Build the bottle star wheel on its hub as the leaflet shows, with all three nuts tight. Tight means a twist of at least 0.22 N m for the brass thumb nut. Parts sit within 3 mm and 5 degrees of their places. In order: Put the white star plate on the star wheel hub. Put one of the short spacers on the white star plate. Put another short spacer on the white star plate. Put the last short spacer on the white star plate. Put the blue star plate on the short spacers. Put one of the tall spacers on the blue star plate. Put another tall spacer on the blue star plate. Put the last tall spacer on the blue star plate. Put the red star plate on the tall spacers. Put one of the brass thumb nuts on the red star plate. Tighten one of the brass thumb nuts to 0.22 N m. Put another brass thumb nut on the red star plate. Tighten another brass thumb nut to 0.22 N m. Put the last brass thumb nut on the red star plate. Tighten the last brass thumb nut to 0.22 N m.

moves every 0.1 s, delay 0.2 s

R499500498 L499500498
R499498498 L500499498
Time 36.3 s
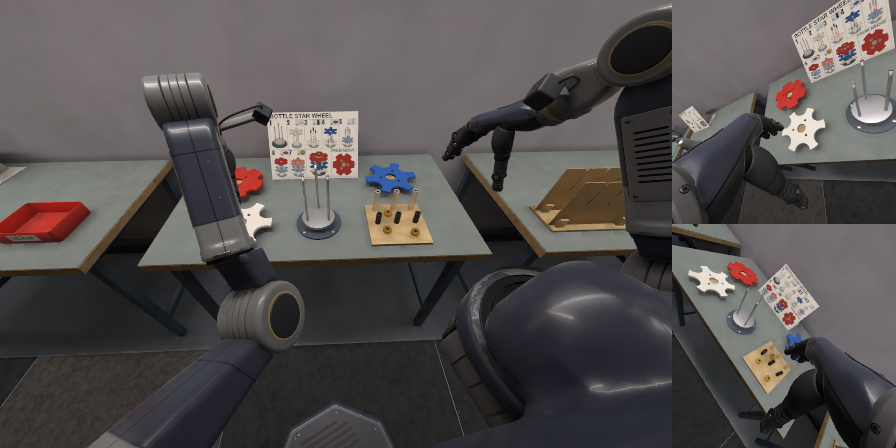C546 R565563344500600500456500590096t515488623i521606624m504606625r487607622l472604602e612570283 L441579353500600499544499410096t515512623i521394624m504394625r487393622l472396602e473583280

R499494498e500492501 L500494498e500491501
R500488498e500485501 L500487499e500484501
R500482498e500480502 L499482498e499479501
R499477498e499476503 L499478498e499476502
R499477499e500476503 L499477498e499476502
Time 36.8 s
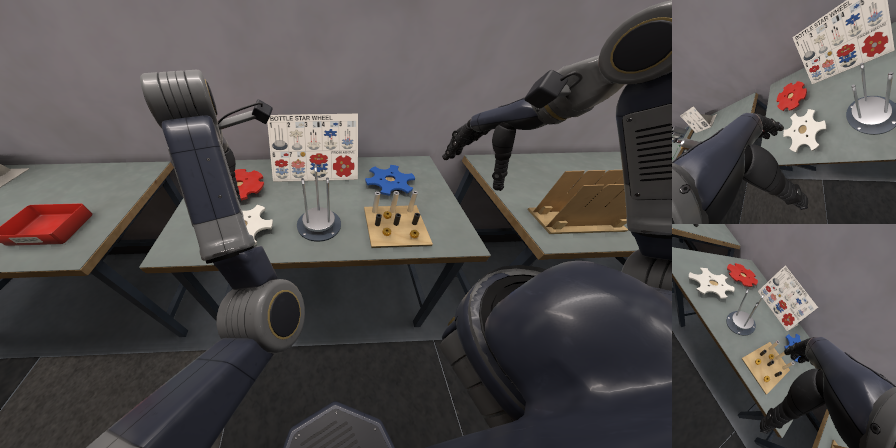C546 R565562344500600500456500590096t515488623i521606624m504606625r487607622l472604602e612570283 L442578353500600499544499410096t515512623i521394624m504394625r487393622l472396602e474584280

R499481499e500479502 L499481498e499479501
R500483498e500480501 L499483498e500480500
R500482498e500480501 L500482498e500479501
R500484498e500482501 L500484498e500481501
R499485498e499482502 L500485498e499482501
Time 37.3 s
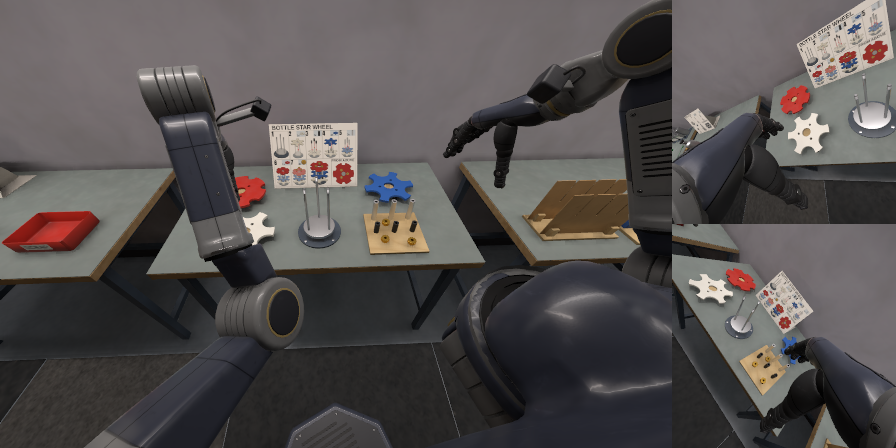C546 R565561344500600500456500590096t515488623i521606624m504606625r487607622l472604602e612569283 L441577353500600499544499410096t515512623i521394624m504394625r487393622l472396602e473583280

R499484498e500482501 L499484498e499481500
R499481498e500479501 L499481498e499478501
R499480498e500478502 L499481498e500478501
R499483498e500480501 L499483498e500480501
R500485498e500482501 L500485499e500481500
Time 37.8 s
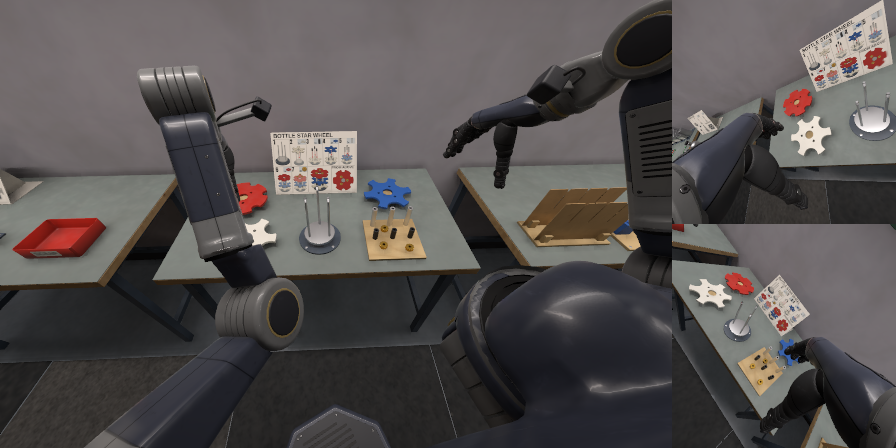C546 R565561344500600500456500590096t515488623i521606624m504606625r487607622l472604602e612569283 L441577353500600499544499410096t515512623i521394624m504394625r487393622l472396602e473583280

R500483498e499481501 L500483499e500480500
R499481499e499479502 L500481498e500478501
R499483498e500480501 L499483498e500480500
R499488498e500484499 L499489498e500484499
R499495498 L499495498
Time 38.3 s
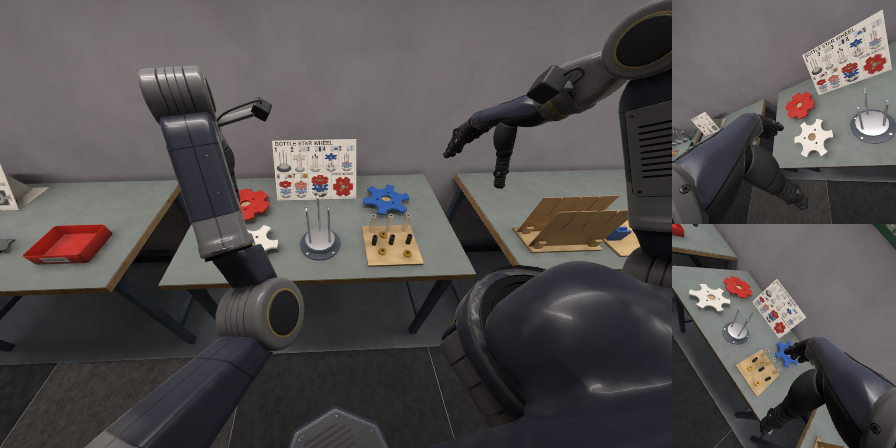C546 R565561344500600500456500590096t515488623i521606624m504606625r487607622l472604602e612569283 L441577353500600499544499410096t515512623i521394624m504394625r487393622l472396602e473583280

hold
R500500498
hold
L500500498
hold
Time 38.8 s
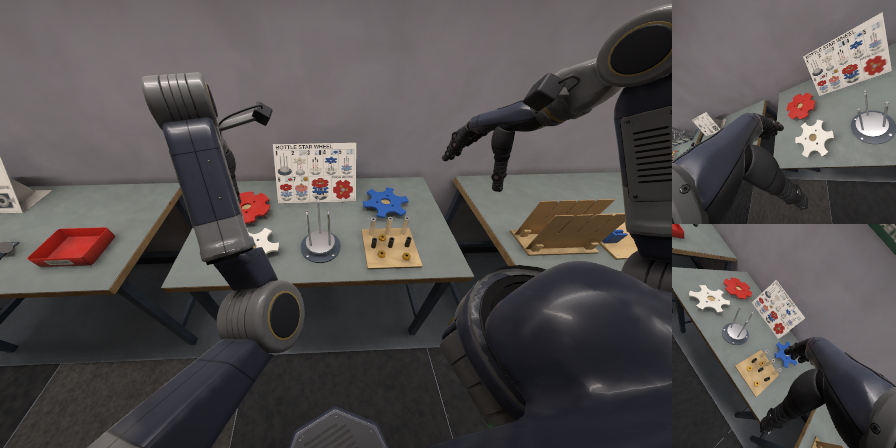C546 R565563344500600500456500590096t515488623i521606624m504606625r487607622l472604602e612570283 L441579353500600499544499410096t515512623i521394624m504394625r487393622l472396602e473583280

B503500498
B509501493
B518503487
B526504482
B532504477
B538505473
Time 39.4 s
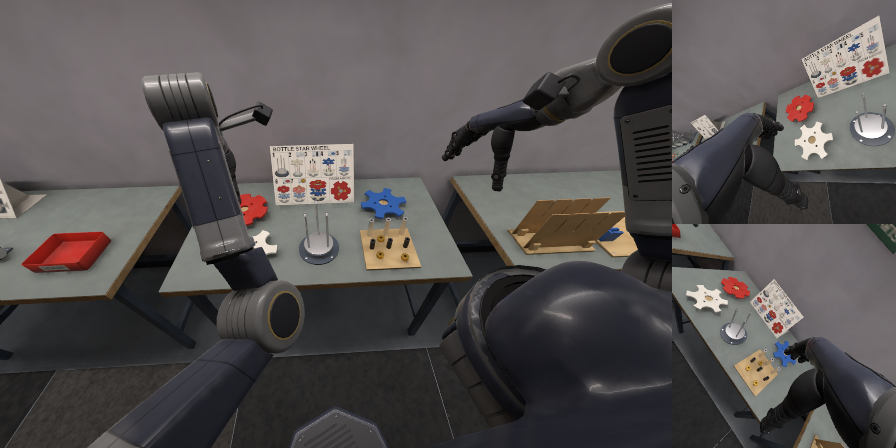C546 R565563345500600500456500590096t515488623i521606624m504606625r487607622l472604602e611570285 L441579354500600500544500410096t515512623i521394624m504394625r487393622l472396602e472583282

B544506469
B548506466
B551506463
B553506462
B554506461
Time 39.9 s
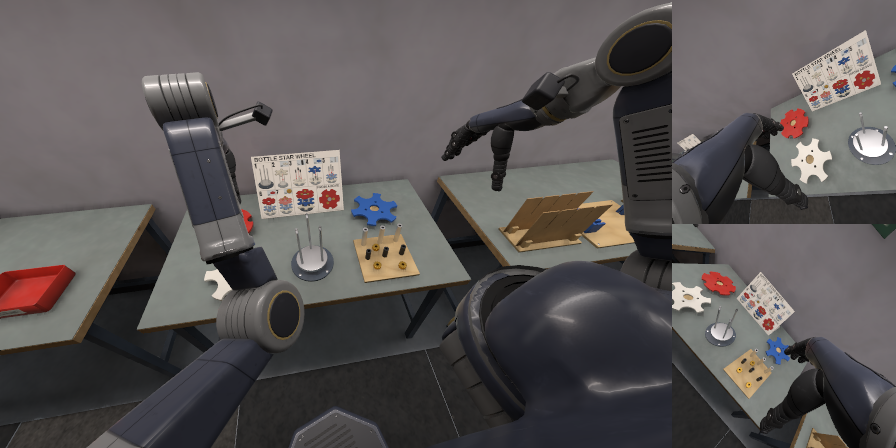C546 R565563345500600500456500590096t515488623i521606624m504606625r487607622l472604602e612570284 L441579354500600499544499410096t515512623i521394624m504394625r487393622l472396602e473583280

B554506461
B552506462
B549506465
B546506467
B541505470
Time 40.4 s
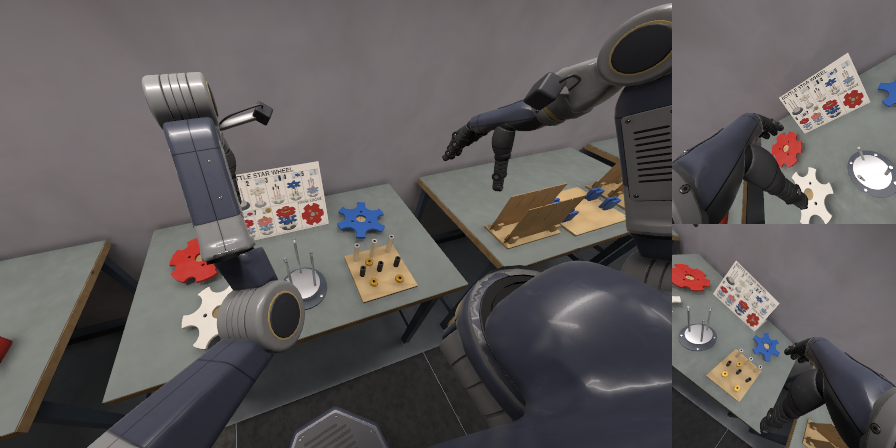C546 R565563344500600500456500590096t515488623i521606624m504606625r487607622l472604602e612570282 L442579353500600499544499410096t515512623i521394624m504394625r487393622l472396602e474583279

R500500497 B535504474
B529504480
B522503485
B514502490
B506501495
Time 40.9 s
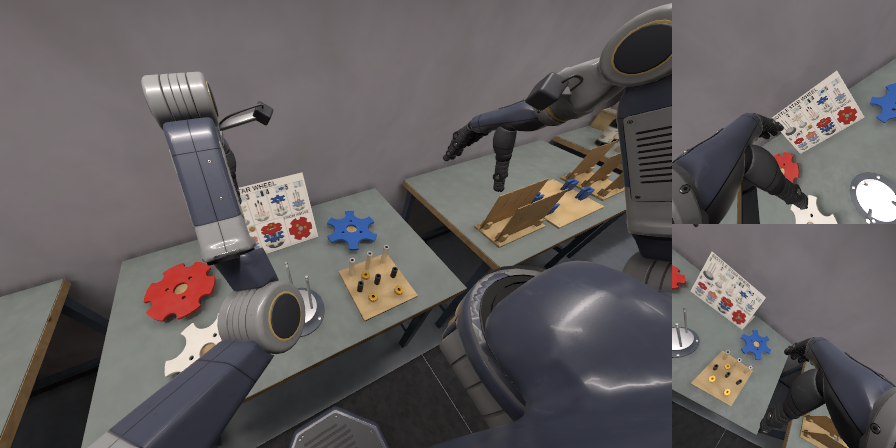C546 R566563344500600500456500590096t515488623i521606624m504606625r487607622l472604602e612570282 L442579353500600499544499410096t515512623i521394624m504394625r487393622l472396602e474583279

hold
hold
hold
hold
hold
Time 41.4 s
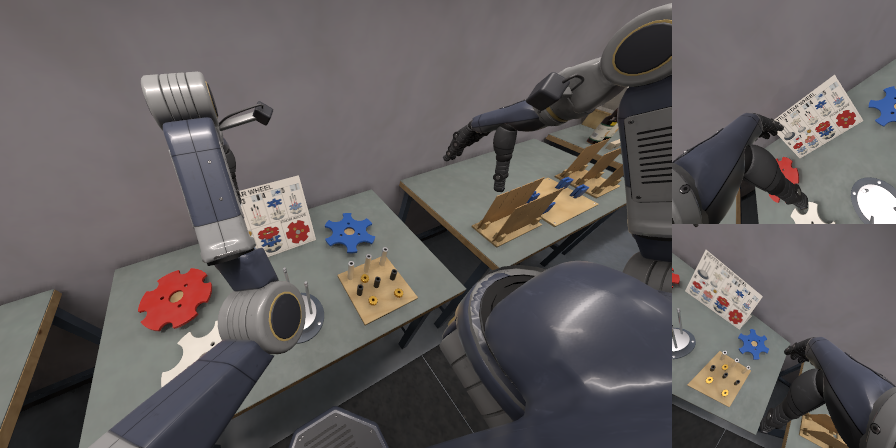C546 R566563344500600500456500590096t515488623i521606624m504606625r487607622l472604602e612570283 L442579353500600499544499410096t515512623i521394624m504394625r487393622l472396602e474583280

hold
Li501500500r500505501
Lm501500500r500528499l501515506
Li502500500m502500500r501560478l505546502
R500500497 Lr502560452l507564478
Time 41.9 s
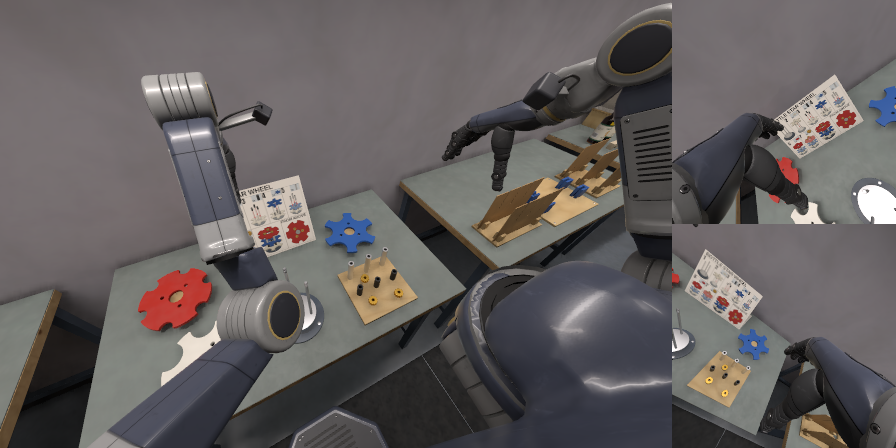C546 R565563344500600500456500590096t515488623i521606624m504606625r487607622l472604602e612570283 L441579353500600499544499410096t515512623i521394624m504394625r487394622l472396602e474583279

Lr504536447l506549454
Ll503521458
Li501500500l500500478
Ll500499493
L500500497r500500499l501500496
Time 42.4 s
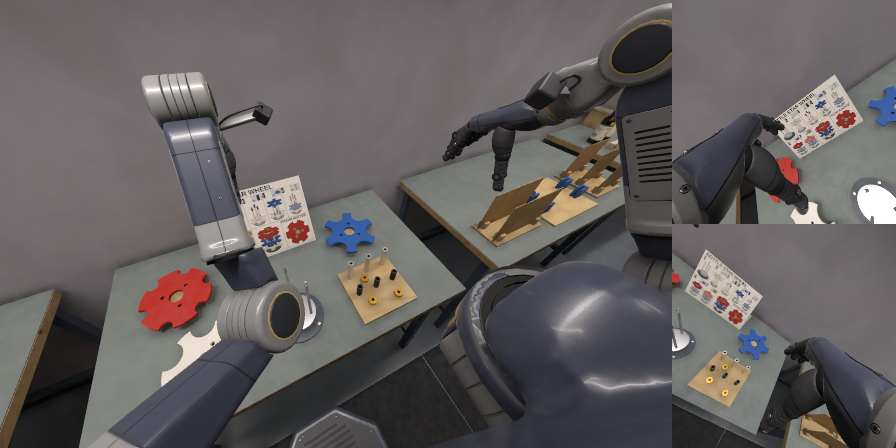C546 R565563344500600500456500590096t515488623i521606624m504606625r487607622l472604602e612570283 L441579353500600499544499410096t515512623i523394624m506394625r490460570l479463568e473583280

Ri501500500r500495501 Ll501500497
Rm501500500r500472499l501485506
Ri502500500m502500500r501440477l505454502
Rr502440452l507436478
Rr504464447l506451454
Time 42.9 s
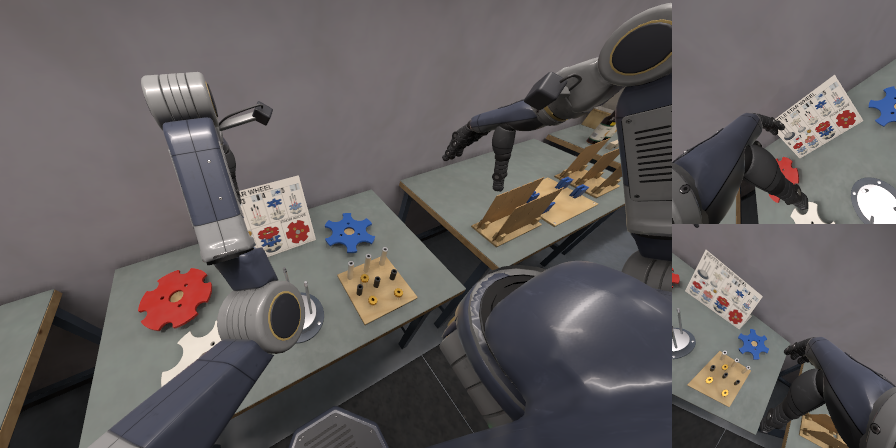C546 R565563344500600500456500590096t515488623i522605624m504606625r487599623l472602604e612570283 L442579353500600499544499410096t515512623i524395624m506394625r490460566l479461560e474583280

Rr502491466l504479458
Rl501499476
Rr500501497
Rr500500498
Rr500500499l501500498 L499500499
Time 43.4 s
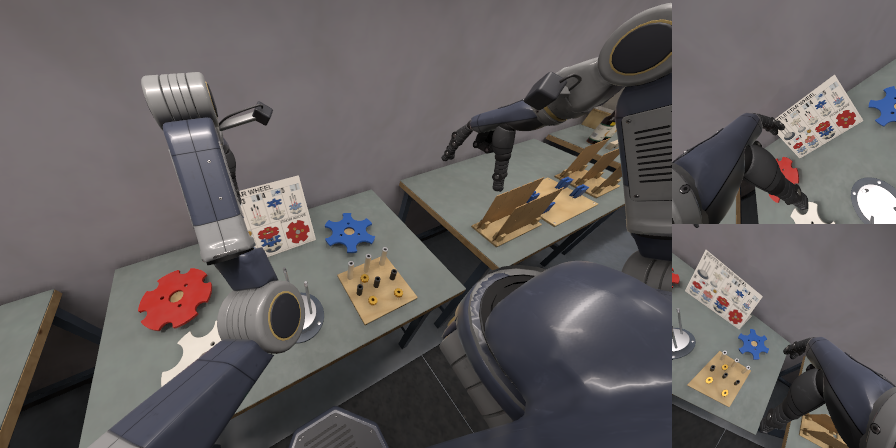C546 R565563344500600500456500590096t515488623i523606624m506606625r490540568l478538563e612570283 L442579353500600499544499410096t515512623i524395624m506394625r490460566l479461559e474583280

L497500500501501500500
L495499501502501499500e492500503
L494498502502501499500e488501504
L492498503503502499500e486501505
L491498503504503498500e483502505
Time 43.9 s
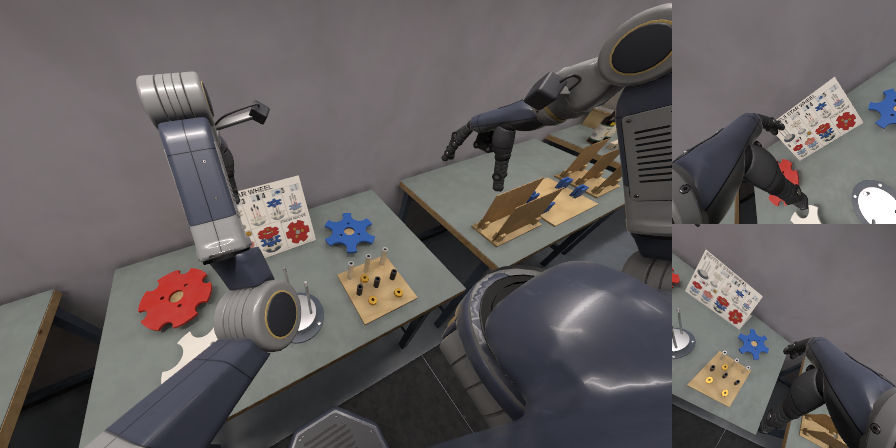C546 R565563344500600500456500590096t515488623i523606624m506606625r490540566l479539560e612570283 L440578354501600501543501410096t515512623i524395624m506394625r490460566l479461559e472583280

L490497503504504498500e481502505
L489497504504504498500e479501505
L488497504504504497500e475503504
L487497504505505497500e472503504
L486498503505506497500e471505502
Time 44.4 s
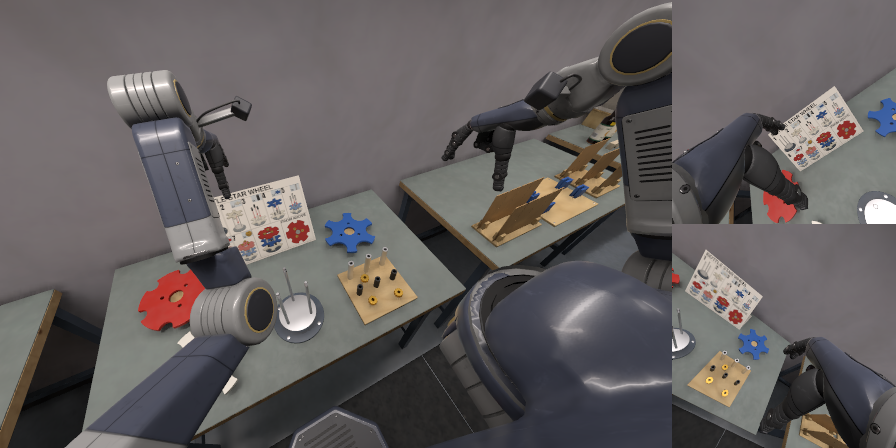C546 R565563344500600500456500590096t515488623i523606624m506606625r490540566l479539560e612570283 L436577358504600507537505407096t515512623i524395624m506394625r490460566l479461559e463586282

L486499501504507497500e468505501
L486500500504508497500e465505499
L485502498504508496500e463505497
L485505496503508495500e462506494
L484507493502509495500e460506491
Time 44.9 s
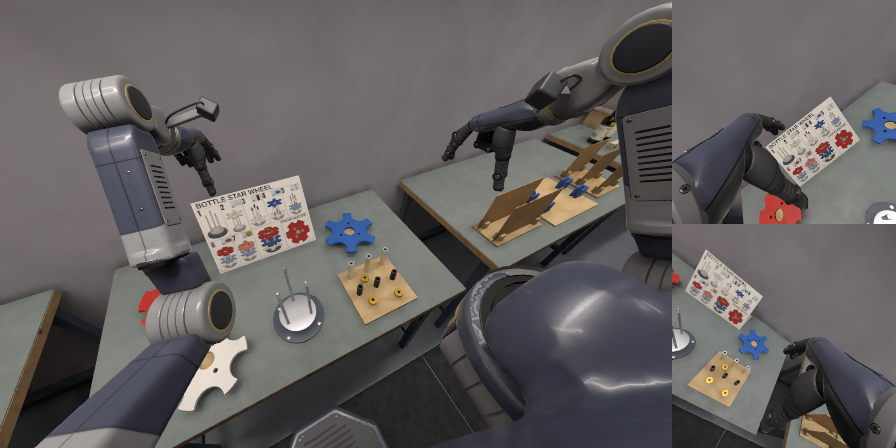C546 R565563344500600500456500590096t515488623i523606624m506606625r490540566l479539560e612570283 L428576360512598515524511404096t515512623i524395624m506394625r490460566l479461559e441591282

L482508489502509495500e458507488
L479509485502508494500e456508483
L475511482502506493500e455508478
L470511478502504493500e456508473
L466510474502501493500e458508469
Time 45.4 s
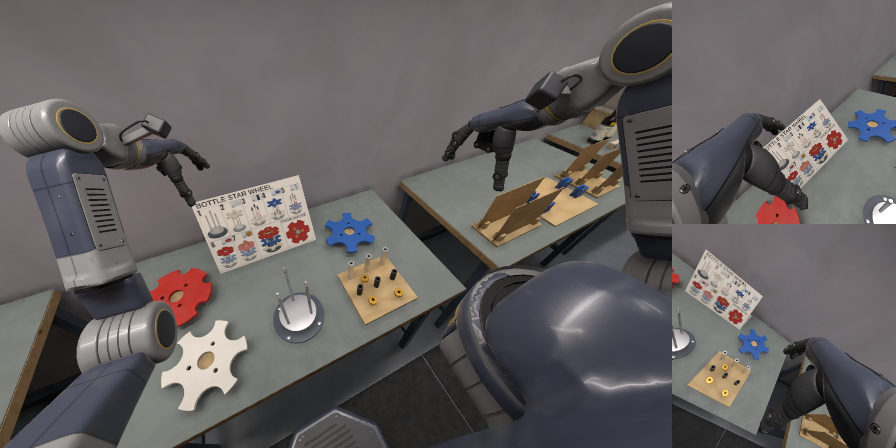C546 R566563344500600500456500590096t515488623i523606624m506606625r490540566l479539560e612570283 L419580355522596515511513402096t515512623i524395624m506394625r490460566l479461559e423595276

L464510472503499494500e460508466
L464511470503497495500e464508462
L465512468502496495500e468507460
L467514466501496495500e472506459
L469518465500496495500e476506457
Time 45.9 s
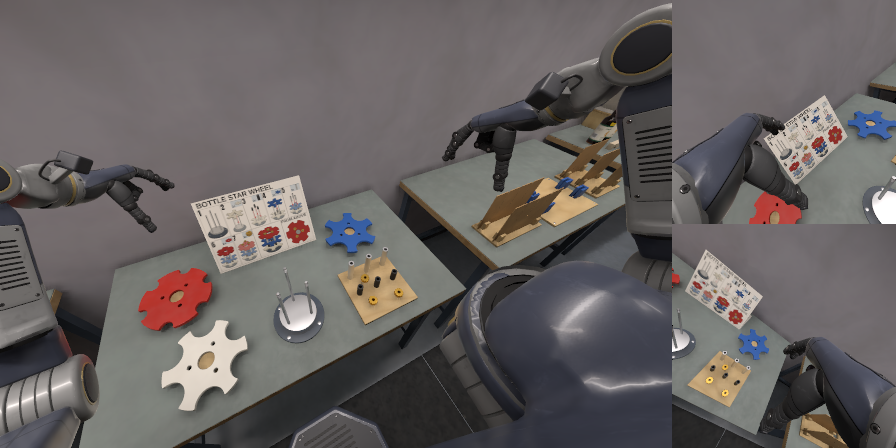C546 R566563344500600500456500590096t515488623i523606624m506606625r490540566l479539560e612570283 L401585341532593520514516402096t515512623i524395624m506394625r490460566l479461559e401601257

L471520465499496496500e480504456
L473522464498496496500e485504456
L476523464498496496500e489504457
L480523464498496495500e492503458
L484523464497495494500e495502459
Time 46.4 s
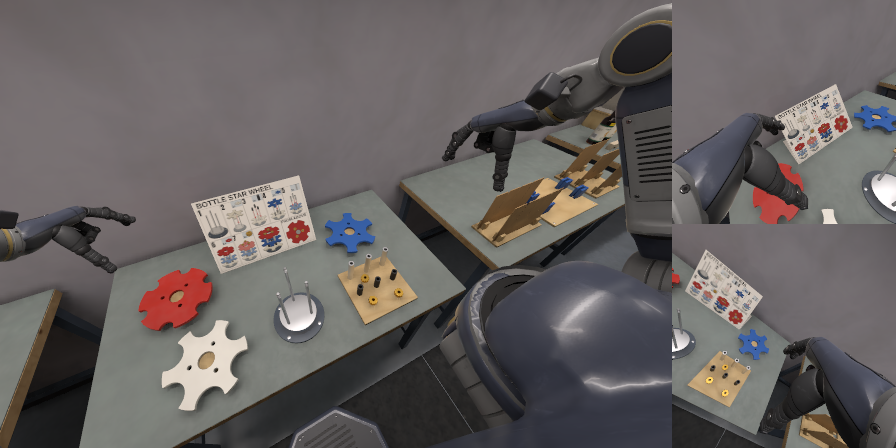C546 R566563344500600500456500590096t515488623i523606624m506606625r490540566l479539560e612570283 L385596323537590522523514404096t515512623i524395624m506394625r490460566l479461559e389605233

L487522465497496494500e499502461
L490521467498496494500e501502464
L493519469499496494500e503502466
L495517471499496493500e505502469
L498516473499497493500e507501472
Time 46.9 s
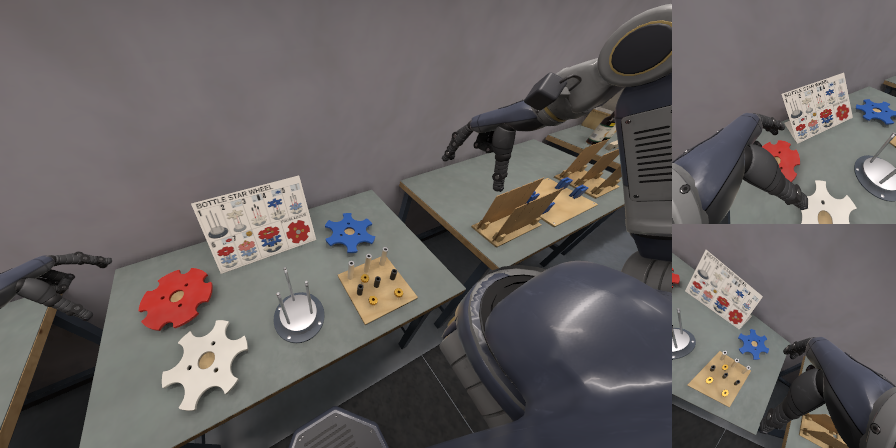C546 R566563345500600500456500590096t515488623i523606624m506606625r490540566l479539560e612570283 L378607304545586522533507406096t515512623i524395624m506394625r490460566l479461559e388608210

L499514476500497494500e507501474
L500512478500497494500e507501477
L501511481500497494500e507500480
L502509484501497495500e507500483
L502507486501498496500e507500486
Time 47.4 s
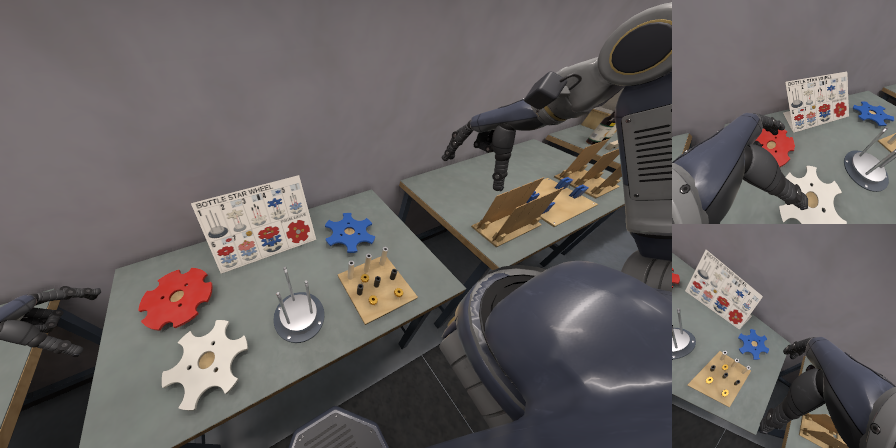C546 R566563345500600500456500590096t515488623i523606624m506606625r490540566l479539560e612570283 L377615291554580525539502408096t515512623i524395624m506394625r490460566l479461559e393610194

L502506488500498496500e505499490
L501505491500499497500e503499492
L501504494500499498500e501499495
L501502496
hold
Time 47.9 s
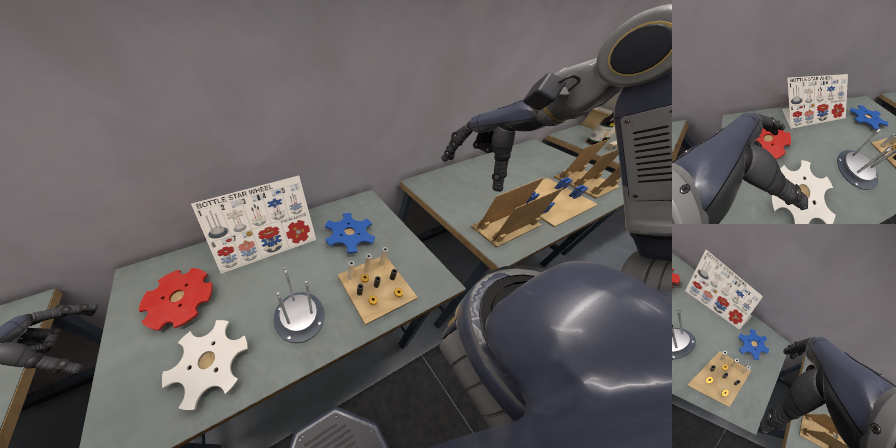C546 R566563345500600500456500590096t515488623i523606624m506606625r490540566l479539560e612570284 L378618285559576528543500410096t515512623i524395624m506394625r490460566l479461559e397611187

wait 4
L500501498
hold
hold
hold
R486509495500499502500t500507501i501489501m500492500 L501516499t500493501i500511501m500508500
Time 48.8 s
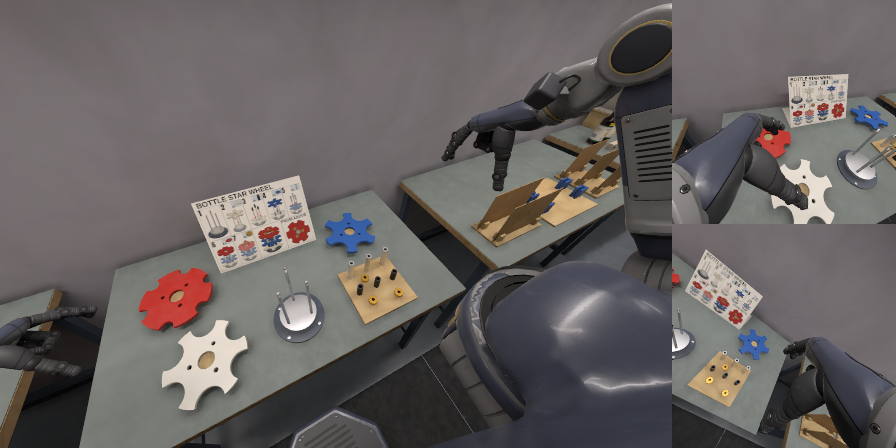C546 R566563345500600500456500590096t515488623i523606624m506606625r490540566l479539560e612570284 L378618285559576528543500410096t515512623i524395624m506394625r490460566l479461559e397611186

R471517490500498504500t500512501i501485501m500488500 L501533499t500488501i500515501m500512500
R462521488500498504500t500512501i500486501m500488500 L500543499t500488501i500514500m500512500e516515501
R458523488500498505500t500513500i500489500m500488500 L499546498t500487500i500511500m500512500e516514502
R456524486500497506500t500513500i500495500m500488500 L499549498501500500500t500487500i500505500m500512500e517514504
R455524486501497506500t500506500i500497500m500490500 L501550499t500494500i500506500m500510500e516514505
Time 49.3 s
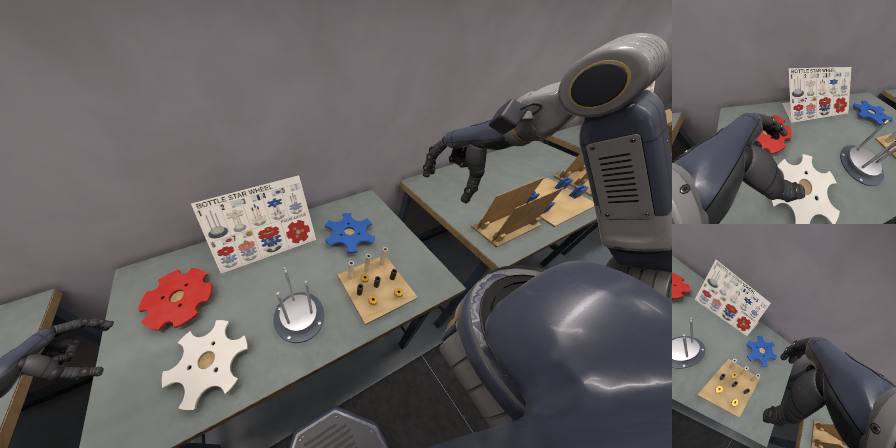C546 R552570341495600500453498588078t515500624i524591626m506594625r490540566l479539560e611575285 L378633285559576528543500410078t515500624i524410625m506406625r490460566l479461559e402616187

R456525486501498506500t500506500i500496500m501495500 L501550499t500494500i500504500m500505500e514512506
R456525486500497506500t500504500i500498500 L500550499t500496500i500502500e511510508
R455525487500497505500t501516499i499492500m500495499r500500498l500501498 L500551499t501485499i499506500m500505499r500500497l500500498e509509509
R455526487501497505500t500503500i500499500m500498500r500500499l500501500 L501551499t500497500i500502500m500502500r500500499l500501500e507508510
R455525486502497505500t500498500i500499500m500499500r500500501 L500548499t500502500i500501500m500501500l500500501e504506510
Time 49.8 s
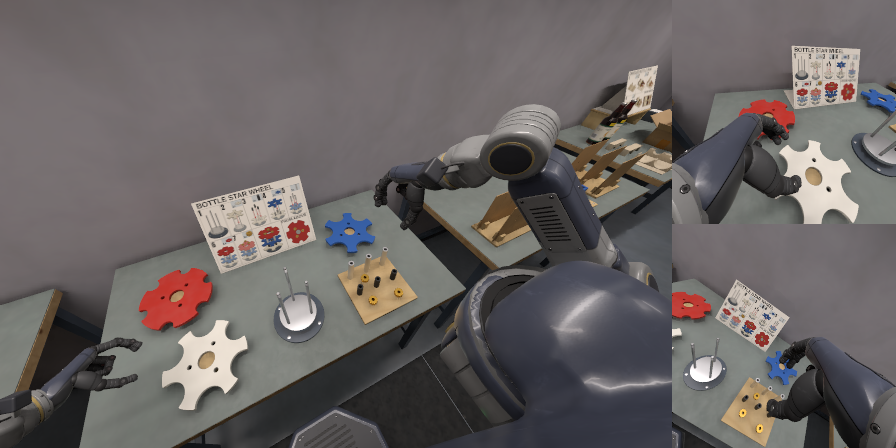C546 R527583334484599500449492586058t515511624i524584626m507584625r490540566l479539560e606585291 L378660284560575529543500410057t515489624i524417625m506416625r490460566l479461559e411623190

R455524486502497504500r500500501l500500501 L500544499i500498500r500500501e502504511
R455525486502497504500m500501500 L500537498e500503510
R455525486502497504500 L500528499i500499500e499501508
R456525486502497503500 L500518499
R456525486502497503500 L500510499
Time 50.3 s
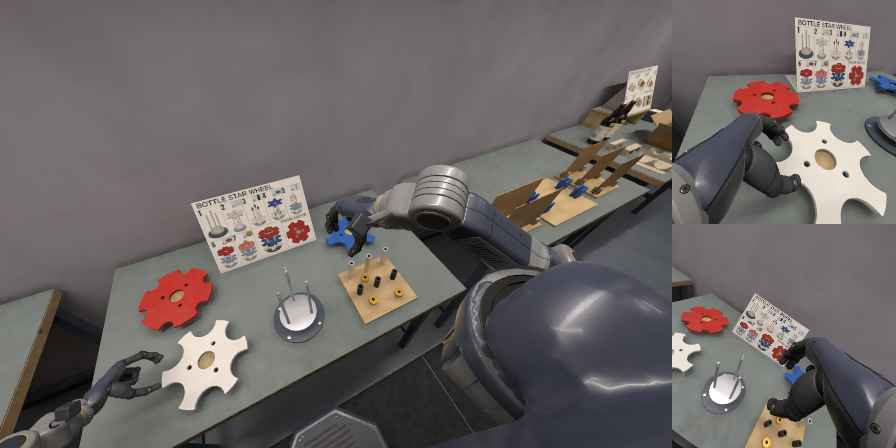C546 R498598326476597501445485582055t515512624i524582626m506582625r490540566l478540559e594593304 L378685284560575529543500410055t515488624i523418625m506418625r490460566l479461560e413626197

R455525487501499502500e461511528
R455525487500501501500e454507529
R455525487498503499500e447506528
R455525487496504498500e441505524
R454525487496505497500e439505518
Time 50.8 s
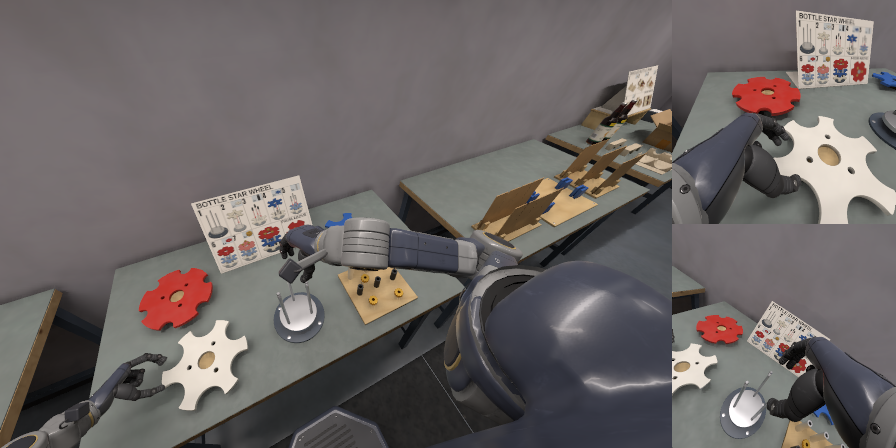C546 R475611320474596501444484581056t515512624i524582626m506582625r490540566l478540559e576598316 L378688284559575529543500410055t515488624i524418625m506418625r490460566l479461560e413627198

R454525488496506496500e439504512 L501501499
R455525487496506497500e442503505
R456525487496505497500e447503500
R461529488496504498500e456504495
R467534490497504499500e467507491
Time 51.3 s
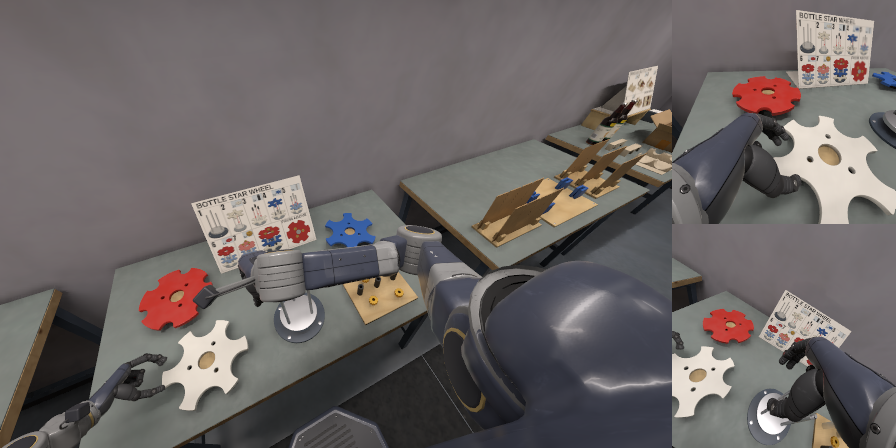C546 R450625313480598495452495587056t515512624i524582626m506582625r490540566l478540559e544601324 L379688284559575529543500410055t515488624i524418625m506418625r490460566l479461560e414627198

R475540493498503500500e480511489
R482546494498501501500e491514488
R486550496498500502500e497516487
R489551497499500503500e499516486
R490552497e498515486
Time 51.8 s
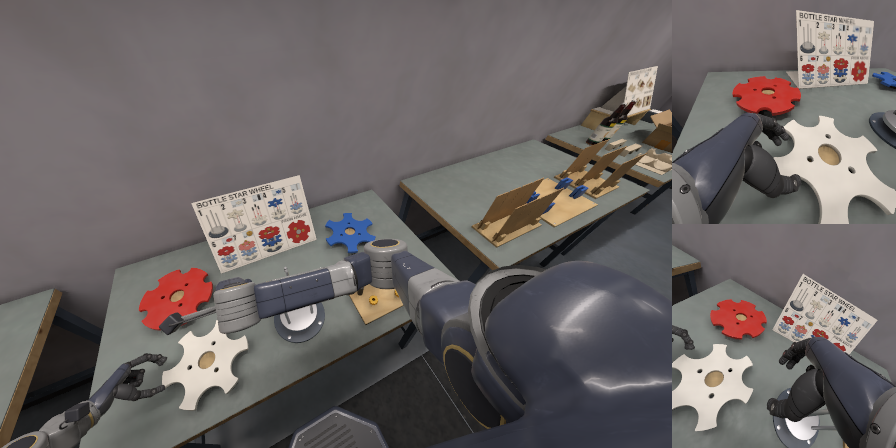C546 R433649309482598491456500590056t515512624i524582626m506582625r490540566l478540559e528608318 L379688284559575529543500410055t515488624i524418625m506418625r490460566l479461560e414627198

R490552496499500502500e496514486
R490551497499500503500e494512486
R491549498e493511486
R494541498500500502500e493509488
R497532499499500502500e495506491
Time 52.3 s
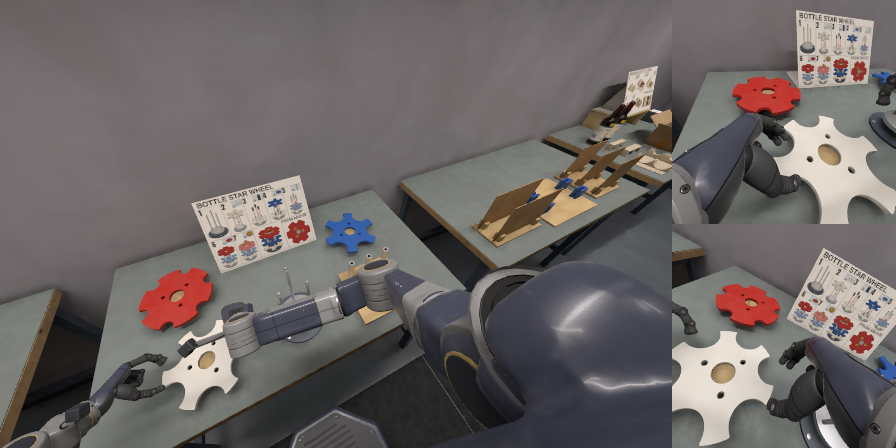C546 R427675307479597490456500590056t515512624i524582626m506582625r490540566l478540559e525615311 L379688284559575529543500410055t515488624i524418625m506418625r490460566l479461560e414627198

R499521499e497503495
R501511500
R502505500
hold
hold
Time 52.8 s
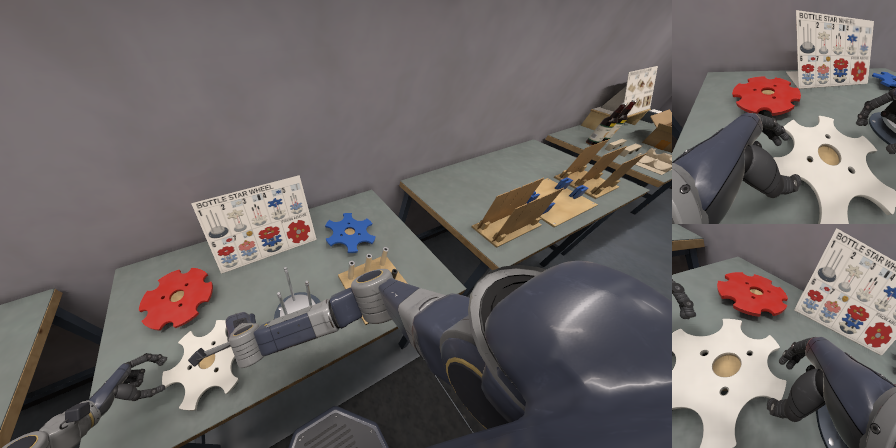C546 R425688306477597489456500590056t515512624i524582626m506582625r490540566l478540559e523618306 L379688284559575529543500410055t515488624i524418625m506418625r490460566l479461560e414627198

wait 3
L501500500
R502501499
hold
L502500500
hold
L501501500499500501500
R501503500 L502504500498500505500
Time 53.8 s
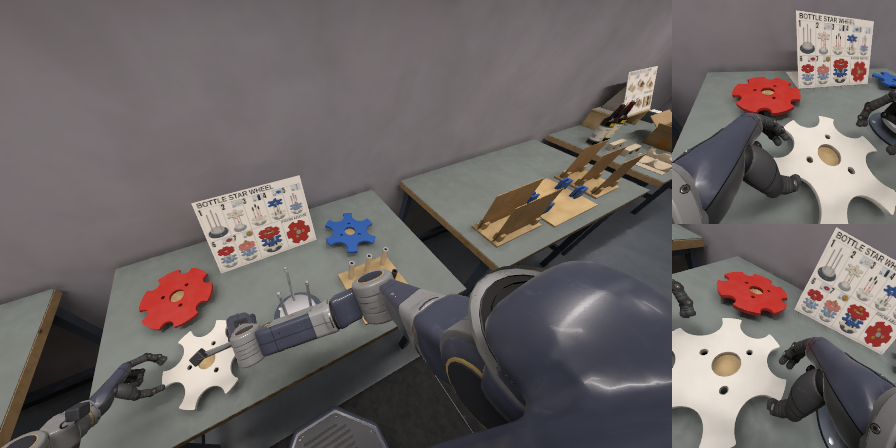C546 R425688306477597489456500590056t515512624i524582626m506582625r490540566l478540559e523618306 L379688284559575529543500410055t515488624i524418625m506418625r490460566l479461560e414627198

R501507500 L503506500496500509500
R501509500 L504508501494500512500
R502510501 L504509501493500514500
R502511500 L504510501493500514500
R501512500 L503510501494500514500e508502496
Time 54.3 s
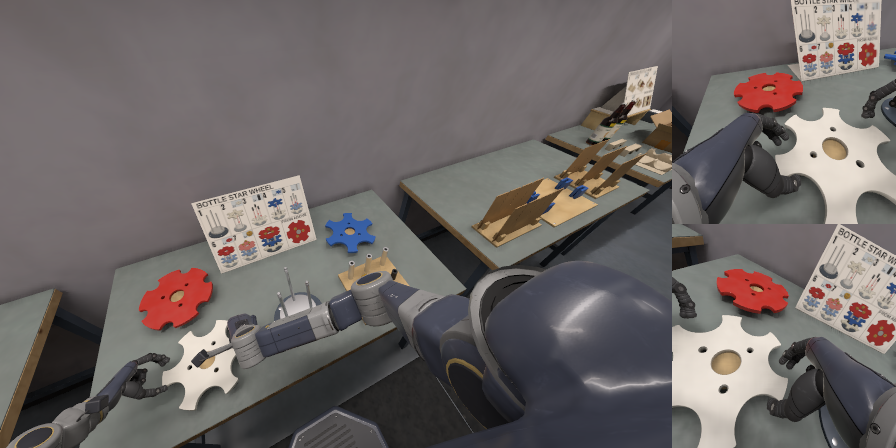C546 R425691307477597488456500590056t515512624i524582626m506582625r490540566l478540559e522619305 L379691284547585523543500410055t515488624i524418625m506418625r490460566l479461560e417628197

R501513500 L503512501495500512500e507502497
R501514500t500505500i500496500m500496500 L503514501495500510500t500495500i500504500m500504500e506502500
R501513500i500495500m500495500 L502512501496500508500i500505500m500505500e505502501
R501509499t500505500i500495500m500495500 L502508500498500506500t500495500i500505500e504501501
R501505500t500504500i500495500m500495500 L502504499499500503500t500496500i500505500m500505500e502501500
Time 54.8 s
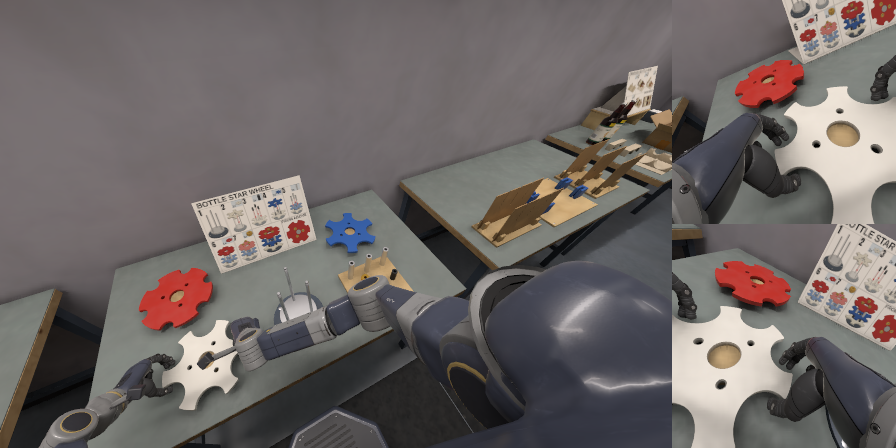C546 R425698307477597488456500590052t515514624i524580626m506580625r490540566l478540559e521620303 L379698285527595513543500410052t515487624i524420625m506420625r490460566l479461560e422630195

Rt500504500i500494500m500495500 L501502499t500496500i500505500m500505500
Rt500504500i500494500m500495500 Lt500496500i500505500
Rt499500500i500499500m499500500 Lt499500500i500505500m500499500
R501501499t501511499i500495499m500496499r500500499l500500499 Lt500494499i500502499m500503499l500500499
Rt502523495i499489498m500491497r500500497l500500497 Lt501482496i499507498m500508497r500500498l500500497
Rt503532491i498484496m500485495l501500497 Lt502470492i498513497m500514496r500500497l501500497
Rr500500497 Lt503469491i498515497m500514496
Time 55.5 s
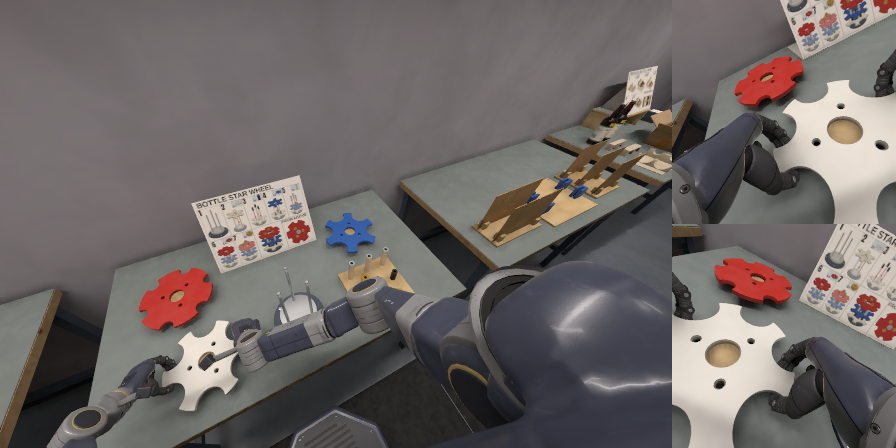C546 R425699307477597489456500590041t515518625i524574626m506574625r490540566l478540559e520620302 L379699285523597512543500410042t515482624i524427626m506425625r490460566l479461560e423630196

Rt503531490i498482495m499483495r500500497l501501498 Lt503469491i499516496m500516495r500500497l501499497
Rl501501498 Lr500500497
R502499500r500500497l500500498 L501499500
R502490500m500484495r500500497l500500498 L502491499500499500500r500500497l500500498
R502480501 L503480499
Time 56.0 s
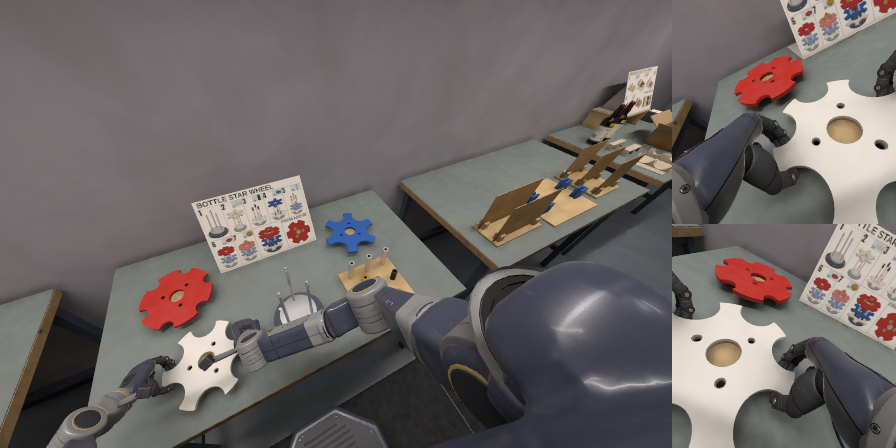C546 R425699307477597489456500590038t515520624i523573625m506573625r490540561l479540555e520620302 L379699285523597512543500410038t515480624i524428625m507427625r491460561l479460555e423630196

R503470503500498501500r500501497l500501498e509492514 L505469499500498500500
R504462504500497501500e511489518 L506462499500497500500i498515497r499499498l500499498
R504456505500496500500e511488519 L508456499500496500500
R504453506500495500500r500501499l500501498e510486520 L509452499500495500500
R504451507500495500500e509483520 L509451499500495500500r500499499l500499499
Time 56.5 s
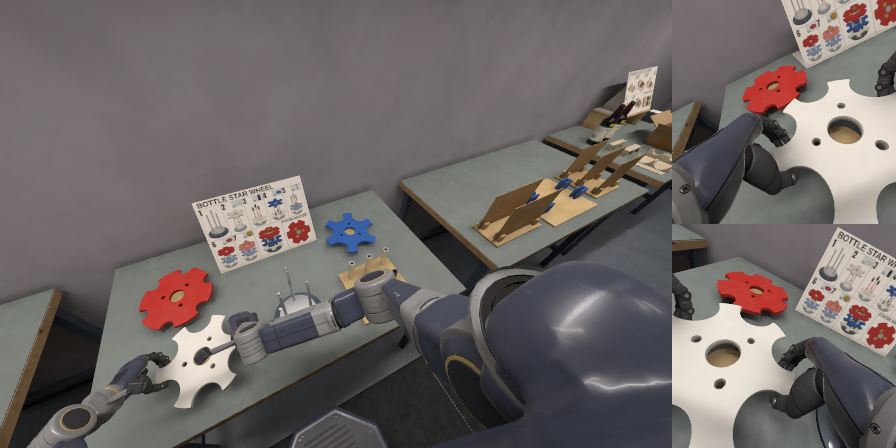C546 R426687308476596488454500589038t515520624i524572625m507573625r490541557l478541552e525618307 L381687284523597512546500411038t515480624i524428625m507427625r490460558l479460553e427631193

R504450507500495500500e507481519 L509451499500496500500
R504450507500495500500r499502499e506479519 L510451498500496500500
R504451507500494500500e505478519 L510451498500495499500r500499499
R506453508500494500500e505478518 L512453499500495499500
R508456509500495500500e508478516 L515457501500495500500
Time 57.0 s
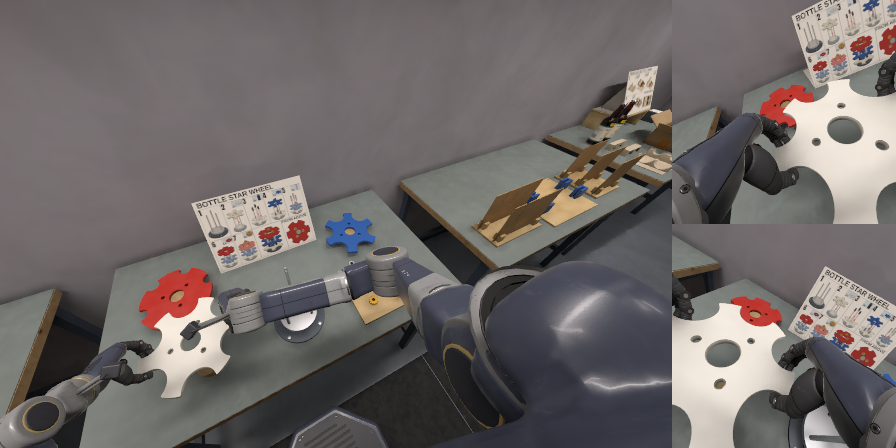C546 R427659312478597487446499584038t515520624i524572625m507573625r490542556l478542551e530609317 L385659284521597515555501416038t515480624i524428625m507427625r490458557l478458551e429631191

R514465512500495500500e515482513 L520466505499495500500
R521476516500494500500e524486511 L528475508500495500500
R529487522499494500500e534491508 L537487512500494500500
R535495525499494500500e541493504 L543496516500494500500
R538500527500494500500e544494500 L546500518500494500500
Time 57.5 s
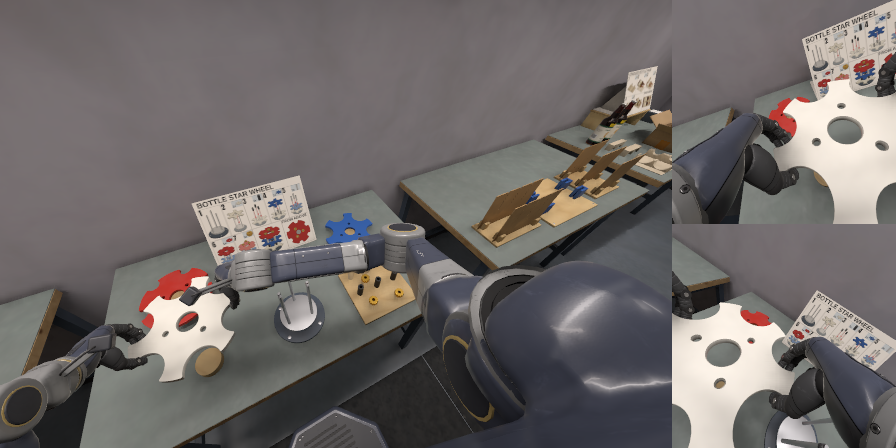C546 R434638318480597485437499578038t515520624i524572625m507573625r490543556l478542550e538599325 L394638286520597517563500423038t515480624i524428625m507427625r490458556l478458551e423630194

R538502527500493500500e543493497 L547502518500494500500
R538502527500493500500e542492495 L547503518500494500500
R537502526500494500500e539491493 L547504517500494500500
R536503525500494500500e534490492 L545504516500494499500e488498525
R534502524500494500500e530490492 L543504516500495499500e478495531
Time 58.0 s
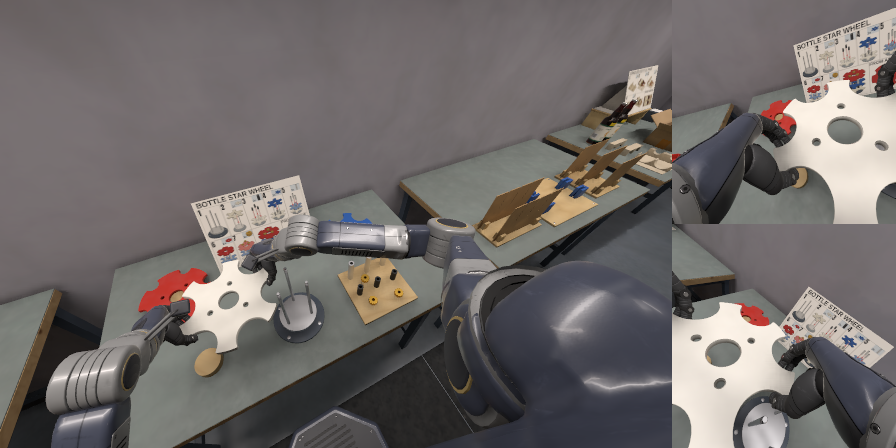C546 R453637333482597482428500569038t515520624i524572625m507573625r490543556l478542550e561596324 L418637297517597519572500431038t515480624i524428625m507427625r490458556l478458551e429634204

R534502524500494500500e526491492 L542504516500495500500e480494539
R534503524500494500500e523492491 L543504516500495500500e485492545
R531504522500495500500e518495492 L539504515500495499500t504469490i498515496e491491543
R526505518500496500500e512498493 L534505513500496499500e498492537
R518506512500497500500 L524506508500497500500e501494525
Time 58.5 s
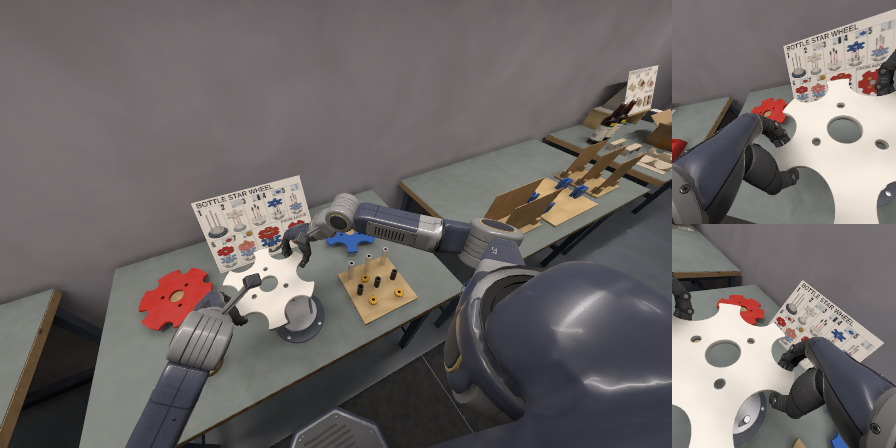C546 R473638347484596479421500561038t515520624i524572625m507573625r490543556l478542550e577592319 L442639307515597520580500440038t516480624i524428625m507427625r490458556l478458551e422632222

R510506506500498500500 L514507503e501497513
R504506501 L505507500
R501505499 L501506498
hold
hold
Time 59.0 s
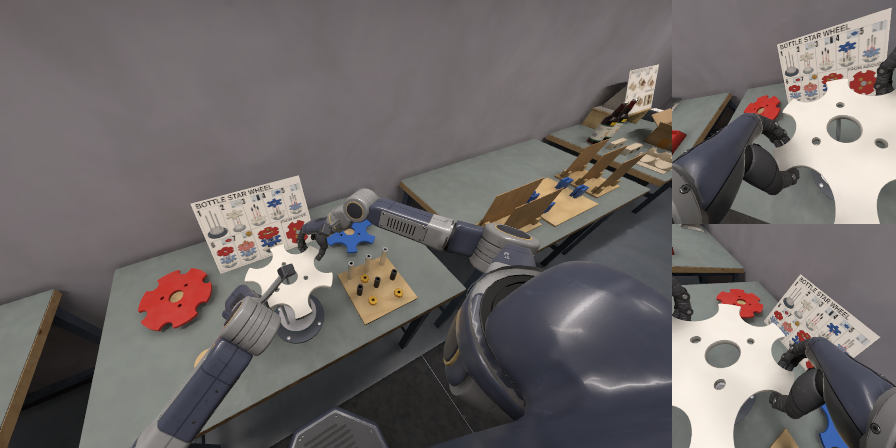C546 R481642353485596478418500557038t515520624i524572625m507573625r490543556l478542550e581593315 L453642311514597521583500444038t516480624i524428625m507427625r490458556l478458551e422630232

R500500499 L500501499
hold
R499500498
R498500497 L499500498
hold
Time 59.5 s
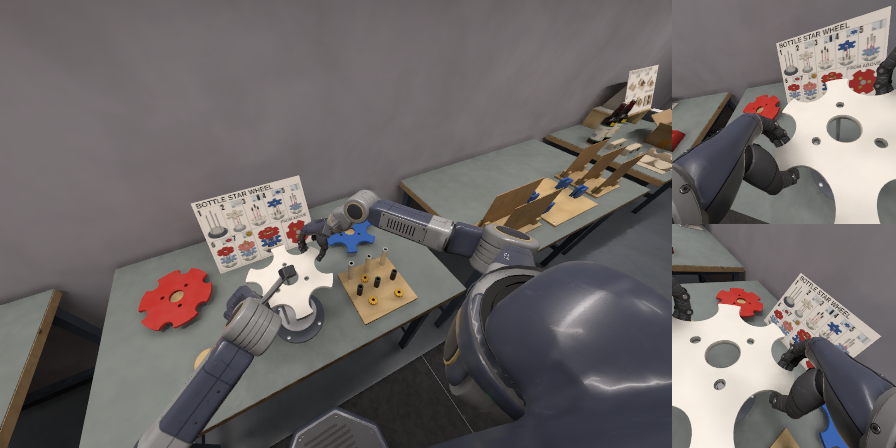C546 R482643354485596478418500557038t515520624i524572625m507573625r490543556l478542550e581593315 L453643312514597521583500444038t516480624i524428625m507427625r490458556l478458551e423630232

hold
hold
hold
R499501498 L499502499t502469490
R498503498 L498503499m499514496
R498504498 L498504499
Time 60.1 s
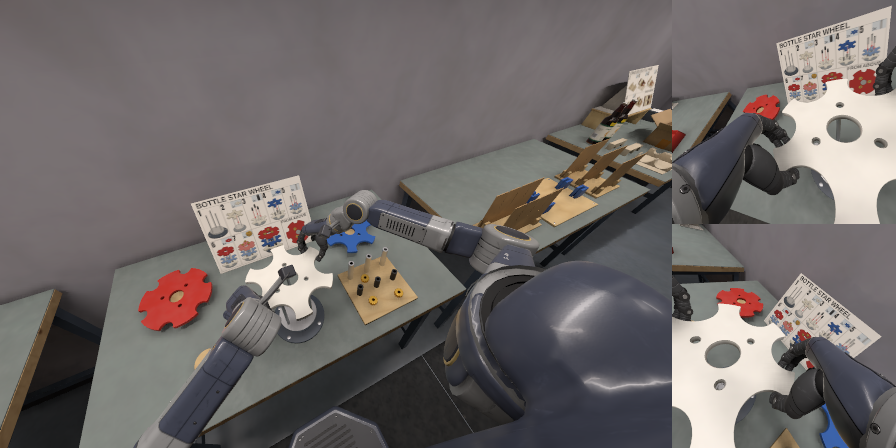C546 R481643353485596478418500557038t515520624i524572625m507573625r490543556l478542550e581593315 L453643312514597521583500444038t516480624i524428625m507427625r490458556l478458551e423630232

R499504498500501500500 L498505498
R499505498 L499505498
R499504498 L500505498
R500504498t505532490i498483496 L500505498
R500505498 L500505499
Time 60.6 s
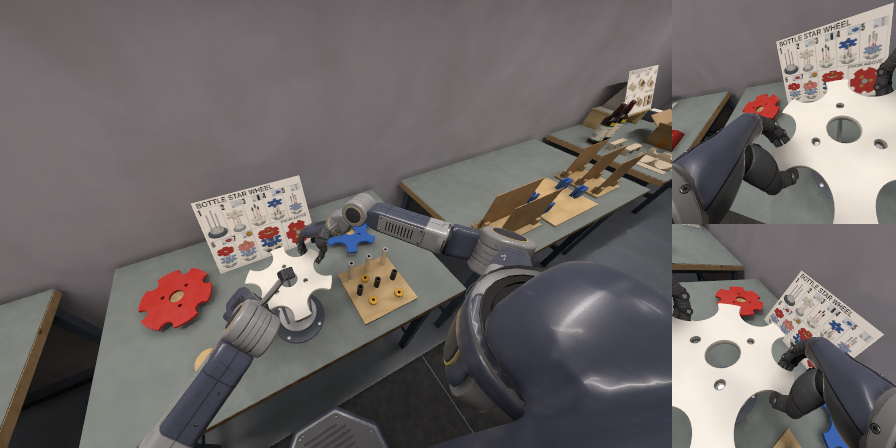C546 R481645353485596478418500557038t515520624i524572625m507573625r490543556l478542550e580594315 L452645312514597521583500444038t515480624i524427625m506427625r490458556l478458551e424631230

L499504499
hold
hold
R500508498 L500508498
R500518498 L500517498
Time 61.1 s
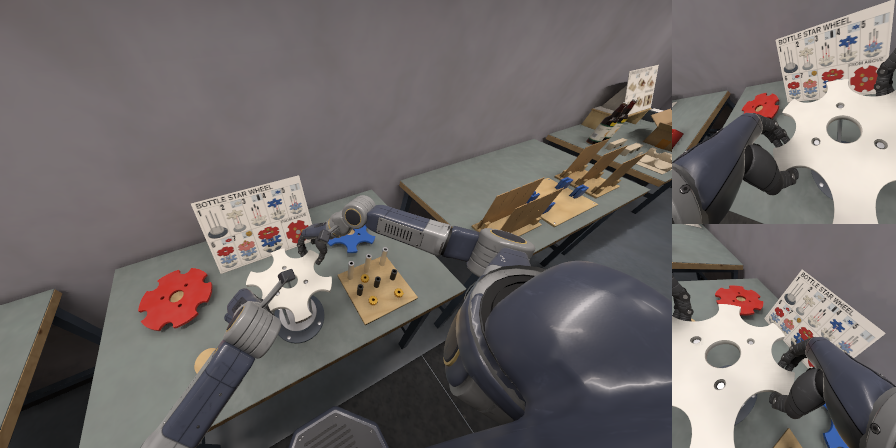C546 R481646353485596478418500557038t515520624i523572626m507573625r490543556l478542550e580595315 L452647312514597521583500444038t515480624i524427625m506427625r490458556l478458551e424632228

R500528498e495510497 L500527498e505504486
R499535498e494512496 L500535498e508505483
R499542499e491517494 L500542498e512506480
R500546498e489519492 L500546498e514505481
R500547498e488519492 L500547498
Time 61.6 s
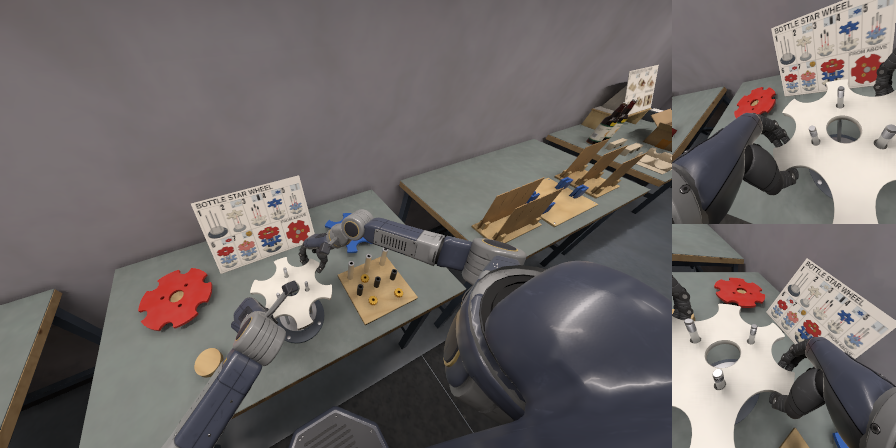C546 R481660353485596478418500557038t515520624i523572626m507573625r490543556l478542550e578600313 L452660312514597521583500444038t515480624i523427625m506427625r490458556l478458551e427634221

R499547498e486519493 L500546498
R499546498e484518493 L500545499
R500543498e483517493 L500542499
R500535498e485513494 L500534498
R499526498t504525493i499488497m499488496e488510496 L500525498t503477494i499512497m500512496
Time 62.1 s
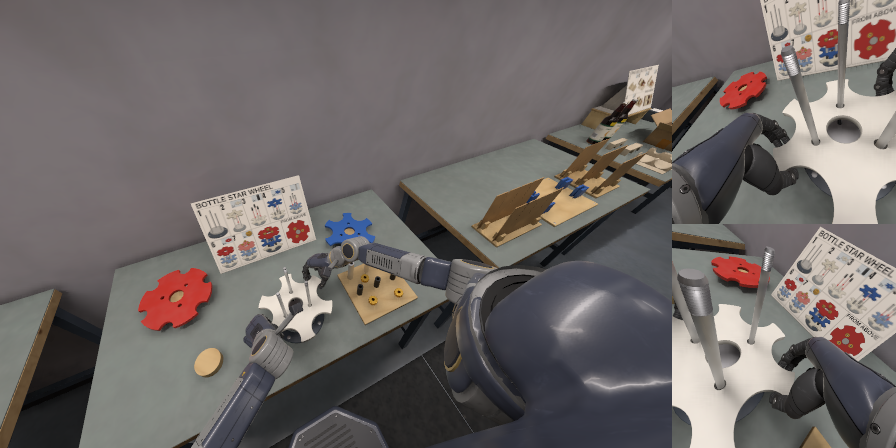C546 R481686353485596478418500557038t515520624i523572626m507573625r490543556l478542550e571611308 L452686312514597521583500444038t515479624i523427625m506427625r490458556l478458551e434636214

R499515498t501509499i500496499m500496499e493506498 L500515498t501492499i500504499m500504499
R500507498t500499500i500501500m500501500e497502500 L500506498t500501500i500499500m500499500
Rt500498500i500502500m500502500 L500502499t500502500i500498500m500498500
Rt500497500i500503500m500503500 Lt500503500i500497500m500497500
R499501499t501496500i500504500m500504500 Lt500504500i500496500m500496500
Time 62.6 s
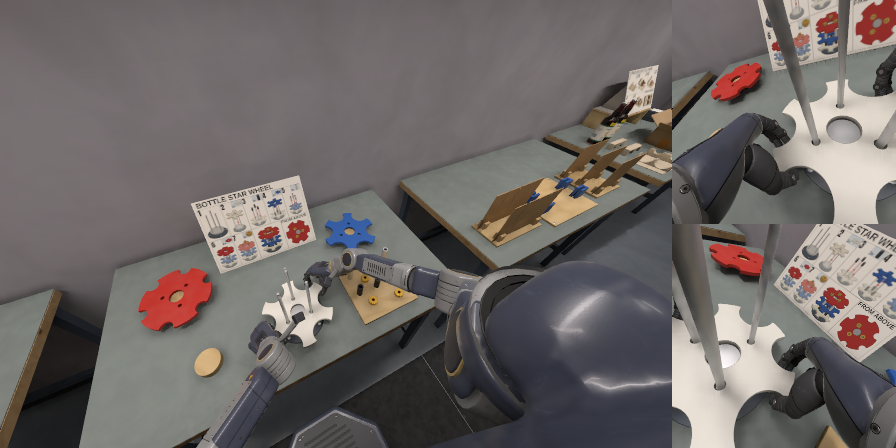C546 R481696353485596478418500557041t515518624i524574626m507574625r490543556l478542550e566616306 L452696312514597521583500444041t515481624i524426625m506425625r490458556l478458551e434636214

Rt501495500i500505500m500506500r500498504l500498504 Lt500505500i500495500m500495500r500500503l501502502
R500501500t500497500m500503500r500499504l500499503 Lt500503500i500497500m500497500r500501504l500501503
Rt500499500i500502500r500498507l501498506 Lm500499500r500502507l501502506
Rr500500504l501499502 Lr500500504l500501505
Rt500501500r500500504l501498503 Lr500500504l500501502
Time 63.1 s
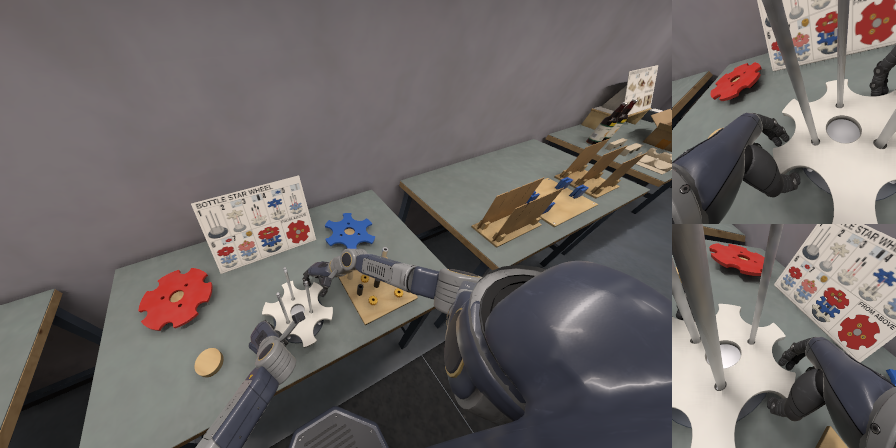C546 R481696353485596478418500557052t515513624i524580626m507580625r490541560l478540554e565616306 L452696312514597521582500443051t515486624i524420625m506420625r490459560l478460554e434636215

Rr500500502l501499503 L499501498r500500502l500500502
Rr500500502 L499501497t500499500r500500502
Rr500500502 Lr500500502
Rl500500501 Lr500501502l500500501
Rr500499501 Lr500501501l500500501
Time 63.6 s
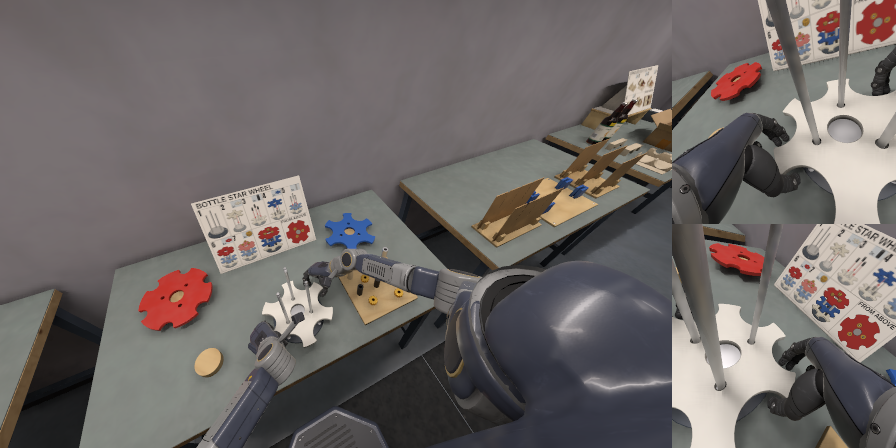C546 R481696353485596478418500557051t515514624i524580626m507580625r490541564l479539558e565616306 L452696311514597521582500443051t515486624i524420625m506420625r490459564l478461558e434636214

L499501499
R500494500 L499494499
R501483501 L498483497
R503473503 L497473494
R506465506 L495465492
R510461509e518481509 L491459489500501500500
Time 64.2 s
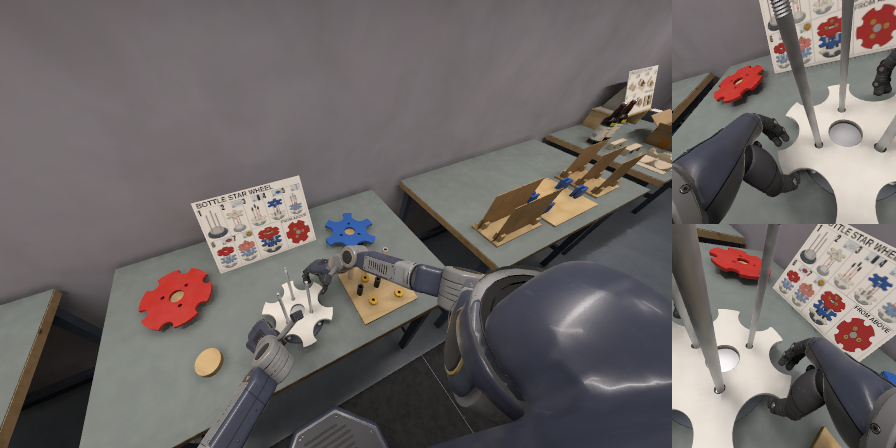C546 R481689354485596479418500557051t515514624i524580626m507580625r490540566l479538559e569613307 L451689310514597521583500444051t515486624i524420625m506420625r490460566l478461559e435636211

R514461512500501501500e519479508 L487456487500502499500
R522467512499504501500t500505500i500495500m500495500 L482456488500504497500
R531477511499507501500 L478457491500508496500
R540488509498510502500t500505500i500495500m500495500 L475460495500512494500
R548497507498513503500t500503500e526501475 L473463500501515493500
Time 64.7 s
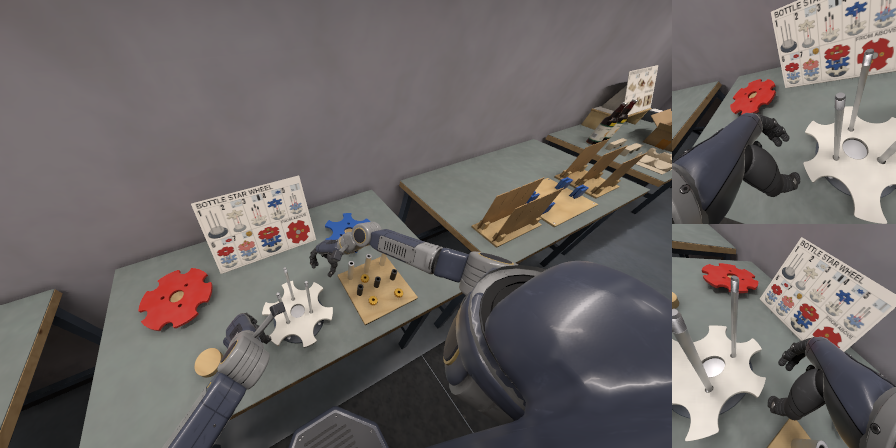C546 R490671360483596479421499561047t515516624i524577626m507577625r490540566l479538559e578606309 L445667306518596521580498440051t515486624i524420625m506420625r490460566l478461559e422632210

R552502506498514503500t501512498i500494499m500494499r500500498l500501499e525502471 L474466502502516493500
R553504506498515503500t500503499i500497499m500498499r501500500l500501500e521503470 L476470502503516493500
R553505506498515503500t500499500i501500500m499500500r500500501e517503471 L477473502504517493500
R553505506498515503500i500503501m500502501e514502473 L478474502505517493500
R553504506498515503500e511502475 L479475502506516493500
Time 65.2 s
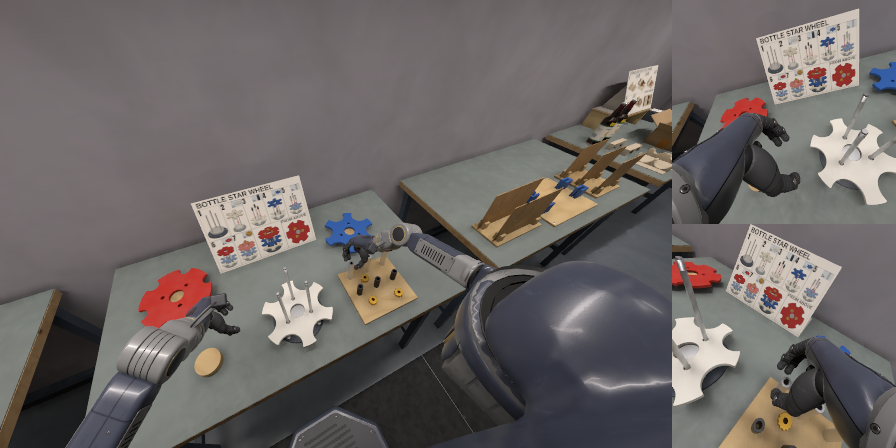C546 R517670365472594482440498580031t516525623i524571625m507571625r490540565l478539559e591607294 L431647306535592516558492419051t515486624i524420625m506420625r490460566l478461559e405623206

R553504506498515503500e509501478 L480477501506516492500
R552505506498515503500e507501481 L481478501506515492500
R551507506498515503500e505502484 L483480501507514493500
R545512505498515503500e501503487 L486483501506512494500
R534519503498514503500e497506491 L489487501504509495500
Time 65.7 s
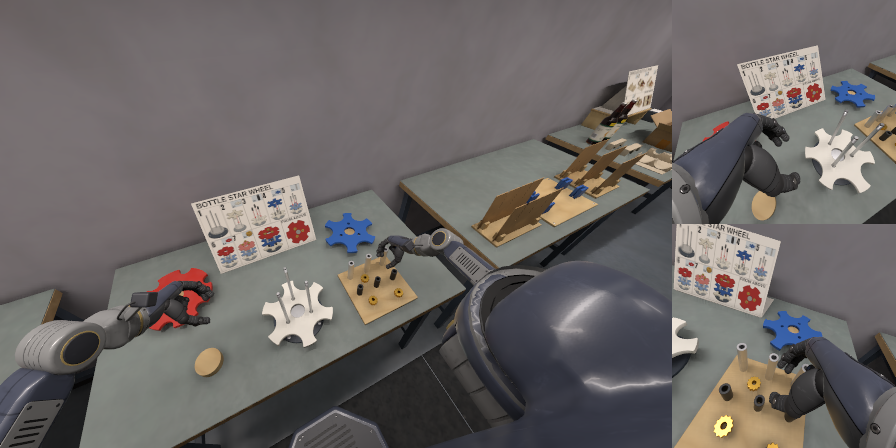C546 R546672369461591488465498594038t515521624i524574626m507573626r490540566l478539559e597608280 L421633308551585512530496405051t515486624i524420625m506420625r490460566l478461559e392611201

R522523502499512502500 L494492500503505497500
R511525500499510501500
R504522499499506501500
R501515499500503500500 L500501498
R500507499
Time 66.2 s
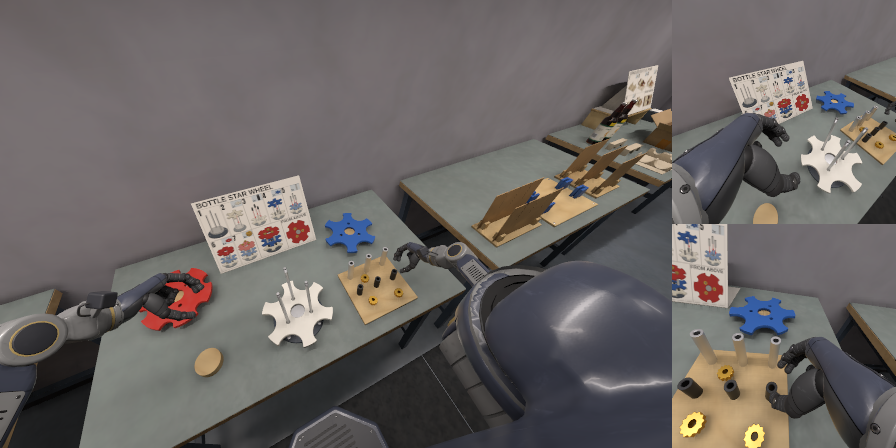C546 R559683371455589494488500599038t515521624i524574626m507573626r490540566l478539559e594613275 L417628309557581511519500402051t515486624i524420625m506420625r490460566l478461559e389608201

R499503499 L500501499
R500501499500500500500
hold
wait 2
R497506499t500504500i500495499m500496499
R493512498t500505499i500496499m500497499r500500499
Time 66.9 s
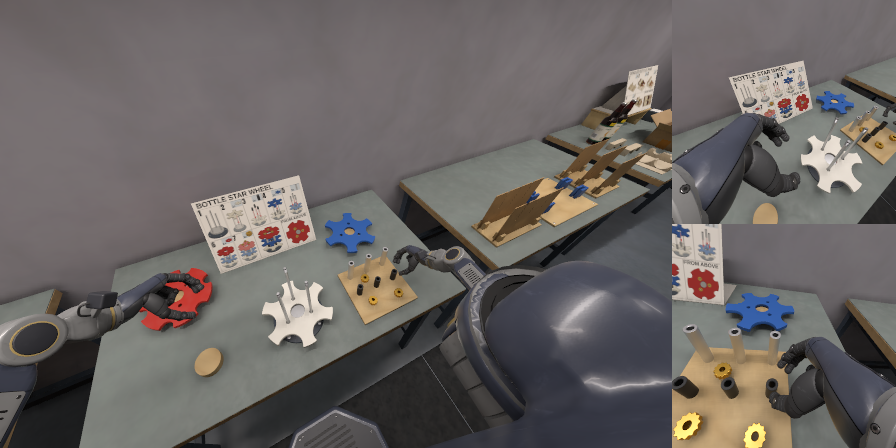C546 R560686371455589495489500599038t515521624i524574626m507573626r490540566l478539559e592615275 L417628309557581511519500402051t515486624i524420625m506420625r490460566l478461559e390608201

R493514498500501500500t500503500i500496500m500497500r500500499
R495514498t500503500i500499500m500499500
R497513499t500500501r500500501
R499512499t500503500i500498500m500498500r501500500
R499510499t499502500i500497500m500497500r500500501
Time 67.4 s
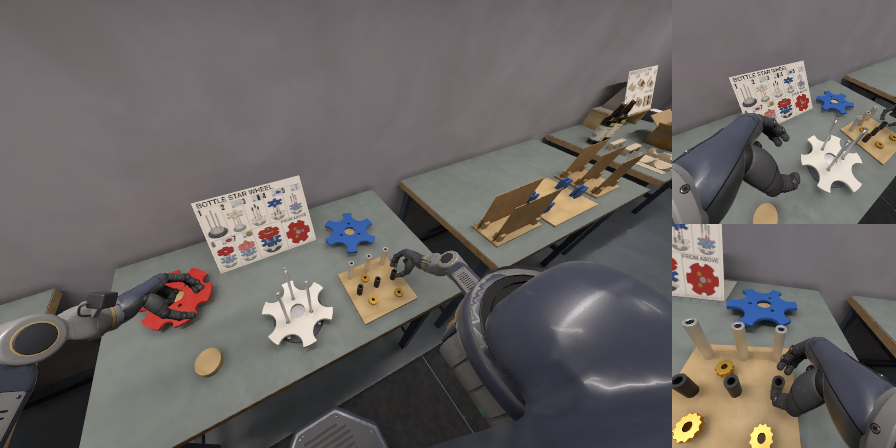C546 R557691370455589495490500600031t515524624i524569625m507570625r490540566l478539559e589618275 L417628309557581511519500402051t515486624i524420625m506420625r490460566l478461559e390608201

R500507499t499505500i500496500m500495500
Ri500495500m500495500
Rt500504500i500495500m500495500
R500501499t500504500i500495500m500495500
Rt500504500i500495500m500495500
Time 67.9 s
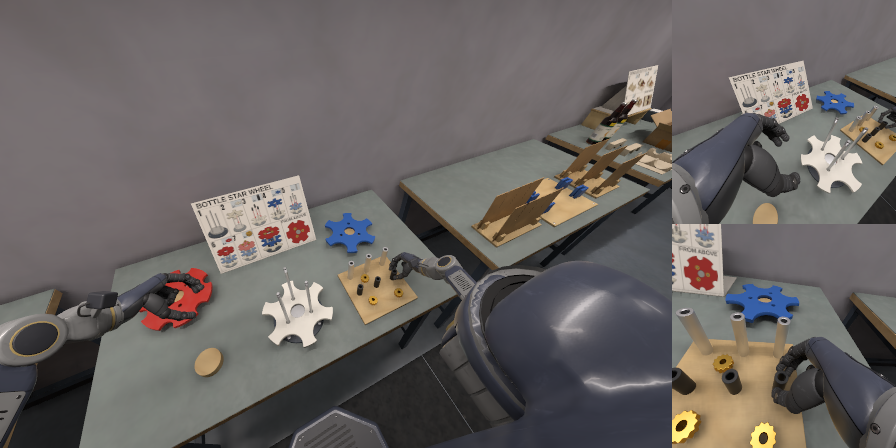C546 R557696370455589496490500600022t515529624i524565625m506565625r490540566l478539559e587619276 L417628309557581511519500402051t515486624i524420625m506420625r490460566l478461559e390608201

Rt500499500i500495500m499500500
Rt501504499i500499499m500498499r500500499
Rt501509497i499498498m500497498r500500497l501500499
Rt501512496i499498498m500496498l501500497
R500499499t501509498r500500497e504496502
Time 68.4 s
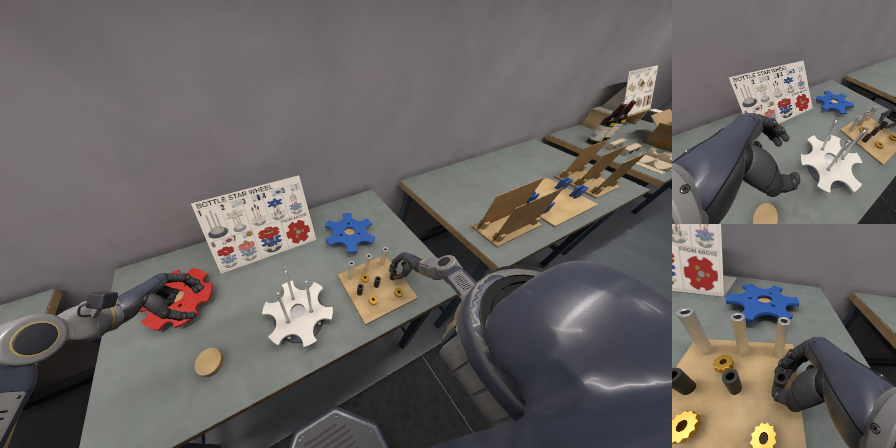C546 R556696370455589496490500600017t515529625i524560626m506562625r490540566l478539559e587619276 L417628309557581511519500402051t515486624i524420625m506420625r490460566l478461559e390608201

R500492499i499496499r500500497e508493500
R500483500r500500497l500500498e511492497
R500474499t500508498r500500497l500500498e516489494
R497467497m500495499r500500497l500501498e519485493
R490464494499501500500t500509497i500495499r500501497l501501498e520481493
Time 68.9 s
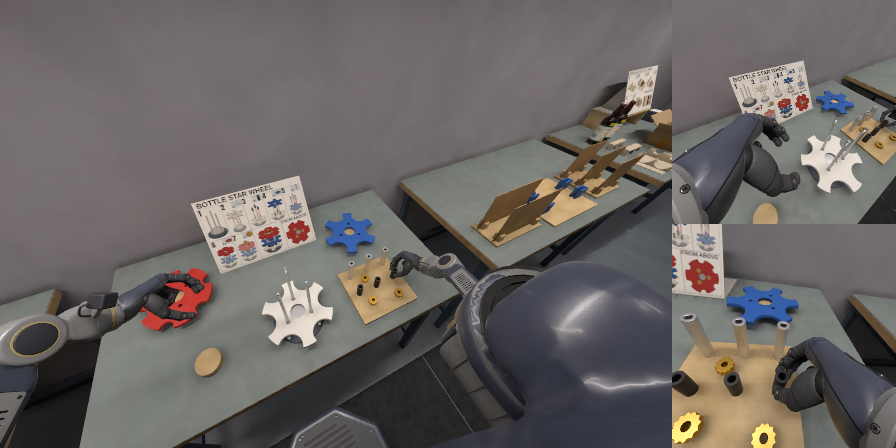C546 R556692370455589496490500600015t515532624i523561625m506562625r490540562l479540556e589617276 L417628309557581511519500402051t515486624i524420625m506420625r490460566l478461559e390608201

R482464491498503500500t500510497m500494498l500501498e520479494
R474466487498504499500r500501498l500501498e518481495
R466470483497505499500t501510497r500501498l500501498e511488496
R461472481497506499500
R459473480497507499500
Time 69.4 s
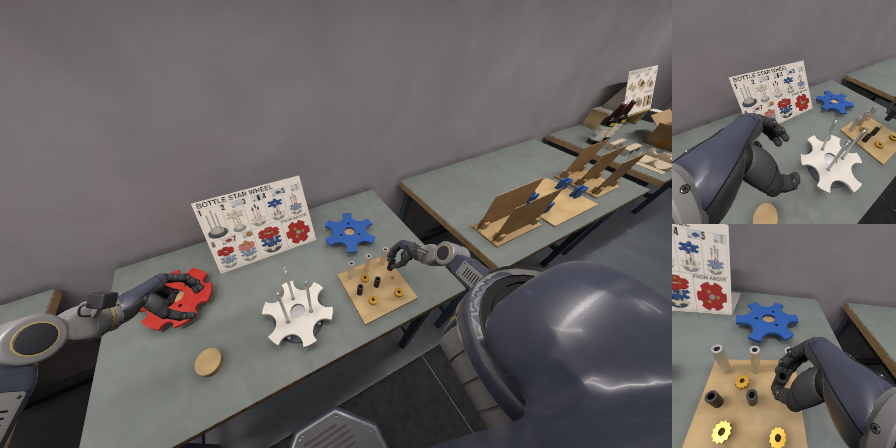C546 R549672367456590496494502600015t515532624i524561625m506562625r490541558l478541553e599608271 L417628309557581511519500402051t515486624i524420625m506420625r490460566l478461559e389608201

R460474480498508498500r499501499
R460474480499509497500
R460474480500511496500
R460474479501511496500
R460474479502510498500
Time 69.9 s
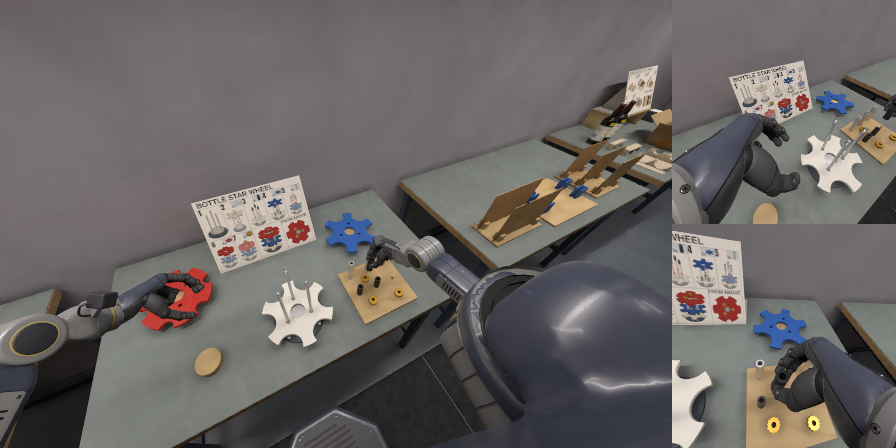C546 R527657356459591498508506599014t515532624i524561625m506561625r490542556l478542551e594614268 L417628309557581511519500402051t515486624i524420625m506420625r490460566l478461559e390608201

R461474479502510500500
R462474478502509501500e466518516
R462475477503508503500e464516516
R463479478503507504500e462514514
R464482478502506503500e462511515
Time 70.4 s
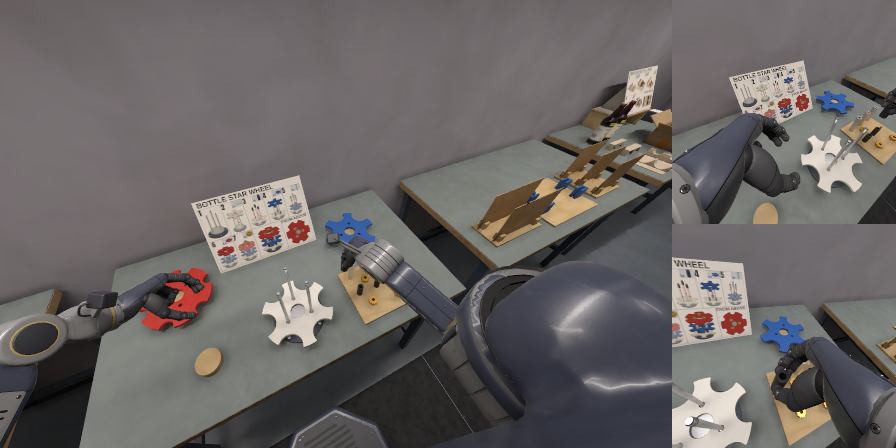C546 R505642345462592509528502596014t515532624i524561625m506561625r490542556l478542551e577627273 L417628309557581511519500402051t515486624i524420625m506420625r490460566l478461559e390608201

R464488478501505502500e466505522
R463493478501505502500e470499530
R461497479501504502500e468495535
R458500478501503501500e463493534
R459503478500503500500e461491529
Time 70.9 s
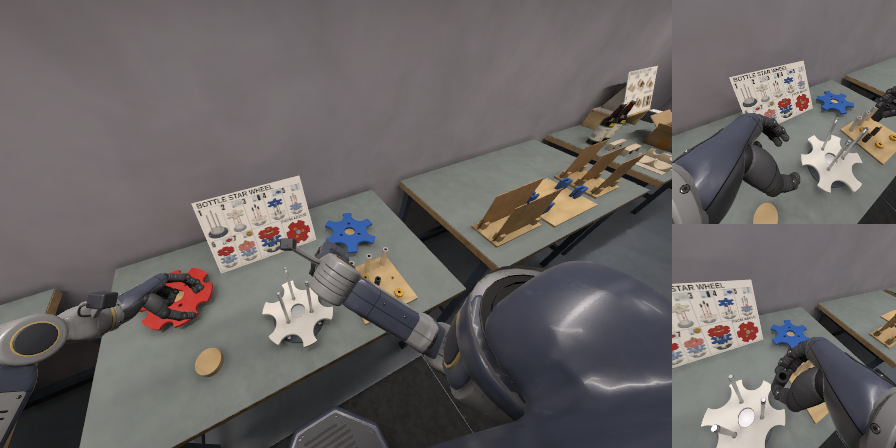C546 R484632334459589518540500592014t515532624i524561625m506561625r490542556l478542551e558631284 L417628309557581511519500402051t515486624i524420625m506420625r490460566l478461559e390608201

R464505480500502501500e465491521
R473507484500501501500
R484508489
R492507494500500500500
R497505498
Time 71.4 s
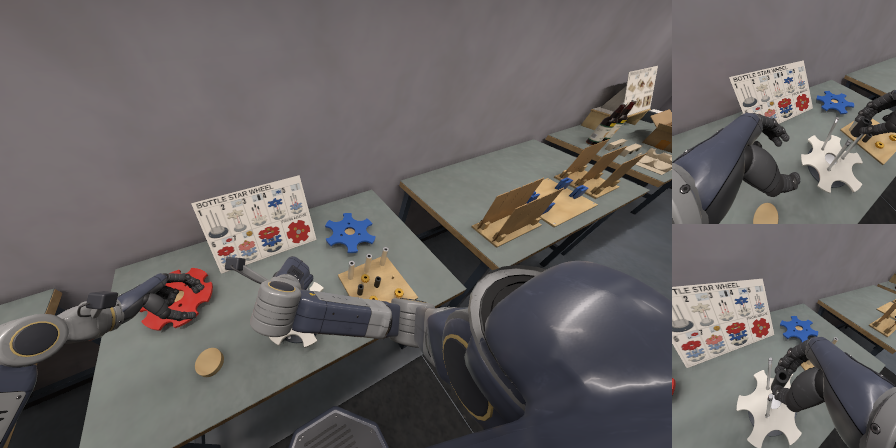C546 R464634324459589521545500589014t515532624i524561625m506561625r490542556l478542551e540628296 L417628309558581511519500402051t515486624i524420625m506420625r490460566l478461559e390608201

R500504499
hold
hold
hold
hold
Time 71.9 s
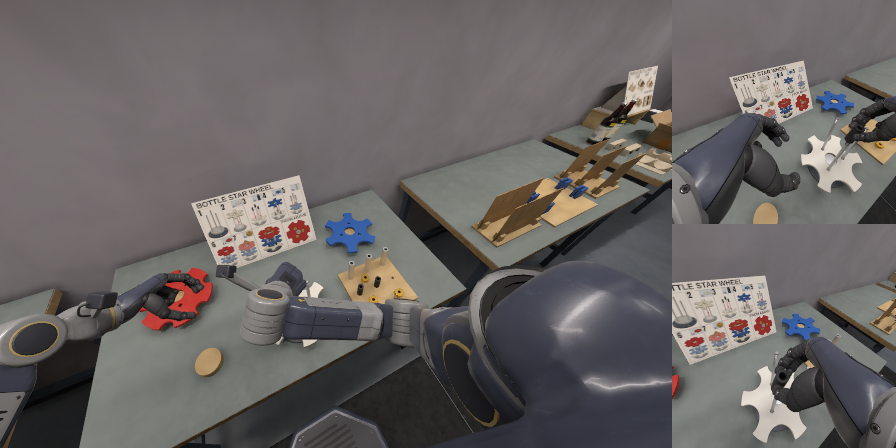C546 R461636323459589521546500589014t515532624i524561625m506561625r490542556l478542551e538628296 L417628309558581511519500402051t515486624i524420625m506420625r490460566l478461559e390608201

hold
R503501500
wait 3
R503501500500500499500i498494498r500501499
R503503500500500496500
R503504499500500495500
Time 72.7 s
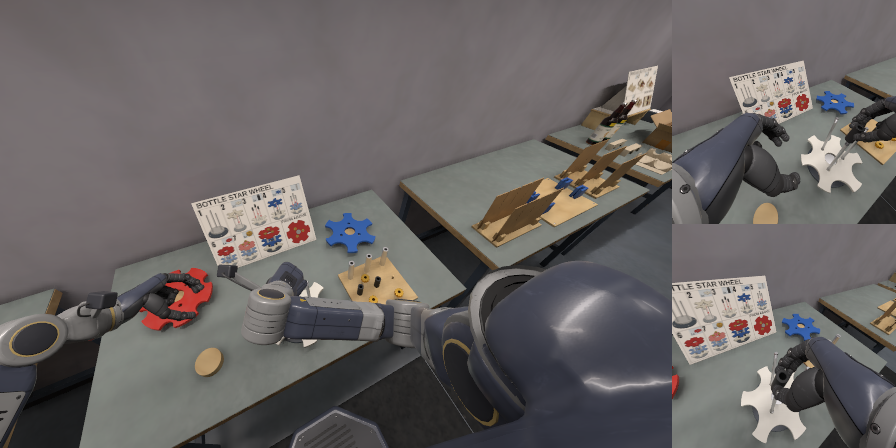C546 R461636323459589521545500589014t515532624i524561625m506561625r490542556l478542551e538628296 L417628309558581511519500402051t515486624i524420625m506420625r490460566l478461559e390608201

R502505499500500497500
R502506500
R502506499
R502506499
R501506500
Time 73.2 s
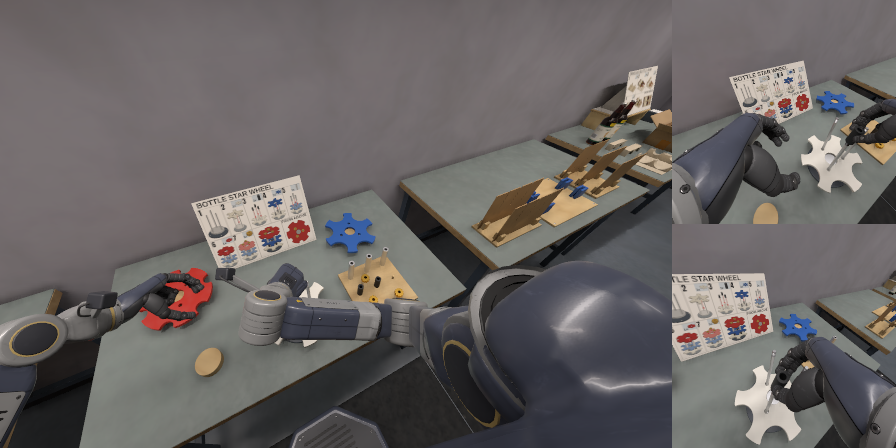C546 R462638323464591521545498589015t515532624i523561625m506561625r490543556l478542551e538628296 L417628309558581511519500402051t515486624i524420625m506420625r490460566l478461559e390608201

R501505500
hold
hold
hold
R501507499
R501515499
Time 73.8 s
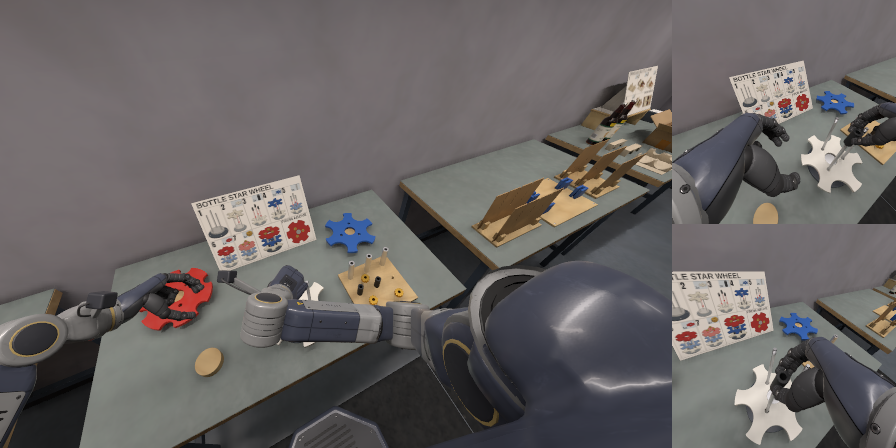C546 R462640323464591521545498589015t515532624i523561625m506561625r490543556l478542551e538628295 L417628309558581511519500402051t515486624i524420625m506420625r490460566l478461559e390608201

R501523499e507503493
R501530499e509504491
R501538499e510506486
R502543499e510507484
R502545499e509506485
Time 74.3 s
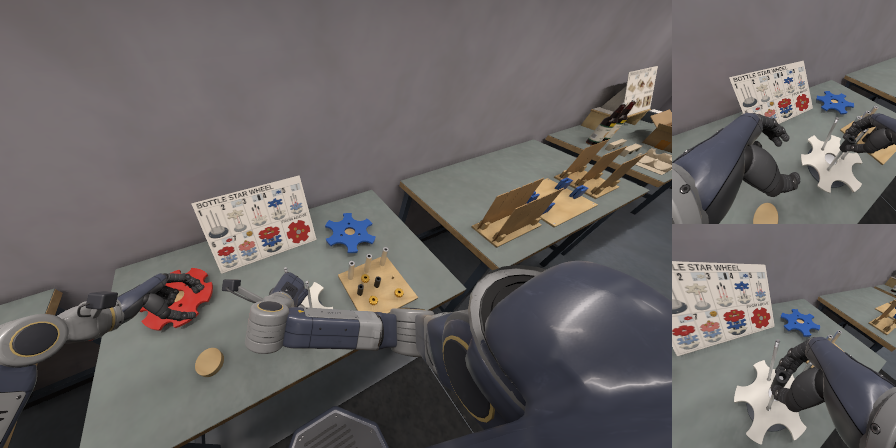C546 R462650323464591521545498589015t516532624i523561625m506561625r490543556l478542551e542630291 L417628309558581511519500402051t515486624i524420625m506420625r490460566l478461559e390608201

R502546499e506505487
R502544499e504503489
R502541499e502502493
R502534499
R501525499t499508498i500496499m500496498
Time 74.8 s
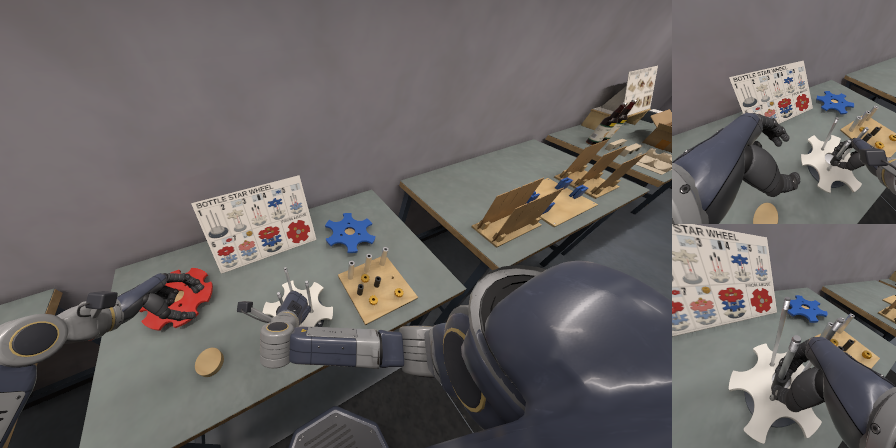C546 R462674323464591521545498589015t516532624i523561625m506561625r490543556l478542551e546633283 L417628309558581511519500402051t515486624i524420625m506420625r490460566l478461559e390608201

R501514499t500503500i500499500m500499500
R502507499t500499500i500501500m500501500
Rt500498500i499502500m500502500
Rt500497500i499503500m500503500
R501501499t500496500i500504500m500504500
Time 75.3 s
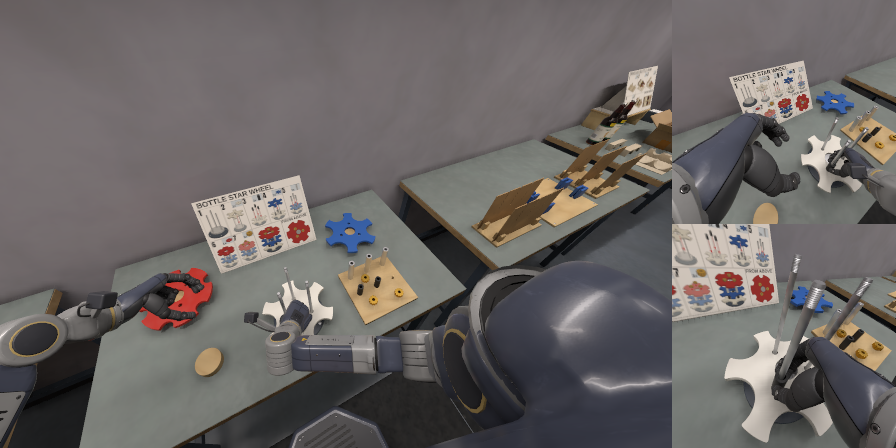C546 R462685323464591521545498589016t516531625i524562626m506562625r490543556l478542551e546634281 L417628309558581511519500402051t515486624i524420625m506420625r490460566l478461559e390608201

Rt500492500i500509500m500509500r500500503l501498502
Rt499493500r500499503l501498506
Ri500505500r500498507l500499504
Rr500499503l500499503
Rl500500502
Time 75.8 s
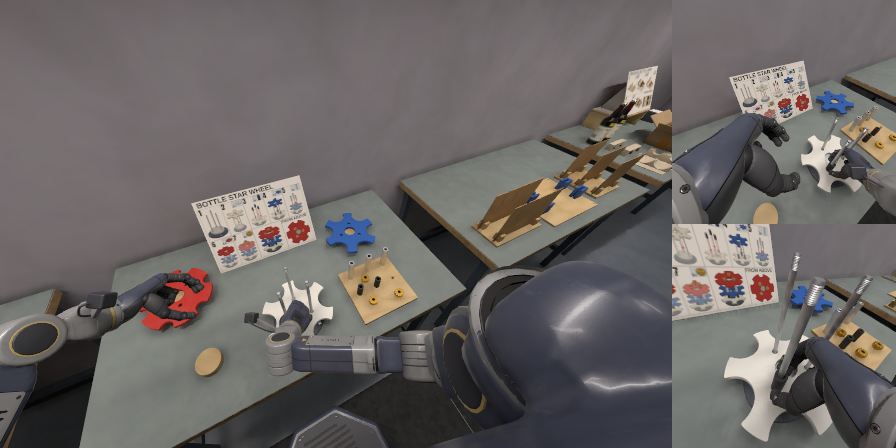C546 R462686322464591521545498589033t516523624i523571626m506570625r490542558l479540553e545634281 L417628309558581511519500402051t515486624i524420625m506420625r490460566l478461559e390608201

R501491500r500500502
R501475500l500500502
R502462499e501498506
R502454499r500500502l500500502e499496512
R502449500r500500502e495495516
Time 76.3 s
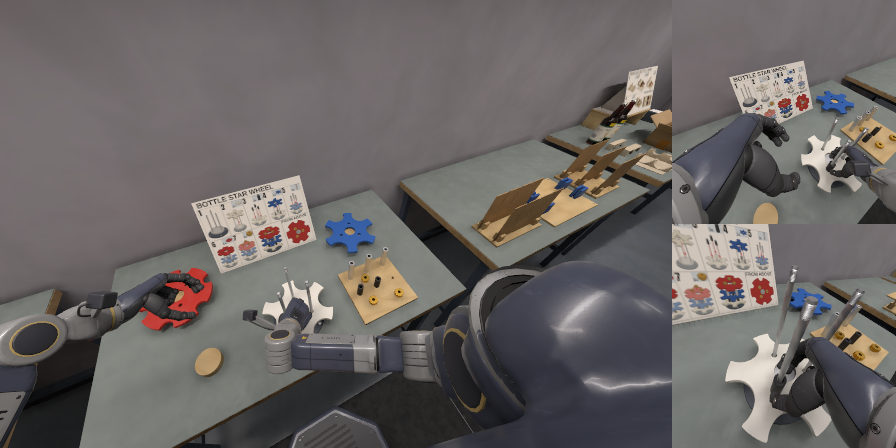C546 R462680323464591521545498589036t515521624i523572626m506572625r490541563l478540557e546634281 L417628309558581511519500402051t515486624i524420625m506420625r490460566l478461559e390608201

R501448499r500500502l501500501e490494519
R503450500500499500500e490493520
R507454502e493492519
R516462507500497500500t500499500i500501500m500501500e504495511
R526474512500494500500e520499499
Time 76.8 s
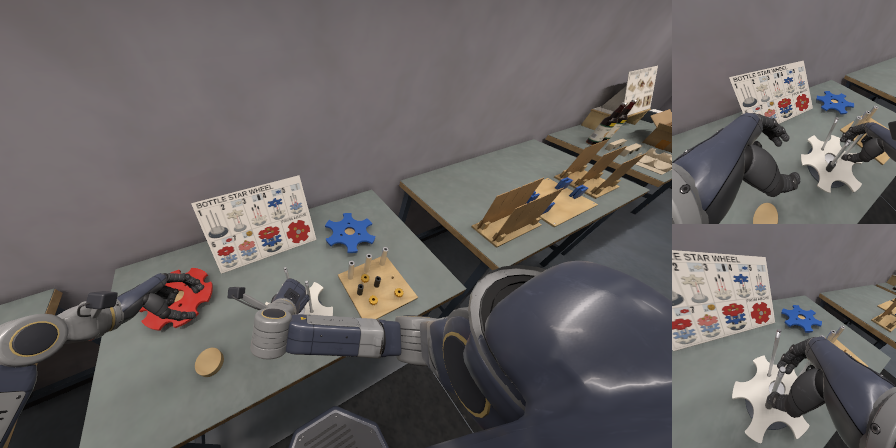C546 R462652323464591520545498589036t515521624i523572626m506572625r490541565l479539559e543631289 L417628309558581511519500402051t515486624i524420625m506420625r490460566l478461559e390608201

R531486514500493501500e527505485
R529495513500493501500e523509470
R527501512500494500500e515511459
R526502512500495500500e507510453
R526502513499495500500e504506461
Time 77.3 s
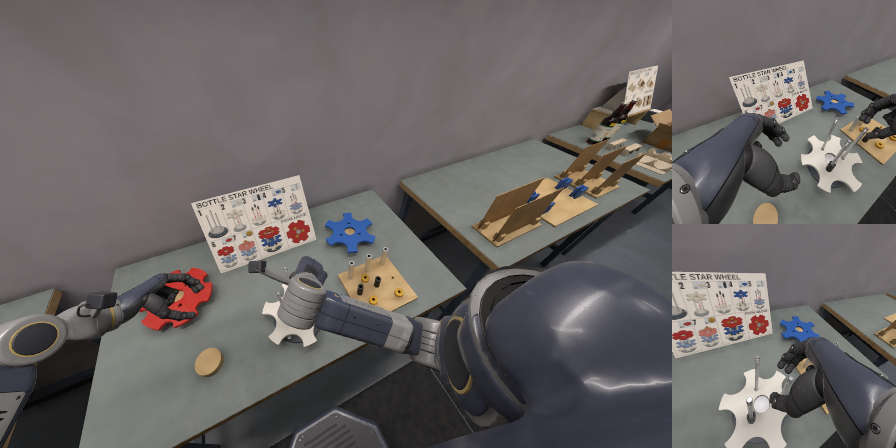C546 R474639329462591516536499593038t515521624i523573626m506573625r490541565l479539559e552632284 L417628308558581511519500402051t515486624i524420625m506420625r490460566l478461559e390608201

R526504514498494500500
R527507514497494500500
R531509515495494499500
R537515518492492499500
R541521521489491499500
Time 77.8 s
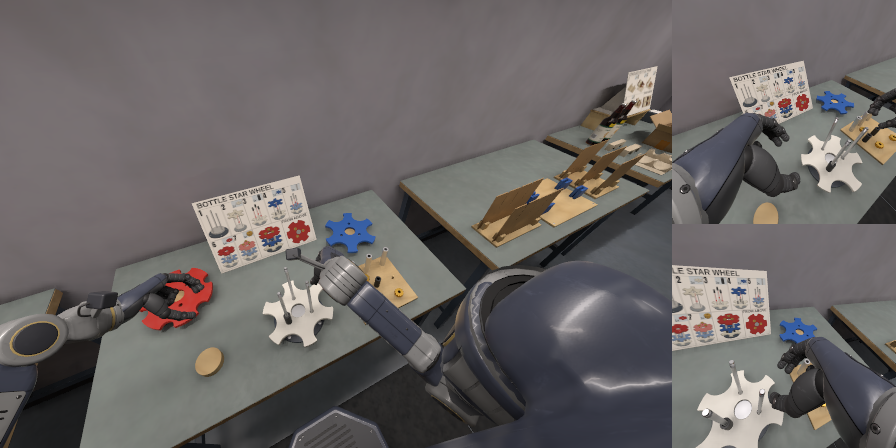C546 R488640336460591508525502597038t515520624i523573626m506573625r490541565l479539559e560634269 L417628309558581511519500402051t515486624i524420625m506420625r490460566l478461559e390608202

R543524521489490499500
R542525521490488500500
R542526521494486502500
R542526521498485504500
R543527521502485505500
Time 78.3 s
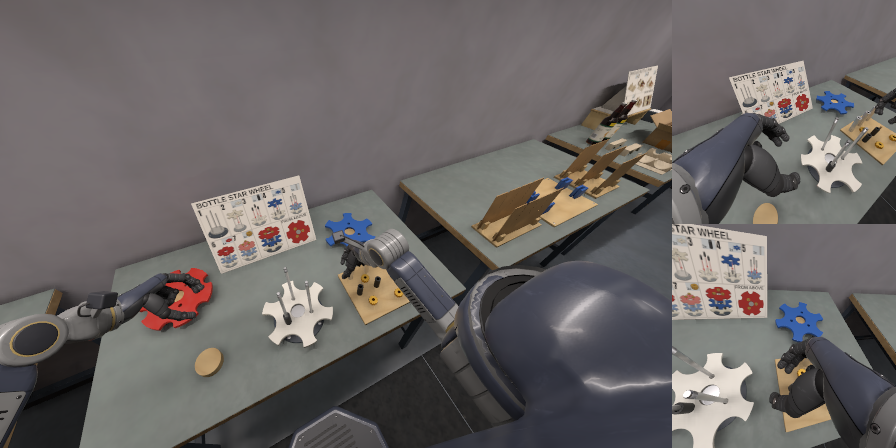C546 R509651347463591484506520598038t515520624i523573626m506573625r490541565l479539559e574628272 L417628309557581511519500402051t515486624i524420625m506420625r490460566l478461559e390608201

R543527520505487506500
R541527518509489506500
R538528517511491505500e505497495
R531532514511492504500e502499500
R523534510509492503500
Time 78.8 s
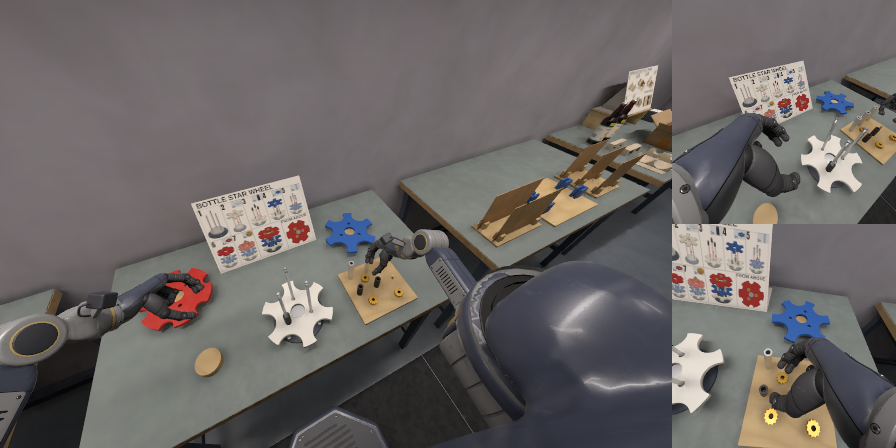C546 R532666358459589478479514597038t515520624i523573626m506573625r490541565l479539559e583624270 L417628309557581511519500402051t515486624i524420625m506420625r490460566l478461559e390608201

R512533504505493501500
R504528501503495500500
R500519500501497500500
R500511499
hold
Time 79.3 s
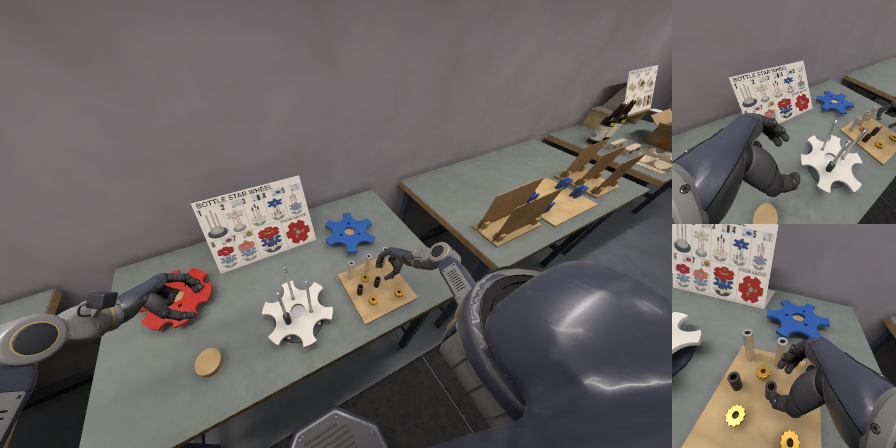C546 R543683364457589484466500594038t515520624i523573626m506573625r490541565l479539559e581624272 L417628309557581511519500402051t515486624i524420625m506420625r490460566l478461559e389608201

hold
hold
hold
R499501499
hold
R499500499
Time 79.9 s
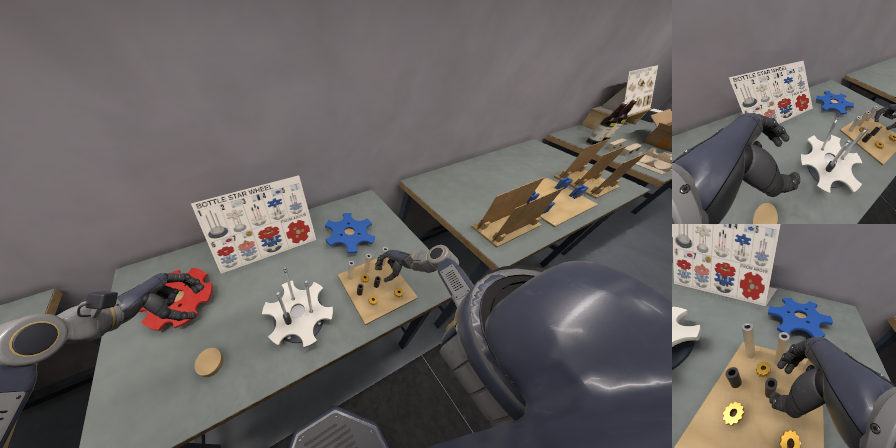C546 R543686364457589484465500594038t515520624i523573626m506573625r490541565l479539559e581624273 L417628309557581511519500402051t515486624i524420625m506420625r490460566l478461559e390608201

hold
hold
R500502499t500501500i500499500m500499500
R497507498t500503500
R495511496501499500500t501507499i500496499m500497499r500500499l500500499
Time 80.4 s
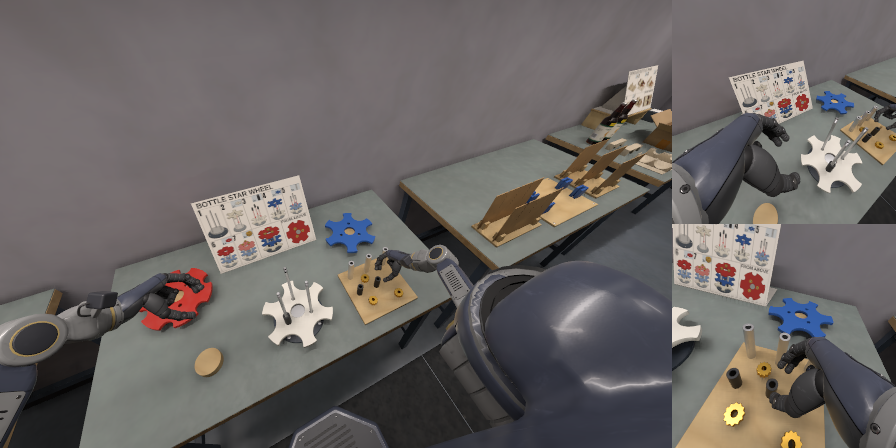C546 R542686364458589484465500594038t515520624i523573626m506573625r490541565l479539559e581624273 L417628309557581511519500402051t515486624i524420625m506420625r490460566l478461559e390608201

R495514496t500502500i500499500m500499500r500499501l500499500
R496515497t500505499i500497499m500497499r500499500l500500499
R497514498t500499500i500499500m500498500r500500501l500500501
R499512498t500502500m500499500
R500509499i500499501m500498501
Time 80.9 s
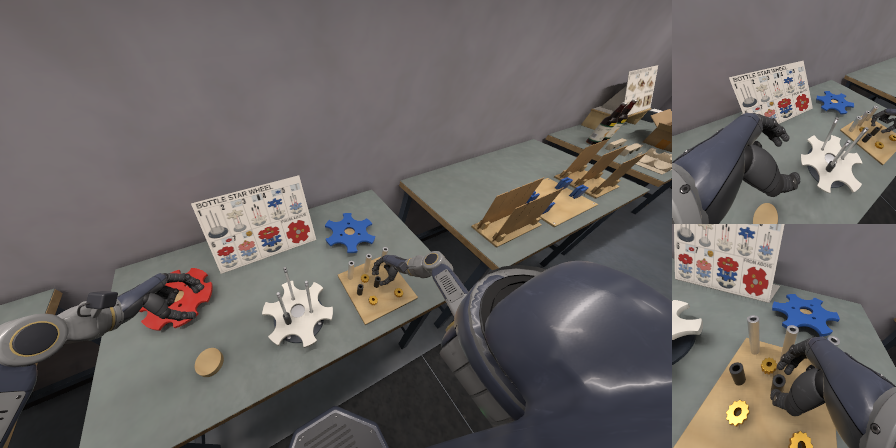C546 R540692362458589484464500593030t515526624i523570625m506570625r490540566l479539559e578626273 L417628309557581511519500402051t515486624i524420625m506420625r490460566l478461559e390608201

R500506500t500503501i500497501m500496501
R500504500t500503500i500496500
R501502499t500504500i500494500m500495500e503498501
Rt500505500i500494500m500494500e504498501
Ri500495500m500494500
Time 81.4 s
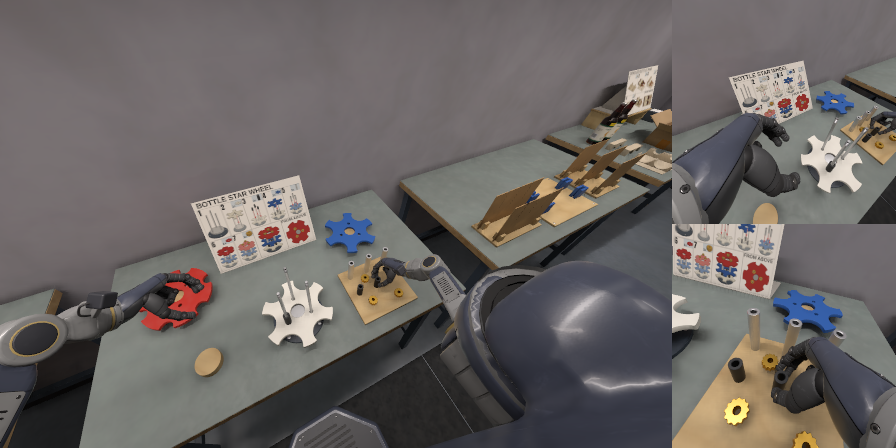C546 R540696362458589484464500593023t515528624i523566626m506566626r490540566l478539560e577627274 L417628309557581511519500402051t515486624i524420625m506420625r490460566l478461559e390608201

Rt500504500i500494500m500494500
Rt500499499m500500499
Rt500506498i500497499m500497498l501500499
Rt501511497i499497498m500496498r500500497l501500498
R500500499l501500497
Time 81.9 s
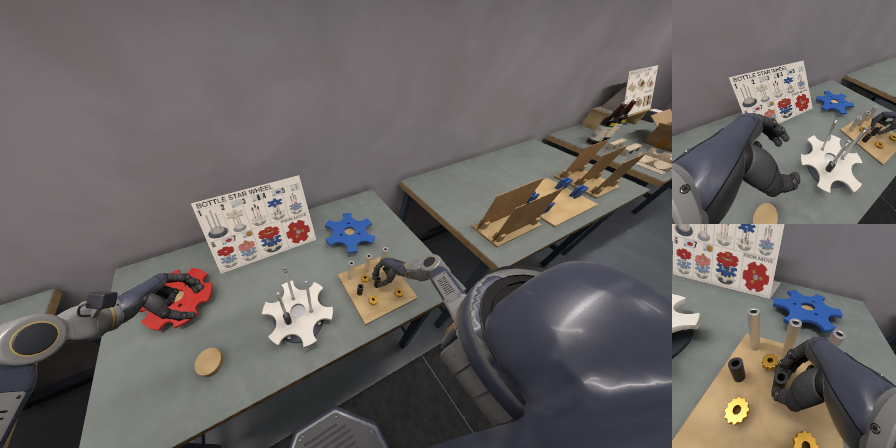C546 R540695362458589484464500593017t515529625i524560626m507562626r490540566l478539560e577626274 L417628309557581511519500402051t515486624i524420625m506420625r490460566l478461559e390608201

R500493499r500500497
R500484499t500508498m499495498r500500497l500500497
R499474499i500496499r500500497
R497467498l500500498
R491462495499500501500t501509498r500500497l501501498e511494493
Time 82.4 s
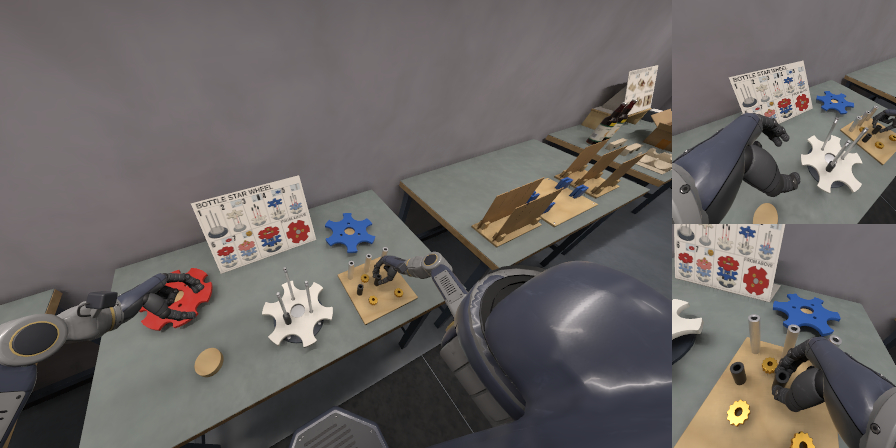C546 R540690362458589484464500593015t515531624i523561625m506562626r490540562l479539556e578626273 L417628309557581511519500402051t515486624i524420625m506420625r490460566l478461559e390608201

R485461492498500501500t501510497i499495498m500494497l501501498e511493495
R477463489497500500500t501511497r500501497l500501498
R470465486496500500500t501512497l500500498
R466467483496499500500i499495499m500494498r500501498l500501498
R465468482497499501500
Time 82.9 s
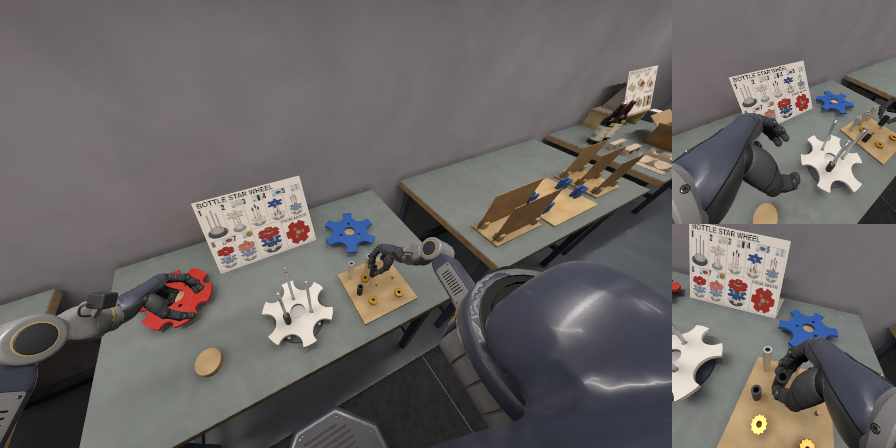C546 R531670358458589481465503593015t516532624i524560625m506561625r490541558l479541553e582624269 L417628309557581511519500402051t515486624i524420625m506420625r490460566l478461559e390608201

R464468482498499503500e501500504
R465468482499498503500r499501499l500501499
R466468481500498502500
R465468481501498502500
R464469480502497501500
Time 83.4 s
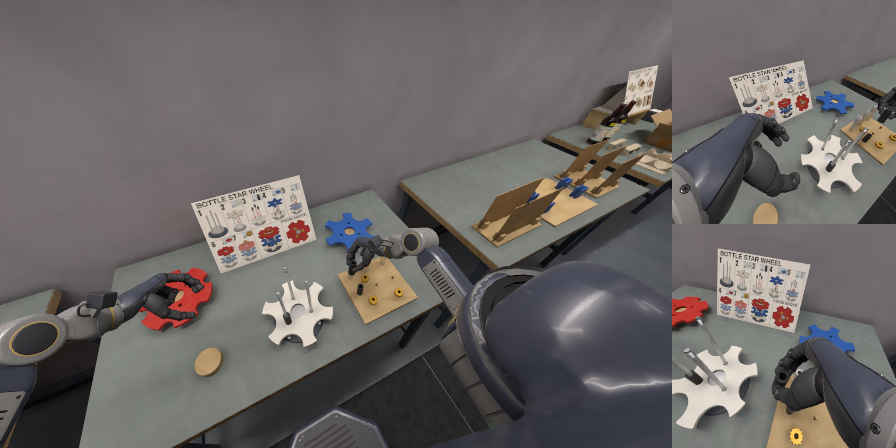C546 R512651349456587477462505592015t516532624i524561626m506562626r490542556l478542551e582624270 L417628309557581511519500402051t515486624i524420625m506420625r490460566l478461559e390608201

R464470480503497499500
R464475480503498498500e495497524
R465482480503498499500e492497524
R468491482502498500500
R472499485501498500500
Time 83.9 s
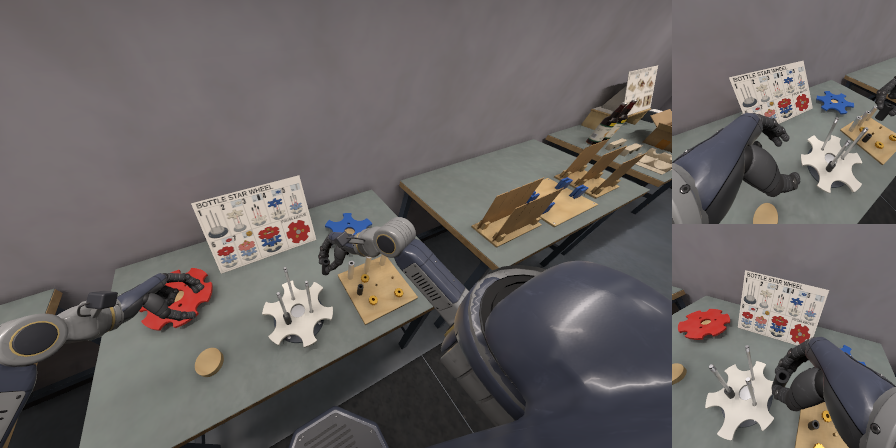C546 R491635338458588479458501591015t516532624i524561626m506562626r490542556l478542551e579624278 L417628309557581511519500402051t515486624i524420625m506420625r490460566l478461559e390608201

R481504489501499500500
R488506492
R494506495
R499506498
hold
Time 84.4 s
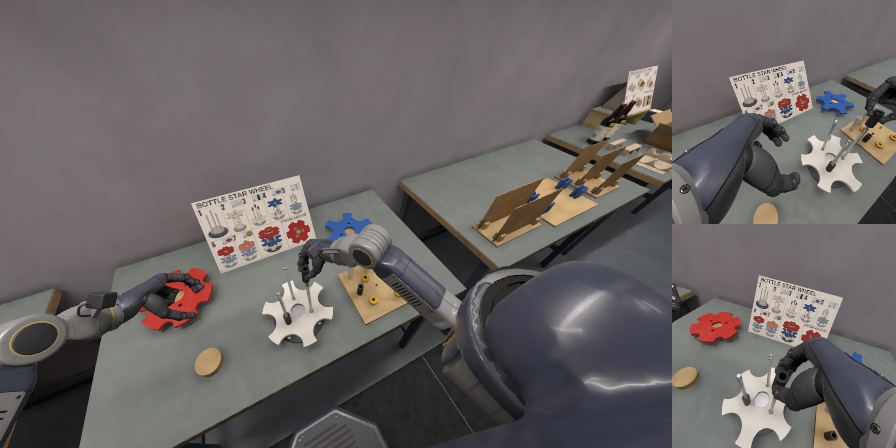C546 R480635332459589480457500590015t516532624i524561626m506562626r490542556l478542551e573626283 L417628309557581511519500402051t515486624i524420625m506420625r490460566l478461559e390608201

hold
R501501499
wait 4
R502501498
hold
hold
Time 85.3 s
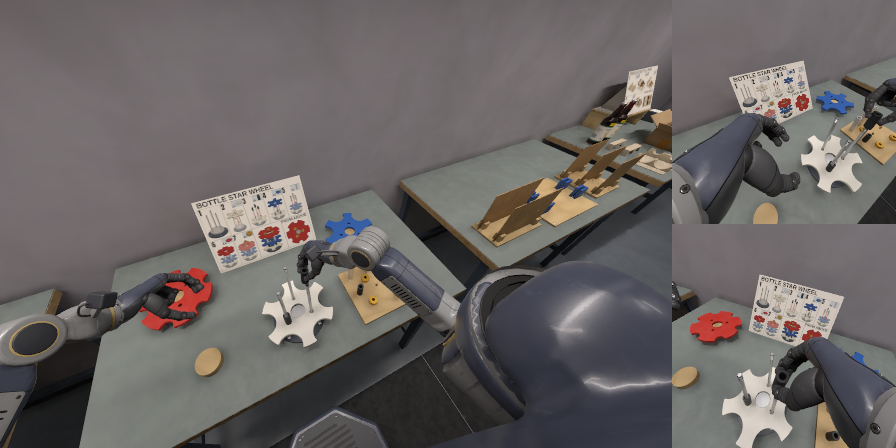C546 R479636332458589480457500590015t516532624i524561626m506562626r490542556l478542551e573627282 L417628309557581511519500402051t515486624i524420625m506420625r490460566l478461559e390608201

hold
R502502500500500499500
R502504500501500499500
R502505499501500499500
R502506499
R501506499
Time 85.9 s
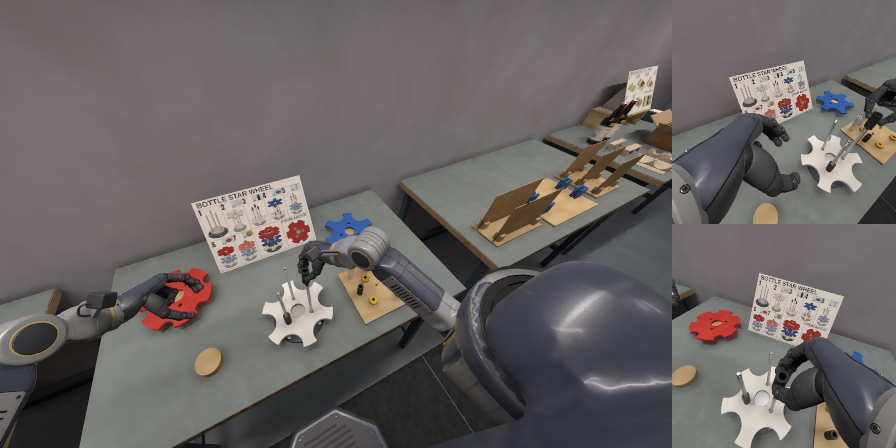C546 R480637332459589481457500590015t516532624i524561626m506562626r490542556l478542551e573627281 L417628309557581511519500402051t515486624i524420625m506420625r490460566l478461559e390608201

R501506499
R501506499
R501506499
R501504499
hold
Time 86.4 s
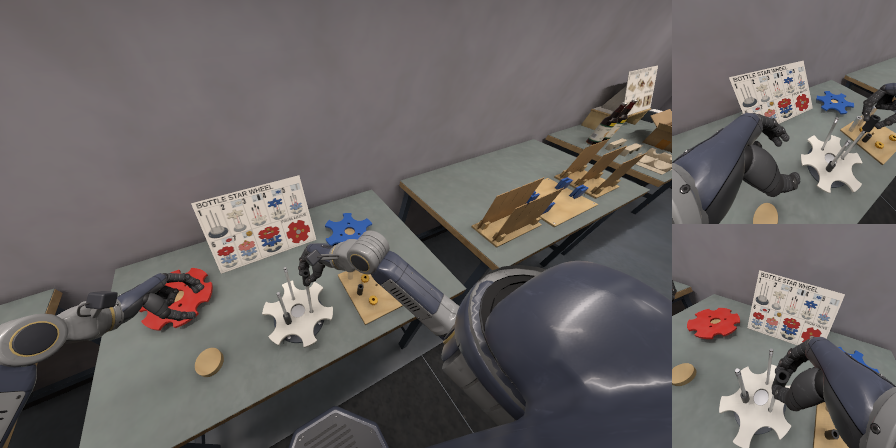C546 R480639332460590481457500590015t516532624i524561626m506562626r490542556l478542551e573627280 L417628309557581511519500402051t515486624i524420625m506420625r490460566l478461559e390608201

hold
R501508498e502499498
R500516497e502501493
R500524498e501502489
R501530498e501502488
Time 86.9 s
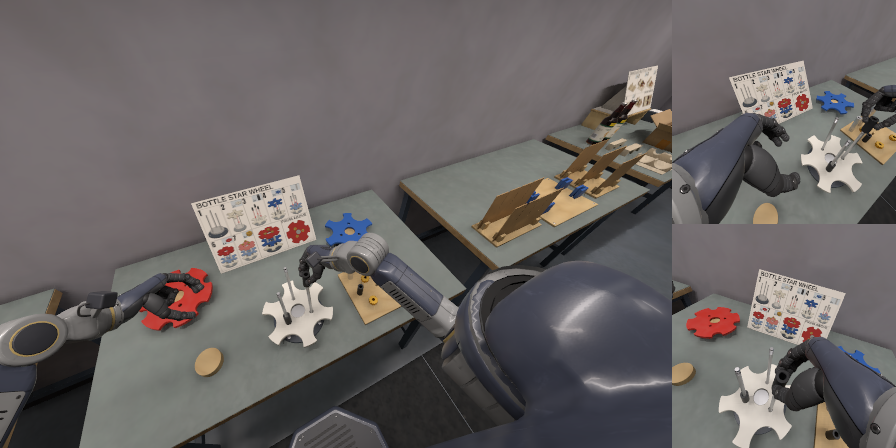C546 R480642332460590481456500590015t516532624i524561626m506562626r490542556l478542551e573627278 L417628309557581511519500402051t515486624i524420625m506420625r490460566l478461559e390608201

R501537498e503502488
R501542498
R501545498
R501546499
R501545499
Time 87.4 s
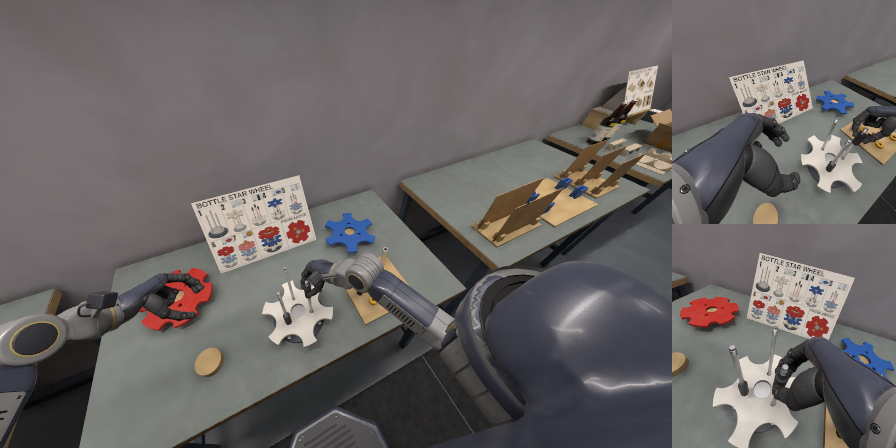C546 R480659332460590481457500590014t516532624i524561626m506562626r490542556l478542551e574628272 L417628309557581511519500402051t515486624i524420625m506420625r490460566l478461559e390608201

R501541498
R501533498
R501525499t501508497i499495498m500495498r500501500
R501515499t500503499i500498499m500498499
R501507498t500499500i500501500m500501500r500499500
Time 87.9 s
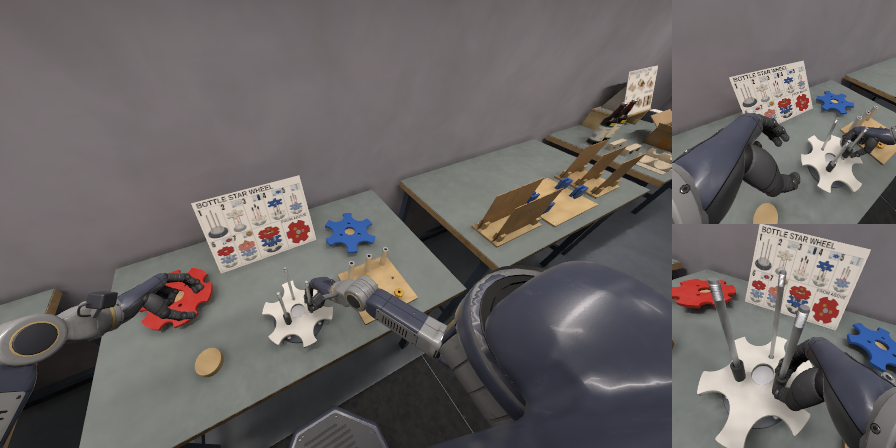C546 R480682332460590481457500590014t516532624i524561626m506562626r490542556l478542551e574629270 L417628309557581511519500402051t515486624i524420625m506420625r490460566l478461559e390608201

R501503498t500498500i500502500m500502500r500499500
Rt500496500i500503500m500503500
Rt500495500i500504500m500504500
Rt500491500i500511500m500509500r500499502l500498503
R500501500i500509500r500499506l500499503
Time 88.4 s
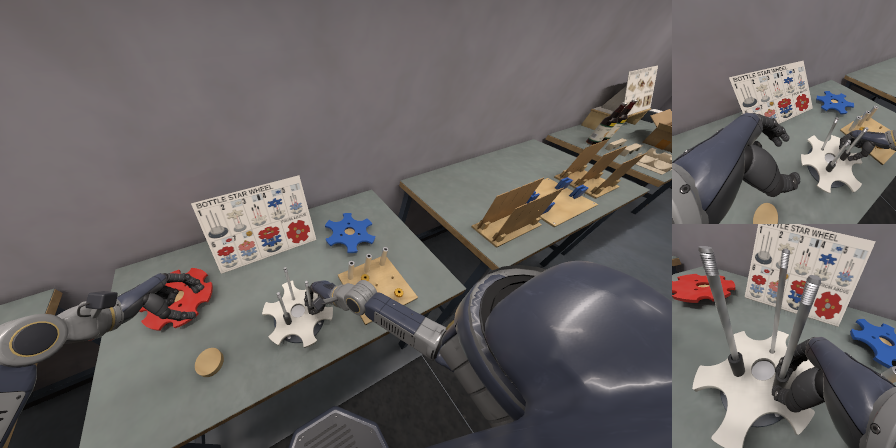C546 R480686332460590481457500590019t516530624i524563626m507565626r490542556l478542550e574629270 L417628309557581511519500402051t515486624i524420625m506420625r490460566l478461559e390608201

Ri500505500m500505500r500499505l501498506
Rm500501500l500499503
R502498500t500498500i500501500r500500502l501498503
R507489502i500501500r500500502l501499503
R512479505r500500502
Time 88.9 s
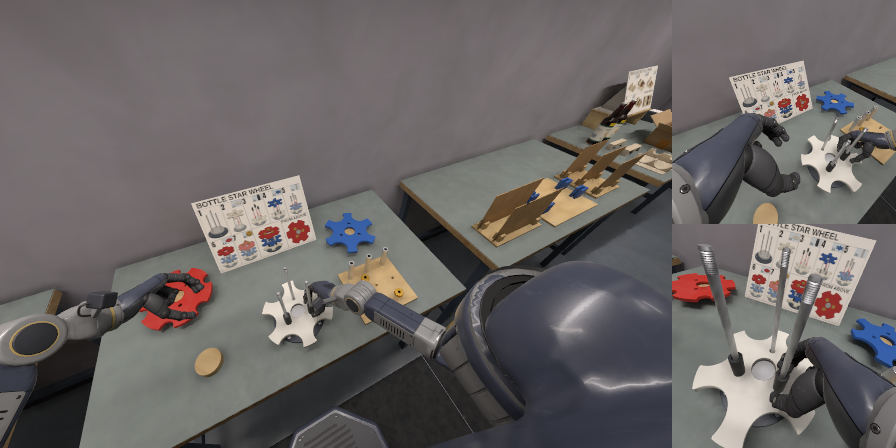C546 R480686332460590481457500590037t515521624i524572626m507573626r490540561l478540556e574629270 L417628309557581511519500402051t515486624i524420625m506420625r490460566l478461559e390608201

R516471507r500500502l500500502
R520469509499500499500r500500502
R526474513496500498500r500500502l500500501
R529481515494499497500
R534491518493499498500
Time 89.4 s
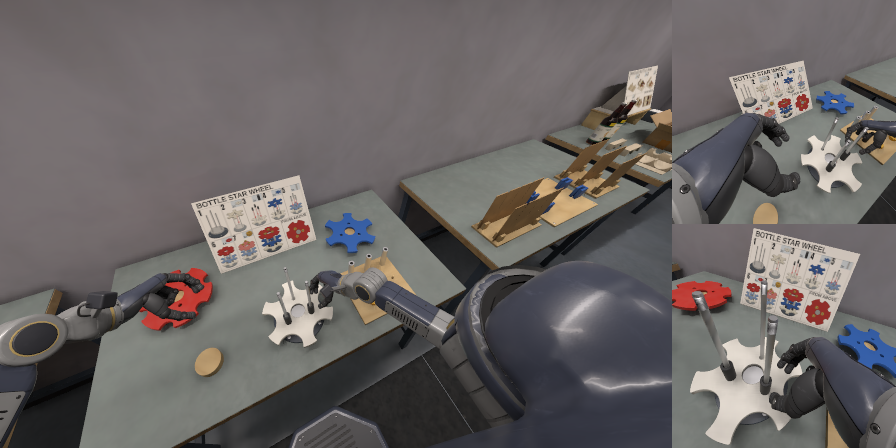C546 R487674335461590481457500590039t515520624i524573626m507573626r490540564l479539559e580625273 L417628309557581511519500402051t515486624i524420625m506420625r490460566l478461559e390608201

R538500521494498500500
R542505523497498502500
R543507523501498503500
R542510521504497504500
R539513518506497504500
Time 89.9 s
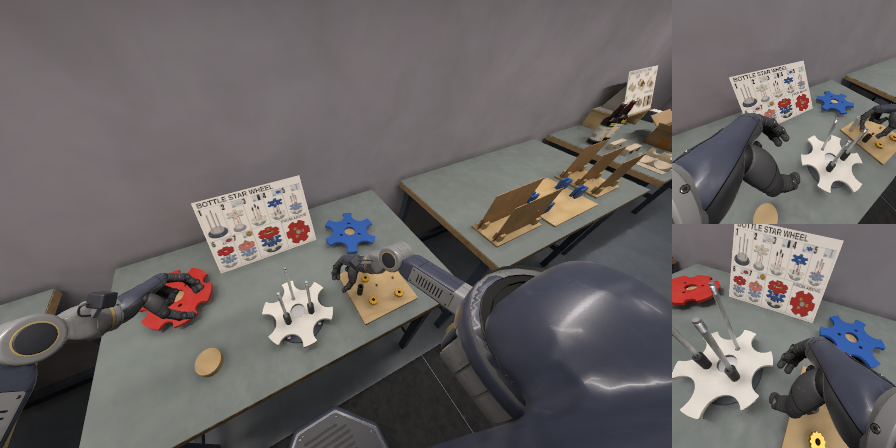C546 R506669346463588471454510588039t515520624i524573626m507573626r490540566l479539559e590615280 L417628309557581511519500402051t515486624i524420625m506420625r490460566l478461559e390608201

R530519514506497502500
R521524510505498500500
R511525505503499499500
R504523501502499499500
R501517499
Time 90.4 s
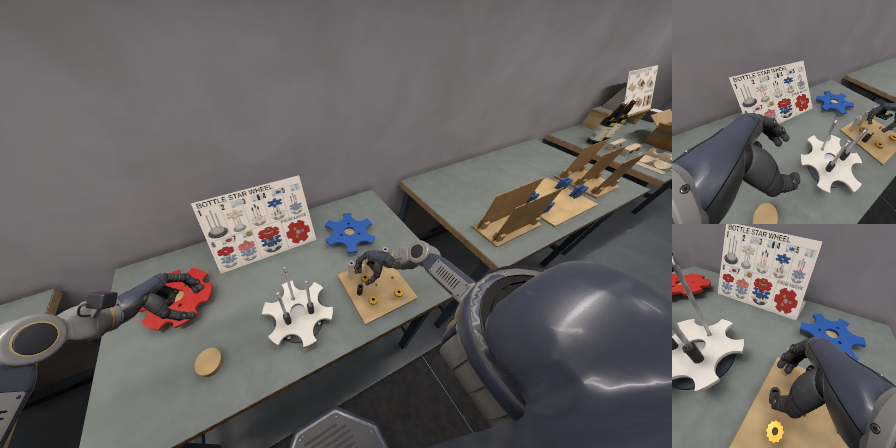C546 R524678356460589476450500587039t515520624i524573626m507573626r490540566l479539559e590616277 L417628309557581511519500402051t515486624i524420625m506420625r490460566l478461559e389608201

R500510499
R500505499500500500500
hold
hold
hold
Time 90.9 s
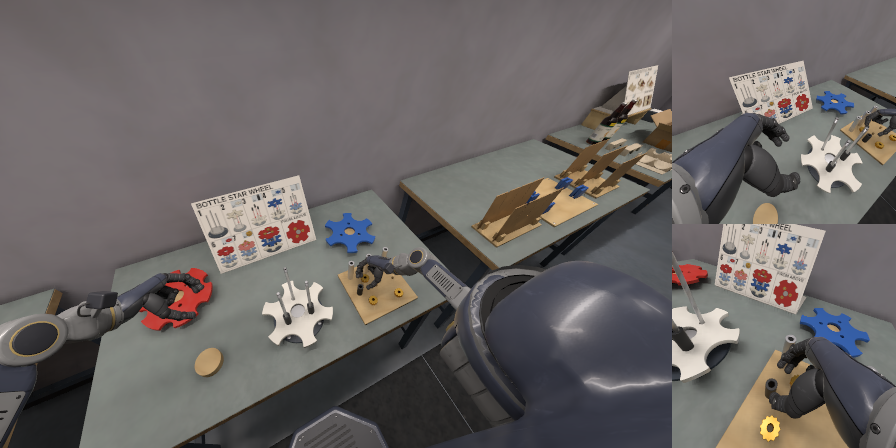C546 R525686356461589477449499586039t515520624i524573626m507573626r490540566l479539559e587619277 L417628309557581511519500402051t515486624i524420625m506420625r490460566l478461559e390608201

hold
R500500499
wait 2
R497506497t500504500i500496500m500496500
R495512496i499497499m500497499
R495515495t500508499i499495499m500495499r500500498l500501498
R496515496500500500500t499500500i500499500m500499500r500500501l500501500
R497514497t500503499i500498500m500497499r500500499
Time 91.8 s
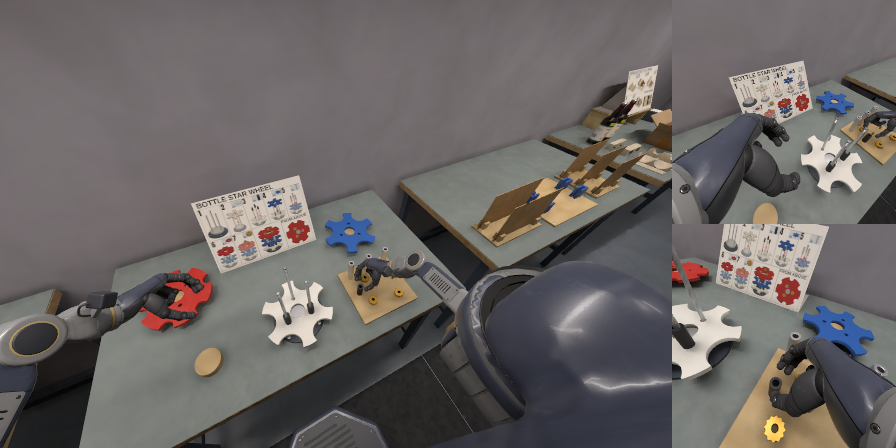C546 R524689355461589477449500586032t515523624i524570625m507570625r490540566l479539559e585620277 L417628309557581511519500402051t515486624i524420625m506420625r490460566l478461559e390608201

R499512499t500501500m500497500r500500501l500500501
R500509499t500503500i500496500m500495500
R501506499t500502501r500500501e501498504
R501504500t500502500i500496500m500496500e502497504
Rt500503500i500496500m500495500e501499502
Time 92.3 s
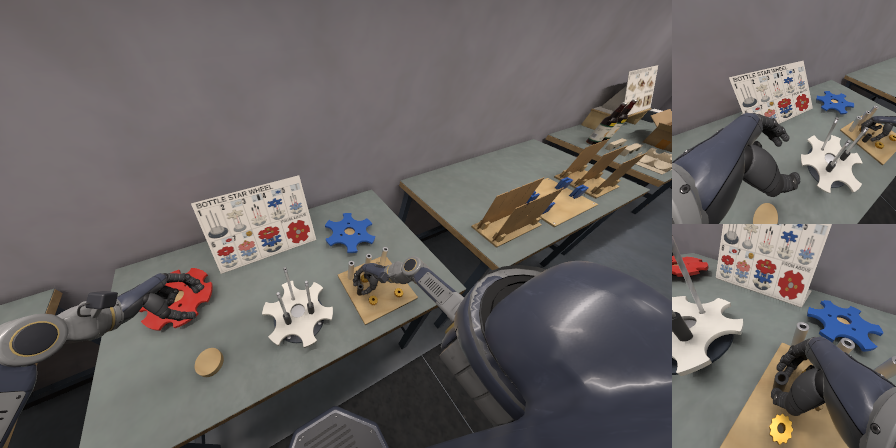C546 R523695354461589477449500586024t515527624i523567625m507565625r490540566l478539559e582623277 L417628309557581511519500402051t515486624i524420625m506420625r490460566l478461559e390608201

Rt500504500i500496500m500495500
Ri500496500m500495500
Rt500499500i500496500m500501500
Ri500495500
Rt500504499i500499500m499498499
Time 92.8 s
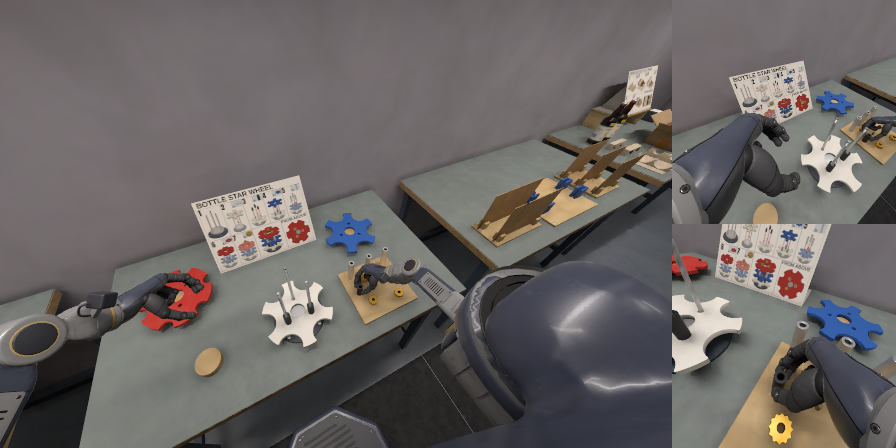C546 R523696354461589477449500586017t515529625i524561625m507560626r490540566l478539559e582622278 L417628309557581511519500402051t515486624i524420625m506420625r490460566l478461559e390608201

Rt500510498i500499499m499495498r500500498l501500499
R501500499t500509498i500500499m500495499r500500497l501500497
R501492499i499498499
R500482499i499497499m500496499r500500497
R499472499500499500500t500508498i499496499m500495498r500500497l500500498
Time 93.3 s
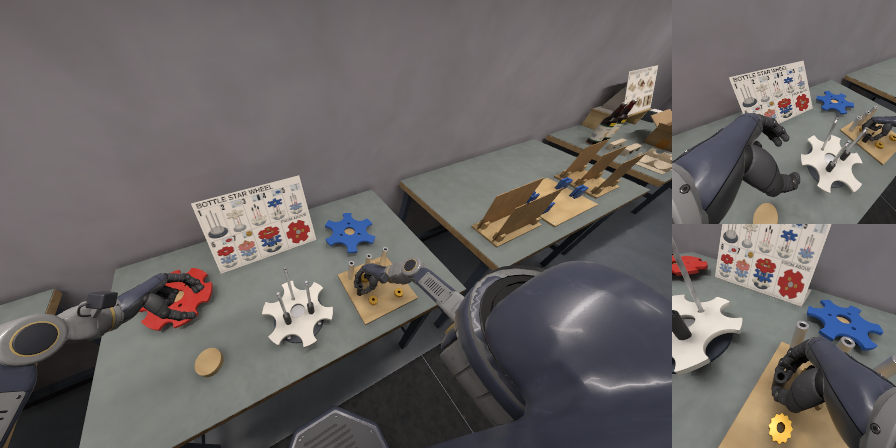C546 R523695354461589477449500586016t515530624i524561625m506560625r490540564l479539557e582622278 L417628309557581511519500402051t515486624i524420625m506420625r490460566l478461559e390608201

R497465499500498500500l500500498
R492460498500495500500i499495499m500495498r500500497l500501498e517483509
R485458497499491500500t501510498m499494498r500500497l501501498
R478460496499486500500t501511497i499495498m499494497l500501498
R472462496500483500500r500501498l500501498
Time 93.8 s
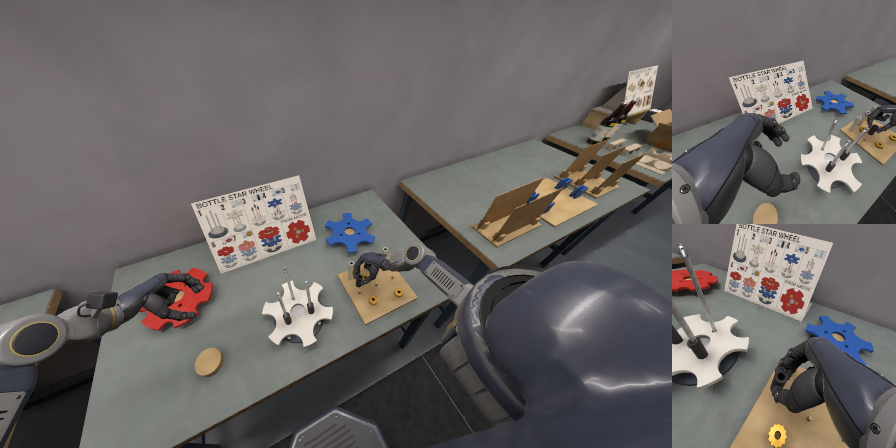C546 R520677354463589475444500583015t515530624i524561625m507559625r490540560l479540554e589617278 L417628309557581511519500402051t515486624i524420625m506420625r490460566l478461559e390608201

R469463495500482501500r500501498l500501498e499482534
R469464494500481501500e496481537
R469464495500481500500e491481538
R468464495500482500500r499501499e487480538
R468464494500482501500e483479538
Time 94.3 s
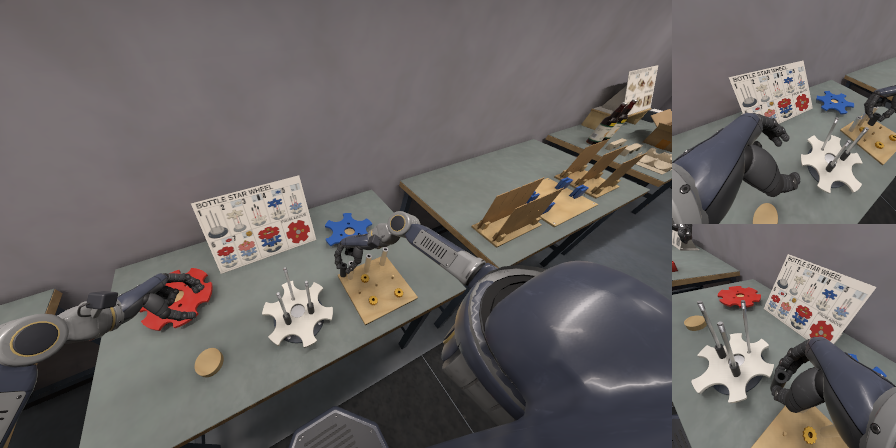C546 R503653351475589463418500557015t516531624i523561625m506559625r490541557l479541551e589605298 L417628309557581511519500402051t515486624i524420625m506420625r490460566l478461559e390608201

R468465494500481501500
R466468494500482500500t500511497r500502499
R464473493500483500500
R460482492499485500500e464484530
R457491491500487500500e460487526
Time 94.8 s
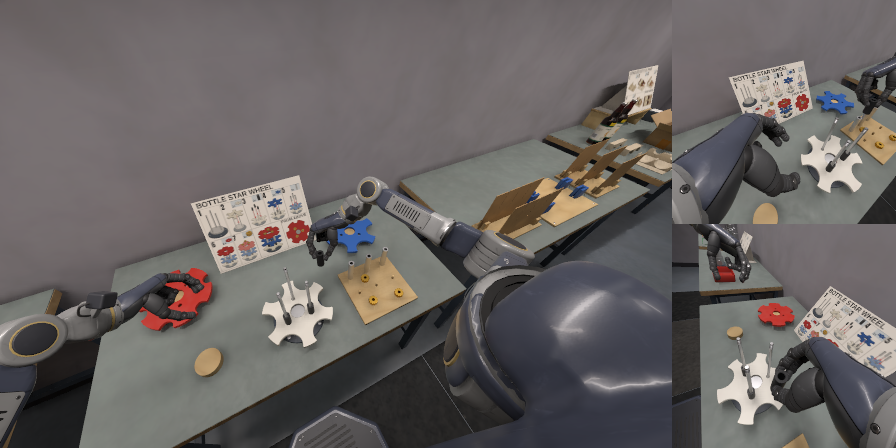C546 R487636348488589457404500528015t516531624i523561625m506559625r490542556l478542551e580597314 L417628308557581511519500402051t515486624i524420625m506420625r490460566l478461559e390608201

R458499492500490501500e461493519
R463504493500493501500e465496513
R474507494500496500500
R485508496
R494507497
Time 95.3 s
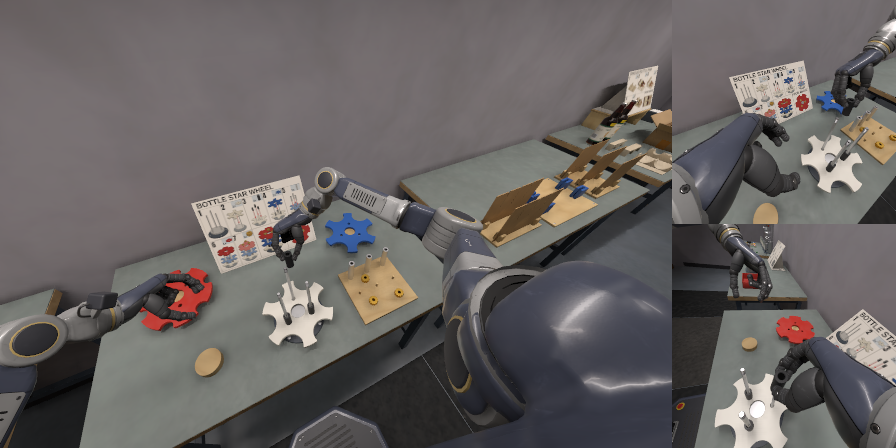C546 R465634344497589454400501508015t516531624i523561625m506559625r490543556l478542551e560592326 L417628308557581511519500402051t515486624i524420625m506420625r490460566l478461559e390608201

R499505498501500501500
hold
hold
R501501500500500500500
hold
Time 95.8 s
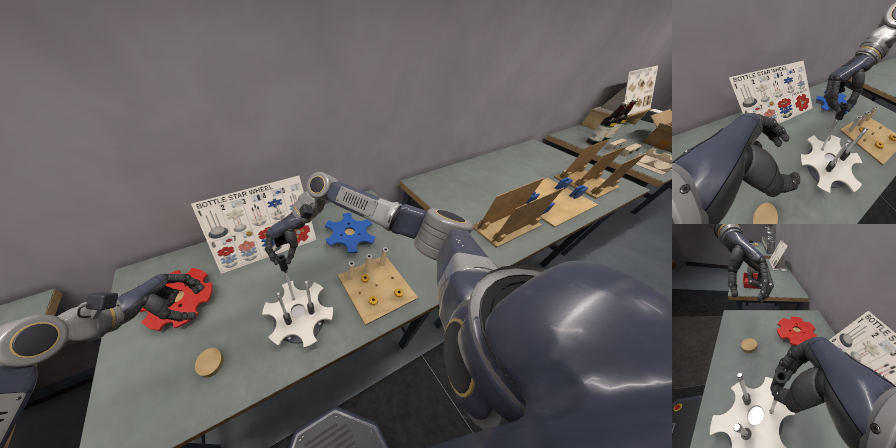C546 R462636344497589455400500507015t516531624i523561625m506559625r490543556l478542551e556593327 L417628308557581511519500402051t515486624i524420625m506420625r490460566l478461559e390608201

hold
hold
R501502500501500500500
R500503502502500501500
R500505501
R501506500
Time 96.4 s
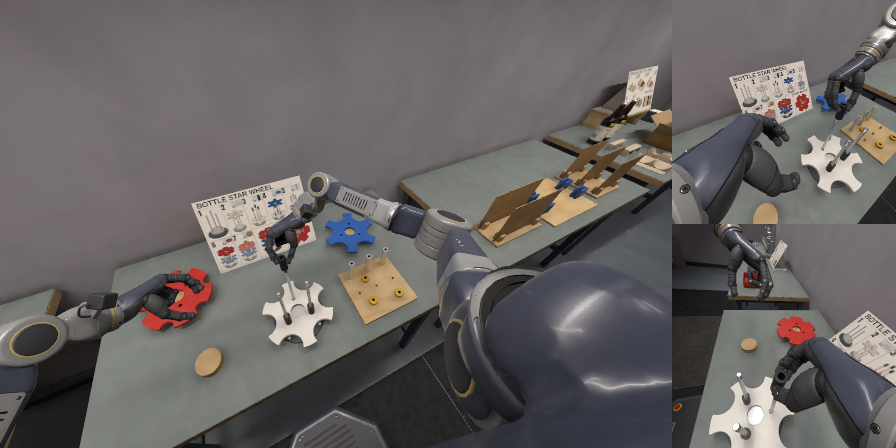C546 R462637344497589455400500507015t516531624i523561625m506559625r490543556l478542551e556593327 L417628308557581511519500402051t515486624i524420625m506420625r490460566l478461559e390608201

R501506499
R501506499
R501506499
R501505499t499510497
R501503499
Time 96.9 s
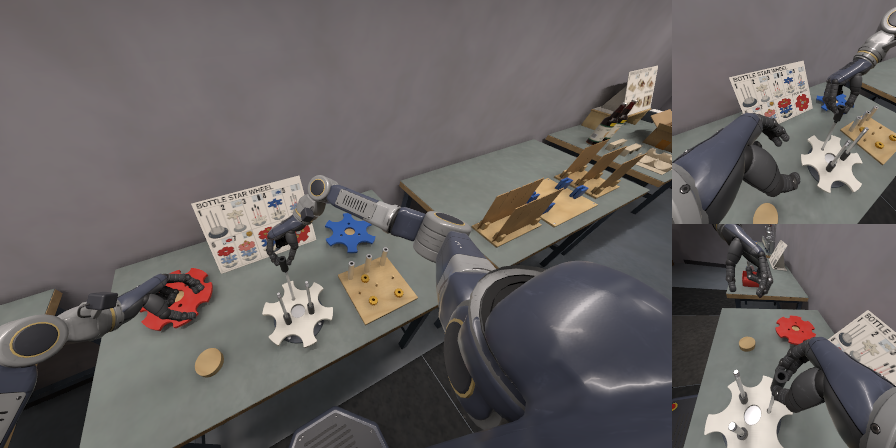C546 R462639345496590456400499507015t516531624i523561625m506559625r490543556l478542551e555594326 L417628308557581511519500402051t515486624i524420625m506420625r490460566l478461559e390608201

hold
hold
R501507498
R501515498
R501523498e496506498
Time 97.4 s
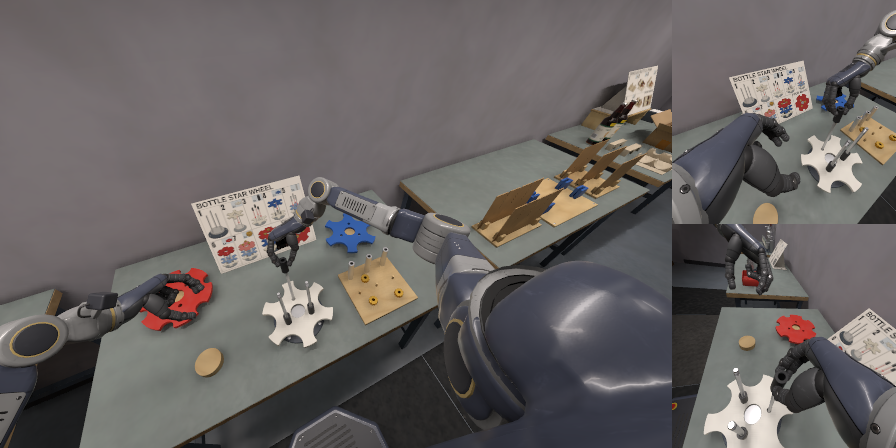C546 R462641345496590456400499507015t515531624i523561625m506559625r490543556l478542551e555595326 L417628308557581511519500402051t515486624i524420625m506420625r490460566l478461559e390608201

R501530499e494508497
R501537499e491512495
R501542499e489514494
R501545499
R500546499
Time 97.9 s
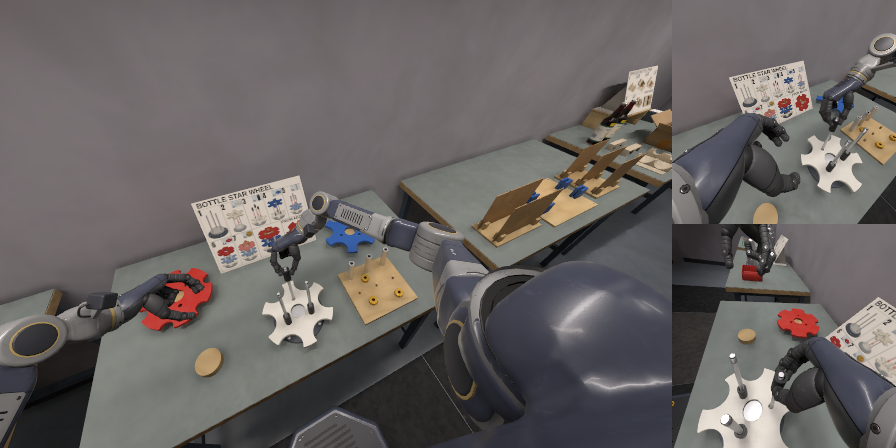C546 R462654344496590456400499507015t515530624i523561625m506559625r490543556l478542551e553600324 L417628308557581511519500402051t515486624i524420625m506420625r490460566l478461559e390608201

R500544499
R501540499
R501533499
R501524499t500508498i500496499m500495498
R501514499t500503500i500499500m500498500
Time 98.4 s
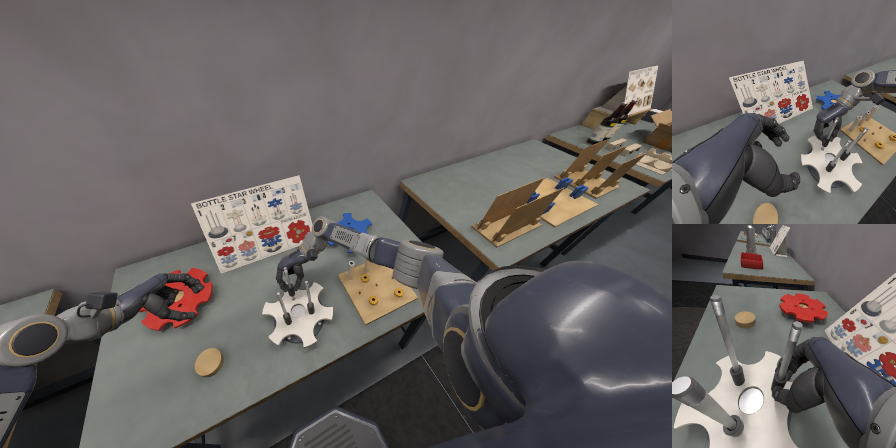C546 R462678344496590456400499507015t515530624i523561625m506559625r490543556l478542551e544608319 L417628308557581511519500402051t515486624i524420625m506420625r490460566l478461559e390608201

R501507499t500499500i500501500m500501500
Rt500498500i500502500m500502500
Rt500497500i500504500m500504500
Rt500496500i500505500m500505500
Rt500493500i500508500m500511500r500498504l500499502
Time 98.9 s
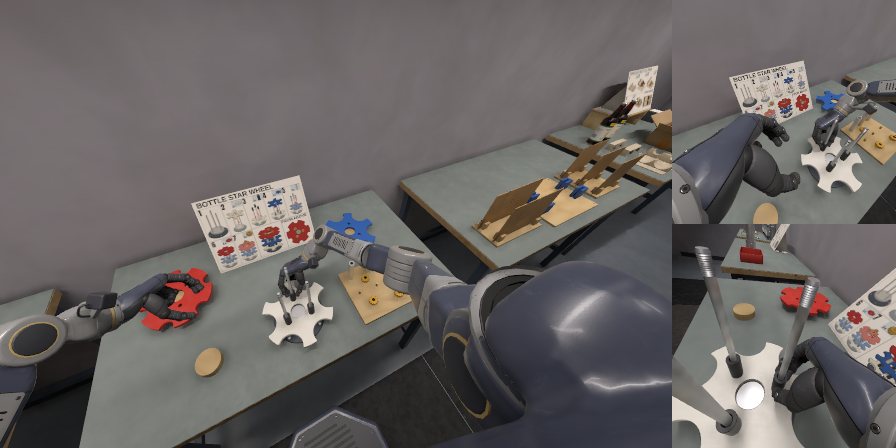C546 R462686344496590456400499507018t515529624i524562625m506560625r490543556l478542551e539610317 L417628308557581511519500402051t515486624i524420625m506420625r490460566l478461559e390608201

Ri500507500l500498505
Rr500498507l500499504
Rr500500504
R500498500i500501500r500500504l501499503 Lt500503500i500497500m500497500
R500484500r500500502e510492507 L506500503500499502500
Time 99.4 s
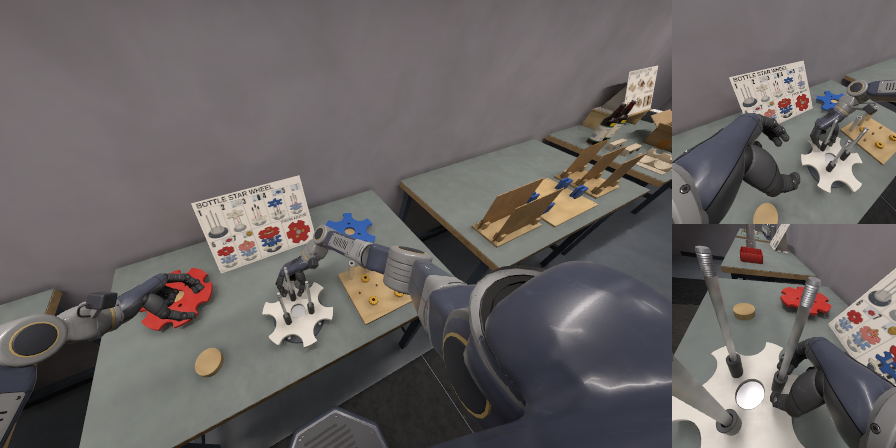C546 R462686344496590456400499507035t514522624i524571625m506572625r490541560l478540555e539610317 L417628308558581511519500402051t515486624i524420625m506420625r490460566l478461559e390608201

R501468500r500500502l501499503 L510500507499498503500m500498500
R502457500r500500502l500500502 L514499509498497504500
R502451500 L516499509498497506500
R501448500r500499501e517480512 L516499510499496506500
R501448500e515476513 L515499511499496506500
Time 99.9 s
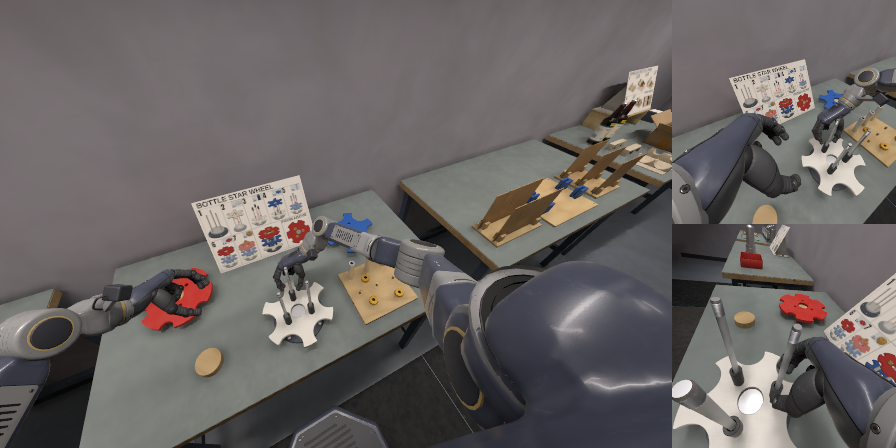C546 R462673344496590456400499507036t514521624i524572625m506572625r490541565l479539559e547607320 L420628311554583511522499402056t515488624i524418625m506418625r490460566l478461559e389607204

R503451500500501500500 L514499510499497505500
R506455502500503500500t501496500i500505500m500504500 L513499509500497504500e496494518
R513463505501506501500t501490500i500510500m500510500 L513499508503499502500
R520472508503510501500 L512500507505501500500
R527481511505514501500 L511500506507501499500
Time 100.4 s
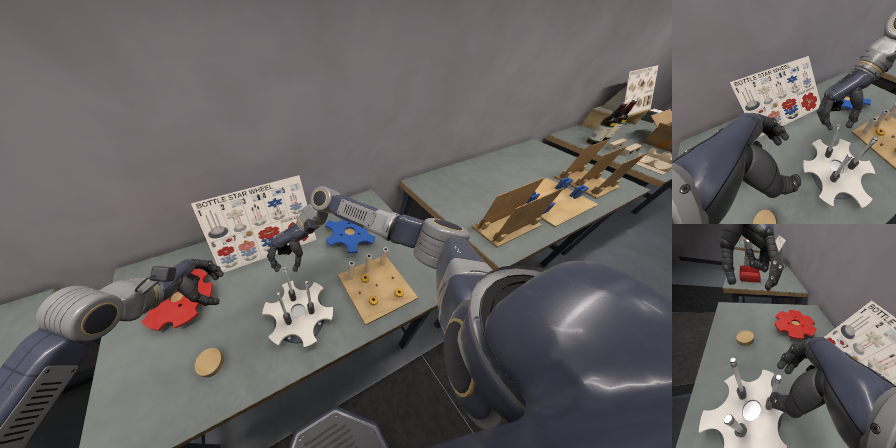C546 R463645345495590457400499509038t515521624i524573625m506573625r490540566l479539559e557596325 L428627317545589513528500404056t515488624i524418625m506418625r490460566l478461559e386605214

R531487513505516501500e536496487 L510500506508502498500
R532491513505517502500e535497485 L512500508507501499500
R530492513505517502500 L515500511505499502500
R528493513505517502500 L520499515502497505500
R527493512505517502500 L523499517500495507500
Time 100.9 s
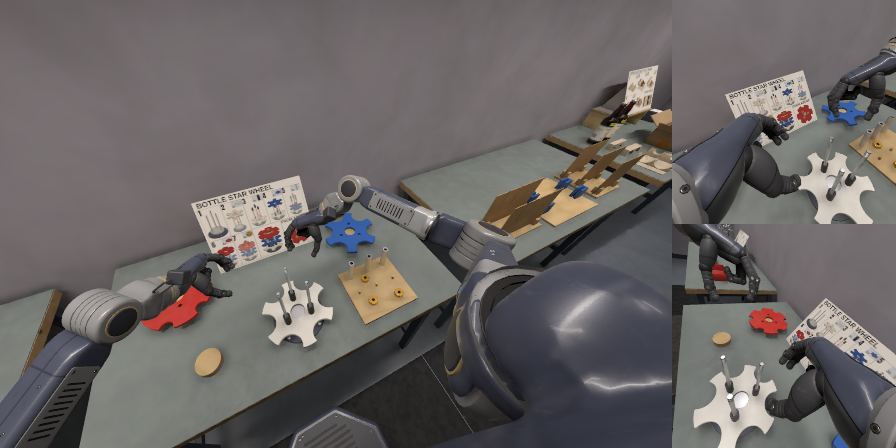C546 R477634352483593468407495535056t515511624i524582625m506582625r490540566l479539559e575594319 L434626323546586522526511404056t515488624i524418625m506418625r490460566l478461559e389609215

R526493511505517501500 L525499518499493508500e506496541
R526493510505517501500 L526499519498493508500
R526493511503517500500e519493486 L526498520497494507500
R526493511501517498500 L526498520496495506500
R526493512498517497500 L525498521495496504500
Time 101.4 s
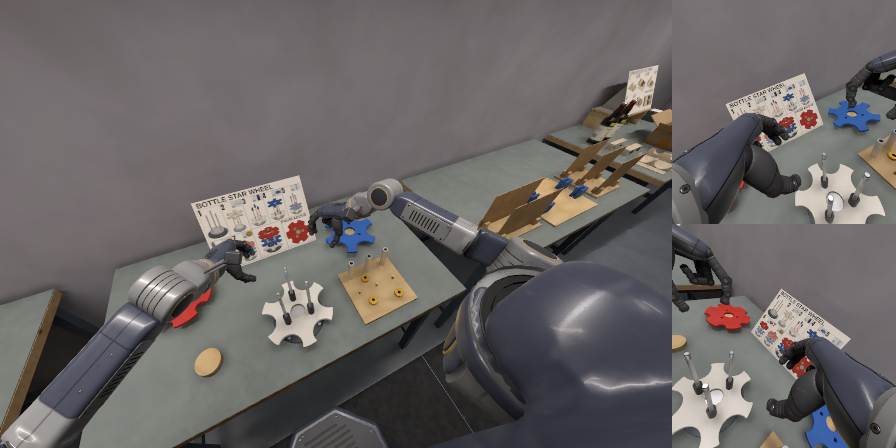C546 R492630360472595485424487563056t515511624i524582625m506582625r490540566l479539559e590595307 L446626333533591525533514407056t515488624i524418625m506418625r490460566l478461559e393609234

R525493513496517496500 L525498522493497502500e517480545
R524493512495516495500 L524498520492498501500e518478541
R522493510496514495500 L522498518493498501500e520481535
R517494508497511496500 L517499514495498501500e518486526
R512495505497508497500 L512499509497499501500e513489518
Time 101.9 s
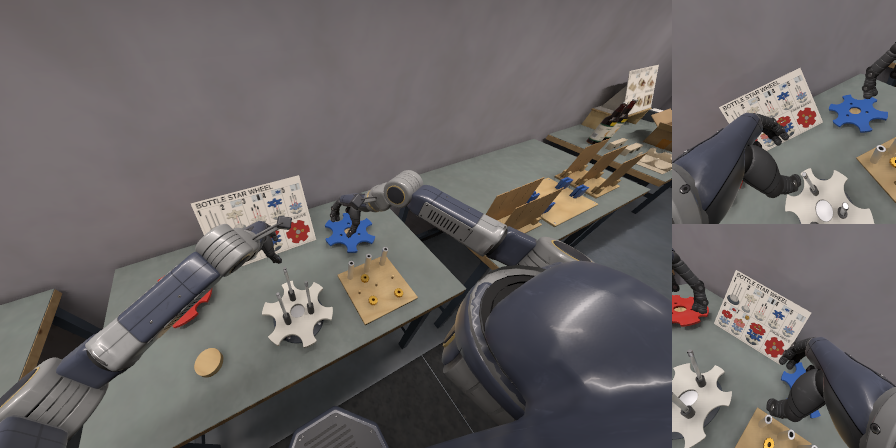C546 R506626368474596490447494585056t515511624i524582625m506582625r490540566l479539559e596589303 L460624345525596516539505408056t515488624i524418625m506418625r490460566l478461559e402601259

R505498501 L506499503
R500500499500501500500
L499501498500500499500
hold
L499501499
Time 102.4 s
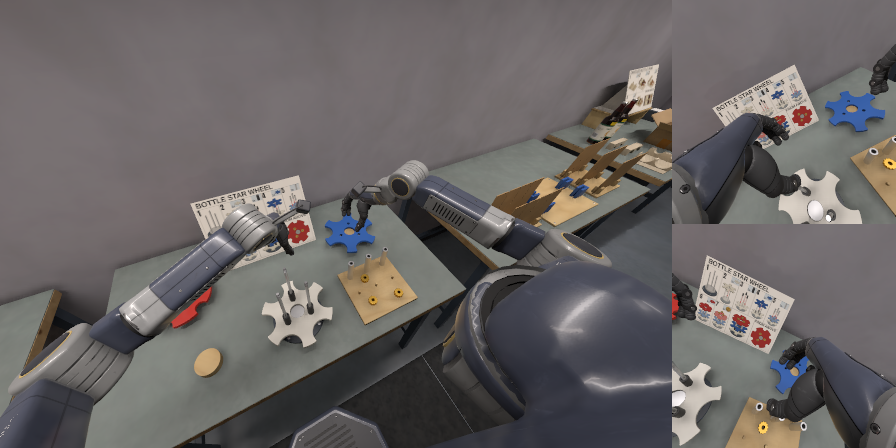C546 R512624371476596489459500591056t515511624i524582625m506582625r490540566l479539559e597586304 L466624349523597511541501409056t515488624i524418625m506418625r490460566l478461559e408596267

hold
B502495501
B505487504
R501501500 B508479507
B512471509
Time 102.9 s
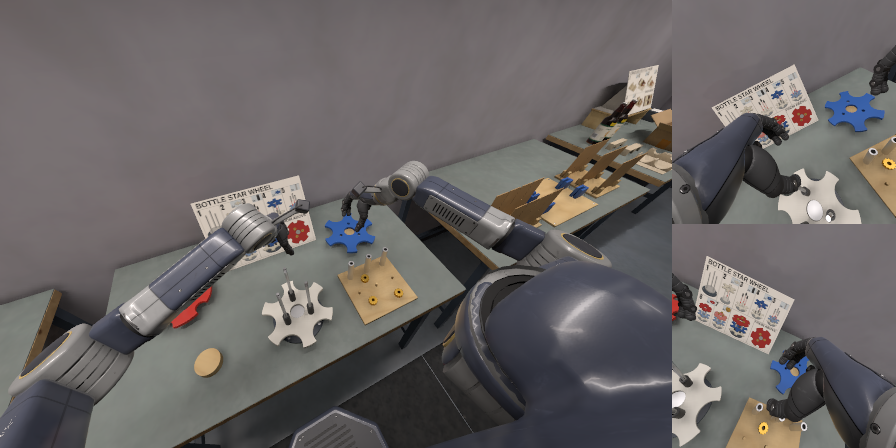C546 R512624371476597489459500591056t515511624i524582625m506582625r490540566l479539559e597586304 L466624350524596511541500409056t515488624i524418625m506418625r490460566l478461559e409597267

R503502502500500500500 B515463511
B518456513
B520451515
B522447516
B522445517
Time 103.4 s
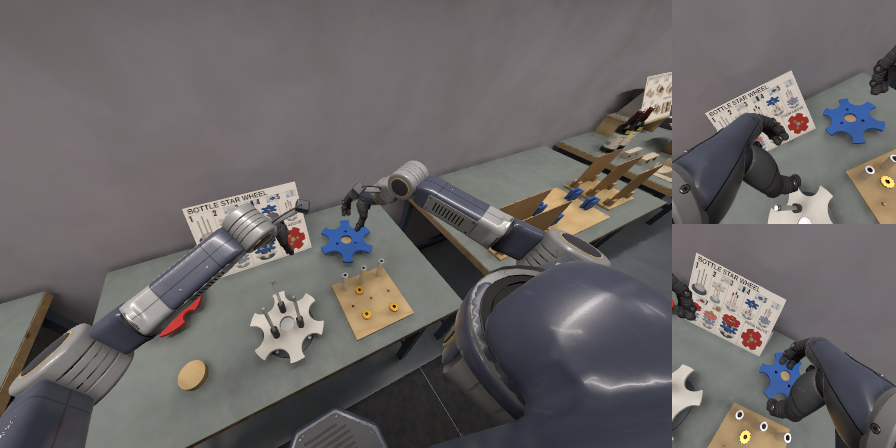C546 R512624371476597489459500591056t515511624i524582625m506582625r490540566l479539559e599586308 L466624350524596511541500409056t515488624i524418625m506418625r490460566l478461559e410597269

B523443517
B523443517
B523445517
L499500498 B521448516
B519452515
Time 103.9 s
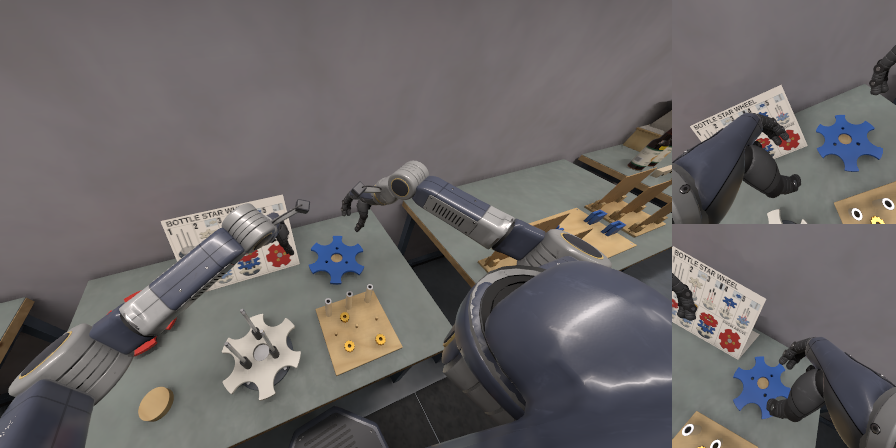C546 R512624371476597489459500591056t515511624i524582625m506582625r490540566l479539559e597586304 L466624350524596511541500409056t515488624i524418625m506418625r490460566l478461559e408597267

B517458513
B515464510
B512472508
B508480506
B504489504
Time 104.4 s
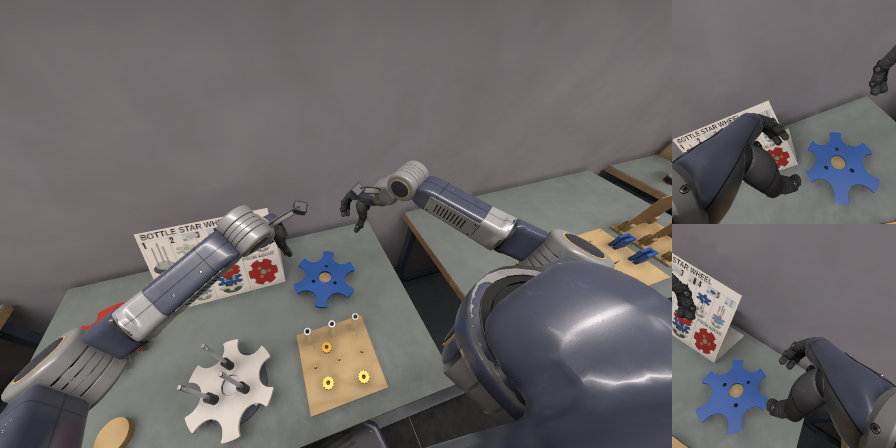C547 R510625366476596489459500591056t515511624i524582625m506582625r490540566l479539559e595584297 L464624345524597510541499409056t515488624i524418625m506418625r490460566l478461559e404596258

hold
hold
hold
hold
hold
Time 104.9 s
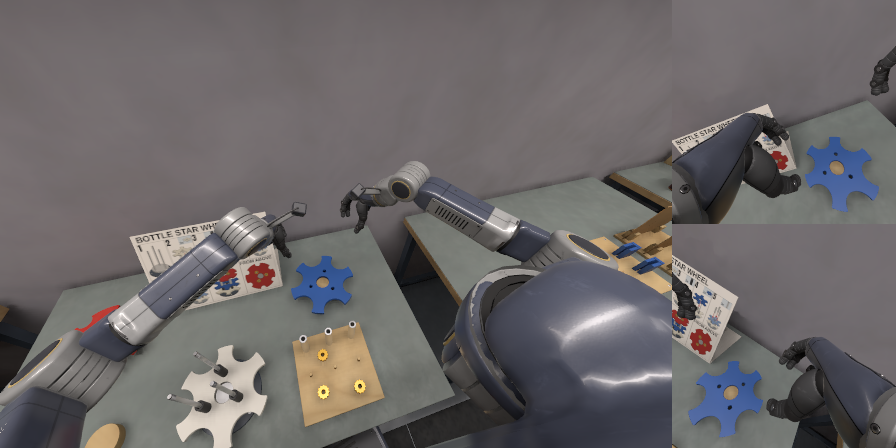C547 R511623366476597489459500591056t515511624i524582625m506582625r490540566l479539559e598585298 L465623345524596511541500409056t515488624i524418625m506418625r490460566l478461559e406597260

hold
hold
hold
hold
hold
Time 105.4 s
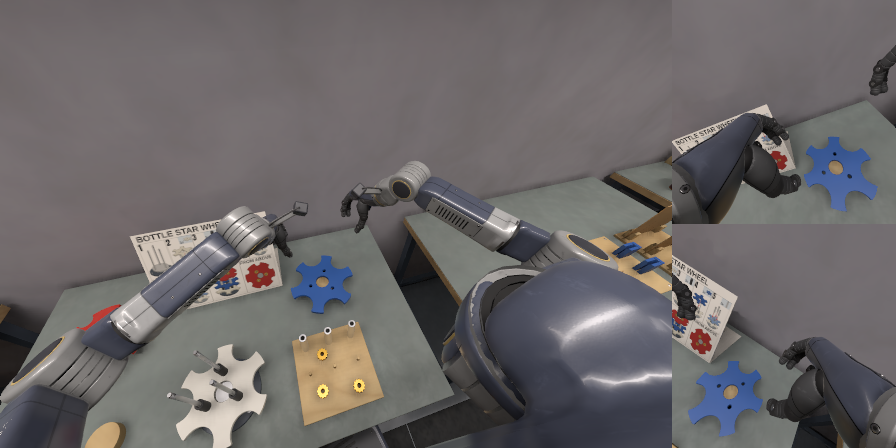C547 R511623367476597489459500591056t515511624i524582625m506582625r490540566l479539559e597585298 L465623345524596511541500409056t515488624i524418625m506418625r490460566l478461559e406596261

R500517499498497502500 L500517499
R499535500496495503500 L499534500
R499545501496495504500e487523501 L498545500e509514496
R499549501498496504500e486525499 L497550501e510514496
R499552501501498505500e485530494 L497552501e512514497
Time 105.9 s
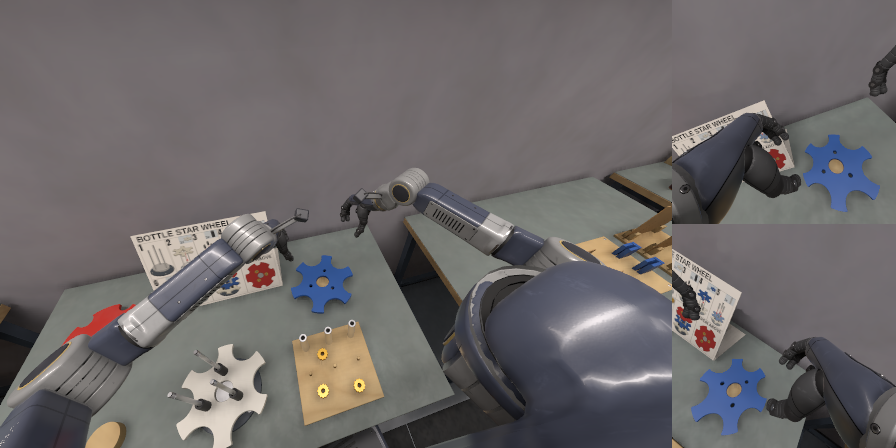C547 R511631367474596485455502589056t515511624i524582625m506582625r490540566l479539559e596589298 L465630346524596510541500409056t515488624i524418625m506418625r490460566l478461559e407600259

R499553499504500504500e484531492 L497553500e514513499
R499553499505503501500e483527493 L498553500e516511501
R498552499504504499500e481523498 L498553500e518510503
R498550499502504496500e479518505 L498552500e519508506
R497548499501504494500e478513511 L497548500
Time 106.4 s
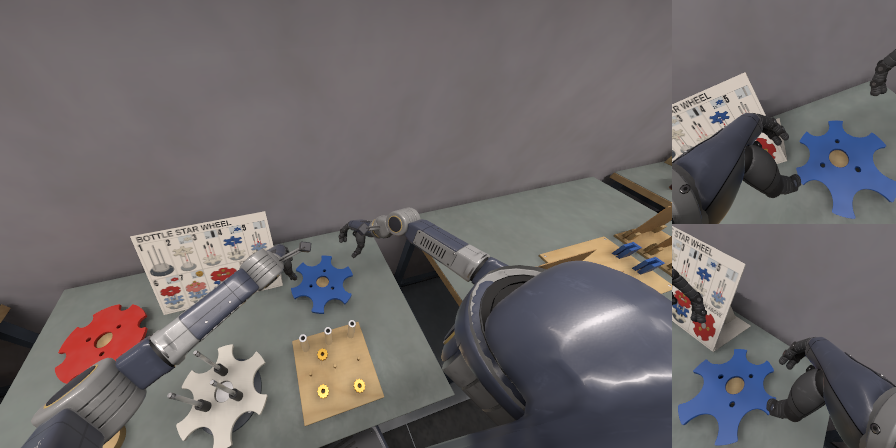C547 R510659369468594487453497588056t515511624i524582625m506582625r490540566l479539559e590605291 L464659348524597510541500409056t515488624i524418625m506418625r490460566l478461559e411610253

R497540499500504494500 L498540500
R498530498500503495500 L498532499
R499518497 L499520497
R500510496500501499500 L499510496
L499504497
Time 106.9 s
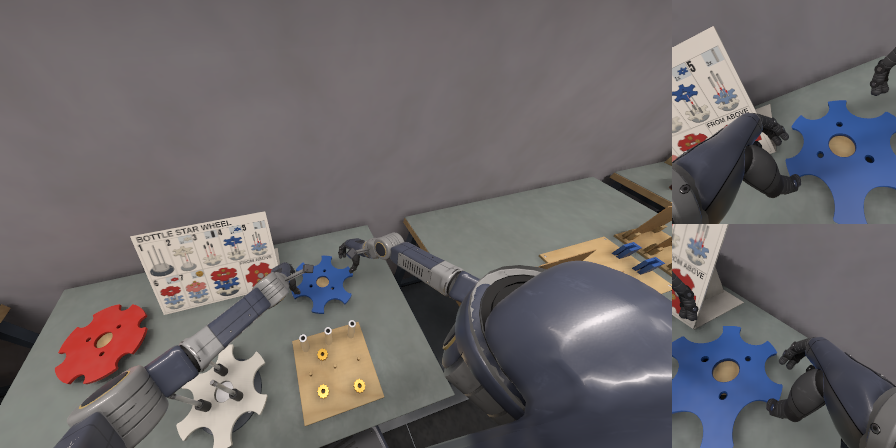C547 R510685369476596489459500591056t515511624i524582625m506582625r490540566l479539559e581613290 L463685349524597510541500409056t515488624i524418625m506418625r490460566l478461559e418615252

hold
hold
R499500497
R499501497 L499502497
R499509497 L499510497
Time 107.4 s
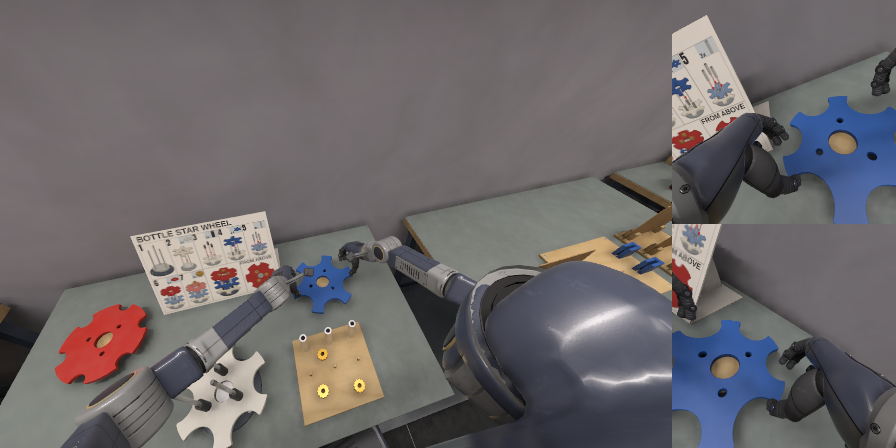C547 R510686370476596490459500591056t515511624i524582625m506582625r490540566l479539559e581614291 L463686349524596511541500409056t515488624i524418625m506418625r490460566l478461559e419616252

R500519496 L499519496500500501500
R500522496 L499523496
R500520497500500499500t500505500i500496500m500496500 L500522496t500495500i500504500m500504500
R499515497t500506500i500495500m500495500 L499517496500501500500t500494500i500505500m500505500
R499510496i500495500m500495500 L499511496i500505500m500505500
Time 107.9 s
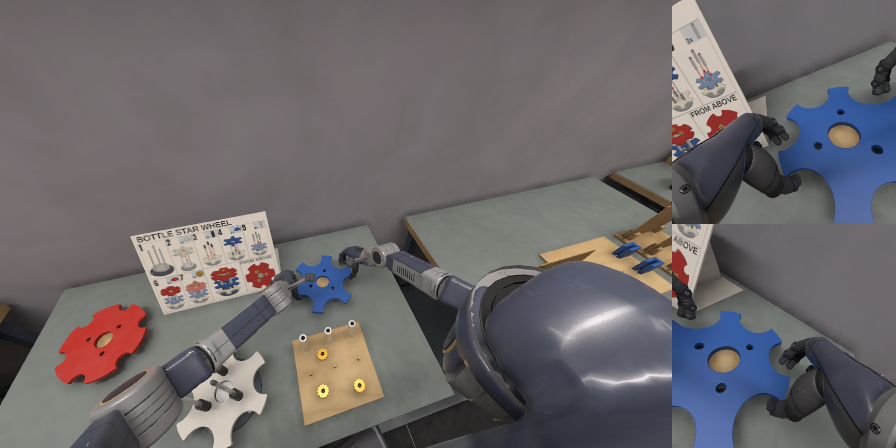C547 R510695370476596489459500591056t515511624i524582625m506582625r490540566l479539559e578616291 L463695349523597511541500409056t515488624i524418625m506418625r490460566l478461559e422617253

Rt499504500i500495500m500495500 L499505496t500496500i500505500m500505500
R499500496t499504500i500496500m500495500 Lt500496500i500505500m500505500
Ri500496500m500495500 Li500505500m500505500
Rt500499500i500496500m500498500 Lt500501500i500505500m500501500
Rt501505499i500498500m500497499 Lt500494499i500502500m500503499
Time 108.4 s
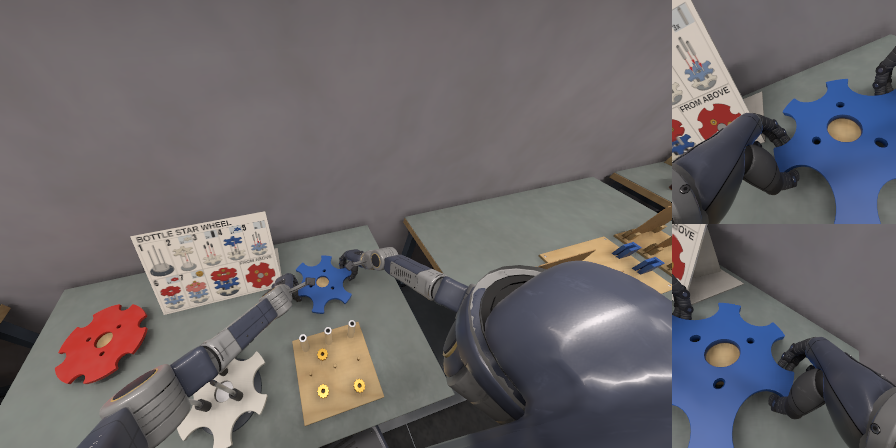C547 R510699370476597489459500591042t515518624i524574625m506575625r490540566l479539559e575617292 L463699349524597511540500408042t515482624i524425625m506425626r490460566l478461559e425617253

Rt502518497i499493499m500492498r500501498l500500498 Lt501481496i499507498m500508497r500500498l501500498
Rt502530493i499489498m500487496r500500497l501500497 Lt502469492i499512497m500513496r500500497
Rt503532491i498486497m500486495 Lt503469491i498514497m500514495l501500497
Rt503532490i498484496m499483494r500500497l501501497 L499500496t503469491i498516497m499516495r500500497
Rr500500497 Lm499516495r500500497l500500498
Rl500500498 Li499516496l500500498
Rr500500497l500500498 Lr500500497l500499498
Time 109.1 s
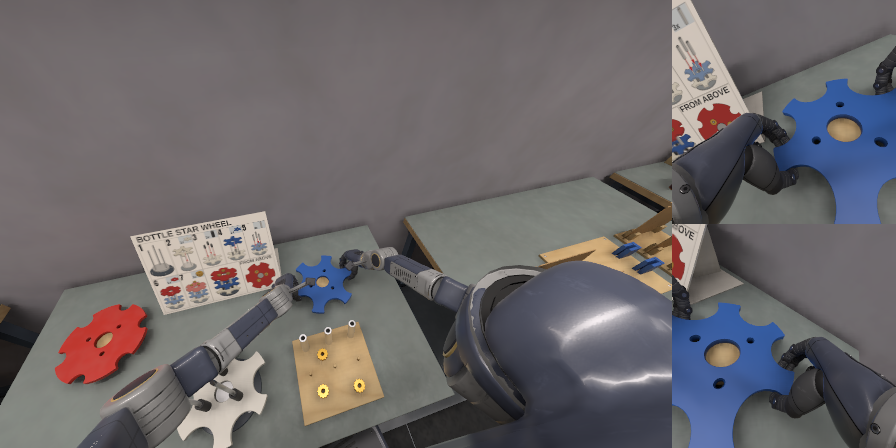C547 R510699370476597489459500591038t515520624i523573625m506573625r490540562l479540556e575617292 L463699349524597511540500408038t515480624i523427625m506427625r490460562l479460556e425617253

hold
R499498495t503531490r500501497l500501498 Lr500499497l500499498
R499498495500500500500
hold
R499499496i499483496r499501498l500501499 Lr499499498l500499498
hold
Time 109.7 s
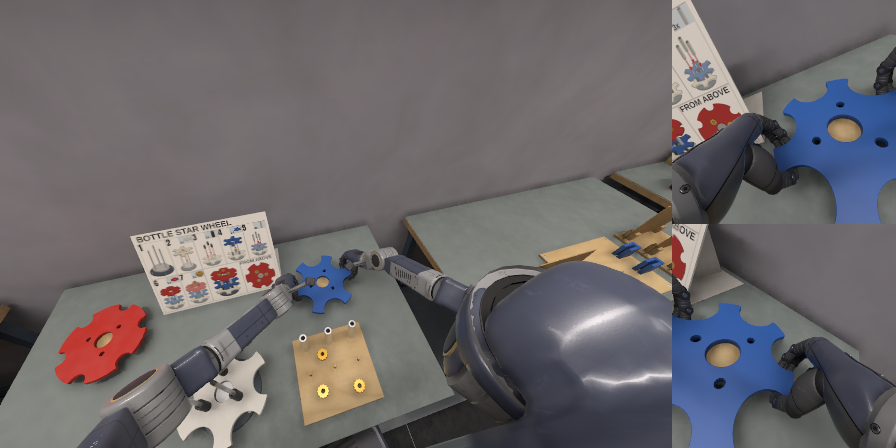C547 R510699370476597489459500591038t515520624i523573625m506573625r490541558l479540553e575617291 L463699349523597510540500408038t515480624i524427625m506427625r490459558l479459553e425617253

R499494496 L499495496
R499485496r500502499l500501499e502492510 L500486496r500498499e500491511
R499474496e507489510 L500476497
R499466497e508488509 L500468498500500500500
R499461496e509487509 L500462497
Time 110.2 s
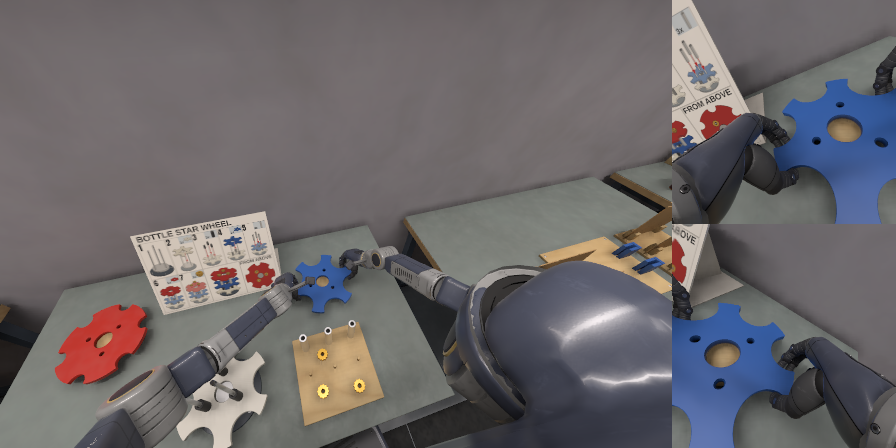C547 R510696370476597489459500591038t515520624i524573625m506573625r490542556l478542551e577616291 L463696349523597510540500408038t515480624i524428625m506427625r490458556l478458551e423617253

R499456496e510484510 L500456496500500500500
R500454495500499500500e510483511 L501454493500499500500
R500453493500498500500e510482511 L502454490500498500500
R501454490499497499500e510481511 L503454486500497500500
R502456487499496500500e510481510 L505455481499496500500
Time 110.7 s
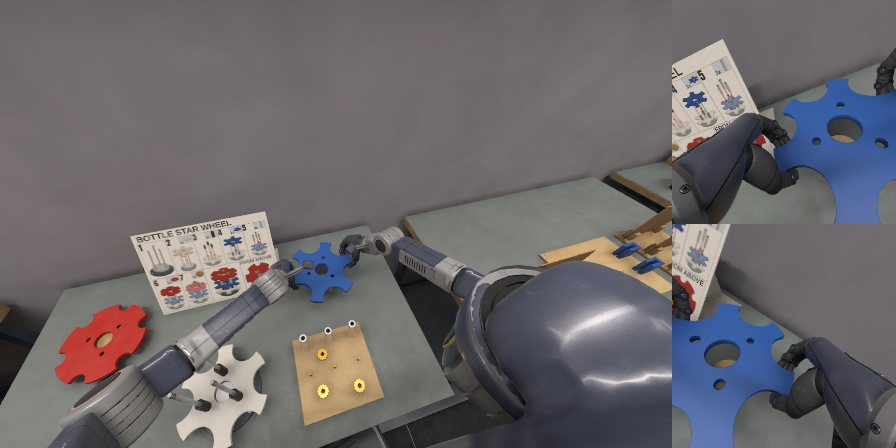C547 R510674370476597490459500591038t515520624i524572625m506573625r490543556l478542551e585609291 L464674348523597511541500409038t515480624i524428625m506427625r490457556l478458551e415613252

R502457485500495500500e511480509 L506457478499496500500
R502457485500494500500e510480509 L507457476500495500500
R502460485500494500500e507481509 L506459477500495500500
R501464486500495500500e505482509 L506463479500496500500
R501469488499496500500 L505469482500496500500
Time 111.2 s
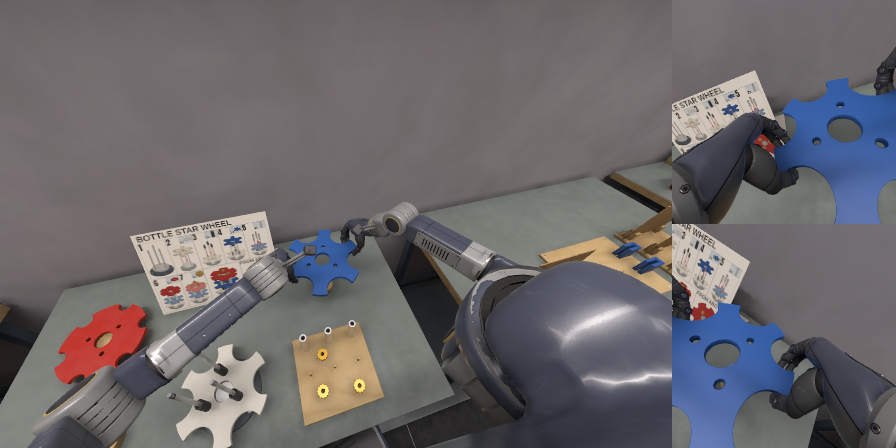C547 R511649364478597488452500588038t515520624i524572625m506573625r490543556l478542551e594599291 L467649339523597513548500412038t515480624i524428625m506427625r490457556l478458551e410611252

R501477490499497500500 L504477486499497500500
R500486494 L502486491499498500500
R499494496 L501494495
hold
hold
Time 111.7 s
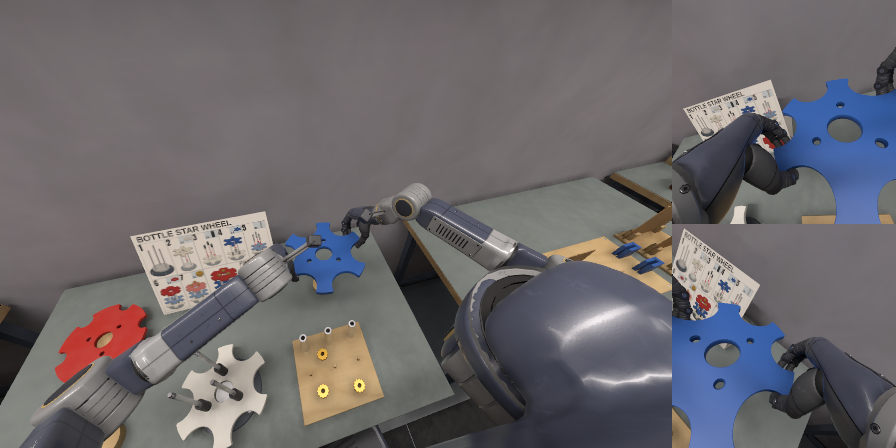C547 R512634359478597486446500584038t515520624i524572625m506573625r490543556l478542551e598593292 L469634332522597514554500416038t515480624i524428625m506427625r490457556l478458551e410608255

hold
hold
B498502499
B492509496
B484518491
B477528486
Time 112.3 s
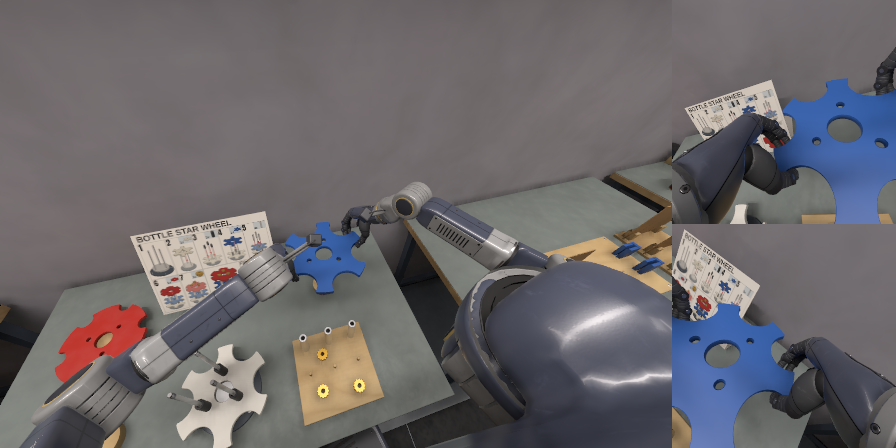C547 R512634359478597486446500584038t515520624i524572625m506573625r490543556l478542551e598593291 L469634331522597514554500416038t515480624i524428625m506427625r490457556l478458551e410608254

R496496491 B472535481
L495499492501500500500 B467542477
L497502501 B461547474
B460549475
B462548476
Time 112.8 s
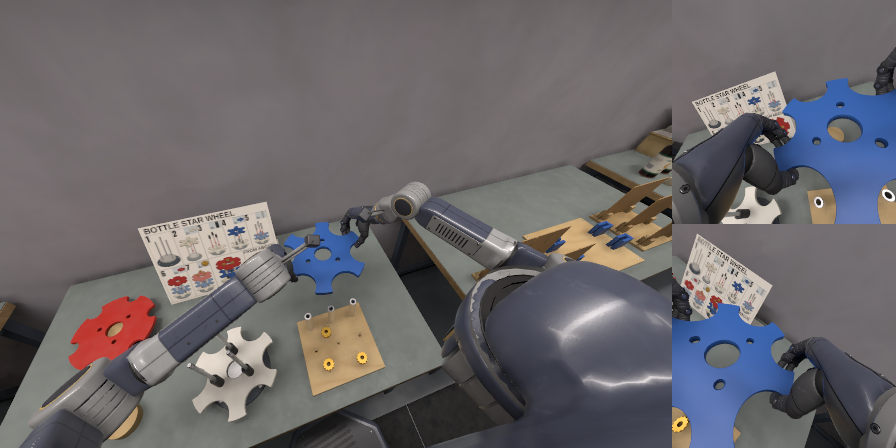C546 R511633361479597486446500584038t515520624i524572625m506573625r490543556l478542551e598593296 L469634333522596515554500416038t515480624i524428625m506427625r490457556l478458551e410609258

B464545477
B468540479
B472535482
B477528486
B484519491
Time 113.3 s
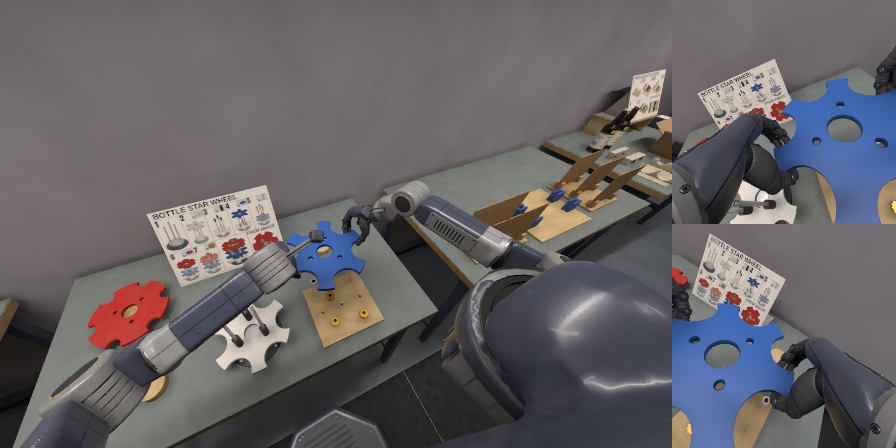C546 R513635364478597486446500584038t514520624i524572625m506573625r490543556l478542551e597594298 L470635336521597514554500416038t515480624i524428625m506427625r490457556l478458551e412608261

B492510495
hold
hold
hold
hold
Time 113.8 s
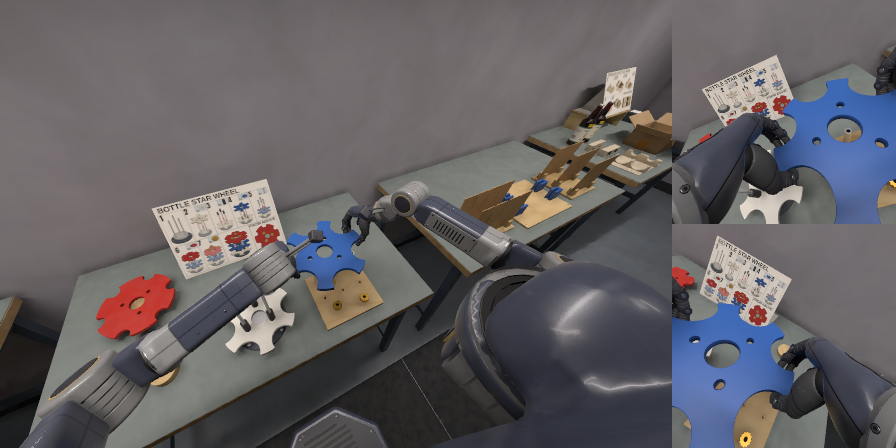C546 R513634364479597486446500584038t515520624i524572625m506573625r490543556l478542551e598594299 L470634336522597514554500416038t515480624i524428625m506427625r490457556l478458551e412608262

hold
hold
hold
hold
hold
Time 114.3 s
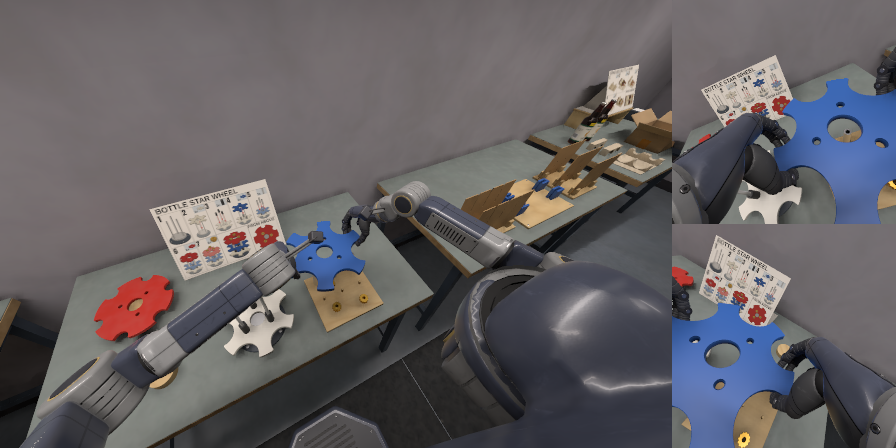C546 R513634363478597486446500584038t515520624i524572625m506573625r490543556l478542551e598594298 L470634335522597514554500416038t515480624i524428625m506427625r490457556l478458551e412608261

R498500499 L498500498t504468490i498515496m500514496
R485500494500497500500 L488501490500497500500
R471501490500495500500 L477502483500495500500
R462502489500494500500 L469503479500494500500
R457503488500492500500e480499524 L465503478500493500500e484507476
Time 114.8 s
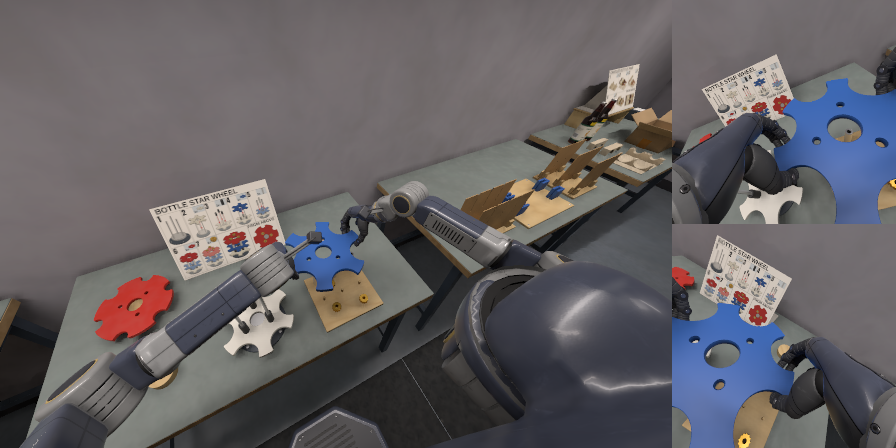C546 R510635363479597485445500583038t515520624i524572625m506573625r490543556l478542551e596594298 L468635334521597514556500417038t515480624i524427625m506427625r490457556l478458551e410609259

R455504488500492500500e477497526 L465504477500492500500e484506474
R455504488501492500500m500484495e474498525 L465504477500492500500e486507471
R455503488501492500500e471499524 L465503477500492500500e488507470
R454503487500492500500e468499524 L465503476500491500500e490506469
R454503486500492501500e466499522 L465504476499491500500e491506469
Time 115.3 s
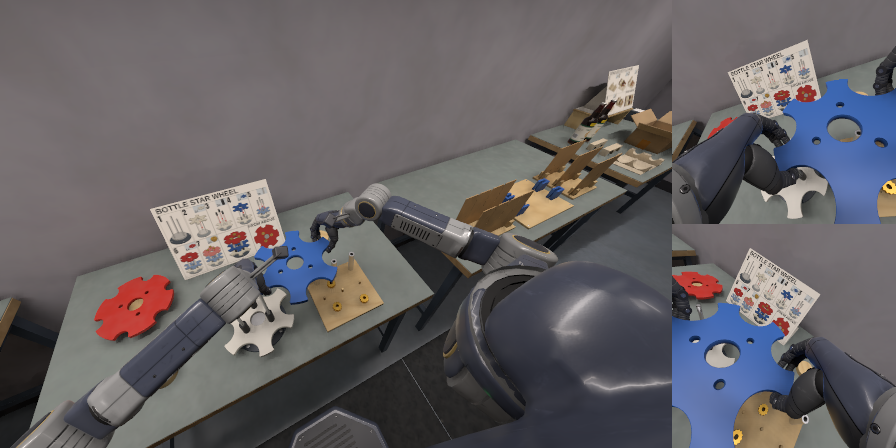C546 R488637357481597482433501575038t515520624i524572625m506573625r490543556l478542551e585594311 L450636323519597517567500425038t515480624i523427625m506427625r490457556l478458551e403614243

R454503487500492501500e465498520 L465504477499492500500e492504469
R455503487500492500500e463497519 L466504478500492500500e494503469
R457503488500493500500e463497516 L468504479500493501500e495502470
R464505489500494501500e469498511 L473506482500494500500e497502475
R473506491501495501500 L480507487500495500500
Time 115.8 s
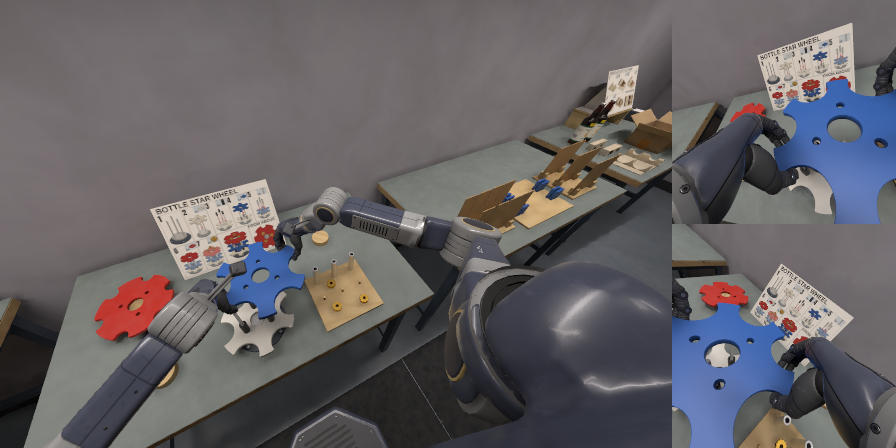C546 R462639351484597479423501563038t515520624i524572625m506573625r490543556l478542551e566594323 L430638311516597520578500437038t515480624i523427625m506427625r490457556l478458551e399618225

R483506494501497501500 L488507491500497500500
R491506496500498501500 L494506495500498500500
R498506498 L499506498
R501505499 L501505499
L501503499
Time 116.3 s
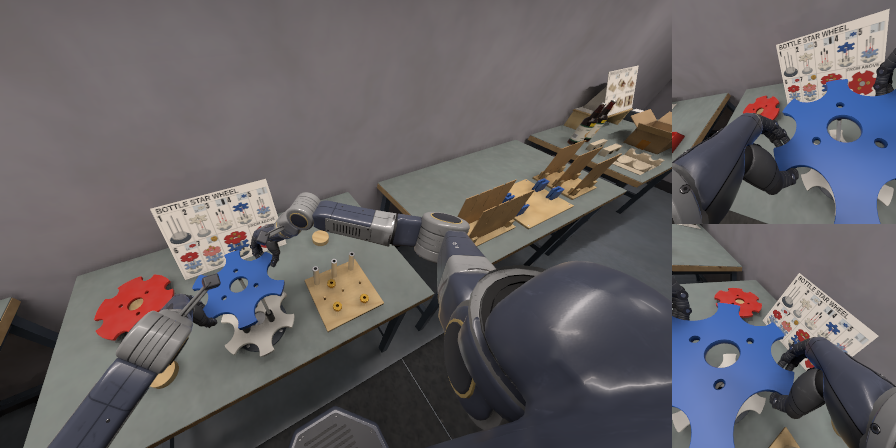C546 R449641347486596478418501557038t515520624i524572625m506573625r490543556l478542551e555594326 L420641305515597521583500444038t515480624i523427625m506427625r490457556l478458551e399619214

hold
hold
L501502499
R501502498501500500500 L501504498
R501503498 L501505498
R501504498 L501505499501500500500
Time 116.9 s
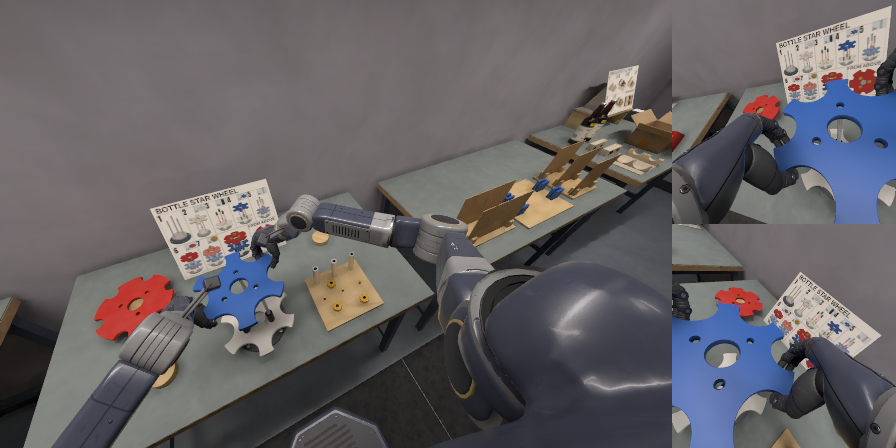C546 R449643347485596478418500557038t515520624i524572625m506573625r490543556l478542551e555595326 L420642305515597521583500444038t515480624i523427625m506427625r490457556l478458551e399619213

R501504498 L501504499
R501505498 L501505498
R501505498 L501505499
R501505499 L501505499
R501504499 L501504499
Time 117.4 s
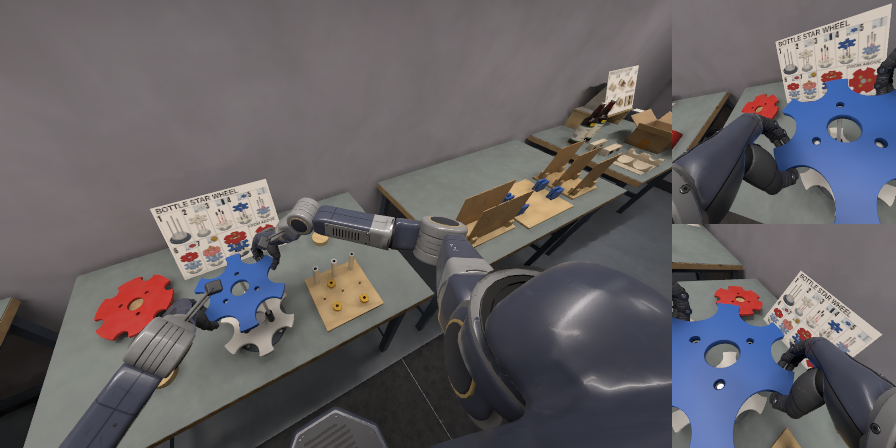C546 R449645347485597479418500557038t515520624i524572625m506573625r490543556l478542551e555596325 L420645305515597521583500444038t515480624i523427625m506427625r490457556l478458551e400620211

hold
hold
hold
R500507499t505531490 L501507499
R500515499 L501515499
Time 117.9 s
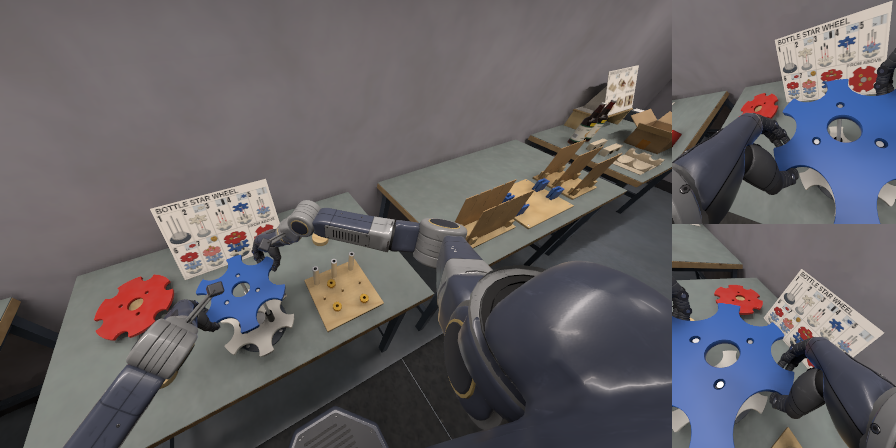C546 R449646347485597479418500557038t515520624i524572625m506573625r490543556l478542551e555597325 L420647305515597522583500444038t515480624i523427625m506427625r490457556l478458551e401620211

R500524498e496506497 L501524499e502501495
R500531498500500500500e495508496 L501531499e502501494
R500537498e494513493 L501537499500500500500e505503494
R500541498e492515491 L501540499e506504495
R501541498e491514491 L501540498e506504496
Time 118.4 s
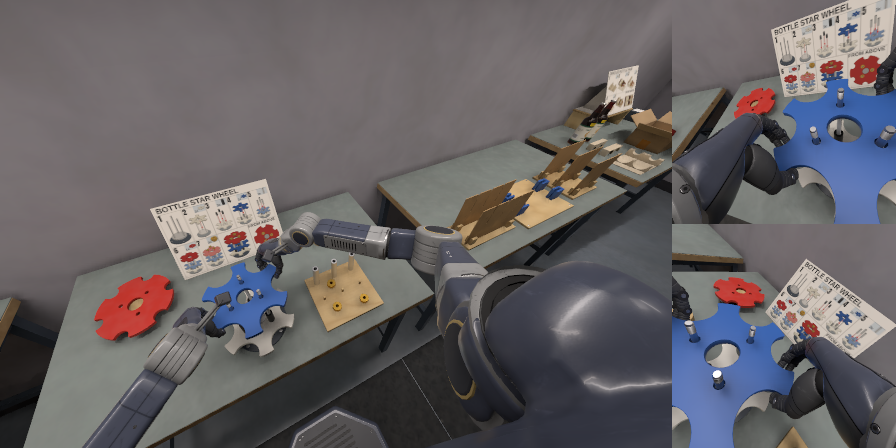C546 R449658347486597478418500557038t515520624i524572625m506573625r490543556l478542551e554600323 L420659305515597521583500444038t515480624i523427625m506427625r490457556l478458551e402621208

R501538498e491512492 L501537498e506504498
R500529499 L501529499
R500521499t503524494i498487497m500488497 L501520499t503476494i499512498m499512497
R500512498t501508499i499496499m500496499 L501511499t501492499i500504499m500504499
R501505498t500499500i500501500m500501500 L501505499t500501500i500499500m500499500
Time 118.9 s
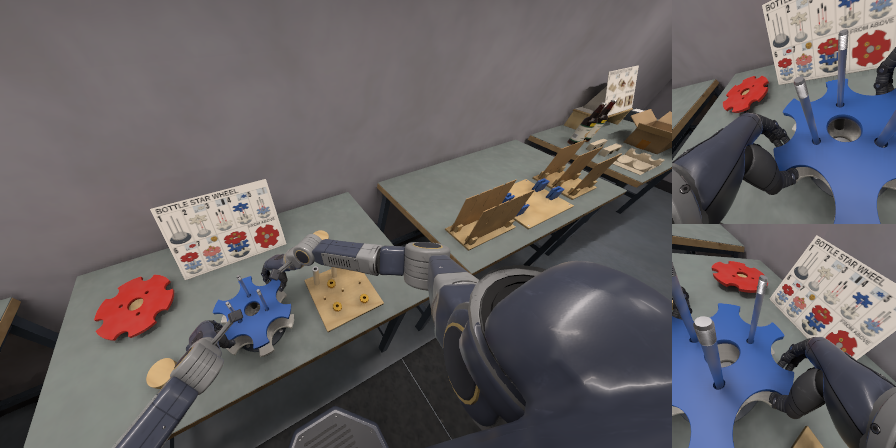C546 R449678347486597478418501557038t515520624i524572625m506573625r490543556l478542551e550608318 L420678305515597521583500444038t515480624i523427625m506427626r490457556l478458551e405623205

R501502499t500498500i501502500m500502500 L501502499t500502500i500498500m500498500
Rt501497500i501503500m500503500 Lt500503500i500497500m500497500
Rt501496500i500504500m500504500 Lt500504500i500496500m500496500
Rt500495500i500505500m500505500r500498504l501498503 Lt500505500i500494500m500495500r500502504l500502504
Rt500497500i499503500m500503500l501497504 L500501499t500503500i500497500m500497500l500501503
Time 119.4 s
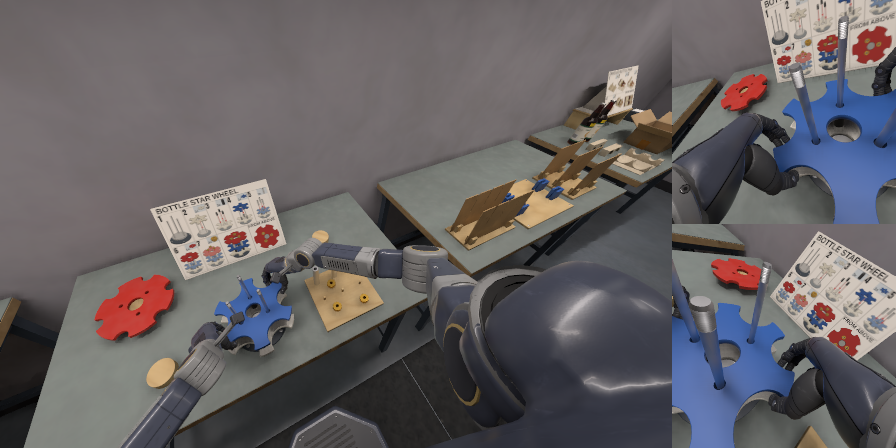C546 R449680347486597479418500557044t515517624i524575625m506576626r490543556l478542551e548609318 L420680305515597521583500444044t515483624i524424625m506424626r490457556l478458551e406624205

Rt500499500r500498507l500498504 Li500499500r500502507l501502506
Rr500500504l501498504 Lr500500504l500500503
Rt500501500r500500503 Lr500500503l500500503
Rr500500502l501499503 Lm500501499r500500502l500500502
Rr500500502 Lr500500502
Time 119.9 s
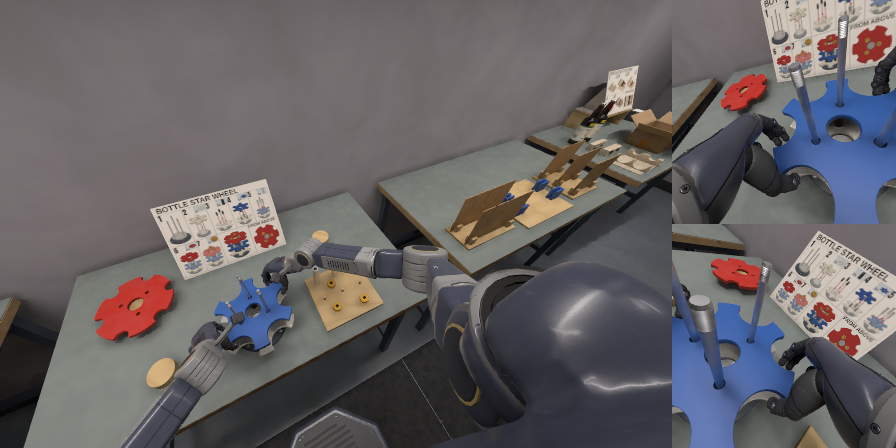C546 R449680347486597479418500557051t515514624i523579625m506580626r490541562l479539556e548610318 L420680305515597521583500444052t515486624i524420625m506420626r490459562l478460557e406624205

Rr500500502 Lt500499500r500500502
Rr500500502l500500501 Lr500500502l501500501
hold
Rr500499501l500501501 Lr500501501
R502496500 L500495498l500501501
R503486502 L499485496
R506479506 L495477492499500500500
R511476511500501500500 L491473488499501499500
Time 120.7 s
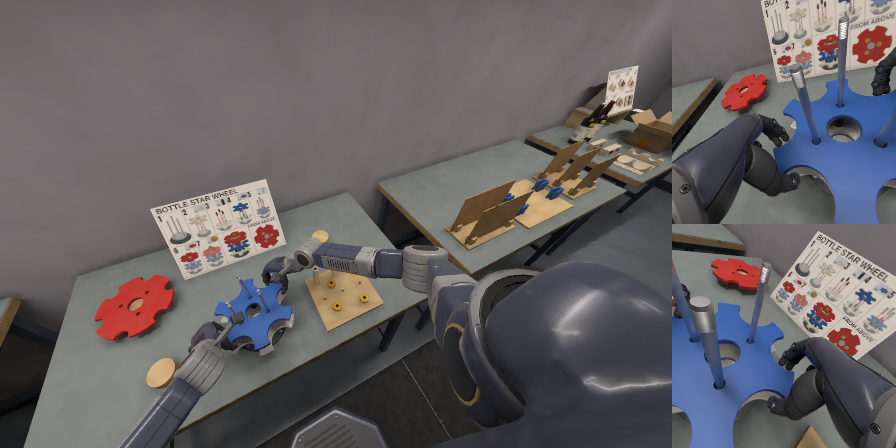C546 R449679347486597478418500557051t515514624i523579625m506580626r490540566l479539559e549609318 L420679305515597521583500444050t515486624i524420625m506421625r490460566l479461559e406624205

R519478516500503501500t500505500i500495500m500494500e517489505 L485471487498504498500
R528484519499505501500e522491501 L481471488495506497500
R536492520499508501500t500505500i500495500e527497495 L479472493493509495500
R542499520498511503500t500503500i500498500m500498500e530503488 L478474499492512494500
R545503519498513503500t500512498i500495499m500494498r500500498l500500498e531505483 L478474502494513493500
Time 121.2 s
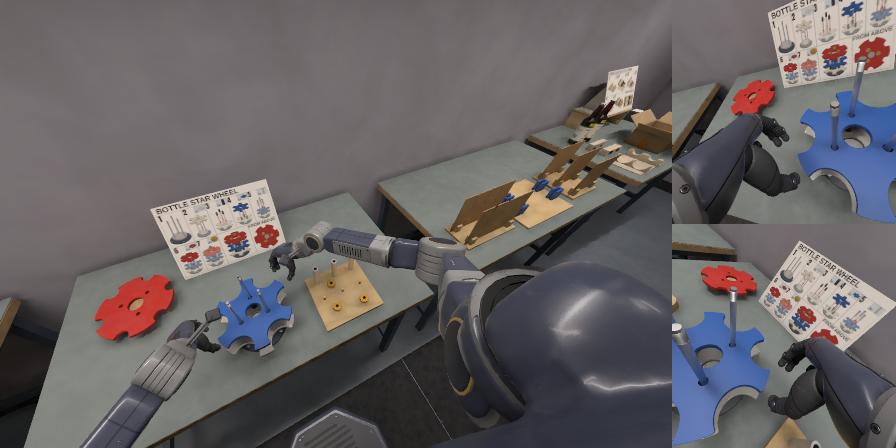C546 R457668355484596479420500560044t515517624i523576625m506576626r490540566l479539559e557605319 L413664299518597516580495440050t515486624i524420625m506421625r490460566l479461560e398617200

R547504518498513503500t500503499i500498499m500498499r500501500l501500500e529505481 L478473503497513491500
R548505517498513503500t500499500i501500500m500501500r500500501l500500501e527505481 L478472503501514490500
R547506517498514503500i500502501m500503501r500500501e524504481 L477472502504513490500
R547506517498514503500 L477474501507513490500
R547505518499514502500 L479477501509513491500
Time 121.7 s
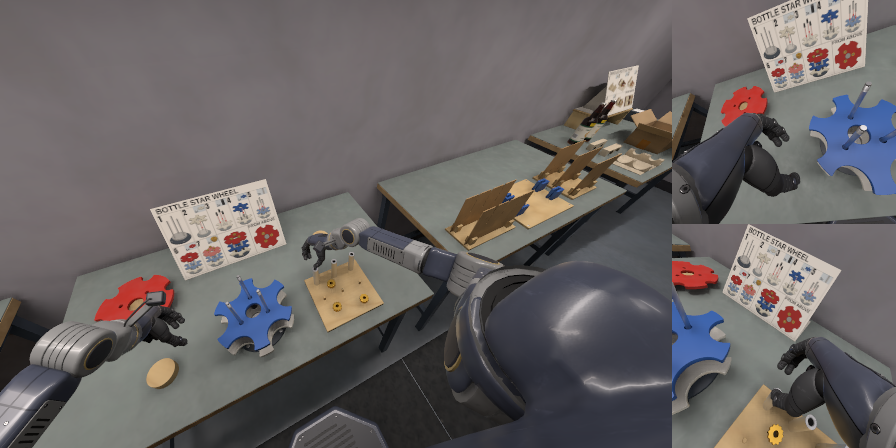C546 R482669366473594481437498578033t515524624i524572625m506572625r490540566l479539559e574608309 L401649300534594502561479423050t515486624i524420625m506421625r490460566l479461560e384600200

R547506518499513502500 L482479501511513492500
R547506518498513503500e513500486 L483480501512513494500
R545508516498514503500e511500488 L485482500512512495500
R540513514498514503500e506503489 L486485500511511495500
R531519511498513503500 L489488500509510495500
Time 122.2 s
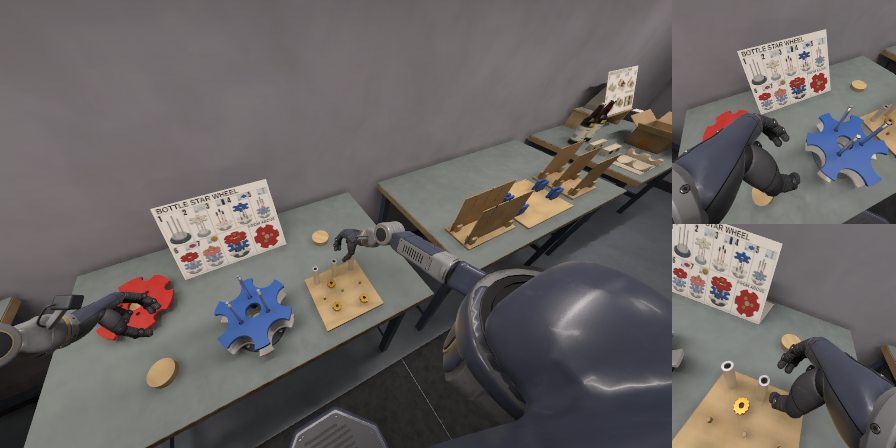C546 R507671376464592486460498592038t515521624i523573626m506573625r490540566l478539560e583611299 L390635301549587507536487408050t515486624i524420625m506421625r490460566l479461560e384597196

R521526508499513502500 L492491500507508496500
R512529504499511502500 L495495500505505498500
R504528501499508502500 L498498499
R500522499500505501500
R500514499500503500500
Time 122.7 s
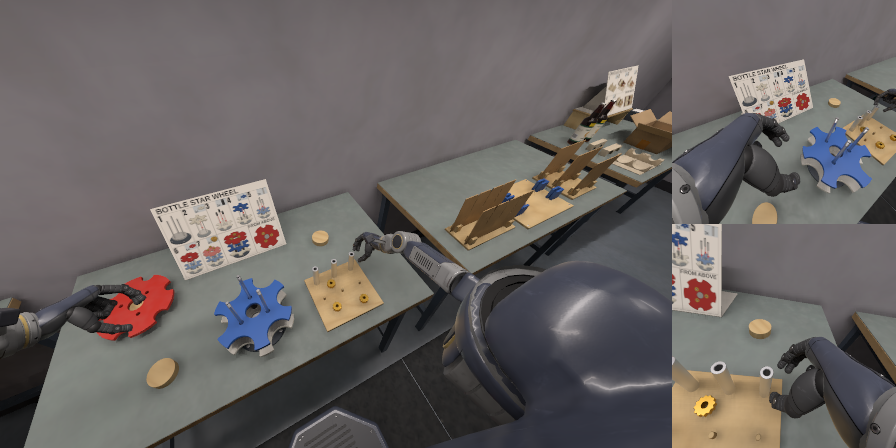C546 R522683382456590493484500599038t515521624i523573626m506573625r490540566l478539560e582615293 L385628302557581512520500402050t515486624i524420625m506421625r490460566l479461560e385600197

R501507499
hold
hold
hold
hold
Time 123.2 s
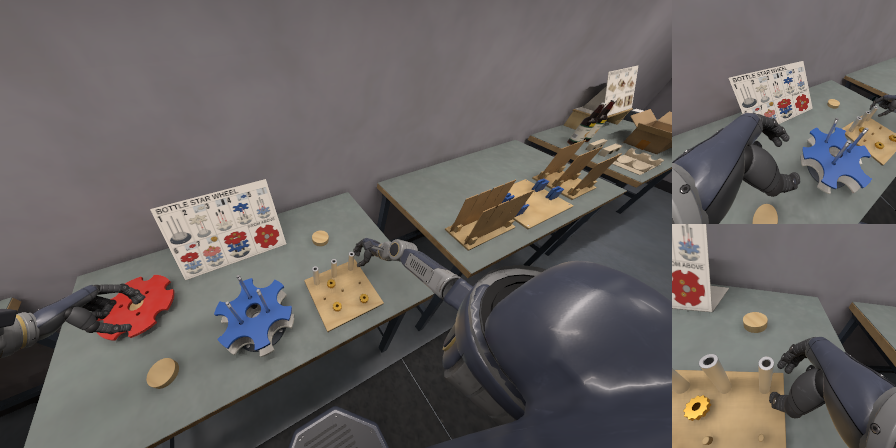C546 R522689382455589495489500599038t515521624i523573626m506573625r490540566l478539560e579618292 L385628302557581512520500402050t515486624i524420625m506421625r490460566l479461560e385600197

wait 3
R495505500t500502500i500498500m500499500
R490510499t500507499i500496499m500497499r500500499l500500499
R488511498t500502500i500499500m500499500r499500500 L501501500
R489509498t500505499i500497499m500497499r500500499e495500506
R492506499t500501500i500498500m500498500r500500501l501500500e497499506
R495504499t500503500i500496500m500496500e498499504
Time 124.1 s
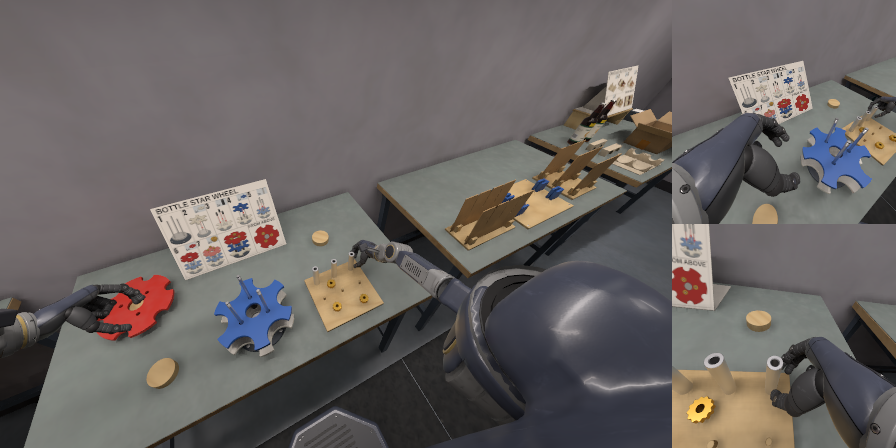C546 R518692382455589495489500599031t515525624i523570625m506571625r490540566l478539559e577619294 L385628302557581512520500402050t515486624i524420625m506421625r490460566l479461560e385600197

R498502499i500497501m500496501
Rt499502501i500496501m500496501
Rt499502500i500495500m500495500
Rt500503501i500493500m500494500
Rt500504500i500493500m500494500
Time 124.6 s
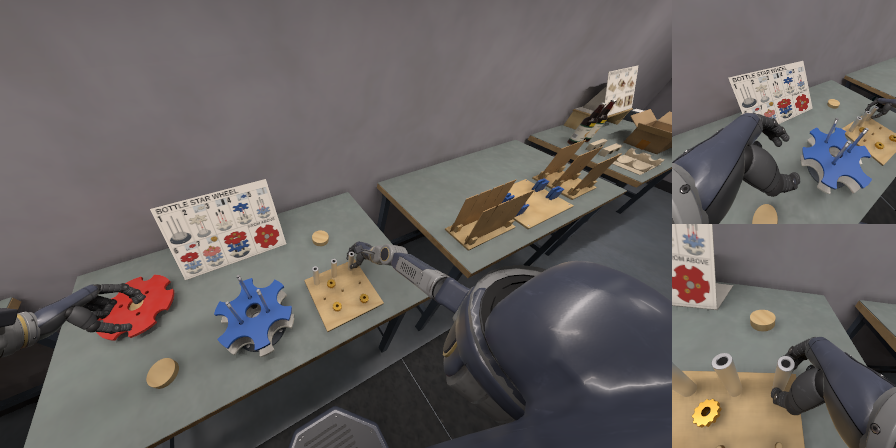C546 R515694382455589495489500599025t515527624i523566626m506567626r490540566l479539559e576619295 L385628302557581512520500402050t515486624i524420625m506421625r490460566l479461560e385600197

Rt500504500i500494500m500495500
Rt500500499i500493500m500499500
Rt500505499i500497499m500498499r500500499
Rt501510497i499496498m500496498r500500498l500500499
Rt501514497m500495498r500500497l500500497
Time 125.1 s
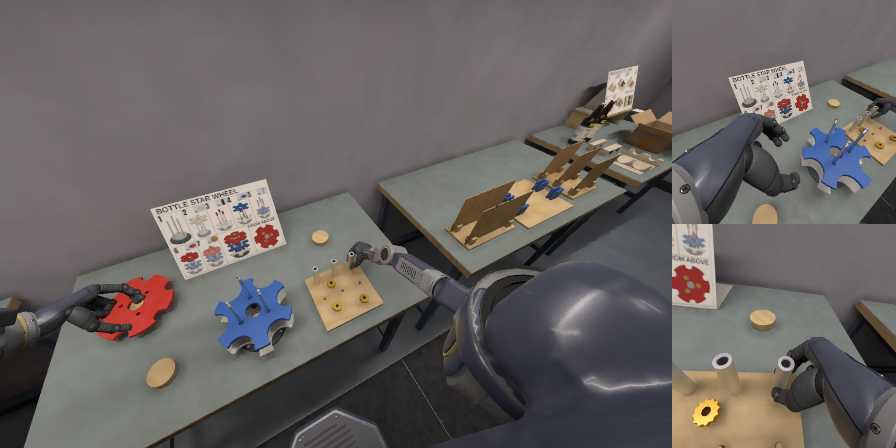C546 R515694382455589495489500599017t515529625i524559626m506561626r490540566l479539559e576619295 L385628302557581512520500402050t515486624i524420625m506421625r490460566l479461560e385600197

Rt501510497m500496498r500500497
R500493499t501509498r500500497
R500483499r500500497l501501498
R500473499r500500497l501501498
R498466497500501500500t501510498i499495498m499495498r500500497l501501498
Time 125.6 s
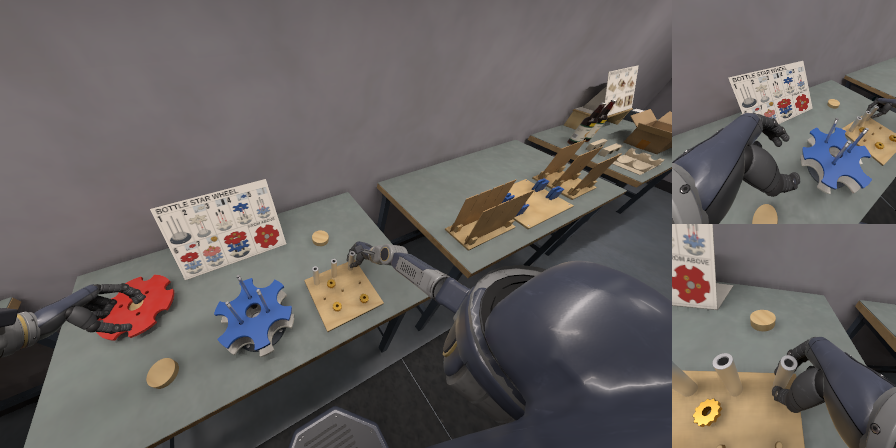C546 R515693382455589495489500599015t515530624i524559626m507561625r490540563l479539557e576619295 L385628302557581512520500402050t515486624i524420625m506421625r490460566l479461560e385600197

R491463492500502500500t501511497m499494498r500500497l500500498
R484463487500504501500t501512497i499494498l500500498
R476467481500506501500r500501497l500500498e497509487
R470470476500507500500l500501498
R466472473500507500500
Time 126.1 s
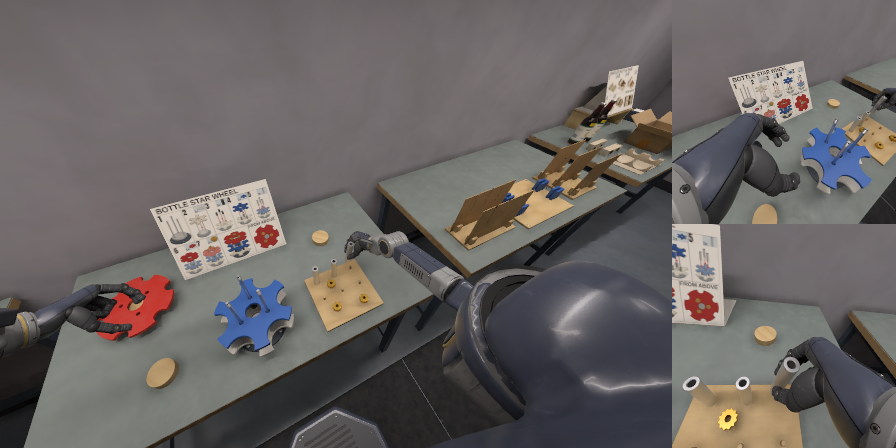C546 R511674379455589497492500600014t515531624i524558625m506561625r490540559l479540553e581619290 L385628302557581512520500402050t515486624i524420625m506421625r490460566l479461560e385600197

R465473472500508500500
R464474472500508500500m500494497r499502499l500501499e476513495
R465474472500508500500e477509502
R466474472500509500500e477507508
R465474471500509500500e477503515
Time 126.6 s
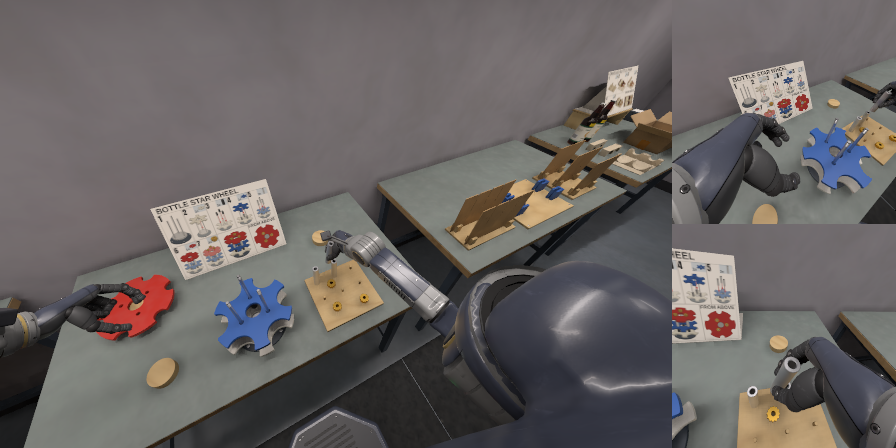C546 R493658365455589504507500600014t515531624i524558625m506561625r490541557l478541551e571628282 L385628302557581512520500402050t515486624i524420625m506421625r490460566l479461560e385600198

R465474471500508500500e476498523
R465474472500508500500e473494530
R465474472500508500500e468491535
R464474471499508501500e462487536
R464477471499507501500e457485533
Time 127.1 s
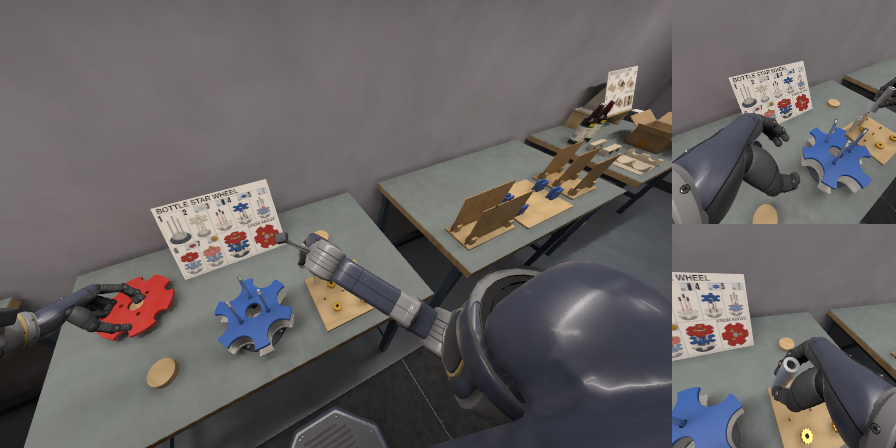C546 R473643350456589511524499597014t515531624i524558625m506561625r490542556l478542551e557629290 L385628302557581512520500402050t515486624i524420625m506421625r490460566l479461560e385600198

R463481470500507500500e452484526
R462487469500506500500e449484518
R461492468500505500500e450484510
R461498468500504500500e451485503
R462501469500504500500e454486497 L502500499
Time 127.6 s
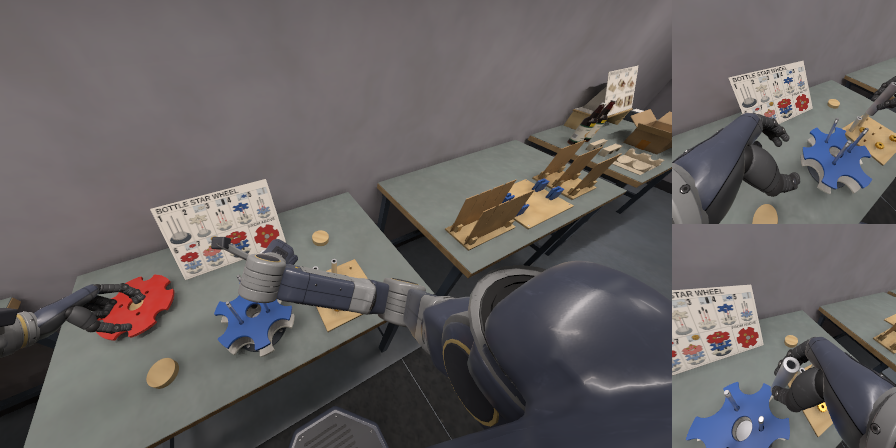C546 R452631334458589517538500593014t515531624i524558625m506561625r490542556l478542551e533621305 L385628302557581512520500402050t515486624i524420625m506421625r490460566l479461560e385600197

R467504473500503500500e461488494
R473506478500502501500e470490492
R482507484e480494493
R490507490
R496506495
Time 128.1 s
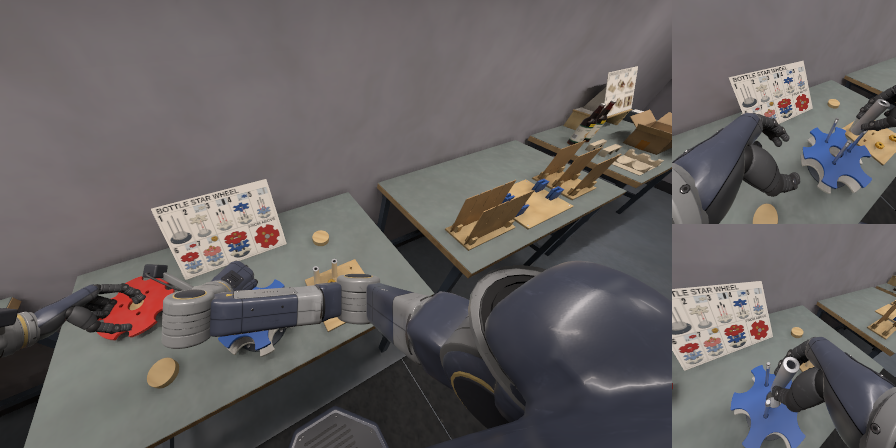C546 R432632319460589521545499589014t515531624i524558625m506561625r490542556l478542551e511615303 L385628302558581512520500402050t515486624i524420625m506421625r490460566l479461560e386600198

R500504499
R502503500
hold
hold
hold
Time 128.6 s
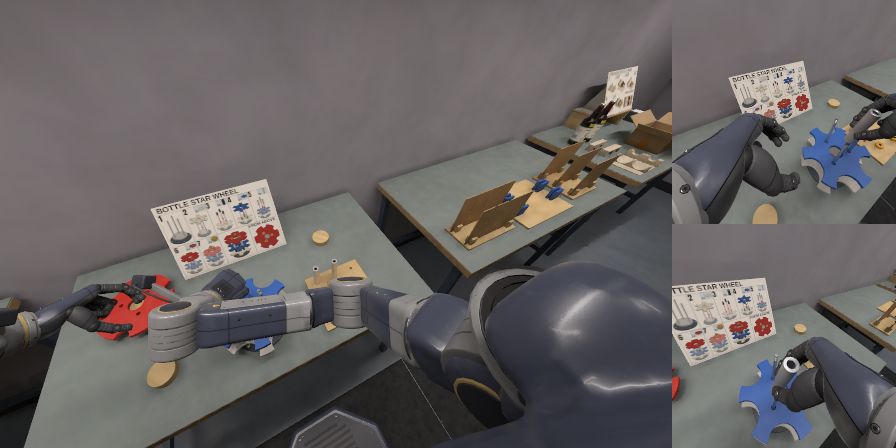C546 R429634317459589521545500589014t515531624i524558625m506561625r490542556l478542551e509615301 L385628302557581512520500402050t515486624i524420625m506421625r490460566l479461560e385600197

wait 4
R503501499499501498500
R503503499498501496500
R502504500498500496500
R502505500
R502505500
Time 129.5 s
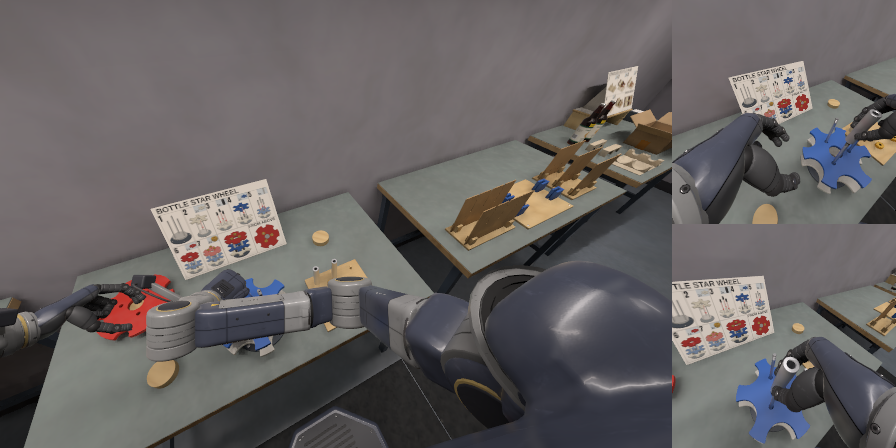C546 R430635317462590520545500589014t515531624i524558625m506561625r490542556l478542551e508614301 L385628302558581512520500402050t515486624i524420625m506421625r490460566l479461560e385600198

R502505499500500500500
R502505499
R502506499
R502505500
hold
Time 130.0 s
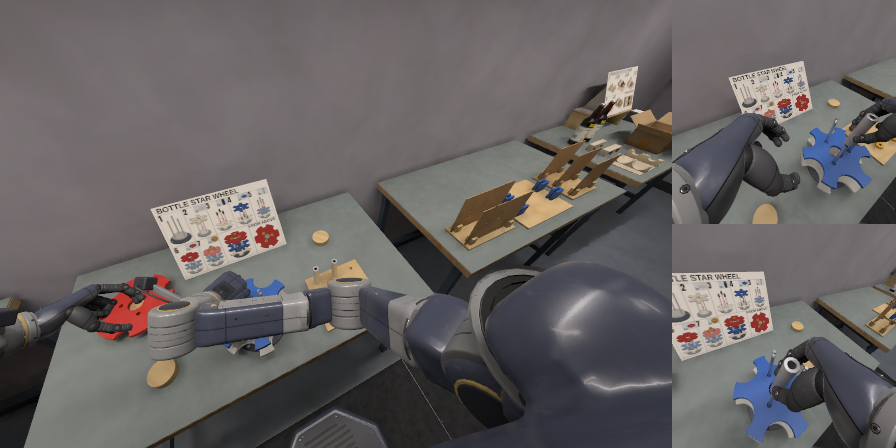C546 R430638316464591518545500589014t515531624i524558625m506561625r490542556l478542551e508615301 L385628302558581512520500402050t515486624i524420625m506421625r490460566l479461560e385600197

hold
R501500499
Rt500512496
R501504499
R500512500
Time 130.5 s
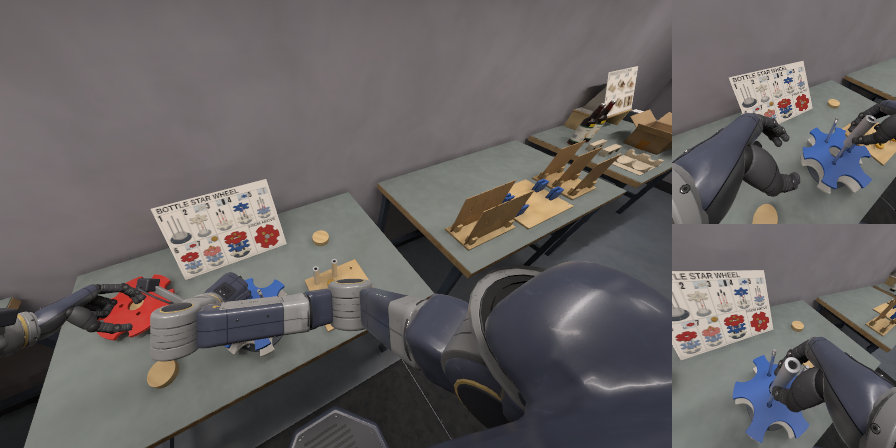C546 R430639317464591518545500589014t515531624i524558625m506561625r490542556l478542551e508615301 L385628302558581512520500402050t515486624i524420625m506421625r490460566l479461560e385600198

R500521500
R500530500
R501538499e505507495
R501543499e505507495
R502541500e504506493
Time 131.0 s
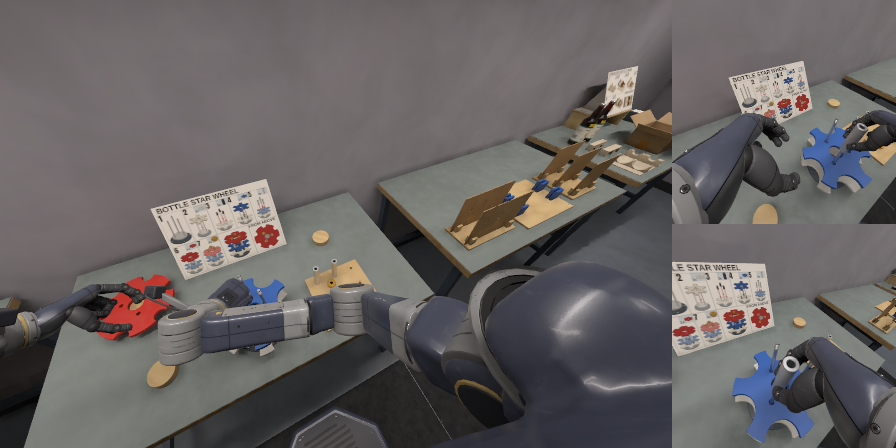C546 R429648317464591518545500589014t514531624i524558625m506561625r490542556l478542551e510618298 L385628302557581512520500402050t515486624i524420625m506421625r490460566l479461560e385600198

R502533499e503504494
R502523499t500506499i499497499m500497499
R501513499t500501500i500499500m500499500
R501505499t500499500i500502500m500502500
Rt500498500i500503500m500503500
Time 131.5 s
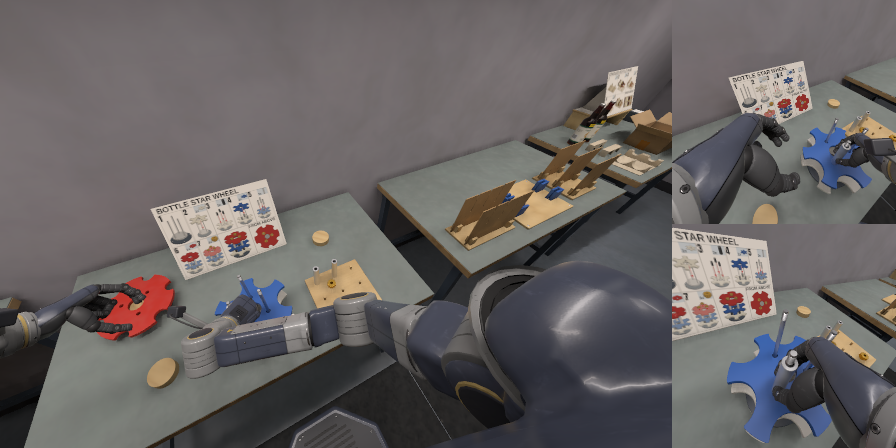C546 R429667317464591519545500589014t514531624i524558625m506561625r490542556l478542551e512621295 L385628302557581512520500402050t515486624i524420625m506421625r490460566l479461560e385600198

Rt500496500i500504500m500504500
Rt500492500i500511500m500508500r500499502l500499501
R502501500i500511500m500508500r500497503l501497503
Rt501495500r500498506l500499504
Rr500499504l501498504
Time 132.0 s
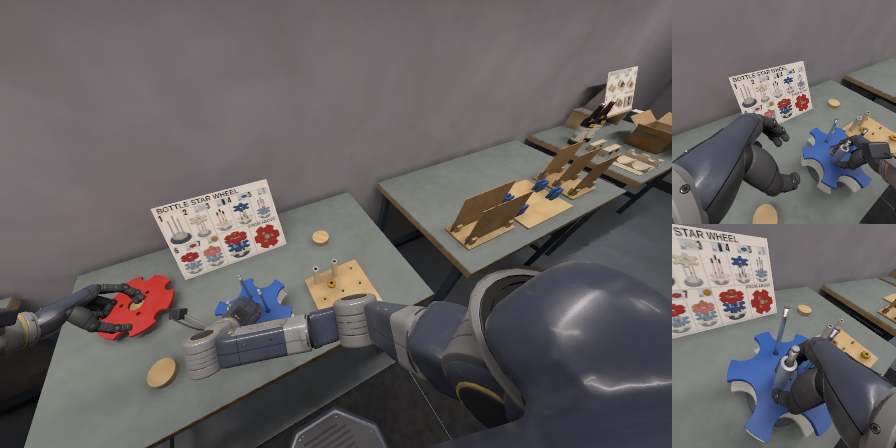C546 R429668317464591518545500589024t514526624i524564626m506566625r490542556l478542551e512621295 L385628302558581512520500402050t515486624i524420625m506421625r490460566l479461560e385600198

Rr500500503l500499506
R501492499r500500502
R501476499r500500502
R502463500r500500502
R503457500r500500502l501500501
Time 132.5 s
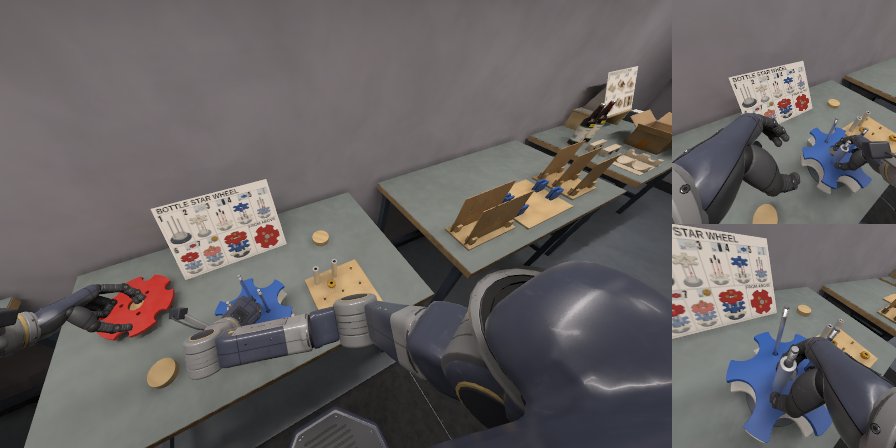C546 R429667317464591518545500589036t515521624i524572626m506572625r490540562l478539558e512621295 L385628302558581512520500402050t515486624i524420625m506421625r490460566l479461560e385600198

R506457502500499500500t500499500i500501500m500501500r500500502e496490513
R511462506500498500500r500500502
R518471513500496500500
R526481519500494500500
R534490525500492501500
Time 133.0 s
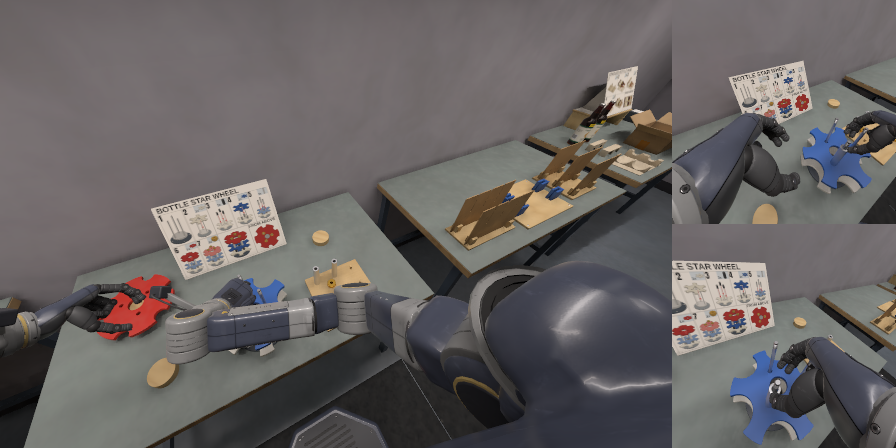C546 R431645318463591518544500590038t515520624i524573626m506573625r490540565l479539560e512618300 L385628302558581512520500402050t515486624i524420625m506421625r490460566l479461560e385600198

R539497529500490501500e548510506
R541503531500490500500e551510501
R541508531500490500500e550511492
R539512530500491501500e547512484
R538516529500491501500e542510479
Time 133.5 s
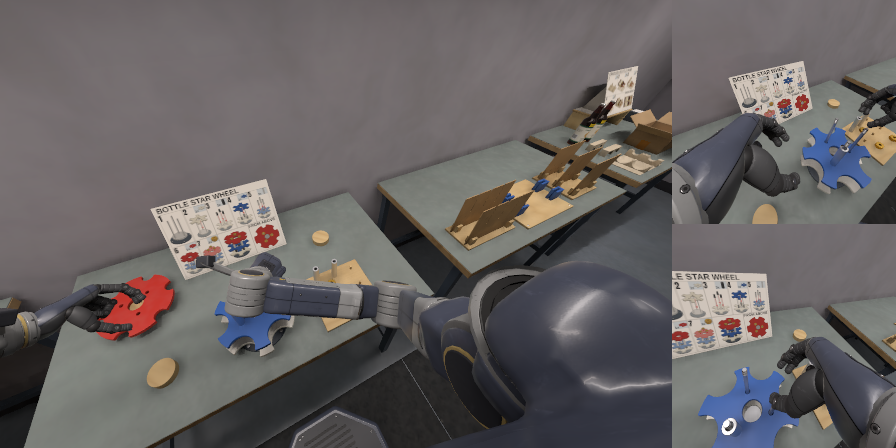C546 R449640332460591511528501596038t515520624i524573626m506573625r490540566l479539560e535623303 L385628302557581512520500402050t515486624i524420625m506421625r490460566l479461560e385600197

R538520528500491500500e538509476
R538523528500491501500e533506475
R538524529499490502500e530503477
R539525529500488502500e529499483
R538525528500487503500e530494492
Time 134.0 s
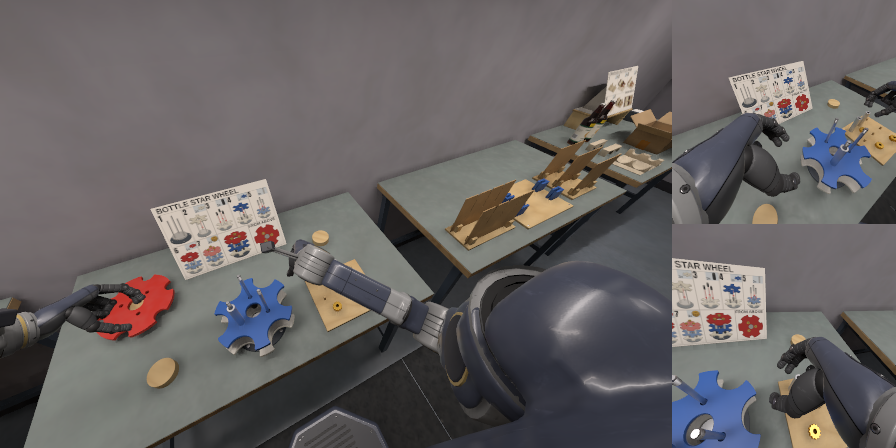C546 R469649348458591503510501599038t515520624i524573626m506573625r490540566l479539560e558629290 L385628302558581512520500402050t515486624i524420625m506421625r490460566l479461560e385600197

R538525529500487503500e530488502
R538524529501488502500e529483509
R537524528501489501500e526480515
R535525526501491500500e521479518
R531527523501492499500e513482518
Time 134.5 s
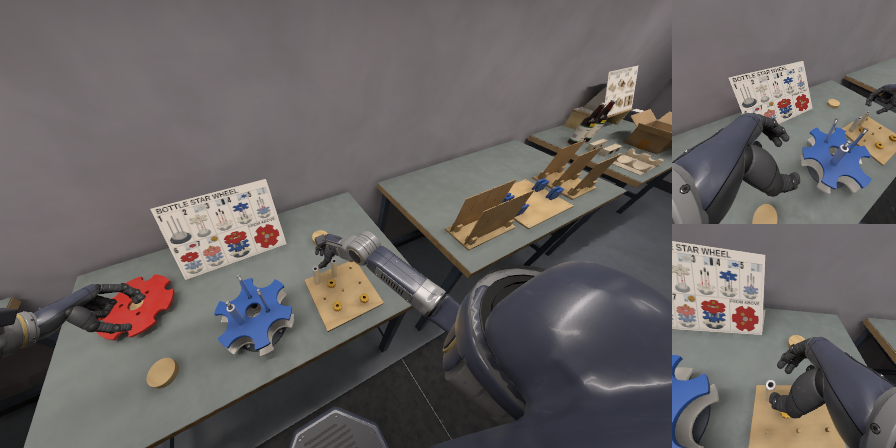C546 R489662364454589492486502599038t515520624i524573626m506573625r490540566l479539560e574624287 L385628302558581512520500402050t515486624i524420625m506421625r490460566l479461560e385600198

R525530519501492499500
R516534513501492500500
R509534507501493500500
R503531502501494500500
R500523500500496500500
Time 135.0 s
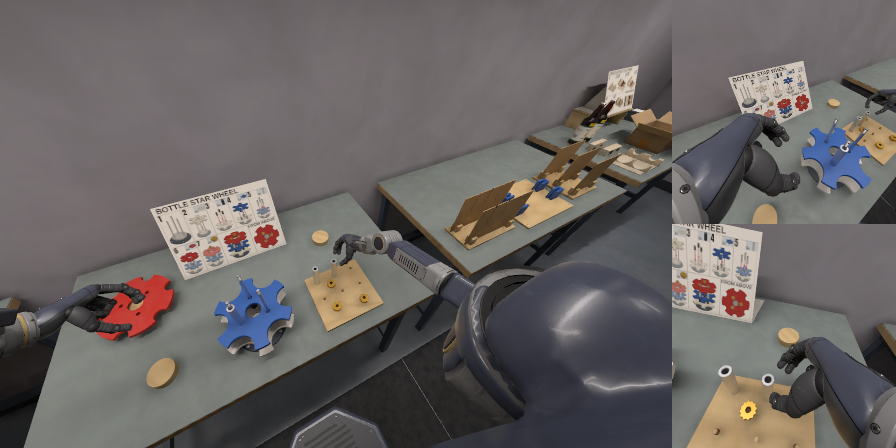C546 R505680376457589485469500595038t515520624i524573626m506573625r490540566l479539560e577617296 L385628302557581512520500402050t515486624i524420625m506421625r490460566l479461560e385600197

R500514499500498500500
R500507498
R500503499
hold
hold
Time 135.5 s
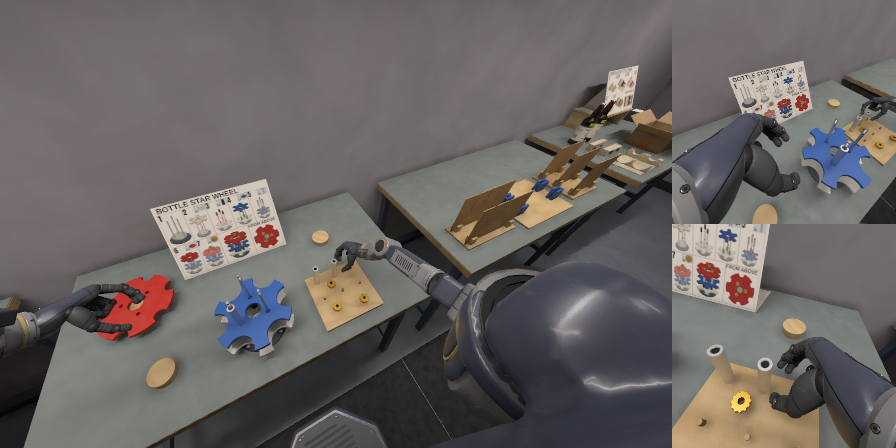C546 R505689376458589483464500593038t515520624i524573626m506573625r490540566l479539560e573619297 L385628302557581512520500402050t515486624i524420625m506421625r490460566l479461560e385600197

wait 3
R500500499
hold
hold
R496506498t500504500i500496500m500496500
R491510496i500497499m500498499l500500499
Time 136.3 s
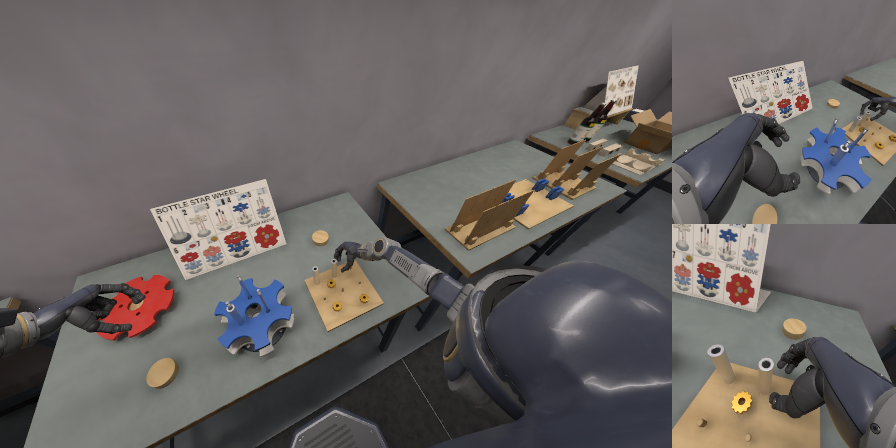C546 R504689376458589483464500593038t515520624i524573626m506573625r490540566l479539560e573619297 L385628302557581512520500402050t515486624i524420625m506421625r490460566l479461560e385600197

R489511494i500497500m500497500
R490510494t500503500i500498500e495500503
R493507496t500506499i499496500m500496500r500501498l500501498e497499504
R495504498t500504500i500495500m500495500r500501500l500500501
R497502498t500504500i500495500m500495500
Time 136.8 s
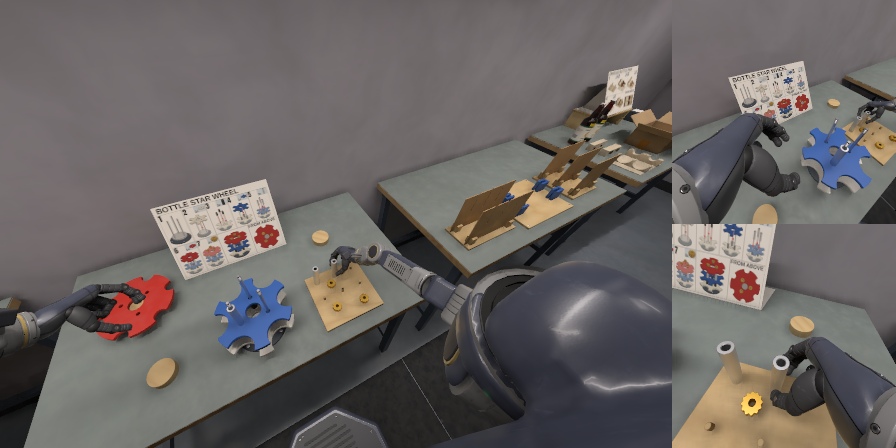C546 R500694374458589483464500593030t515525624i524569626m506570625r490540566l479539559e570620297 L385628302557581512520500402050t515486624i524420625m506421625r490460566l479461560e385600197

Ri500495500m500495500r500500501
Rt500503500i500495500m500495500
Rt500504500i500495500m500495500
R501501500t500504500i500495500m500495500
Rt500499500i500494500m501500500
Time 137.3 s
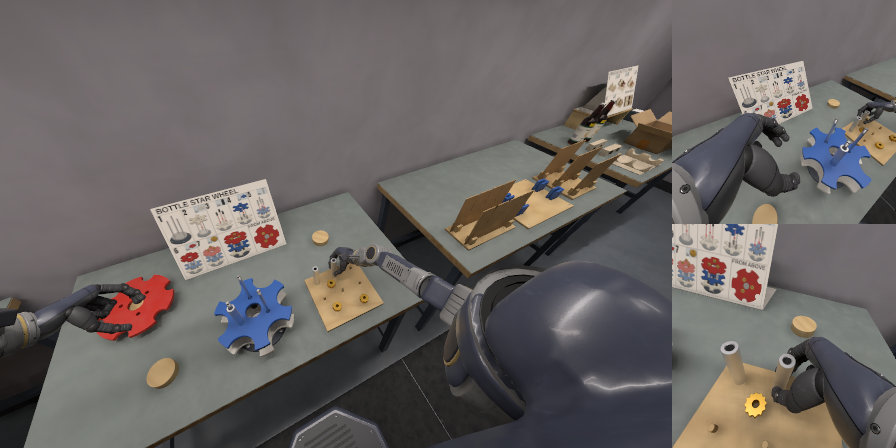C546 R498694373458589483464500593018t515529624i524562626m506562625r490541566l478539560e570620297 L385628302557581512520500402050t515486624i524420625m506421625r490460566l479461560e385600197

Rt500503499i500499499m500499499
Rt500509498i499498499m500497499r500500499l501500498
Rt501514497i499497498m499495498r500500497
Rt501510498i499497499l501501497
R501500499i499496499m500495498r500500497
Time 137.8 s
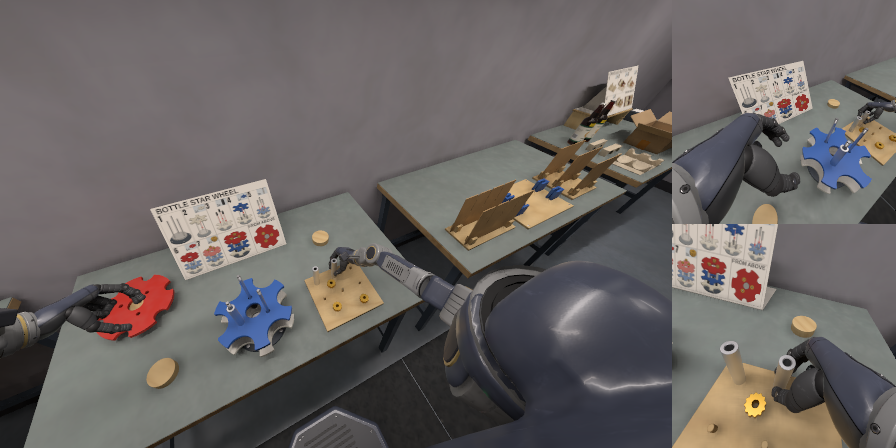C546 R498694374458589483464500593015t515530624i524559625m506561626r490541565l479539559e570620298 L385628302557581512520500402050t515486624i524420625m506421625r490460566l479461560e385600197

R501493499i499495499r500500497l501500497
R500483499l501500498
R500473499t500509497r500500497l500500498
R498466497500499500500t500510497m500494498r500500497l500500498e516489503
R493462492t501511497i499495498l500500498e516488503
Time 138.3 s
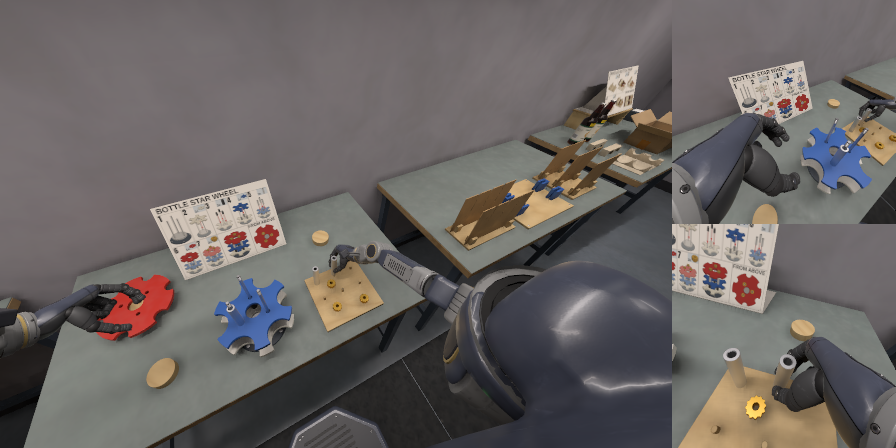C546 R498689373458589484464500593015t515531625i524559626m506561626r490540561l479539555e572620297 L385628302557581512520500402050t515486624i524420625m506421625r490460566l479461560e385600197

R487461486t501512497m499493497r500501497l500501498e513491501
R480462481500499500500l500501498e508495500
R475465476500498500500e503498500
R472467473i499495498r500501499l500501499e499500501
R470468471499498501500
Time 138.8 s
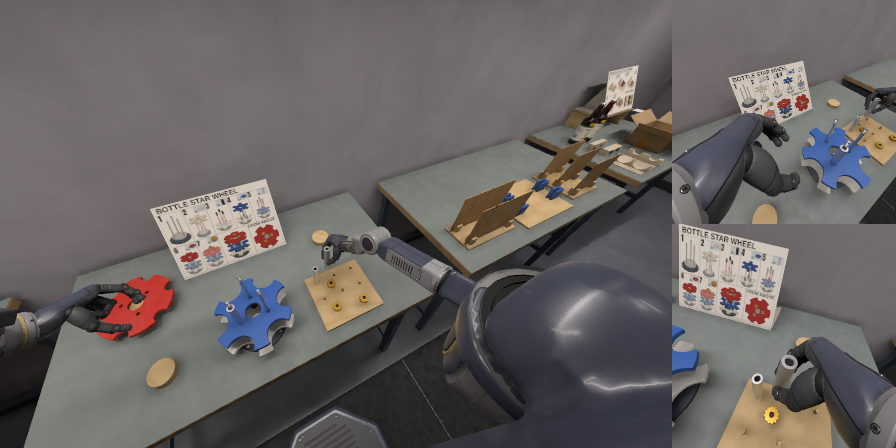C546 R491668367458589483462500593014t515531624i523559625m506561625r490541557l479540552e579615297 L385628302557581512520500402050t515486624i524420625m506421625r490460566l479461560e385600197

R470468471
R470468472500498500500r499501499l500501499
R470468472500498500500
R471468471500498500500e485496517
R471468471e483494520
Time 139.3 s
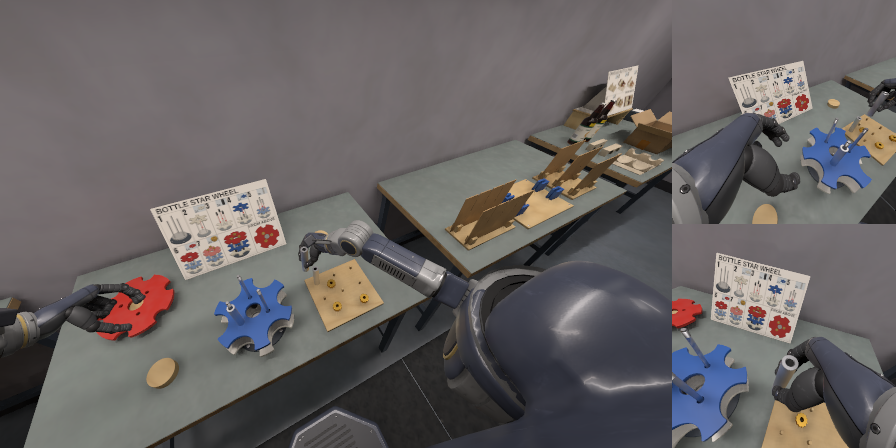C546 R474649351459589482459500591014t515531624i523559625m506560625r490542556l478542551e576617298 L385628302557581512520500402050t515486624i524420625m506421625r490460566l479461560e385600197

R470470471500498500500e479493522
R470475471e476494521
R470482471500498501500e473495519
R473491473e475497514
R477498477500499500500
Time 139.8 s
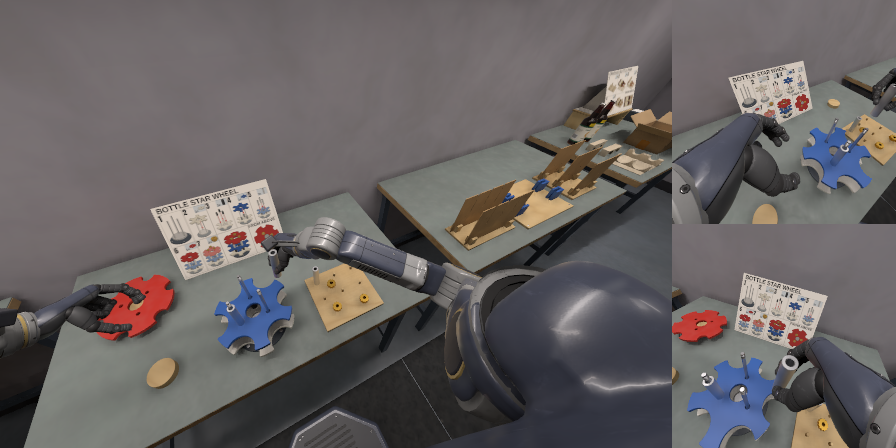C546 R455632334459589481456500590014t515531624i523559625m506560625r490543556l478542551e562614310 L385628302557581512520500402050t515486624i524420625m506421625r490460566l479461560e385600197

R484504483500499500500
R491508490
R496507495
R500505497
hold
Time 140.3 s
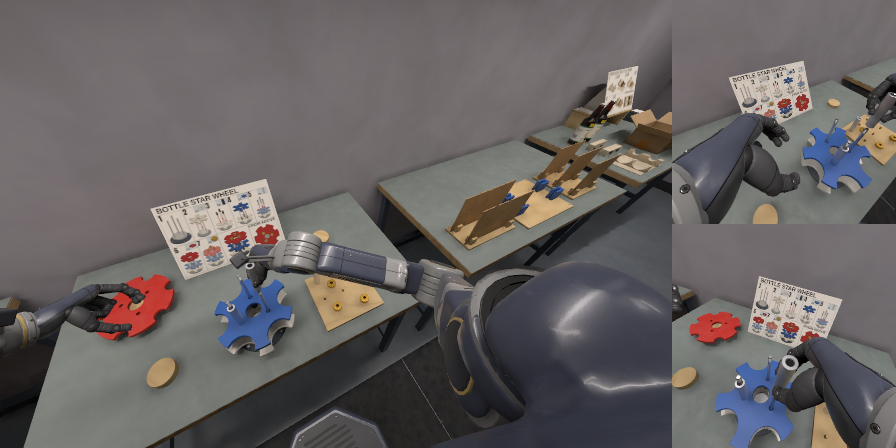C546 R447633326460589480455500589014t515531624i523559625m506560625r490543556l478542551e555615311 L385628302557581512520500402050t515486624i524420625m506421625r490460566l479461560e385600197

hold
R501501500
hold
hold
R502502500
R502504500
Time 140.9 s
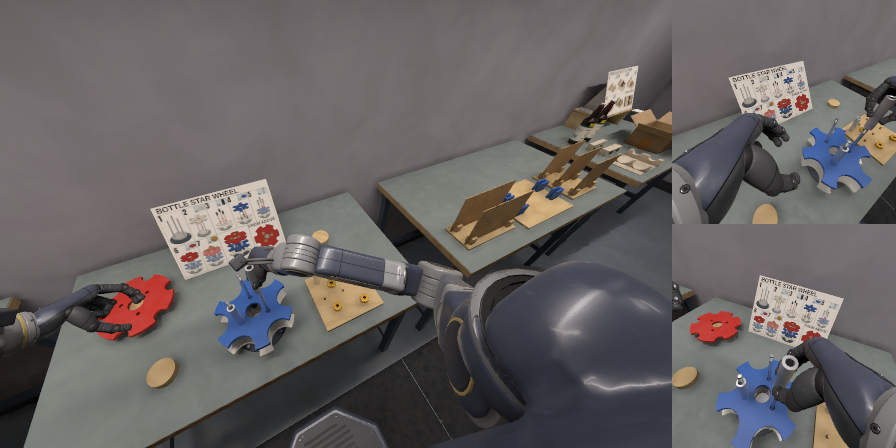C546 R447634326460589480455500590014t515531624i523559625m506560625r490543556l478542551e555616311 L385628302557581512520500402050t515486624i524420625m506421625r490460566l479461560e385600197

R502505500
R502505500
R501506499
R501506499
R502505499
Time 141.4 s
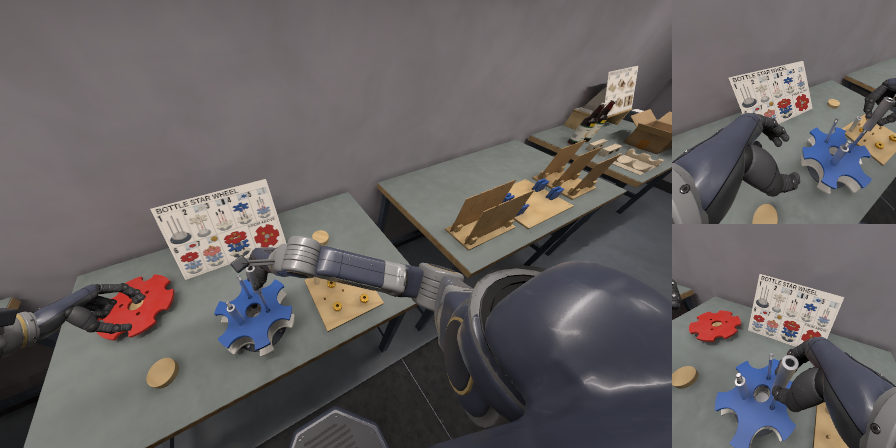C546 R447636326460589480455500590014t515531624i523559625m506560625r490543556l478542551e555617310 L385628302557581512520500402050t515486624i524420625m506421625r490460566l479461560e385600197

R502505499
hold
hold
hold
hold
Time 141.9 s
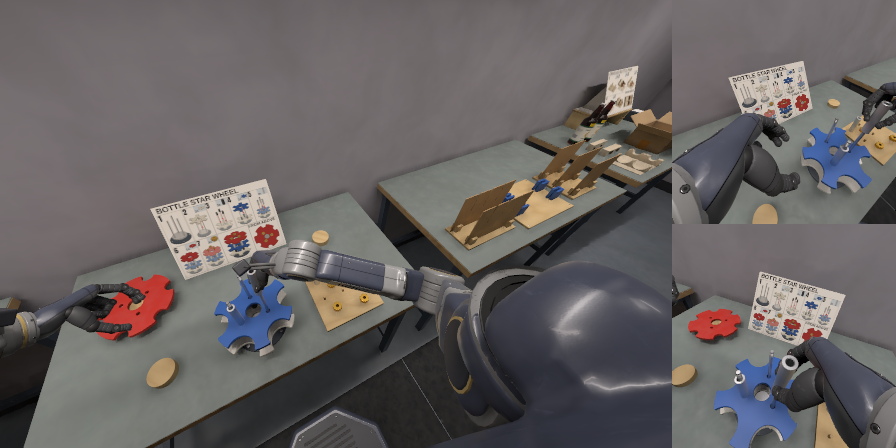C546 R447639326460589480455500589014t515531624i523559625m506560625r490543556l478542551e556618308 L385628302557581512520500402050t515486624i524420625m506421625r490460566l479461560e385600197

hold
R502501500
hold
Rt500512497
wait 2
R501508498
R501517498e502502496
R501527499e503505492
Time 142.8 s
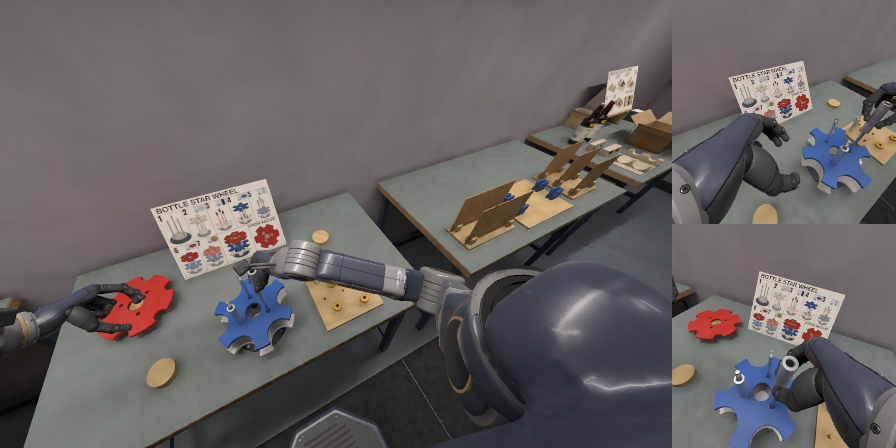C546 R447639326459589480455500589014t514531625i523559625m506561625r490543556l478542551e556618308 L385628302557581512520500402050t515486624i524420625m506421625r490460566l479461560e385600197

R501534498e503509488
R501541498e503511485
R501544500e502510485
R502538499e500508488
R502529499t500509497i500497499m500495498
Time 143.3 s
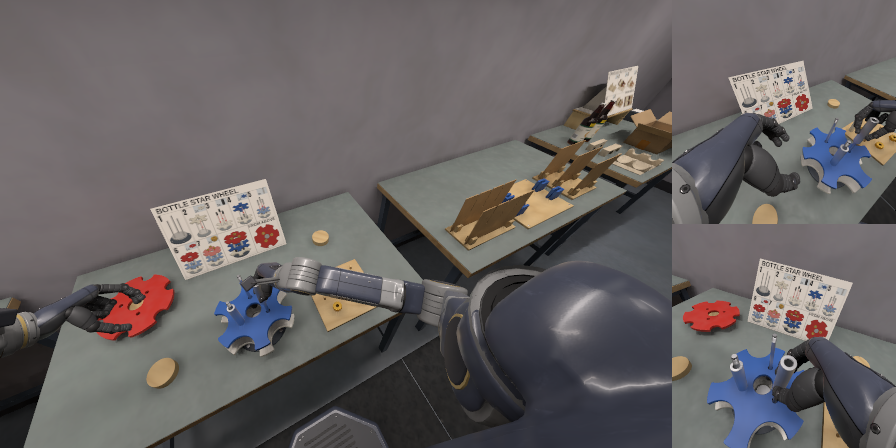C546 R447655326460589480455500589014t514531625i523559625m506560625r490543556l478542551e557622302 L385628302558581512520500402050t515486624i524420625m506421625r490460566l479461560e385600197

R501518499t500503499i500499500m500498499
R502508500t500499500i500501500m500501500
R502503500t500498500i500502500m500502500
Rt500497500i500503500m500503500
Rt500496500i500505500m500504500
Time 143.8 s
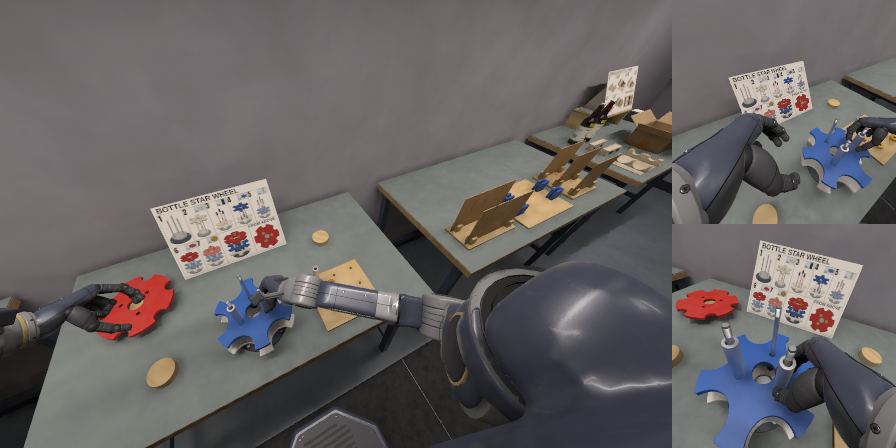C546 R447668326460589480455500589016t514530624i524559625m506561626r490543556l478542551e558625297 L385628302558581512520500402050t515486624i524420625m506421625r490460566l479461560e385600197

Rt501491500i500511500m500510500r500500503l501498503
Rt501494500r500499504l500499503
Rr500498507l501498506
Rr500499504l500499503
R503499500t500499500i500502500m501501500r500500504
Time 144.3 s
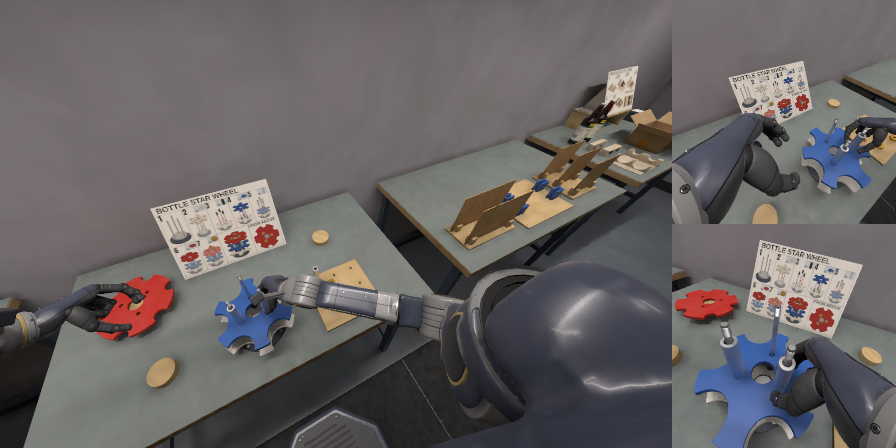C546 R447668326460589480455500590034t515522625i524569625m506571626r490542558l478541553e558625297 L385628302557581512520500402050t515486624i524420625m506421625r490460566l479461560e385600197

R509490503r500500502l500500502
R516480507r500500502
R522478513500500498500r500500502
R527483520500499496500r500500502l501500502e519481518
R531493528498499495500e519476522
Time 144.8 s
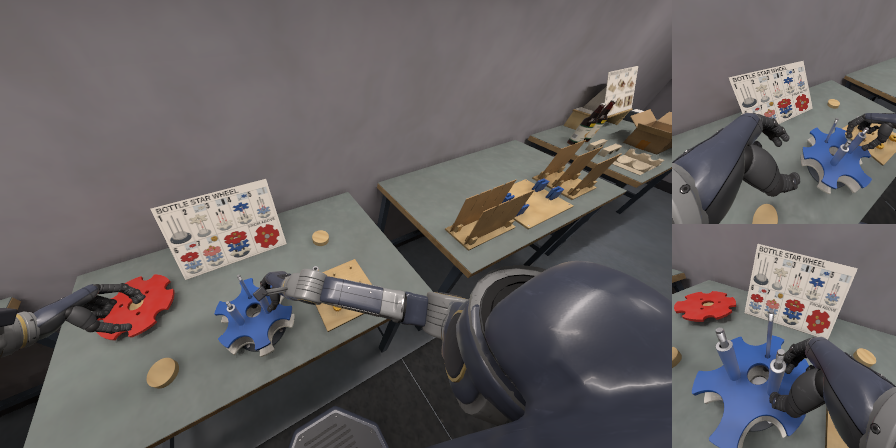C546 R450664328459589480456500590038t515521625i524573625m507573626r490541564l478540557e561624298 L385628302558581512520500402050t515486624i524420625m506421625r490460566l479461560e385600198

R533503533497498493500r500499501
R533511537495497493500l500499501
R533516540493497495500
R533517540493497500500
R533517538496497504500
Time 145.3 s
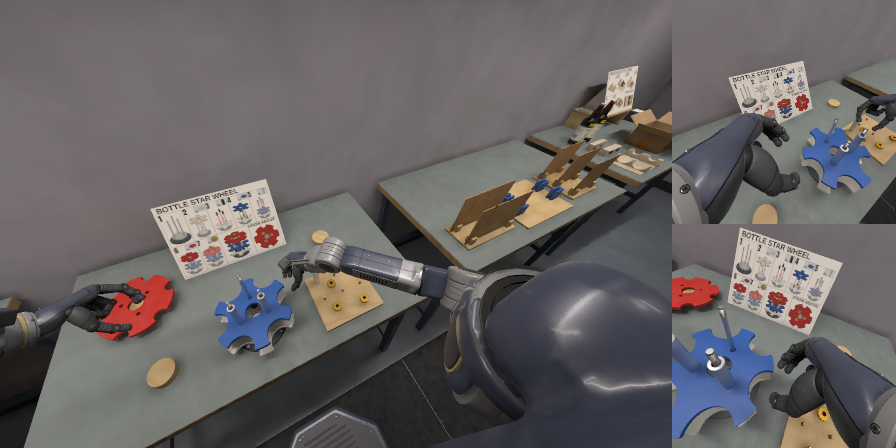C546 R467662343470592475453509588038t515520625i524573625m507573626r490540566l479539559e570613307 L385628302557581512520500402050t515486624i524420625m506421625r490460566l479461560e385600197

R532519535501498506500e509498496
R529523531506499507500e506505491
R522529523507500506500
R515533514506500505500
R507533506505499503500
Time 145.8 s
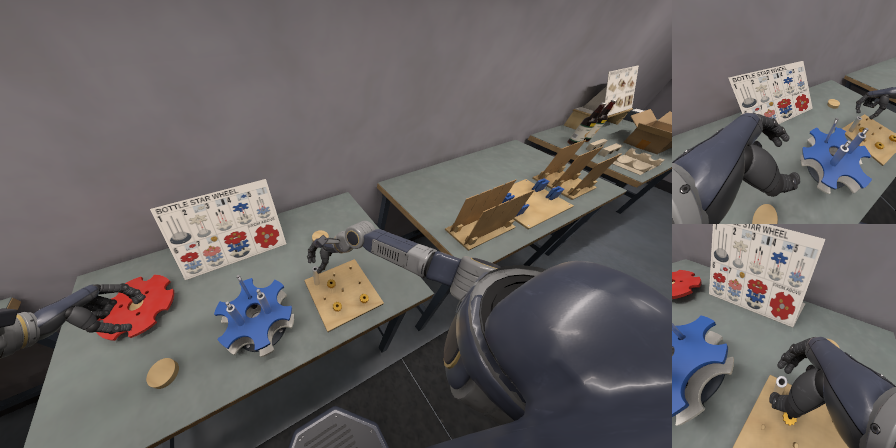C546 R484672364465589471449508586038t515520625i524573625m507573626r490540566l478539560e575610307 L385628302557581512520500402050t515486624i524420625m506421625r490460566l479461560e385600197

R502531501
R500522499
R500512499
R501505500
hold
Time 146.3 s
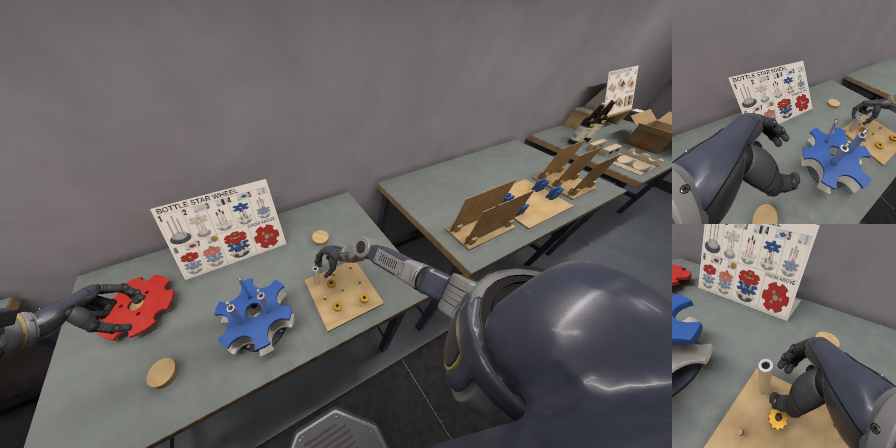C546 R487688368461589476448500585038t515520625i524573625m507573626r490540566l478539560e568618302 L385628302557581512520500402050t515486624i524420625m506421625r490460566l479461560e385600197

hold
hold
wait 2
R499500499
hold
hold
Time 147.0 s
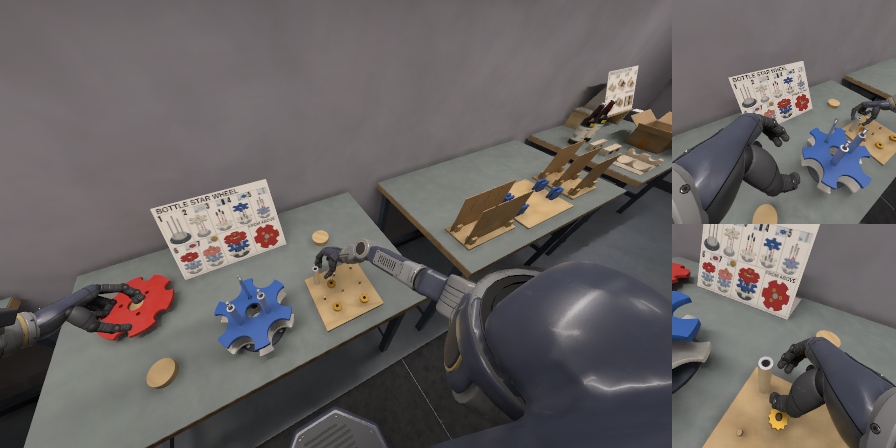C546 R487689369461589477448500585038t515520625i524573625m507573626r490540566l478539560e568618302 L385628302557581512520500402050t515486624i524420625m506421625r490460566l479461560e385600197

R501501500
hold
R500502499t500504500i500496500m500496500
R497506497t500505499i500498500m500498499l501500499
R493510495t500503500i500497500m500497500l501500500
R491510493t500503500m500498500e494501503
R491509493500500501500t501506499i500497499m499496499r500501498l500501498e495500503
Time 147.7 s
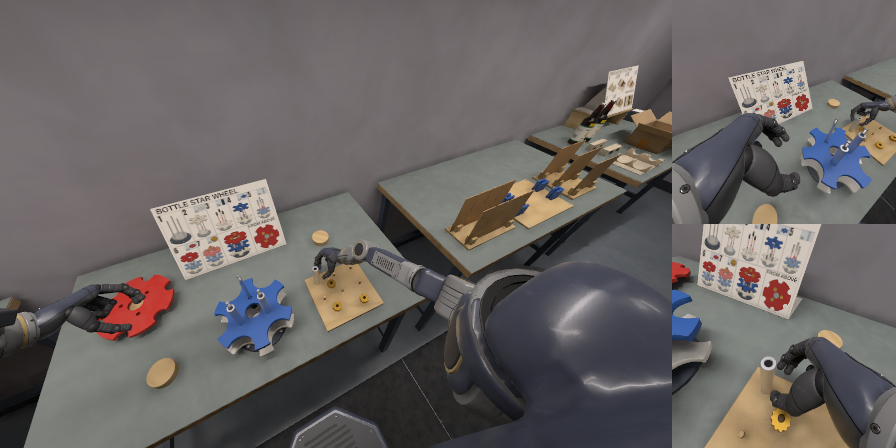C546 R485691368461589477448500585032t515524624i524571625m507570625r490540566l479539559e566619302 L385628302557581512520500402050t515486624i524420625m506421625r490460566l479461560e385600197

R493507495t500504500i500495500m500495500r501500500l500501500e495500502
R496504496500500500500t500504500m500495500r500500501e497500501
R498502498r500500501l500500501
Rt500503500i500496500m500495500
Rt500504500i500495500m500495500
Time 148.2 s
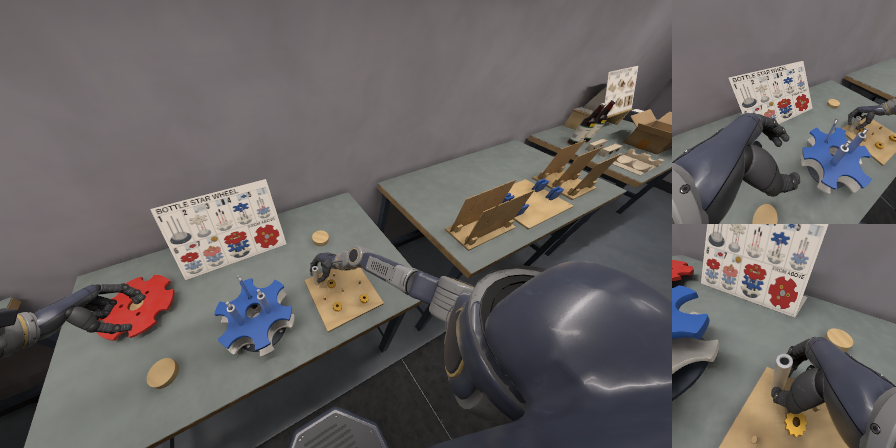C546 R482694365461589476448500585022t515529624i524566625m506565625r490540566l479540559e564619303 L385628302557581512520500402050t515486624i524420625m506421625r490460566l479461560e385600197

Rm500495500
Rt500499500i500495500m499500500
Rt500504499i500499500m500499499
Rt501509497i499498499m500497498r500500498l501500498
Rt501514496i499497498m500494498r500500497
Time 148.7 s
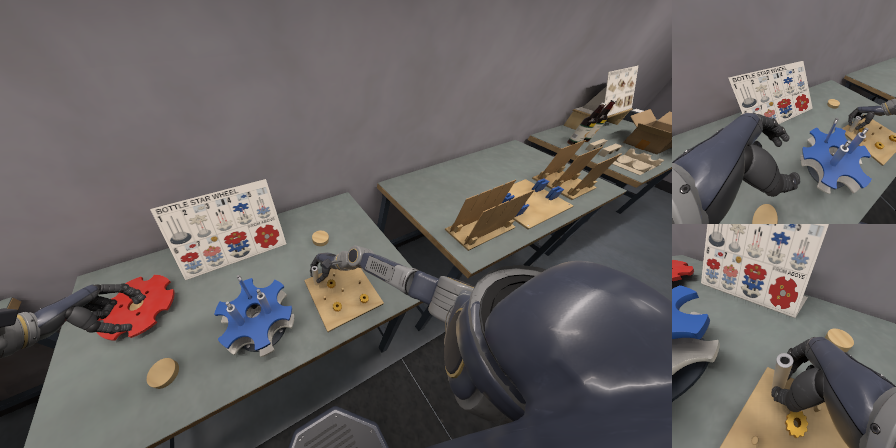C546 R482694365461589476448500585018t515529625i524561626m506561626r490540566l478539559e564619303 L385628302557581512520500402050t515486624i524420625m506421625r490460566l479461560e385600197

Rt501510497m500496498l501500497
Rm500495499r500500497
R501499499t501509498i499495499m500495498r500500497l500500498
R501493499t501510498l500500498
R500484499r500500497l500500498
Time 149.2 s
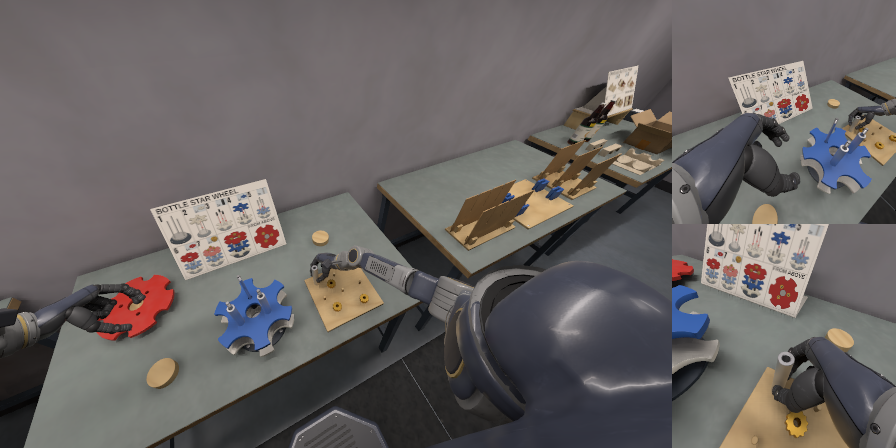C546 R482694365461589476448500585015t515531624i524562625m507561625r490540563l479540556e564619303 L385628302557581512520500402050t515486624i524420625m506421625r490460566l479461560e385600197

R500475499l500501498
R499468499500499500500t501511497r500501497l500501498
R494462496500497500500r500501497l500501498e514484511
R489459493500496500500e511482514
R483460490499494500500e504483516
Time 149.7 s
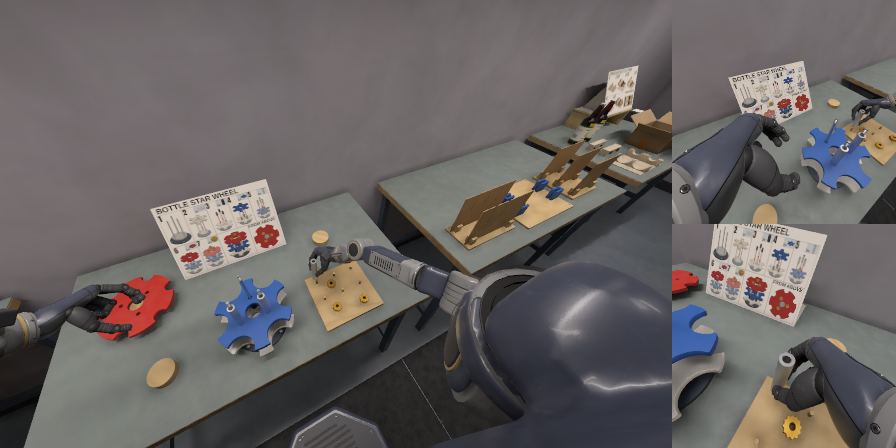C546 R481681365461589476447500585015t515532624i523562625m507560625r490541559l479541553e569616304 L385628302557581512520500402050t515486624i524420625m506421625r490460566l479461560e385600197

R477461488499491500500m499494498r500501499l500501499e498483518
R473462486500490500500e493483520
R471462484500490501500e490483520
R471462484500489501500i500494498m500495498r499501499e487482521
R471463484500489500500e483481521
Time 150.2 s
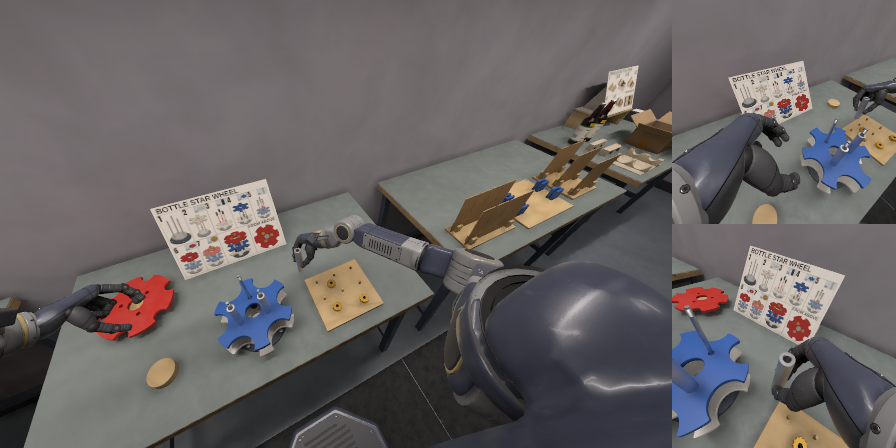C546 R469659359466589471435500576015t515532624i523562626m506560625r490542557l478542551e571607312 L385628302557581512520500402050t515486624i524420625m506421625r490460566l479461560e385600197

R471463484500489500500e481480521
R471464484500490500500e479480520
R470467483500490500500e476482518
R468472482499490501500e472484515
R466481481499491501500e469488512
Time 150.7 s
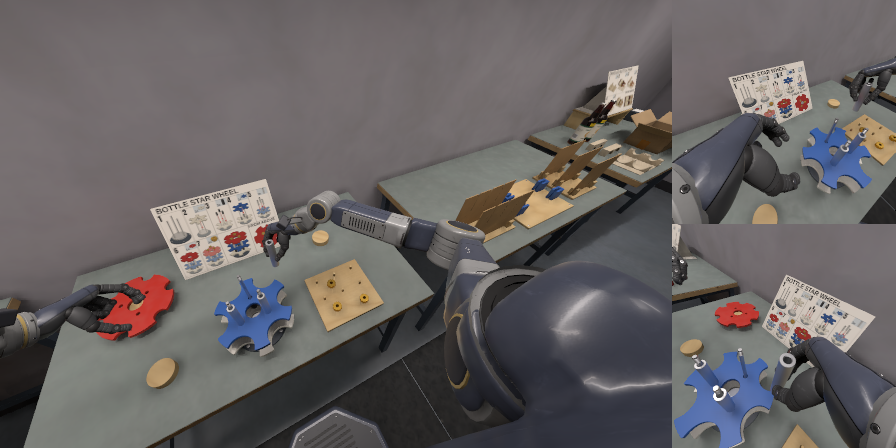C546 R453638350473589464421500561015t515531624i524561625m506560625r490542556l478542551e562597323 L385628302557581512520500402050t515486624i524420625m506421625r490460566l479461560e385600197

R466489481500492500500e468489510
R469498483500494500500
R474504485500497501500
R483507489500498501500
R491507493
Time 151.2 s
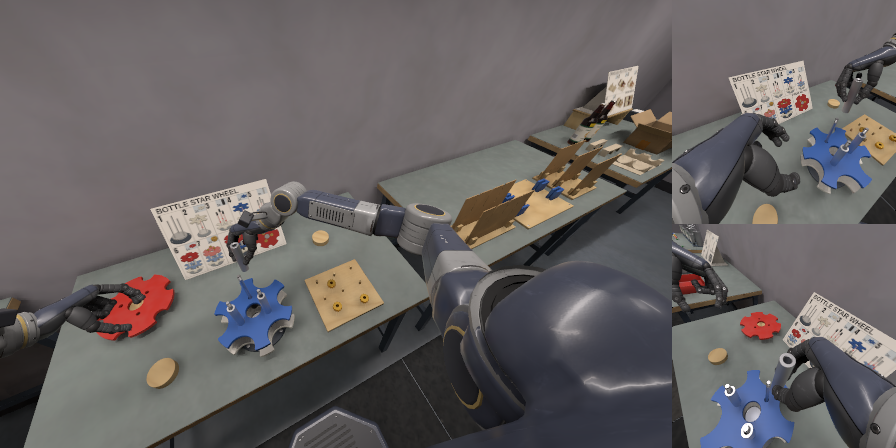C546 R434631340478589460413501549015t515531624i524561625m506560625r490542556l478542551e546591329 L385628302558581512520500402050t515486624i524420625m506421625r490460566l479461560e385600197

R496506496
R500504499
R501502500
hold
hold
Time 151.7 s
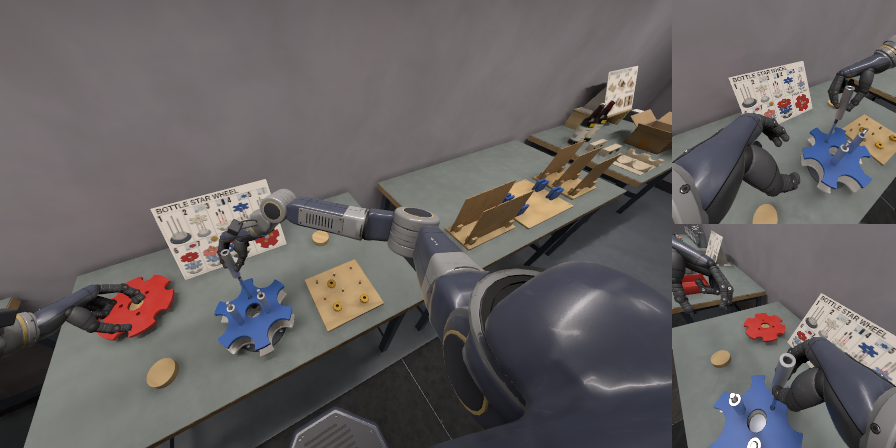C546 R430634338478589459412500548015t515531624i524561625m506560625r490542556l478542551e541592329 L385628302557581512520500402050t515486624i524420625m506421625r490460566l479461560e385600197

R502500499
R502501499501500500500
R503502500
R504504500501500500500
R503505500
R502506499
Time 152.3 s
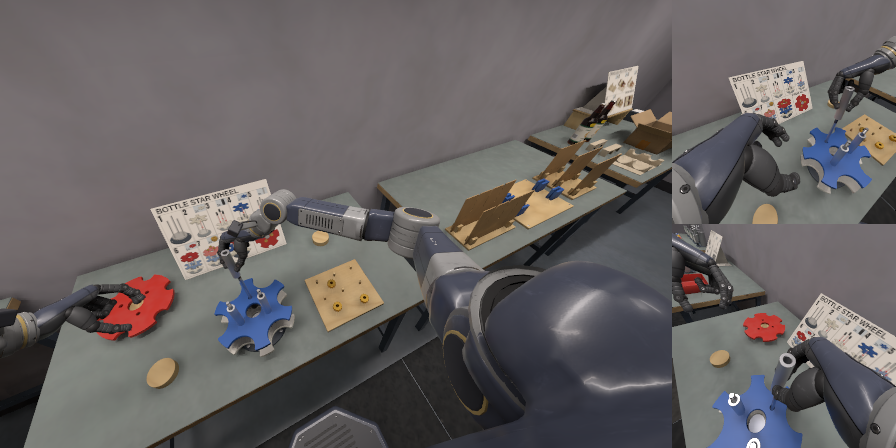C546 R430635338478589460412500548015t515531624i524561625m506560625r490542556l478542551e541593328 L385628302558581512520500402050t515486624i524420625m506421625r490460566l479461560e385600197

R501506499
R501505500
R501505499
R502505499
hold
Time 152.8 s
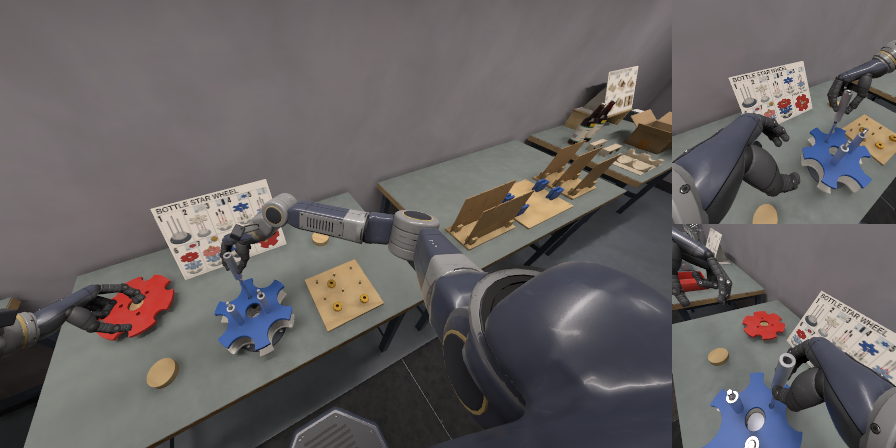C546 R430638338478589461412500548015t515531624i524561625m506560625r490542556l478542551e541594328 L385628302558581512520500402050t515486624i524420625m506421625r490460566l479461560e385600197

hold
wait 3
R502500499
hold
hold
R501508498
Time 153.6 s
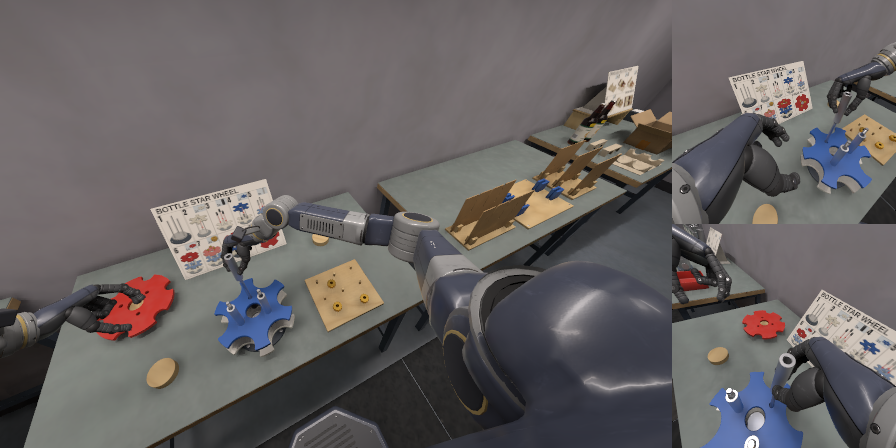C546 R430639338478589461412500548015t515531624i524561625m506560625r490542556l478542551e541595327 L385628302558581512520500402050t515486624i524420625m506421625r490460566l479461560e385600197

R501517498e498504498
R501527498e497508496
R501534499e496513492
R502541499e494517490
R502544499e492518488
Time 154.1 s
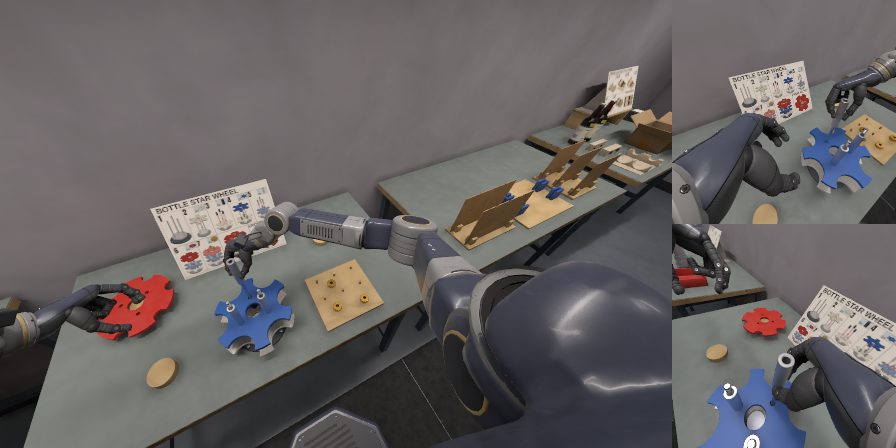C546 R430645338478589461412500548015t515531624i524561625m506560625r490542556l478542551e541597326 L385628302557581512520500402050t515486624i524420625m506421625r490460566l479461560e385600197

R501539499e492515489
R501530499t502508498i499496499m500496498e493511492
R502518499t501503499i500499499m500498499e495506495
R501508499t500499500i500501500m500501500
R501503499t500498500i500502500m500502500
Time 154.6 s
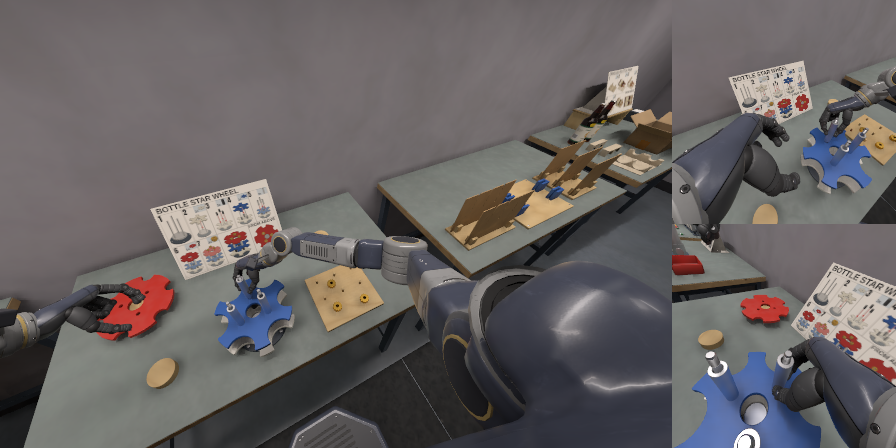C546 R430667337479589461412500548015t515531624i524561625m506560625r490542556l478542551e537607320 L385628302557581512520500402050t515486624i524420625m506421625r490460566l479461560e385600197

Rt500497500i500503500m500504500
Rt500496500i500505500m500505500
Rt500492500i500509500m500510500r500500503l501498502
Rr500499504l500499503
Rr500498507l501498506
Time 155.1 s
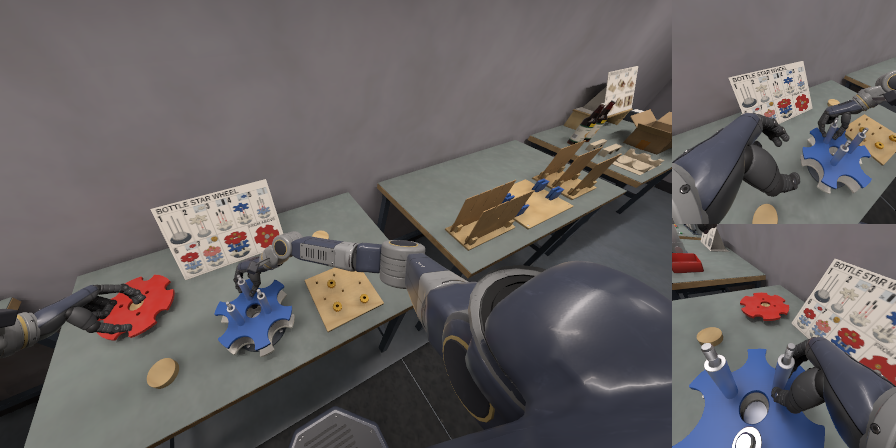C546 R430669337478589461412500548022t515528624i524565625m506564625r490542556l478542551e536607319 L385628302557581512520500402050t515486624i524420625m506421625r490460566l479461560e385600197

Rr500500504
R502498500r500500504l500500503 L501500499t500504500i500496500m500495500
R502484500r500500502l500500502 L500499499499499503500t500513500i500488500m500487500
R501467500r500500502l500500502 L498498498498497506500t500521500i500480500m500479500
R501456500r500500502e509479515 L497498497498497508500t500519499i500482500m500482500
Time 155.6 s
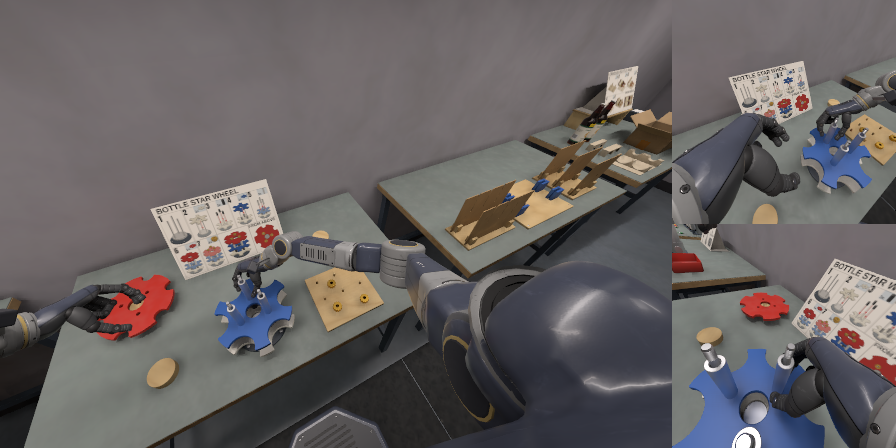C546 R430668337478589461412500548037t515521624i524572625m506572625r490541563l479540557e537607320 L385628302558581512520500402051t515486624i524420625m506420625r490460566l479461560e385600197

R502452499501501501500t500496500i499504500m500504500r500500501e509477515 L496498497498497508500
R500455495502502502500t500488500i499512500m500513500r500499501e509480512 L496498498498497506500m500496500
R497460490502503504500t500480500i500520500m500520500e508485508 L496498498499498504500
R494469486503506506500t500475500i500525500m500525500e508491505 L496499498
R492477482504510507500t500480500i500516501m500519500 L495499498500500501500
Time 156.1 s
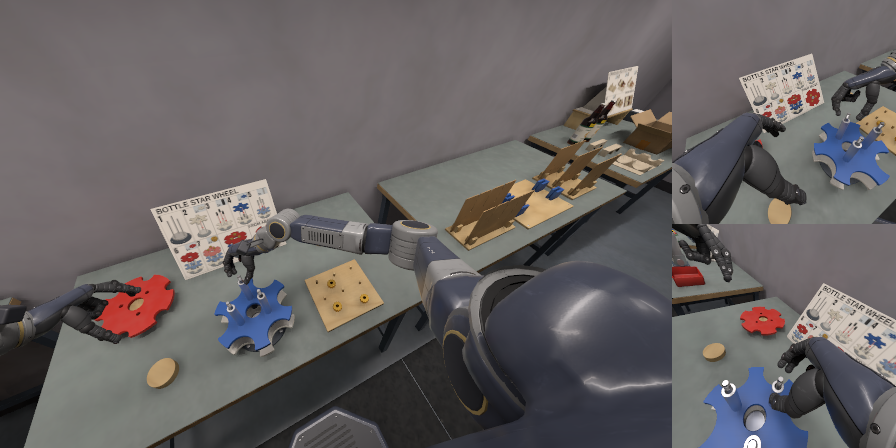C546 R430645337476590463413497549045t515517625i524576625m506577625r490541565l478539559e542598326 L382627301546588511525499403095t514508624i524398625m506398625r490460566l479461560e384596195

R492485479504513506500 L494499498500499501500
R492488481503515505500i500503499 L494498497499499502500e496492500
R492491483503517503500t500499500 L494498497499499504500e496490499
R493492485502518501500 L494498497499498505500
R493492486501518499500i500503499 L494498497499497506500
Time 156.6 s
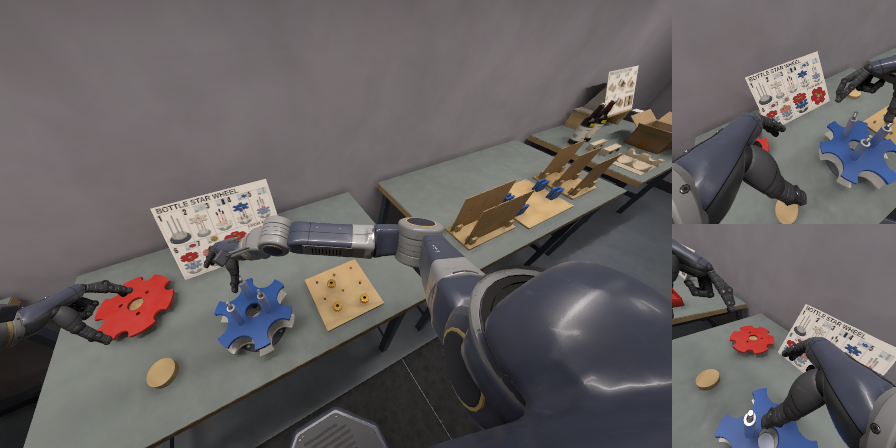C546 R425633328461589476425485565095t515492624i524600626m506602626r490540566l478540559e544598326 L378626300543589511527499404095t515508624i524398626m506398625r490460566l479461560e383594195

R493492487500517497500 L494498498498497506500
R492492487499515493500 L493498498498498506500
R492491487498513490500 L493498498499498506500
R492491487498512489500 L494497497499497506500
R493492488497511489500 L495498497498497505500
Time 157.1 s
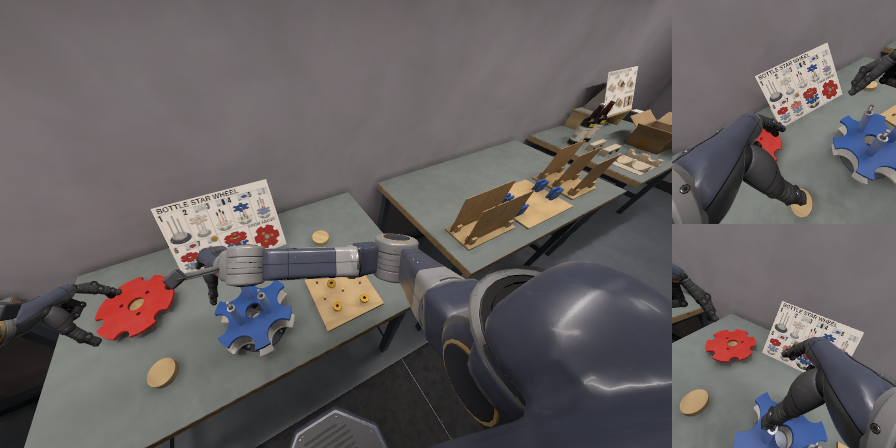C546 R420628321459591490449487585095t515491624i523599626m506603626r490540566l478540559e530604321 L374625299533594510531499405095t515508624i524398626m506398625r490460566l479461560e381591194

R495494490497508490500 L496499498498498504500
R497496493498505493500 L498499498499499503500
R499498496499503497500
R501500499500501499500 L501500499500500501500
L502500500
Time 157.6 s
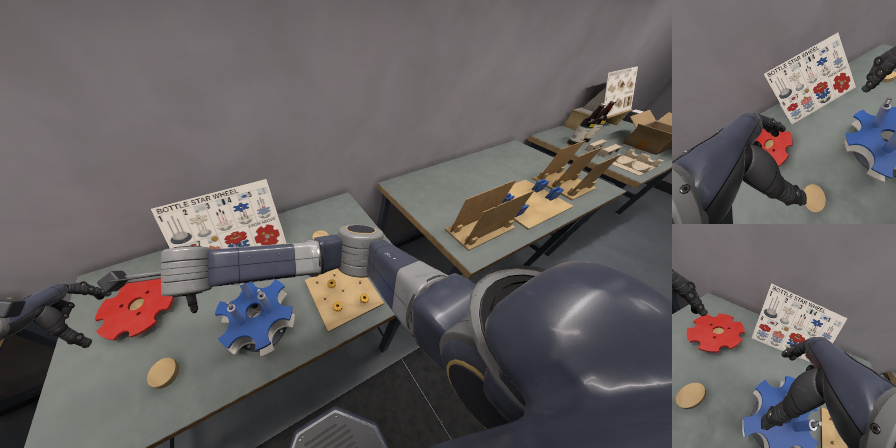C546 R417624316475596491464499593095t515491624i523599626m506603626r490540566l478540559e512596320 L370624298525596509535500406095t515508624i524398626m506398625r490460566l479461560e381588193

hold
hold
L501500499 B502505498
B507513496
B512522493
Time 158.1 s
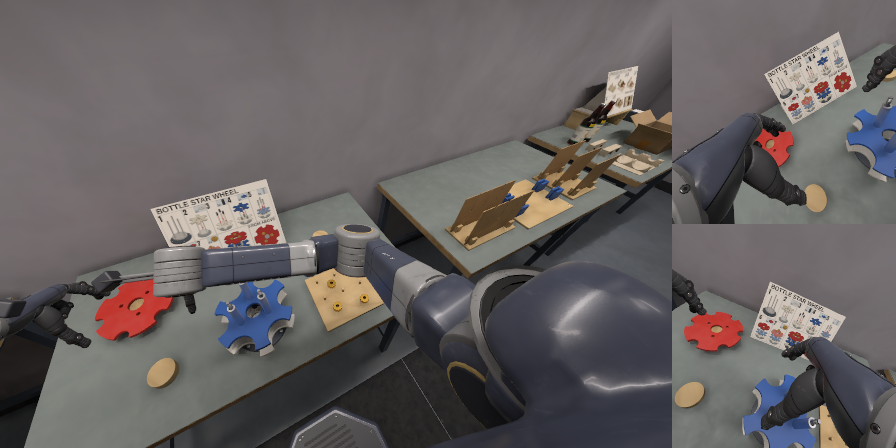C546 R416624316476597491465500594095t515491624i523599626m506603626r490540566l478540559e511595320 L370624298524597509535500406095t515508624i524398626m506398625r490460566l479461560e381588193

B517530490
B521537487
B525543485
B528548483
B530552482
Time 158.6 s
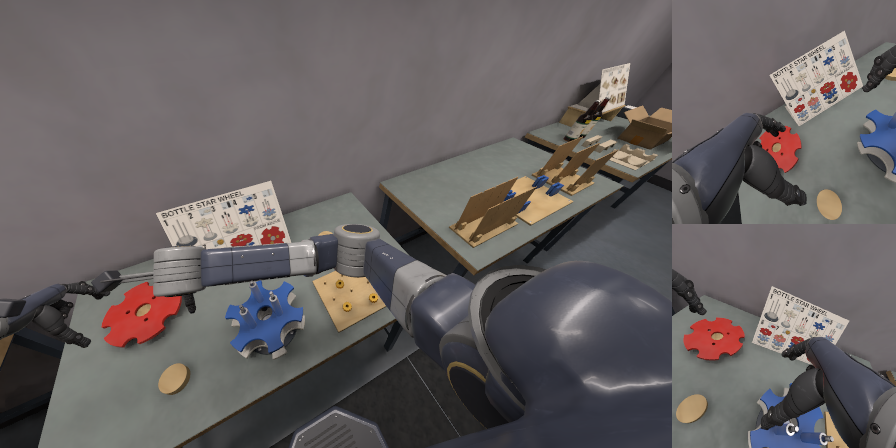C546 R416624316476597491465499594095t515491624i523599626m506603626r490540566l478540559e510595320 L369624298524597509535500406095t515508624i524398626m506398625r490460566l479461560e380588193

R502500499 B531554481
B532555481
B531555481
B530553482
B528549483
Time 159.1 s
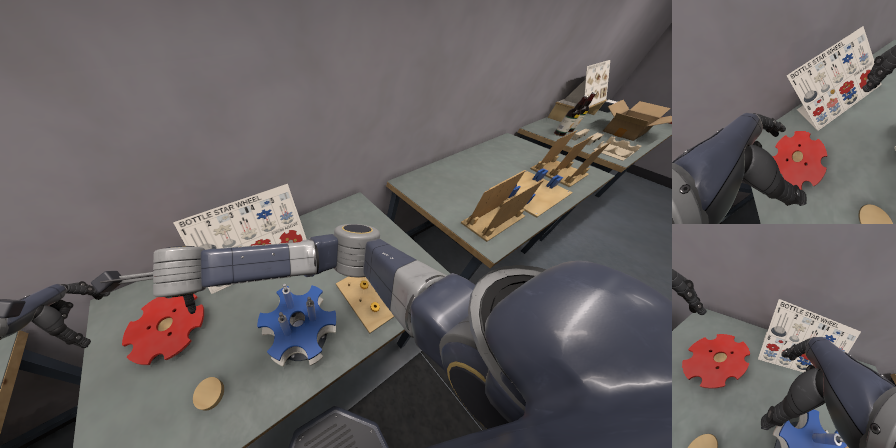C546 R416624316476597492465500594095t515491624i523599626m506603626r490540566l478540559e511595320 L369624298524597509535500406095t515508624i524398626m506398625r490460566l479461560e381588193

B526544484
B522538487
B518532490
B513524492
B508515494
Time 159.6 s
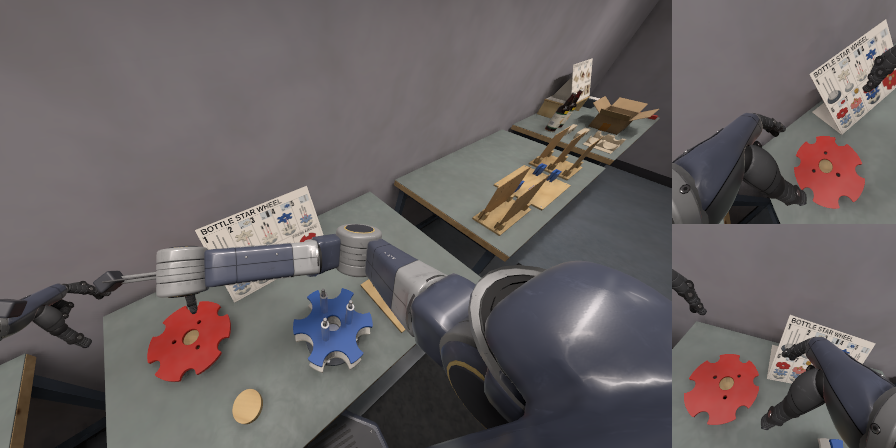C546 R420625315477597491465500594095t515491624i523599626m506603626r490540566l478540559e518595318 L373625297525596509535499406095t515508624i524398626m506398625r490460566l479461560e387587190

hold
hold
hold
hold
hold
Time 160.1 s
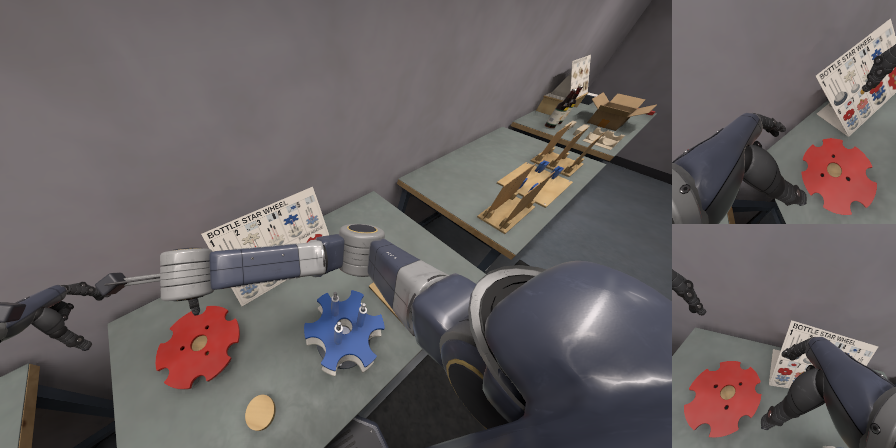C547 R421623313476597491465500594095t515491624i523599626m506603626r490540566l478540559e516595317 L374623295524597509535500406095t515508624i524398626m506398625r490460566l479461560e385587186

hold
hold
hold
hold
hold
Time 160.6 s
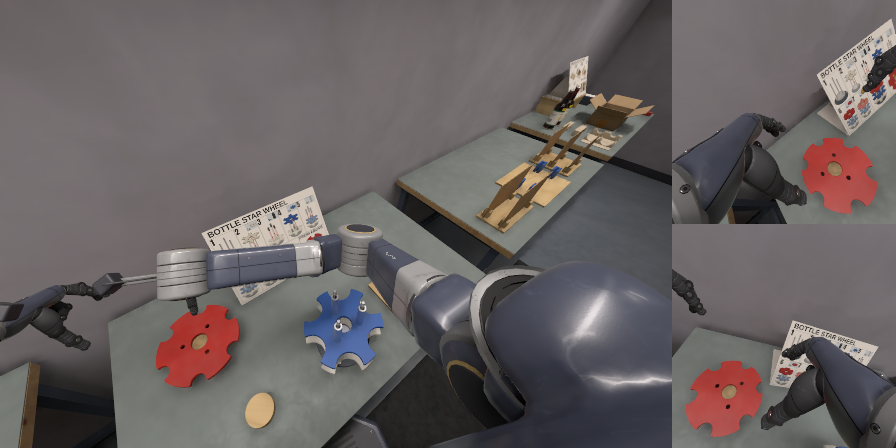C546 R420624313476597491465500594095t515491624i523599626m506603626r490540566l478540559e517595318 L373624296524597509535500406095t515508624i524398626m506398625r490460566l479461560e386587188

R501517499 L501517499
R500535501 L500535501
R500546502e500514491 L500545502e505521512
R500549502e500513490 L500549502e506520513
R500551502e498514488 L500551501e508522515
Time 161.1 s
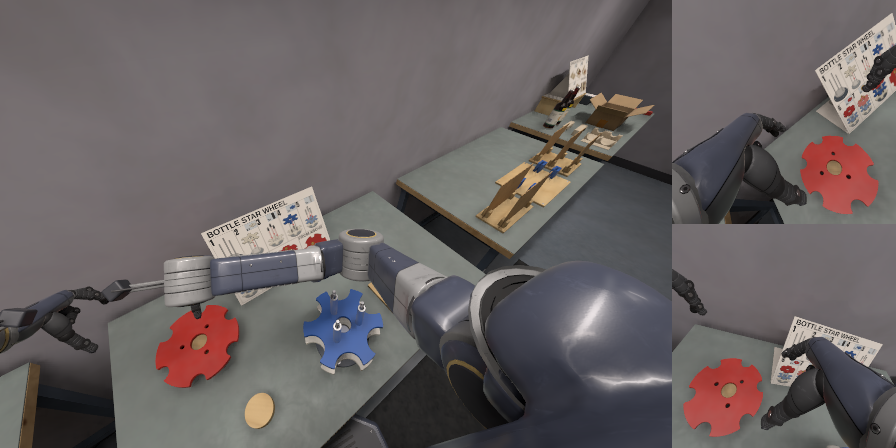C546 R419633314476597491465500594095t515491624i523599626m506603626r490540566l478540559e518601316 L373633296525597509535500406095t515508624i524398626m506398625r490460566l479461560e388594189

R500553501e496514487 L500552500e508522517
R500554501e493512487 L500553500e508521519
R500553501e491510487 L500552501e508520521
R501551501e488508486 L500551501e508519523
R501548501e486506486 L500548500e507517524
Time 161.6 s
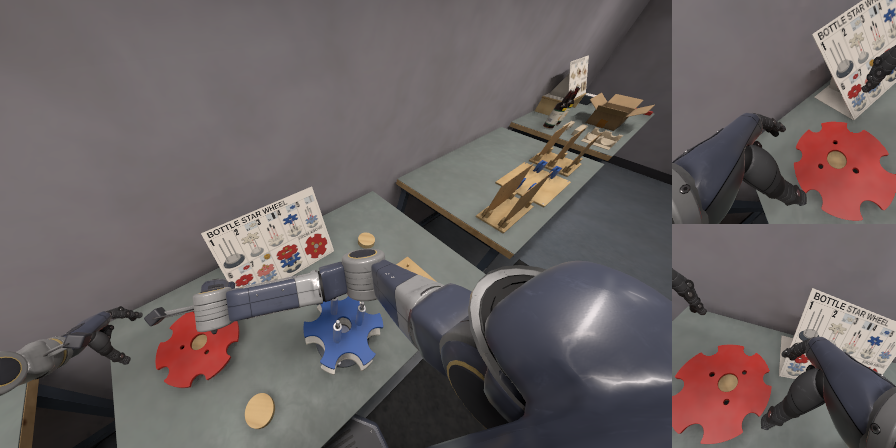C546 R418660315476597491465500594095t515491624i523599626m506603626r490540566l478540559e520608310 L372660297525597509535500406095t515508624i524398626m506398625r490460566l479461560e393604192

R501540501e485504487 L501540499e506513523
R502531500e485501488 L502530499e504509522
R503519500 L502518499
R503510499 L503509499
R503504499 L503503498
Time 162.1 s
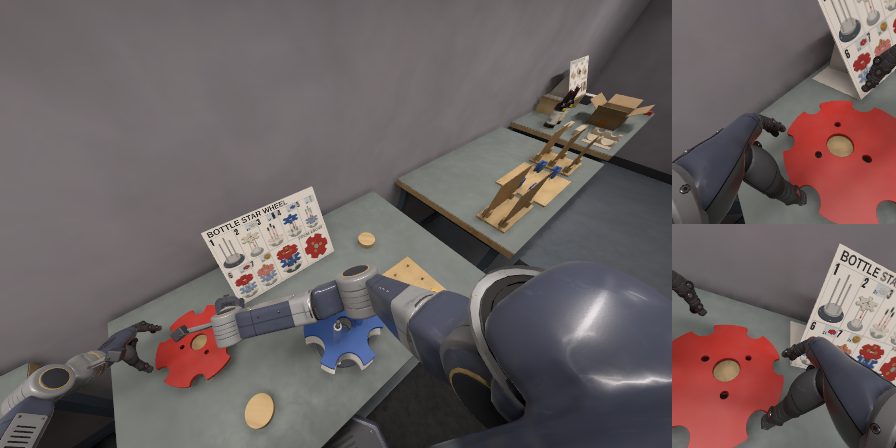C546 R417684316476597491465500594095t515491624i523599626m506603626r490540566l478540559e518613304 L371684298525596509535500406095t515508624i524398626m506398625r490460566l479461560e399612198

hold
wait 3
L503499499
hold
L503498499
hold
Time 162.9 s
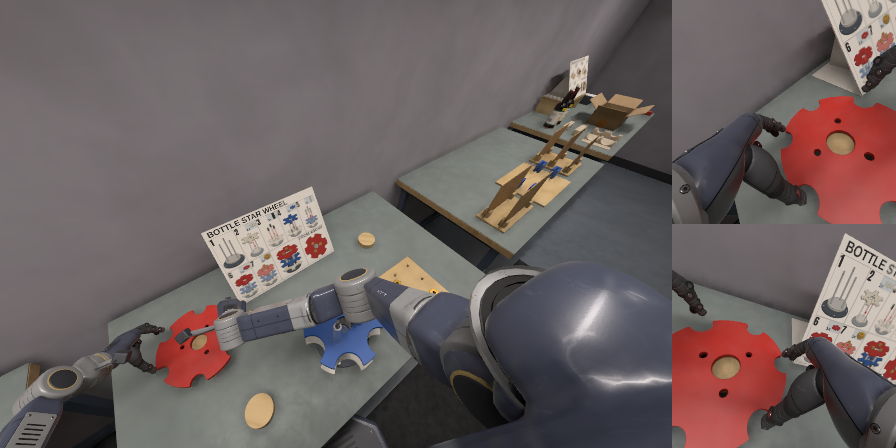C546 R417686316476597491465500594095t515491624i523599626m506603626r490540566l478540559e517614303 L371686298524597509535500406095t515508624i524398626m506398625r490460566l479461560e399614199

hold
R503511499500499500500 L502510498
R503521499 L502520498
R504523500 L503523498500499500500
R504521500499500500500t500504500i500501499m500496500 L502521498t500493501i500503500m500504500
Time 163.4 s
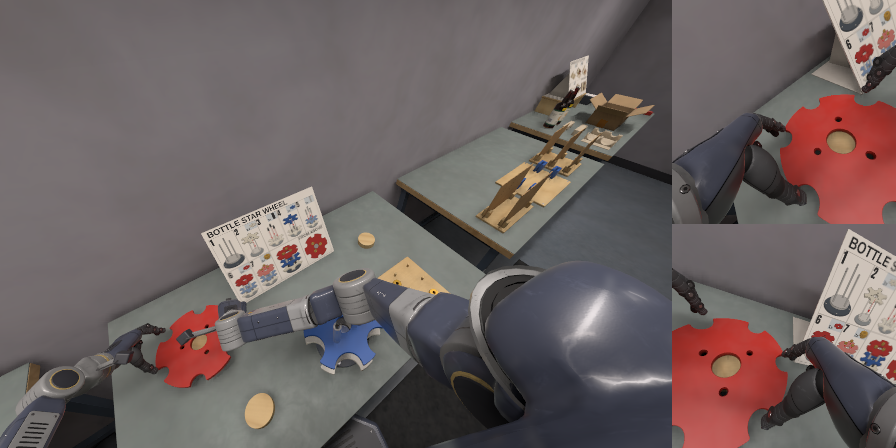C546 R417690316476597491464500593095t515491624i523599626m506603626r490540566l478540559e516614302 L371690298524597509535500406095t515508624i524398626m506398625r490460566l479461560e400614200

R504517499t500505500i500500499 L503516497t500492501i500504500m500505500
R504511498t500505500i500501499m500496500 L503509497i500504500m500505500
Rt500505500i501503498m500495500 L503503498t500495500i500504500m500505500
R504501498t500505500i501506498 Lt500496500i500504500m500505500
Rt500505500i501508498m500495500 L503499498t500496500i500504500m500505500
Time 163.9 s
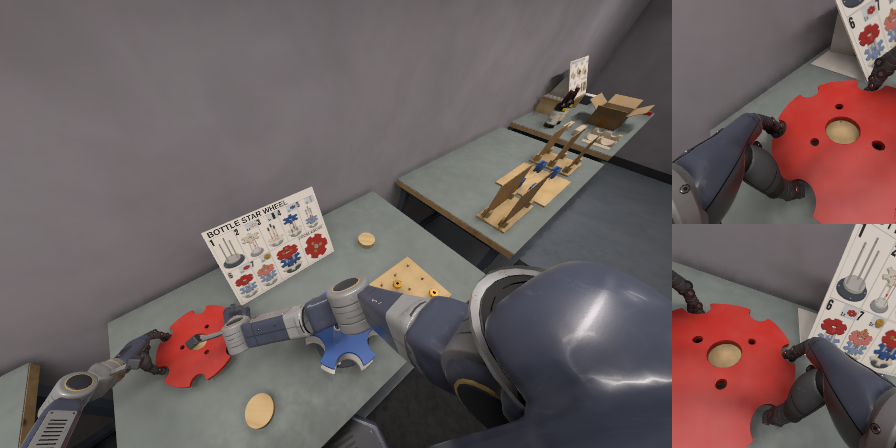C546 R417699316476597490464501593086t515497624i523596627m506599625r490540566l478540559e514616298 L371699298525596509536500407083t515501625i524403626m506403625r490460566l479461560e403618204

Rt500505500m500495500 Lt500496500i500498500m500505500
Rt500505500m500495500 Lt500496500m500505500
Rt500505500m500495500 Lt500501500m500505500
Rt500501500m500499500 Lt501490501i500507501m500505500r500500499l500499499
Rt501512500i499494501m500494499r500500499l501500499 Lt501477499i499514501m500511499r500500497l501500497
Rt501524499i499488503m500488499r500500497l501500497 Lt502465496i499518501m500515498
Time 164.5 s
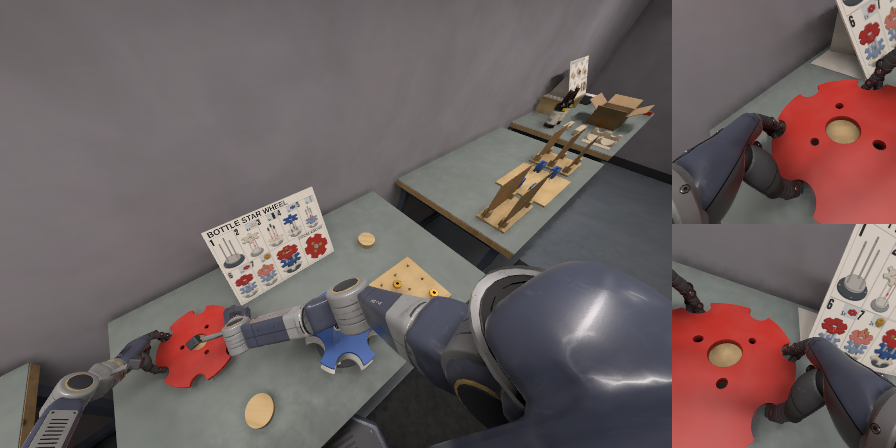C546 R417699316476597490464501593079t515504624i524603625m506592626r490540566l478540559e513616298 L371699298524596509536500407077t515497624i524402626m506409625r490460566l479461560e403618205

Rt502534496i499484503m500484498 Li500514500r500500497l501499497
Rt502531496m500483498r500500497 Li501514500m499518497r500500497l501500497
Rt503532495i500489501m499480497r500500497l501500498
R503498499t503531495m499479497l501501498 L503497498r500500497l500500498
R503490499r500500497l500501498 L503489498r500500497l500500498e491493507
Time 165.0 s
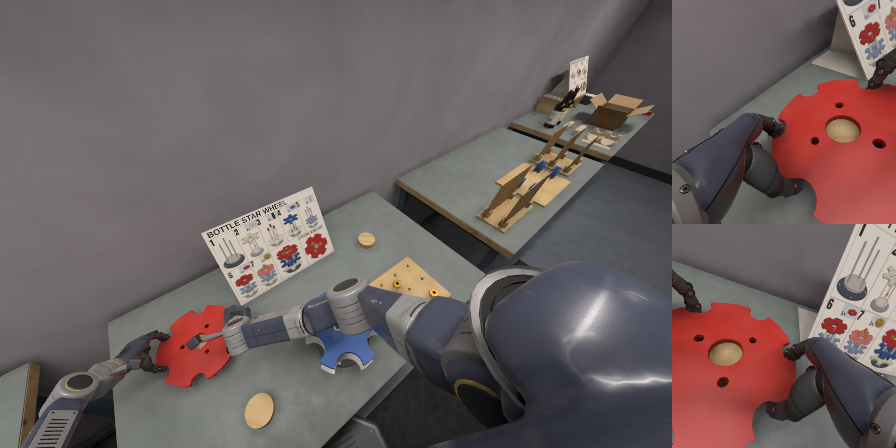C546 R417699316476597490464501593071t514508625i522595627m507592625r490540563l479540556e513616298 L370699298524597509536500407071t515494625i522408626m507409625r490460562l479460556e403618205

R502480500r500501497l500500498 L503479498e488490502
R502470499e497489510 L503469499r500499498l500499498e487488499
R503463499m498479497r500501497l500501498e498488513 L504462499e486486497
R503457499e499487513 L504456498e485484496
R503453498500498500500e498486513 L504453496500499500500r499499499l500499499e486482494
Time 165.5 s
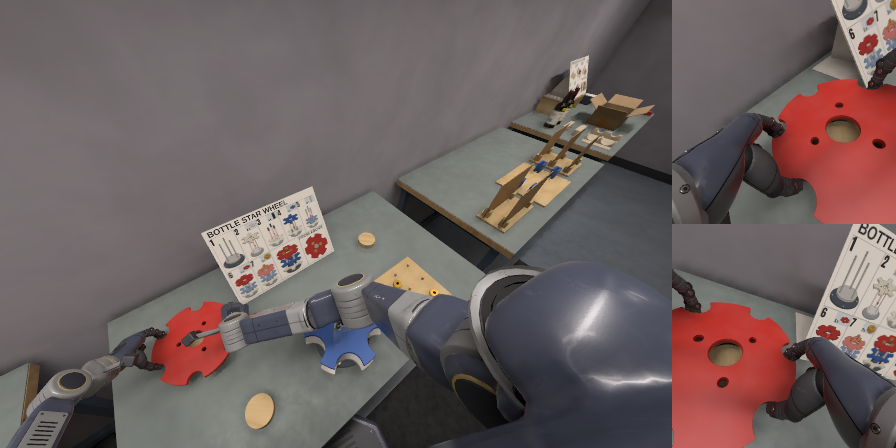C546 R417691316476597490464501593071t514508625i522594627m507592625r490541559l479540553e517615301 L371691298524597509536500407071t515494625i522408626m507409625r491460558l479460553e401615201

R503452498500496500500r500501499l500501499e498485514 L506452492500497500500e488483491
R505454496500495500500e499485514 L510454487500495500500e491485488
R507455495500493500500e500484515 L513456483500493500500r500499499l500499499e495487484
R508456495500491500500e500483515 L516457479500491500500
R508457494500489500500e500483514 L518458478500490499500
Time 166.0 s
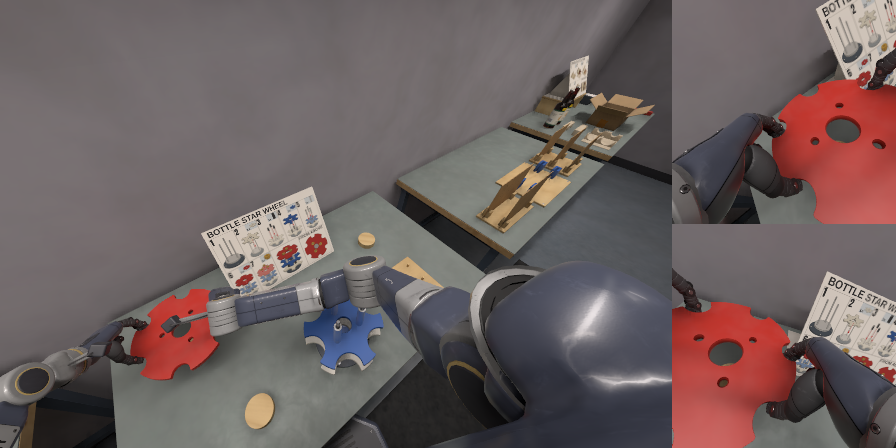C546 R418666315476596489460500592071t514508625i522595627m506592625r490542557l478542551e522610309 L372666295523597511541500409071t515494625i522408626m507409625r490459557l478459551e396607189

R508458494500489500500e499482514 L518459477500490499500
R507461494500490500500e497481513 L518462479500491500500
R506465494500491500500t504531495i502491501r499501499e495482510 L516466481500492500500
R505472495500493500500e493484508 L513474485500493499500
R504480496500495500500 L510481489499495499500
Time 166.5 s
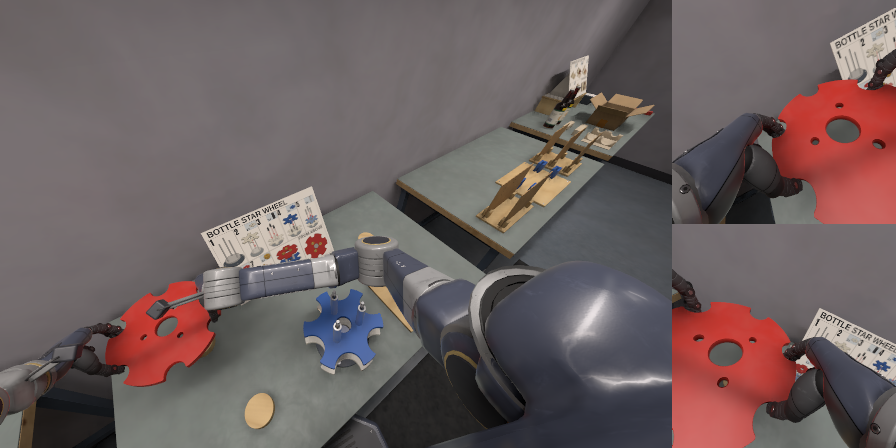C546 R421643312478596485443500582071t514508625i522594627m506592625r490542556l478542551e526603317 L380643284520597515557501418070t515494625i522408626m507409625r490458556l478458551e400603175

R503489498 L507490494
R502496499500499500500 L504497498500500500500
hold
hold
hold
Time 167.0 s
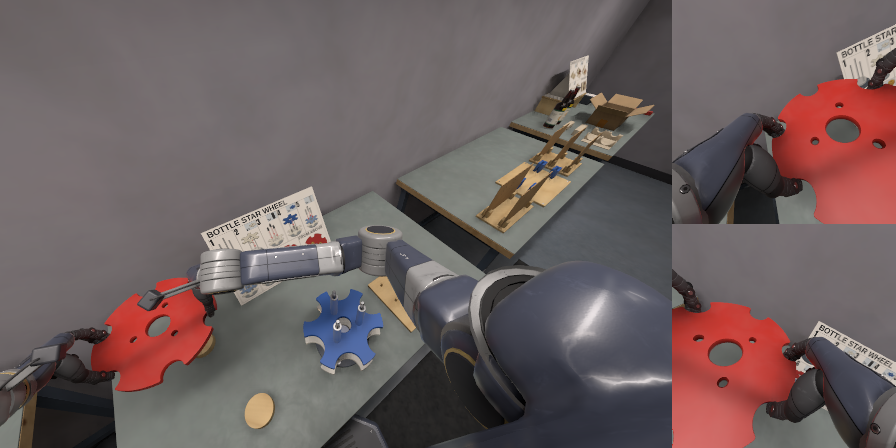C546 R422634311480597483436500577071t514508625i522595627m507592625r489543556l478542551e527599320 L383634279519597516564500423070t515494625i522408626m507409625r490458556l478458551e402601172

Li502514500m498518497r500499499 B496495502
B489486507
B482476512
B475467516
B471460520
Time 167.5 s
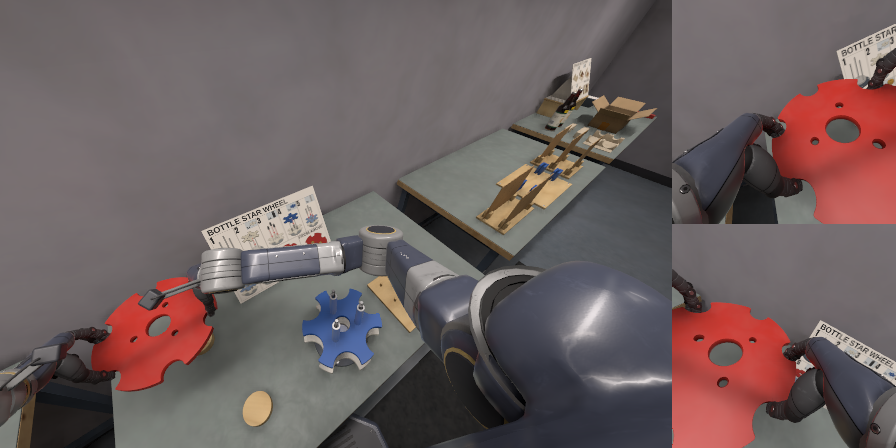C546 R424635311480597483436501577071t515508625i522595627m507592625r489543556l478542551e530599320 L385635280520597516564500423071t515494625i522408625m507409625r490457556l478458551e403601172

B468454525
B463449528
B463449526
B465451524
B468454522
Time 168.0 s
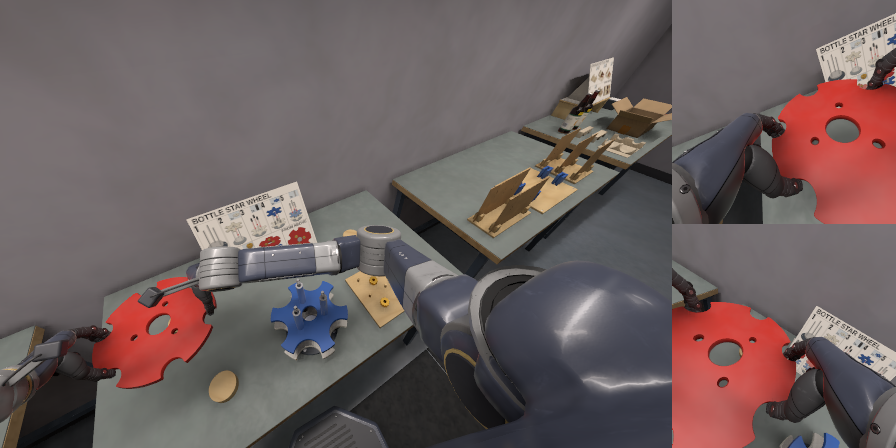C546 R418634314479596483436500577071t514508625i522595627m507592625r489543556l478542551e518599324 L379634282519597517564501423071t515494625i522408625m506409625r490457556l478458551e390602178

B471459520
Ri503491502m498479497 B475465517
B480473513
B487482509
B494492504
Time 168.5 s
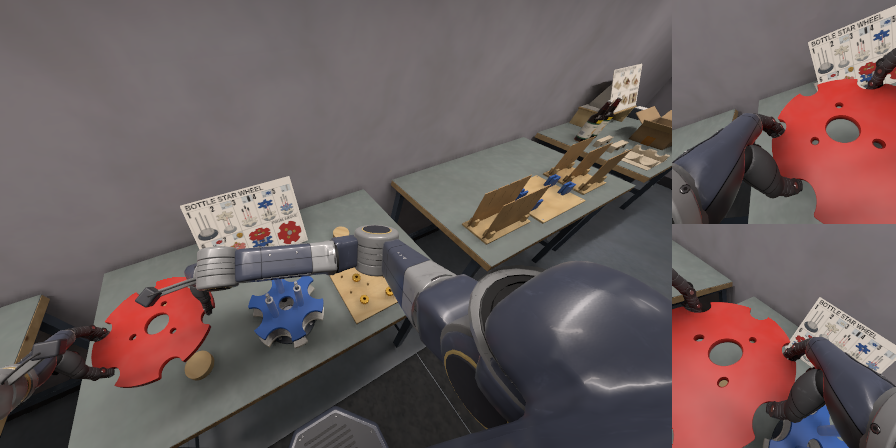C546 R418634314480596483436500577071t514508625i523595627m506592625r489543556l478542551e519599323 L379634282519597517564501423071t515494625i522408625m506409625r490457556l478458551e393602177

hold
Lt501469495i503514501
hold
hold
hold
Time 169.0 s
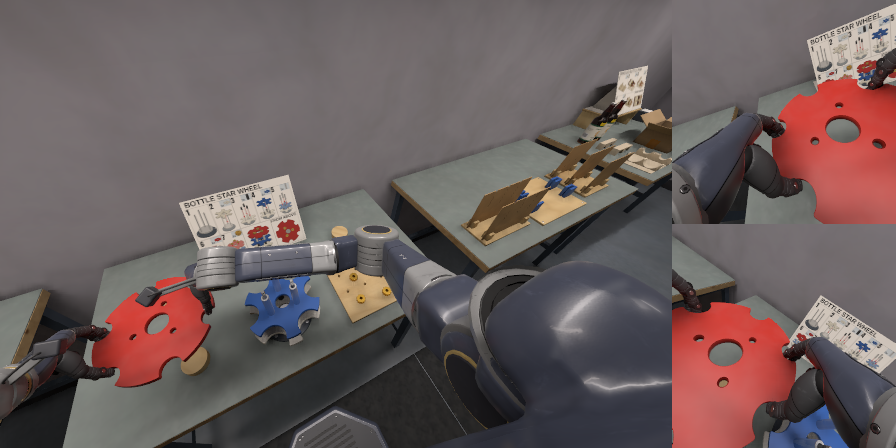C546 R418635314480597483436500577071t514508625i523595627m506592625r489543556l478542551e523599322 L380635282520597516564500423071t515494625i523408625m506409625r490457556l478458551e397602176

hold
hold
hold
hold
R513501508500498500500 L515501506500498500500
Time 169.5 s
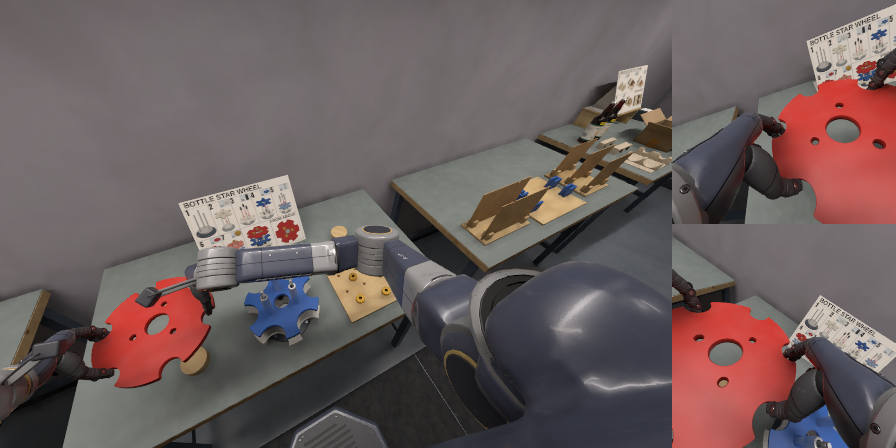C546 R418635314480597483436500577071t515508625i523595627m506592625r489543556l478542551e521599322 L379635282519597517564500423071t515494624i523408626m507409625r490457556l478458551e396602176

R527502518500496500500 L531502512500496500500
R535503525500496500500e536502507 L541502518500496501500
R537503527500495500500e538500506 L545502520500496500500
R537502528500494500500e539499503 L545502520500495500500
R536502528500494500500e539499500 L545503520500495500500
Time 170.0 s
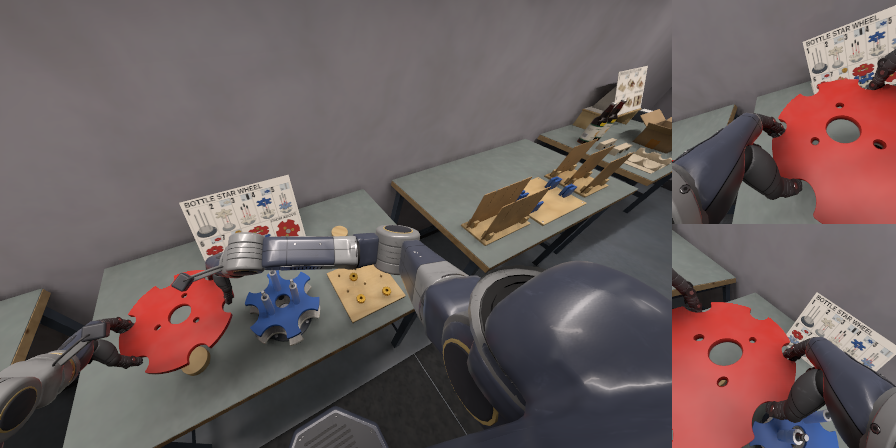C546 R429636322481597482432500573071t515508625i523595627m506592625r489543556l478542551e533600324 L392636288518597518568500427071t514494624i523408626m507409625r490457556l478458551e397606182

R537503528500495500500e538497499 L545504520500495500500
R537504527500495500500e536496498 L545504520500495500500
R537503528500494500500 L546503521500495500500
R538503528500494500500i502492501 L546503521500495500500e508511553
R537503527500495500500 L546504521500495500500e510507553
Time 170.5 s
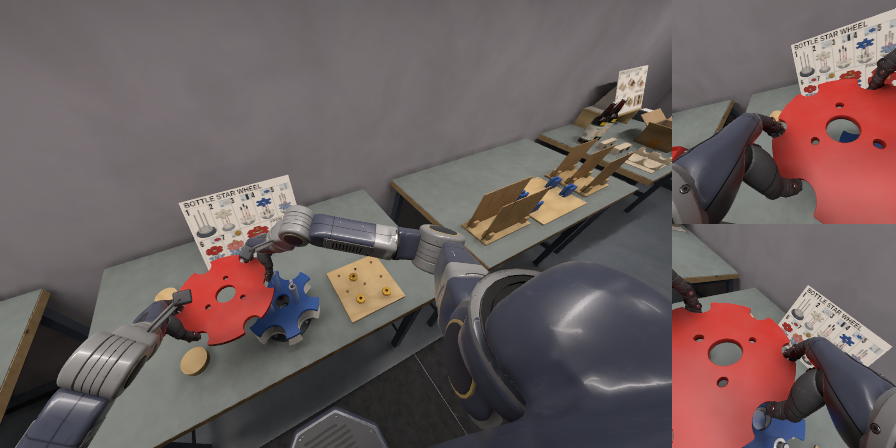C546 R449637338483597480424500565071t515508625i523595627m506592625r489543556l478542551e555600323 L416637300516597520576500435071t515494624i523408626m507409625r490457556l478458551e397616202

R535504526500495499500 L543505519500495500500e514505551
R529504522500496499500 L536505516500496500500e514503542
R522505517500497500500 L528506512500497499500e513501532
R514506510500498500500 L518506507500498499500
R508507504 L510506503
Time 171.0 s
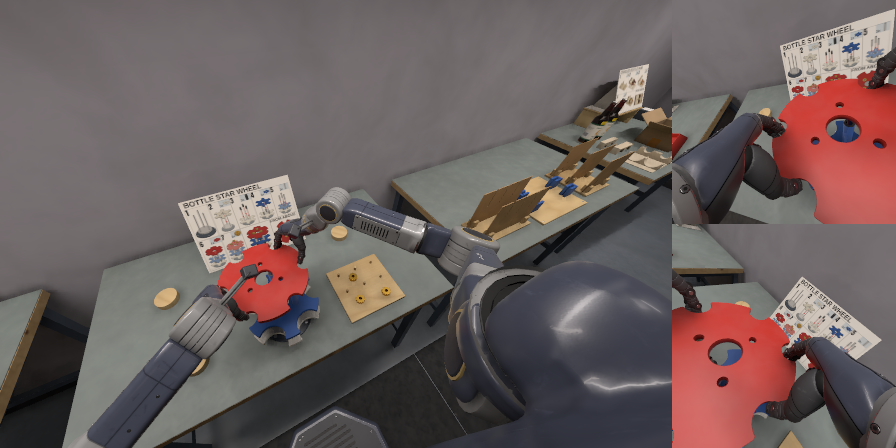C546 R467639351485596478418501557071t515508625i523595627m506592625r489543556l478542551e568599319 L438640311514597521582500443071t515494624i523408626m507409625r490457556l478458551e404621228

R503506501 L504505500
R500504499 L501505498
R499502498 Lt501469496i503514501m497519497
hold
hold
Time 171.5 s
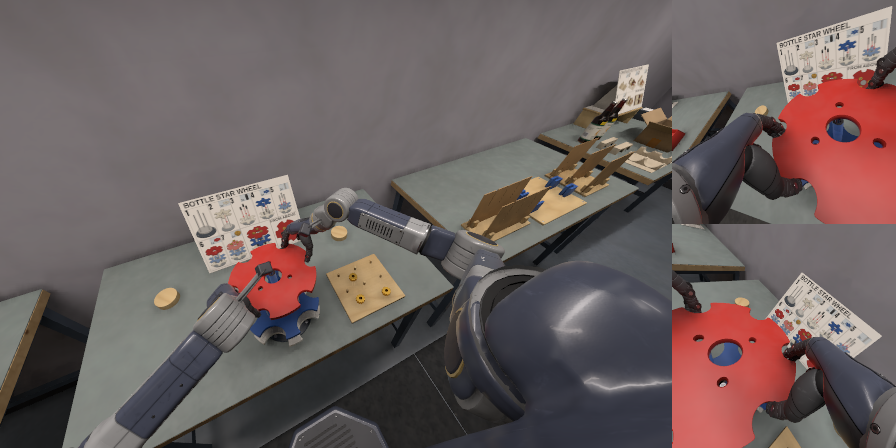C546 R470643354486596478417501556071t515508625i523595627m506592625r489543556l478542551e570600318 L442643313515597521583500444071t515494624i523408626m507409625r490457556l478458551e407622232

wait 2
R500501499 L500501498
R500502498 L499503498
R500503498501501500500 L499504498
R500504498 L500504498501500500500
R500504498 L500505498
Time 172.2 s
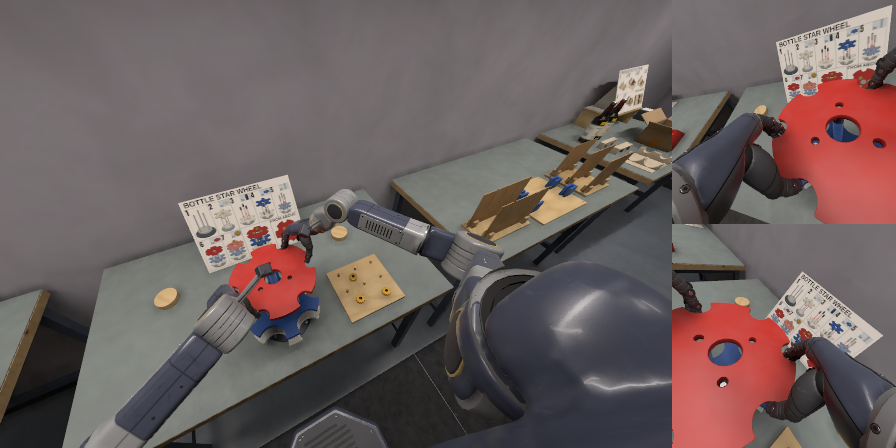C546 R470643354486597478417501556071t515508625i523595627m506592625r489543556l478542551e570600317 L442643313515597521583500444071t515494624i523407626m506409625r490457556l478458551e407622232

R500504499 L500505498
R500504499 L500504498
R500504499 L500504499
R500503499 L500503499
L500502498
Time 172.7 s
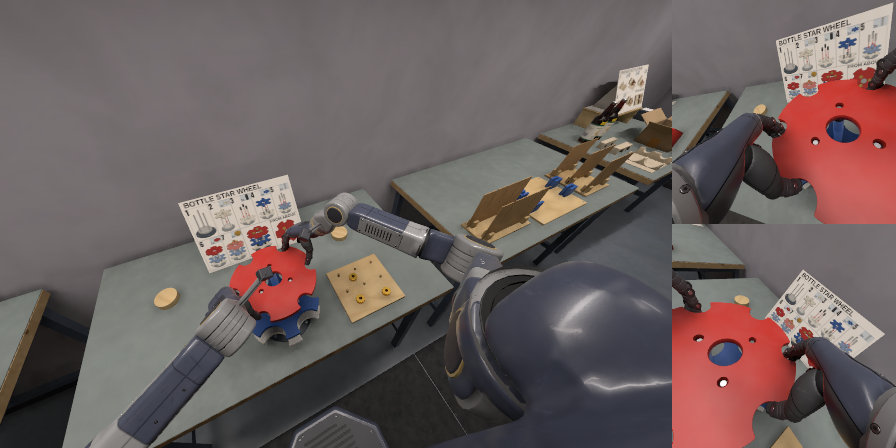C546 R470646354486597478417501556071t515508625i523595627m506592625r489543556l478542551e570602317 L442646313515596522583500444071t514494624i523408626m506409625r490457556l478458551e408623230

hold
L500500498
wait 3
R499500499 L499501498
L499501497
Rt504531495i503493501m497479497
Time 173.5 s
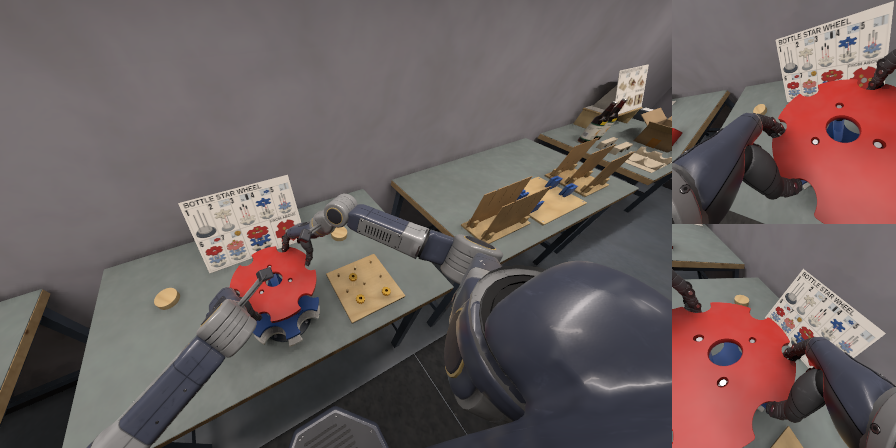C546 R470646354486597478417501556071t515508625i523595627m506592625r489543556l478542551e570602316 L442646313515596522583500444071t514494624i523408626m506409625r490457556l478458551e408623230

hold
hold
R500504499 L500505498
R501509499 L501510498
R501511499 L501511498
R501510499t503524498i502495501m498484499 L500510498t501476498i501511500m498514498e498498500
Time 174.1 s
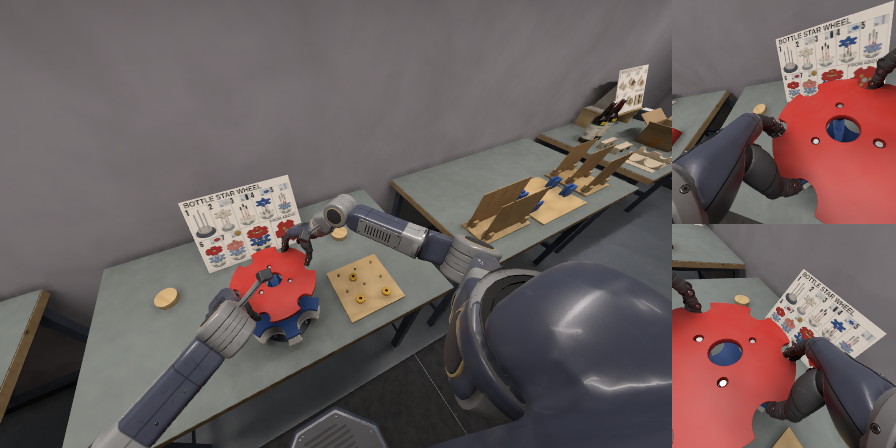C546 R470647354486597478417501556071t515508625i523595627m506592625r489543556l478542551e569602316 L441648312515596522583500444071t515494624i524408626m506409625r490457556l478458551e408624229

R500507499t501508500i501498500m499494500 L500508498t500492500i501504500m499505500e497498501
R500505499t500499500i500501500m500501500 L500505498t500501500i500499500m500499500e499499501
Rt500498500i500502500m500502500 Lt500502500i500497500m500498500e500499501
Rt500497500i500503500m500503500 Lt500503500i500496501m500497500
Rt500497500i500503500m500504500 L500501499t500504500i500496501m500496500
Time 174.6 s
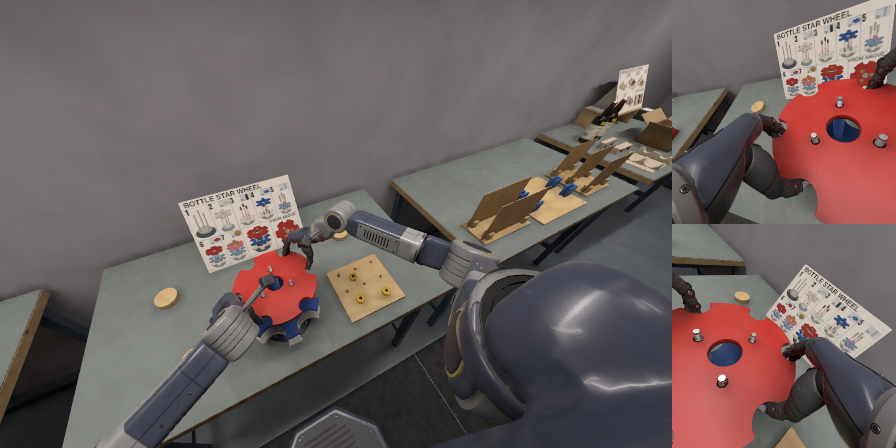C546 R470652354486597478417500556074t515506625i523596627m506593626r489543556l478542551e569604315 L442652312515596522583500444073t515495624i523407626m506408625r490457556l478458551e408624227

Rt500487500i500505499m500508500r500498504l501498503 Lt500511500i501492499m500491500r500501504l500502504
Rt500490500i500506499m500505500r500499504l500499503 Lt500509500m500493500l500501503
Ri500505499m500501500r500498507l501498505 Lt500505500i500498499m500497500r500502507l501502506
R500499499i500501500l500499502 L499499498i500500499m500501500r500501503l500500503
R502490500i500499501r500500504l500500502 L499490497i500499499l500500503
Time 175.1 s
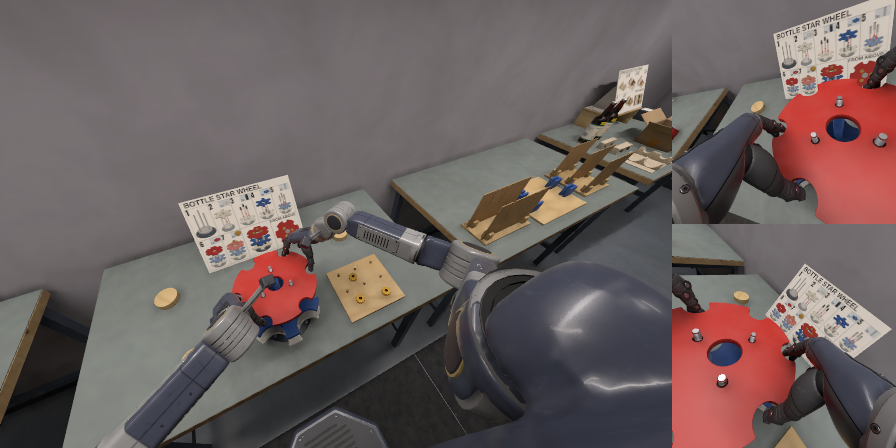C546 R470652354486597479418500557092t514495625i523602626m506601626r490541559l478541553e569605315 L442652313515596522583500444092t515506625i524399626m506399625r490458558l478459553e408624227

R504480503i500496501r500500502l500500502e504488507 L497481494r500500502l500500502
R510476506500499500500r500500502e507485507 L492476490500502500500r500500503
R517476509501497500500t501503500i501498500m500497500r500499502l501499503e510486504 L487474487500503500500r500500502
R527480507502495500500t501511500i500491500m500489500e516489498 L483477486501506498500r500500502l500500501
R535488502502492499500i500489500m500489500 L479482488503509496500r500500502
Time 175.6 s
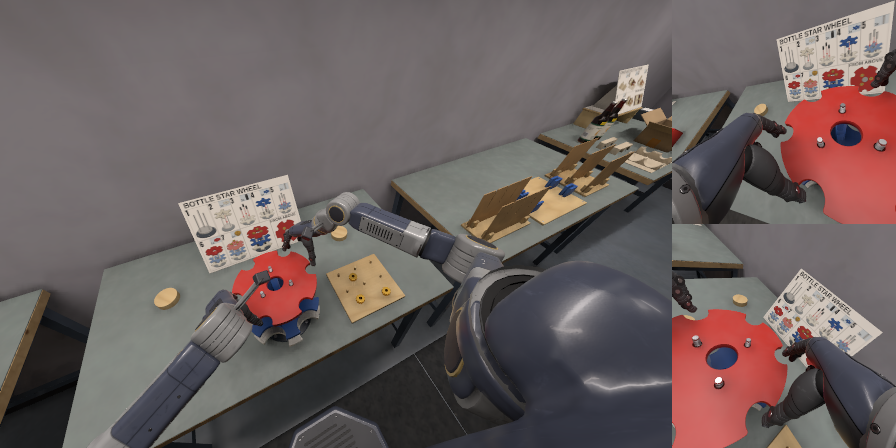C546 R472645356486597479417500556092t514494625i523600626m506600626r490541564l478540557e571601317 L440645310515596522582500443090t515506625i523403627m506400625r490459563l478460558e406623227

R538499495502489499500t500510500i500490500m500489500 L476488493503512495500
R537510490501486500500t500510499i500491499m500488499 L476492498504515494500l501501501
R532522490498484500500t500511500i500490500m500489500 L475493501505516493500
R527530492496484500500t500509500i500490500m500495500 L475494502504516493500
R524536492497485501500t500503500i500495500m500497500e501508493 L475494503504517493500
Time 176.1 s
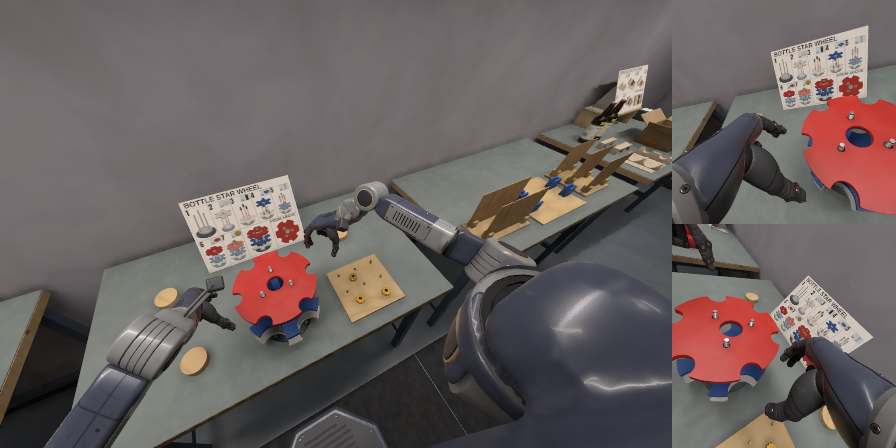C546 R491641356490597480409499541065t515507625i524587626m506585626r490540566l479539559e581600311 L429635307526594522569497428090t515506625i523403627m506400625r490459566l478460559e399619212

R524539492500486502500t500502500i500497500m500498500 L475494503505517493500
R525541492503489503500t500505499i500497499m500495499 L475494502505516493500
R526543490506491504500t500502500i500499500m500499500 L476494502505516493500
R526543489509491503500t500506499i500496499m500497499 L478494502505515494500e488485500
R525542490511491501500t500499500i500501500m500502500 L481494502504514495500
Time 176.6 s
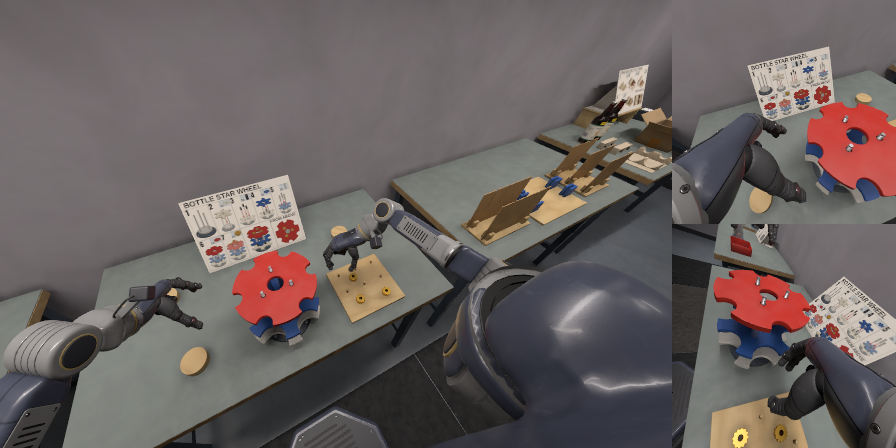C546 R505660352493597476401496515047t515516624i523578625m506577625r490540566l479539559e583607303 L416631308545587518543496410090t515506625i523403627m506400625r490459566l479461559e392611200

R523541491511491498500e503509483 L485496502503512495500
R520539491510490495500e502505489 L489498501503508496500
R516533493509491495500e500504493 L495499500502504498500
R511526495507493496500
R507518497504496498500
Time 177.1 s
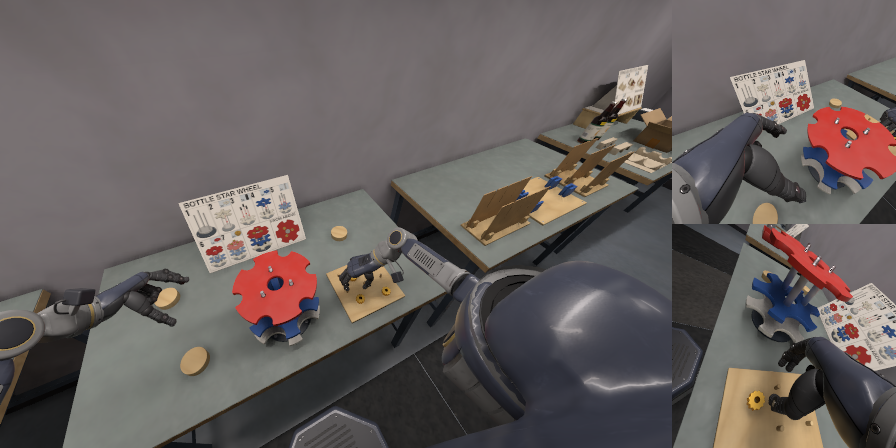C546 R518683348496600493400496497045t515517624i523577625m506577625r490540566l479539559e584615291 L406628310557581512520500402090t515506625i523403627m506400625r490459566l479461559e388606202

R503511498
L500501499
hold
hold
R501501499
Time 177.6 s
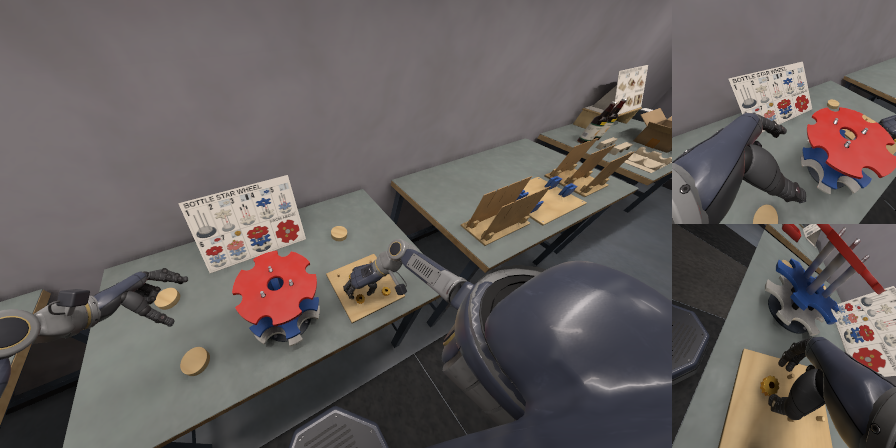C546 R522692347499600500401499490046t515517624i523577625m506578625r490540566l479539559e582617290 L405628310558581512519500402090t515506625i523403627m506400625r490459566l479461559e388606202

R501502499t500502500i500497500m500497500
R501508499500499499500t500504500i500499500m500499500
R501514499t500502500i500498500m500498500
R501516500501500500500t500504500i500499500m500499500
R500515500t500508499i500496500m500496500r500501498l500500498
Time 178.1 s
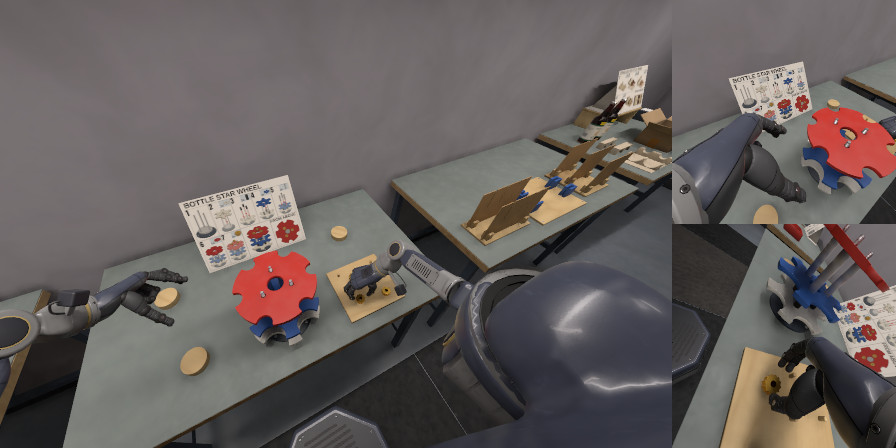C546 R522694347500600500401500489042t515519624i523576625m506576625r490540566l479539559e582617290 L406628310557581512519501402090t515506625i523403627m506400625r490459566l479461559e388606202

R500512499t500504500i500496500m500496500r500501500l501500500
R500509499t500503500i500496500m500496500r500500501l500500501
Rt500496500i500496500m500496500
Rt500496500i500496500m500496500
R501501499i500496500m500496500
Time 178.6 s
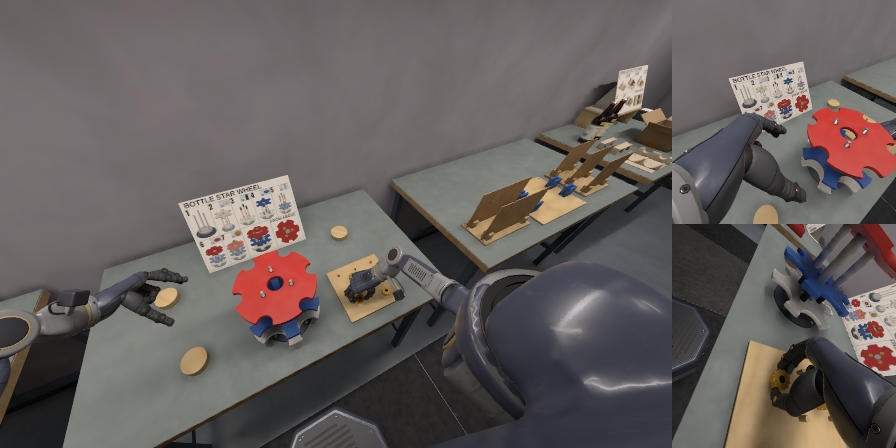C546 R522701347500600500401500489033t515524624i523571625m506571625r490540566l479539559e579619290 L406628310557581512519500402090t515506625i523403627m506400625r490459566l479461559e388606202

Ri500496500m500496500
Ri500496500m500496500
Ri500496500m500496500
Ri500496500m500496500
Rt500502500i500499500m501500500
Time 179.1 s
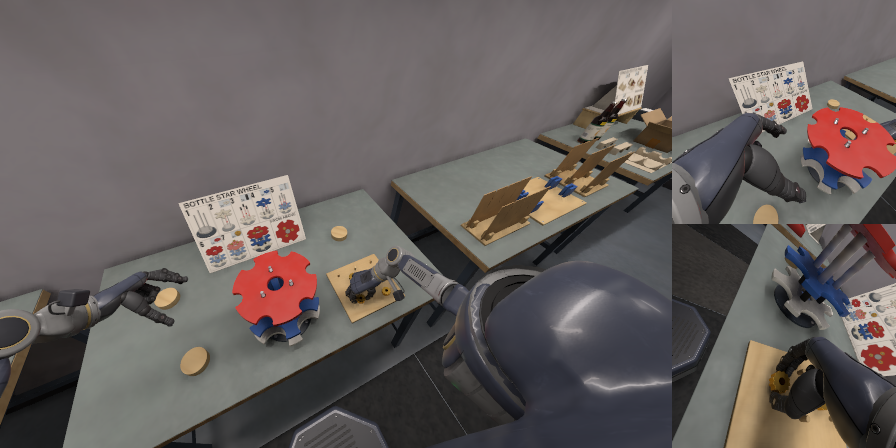C546 R522701347500600500401500489031t515520624i523566625m506566625r490540566l478539560e579620290 L406628310558581512519500402090t515506625i523403627m506400625r490459566l479461559e388606202

Rt500508499i500498499m500498499r500500498l501500498
Rt501514498i499496499m500496498r500500497
Rt501515497i499495498m499495497l501500497
Rt501515497i499493498m500493497r500500497l501500497
R500497499i499492498m500493498r500500497
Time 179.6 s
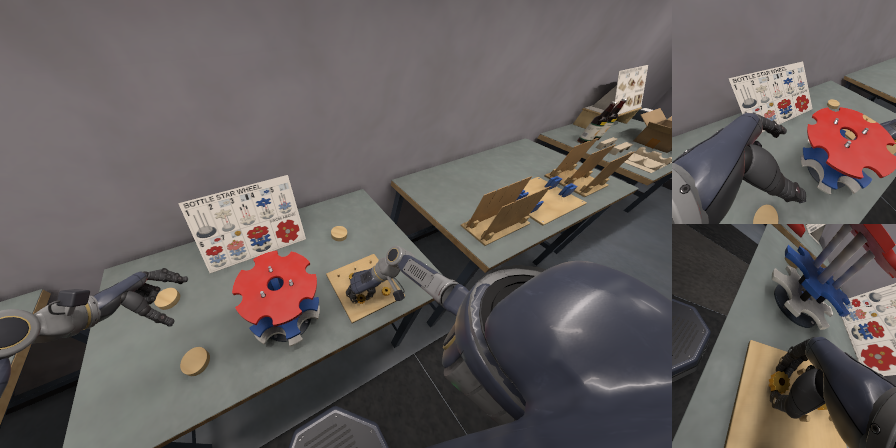C546 R522701347500600500401500489028t515522624i524565625m506564625r490540564l479539558e579620290 L406628310557581512519500402090t515506625i523403627m506400625r490459566l479461559e388606202

R499489499l501500498
R497479499500499500500r500500497l500500498e510492503
R494471498500497500500e512489505
R490465496500495500500r500501497l500500498e511489507
R484461495500494500500e509487510
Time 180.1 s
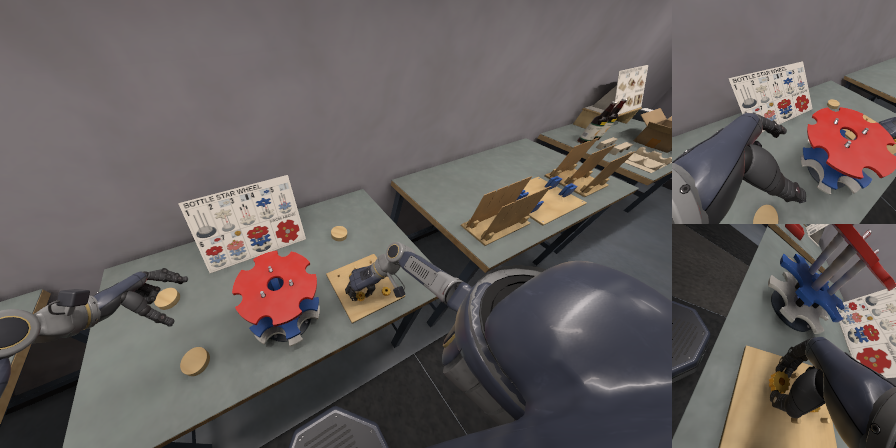C546 R521694346500600500401500488027t515522624i524564625m506564625r490540560l479539555e581618290 L406628310558581512519500402090t515506625i523403627m506400625r490459566l479461559e388606202

R481458494500493500500r500501498l500501498
R479456494499492500500
R479455494499492500500
R479455494500492500500r500501499l500501499e500482523
R479455494500491500500e498480525
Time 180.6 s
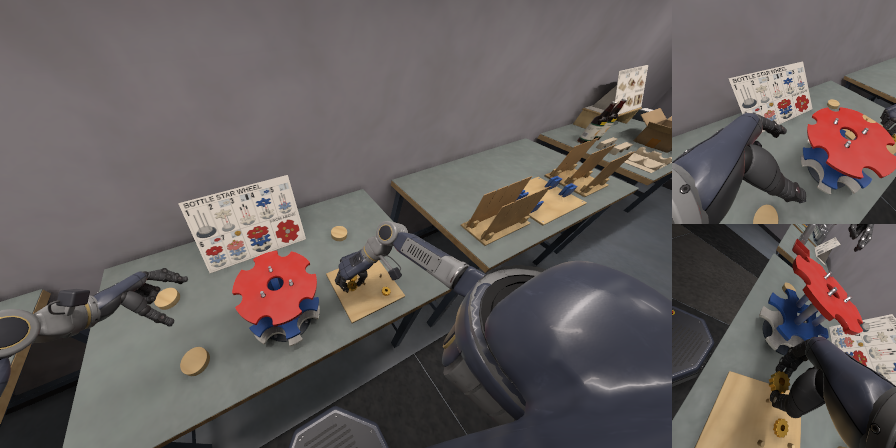C546 R511671344501600500403501475027t515522624i524564625m506564625r490541558l478540552e585611296 L406628310557581512519500402090t515506625i523403627m506400625r490459566l479461559e388606202

R479456494500491500500e494480525
R477458493500492500500t502514497r500501499l500501499e491481525
R476461493499493500500e488482525
R472468492499493501500e483484525
R466477491500494501500e478487524
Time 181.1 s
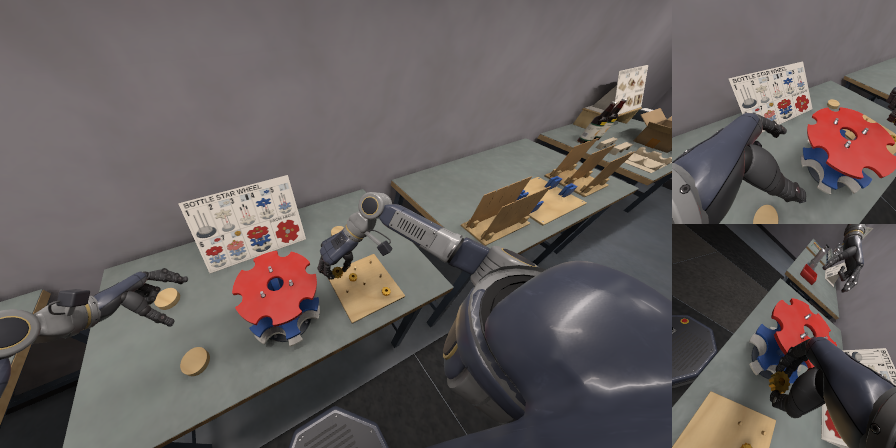C546 R499646341501600501409501460027t515522624i524564625m506564625r490542556l478541551e583601308 L406628310557581512519500402090t515506625i523403627m506400625r490459566l479461559e388606202

R461487489500495500500e473491523
R458496489500496500500e468494521
R460502489500497500500e468498516
R466505490500497501500e472499512
R474507492
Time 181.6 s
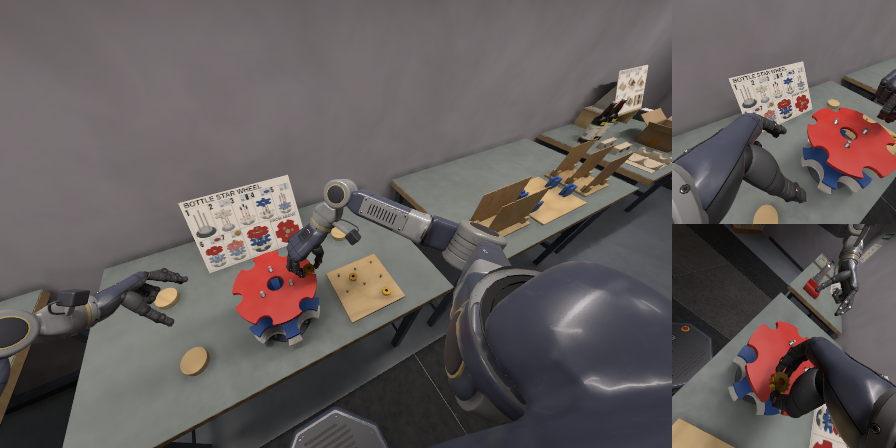C546 R478637336501600500413501450027t516522624i524564625m506564625r490542556l478542551e570596321 L406628310557581512519500402090t515506625i523403627m506400625r490459566l479461559e388606202

R484507495
R492506497501500500500
R498505498
R500504499
R501502499
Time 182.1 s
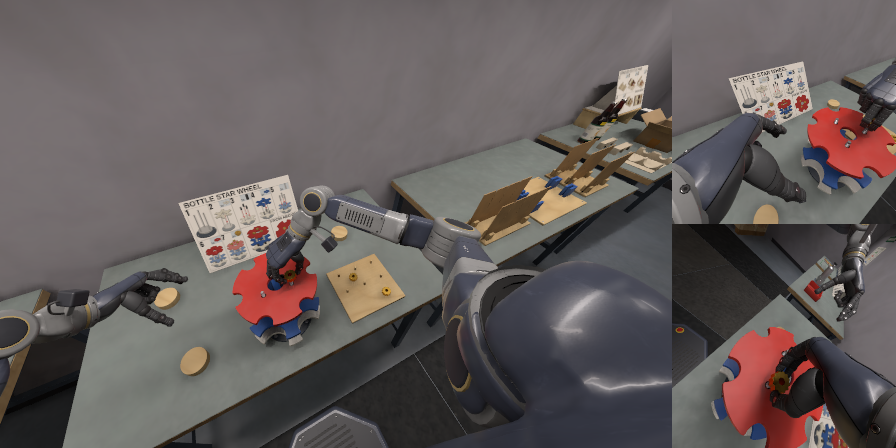C546 R467640333501600500414501448027t516522624i524564625m506564625r490542556l478542551e560596324 L406628310558581512519500402090t515506625i523403627m506400625r490459566l479461559e388606202

hold
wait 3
R502500499
hold
hold
hold
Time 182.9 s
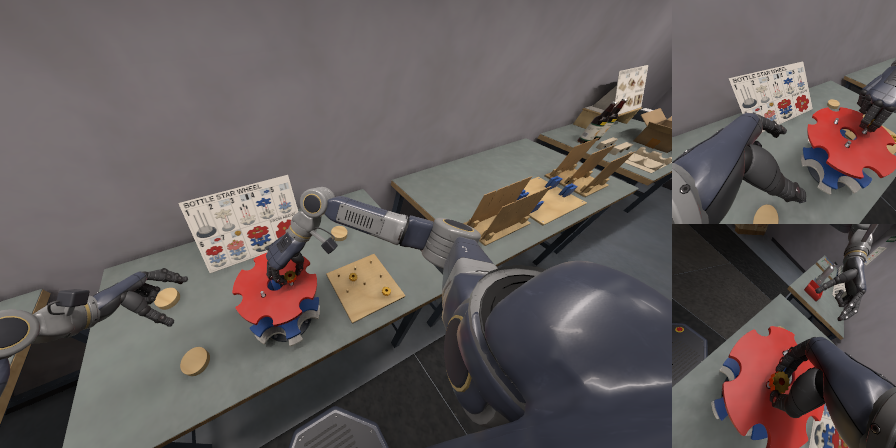C546 R468641333501600500414501449027t516522624i524564625m506564625r490542556l478542551e560597324 L406628310558581512519500402090t515506625i523403627m506400625r490459566l479461559e388606202

R500502499
R499503498
R499504498
R500505499
R501505499
R501505499
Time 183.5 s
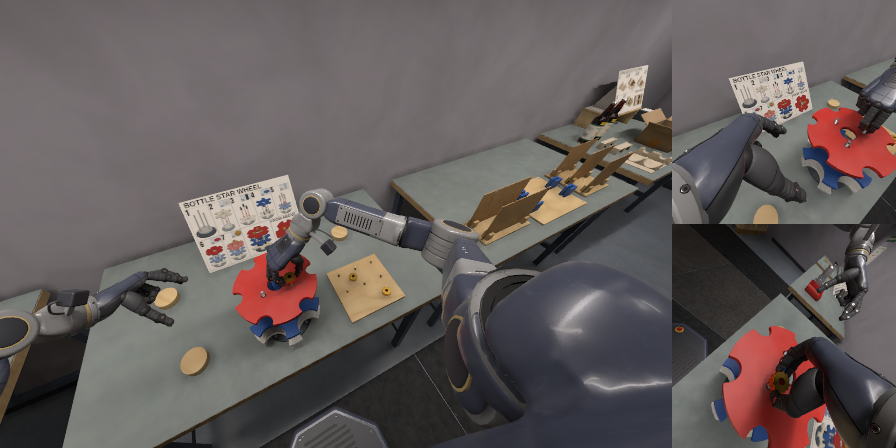C546 R467642333501600500414501448027t516522624i524564625m506564625r490542556l478542551e560597324 L406628310558581512519500402090t515506625i523403627m506400625r490459566l479461559e388606202

R501505499
R501505499
R501505499
R501505499
R501504499
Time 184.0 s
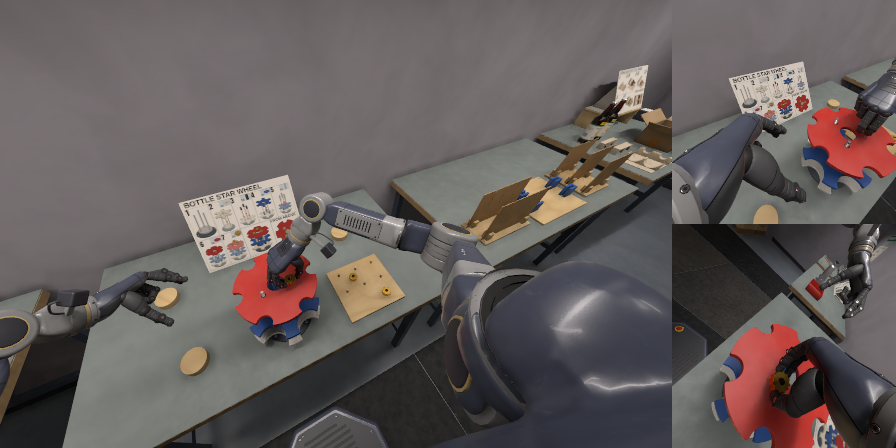C546 R467645333501600500414501448027t516522624i524564625m506564625r490542556l478542551e559598323 L406628310558581512519500402090t515506625i523403627m506400625r490459566l479461559e388606202

hold
R501500499
hold
hold
hold
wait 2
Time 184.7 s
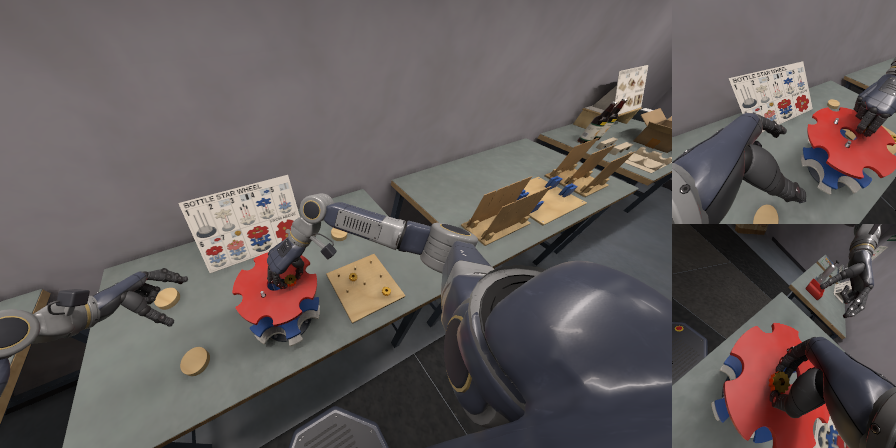C546 R467646333501600500414501449027t516522624i524564625m506564625r490542556l478542551e559599323 L406628310558581512519500402090t515506625i523403627m506400625r490459566l479461559e388606202

R501501499500521500500
R501502500500542500500t500512498i499495498m500495498r500501500
R501502500501548500500t500505499i500498499m500498499
R501502500501546500500t501499500i500501500m500501500r500499500
R500501500500534501500t502498500i500502500m500502500r500499500
R500501500500515501500t502497500i500503500m500503500
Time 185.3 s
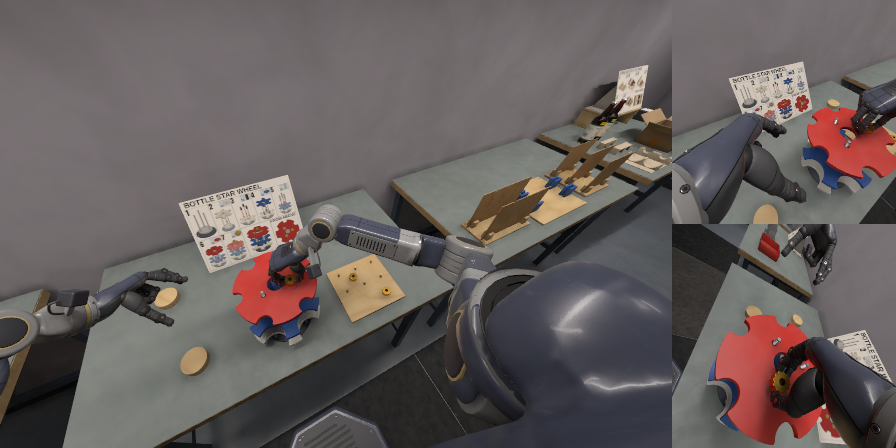C546 R467646333501600501401501513028t514522624i524564625m506565625r490543556l478542551e568605316 L406628310558581512519501402090t515506625i523403627m506400625r490459566l479461559e388606202

R502501506t501496500i500505500m500504500e501497502
R505501514500500500500t500495500i500508500m500508500r500498502l500499501e502492505
R501501518t500497500r500499506l501498505e498493507
R493501516t500501500r500499505l500498504e490494509
R489501501t500503500i500502500m500502500r500500504l501499506e489497507
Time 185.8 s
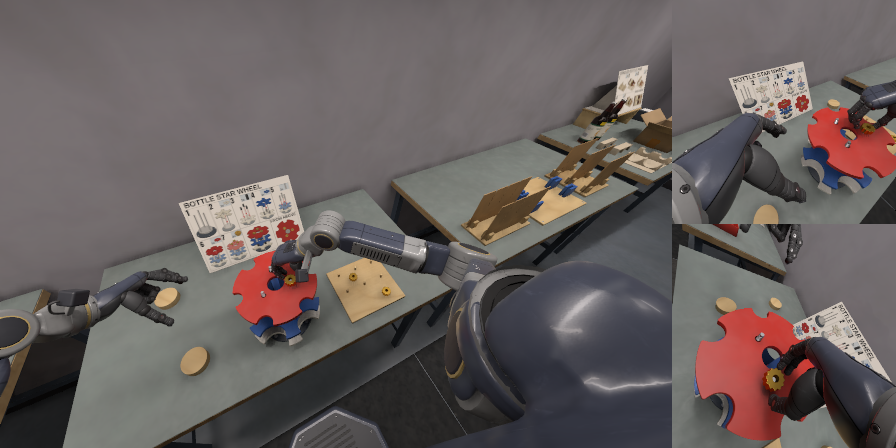C546 R468646338500600500403500526040t515516624i524571625m506571625r490541557l478541551e569605315 L406628310558581512519500402090t515506625i523403627m506400625r490459566l479461559e388606202

R490501482t500503500r500500502e493502502
R492501471r500500502l501500504e496505498
R492500466t505503500r500500502l500500502e495506497
R503500468t512508501r500500502e505507493
R522501476t512514500r500500502e523506485
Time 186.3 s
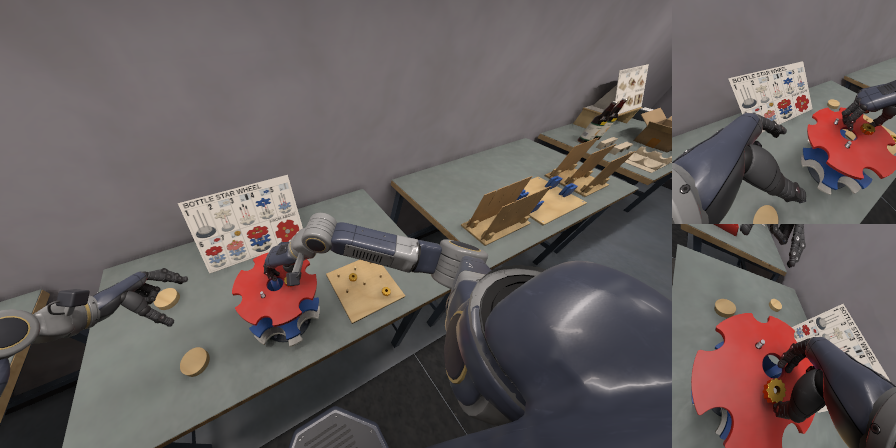C546 R463646333501600501403501526050t505510623i524574625m507574625r490540563l479540558e565605316 L406628309557581511519500402090t515506625i523403627m506400625r490459566l479461559e388606201

R528501497t503505500r500500502e526500487
R519501519t499500500e514493498
R512502532e505490506
R511502538m498493499e502490508
R500502530t499499500m498491499e492491512
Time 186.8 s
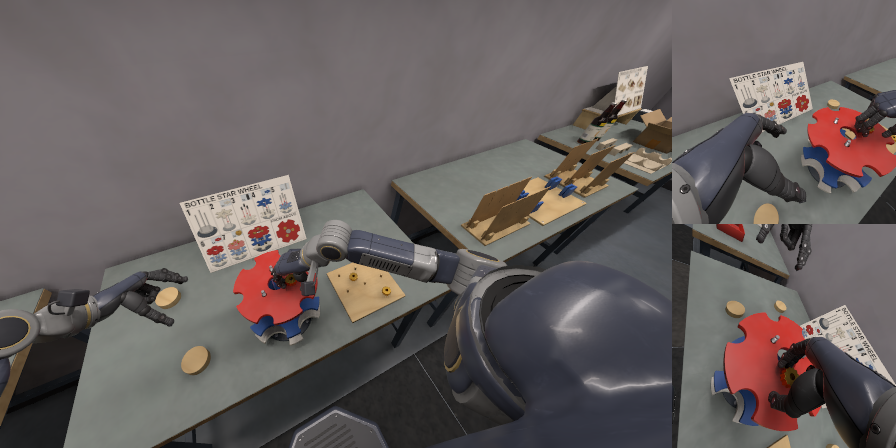C546 R471646333499600500403499525045t516520624i525578625m507581626r491540566l478540559e573606313 L406628310558581512519501402090t515506625i523403627m506400625r490459566l479461559e388606203

R480501516i498492500m499498500e477493517
R473500497i499498500e475497514
R481500479m501501500e487502504
R490500470i500501500e494506498
R492501466e495507497
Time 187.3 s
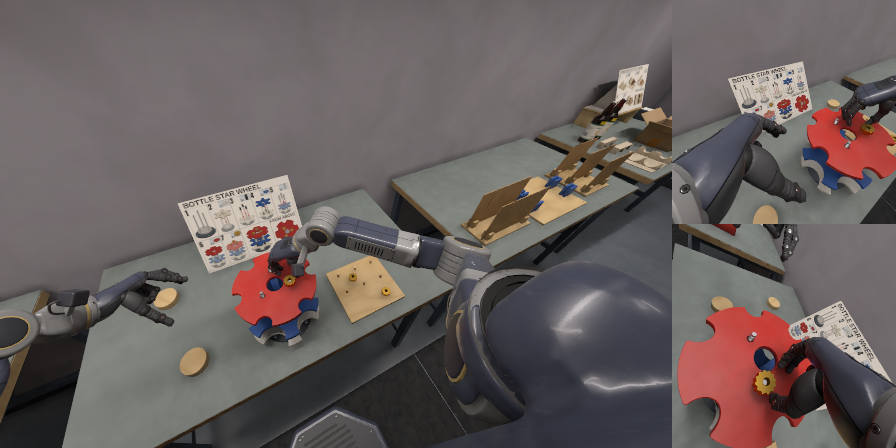C546 R464646338500600500403500526040t514519624i523573625m506574625r490540566l478540559e566603317 L406628310557581511519500402090t515506625i523403627m506400625r490459566l479461559e388606201

R503501468t512507501e505506494
R522500477t512513500e523505485
R528501497t503505500e526500487
R519501519t500501500e514493498
R512502532t498499500m499499500e505490506
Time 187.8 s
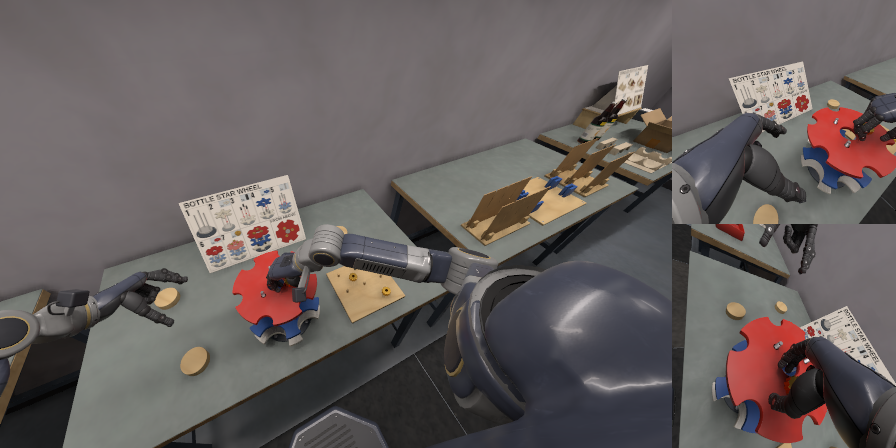C546 R469646326500600500403500526039t517520624i523574625m507574625r490540566l478540559e570607313 L406628310558581512519501402090t515506625i523403627m506400625r490459566l479461559e388606202

R512502538e503489508
R500502530m498491498e492491512
R479501517i499492499m500498499e476494517
R473500497i500498500e475498514
R482500479e487502504
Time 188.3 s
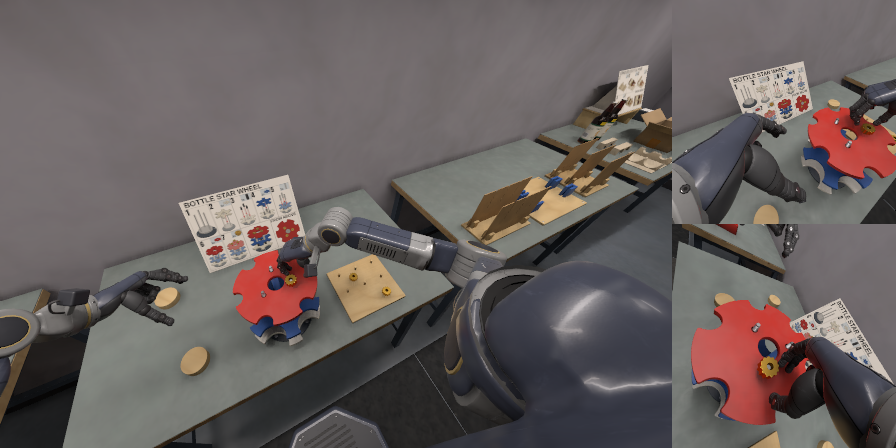C546 R470646340500600500403500526040t515520624i524575625m506573625r490540566l478540559e572603314 L406628310558581512519500402090t515506625i523403627m506400625r490459566l479461559e388606202

R490500470e495505498
R492501466e495506497
R503501467t513506501m500501501e505507493
R522500476t514513501e523505486
R528501497t504505500e527499488
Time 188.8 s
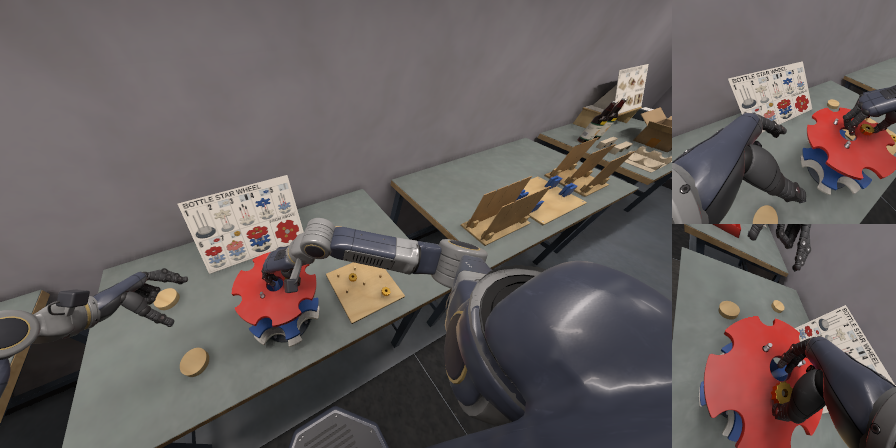C546 R462647329500600500403500525048t510512624i524574625m506574625r490540566l478540559e564605316 L406628309557581511519500402090t515506625i523403627m506400625r490459566l479461559e388606201

R519501519t499501500
R512502532t497499500
R511503538m498493498
R511502529m499491498
R507501513i498493499m500497499
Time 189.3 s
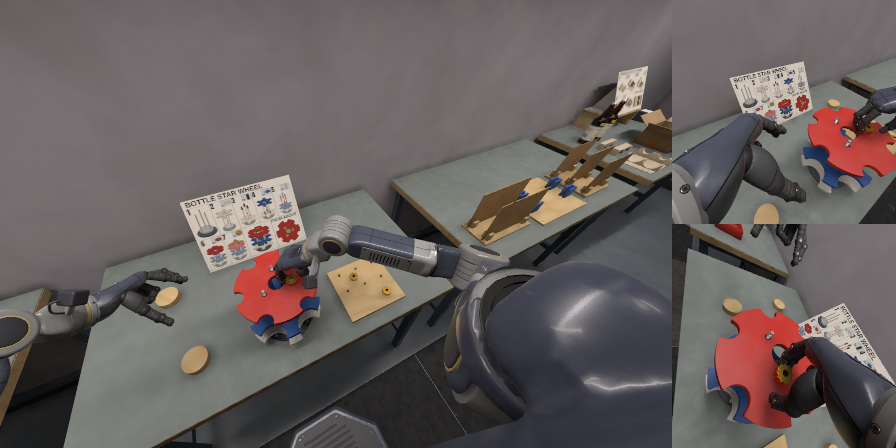C546 R472646335500600500403500525045t516520625i525580626m507578626r490540566l478540559e574605314 L406628310558581512519501402090t515506625i523403627m506400625r490459566l479461559e389606203

Rm500500501
Ri500499500
Ri500501500m500501500
R500501499
R497501500i500501500
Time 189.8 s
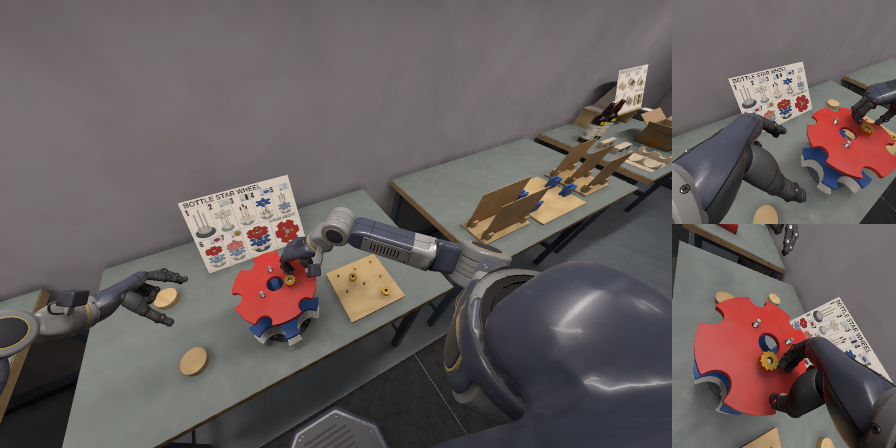C546 R473646340500600500403500526040t515520625i523573625m506574626r490540566l478540559e573603314 L406628310557581512519501402090t515506625i523403627m506400625r490459566l479461559e388606202

R482501502
R470501501
R476501488e481498510
R488501474e493502501
R493500468e497506497
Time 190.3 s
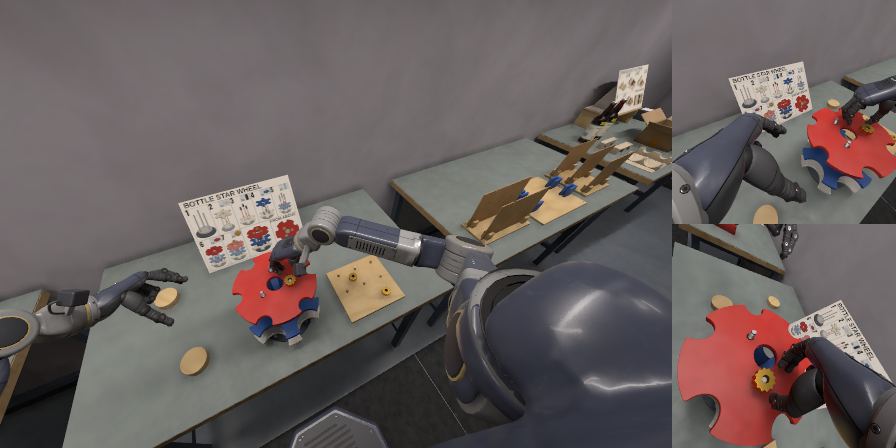C546 R464647340500600500403501526040t515519625i523574625m506574625r490540566l478540559e567603317 L406628310557581512519500402090t515506625i523403627m506400625r490459566l479461559e388606202

R497501465t510503500e499507496
R512500470t515510500e514506490
R527500485t509510499e528503485
R524501508t501502500e522497491
R515502527t498500500e509491502
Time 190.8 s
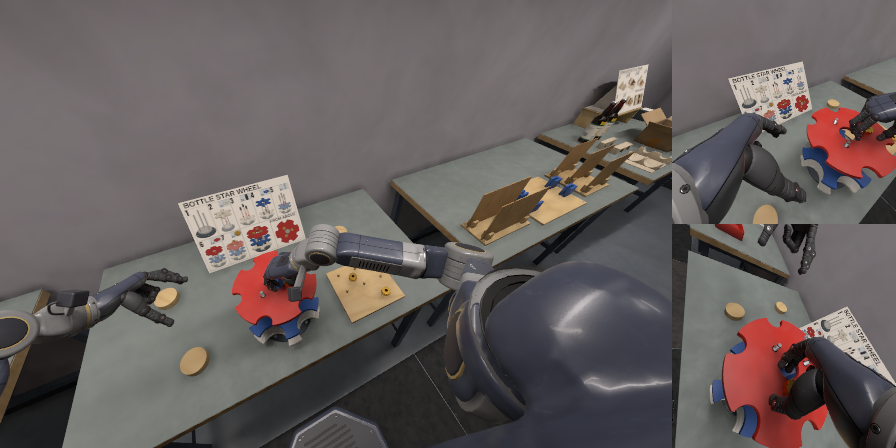C546 R467647326500600500403500526041t517519624i523574625m506574625r490540566l478540559e568605316 L406628310557581512519501402090t515506625i523403627m506400625r490459566l479461559e388606202

R511502538e504489507
R507503535t498499500m498491499e499490508
R490502523i499493500e485493513
R474500507m500499500e474496516
R477500487i500499500e480501509
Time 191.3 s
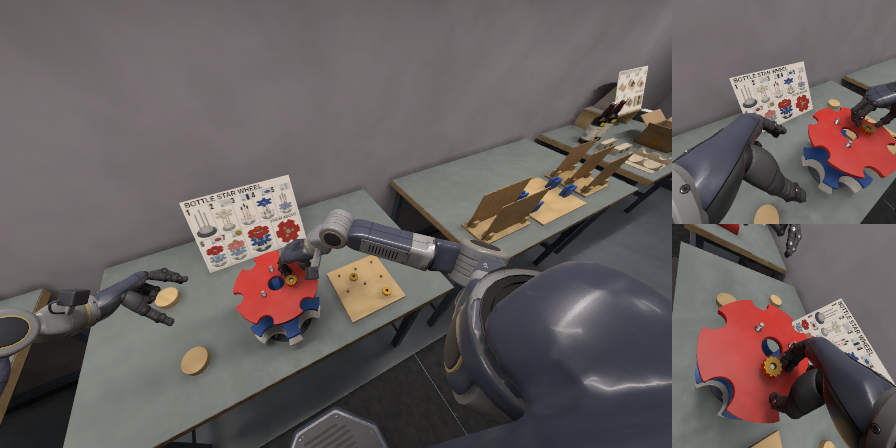C546 R472647340500600500403500526041t516520624i524576625m506574625r490540566l478540559e573603315 L406628310558581512519500402090t515506625i523403627m506400625r490459566l479461559e388606202

R487500473m500501500e492504501
R492500468e496505498
R496501467t509503501e498506496
R512500472t514511501e513506490
R528501486t507509500e528502485
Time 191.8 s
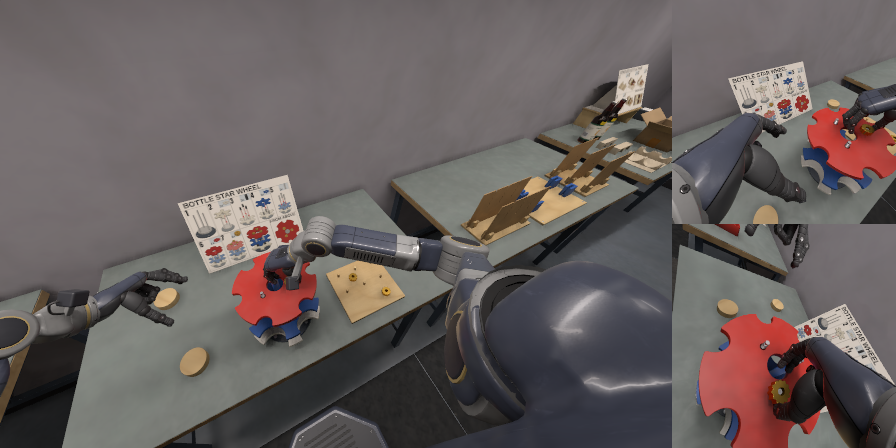C546 R463647331501600500403501526050t507509624i524574625m506574625r490540566l478540559e565603317 L406628309557581511519500402090t515506625i523403627m506400625r490459566l479461559e388606201

R524501508t501502500e522496492
R514501527t498500500e509491502
R511502537e503489507
R507502535m498491499e499491508
R491502524t499499500e485493514
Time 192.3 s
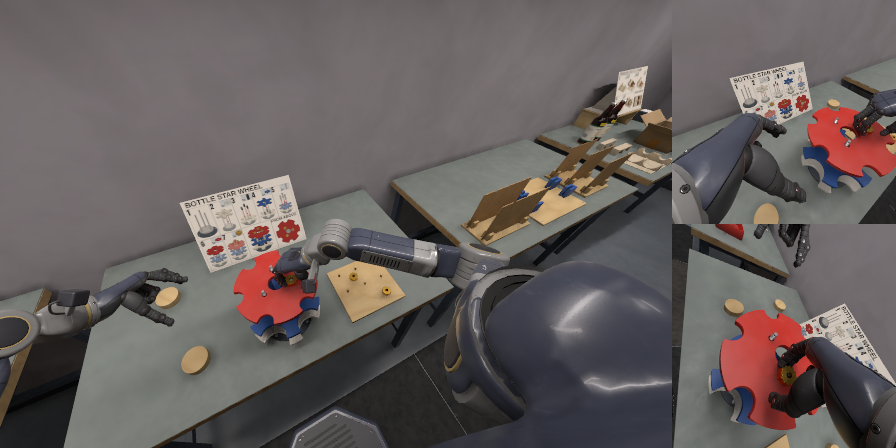C546 R471647333499600500403500525045t516520624i525578626m507581626r490540566l478540559e574604314 L406628310558581512519501402090t515506625i523403627m506400625r490459566l479461559e389606203

R474501507i499496500m500499500e473495517
R476500488i500499500
R486500474
R492500468i500501500
R496500466t509503501
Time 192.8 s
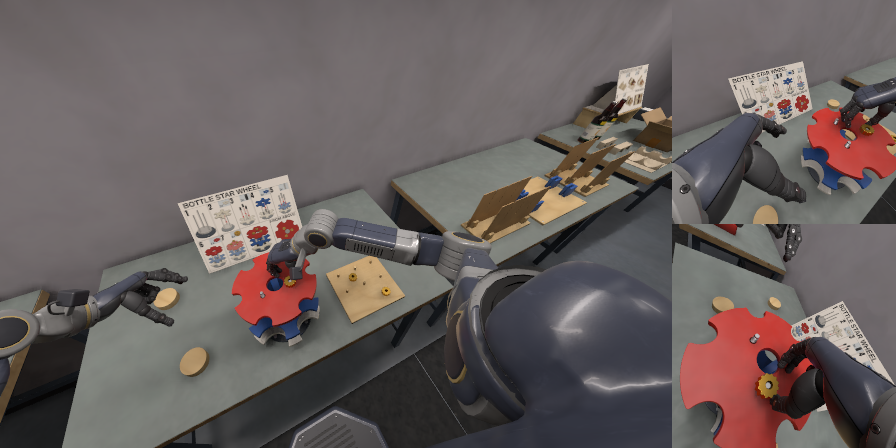C546 R464647337501600500403501526041t510518624i524574626m506574625r490540566l478540559e566601319 L406628310557581512519500402090t515506625i523403627m506400625r490459566l479461559e388606201

R512500471t515511501
R528501486e528501486
R525501508t501502500e523493493
R515501527e509489503
R511502538t497499500e503489507
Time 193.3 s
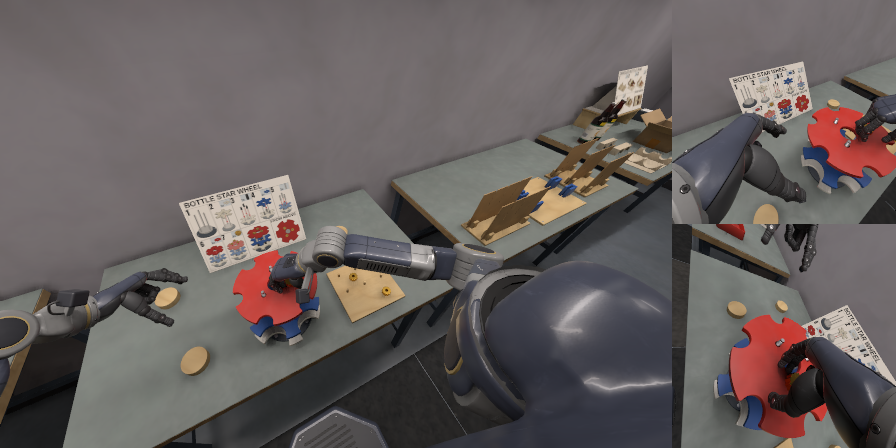C546 R470647327500600500403500526040t518520625i524574626m506575626r490540566l478540559e572605315 L406628310558581512519501402090t515506625i523403627m506400625r490459566l479461559e388606203

R507503536m498490498e498491508
R490502524500501500500i498493500e484493513
R473500507i499496500m500499500e473496516
R476500487i500499500
R487500473
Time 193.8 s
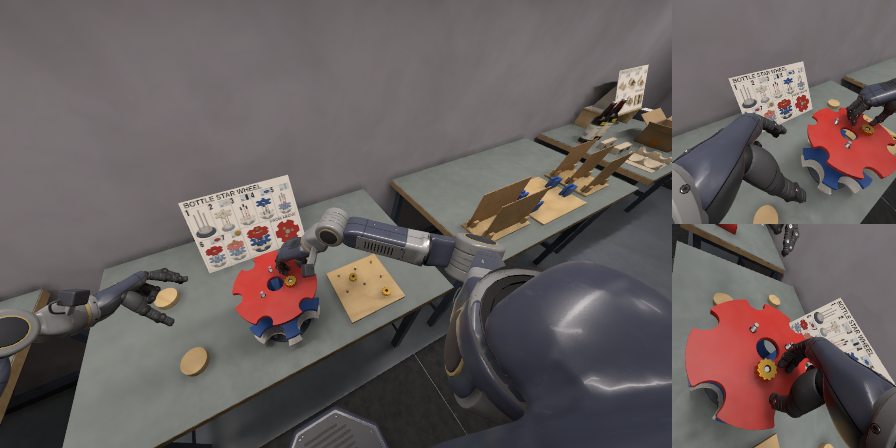C546 R466648340500600499403500526039t515520625i523574626m506573625r490540566l478540559e567600318 L405628310557581511519500402090t515506625i523403627m506400625r490459566l479461559e388606201

R492500468m500501500
R496501467t510503500
R512501471t515510501
R528500486t509510500e527500487
R524501508t501502500e522492495
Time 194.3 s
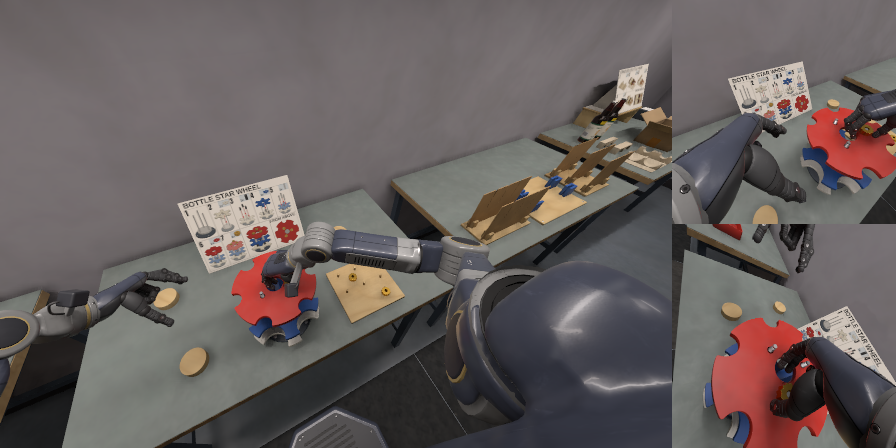C546 R463647328500600500403500525044t513516624i524574626m506574625r490540566l478540559e565603317 L406628309557581512519500402090t515506625i523403627m506400625r490459566l479461559e388606202

R514502527t498500500
R511502537
R511502534t498499500m498491499
R510502521
Ri499495499m500499500
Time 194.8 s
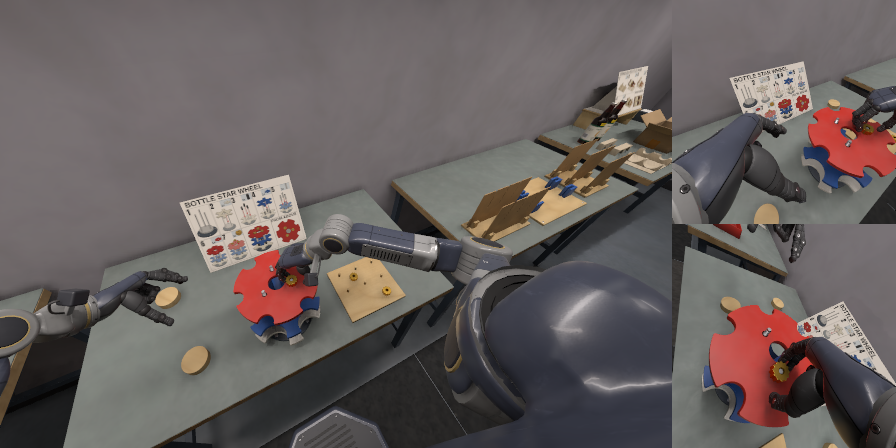C546 R472647337500600500403500525043t516520625i525580626m506576625r490540566l478540559e575601316 L406628310558581512519500402090t515506625i523403627m506400625r490459566l479461559e389606203

Ri500499500
hold
hold
R499501500
R499501501
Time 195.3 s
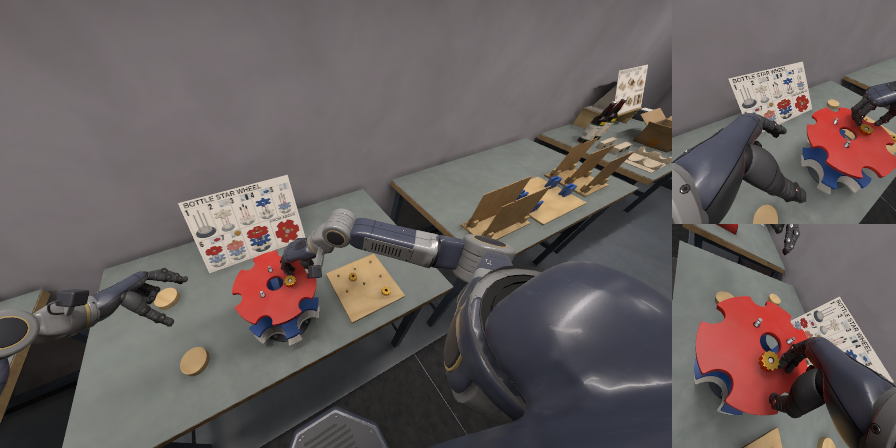C546 R474647340500600500403500526040t515519625i524574626m506574625r490540566l478540559e575600316 L406628310557581512519501402090t515506625i523403627m506400625r490459566l479461559e388606202

R499502500
hold
hold
R501500499
hold
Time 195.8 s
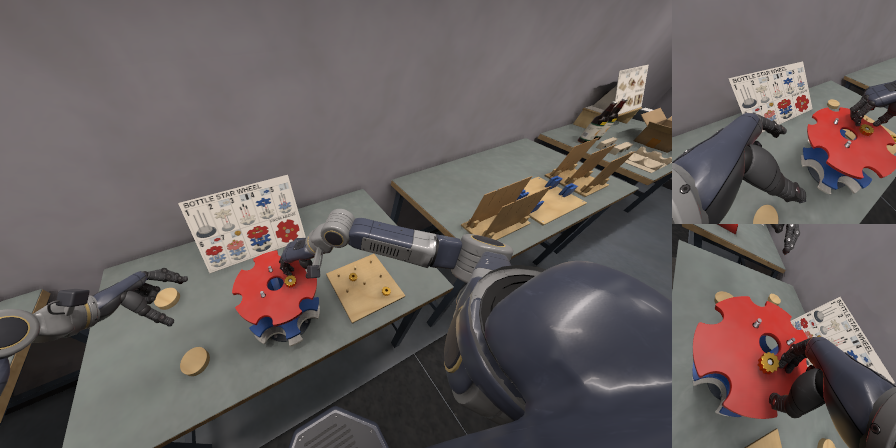C546 R473648340500600500403500526040t515519625i524574626m506574625r490540566l478540559e574600316 L406628310557581512519500402090t515506625i523403627m506400625r490459566l479461559e388606202

R492500501
R475499503
R471499496
R481500481
R491501472e494502501
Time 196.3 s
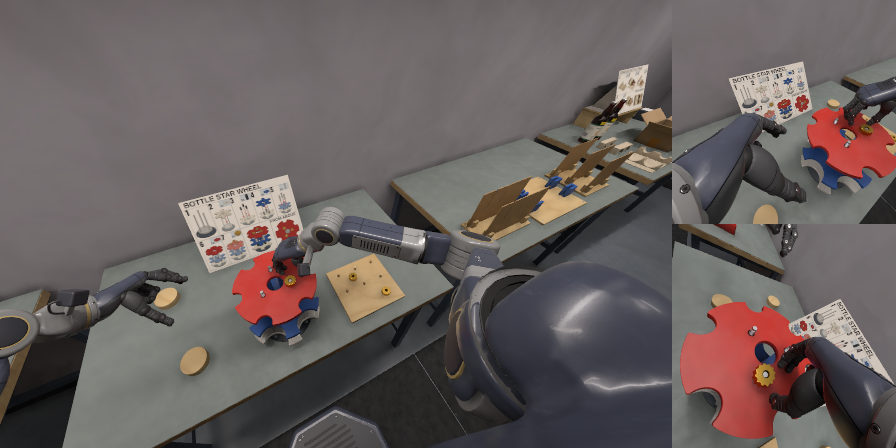C546 R466647341500600500403500526040t515519625i524574626m506574625r490540566l478540559e569600319 L406628310557581512519500402090t515506625i523403627m506400625r490459566l479461559e388606202

R493500466t506502500
R502499466t514506501
R519500473t517513501
R527501494t506507500
R519501517t499501500
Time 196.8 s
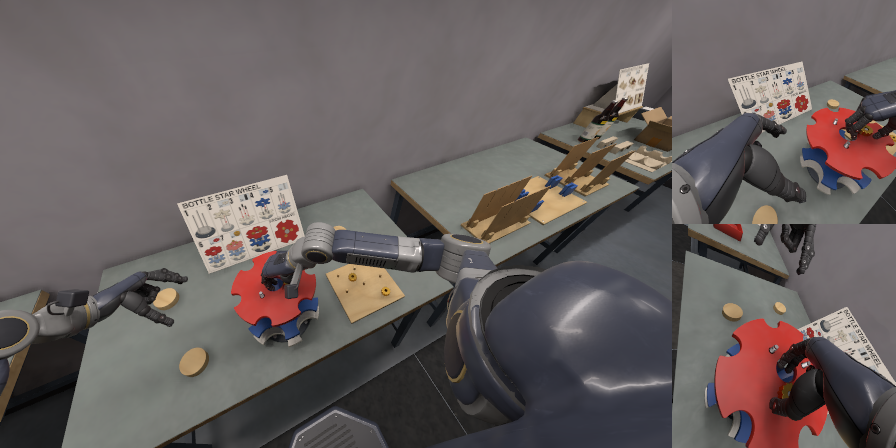C546 R464647327500600500403500526042t515517625i524574626m506574625r490540566l478540559e566602318 L406628309557581512519500402090t515506625i523403627m506400625r490459566l479461559e387606202

R512501531e505487506
R511502538e503486508
R506502528m499493499
R494501507t499499500i498495499m500498499
R486500491
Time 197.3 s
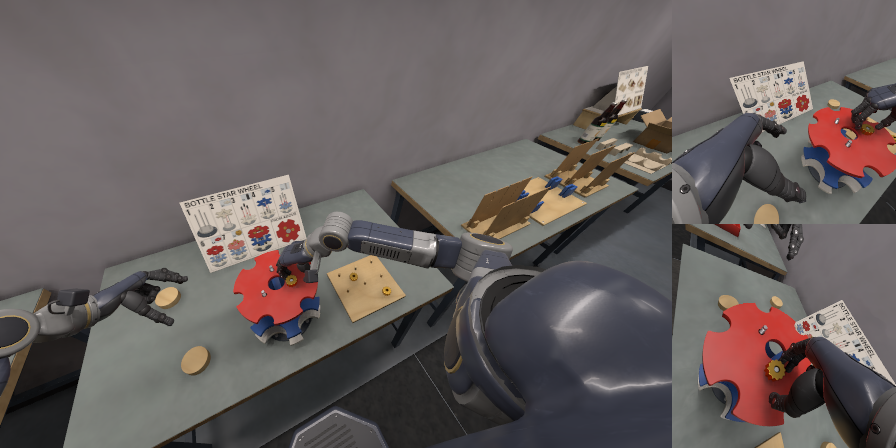C546 R472647338500600500403500526041t516520625i524577626m506575626r490540566l478540559e575599317 L406628310558581512519500402090t515506625i523403627m506400625r490459566l479461559e389606202

R488500483m500501500
R493500484t500505500i501495500m500496500
R498500491i501496500
R501501497t500502500i500496500m500495500
R501501499500500500500t501500499i500495500m500496500
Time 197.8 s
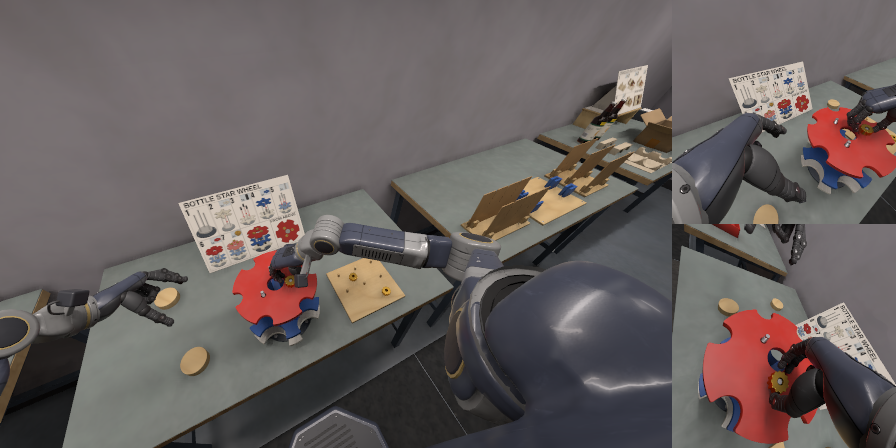C546 R467647334500600500403500526035t514520625i524570625m506571625r490540566l478540559e570600318 L406628310558581512519501402090t515506625i523403627m506400625r490459566l479461559e388606202

Rm500496500
Rt501500500i500495500m500496500
Ri500495500m500496500
Ri500495500m500496500
Ri500500499m500496500
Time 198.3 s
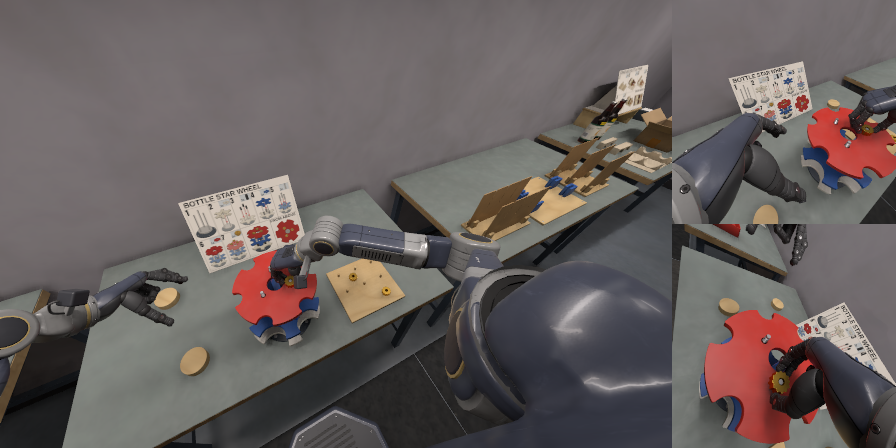C546 R467647333500600500403500526031t514520624i524565625m506565625r490540566l478540559e570600318 L406628310558581512519500402090t515506625i523403627m506400625r490459566l479461559e388606202

Rt501501500i500501500m500495500
Rt502515497i499493498m500496498r500500499
Rt503527493i498487496m500491495r500500497l500500498
R501501499500502500500t502523495i498489497m500492496l501500497
R501501499500513500500t502520495r500500497
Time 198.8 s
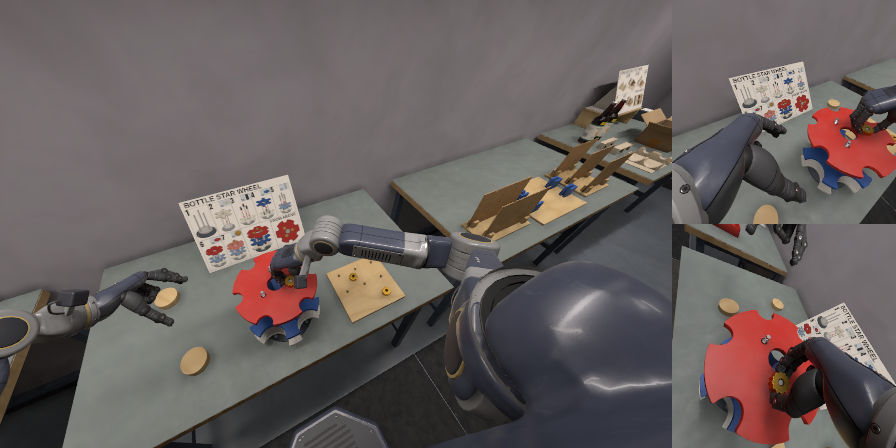C546 R467647334500600500403500526028t514521624i524563625m506563625r491540565l478540559e570600318 L406628310558581512519500402090t515506625i523403627m506400625r490459566l479461559e388606202

R501501500500525500500t503523494i498488497m499490496r500500497l501501498
R501501500500531500500t505526493i498487496m499488495l500500498
R502501500501532500500t507530491i498486495m499486494r499500497l500500498e484517493
R502501500501532500500t509533489i497484494m499485493r499500497l500500498
R502501501500532500500t510534488i497484494m499483492l500501498
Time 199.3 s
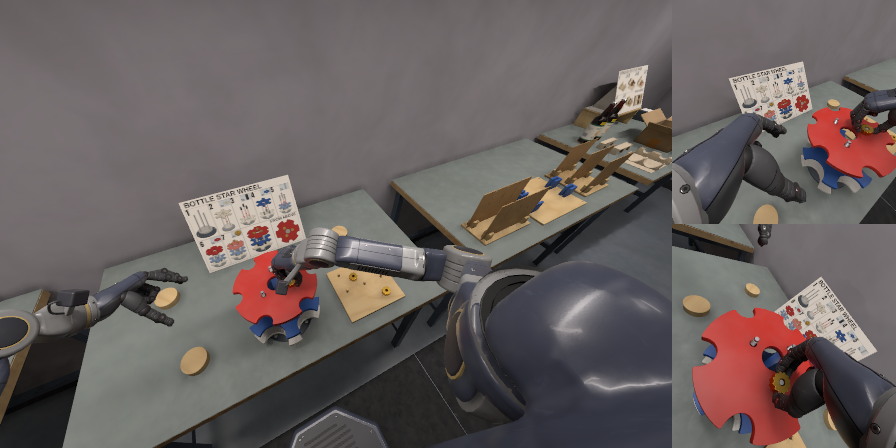C546 R467647334500600500420500560026t510522624i524562625m507563625r491540561l479540555e567607315 L406628310558581512519501402090t515506625i523403627m506400625r490459566l479461559e388606202

R502501500500531500500t512534488r500501497l500501498
R502500500500529499500t514534488l500501498e473507501
R502500500500519499500
hold
Rt517534488i496484494r500502499l500501499
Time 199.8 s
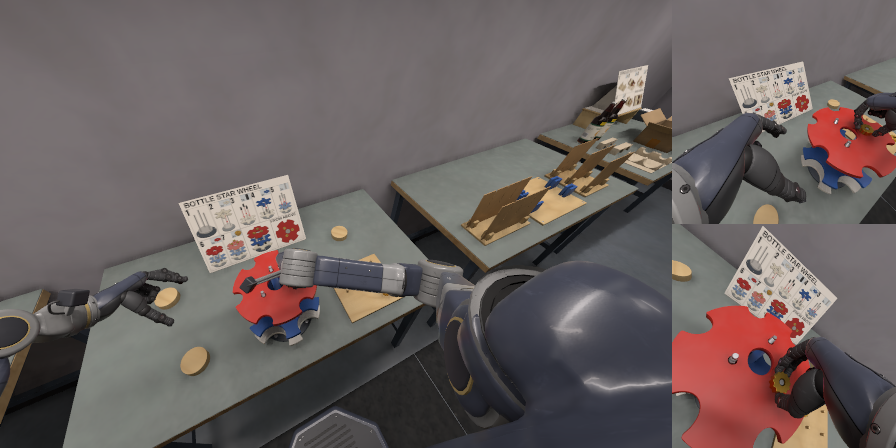C546 R467647334500600500463500593024t507523624i525561625m507563625r490541557l478541552e555615312 L406628310558581512519500402090t515506625i523403627m506400625r490459566l479461559e388606202

hold
R502500500500501500500t514526493i497488496m498487494r500501500
Rt505509499i499496499m499495499r500499500l500499500
R502499500t499500500i500501500m500501500l500499501
Rt499498500i500502500m501502500r500499500
R501498499t500497500i500503500m501504500
R501498499t500497500i500504500m501504500
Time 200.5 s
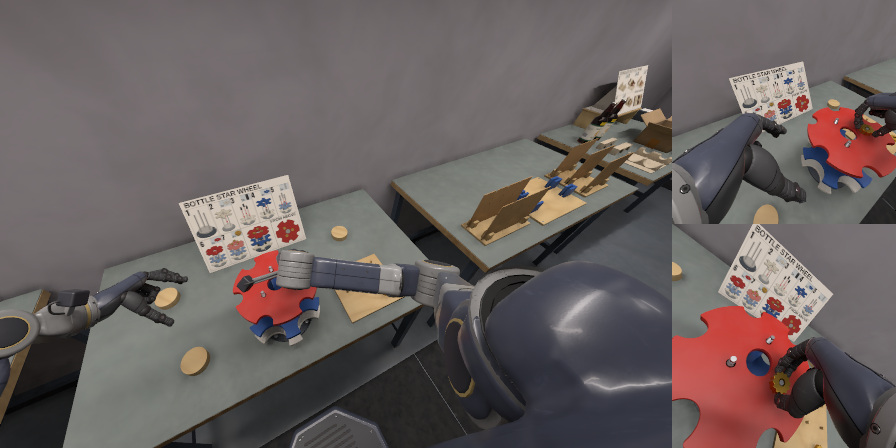C546 R468647334500600500465500594027t507522624i525562626m507564626r490542556l478541551e554615312 L406628310558581512519501402090t515506625i523403627m506400625r490459566l479461559e388606202

R501499499t505495500i499510500m500508500r500498503l500500502
Rt506499500i499508500m499506500r500499506l501498505
Rt506501500l501499503
Rt504503500r500500504
Rl501499503
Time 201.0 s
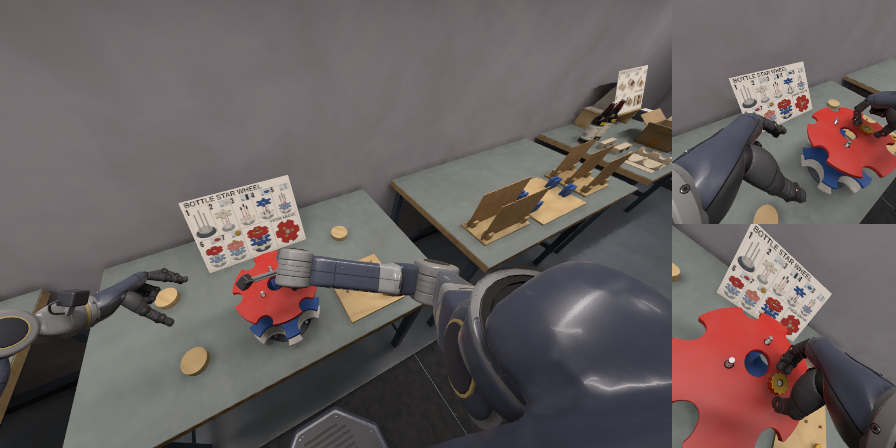C546 R467646334500600500466500594040t510517624i524572626m508572625r490540559l478541554e553615312 L406628310558581512519501402090t515506625i523403627m506400625r490459566l479461559e388606202

Rr500500502
Rr500500502
R502500499t501501500r500500502l500500502
R503500499r500500502
hold
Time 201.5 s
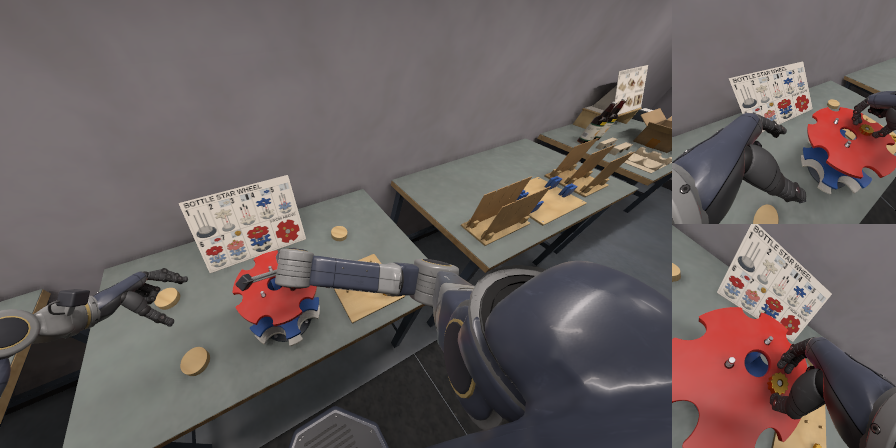C546 R467646334500600500466500594039t514519624i524573626m507573626r490540564l479539558e553615312 L406628310558581512519500402090t515506625i523403627m506400625r490459566l479461559e388606202

hold
hold
R505493502500499500500t500497500i500504500m499504500
R510486506500497500500
R519486512500495500500
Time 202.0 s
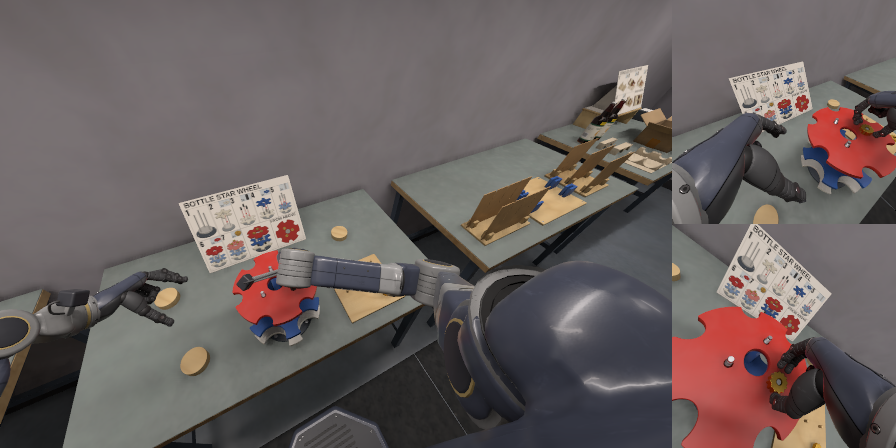C546 R468646334500600500466500594039t515520624i524573626m507573626r490540566l479539559e554615312 L406628310558581512519500402090t515506625i523403627m506400625r490459566l479461559e388606202

R528490519500493500500e531491499
R536495525500490501500e541490493
R541500528499489500500e544490487
R540507527497489499500e537489487
R535513526495489499500e529488491
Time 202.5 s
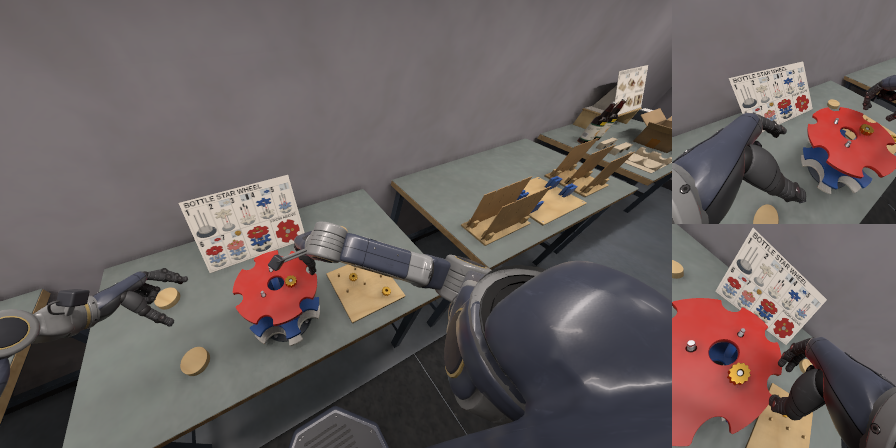C546 R482640344500600500453500588045t514517624i524577626m506577626r490540566l479539559e568611311 L406628310558581512519500402090t515506625i523403627m506400625r490459566l479461559e388606202

R529521523492490498500
R524528519489490496500
R520534516489490497500
R518537514491489499500
R518538512493487501500
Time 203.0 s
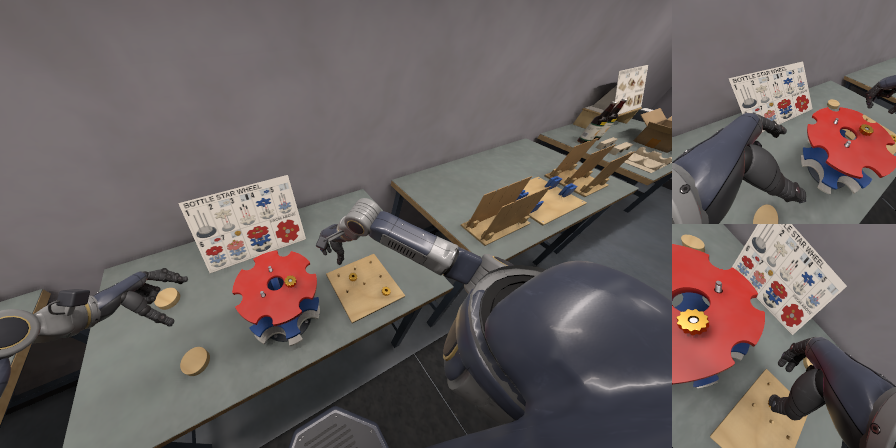C546 R499651357506599485437515576045t514517624i524577626m506577626r490540566l479539559e581606306 L406628310558581512519500402090t515506625i523403627m506400625r490459566l479461559e388606202

R518539512497486504500
R519540512502486505500
R520540511506487505500e500510490
R520540510510490505500e500513486
R518539510512493505500e497516482
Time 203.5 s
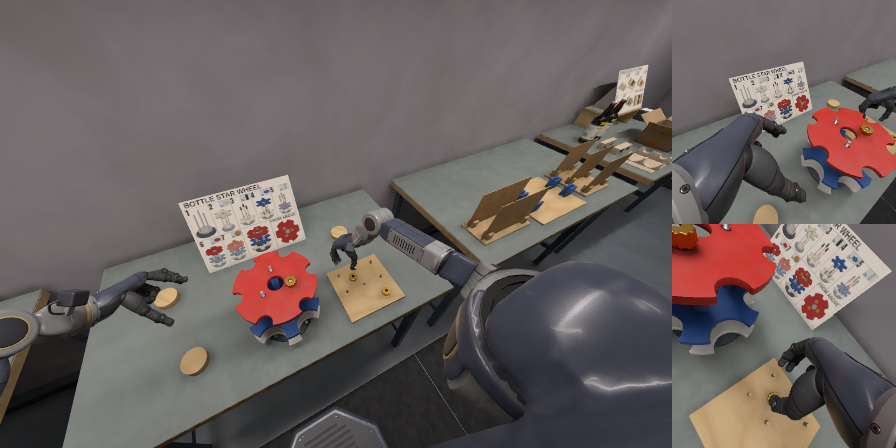C546 R510674365505598482418514555045t514517624i524577626m506577626r490540566l479539559e580610303 L406628310557581512519500402090t515506625i523403627m506400625r490459566l479461559e388606202

R514534507511495504500e495515485
R510527505509496502500
R506519502506497501500
R503511500
R501505500
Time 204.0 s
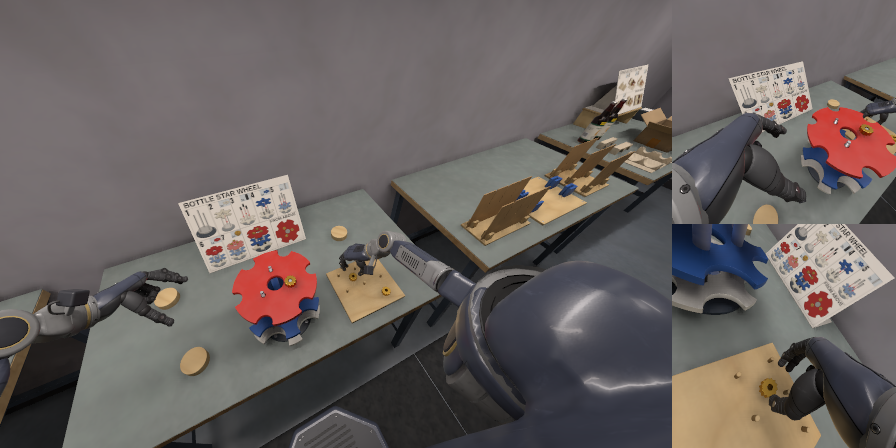C546 R516690369500600499413501549045t514517624i524577626m506577626r490540566l479539559e578617296 L406628310557581512519500402090t515506625i523403627m506400625r490459566l479461559e388606202

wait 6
R500500499
hold
hold
R501508500t501501500i500499500m500499500
R501515500t501505500i499497500m500497500
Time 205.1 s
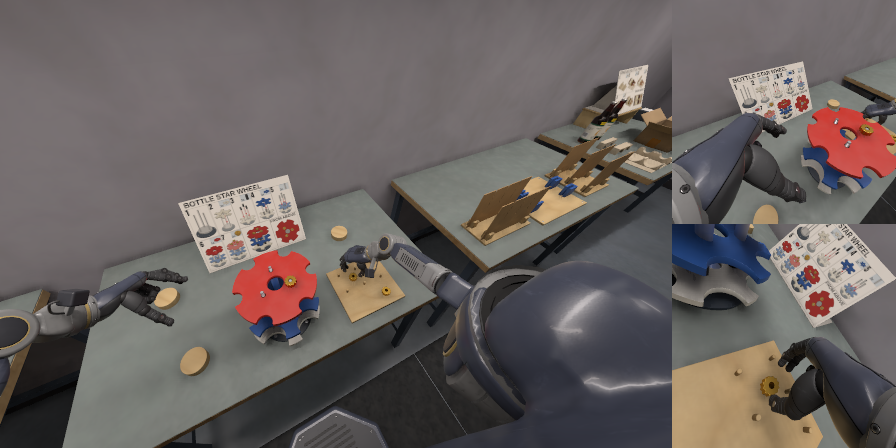C546 R516692370500600500412500548045t514517624i524577626m506577626r490540566l479539559e577618296 L406628310557581512519500402090t515506625i523403627m506400625r490459566l479461559e388606202

R500517499t500502501i500497500
R501516499t500505499m500497499r500501499
R501512499t500502500i500496500m500497500r500501500
R501508500t500505500i500494500m500495500
R500505500t500498501
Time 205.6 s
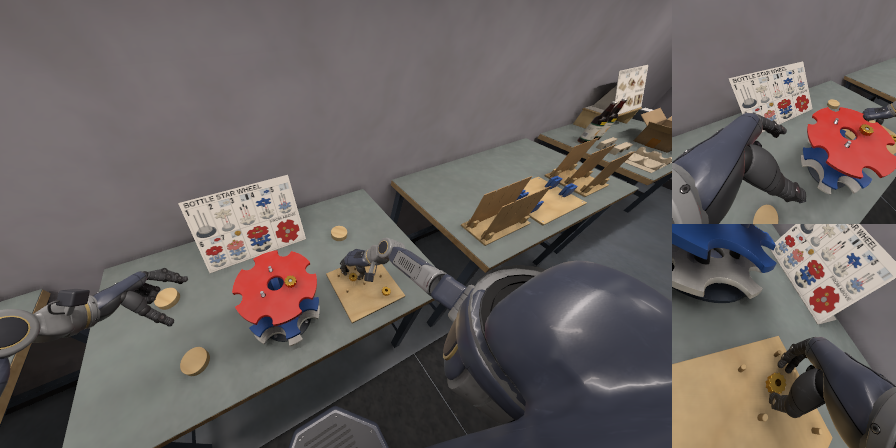C546 R516699370500600500412500548039t515520625i524574626m506574625r490540566l479539559e573619296 L406628310557581512519500402090t515506625i523403627m506400625r490459566l479461559e388606202

Rt500498500i500494500m501495500
Ri500494500m501495500
Ri500494500m500495500
Ri500500499m500495500
Rm500495500
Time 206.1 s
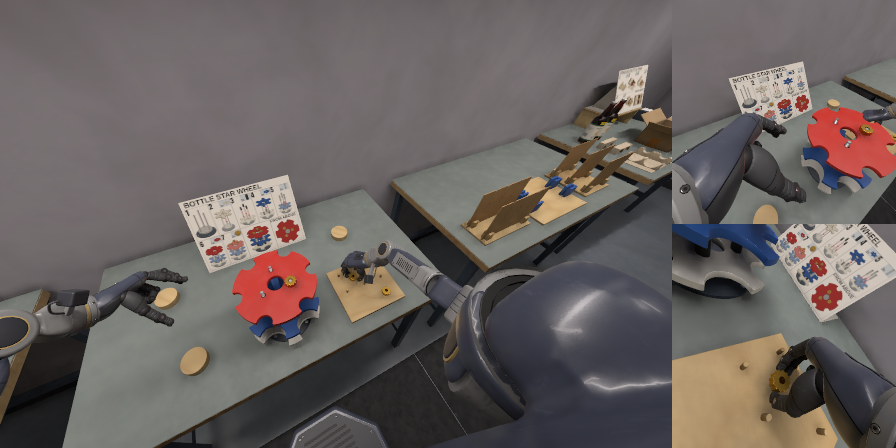C546 R516701370500600500412500548032t515520624i524567626m507567625r490541566l479539559e572620296 L406628310557581512519500402090t515506625i523403627m506400625r490459566l479461559e388606202

Ri500502500m500495500
Rt500504500i500497500m500499499
Rt500509499i499494499m500498498r500500498l500501498
Ri499495499r500500497l501500497
R500500499m500496499
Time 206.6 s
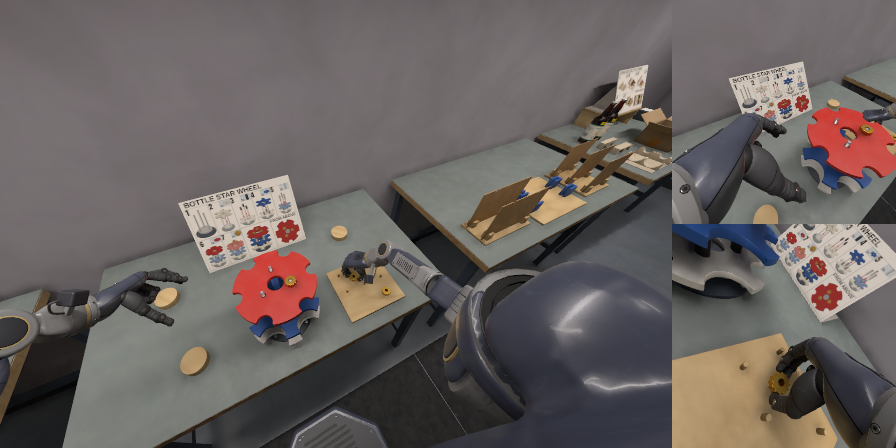C546 R516701370500600500412500548030t515519624i524565625m507563626r490541566l479539559e572620296 L406628310557581512519500402090t515506625i523403627m506400625r490459566l479461559e388606202

R499492499t501509499i500496500r500500497l501500498
R498483499500498500500t501510498i500495499m499495498r500500497l500500498
R496474497500495500500t501511498i499494499m499494498l500500498e512490505
R491468495500492500500t501511498i499494498r499500497l500500498e513487507
R486463494500487500500t501513498i499493498m500494498l500501498e509486511
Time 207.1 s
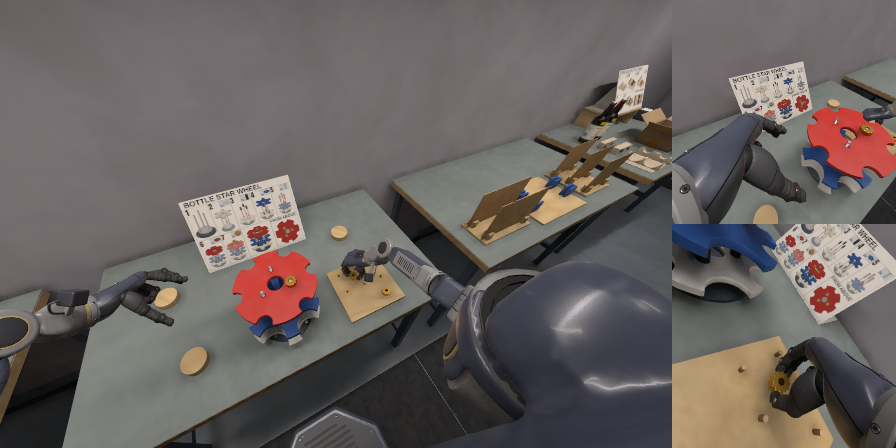C546 R516697370500600500412500547028t515521624i524564626m507563626r491541562l479539556e574619296 L406628310558581512519500402090t515506625i523403627m506400625r490459566l479461559e388606202

R482460492500484500500t501514497m500493497r500501497l500501498e506485516
R479459492500482500500t501515497i499493498l500501498e504483519
R479460491500481500500r500501498l500501498e500481521
R479459491500481500500e497480522
R479459490499481500500r499501499l500501499e495480524
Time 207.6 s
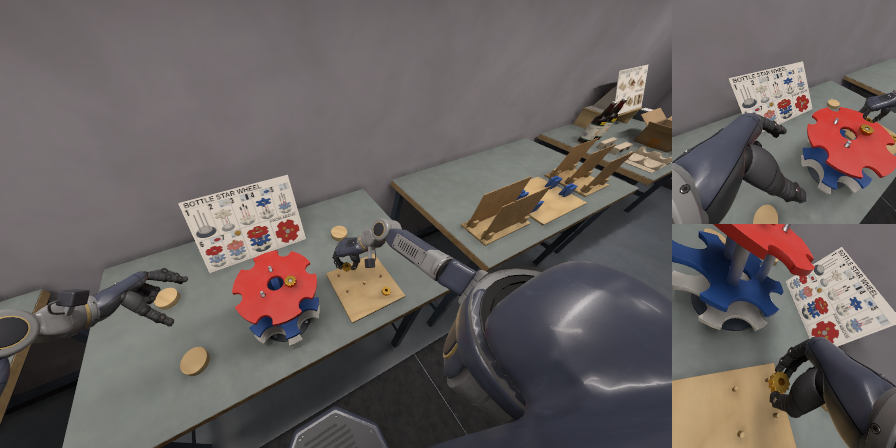C546 R508676366500600500403500523027t515522624i524563625m506562625r490541558l479540553e578612302 L406628310558581512519500402090t515506625i523403627m506400625r490459566l479461559e388606202

R479459490499481500500e492480525
R479459491500482500500e489478524
R478460491500482501500e486477524
R477462490499482501500
R473468489500484500500
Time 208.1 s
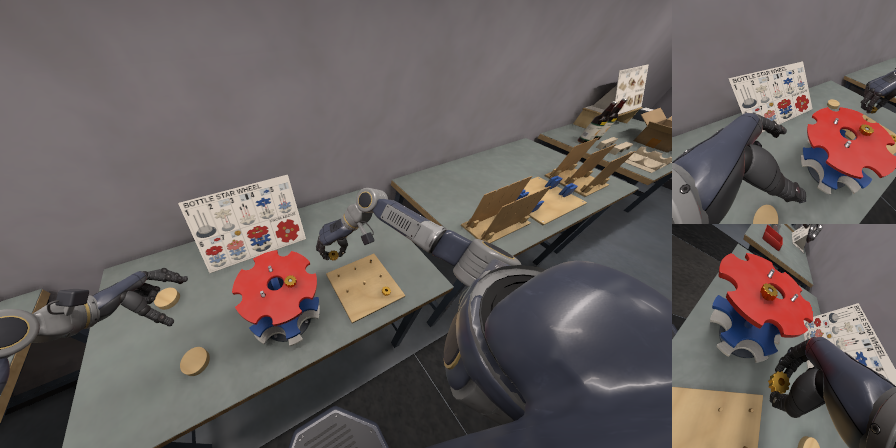C546 R496653362501600501401501487027t515522624i524563625m506562625r490542557l478542551e576601314 L406628310557581512519500402090t515506625i523403627m506400625r490459566l479461559e388606202

R468475487500486500500
R462485484499488500500e470487518
R456494482500491500500e466490516
R453499480500493500500e463494512
R453501480500493500500e461495509
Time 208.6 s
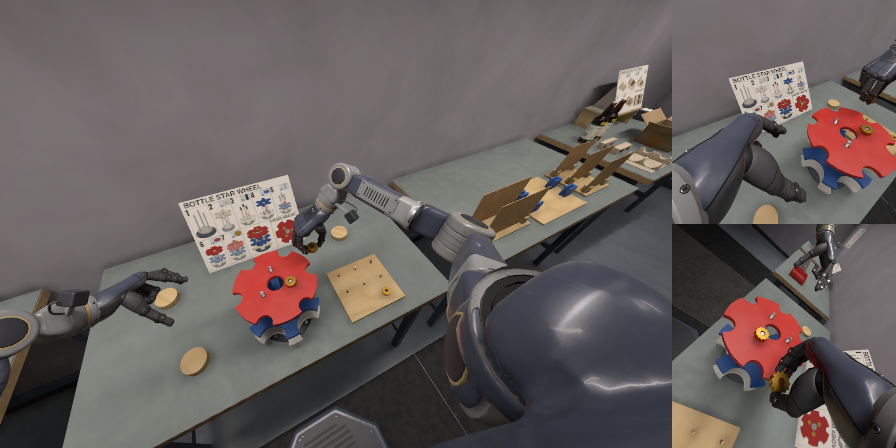C546 R479637355500600500409500458027t515522624i524563625m506562625r490542557l478542551e563592325 L406628310557581512519500402090t515506625i523403627m506400625r490459566l479461559e388606202

R458504483501494501500e464496507
R466506486500496501500
R477507490500498500500
R486507493
R494506496
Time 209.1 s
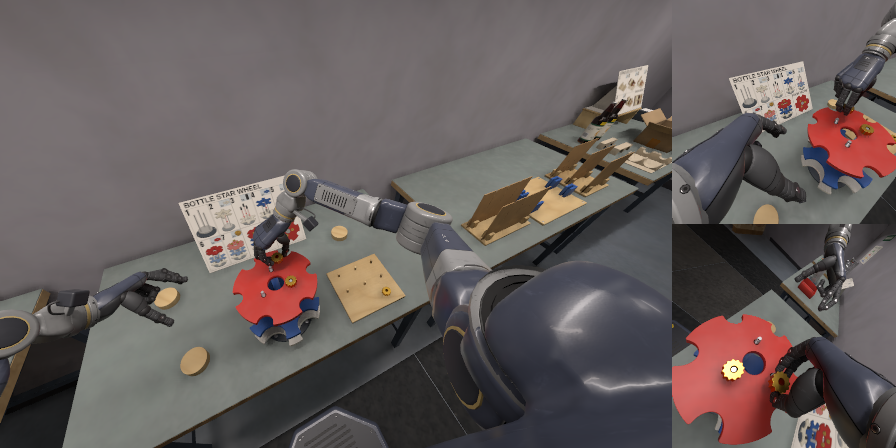C546 R455638346500600500415500448027t515522624i524563625m506562625r490542557l478542551e544590329 L406628310558581512519500402090t515506625i523403627m506400625r490459566l479461559e388606202

R499505498
hold
hold
hold
hold
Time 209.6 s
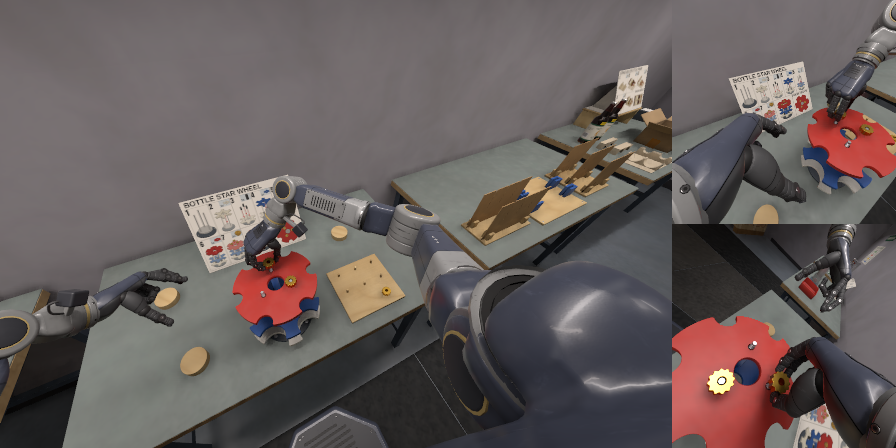C546 R450641344500600500415500447027t515522624i524563625m506562625r490542557l478542551e540591329 L406628310558581512519501402090t515506625i523403627m506400625r490459566l479461559e388606202

hold
R502500499
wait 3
R501501499
R500503499
R500504498
R501504498
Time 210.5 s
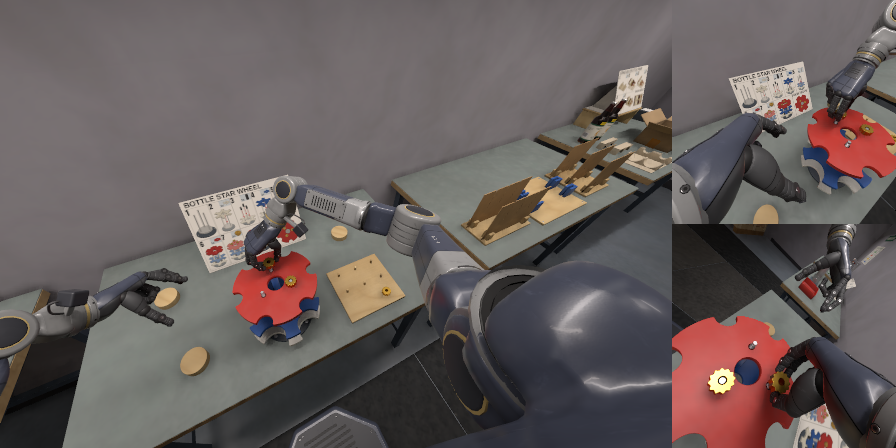C546 R450641344500600500415500447027t515522624i524563625m506562625r490542557l478542551e541591329 L406628310558581512519500402090t515506625i523403627m506400625r490459566l479461559e388606202

R502505499
R502505500
R501505499
R501505499
R501505499i498492498m500494498r500501499
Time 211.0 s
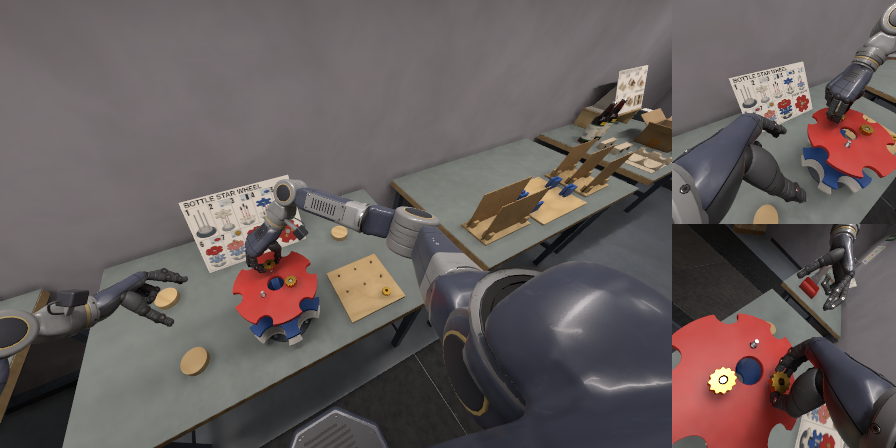C546 R450644344500600500415500447027t515522624i524563625m506562625r490542557l478542551e540593328 L406628310558581512519500402090t515506625i523403627m506400625r490459566l479461559e388606202

R501504499
R501503499
hold
R502501499
hold
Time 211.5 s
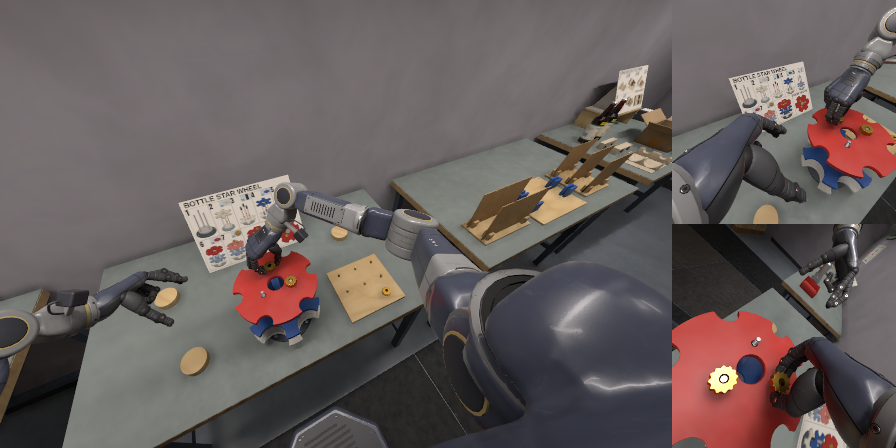C546 R450646344500600500415500447027t515521624i523563626m506562626r490543556l478542551e540594328 L406628310558581512519500402090t515506625i523403627m506400625r490459566l479461559e388606202

hold
R501502500500519500500e516501499
R501502500500538500500t501514497i499493498m500495498
R502502500500544500500t500506499i500497499m500498499e528508494
R502502500500544500500t501500500i500501500m500501500e517522486
R501502500501537501500t501498500i500502500m500501500e506531481
R501501500501521501500t502496500i499503500m500502500e499523486
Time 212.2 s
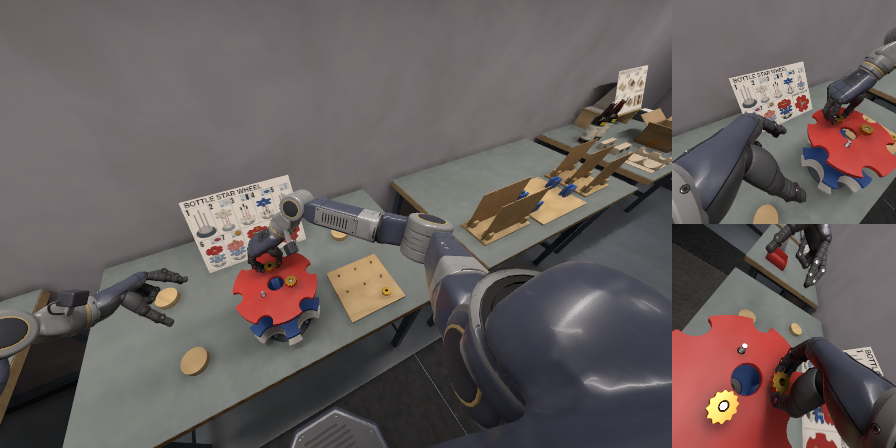C546 R450646344501600500401501490027t513522624i524563626m506563626r490543556l478542551e549596327 L406628310558581512519501402090t515506625i523403627m506400625r490459566l479461559e388606202

R502501503t501496500i499504500m500503500
R504501511500501500500t501494500i500509500m500510500r500499502l500499501
R503500518t500498500r500498506l500499503
R495500517t500502500r500499505l501497504
R488500506r500499503l501499505
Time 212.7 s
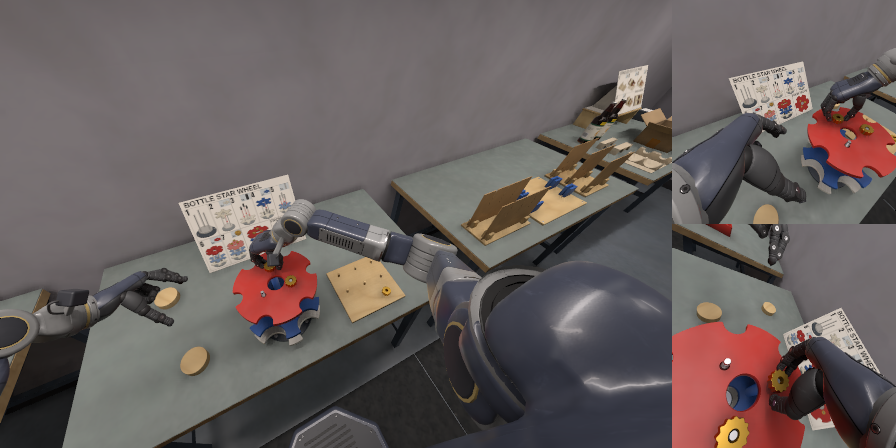C546 R451646348500600500403500525041t515516624i523571626m507571626r490542557l478541552e550604321 L406628310558581512519501402090t515506625i523403627m506400625r490459566l479461559e388606202

R489500488m500500499r500500502
R493501473r500500502l500500503
R494501467t503502500r500500502l501499502
R499501467t511505501r500500502l500500502
R516501473t513512501r500500502
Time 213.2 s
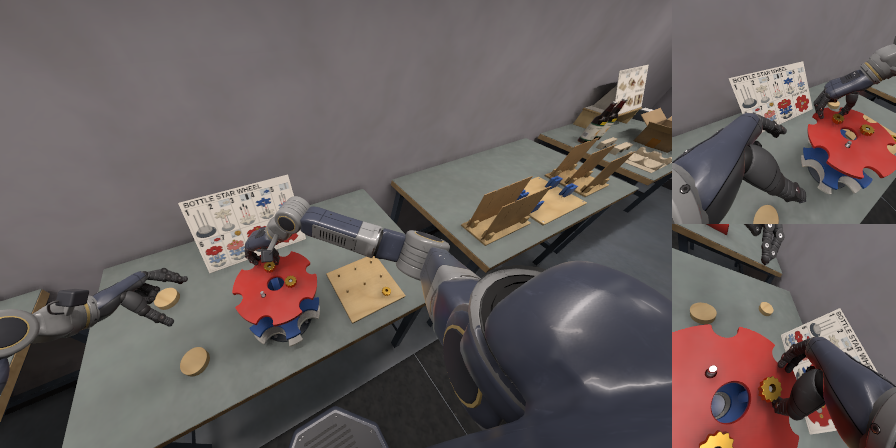C546 R447646347500600501403500524045t506515624i524575626m506575625r490541562l478540557e547604321 L406628309558581512519500402090t515506625i523403627m506400625r490459566l479461559e388606201

R529501491r500500502l500500501
R522501513t500502500
R513501529t498499500e504490507
R511502538m498495500r500499501e500487510
R504502533m498491499e494489509
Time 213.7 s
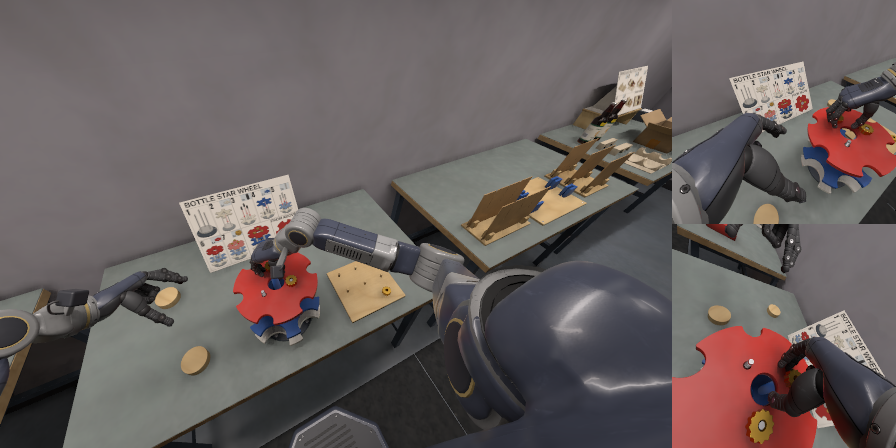C546 R454646342499600500403499524042t517521625i524575626m508581626r490541565l478539559e555607319 L406628310558581512519501402090t515506625i523403627m506400625r490459566l479461559e388606203

R486501520i498493499e479489511
R473500502m500499500e473491510
R479500483i500499500m500501500e484497504
R489500472
R492500467
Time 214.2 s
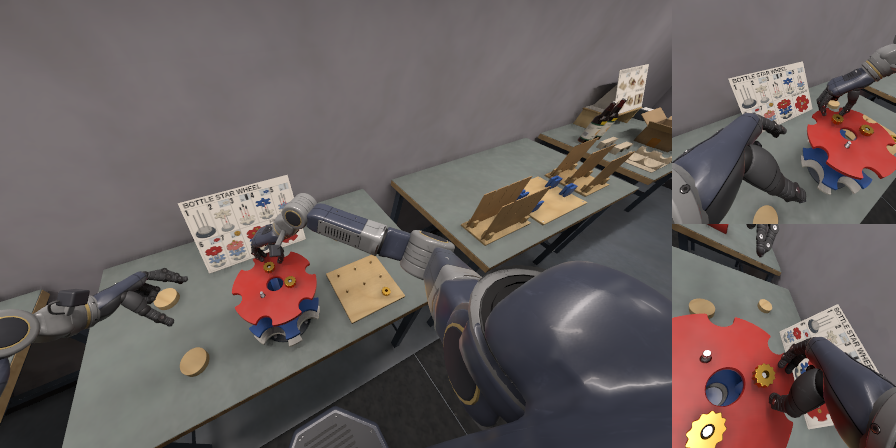C546 R449646351500600500403500524039t515519625i523574625m506573625r490540566l478539559e547603322 L406628309557581511519500402090t515506625i523403627m506400625r490459566l479461559e388606201

R499500467t510504500
R517500473t514512500
R529501491t505507499
R522502513t500502500
R513502529t498499500
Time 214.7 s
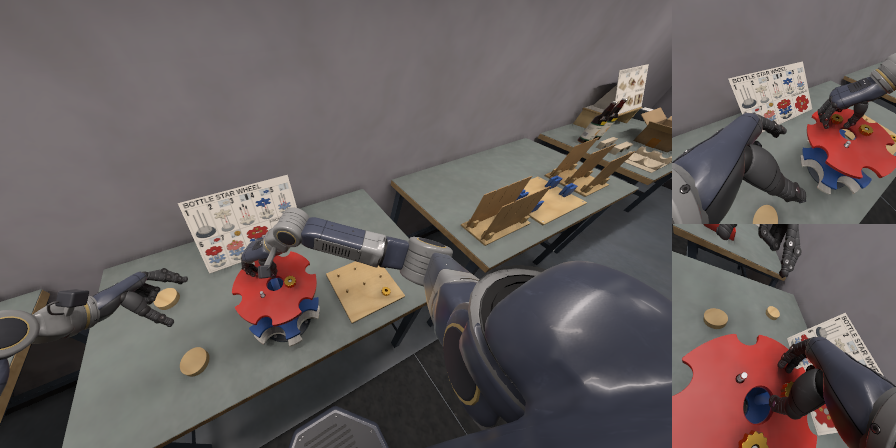C546 R449646338500600500403500524041t515518624i524574626m506574625r490540566l478539559e551607319 L406628310558581512519501402090t515506625i523403627m506400625r490459566l479461559e388606202

R511502538e500488509
R504502533m499491498e494487511
R486502521i498493499m500496499e480488512
R473500503m500499500
R479499483i500499500m500501501
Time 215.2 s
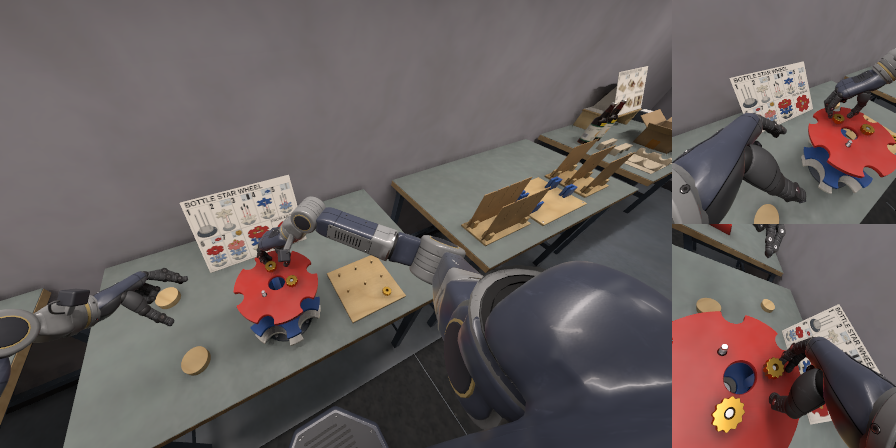C546 R455647350500600500403500524041t516519624i524576626m506575625r490540566l478539559e554605320 L406628310558581512519500402090t515506625i523403627m506400625r490459566l479461559e389606202

R489500471i500501500
R492501467
R499501467t510505501
R517500474t513512501e518507492
R529501491t505507500e527504492
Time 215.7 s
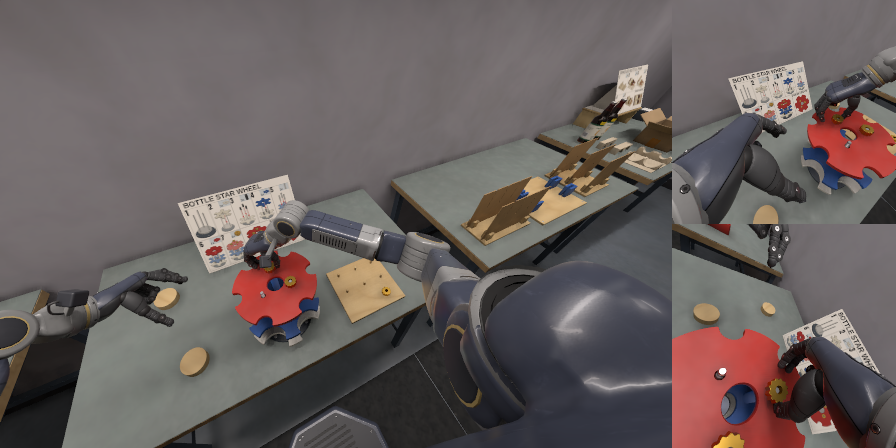C546 R446647343501600501403500524050t505509624i523574625m506574626r490540566l478539559e547605321 L406628309557581512519500402090t515506625i523403627m506400625r490459566l479461559e388606201

R522502513t500501500
R513502529
R511502538m499495499
R511502532t499499500m499491498
R508501518i499492500
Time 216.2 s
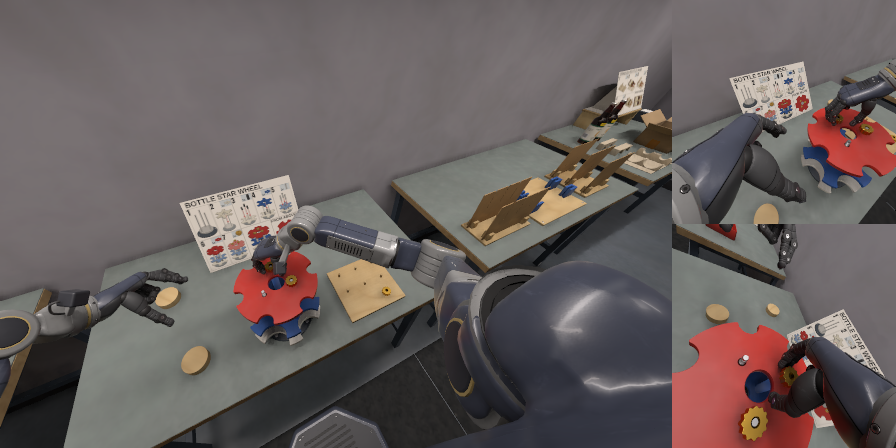C546 R454647343499600500403499524044t516520624i524577625m507582627r490540566l478539559e555607320 L406628310558581512519501402090t515506625i523403627m506400625r490459566l479461559e389606203

Rm500499500
Ri500499500m500501500
hold
Ri500501500m500501500
hold
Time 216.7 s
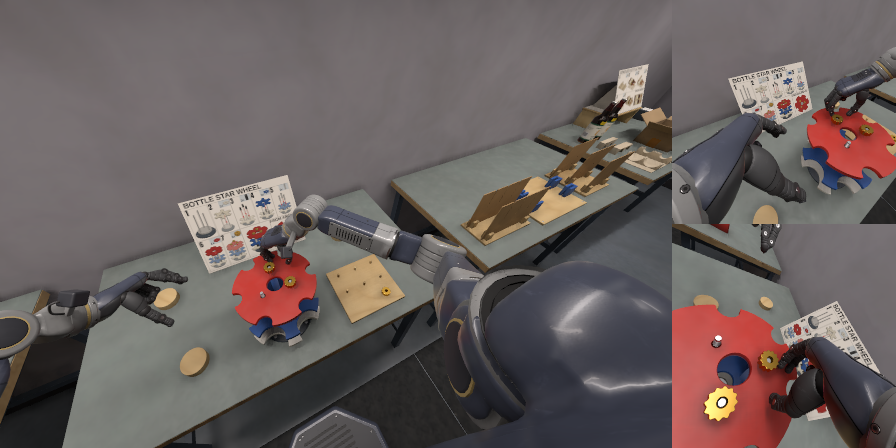C546 R457647351500600500403500524039t515519624i524573626m506574625r490540566l478539559e555605320 L406628309557581512519501402090t515506625i523403627m506400625r490459566l479461559e388606202

R500502500
hold
R501501499
hold
hold
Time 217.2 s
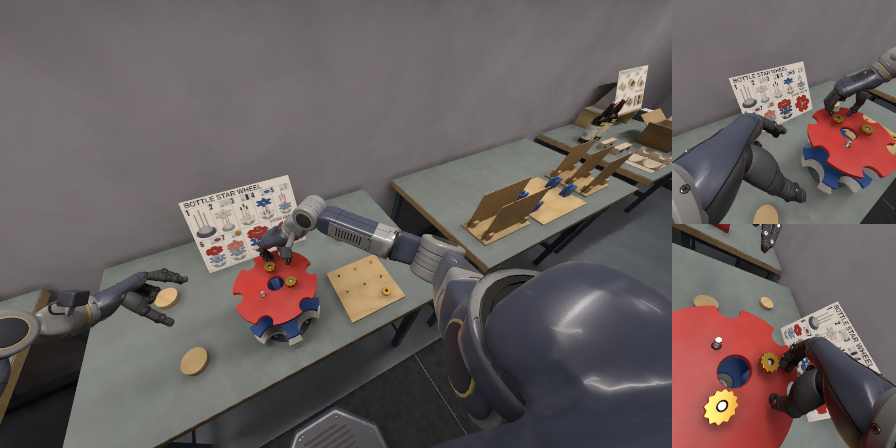C546 R456647351500600500403500524040t515519624i524574626m506574625r490540566l478539559e555605320 L406628310558581512519500402090t515506625i523403627m506400625r490459566l479461559e388606202

R483500502
R468499502
R474499489
R488500475e494499502
R494500468
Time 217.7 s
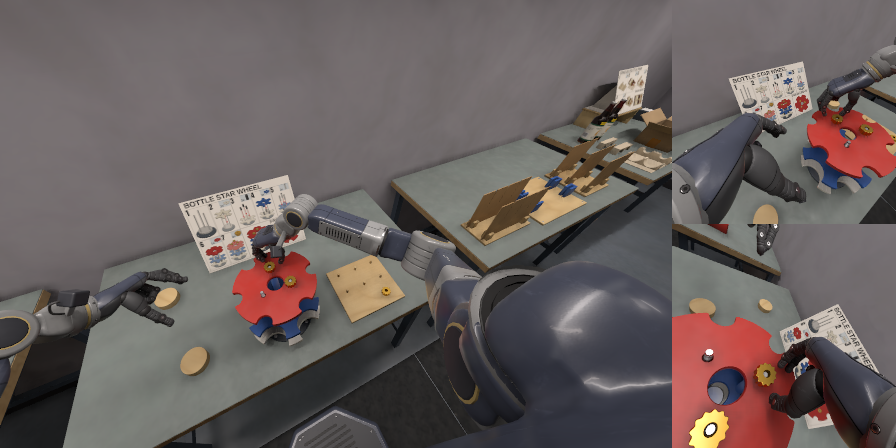C546 R449647352500600500403500524040t515519624i524574626m506574625r490540566l478539559e548603322 L406628310557581512519501402090t515506625i523403627m506400625r490459566l479461559e388606202

R497500465t510503501
R511500469t515510501
R526500483t511513500
R525501506t502503500
R515502526t498500500
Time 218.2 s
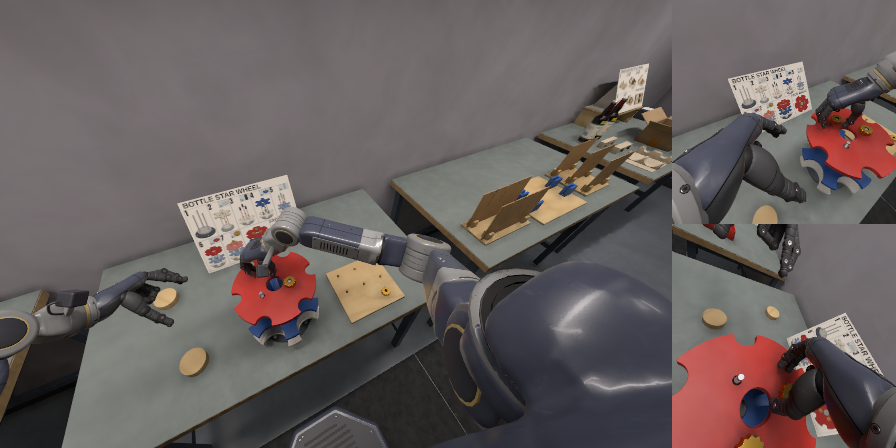C546 R447646338500600500403500524043t515517625i524574626m506574625r490540566l478539559e549606320 L406628309557581512519501402090t515506625i523403627m506400625r490459566l479461559e388606201

R510502537
R508503535m498493499e496487510
R492502524m499496499
R474500508t499499500m500499500
R475499488
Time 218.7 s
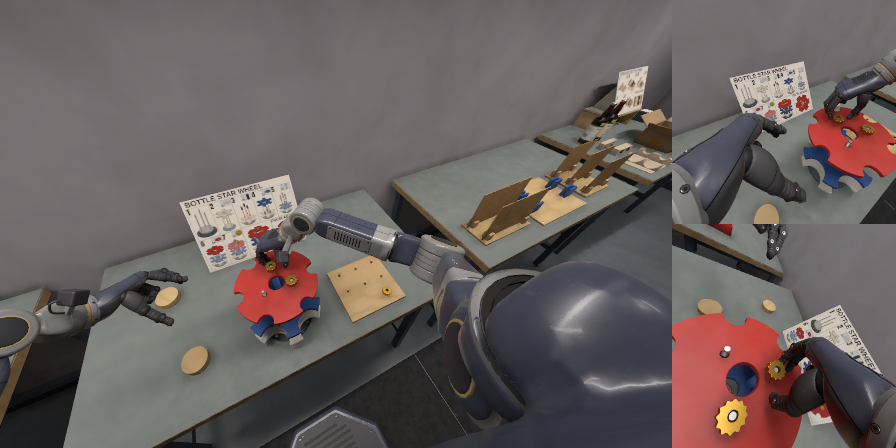C546 R455647350500600500403500524041t516520625i524577626m506575625r490540566l478539559e555604321 L406628310558581512519500402090t515506625i523403627m506400625r490459566l479461559e389606202

R486500474
R492500469
R496501466t510503500
R511500469t516510501e513506495
R527500483t512514500
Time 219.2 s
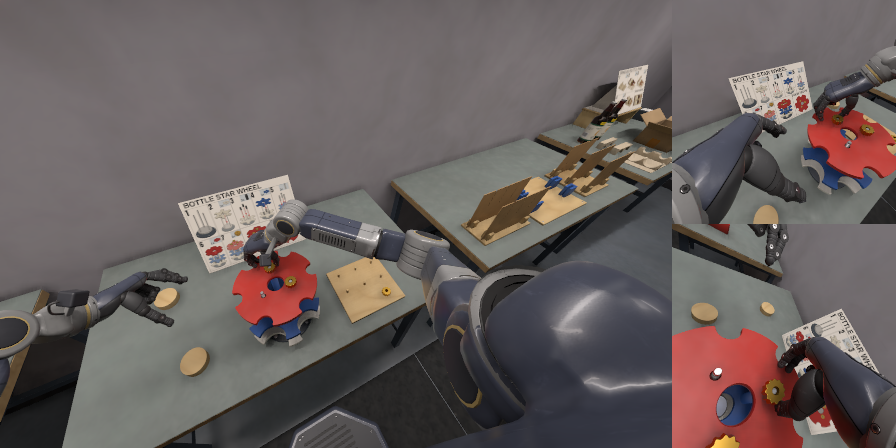C546 R446647345501600501403500524049t502511623i524574626m506574625r490540566l478539559e547604321 L406628309558581512519500402090t515506625i523403627m506400625r490459566l479461559e388606201

R525501506t502504500
R515501526t498500500
R511502536t497498500
R508503536t498498500m498492499
R491502525
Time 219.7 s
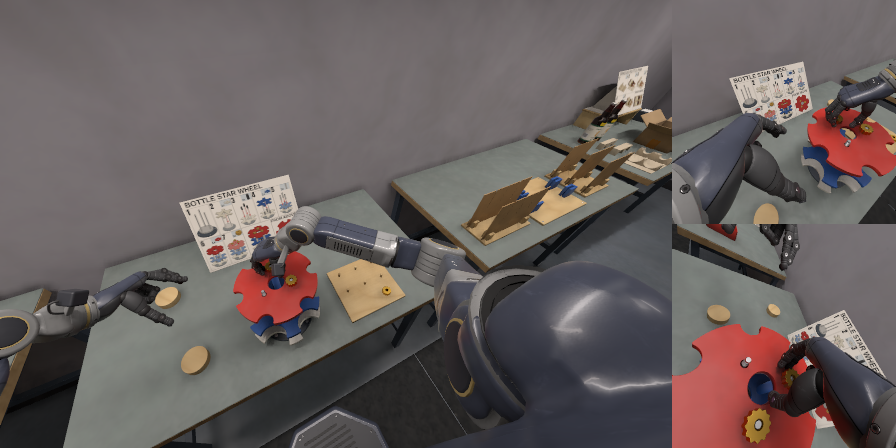C546 R454646342499600500403499524042t517521624i524574626m508581626r490540566l478539559e555606320 L406628310558581512519501402090t515506625i523403627m506400625r490459566l479461559e388606203

R473500508i499496499m500499500
R476499488i500499500m500501500e479492507
R487500474
R492500469
R495501466t509503501
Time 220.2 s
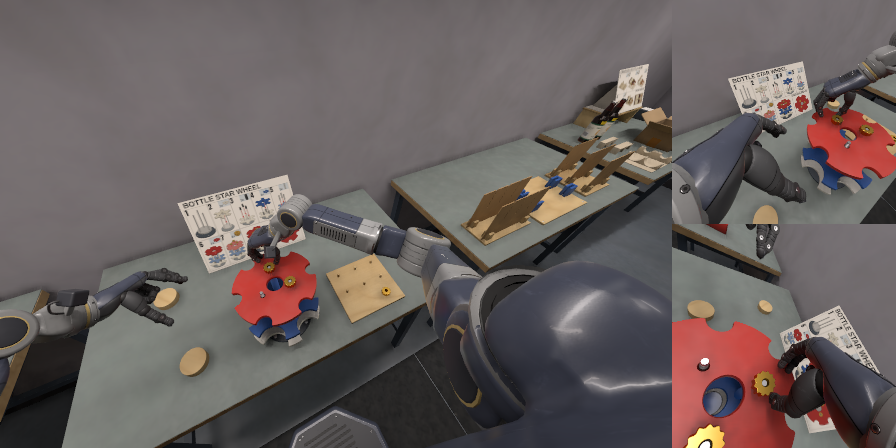C546 R447647350500600500403500524040t514519624i524574625m506574625r490540566l479539559e547602322 L406628309557581511519500402090t515506625i523403627m506400625r490459566l479461559e388606201

R511500469t515510501
R527500483t512513500
R525501506t502503500e521500497
R515502525t498500500
R510502536
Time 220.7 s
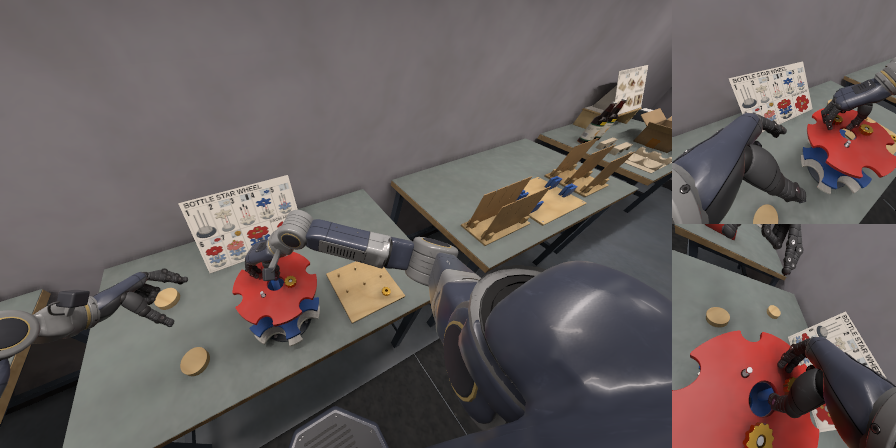C546 R451647338500600501403500524040t517520625i524574626m506574625r490540566l479539559e554607319 L406628310558581512519501402090t515506625i523403627m506400625r490459566l479461559e388606202

R507502536t498499500m499492499
R492502525i498495499
R474500509m500499500
R476499489
R486500474e493499501
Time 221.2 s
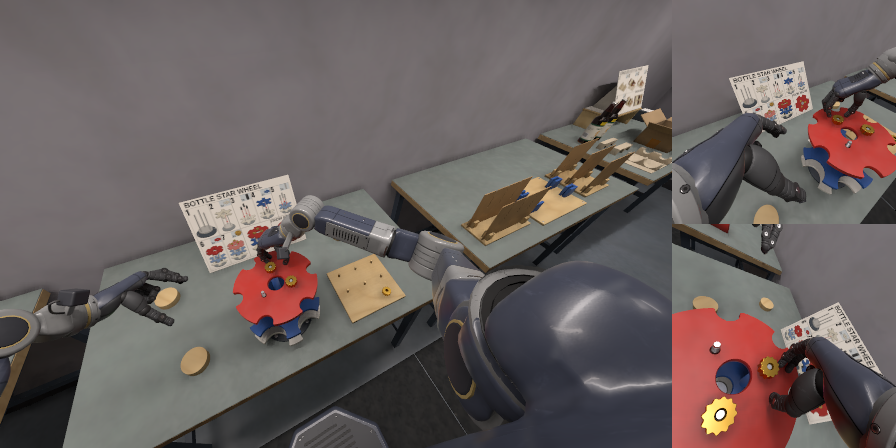C546 R453647351500600500403500524040t515520625i524574626m506574625r490540566l478539559e552603321 L406628310558581512519500402090t515506625i523403627m506400625r490459566l479461559e388606202

R492501468i500501500
R496500466t510502500
R511500469t516509501
R526500482t512513500
R525501505t502503500
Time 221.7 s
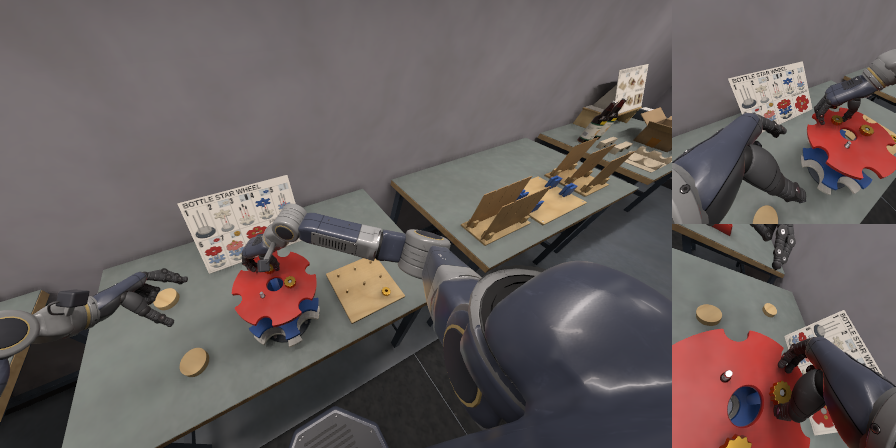C546 R445647341500600500403500524050t508510624i523574625m506574625r490540566l479539559e547604321 L406628309557581511519500402090t515506625i523403627m506400625r490459566l479461559e388606201

R515502526t498500500e507492505
R510502537
R511502536
R509502522t499499500i499494500m499495499
Rm500499500
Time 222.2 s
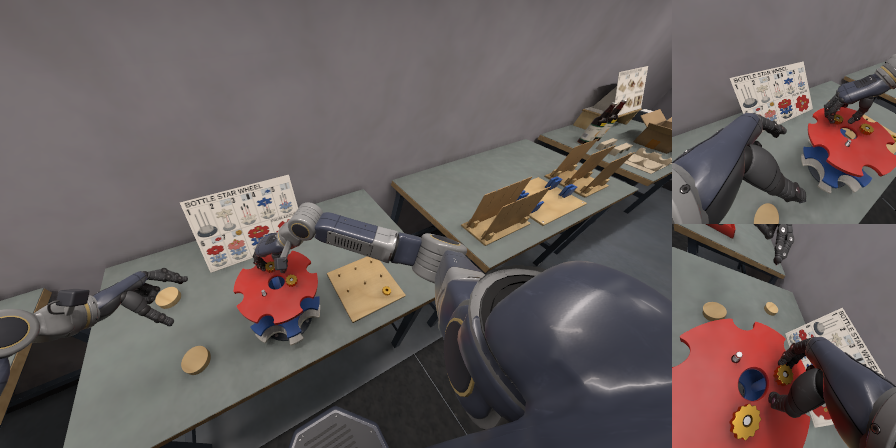C546 R455647346500600500403499524044t516520624i525579625m507578626r490540566l479539559e556604321 L406628310558581512519501402090t515506625i523403627m506400625r490459566l479461559e389606203

R501499499i500499500
Rm500501500
hold
hold
R484501503
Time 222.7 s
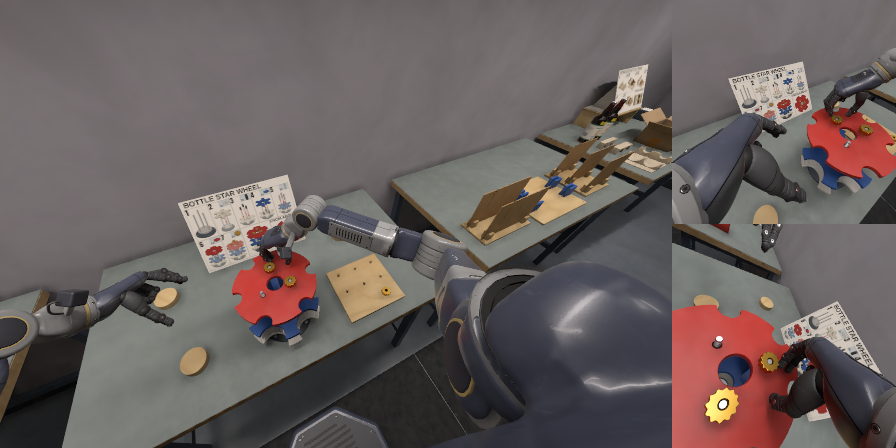C546 R456647351500600500403500524040t515519624i524574625m506574626r490540566l479539559e555603321 L406628310557581512519501402090t515506625i523403627m506400625r490459566l479461559e388606202

R469501502
R474501488
R487501475e493499501
R493500468500500500500
R497500465t511503501
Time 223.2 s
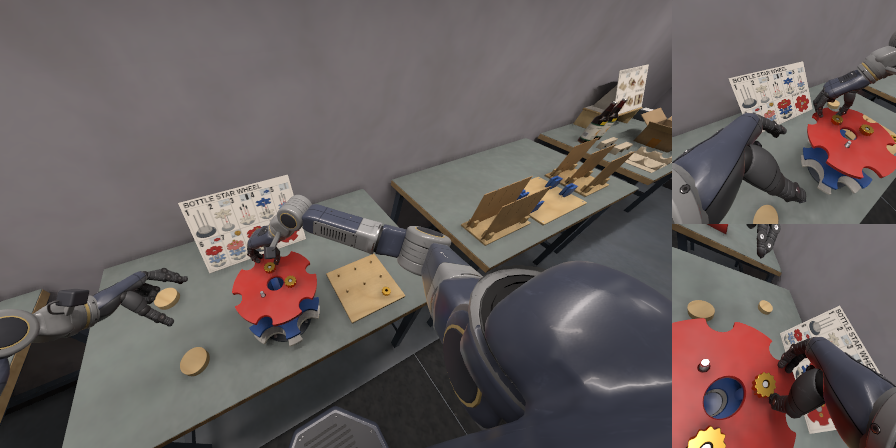C546 R447647350500600500403500524041t513519624i524574625m506574625r490540566l479539559e547602323 L406628310558581512519500402090t515506625i523403627m506400625r490459566l479461559e388606202

R511500468t517509501
R526501482t513513500
R525501506t502504500
R515501526t497500500
R510501537e500488508
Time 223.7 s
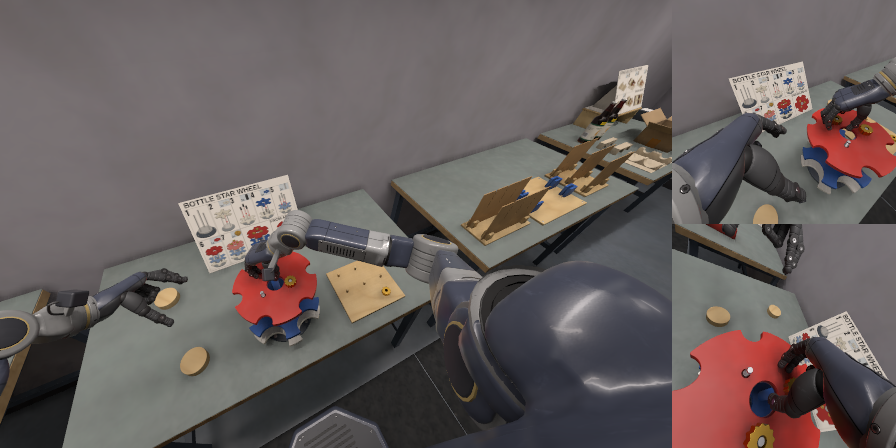C546 R451647338500600500403500524040t518520625i524574625m506574625r490540566l479539559e553606320 L406628310558581512519501402090t515506625i523403627m506400625r490459566l479461559e388606202

R508502537m498492499e497488509
R492501526t499499500m500495499e484490510
R474500507i499497500m500499500e471491510
R475499488e479495505
R486500474m500501500e493501500
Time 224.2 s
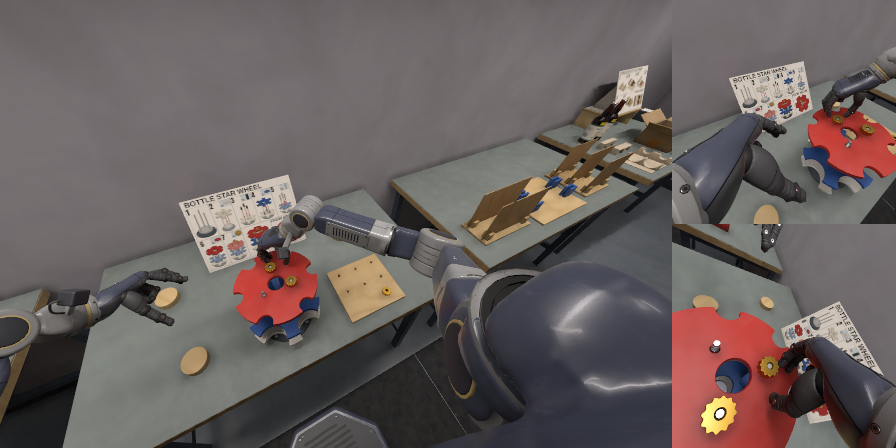C546 R453648352500600500403501524040t515520625i524575625m506574625r490540566l479539559e552602322 L406628310558581511519500402090t515506625i523403627m506400625r490459566l479461559e388606202

R492501468
R494501467t510502501
R504500475t517504502
R512499486t522509502
R512499504t515510499
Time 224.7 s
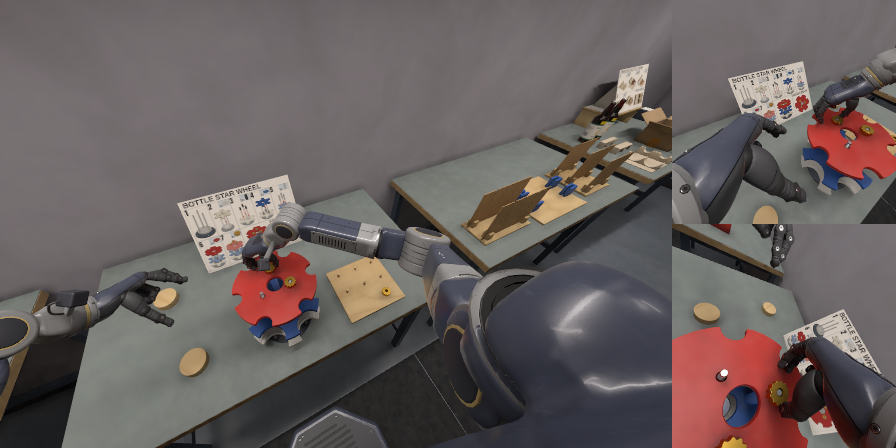C546 R446648343501600501403501524047t496513622i523574625m506574625r490540566l479539559e547602321 L406628309557581511519500402090t515506625i523403627m506400625r490459566l479461559e388606200

R507501513t503506500i500496500m500496500
R503502513t498504500i500495500m500495500
R502502507t494502500i500495500m500495500
Rt495499500i500495500m500495500
Ri500495500m500495500
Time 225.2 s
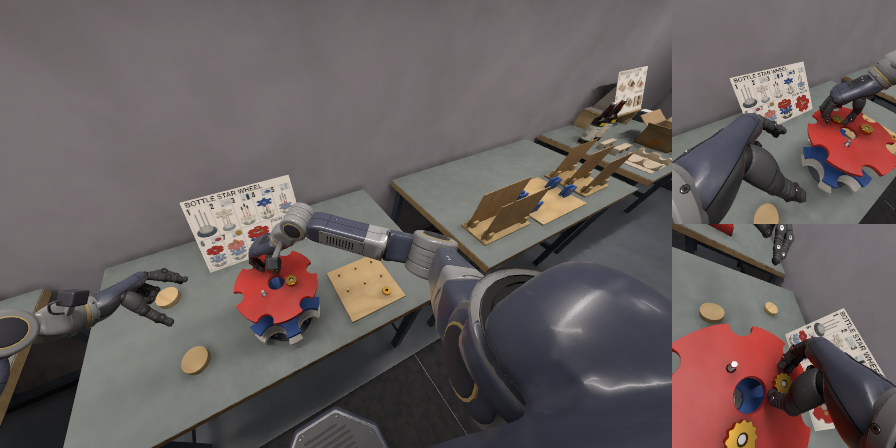C546 R450647344500600500403500524034t520522625i523571625m506571625r490540566l479539559e551603322 L406628310558581512519501402090t515506625i523403627m506400625r490459566l479461559e388606203

Ri500495500m500495500
Ri500495500m500495500
Ri500499500m500495500
Rt500509499i500497499m500498499
Rt501522495i499491497m500493496r500501498l500501498
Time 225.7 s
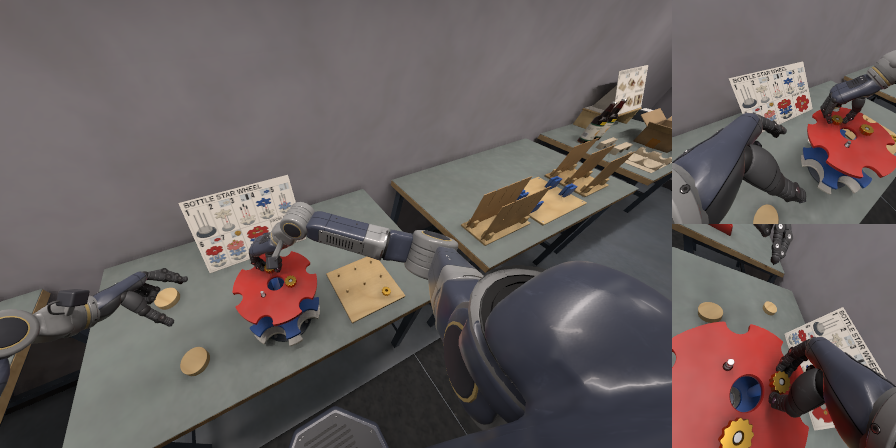C546 R450647345500600500403500524030t516520625i523565626m506565625r490540566l479539559e551603322 L406628310558581512519501402090t515506625i523403627m506400625r490459566l479461559e388606202

Rt502533490i498486495m499488494r500500497l501500497
Ri498486495l501501497
Rt502531490i498484495m499486494r500500497l501501497
Rt502531489m500485494r500500497
R501499499t502532489i498483494l500500498
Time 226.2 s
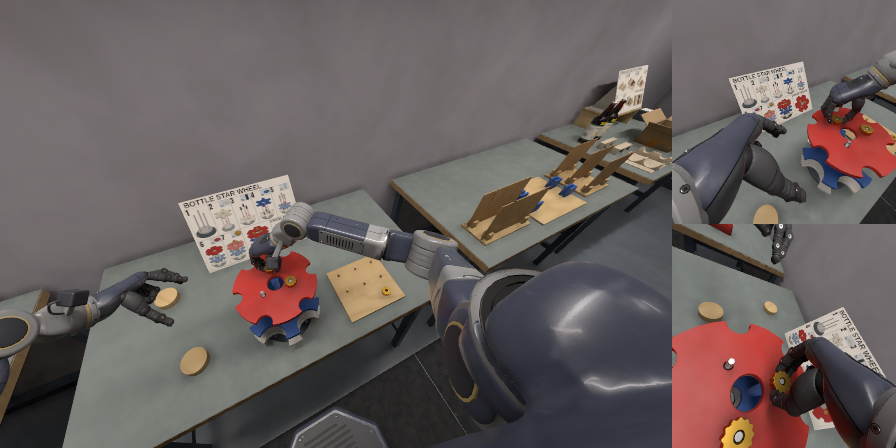C546 R450648345500600500403500524026t516523624i524564625m505563625r490540563l479539556e551603322 L406628310558581512519501402090t515506625i523403627m506400625r490459566l479461559e388606202

Rt502533488r500500497l500500498
Rt503534487i497482493m500484492l500500498
Rt503535487r500501497l500501498
Rl500501498
R501499499500507500500
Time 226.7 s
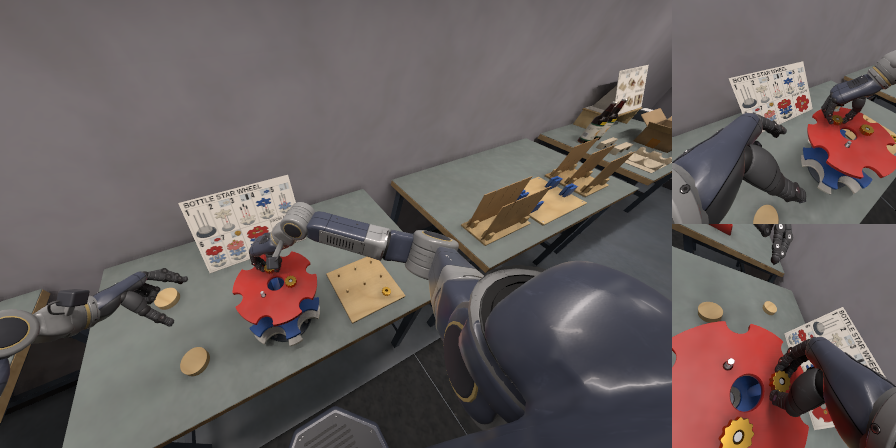C546 R450647345500600500403500525025t516523624i525563625m506563625r490540559l479540553e551603322 L406628310558581512519500402090t515506625i523403627m506400625r490459566l479461559e388606202

R501500499500520500500m499485493r500501498
R502500499501528500500e495505497
R502499499501531500500
R502499501500531500500t510534488m499482492r499501499l500501499
R502499501500532500500
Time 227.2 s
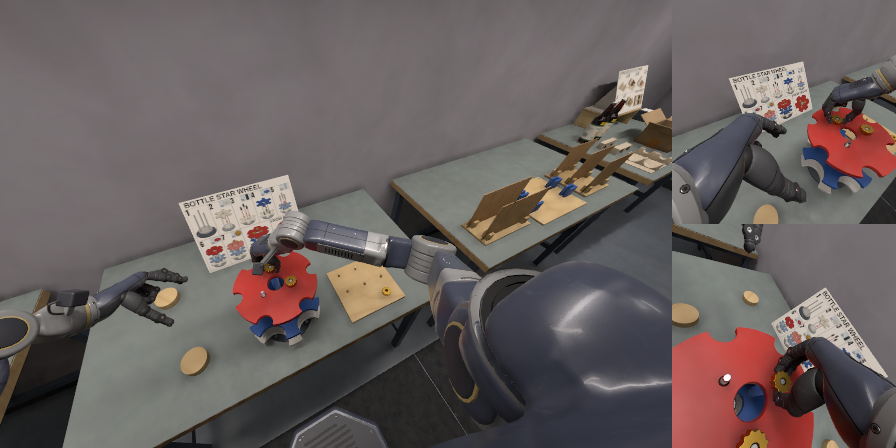C546 R450648345500600500415500553024t510524624i526562625m507565625r490542556l478541551e551606320 L406628310558581512519501402090t515506625i523403627m506400625r490459566l479461559e388606202

R503499501500532500500t515534487m498481491r500501499
R503499500500532500500t517534487i495484494r500501500e476501500
R503499500501525500500
R503499500501513500500t519534487
hold
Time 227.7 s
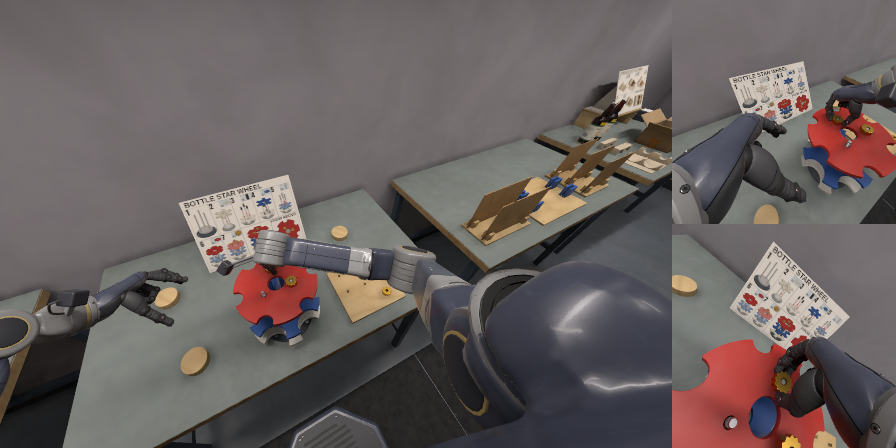C546 R451647345500600500458500591023t507525624i526561625m506565626r490543556l478542551e542610317 L406628310558581512519500402090t515506625i523403627m506400625r490459566l479461559e389606202

Rt521534487i495483493m500480491
hold
Rt512518496i497491497m500490496
R503498500t499500500i501499500m499500500
R502498499t498499500i501500500m498502500
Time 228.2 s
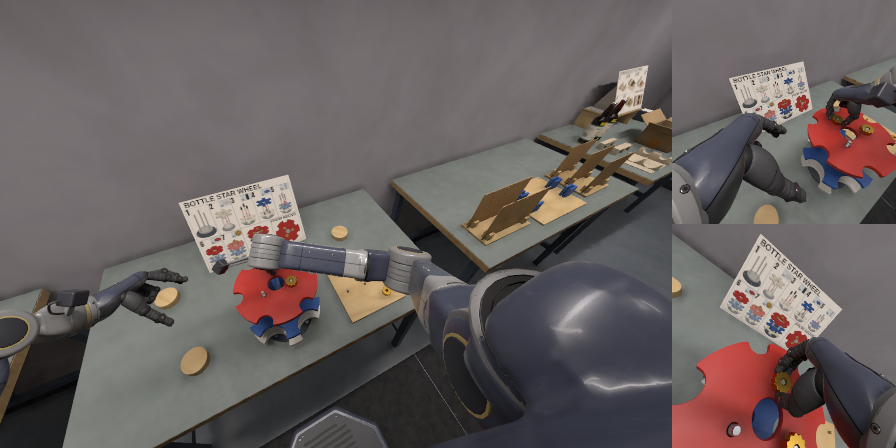C546 R451647345500600501464499593025t509524624i525562625m508565626r490543556l478542551e539610317 L406628310558581512519500402090t515506625i523403627m506400625r490459566l479461559e389606202

R501498499t498498499i500501499m499503500
R501498498t499497499i500503499m499504500
R502498498t502494500i500509500m500508500r500499502l500499501
Rt505497501i500511500m500506500r500497503l501497503
Rt506499501i498507500r500499505l500498504
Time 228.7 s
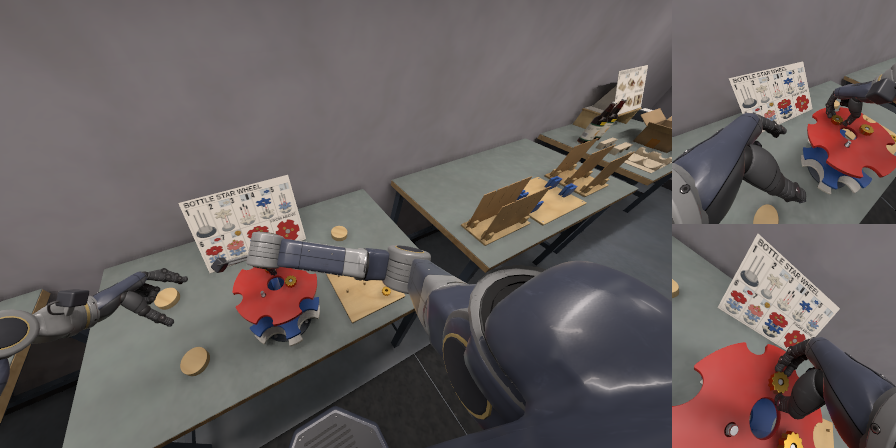C546 R451646345500600501465499593032t507521623i526566625m506568626r490543556l478542551e539610318 L406628310558581512519501402090t515506625i523403627m506400625r490459566l479461559e388606202

Rt505502501i498502500r500499503l501498506
Rt504502500r500500502
Rr500501504l501500504
Rr500500504l500500502
Rl500500502
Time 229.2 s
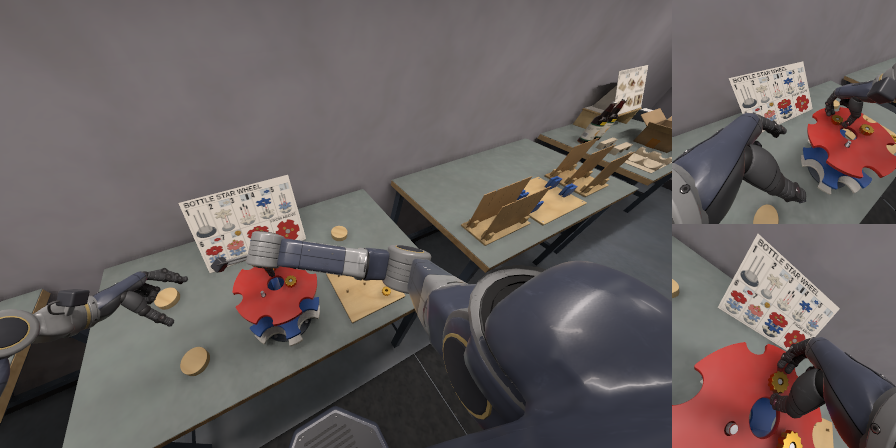C546 R451646345500600501464500593039t514520624i524574625m506574626r490541561l479539557e539610318 L406628310558581512519500402090t515506625i523403627m506400625r490459566l479461559e388606202

hold
Rr500499501
Rr500499501
hold
Rr500500501
R502500500t500496500i500504500m500504499
R506493500500498500500
R512486500500497500500
R523486502500494500500
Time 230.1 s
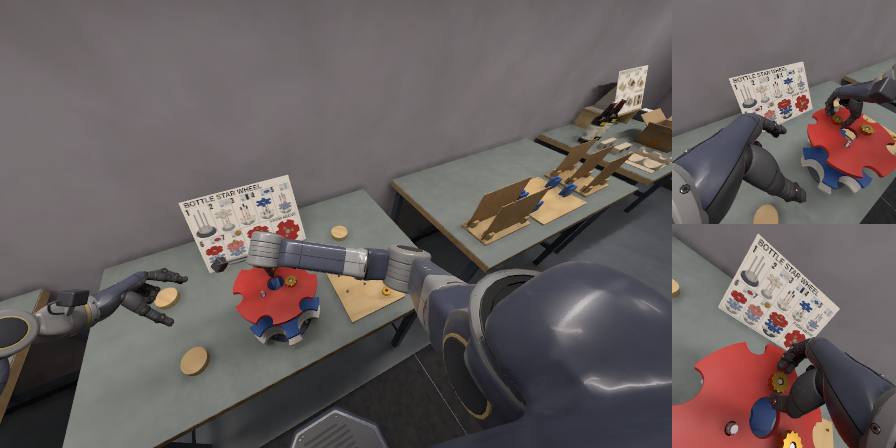C546 R451646345500600501464500593040t515520624i524574625m506574626r490540566l478539559e539610318 L406628310558581512519500402090t515506625i523403627m506400625r490459566l479461559e388606202

R534490503500490500500e535499498
R545495504499487500500e548501492
R553499505499485500500e555503484
R555501504500484500500e556502477
R554502504499484500500e552498475
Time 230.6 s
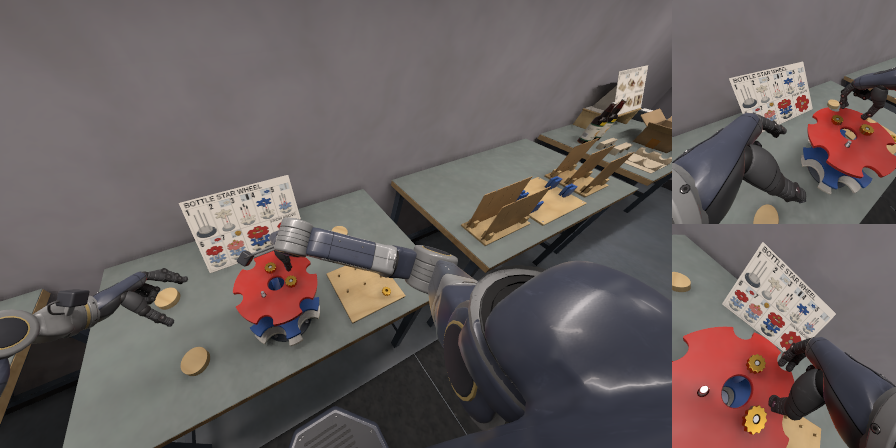C546 R466640346500600500451500587046t515516624i524577625m506578625r490540566l478539559e555610316 L406628310558581512519501402090t515506625i523403627m506400625r490459566l479461559e389606202

R552505505497485499500e545493476
R548509506495486498500
R542516506491488498500
R537523505488490498500
R534527505486490497500
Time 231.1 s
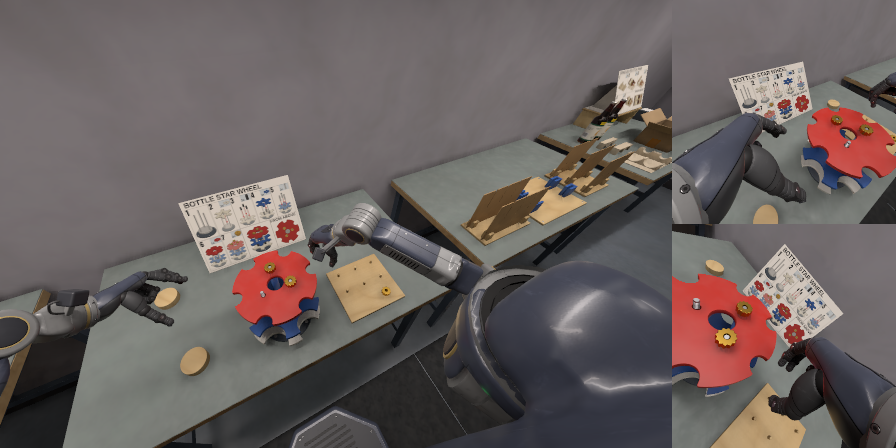C546 R494642349501600497427503569047t515516624i524577625m506578625r490540566l478539559e582609302 L405628310558581512519501402090t515506625i523403627m506400625r490459566l479461559e388606202

R532529505486490498500
R531529504490489501500
R531529503493488503500
R531529502497486506500
R530528501500485508500
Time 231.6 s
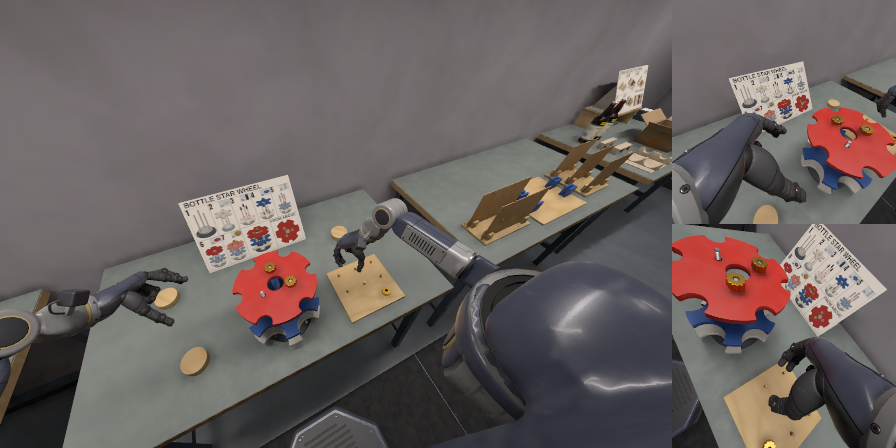C546 R513656351506596474416519550047t515516624i524577625m506578625r490540566l478539559e587607298 L406628310558581512519500402090t515506625i523403627m506400625r490459566l479461559e388606202

R531528501503485508500e502505492
R531529501505485507500e501504494
R531530501508485505500e500505493
R531529501510486503500e500505492
R530529500512487501500e500505491
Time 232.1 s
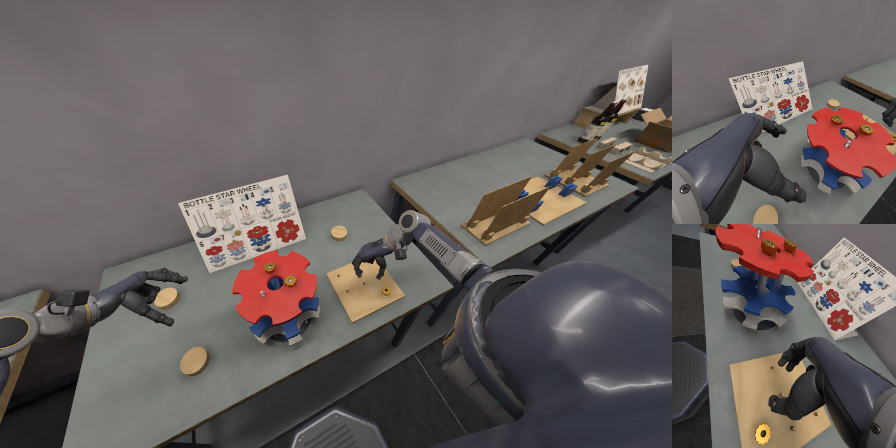C546 R529672353501597476403507525047t515516624i524577625m506578625r490540566l478539559e588611293 L406628310557581512519500402090t515506625i523403627m506400625r490459566l479461559e388606202

R527529500513488501500e499505491
R522526500510490500500
R516522500507493500500
R508516500505495500500
R503510499
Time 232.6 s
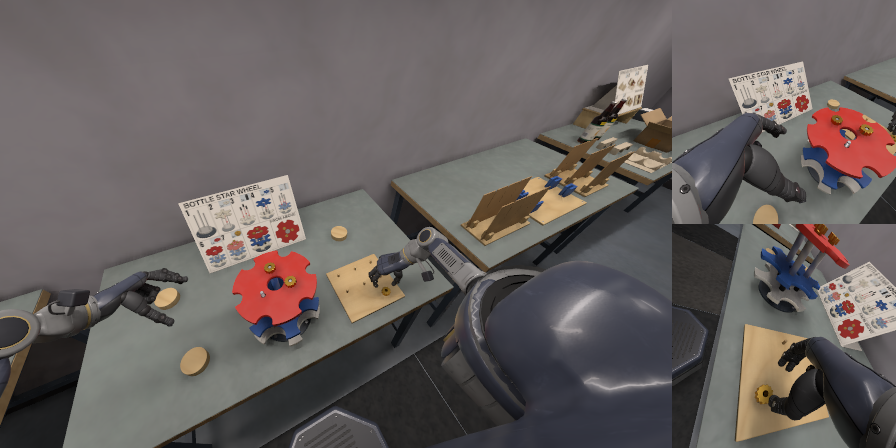C546 R545688354500600496400501503047t515516624i524577625m506578625r490540566l478539559e587614288 L405628310557581512519501402090t515506625i523403627m506400625r490459566l479461559e388606202

R501504499
hold
hold
hold
hold
hold
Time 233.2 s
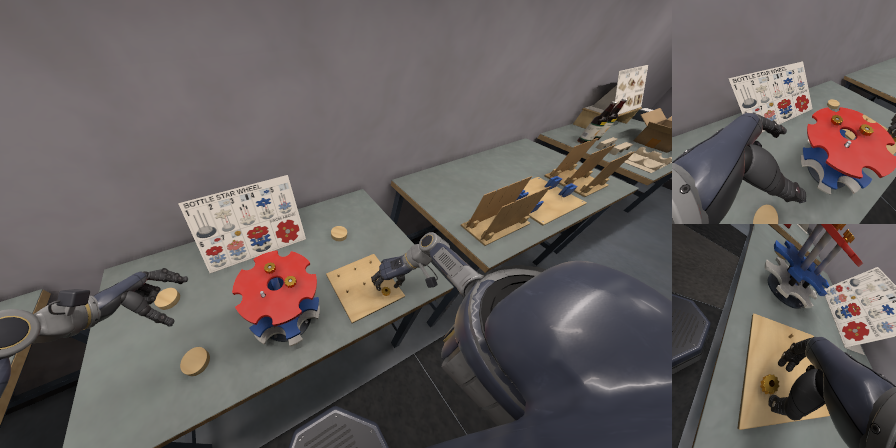C546 R547692354501600500400501498047t515516624i524577625m506578625r490540566l478539559e585616288 L405628310557581512519500402090t515506625i523403627m506400625r490459566l479461559e388606202

hold
R499508500t500503500i500499500
R498515500t501508500i499497500m500498500r500500499l501500499
R499517499t500502500i500499500m501500500r499500500l501500500
R500515499t500506500i500497500m500497500r500500499l500500499
R500512499t500502500i500497500r500500501l500500501
R500508499t500504500i500495500m500496500
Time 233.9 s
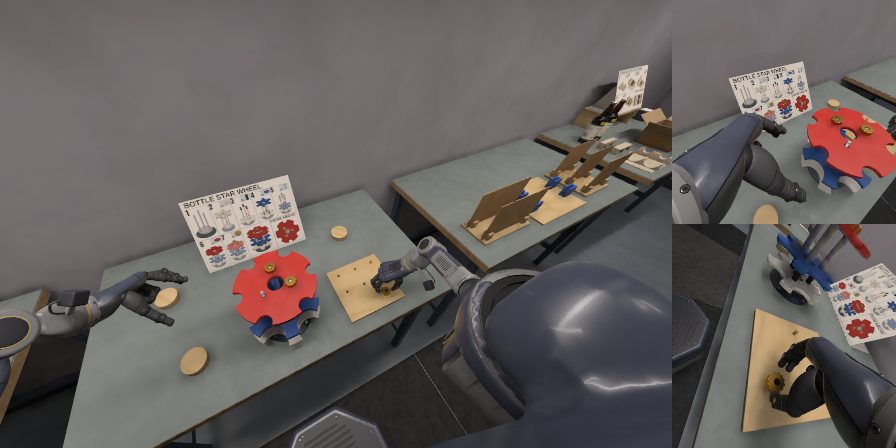C546 R547698354501600500400501498040t515521624i524576625m506577625r490540566l479539559e583617290 L406628310557581512519500402090t515506625i523403627m506400625r490459566l479461559e388606202

R500504499t500498500i500495500m500496500
R500502500i500495500m500496501
Ri500495500m500496501
Ri500495500m500496500
Ri500499500m500494500
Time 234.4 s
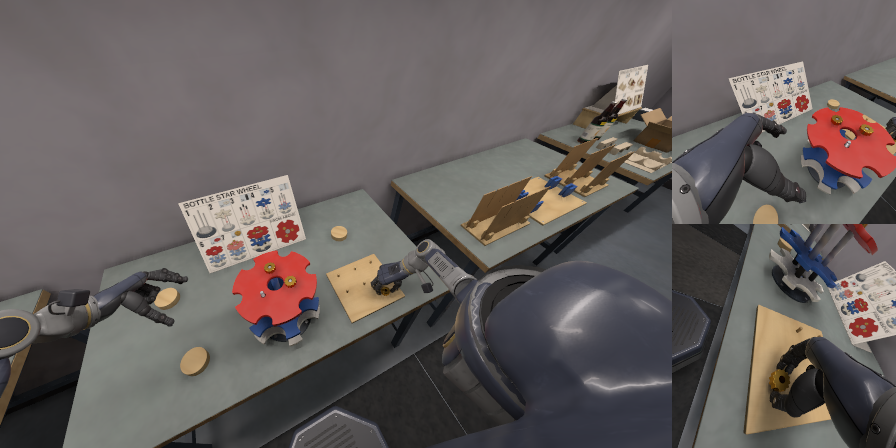C546 R546701355500600500400500498034t515521624i524569626m506571625r490540566l479539560e581617291 L406628310557581512519500402090t515506625i523403627m506400625r490459566l479461559e388606202

Rm500494500
Rm500495500
R500501499m500494500
Rt500504500i500497500m500498499r500500499
Rt500509499i499495499m500497498r500500497l500500498
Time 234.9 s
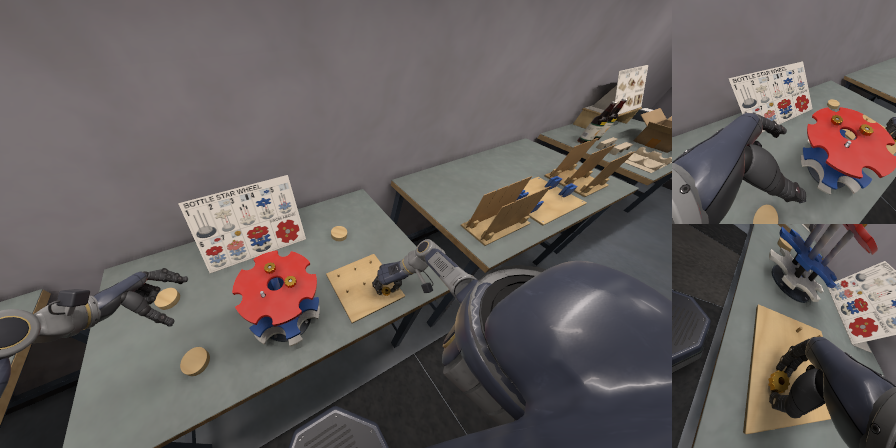C546 R546701355501600500400501498031t515520624i524567626m506564626r490540566l479539560e581617291 L406628310557581512519500402090t515506625i523403627m506400625r490459566l479461559e388606202

R501500499l501500497
R500493499500499501500r500500497
R498485498t501509499m500496499r500500497l501501497
R492477497500499500500t501510498i500496499r500500497e512494495
R486471494500498500500i500495499r500500497l500500498
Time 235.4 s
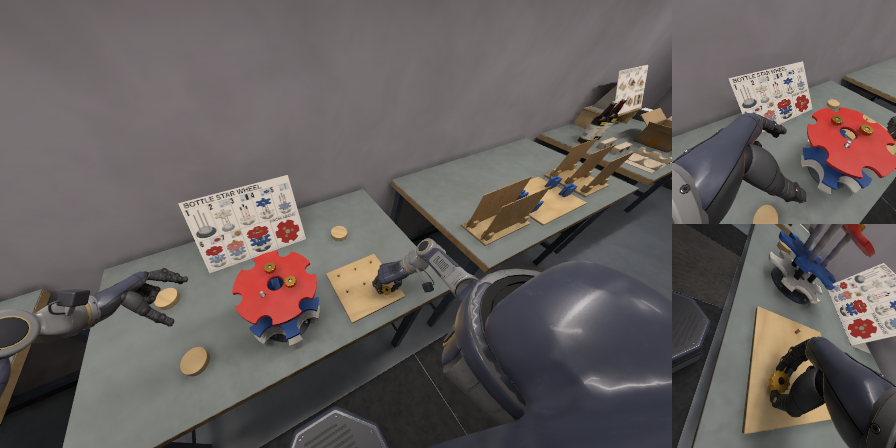C546 R546699354500600500400500498028t515522625i523565625m506564625r490540563l479539557e582617290 L406628310557581512519500402090t515506625i523403627m506400625r490459566l479461559e388606202

R479467492500497500500t501512497m500494497r500500497l500500498
R473465491500496500500t501513497i499493498m500493497l500500498
R469464490499495500500r500501497l500501498
R467464489499495500500l500501498e506491507
R466464488500494501500l500501498
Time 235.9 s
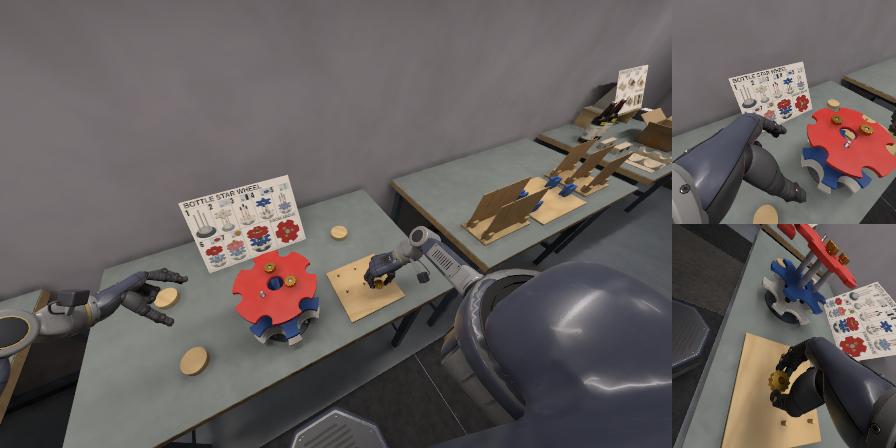C546 R535681351500600501400500492027t515523624i524565625m506564625r490540559l479540554e587615287 L405628310557581512519500402090t515506625i523403627m506400625r490459566l479461559e388606202

R467464489500494501500r500501499
R467464489499495500500
R467464489500495500500
R467464488500495501500r499501499l500501499e497488521
R467464489500495501500e495485525
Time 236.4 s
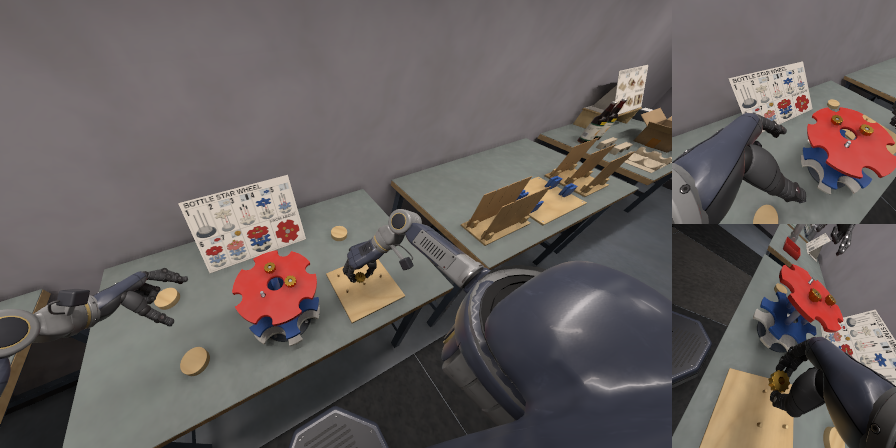C546 R515658345500600500402500481027t515523624i524565625m507564625r490541557l478541551e588610294 L406628310557581512519500402090t515506625i523403627m506400625r490459566l479461559e388606202

R467465488500495500500
R466467488500495500500
R463473487499496501500
R460481486500496501500
R457489486500497500500e475491526
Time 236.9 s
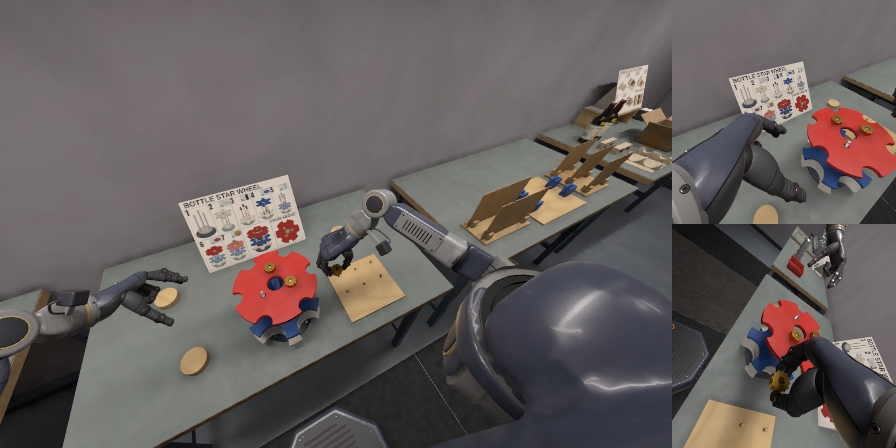C546 R497641339500600500404500472027t515523624i524565625m507564625r490542556l478542551e584605305 L406628310557581512519500402090t515506625i523403627m506400625r490459566l479461559e388606202

R455495485500498500500e472492524
R453500484500498501500e468495521
R453501485e465496519
R454502484500499501500e463496517
R456503485500499500500e463496514
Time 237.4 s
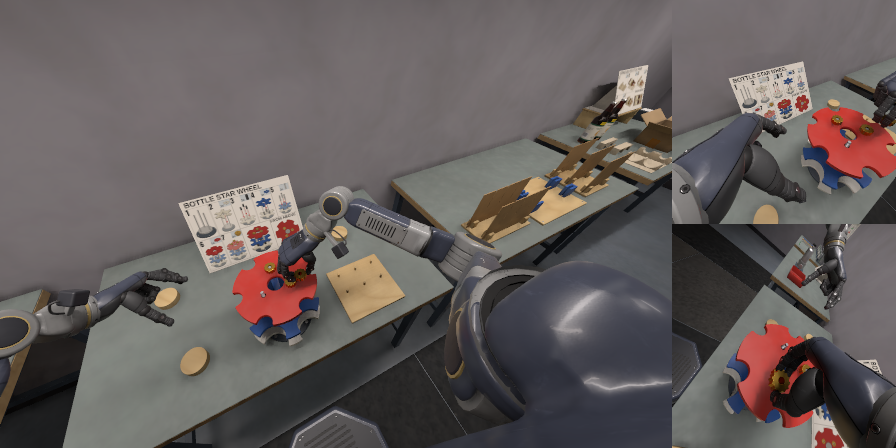C546 R470637331500600499406500467027t515523624i524565625m507564625r490542556l478542551e565601320 L406628310557581512519500402090t515506625i523403627m506400625r490459566l479461559e388606202

R462504487501499500500e467497510
R470505489501499501500e473497507
R480506493
R489507495
R496506497
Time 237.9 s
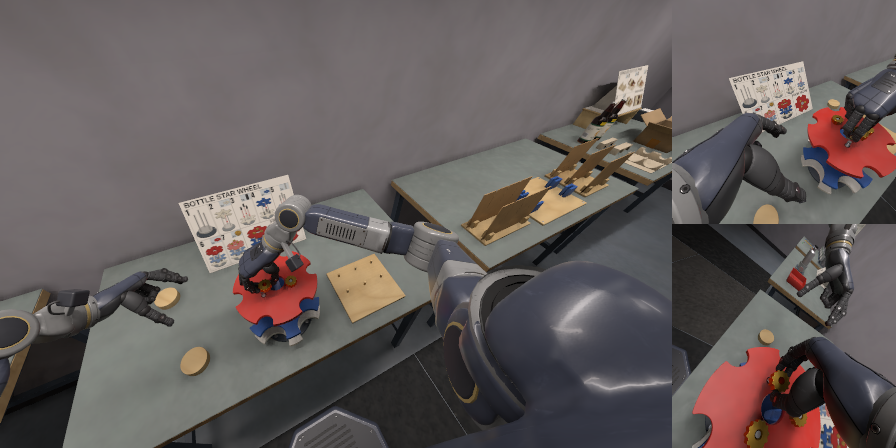C546 R450639325500600500406500465027t515523624i524565625m507564625r490542556l478542551e549600324 L406628310558581512519500402090t515506625i523403627m506400625r490459566l479461559e389606202

R500504499
hold
R501501499t502513497m499494498r500501500
hold
hold
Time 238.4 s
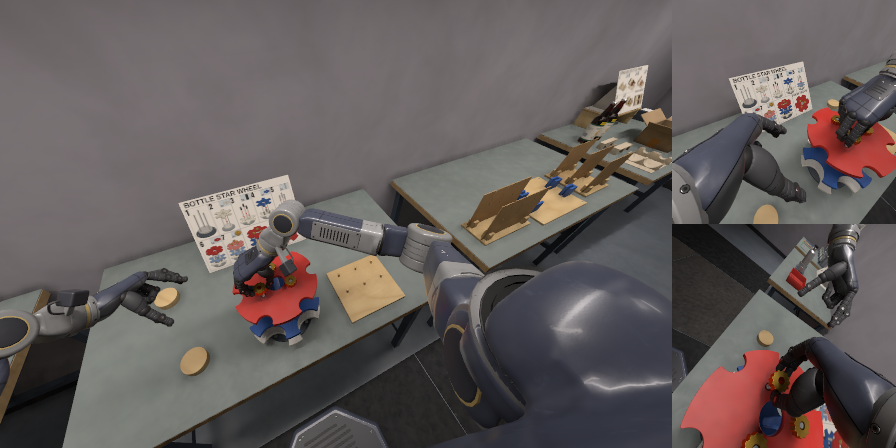C546 R449641324500600500406500466027t515523624i524565625m507564625r490542556l478542551e548600324 L406628310558581512519501402090t515506625i523403627m506400625r490459566l479461559e388606202

hold
R501502500
R502504501
R502505500
R501505500
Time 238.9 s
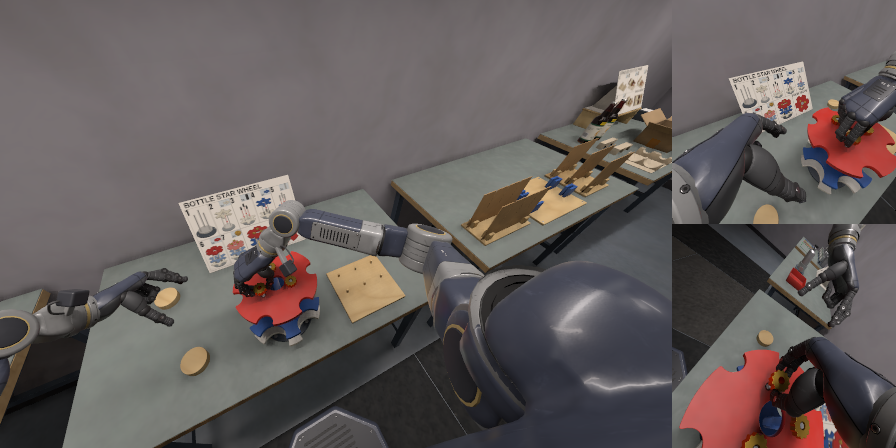C546 R449642324500600500406500466027t516523624i524565625m506563625r490543556l478542551e548601324 L406628310558581512519500402090t515506625i523403627m506400625r490459566l479461559e388606202

R501505500
R501505499
R501505499
R501505499
R501505499
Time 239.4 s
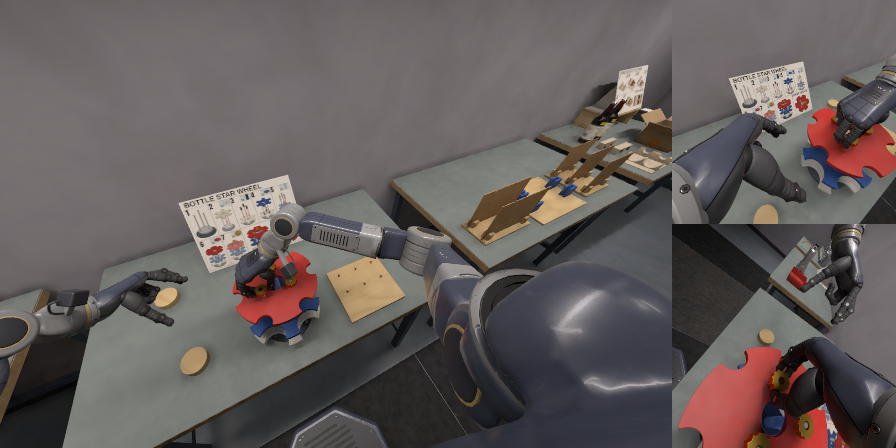C546 R449644324500600500406500466027t516523624i524565625m506563625r490543556l478542551e548602323 L406628310558581512519500402090t515506625i523403627m506400625r490459566l479461559e388606202

R501505499
hold
R501501499
Rt500514497m500496499
hold
R501501499500503500500
R501502499500519500500
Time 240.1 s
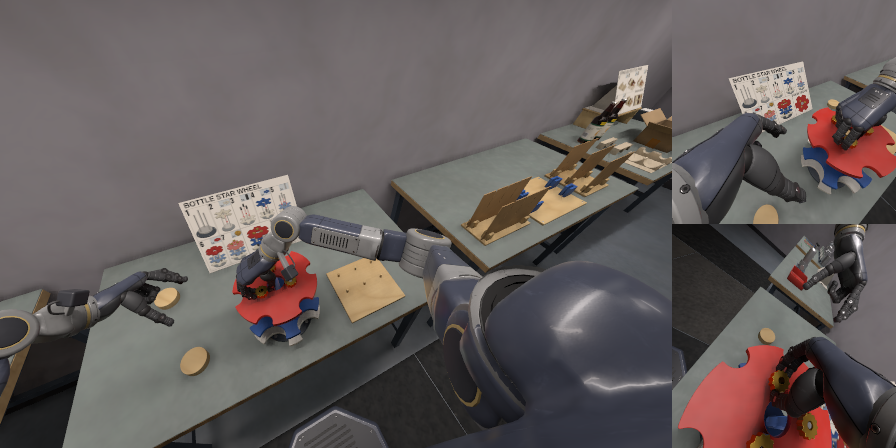C546 R449646324500600500406500466027t516523624i524565625m506563625r490543556l478542551e548603323 L406628310558581512519501402090t515506625i523403627m506400625r490459566l479461559e388606202

R502502500500536500500t500512497i499494498e510520484
R502502500500545500500t501505499i499497499m500498499
R502502500500548500500t502499500i500501500m500500499
R501501500500537500500t502498500i500502500m500501500
R501501500500518500500t502497500i500503500m500503500
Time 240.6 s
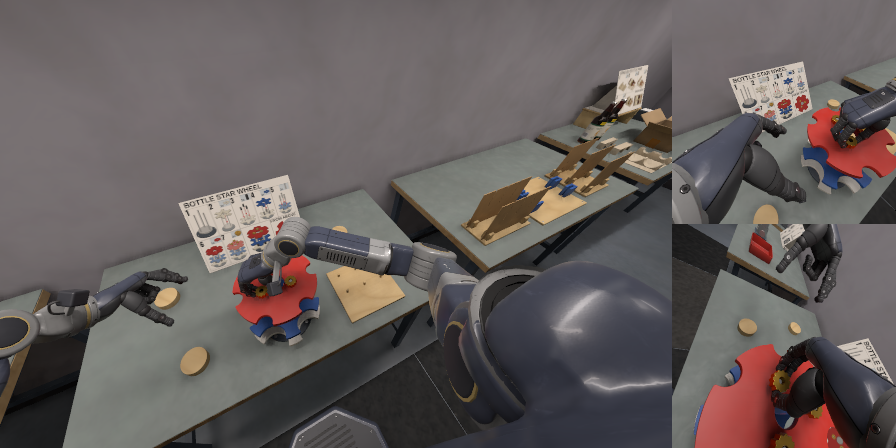C546 R449646325500600499402500520027t513523624i524565625m506564625r490543556l478542551e551612315 L406628310558581512519501402090t515506625i523403627m506400625r490459566l479461559e388606202

R503501504t501496500i500504500m500504500
R507500512t501495500i500507500m500510500r500499502l500499501
R504500517t500497500m500508500r500500504l501498505
R496500517t500501500r500499504l500498504
R490501505r500497504l501498504
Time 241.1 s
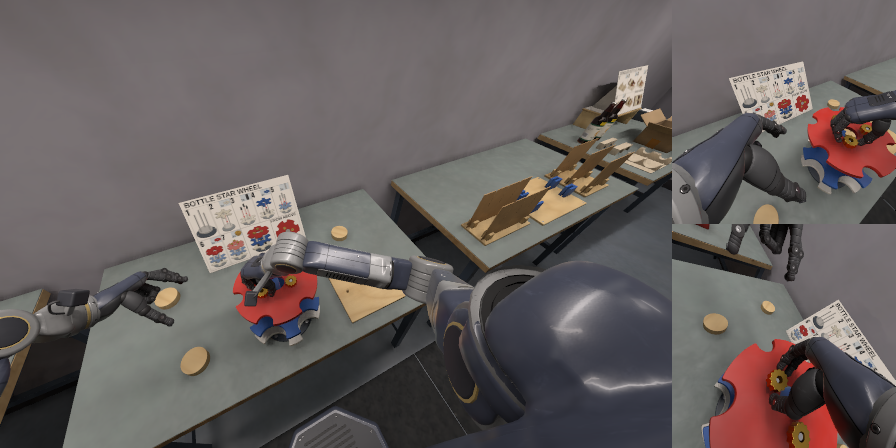C546 R450646327500600499410500543037t515518624i524570625m506569625r490543556l478542551e551614313 L406628310558581512519500402090t515506625i523403627m506400625r490459566l479461559e388606202

R488501487501500500500m501500500r500498504l501499504
R487501474r500499505
R486500468l500501503e485500501
R496500467t512507501l500500502
R516500471t514515501r500500501
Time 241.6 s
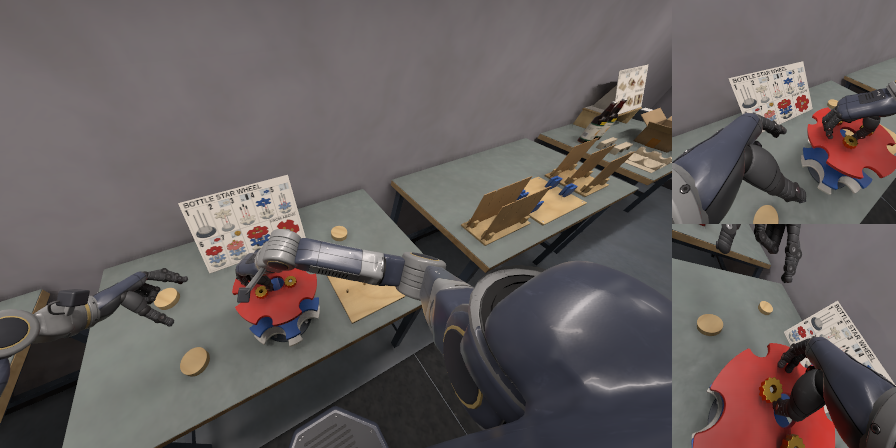C546 R445646327501600500410500543046t505513623i524574625m506574625r490540563l479539557e546613314 L406628310557581512519500402090t515506625i523403627m506400625r490459566l479461559e388606201

R527501489t504506500
R524501513t500501500
R519502528t498499500
R518502536m498494499e514490507
R507503532t499499500m498490498e502488512
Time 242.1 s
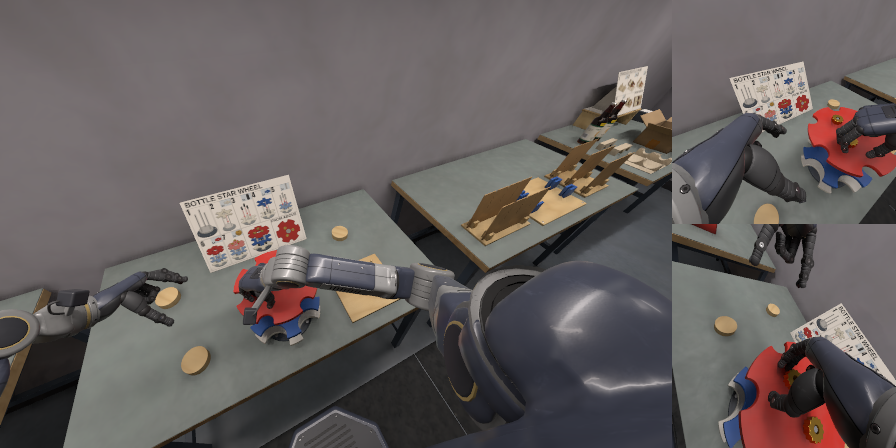C546 R452646319499600500410499543041t517521624i524574625m508580626r490540566l478539559e552617311 L406628310558581512519501402090t515506625i523403627m506400625r490459566l479461559e389606203

R486502522t499499500i498492500m499496499
R474500504i499498500m499500500
R477499484m500501500
R484500473
R486501469
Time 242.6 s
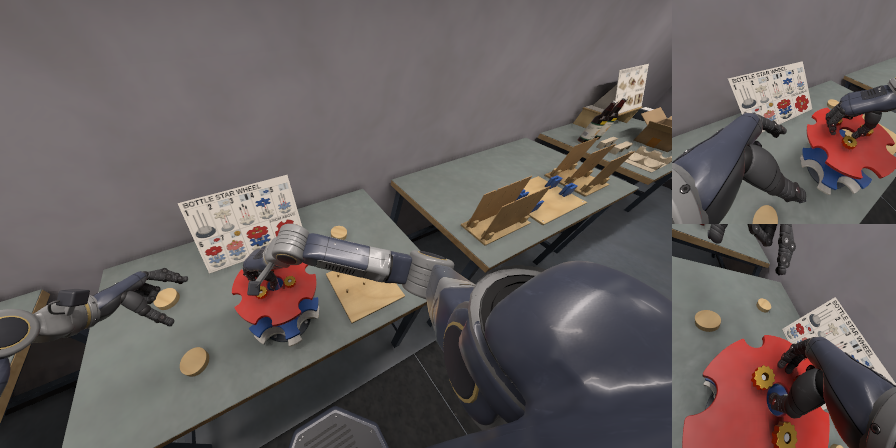C546 R448646331500600499410500543039t515519624i524574625m506573625r490540566l478539559e548612315 L406628310557581511519500402090t515506625i523403627m506400625r490459566l479461559e387606202

R497500467t513507501
R517500471t515515500e514508491
R527501489t505506500e525505492
R523501514t500501500
R518502529t497498500
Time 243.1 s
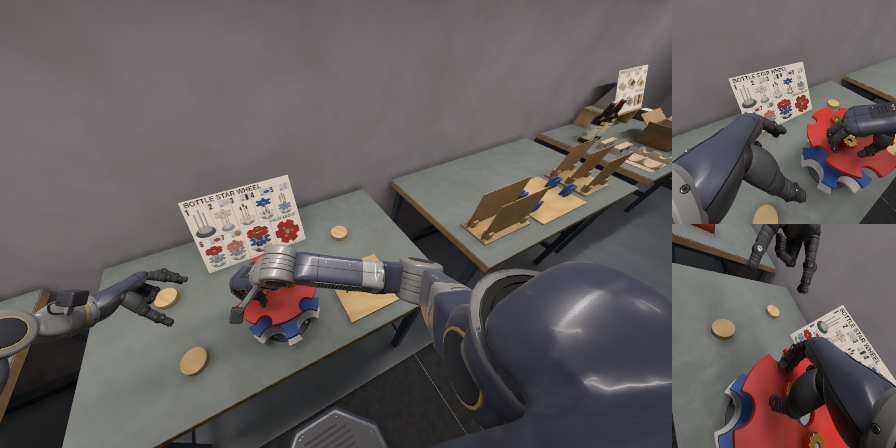C546 R447646318500600500410500543040t516519624i523574625m506574625r490540566l478539559e547615313 L406628310558581512519501402090t515506625i523403627m506400625r490459566l479461559e388606202

R519502537
R508503531m499491499
R486502521i499492499m500497500
R474500504i500498500m500500501
R477500485m500501500e479495508
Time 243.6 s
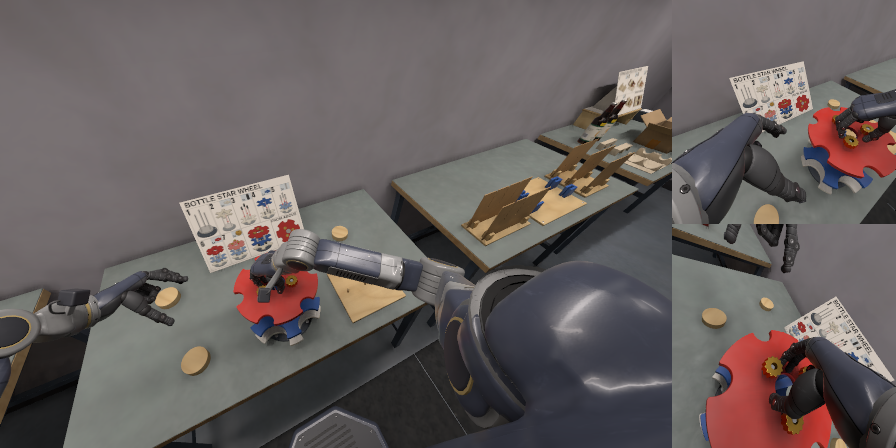C546 R455647330500600500410500543041t515519624i524576625m506574625r490540566l478539559e555614312 L406628310558581512519500402090t515506625i523403627m506400625r490459566l479461559e388606202

R484500474m500501500e485499502
R486500469e485502499
R497500467t513507501e495505495
R516500471t515515501e514510490
R527501489t505507500e525508490
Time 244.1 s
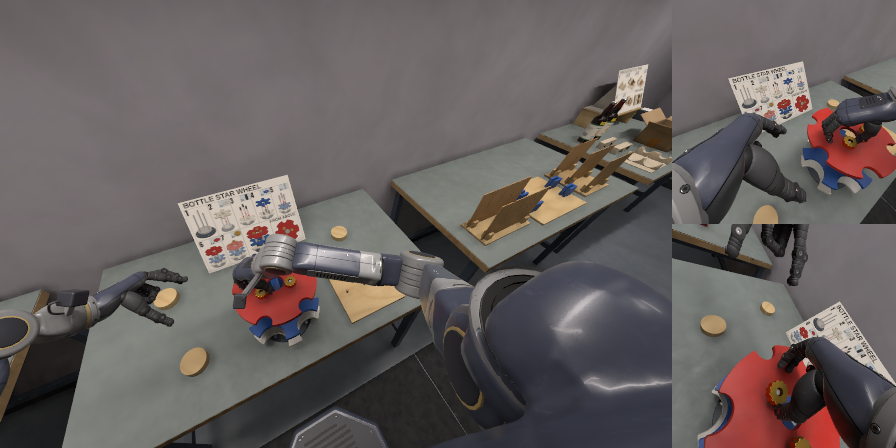C546 R444647324501600500410501543052t504508623i524574625m506574625r490540566l478539559e544612315 L406628309557581511519500402090t515506625i523403627m506400625r490459566l479461559e388606201

R523501513t500501500
R518501529t498499500
R519502537t498498500
R517503528m498491498
Ri498493499
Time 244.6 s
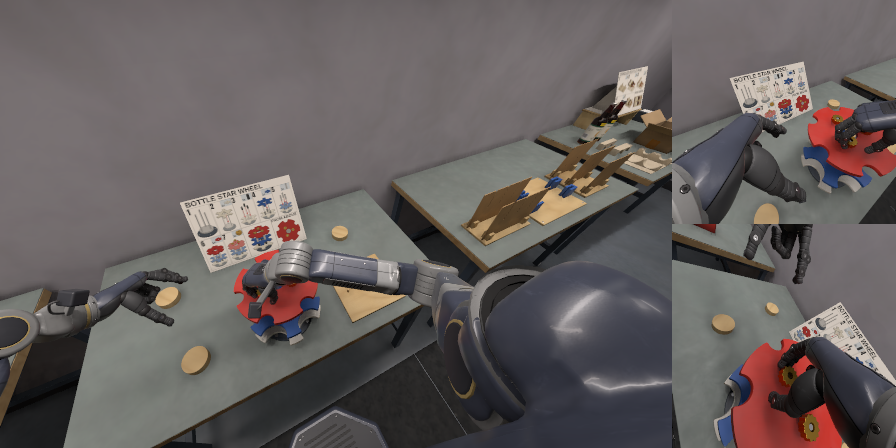C546 R453646323499600500409499542044t516520624i525577626m508582626r490540566l478539559e554615313 L406628310558581512519501402090t515506625i523403627m506400625r490459566l479461559e389606203

R504500501m500499500
Rm501501501
R499500499i500501500
R491500503
R476500509
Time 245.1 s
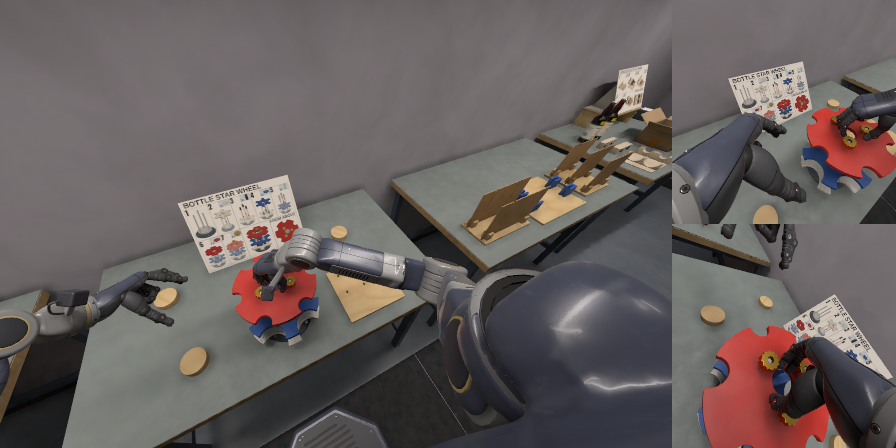C546 R456647329500600500410500543040t516519624i523574625m506574625r490540566l478539559e556614312 L406628310557581512519501402090t515506625i523403627m506400625r490459566l479461559e388606202

R471500502
R479500485500500500500e479495508
R487500474e485499502
R487500468t505503500e485502499
R497500466t513507501e494505495
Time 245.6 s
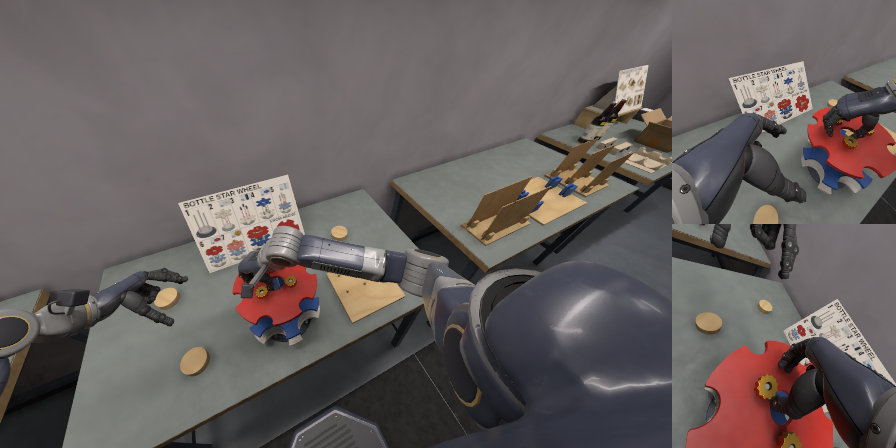C546 R447646329501600500410501543043t510517624i523574625m507574626r490540566l478539559e547611316 L406628310558581511519500402090t515506625i523403627m506400625r490459566l479461559e388606202

R516500471t515514501e514510490
R527501490t505506500e525508490
R523501513t499501500e521500497
R518502529t497499500e515493503
R518503536t497498500
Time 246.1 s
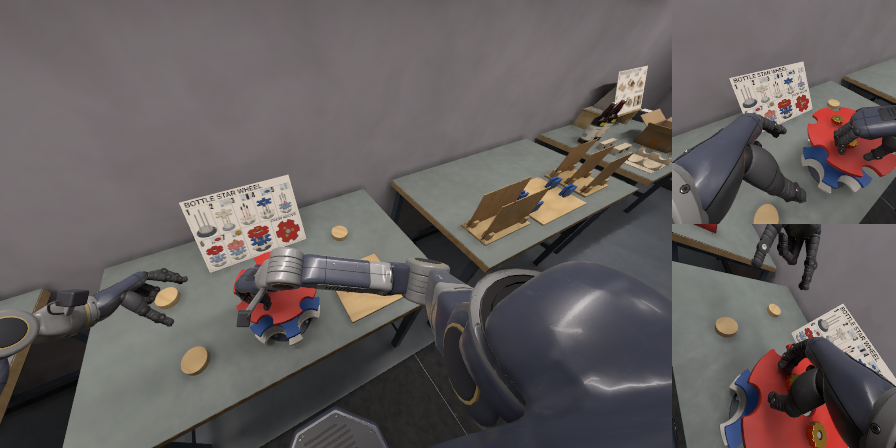C546 R450646318500600500410500543039t518521625i523574625m507575626r490540566l478539559e551615313 L406628310558581512519501402090t515506625i523403627m506400625r490459566l479461559e389606203

R508502531m498490498
R486502521i499492500m499497499
R473500504i500497500
R477500484i500499500m500501500
R484500473
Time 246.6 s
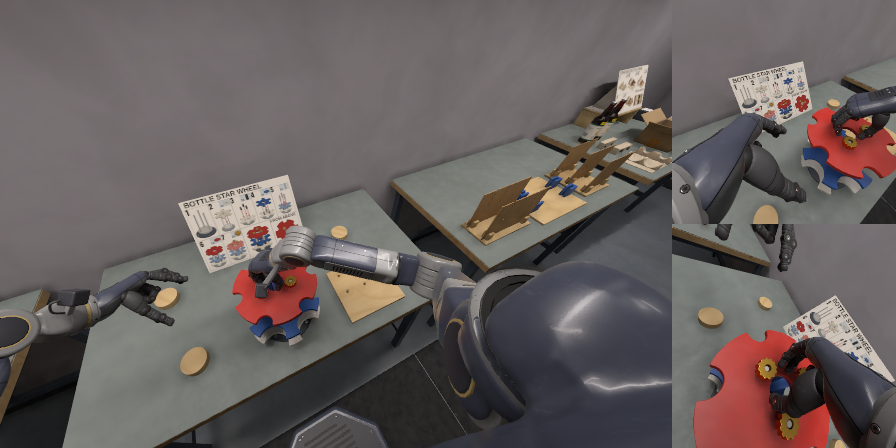C546 R451647331500600499410500543040t515519625i523575625m506573625r490540566l478539559e552612315 L406628310557581511519500402090t515506625i523403627m506400625r490459566l479461559e388606202

R486500469t505502500i500501500e485501500
R497501468t514507501e495503497
R517500471t515514500e514509491
R528501489t505507500e525508490
R523501513t499501500e521500497
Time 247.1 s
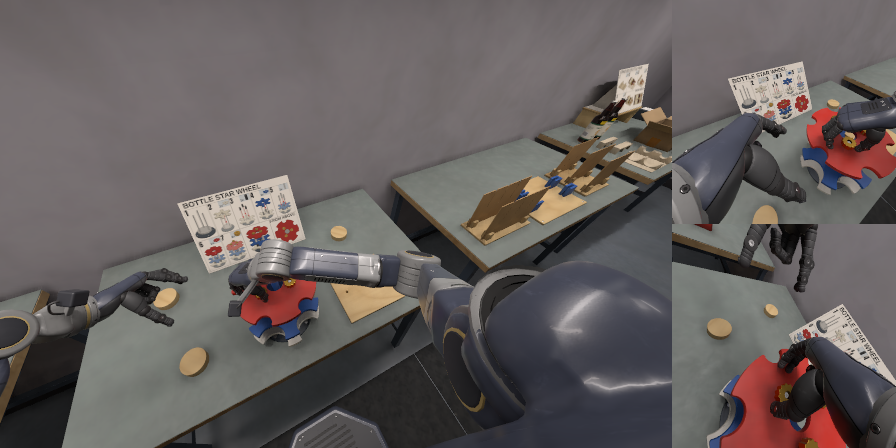C546 R444647320500600500410500543045t513515625i524574625m506574625r490540566l478539559e544613315 L406628309557581512519500402090t515506625i523403627m506400625r490459566l479461559e388606201

R518501529e515493503
R519502537e514491505
R508503532t499499500m498490498
R486502522i498492500
R473500504m500499500
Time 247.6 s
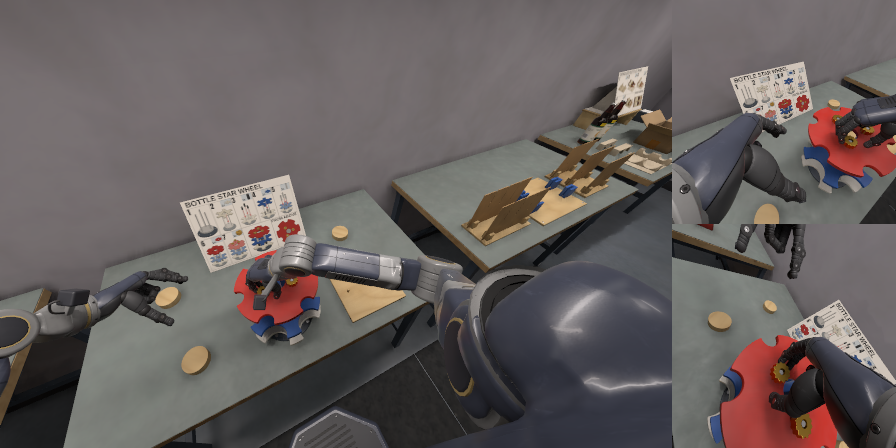C546 R456647328500600500410500543042t516520624i524579626m506575625r490540566l478539559e556612314 L406628310558581512519500402090t515506625i523403627m506400625r490459566l479461559e389606203

R477500484i500499500m500501501
R484500473
R486500468i500501500m500501500
R497500467t513506501i500501500e495503497
R517500472t515514501e514507492
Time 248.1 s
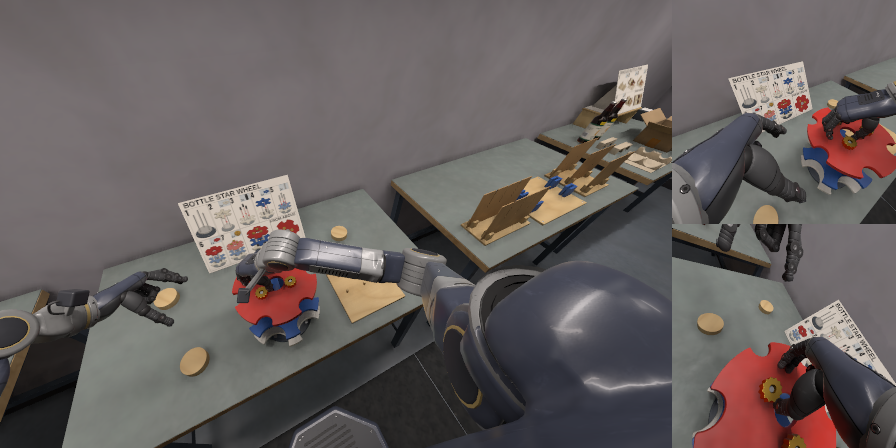C546 R445647327501600500410501544045t503514624i524573625m506574626r490540566l478539559e546611316 L406628310558581512519500402090t515506625i523403627m506400625r490459566l479461559e388606202

R528502490t505506500e525507491
R523502513t500501500e521500497
R518501529e515493503
R519502537t498499500m499494499
R507502531m499490499
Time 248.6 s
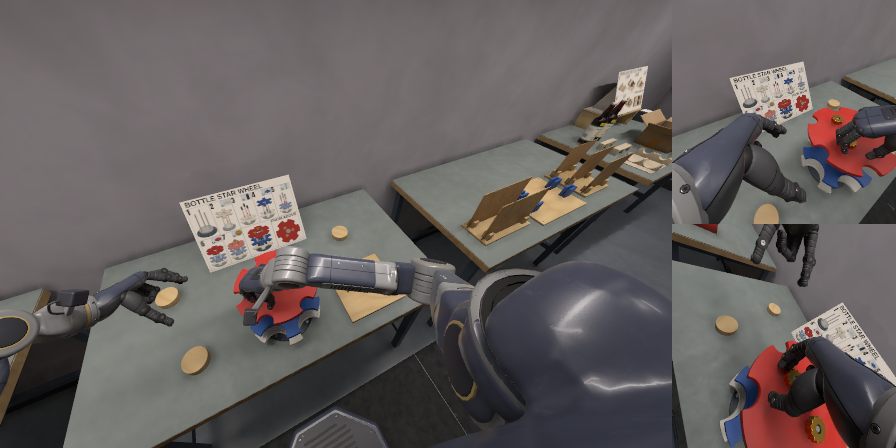C546 R452646321499600500409500543043t517520625i524574625m508582626r490540566l478539559e555614314 L406628310558581512519501402090t515506625i523403627m506400625r490459566l479461559e389606203

R485502521t499499500i498492500m500497500
R474500504i500497500
R478500484i500499500m500501500
R484500474e485500502
R486500469i500501500m500501500e485500501
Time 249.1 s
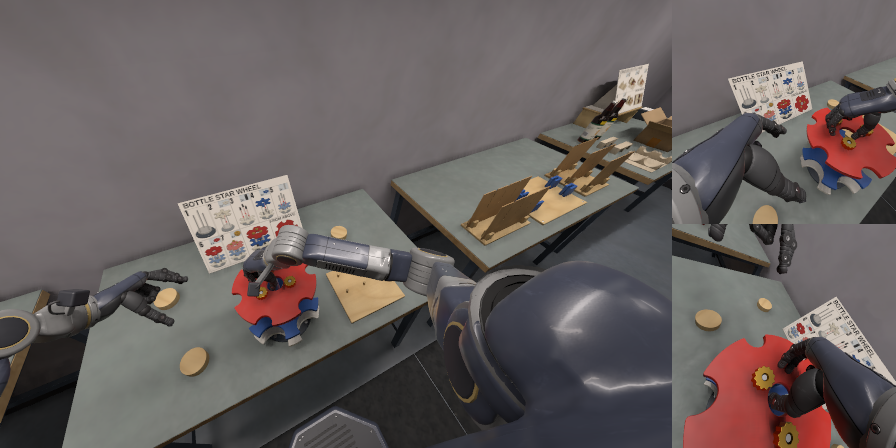C546 R448647331500600499410501543039t515519625i523574626m506573625r490540566l478539559e548611316 L405628310557581511519500402090t515506625i523403627m506400625r490459566l479461559e388606202

R497500468t513507501
R517500472t513514500
R528501490t504506500
R523501513t500501500
R518502529t498499500
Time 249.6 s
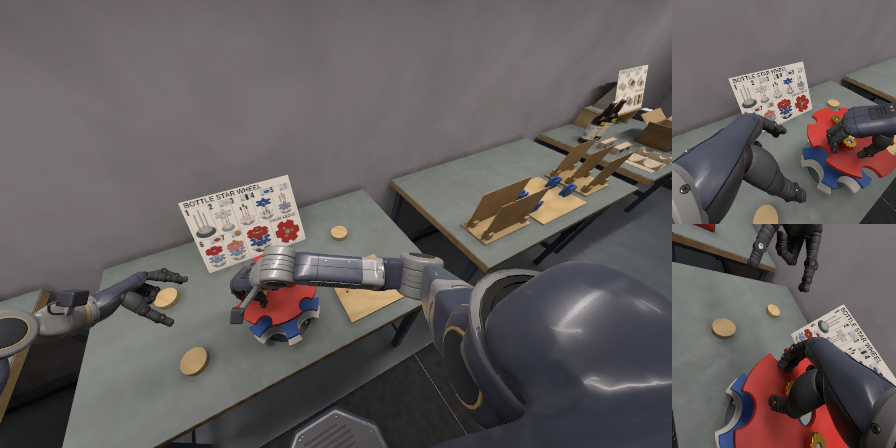C546 R447647318500600500410500543041t516519625i524574626m506574625r490540566l478539559e548614314 L406628310558581512519501402090t515506625i523403627m506400625r490459566l479461559e388606202

R518502537m498494499e515489507
R516502528m498490498
R511502513i498492499m500497499
Ri500497499
Ri500499500m500501501
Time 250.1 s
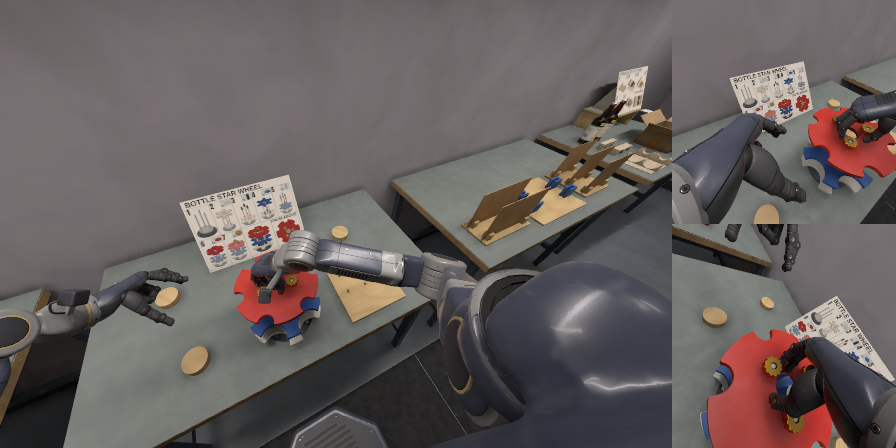C546 R456647329500600500410500543041t516520624i524576626m506574625r490540566l478539559e557612314 L406628310558581512519500402090t515506625i523403627m506400625r490459566l479461559e389606202

Ri500501500
Rm500501500
hold
R501501501
hold
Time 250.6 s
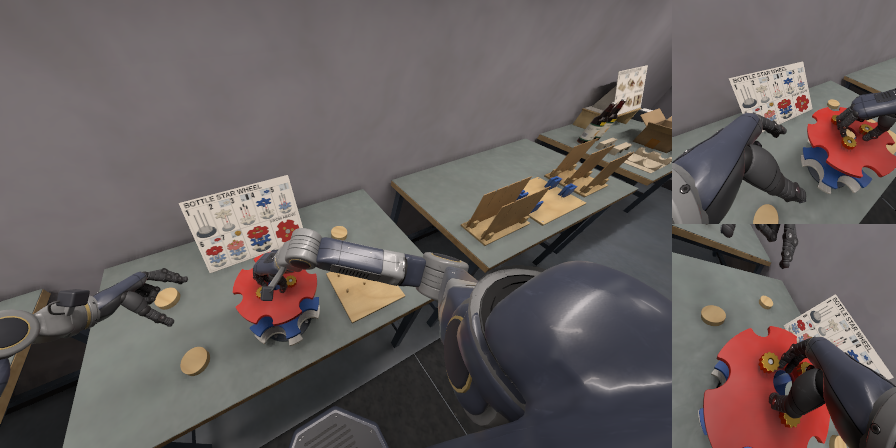C546 R457647330500600500410500543040t516520624i523574625m506574625r490540566l478539559e557612314 L406628310558581512519500402090t515506625i523403627m506400625r490459566l479461559e388606202

R501501499
hold
hold
R484501506
R470501508
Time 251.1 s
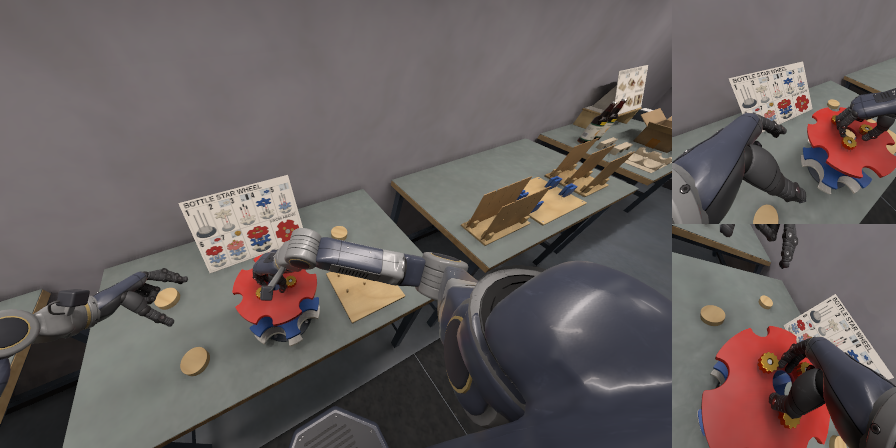C546 R456647330500600500410500543040t516520624i523574625m506574625r490540566l478539559e557612314 L406628310558581512519501402090t515506625i523403627m506400625r490459566l479461559e388606202

R473501494
R482500479
R487500471
R490500466e488502499
R506499466t516510501e504505495
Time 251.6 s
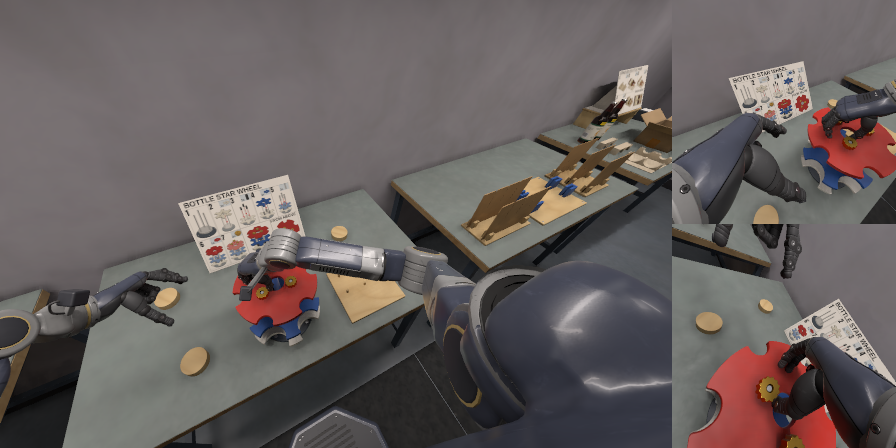C546 R446648329501600500410501544043t506516624i523574625m506574625r490540566l478539559e547611316 L406628310558581511519500402090t515506625i523403627m506400625r490459566l479461559e388606202

R523500475t516514500e521509490
R525501500t504504500
R520501523t498500500
R518501535t496498500
R517502539m497494499
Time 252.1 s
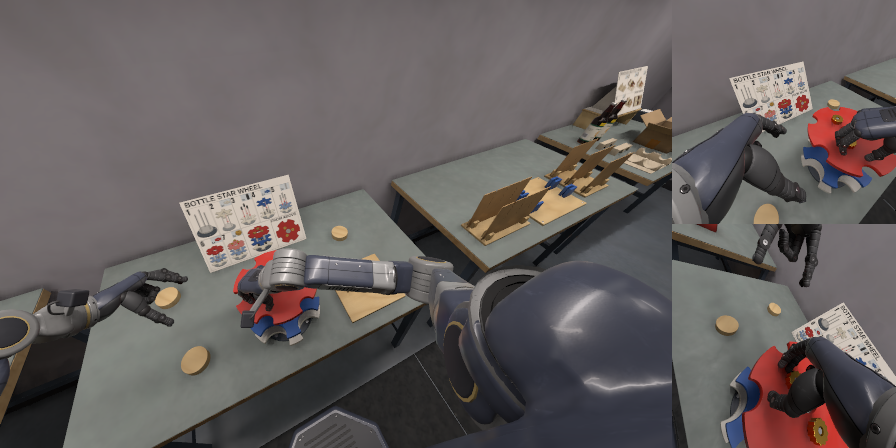C546 R451647318500600500410500543039t519521624i523574625m507576625r490540566l478539559e552614314 L406628310558581512519501402090t515506625i523403627m506400625r490459566l479461559e389606203

R505502523i498495500m498491499
R490500503i499494500m499498500
R485500489i500498500
R487500483t500503500i500496500m500497500
R493500487t500504500i500494500m501495500e493497503
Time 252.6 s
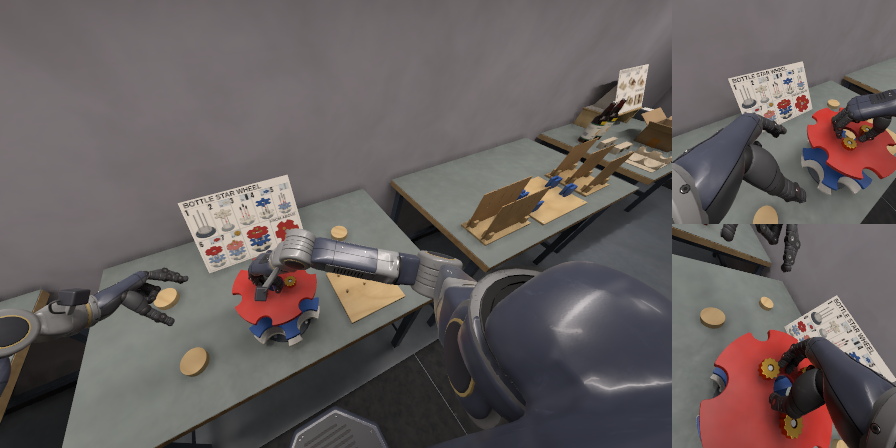C546 R452647329500600499410500543039t515520624i524574626m506573625r490540566l478539559e553611314 L406628310557581511519500402090t515506625i523403627m506400625r490459566l479461559e387606201

hold
R501501500t500499500i500494500m500495500
Ri500494500m500495500
Ri500494500m500495500
R501501499i500499500m500495500
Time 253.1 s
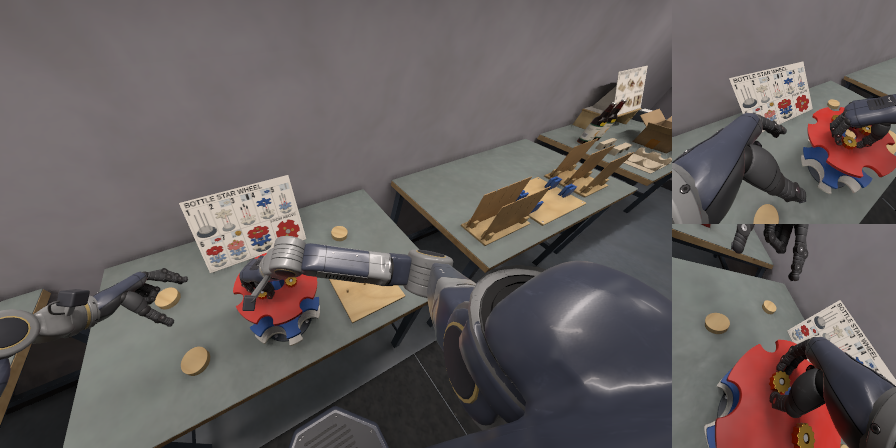C546 R449647325500600500410500543032t515521624i524567626m507568625r490540566l478539559e550611316 L406628310558581512519501402090t515506625i523403627m506400625r490459566l479461559e388606202

Rt500502500i500498499m500499500
Rt501515498i499493498m500495498r500500499l500500499
Rt502527493i498487496m499490495r500500497l501500497
Rt502525493
Rt502525493i498485496m499488495r500500497l501501497
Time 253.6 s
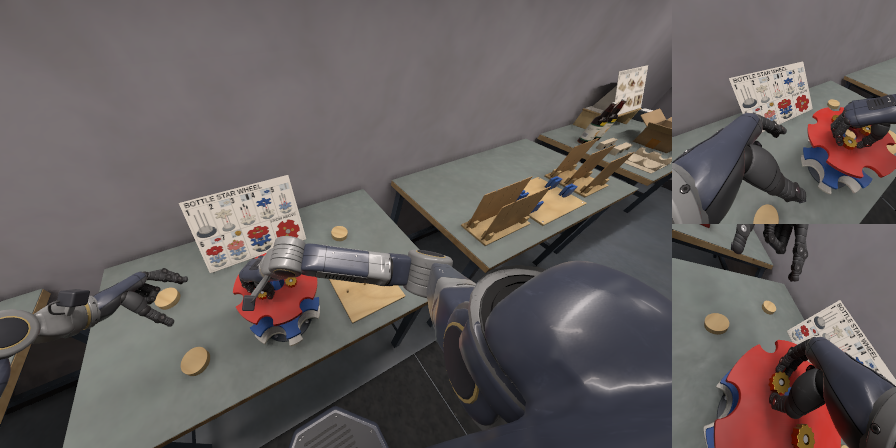C546 R449647325500600500410500543028t515521624i524564625m507564625r490540565l478539559e550612316 L406628310558581512519500402090t515506625i523403627m506400625r490459566l479461559e388606202

Rt502525493i498485495m500487495r500500497l501501497
Ri498484495
R503500499t502527492r500500497l500500498
R503500499t502529491m499487494r500501497l500500498
Rt503532489i497482493m499485493l500500498
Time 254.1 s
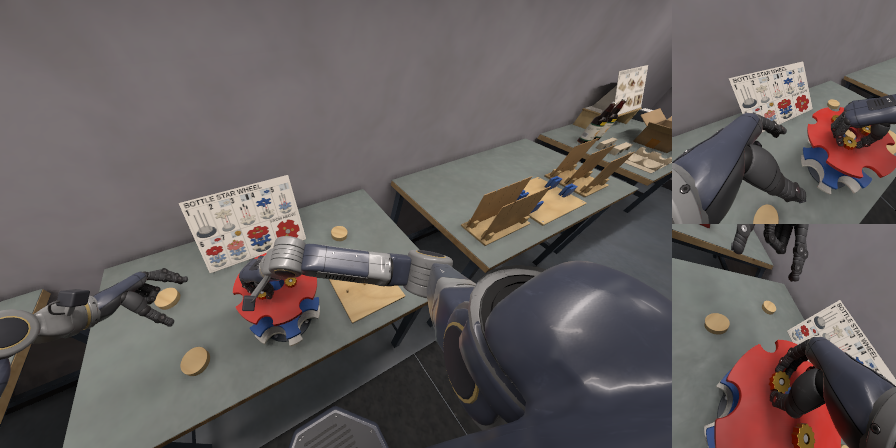C546 R449647325500600500410500543026t515522624i524563626m506563625r490540561l479540555e550612316 L406628310558581512519500402090t515506625i523403627m506400625r490459566l479461559e388606202

Rt503534488i496481493m499484493r500501497l500501498
hold
R502500499500507500500r500501498
R502500499500520500500m499483492l500501499
R503500500501528500500
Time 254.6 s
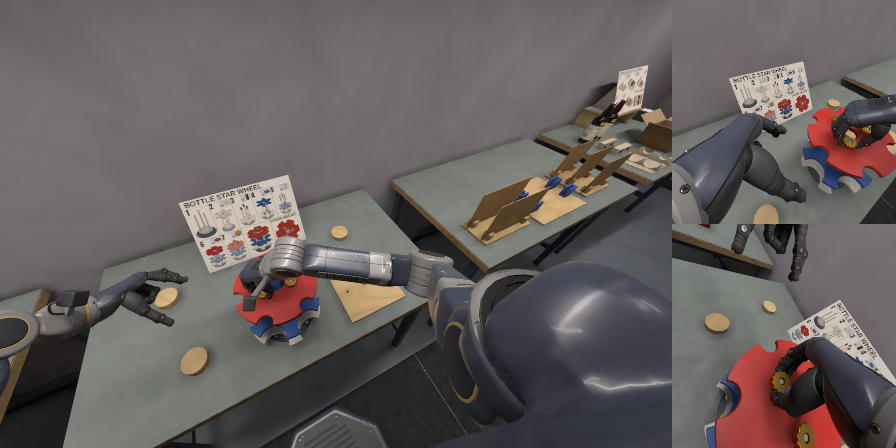C546 R449647324500600500411500545026t515523624i523564626m506564625r490541557l478541552e551612315 L406628310558581512519500402090t515506625i523403627m506400625r490459566l479461559e388606202

R503501500501531499500r499501499
R504500501500532499500e475504497
R504500501500533500500t512532489e473501498
R505500501500533500500e471501497
R505500501500533499500t516532488m500482491r500501500e469499497
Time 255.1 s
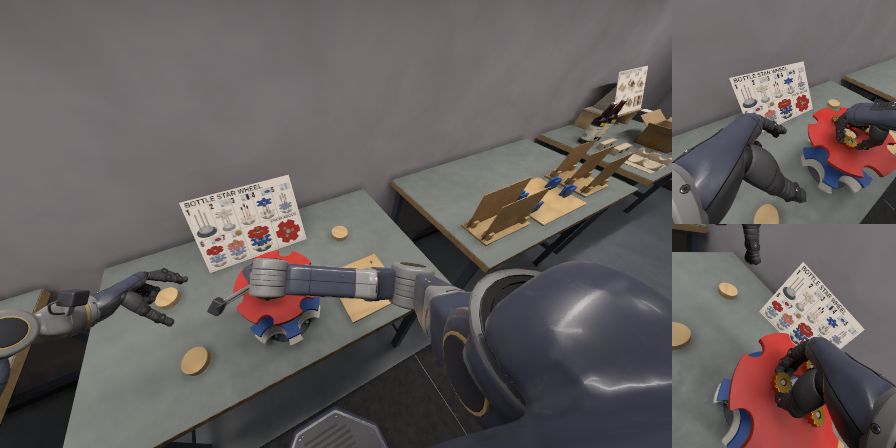C546 R449647324500600500445500584024t507524623i524562626m505564625r490542556l478542551e542617311 L406628310558581512519500402090t515506625i523403627m506400625r490459566l479461559e389606202

R505500500500526499500
R506500500501513499500t517532488m500481491
R506500500
Rt518532489i496483493m499480491
hold
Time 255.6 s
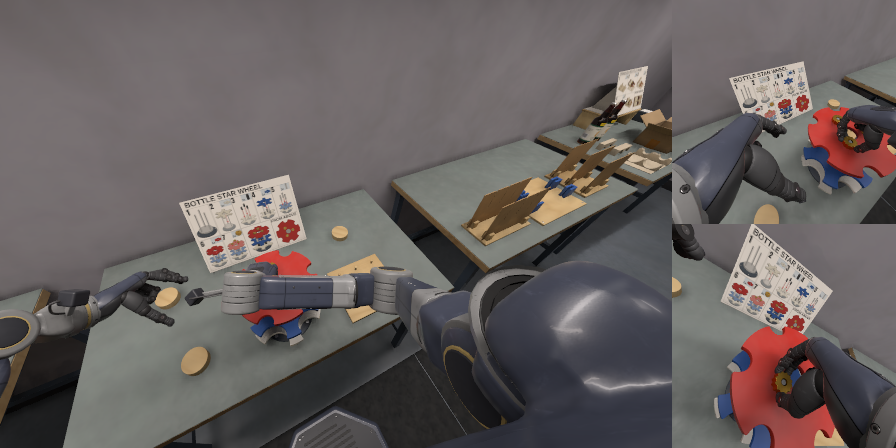C546 R450647324500600500482500598024t507525623i525561625m507566626r490543556l478542551e531617309 L406628310558581512519500402090t515506625i523403627m506400625r490459566l479461559e389606202

Rt510517496i498491497m499489496
R505499500t499500500i500499500m500500501
R505498500t500499500i500501500m500501500
R505498500t500497500i499503500m500502500
R504498500t500497499i499503499m500503499
Rt502493500i500509499m500508499r500499502l500499501
R501499499t505497501i499509499m499506499r500500504l501497503
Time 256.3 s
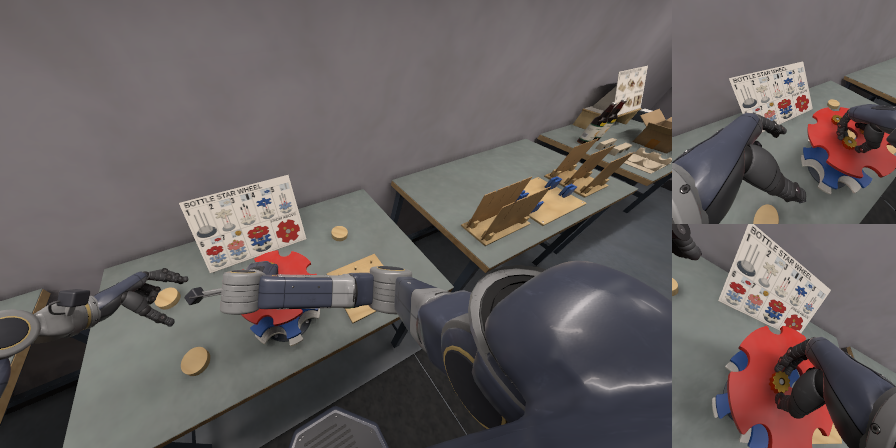C546 R450647325500600500483500599029t507523623i526565626m507567626r490543556l478542551e530617309 L406628310558581512519501402090t515506625i523403627m506400625r490459566l479461559e389606202

Rt506499501r500499504l501498505
Rt505502501i499502500m499500500r501497504
Rt504502500i499499500r500497504l500500502
Rr500499504l500501503
R504496500t502496500i500503500m500504500r500501504
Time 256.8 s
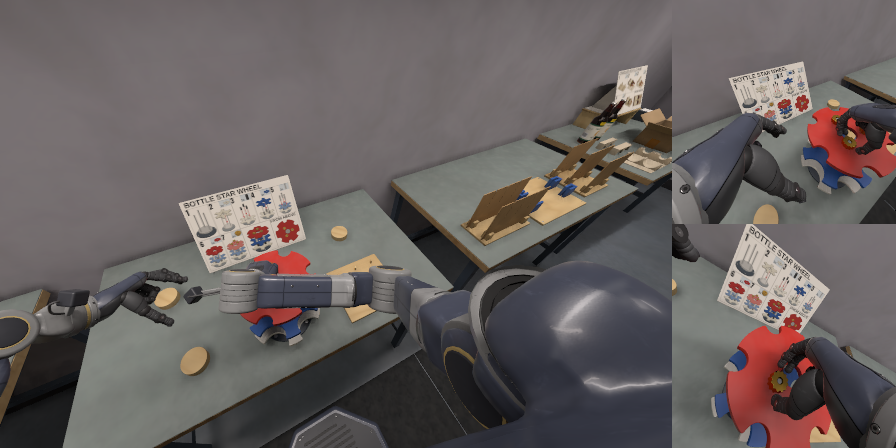C546 R450646325500600500483500599041t512519624i524575625m506574625r490542560l479539555e529617310 L406628310558581512519500402090t515506625i523403627m506400625r490459566l479461559e388606202

R508488501499499501500m500504500r500500502l500500503
R515483503499498501500t500491500i500508500m500509500r500500502
R525483505499496502500t500487500i500513500m500513500
R536486507499493503500l501500501e537504500
R545489510499492504500e549507493
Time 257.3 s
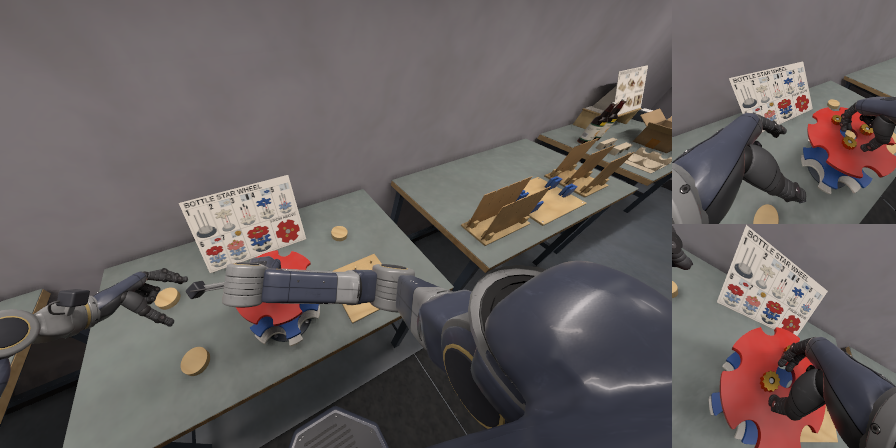C546 R453641325500600499482501598047t515516624i524578625m506578625r490540565l478539559e532617311 L406628310558581512519501402090t515506625i523403627m506400625r490459566l479461559e388606202

R550490511498491504500e553509484
R552491511498491504500e552508477
R552491511498491504500e550506472
R552491511498491504500e546503469
R551492511499491503500e540500468
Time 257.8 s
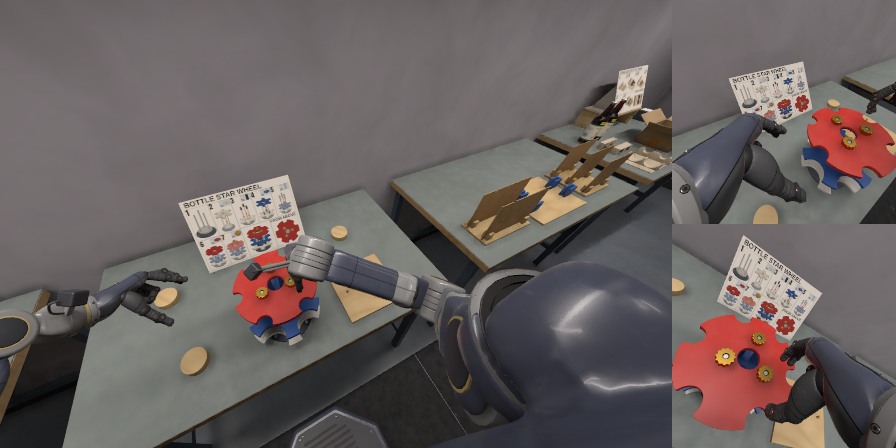C546 R476634331492600496467501594070t515505624i524589625m506589625r490540566l479539560e558621303 L406628310558581512519501402090t515506625i523403627m506400625r490459566l479461559e388606202

R549492511499492503500e534497470
R543493509498493503500e527495476
R536495507499495502500e520495484
R526497505500497501500e513496491
R515498503499498501500e507497497
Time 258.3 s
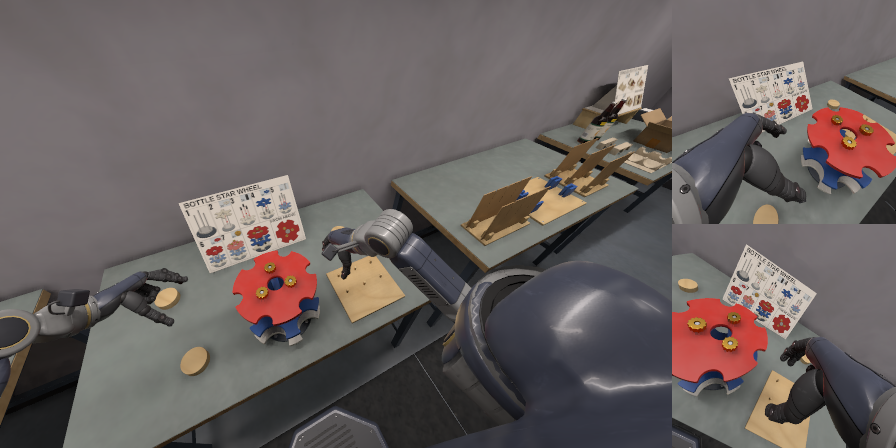C546 R502629337486599492452501588070t515505624i524589625m506589625r490540566l479539560e579622285 L405628310558581512519501402090t515506625i523403627m506400625r490459566l479461559e388606202

R507500501
R503501500
hold
hold
hold
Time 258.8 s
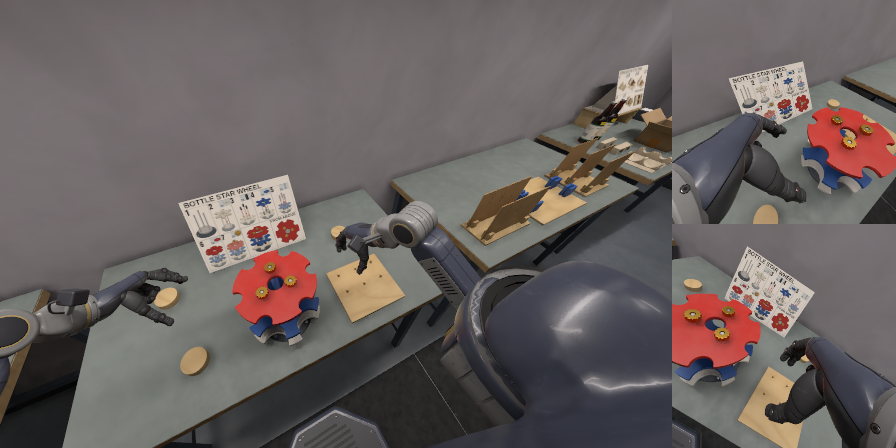C546 R510627338485598490449501586070t515505624i524589625m506589625r490540566l479539560e583621281 L406628310558581512519500402090t515506625i523403627m506400625r490459566l479461559e388606202

hold
hold
hold
hold
hold
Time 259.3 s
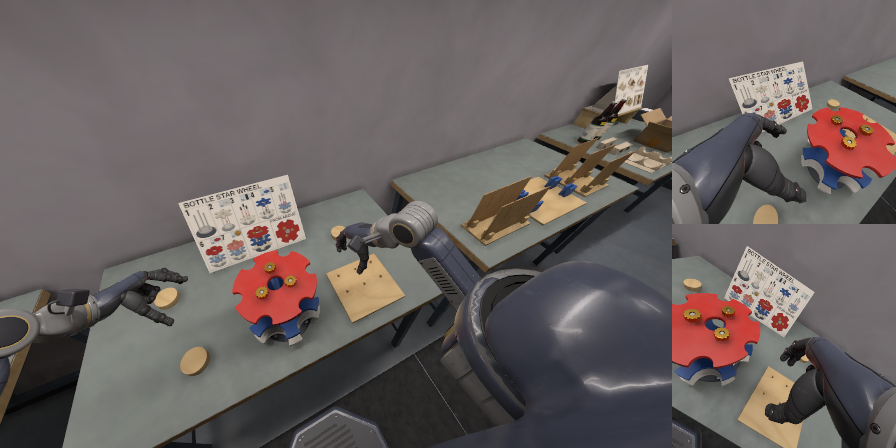C546 R510627338485598490449501586070t515505624i524589625m506589625r490540566l479539560e583621281 L406628310558581512519500402090t515506625i523403627m506400625r490459566l479461559e388606202

hold
hold
hold
hold
hold
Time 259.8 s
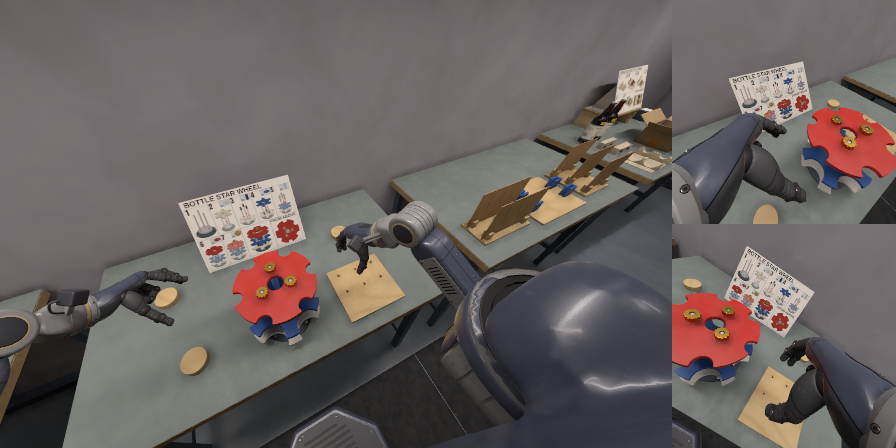C546 R510627338485598490449501586070t515505624i524589625m506589625r490540566l479539560e583621281 L406628310558581512519500402090t515506625i523403627m506400625r490459566l479461559e388606202

done
